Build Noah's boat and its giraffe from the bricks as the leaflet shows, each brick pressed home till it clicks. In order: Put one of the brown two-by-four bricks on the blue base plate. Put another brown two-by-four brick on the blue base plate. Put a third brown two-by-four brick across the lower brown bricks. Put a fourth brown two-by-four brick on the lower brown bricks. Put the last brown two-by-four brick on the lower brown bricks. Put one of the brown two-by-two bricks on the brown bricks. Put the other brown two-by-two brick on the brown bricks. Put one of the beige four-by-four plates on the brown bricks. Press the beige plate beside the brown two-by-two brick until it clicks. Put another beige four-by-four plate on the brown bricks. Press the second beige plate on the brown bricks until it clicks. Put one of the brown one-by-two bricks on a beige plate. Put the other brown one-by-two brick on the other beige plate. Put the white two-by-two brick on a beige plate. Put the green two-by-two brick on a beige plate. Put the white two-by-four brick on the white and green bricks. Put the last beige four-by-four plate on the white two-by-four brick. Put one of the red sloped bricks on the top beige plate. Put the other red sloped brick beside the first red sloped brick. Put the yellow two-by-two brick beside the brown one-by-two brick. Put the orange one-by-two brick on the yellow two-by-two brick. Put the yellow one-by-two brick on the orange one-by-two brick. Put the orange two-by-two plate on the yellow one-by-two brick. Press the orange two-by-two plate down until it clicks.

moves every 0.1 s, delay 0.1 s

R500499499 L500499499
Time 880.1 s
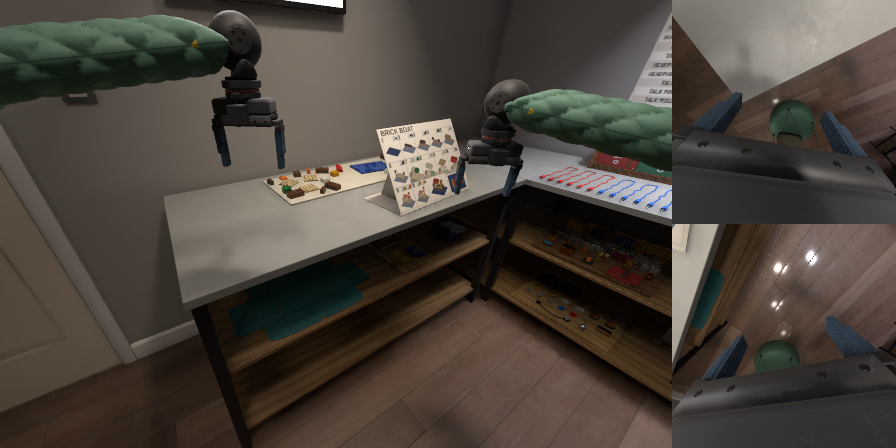C529 R591573414500600500599500488110e660536310 L453547393500600500599500487110e347510326

R500497499 L500497499
R500493499e496497505 L500493499e504496505
R500487499e496491505 L500487498e504490505
R500481498e496486505 L500482498e504484505
R500477498e496483505 L500478498e504482505
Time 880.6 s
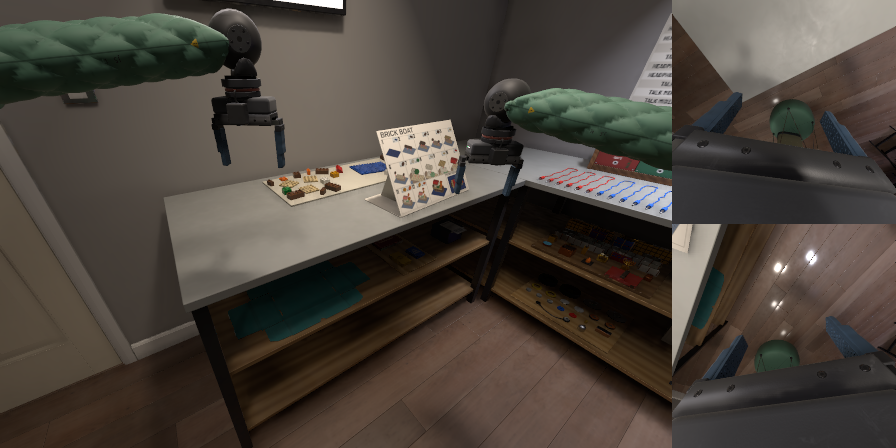C529 R591572414500600500599500488110e659536309 L453547392500600500599500487110e347510326

R500473499e495480506 L500472499e505480505
R500475499e495482506 L500475499e505482506
R500477499e496483506 L500478499e504482506
R500479499e496482506 L500479499e504480505
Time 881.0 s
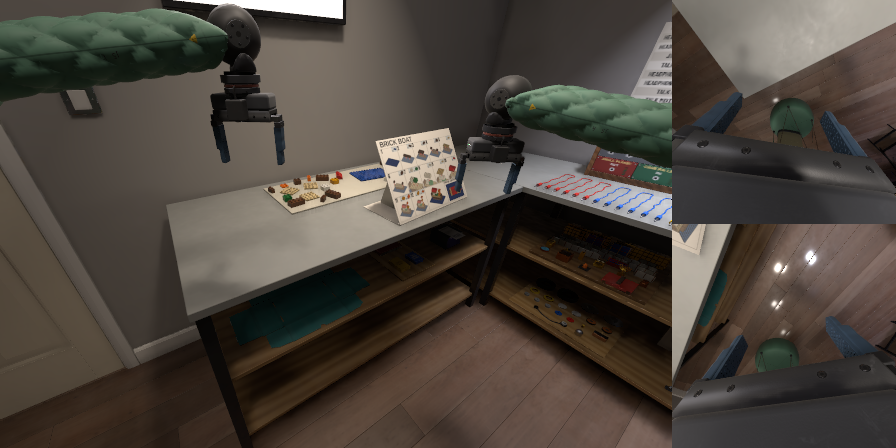C529 R591570414500600500599500488110e659535310 L453545392500600500599500487110e347509326

R500478499e496481505 L500477499e504480505
R500477498e496482506 L500477499e504481505
R500478499e496482506 L500478499e504481505
R500478499e496482506 L500478499e504480505
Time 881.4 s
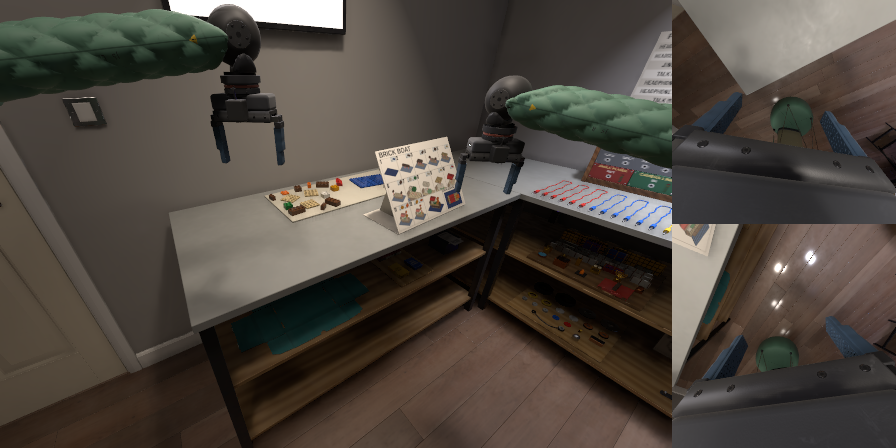C529 R591571414500600500599500488110e659536309 L453545392500600500599500487110e347510326

R500477499e496481506 L500478498e504481505
R500477499e496481506 L500478498e504481506
R500477499e496481506 L500477499e504480506
R500477498e496480506 L500477499e505479505
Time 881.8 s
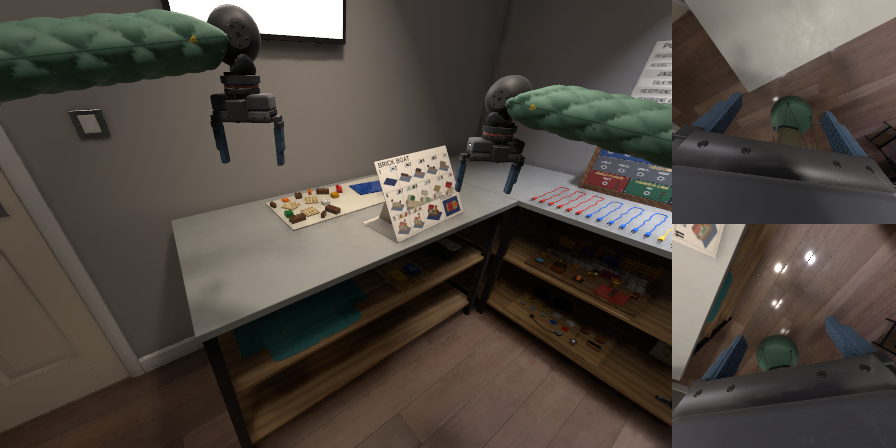C529 R591571414500600500599500488110e659536309 L453545392500600500599500488110e347510326

R500478498e496482506 L500478499e505480505
R500478499e495482506 L500477498e505481506
R500478499e495482507 L500477498e505481506
R499478499e495482506 L500478499e504481506
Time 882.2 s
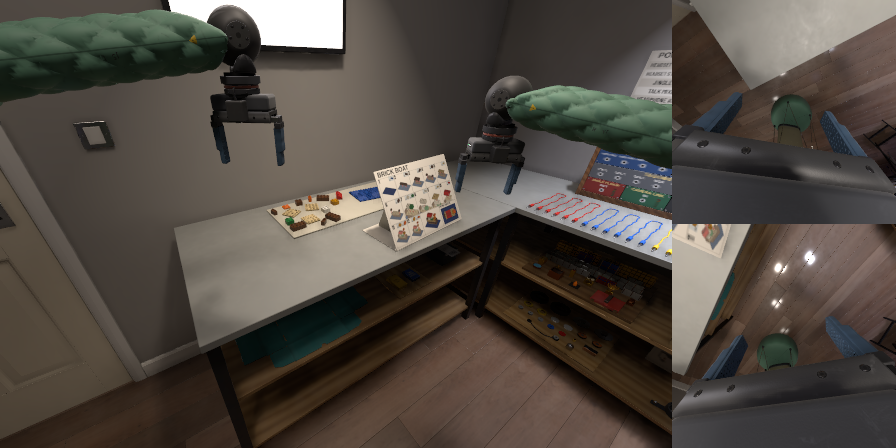C529 R591571414500600500599500488110e659536309 L453545392500600500599500487110e347510325

R500478499e496482506 L500478499e505480506
R500479499e496482506 L500480499e504480506
R500484498e496484506 L500484498e504483506
R500490498e496491506 L500491498e504490506
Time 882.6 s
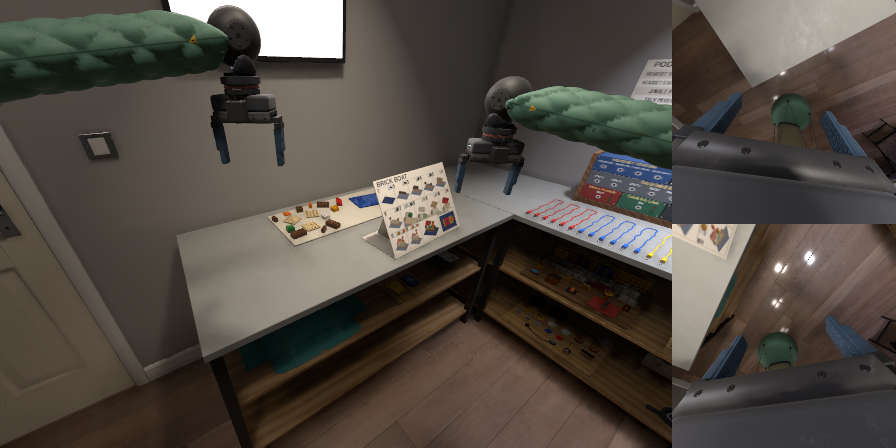C529 R591571414500600500599500488110e660536309 L453546392500600500599500487110e347510325

hold
L500498499
hold
hold
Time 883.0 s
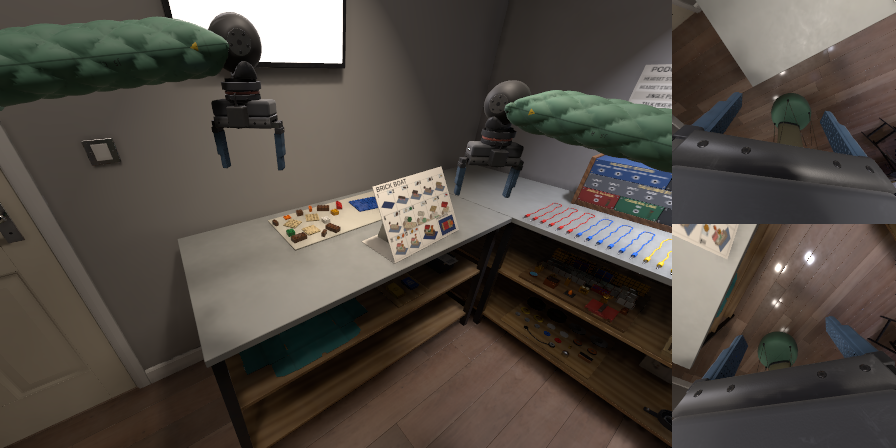C529 R591573414500600500599500488110e660537309 L453548392500600500599500487110e347510326

hold
hold
B501499500
B503498501
B504496502
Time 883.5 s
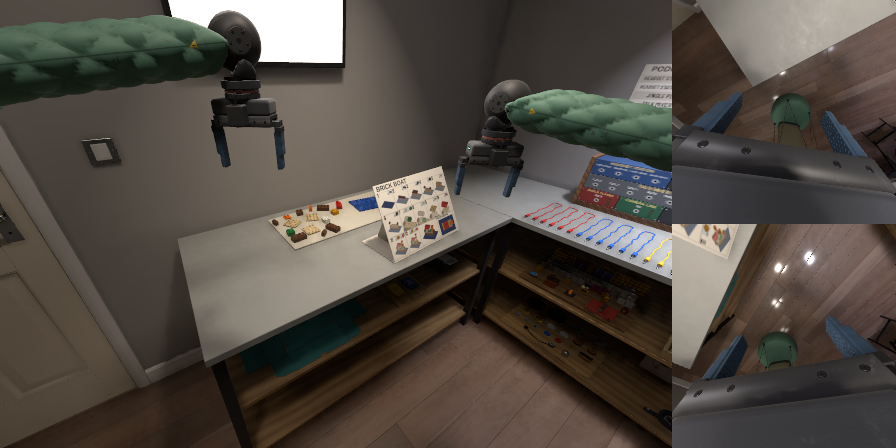C529 R591573414500600500599500488110e660536309 L453547392500600500599500487110e347510325

B506494503
B508492504
B509491504
B510490504
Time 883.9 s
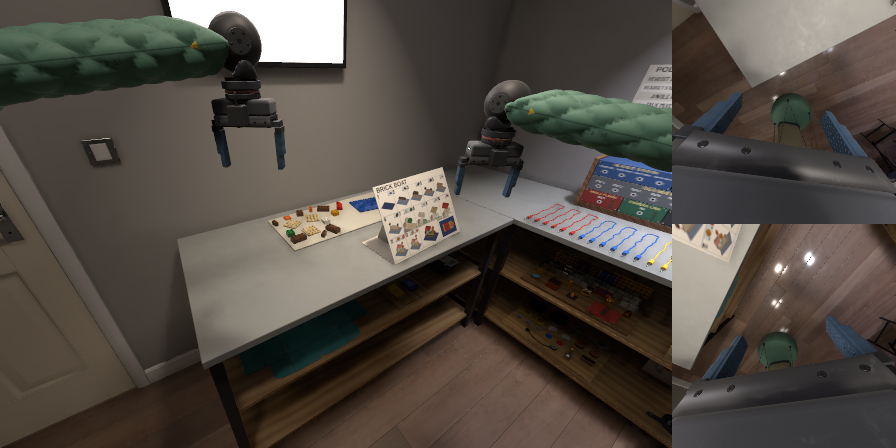C529 R591573414500600500599500488110e660536309 L453547392500600500599500487110e347510326

R500498498 B513488505
B514487506
B515486507
B517484508
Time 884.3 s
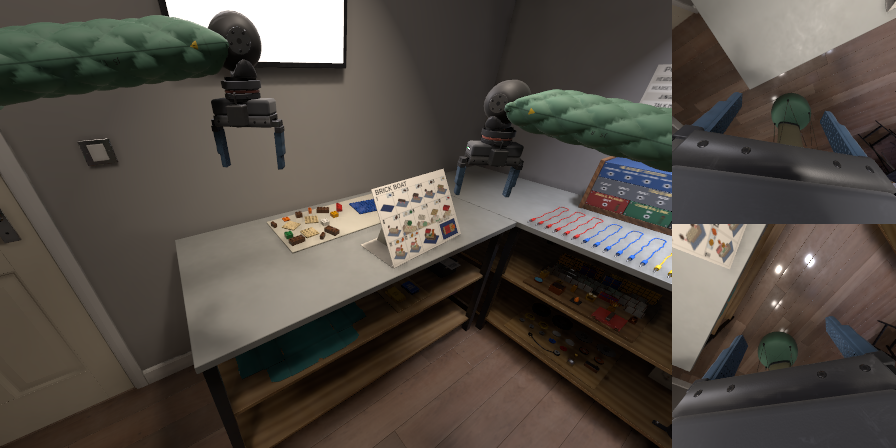C529 R591573414500600500599500488110e660536309 L453547392500600500599500487110e347510326

B519482508
B520481509
B521480509
B522479509
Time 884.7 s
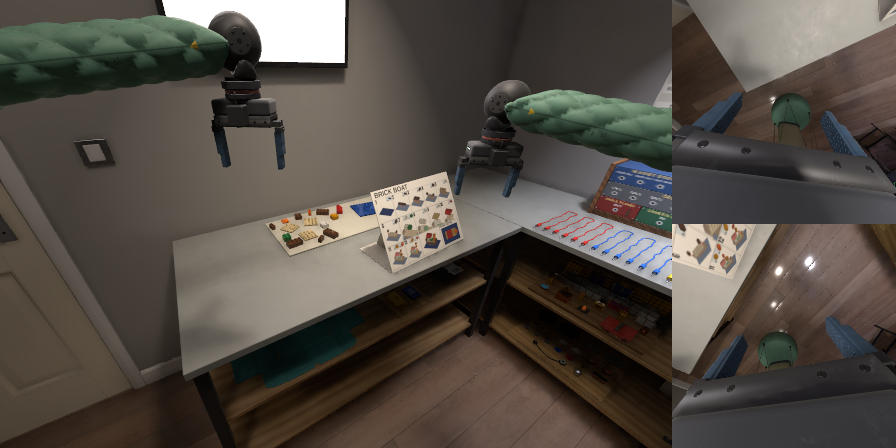C529 R591573414500600500599500488110e660536309 L453547392500600500599500487110e347510326

B524478510
B526476512
B526475512
B527474512
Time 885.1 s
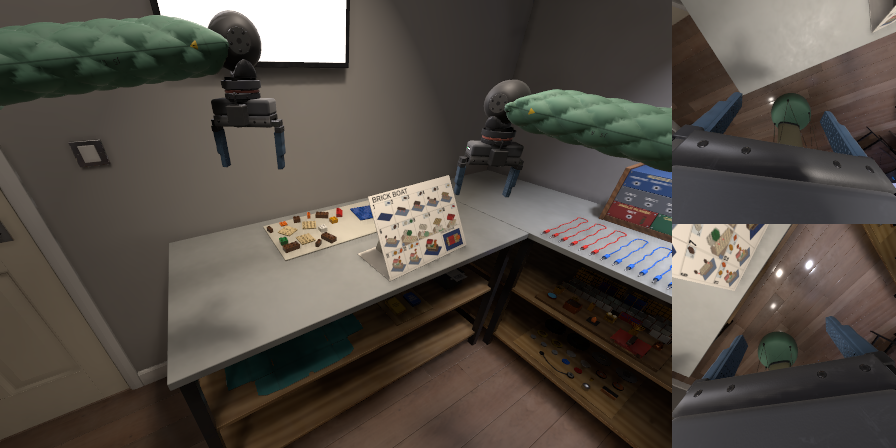C529 R591573414500600500599500488110e660537309 L453547392500600500599500487110e347510326

B528474512
B529473512
B531471513
B531471514
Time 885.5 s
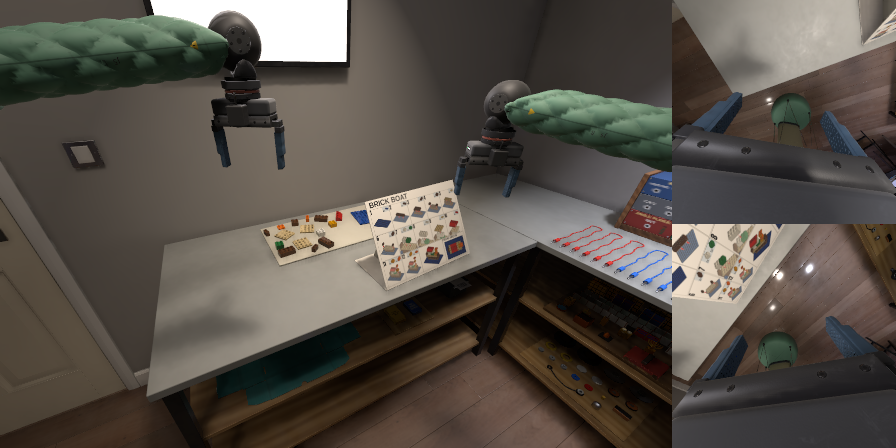C529 R591573414500600500599500488110e660536309 L453547392500600500599500487110e347510325

B532470514
B532470514
B533469514
B533469514
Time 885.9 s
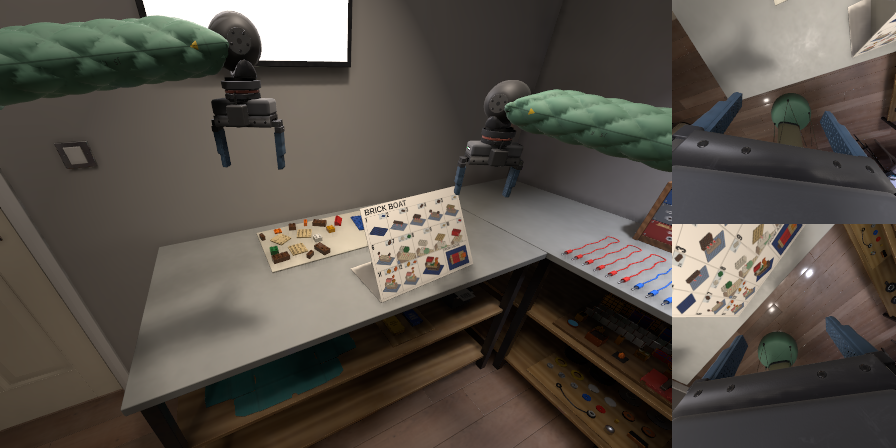C529 R591573414500600500599500488110e660536309 L453547392500600500599500487110e347510325

B533469515
B534468515
B535468515
B535468515
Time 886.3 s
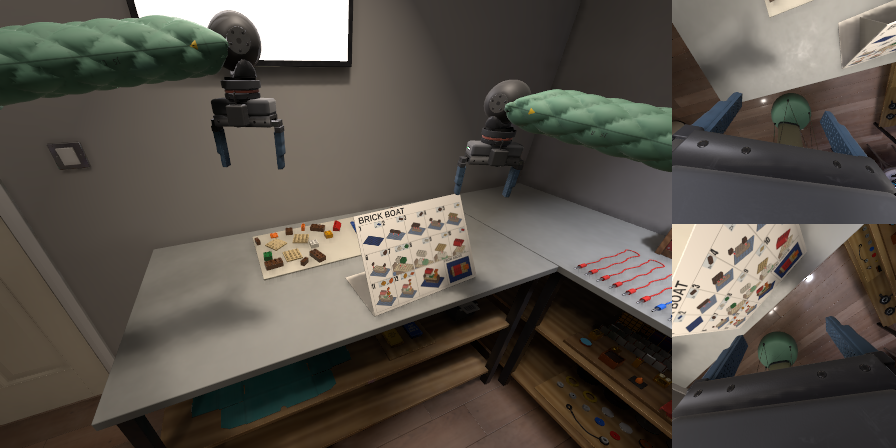C529 R591573414500600500599500488110e660536309 L453547392500600500599500487110e347510325

B535467515
B535468515
B536467516
B535467515
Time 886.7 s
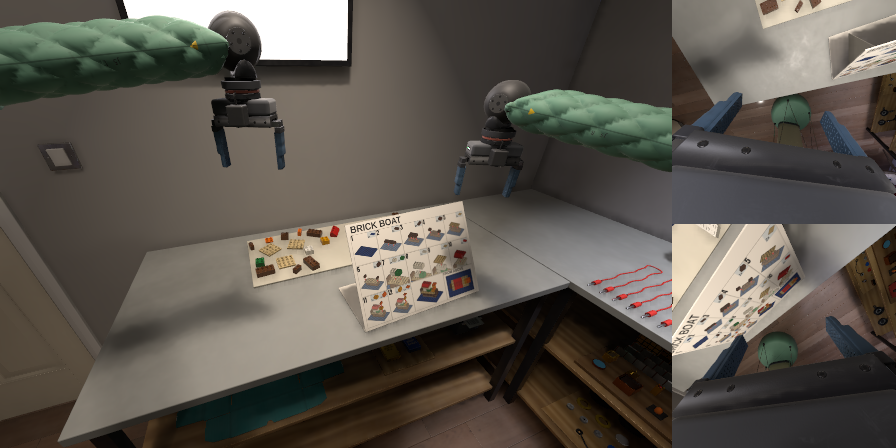C529 R591573414500600500599500488110e660536309 L453547392500600500599500487110e347510325

B534468515
B534468515
B533469514
B533469514
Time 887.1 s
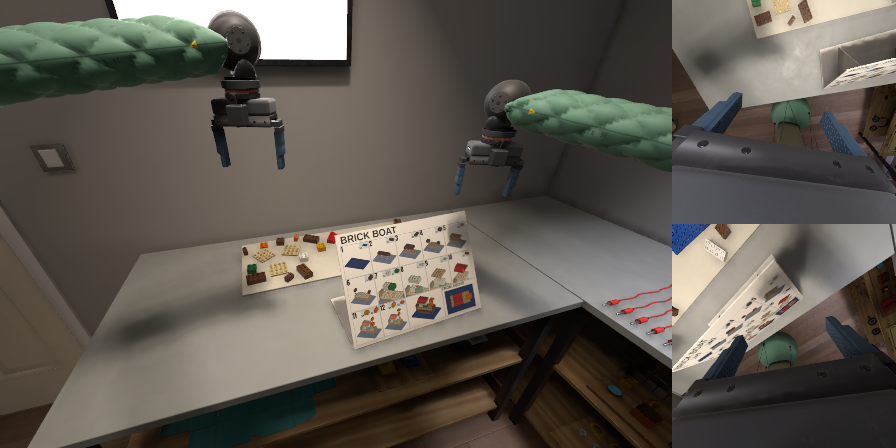C529 R591573414500600500599500488110e660536309 L453547392500600500599500487110e347510325

B533469514
B532470514
B531471514
B530472513
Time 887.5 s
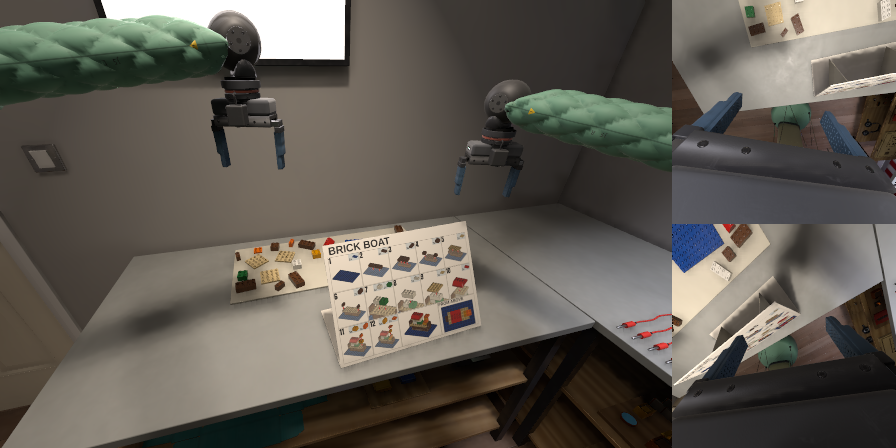C529 R591573414500600500599500488110e660536309 L453547392500600500599500487110e347510325

B530472513
B529473513
B527474512
B526475511
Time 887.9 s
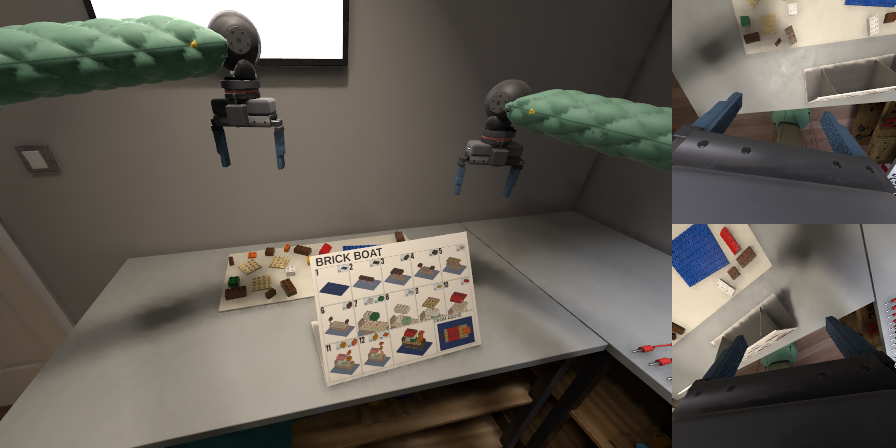C529 R591573414500600500599500488110e660536309 L453547392500600500599500487110e347510325

B525477511
B525477511
B523478510
B522480509
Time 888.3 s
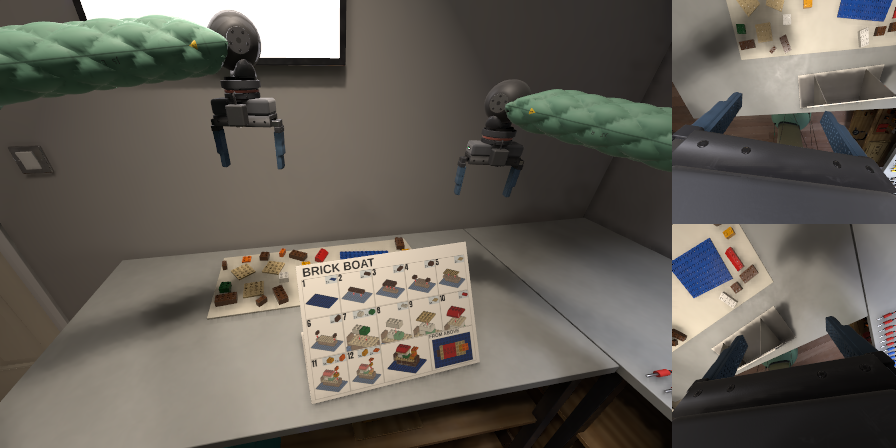C529 R591573414500600500599500488110e660536309 L453547392500600500599500487110e347510325

B520481509
B519482508
B517483508
B516485507
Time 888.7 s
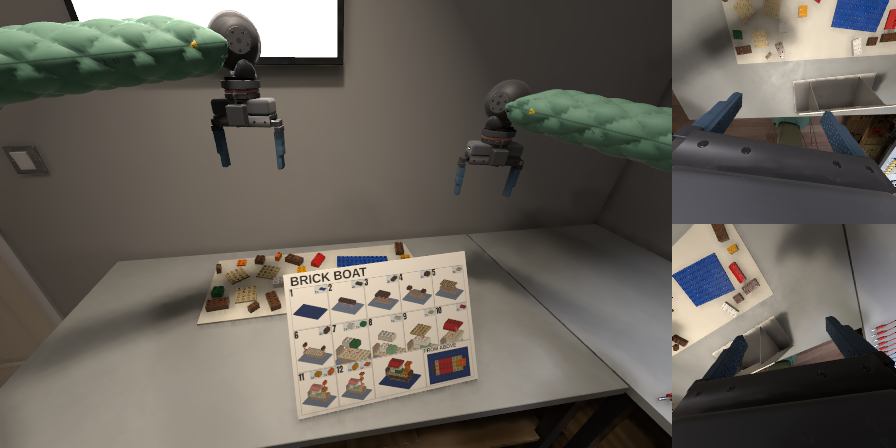C529 R591573414500600500599500488110e660536309 L453547392500600500599500488110e347510325

B514487506
B513488505
B511489505
B509491505
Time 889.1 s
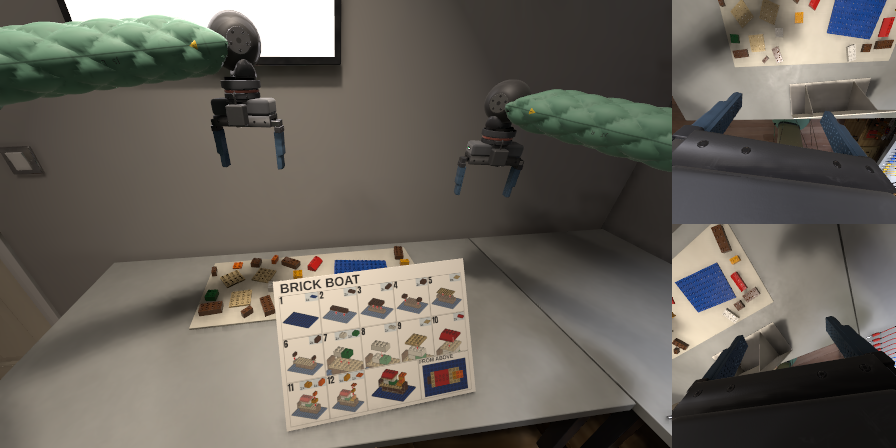C529 R591573414500600500599500488110e660536309 L453547392500600500599500487110e347510325

B508493504
B506494502
B504496502
B503497502
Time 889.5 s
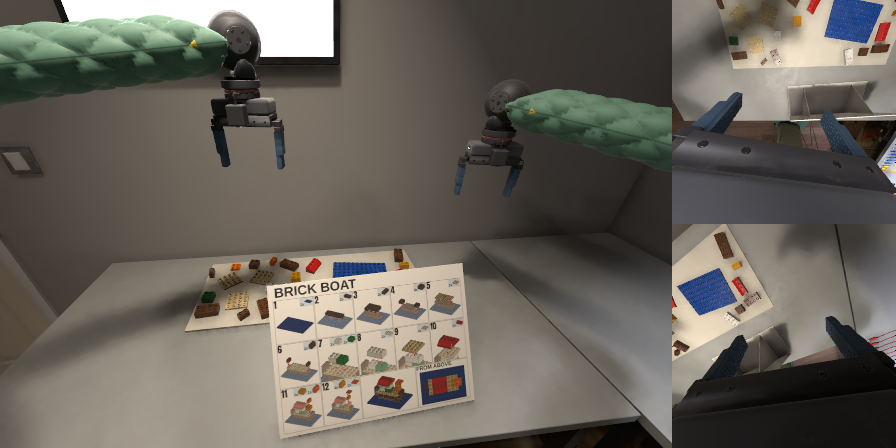C529 R591573414500600500599500488110e660536308 L453547392500600500599500487110e347510325

hold
hold
hold
hold
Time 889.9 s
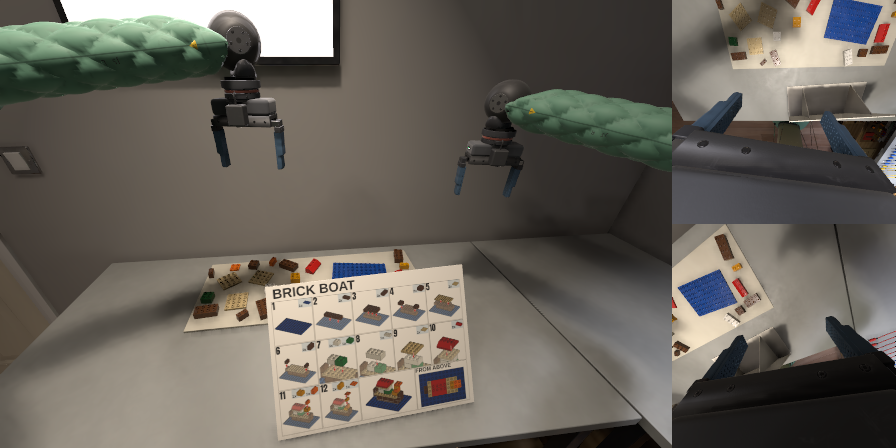C529 R591573414500600500599500488110e660536309 L453547392500600500599500487110e347510325

L500509505500496500460
L500521512500492500460
L500533519500489500460
L500540524500486500469e510512516
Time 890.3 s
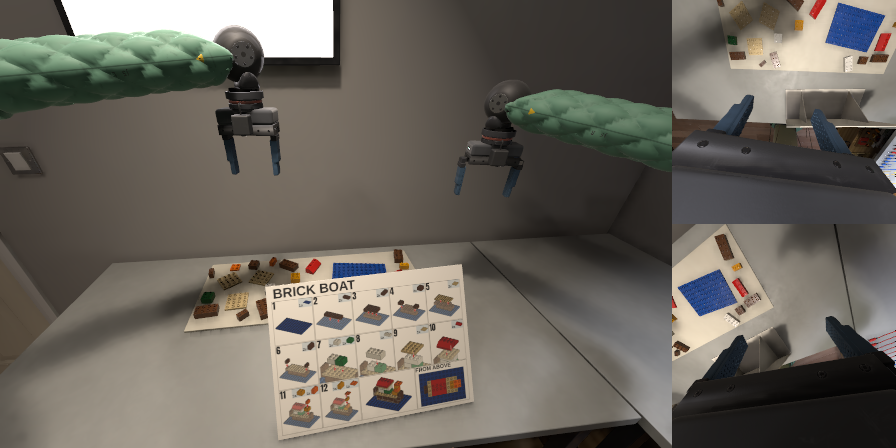C529 R591573414500600500599500488110e660536309 L453553396500600500600500495070e347512327

L500545526500484500500e511512517
L500545526501483500500e512515519
L500545526501483500500e513516520
L500545526501483500500e515517521
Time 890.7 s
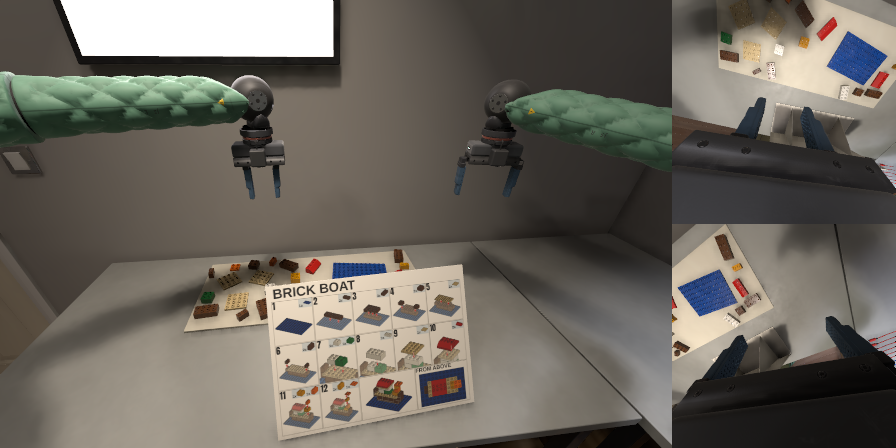C529 R591573414500600500599500488110e660536309 L453573407500600499598500519050e350517332

L500546527501483500500e516517521
L501546527501483500500e517519522
L501546528501483500500e519519523
L500546528501483500500e520520523
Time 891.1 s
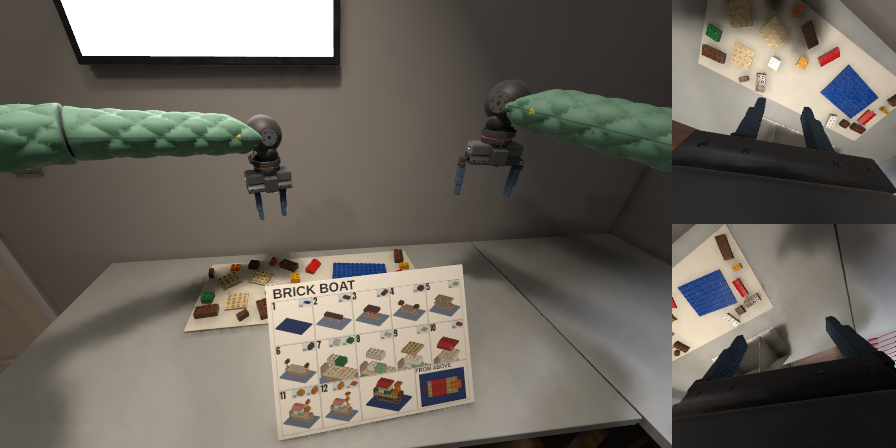C529 R591573414500600500599500488110e660536309 L453596421500600500589501545050e356525340

L500546527501483500500e520522522
L500546526501483499500e521523522
L500546527501483499500e523524523
L500544527501483500500e525523523
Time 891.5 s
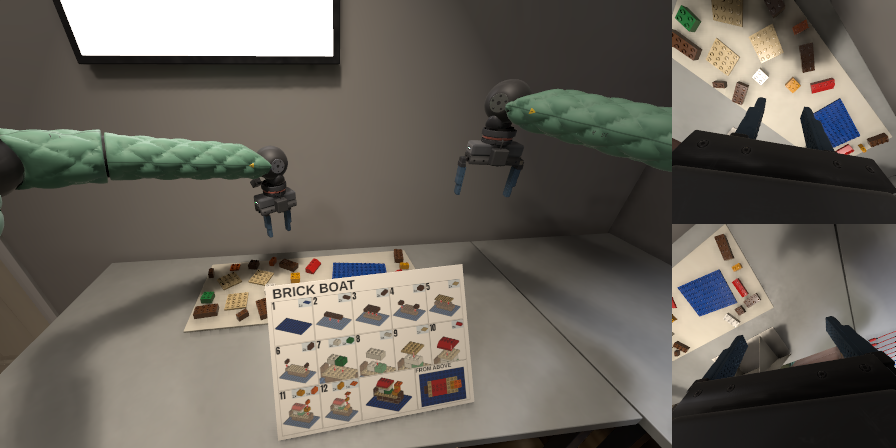C529 R591573414500600500599500488110e660536308 L453613431500600500577500564050e360531346

L500545526500483500500e527524523
L501546526500483500500
L500546524501484500500
L500543520501485500500
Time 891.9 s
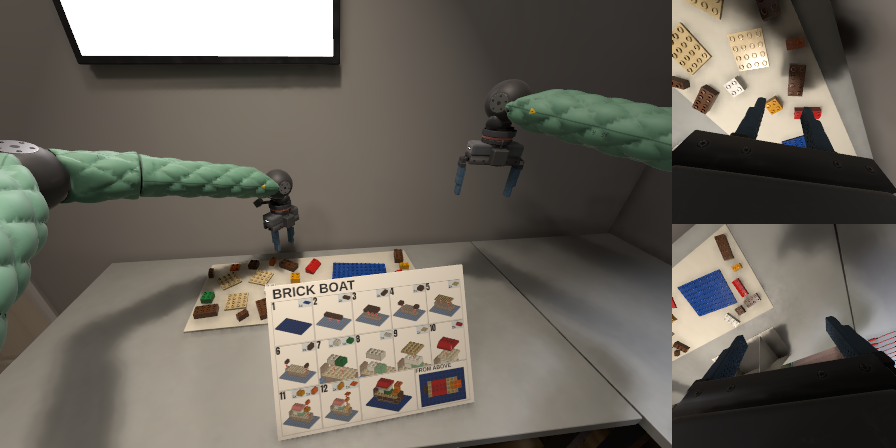C529 R591573414500600500599500488110e660536308 L453634443500600499558501581050e368539353

L499534513501488500500
L500523507501492500500
L500511502501496500500
hold
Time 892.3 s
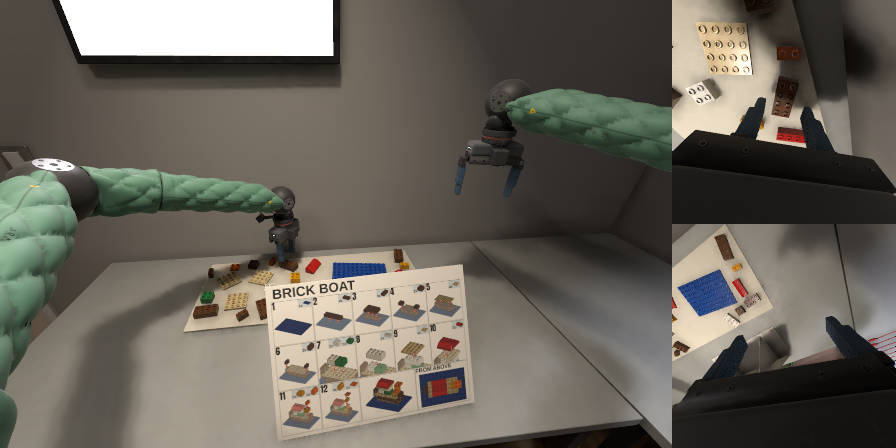C529 R591573413500600500599500488110e660536308 L453647448500600499545501589050e374548357

hold
hold
hold
hold
hold
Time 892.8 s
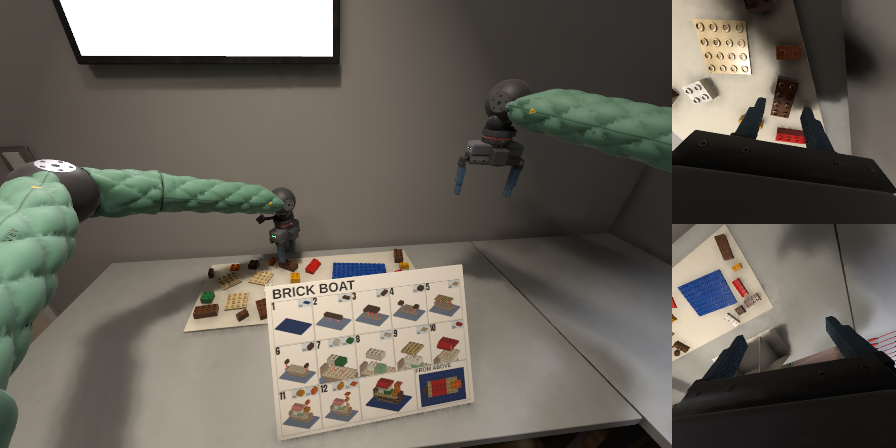C529 R591573413500600500599500488110e660536308 L453648448500600500545500589050e374548358

L499497498
hold
hold
hold
L500505499e511506506
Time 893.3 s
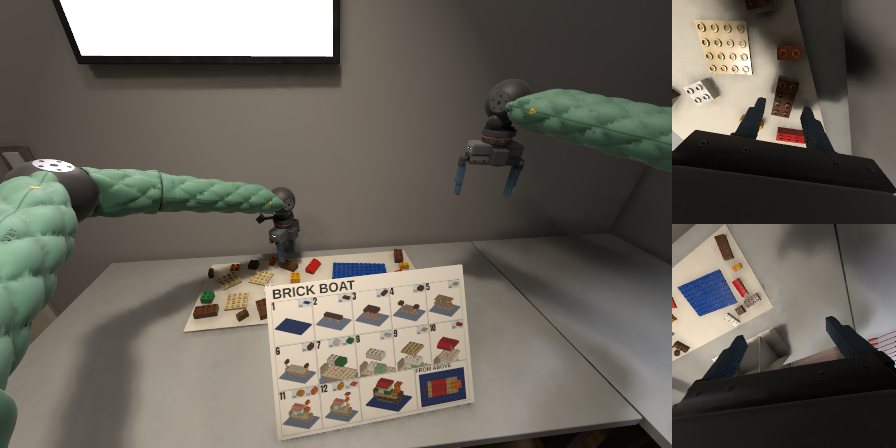C529 R591573413500600500599500488110e660536308 L453647448500600500545500589050e374548357

L500512499
L500516499
L499518498
L499514498
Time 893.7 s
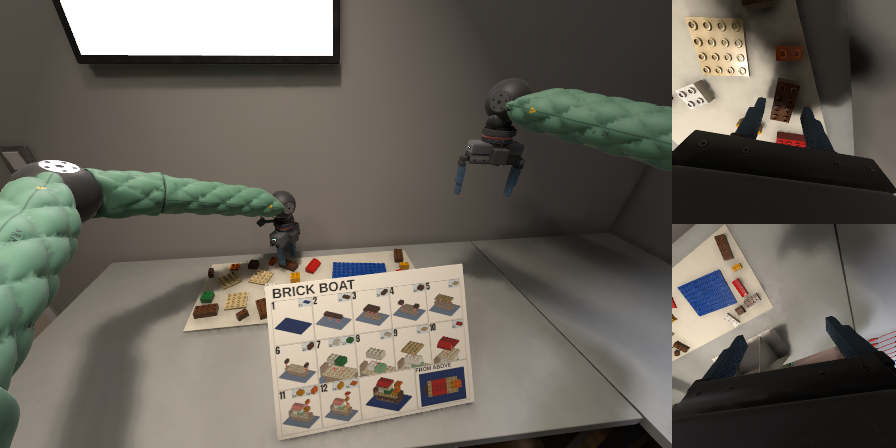C529 R591572414500600500599500488110e660536308 L453651448500600500545500589050e375549358

L499507499
L500501499
L500500499
hold
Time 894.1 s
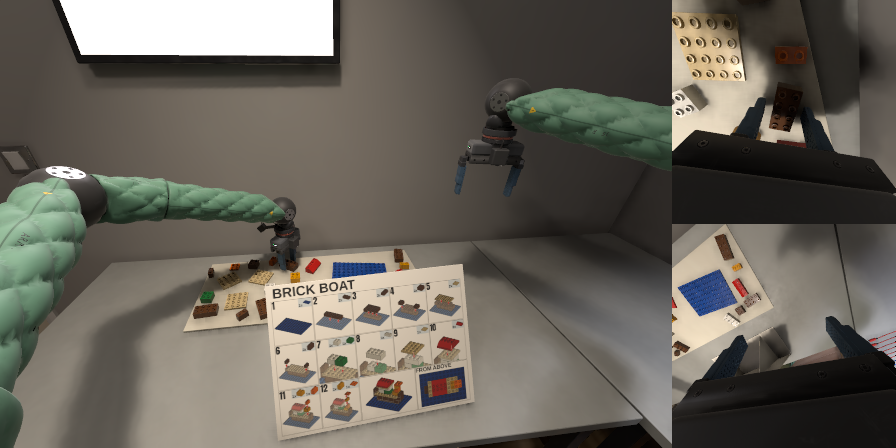C529 R591572413500600500599500488110e660536308 L453656448500600500545500589050e375551358

L499499499500500500460
L499498499500500500460
L499498499500500500460
L500498499500500500460
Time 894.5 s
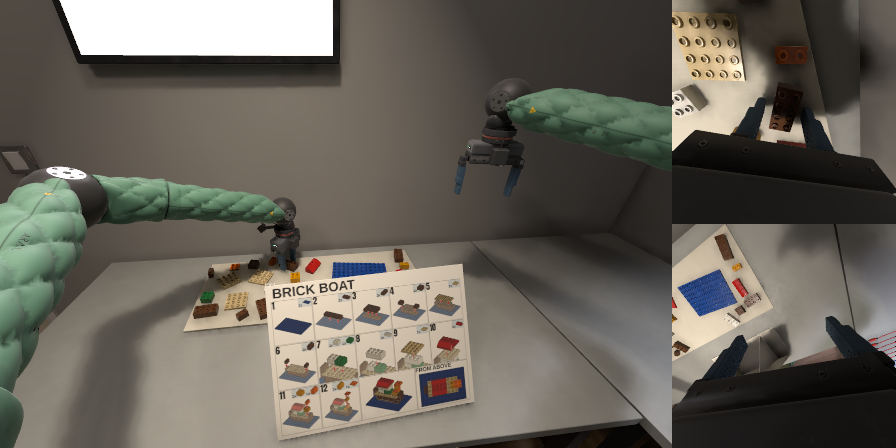C529 R591572413500600500599500488110e660536308 L453656448500600500545500589034e375552359

L500499499500500500490
L500499499500500500490
L499498499500500500490
hold
hold
hold
L500499499
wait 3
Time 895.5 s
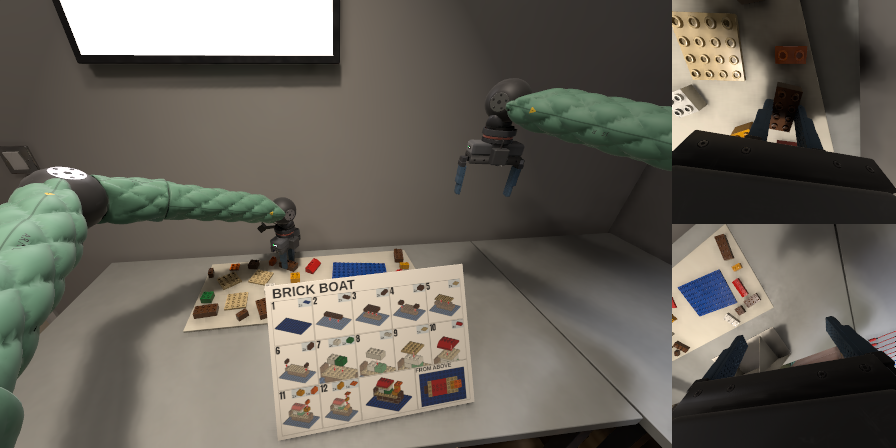C529 R591572413500600500599500488110e660536308 L453656448500600500545500589031e375552359

L502487498501498500500
L507477497501496500500
L521473495500494500500
L537478491500492500500e528493513
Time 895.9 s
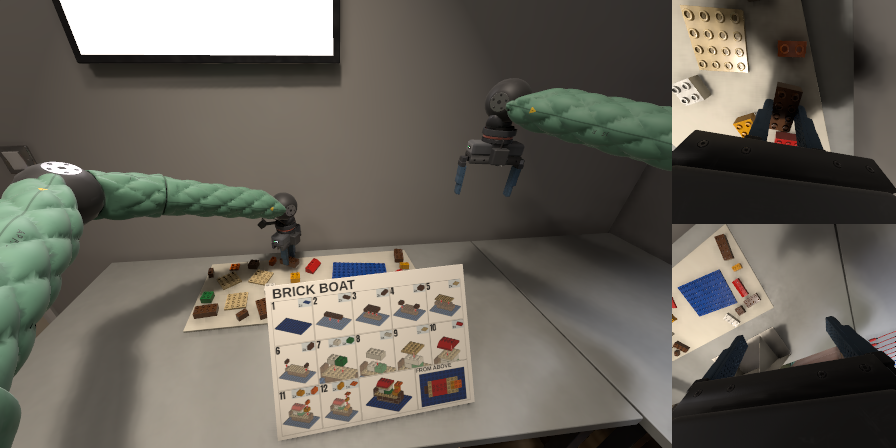C529 R591572413500600500599500488110e660536308 L456651447500600501542500591031e375549358

L548485489500490500500e535496516
L550492489500489500500e538501517
L553497488500489500500e541503517
L551498489500490500500e542504516
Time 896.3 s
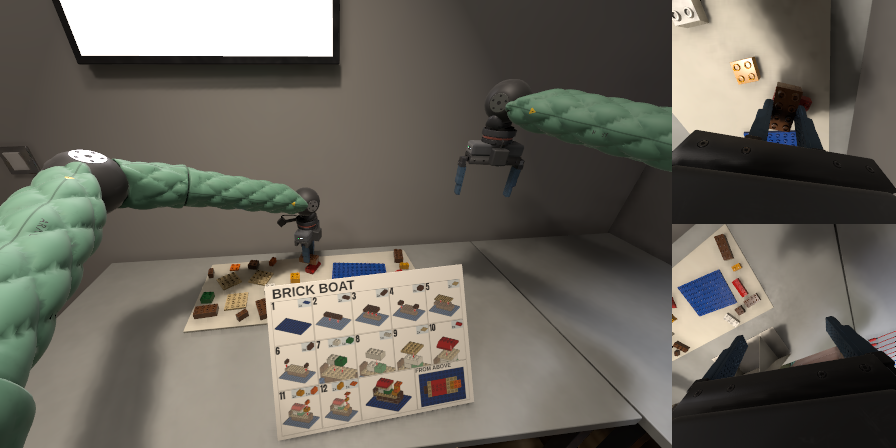C529 R591573414500600500599500488110e659536308 L476646443500600500527500596031e385545362

L550498489500490499500e542506515
L551500488500489499500e543507514
L549504488500489499500
L543508490500491500500
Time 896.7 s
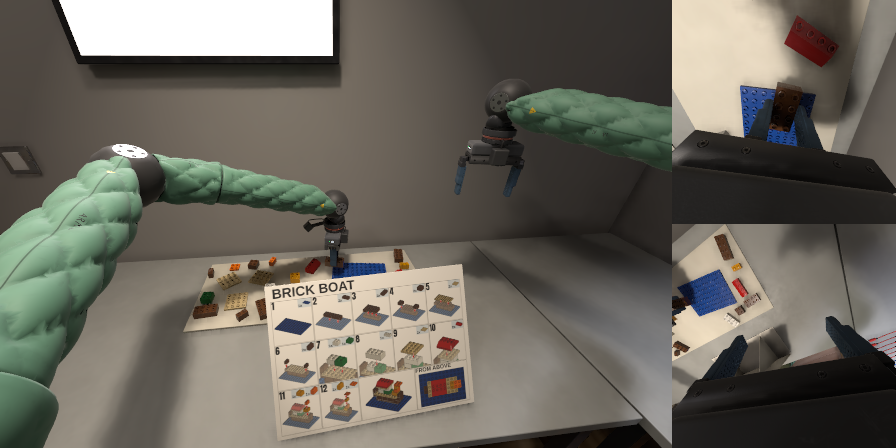C529 R591573413500600500599500488110e659536308 L498647438500600500512500599031e400544367

L528513493501494500500
L514516496501496499500
L502513498500498499500
L499507499
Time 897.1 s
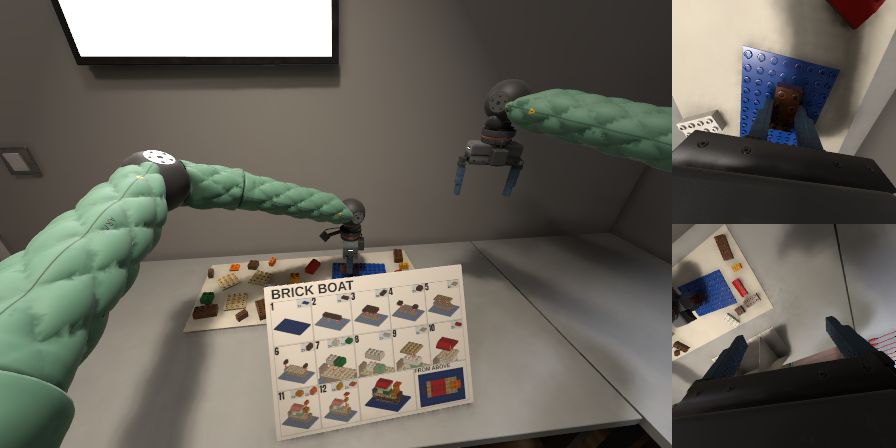C529 R590573413500600500599500488110e659536308 L508653436500600500503500600031e409547370

hold
hold
hold
hold
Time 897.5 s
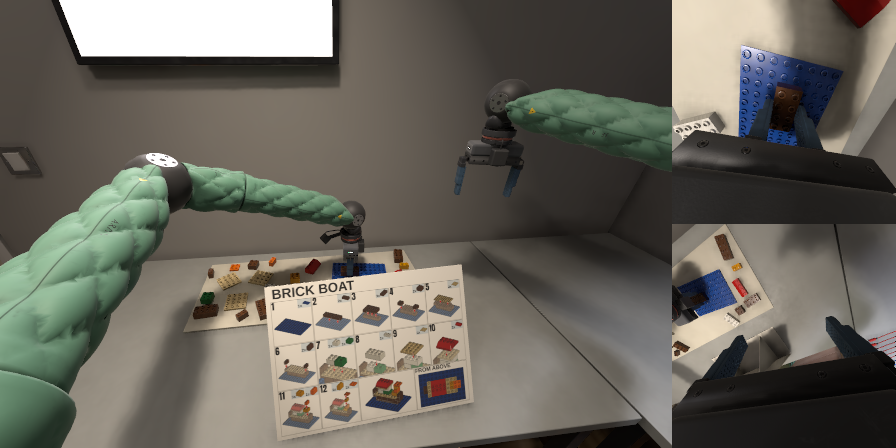C529 R590573413500600500599500488110e659536308 L508654436500600500503500600031e410549371

L500500499
L501500498
L502500497
hold
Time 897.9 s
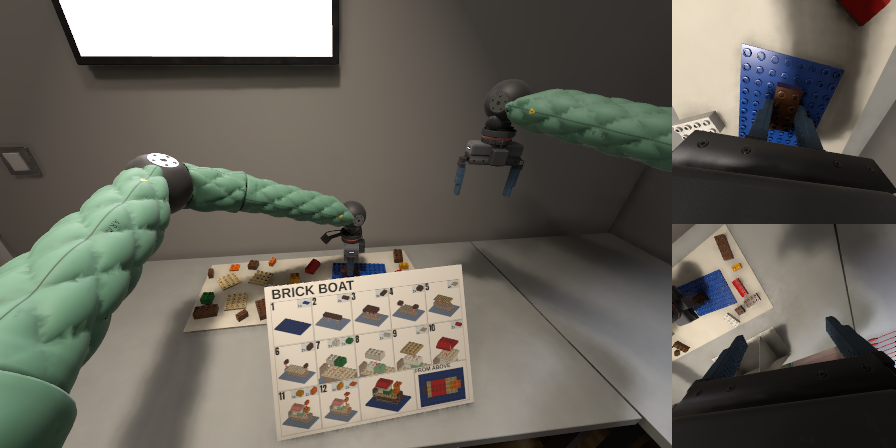C529 R590573413500600500599500488110e659536308 L509654436500600500503500600031e411549371

L501500498
L500501499
L499501499
L498501499
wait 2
L499504499
L499507499
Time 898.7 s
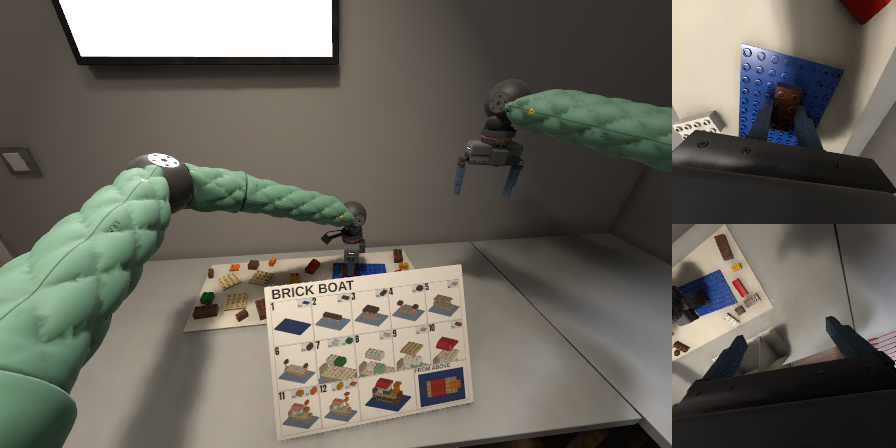C529 R590573414500600500599500488110e659536308 L509654436500600500503500600031e411549371

L499510498
L499513498
hold
hold
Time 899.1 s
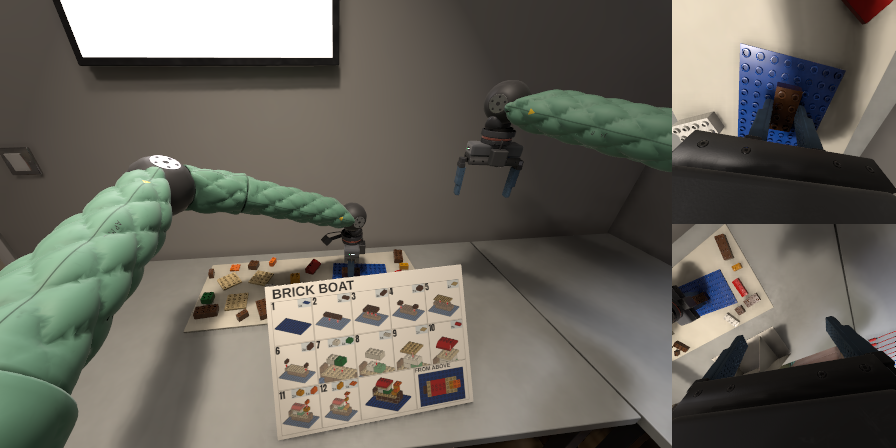C529 R590573414500600500599500488110e659536309 L509655437500600501503499600031e411550372

L499506498
L499502498
hold
L499501498
hold
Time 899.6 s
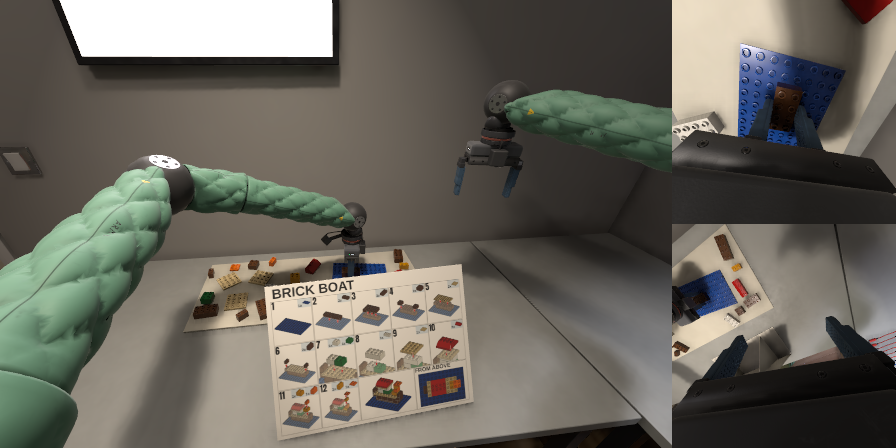C529 R590573414500600500599500488110e659536309 L509655436500600500503500600031e411550371

hold
R506498490500500500460 L499500498
R514498481500500500460 L499499498500500500513
R524498471500500500460
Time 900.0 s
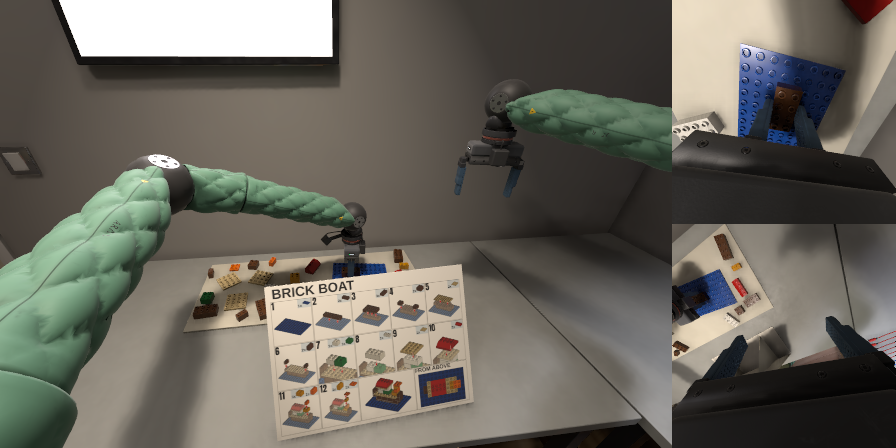C529 R591573412500600500599500488110e660536307 L509655436500600500503500600031e411549371

R529498464500500500460 L500497498
R532498461 L499487499
R533497459 L495477498e503493500
R532497459e521508465 L480476492500499500500
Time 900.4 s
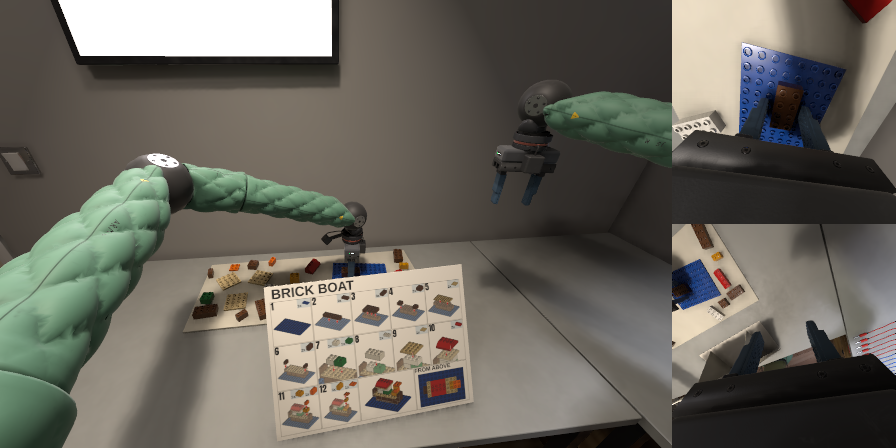C529 R603573398500600500599500488060e671539293 L509653436500600500503500600044e410548371

R532498459e520507463 L464481486500498500506
R531498461e518508464 L451490482500497500500
R528498465 L449496481499497500500
R522499473500500500500 L450500481499496500500
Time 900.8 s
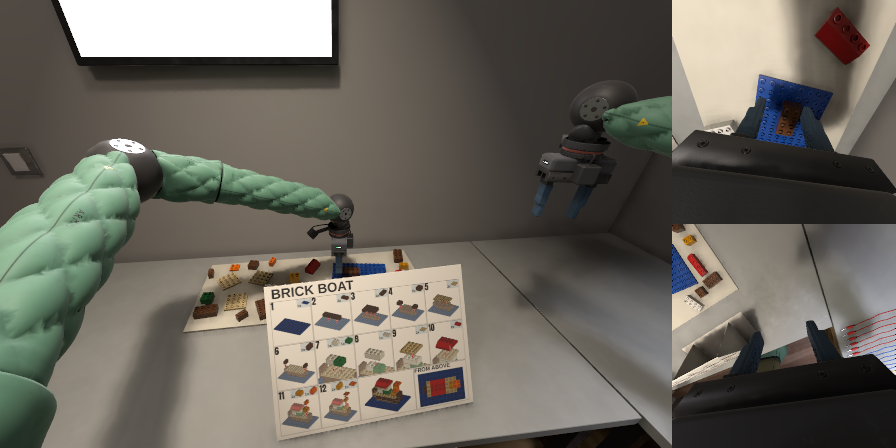C529 R618573382500600500599500488060e680542274 L496646431500600501501499600050e397541367

R517500481 L449501480500496500500
R508499490 L449502480500497500500
L449502480499497500500e463502482
L449502480499497500500e465501481
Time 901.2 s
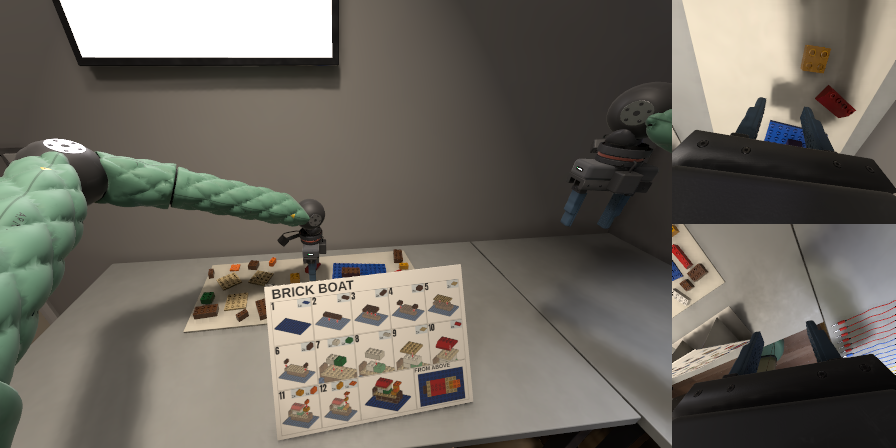C529 R626573374500600501599500488060e685545265 L475647423500600501496499600050e377540359

L450501480500497500500e466501480
L450501479500497500500
L449501479500497500500
L449502479499497500500e459520472
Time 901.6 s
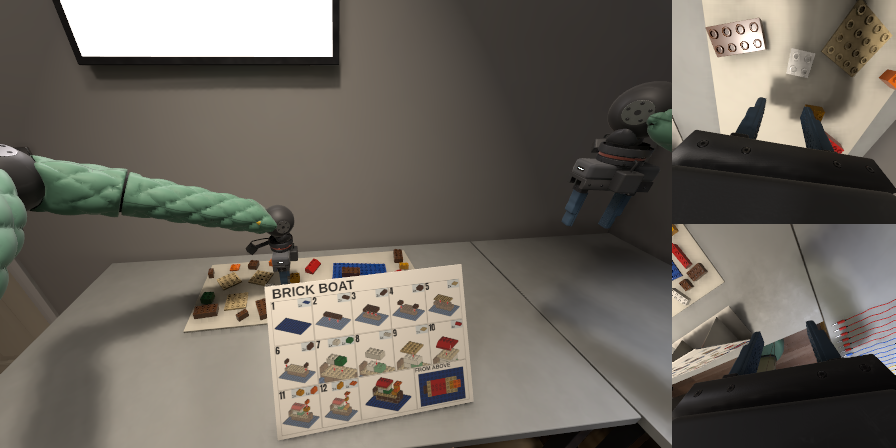C529 R626573374500600500599500488060e685545265 L454648415500600501491499600050e359539348

L450502480499497500500e461522471
L448503480500497501500
L450501480500497501500
L449501480500497500500
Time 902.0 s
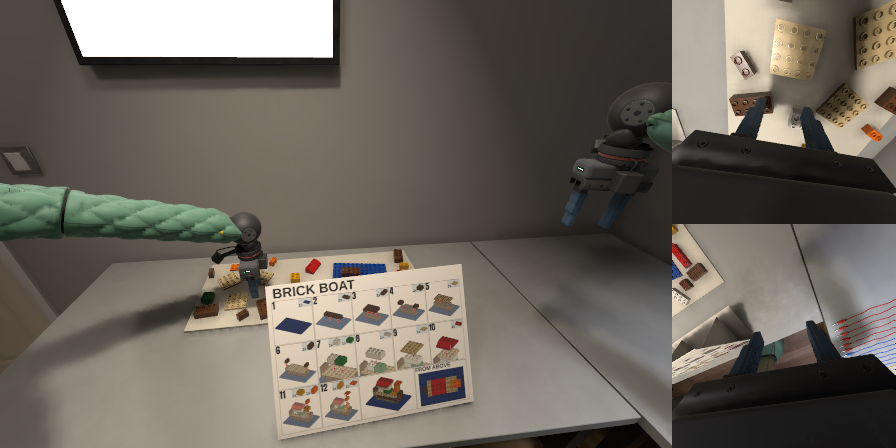C529 R626573374500600500599500488060e685545265 L433649407500600500487500599050e341545333

L451501480500497500500e470514466
L452502480499497500500e471520465
L455502482499497500500
L465501486500498500500
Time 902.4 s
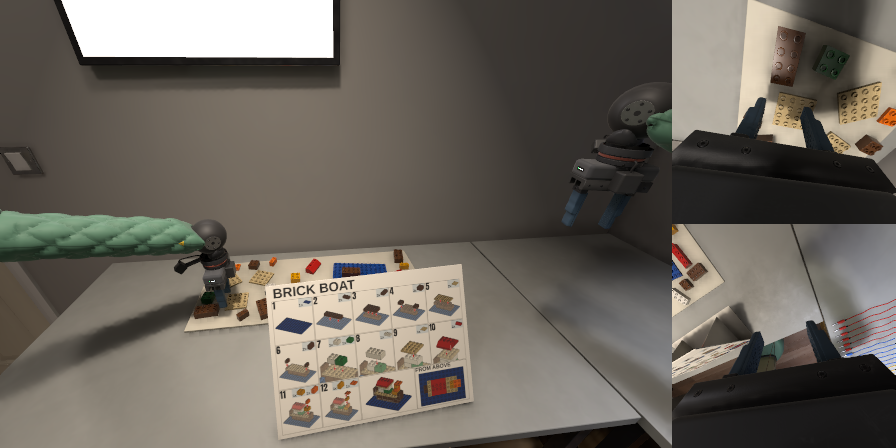C529 R626573374500600500599500488060e685545265 L412650399500600500482500598050e326551316

L475500490
L488499495
hold
L501498499500499501500
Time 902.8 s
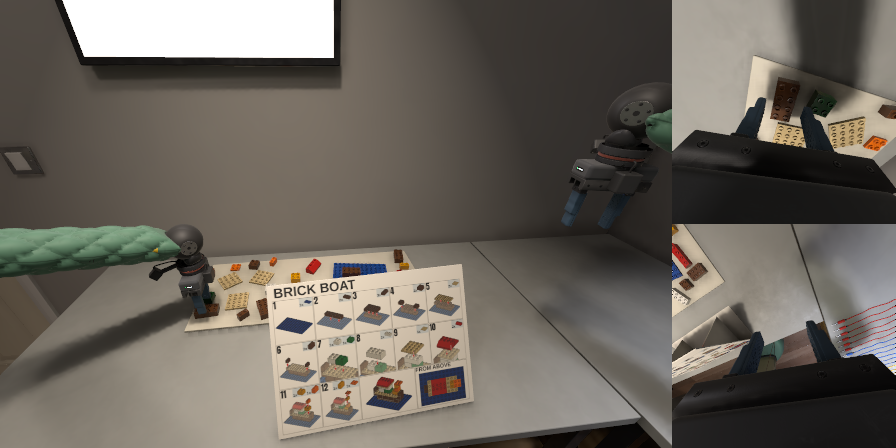C529 R626573375500600500599500488060e686545266 L401651395500600500481500598050e320554306

hold
L500498499500500500500
hold
hold
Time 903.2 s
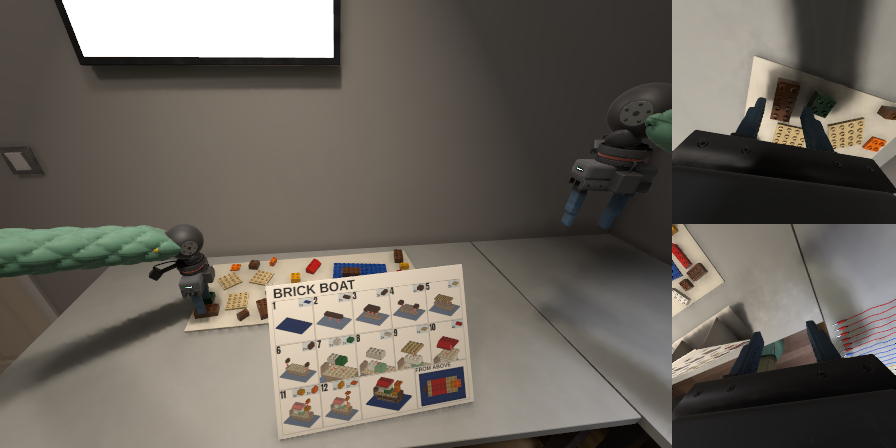C529 R626573374500600500599500488060e685545266 L401650395500600500480500598050e320554306

hold
hold
R501498498
hold
hold
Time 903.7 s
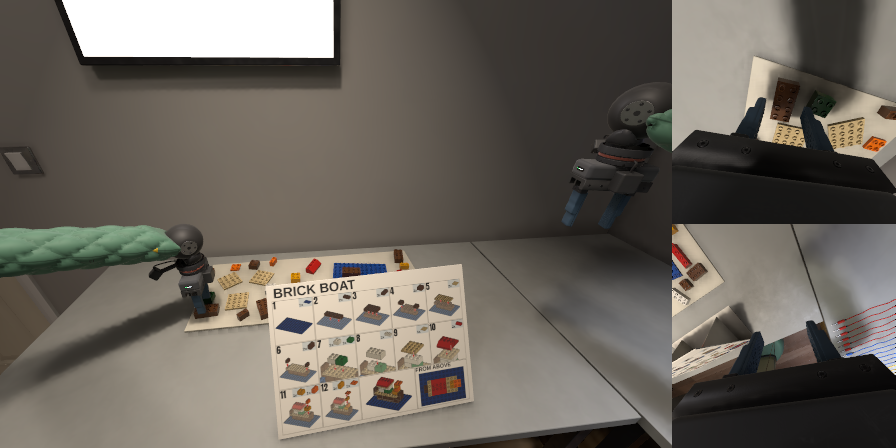C529 R626573374500600500599500488060e686545265 L401650395500600500480500598050e320554306

hold
L500503499
L500508499
L500511499
L501511499
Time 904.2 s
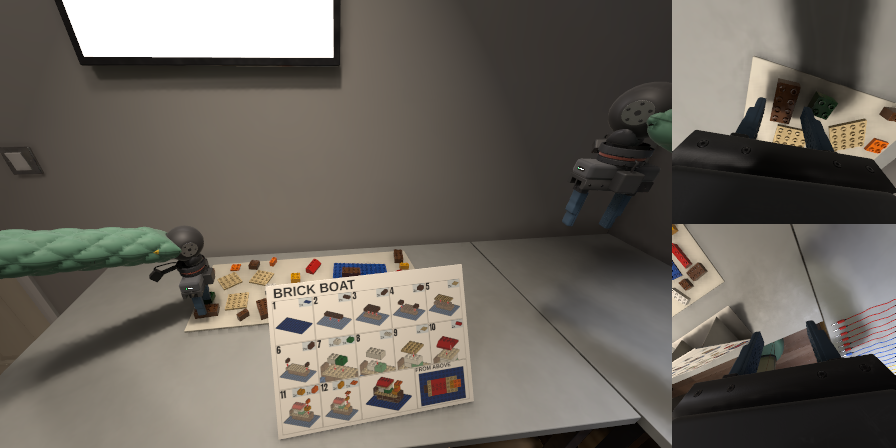C529 R626572374500600500599500488060e686545265 L401652395500600500480500598050e320555307

L500509498
L500505499
L500501499
hold
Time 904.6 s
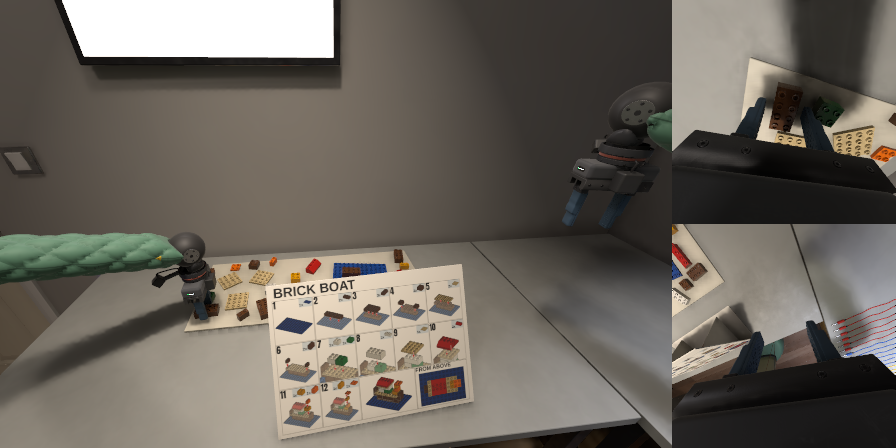C529 R626573374500600500599500488060e686545265 L401657394500600500480500598050e320556308

L500498499500500500460
L500498499500500500460
L500498499500500500460
L500499499500500500468
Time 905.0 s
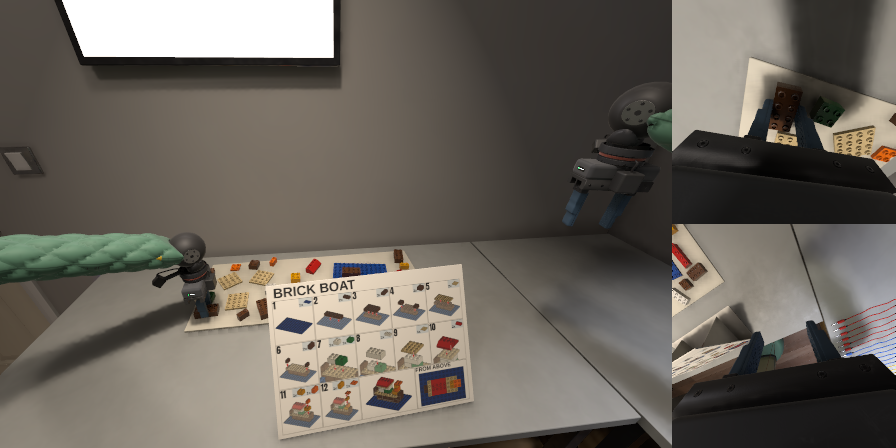C529 R626572374500600500599500488060e686545265 L401657395500600500480500598031e320556308

hold
hold
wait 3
L504488501e505494508
L512479503500501500500e507490511
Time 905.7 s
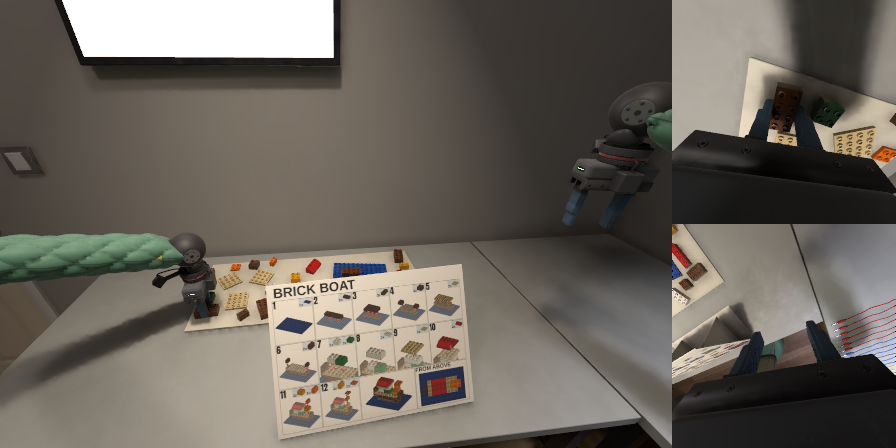C529 R626572374500600500599500488060e686545265 L402656395500600500480500598031e320556308

L528478508500502500500e517490526
L542484513500502500500e526490538
L551490516500503500500
L553495516500503500500
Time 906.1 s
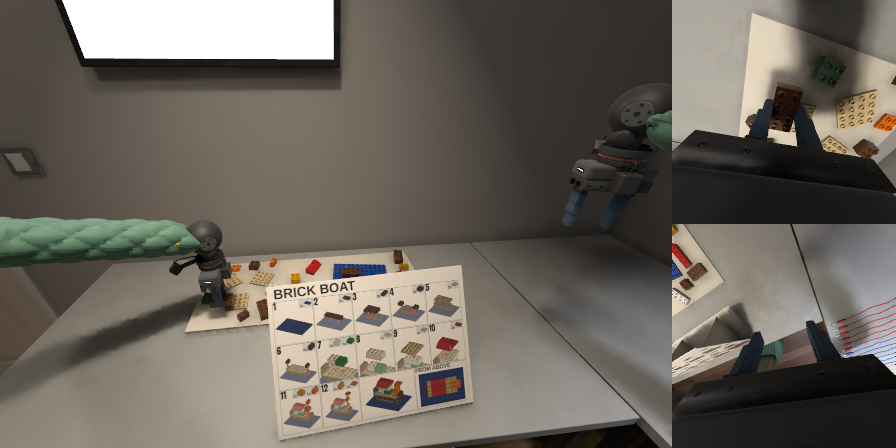C529 R626573374500600500599500488060e686545266 L415649399500600500483500598031e326552316

L555494517501503500500
L553495516501503500500e541494544
L553496516500503499500e545493544
L552496517500502499500e545497541
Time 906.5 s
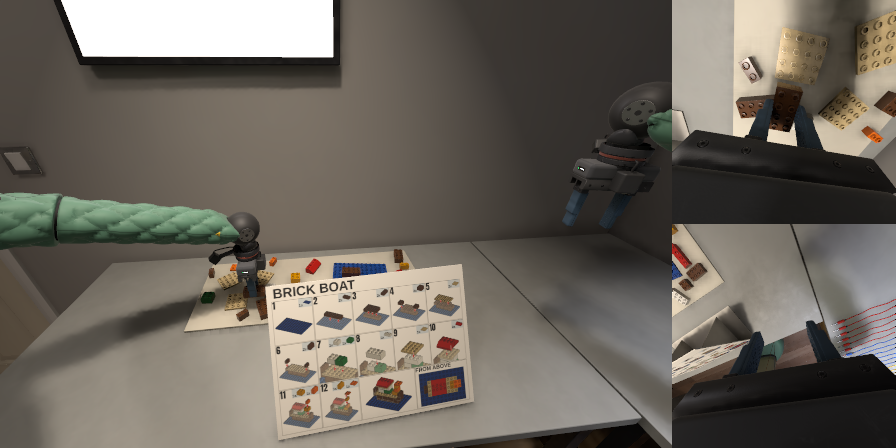C529 R626573374500600500599500488060e685545265 L438647406500600500487500599031e340549333

L552496517501502500500
L552496516501503500500
L553495517500503500500
L553496517500503499500e551501533
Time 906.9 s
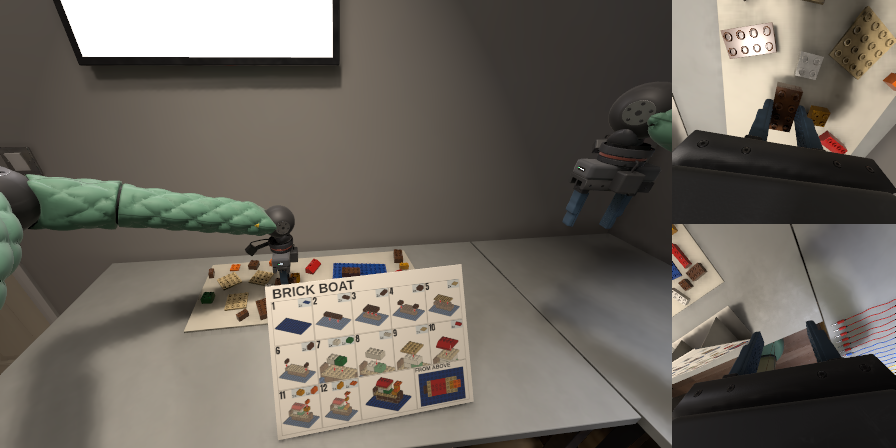C529 R626573374500600500599500488060e685545265 L460646414500600500491500600031e357547348

L552496517501503499500
L551495516501503500500
L552496516500503500500
L553496516
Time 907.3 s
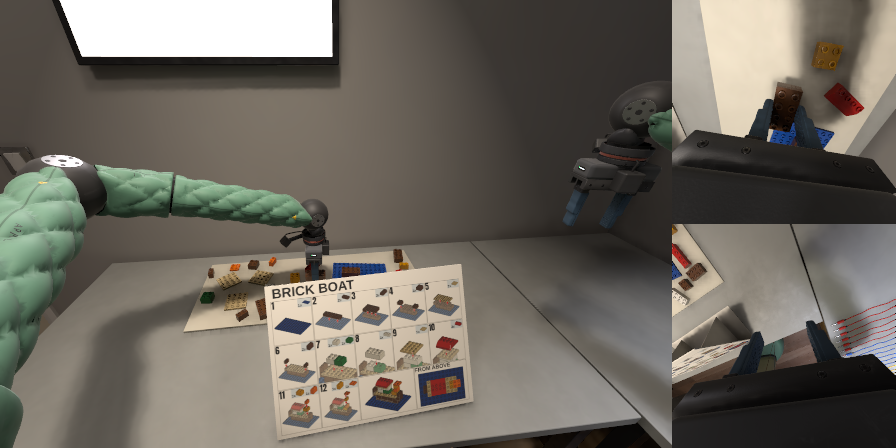C529 R626573374500600500599500488060e685545265 L483645422499600500495500600031e377547360

L551497516501502499500
L551496517501503499500e556506519
L552496517501503500500e560508518
L551498516501503500500e558513515
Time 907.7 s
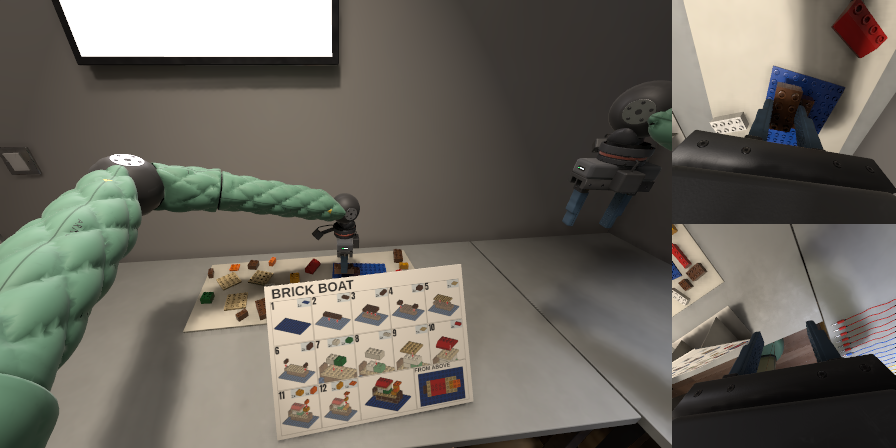C529 R626573373500600500599500488060e685545264 L506644429500600499499501600031e398548368

L549507515501503499500e558518513
L541514513501502499500e552522510
L523518508500501500500
L507521502500501500500
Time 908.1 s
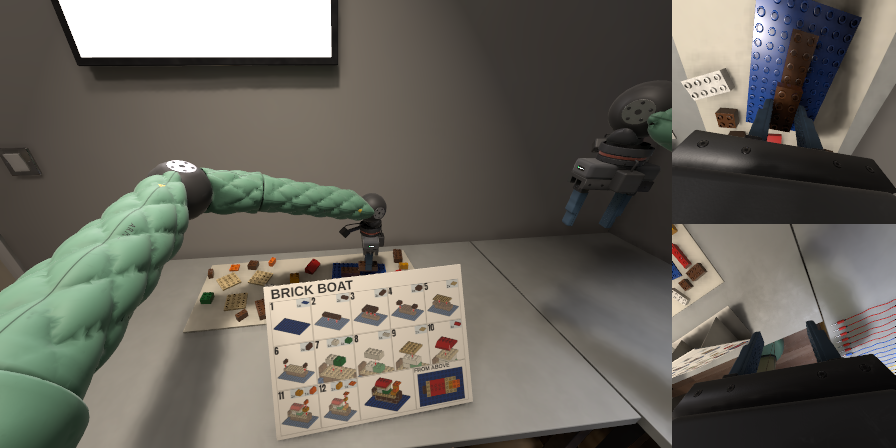C529 R625573373500600500599500488060e684545265 L525648435500600500503500600031e418553373

L498515500
L497509498
hold
L499500499
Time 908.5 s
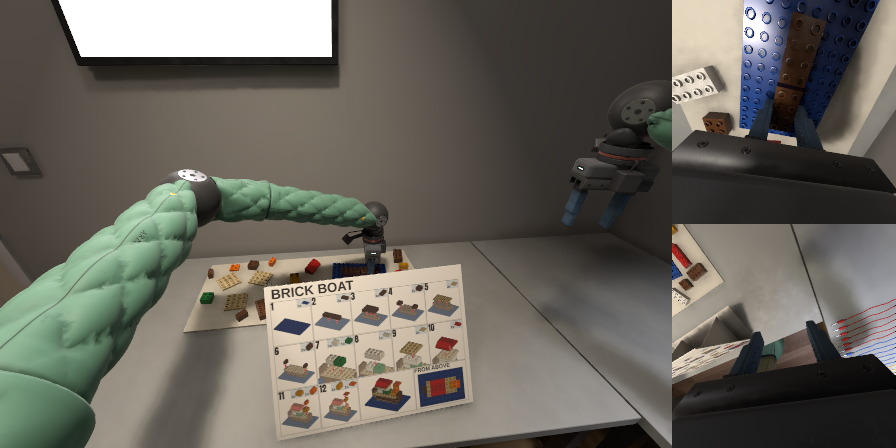C529 R625573373500600500599500488060e684545264 L526654436500600500503500600031e422557374

hold
hold
L498500499
L496500499
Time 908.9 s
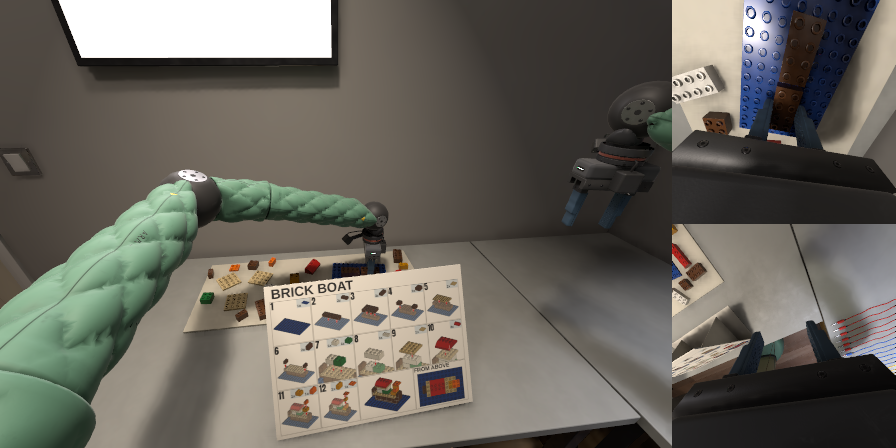C529 R625573374500600500599500488060e684545265 L526654436500600500503500600031e422558374

L495500500
L495501501
L496501500
L497502499
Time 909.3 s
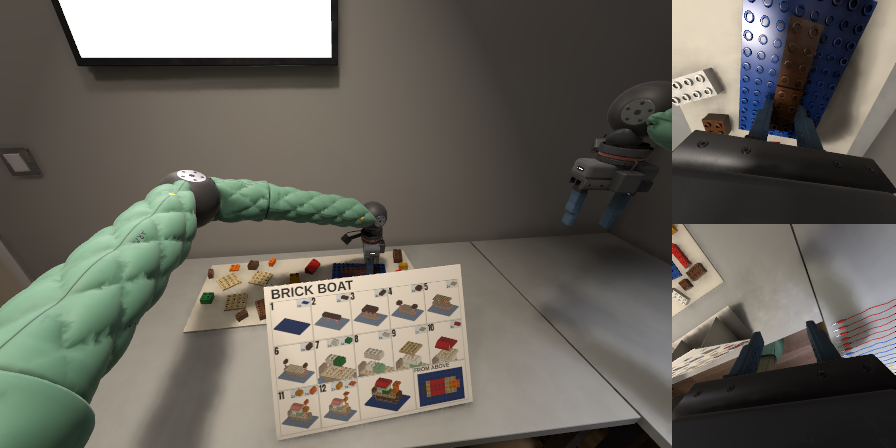C529 R625573374500600500599500488060e684545265 L525654436500600500503500600031e421558374

L499501499
hold
L500501498
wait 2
L499504499
L499508499
L499511499
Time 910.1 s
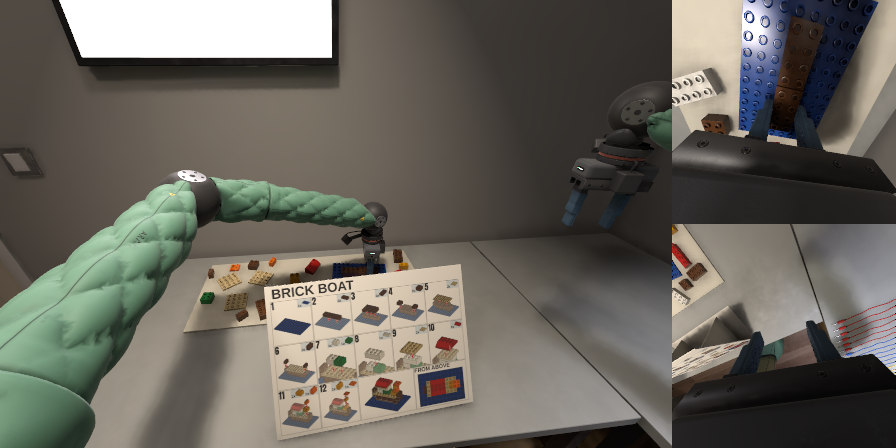C529 R625573374500600500599500488060e684545265 L525655436500600500503500600031e422558374

L499513499
hold
hold
L499506499
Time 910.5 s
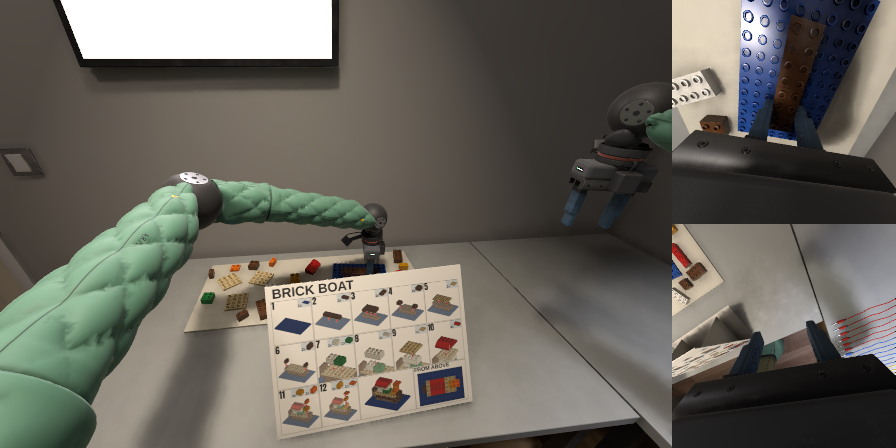C529 R626573374500600500599500488060e684545266 L525656437500600500503500600031e422559375

L499502498
L499501498
hold
hold
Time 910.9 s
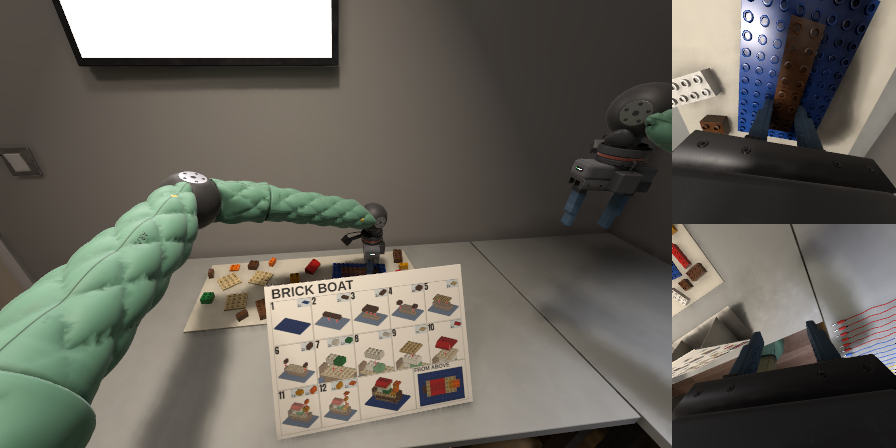C529 R625573374500600500599500488060e684545265 L525655436500600500503500600031e422558374

hold
L500500499
L500499499500500500513
hold
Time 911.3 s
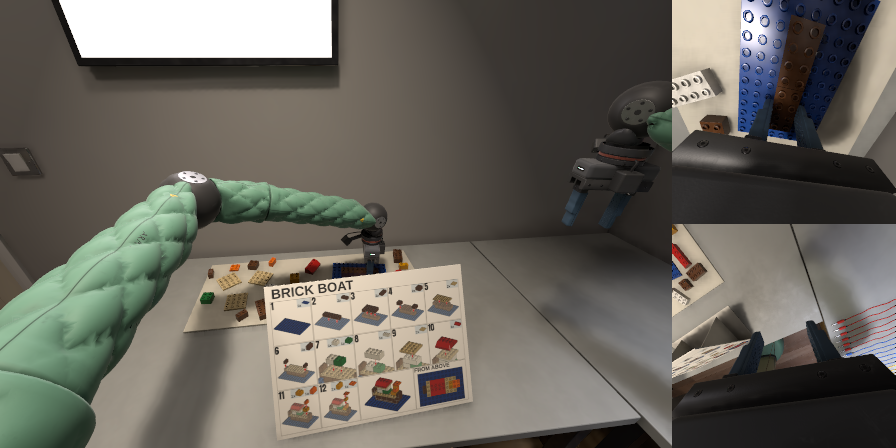C529 R625573374500600500599500488060e684545265 L525655436500600500503500600031e422558374

hold
hold
L498495498
L498487498500501499500
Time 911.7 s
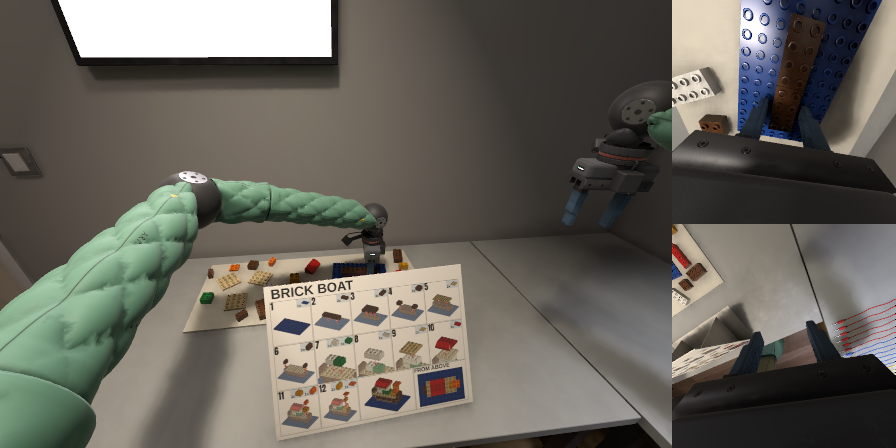C529 R625573373500600500599500488060e684545264 L525655436500600500503500600044e421558373

L495478498500502499500
L481477491500508500500
L466481483500514500506e471489495
L455489479500517500500
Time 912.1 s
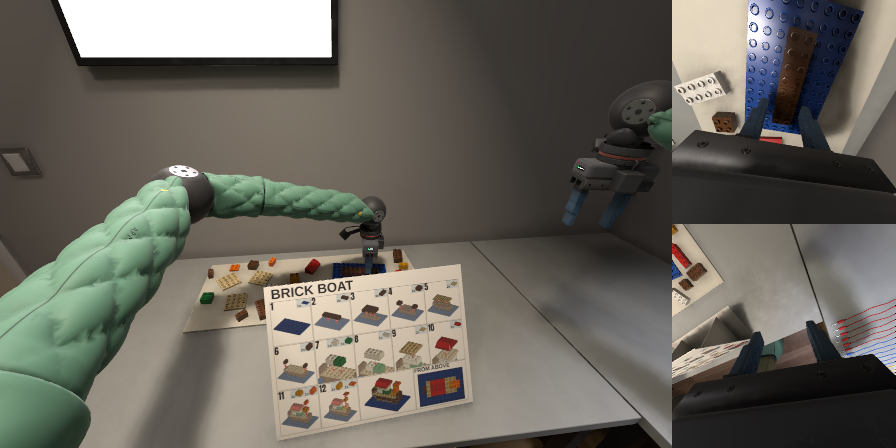C529 R625573373500600500599500488060e684545264 L522649434500600500508500600044e416554373

L451495477500517500500
L451501476500517500500
L451502477500518500500
L452502477499518500500
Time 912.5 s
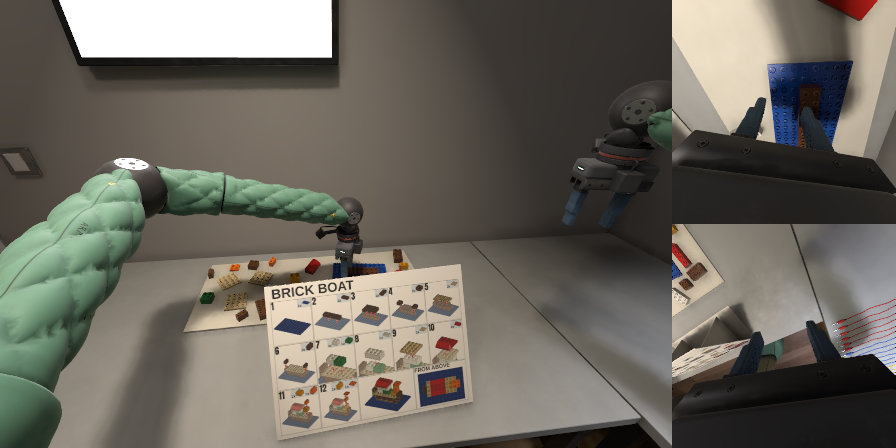C529 R625573373500600500599500488060e685545265 L503646425500600501533499594050e396550368

L452502476499517501500e462502485
L451502476499517501500e462501483
L452502476499518500500e461503481
L451502477500518500500e461504479
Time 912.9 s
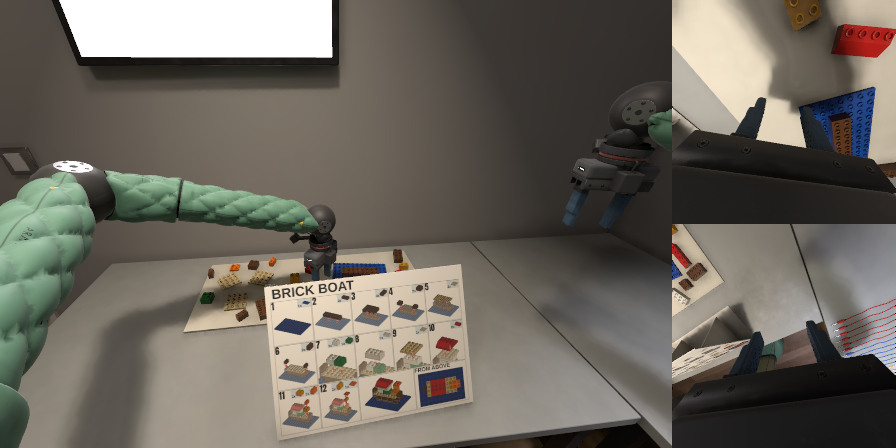C529 R626573374500600500599500488060e685545265 L483648416500600500556500583050e377549360

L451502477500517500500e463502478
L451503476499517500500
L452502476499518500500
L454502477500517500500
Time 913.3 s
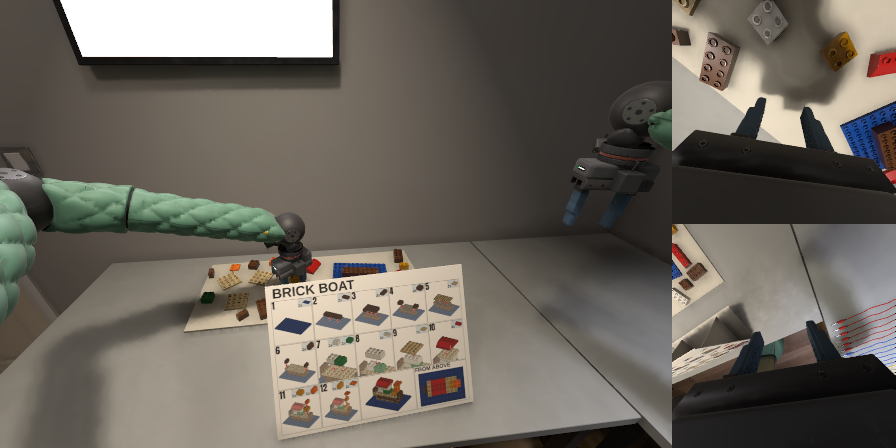C529 R626573374500600500599500488060e685545265 L463649406500600500576500565050e358550349

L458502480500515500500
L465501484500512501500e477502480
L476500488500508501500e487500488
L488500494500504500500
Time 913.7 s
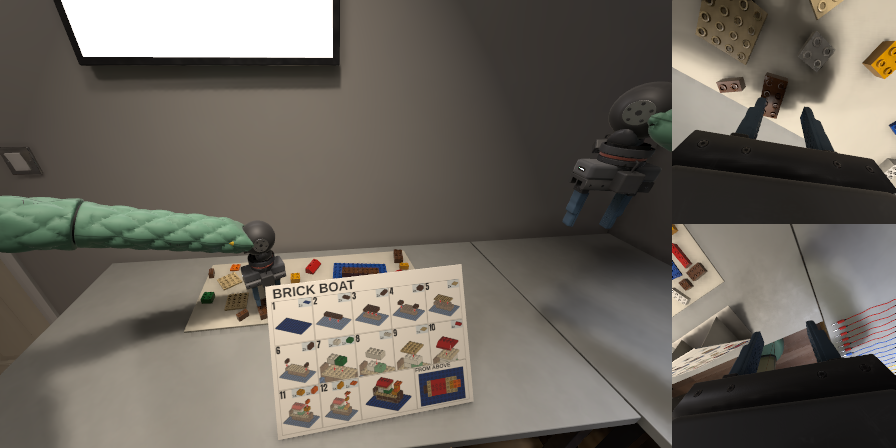C529 R626573374500600500599500488060e686545265 L446650398500600500588499547050e343551337

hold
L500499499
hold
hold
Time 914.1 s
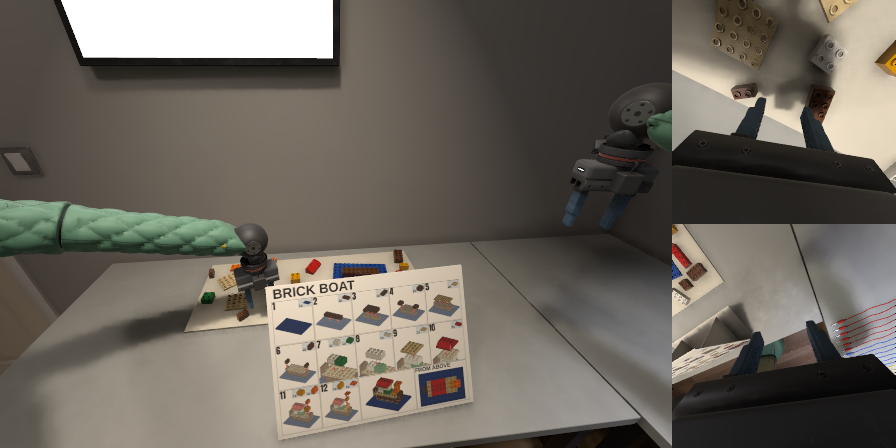C529 R626573374500600500599500488060e685545265 L443651397500600500590500544050e341551334

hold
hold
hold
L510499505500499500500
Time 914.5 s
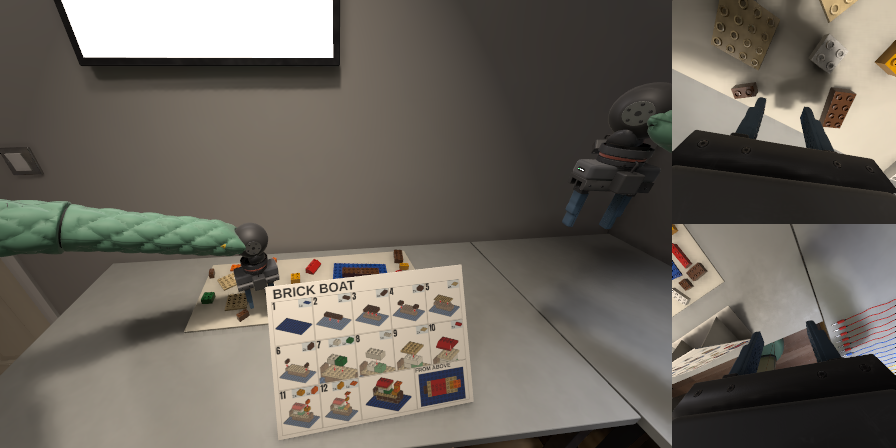C529 R626573374500600500599500488060e685545265 L443651397500600500590500544050e341551334

L521499511500497500500
L532499518500495500500
L537499520500493500500e539500533
L532499516500494500500
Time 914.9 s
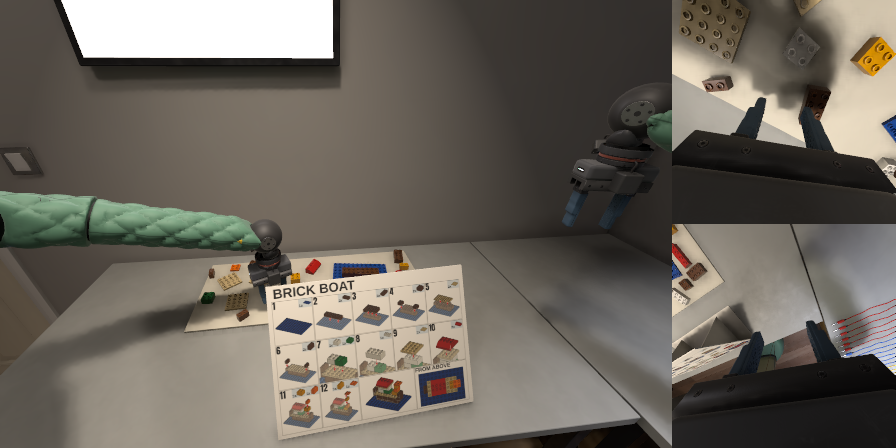C529 R626573374500600500599500488060e685545265 L453651403500600500587500549050e348551341

L523499512500496500500
L511499505
L503498501
hold
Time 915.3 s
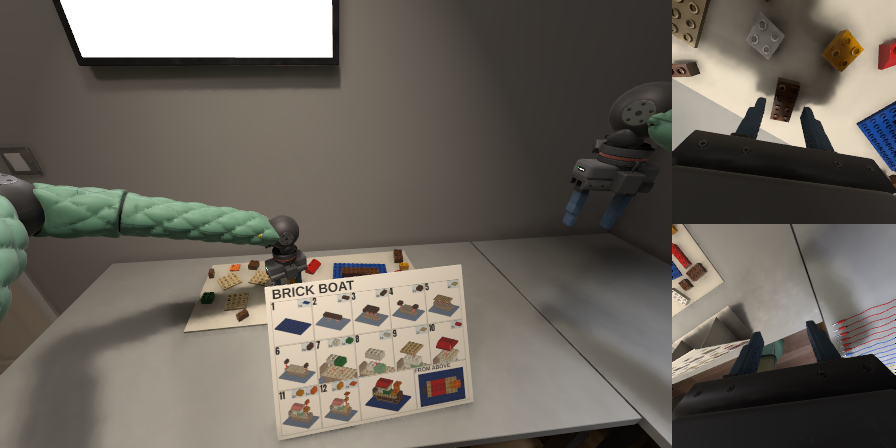C529 R626573374500600500599500488060e685545265 L461651407500600500585500553050e357551348

hold
L499503499
L499508499
L499511499
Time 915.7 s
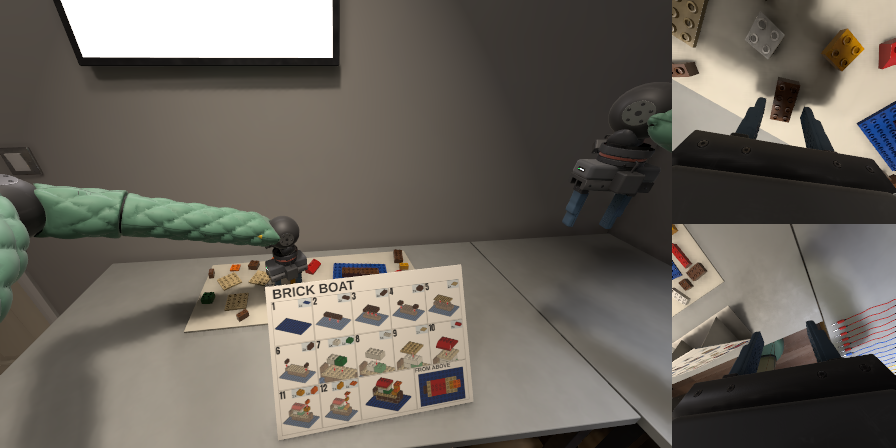C529 R626573374500600500599500488060e685545265 L461652407500600500585500553050e357551349

L499511500
L499509499
L498505499
L499501499
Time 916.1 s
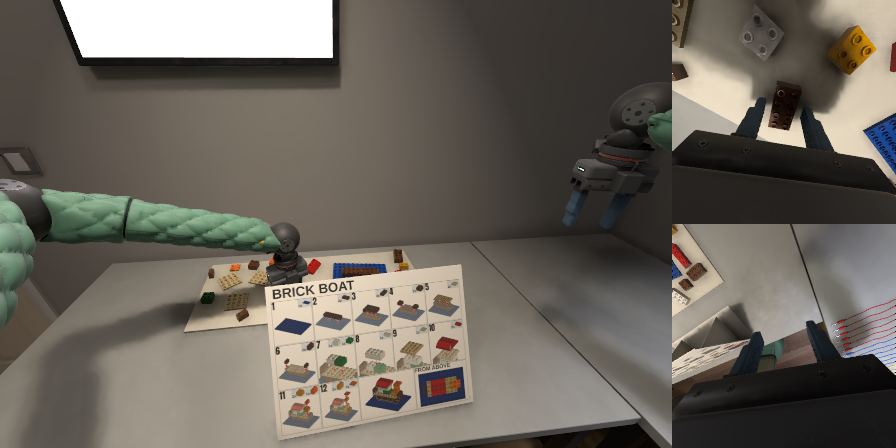C529 R626573374500600500599500488060e685545265 L461657407500600500585500553050e358554349

hold
L499499499500500500460
L499499499500500500460
L499499499500500500460
L499499500500500500460
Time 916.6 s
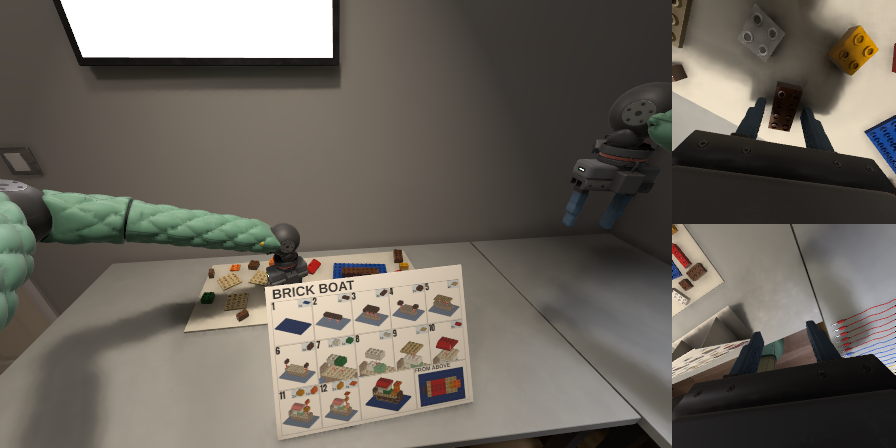C529 R626573374500600500599500488060e685545265 L461657407500600500585500553044e358554349

L499499500500500500490
L499498499500500500490
L499498499501500500490
hold
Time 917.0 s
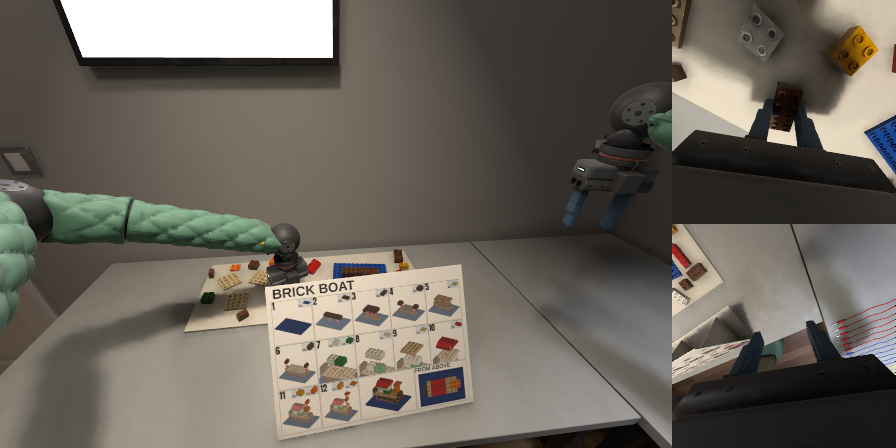C529 R626573374500600500599500488060e685545265 L461657407500600500585500553031e358554349

hold
hold
hold
L503489501500502500500
L510479505500505500500e511492507
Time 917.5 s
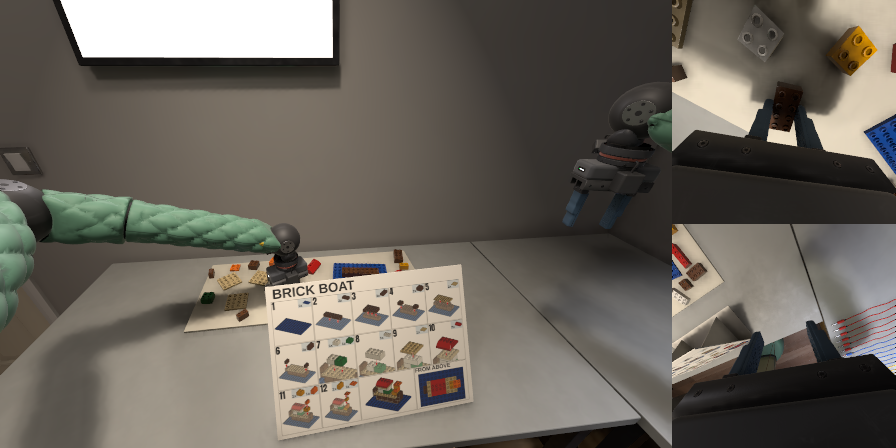C529 R626573374500600500599500488060e685545265 L461657407500600500585500553031e358554349

L525476513500509500500e527490517
L538481520500512500500
L547485524500513500500
R499499499 L548490525500514500500
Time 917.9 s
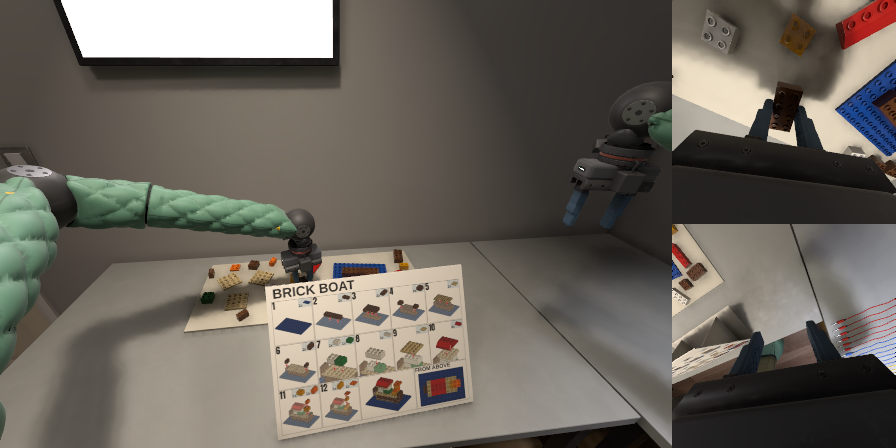C529 R626573374500600500599500488060e685545265 L474648414500600500592500540031e367550355

L550490526500515500500
L548491525500514499500e555503524
L549492525501514499500e556506522
L549493525501514500500e558509520
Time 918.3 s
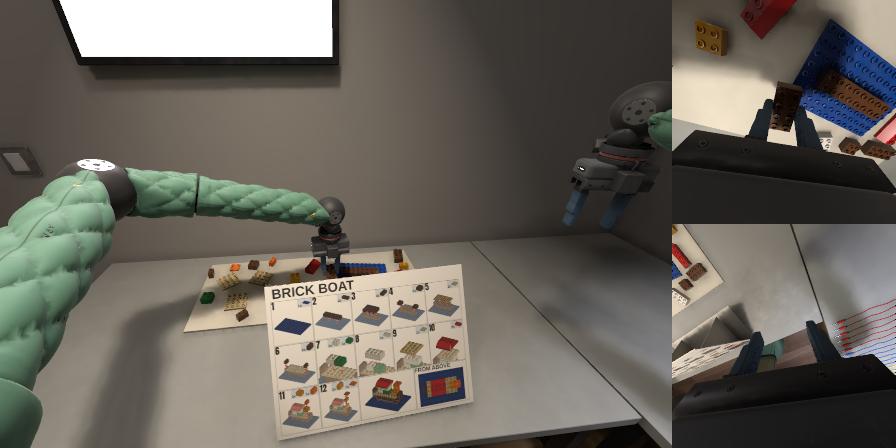C529 R626573373500600500599500488060e685545264 L495645425500600499598500520031e387550364

L547498524501514500500e556514517
L544501523501513499500e555516515
L529509515501509499500
L515515507501506500500
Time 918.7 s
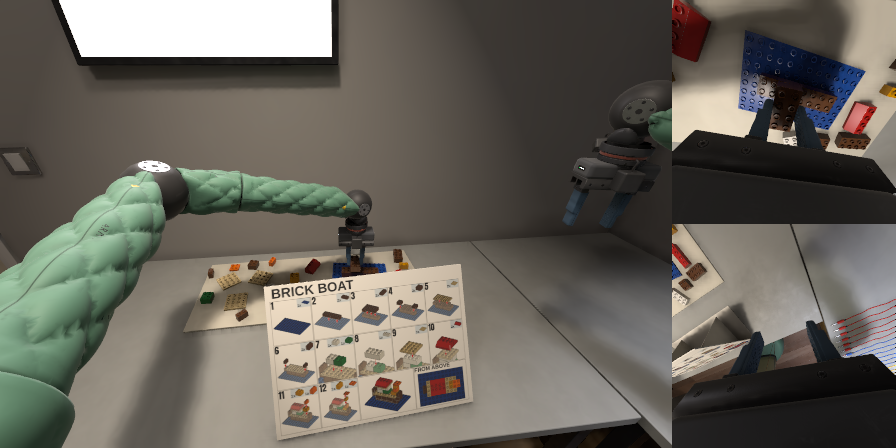C529 R626573373500600500599500488060e684545264 L514644435500600500600500500031e407552371

L503512502
L500507500
hold
hold
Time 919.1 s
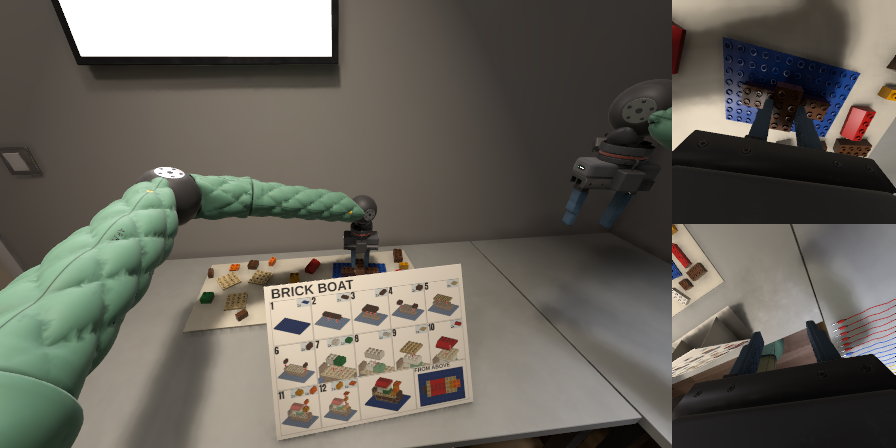C529 R625572373500600500599500488060e684545264 L517649436500600500600500497031e413556372

L499500499
hold
hold
L500500499
L501500498500501500500
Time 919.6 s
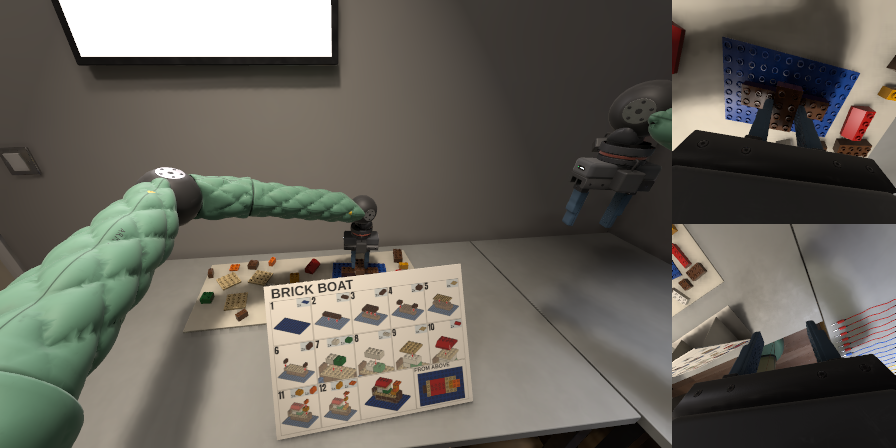C529 R625572373500600500599500488060e684545265 L517649437500600500600500497031e413556372

L502501498
L502501498
L501500498500500499500
L500502498
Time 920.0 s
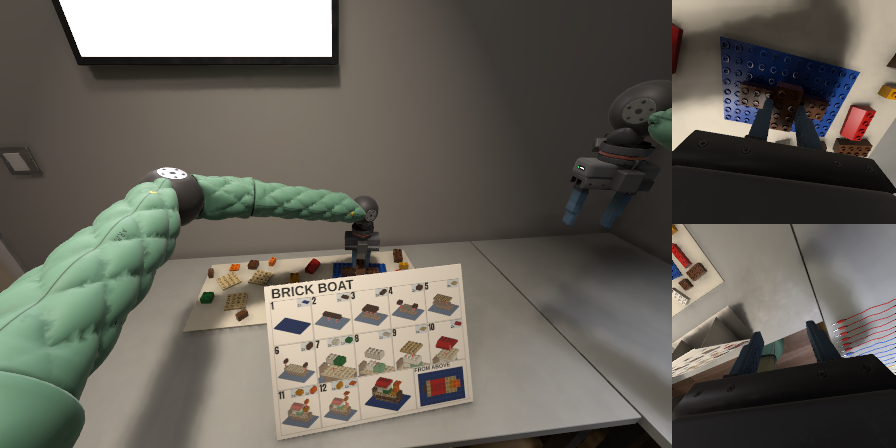C529 R625572373500600500599500488060e684545265 L517649436499600500600501496031e414556372

L499505499
L498509499
hold
hold
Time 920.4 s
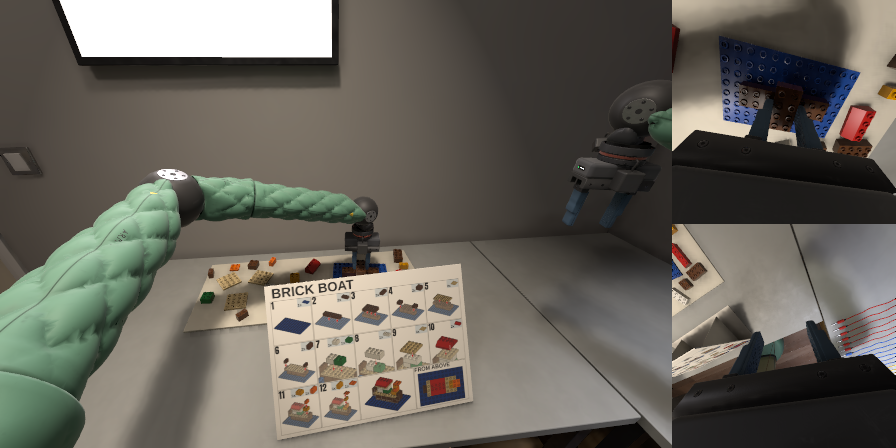C529 R626572374500600500599500488060e685545265 L517650437500600500600500496031e414557373

L499503499
L499500499
L499499499
hold
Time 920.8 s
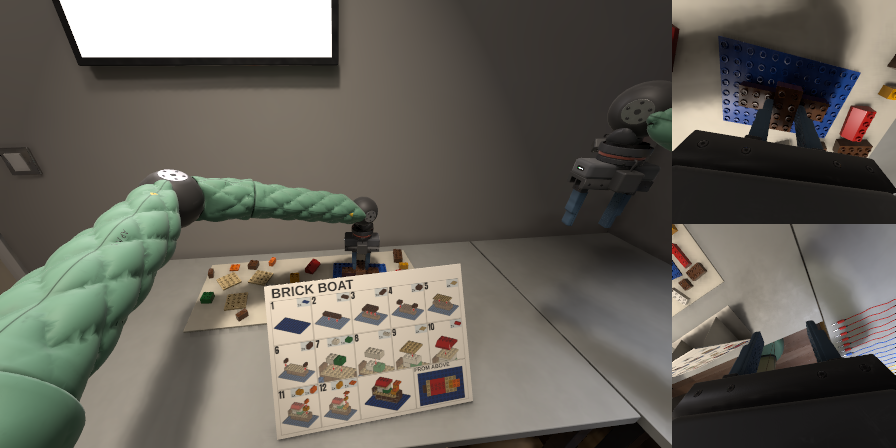C529 R625573374500600500599500488060e684545265 L517650437500600500600500496031e413557373

hold
L499498498
hold
hold
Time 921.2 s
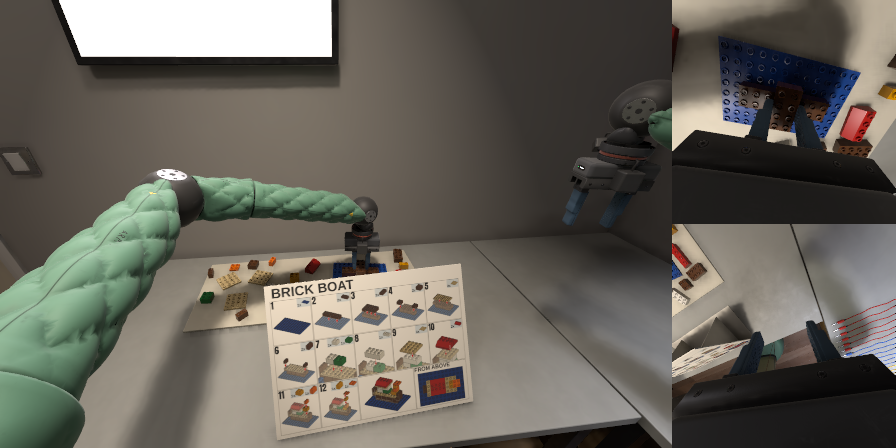C529 R625572373500600500599500488060e684545265 L517650436500600500600500496031e413557372

hold
L499498499500500500513
hold
hold
hold
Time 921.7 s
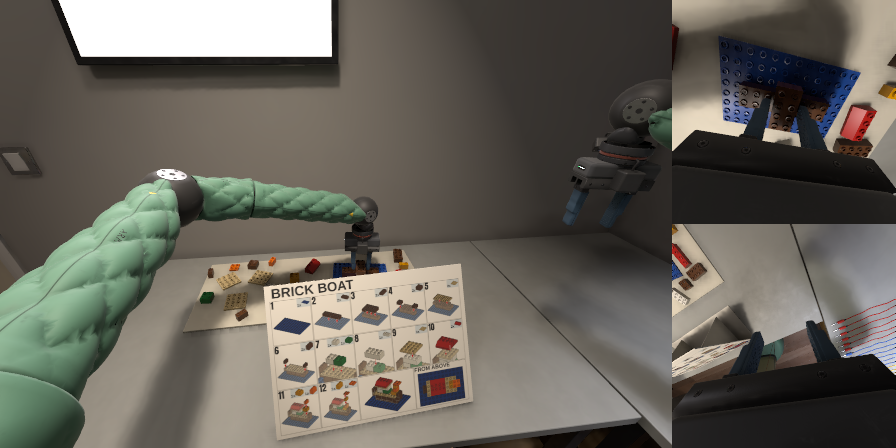C529 R625572373500600500599500488060e684545264 L517650436500600500600500496044e413557372

L499498499
L499491500
L500481499
L511479493500498500500
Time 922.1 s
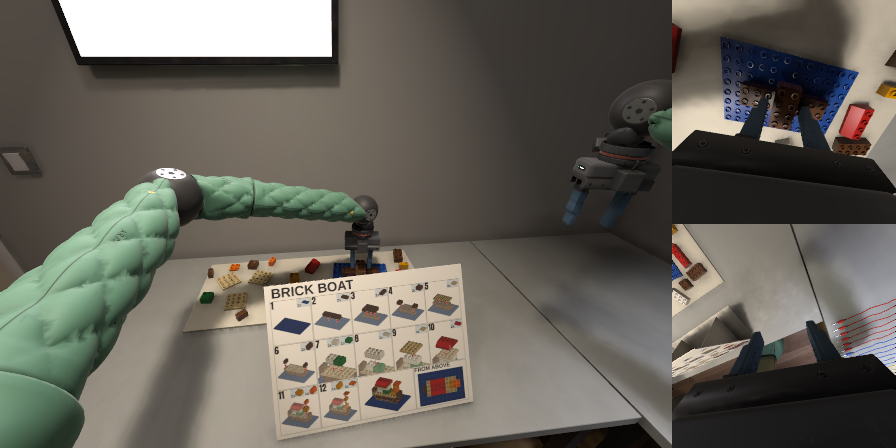C529 R625572373500600500599500488060e684545264 L517648436500600500600500496044e413556372

L527485485500495500534
L539494479500494500500
L544502477500494500500
L542508478500494500500e541509504
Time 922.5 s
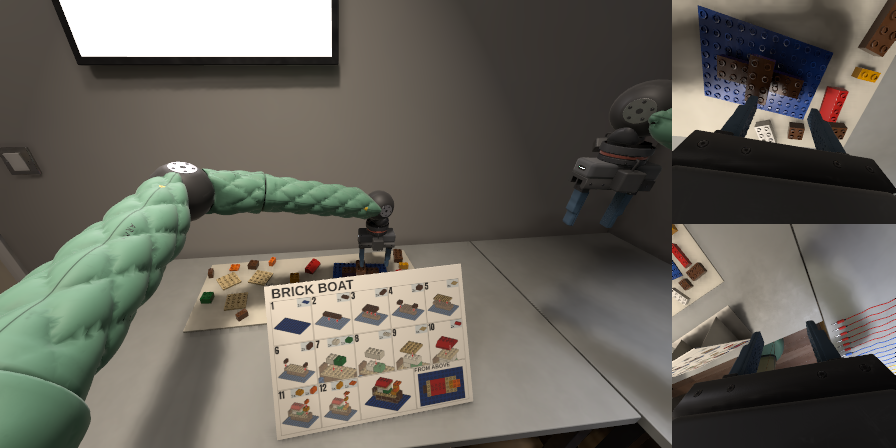C529 R626572373500600500599500488060e685545264 L530644430500600500600500503078e419553373

L542510478500493499500e541510503
L541509477500493499500
L538508479500494500500
L529506484500496500500
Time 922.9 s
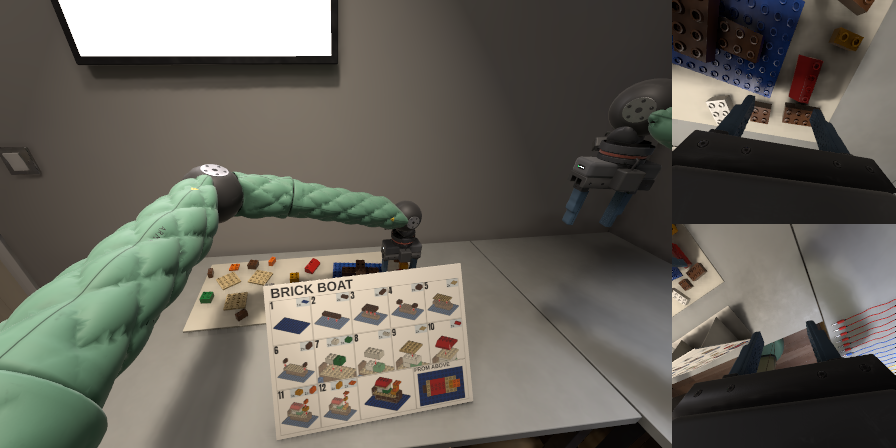C529 R625572373500600500599500488060e684545265 L548648421500600500599500513078e433555374

L521505488500497499500
L511502493
L504500496
hold
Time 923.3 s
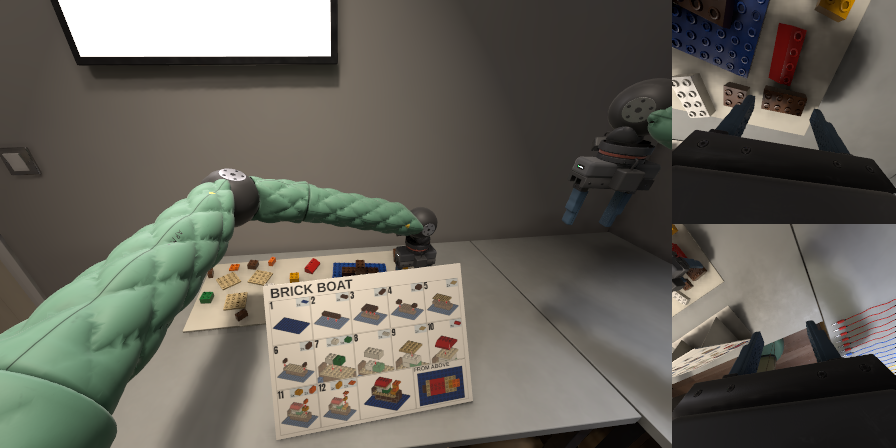C529 R625572373500600500599500488060e684545265 L556650417500600500599500516078e441557374

hold
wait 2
L498498499
hold
hold
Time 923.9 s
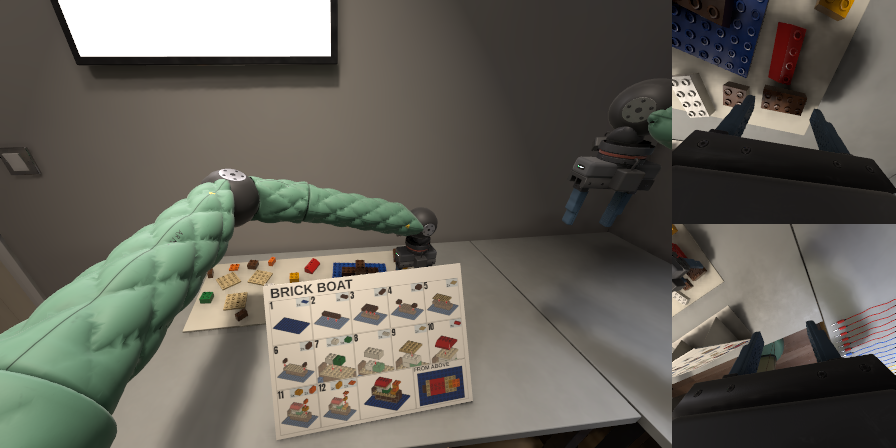C529 R625572373500600500599500488060e684545265 L556650417500600500599500516078e441557374

hold
L499503499
L499508499
L499512499
L499512499
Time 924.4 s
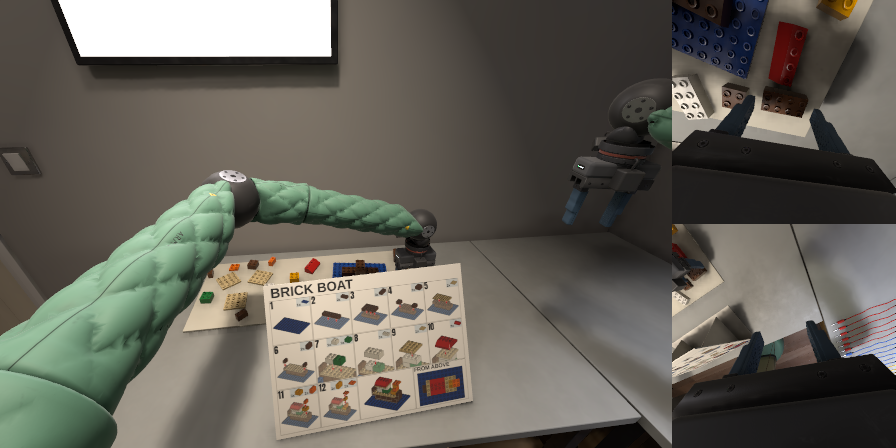C529 R625572373500600500599500488060e684545265 L556652417500600500599500516078e441558374

L499510499
L498506499501500500500
hold
hold
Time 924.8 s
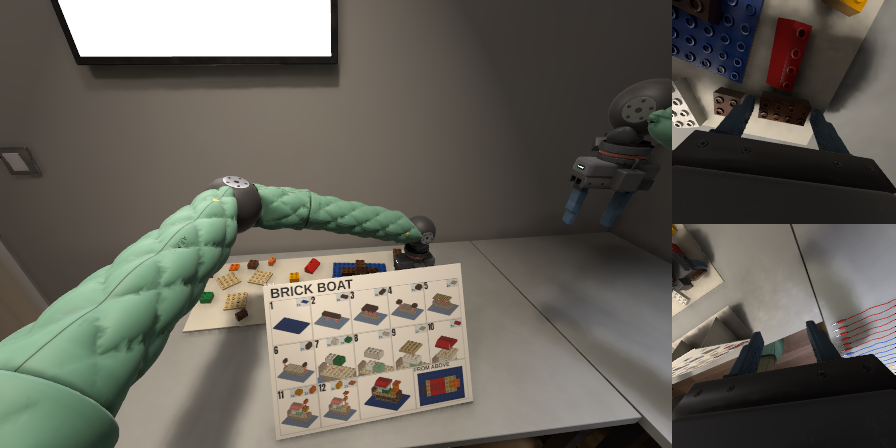C529 R625572373500600500599500488060e684545265 L556657417500600500599500516078e442561374

hold
L499499500500500500460
L499499500500500500460
L499498499500500500460
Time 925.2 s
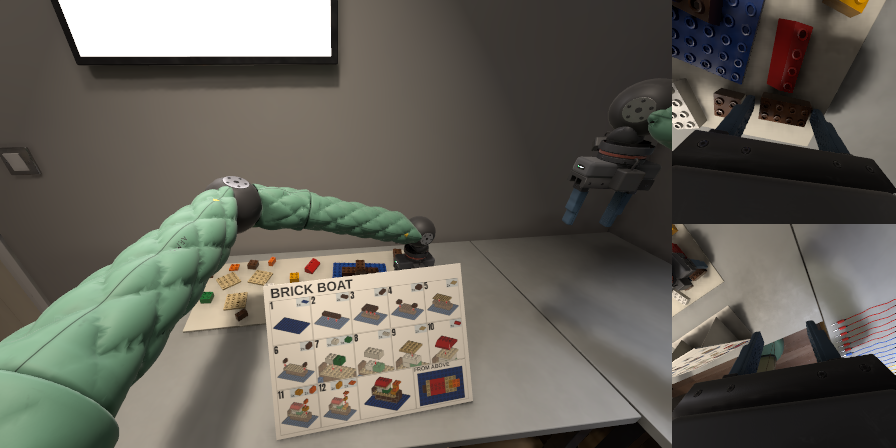C529 R625572373500600500599500488060e684545265 L556657417500600500599500516072e442561374

L499498499500500500460
L499498499500500500490
L499498499500500500490
L499498499500500500490
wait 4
L498488499500497500500
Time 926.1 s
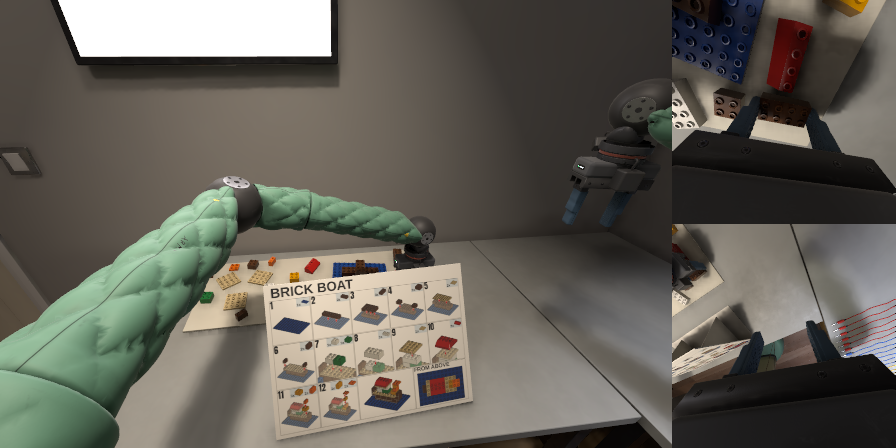C529 R625572373500600500599500488060e684545265 L556657417500600500599500516063e442561374

L497477500500494500500
L490474503500489500500
L483479506500484500500e495491500
L478483508500481500500
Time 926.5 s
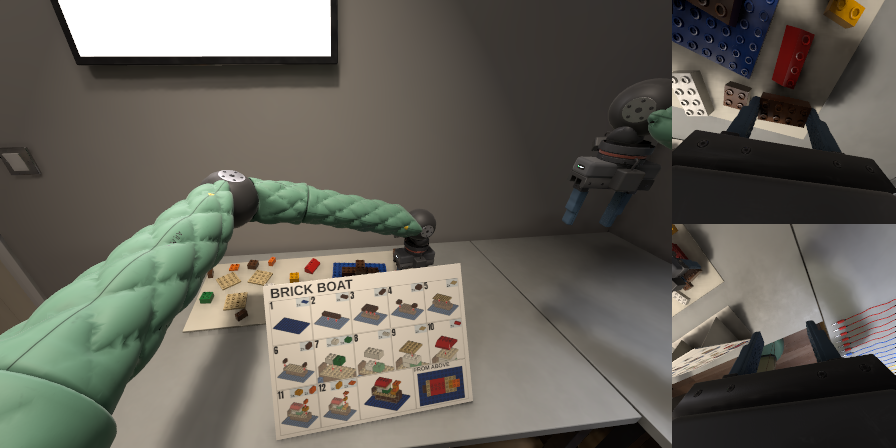C529 R625572373500600500599500488060e684545265 L554650417500600500597500525063e440557374

L475487509500480500500
L474490510500480500500
L474492510500480500500
L473493510500481500500
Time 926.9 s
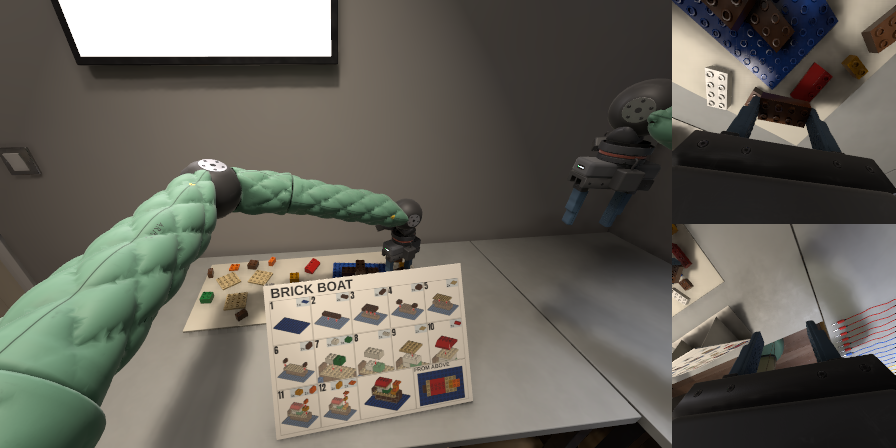C529 R625572373500600500599500488060e684545265 L544645422500600500585500552063e432552374

L473493510500481500500
L473494510500481500500
L473494510500480500500
L473494510500480500500
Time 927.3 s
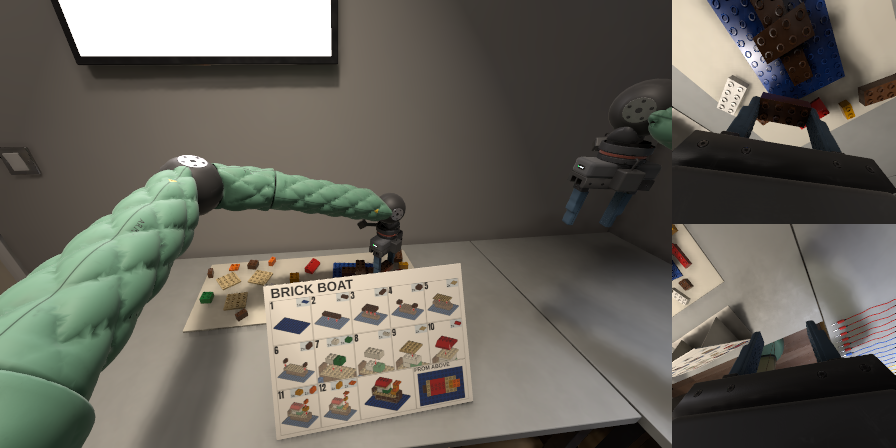C529 R625572373500600500599500488060e684545265 L533643426500600500567500574063e423550373

L473494510500480500500
L474495510500481500500e492500499
L473496510500481500500e492500499
L473497510500481500500e492502499
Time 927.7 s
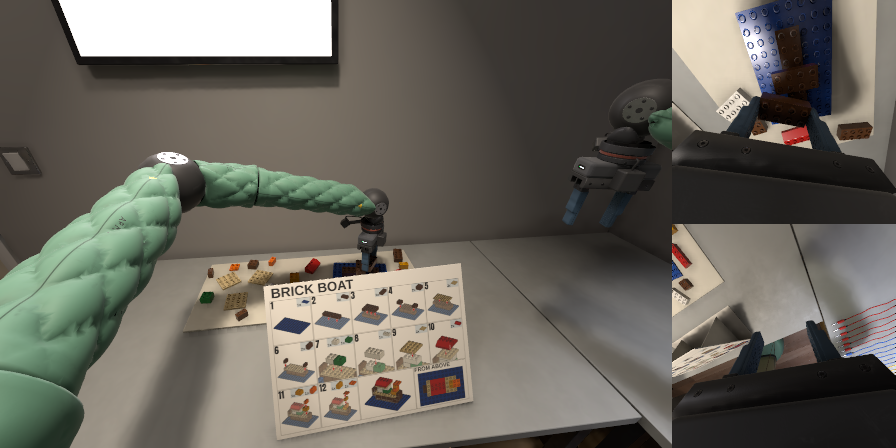C529 R625572373500600500599500488060e684545265 L522641431500600500542500591063e415548372

L473500510500480500500
L475504510501480500500
L478509508501482500500
L487515504500488500500
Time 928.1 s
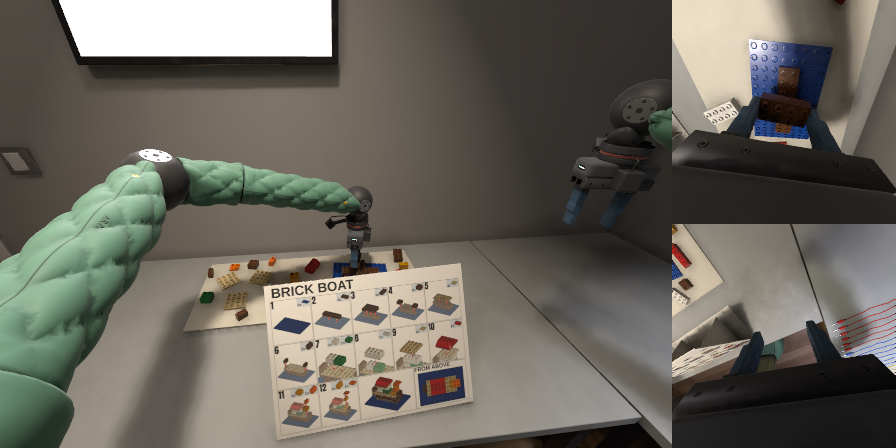C529 R625572373500600500599500488060e684545265 L511642436500600500511500599063e408548371

L494519501
L499516499
L499509499
L499502499501499500500
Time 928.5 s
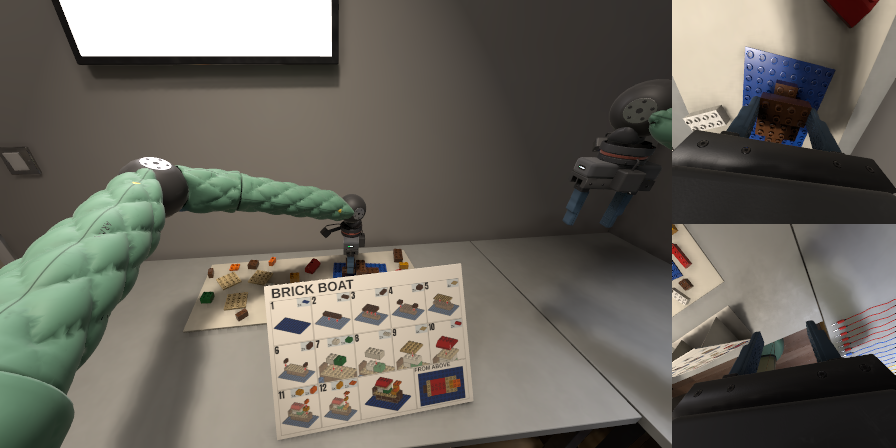C529 R626572373500600500599500488060e685545264 L509649437500600500504500600063e408551371

hold
L498500499500500500500
hold
L499500499
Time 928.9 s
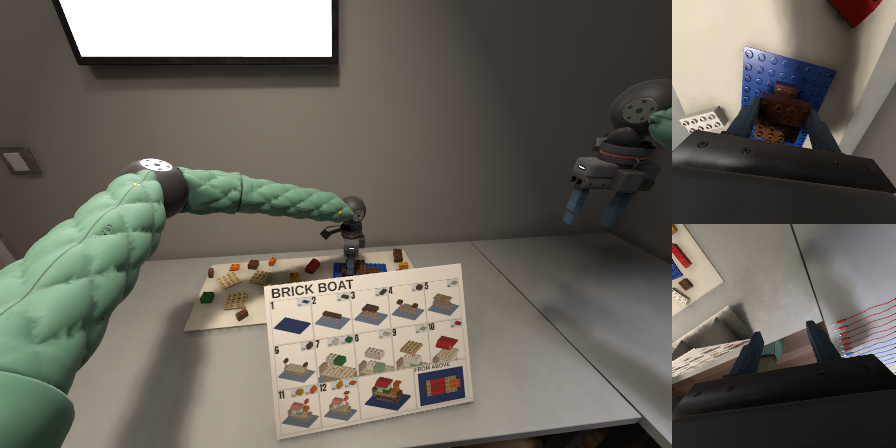C529 R625572373500600500599500488060e684545265 L509650437500600500503500600063e408551371

L500500498
L501500497500501500500
L503500497
L503500497
L502501498
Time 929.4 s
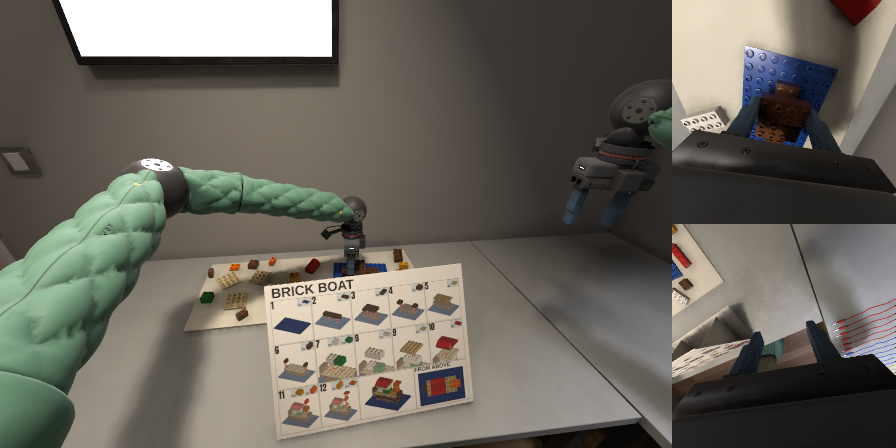C529 R626572373500600500599500488060e685545265 L509650437500600500504500600063e408551371

L500501498
L499505499
L498508499
L498508499
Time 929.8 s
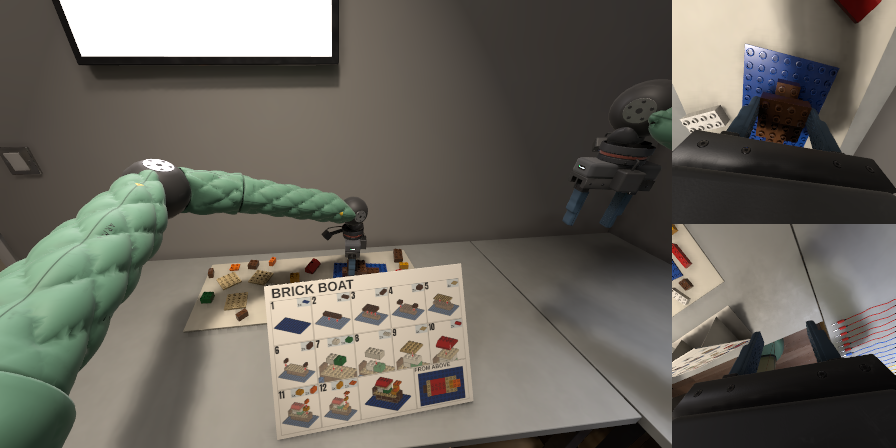C529 R626572373500600500599500488060e685545265 L510651437500600500504500600063e409552371

L499506499
L499502499
L499499499
hold
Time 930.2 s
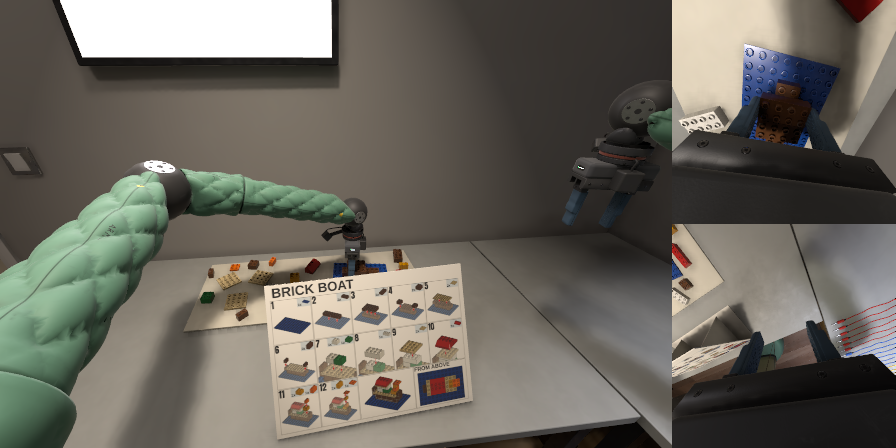C529 R626572374500600500599500488060e684545265 L510651437500600500504500600063e409552372

hold
hold
L499498498
hold
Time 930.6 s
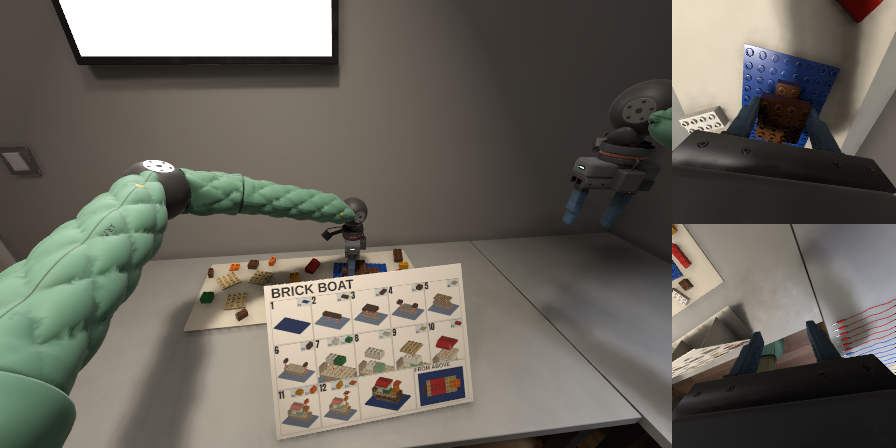C529 R626572373500600500599500488060e684545265 L509651436500600500504500600063e408552371

hold
hold
L499498499500500500513
hold
hold
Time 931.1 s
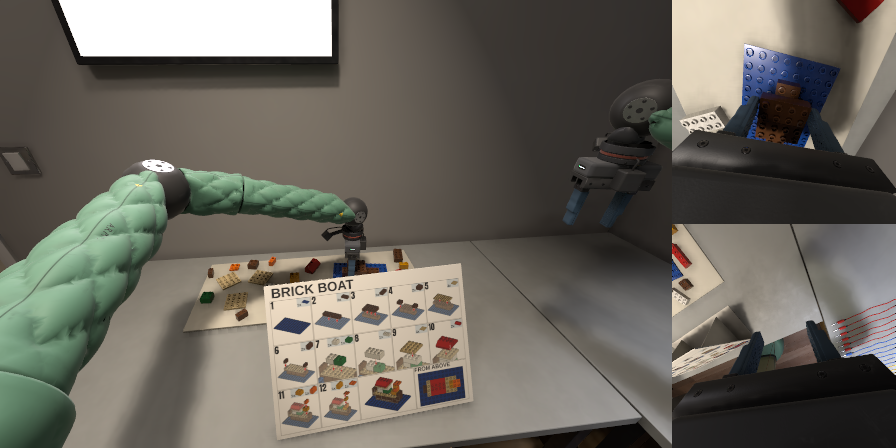C529 R625572373500600500599500488060e684545264 L510651436500600500504500600076e408552371

hold
L499494500
L500483500
L508476505
L525481514500502500500
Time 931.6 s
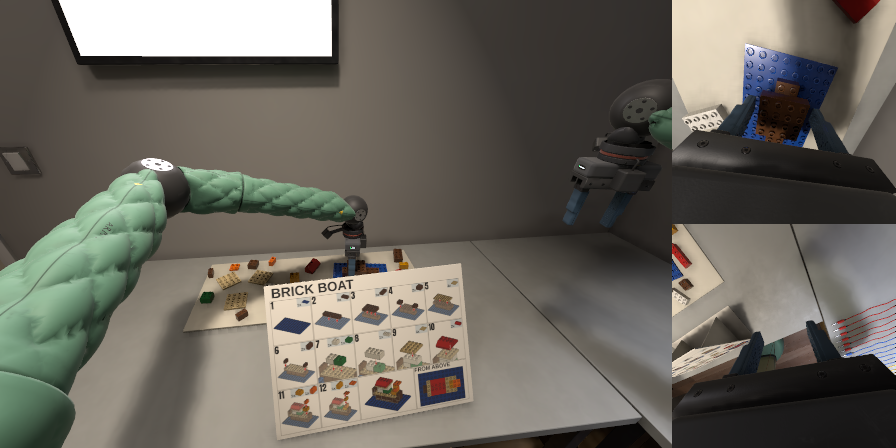C529 R625572373500600500599500488060e684545264 L510648436500600500504500600076e408551371

L541491523500503500500
L549501526500503500500
L549507527
L548509527501502500500
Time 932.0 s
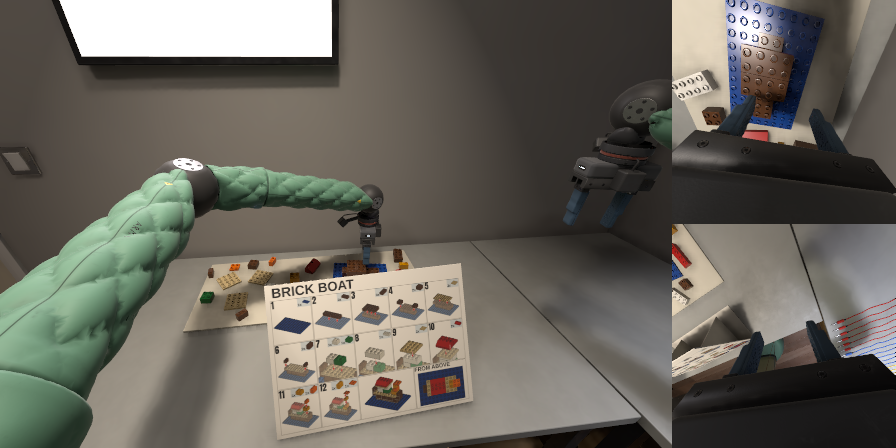C529 R626572374500600500599500488060e684545265 L525644445500600500507500600076e425553374

L548508526501503500500
L546508525501503500500
L542507522
L532505517501502500500
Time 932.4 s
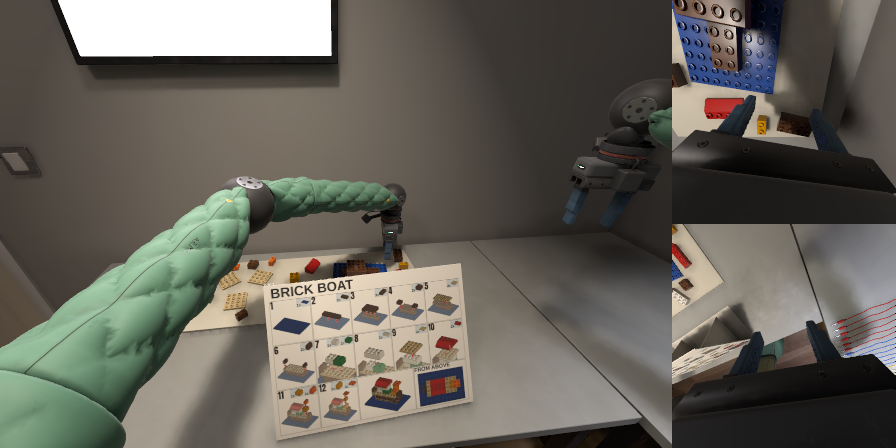C529 R625572373500600500599500488060e684545264 L545648457499600499511501599076e453562373

L520503510
L507500504
hold
hold
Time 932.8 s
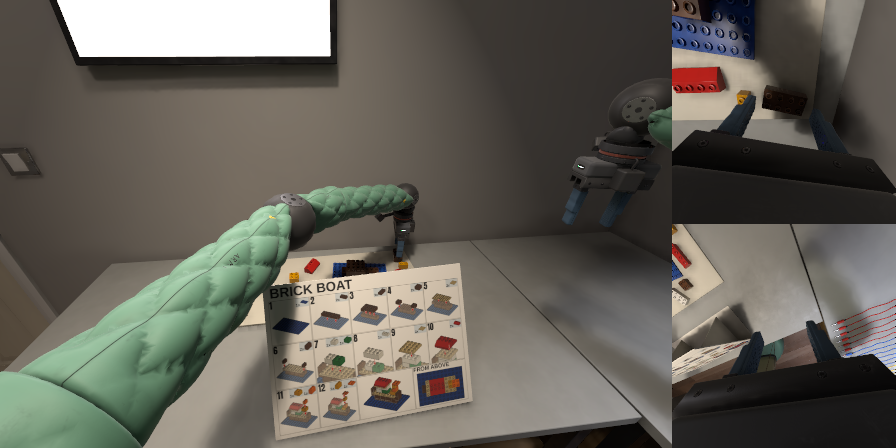C529 R625572373500600500599500488060e683544265 L554650462499600499513501599076e470568370

L499499498
hold
L499501498
L498504498
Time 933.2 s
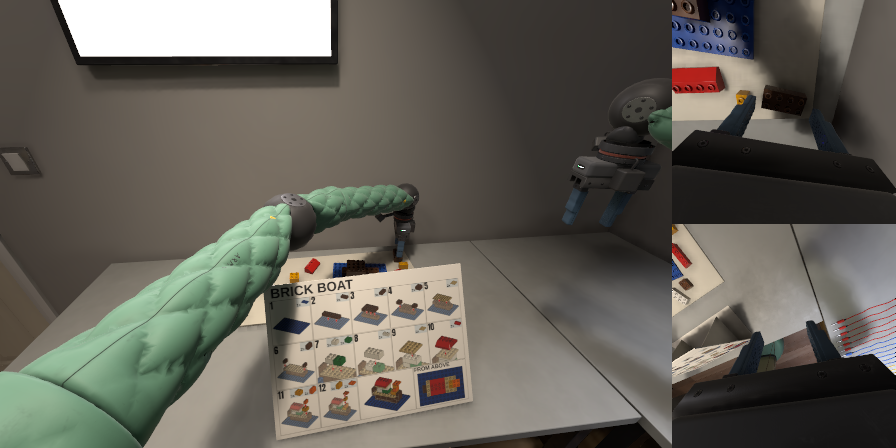C529 R625572373500600500599500488060e684545265 L555650462499600500513500599076e470568370

L498509497
L498513497
L498512498
L498507498
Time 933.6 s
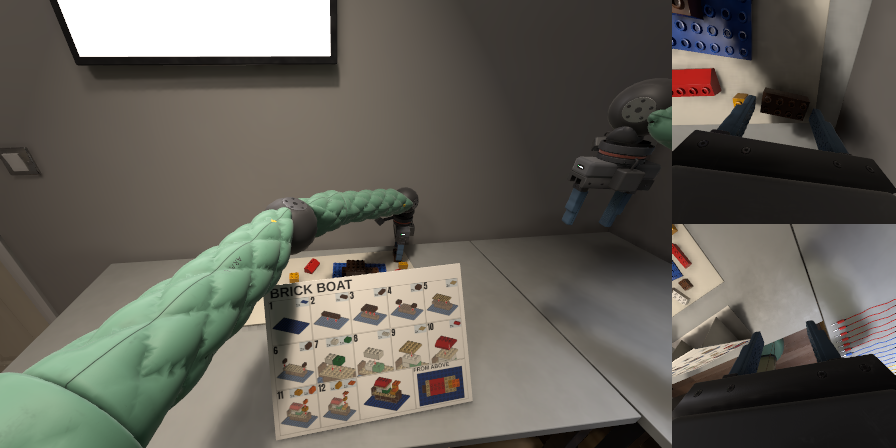C529 R625572373500600500599500488060e684544265 L555654462499600500513500599076e471571369

L498503498
hold
hold
L499498498500500499460
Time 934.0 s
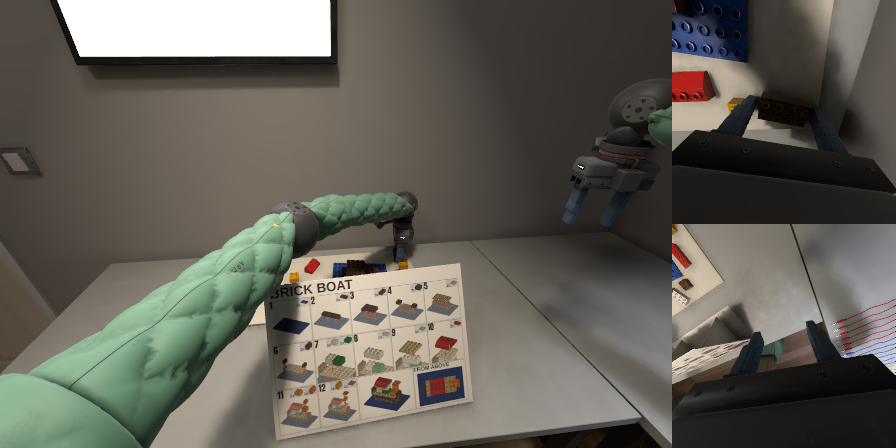C529 R625572373500600500599500488060e684544265 L555657462499600500513500599076e471573369

L499498498500500499460
L498498498500500500460
hold
hold
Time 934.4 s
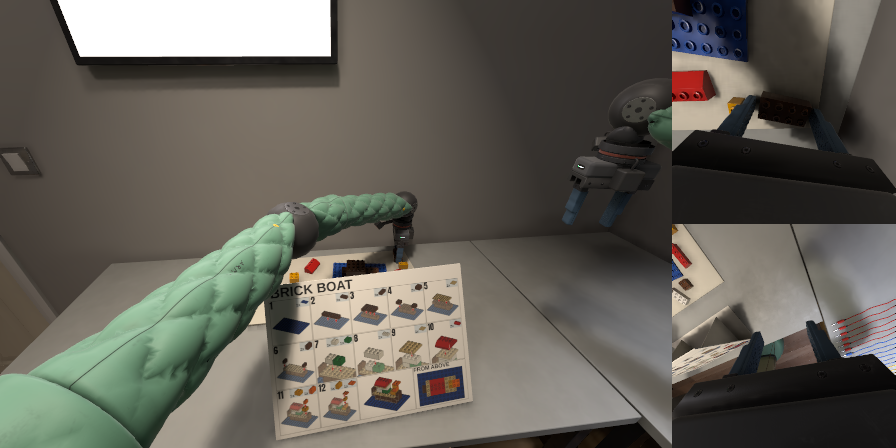C529 R625572373500600500599500488060e684544265 L555657462500600500513500599076e471573369

hold
L498498498501500500460
L498498498501500500490
L498498498500500500490
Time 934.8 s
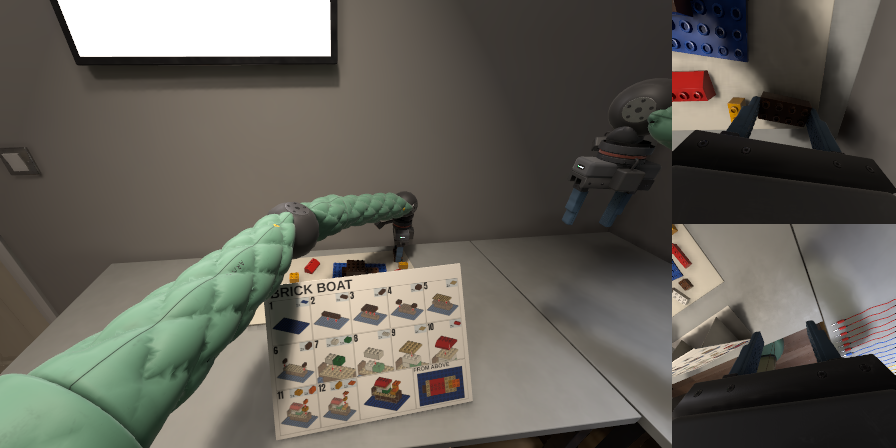C529 R625572373500600500599500488060e684545265 L555657462500600500513500599063e471573369

L498498497500500500490
hold
L498498498
hold
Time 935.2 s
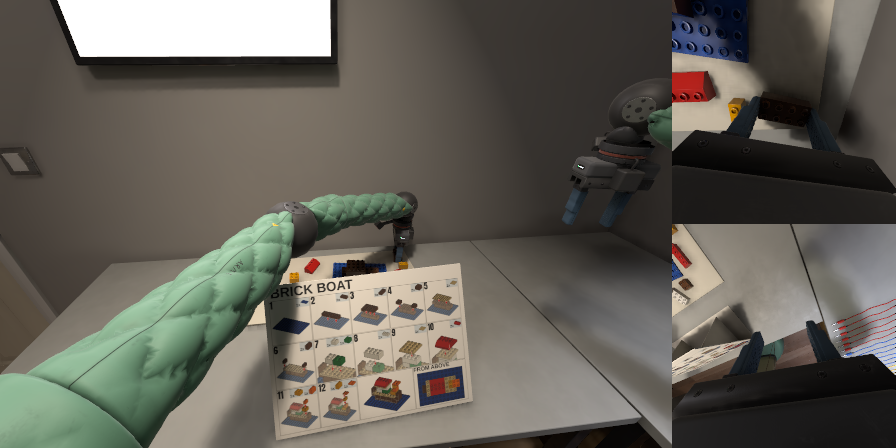C529 R625572373500600500599500488060e684545265 L555657462500600500513500599063e471572369

hold
hold
L498487497
L495477495500499500500
L485470487500498499500
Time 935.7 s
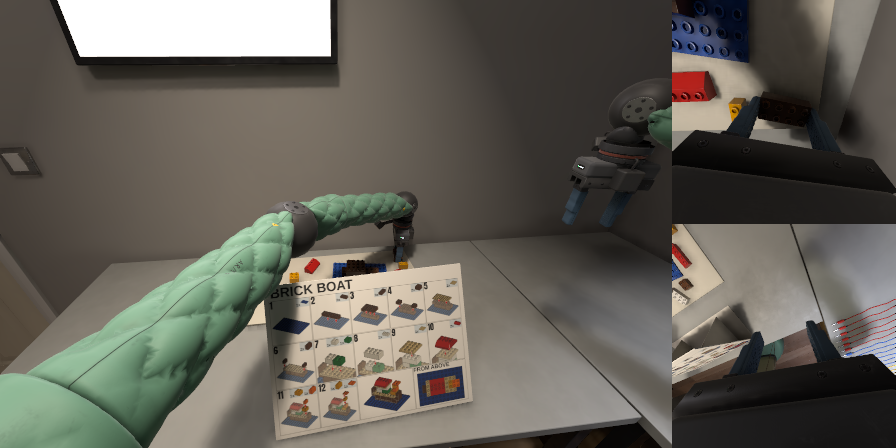C529 R625572373500600500599500488060e684544264 L555656462499600500513500599063e470571369

Re498501506 L474471476500498499500e461476509
L465475470500497500500
L463481466499497500500
L462487465499497500500
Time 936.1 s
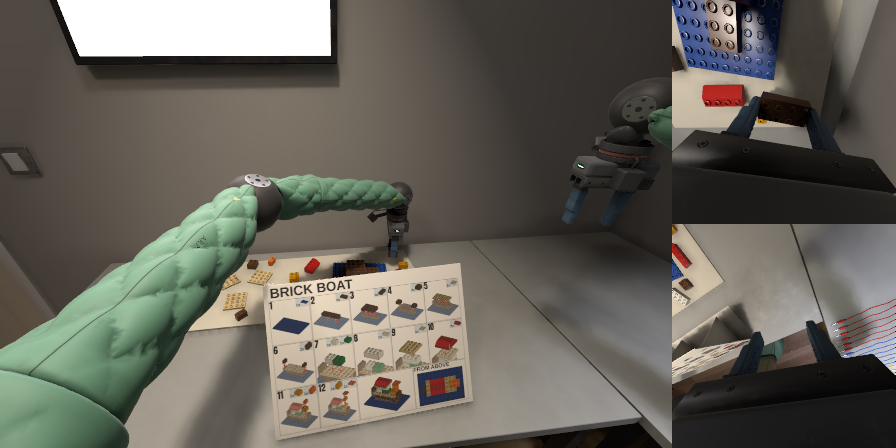C529 R625572373500600500599500488060e684544264 L544644452500600501509499600063e444555374

L462492464499497500500
L466500467499497500500
L469509472
L481516483499499500500
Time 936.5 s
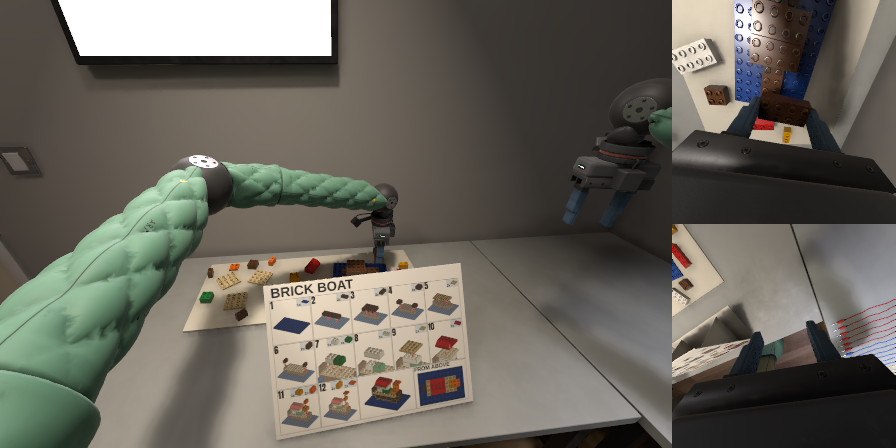C529 R625572373500600500599500488060e684544265 L531642440500600501505499600063e427550374

L493518494
L499514499
L500508499
L499502498
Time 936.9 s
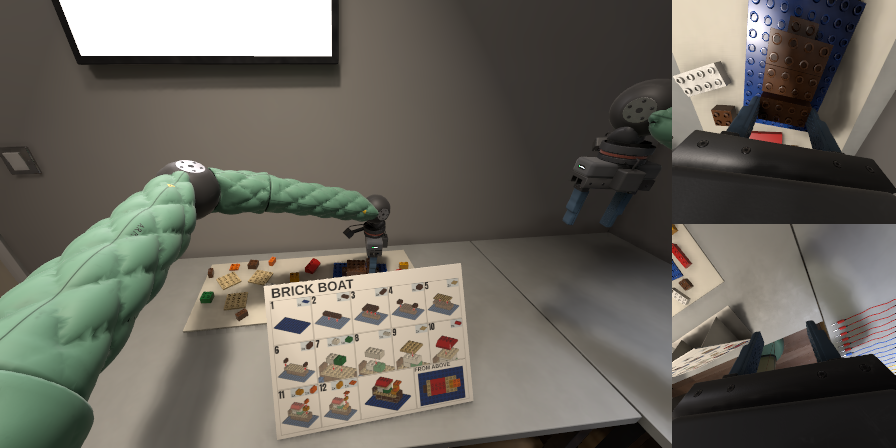C529 R626572373500600500599500488060e684544264 L526649436500600500504500600063e422553373

hold
L498500499
hold
hold
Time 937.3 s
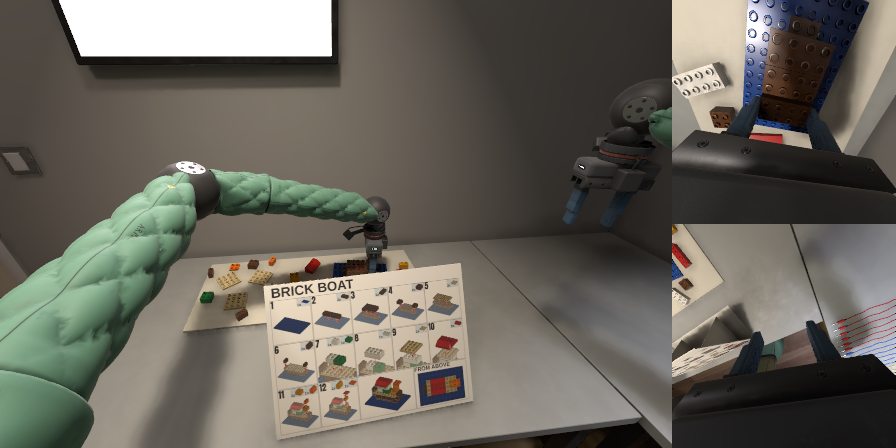C529 R625572373500600500599500488060e684544265 L526650436500600500504500600063e422553374

L498500499
L496500499500499500500
L495500500
L495501500
hold
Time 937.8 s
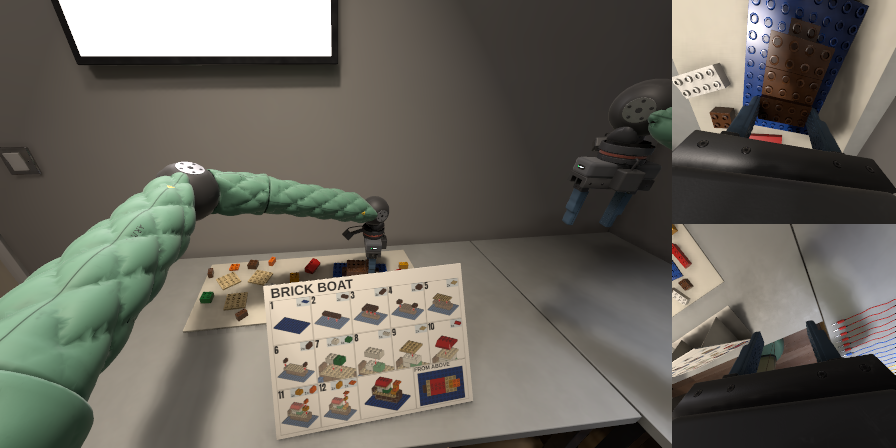C529 R625572373500600500599500488060e684544265 L526650436500600500503500600063e421553373

L498502499
L499505499
L499509499
hold
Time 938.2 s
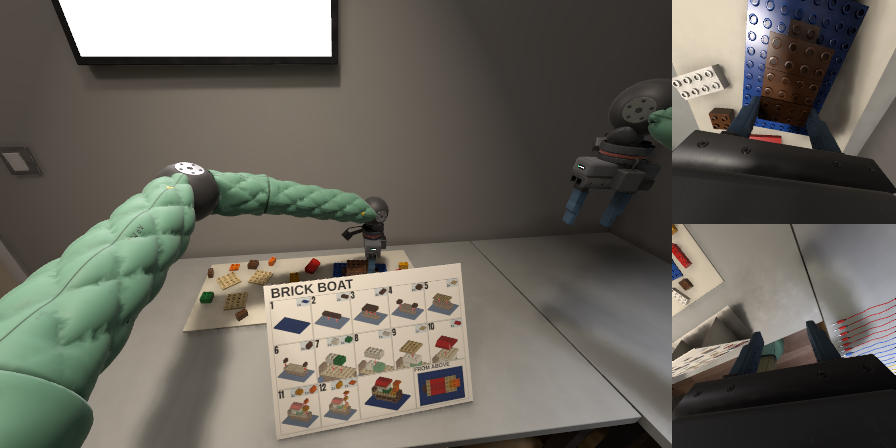C529 R625572374500600500599500488060e684544265 L525650436500600500503500600063e422554374

L499506499
L499503499
L499500499
L499499499
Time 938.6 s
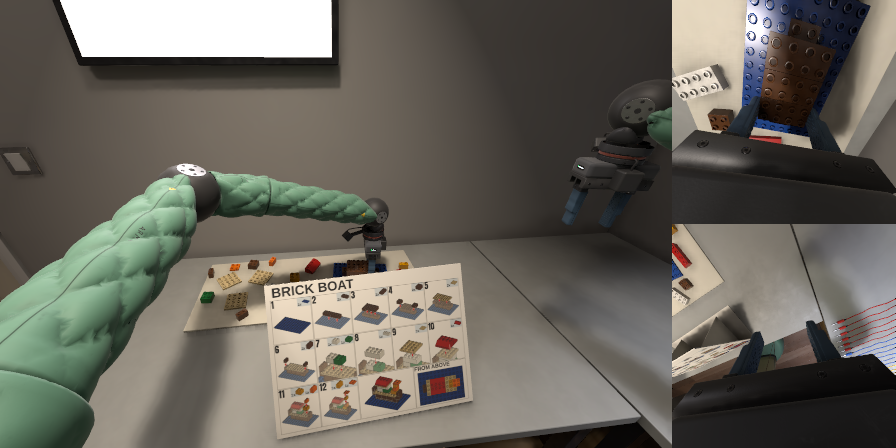C529 R625572374500600500599500488060e684544265 L526651436500600500503500600063e422555374

hold
hold
hold
L499499499501500500513
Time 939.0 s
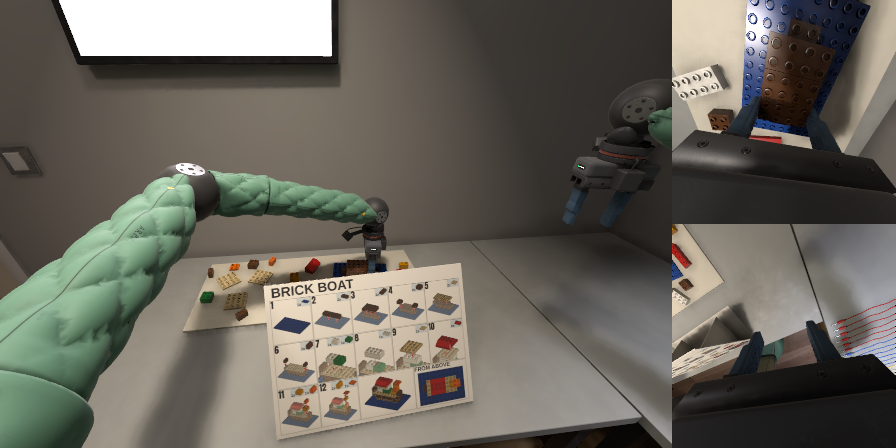C529 R625572374500600500599500488060e684544265 L526651436500600500503500600063e422554373

hold
hold
L499499499500500500500
L499496499e509503501
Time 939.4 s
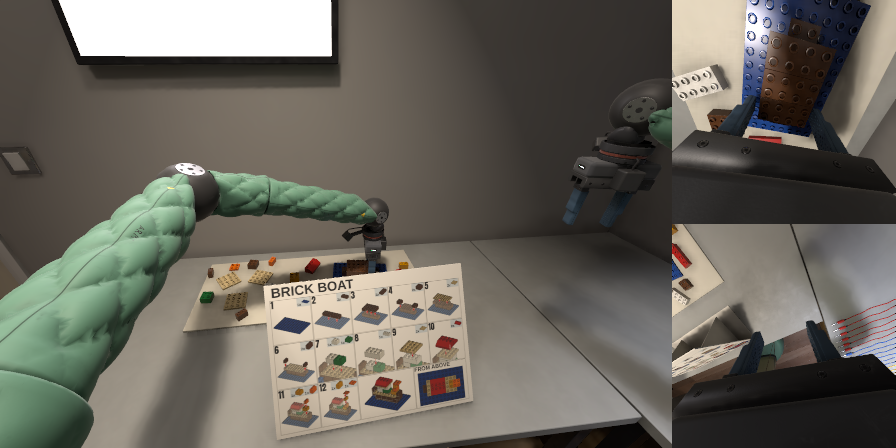C529 R625572373500600500599500488060e684544265 L526651436500600500503500600076e422554373

L499488499e507498500
L500479497e506495500
L506477486500497500500e506494500
L513480473500495500463e508492500
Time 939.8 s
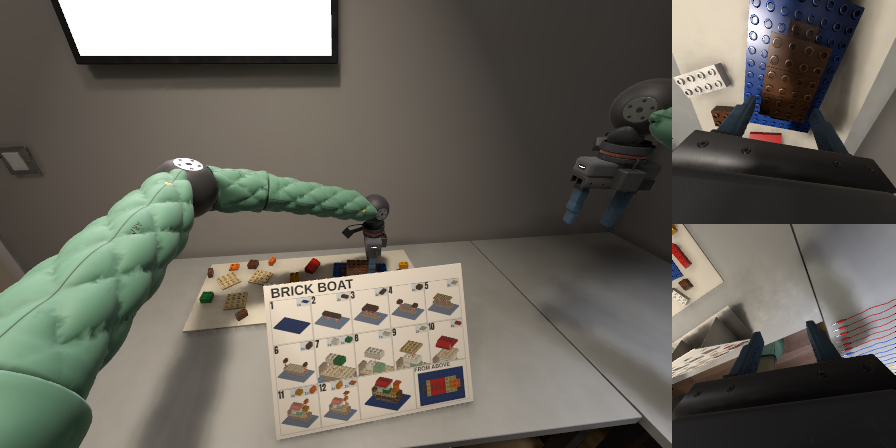C529 R625572373500600500599500488060e684544264 L526647435500600500503500600076e421551373

L518490464500494500500e512496501
L520500459500494500500e513499501
L519508462500494500500
L516513467500494500500
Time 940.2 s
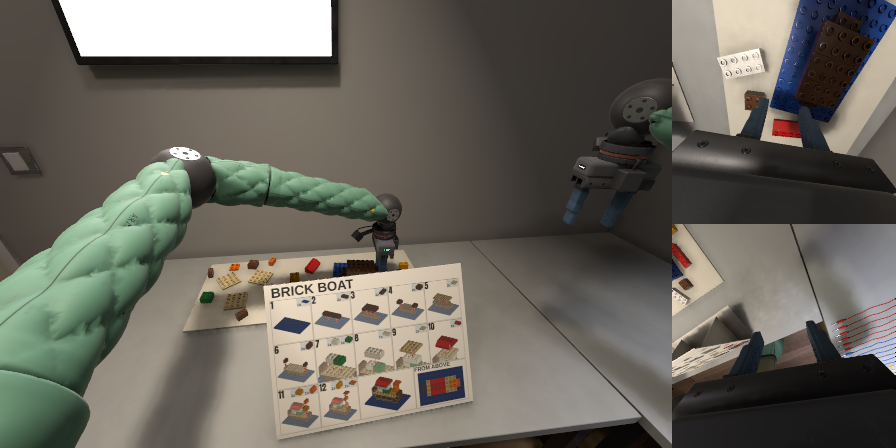C529 R625572373500600500599500488060e684544265 L533643422500600501495499600038e422546373

L511515477499496500500
L505514488499497500500
L500509495
hold
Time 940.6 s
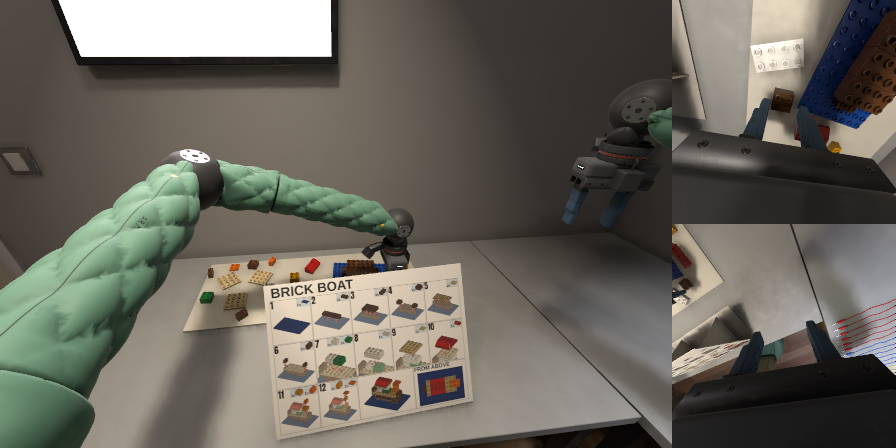C529 R625572374500600500599500488060e684544265 L538649412500600500488500599039e426548373

L499498499
hold
L499499499
L499503499
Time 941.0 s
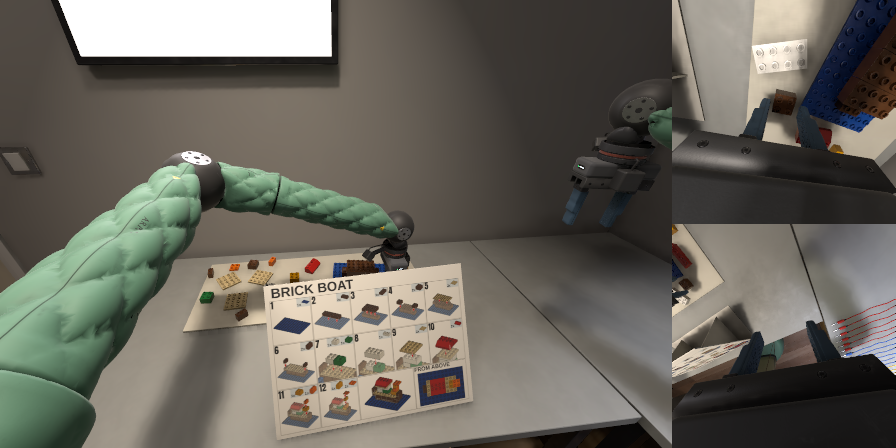C529 R625572373500600500599500488060e684544265 L538650412500600500488500599039e426548373

L499507499
L499510499
L499511500
L499508499
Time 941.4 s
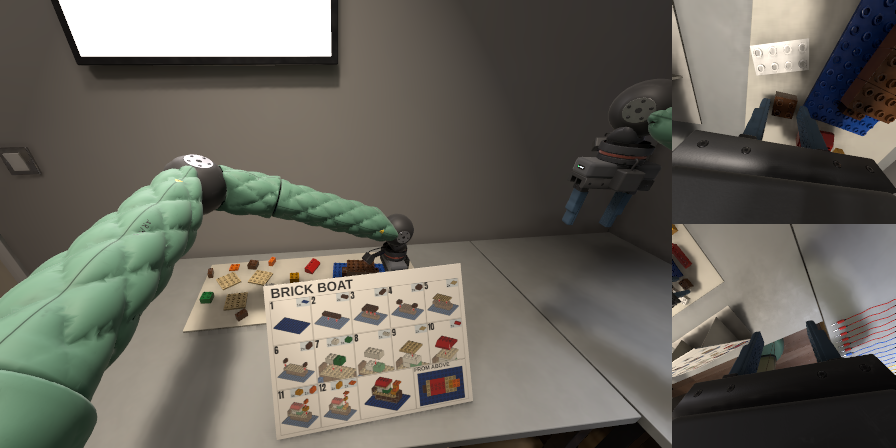C529 R625572373500600500599500488060e684544265 L538653412499600500488500599039e426550374

L499504499
hold
hold
L499498499500500499461
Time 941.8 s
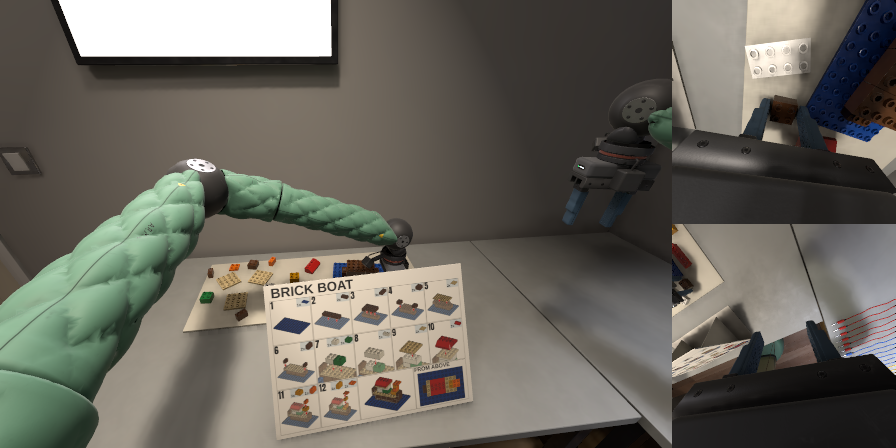C529 R625572373500600500599500488060e684544265 L538656412499600500488500599039e427552374

hold
L499499499
hold
hold
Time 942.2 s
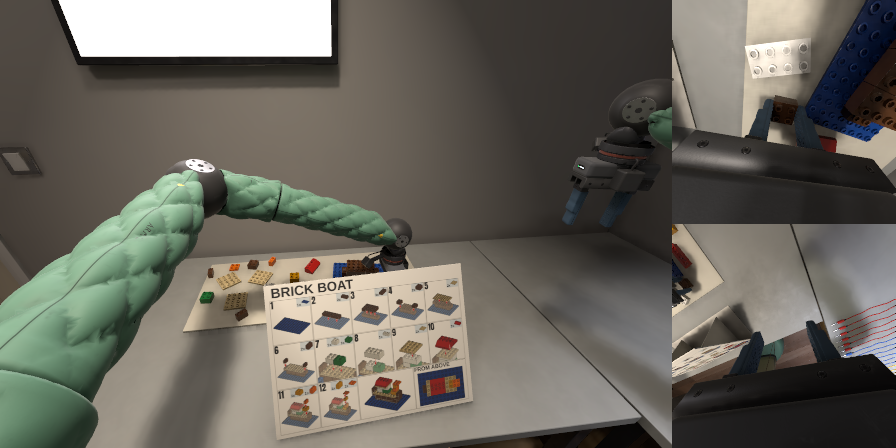C529 R625572373500600500599500488060e684544265 L538656412500600500488500599031e426552374

hold
L499489500501501500500
L498480504501502500500
L495473516500504500500
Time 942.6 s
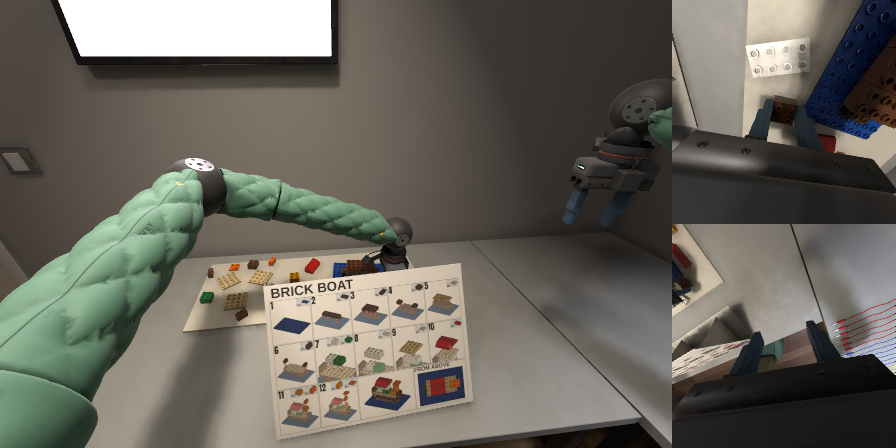C529 R625572373500600500599500488060e684544265 L538654412500600500489500599031e426552374

L493473528500506500500e507496500
L491475536500507500500
L491481538500507500500
L491492536500506500500
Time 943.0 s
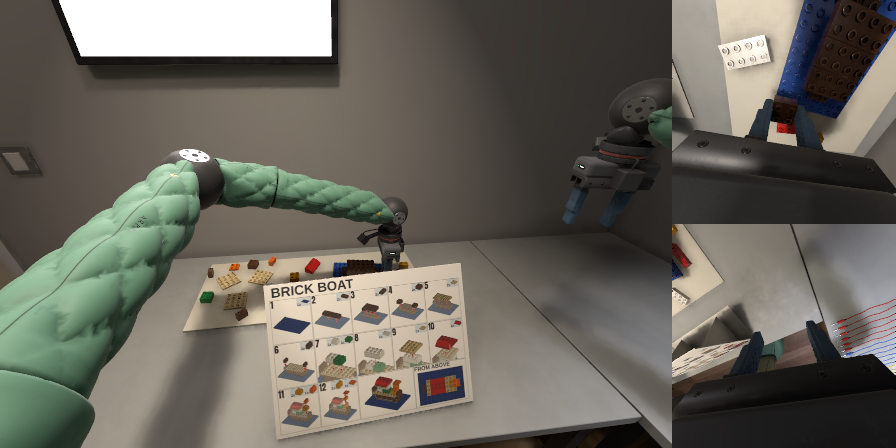C529 R625572374500600500599500488060e684544265 L536643425500600500497500600031e426547373

L493503530500505500500
L495512517501503500500
L498514505
L499511499
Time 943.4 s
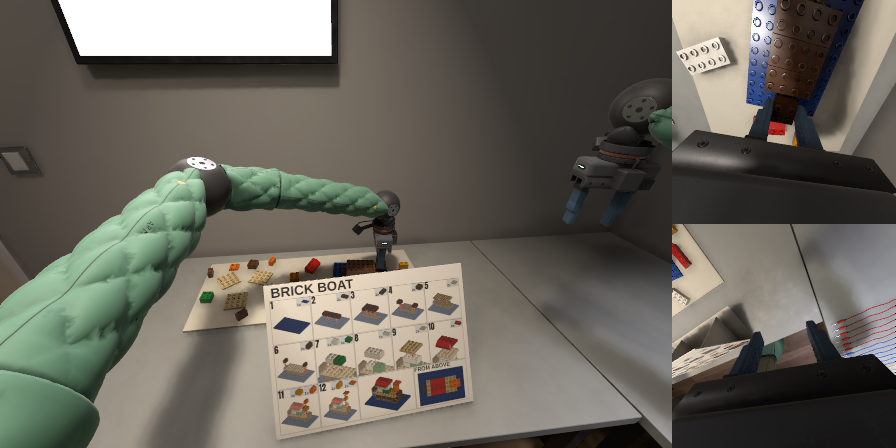C529 R625572373500600500599500488060e684544264 L533647435500600500504500600031e428552374

L499507498
hold
hold
hold
L498500499500501500500
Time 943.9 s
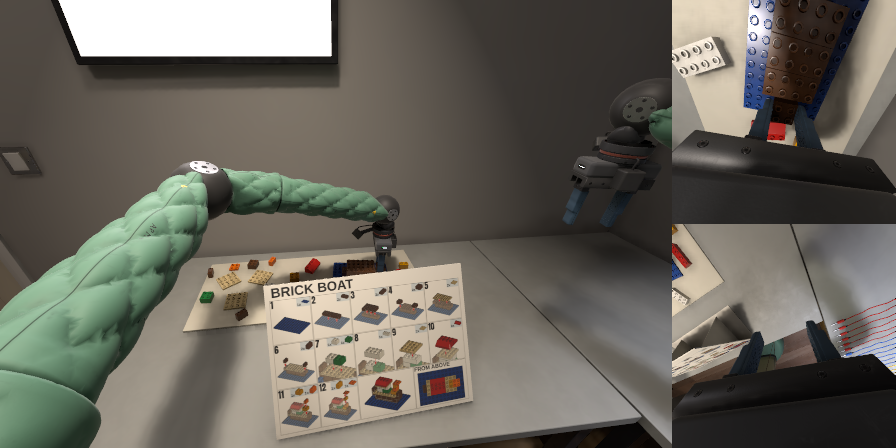C529 R625572373500600500599500488060e684544265 L533649435500600500504500600031e428553374

L496500499
L495500500
L495500501
L497501500
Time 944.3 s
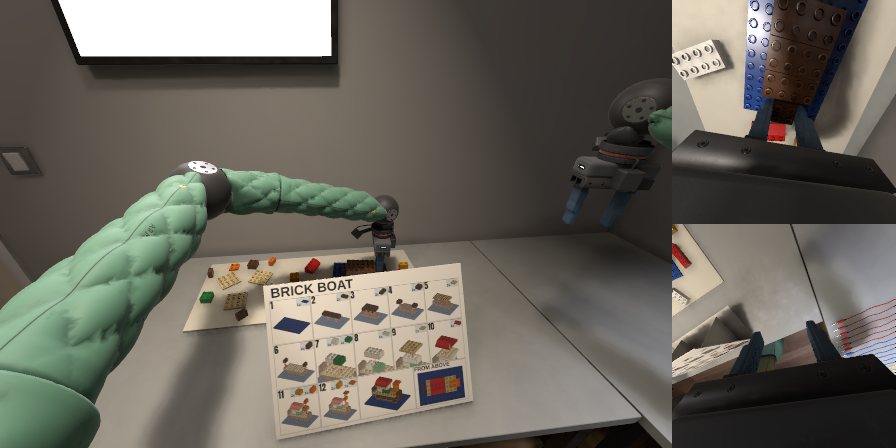C529 R625572373500600500599500488060e684544265 L533649435500600500504500600031e427553374

L498501499
L500503499
L500506498
hold
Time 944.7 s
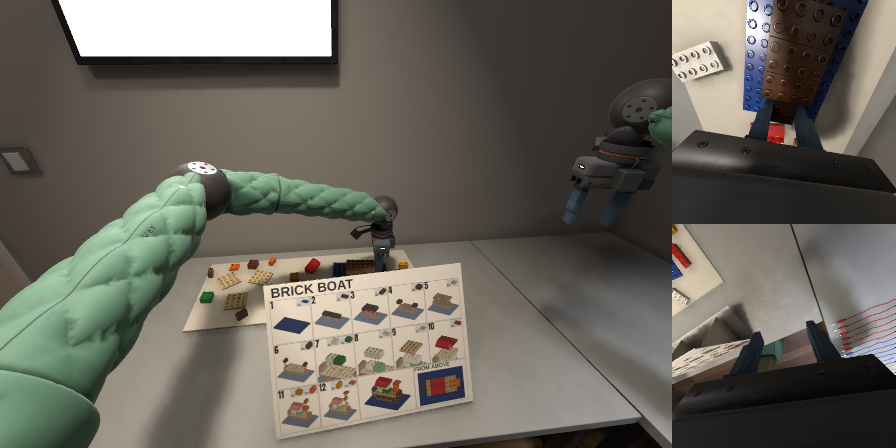C529 R625572373500600500599500488060e684544265 L532649436500600500504500600031e427554374

L500503498
L500501498
L500499498
hold
L500498498
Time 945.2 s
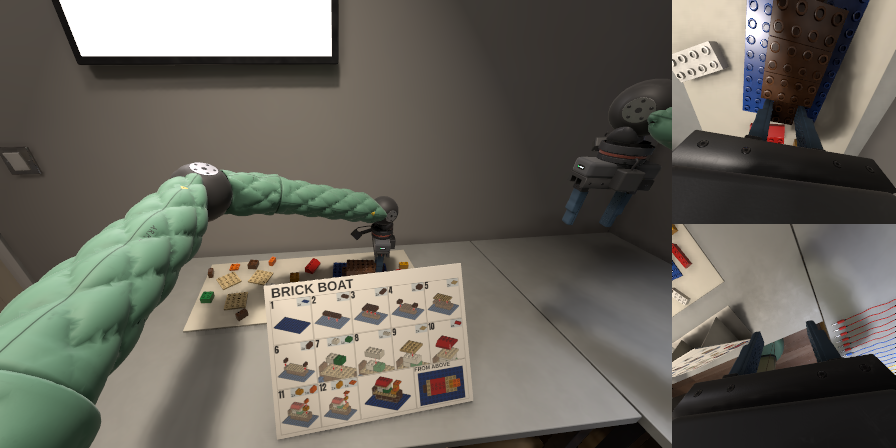C529 R625572374500600500599500488060e684544265 L533650436500600500504500600031e428554374

hold
hold
hold
hold
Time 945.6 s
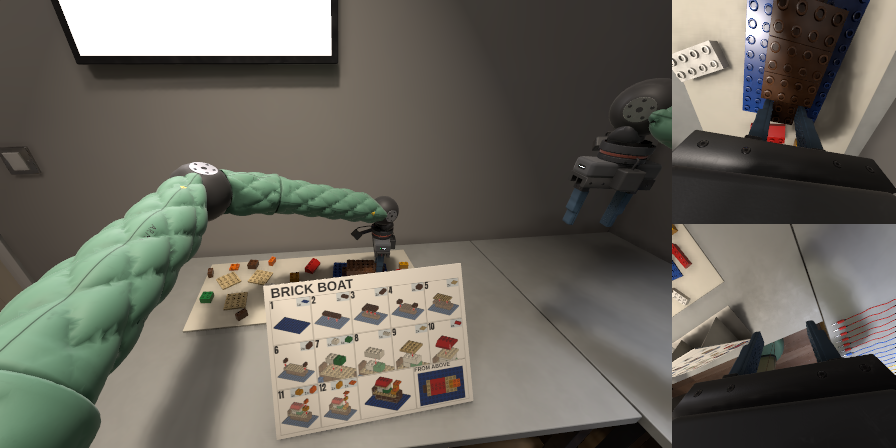C529 R625572373500600500599500488060e684544264 L533650435500600500504500600031e428554374

L499498499500500500513
hold
hold
hold
L499494499
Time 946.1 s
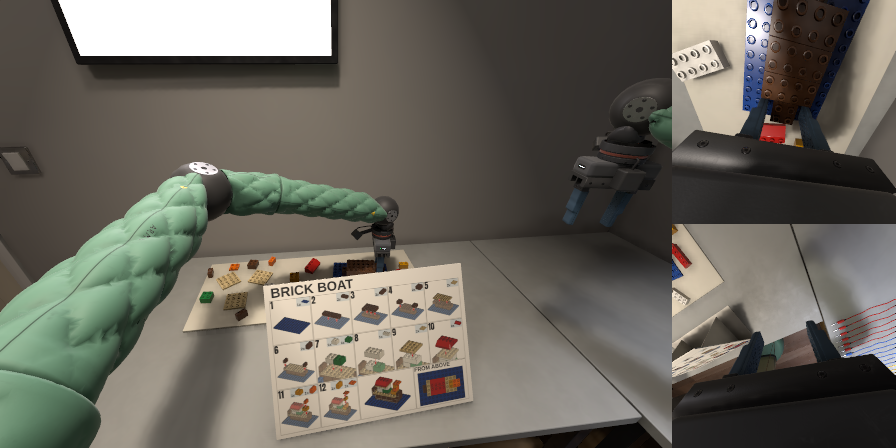C529 R625572373500600500599500488060e684544264 L533649435500600500505500600044e428554374

L498483500
L489475501
L469479502e482492498
L452487504500501500506e469494496
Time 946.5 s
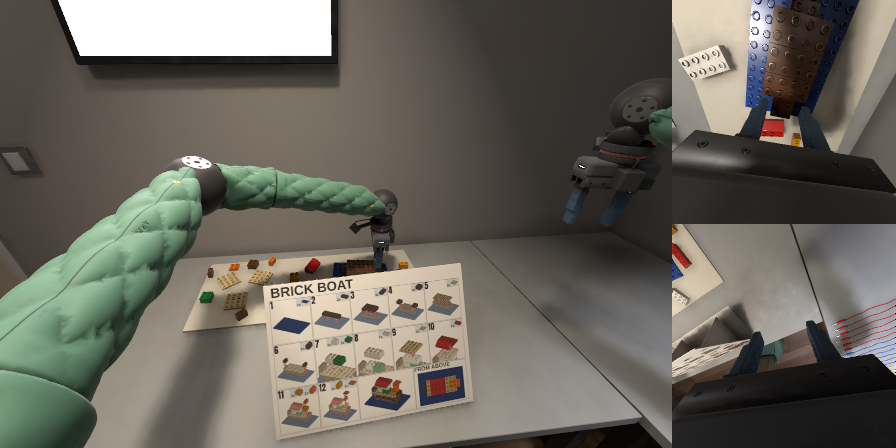C529 R625572373500600500599500488060e684544264 L530643436500600500505500600044e425551373

L444494506
L444501506
L442503507500501500500
L443504506
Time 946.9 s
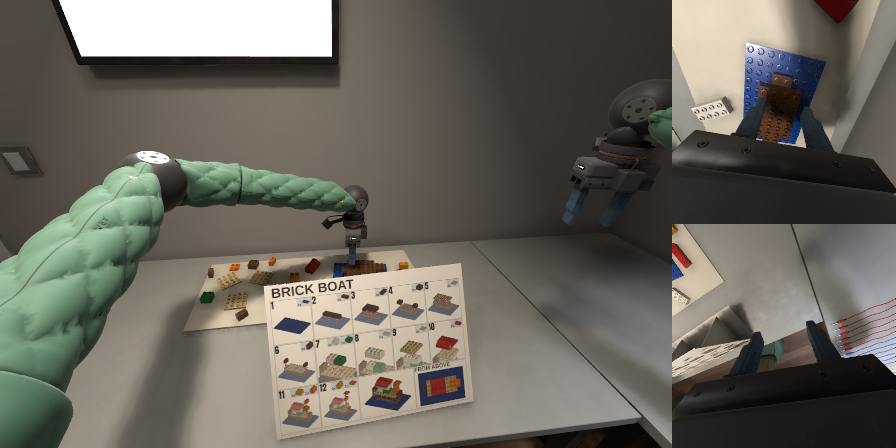C529 R625572373500600500599500488060e685544265 L507642438500600500506500600050e408548371

L444504506e469506492
L443504506e470506491
L443503506500501500500e470507490
L442504506e471510490
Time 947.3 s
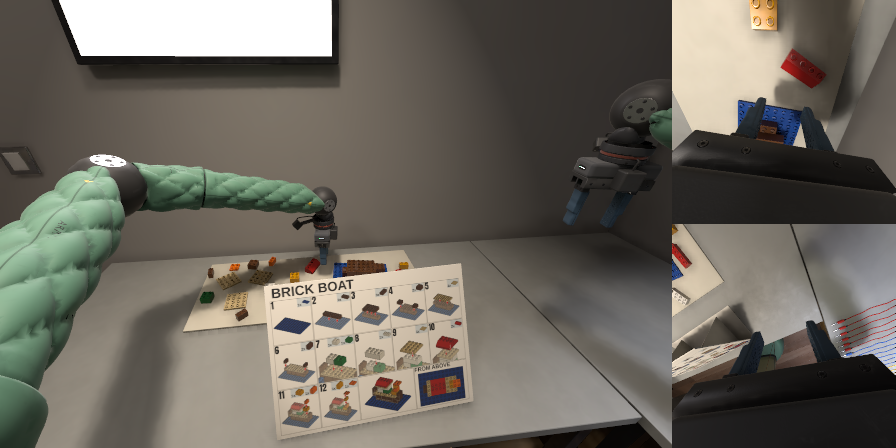C529 R626572373500600500599500488060e685544264 L483644441500600501507499600050e391548366

L444503506e474508490
L443505506499501500500e475508489
L443504506
L442504506
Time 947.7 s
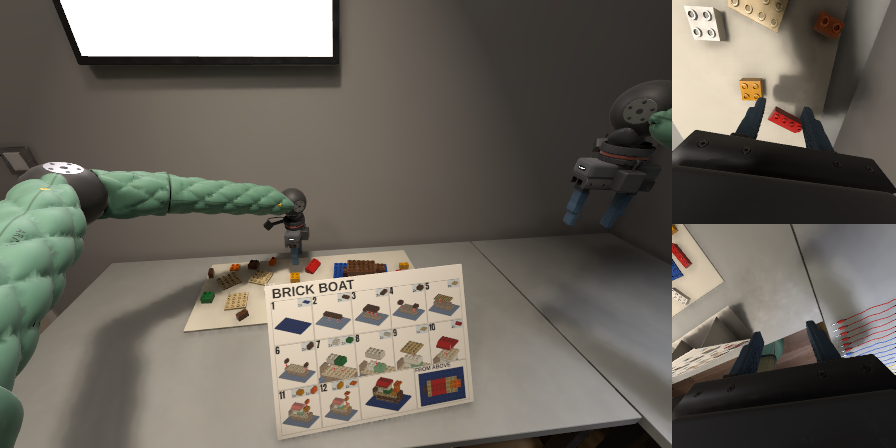C529 R626572373500600500599500488060e685545264 L460647444500600500508500600050e376550359

L443504506
L445504506500501500500
L446504505e484506490
L451503505
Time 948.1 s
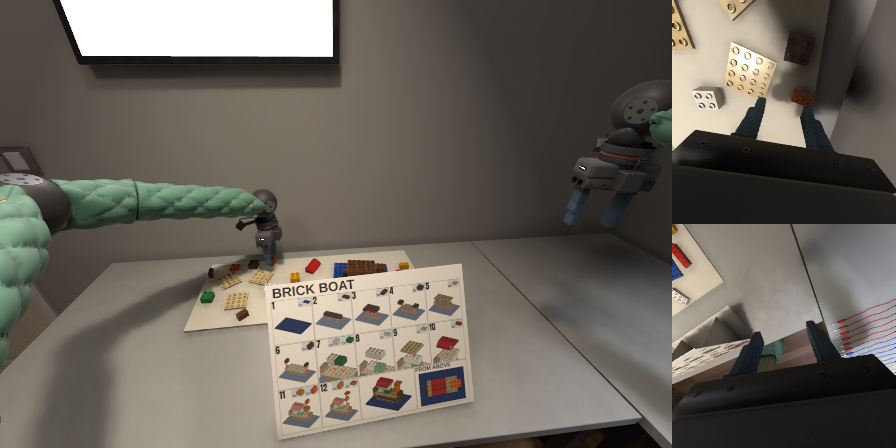C529 R626572373500600500599500488060e685545264 L436649447501600500509500600050e363552352

L463502504
L475500502
L488500500
hold
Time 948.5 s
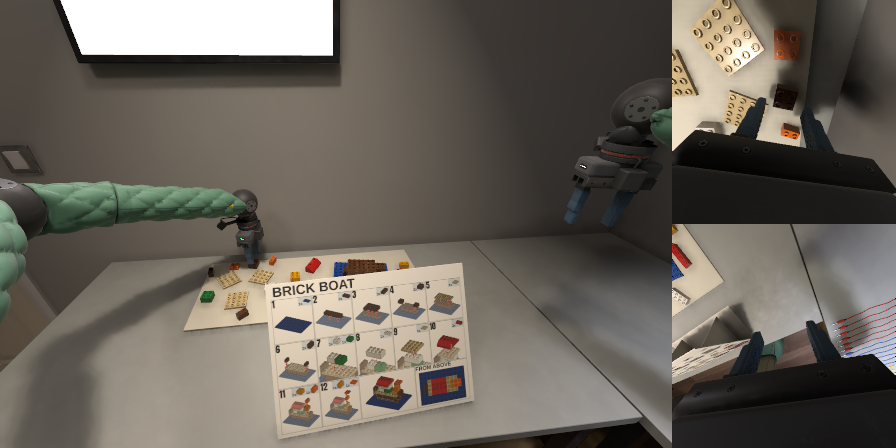C529 R626571374500600500599500488060e685544264 L422649449501600500509500600050e357553348

hold
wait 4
L500499499
hold
hold
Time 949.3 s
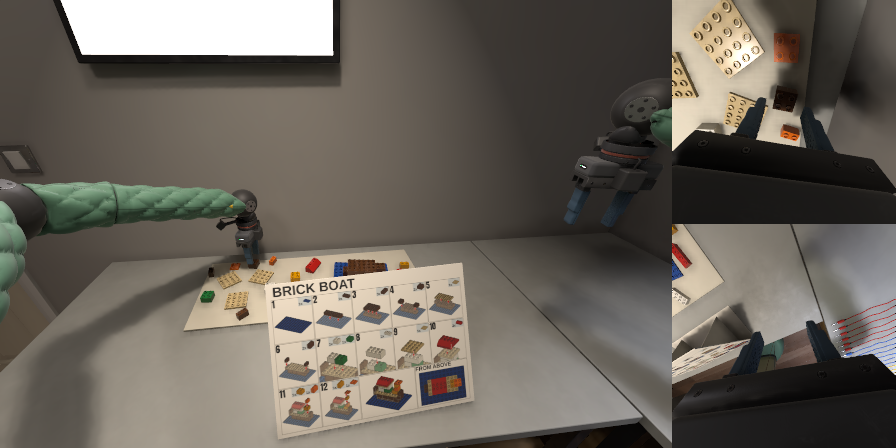C529 R626572373500600500599500488060e685544264 L422649449500600500509500600050e356553348

hold
L499503499
L499508499
L499512499
L499514499501501500500
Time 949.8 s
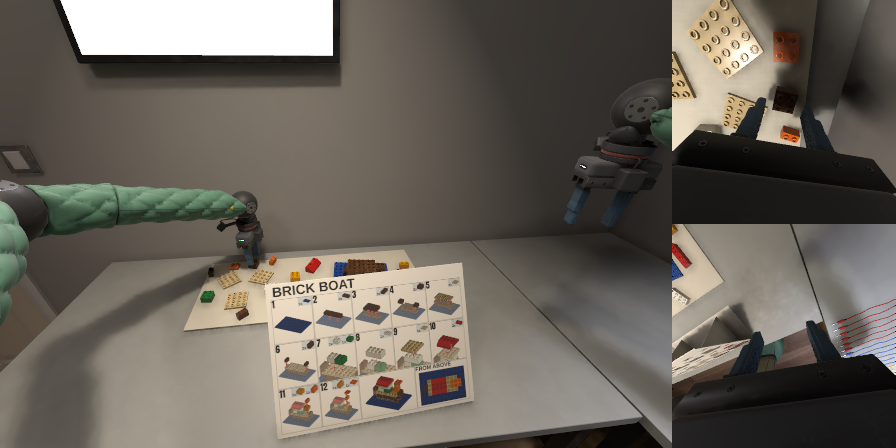C529 R626572374500600500599500488060e685544264 L422652449500600500509500600050e357554348

L500510499
L500505499500500500500
hold
hold
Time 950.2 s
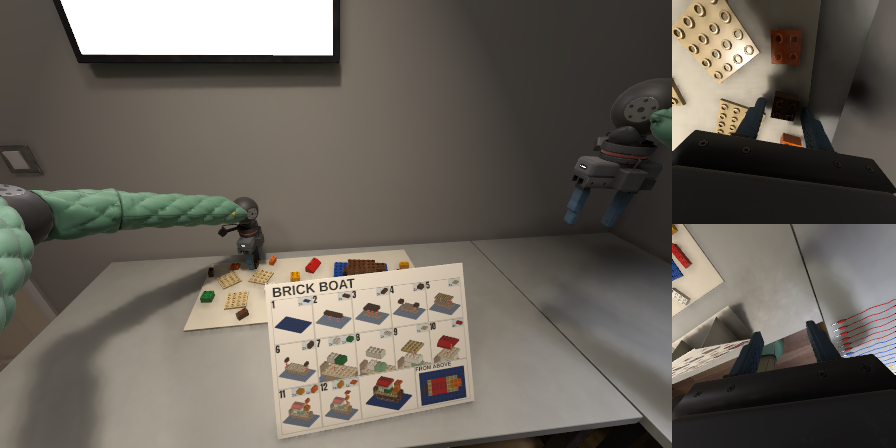C529 R626572373500600500599500488060e685544264 L422656449500600500510500600050e357556348

L499499499500500500460
L499499499500500500460
L499499499500500500460
L499499499501500500462
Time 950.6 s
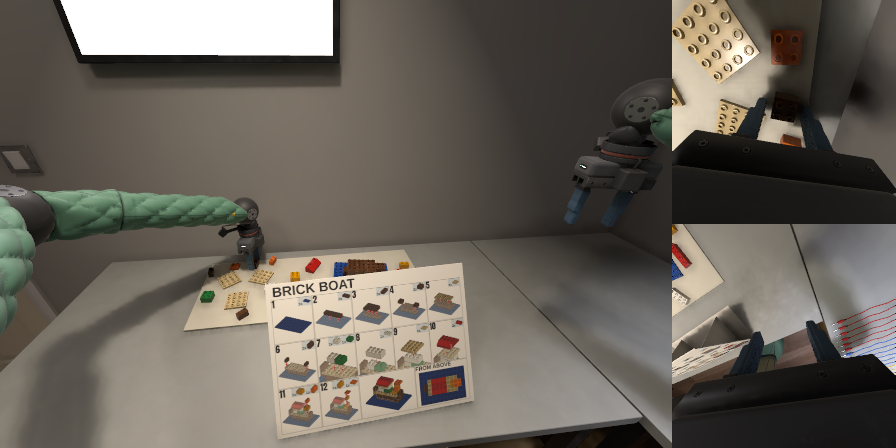C529 R626572373500600500599500488060e685544264 L422656449500600500510500600038e357556349

hold
L499498499500500500500
hold
hold
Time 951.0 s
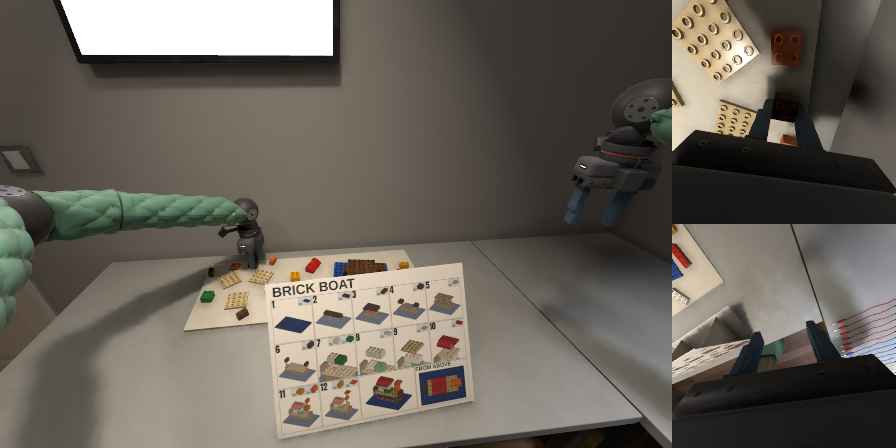C529 R626572373500600500599500488060e685544264 L422656449500600500510500600031e357556348

hold
L502487498
L508476497
L523472496500499500500e514489509
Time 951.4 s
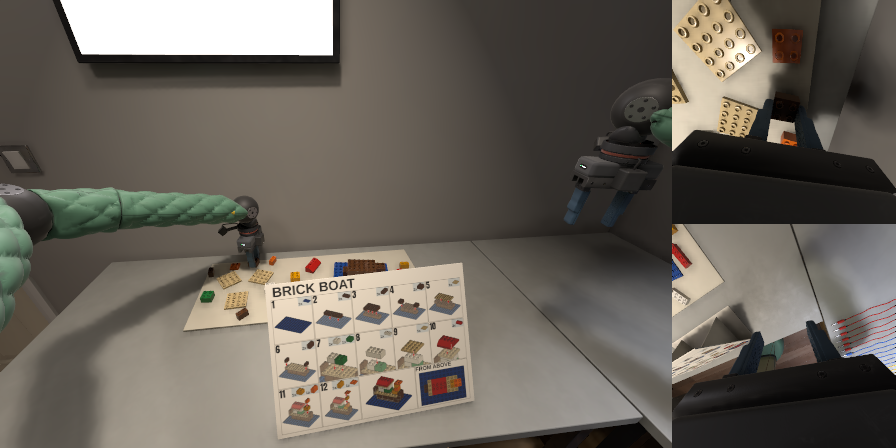C529 R626572373500600500599500488060e685544264 L423653449500600500510500600031e357555348

L539474494e523488515
L551480492500499500500
L552488491
L555492490500499500500
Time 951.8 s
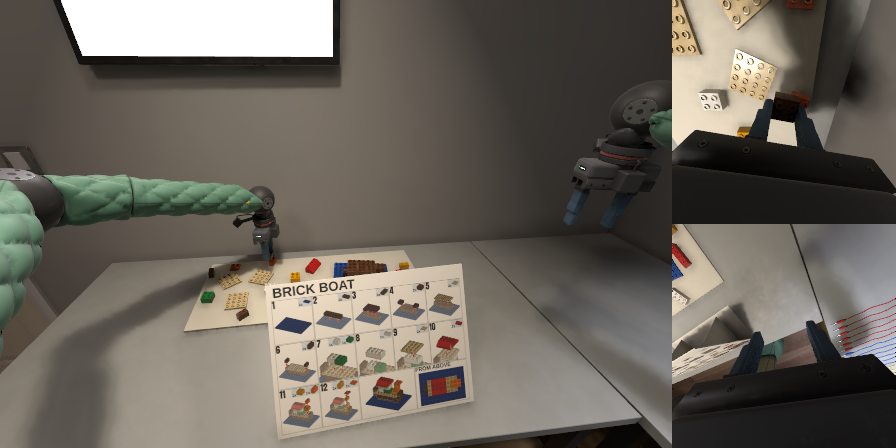C529 R626572374500600500599500488060e685545265 L440645447500600500508500600031e362550352

L554493491
L554493490500499499500e538499521
L554493490500499499500
L555493490500499500500
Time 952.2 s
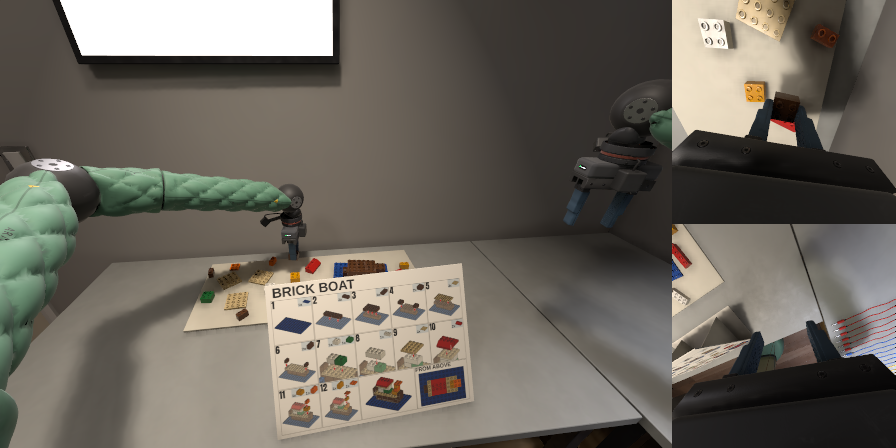C529 R626572373500600500599500488060e685545264 L463642443500600500507500600031e374548358

L556494490500499500500
L555494491e544502518
L554496491500498499500e545502517
L550503491
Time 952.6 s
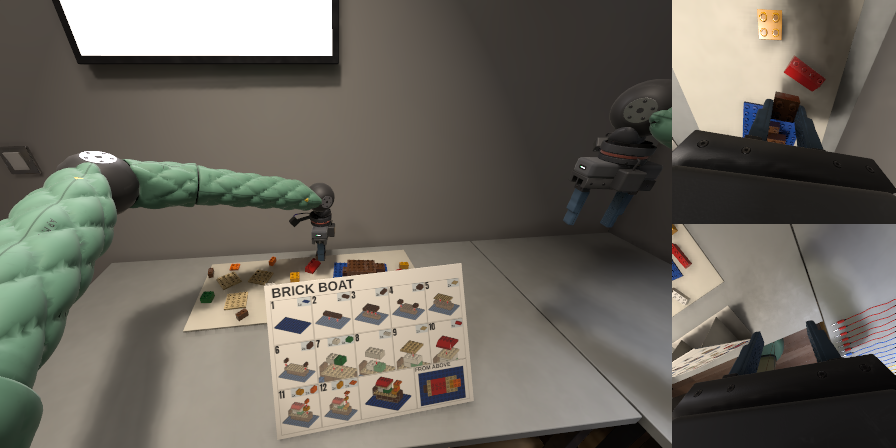C529 R626572373500600500599500488060e685544264 L487640439500600500506500600031e388546365

L544511492
L525518495
L509520498
L498515499
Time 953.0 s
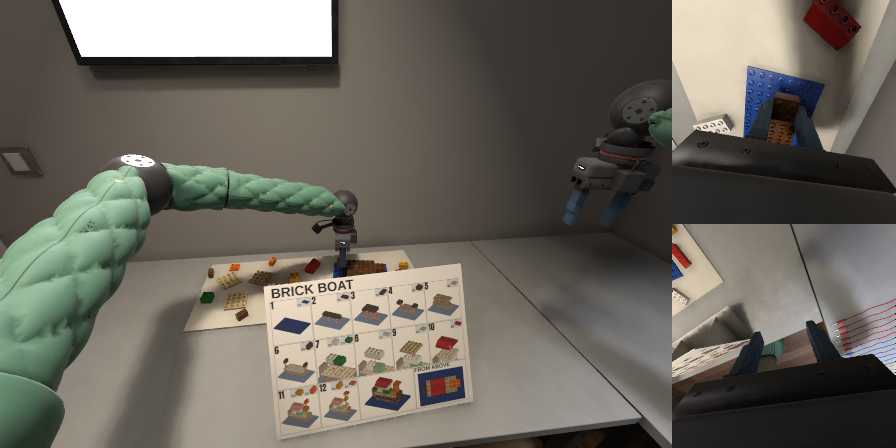C529 R625572373500600500599500488060e684545264 L502646437500600500504500600031e401549369

L498508499
hold
hold
L499500499
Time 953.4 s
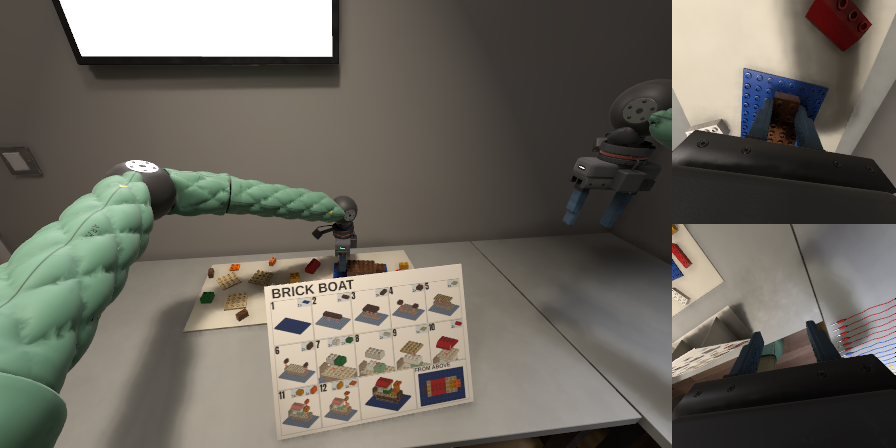C529 R626572373500600500599500488060e685544264 L502650437500600500504500600031e402552370

hold
L499500499
L500500498
L502500497500499500500
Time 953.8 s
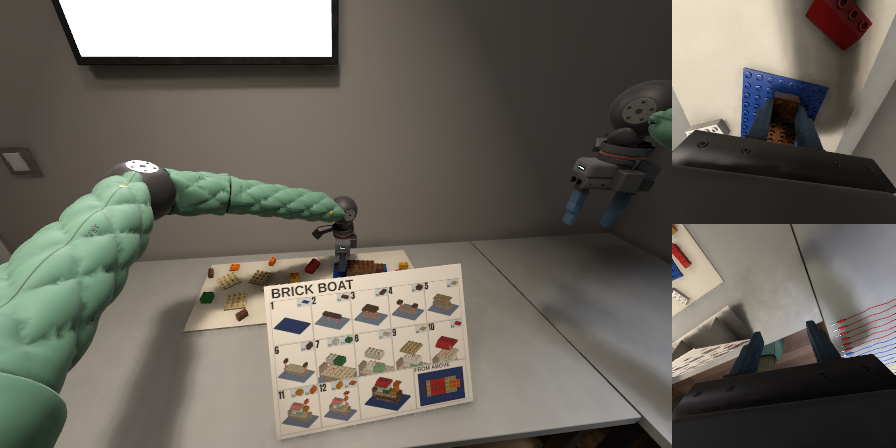C529 R626572373500600500599500488060e685545265 L502650437500600500504500600031e402552370

L503500497
L502501498
hold
L500501499
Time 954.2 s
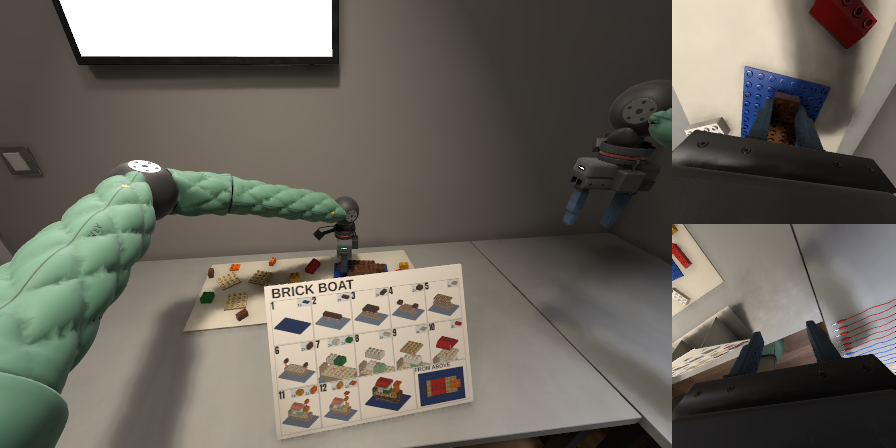C529 R626572373500600500599500488060e685545264 L503650436500600500503500600031e403552370

L499504499
L499506499
hold
hold
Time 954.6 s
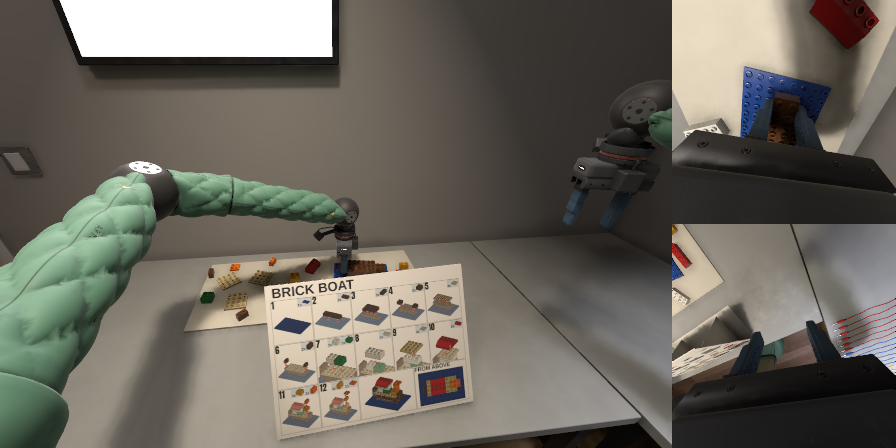C529 R626572374500600500599500488060e685545265 L503651437500600500503500600031e403552370

L499501499
L499499499
hold
hold
hold
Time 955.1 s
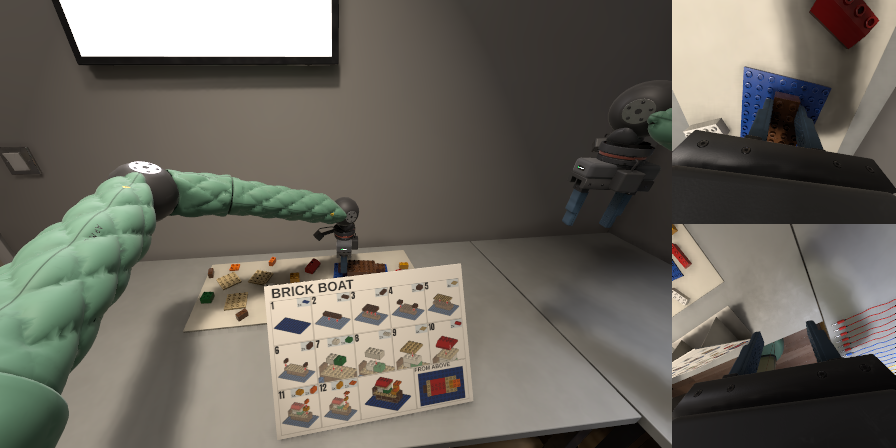C529 R626572374500600500599500488060e685545265 L503651436500600500503500600031e403552370

L499499499500500500513
hold
hold
hold
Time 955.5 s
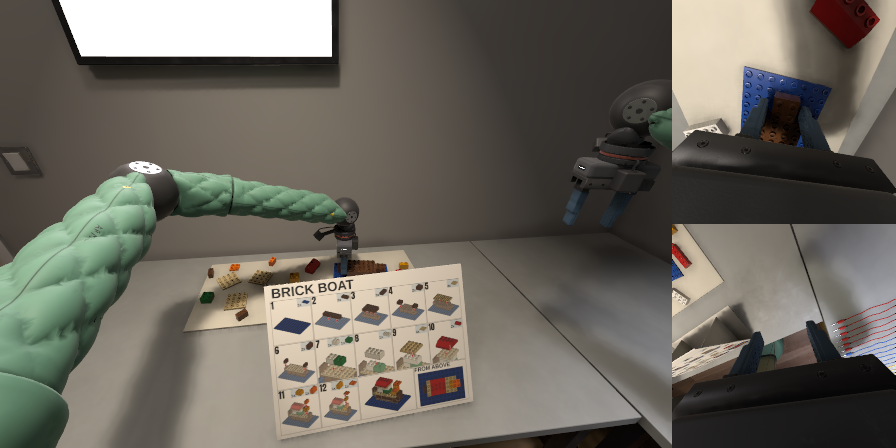C529 R626572373500600500599500488060e685545264 L503651436500600500503500600044e403552370

L499492499
L498481499
L487476499501502500500e495492498
L469480498501504500500e481493494
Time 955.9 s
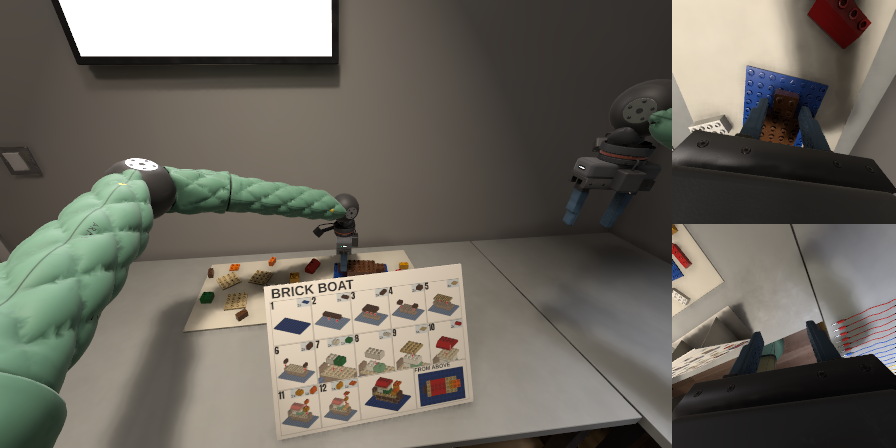C529 R626572373500600500599500488060e684544264 L502646436500600500504500600044e402551369

L454489497500504499538e469497490
L445497497499504499500
L445503497499505500500
L446506496500505501500
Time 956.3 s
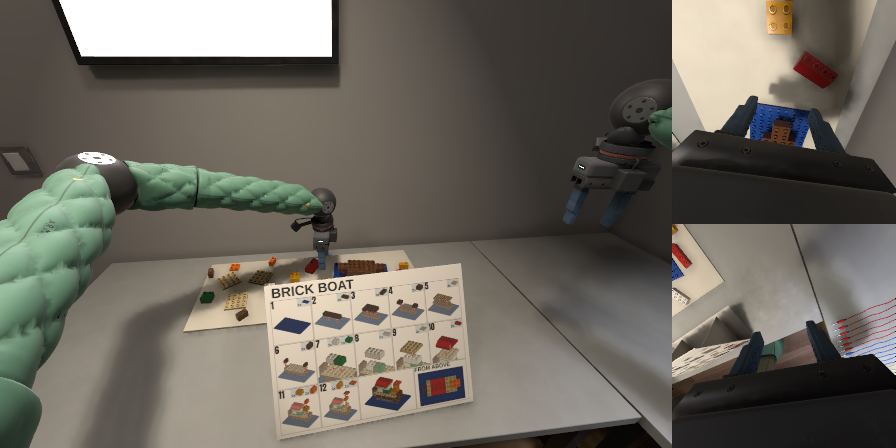C529 R625572373500600500599500488060e685544265 L483643436501600500510500599080e388547365

L447506496500505500500
L446506496500505500500e469507485
L446506497500505500500e473506486
L445505497500505500500e473507485
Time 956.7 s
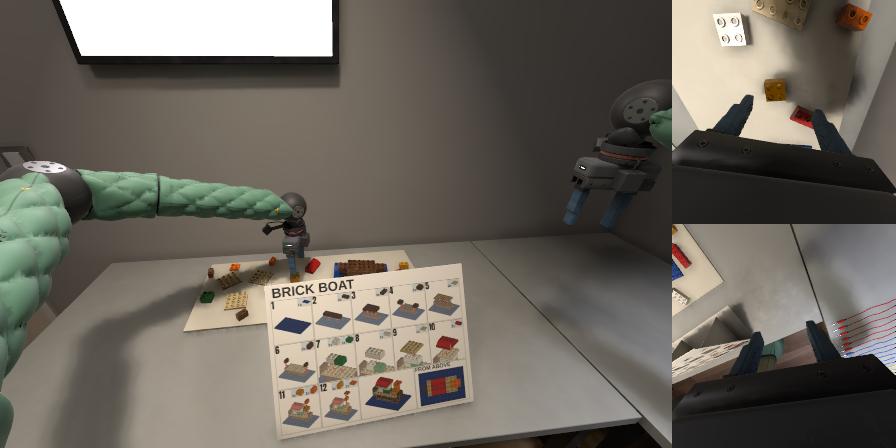C529 R626572373500600500599500488060e685544264 L461646434500600500518500598082e371548357

L446506497500505500500e473509484
L449506497500504500500e477507485
L457505497500504500500e482508488
L467503497500503501500e488508492
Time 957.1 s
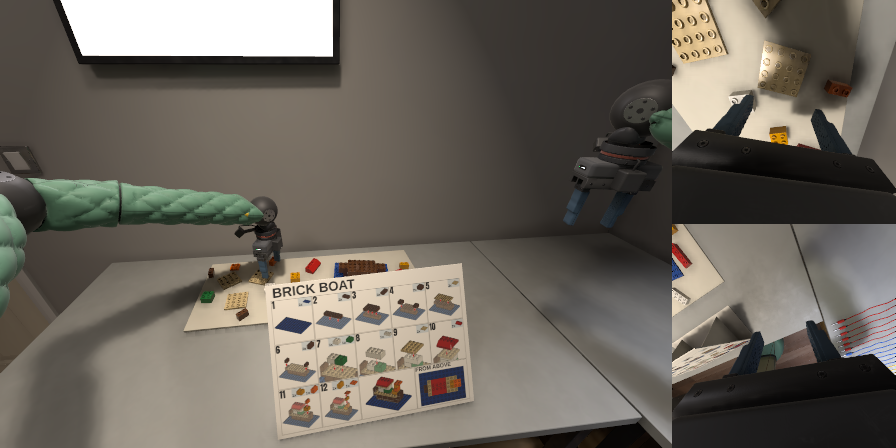C529 R626572374500600500599500488060e685544265 L440649434501600500524500597082e358549348

L480500498e496506498
Le502505502
L498499499500500500500
hold
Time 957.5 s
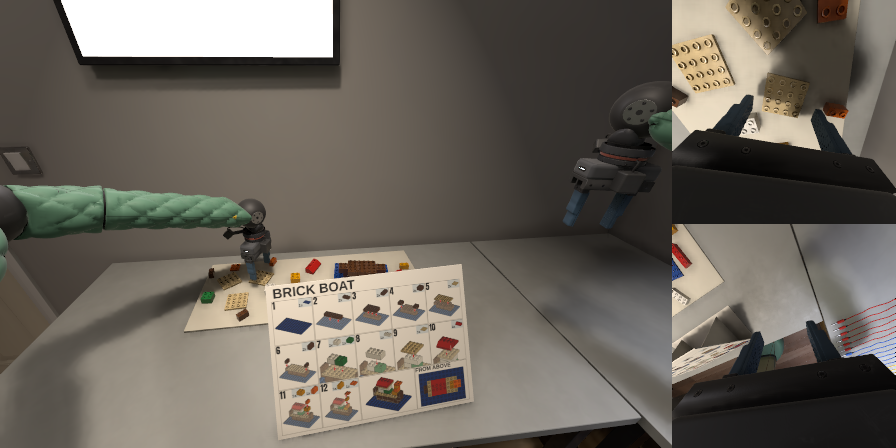C529 R626572374500600500599500488060e685545265 L433650433500600500527500596082e352551344

hold
L499504499
L499510499
L499515499
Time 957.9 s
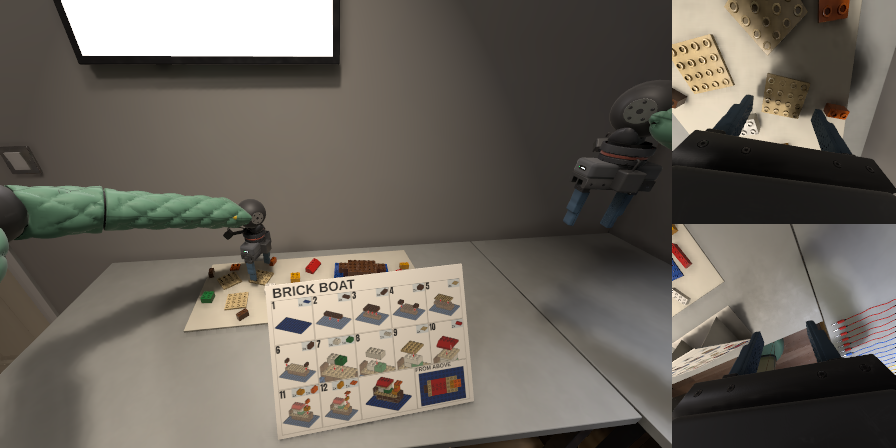C529 R626572374500600500599500488060e685545265 L433651433500600500527500596082e352551344

L499516500
L499513499
L499507499
L499502499
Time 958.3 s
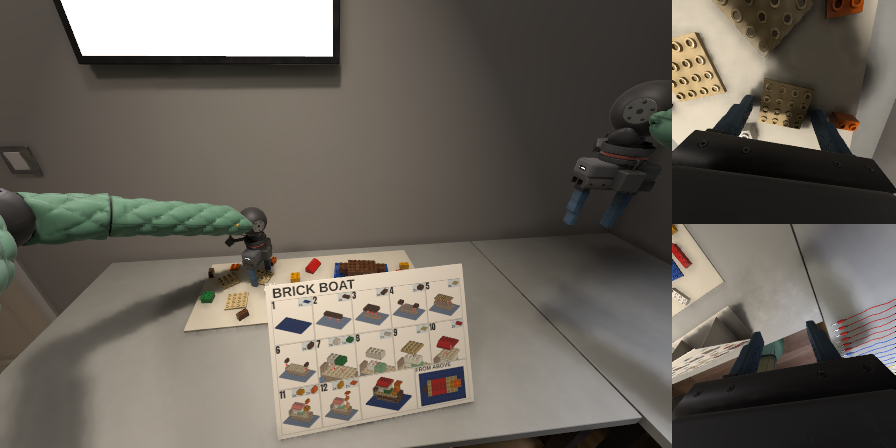C529 R626572374500600500599500488060e685545264 L433658433500600500527500596082e353555345

hold
L500498499500500500460
L500498499500500500460e508499506
L500499499500500500460e508499506
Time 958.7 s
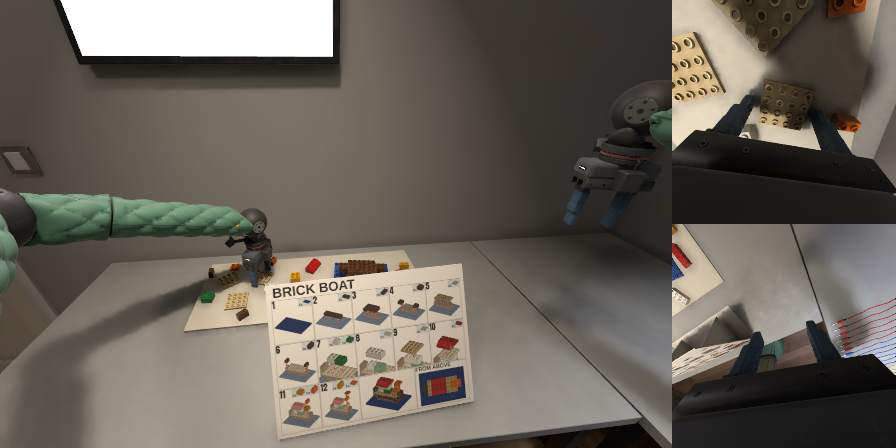C529 R626572374500600500599500488060e685545264 L433658433500600500527500596074e353555345

L499499499500500500460e506504505
L499499499500500500490e505505504
L499499499500500500490
L499499499500500500490
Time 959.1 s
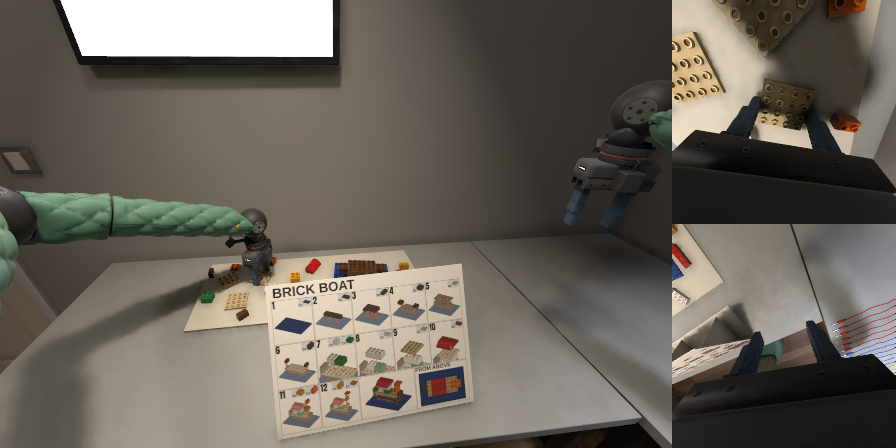C529 R626572374500600500599500488060e685544264 L433658433500600500526500596063e353554345

hold
hold
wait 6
L501488500
L506477500500499500500
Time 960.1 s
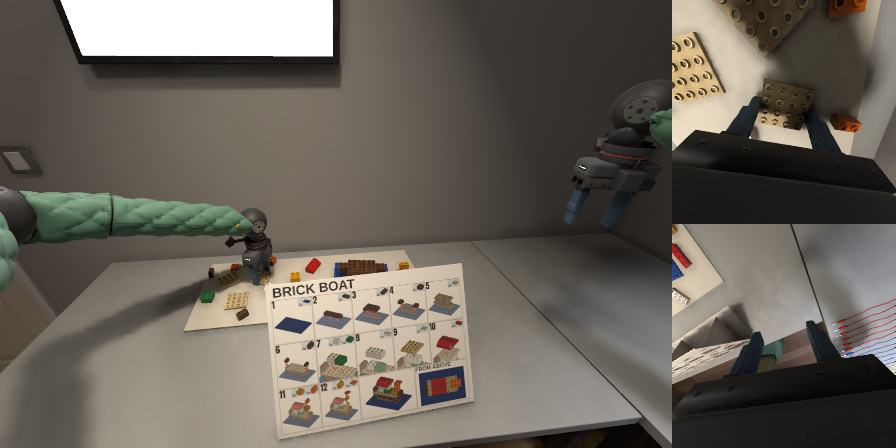C529 R626572374500600500599500488060e685545264 L432658433500600500526500596063e353554346

L520471500500498500500
L535474500500497500500
L546480501500496500500e533493523
L550486501500495500500e538494525
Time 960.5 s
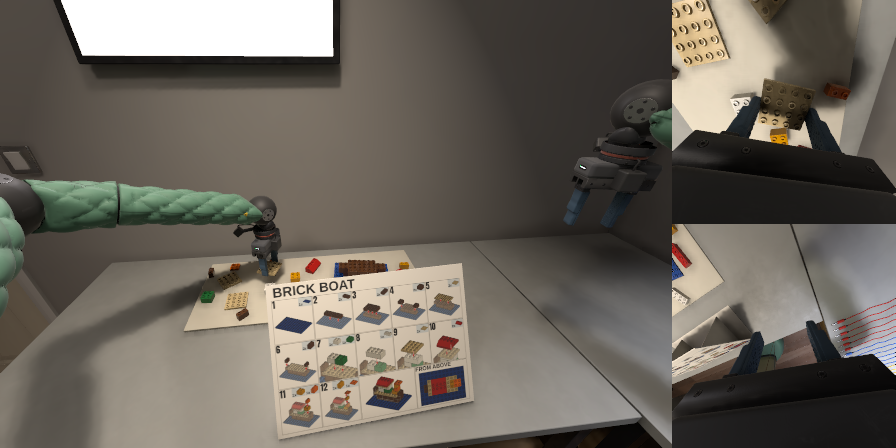C529 R626572374500600500599500488060e685545265 L443647434500600500523500597063e357550348

L552490502500496500500e540499525
L553491502500496499500e541501524
L551491501500496499500e542500523
L551492500501496500500
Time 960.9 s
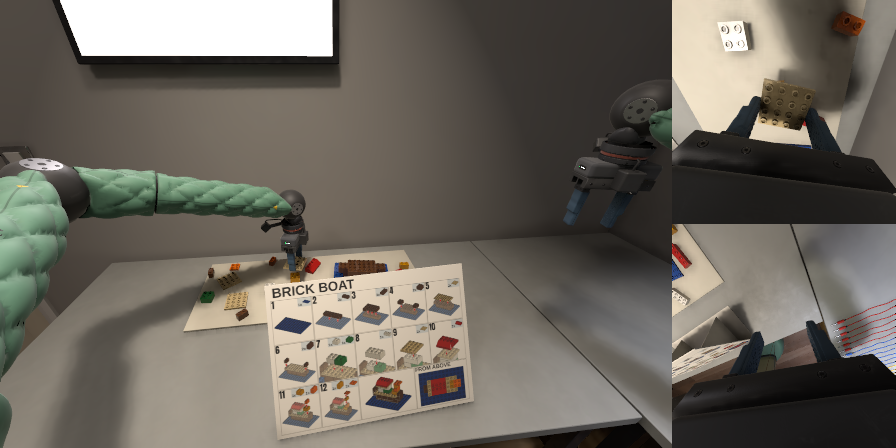C529 R626572374500600500599500488060e685545264 L465644435500600500517500599063e371547356

L552492501501496500500
L552492502500496499500
L551493502500496499500e547503518
L552495501500496500500
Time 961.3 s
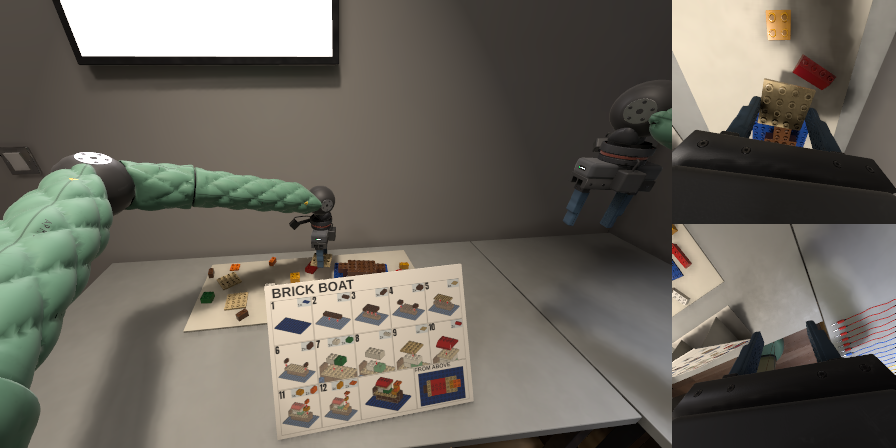C529 R626572373500600500599500488060e685545264 L488641436500600500511500599063e387547364

L550498500501496500500
L543503500501496500500
L530509500
L515513500500498499500
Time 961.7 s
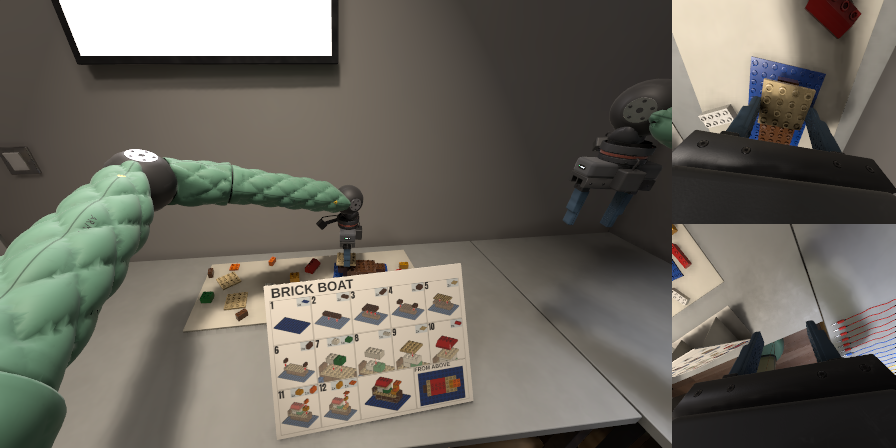C529 R626572373500600500599500488060e684544264 L508641436500600500505500600063e404547370

L503512500
L499507499
L499502499
hold
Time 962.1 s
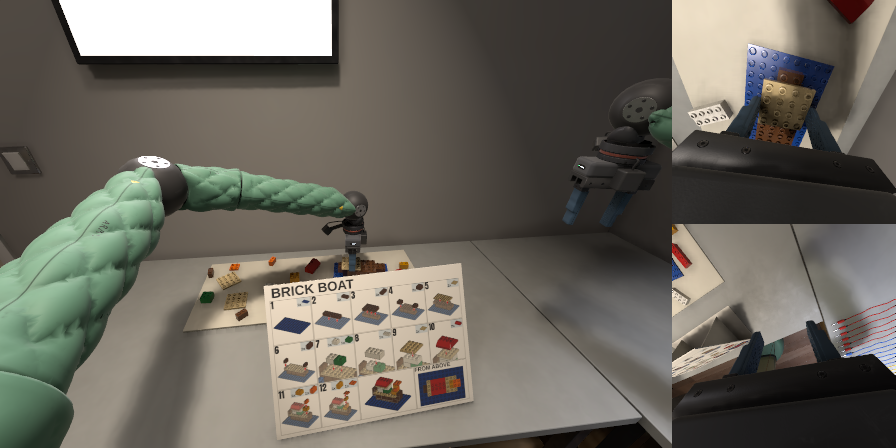C529 R625572373500600500599500488060e685544264 L510646436500600500504500600063e408550371

hold
hold
L500501499
L501501498
L502501498
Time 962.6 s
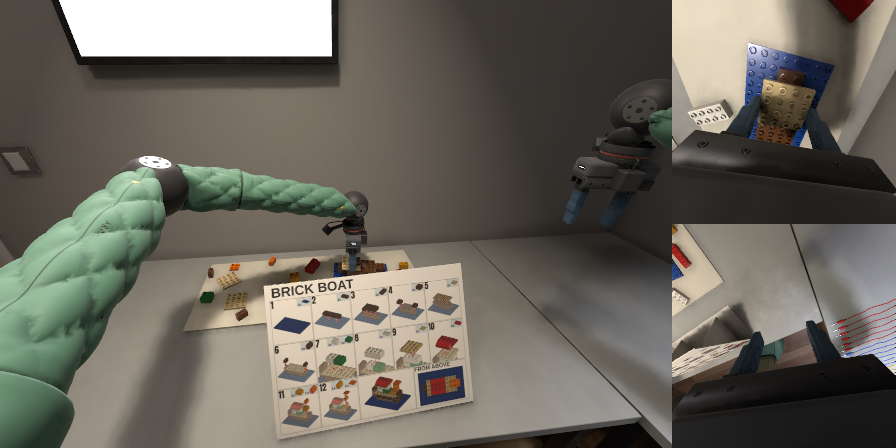C529 R626572374500600500599500488060e684544265 L510646437500600500504500600063e408550371

L502501498
L501502498
hold
hold
L499502499
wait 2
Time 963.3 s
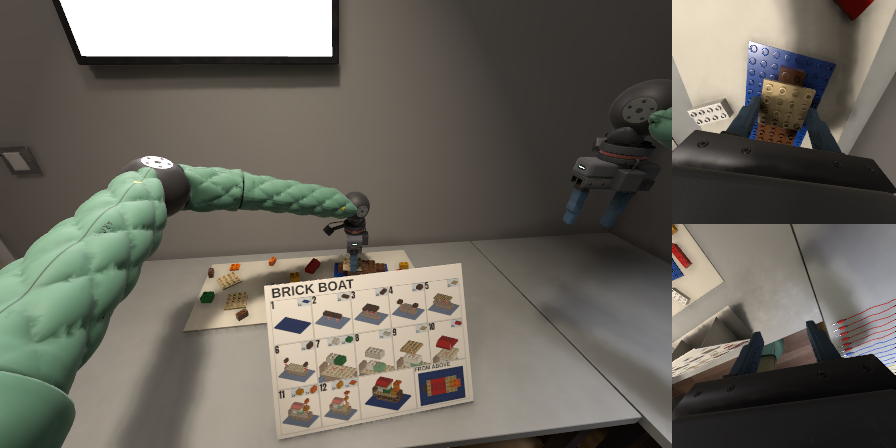C529 R626572374500600500599500488060e685544265 L511646436500600500504500600063e409550371

L499500499
L499499499500500500510
L499498499500500500507
hold
hold
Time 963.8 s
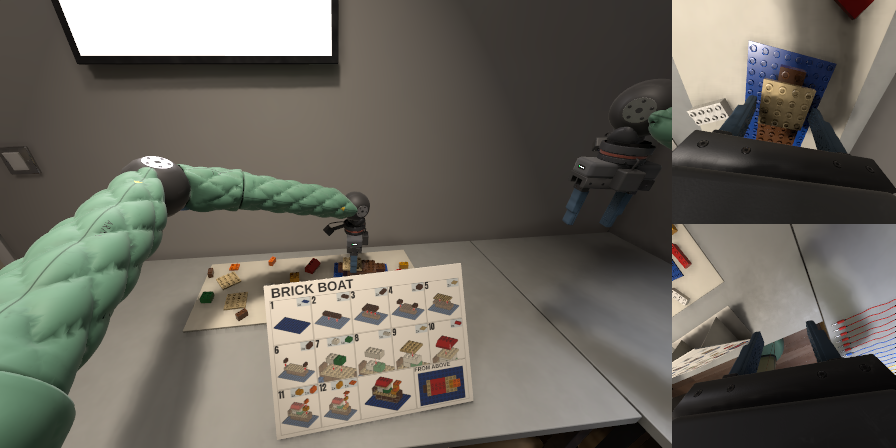C529 R626572373500600500599500488060e684544264 L511646436500600500504500600072e409550371

hold
L499493499
L499489499
L499491499
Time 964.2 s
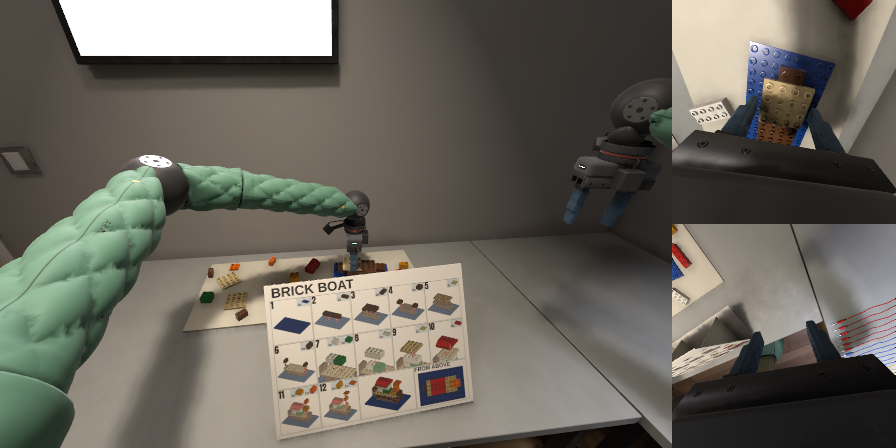C529 R625572373500600500599500488060e684544264 L511644436500600500504500600070e408550371

L499495499
hold
L500498499500500500468
hold
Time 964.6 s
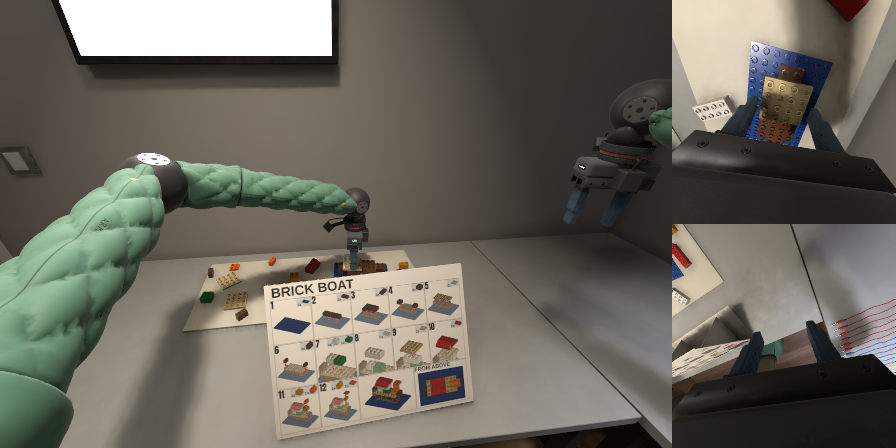C529 R625572373500600500599500488060e684544264 L511643436500600500504500600070e408549371

L499498499
hold
hold
hold
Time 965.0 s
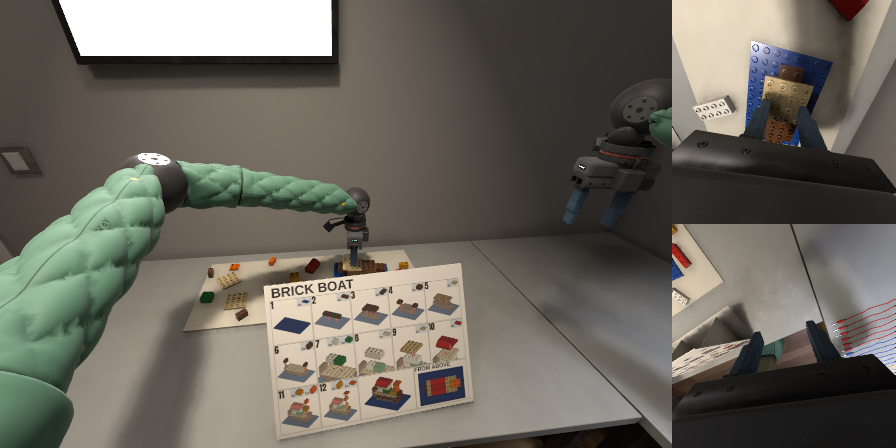C529 R625572373500600500599500488060e684544264 L511643436500600500504500600038e408549371

L499501499
L499504499
L499507499e511507503
L499508499
L499511499
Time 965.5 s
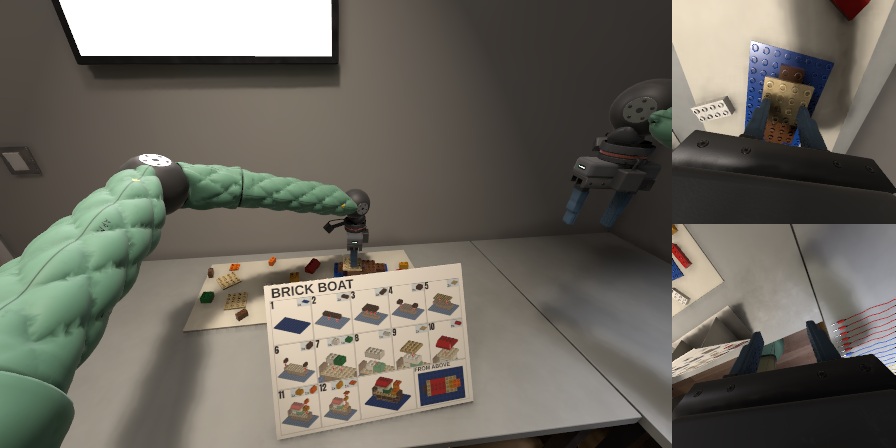C529 R625572373500600500599500488060e684544265 L511644436500600500504500600038e409549371

L499513499
L499515499
L499518499
L499520499
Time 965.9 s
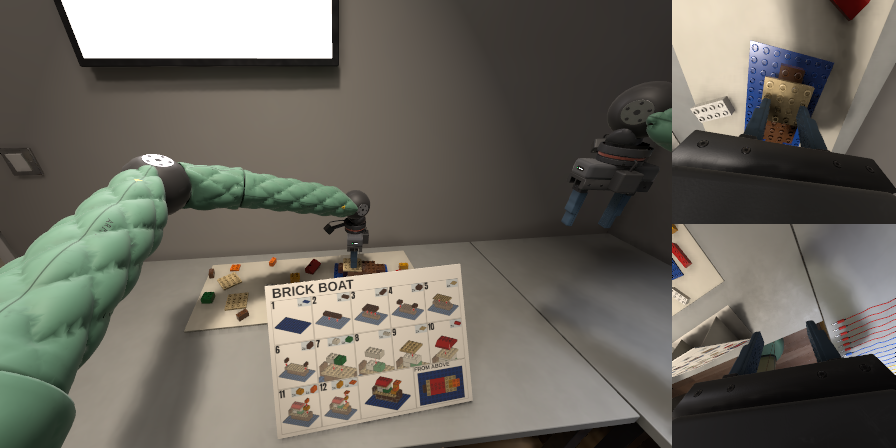C529 R626572374500600500599500488060e685545266 L511645437500600500504500600038e410549372

L499520499
L499520499
hold
L499514499
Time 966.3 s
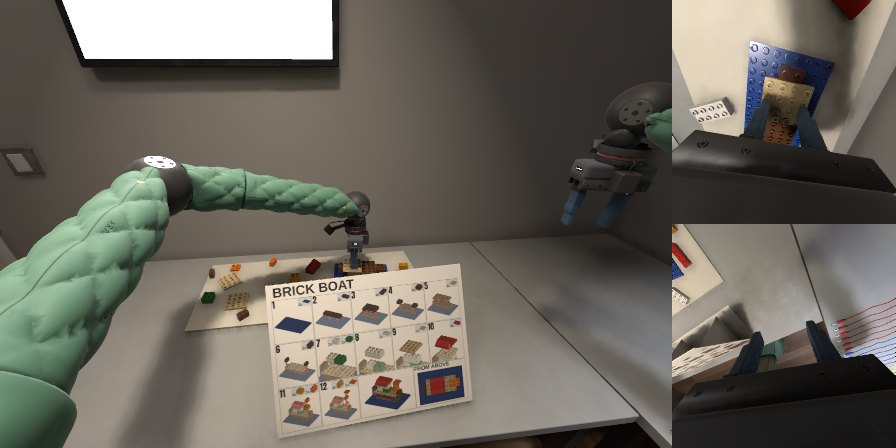C529 R626572375500600500599500488060e685545267 L511645438500600500504500600038e410550373

L499503499
L499498499
L499497499
hold
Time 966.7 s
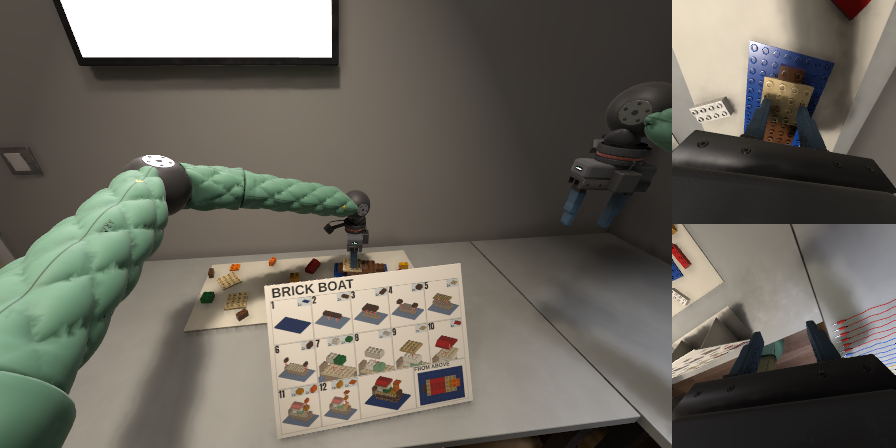C529 R626573375500600500599500488060e684545266 L511645437500600500504501600037e409549372

hold
hold
hold
L489495496500500500540
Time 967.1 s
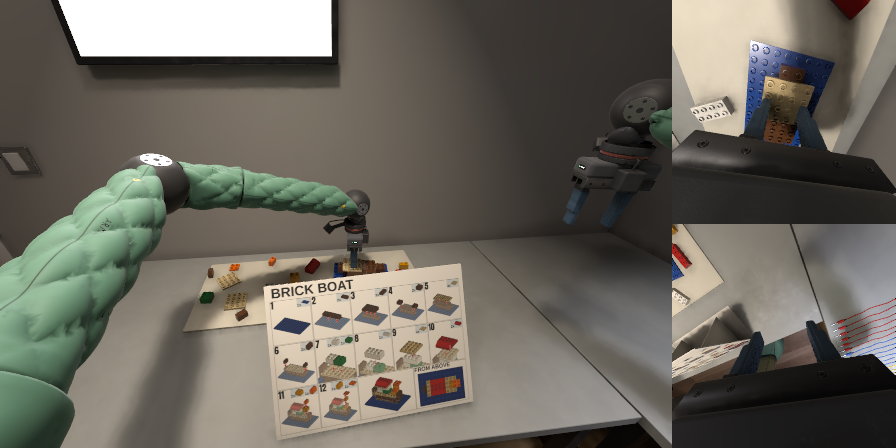C529 R626572373500600500599500487060e684544264 L511644436500600500504500600038e409549371

L478492493500499500540
L465493489500498500540
L456497485500497500540
L449499483500496500524e461497487
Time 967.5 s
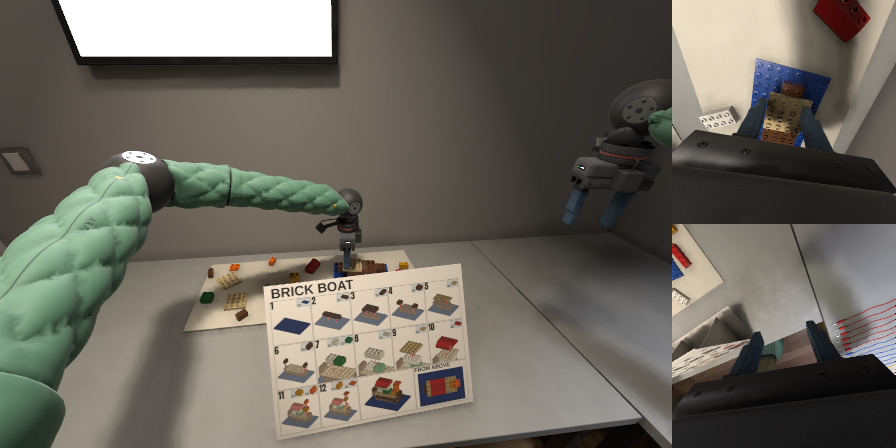C529 R625572373500600500599500488060e684544264 L503643433500600500502500600058e400547369

L448501482500497500500
L449502482500497500500
L449502483500497500500
L449502483499497500500
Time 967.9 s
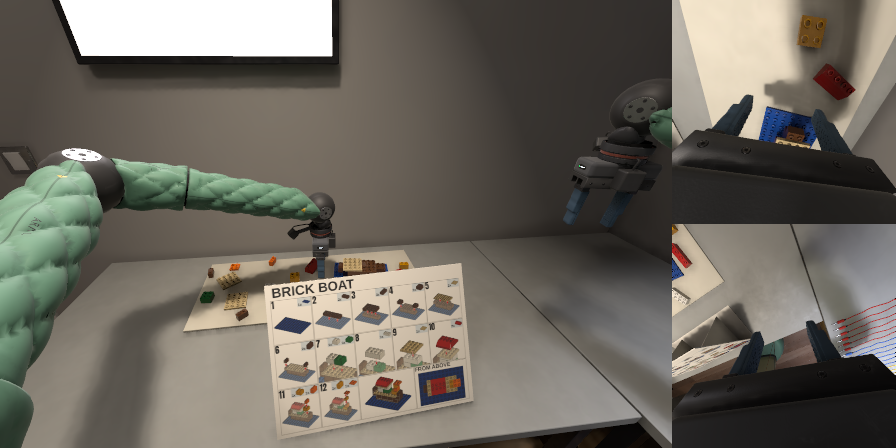C529 R626572373500600500599500488060e685544265 L482643427500600501498499600082e381545361

L449502483499497500500e465501481
L449502483500496500500
L449502482500496500500
L449502482500497500500
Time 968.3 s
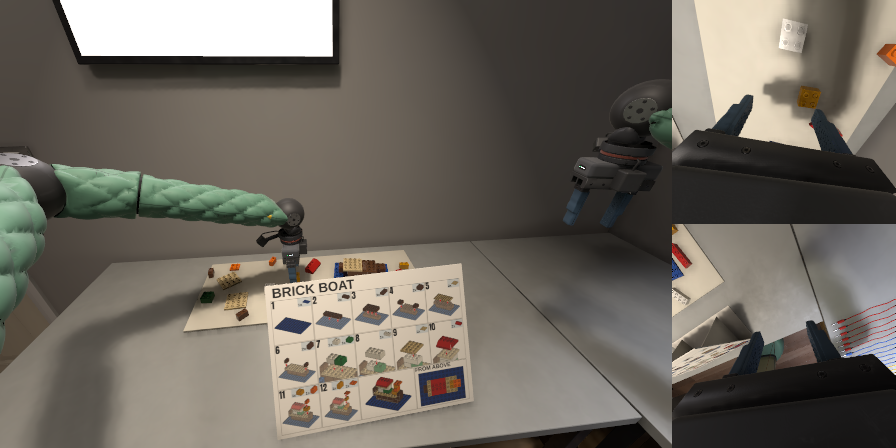C529 R626572373500600500599500488060e685545264 L461645420500600500493500600082e363544351

L449502483500497500500
L449503483499497500500e468505474
L449503483499497500500e471504474
L451504483500497500500e473505474
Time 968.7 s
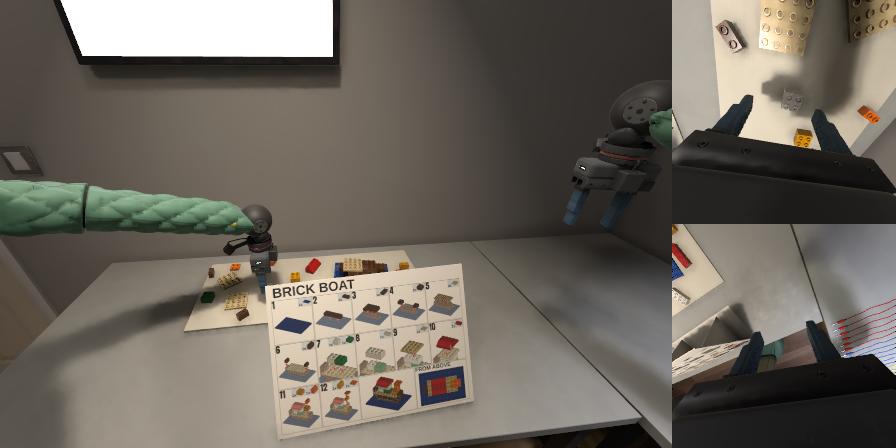C529 R626572374500600500599500488060e685545265 L440646413500600500488500599082e346546338

L455505485500497501500
L467507488
L477508492500498500500
L489506496
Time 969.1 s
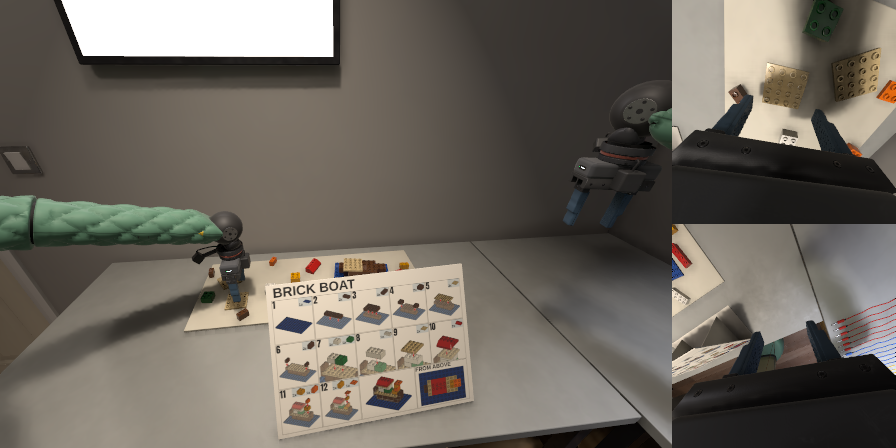C529 R626572374500600500599500488060e686545265 L421649407500600500484500599082e333549325

hold
hold
hold
hold
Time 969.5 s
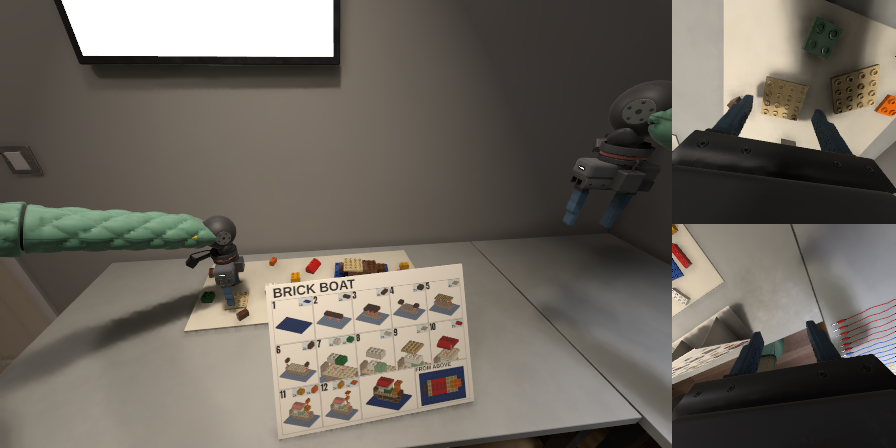C529 R626572374500600500599500488060e685545265 L419650406500600500483500599082e332549324

hold
hold
L500498499
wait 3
L500504499
L500510499
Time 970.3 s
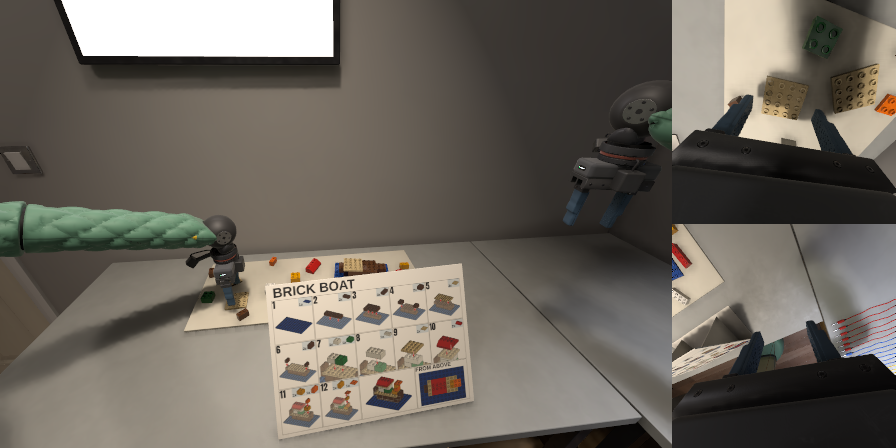C529 R626572374500600500599500488060e685545265 L419650406500600500483500599082e332549324

L500515499
L499516499
L499513499
L499507499
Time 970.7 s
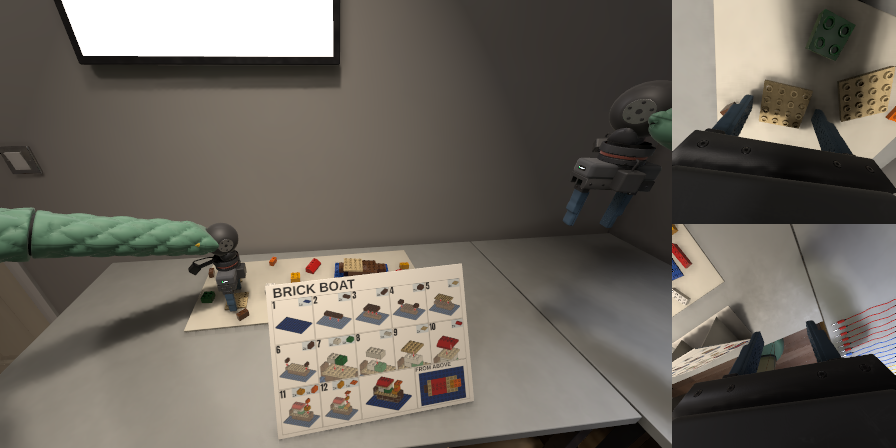C529 R626572374500600500599500488060e685545265 L419657406500600500483500599082e333552326

hold
hold
L500499499500500500460
L500499499500500500460
L500499499500500500460
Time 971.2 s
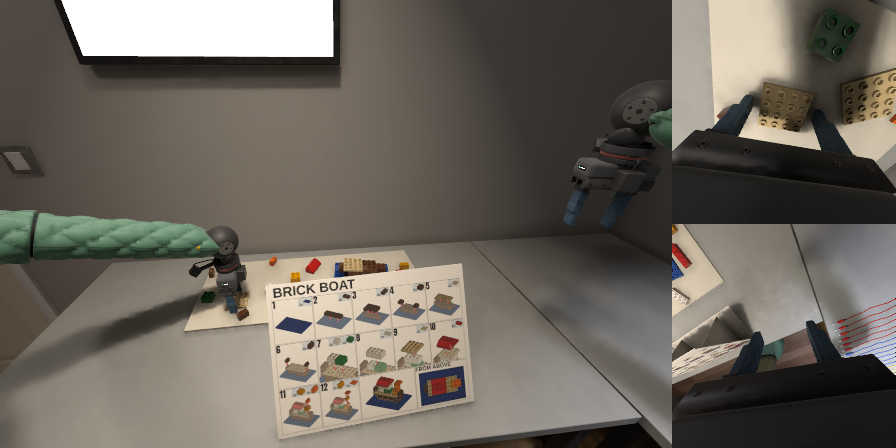C529 R626572374500600500599500488060e685545265 L419658406500600500483500599082e334552326

L500499499500500500460
L499499499500500500490
L499499499500500500490
L500499499500500500490
hold
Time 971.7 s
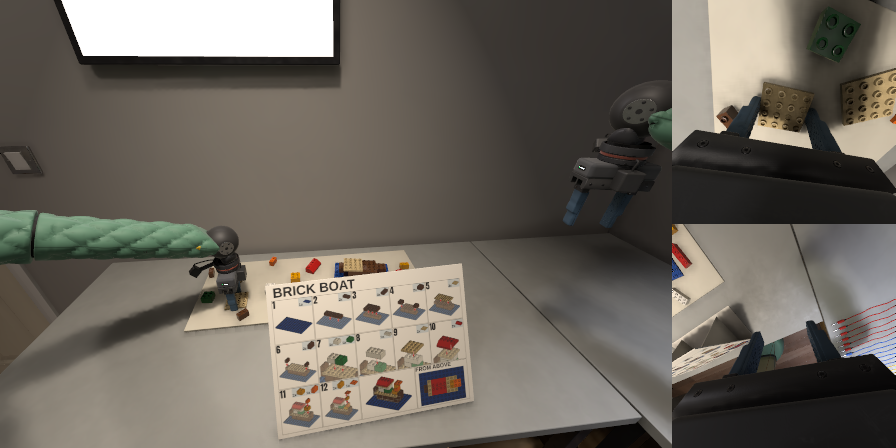C529 R626572374500600500599500488060e685545265 L419658406500600500483500599063e334553326

hold
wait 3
L504488500500501500500e507494507
L511478502
L528476507500502500500
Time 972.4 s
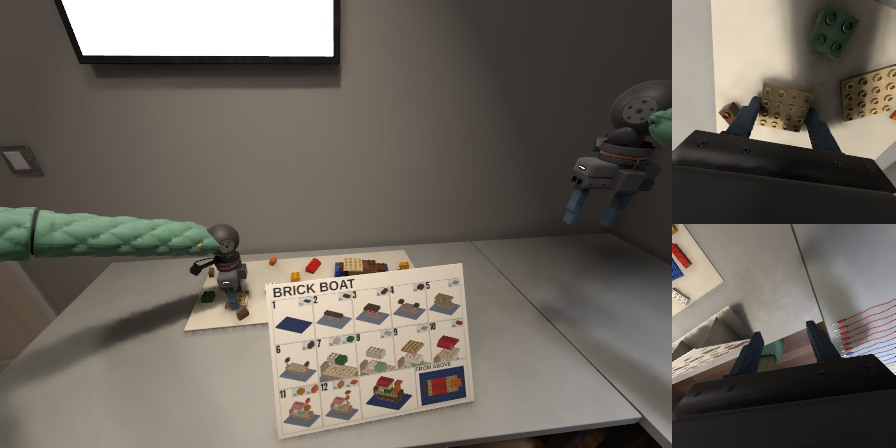C529 R626572374500600500599500488060e686544265 L421655406500600500484500599063e334551327

L543480511500503500500
L552486514e541492540
L555489515500503500500e545493541
L554492514500503500500e543497537
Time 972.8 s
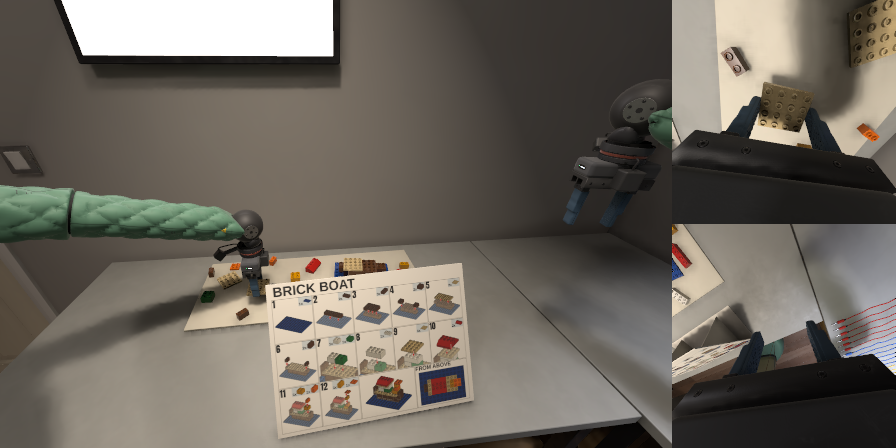C529 R626572374500600500599500488060e685545265 L439648412500600500487500599063e344547337

L553492513501503499500e543500534
L555492514501503499500e547500534
L553492513500503500500e548501532
L555492514500503500500e552503532
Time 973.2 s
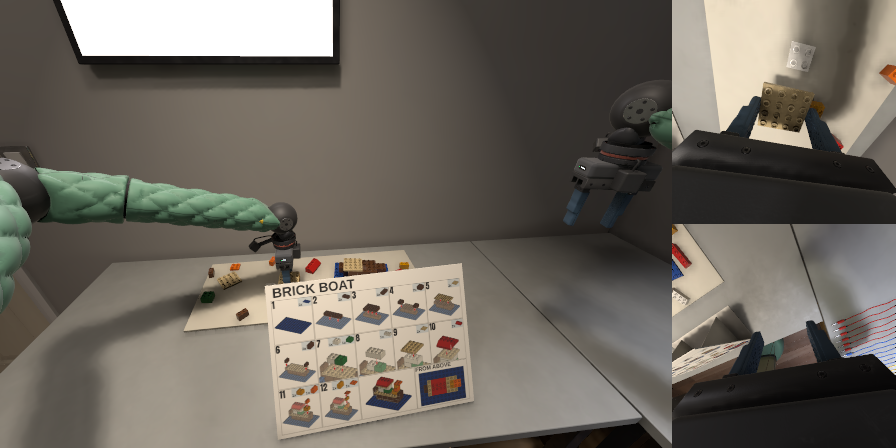C529 R626572374500600500599500488060e685545265 L462646418500600500492500600063e361545350

L554492515501503500500e550504528
L554493514501503499500e551505526
L554492514500503499500e553504524
L553492514500503500500e554506522
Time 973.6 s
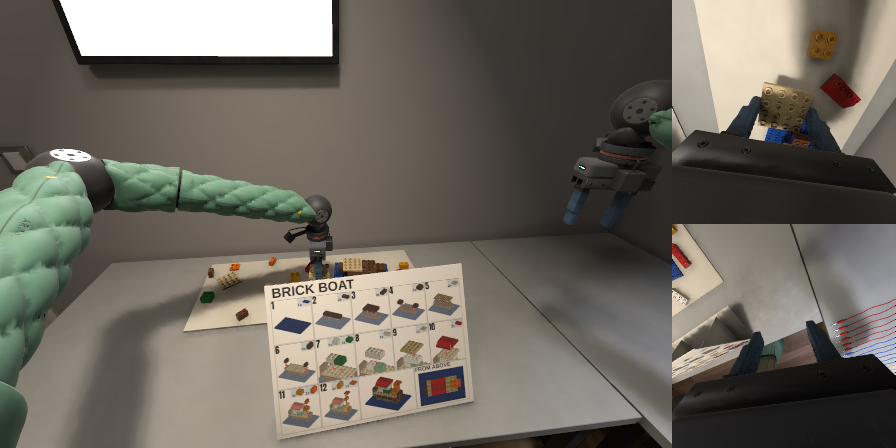C529 R626572374500600500599500488060e685545264 L486643424500600500496500600063e380544361

L553492514501503500500e555507520
L554492514e556508518
L553493514501502499500e557510516
L552497513500503499500e558513514
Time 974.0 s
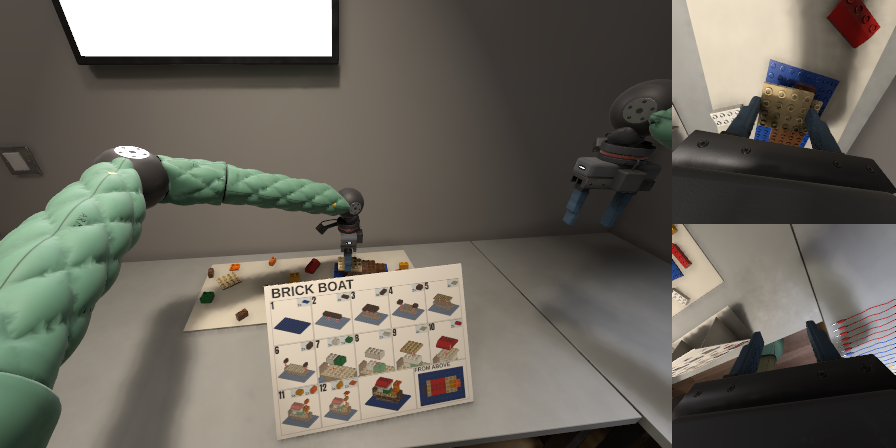C529 R626572373500600500599500488060e685545264 L509640431500600500499500600063e401545369

L547503512500503500500
L533509508501502500500
L516514503
L503512501
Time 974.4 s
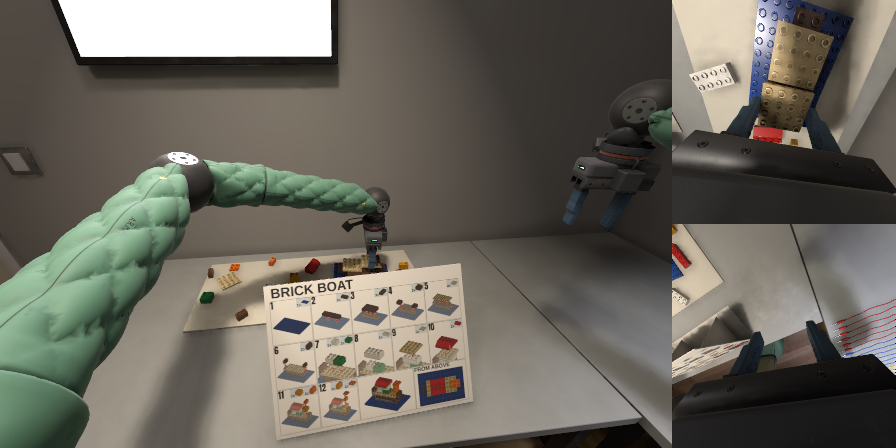C529 R625572373500600500599500488060e684544264 L526643435500600500503500600063e420549373

L499507500
L498502499
hold
hold
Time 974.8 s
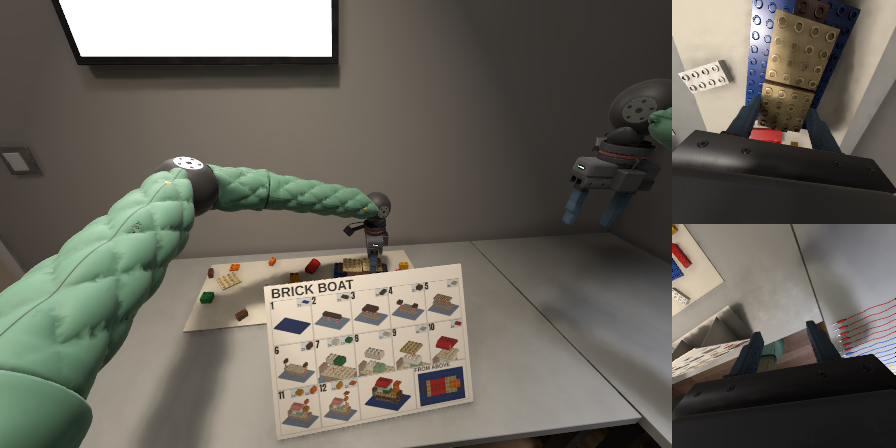C529 R625572373500600500599500488060e684544265 L527646435500600501503499600063e422551373

hold
L498500499500501499500
L497500500
L495501501
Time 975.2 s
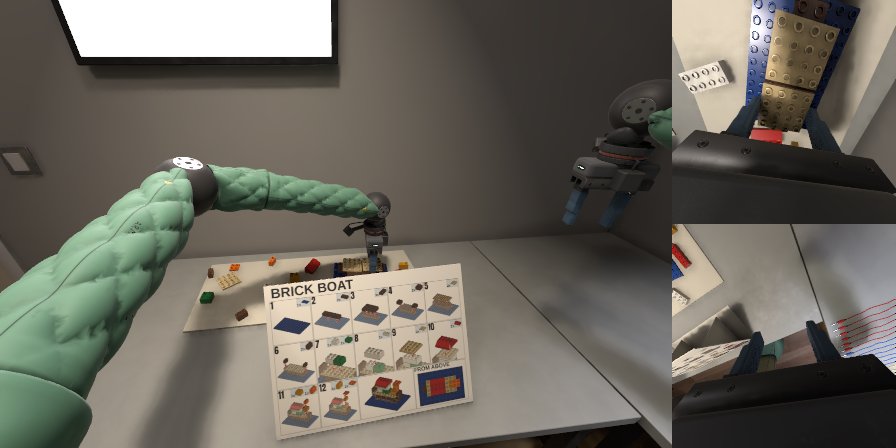C529 R625572373500600500599500488060e684544265 L526646436500600500504500600063e421551373

L495501501
hold
L498502500
L499502500
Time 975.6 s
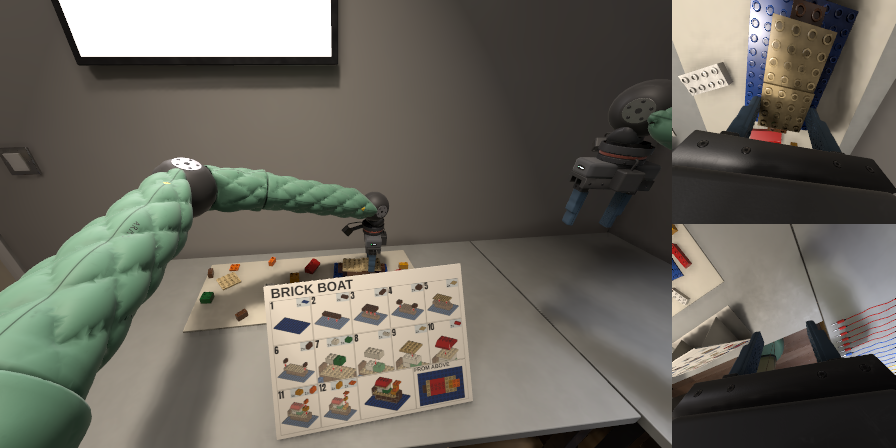C529 R625572374500600500599500488060e684544265 L526646436501600500504500600063e421551373

L500501499
hold
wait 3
L500499499500500500510
L500499499500500500507
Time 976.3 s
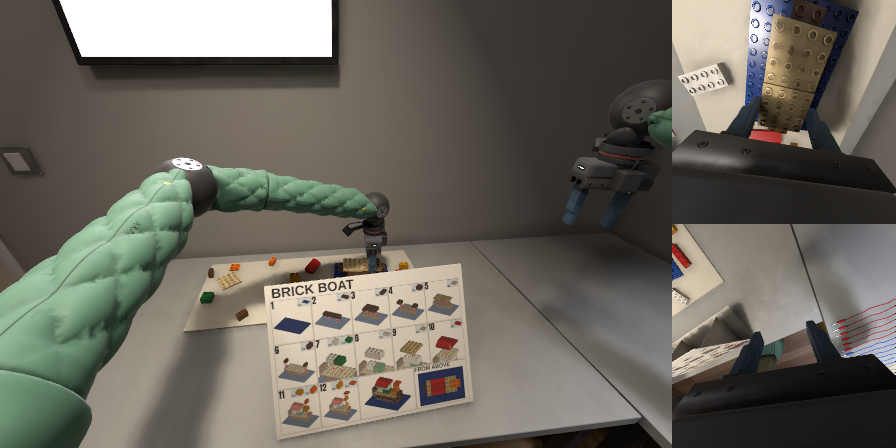C529 R625572374500600500599500488060e684545265 L526646436500600500504500600063e421552373

hold
hold
L498497499
L498492499
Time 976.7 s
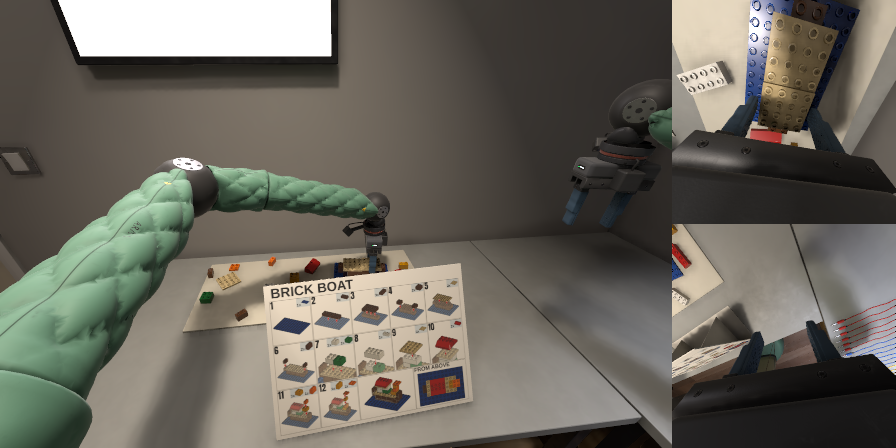C529 R625572373500600500599500488060e684544264 L526646436500600500504500600070e421552373

L498488499
L498490499
L497494500
hold
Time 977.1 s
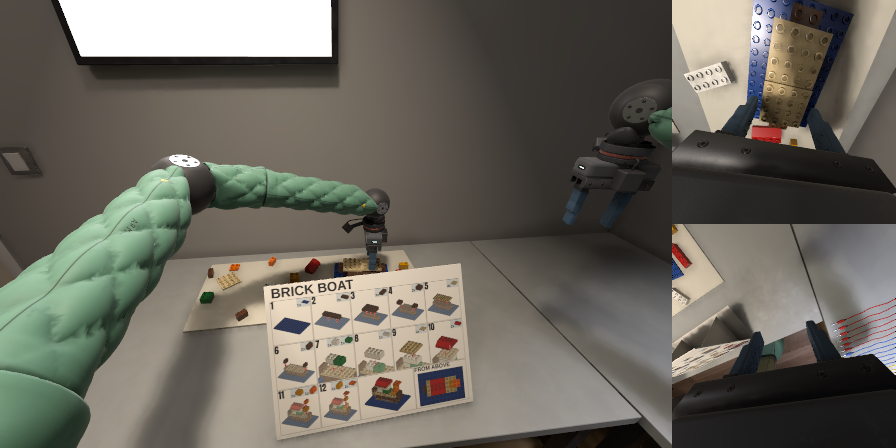C529 R625572373500600500599500488060e684544265 L526643436500600500504500600070e421550373

hold
L499499498500500500468
hold
L499498499
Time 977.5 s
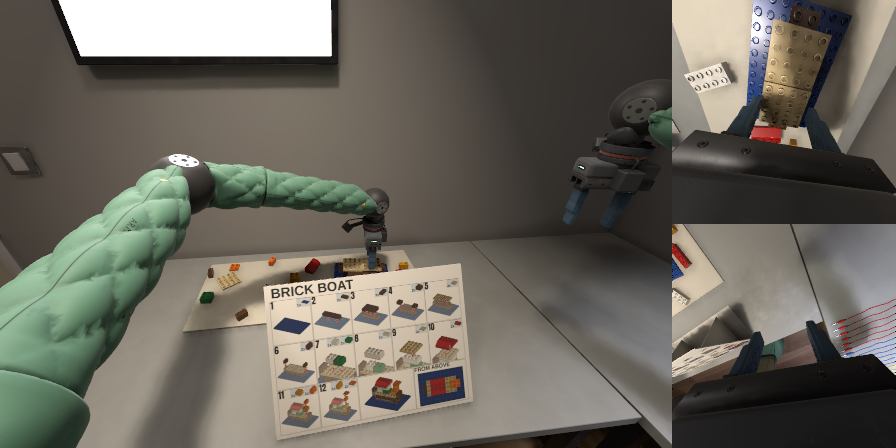C529 R625572373500600500599500488060e684544264 L525643436500600500504500600052e420550373

hold
L499499499
L499502499
L499506499
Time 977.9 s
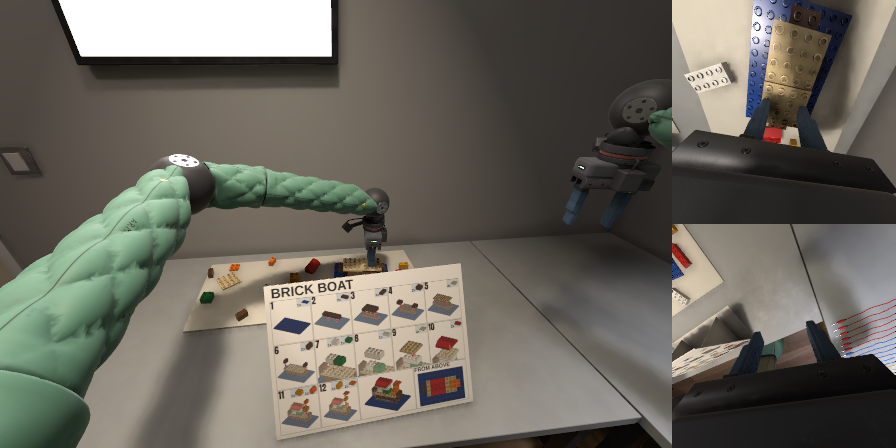C529 R625572373500600500599500488060e684544264 L526643436500600500504500600038e420550373

L499508499
L499509499
L499512499
L499514499
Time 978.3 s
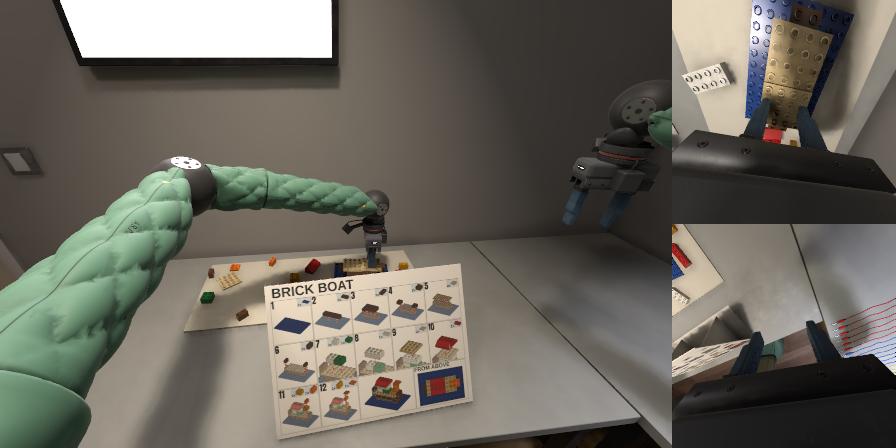C529 R625572374500600500599500488060e684545265 L526644437500600500504500600038e421551374

L499516499
L498519499
L498521499
L498522499
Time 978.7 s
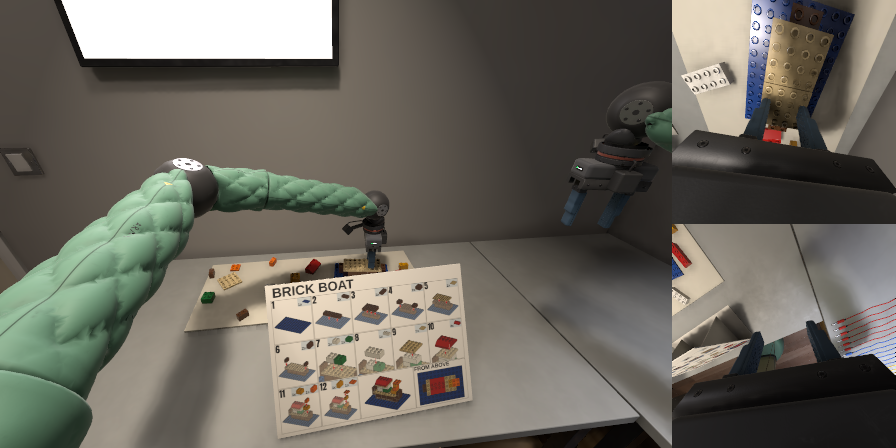C529 R626572375500600500599500488060e684545267 L526645437500600500504500600038e422552375

hold
L499518499
L499508499
L499499499
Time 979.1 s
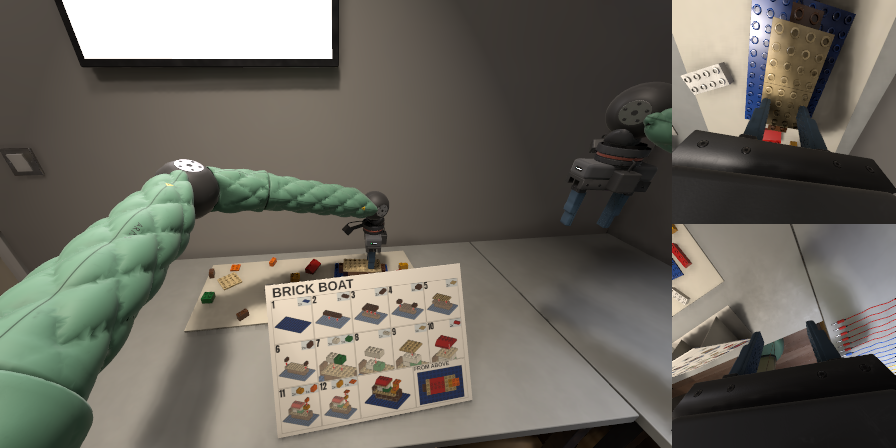C529 R626572375500600500599500488060e684545267 L526645438500600500504500600038e422552375

L499497499e507499501
Le507501501
hold
hold
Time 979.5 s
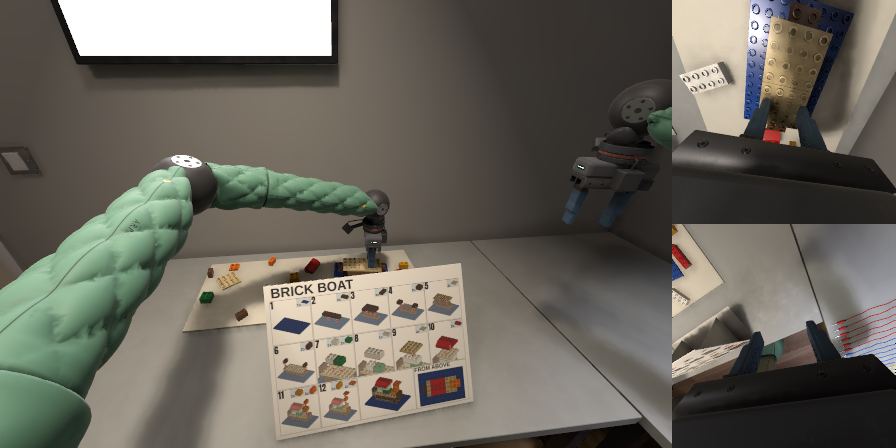C529 R625572373500600500599500487060e684544264 L526645436500600500504500600038e421550373

L498497498500500500500
hold
L496495498500501500512
L490488495500503500500
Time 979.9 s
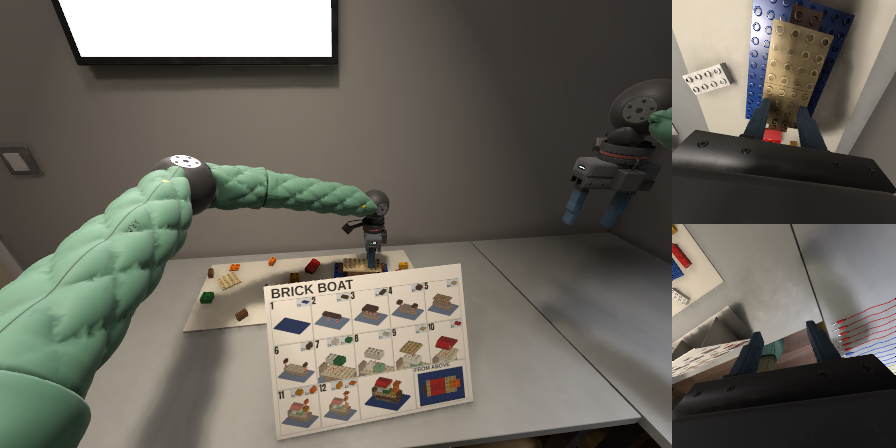C529 R625572373500600500599500488060e684544265 L525644436500600500504500600038e421550373

L479484490500505500500
L465489483500507500500
L455496479500509500500
L452501478500510500500
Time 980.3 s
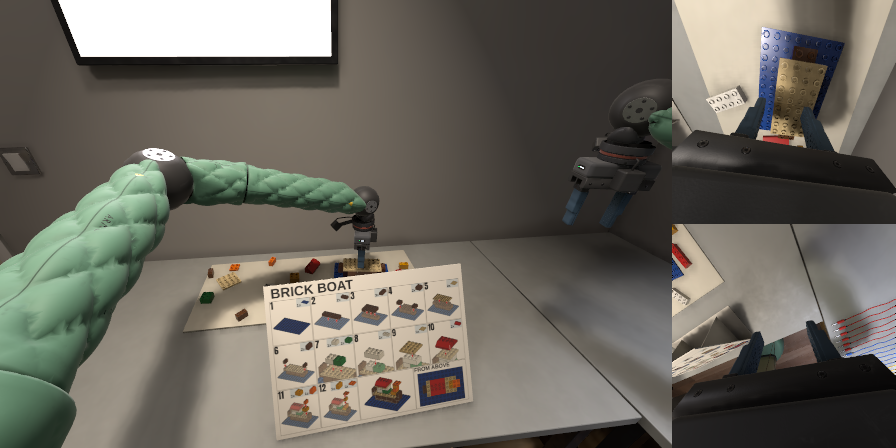C529 R625572373500600500599500488060e684544264 L514640431500600500513500599050e411547371

L452504478500510500500e460501489
L452505478499510500500e462501488
L452505477499510500500
L450505477499510500500
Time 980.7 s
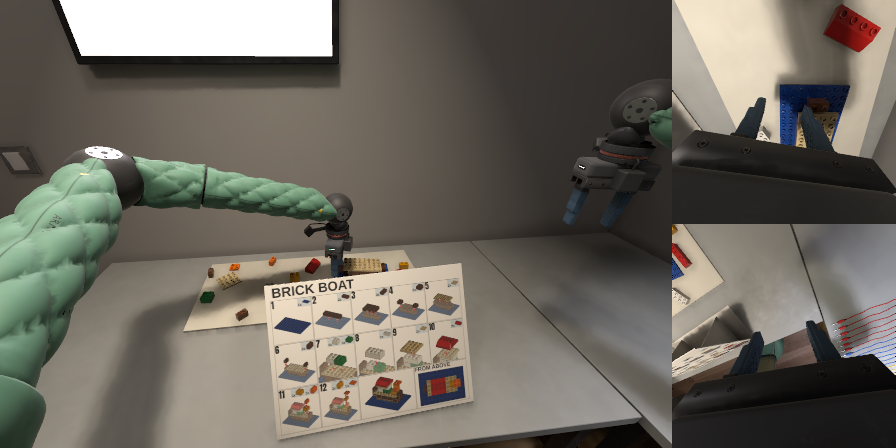C529 R626572373500600500599500488060e685544265 L495642422500600500527500596050e391544365

L450504477500510500500
L450504477500510500500
L451505477500510500500e463503480
L452506477499509500500
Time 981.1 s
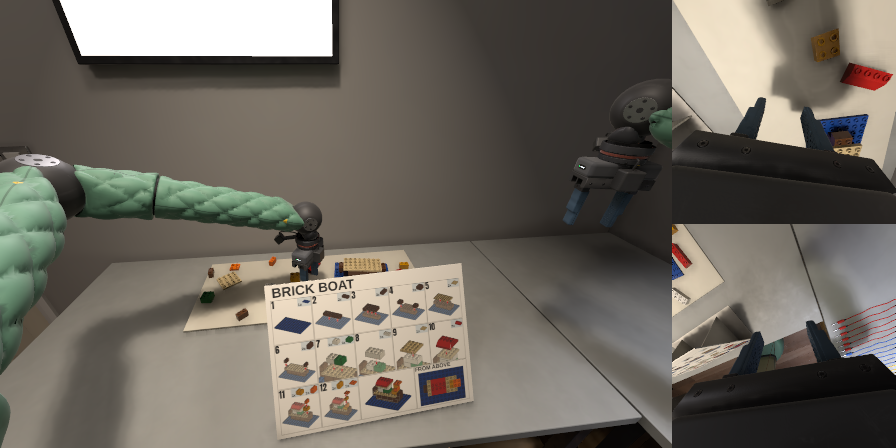C529 R626572373500600500599500488060e685544265 L474644412500600501541499591050e371546356

L451505477499510500500
L451505477500510501500
L451505477500510501500e466506474
L452505478500510500500e467503472
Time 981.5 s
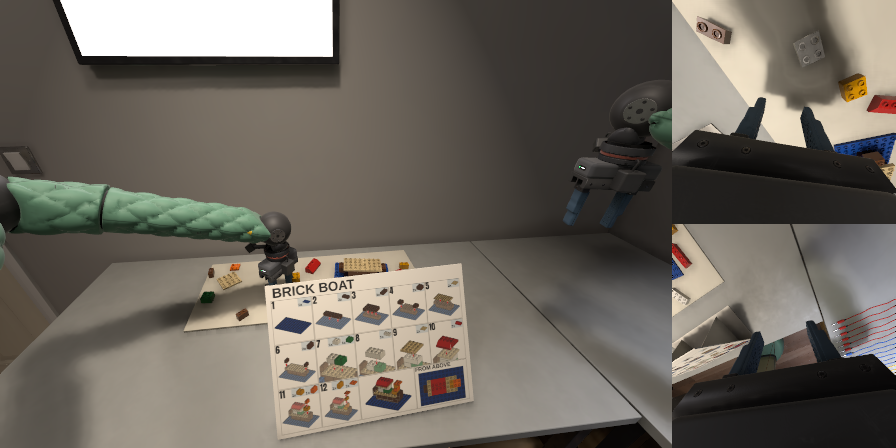C529 R626572374500600500599500488060e685545265 L454647403500600501554500584050e353547345

L453504478499509500500
L455504479499509500500
L462504482500508500500
L471503486500506500500
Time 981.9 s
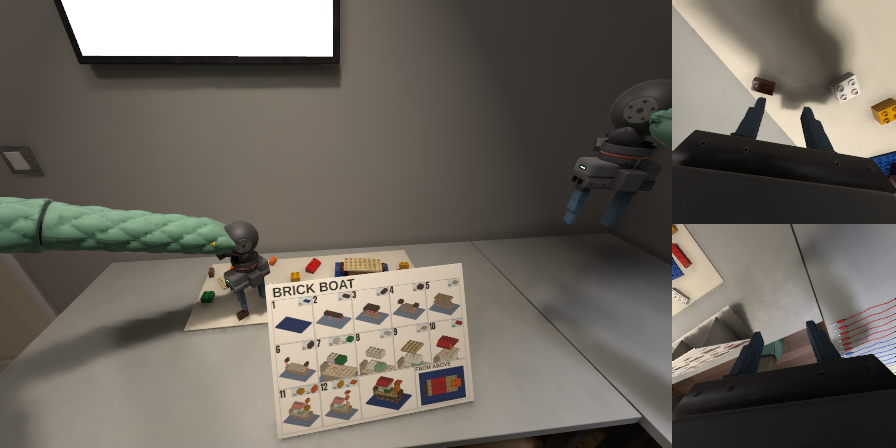C529 R626572374500600500599500488060e685545265 L435649394500600500565500576050e337548330

L482501492
L492500496
hold
hold
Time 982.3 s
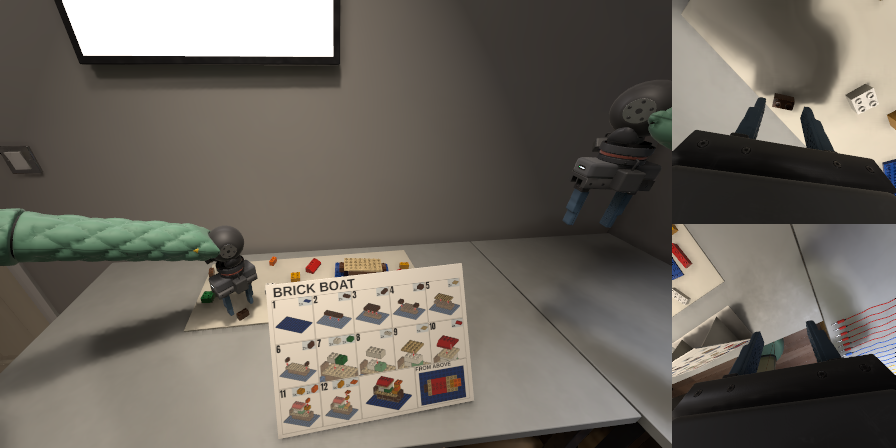C529 R626572374500600500599500488060e686545265 L429650391500600500568500573050e331550323

L500498499500501500500
hold
L499498499500500500500
hold
L500500500
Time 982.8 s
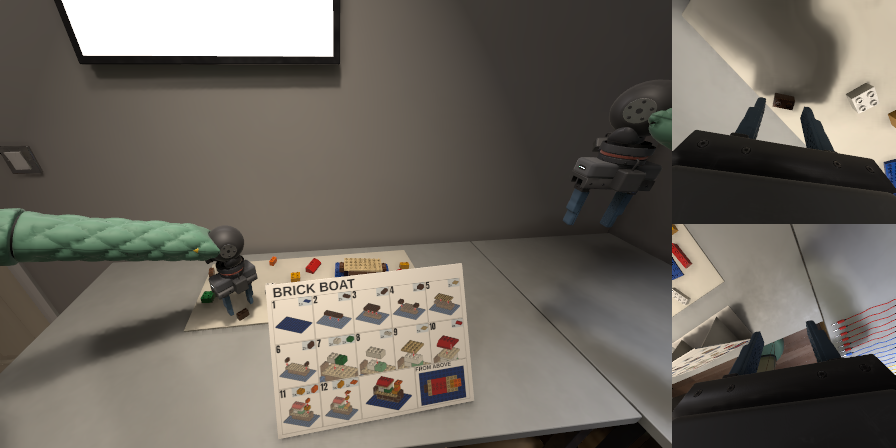C529 R626572374500600500599500488060e685545265 L429650391500600500569500573050e331550323

L500504500
L499508499
L499511499e506502508
L500512499
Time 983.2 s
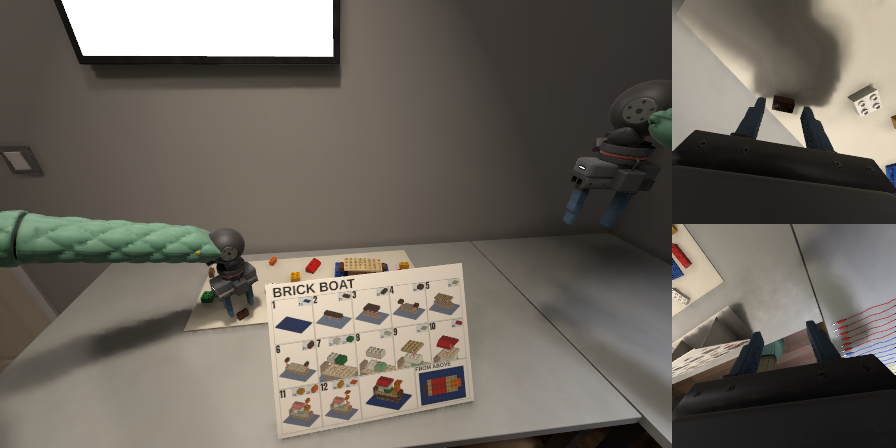C529 R626572374500600500599500488060e685545265 L429652392500600500569500573050e331551324

L500510499
L499507498
hold
hold
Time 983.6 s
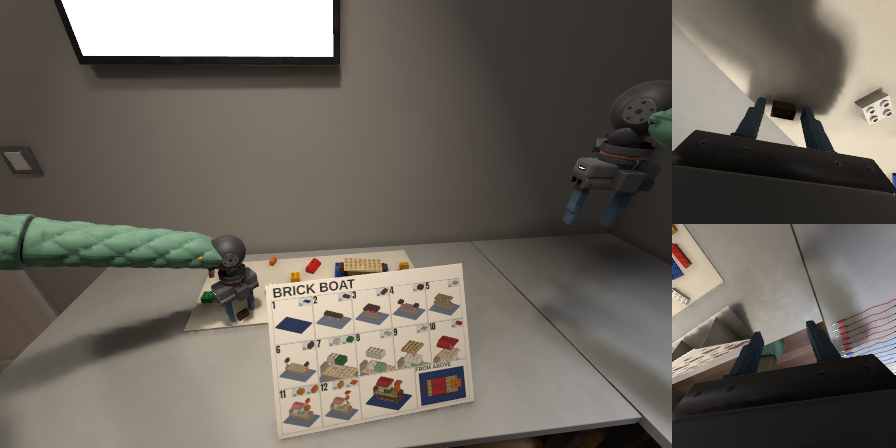C529 R626572374500600500599500488060e685545265 L429657391500600500569500573050e332552325

L500498499500500500460
L500499500500500500460
L500499500500500500460
L499499499500500500470
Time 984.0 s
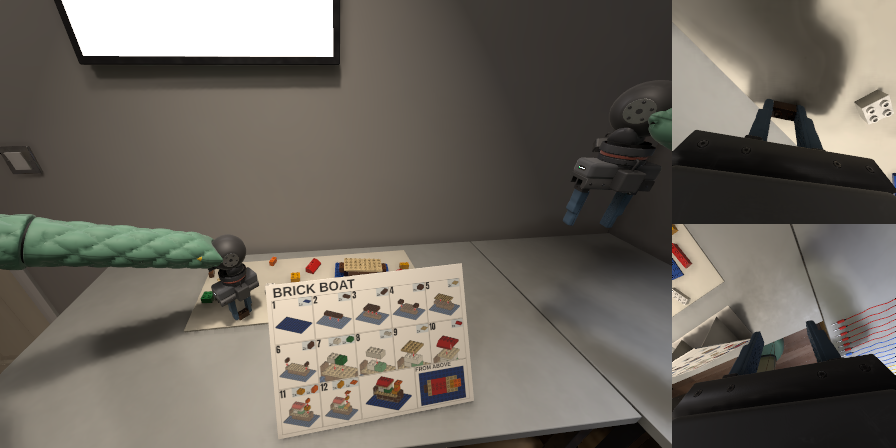C529 R626572374500600500599500488060e685545265 L429657392500600500569500573030e332552325

hold
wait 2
L504488502501498500500
L510478506501495500500
L523476514500492500500
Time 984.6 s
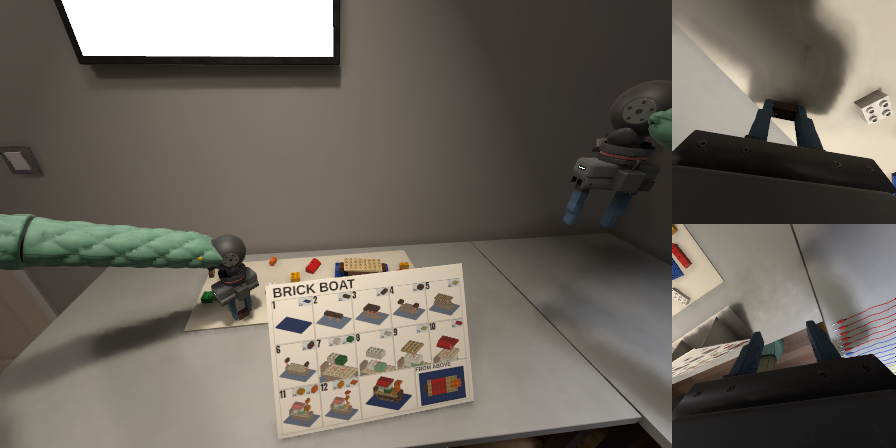C529 R626572374500600500599500488060e686545265 L429655392500600500568500573031e333552325

L535481521499490500500e532489534
L543485527500488500500e540490540
L546487529500487500500e544493541
L546490529500487500500e545497539
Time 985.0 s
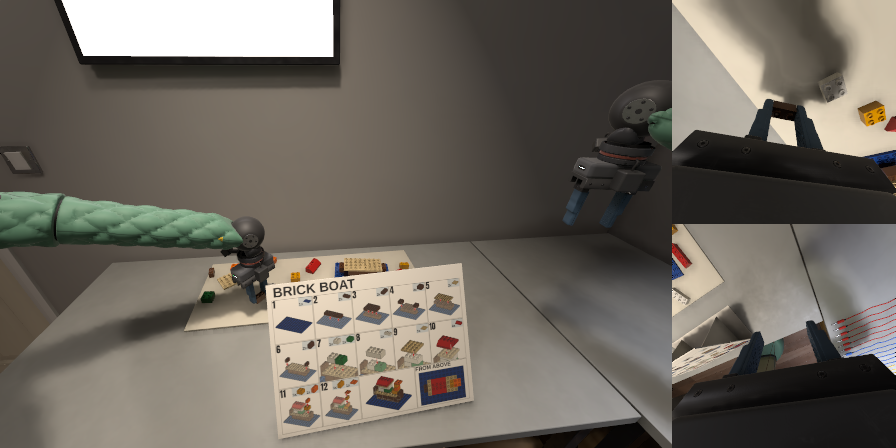C529 R626572374500600500599500488060e685545265 L443647401500600500557500582031e343547336

L545490528501487500500e547498537
L545490527501487500500e547498534
L545490528501488500500e548500532
L546491529501488499500e550503531
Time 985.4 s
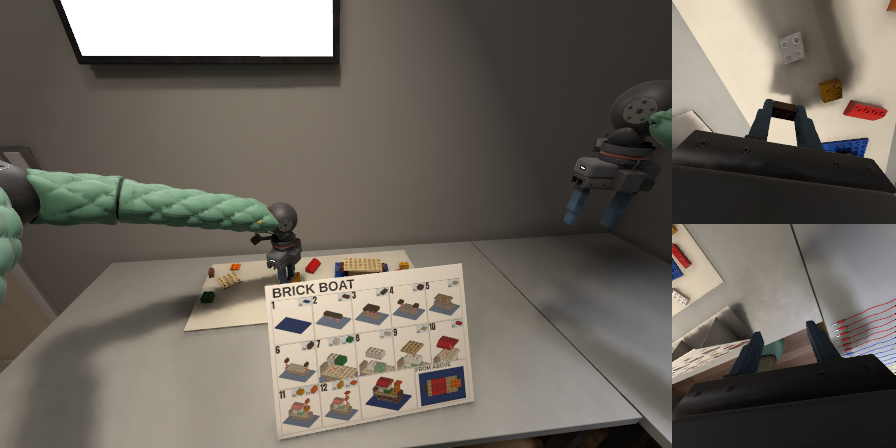C529 R626572374500600500599500488060e685545265 L462643413500600500540501592031e361545350

L545491529501487499500e550502528
L546490530501487500500
L545492529500487500500
L543496527500488499500
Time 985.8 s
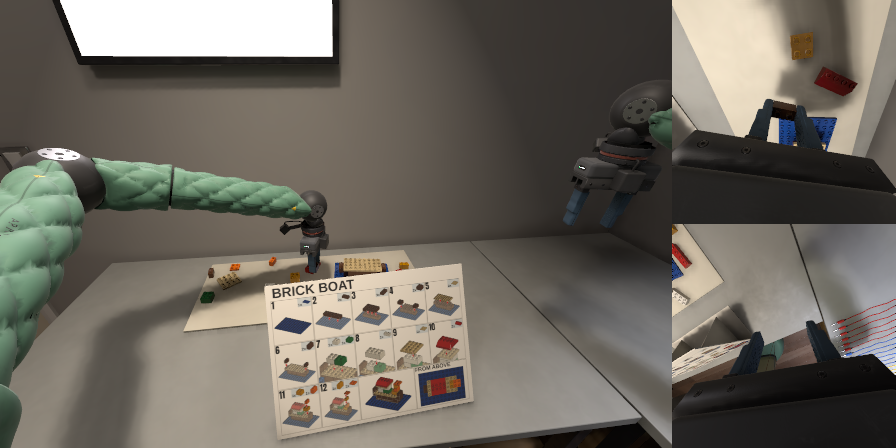C529 R626572374500600500599500488060e685545264 L482640426500600500522500598031e380544361

L540501525501489499500
L526508517501492500500
L513514508501495500500
L502512503501497500500
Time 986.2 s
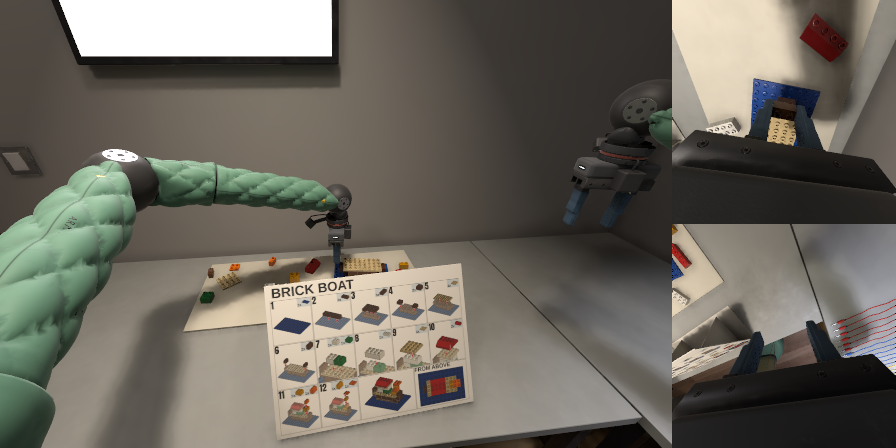C529 R626572373500600500599500488060e684544264 L498641436500600499506501600031e397547368

L499507500
L499502499
hold
hold
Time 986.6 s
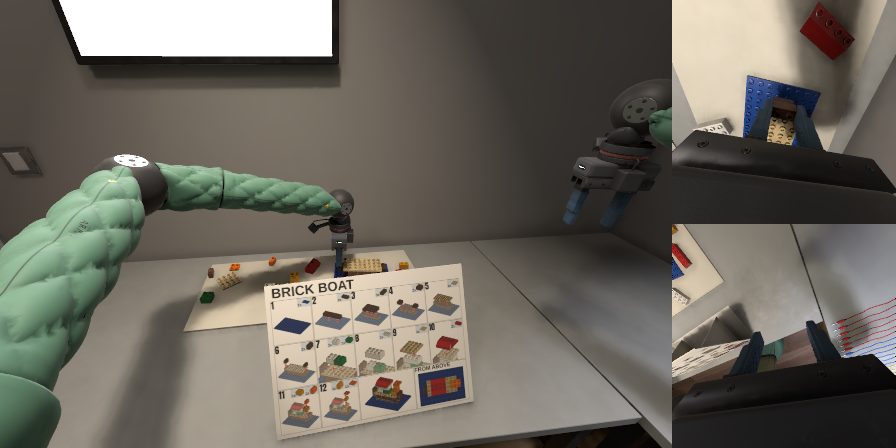C529 R626572373500600500599500488060e685544264 L499645437500600500503500600031e399549369

L499500499
hold
L500500499e510503503
L502500498
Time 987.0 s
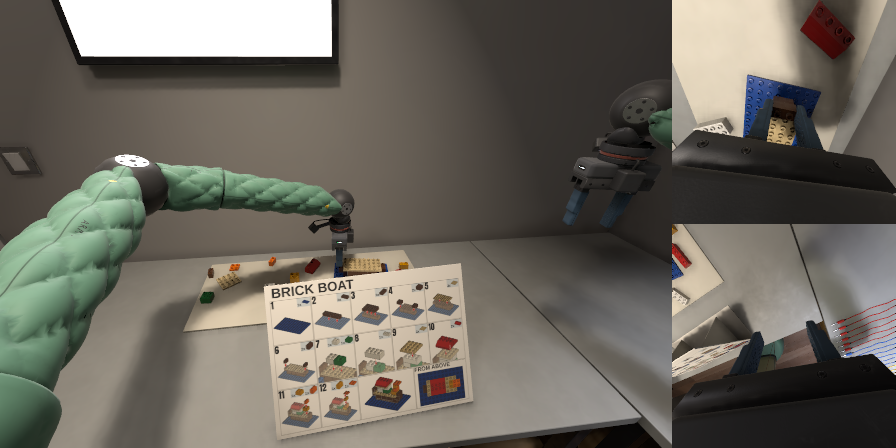C529 R626572373500600500599500488060e685545265 L499645437500600500503500600031e399549369

L503500498
L503501498
hold
L500501499
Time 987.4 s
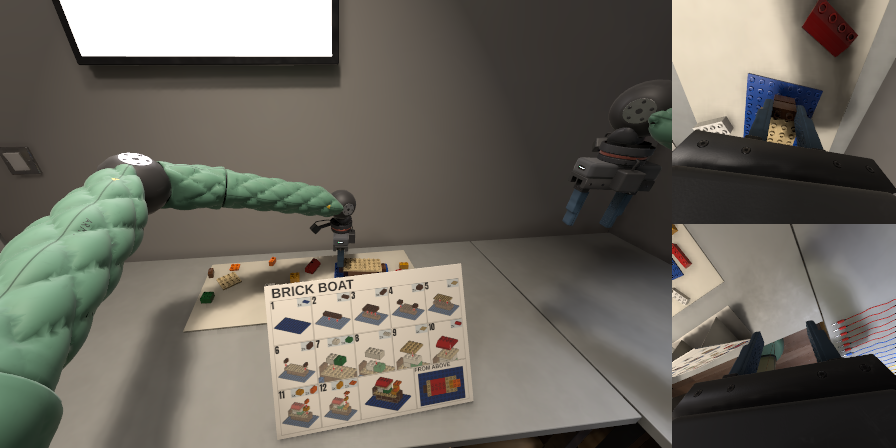C529 R626572374500600500599500488060e685545265 L501645437499600500503500600031e401548369

L499504499
L499506500
hold
hold
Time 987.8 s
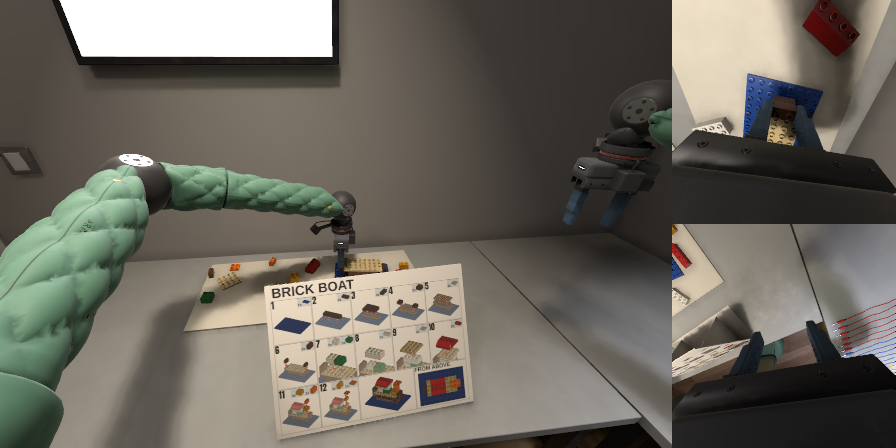C529 R626572374500600500599500488060e685545265 L501646437500600500503500600031e401549369

L499501500
L499499500
hold
hold
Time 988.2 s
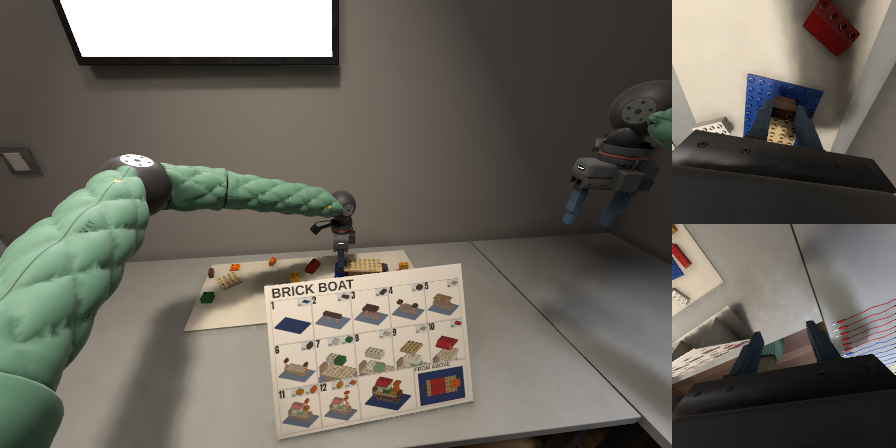C529 R626572374500600500599500488060e685545265 L501646437500600500503500600031e401549369

hold
L499498498
L499498499500500500500
L499498499
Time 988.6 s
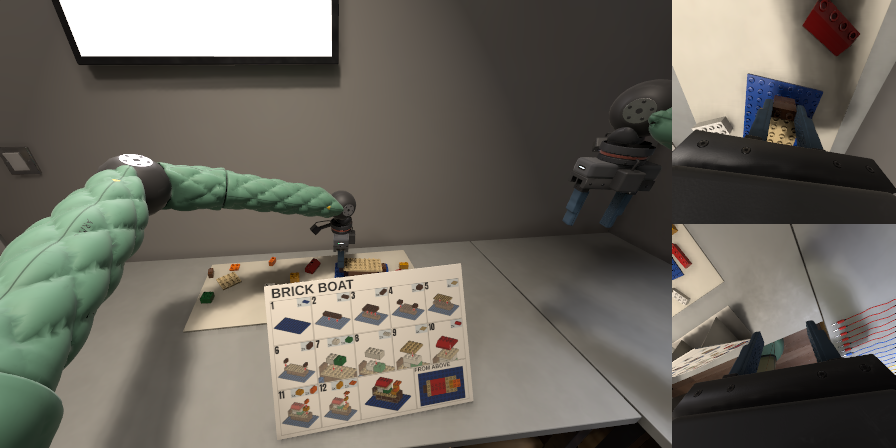C529 R626572373500600500599500488060e685545264 L501646437500600500503500600031e401549369

hold
hold
L499498499500500500513
hold
hold
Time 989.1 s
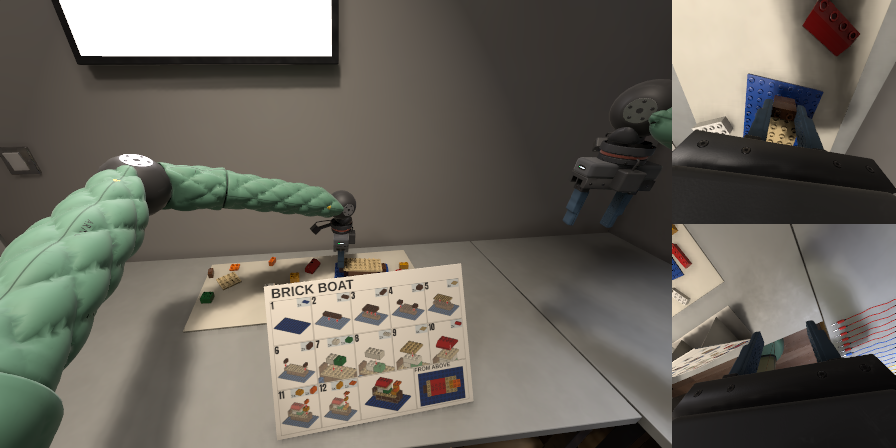C529 R626572373500600500599500488060e685544264 L501646437499600499503501600042e401549369

hold
L498496499
L497486499
L492477500501499499500
L474478500501497499500
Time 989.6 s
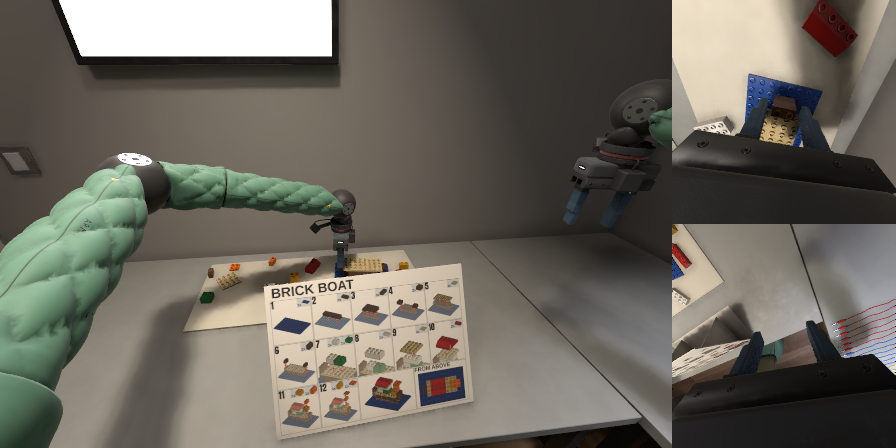C529 R626572373500600500599500488060e684544264 L500642437500600500503500600044e399546368

L454486499500496500506
L444496499500496500500e468501489
L441502500500496500500e468503488
L443505500499495500500e468508487
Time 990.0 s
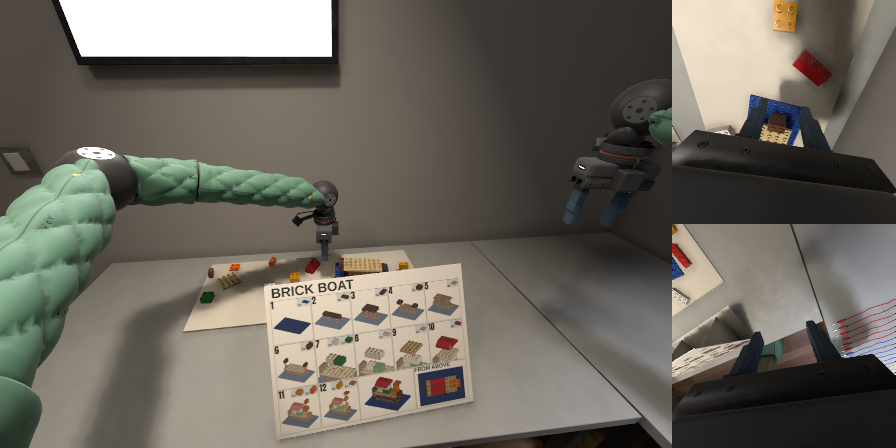C529 R625572373500600500599500488060e685544265 L484638437500600500498500600050e386544364

L443506500499495500500e470508487
L441507499500495500500
L443506499500495500500
L442506499500495500500
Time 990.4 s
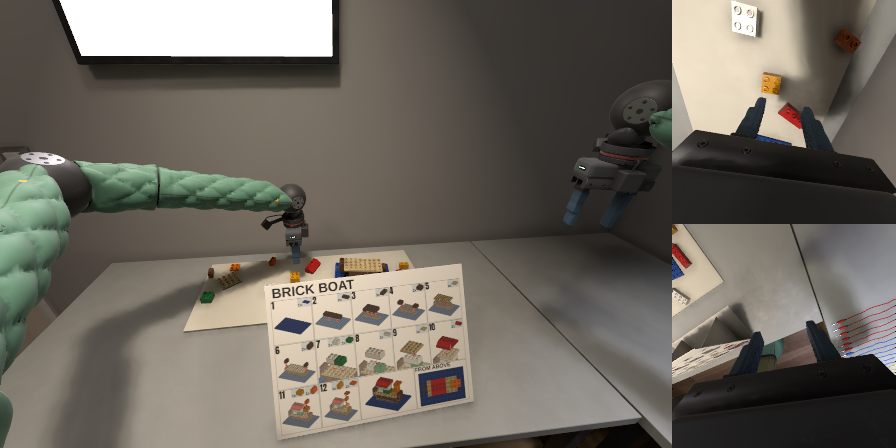C529 R626572373500600500599500488060e685545264 L460641437500600500492500600050e370545356

L443506500500496500500e475509485
L442506500500496500500e476506484
L441506500500495500500
L442507499500495501500
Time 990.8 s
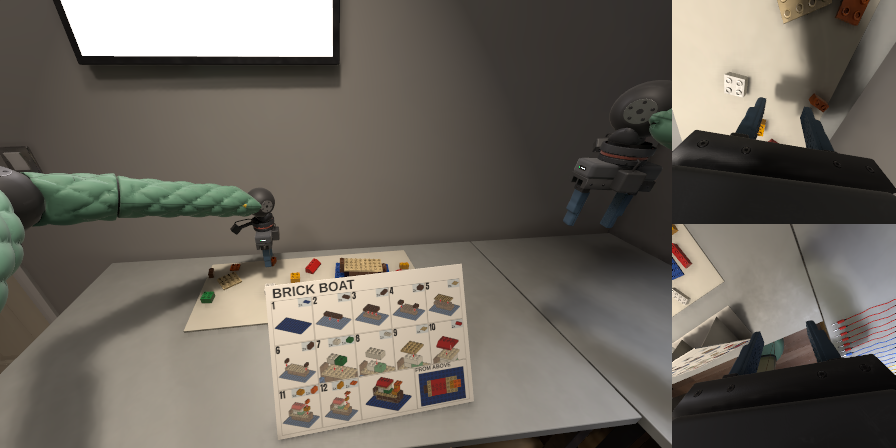C529 R626572373500600500599500488060e685545264 L437644438501600500485500599050e356547347

L442507499500495501500
L443506499500495500500e482508485
L442506499500495500500e483507485
L446505500500496500500e486508487
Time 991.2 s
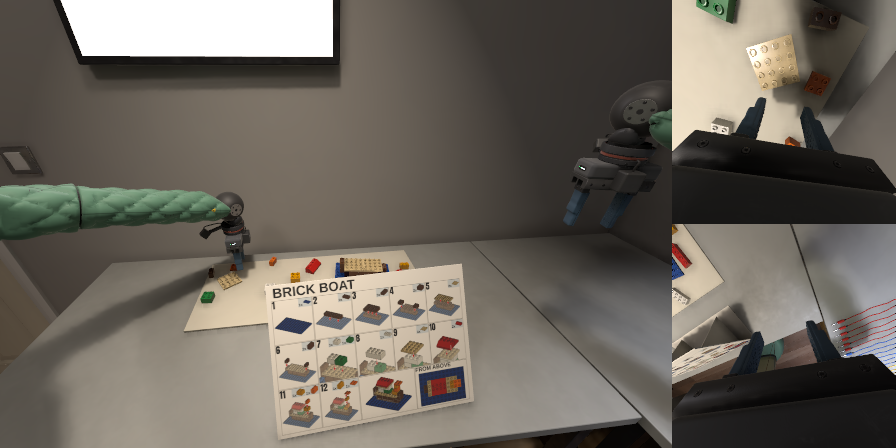C529 R626572374500600500599500488060e685545264 L412647438500600500477500597050e345550337

L449505499500496500500e489507490
L460504499500497500500
L473502499500498501500
L488500499500499501500
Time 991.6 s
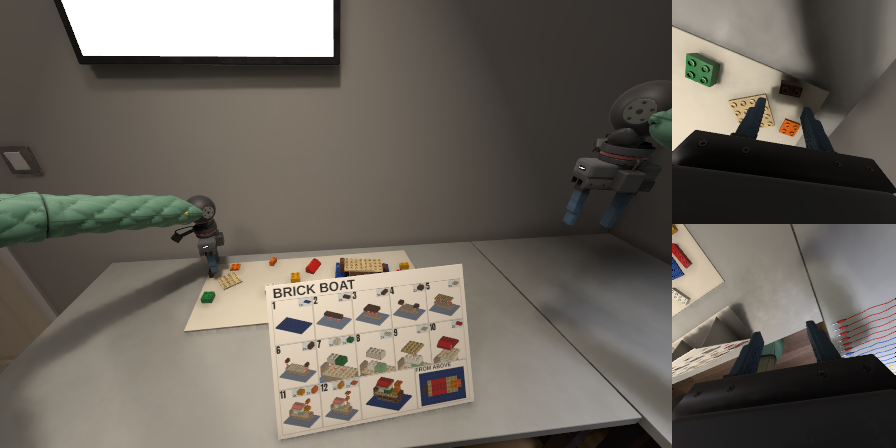C529 R626572374500600500599500488060e686545265 L391650438501600500472500596050e337552330

hold
L500498500
hold
L500499499
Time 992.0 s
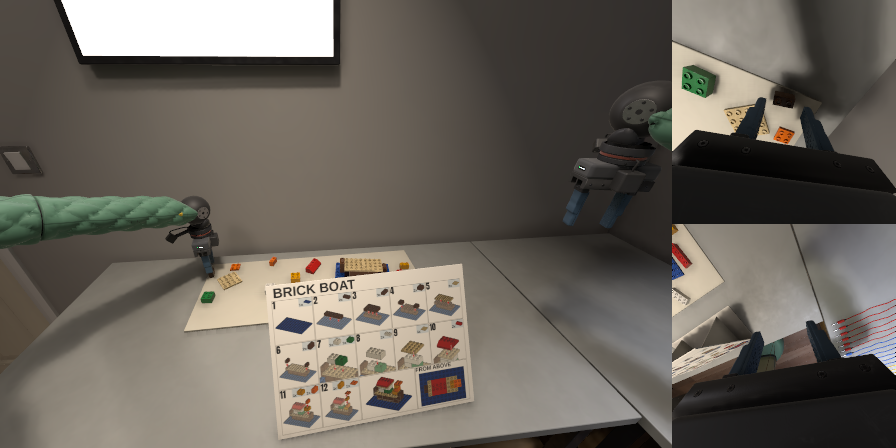C529 R626572374500600500599500488060e686545265 L388650438500600500471500596050e336553329

L500503498
L500508498
L500511499
L500511499
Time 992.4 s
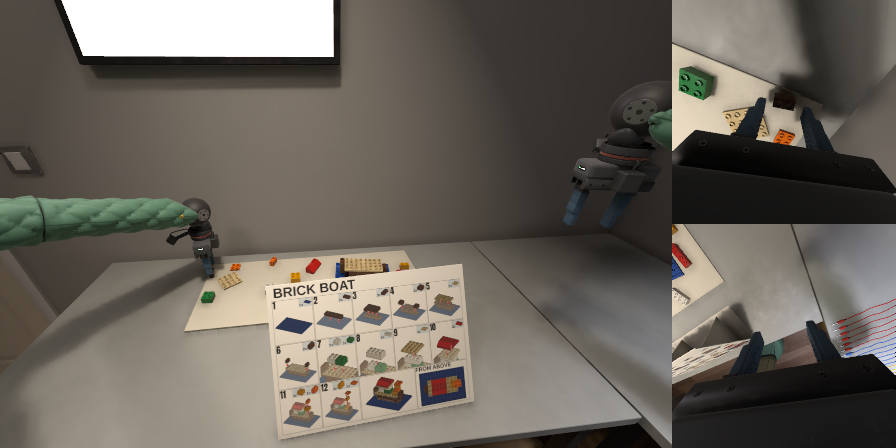C529 R626572374500600500599500488060e686545265 L388652438500600500471500596050e337553330

L500509499
L500505499
hold
L500499499501499500460
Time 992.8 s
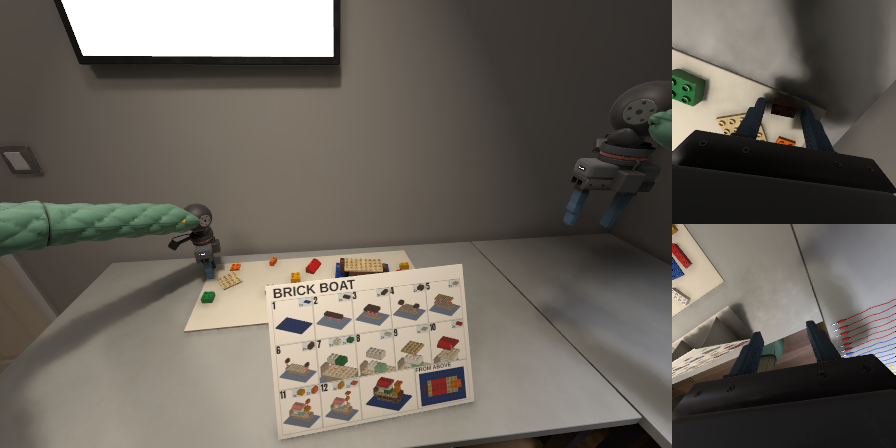C529 R626572374500600500599500488060e686545265 L388657438500600500471500596050e337555330

L500498499501499500460
L500498499500500500460
L500498499500500500467
hold
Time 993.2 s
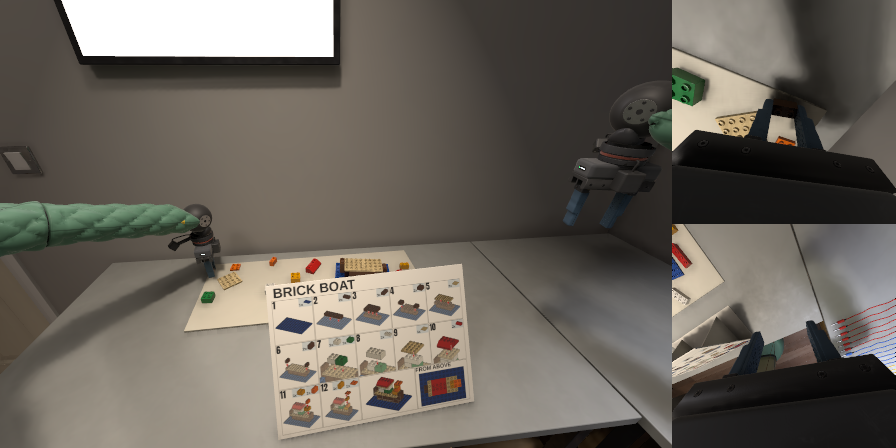C529 R626572374500600500599500488060e686545265 L388657438500600500470500596031e337555330

hold
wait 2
L504488499500501500500
L511479499
L527477498500502500500
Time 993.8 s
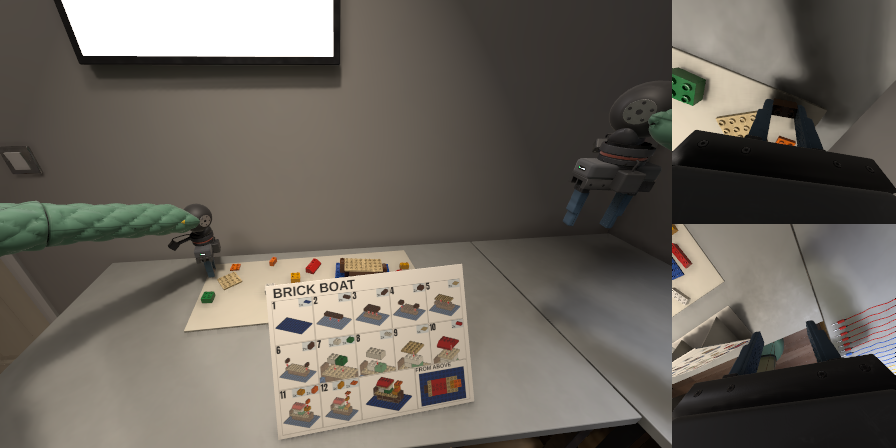C529 R626572374500600500599500488060e686545265 L389656438500600500471500596031e337555330

L542482497500503500500e519492519
L551486498500504500500e525493525
L554489499499504500500e528496527
L554493498499503500500e529499527
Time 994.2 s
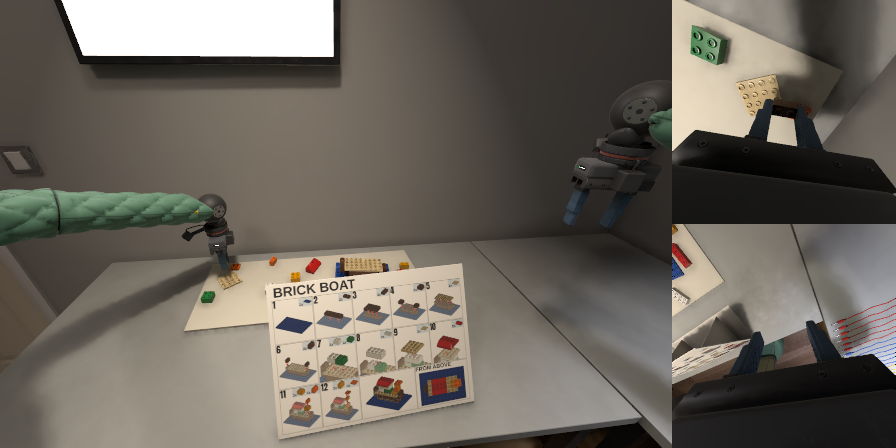C529 R626572374500600500599500488060e686545265 L404647438500600500475500597031e342550335

L554493498500503500500e530497526
L554493498500504499500e532496526
L554492498500504499500e533498526
L554493498500503500500
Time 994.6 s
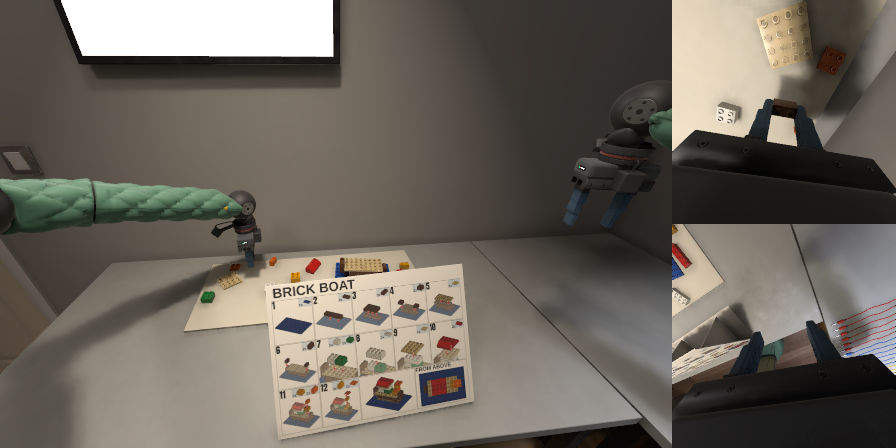C529 R626572374500600500599500488060e685545264 L427645437500600500480500598031e352548343

L554493498500503500500
L553494498500503500500
L553493498500504500500e539500524
L553493498501504500500e542498524
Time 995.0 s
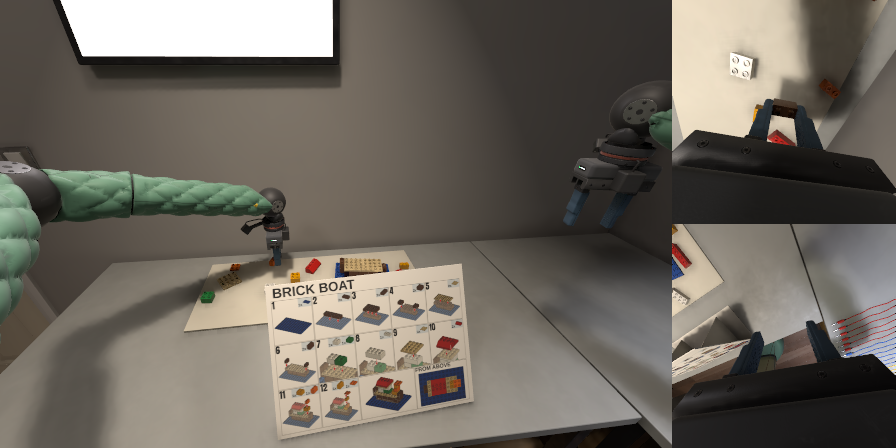C529 R626572374500600500599500488060e685545264 L450643437499600499484501599031e364547352

L554492498501504499500
L554493498500503499500
L554493498500503500500
L553493498500503500500e549502521
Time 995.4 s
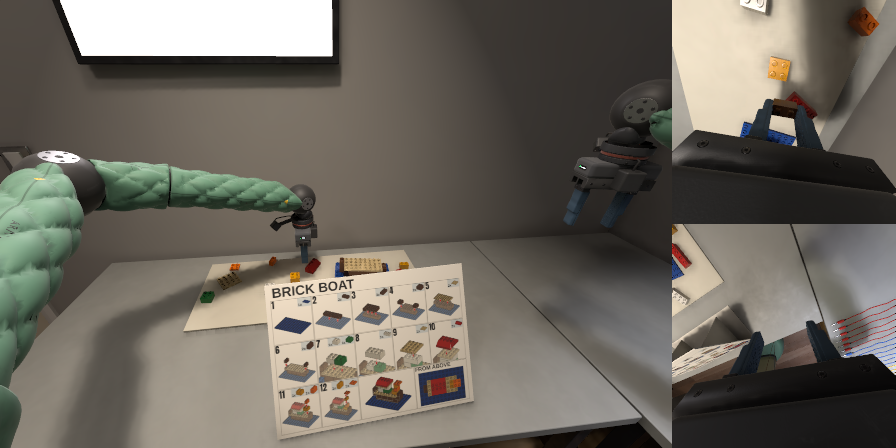C529 R626572373500600500599500488060e685545264 L473640436500600500490500599031e379545360

L553492499500504500500
L553492498500504500500
L552493498500503500500
L553493498500503499500
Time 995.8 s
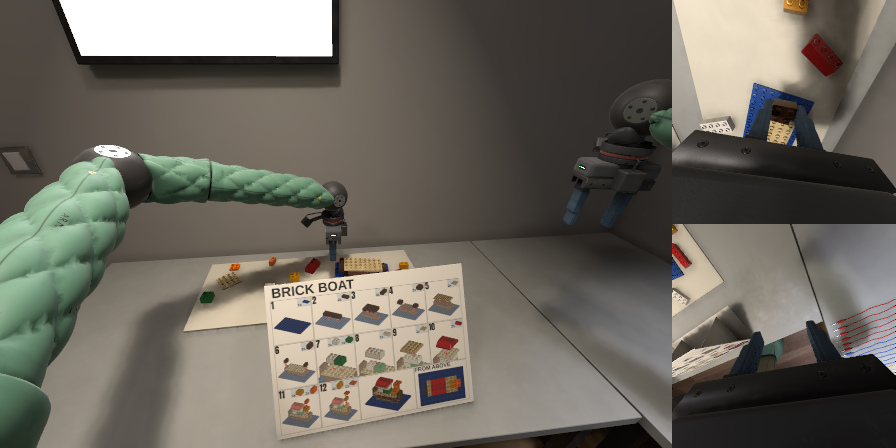C529 R626572373500600500599500488060e685545264 L496638436499600499495501600031e396544367

L553493498501504499500e551506512
L554495498501504500500e556506511
L553497498500503500500e556509509
L550504498500503500500
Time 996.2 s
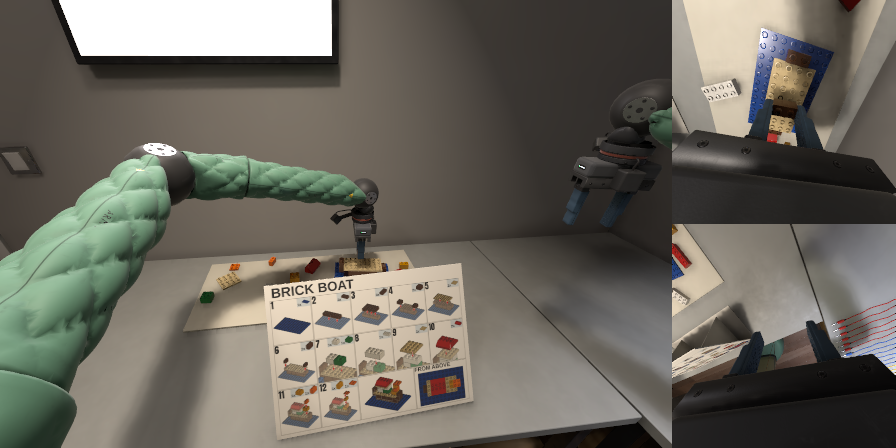C529 R626572373500600500599500488060e684544264 L522636436499600499501501600031e421545372

L542511498501503500500
L527517498501503499500
L511518499
L501514499
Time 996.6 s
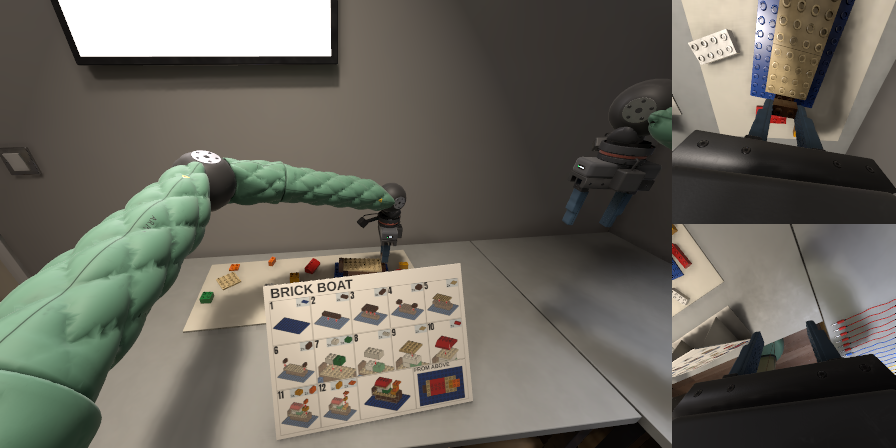C529 R625572373500600500599500488060e684544265 L537641435499600499505501600031e431550374

L499507499500500500500
L498502499
L499500499
hold
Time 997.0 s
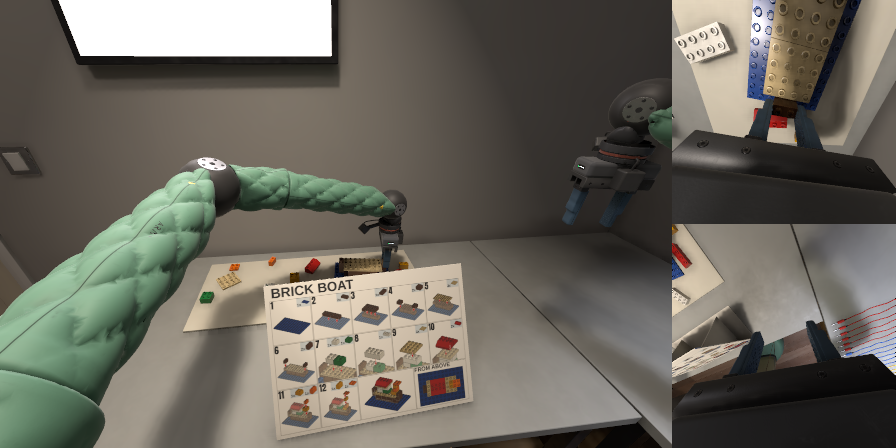C529 R625572373500600500599500488060e684544264 L538645435499600499505501600031e433552374

hold
L498500499
L496500499
L495500500
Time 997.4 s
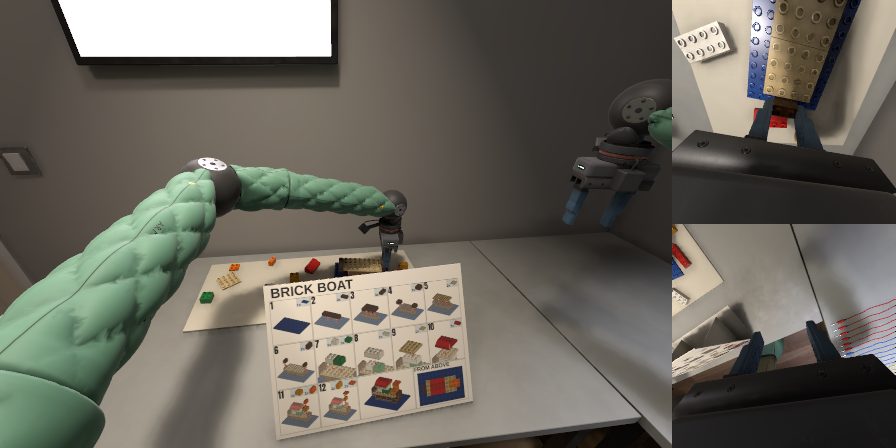C529 R625572373500600500599500488060e684544265 L538645435499600499505501600031e433552374

L495501501
hold
L498501500
L499504499
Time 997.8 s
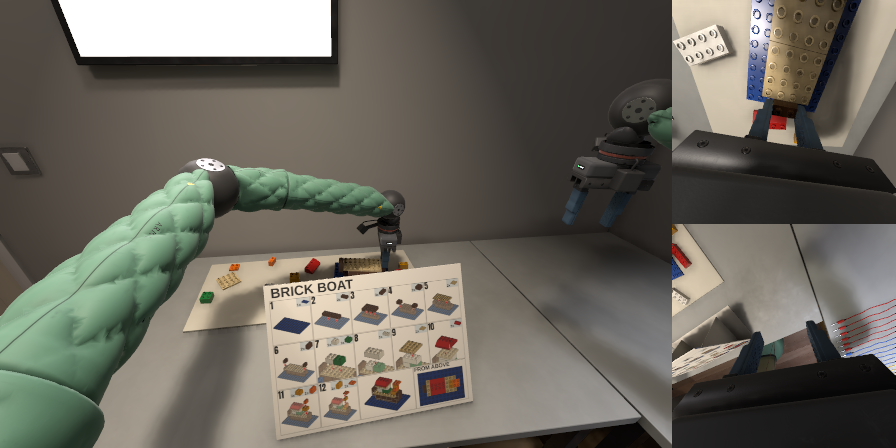C529 R625572373500600500599500488060e684544265 L537645436499600499505501600031e432552374

L500506499
L500505499
hold
L499501499
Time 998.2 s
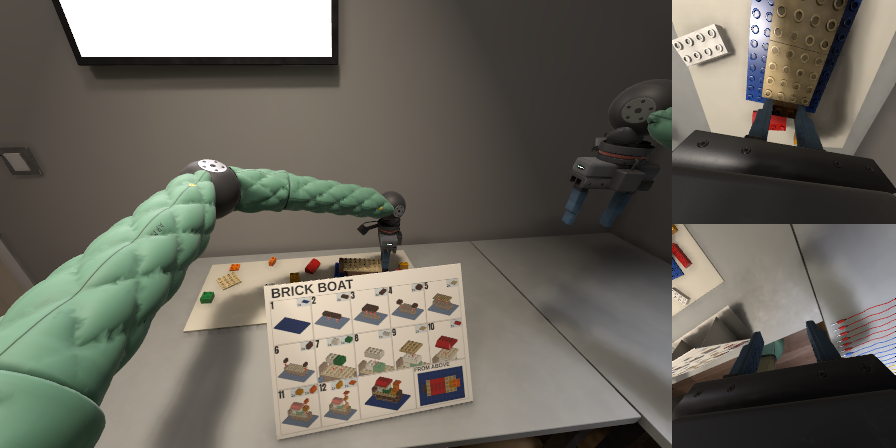C529 R625572374500600500599500488060e684544265 L537646436499600500505501600031e433553375

L499499499
hold
hold
hold
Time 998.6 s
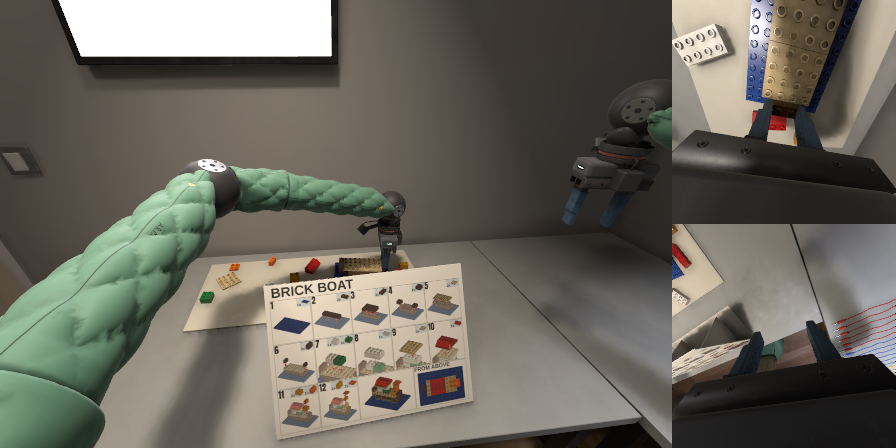C529 R625572374500600500599500488060e684544265 L537646436499600499505501600031e432552374

L499498498
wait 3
L499498499500500500513
hold
hold
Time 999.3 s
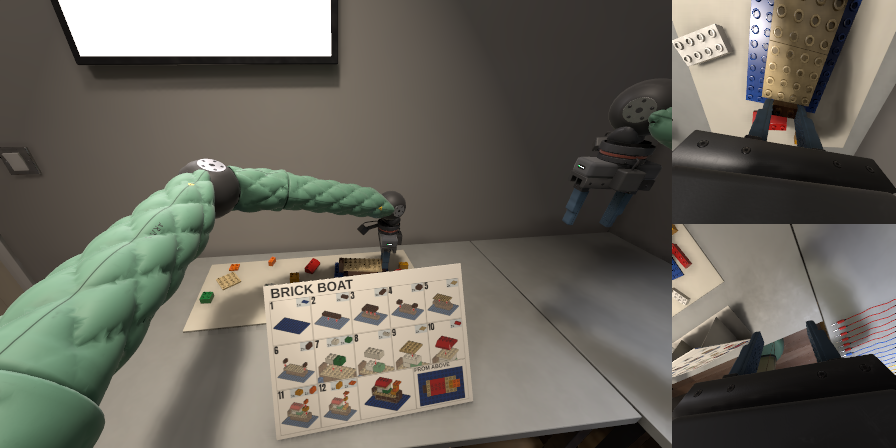C529 R625572373500600500599500488060e684544264 L537646435499600499505501600034e432552374

hold
L498494499
L498483499
L490476498
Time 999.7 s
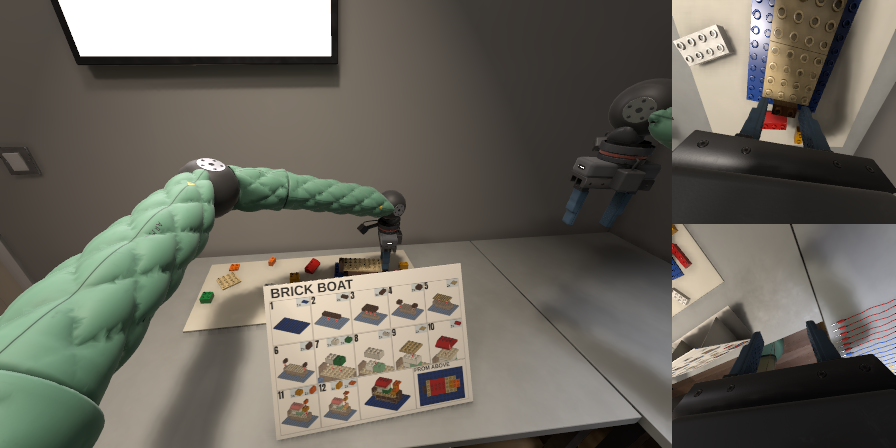C529 R625572373500600500599500488060e684544264 L537644435499600499505501600044e432552374

L472478494500498500500
L454486490500497500506
L444494489
L443500489500498499500e456499493
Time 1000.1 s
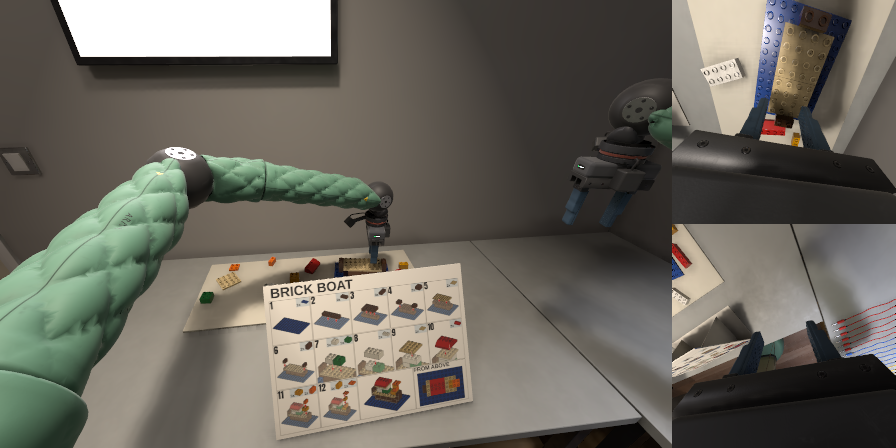C529 R625572373500600500599500488060e684544265 L524637433499600500502500600044e420546373

L443503489500497500500
L445503489500497500500
L444503488500498500500
L444503488499498500500
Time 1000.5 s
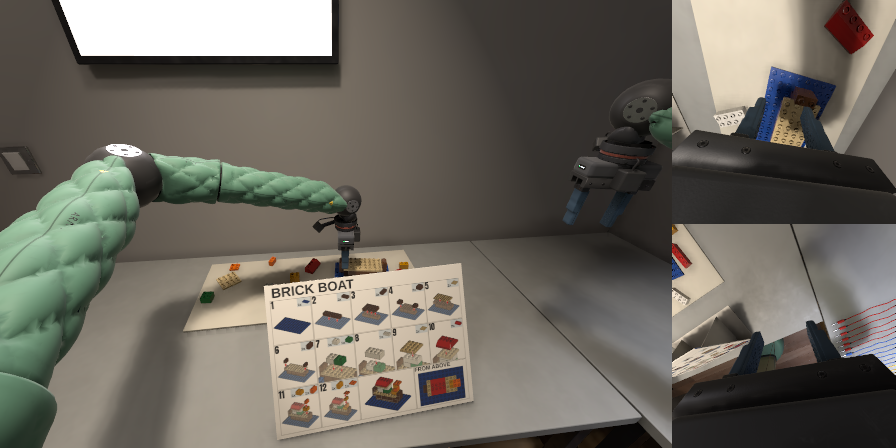C529 R626572373500600500599500488060e685544264 L501639429500600500499500600050e398544368

L442504489499497500500e460502485
L442504489500497500500
L444503489500497500500
L445504488
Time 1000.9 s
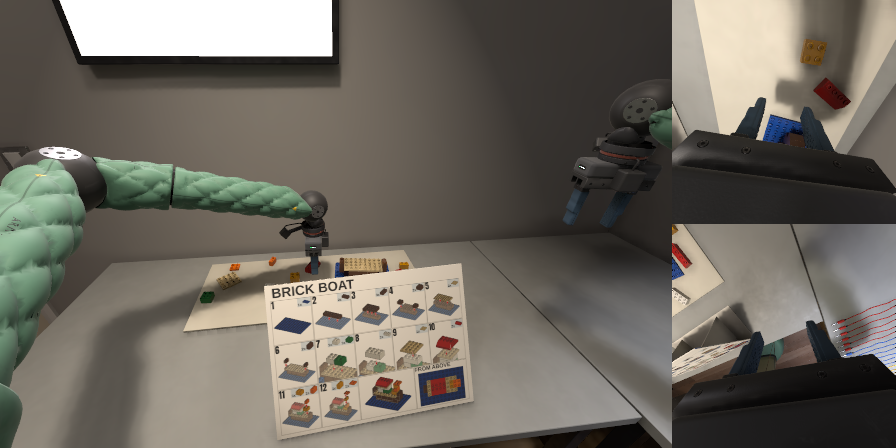C529 R626572373500600500599500488060e685545265 L477641424500600500495500600050e378543360

L444504489500498500500e464506480
L446506489500497500500e466505479
L447510489500497500500e468508479
L456513491500498500500e476511484
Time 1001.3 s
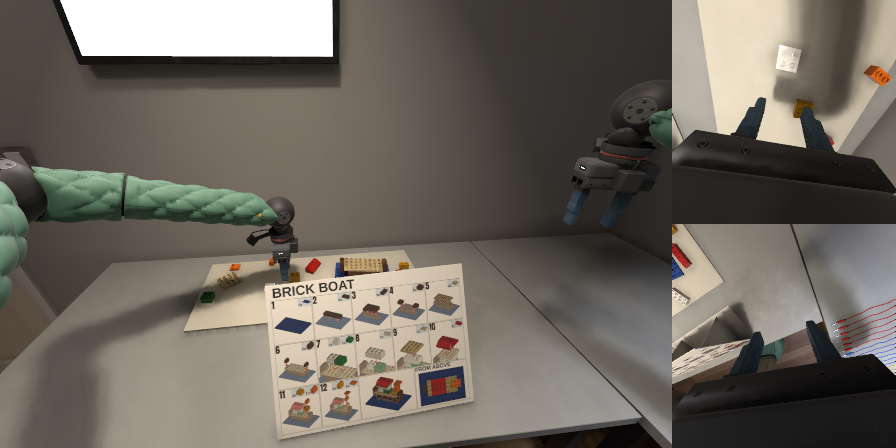C529 R626572374500600500599500488060e685545265 L454643420500600500491500600050e360544349

L469516494e486511491
L484514496500499500500
L493508498
L498501499
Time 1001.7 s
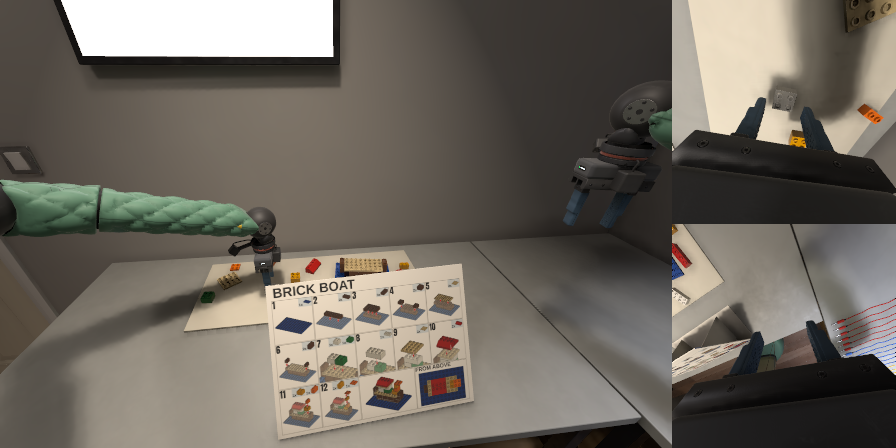C529 R626572374500600500599500488060e685545265 L443650418500600500489500599050e351548343

hold
hold
L499503499
L499507499
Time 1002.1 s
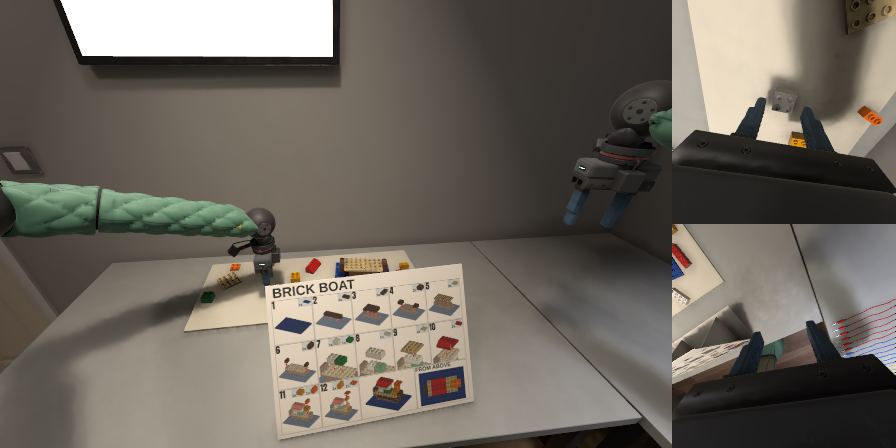C529 R626572374500600500599500488060e685545265 L443650417500600500489500599050e351548343

L499511499
L499511499
L499509499
L500504499500500500500
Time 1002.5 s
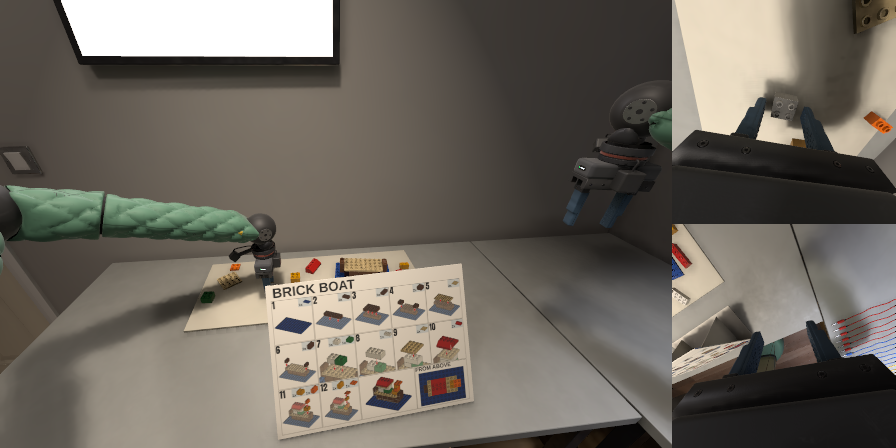C529 R626572374500600500599500488060e685545265 L443655417500600500489500599050e351550344

L500501499
L499500499
L499499499500500500460
L499499499500500500460
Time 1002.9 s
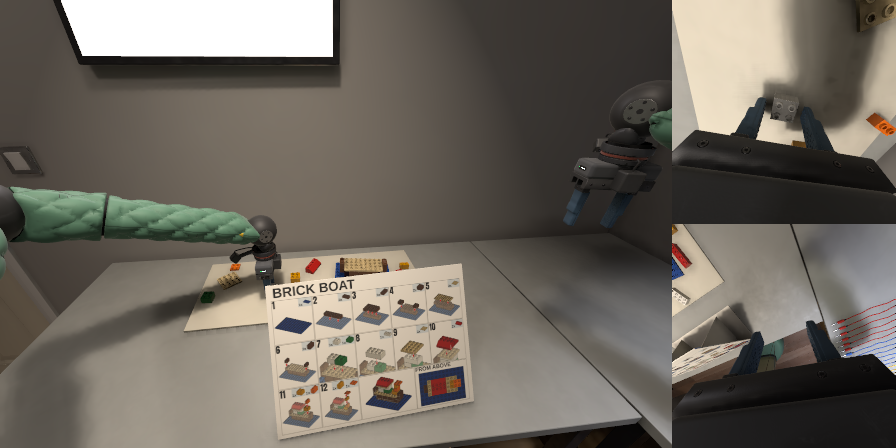C529 R626572374500600500599500488060e685545265 L443656417500600500489500599050e352551344

L499499499500500500460
L499499499500500500467
L499499499
hold
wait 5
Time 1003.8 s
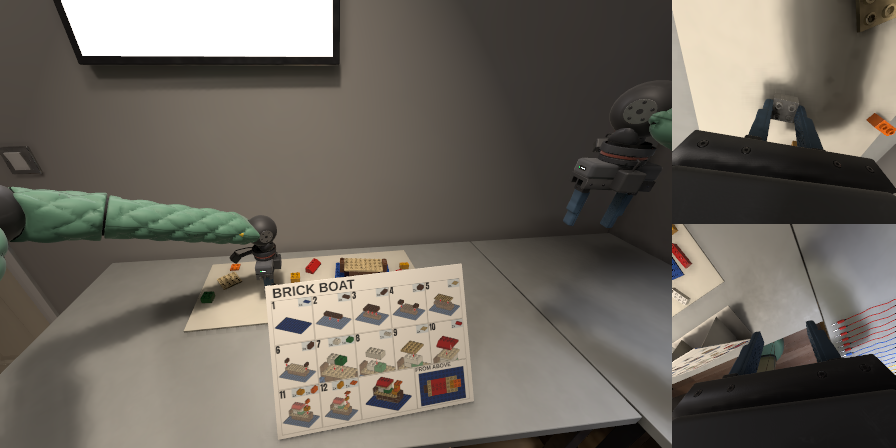C529 R626572374500600500599500488060e685545265 L443656417500600500489500599031e352551344

L498499499
hold
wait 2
L501487500
L506476501500501500500
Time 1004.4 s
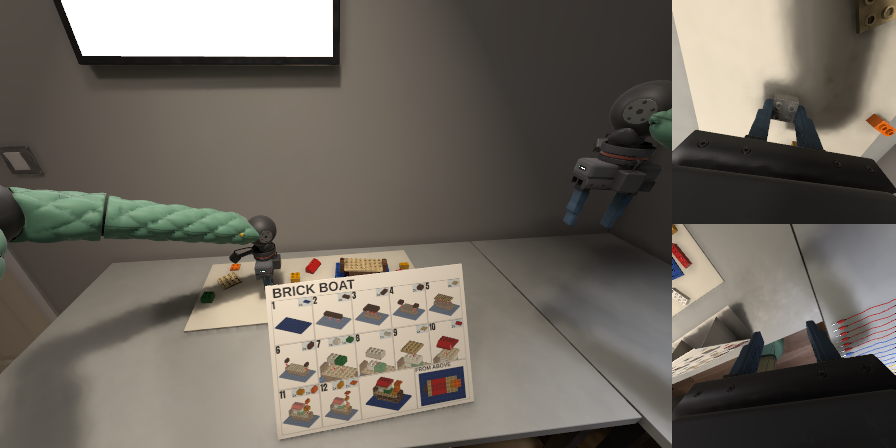C529 R626572374500600500599500488060e685545265 L443656417500600500489500599031e352551344

L521471505500502500500e517489512
L536473509500503500500e531489522
L547478513500503500500e541492528
L551484515500503500500e546497530
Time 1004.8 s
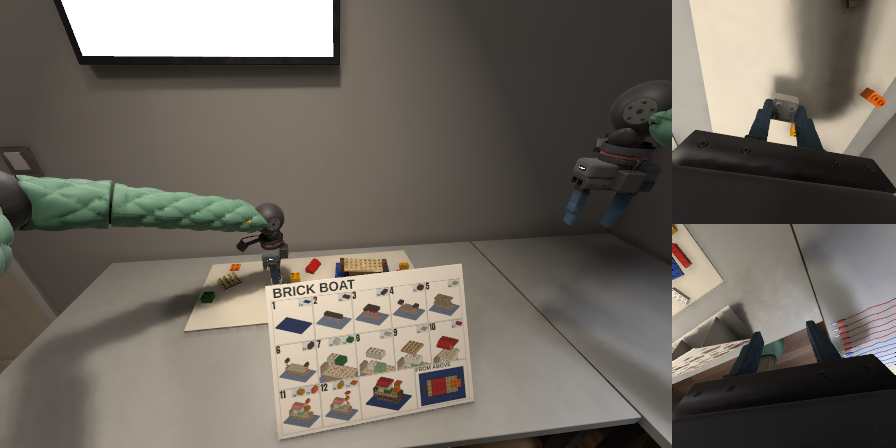C529 R626572374500600500599500488060e686545265 L452646420500600500492500600031e357546348

L552488514500503500500e548499529
L552489514
L551490513501502499500
L551490513501503499500
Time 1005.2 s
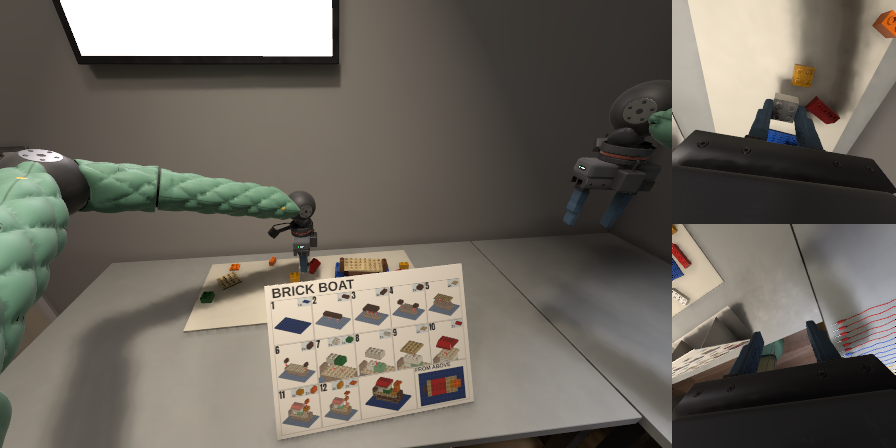C529 R626572374500600500599500488060e685545264 L474641426499600499496501600031e375544358

L551491514501504500500
L552492514500503500500e556504521
L550496513500503500500
L546500512
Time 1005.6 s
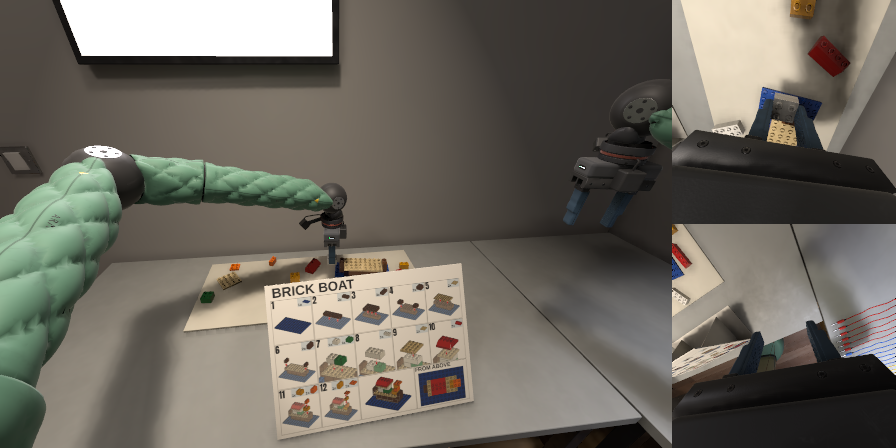C529 R626572373500600500599500488060e685545264 L499637433499600499501501600031e399544368

L531508508501502499500
L514513504
L503512501
L500507499
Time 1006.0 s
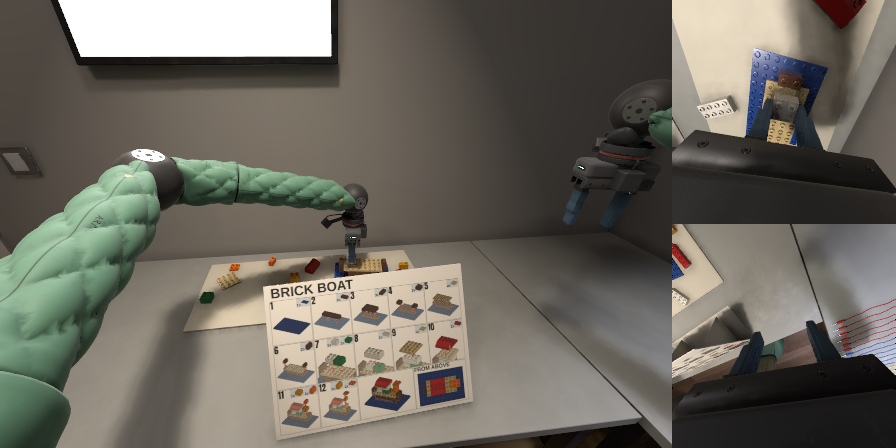C529 R625572373500600500599500488060e684544264 L510641436500600500503500600031e406547370

hold
hold
hold
hold
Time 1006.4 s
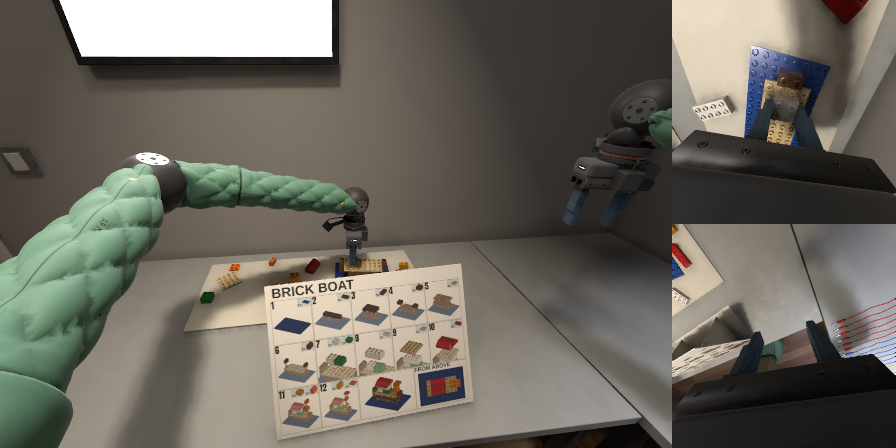C529 R626572373500600500599500488060e685545265 L510642437500600500503500600031e408549371

L500501499500501500500
L501501499
L502501498
L502502497
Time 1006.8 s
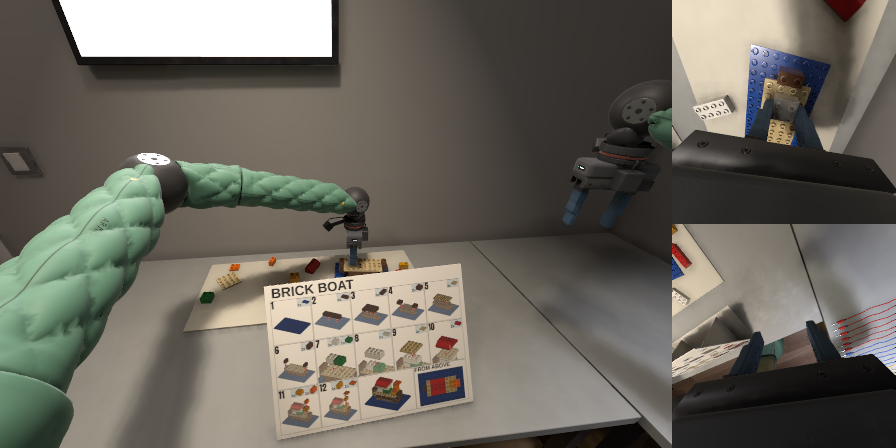C529 R626572374500600500599500488060e685545265 L511642437500600500504500600031e408549371

hold
L500502498
L499506499
L498509499
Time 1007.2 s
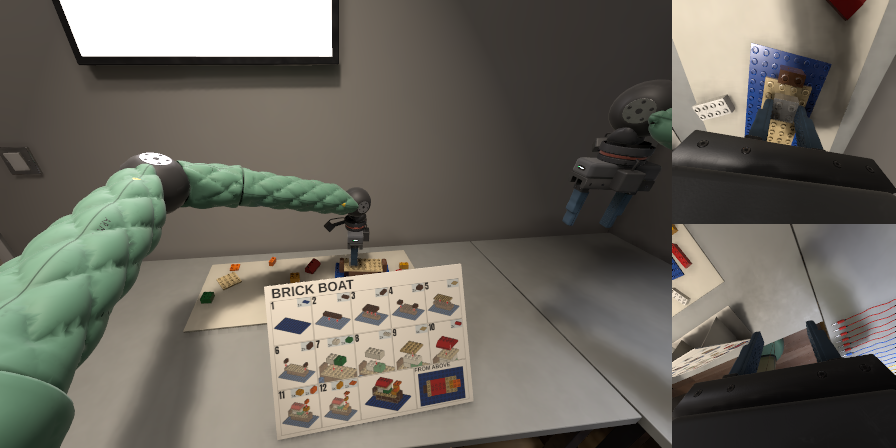C529 R626572373500600500599500488060e685545265 L512643437500600500504500600031e409549371

L498508499
hold
L499504499
L499500499
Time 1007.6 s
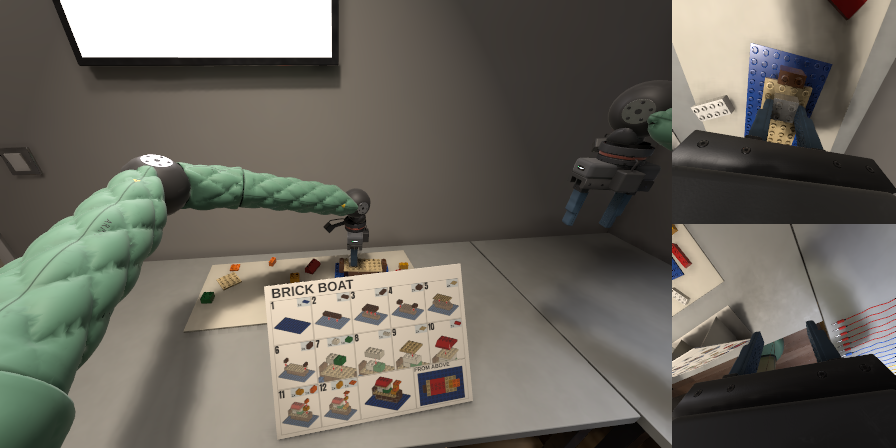C529 R626572374500600500599500488060e684545265 L511644437500600500504500600031e409550372

hold
hold
hold
hold
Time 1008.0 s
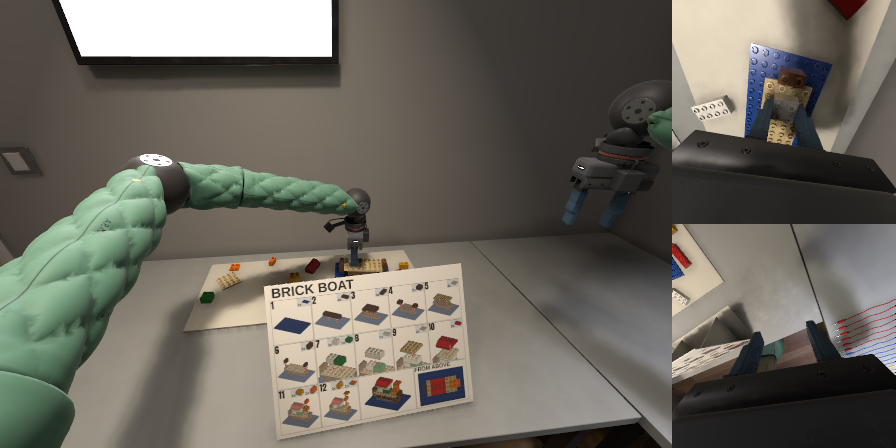C529 R626572374500600500599500488060e684544265 L511643437500600500504500600031e409549371

L499498499
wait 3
L499498499500500500513
hold
hold
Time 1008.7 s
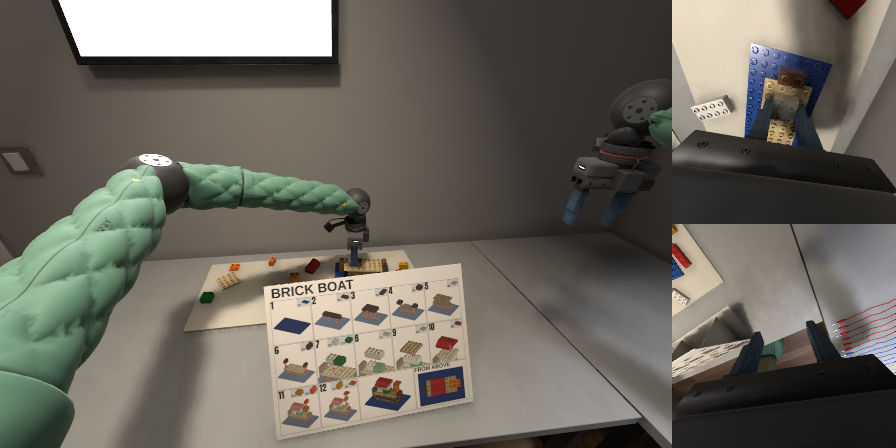C529 R625572373500600500599500488060e684544264 L511643436500600500504500600031e409549371

hold
L498498499
L498490499
L496480498
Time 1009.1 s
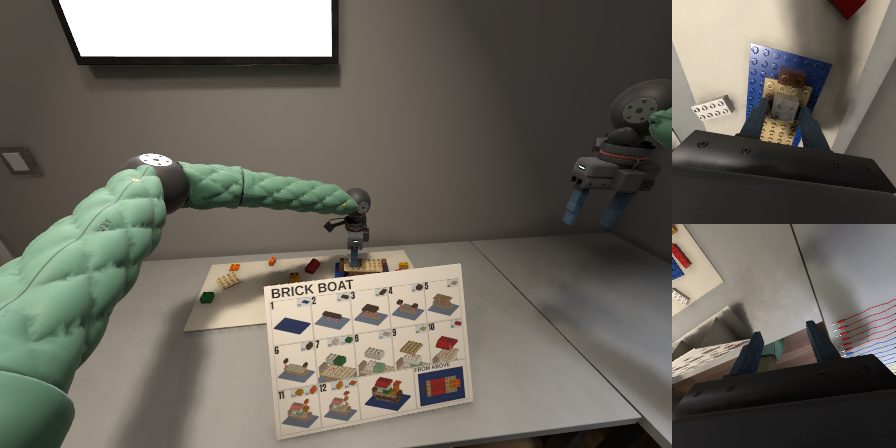C529 R625572373500600500599500488060e684544264 L511643436500600500504500600044e409549371

L481478495
L463484490500499499506
L450493488
L446500486500499500500e462501488
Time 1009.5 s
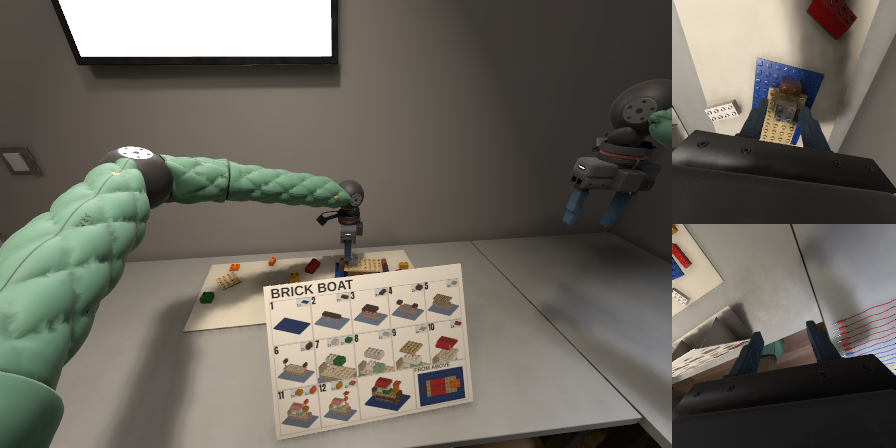C529 R625572373500600500599500488060e684544264 L503636435500600500504500600050e399545368

L446505486e464501487
L447506486500499500500
L447507486
L446506486499499500500
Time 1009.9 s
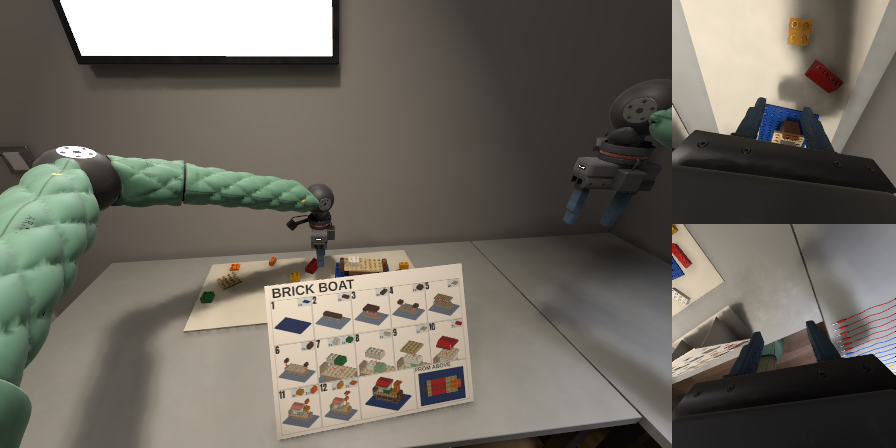C529 R626572373500600500599500488060e685545264 L482638429500600501502499600050e380544361

L446506486e464507481
L447506487500499500500e466505480
L446507486500498501500e467505479
L446507486e468507478
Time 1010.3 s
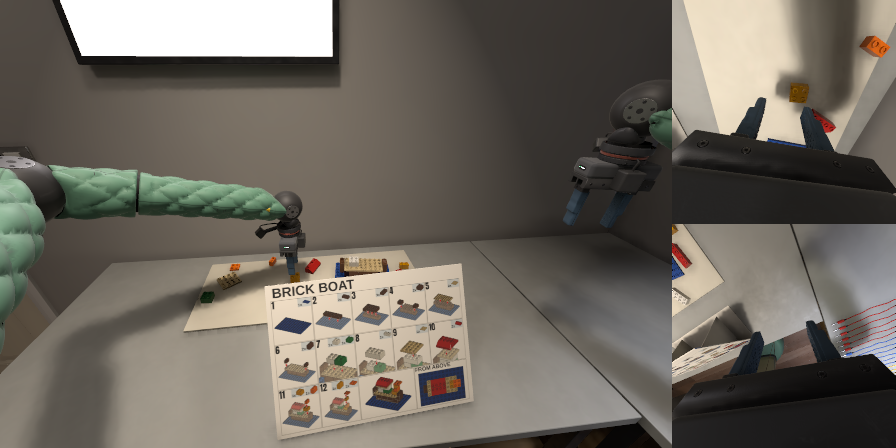C529 R626572373500600500599500488060e685545264 L459641424501600500501500600050e362545351

L447506486e469507477
L446507486500499500500e470508476
L446506486e470508474
L446507486500499500500e472509474
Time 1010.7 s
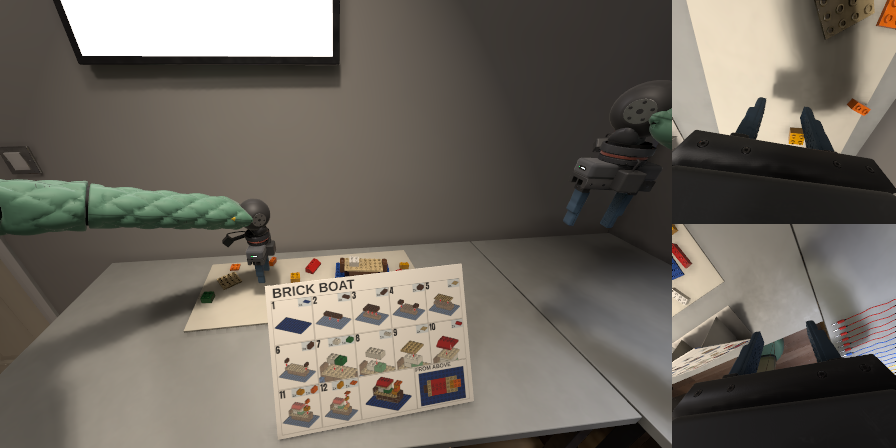C529 R626572374500600500599500488060e685545265 L437644418500600500499500600050e346547339

L445507486e473509473
L447507486499499500500e475509473
L449506487499498500500e477509473
L451506488e479508474
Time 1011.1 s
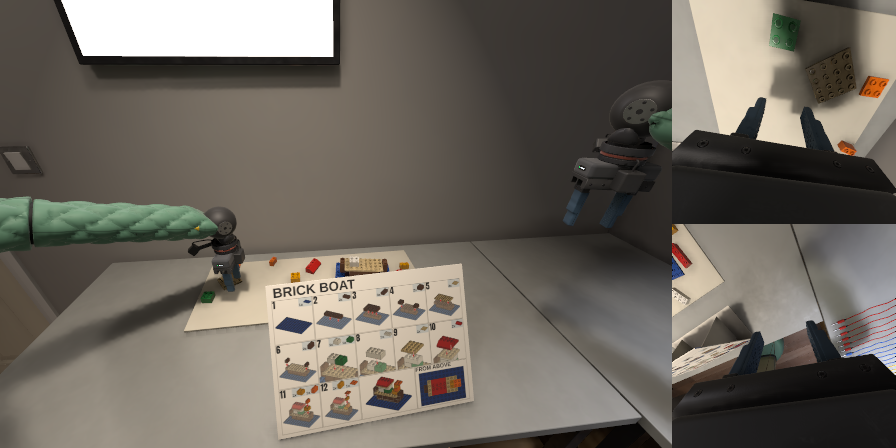C529 R626572374500600500599500488060e686545265 L415648413500600500498500600050e333550325

L461504490e486506482
L472502492
L485501495
L495500498
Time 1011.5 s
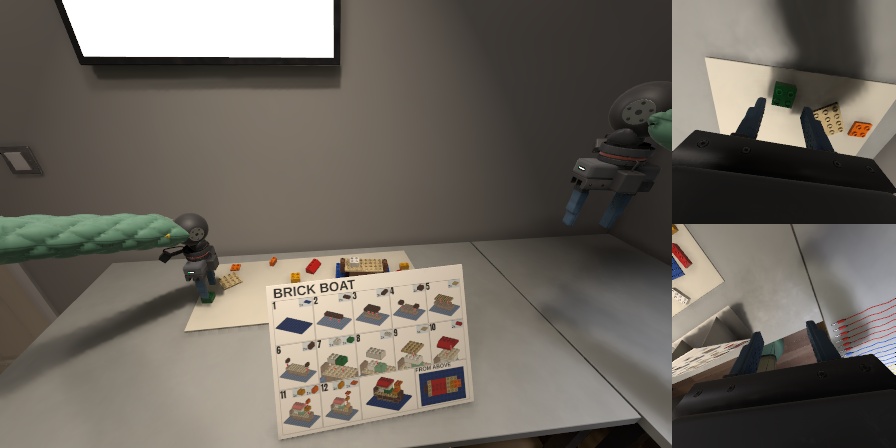C529 R626572374500600500599500488060e686545265 L398650409500600500497500600050e324553314

hold
hold
hold
hold
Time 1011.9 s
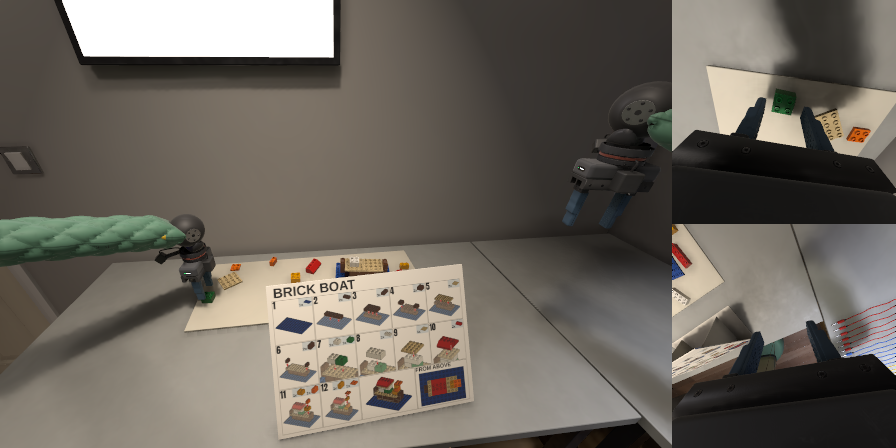C529 R626572374500600500599500488060e686545265 L396651408500600500497500600050e324553313

hold
L501498499
hold
L501498499
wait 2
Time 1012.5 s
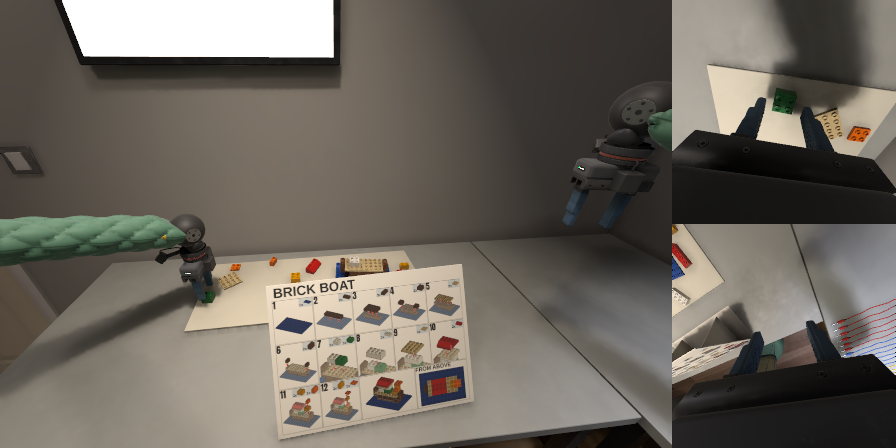C529 R626572374500600500599500488060e686545265 L397650408500600500497500600050e324553313

L500502499501499500500
L500507499
L500511498
L500512499
L500508499
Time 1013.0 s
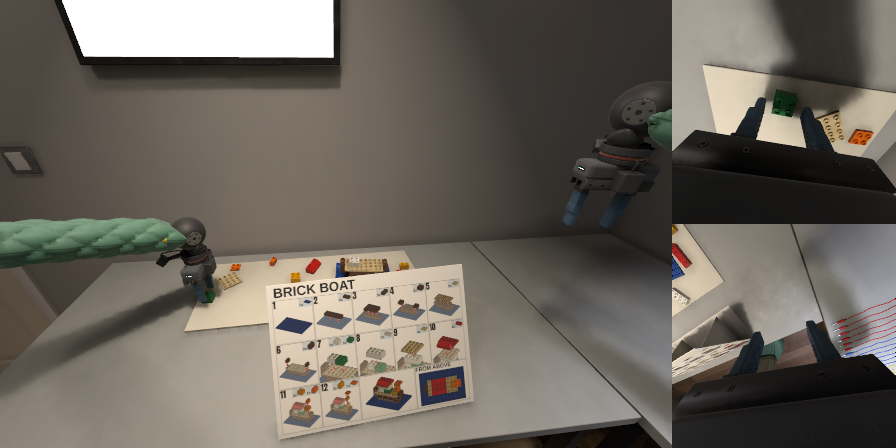C529 R626572374500600500599500488060e686545265 L397653408500600500496500600050e324554313

L500504499
L500501499
hold
L500498499500500500460
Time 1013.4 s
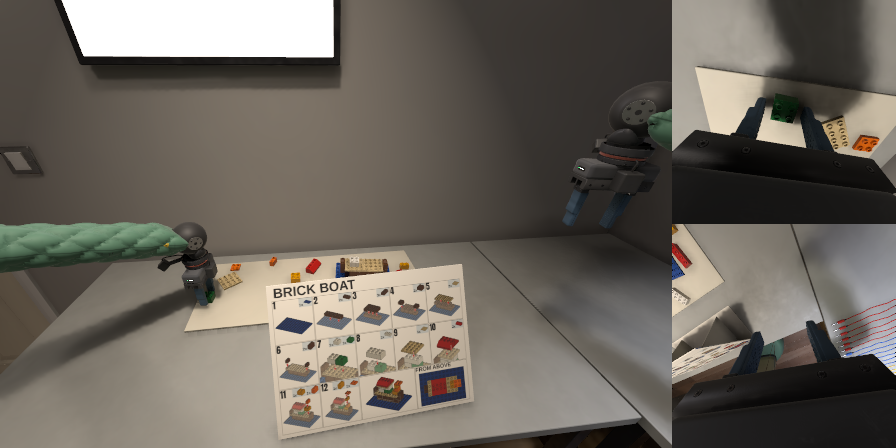C529 R626572374500600500599500488060e686545265 L397657408500600500496500600050e324555314

L500498499500500500460
L500499499500500500460
L500499499500500500464
hold
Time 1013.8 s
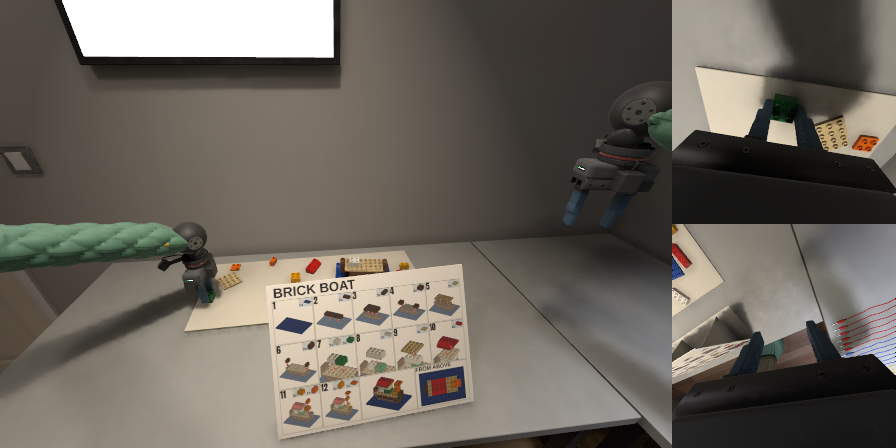C529 R626572374500600500599500488060e686545265 L397656408500600500496500600031e324555314

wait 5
L504488500
L511479501
L526476505500501500500e515488520
L541479509
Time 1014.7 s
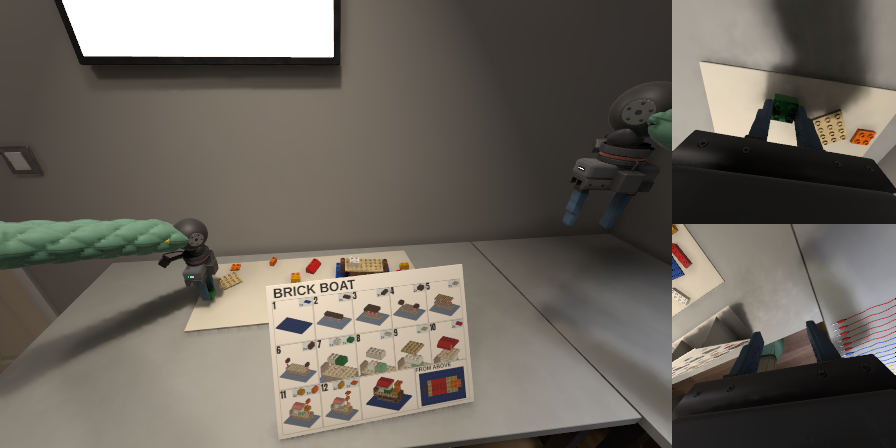C529 R626572374500600500599500488060e686545265 L400651409500600500496500600031e326553316

L550484511500501501500
L553489511500501500500
L554490511e535493539
L552491510500501499500e537492538
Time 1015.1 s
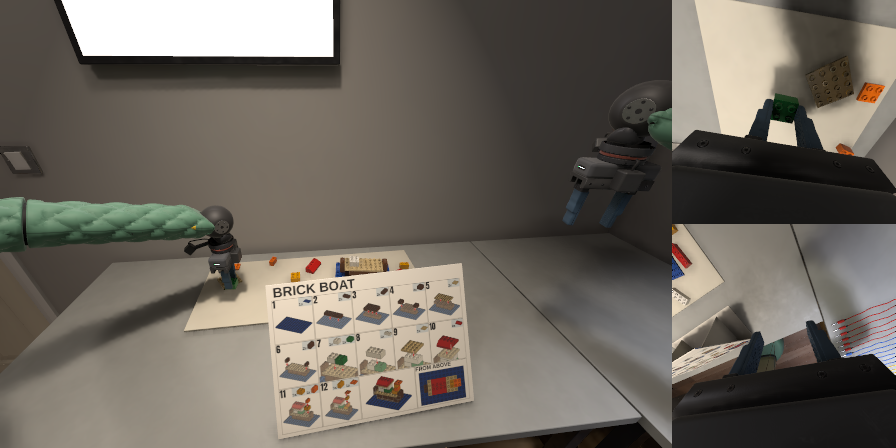C529 R626572374500600500599500488060e685545265 L418646413500600500497500600031e334549327

L553490510
L553491510500501500500
L553491511
L552492511501501500500e544497534
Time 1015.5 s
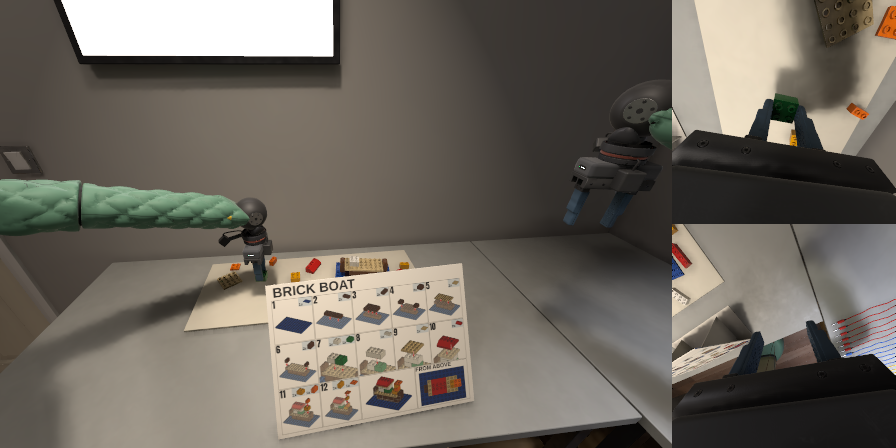C529 R626572374500600500599500488060e685545265 L441642418500600500499500600031e349546341

L553492511
L552491511501501499500
L552491510500501499500
L552490511500501500500e550500528
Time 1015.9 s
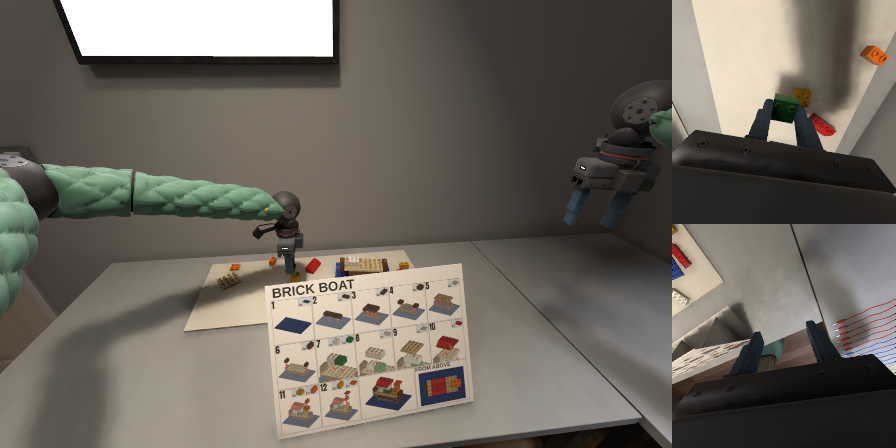C529 R626572374500600500599500488060e685545264 L463640423500600500500500600031e365544353

L552491511500501500500e551500526
L553491511e551503524
L553492511501501500500e552504522
L553492511501502500500e553505520
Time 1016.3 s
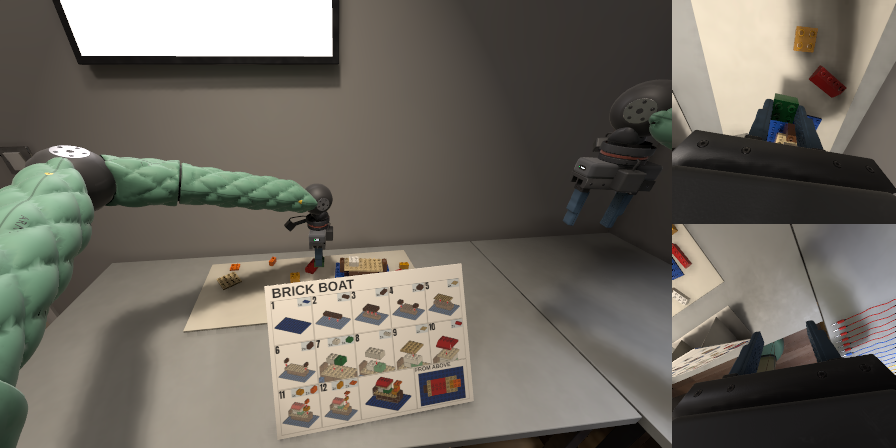C529 R626572373500600500599500488060e685545264 L486636428500600499501501600031e383543362

L552492511e554506518
L551494511500501499500e555507516
L548501510e553512514
L542510508
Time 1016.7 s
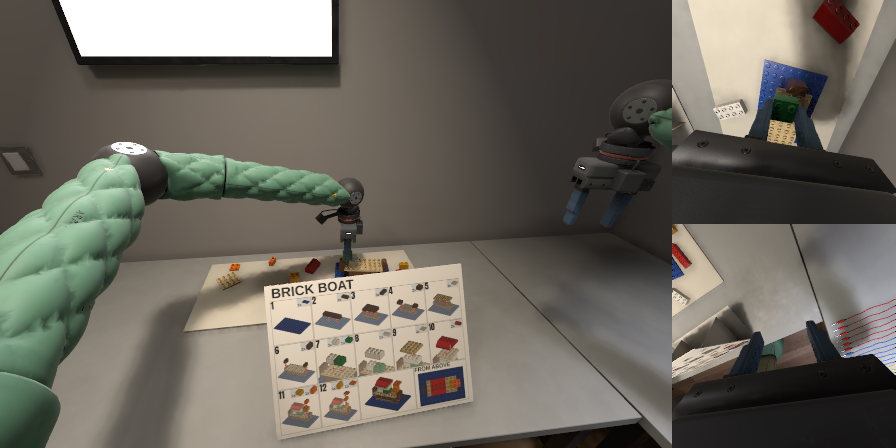C529 R626572373500600500599500488060e685544264 L508634433500600500503500600031e404543369

L525517505501501500500
L508519501
L498514499
L497508499
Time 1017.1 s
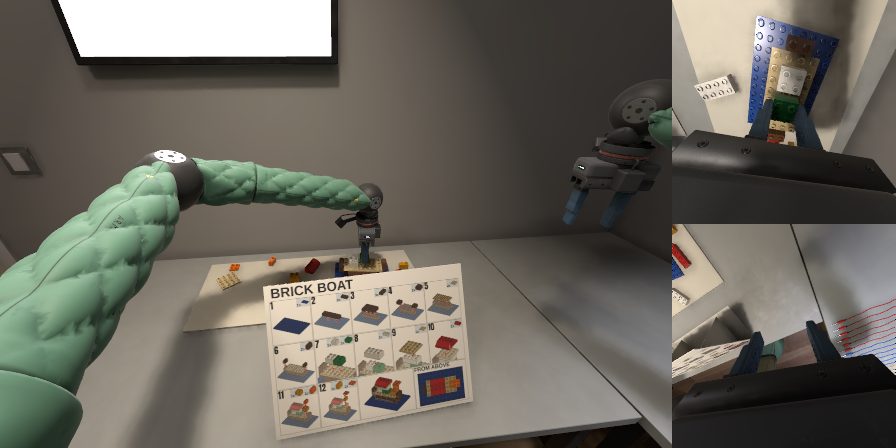C529 R625572373500600500599500488060e684544264 L520640436499600500504500600031e415548372

hold
hold
hold
hold
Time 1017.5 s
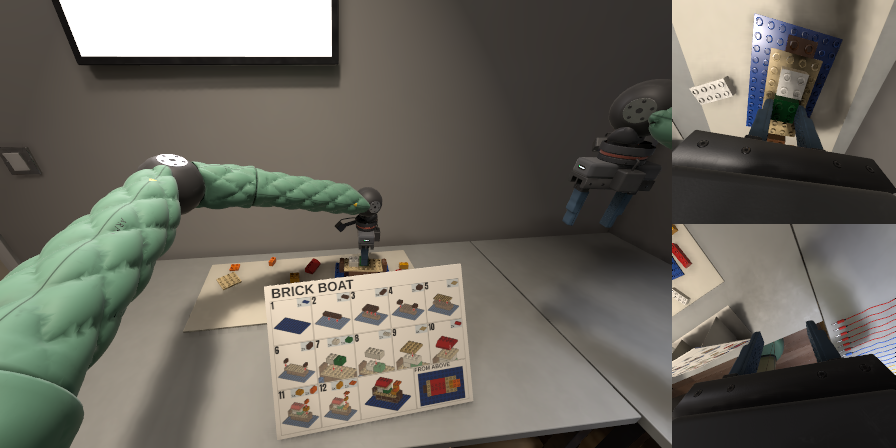C529 R625572373500600500599500488060e685544265 L520642436500600500504500600031e416550372

L498501499
L497501499
L495501500
L494501501
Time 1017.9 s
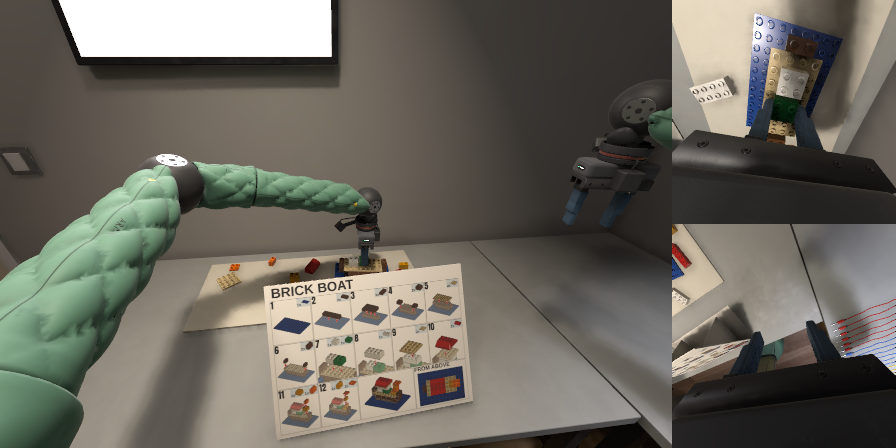C529 R625572374500600500599500488060e684544265 L520642436500600500504500600031e415550372

L495502500
L498503499
L499505499
L500509499
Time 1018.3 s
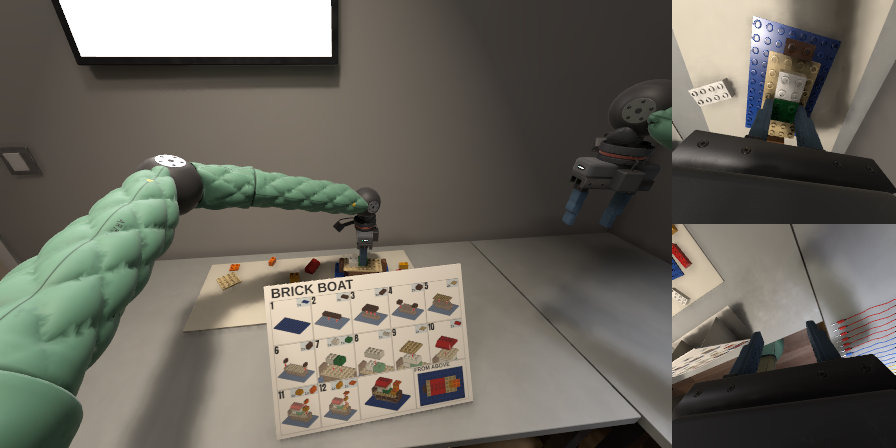C529 R625572374500600500599500488060e684544265 L519643436500600500504500600031e415550372

L500509499
L500506498
L500503498
L500500498
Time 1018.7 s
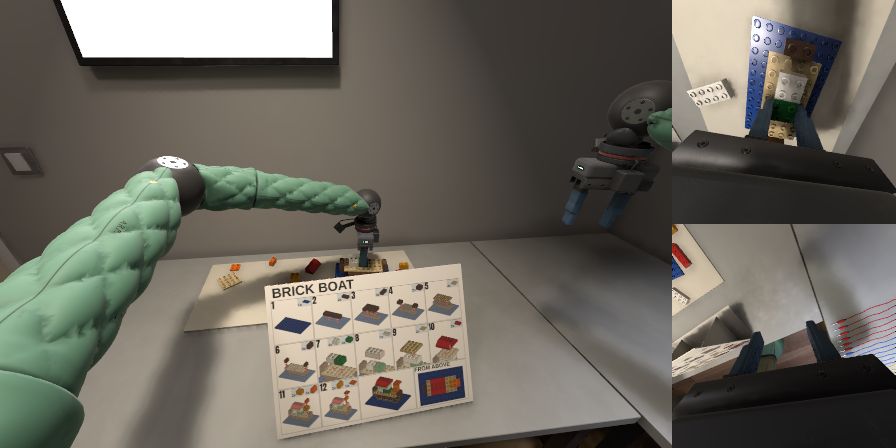C529 R626572374500600500599500488060e685545265 L519644437500600500504500600031e416551373

L500499498
hold
hold
L499498498
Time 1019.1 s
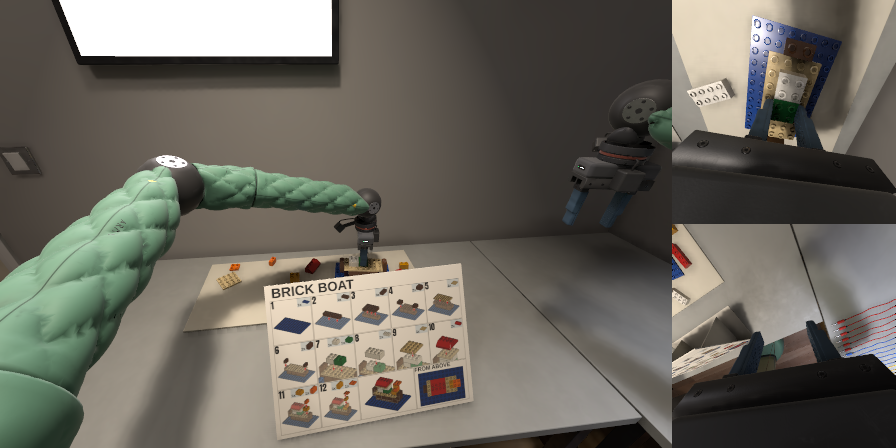C529 R626572373500600500599500488060e684544265 L519643436500600500504500600031e415550372

hold
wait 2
L499498499500500500513
hold
hold
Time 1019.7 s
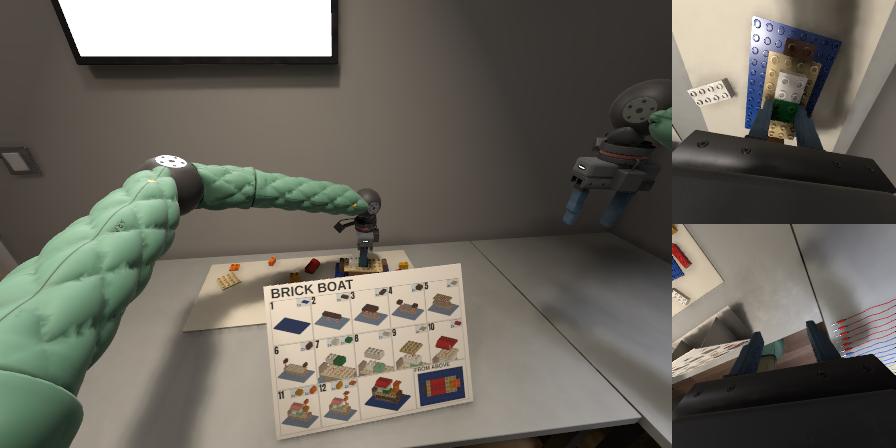C529 R625572373500600500599500488060e684544264 L519643436500600500504500600031e415550372

hold
L499495499
L499486499500501500500
L500480497500504500500
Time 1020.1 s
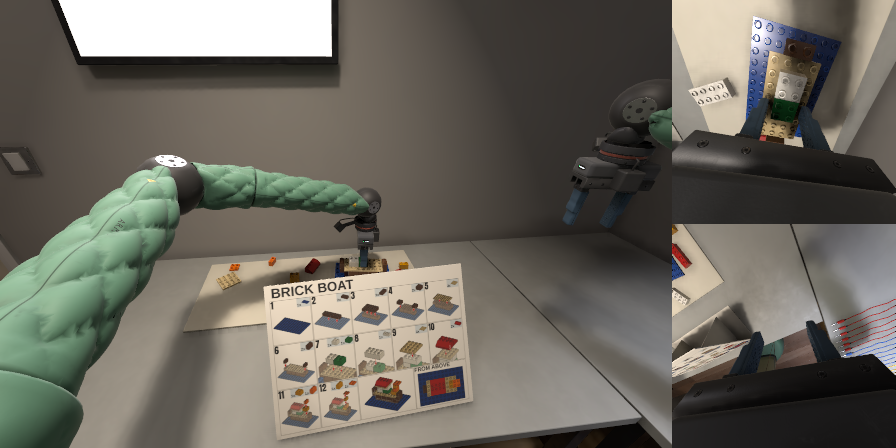C529 R625572373500600500599500488060e684544264 L519642436500600500504500600044e415550372

L501482490500510500500
L502488483500516500506
L502494480500518500500
L503500478500519500500
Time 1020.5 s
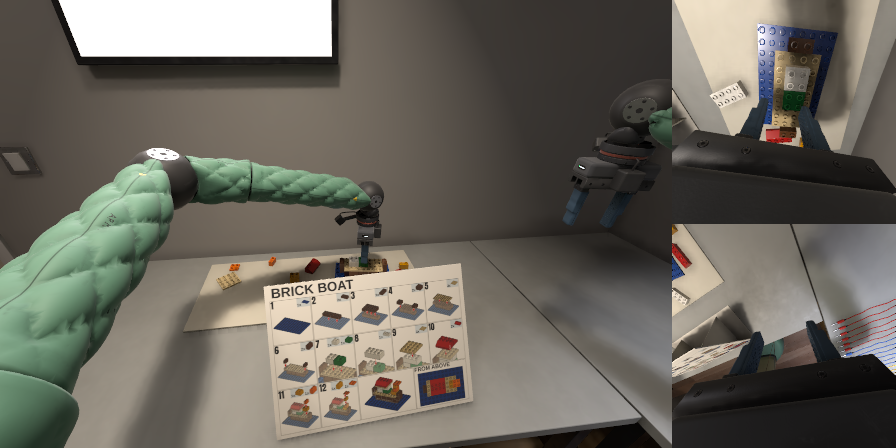C529 R625572373500600500599500488060e684544264 L520636431500600500521500598044e413547372

L502503478500518500500
L502505477500518500500
L502505478500518500500
L503506478499518500500
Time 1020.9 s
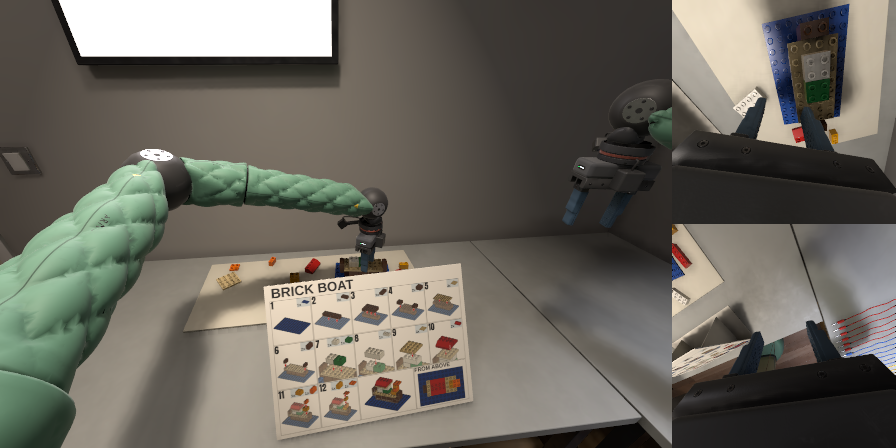C529 R625572373500600500599500488060e684544265 L522638422500600501546499589050e410547371

L503506478499518499500e506506502
L503508478500519499500e506506502
L502508480500518500500e505510502
L502509480500518500500e504512502
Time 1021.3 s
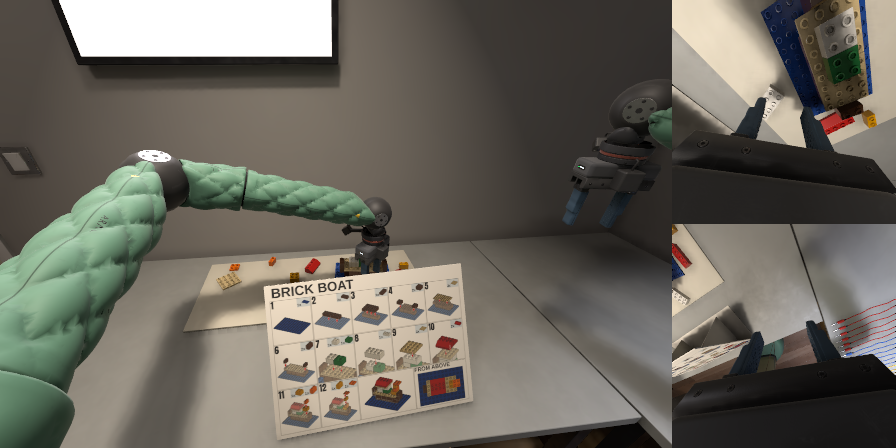C529 R625572373500600500599500488060e684544265 L523642414500600500569500573050e409547371

L502511481500518500500
L501513483500518500500
L501515488500517500500
L500512493500513500500
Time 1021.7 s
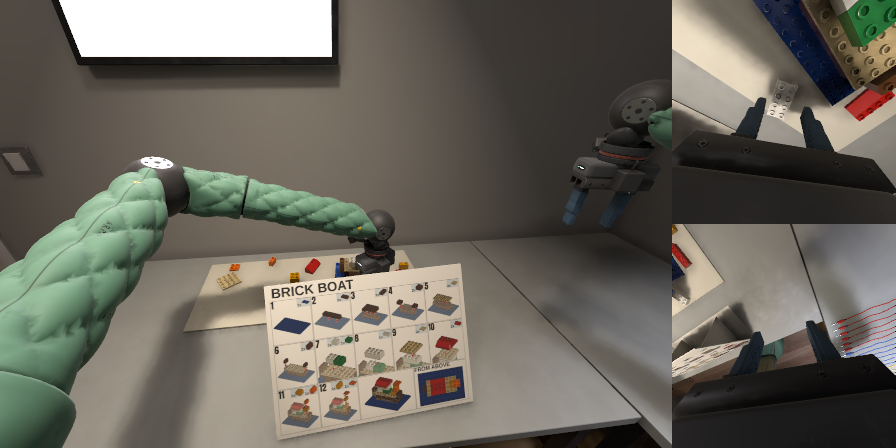C529 R625572374500600500599500488060e684544265 L524647407500600500586500552050e409551371

L500506496
L499501498
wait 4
L498499500
hold
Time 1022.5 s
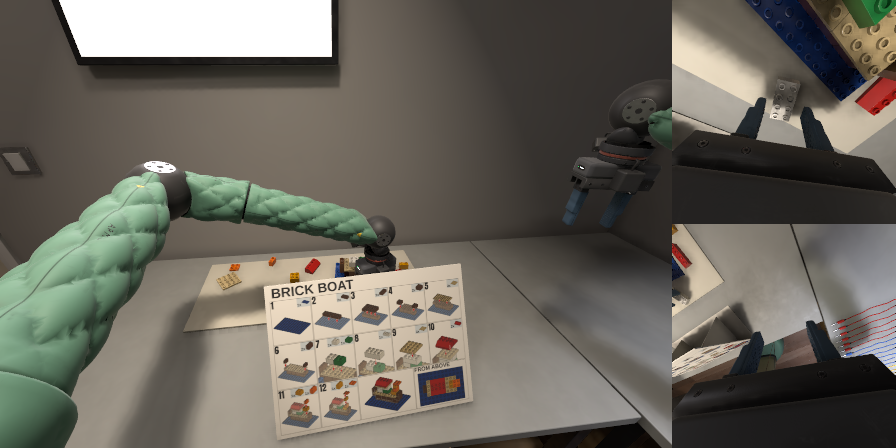C529 R625572373500600500599500488060e684544265 L525650405500600500590500545050e409553372

hold
hold
L499503499
L499508499
L499512499
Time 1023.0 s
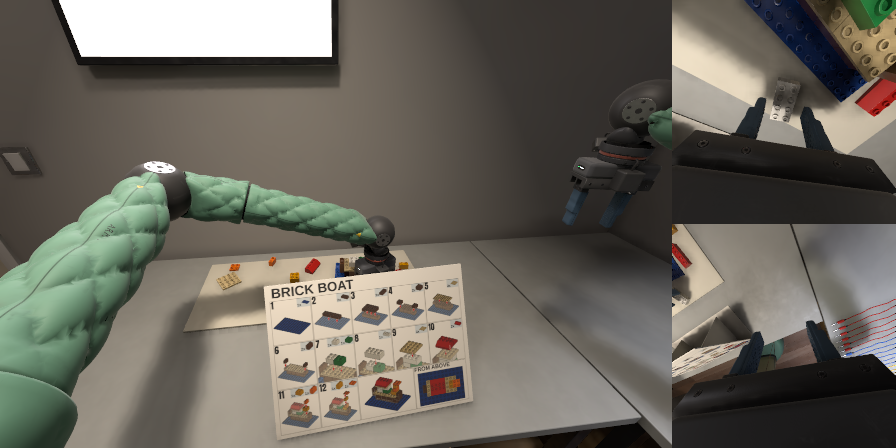C529 R625572373500600500599500488060e684544265 L524651406500600500589500545050e409553372

L499513500500501500500
L499510500
L499506499
hold
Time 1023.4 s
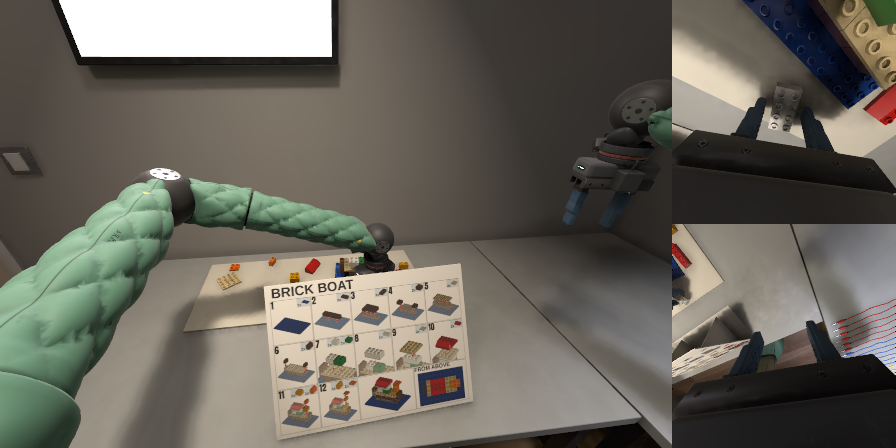C529 R625572373500600500599500488060e684544265 L524657406500600500590500544050e410556372

hold
L499498499500500499460
L499498499500500500460
L499499499500500500460
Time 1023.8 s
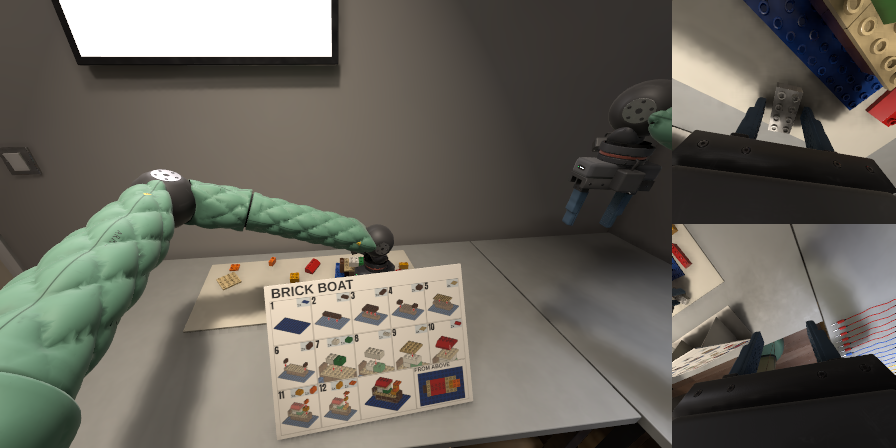C529 R625572373500600500599500488060e684544265 L524657406500600500590500544050e410557372

hold
L499499499500500500469
hold
hold
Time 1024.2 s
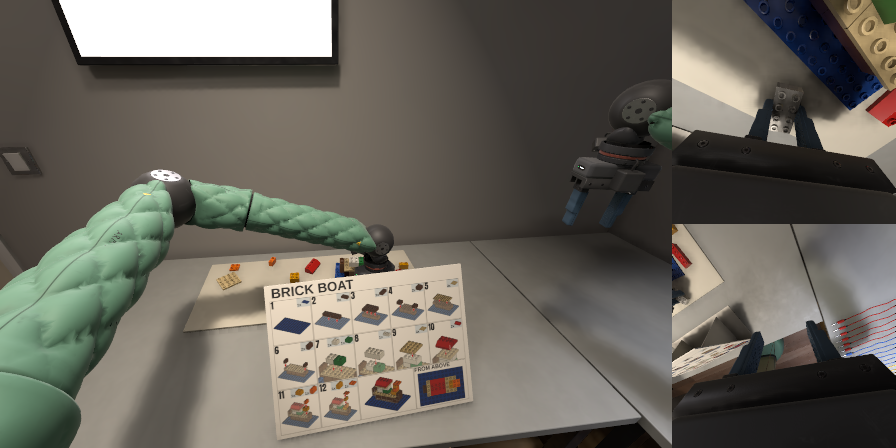C529 R625572373500600500599500488060e684544265 L524657406500600500590500544031e410557372

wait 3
L499490500500496500500
L498481502500491500500
L497476505500487500500e503490500
L496476509500484500500
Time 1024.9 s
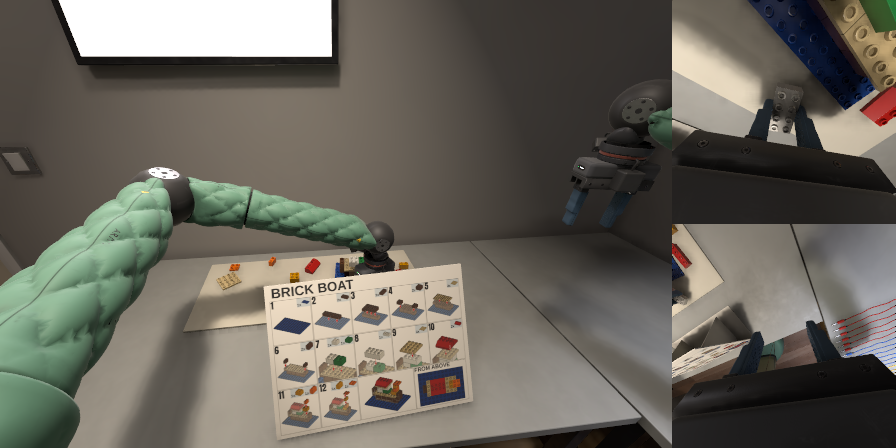C529 R625572373500600500599500488060e684544265 L524654406500600500587500549031e409555372

L495477513500482500500
L494481515500482500500
L494483518501482500500
L493484519501482500500
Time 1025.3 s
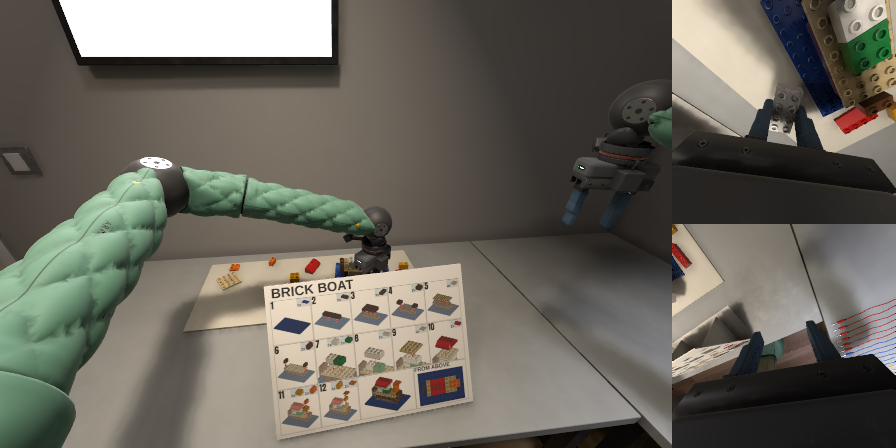C529 R625572374500600500599500488060e684544265 L523645411500600500572500569031e408550371

L493485519500482500500
L493486520500482499500
L493488519500483499500
L492488520500482500500e510499502
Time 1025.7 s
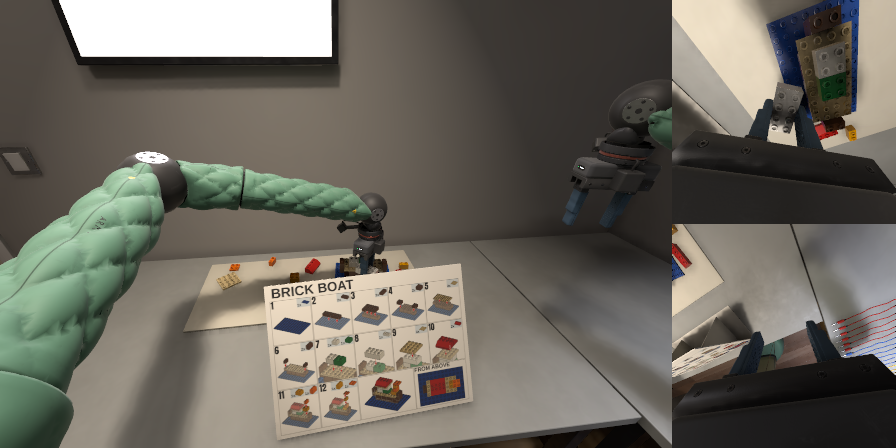C529 R625572373500600500599500488060e684544265 L520639420500600500551500586031e408548371

L493488521501482500500e511498502
L493490521501483500500e512502503
L492492522500482500500e512504503
L492496521500482500500
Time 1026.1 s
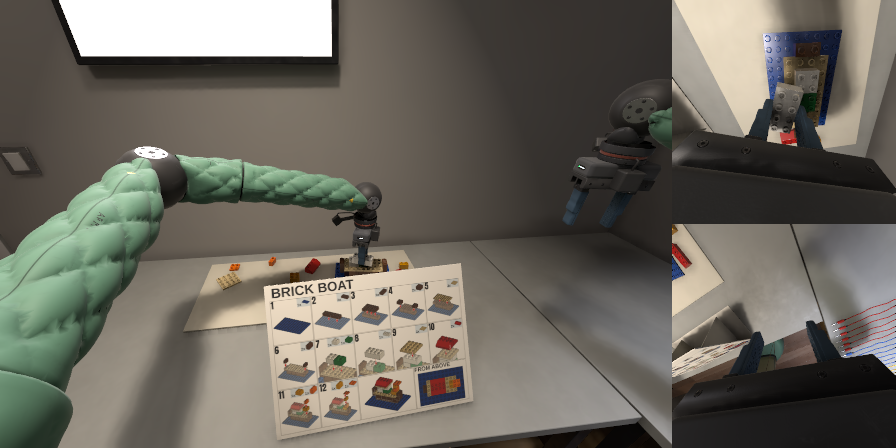C529 R625572373500600500599500488060e684544264 L518635429500600500527500596031e409546371

L494504515501486500500
L497511508501490500500
L499510502
L499506500500498500500
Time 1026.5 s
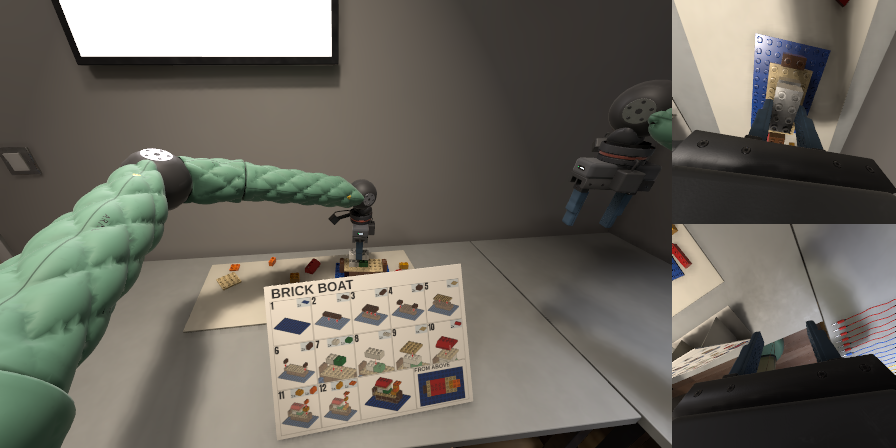C529 R625572373500600500599500488060e684544264 L516637436500600500506500600031e411547371

L499502499
hold
hold
hold
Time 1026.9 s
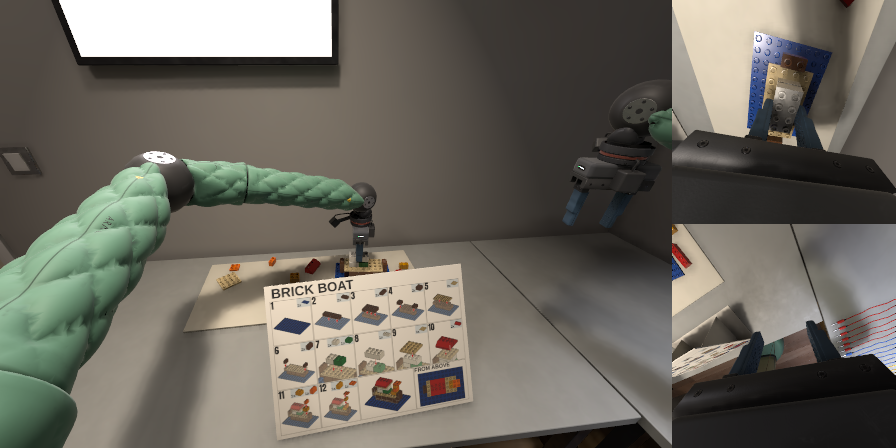C529 R625572373500600500599500488060e684545265 L516639436500600500504500600031e411548371

L498500499
L497500499
hold
L496501499
hold
L497502499
L499502499
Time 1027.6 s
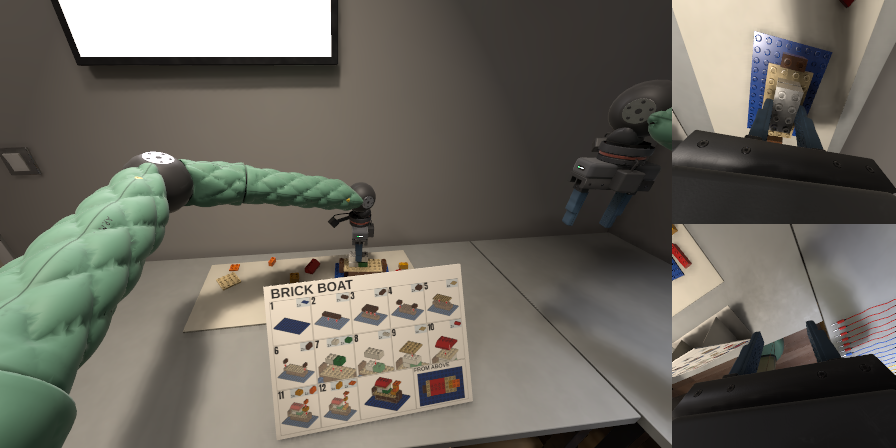C529 R625572373500600500599500488060e684545265 L515639436500600500504500600031e410548371

hold
L499502499
L499502499
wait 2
L499501499
L499500498
L498500498
L497500499
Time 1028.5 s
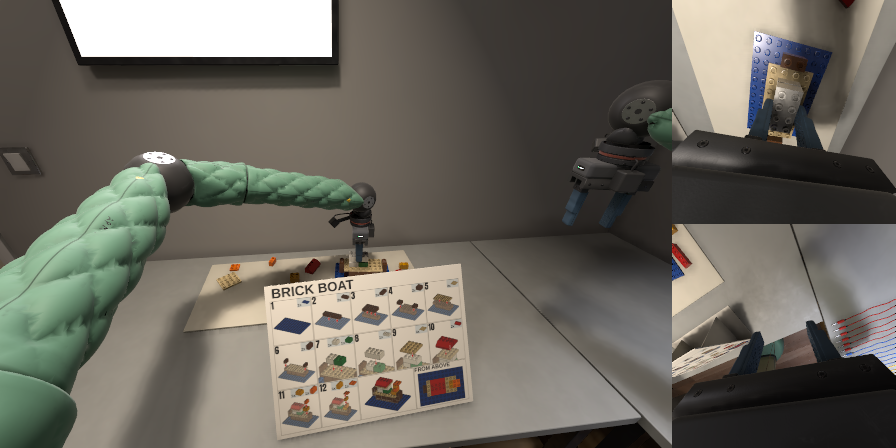C529 R625572374500600500599500488060e684545265 L515639436500600500504500600031e411548371

L496500498
L495501498
hold
L497502499
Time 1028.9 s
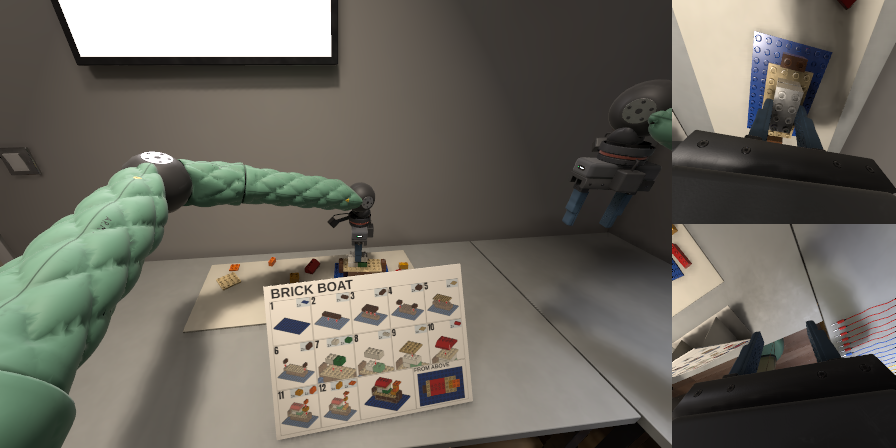C529 R625572373500600500599500488060e684544265 L514639436500600500504500600031e410548371

L499502499
L500502500
hold
L500502500
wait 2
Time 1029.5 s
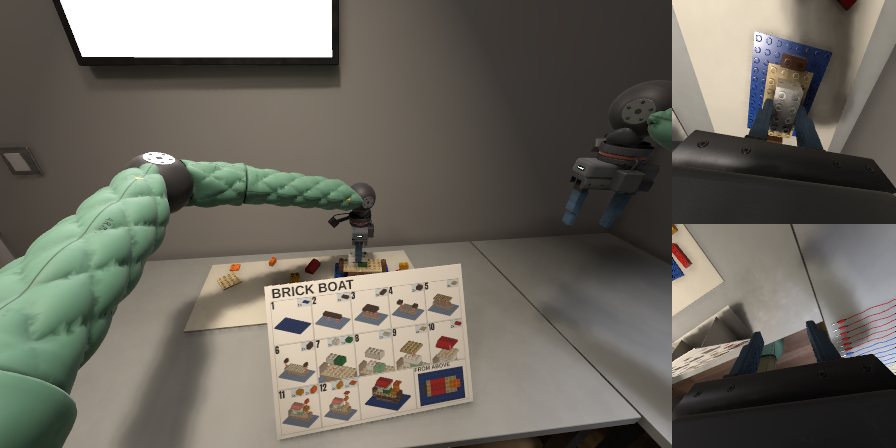C529 R626572374500600500599500488060e685545265 L515639436500600500504500600031e411549372

L499501499
L498500498
hold
L497500498
L496500498
L495501498
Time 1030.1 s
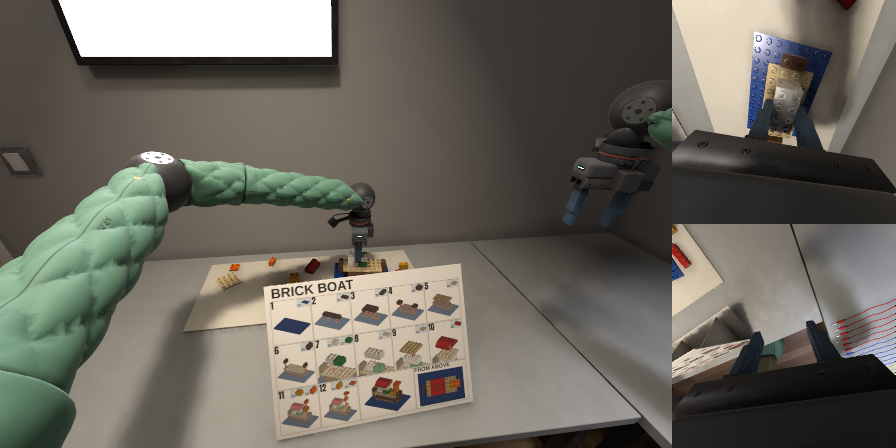C529 R625572373500600500599500488060e684545265 L515639436500600500504500600031e410548371

hold
L497502498
L499502499
L501502500
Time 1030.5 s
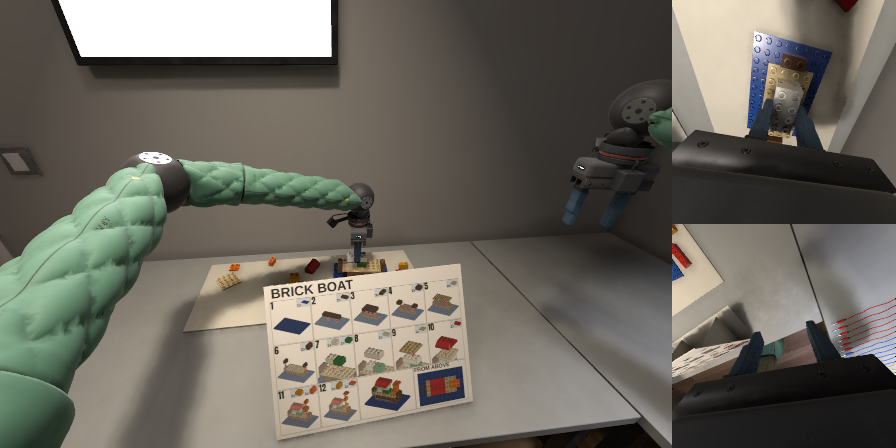C529 R625572373500600500599500488060e684545265 L514639436500600500504500600031e409548371

hold
hold
hold
L499501500
L498500500
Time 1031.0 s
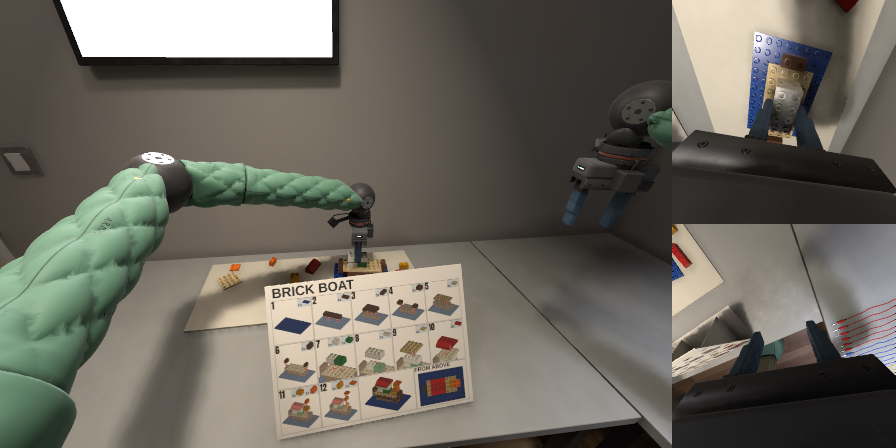C529 R626572374500600500599500488060e685545265 L514639436500600500504500600031e410549372

L497500499
L496500499
L495500498
L495501498
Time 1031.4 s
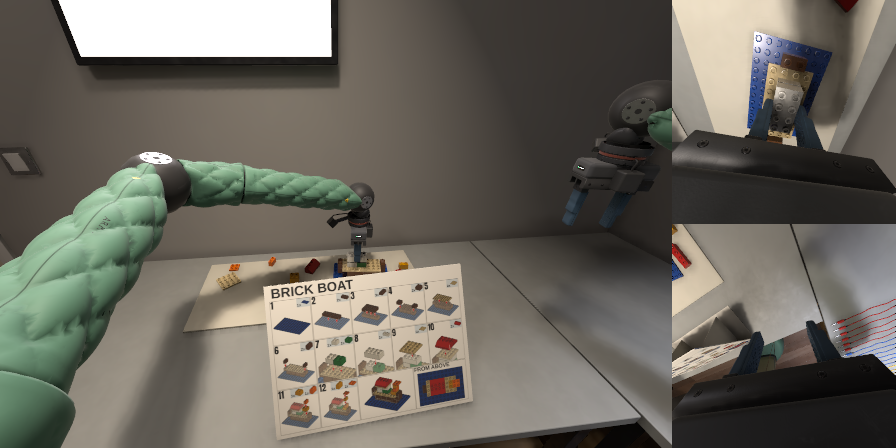C529 R625572374500600500599500488060e684545265 L514639436500600500504500600031e409548371

hold
L497502499
L499502499
L500502499
L501502499
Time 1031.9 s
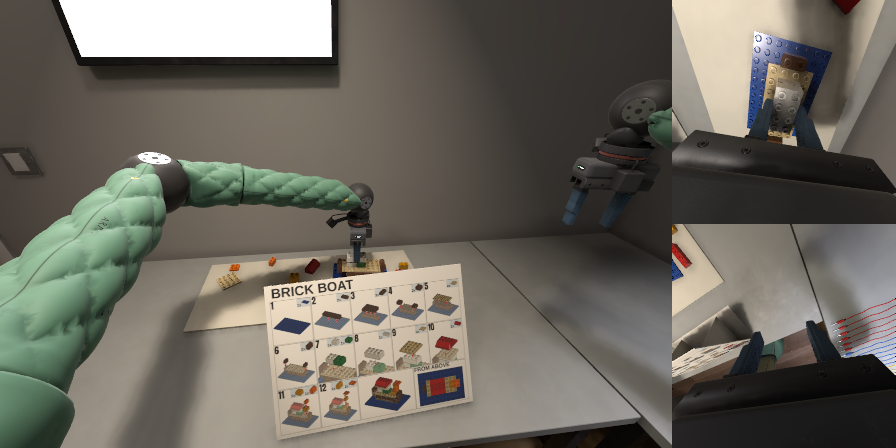C529 R625572374500600500599500488060e684545265 L514639436500600500504500600031e409548371

hold
hold
L499501498
L498500498
L497500497
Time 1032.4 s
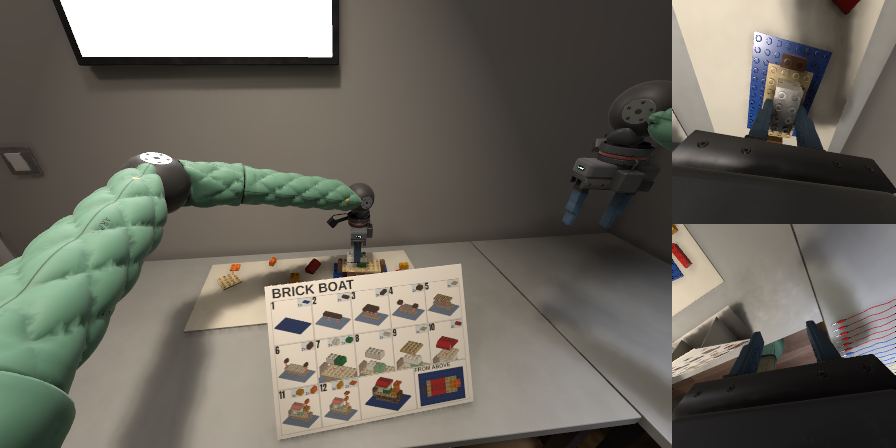C529 R626572374500600500599500488060e685545265 L514639436500600500504500600031e410548371

L496500497
L496500497
L495501498
hold
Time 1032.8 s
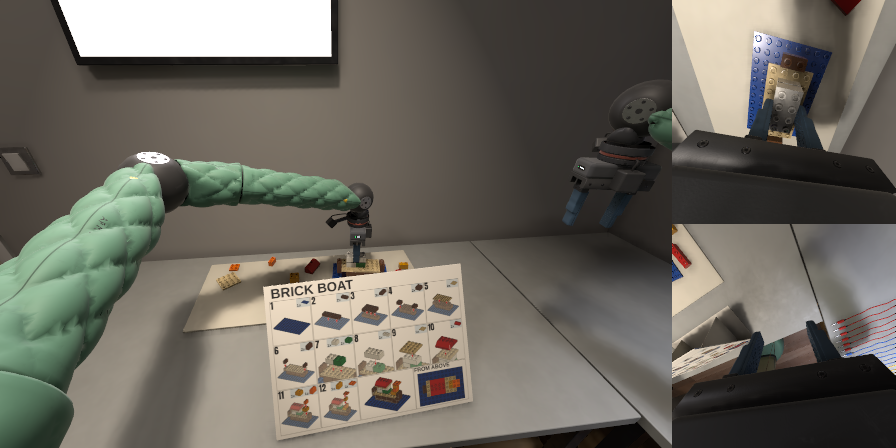C529 R625572373500600500599500488060e684544264 L513639435500600500504500600031e408548371

L497502499
L499502499
L501502500
hold
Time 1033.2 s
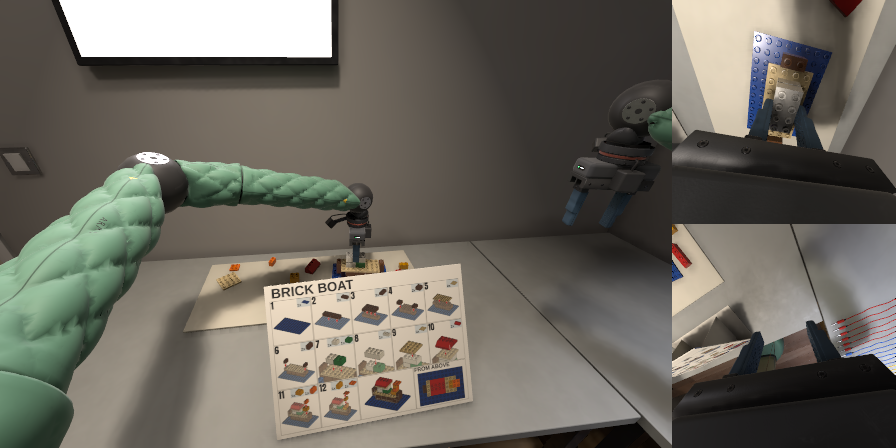C529 R625572374500600500599500488060e684545265 L513639436500600500504500600031e408548371

hold
L500502500
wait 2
L499501500
L498500500
L497500499
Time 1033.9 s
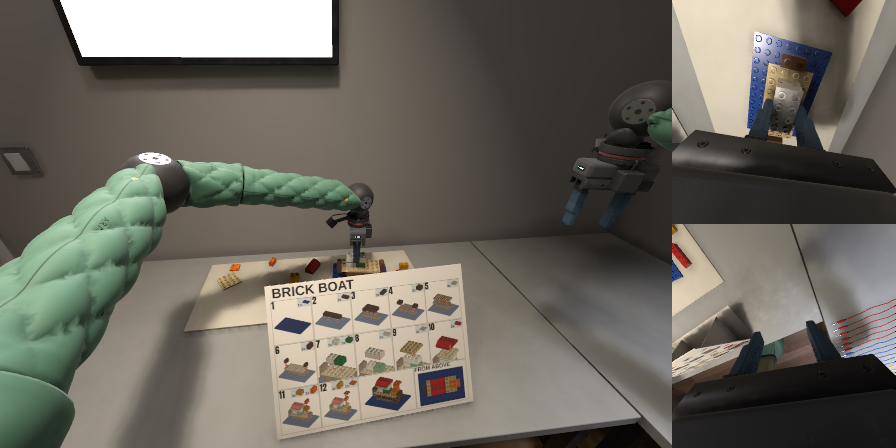C529 R626572374500600500599500488060e685545265 L513639436500600500504500600031e409549371

L496500499
L495500499
L494501498
hold
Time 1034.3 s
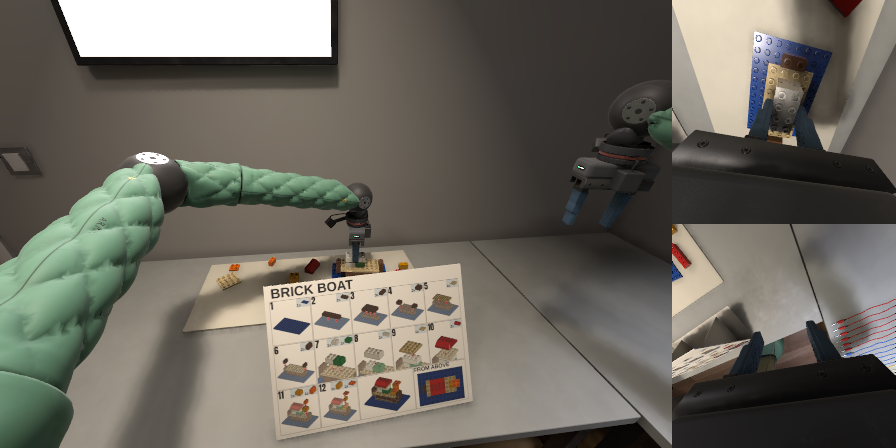C529 R625572374500600500599500488060e684545265 L512639436500600500504500600031e408548371

L497502498
L500502499
L501502499
L501502499
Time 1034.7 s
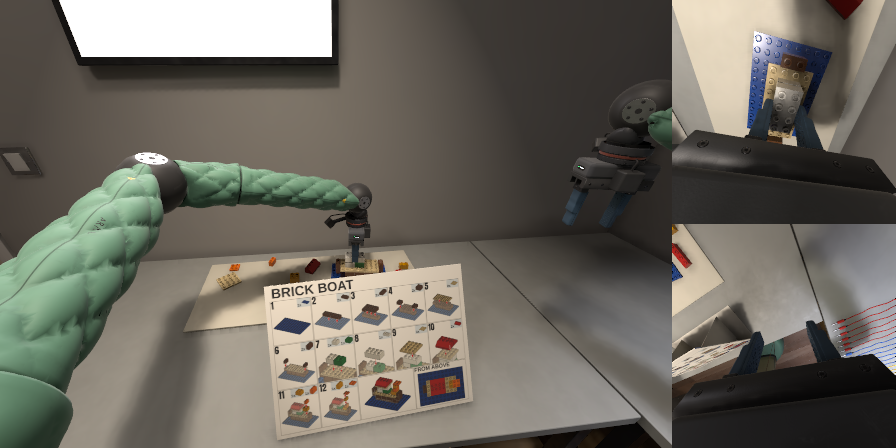C529 R625572374500600500599500488060e684545265 L512639436500600500504500600031e408548371

L501502499
hold
hold
L499501499
L498500498
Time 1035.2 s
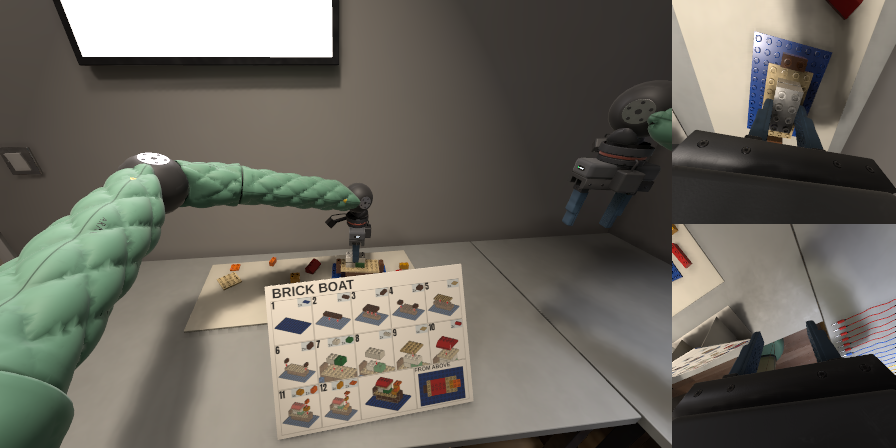C529 R626572374500600500599500488060e685545265 L513639436500600500504500600031e409549371

L497500498
L496500498
L495500498
L495500498
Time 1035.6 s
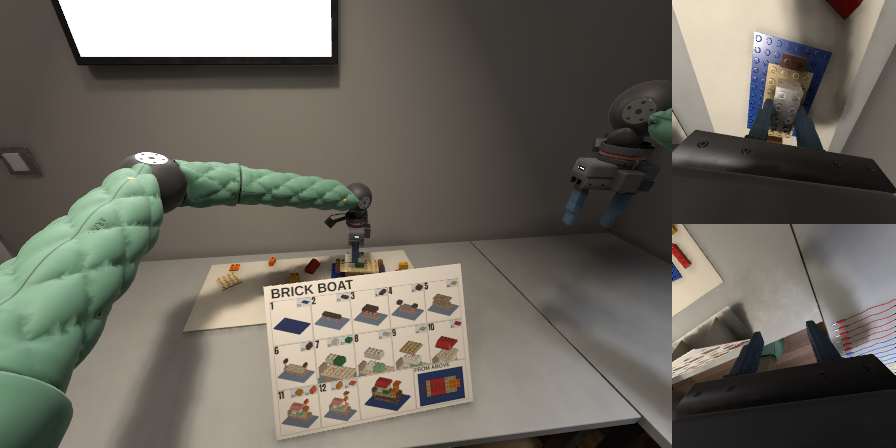C529 R626572373500600500599500488060e684545264 L512639435500600500504500600031e407548371

L496501498
L498502499
L500502499
L501502499
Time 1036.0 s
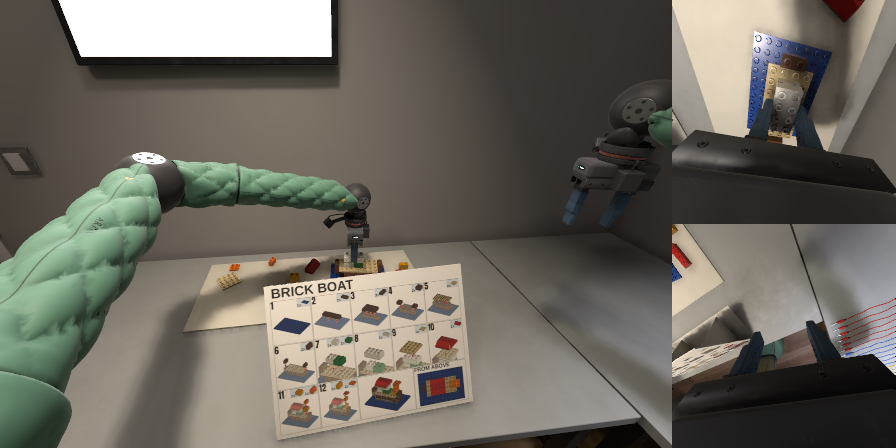C529 R625572373500600500599500488060e684545265 L511639435500600500504500600031e407548371

L501502500
hold
hold
hold
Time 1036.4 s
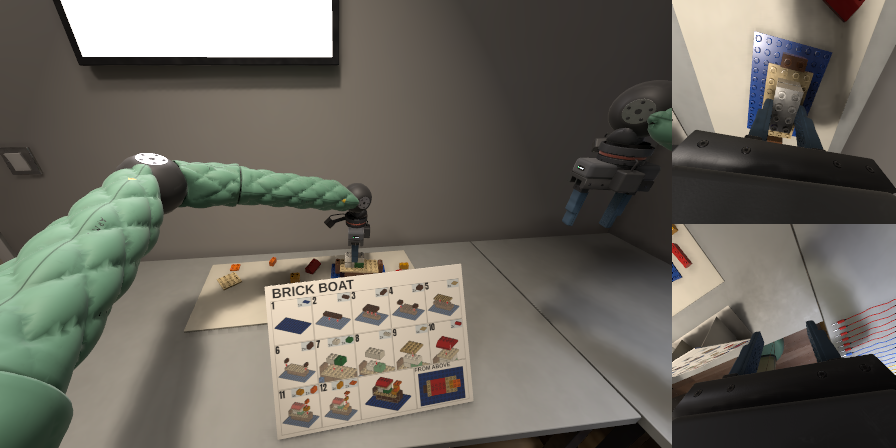C529 R626572374500600500599500488060e685545265 L512639436500600500504500600031e408549371

L499501498
L498500498
L497500497
L496500497e505502501
L495500497
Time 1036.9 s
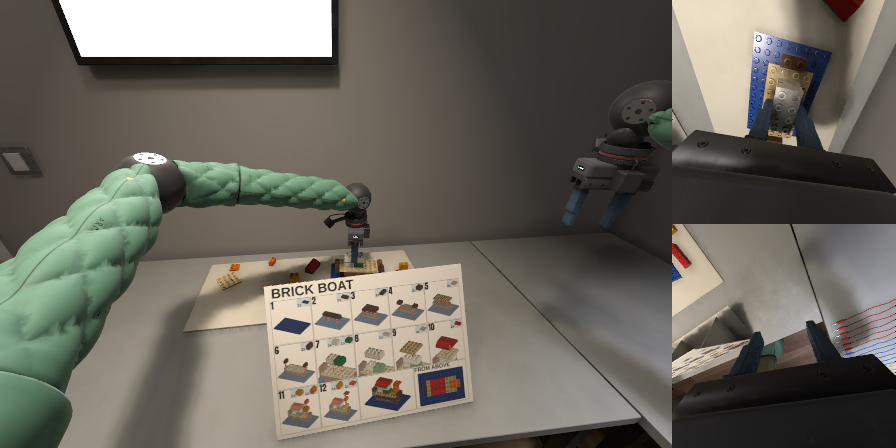C529 R626573374500600500599500488060e684545265 L511639435500600500504500600031e407548370

hold
L496501498
L497502499
L499502500
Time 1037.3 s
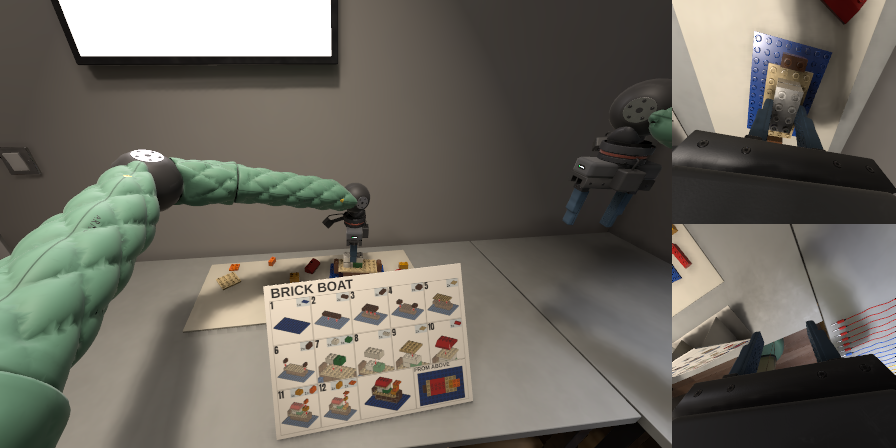C529 R625572373500600500599500488060e684544265 L511639435500600500504500600031e406547370

L501502500
hold
hold
hold
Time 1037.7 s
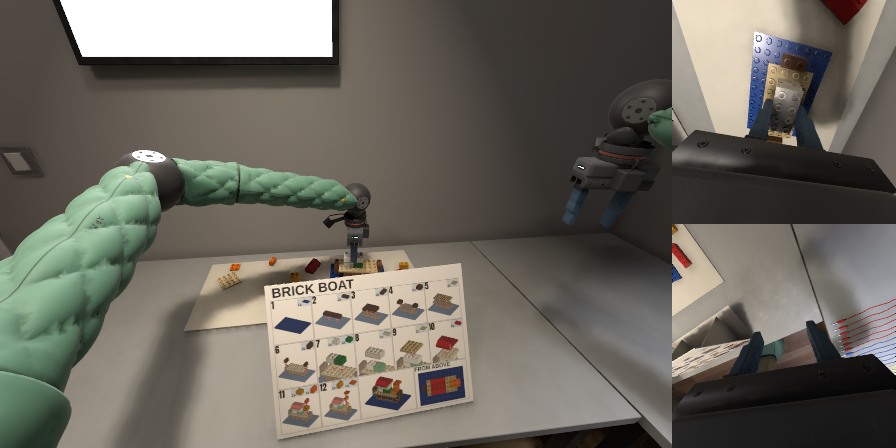C529 R625572374500600500599500488060e685544265 L511639435500600500504500600031e407547371

L500502500
hold
L499505500
L499508499
L498512499
L499515499
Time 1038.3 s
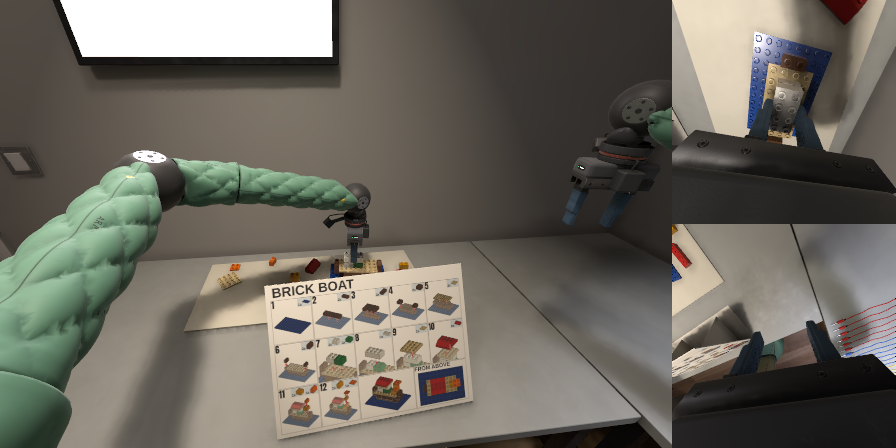C529 R626572374500600500599500488060e685545265 L511639436500600500504500600031e407548371

L499514499
L499511499
L499507499
L499503499
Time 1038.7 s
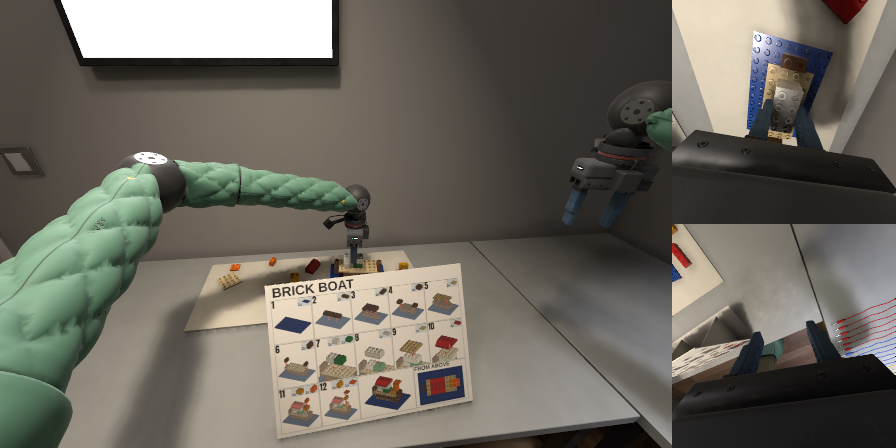C529 R626572374500600500599500488060e685545266 L511640436500600500504500600031e408548372

L499502499
hold
hold
L499500499
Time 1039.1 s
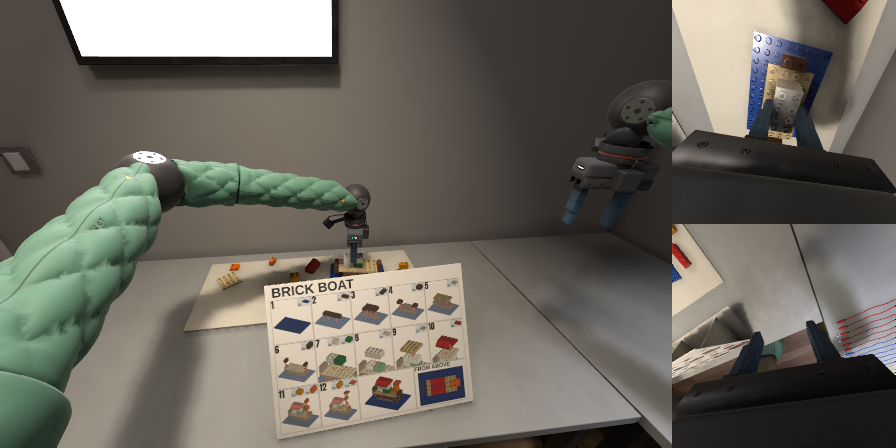C529 R626572374500600500599500488060e684544265 L511639435500600500504500600031e407548371

L499498499500500500513
hold
hold
hold
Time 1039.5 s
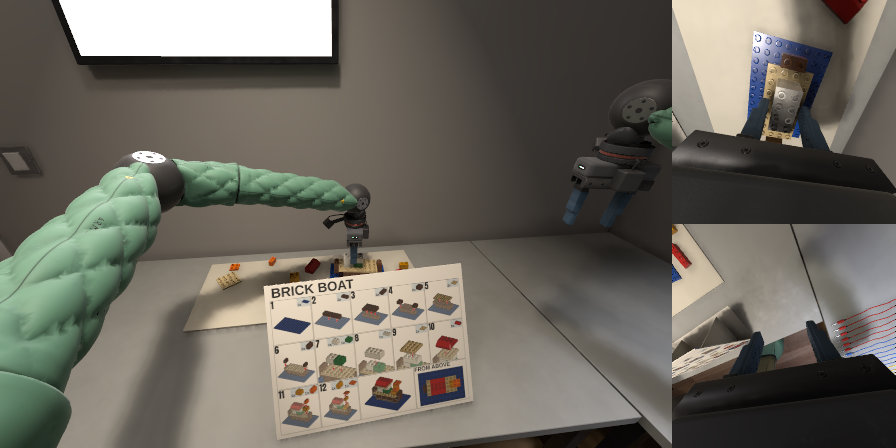C529 R626572374500600500599500488060e684544265 L511639435500600500504500600044e407548370

L498496498
L498487498
L495478499500502500500
L478478498500506500500
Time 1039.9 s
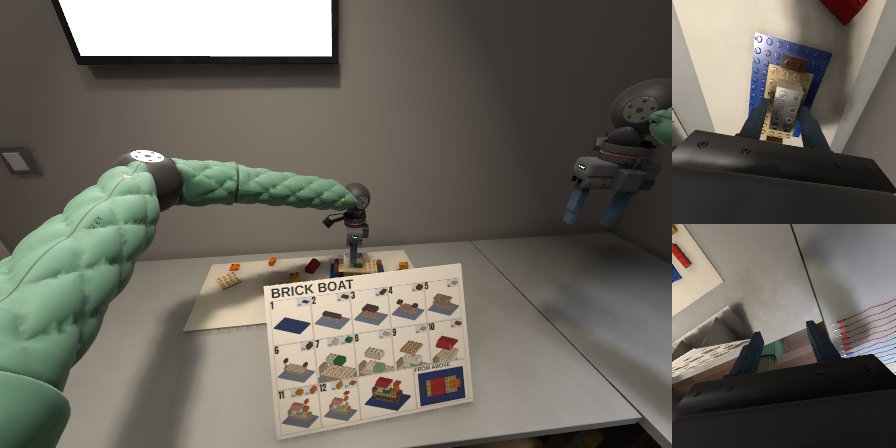C529 R625572373500600500599500488060e684544264 L511638435500600500504500600044e406547370

L459487497500509500538
L446498497500511499500e464503490
L445505496500512499500
L445507496500512500500
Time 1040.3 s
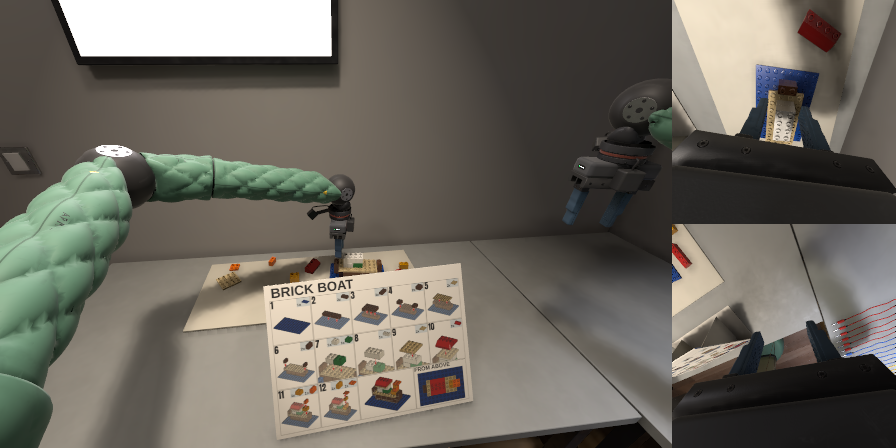C529 R625572373500600500599500488060e684544265 L496632434500600500516500599044e393544366

L447509496500512501500
L446510497500512501500
L445510496499512500500e468509485
L445509496499511500500e469508484
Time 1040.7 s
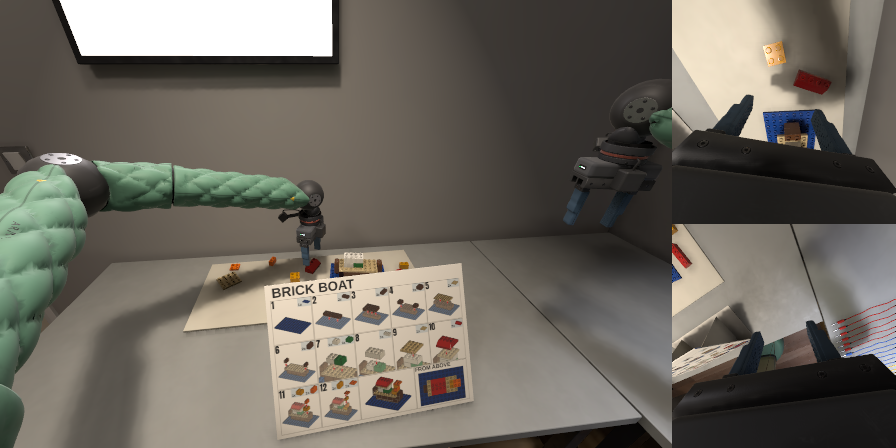C529 R626572373500600500599500488060e685545264 L474636433500600501534499594082e375546359

L444509496500511500500e469510483
L446510496500512500500e473510484
L445510497500512500500e474509483
L447509497500512500500
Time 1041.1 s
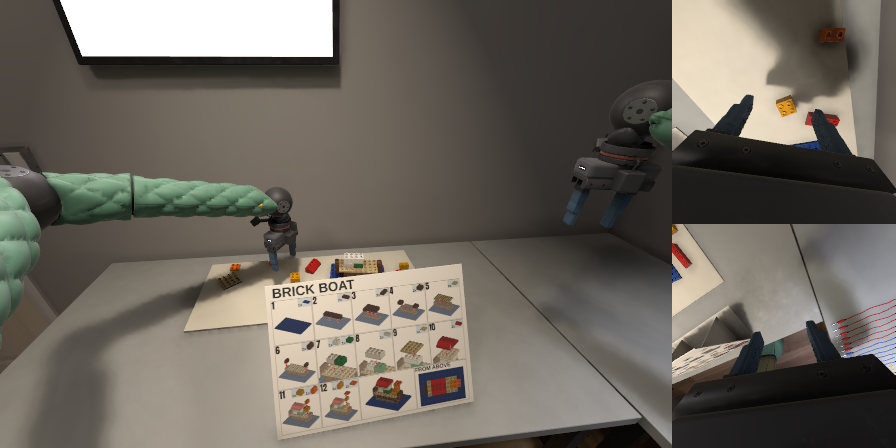C529 R626572373500600500599500488060e685545264 L451641432500600500549500587082e360549350

L445509496500512500500
L445510496500512500500
L445510496500511500500e478510482
L448509496500511500500e482506484
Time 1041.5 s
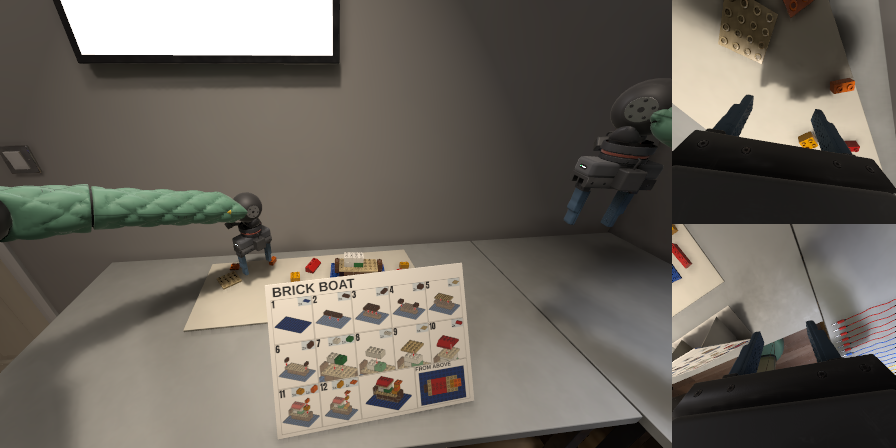C529 R626572374500600500599500488060e685544265 L429645431500600500564500577082e347552340

L452508497500510500500
L461507497500508501500
L474504498500506501500
L487501499
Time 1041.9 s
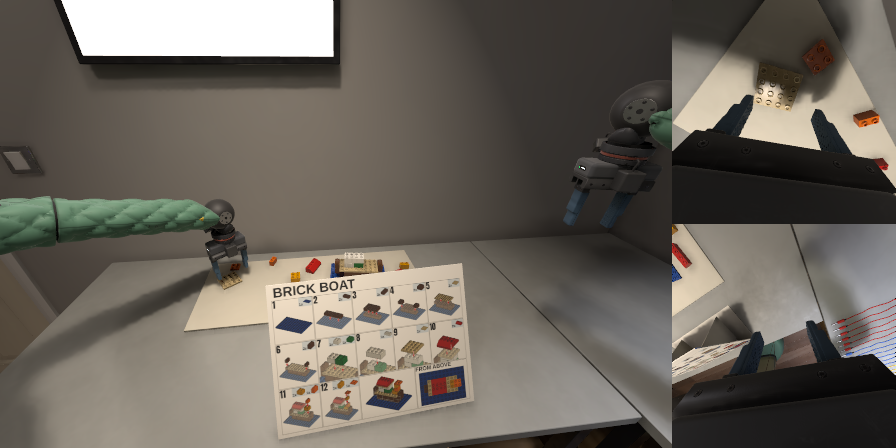C529 R626572374500600500599500488060e686545265 L409650430500600500575500567082e338554331

L496499499
L500498499500500500500
hold
L500499499
L500504499
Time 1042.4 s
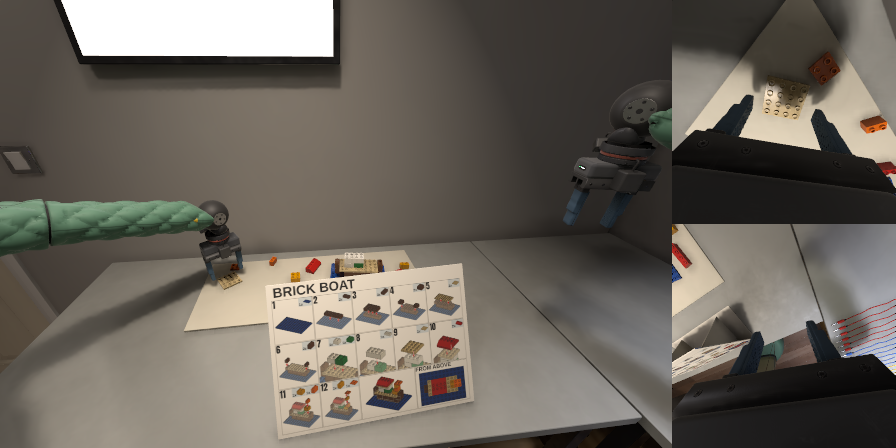C529 R626572374500600500599500488060e685545265 L405650430500600500577500564082e337555330

L500510499
L500514499
L500516499
L500512499
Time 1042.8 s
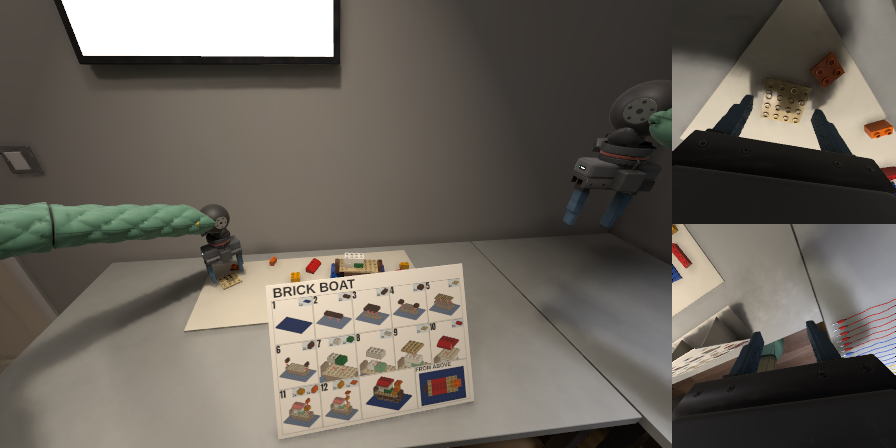C529 R626572374500600500599500488060e686545265 L406654430500600500576500564082e337556331

L500506499
hold
hold
L499499499500500500460
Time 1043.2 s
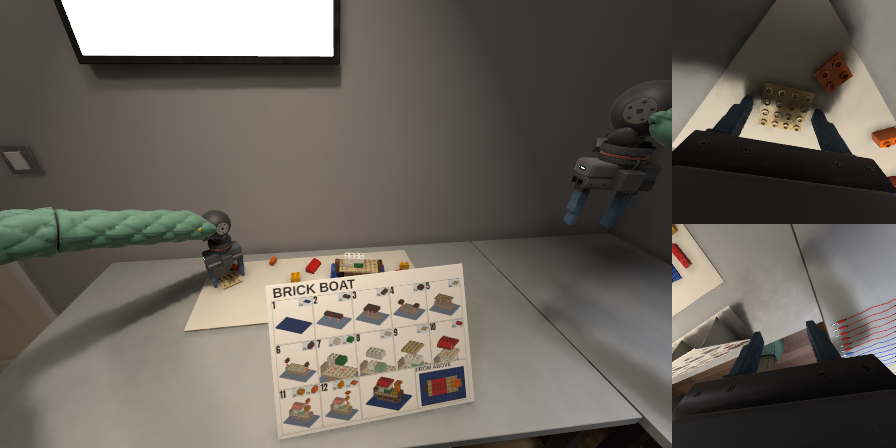C529 R626572374500600500599500488060e686545265 L406658430500600500576500564082e338558331

L499499499500500500460
L500499499500500500460
L500499499500500500460
L500499499500500500460
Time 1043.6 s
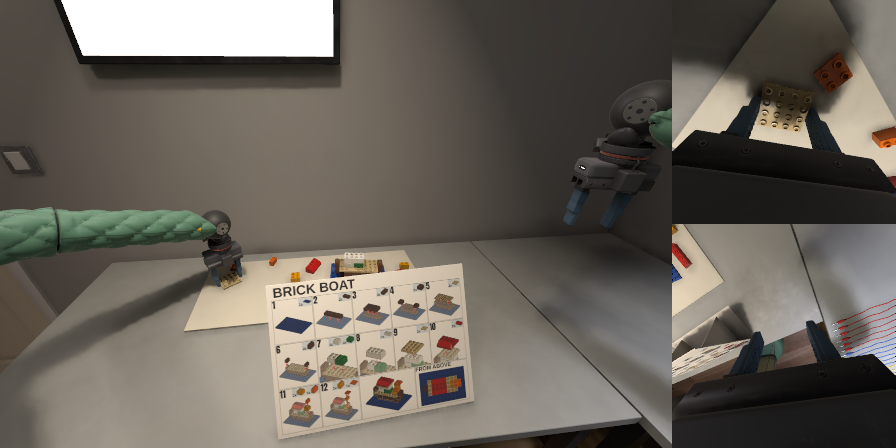C529 R626572374500600500599500488060e686545265 L406658430500600500576500564063e338558331

L500498499501500500490
L500498499501500500490
L499498499500500500490
hold
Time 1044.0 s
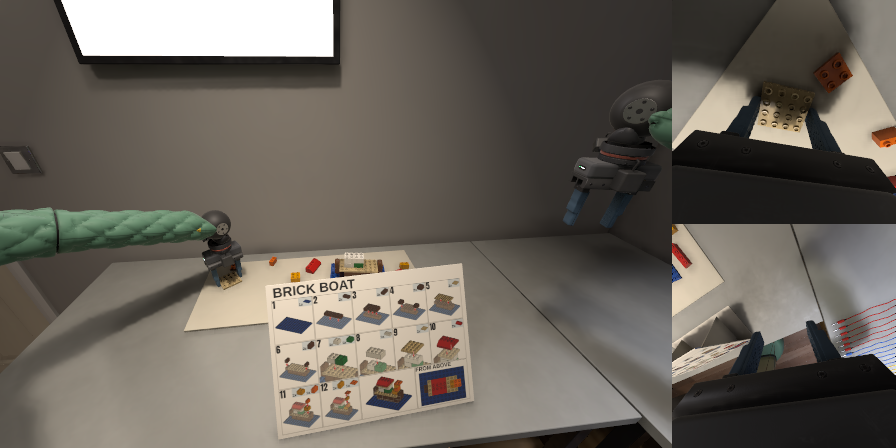C529 R626572374500600500599500488060e686545265 L406658430500600500576500564063e338558331

L500499499
hold
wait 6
L504488499500498500500
L511478499500496500500e508492508
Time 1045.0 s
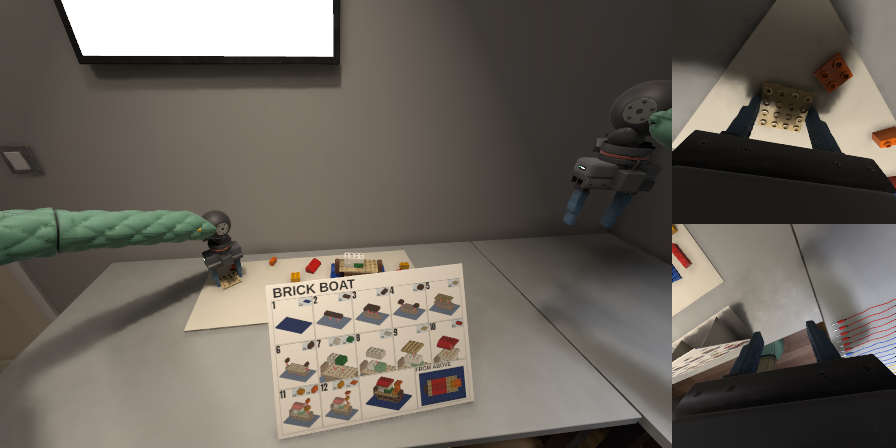C529 R626572374500600500599500488060e686545265 L406658430500600500576500564063e338558331

L526473500500493500500e515489515
L540476501500491500500e522491522
L551480502500489500500e529494528
L553484502500488500500e532494529
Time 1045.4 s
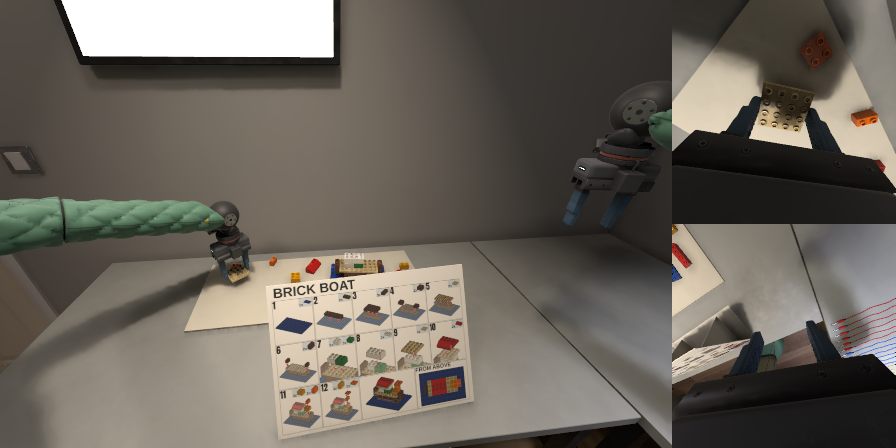C529 R626572374500600500599500488060e686545265 L416650430500600500570500571063e341554335

L553486502500488500500e533495528
L553485502500489499500e535495528
L553486501500489499500
L554486502500488500500
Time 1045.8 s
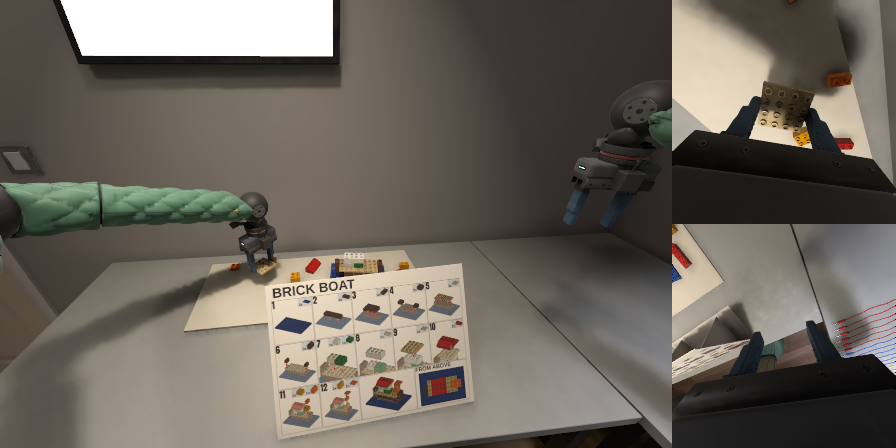C529 R626572374500600500599500488060e685545264 L438643431500600500557500582063e353550344

L554486502500488500500
L552487502501488500500
L551487502501488499500e541497524
L552487502500489499500e545495524
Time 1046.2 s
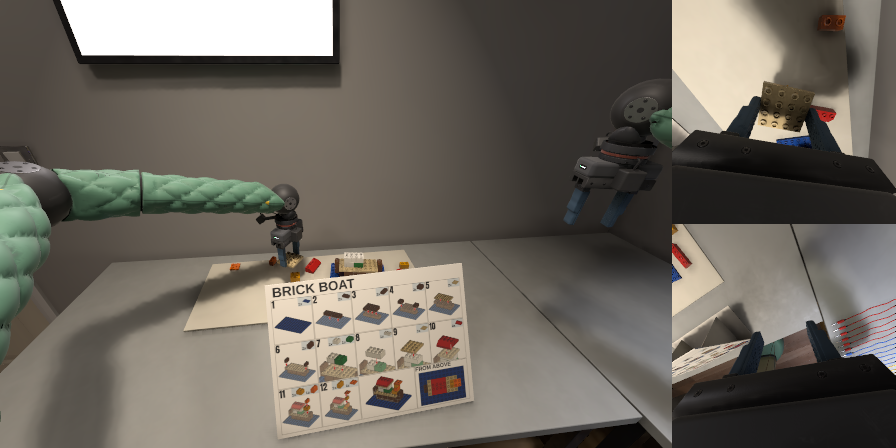C529 R626572374500600500599500488060e685545264 L462638432500600500541500591063e367547354

L552486502500489500500
L553486502500488500500
L553487502501488500500
L553489502501488499500
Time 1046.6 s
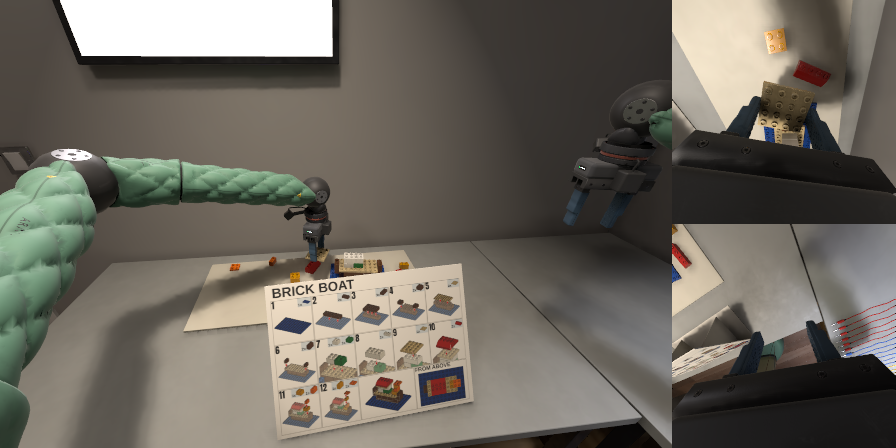C529 R626572373500600500599500488060e685545264 L484633434500600500525500597063e384544362

L551492501500489499500e551500517
L546497501500490500500e549504515
L532505501501493500500e539509512
L516513500501495499500
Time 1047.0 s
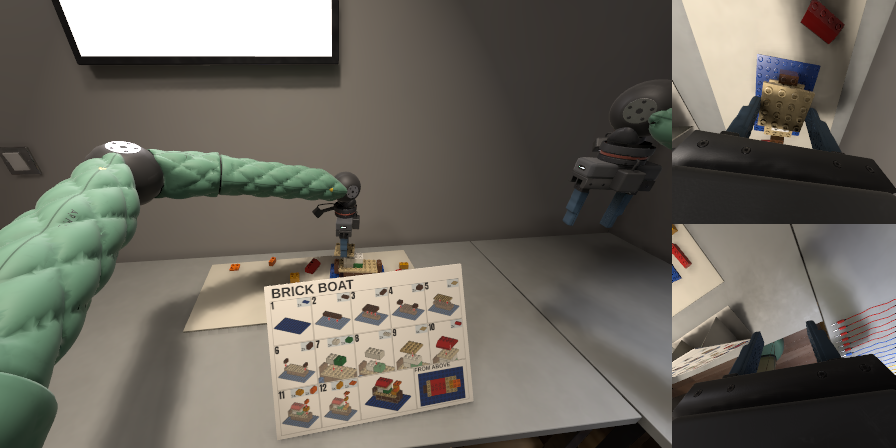C529 R626572373500600500599500488060e685545264 L506630435500600500508500600063e401543368

L504512500
L499507499
L498502499500500500500
hold
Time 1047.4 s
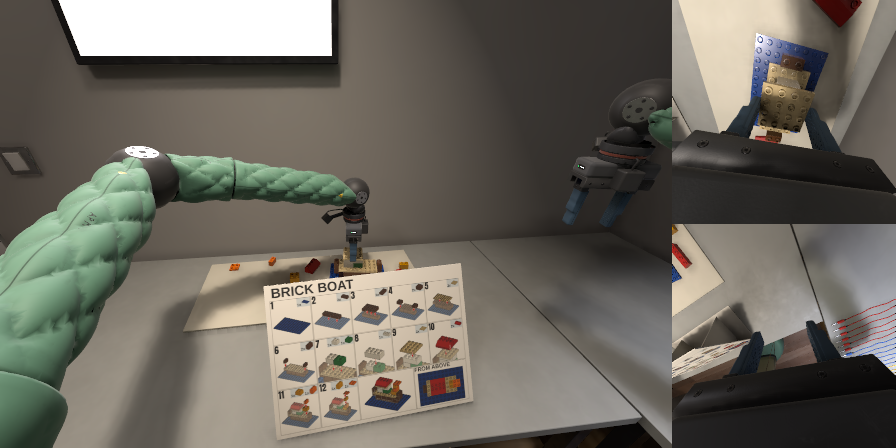C529 R625572373500600500599500488060e684544264 L510635435501600500504500600063e405545370

hold
hold
L501501498
L502501498500501500500
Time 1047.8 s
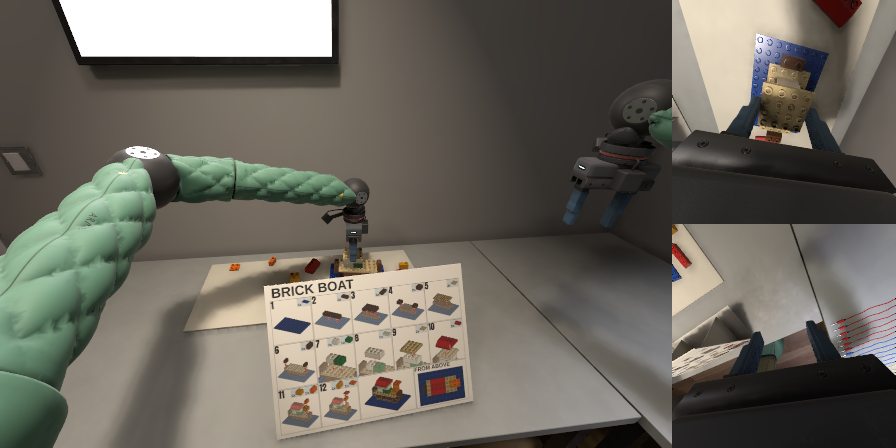C529 R626572374500600500599500488060e684545265 L510635435500600500504500600063e405546370

L502501498
L502500498
L501501498
hold
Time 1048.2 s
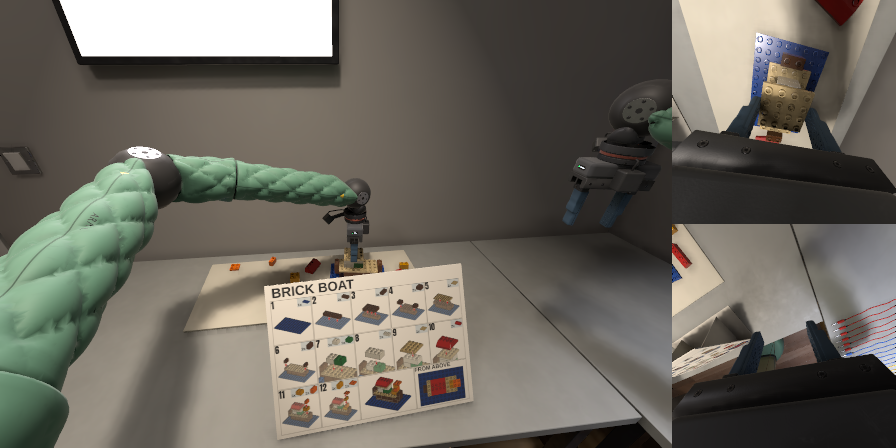C529 R626572373500600500599500488060e685545265 L511635435500600500504500600063e406546370

hold
L499502499
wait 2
L500505499
L500508498500499500500
L500511498
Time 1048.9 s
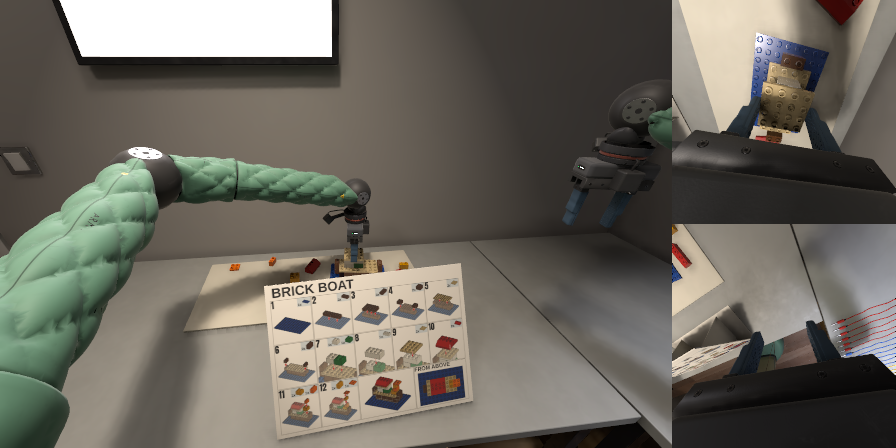C529 R626572374500600500599500488060e685545265 L511635435500600500504500600063e406546371

L500514498
L500514498
L500511498
L500506498
L500502498
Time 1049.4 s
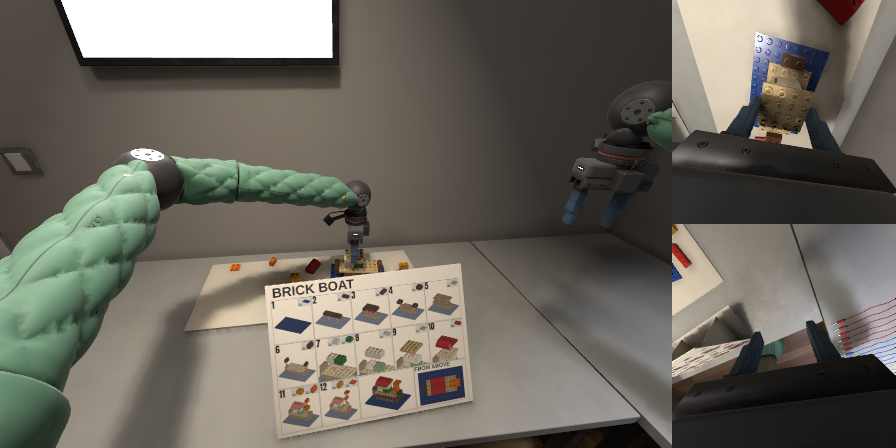C529 R626572374500600500599500488060e685545266 L511636436500600501504499600063e407547371

L500501498
hold
hold
L500499498
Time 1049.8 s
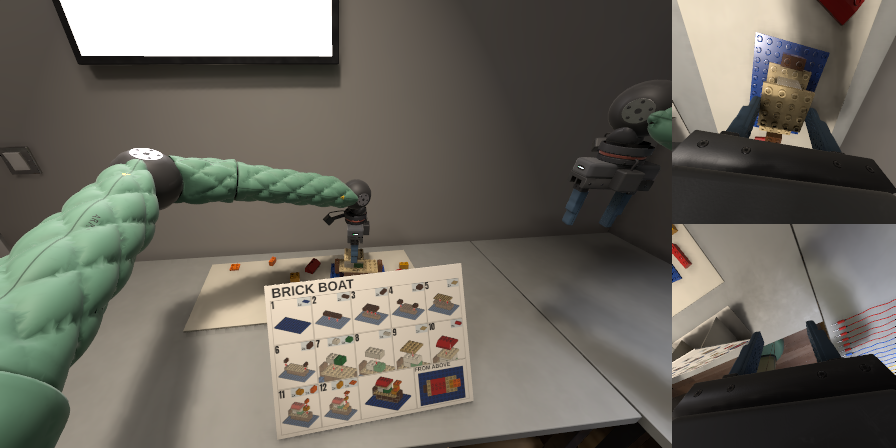C529 R626572374500600500599500488060e685544265 L511636435500600501504499600063e407546370

L500498498500500500513
hold
hold
hold
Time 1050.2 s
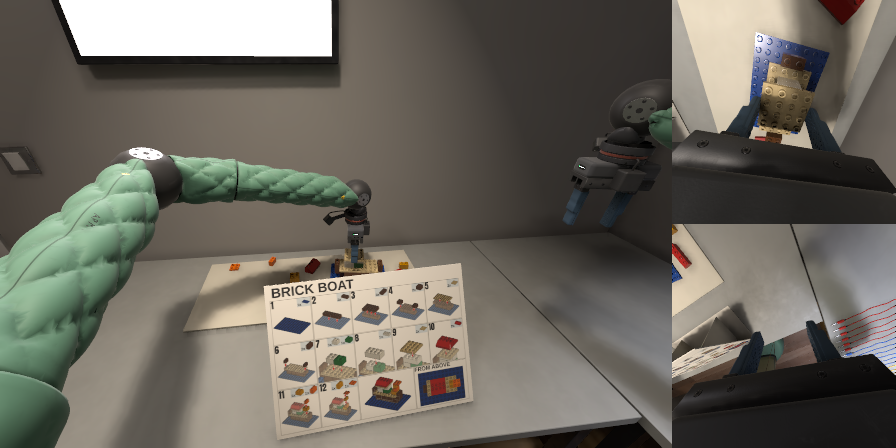C529 R626572373500600500599500488060e684544264 L511636435500600501504499600063e406546370

L499496499
L499487499
L503480499500499499500
L518485497500497499500
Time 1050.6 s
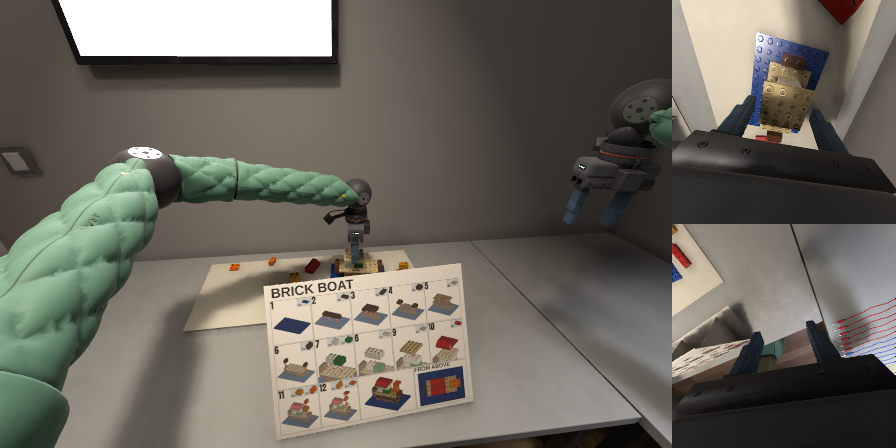C529 R626572373500600500599500488060e684544264 L511634435500600501504499600076e406545370

L534498495500496500506e539504508
L543511495500495501500
L544520496500495500500
L543526495500495500500
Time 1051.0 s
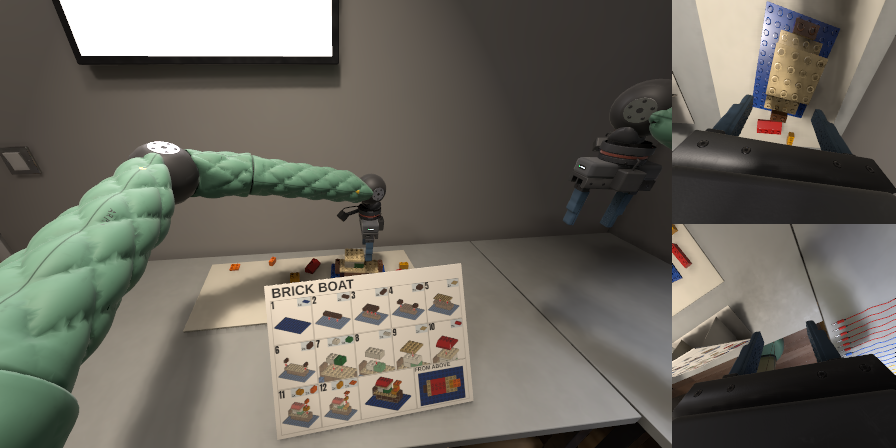C529 R626572373500600500599500488060e685545265 L524632434500600500498500600082e417544372

L540526495500495500500
L539525494500495500500
L537523495501495499500
L530517495501496499500
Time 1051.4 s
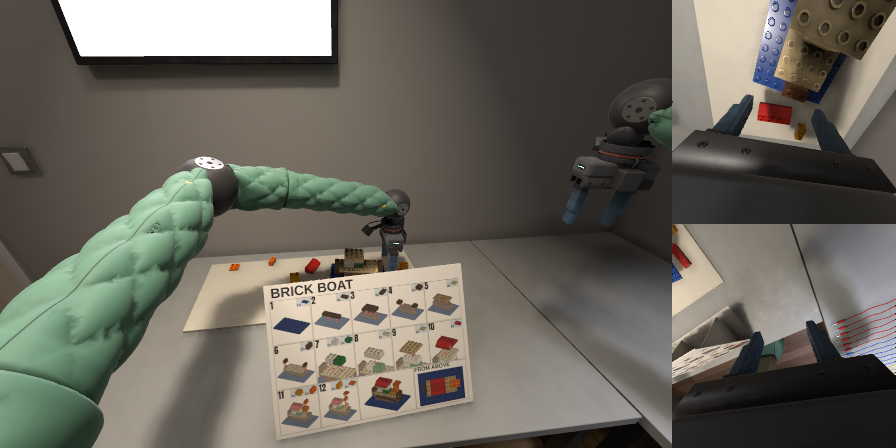C529 R625572373500600500599500488060e684544264 L541644432499600500491500600082e434552374

L518511497
L508505498500499500500
L501501499
hold
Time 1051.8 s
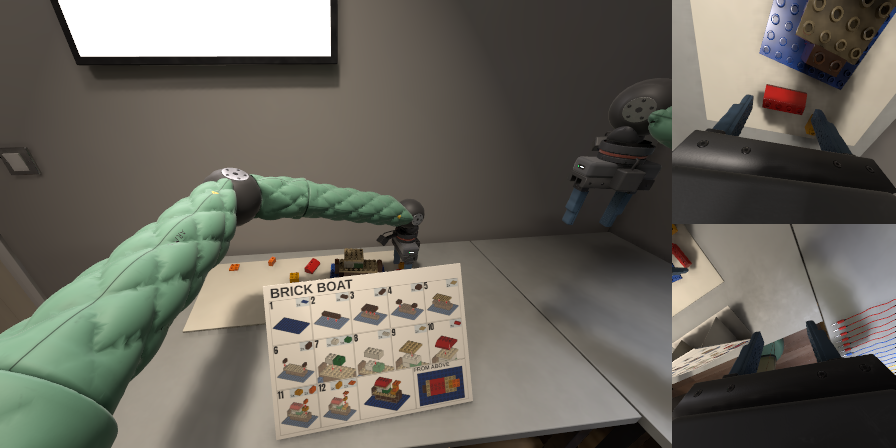C529 R625572373500600500599500488060e684544265 L551650431500600500487500599082e442557374

L499498499
L499499499
L499503499
L499508499
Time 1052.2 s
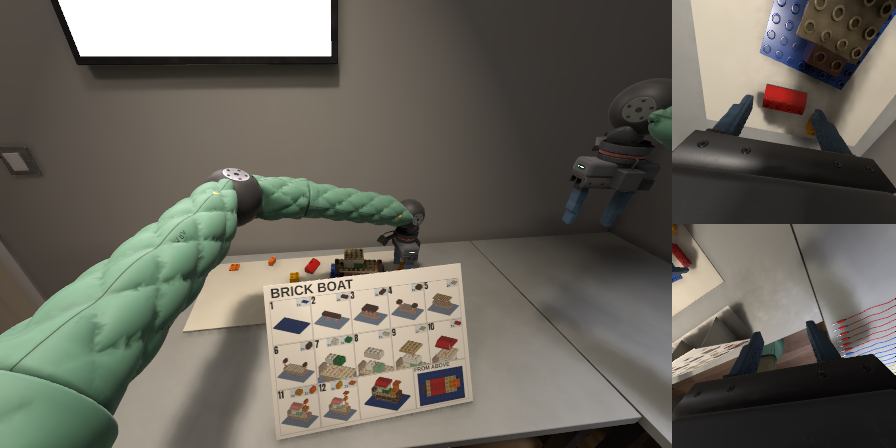C529 R625572373500600500599500488060e684544265 L551650431500600500487500599082e443557374

L499512499
L499513500
L499509500
L499504499
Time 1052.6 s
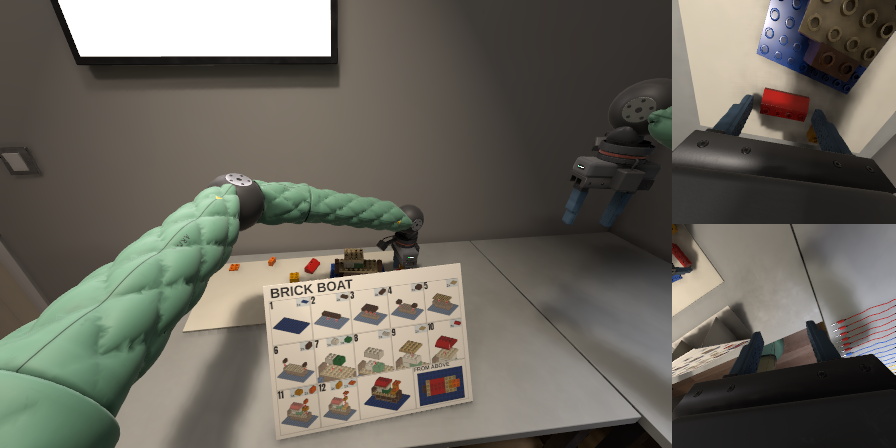C529 R625572373500600500599500488060e684544265 L551655431500600500487500599082e443560374

L499501498
hold
hold
L499499499500500500460
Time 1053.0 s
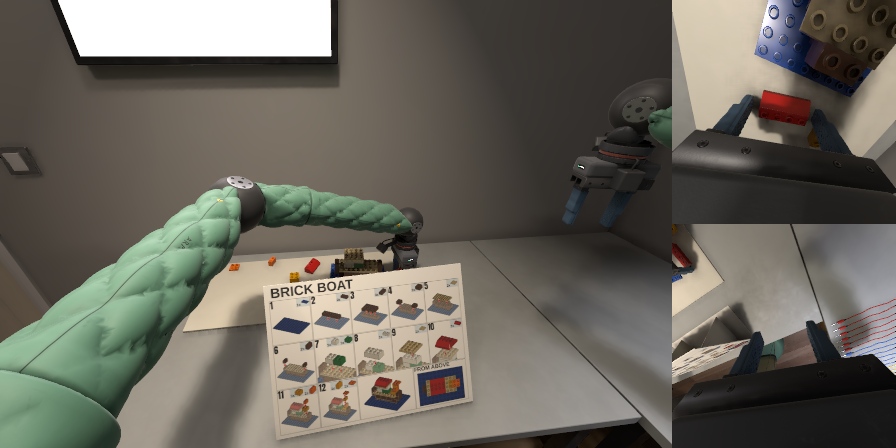C529 R625572373500600500599500488060e684544265 L551657431500600500487500599082e444561374

L499499499500500500460e510505500
L499498499501500500460
L499497499501500500460
L499499499500500500460
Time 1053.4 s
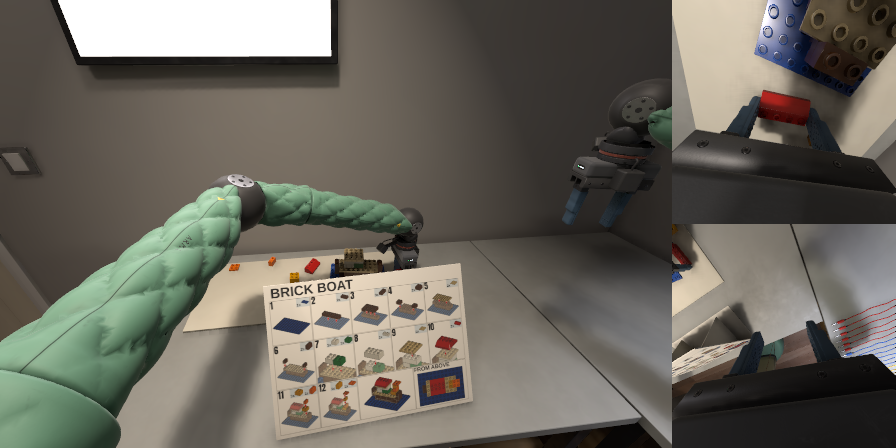C529 R625572373500600500599500488060e684544265 L551657431500600500487499599063e444560374

L499498499500500500490
L499498499500500500490
L499498499500500499490
hold
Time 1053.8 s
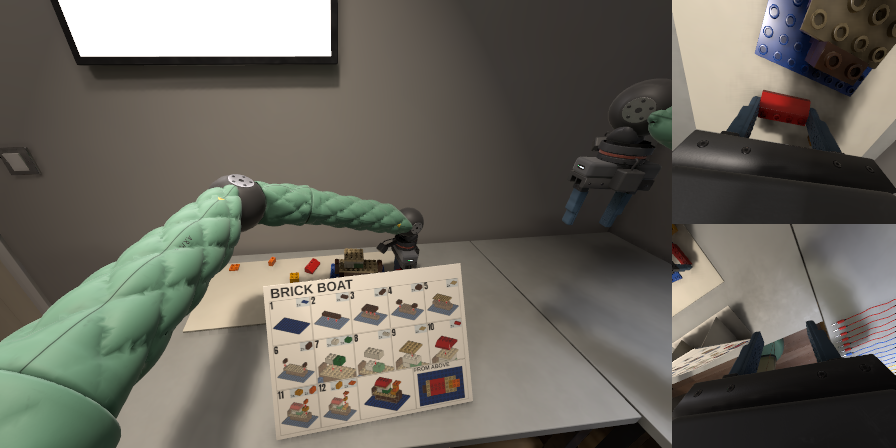C529 R625572373500600500599500488060e684544265 L551657431500600500487500599063e444560374

L498499499500500500500
hold
hold
hold
L499489499500504500500
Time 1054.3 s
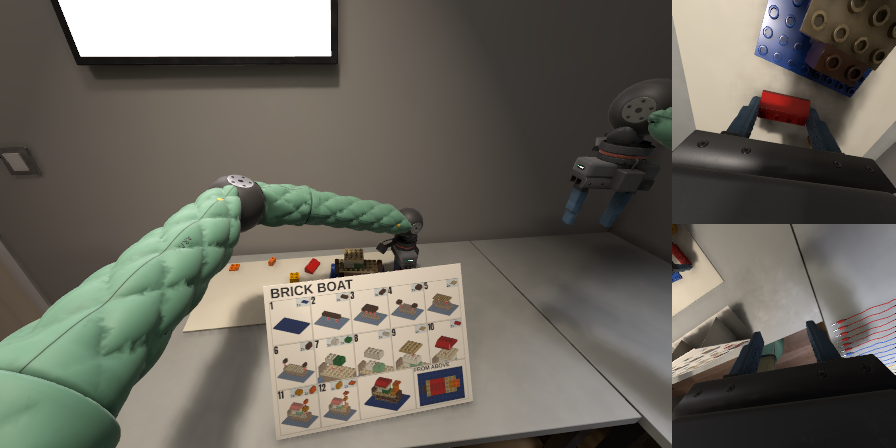C529 R625572373500600500599500488060e684544265 L551657431500600500487500599063e444560374

L498480499500509500500
L497475500500515500500
L495476500500518500500
L492477501500519500500
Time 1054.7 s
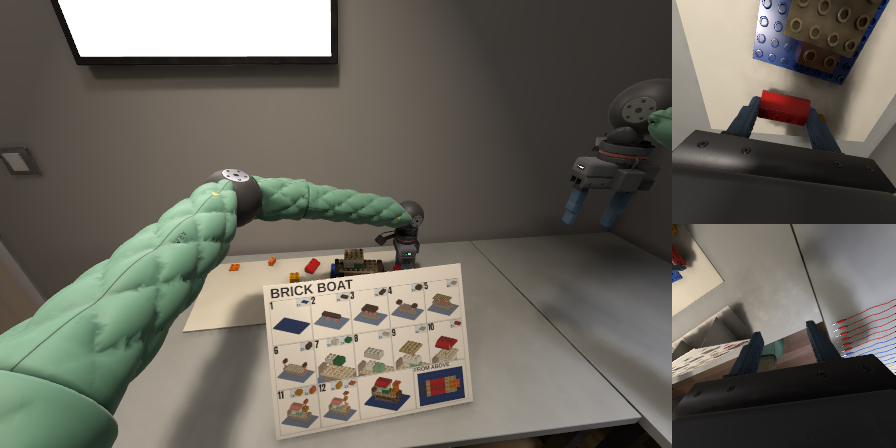C529 R625572373500600500599500488060e684544265 L550650431500600500503500600063e442557374

L490479501500519500500
L488479501500520500500
L486480501500520500500
L485482501500519500500
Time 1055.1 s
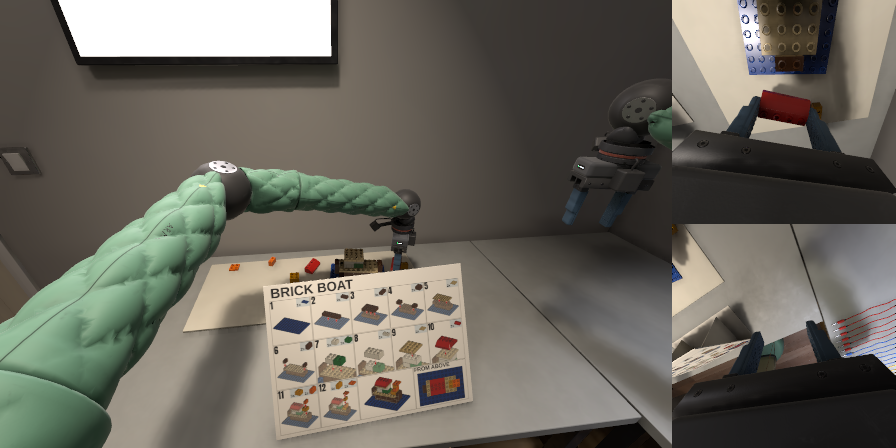C529 R625572373500600500599500488060e684544265 L546642432500600500531500595063e438553374

L483483502500519500500
L482484502500519500500
L481485502499519500500
L481486502499519500500e493498499
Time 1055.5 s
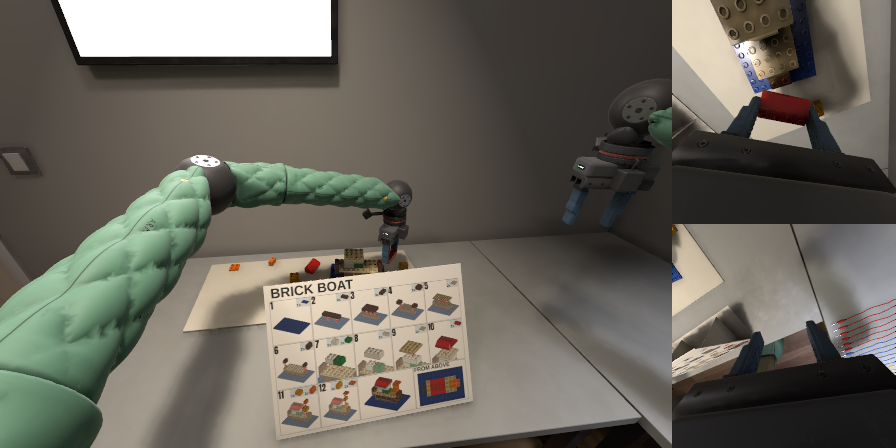C529 R625572373500600500599500488060e684544265 L539635433500600500557500582063e431550374

L480488503500519500500
L480488503500520500500
L479489502500520500500
L479489502500519500500
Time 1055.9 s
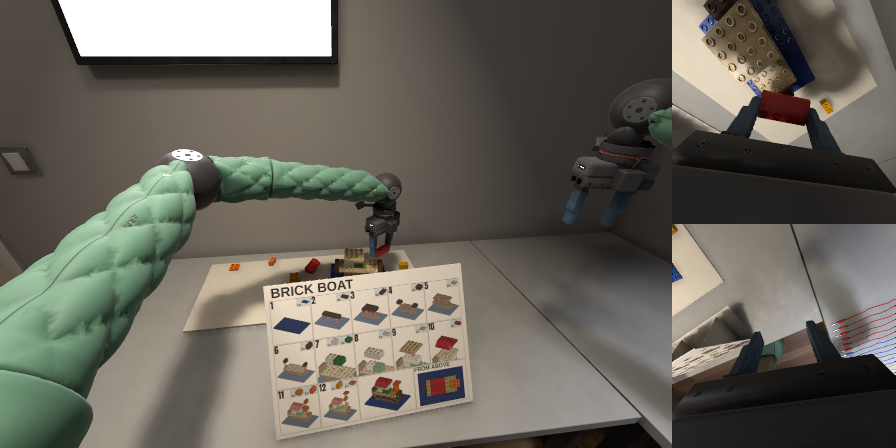C529 R625572373500600500599500488060e684544265 L532630434500600500578500563063e424548373

L479490502500519500500
L478491503500519500500
L478492503500519500500
L478493503500519500500
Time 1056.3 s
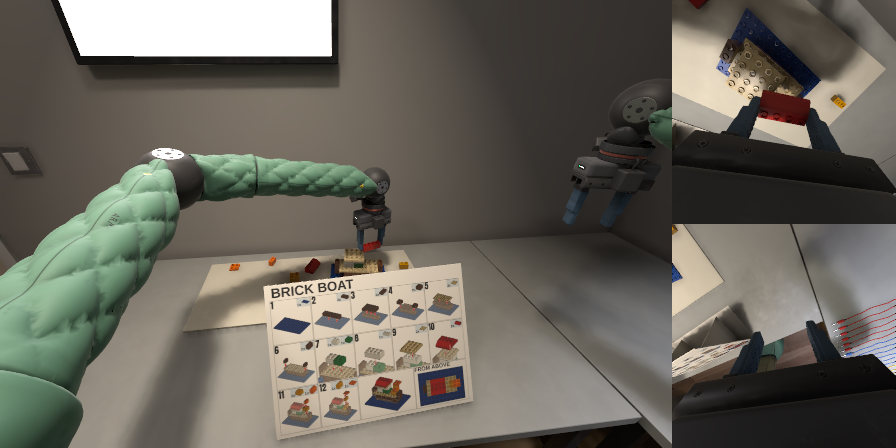C529 R625572373500600500599500488060e684544264 L523627436500600500592500538063e416547372

L479495502500519500500
L478499502500519500500
L480505502500519500500
L486511502500516500500
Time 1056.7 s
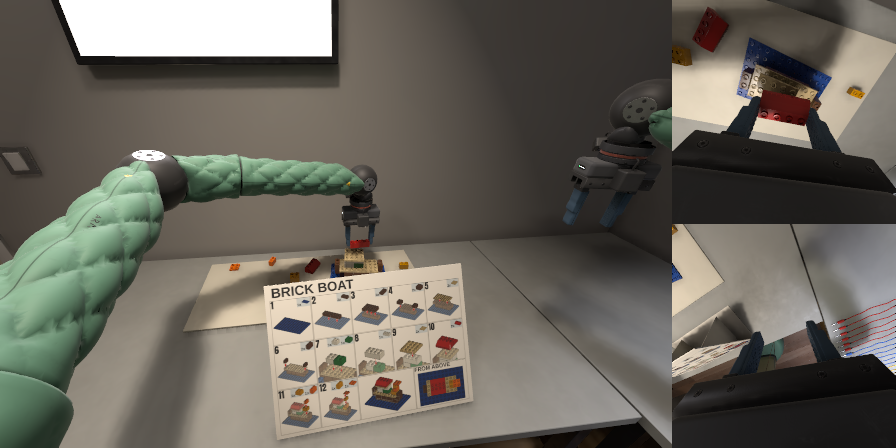C529 R625572373500600500599500488060e684544264 L514626437500600500599500511063e408547371

L493514500500511500500
L498512499500506500500
L499507499
hold
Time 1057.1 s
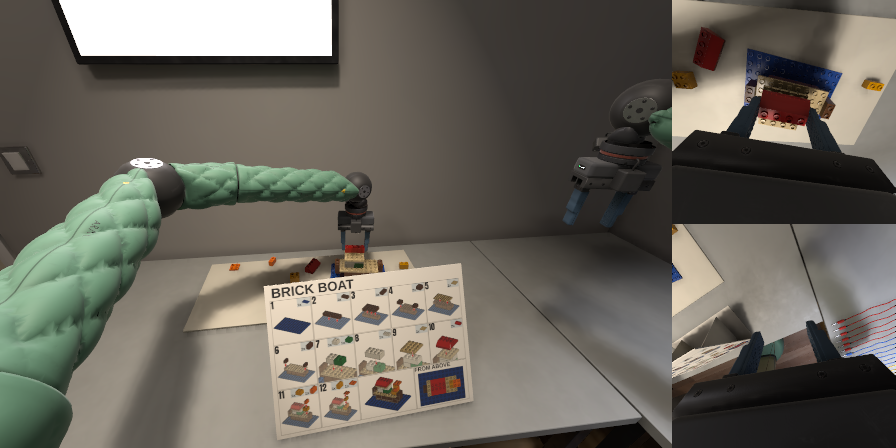C529 R626572373500600500599500488060e685544264 L512632438500600500600500496063e406551370

hold
hold
hold
L500500500
hold
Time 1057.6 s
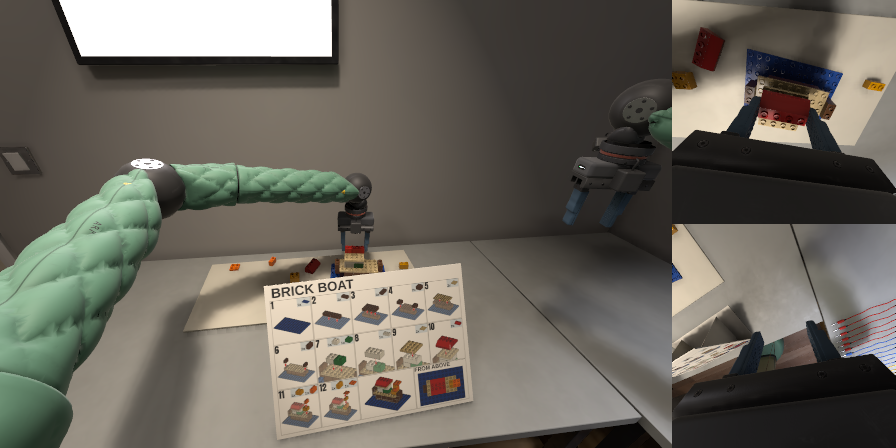C529 R625572373500600500599500488060e684544265 L512632438500600500600500496063e406551371

L499500500
L497500499e508502502
L496501500
hold
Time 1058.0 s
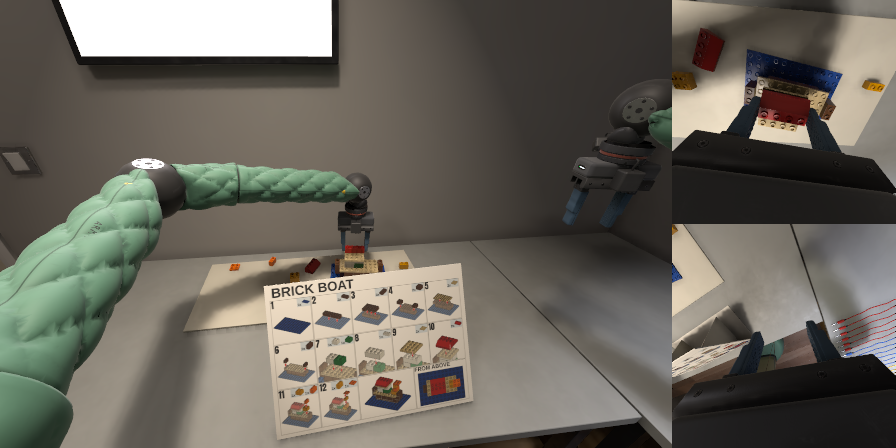C529 R626572373500600500599500488060e684544265 L512632438500600500600500496063e406551371

hold
L498501499
hold
L499501499
L500501499
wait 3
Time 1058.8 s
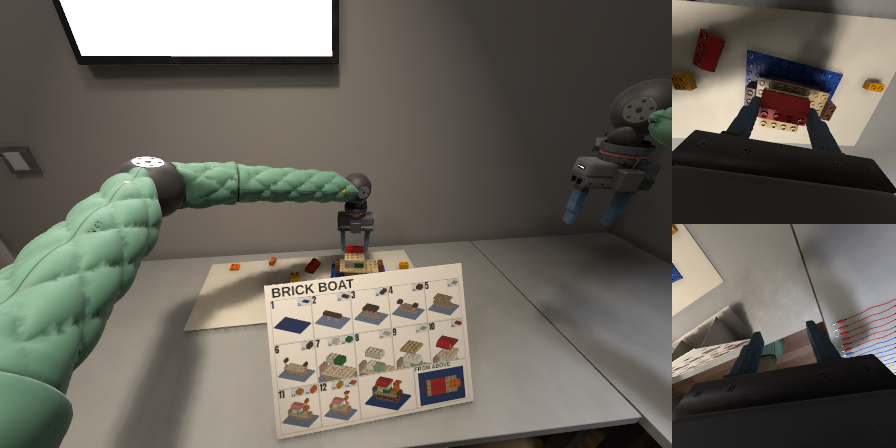C529 R626572374500600500599500488060e684544265 L512632438500600500600500496063e407550371

L499505499
L499508499
L499511498
L499514498499500500500
L500514499
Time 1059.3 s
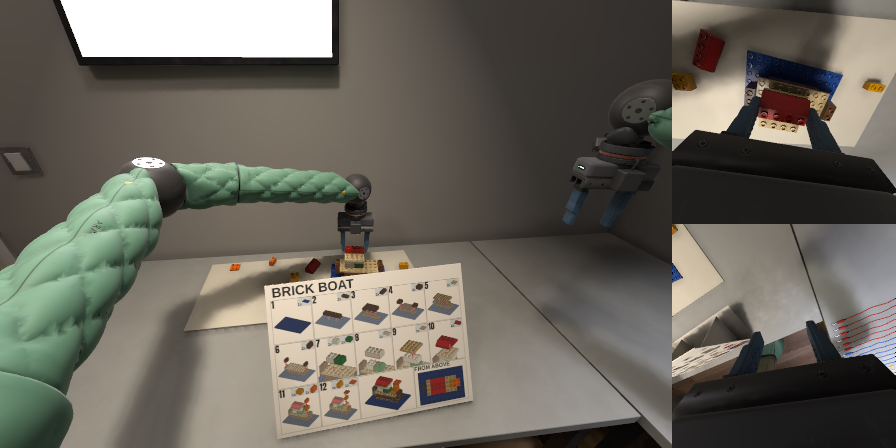C529 R626572374500600500599500488060e685545266 L512633439500600501600500496063e407551372

hold
L500506498
L499502498
L499501498
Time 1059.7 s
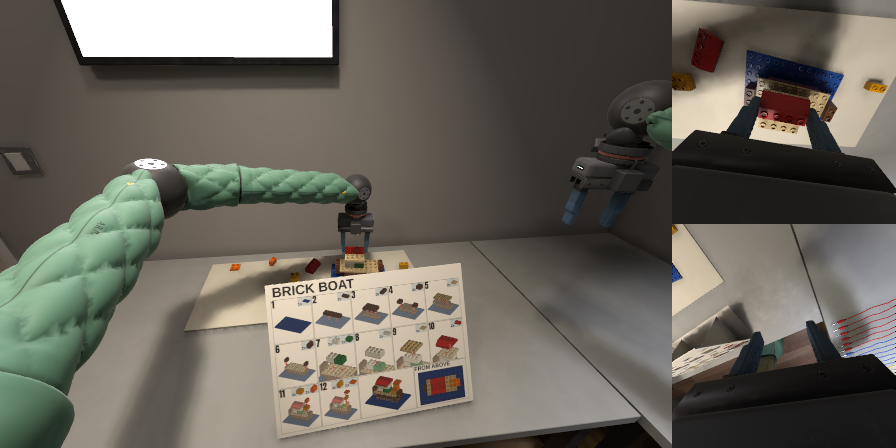C529 R626572374500600500599500488060e684545266 L512633439500600499600500496063e407551371

hold
hold
L500499498
L500498498500500500513
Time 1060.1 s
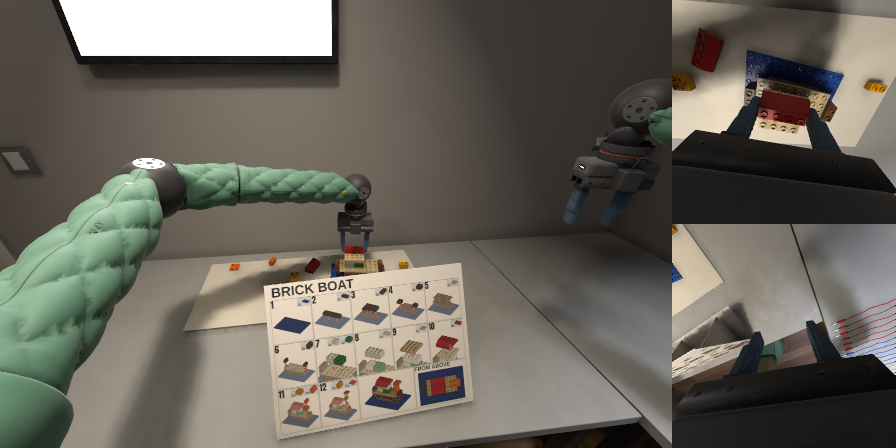C529 R626572374500600500599500488060e684544265 L512633438500600499600500496063e407551371

hold
hold
hold
L499496499
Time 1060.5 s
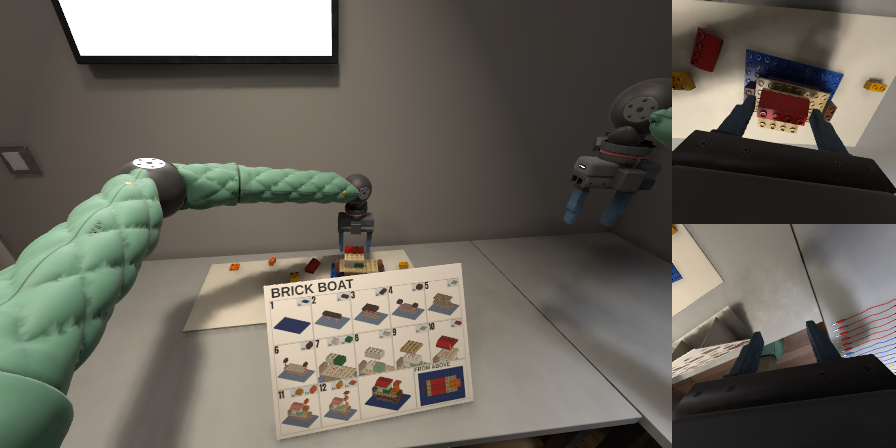C529 R626572373500600500599500488060e684544264 L512633438500600499600500496076e407551371

L498487499500499499500
L497478500500497499500
L491476501500491500500
L484480502500485500506
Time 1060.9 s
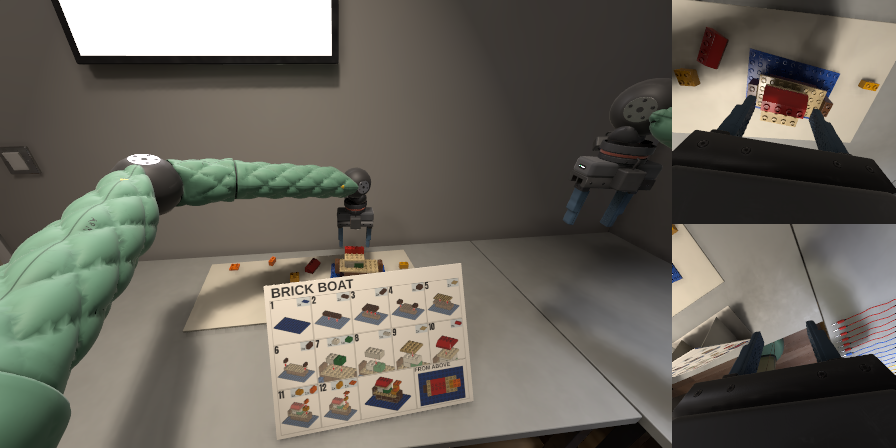C529 R625572373500600500599500488060e684544264 L511626438500600499600500502076e405548370

L476489504500482500500
L472498506500482500500
L472504506500482500500
L472506506500481500500e492503498
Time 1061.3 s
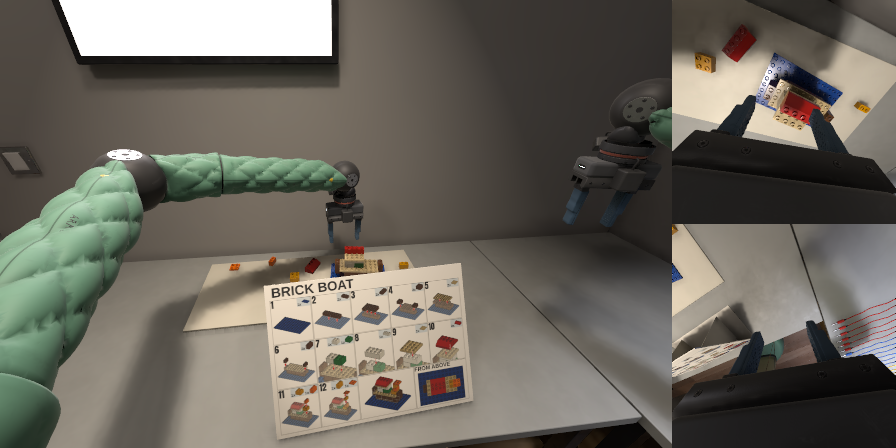C529 R625572373500600500599500488060e684544265 L502624441501600499597500525076e399546368

L473507505500481500500
L473508505500482500500
L473511505500482500500
L475511505501482500500
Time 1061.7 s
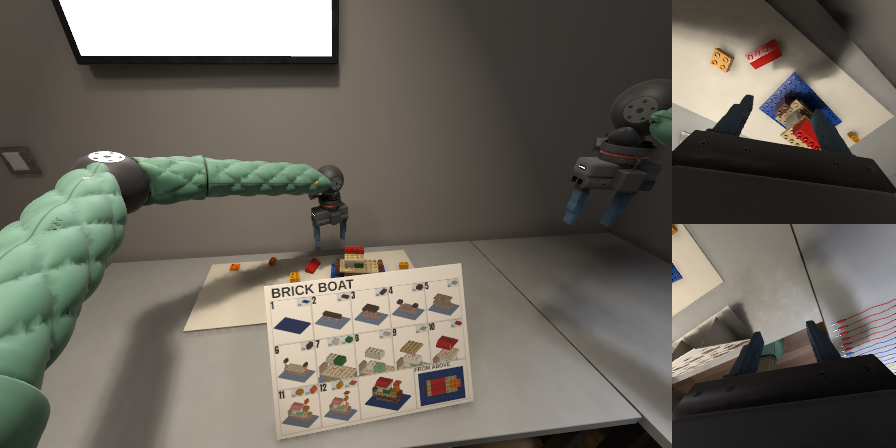C529 R626572373500600500599500488060e685544264 L491628443501600499586500551082e392547366

L475514505500482500500
L477516504500482500500
L479519504500482500500
L482521503500482500500
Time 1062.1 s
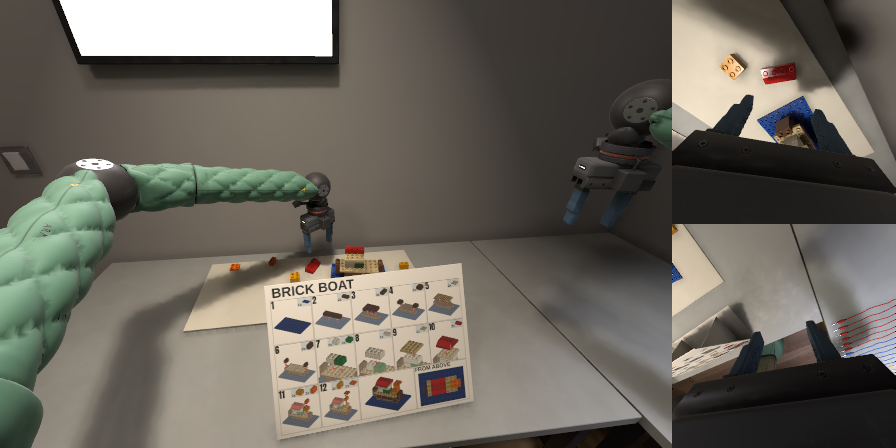C529 R626572373500600500599500488060e685544264 L481635446501600500569500572082e387550364

L486523502500482501500
L489524502501482501500
L493523501501484500500e508514504
L496519500500488500500e511512505
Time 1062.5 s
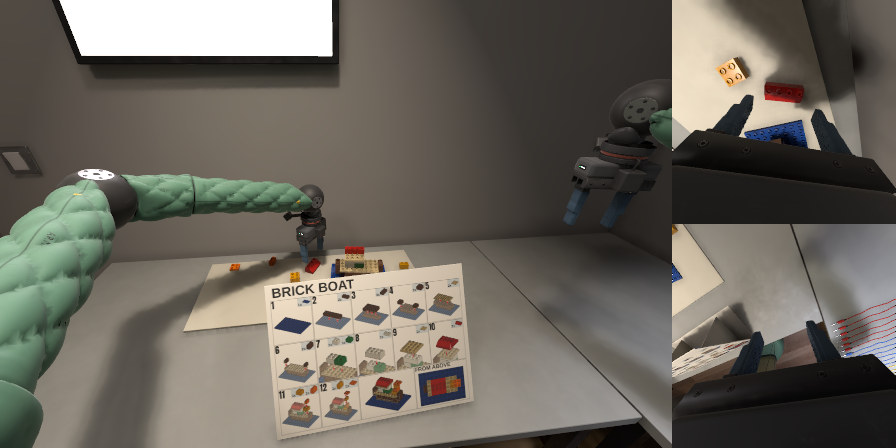C529 R626572373500600500599500488060e685545264 L476646447500600500548500588082e385554364

L498510499500493500500
hold
L499498499
hold
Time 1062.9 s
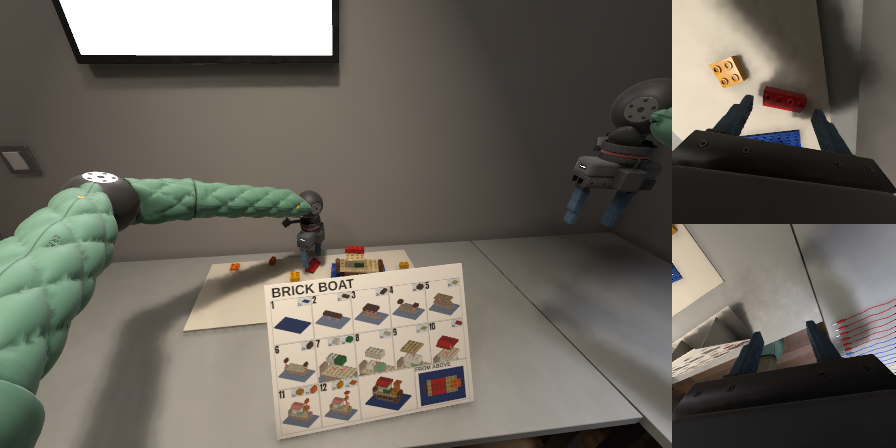C529 R626572373500600500599500488060e685544264 L475650447500600500540500592082e386556364

L499500499
L499504499
L499508499
L499512499
L499513499
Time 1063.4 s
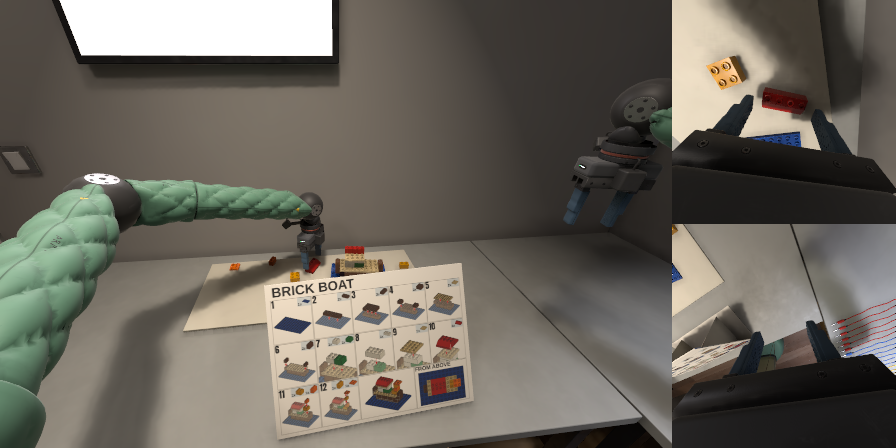C529 R626572373500600500599500488060e685544264 L475652447500600500540500592082e386557365

L499510499
L499505499
L499501499
hold
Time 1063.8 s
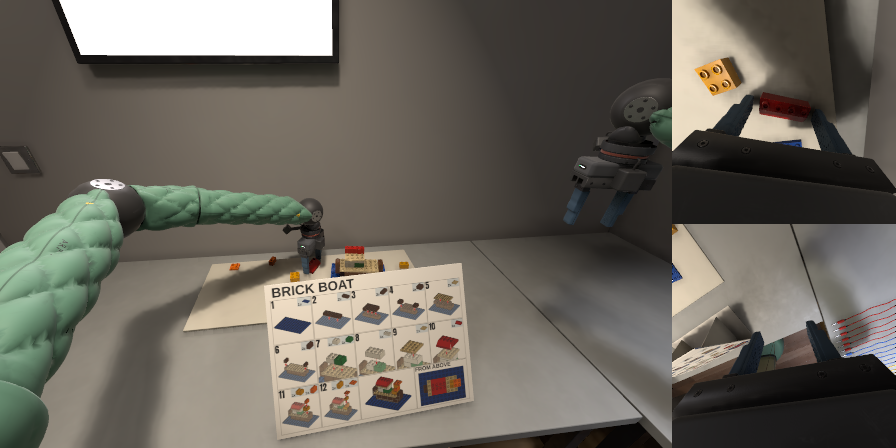C529 R626572373500600500599500488060e685544264 L475656447500600500540500592082e387559365

L499499499500500499460
L499499499500500499460
L499499499500499500460
L499498499500500500490
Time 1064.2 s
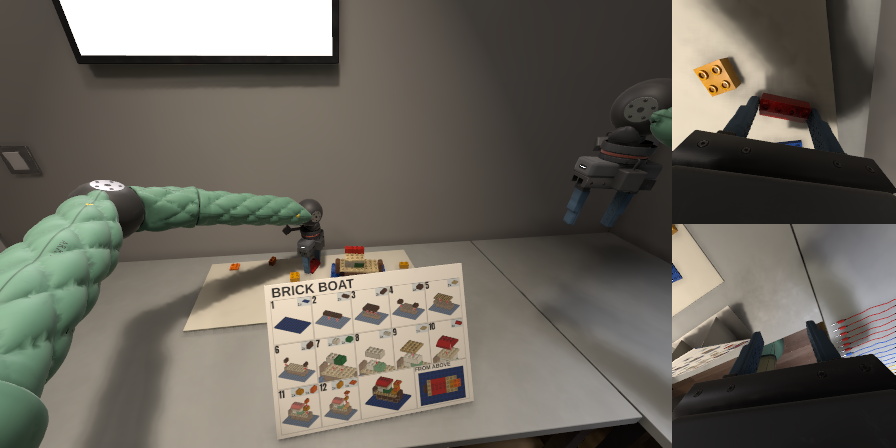C529 R626572373500600500599500488060e685544264 L475657447501600500540500592063e386560365

L499498499500500500490
L499499499500500500490
hold
hold
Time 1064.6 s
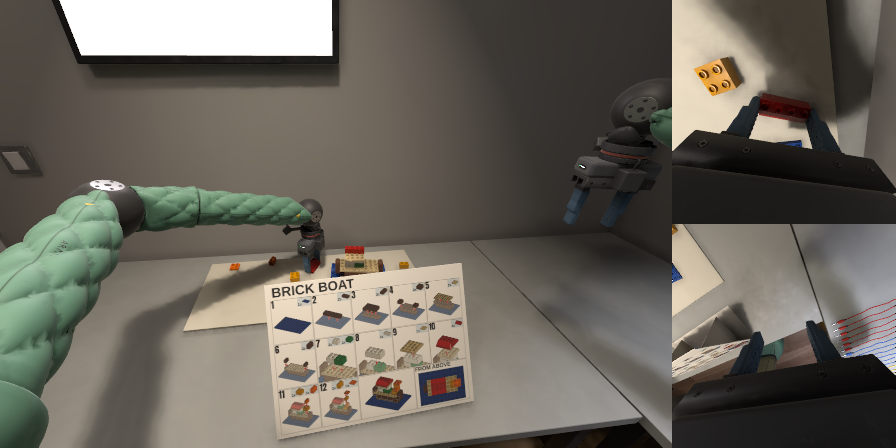C529 R626572373500600500599500488060e685544264 L475657447500600500540500592063e386560365

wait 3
L499487499501504500500
L500475499501509500500
L501467499500513500500
L503466497499517500500e507488502
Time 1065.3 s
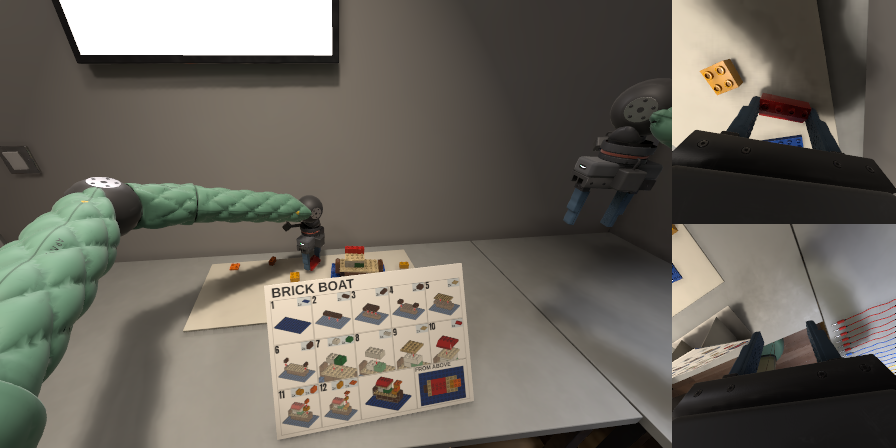C529 R626572373500600500599500488060e685544264 L475652447500600501546499589063e385557364

L505466496500519500500
L508467495500518500500
L511469493499518500500
L515470492500519500500
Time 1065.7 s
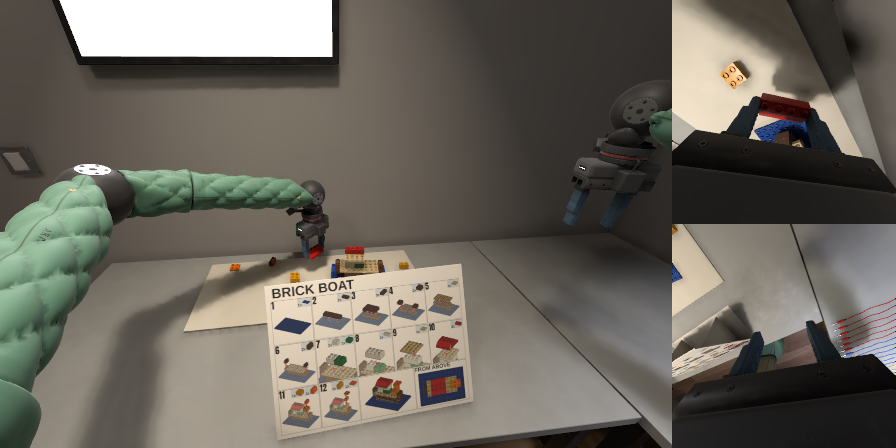C529 R626572373500600500599500488060e685545264 L478639446500600500567500574063e385551364

L520474490500519500500
L523478489500519500500
L526482487500519500500
L527487486500518500500
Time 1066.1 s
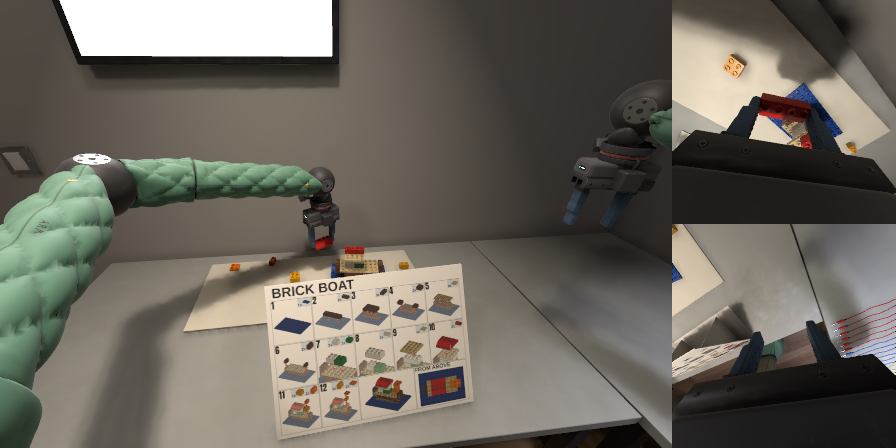C529 R626572373500600500599500488060e685545264 L486628442500600500585500552063e388547365

L529491485500519500500e524499508
L529493485500519500500
L529495485500518499500
L530498485499519499500
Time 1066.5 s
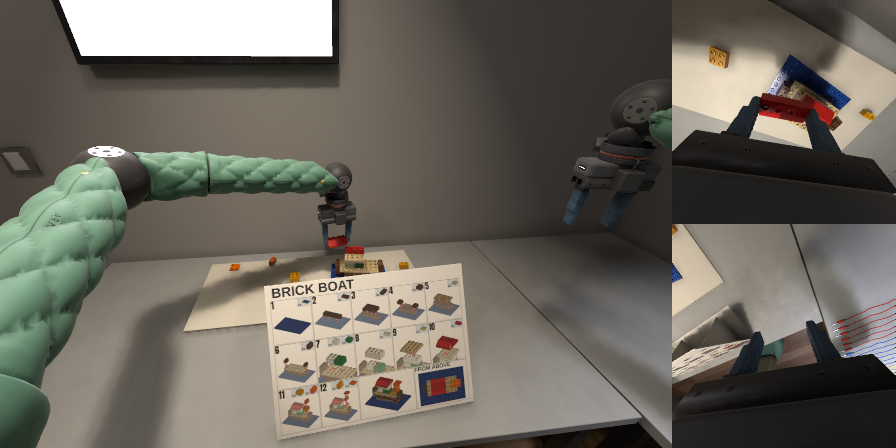C529 R626572373500600500599500488060e685544264 L499624437500600500596500527063e394544367

L528504486500519500500
L523510488500517500500
L514515492500511500500
L504518497500505500500
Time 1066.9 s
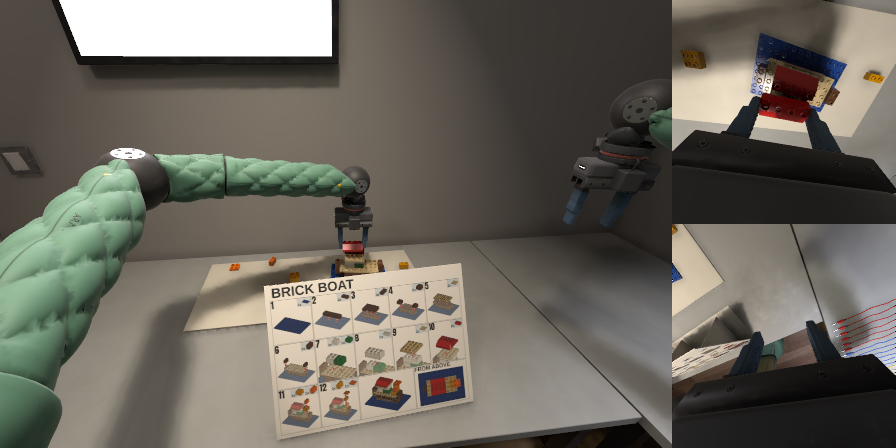C529 R626572373500600500599500488060e684544265 L511626431500600500600500500063e401546369

L499514499
L499508499
L499502499
hold
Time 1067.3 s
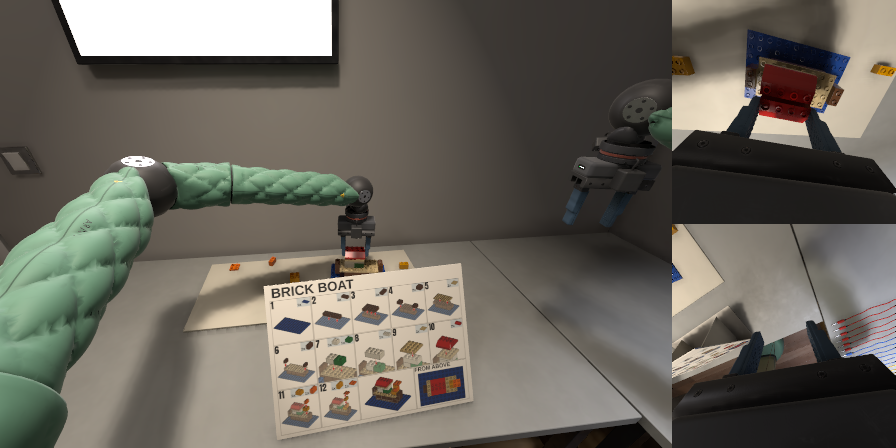C529 R625572373500600500599500488060e685544264 L512632430500600499600500496063e403550370

hold
hold
L500501500
L500500501500499499500
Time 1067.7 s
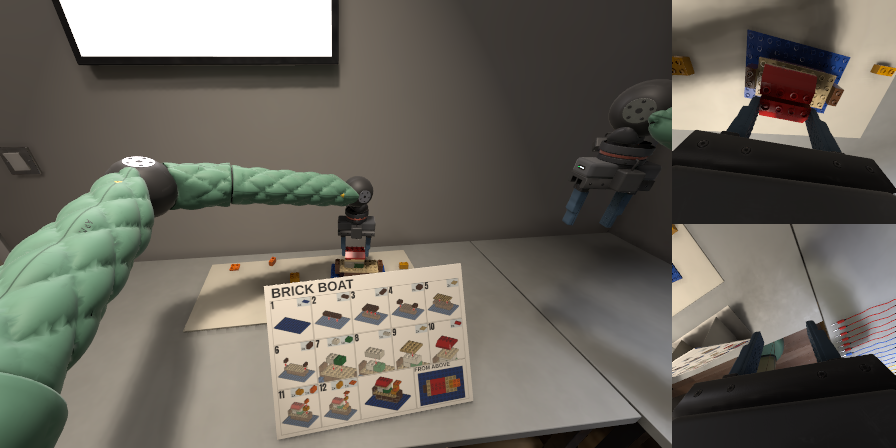C529 R626572374500600500599500488060e684544265 L512632431500600500600500496063e403550370

L498500501
hold
L496501500500500500500
L495501500
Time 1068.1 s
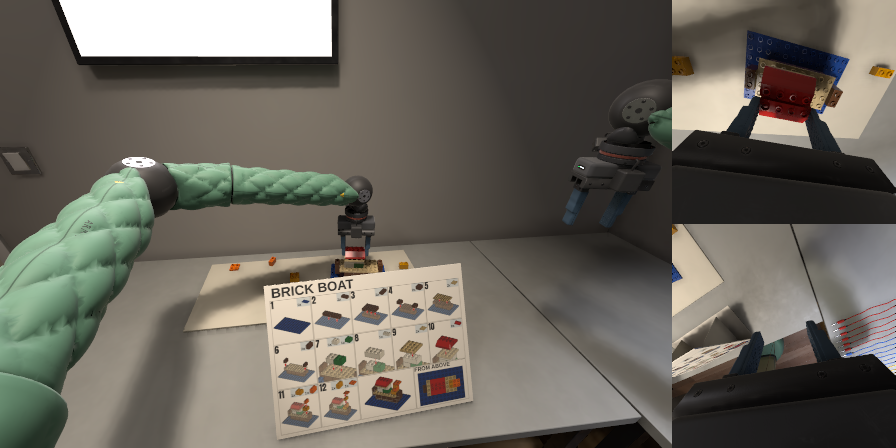C529 R626572374500600500599500488060e684544265 L512632431500600499600500497063e403550370

hold
L498502499
hold
L500501499
Le511502503
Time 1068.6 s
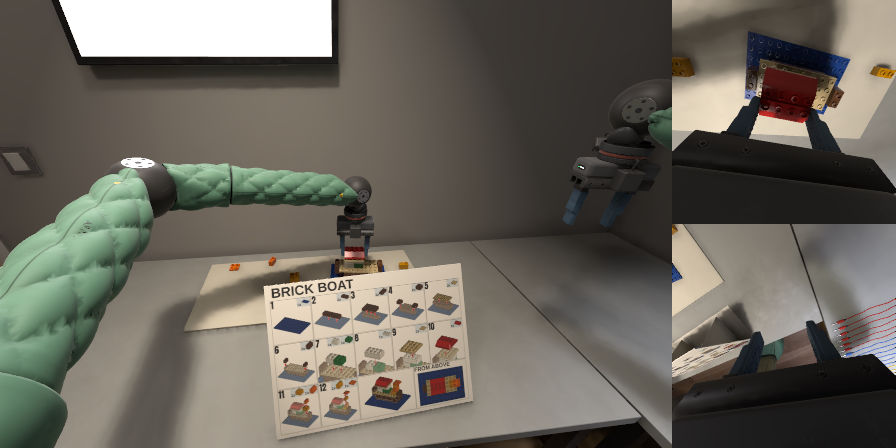C529 R625572374500600500599500488060e684544265 L511632431500600499600500496063e403551370

hold
hold
hold
L499505499
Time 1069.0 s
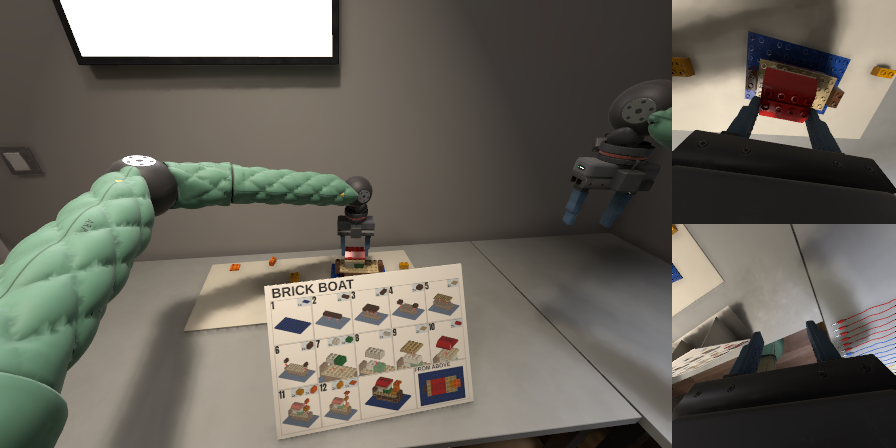C529 R626572374500600500599500488060e685545265 L512632431500600499600500496063e403550370

L499508499500500500500
L499511499
L499514499
L499513499
L499511499
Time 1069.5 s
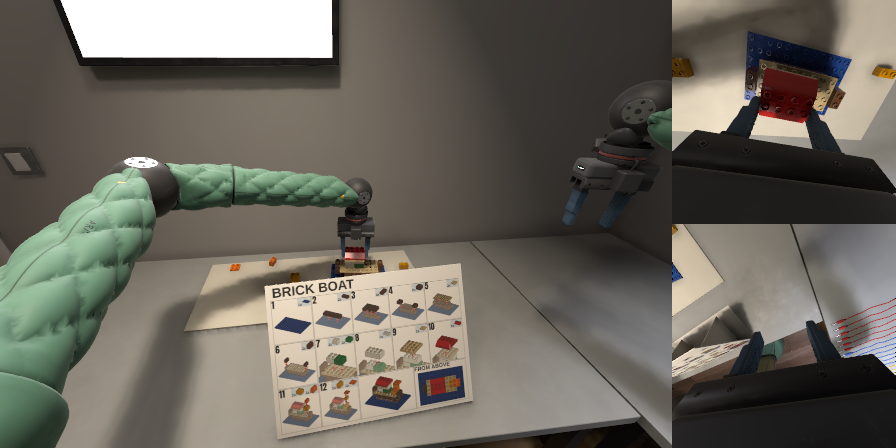C529 R626572374500600500599500488060e685545266 L512633432500600499600500496063e404550371

L499506499
L499502499
L499501499
hold
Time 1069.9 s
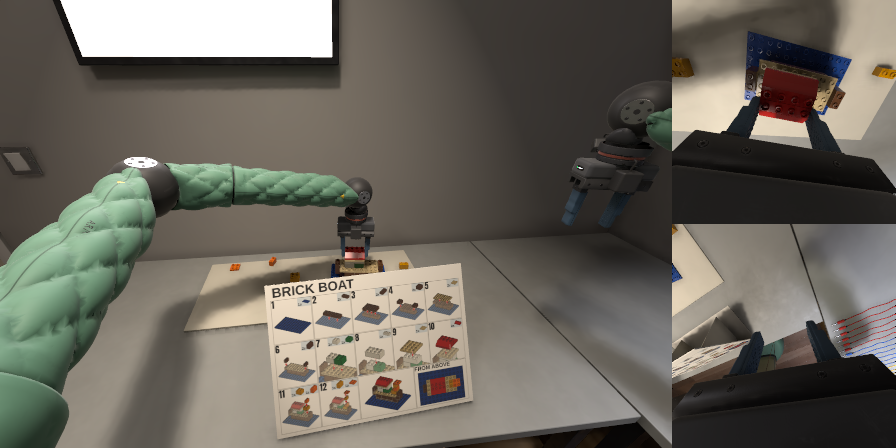C529 R626572374500600500599500488060e685545265 L512633432500600499600500496063e404550370

hold
L500499499
L500498499500500499513
hold
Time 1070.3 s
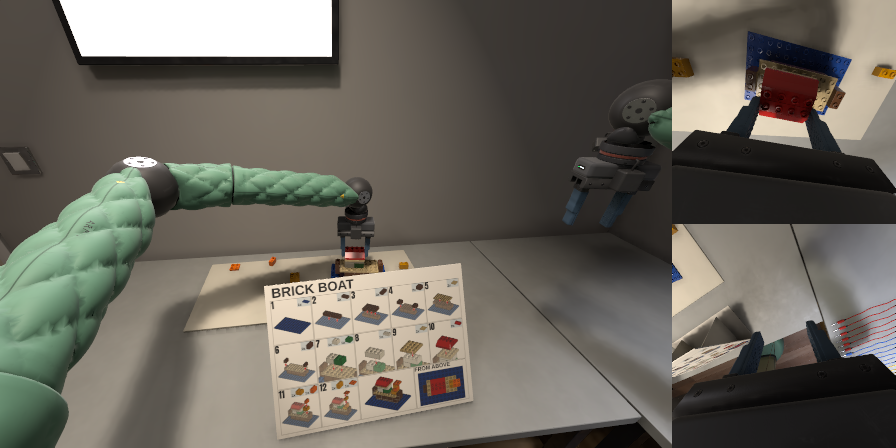C529 R626572374500600500599500488060e685544265 L512633432500600499600500496063e404550370

hold
L498497498500500500500
L498495498
L498486499
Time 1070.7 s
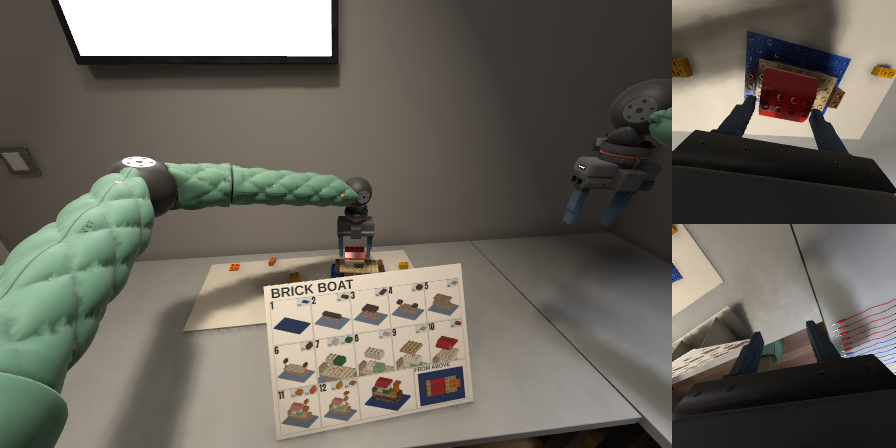C529 R626572373500600500599500488060e684544264 L512633431500600499600500496076e403550370

L495477499500499500500
L479475499500498500500
L461482498500497500474
L448495499500496500500e466500489
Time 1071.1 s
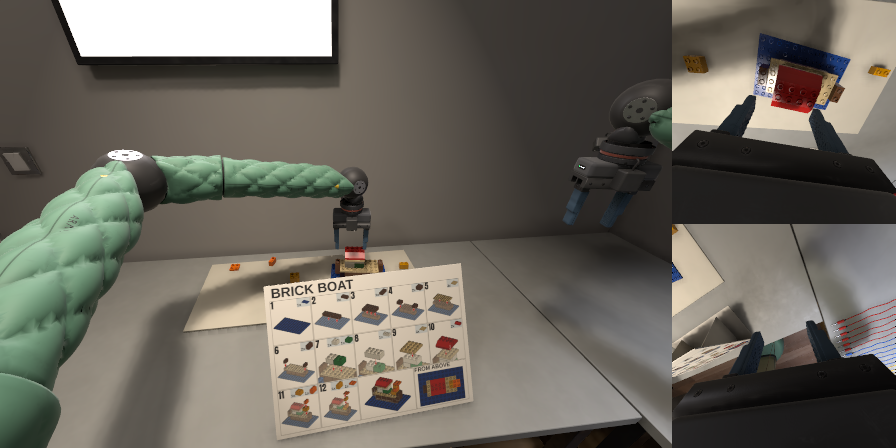C529 R625572373500600500599500488060e684544264 L506625431500600499600500498076e399547368

L444506499500496500500e465505488
L444513499500496500500e467508488
L445516499500496500500
L449520499500496500500
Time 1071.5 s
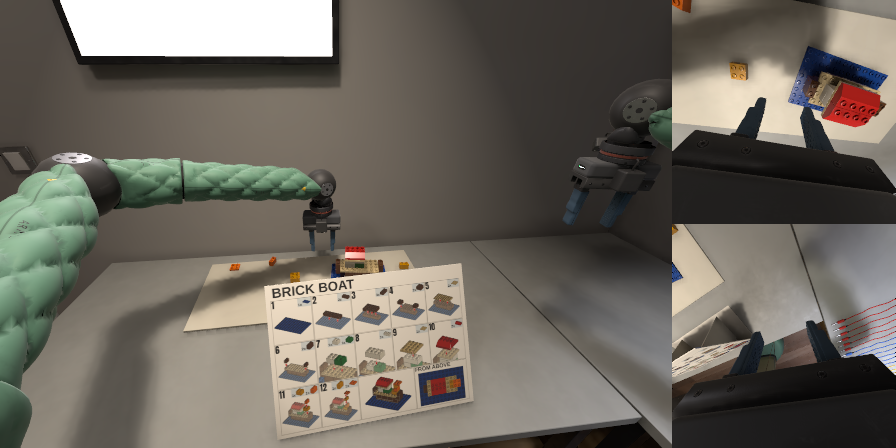C529 R626572373500600500599500488060e685544265 L483628431500600499600500504050e382546362

L451526499500495500500
L460533499500496500500
L469538499500496500500
L481535499e501517502
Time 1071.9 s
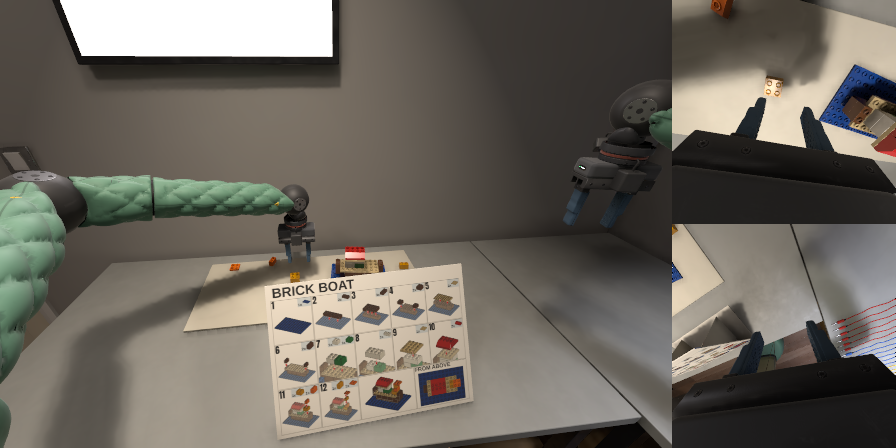C529 R626572374500600500599500488060e685545265 L465641431501600499599499510050e368552356

L492525499501498500500
L499511499
L499503499
L499498499500500500500
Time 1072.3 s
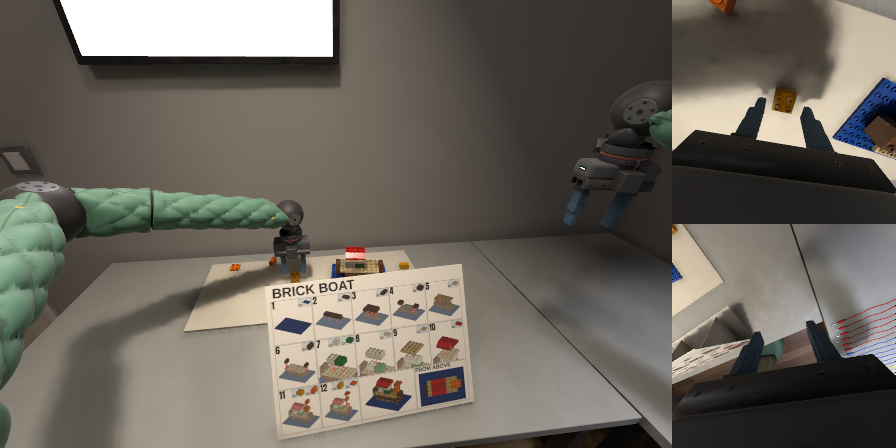C529 R626572373500600500599500488060e685545264 L462650431500600500599500513050e366557355

hold
L499500499
L499503500
L499507500
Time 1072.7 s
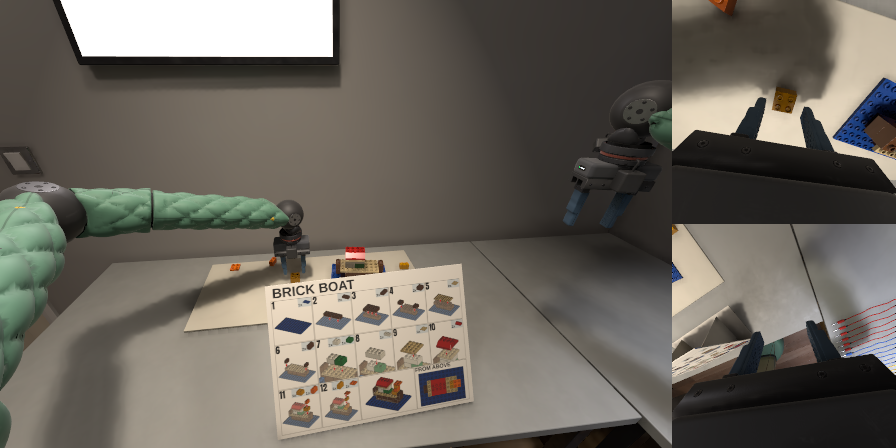C529 R626572374500600500599500488060e685545264 L462651431500600500599500513050e367557355

L499510499
L499512499
L499509499
L499505499
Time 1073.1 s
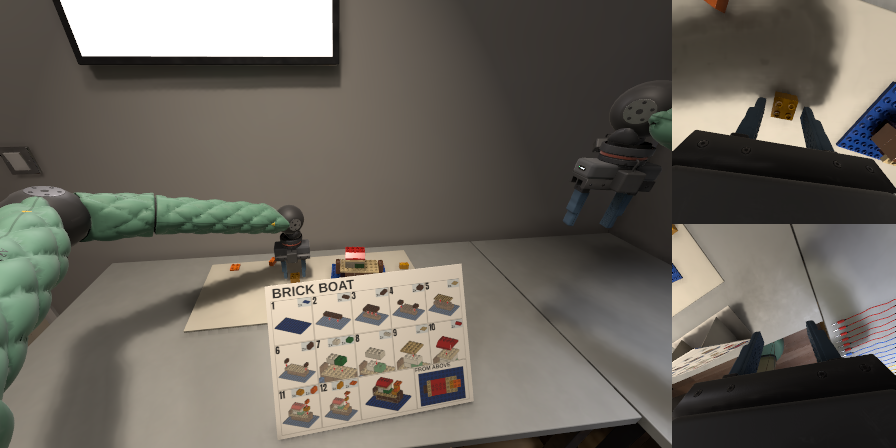C529 R626572374500600500599500488060e685545264 L462655431500600500599500513050e367559355

hold
hold
L499498499500500500460
L499499499500500500460
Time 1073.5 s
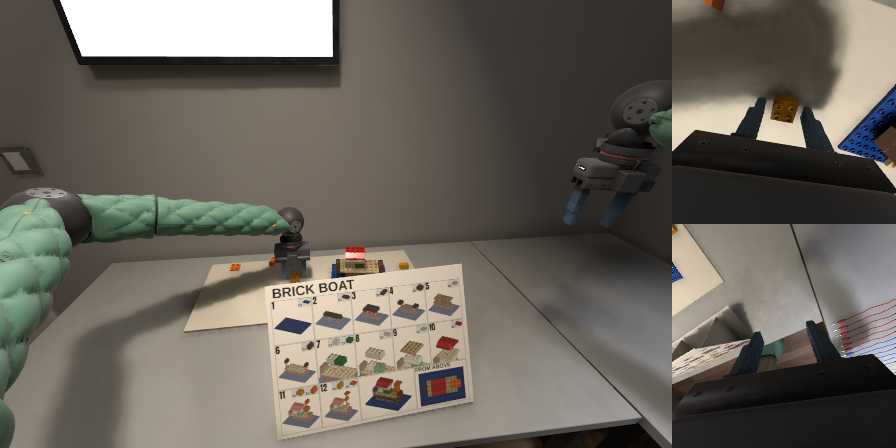C529 R626572373500600500599500488060e685545264 L462656431500600500599500513050e367560355

L499499499500500500460
L499499499500500500469
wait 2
L503487500500496500500
L508475500500492500500
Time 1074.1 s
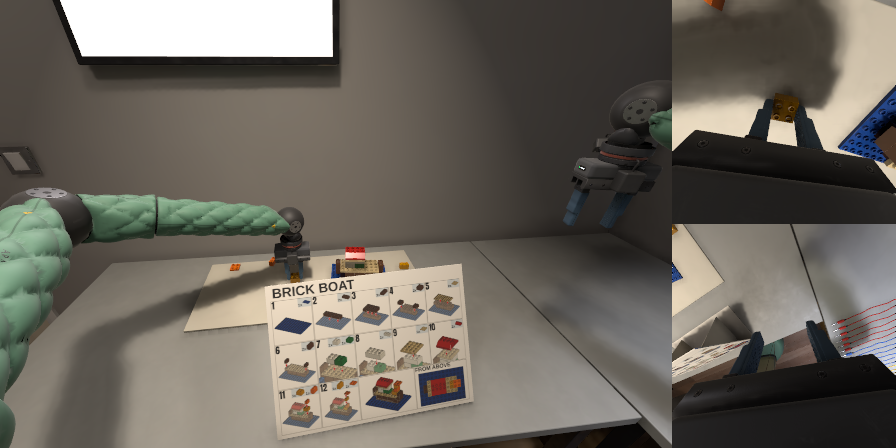C529 R626572374500600500599500488060e685545264 L462656431500600500599500513031e367560355

L519467500500487500500
L529467500500483500500
L536467501500481500500e530487515
L537469501500481500500e532486515
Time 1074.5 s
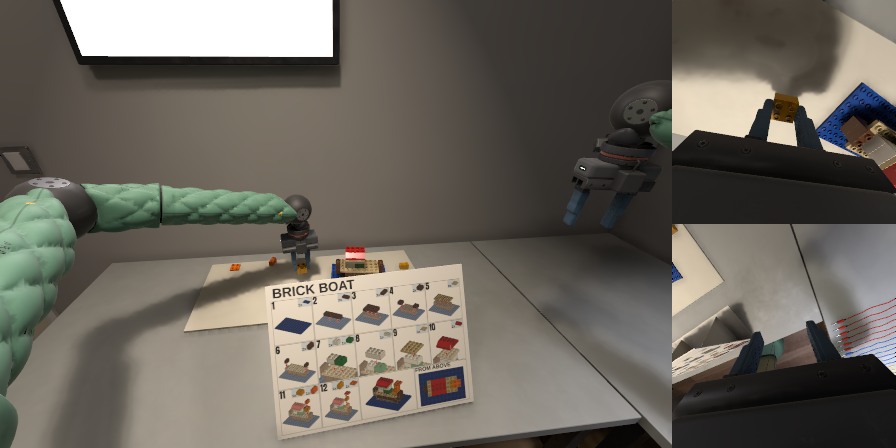C529 R626572373500600500599500488060e685545264 L470645431500600500595500531031e372555358

L538470501500481500500
L539471501500480500500
L540472501500480500500
L539471501501481499500
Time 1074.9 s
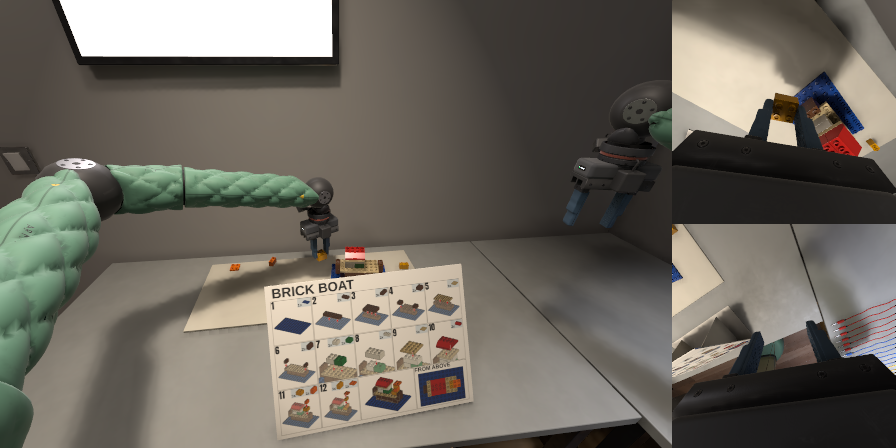C529 R626572373500600500599500488060e685545264 L486632432500600499582500557031e383548363

L539470501501481499500e538488512
L538472501500481500500
L540472501500480500500
L541475501500480500500
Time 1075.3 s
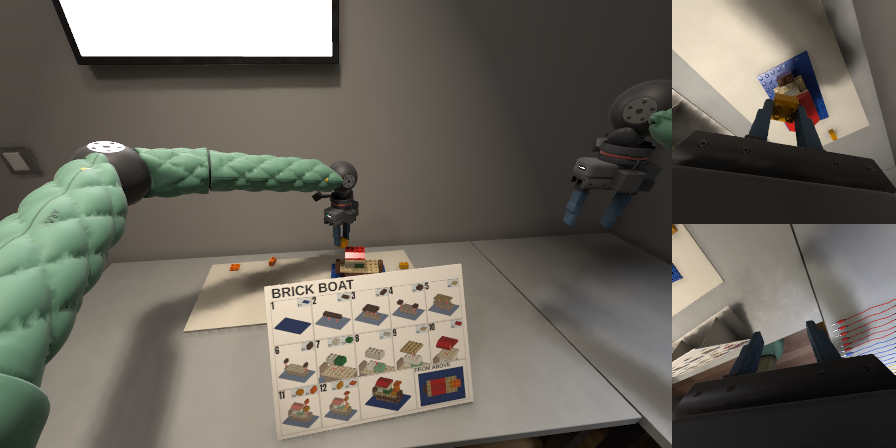C529 R626572373500600500599500488060e685545264 L503621433500600500563500578031e396542367

L541489501500481500500
L540505501501481500500
L531524501501480499500e538515509
L520538500501480499500
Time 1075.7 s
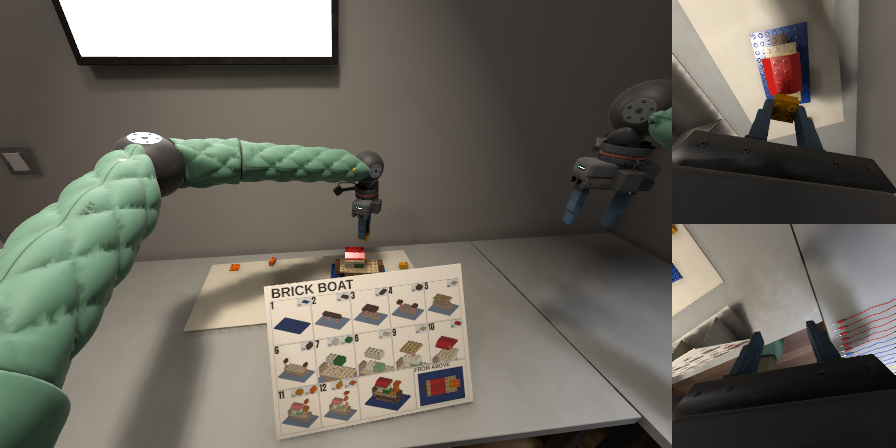C529 R625572373500600500599500488060e684544265 L521616434500600500538500592031e412540370

L508544500500481500500
L503543499500482500500
L501537499500487499500
L500527498501493499500
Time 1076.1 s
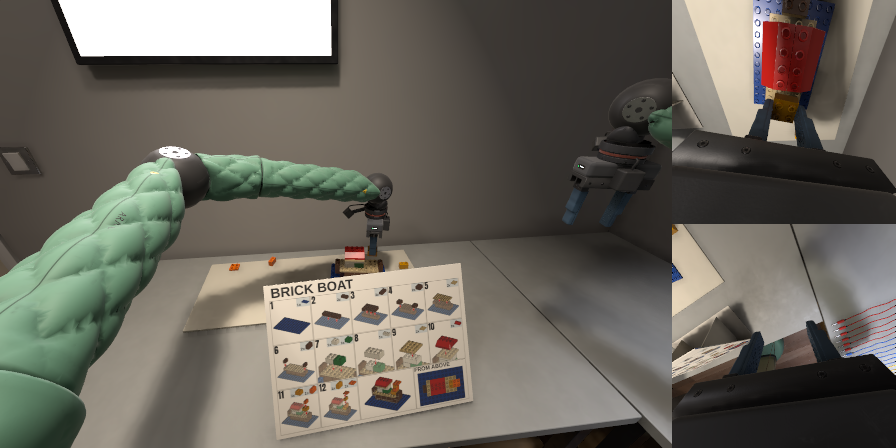C529 R625572373500600500599500488060e684544264 L527636434500600500507500600031e419549373

L499515499
L499507499
L499502499
hold
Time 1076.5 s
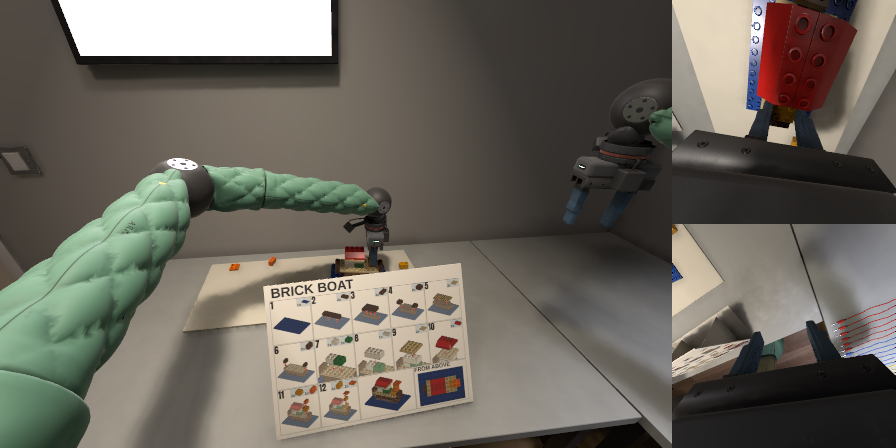C529 R625572373500600500599500488060e684544264 L527642434501600500504500600031e420552373

hold
L500501498
L502501498
L503501497
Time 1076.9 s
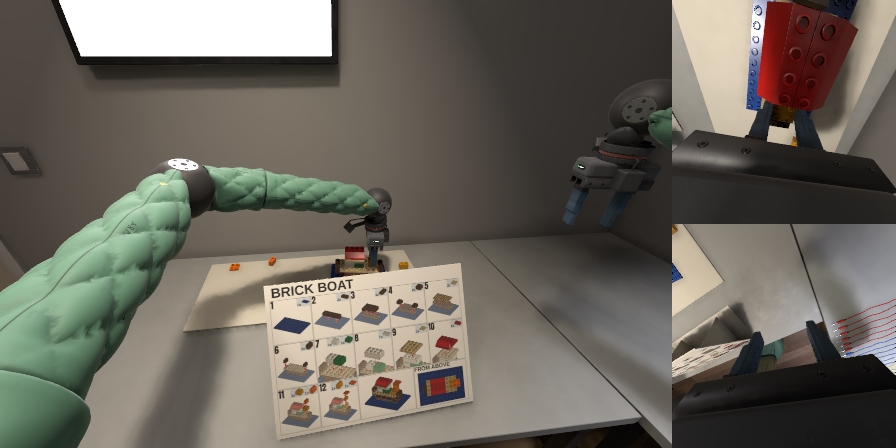C529 R625572373500600500599500488060e684544265 L527642434500600500504500600031e420552373

L503501497
L501500498
L500502498
L499505499
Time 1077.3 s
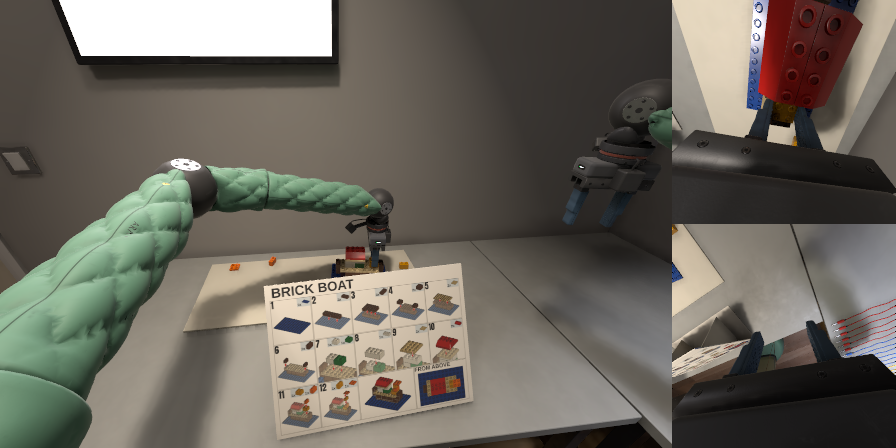C529 R625572373500600500599500488060e684544265 L528643434500600501504499600031e421552373

L498509499
L498509499
L498506499
L499503499
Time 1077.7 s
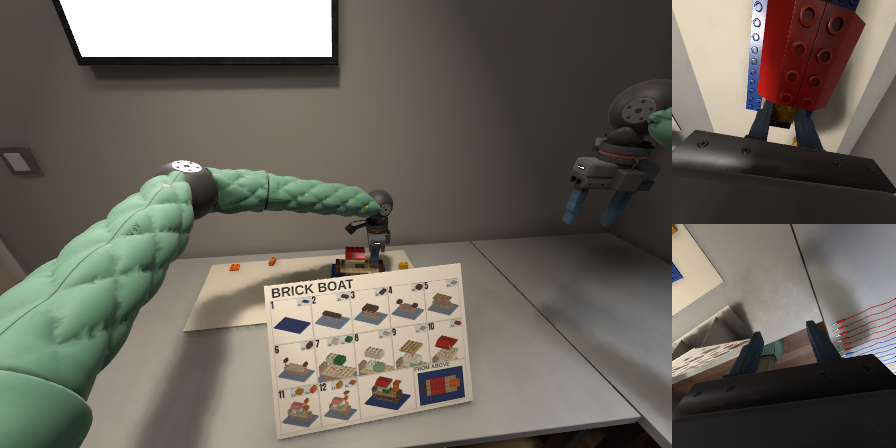C529 R625572374500600500599500488060e684545265 L528644435500600501504499600031e421553374

L499500499
L499499499
hold
hold
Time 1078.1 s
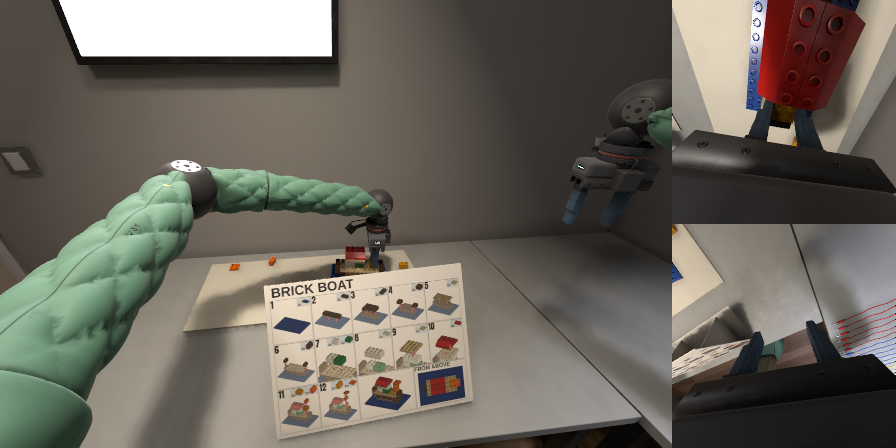C529 R625572374500600500599500488060e684544265 L528643434500600500504500600031e421553373

L499498498
hold
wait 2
L499498499500500500513
hold
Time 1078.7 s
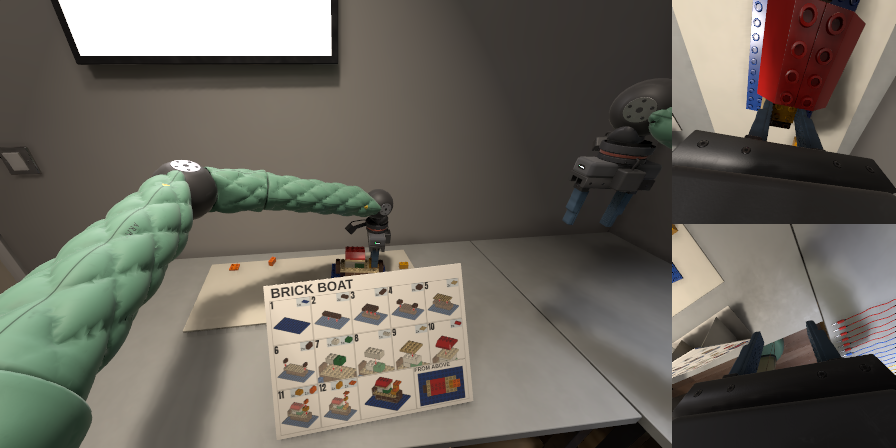C529 R625572373500600500599500488060e684544264 L528643434500600500504500600031e421553373

hold
hold
L498498499
L498489499
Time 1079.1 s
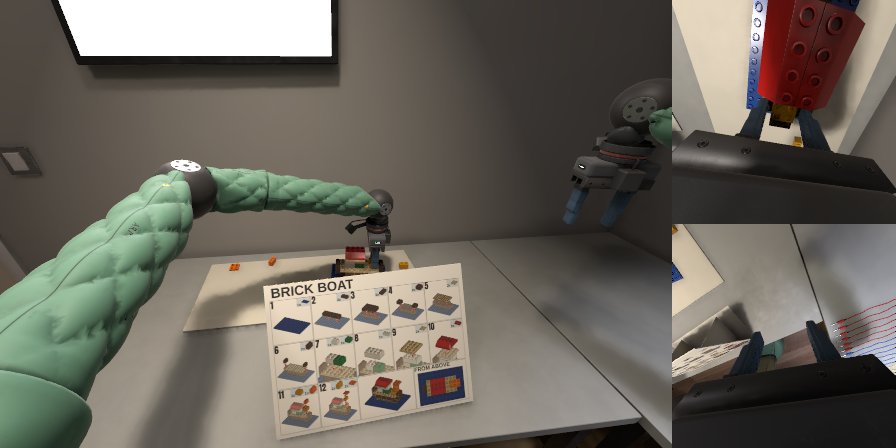C529 R625572373500600500599500488060e684544264 L528643434500600500504500600044e421553373

L498478500500502500500
L496468500500508500500
L493463500500515500490
L485463502500518500500
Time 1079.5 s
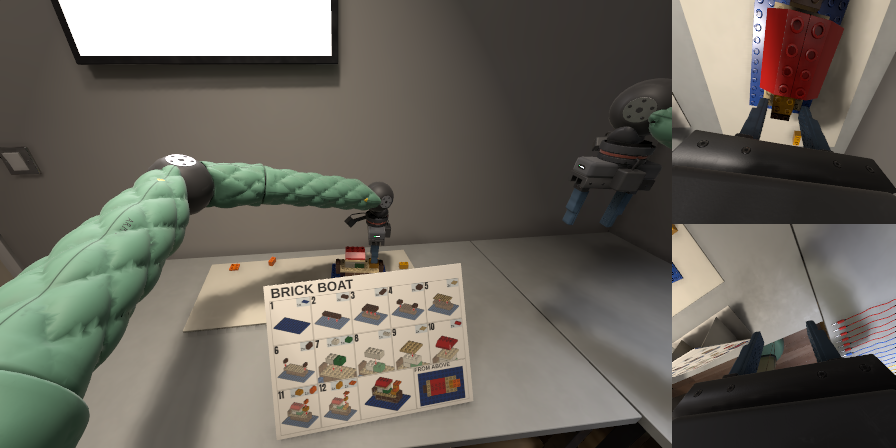C529 R625572373500600500599500488060e684544264 L527636434500600500509500600044e419549373

L475469504500519500500
L467480507500519500500
L463491507500519500500
L460501508500519500500e481506497
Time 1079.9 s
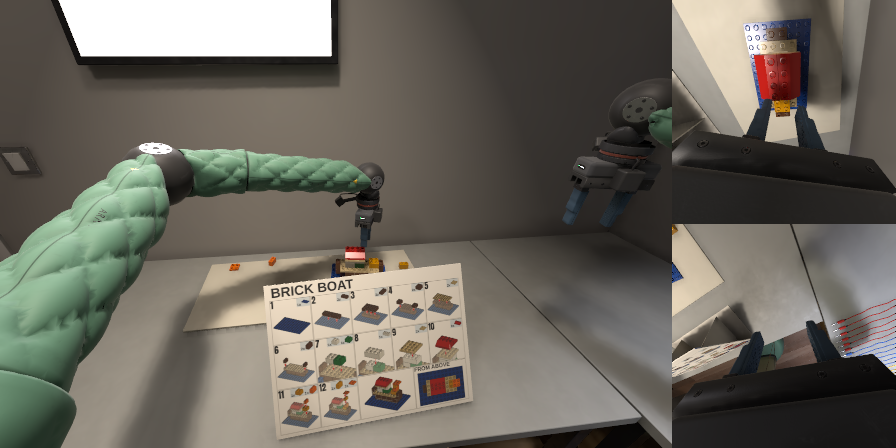C529 R625572373500600500599500488060e684544265 L518623436500600500536499593034e411544371

L460506508500518500500
L461508507500518500500
L460510507500519500500
L461509507500519500500
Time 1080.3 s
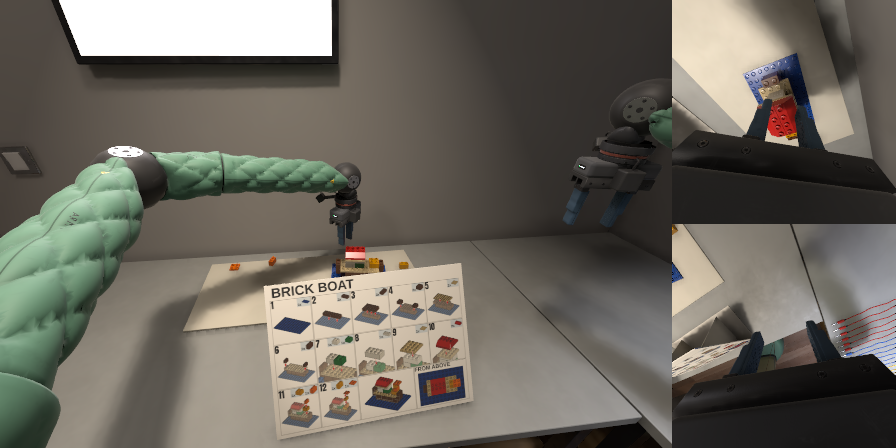C529 R626572373500600500599500488060e685544264 L502626440501600500560499580034e398546368

L461509507500518500500
L460509507500518500500
L460510508500519500500
L460510508500519500500e487510496
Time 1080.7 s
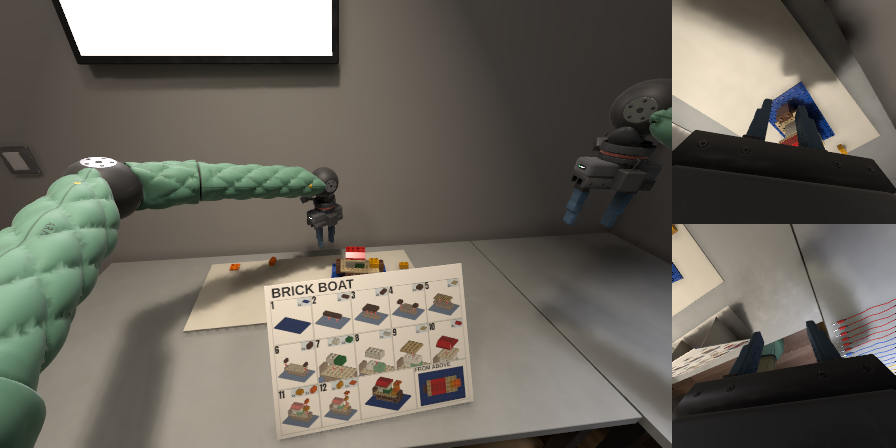C529 R626572373500600500599500488060e685544264 L486630443501600500580499560034e388550365

L462509507500519501500
L461508507500518501500
L461509507500518500500
L460509507500518500500
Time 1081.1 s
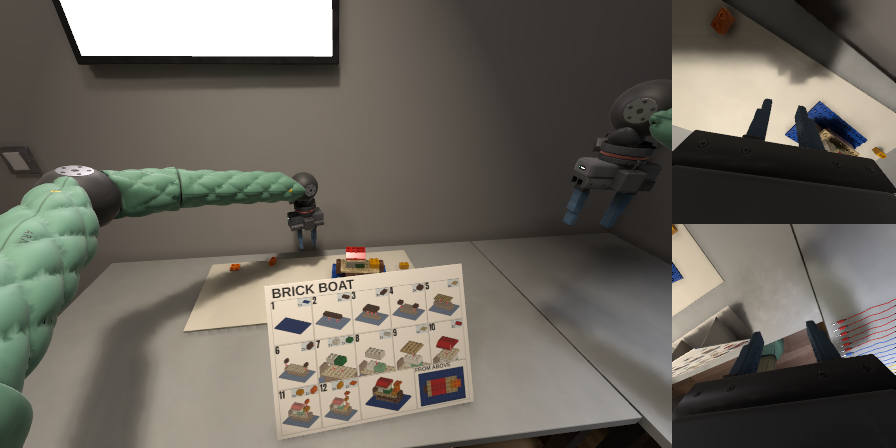C529 R626572373500600500599500488060e685545264 L470635447500600500593500536034e379552361

L461510507500519500500
L461511507500519500500
L461512508500519500500e492511496
L463514507500518500500e494511497
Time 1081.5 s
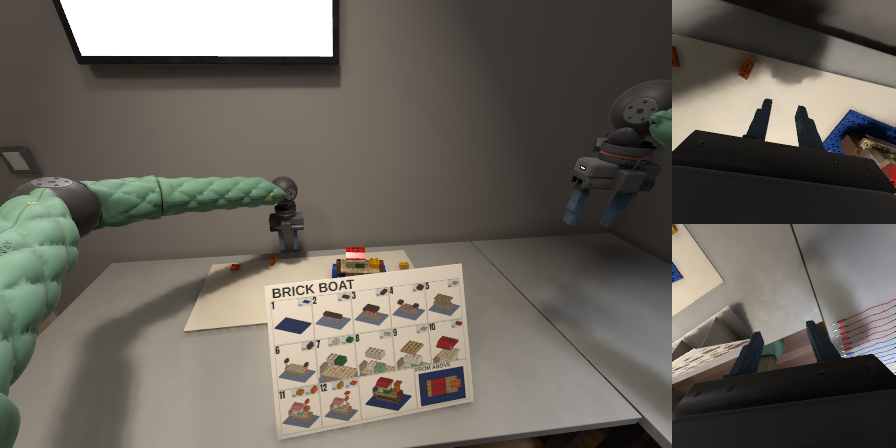C529 R626572373500600500599500488060e685544264 L451640451500600499600500505034e369557356

L466516506501518500500e496511498
L474518504501516500500e500515501
L482517503500512500500e503516502
L491510501500507500500e506510504
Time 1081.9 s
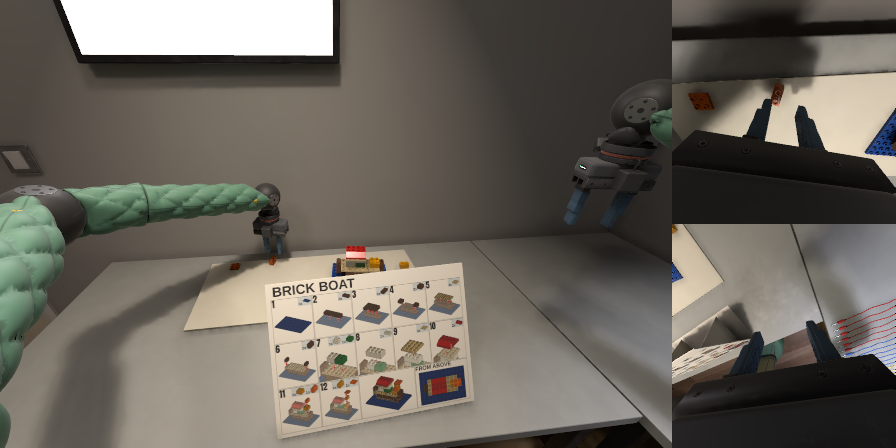C529 R626572373500600500599500488060e685544264 L440646453500600500598500482034e366559354

hold
hold
L500499499
hold
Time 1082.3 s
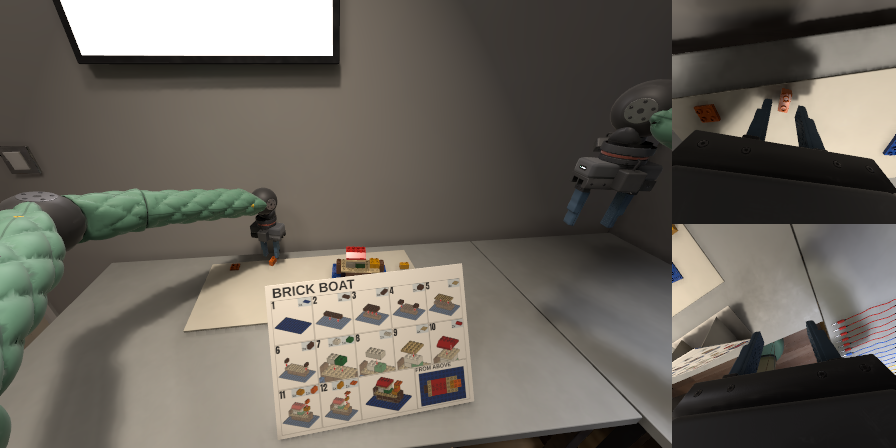C529 R626572373500600500599500488060e685545264 L438650454500600500597500476034e365561354

hold
hold
L499499500
hold
hold
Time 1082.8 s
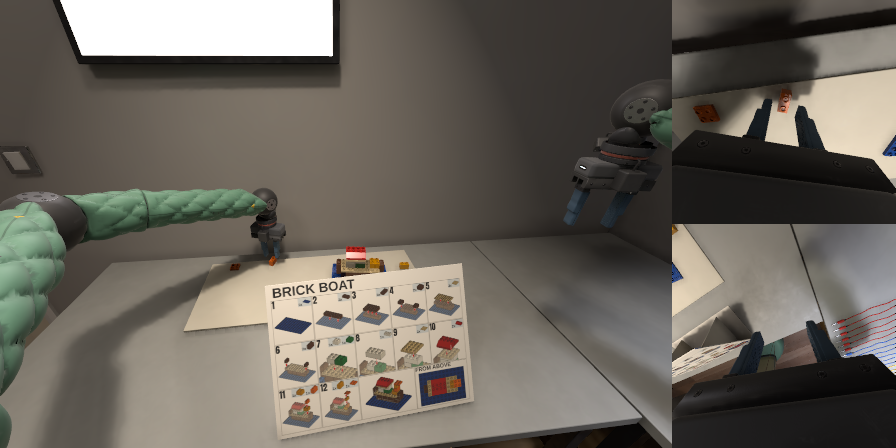C529 R626572373500600500599500488060e685545264 L438650454500600500597500476034e365561354

hold
L499503499
L499508499
L499513499
L499513499
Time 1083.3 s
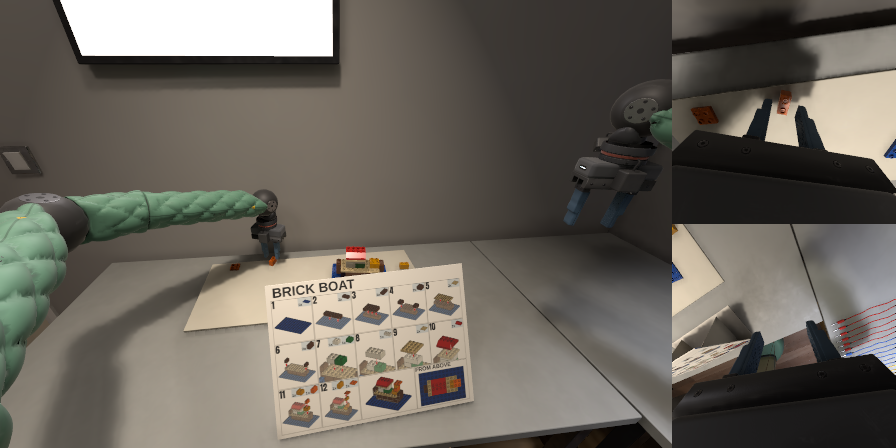C529 R626572373500600500599500488060e685545264 L438652454500600500597500476034e366562354

L499510499
L499506499
hold
hold
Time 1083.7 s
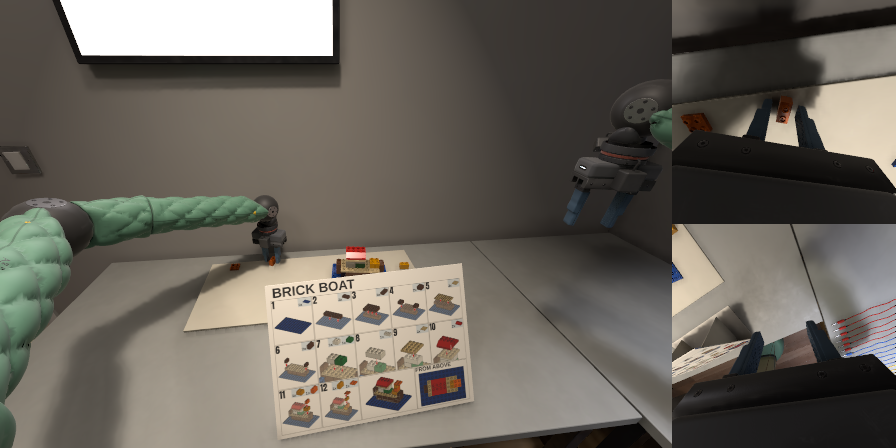C529 R626572373500600500599500488060e685545264 L438657454500600500597500476034e366565355

L499499499500500500466
L499499499
hold
hold
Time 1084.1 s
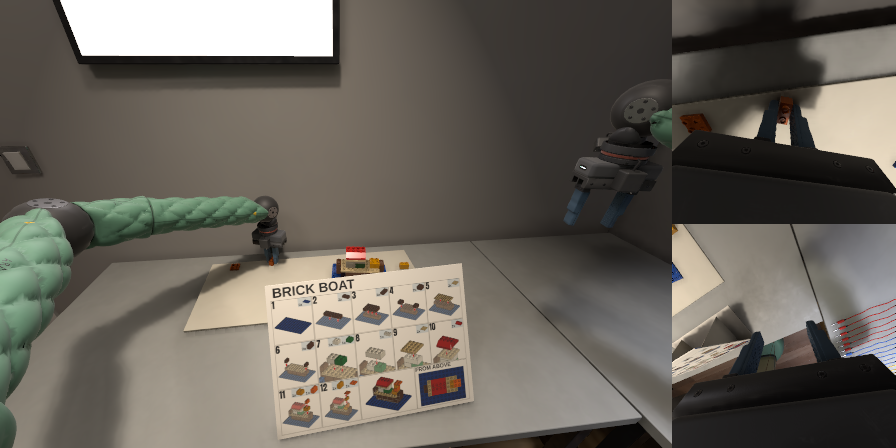C529 R626572373500600500599500488060e685545264 L438657454500600500597500476015e366565355

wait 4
L499498499
hold
hold
hold
L503488498
L509477496
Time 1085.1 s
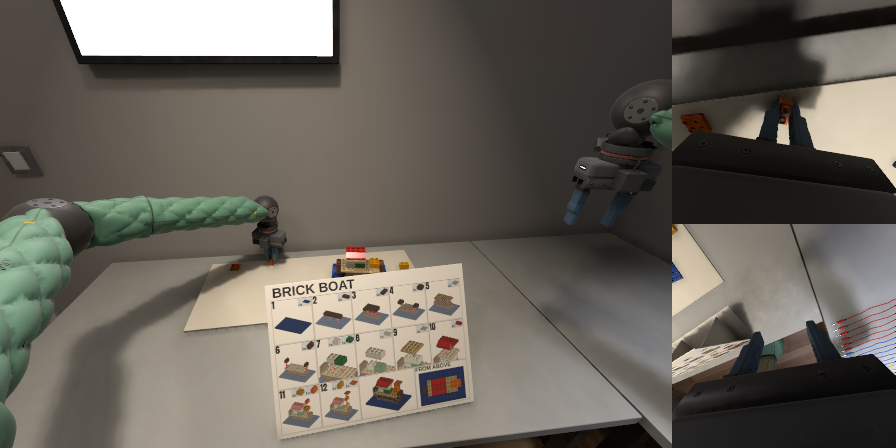C529 R626572373500600500599500488060e685545264 L438657454500600500597500476015e366565355

L523470494500498500500
L536471491500497500500e522490513
L546474489500497500500e528490516
L548478489500497500500e529492515
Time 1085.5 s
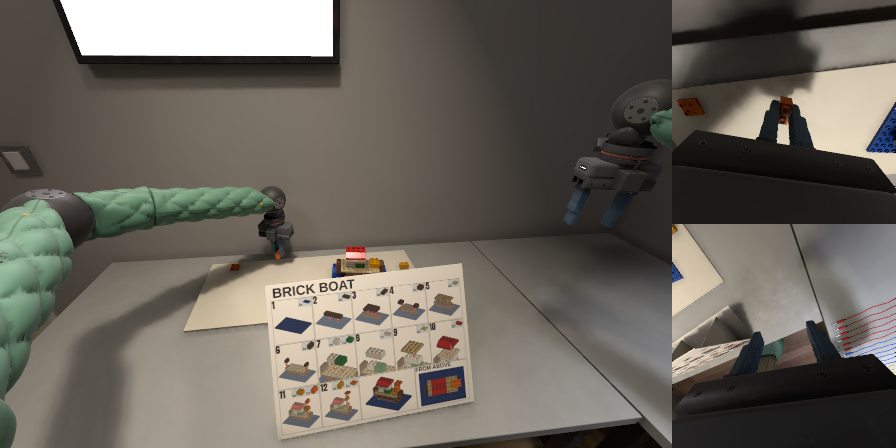C529 R626572373500600500599500488060e685545264 L447647452500600500598500479015e369560356

L550480488
L550480488500498500500
L551479488500497499500
L551480488500497499500
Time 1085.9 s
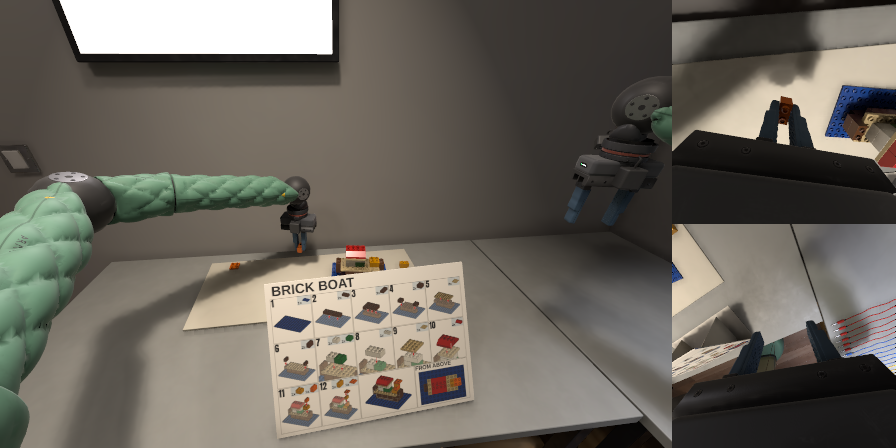C529 R626571373500600500599500488060e685544264 L468637447500600500598500482015e378554361

L549481488500497500500e538493515
L549480488500497500500
L549479488500497500500
L550480488500497499500
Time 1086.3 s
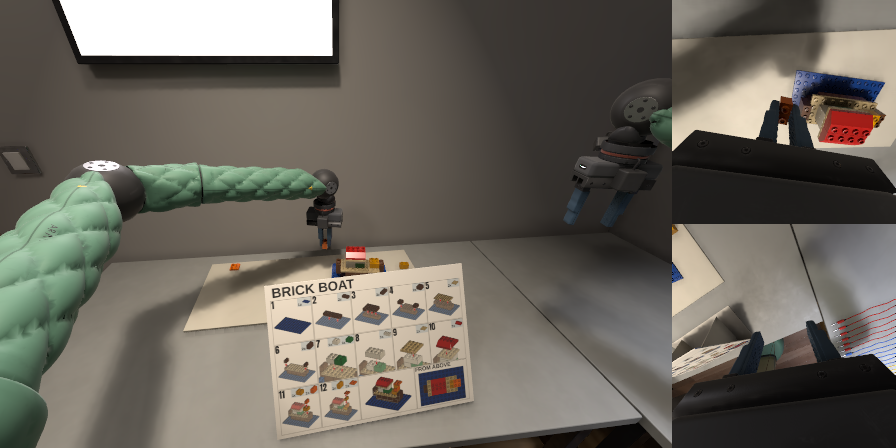C529 R626572373500600500599500488060e685544264 L490630443500600500599500487015e391550366

L549480489500497499500
L551482488500497500500
L550492488500497500500e547499510
L549503488500497500500
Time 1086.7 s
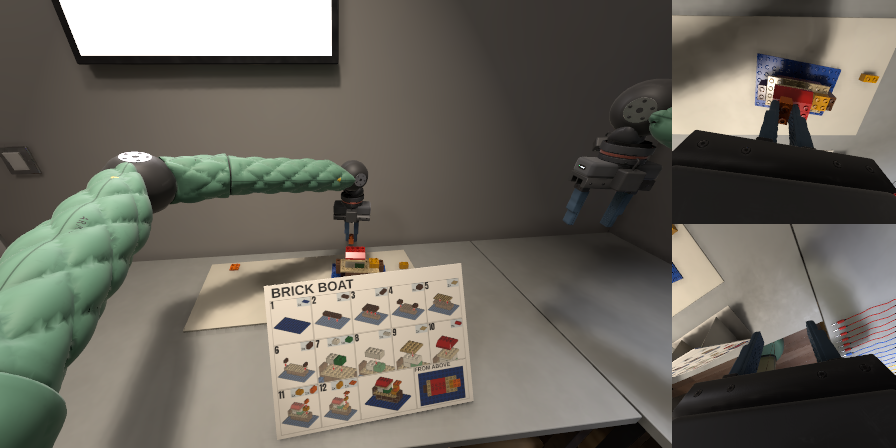C529 R626572373500600500599500488060e685544264 L512622438500600500600500491015e405547370

L537521491
L524535493501498499500
L510535496501498499500
L502525498
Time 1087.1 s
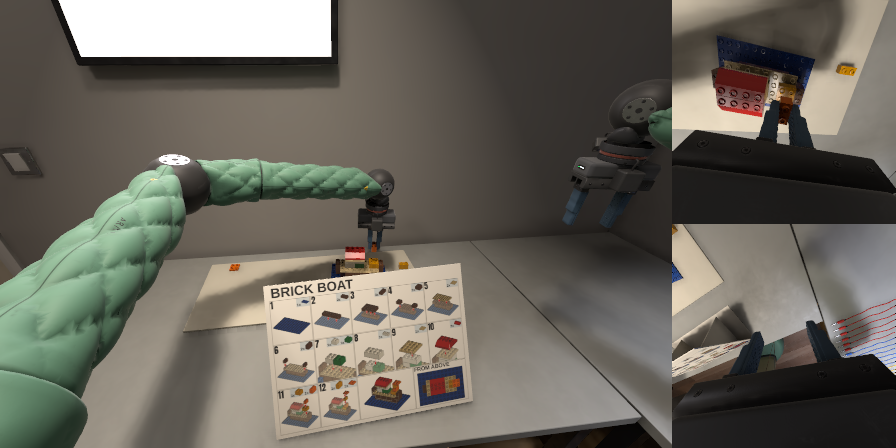C529 R625572373500600500599500488060e684544265 L528631435500600500600500495015e418551373

L499515499
L499508499
L500502499500499500500
hold
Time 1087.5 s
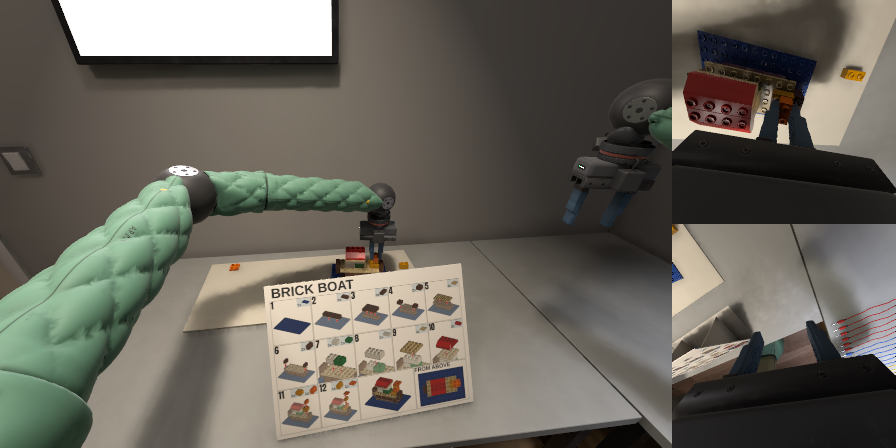C529 R625572373500600500599500488060e684544264 L529639434500600500600500496015e420555373

L499500499500500500500
hold
hold
L499500499
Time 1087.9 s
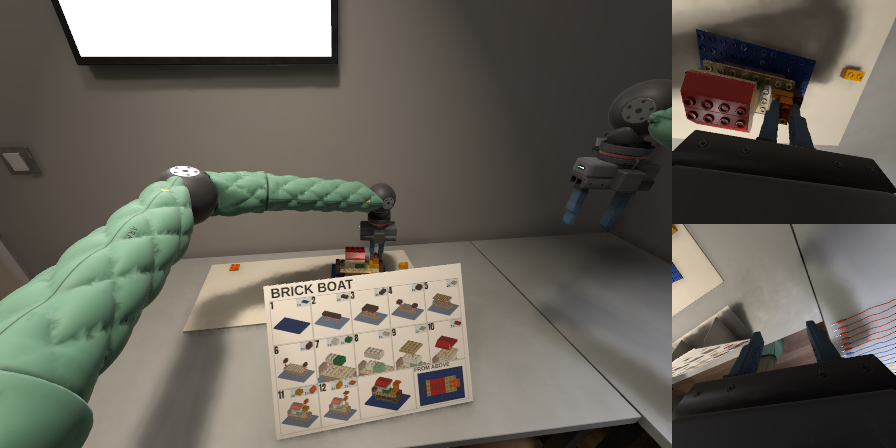C529 R625572373500600500599500488060e684544265 L529639434500600500600500496015e420556373

L500501498500501500500
L501501498
L501501498
L500503498
L499503499
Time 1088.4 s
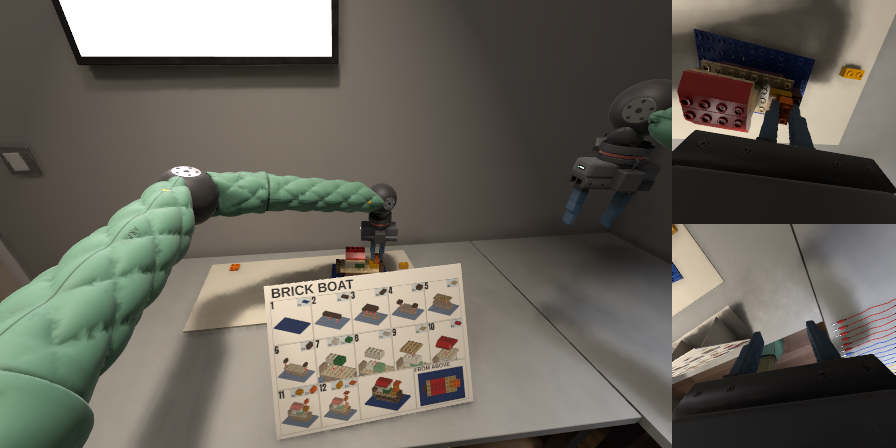C529 R625572373500600500599500488060e684544265 L530639434500600500600500495015e421556374

L499504499
L499504499
hold
hold
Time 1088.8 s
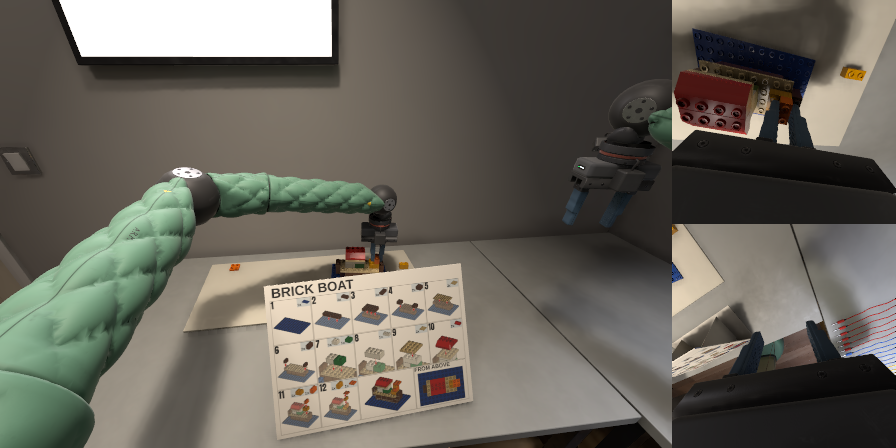C529 R625572373500600500599500488060e684544265 L530640434500600500600500495015e421556374

L499502499
L499500499
L499499499
hold
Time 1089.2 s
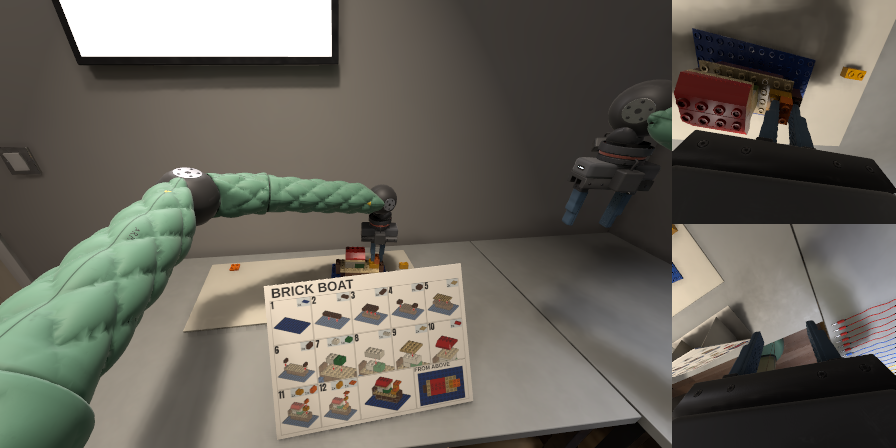C529 R625572374500600500599500488060e684544265 L530640434500600499600500495015e421556374

hold
L499498499
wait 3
L499498499500500500513
hold
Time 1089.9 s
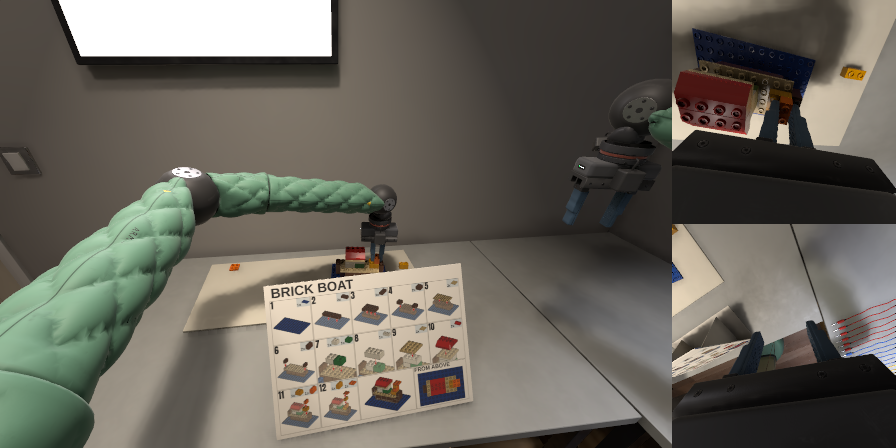C529 R625572373500600500599500488060e684544264 L530640434500600500600500495015e421556373

hold
hold
L498494499
L499484499
L507479503500499500500
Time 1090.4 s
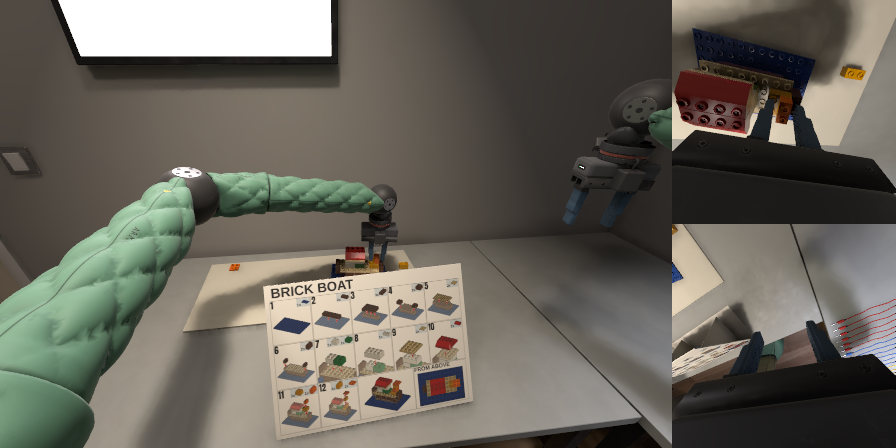C529 R625572373500600500599500488060e684544264 L530639434500600499600500495028e421556373

L524485511500498500500
L539497518500497500522
L545509520500497500500
L544519520501497500500
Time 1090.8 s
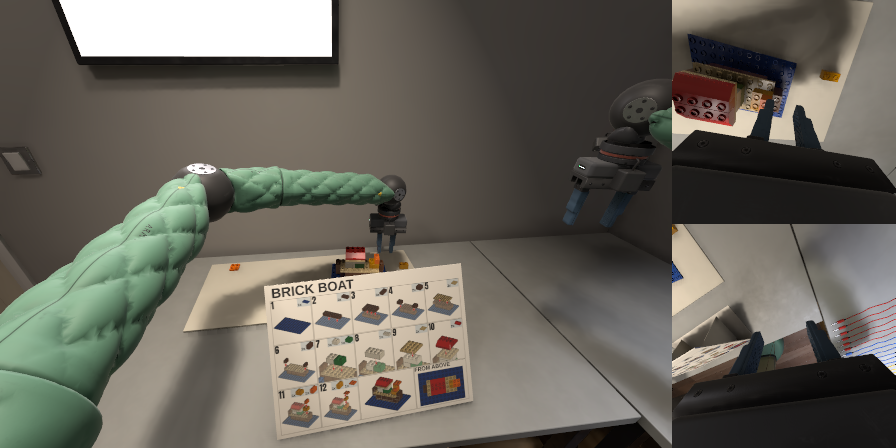C529 R626572373500600500599500488060e684544265 L542634440500600499600500499042e438557375

L538527517501497499500
L528530512501497499500
L514526506
L505519502501499500500
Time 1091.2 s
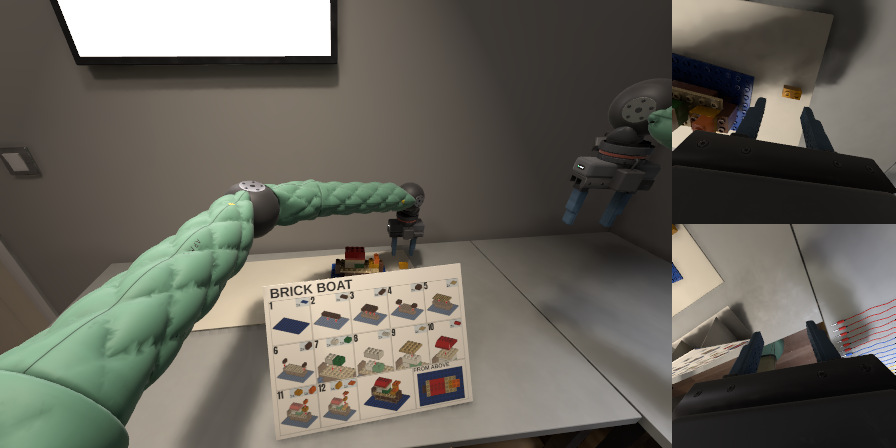C529 R625572373500600500599500488060e683544264 L556646446500600499600500503050e455566373

L500508501
hold
hold
hold
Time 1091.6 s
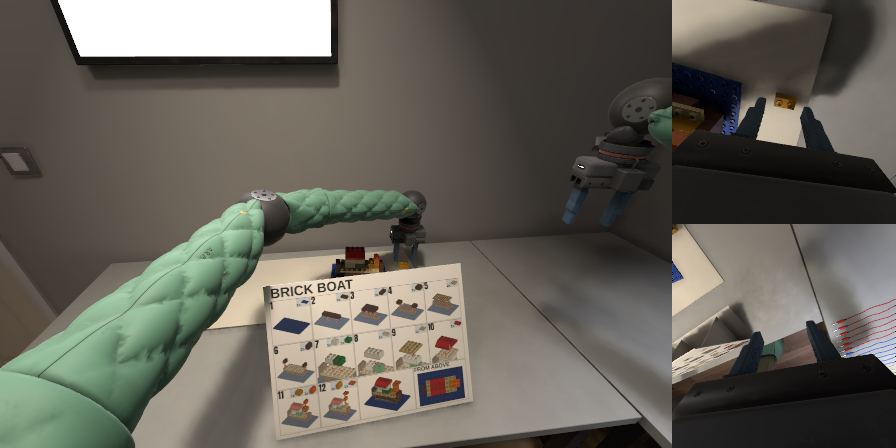C529 R625572373500600500599500488060e684544265 L557650447500600499600500503050e456568373

L500504499
L500509499
L499512498
L498512499
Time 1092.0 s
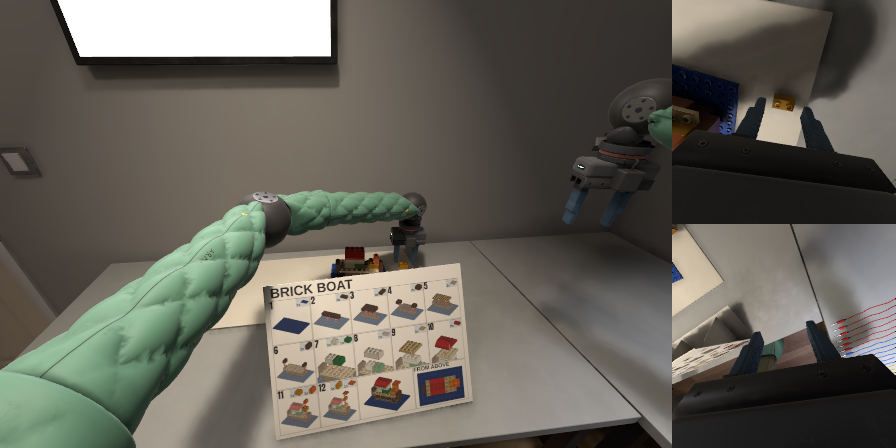C529 R625572373500600500599500488060e684544265 L557652447500600499600500503050e457569373

L498509499
L499505499
hold
hold
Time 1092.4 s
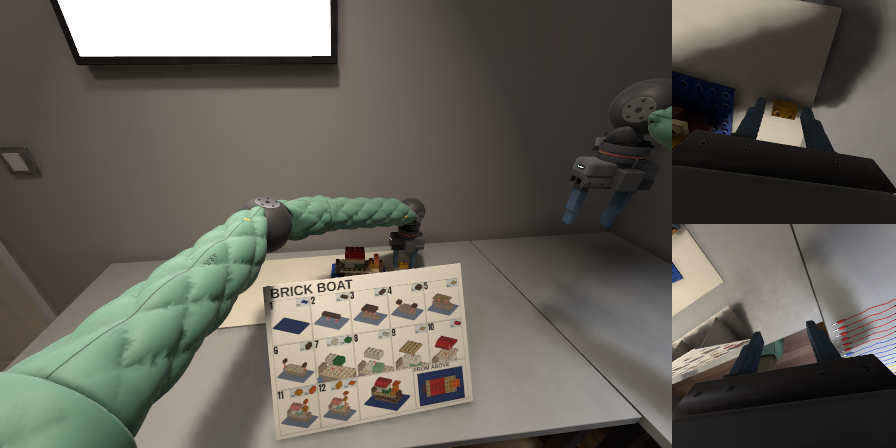C529 R625572373500600500599500488060e684544264 L557657447500600499600500503050e457572372

L499499499501500500460
L499499499501500500460
L499498499500500500460
L499498498500500500460
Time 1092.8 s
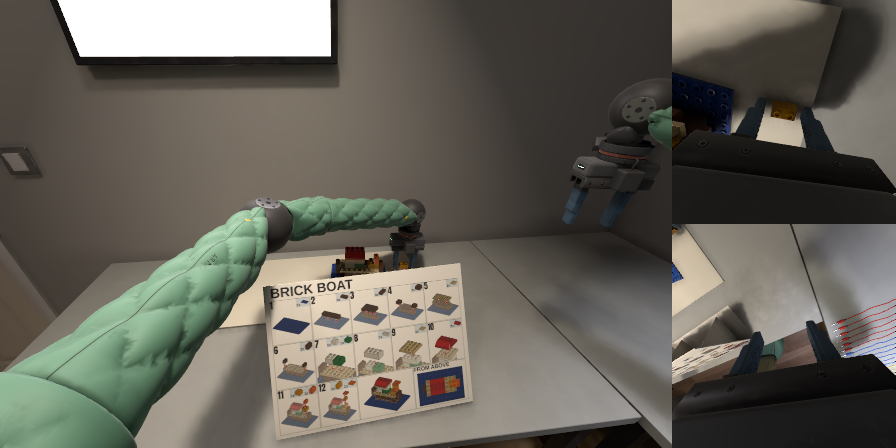C529 R625572373500600500599500488060e684544265 L557657447500600500600500503044e457572372

L499498498500500500490
L498498499500500499490
L498498499500500499490
L499499499500500500500
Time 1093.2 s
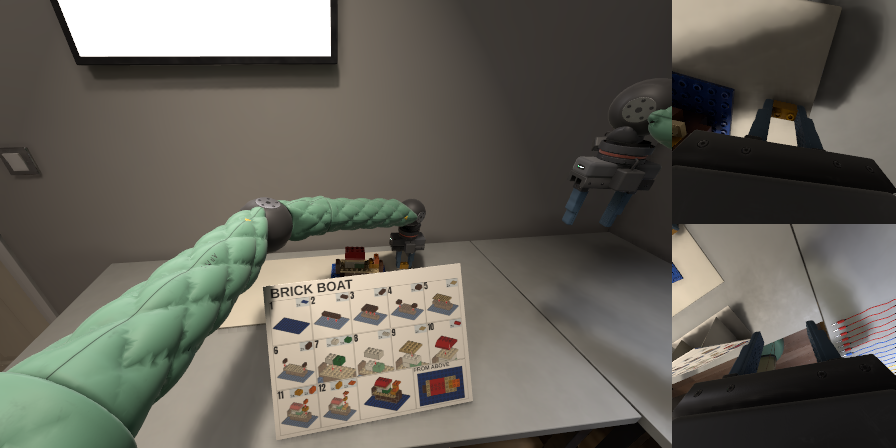C529 R625572373500600500599500488060e684544265 L557657447500600500600500503031e457572372

L499498499
hold
hold
hold
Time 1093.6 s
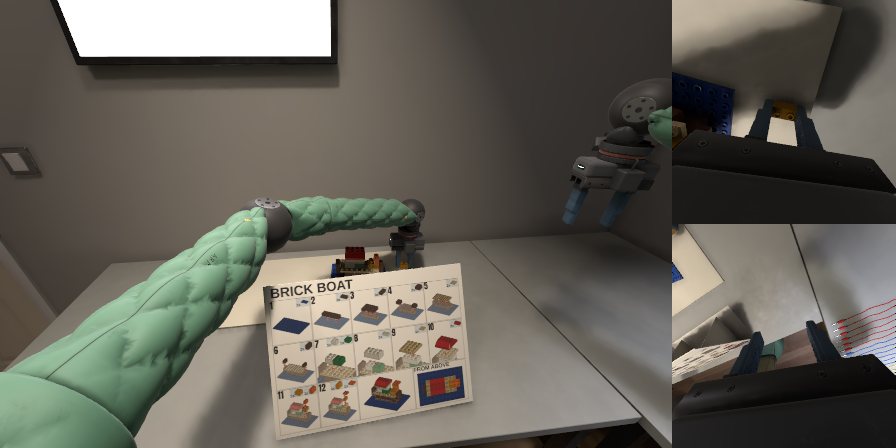C529 R625572373500600500599500488060e684544265 L557657447500600500600500503031e457572372

hold
L499491498500496500500
L498483498500492500500
L495480497500487500500
L491482496500484500500
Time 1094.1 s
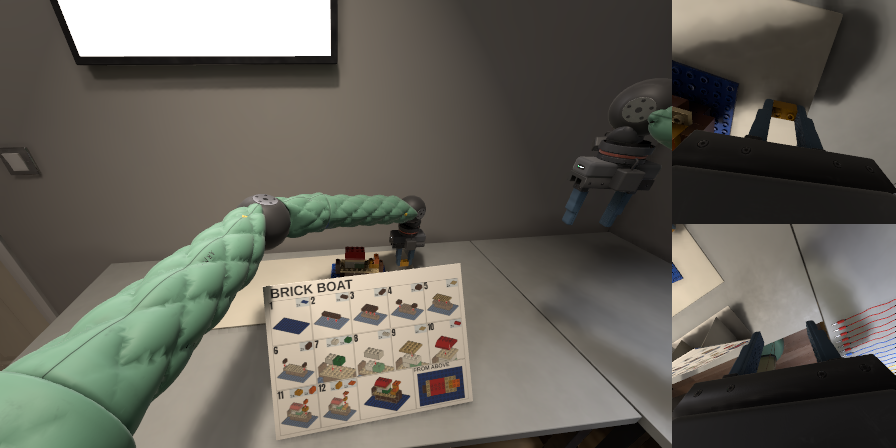C529 R625572373500600500599500488060e684544264 L557653447500600500599500511031e456570372

L489483495500482500500e498494500
L488484494500481500500e497492500
L489485493500482500500
L488485493500482500500
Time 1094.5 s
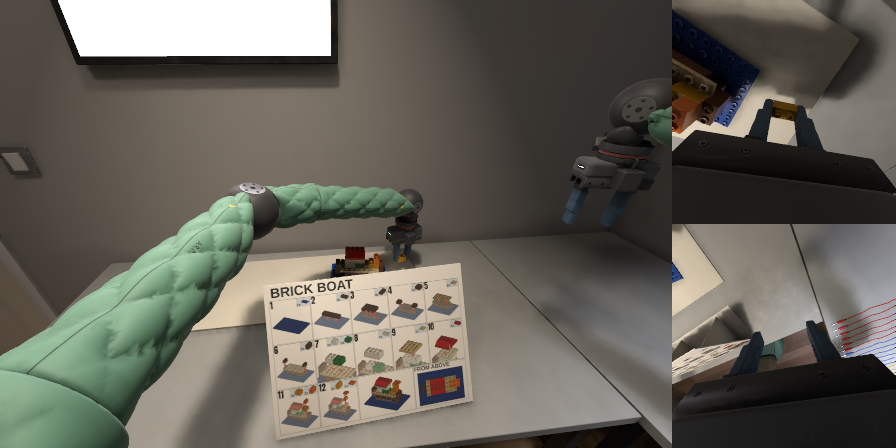C529 R625572373500600500599500488060e684545264 L553647445500600500593500537031e451565373

L487488493500482500500
L487486493500481500500
L487486493500482500500
L487486493500482500500
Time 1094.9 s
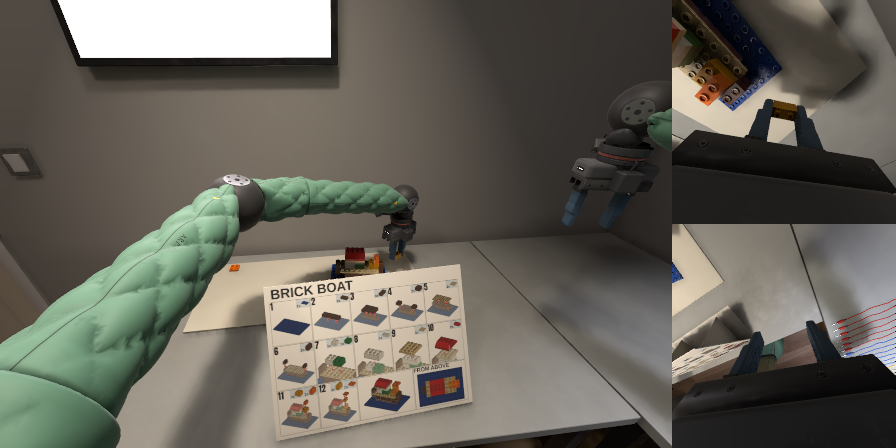C529 R625573373500600500599500488060e684545264 L548643442500600500579500561031e443560374

L486487493500482500500
L486487493499482499500
L486487493499482499500
L486488493500482500500
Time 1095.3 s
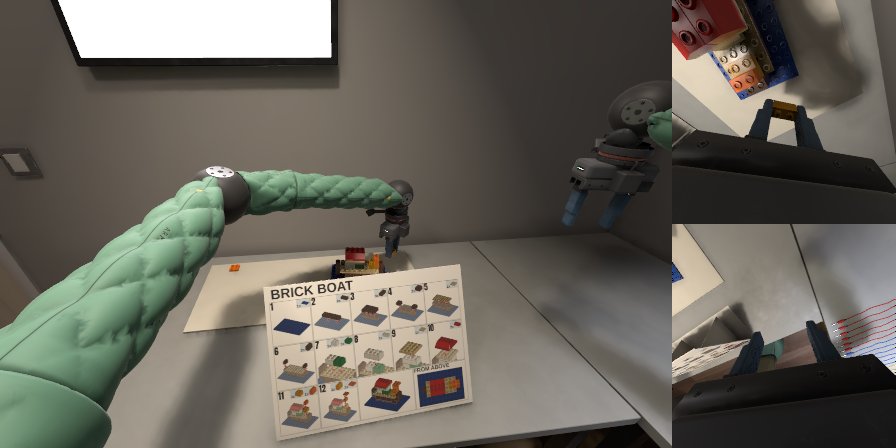C529 R625573373500600500599500488060e684545264 L542638440500600500560500580031e436556374

L487488492500482500500
L485488492500482500500
L485488492500482500500
L485490492500482500500
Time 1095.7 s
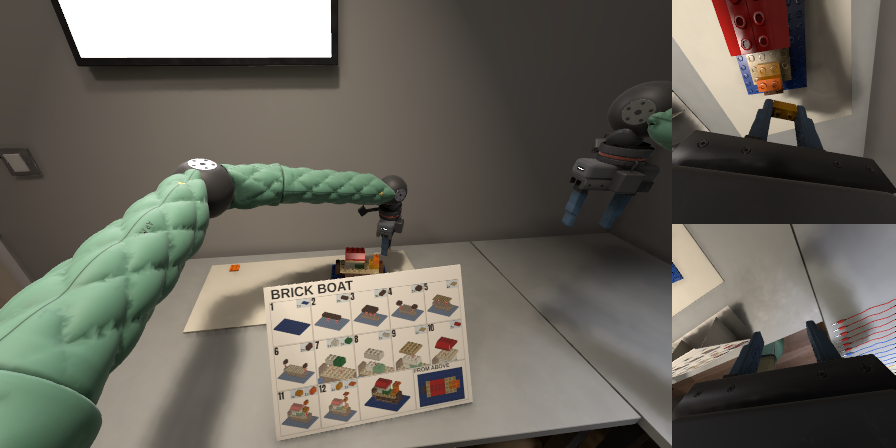C529 R625573373500600500599500488060e684545264 L537633437500600500537500593031e429552374

L485492492500482500500e495495499
L485495492500483500500
L488502494499486500500
L493509496499489500500
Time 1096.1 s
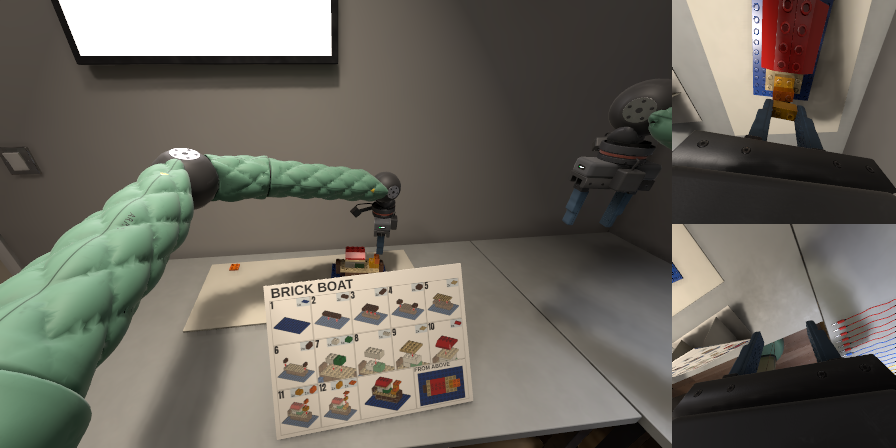C529 R625572373500600500599500488060e684544265 L531630434500600501512499599031e423547373

L497510498500494500500
L499506499
L499503499
hold
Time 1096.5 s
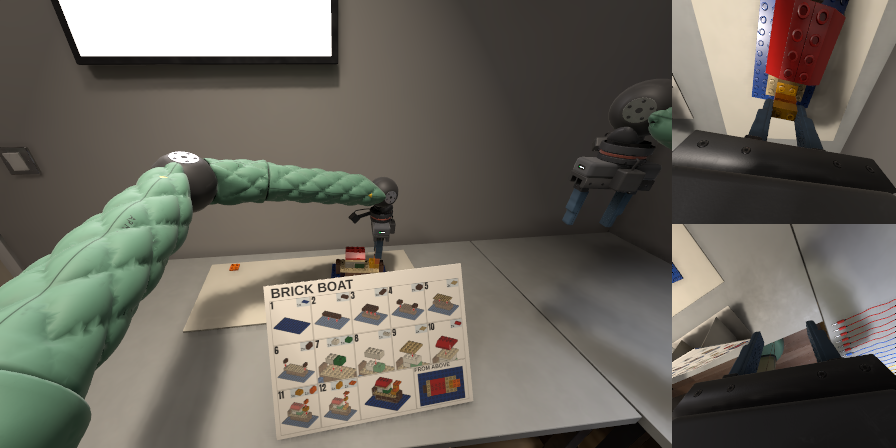C529 R625572373500600500599500488060e684544264 L530634433500600500504500600031e422549373

hold
hold
L497501499
hold
L496501500
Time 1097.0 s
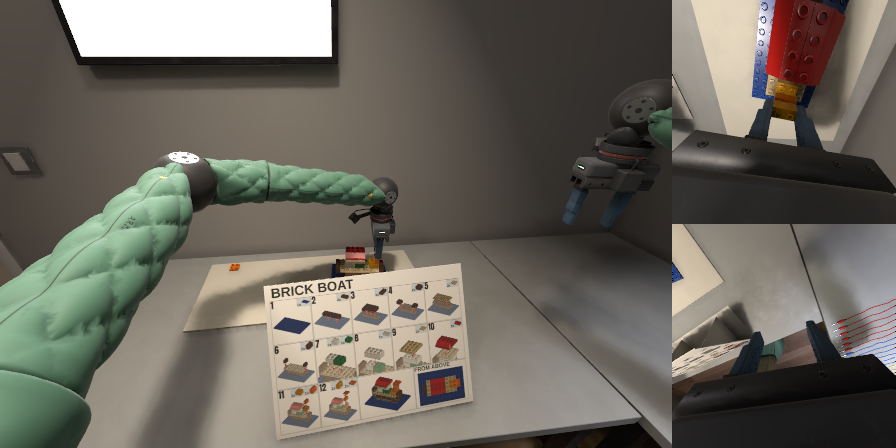C529 R625572374500600500599500488060e684544265 L530634434500600500505500600031e422549373

L495502500
L496503500
L498503499
L499504499
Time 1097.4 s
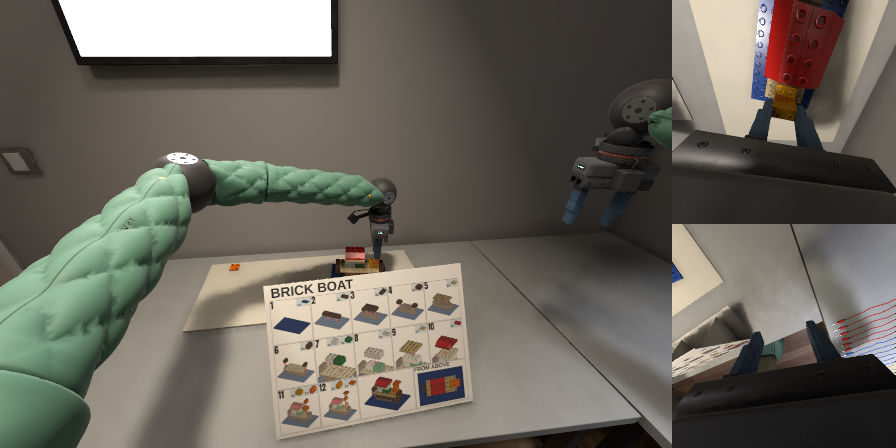C529 R625572374500600500599500488060e684544265 L530635434500600500505500600031e421549373

L499505499
hold
L499504499
L499502499
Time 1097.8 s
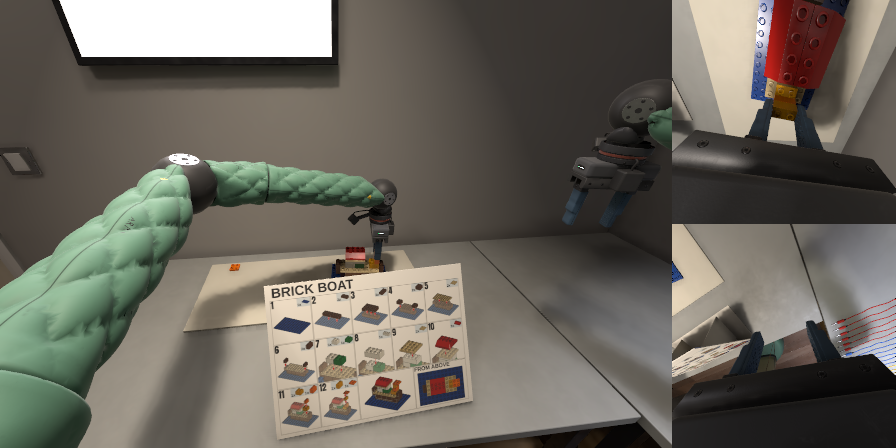C529 R625572374500600500599500488060e684544265 L530635434500600500505500600031e422550374

L499500499
hold
hold
hold
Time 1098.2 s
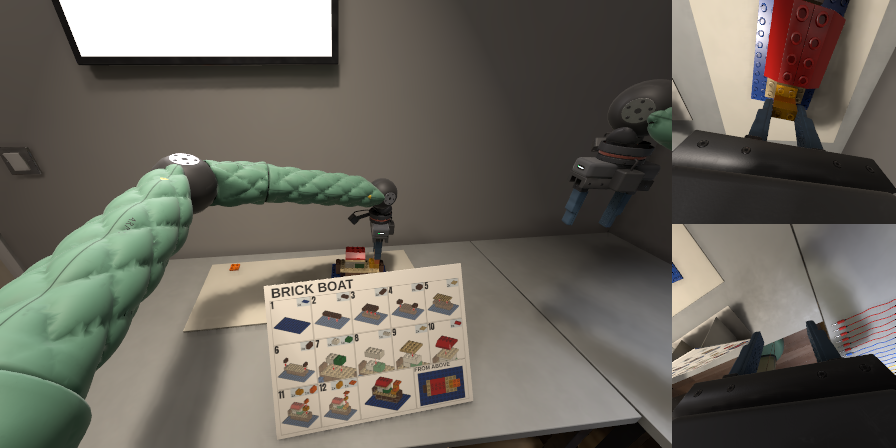C529 R625572374500600500599500488060e684544265 L530635434500600500505500600031e422549373

L499498499
L499498499500500500513
L499497499
hold
hold
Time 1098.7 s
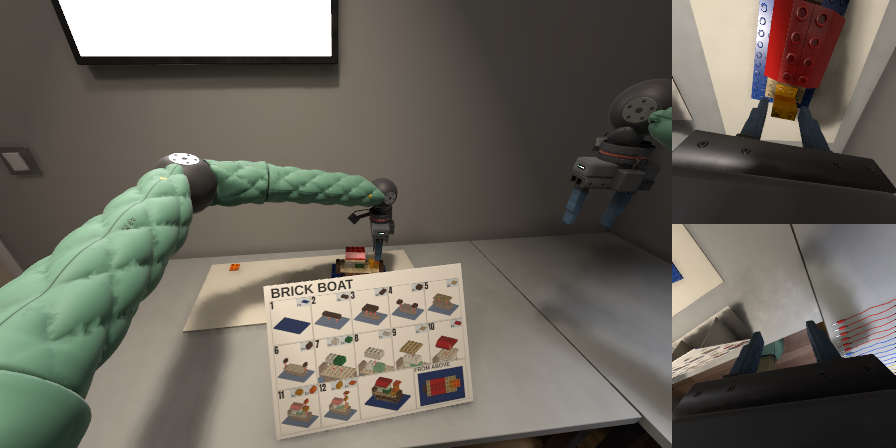C529 R625572373500600500599500488060e684544265 L530635434500600500505500600044e422549373

L498496499
L498486499
L495476499
L480473501501499500500
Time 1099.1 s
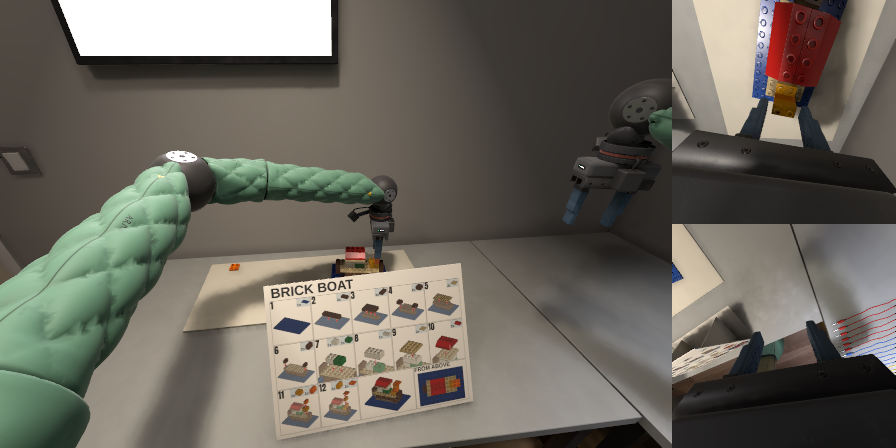C529 R625572373500600500599500488060e684544264 L530631434500600500505500600044e421548373

L462478503500498500506
L450488504
L445499505500498500500e466501493
L445507505500498500500
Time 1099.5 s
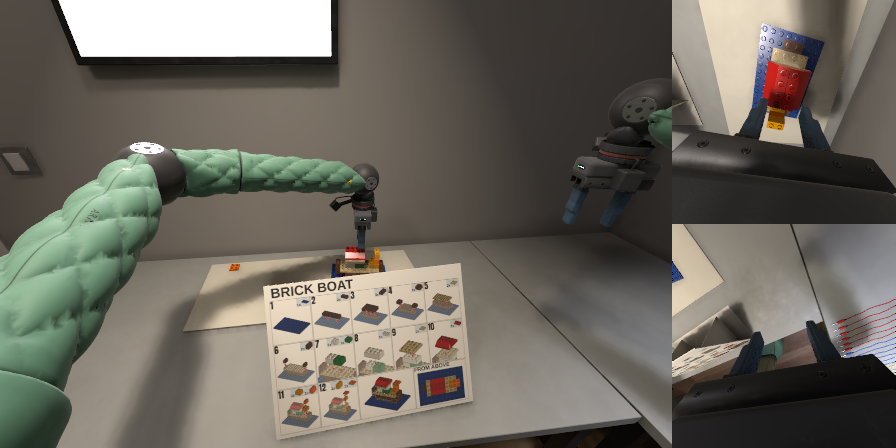C529 R625572373500600500599500488060e684544265 L514625435500600500503500600050e409544370

L444508505500498500500
L445509504
L445508505500498500500
L444509505e471508490
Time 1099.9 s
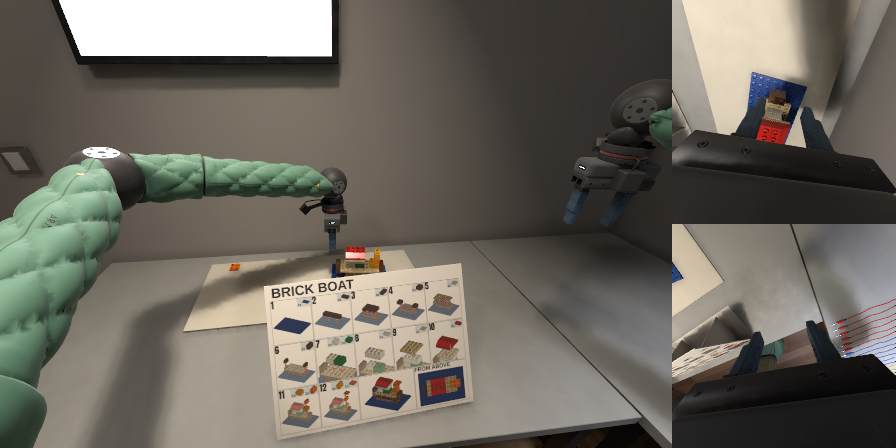C529 R626572373500600500599500488060e685544264 L491628438500600500500500600050e391545365

L444509505500498500500
L445508505
L444509504500498500500
L445508504500498500500
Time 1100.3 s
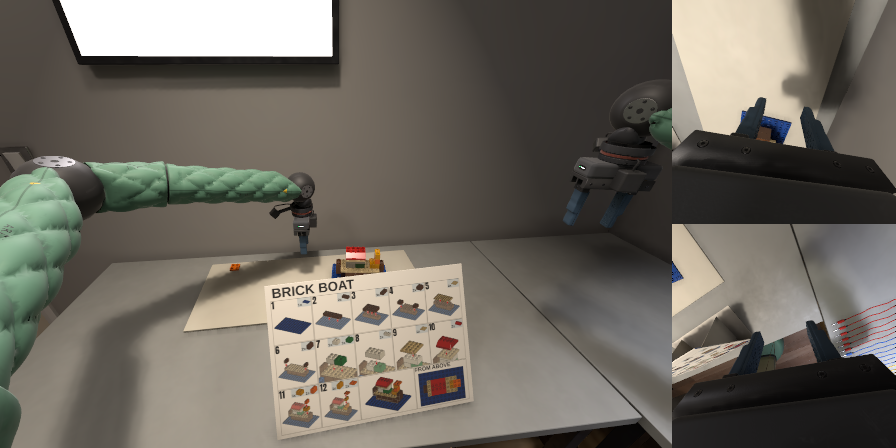C529 R626572373500600500599500488060e685545264 L467633440500600500498500600050e376547359

L444509505e477509488
L445508505500498500500e480508489
L444508505e481509489
L446508505500499500500e483508489
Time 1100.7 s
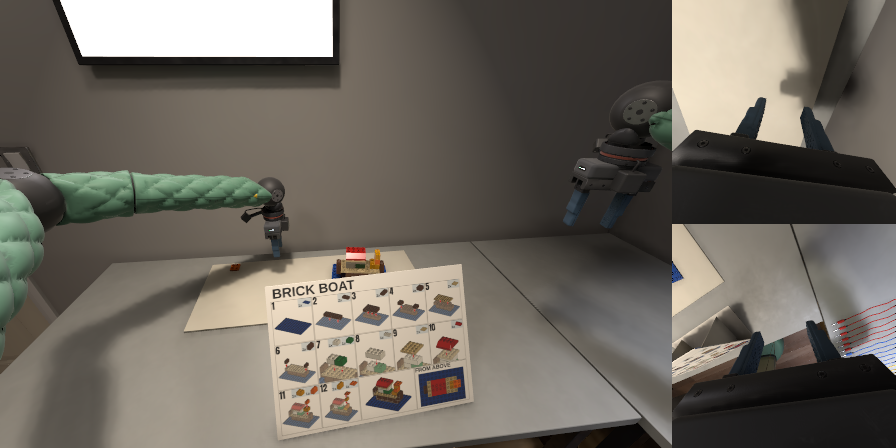C529 R626572373500600500599500488060e685545264 L445637443500600500495500600050e362550352

L444509505500498500500
L445509505500498500500
L445510504500498501500
L448512504
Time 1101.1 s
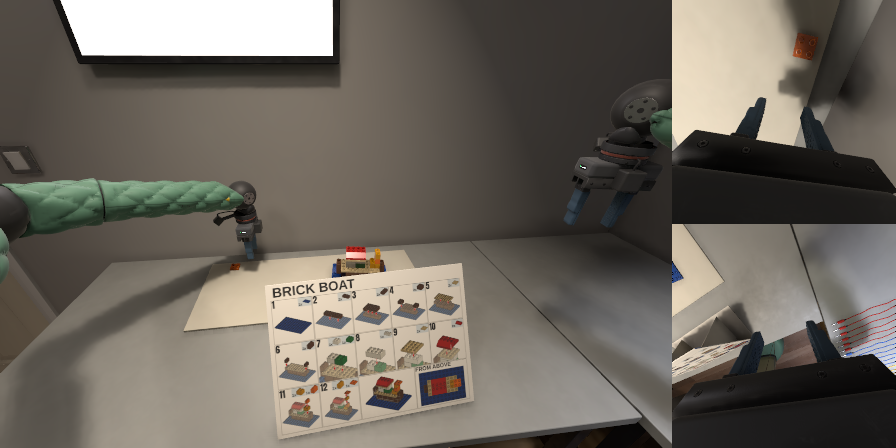C529 R626572374500600500599500488060e685545264 L421641445500600500492500600050e352552344

L452515504500498500500
L466517503e499510500
L482516501
L493509500
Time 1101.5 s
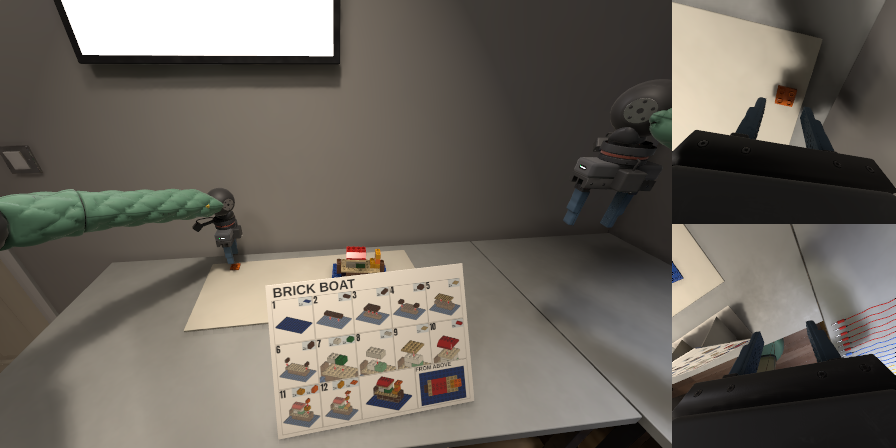C529 R626572374500600500599500488060e686545265 L405648447500600500490500600050e347556339

hold
hold
hold
hold
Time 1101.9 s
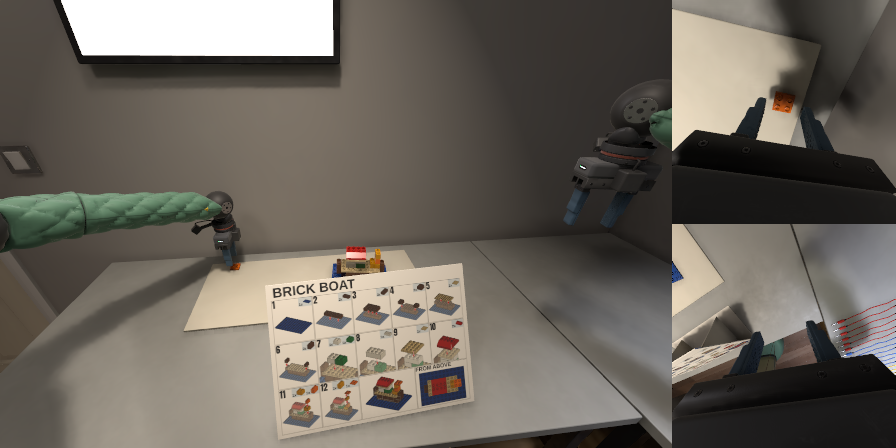C529 R626572374500600500599500488060e685545264 L403650447500600500490500600050e346557339

hold
hold
L501499499
hold
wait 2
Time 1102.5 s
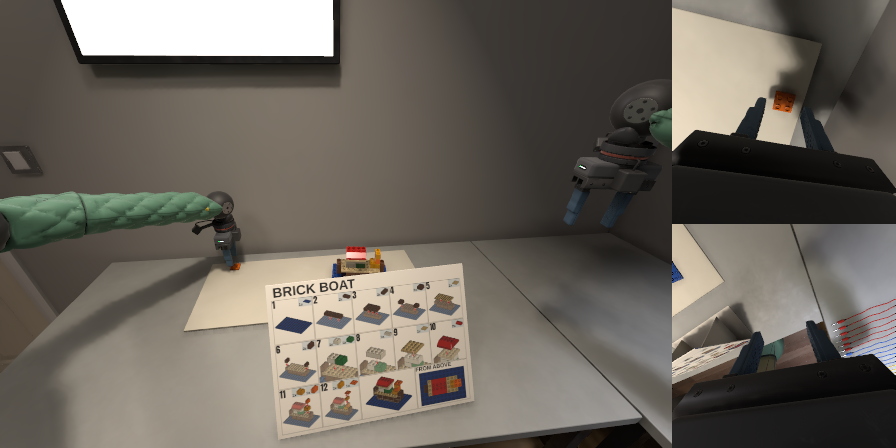C529 R626572374500600500599500488060e685545264 L404650447500600500490500600050e346557339

L499504499
L499510499
L500514499
L500515500
L500511500
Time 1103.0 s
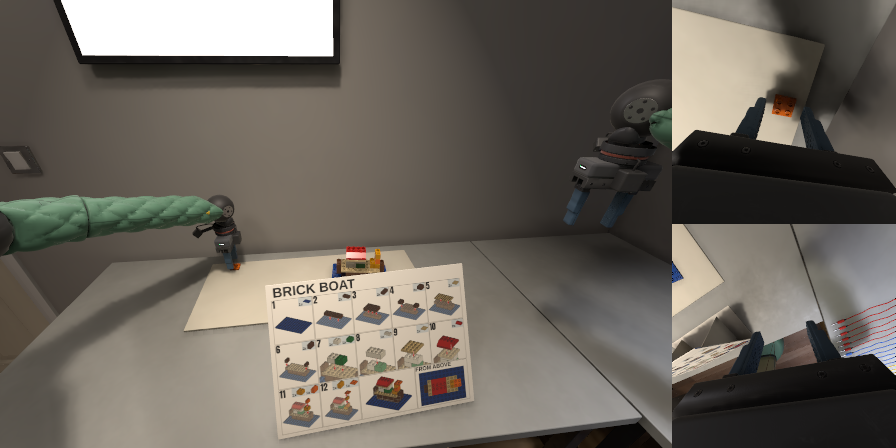C529 R626572374500600500599500488060e685545265 L404654447500600500490500600050e347558340

L500507499
hold
hold
L500498499500500500460
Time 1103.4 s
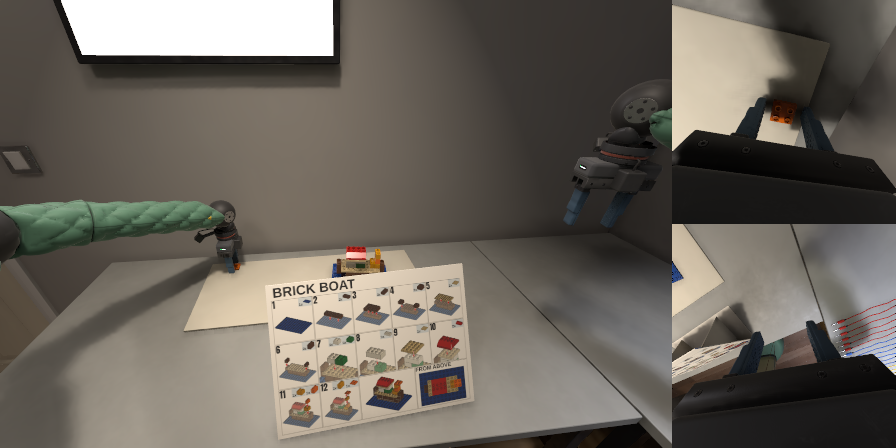C529 R626572374500600500599500488060e685545264 L404658447500600500490500600050e347560340

L500499499500500500460
L499499499500500500460
hold
L499498499500500500470
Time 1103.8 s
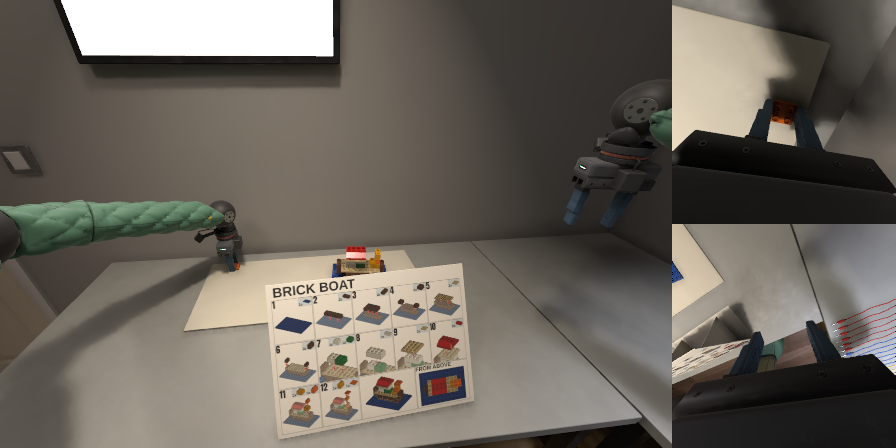C529 R626572374500600500599500488060e685545264 L403658447500600500490500600031e347560341

hold
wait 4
L504488498
L511478498
L526473496500501500500
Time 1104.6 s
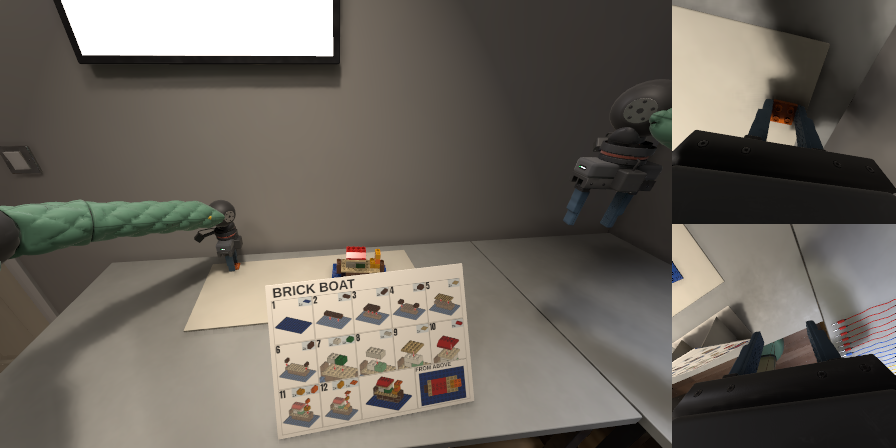C529 R626572374500600500599500488060e686545264 L404657447500600500490500600031e347560340

L541475495500502500500e519490515
L550478494
L553483494500502500500
L555485493500502500500
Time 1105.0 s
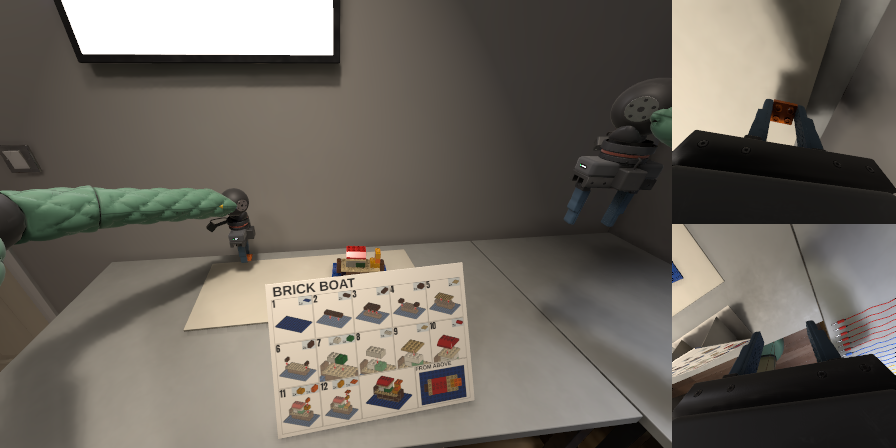C529 R626571374500600500599500488060e685544265 L419646446500600500492500600031e351554344

L552486494500502500500e530496522
L552485493e532494522
L554485493500502499500e534494522
L553486493500502500500
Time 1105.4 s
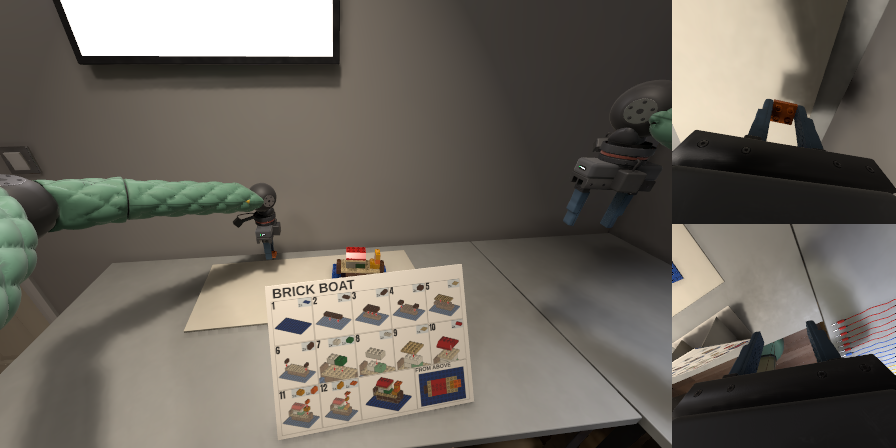C529 R626572374500600500599500488060e685545264 L442641443500600500495500600031e361551351

L553485494500502500500
L554485493
L553486493500502499500
L553485493e542497520
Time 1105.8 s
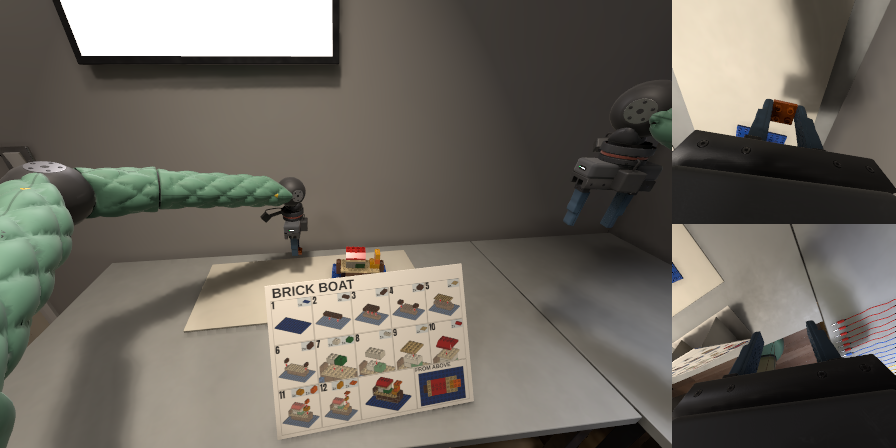C529 R626572373500600500599500488060e685545264 L465636441499600500498500600031e373549358

L553485493500502500500
L554484494501502500500
L553486493500502500500
L553486494500502499500
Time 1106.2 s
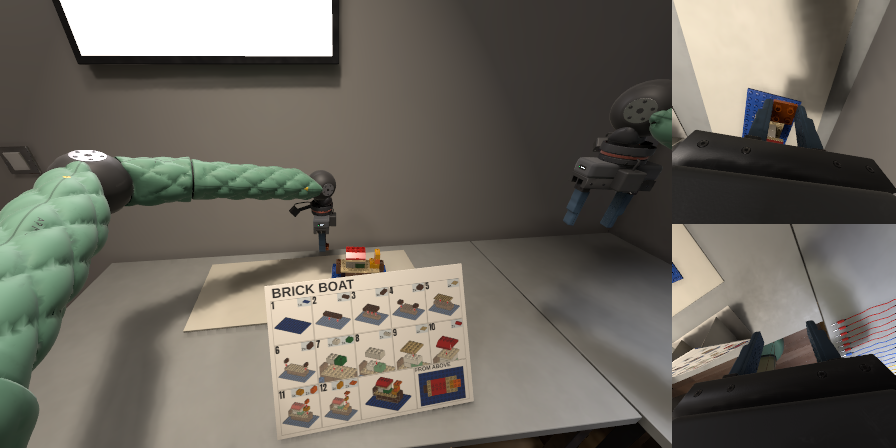C529 R626572373500600500599500488060e685545264 L491629438499600500501500600031e392545366

L553486493500502499500e548499514
L553486493e551498513
L553487493501502500500
L551495494
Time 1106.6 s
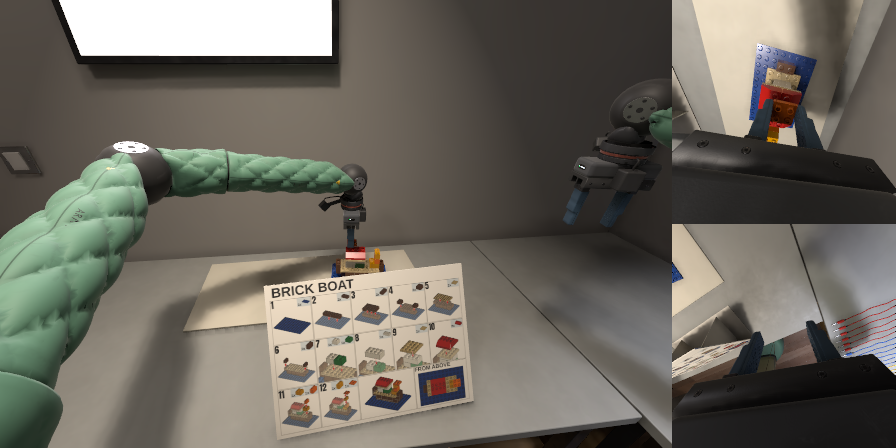C529 R626572373500600500599500488060e685544264 L511624436500600500503500600031e405543369

L545504494500502500500
L529513496
L512518498
L501514499501500499500
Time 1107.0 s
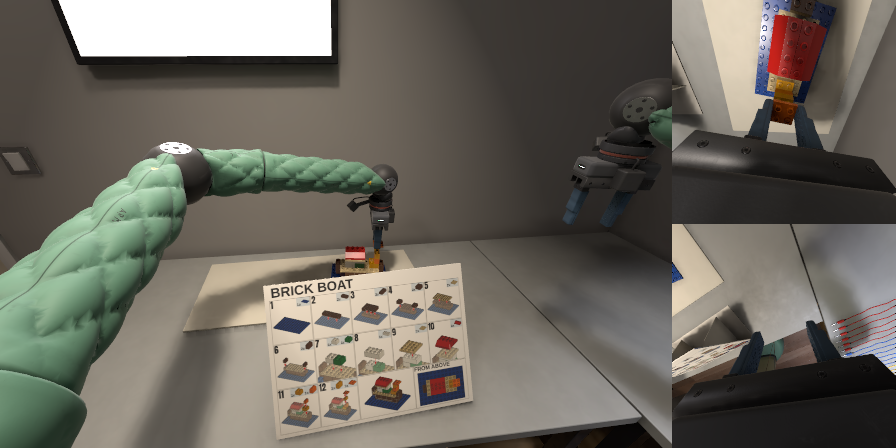C529 R625572373500600500599500488060e684544265 L530626434499600500506500600031e421545373

L499507498
hold
L499501499
hold
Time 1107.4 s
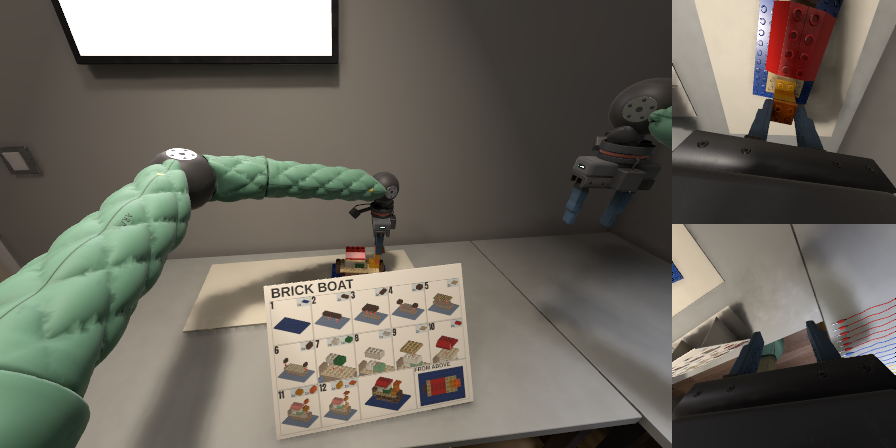C529 R625572373500600500599500488060e684544264 L531630434500600501506499600031e422547373

L499500500
hold
hold
L499503499
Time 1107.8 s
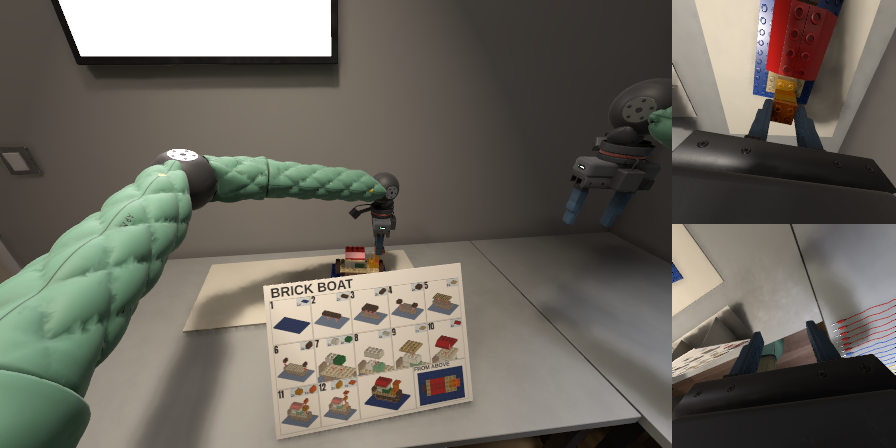C529 R625572374500600500599500488060e684544265 L531630434500600500506500600031e422547373

L500506499
L500505499
hold
L500502499
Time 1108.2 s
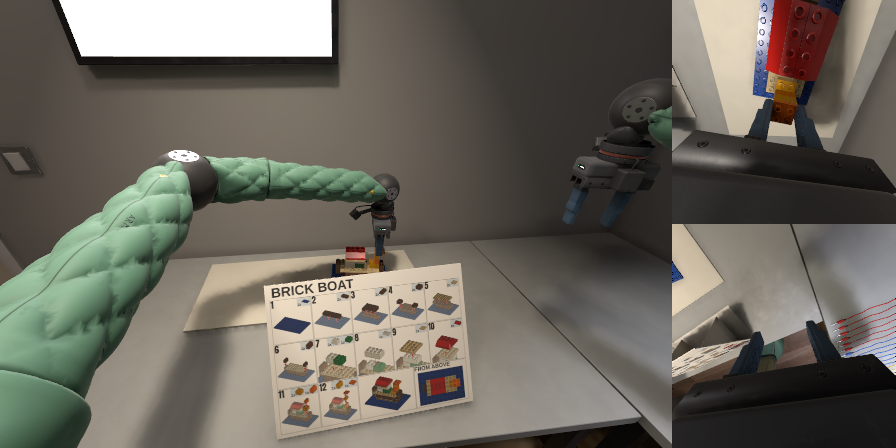C529 R625572374500600500599500488060e684544265 L531631434500600500506500600031e422548373

L500499499
hold
hold
hold
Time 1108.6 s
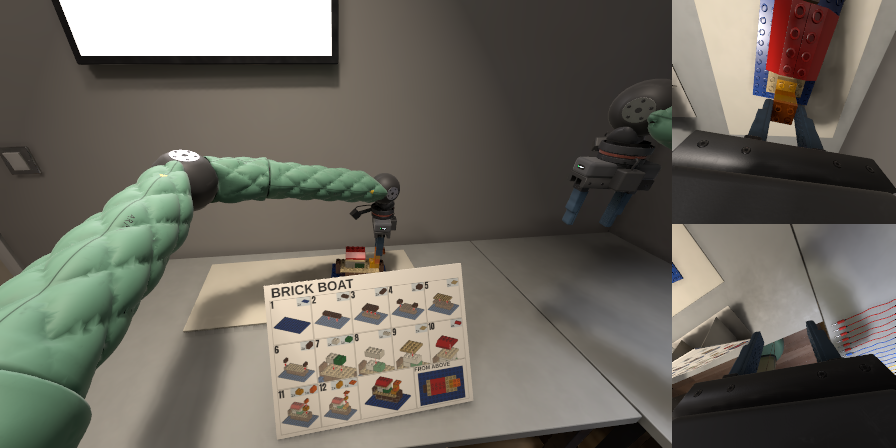C529 R625572374500600500599500488060e684544265 L531631434499600500506500600031e422548373

L500502499
L500504499
L500504499501500499500
L500504499502500499500
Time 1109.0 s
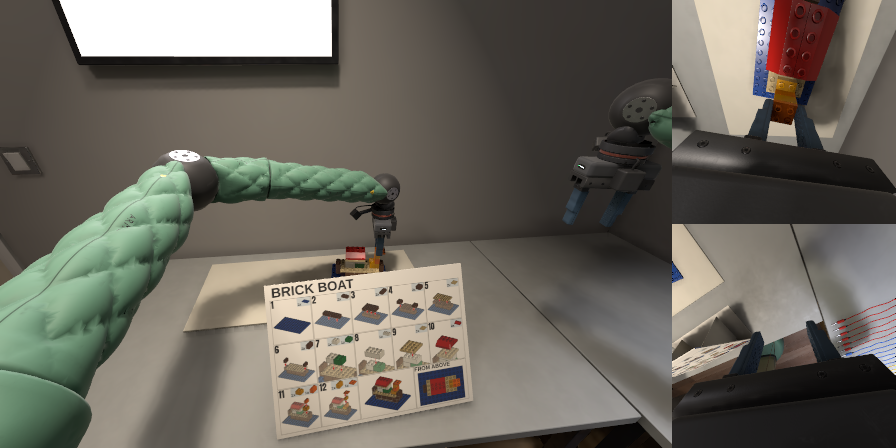C529 R625572374500600500599500488060e684544265 L531631434499600500506500600031e423548373

hold
hold
L500504499499500499500
L500504499497500499500
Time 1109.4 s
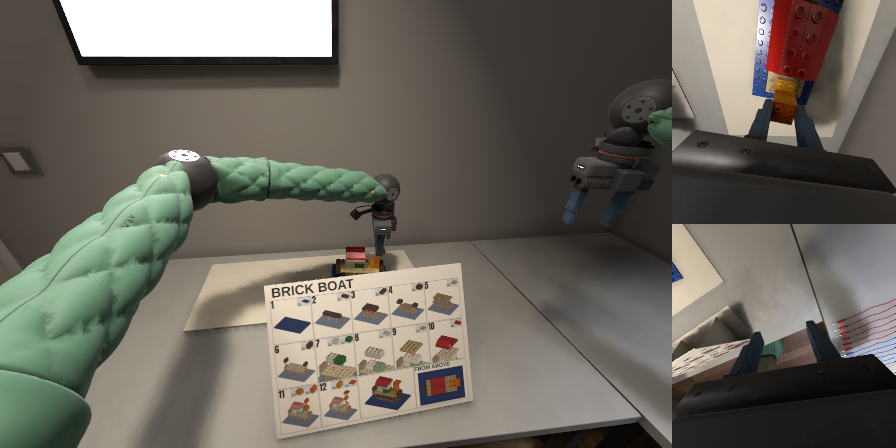C529 R625572374500600500599500488060e684544265 L531631434499600501506499600031e422548373

hold
hold
hold
L500504499502500500500
L500501499
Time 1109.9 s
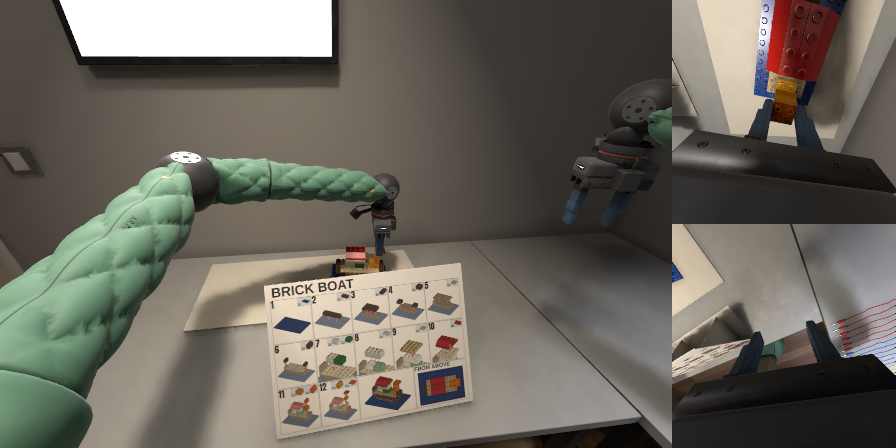C529 R625572374500600500599500488060e684544265 L531631434500600498505502600031e423549374

L500499499
L500499499501500499500
Le507504501
hold
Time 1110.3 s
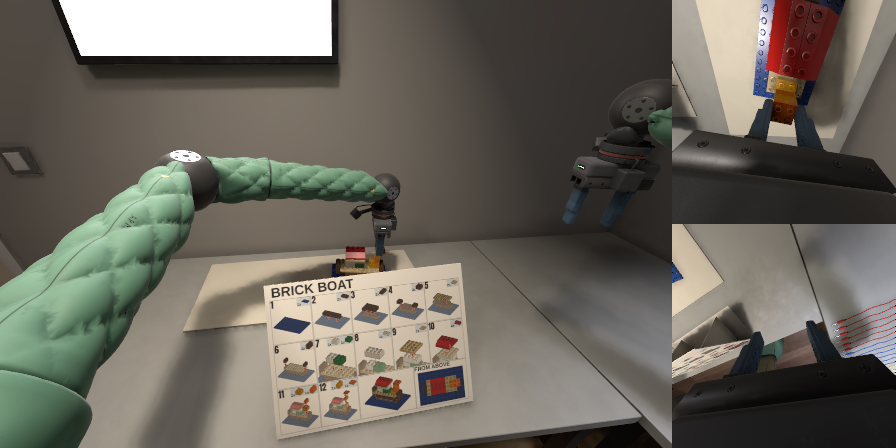C529 R625572374500600500599500488060e684544265 L531631434499600499505501600031e423548373

hold
L500499499501500499510
L500499499500500499507
hold
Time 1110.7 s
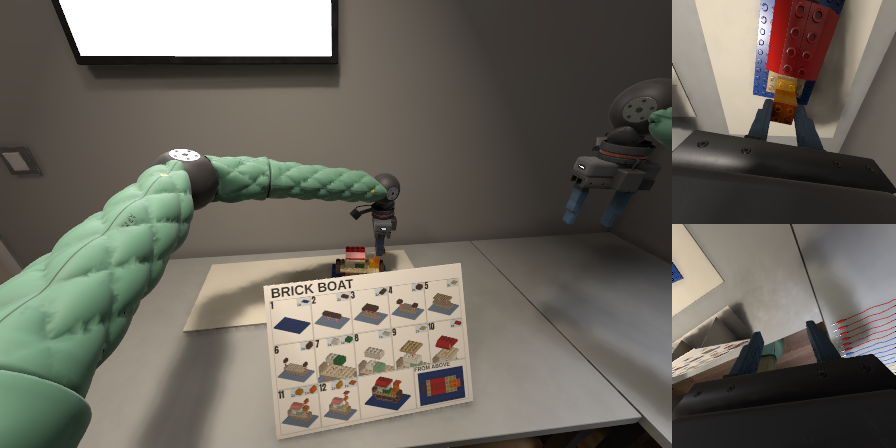C529 R625572373500600500599500488060e684544265 L531631434500600500505500600031e423547373

hold
L499497499501500500500
L498490499501499500500
L498485499
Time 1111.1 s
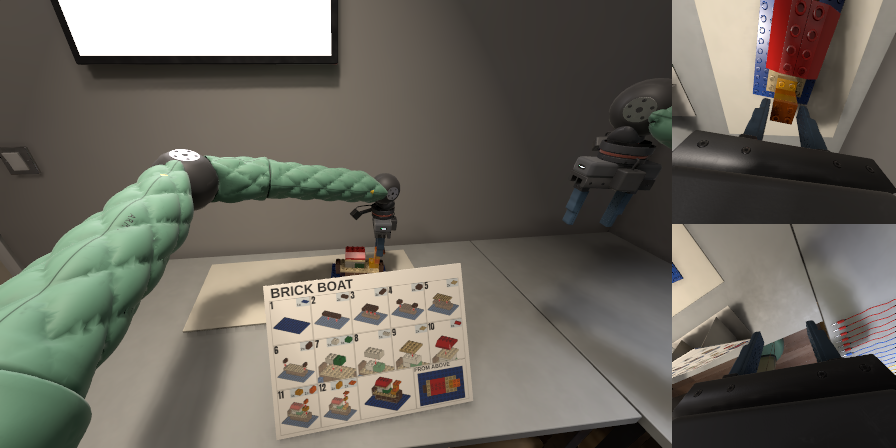C529 R625572373500600500599500488060e684544264 L531631434500600500505500600038e422547373

L497487499
L496493498
L496497499
hold
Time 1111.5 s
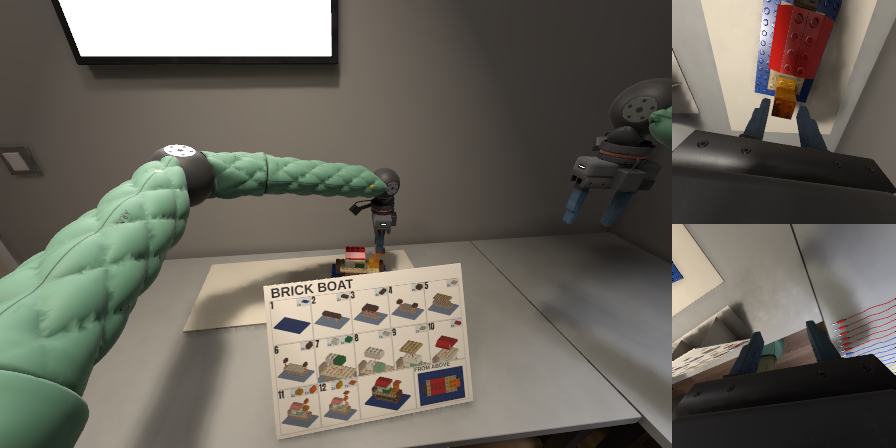C529 R625572373500600500599500488060e684544265 L531627434500600500505500600038e421545373

L499498499500499500474
L499498499
hold
hold
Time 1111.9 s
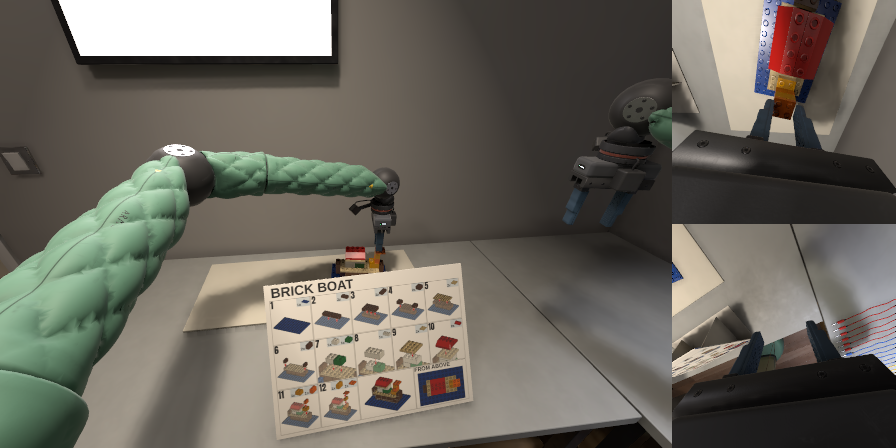C529 R625572373500600500599500488060e684544264 L530627434500600500504500600018e421545372

hold
L499501499
L499503499
L499505499
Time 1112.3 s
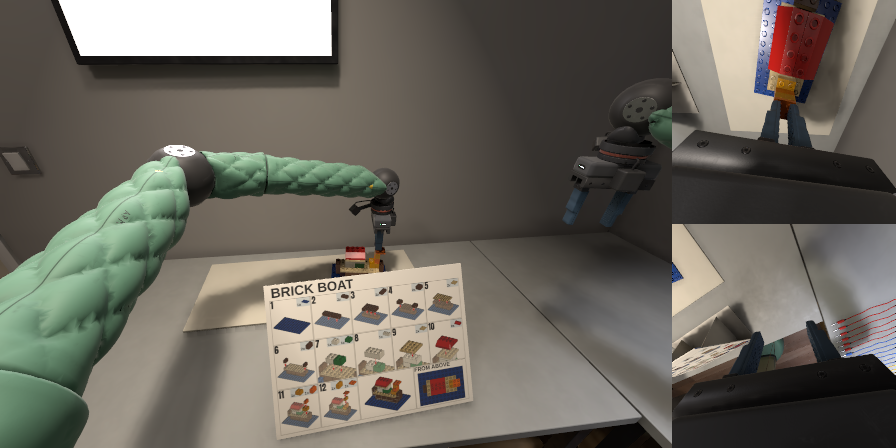C529 R625572373500600500599500488060e684544265 L530628434500600500504500600012e421545373

L499505499
L499504499
L499506499
hold
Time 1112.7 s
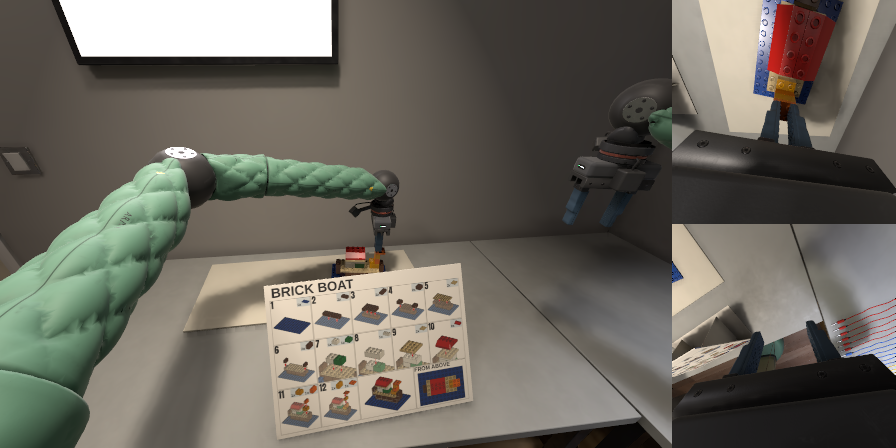C529 R625572373500600500599500488060e684544265 L530629434500600500504500600012e422546373

L499505499
L499501498
L499498498
hold
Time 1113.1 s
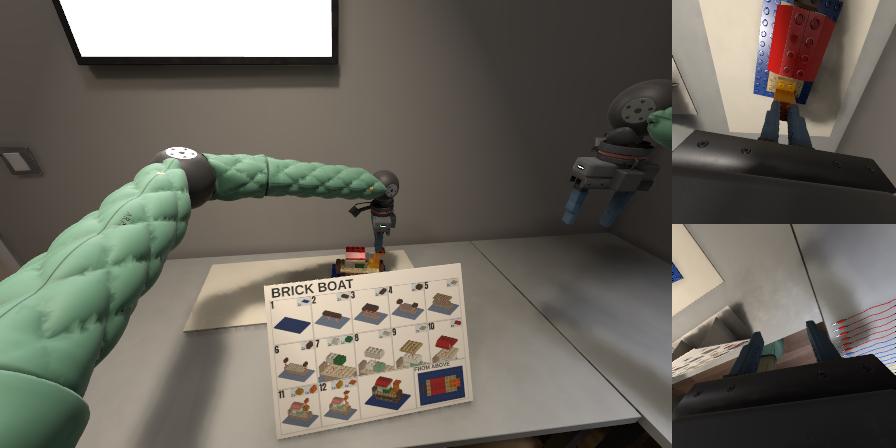C529 R625572374500600500599500488060e684544265 L530629434499600500504500600012e422546373

hold
hold
L499498499
L498497499500500500540
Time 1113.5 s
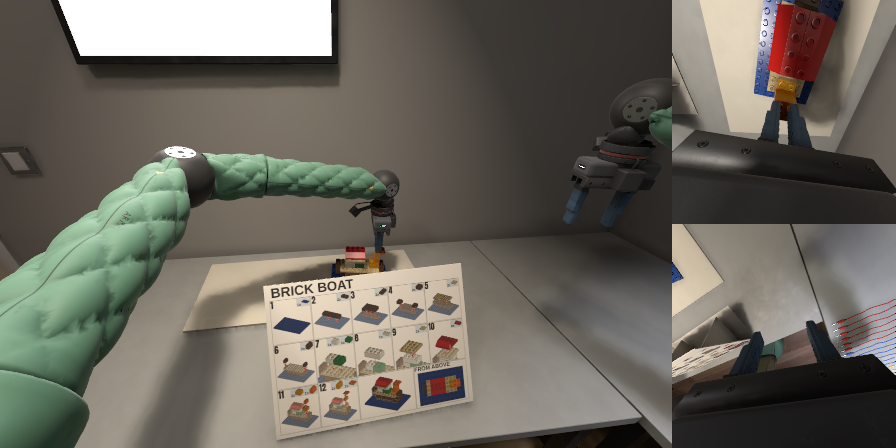C529 R625572373500600500599500488060e684544265 L530629434500600500504500600012e421546373

L491492495500500500540
L484487489500500499540
L474479483500500499540e479489496
L468475479500500500527
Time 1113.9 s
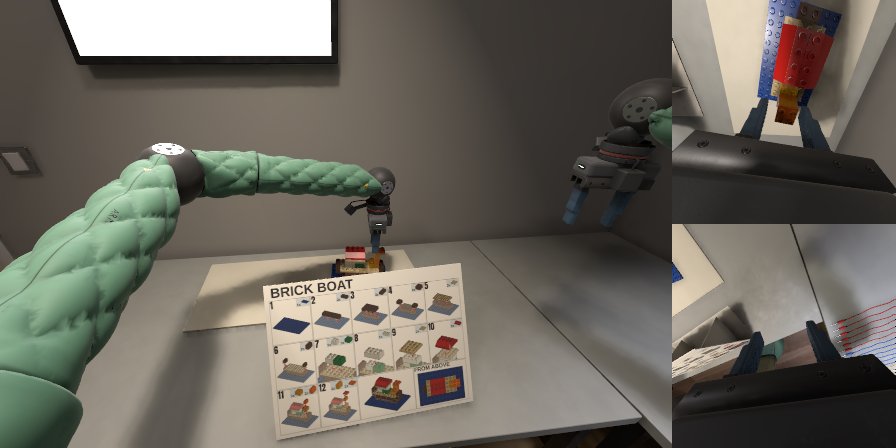C529 R625572373500600500599500488060e684544264 L526625431500600500504500600054e417544372

L464472477
L464472476
L464471476
L464471476
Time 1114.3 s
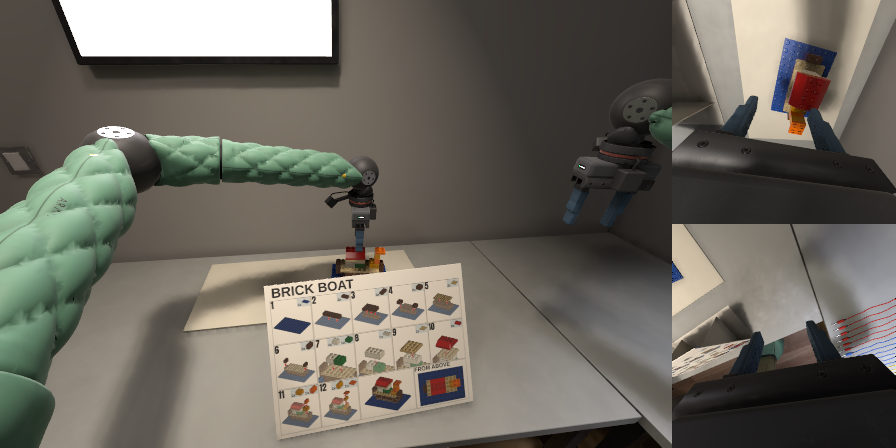C529 R625572373500600500599500488060e685544265 L512614422500600501504499600070e401536367

L465473477
L468476479
L475480483
L483486488e489495494
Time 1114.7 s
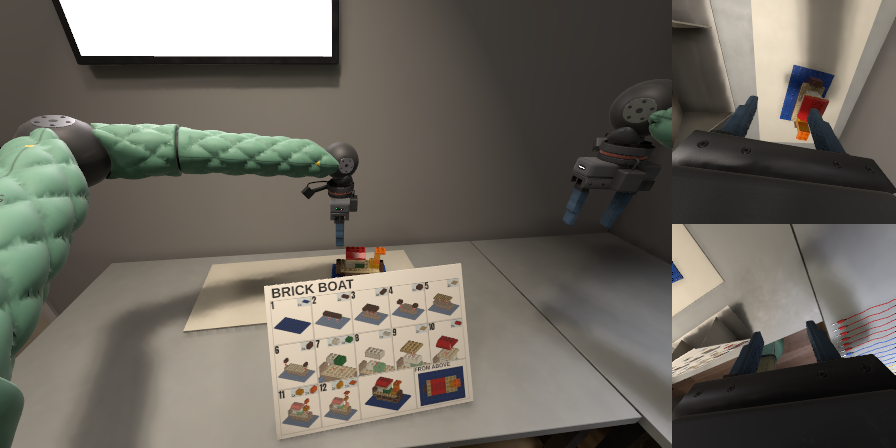C529 R626572374500600500599500488060e685545265 L498604413500600501504499600070e385531360

L491492494
hold
hold
hold
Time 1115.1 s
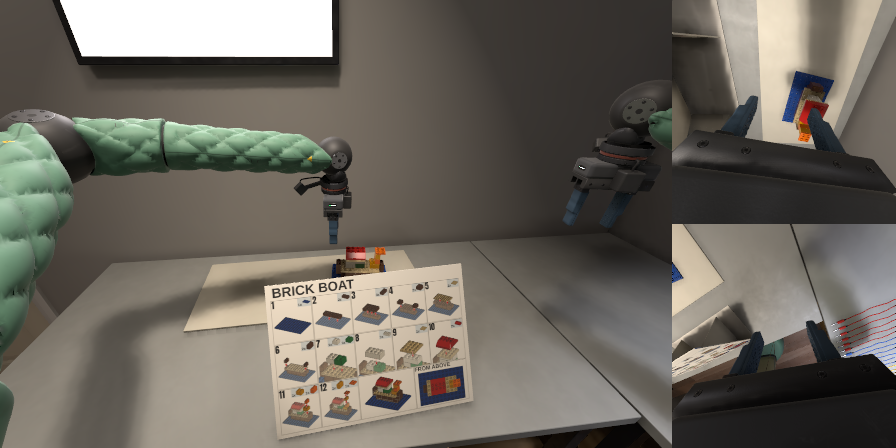C529 R626572374500600500599500488060e685545265 L495601411500600500504500600070e381529358

L498499498
hold
hold
hold
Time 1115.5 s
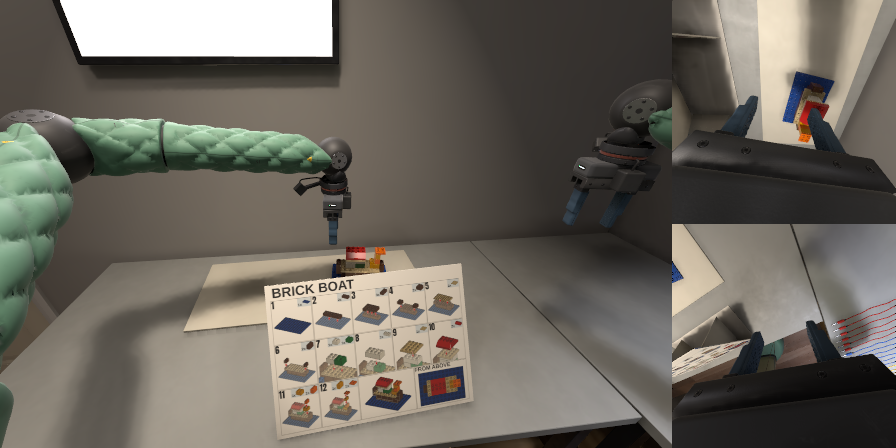C529 R626572374500600500599500488060e685545265 L495601410500600500504500600070e380529358

hold
hold
hold
hold
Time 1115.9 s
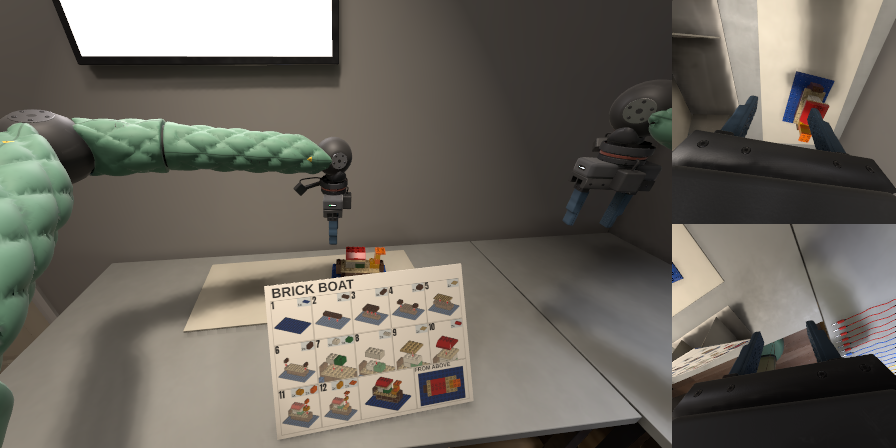C529 R626572374500600500599500488060e685545265 L495601411500600500504500600070e380529358

hold
hold
hold
hold
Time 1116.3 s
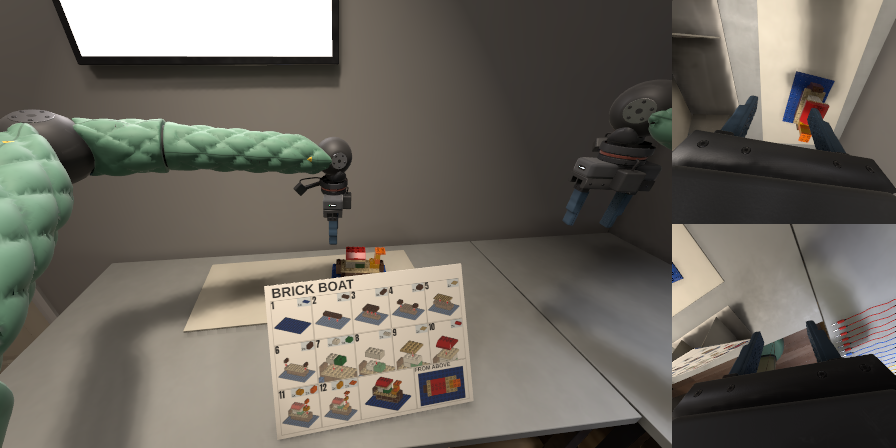C529 R626572374500600500599500488060e685545265 L495601411500600500504500600070e380529358

done
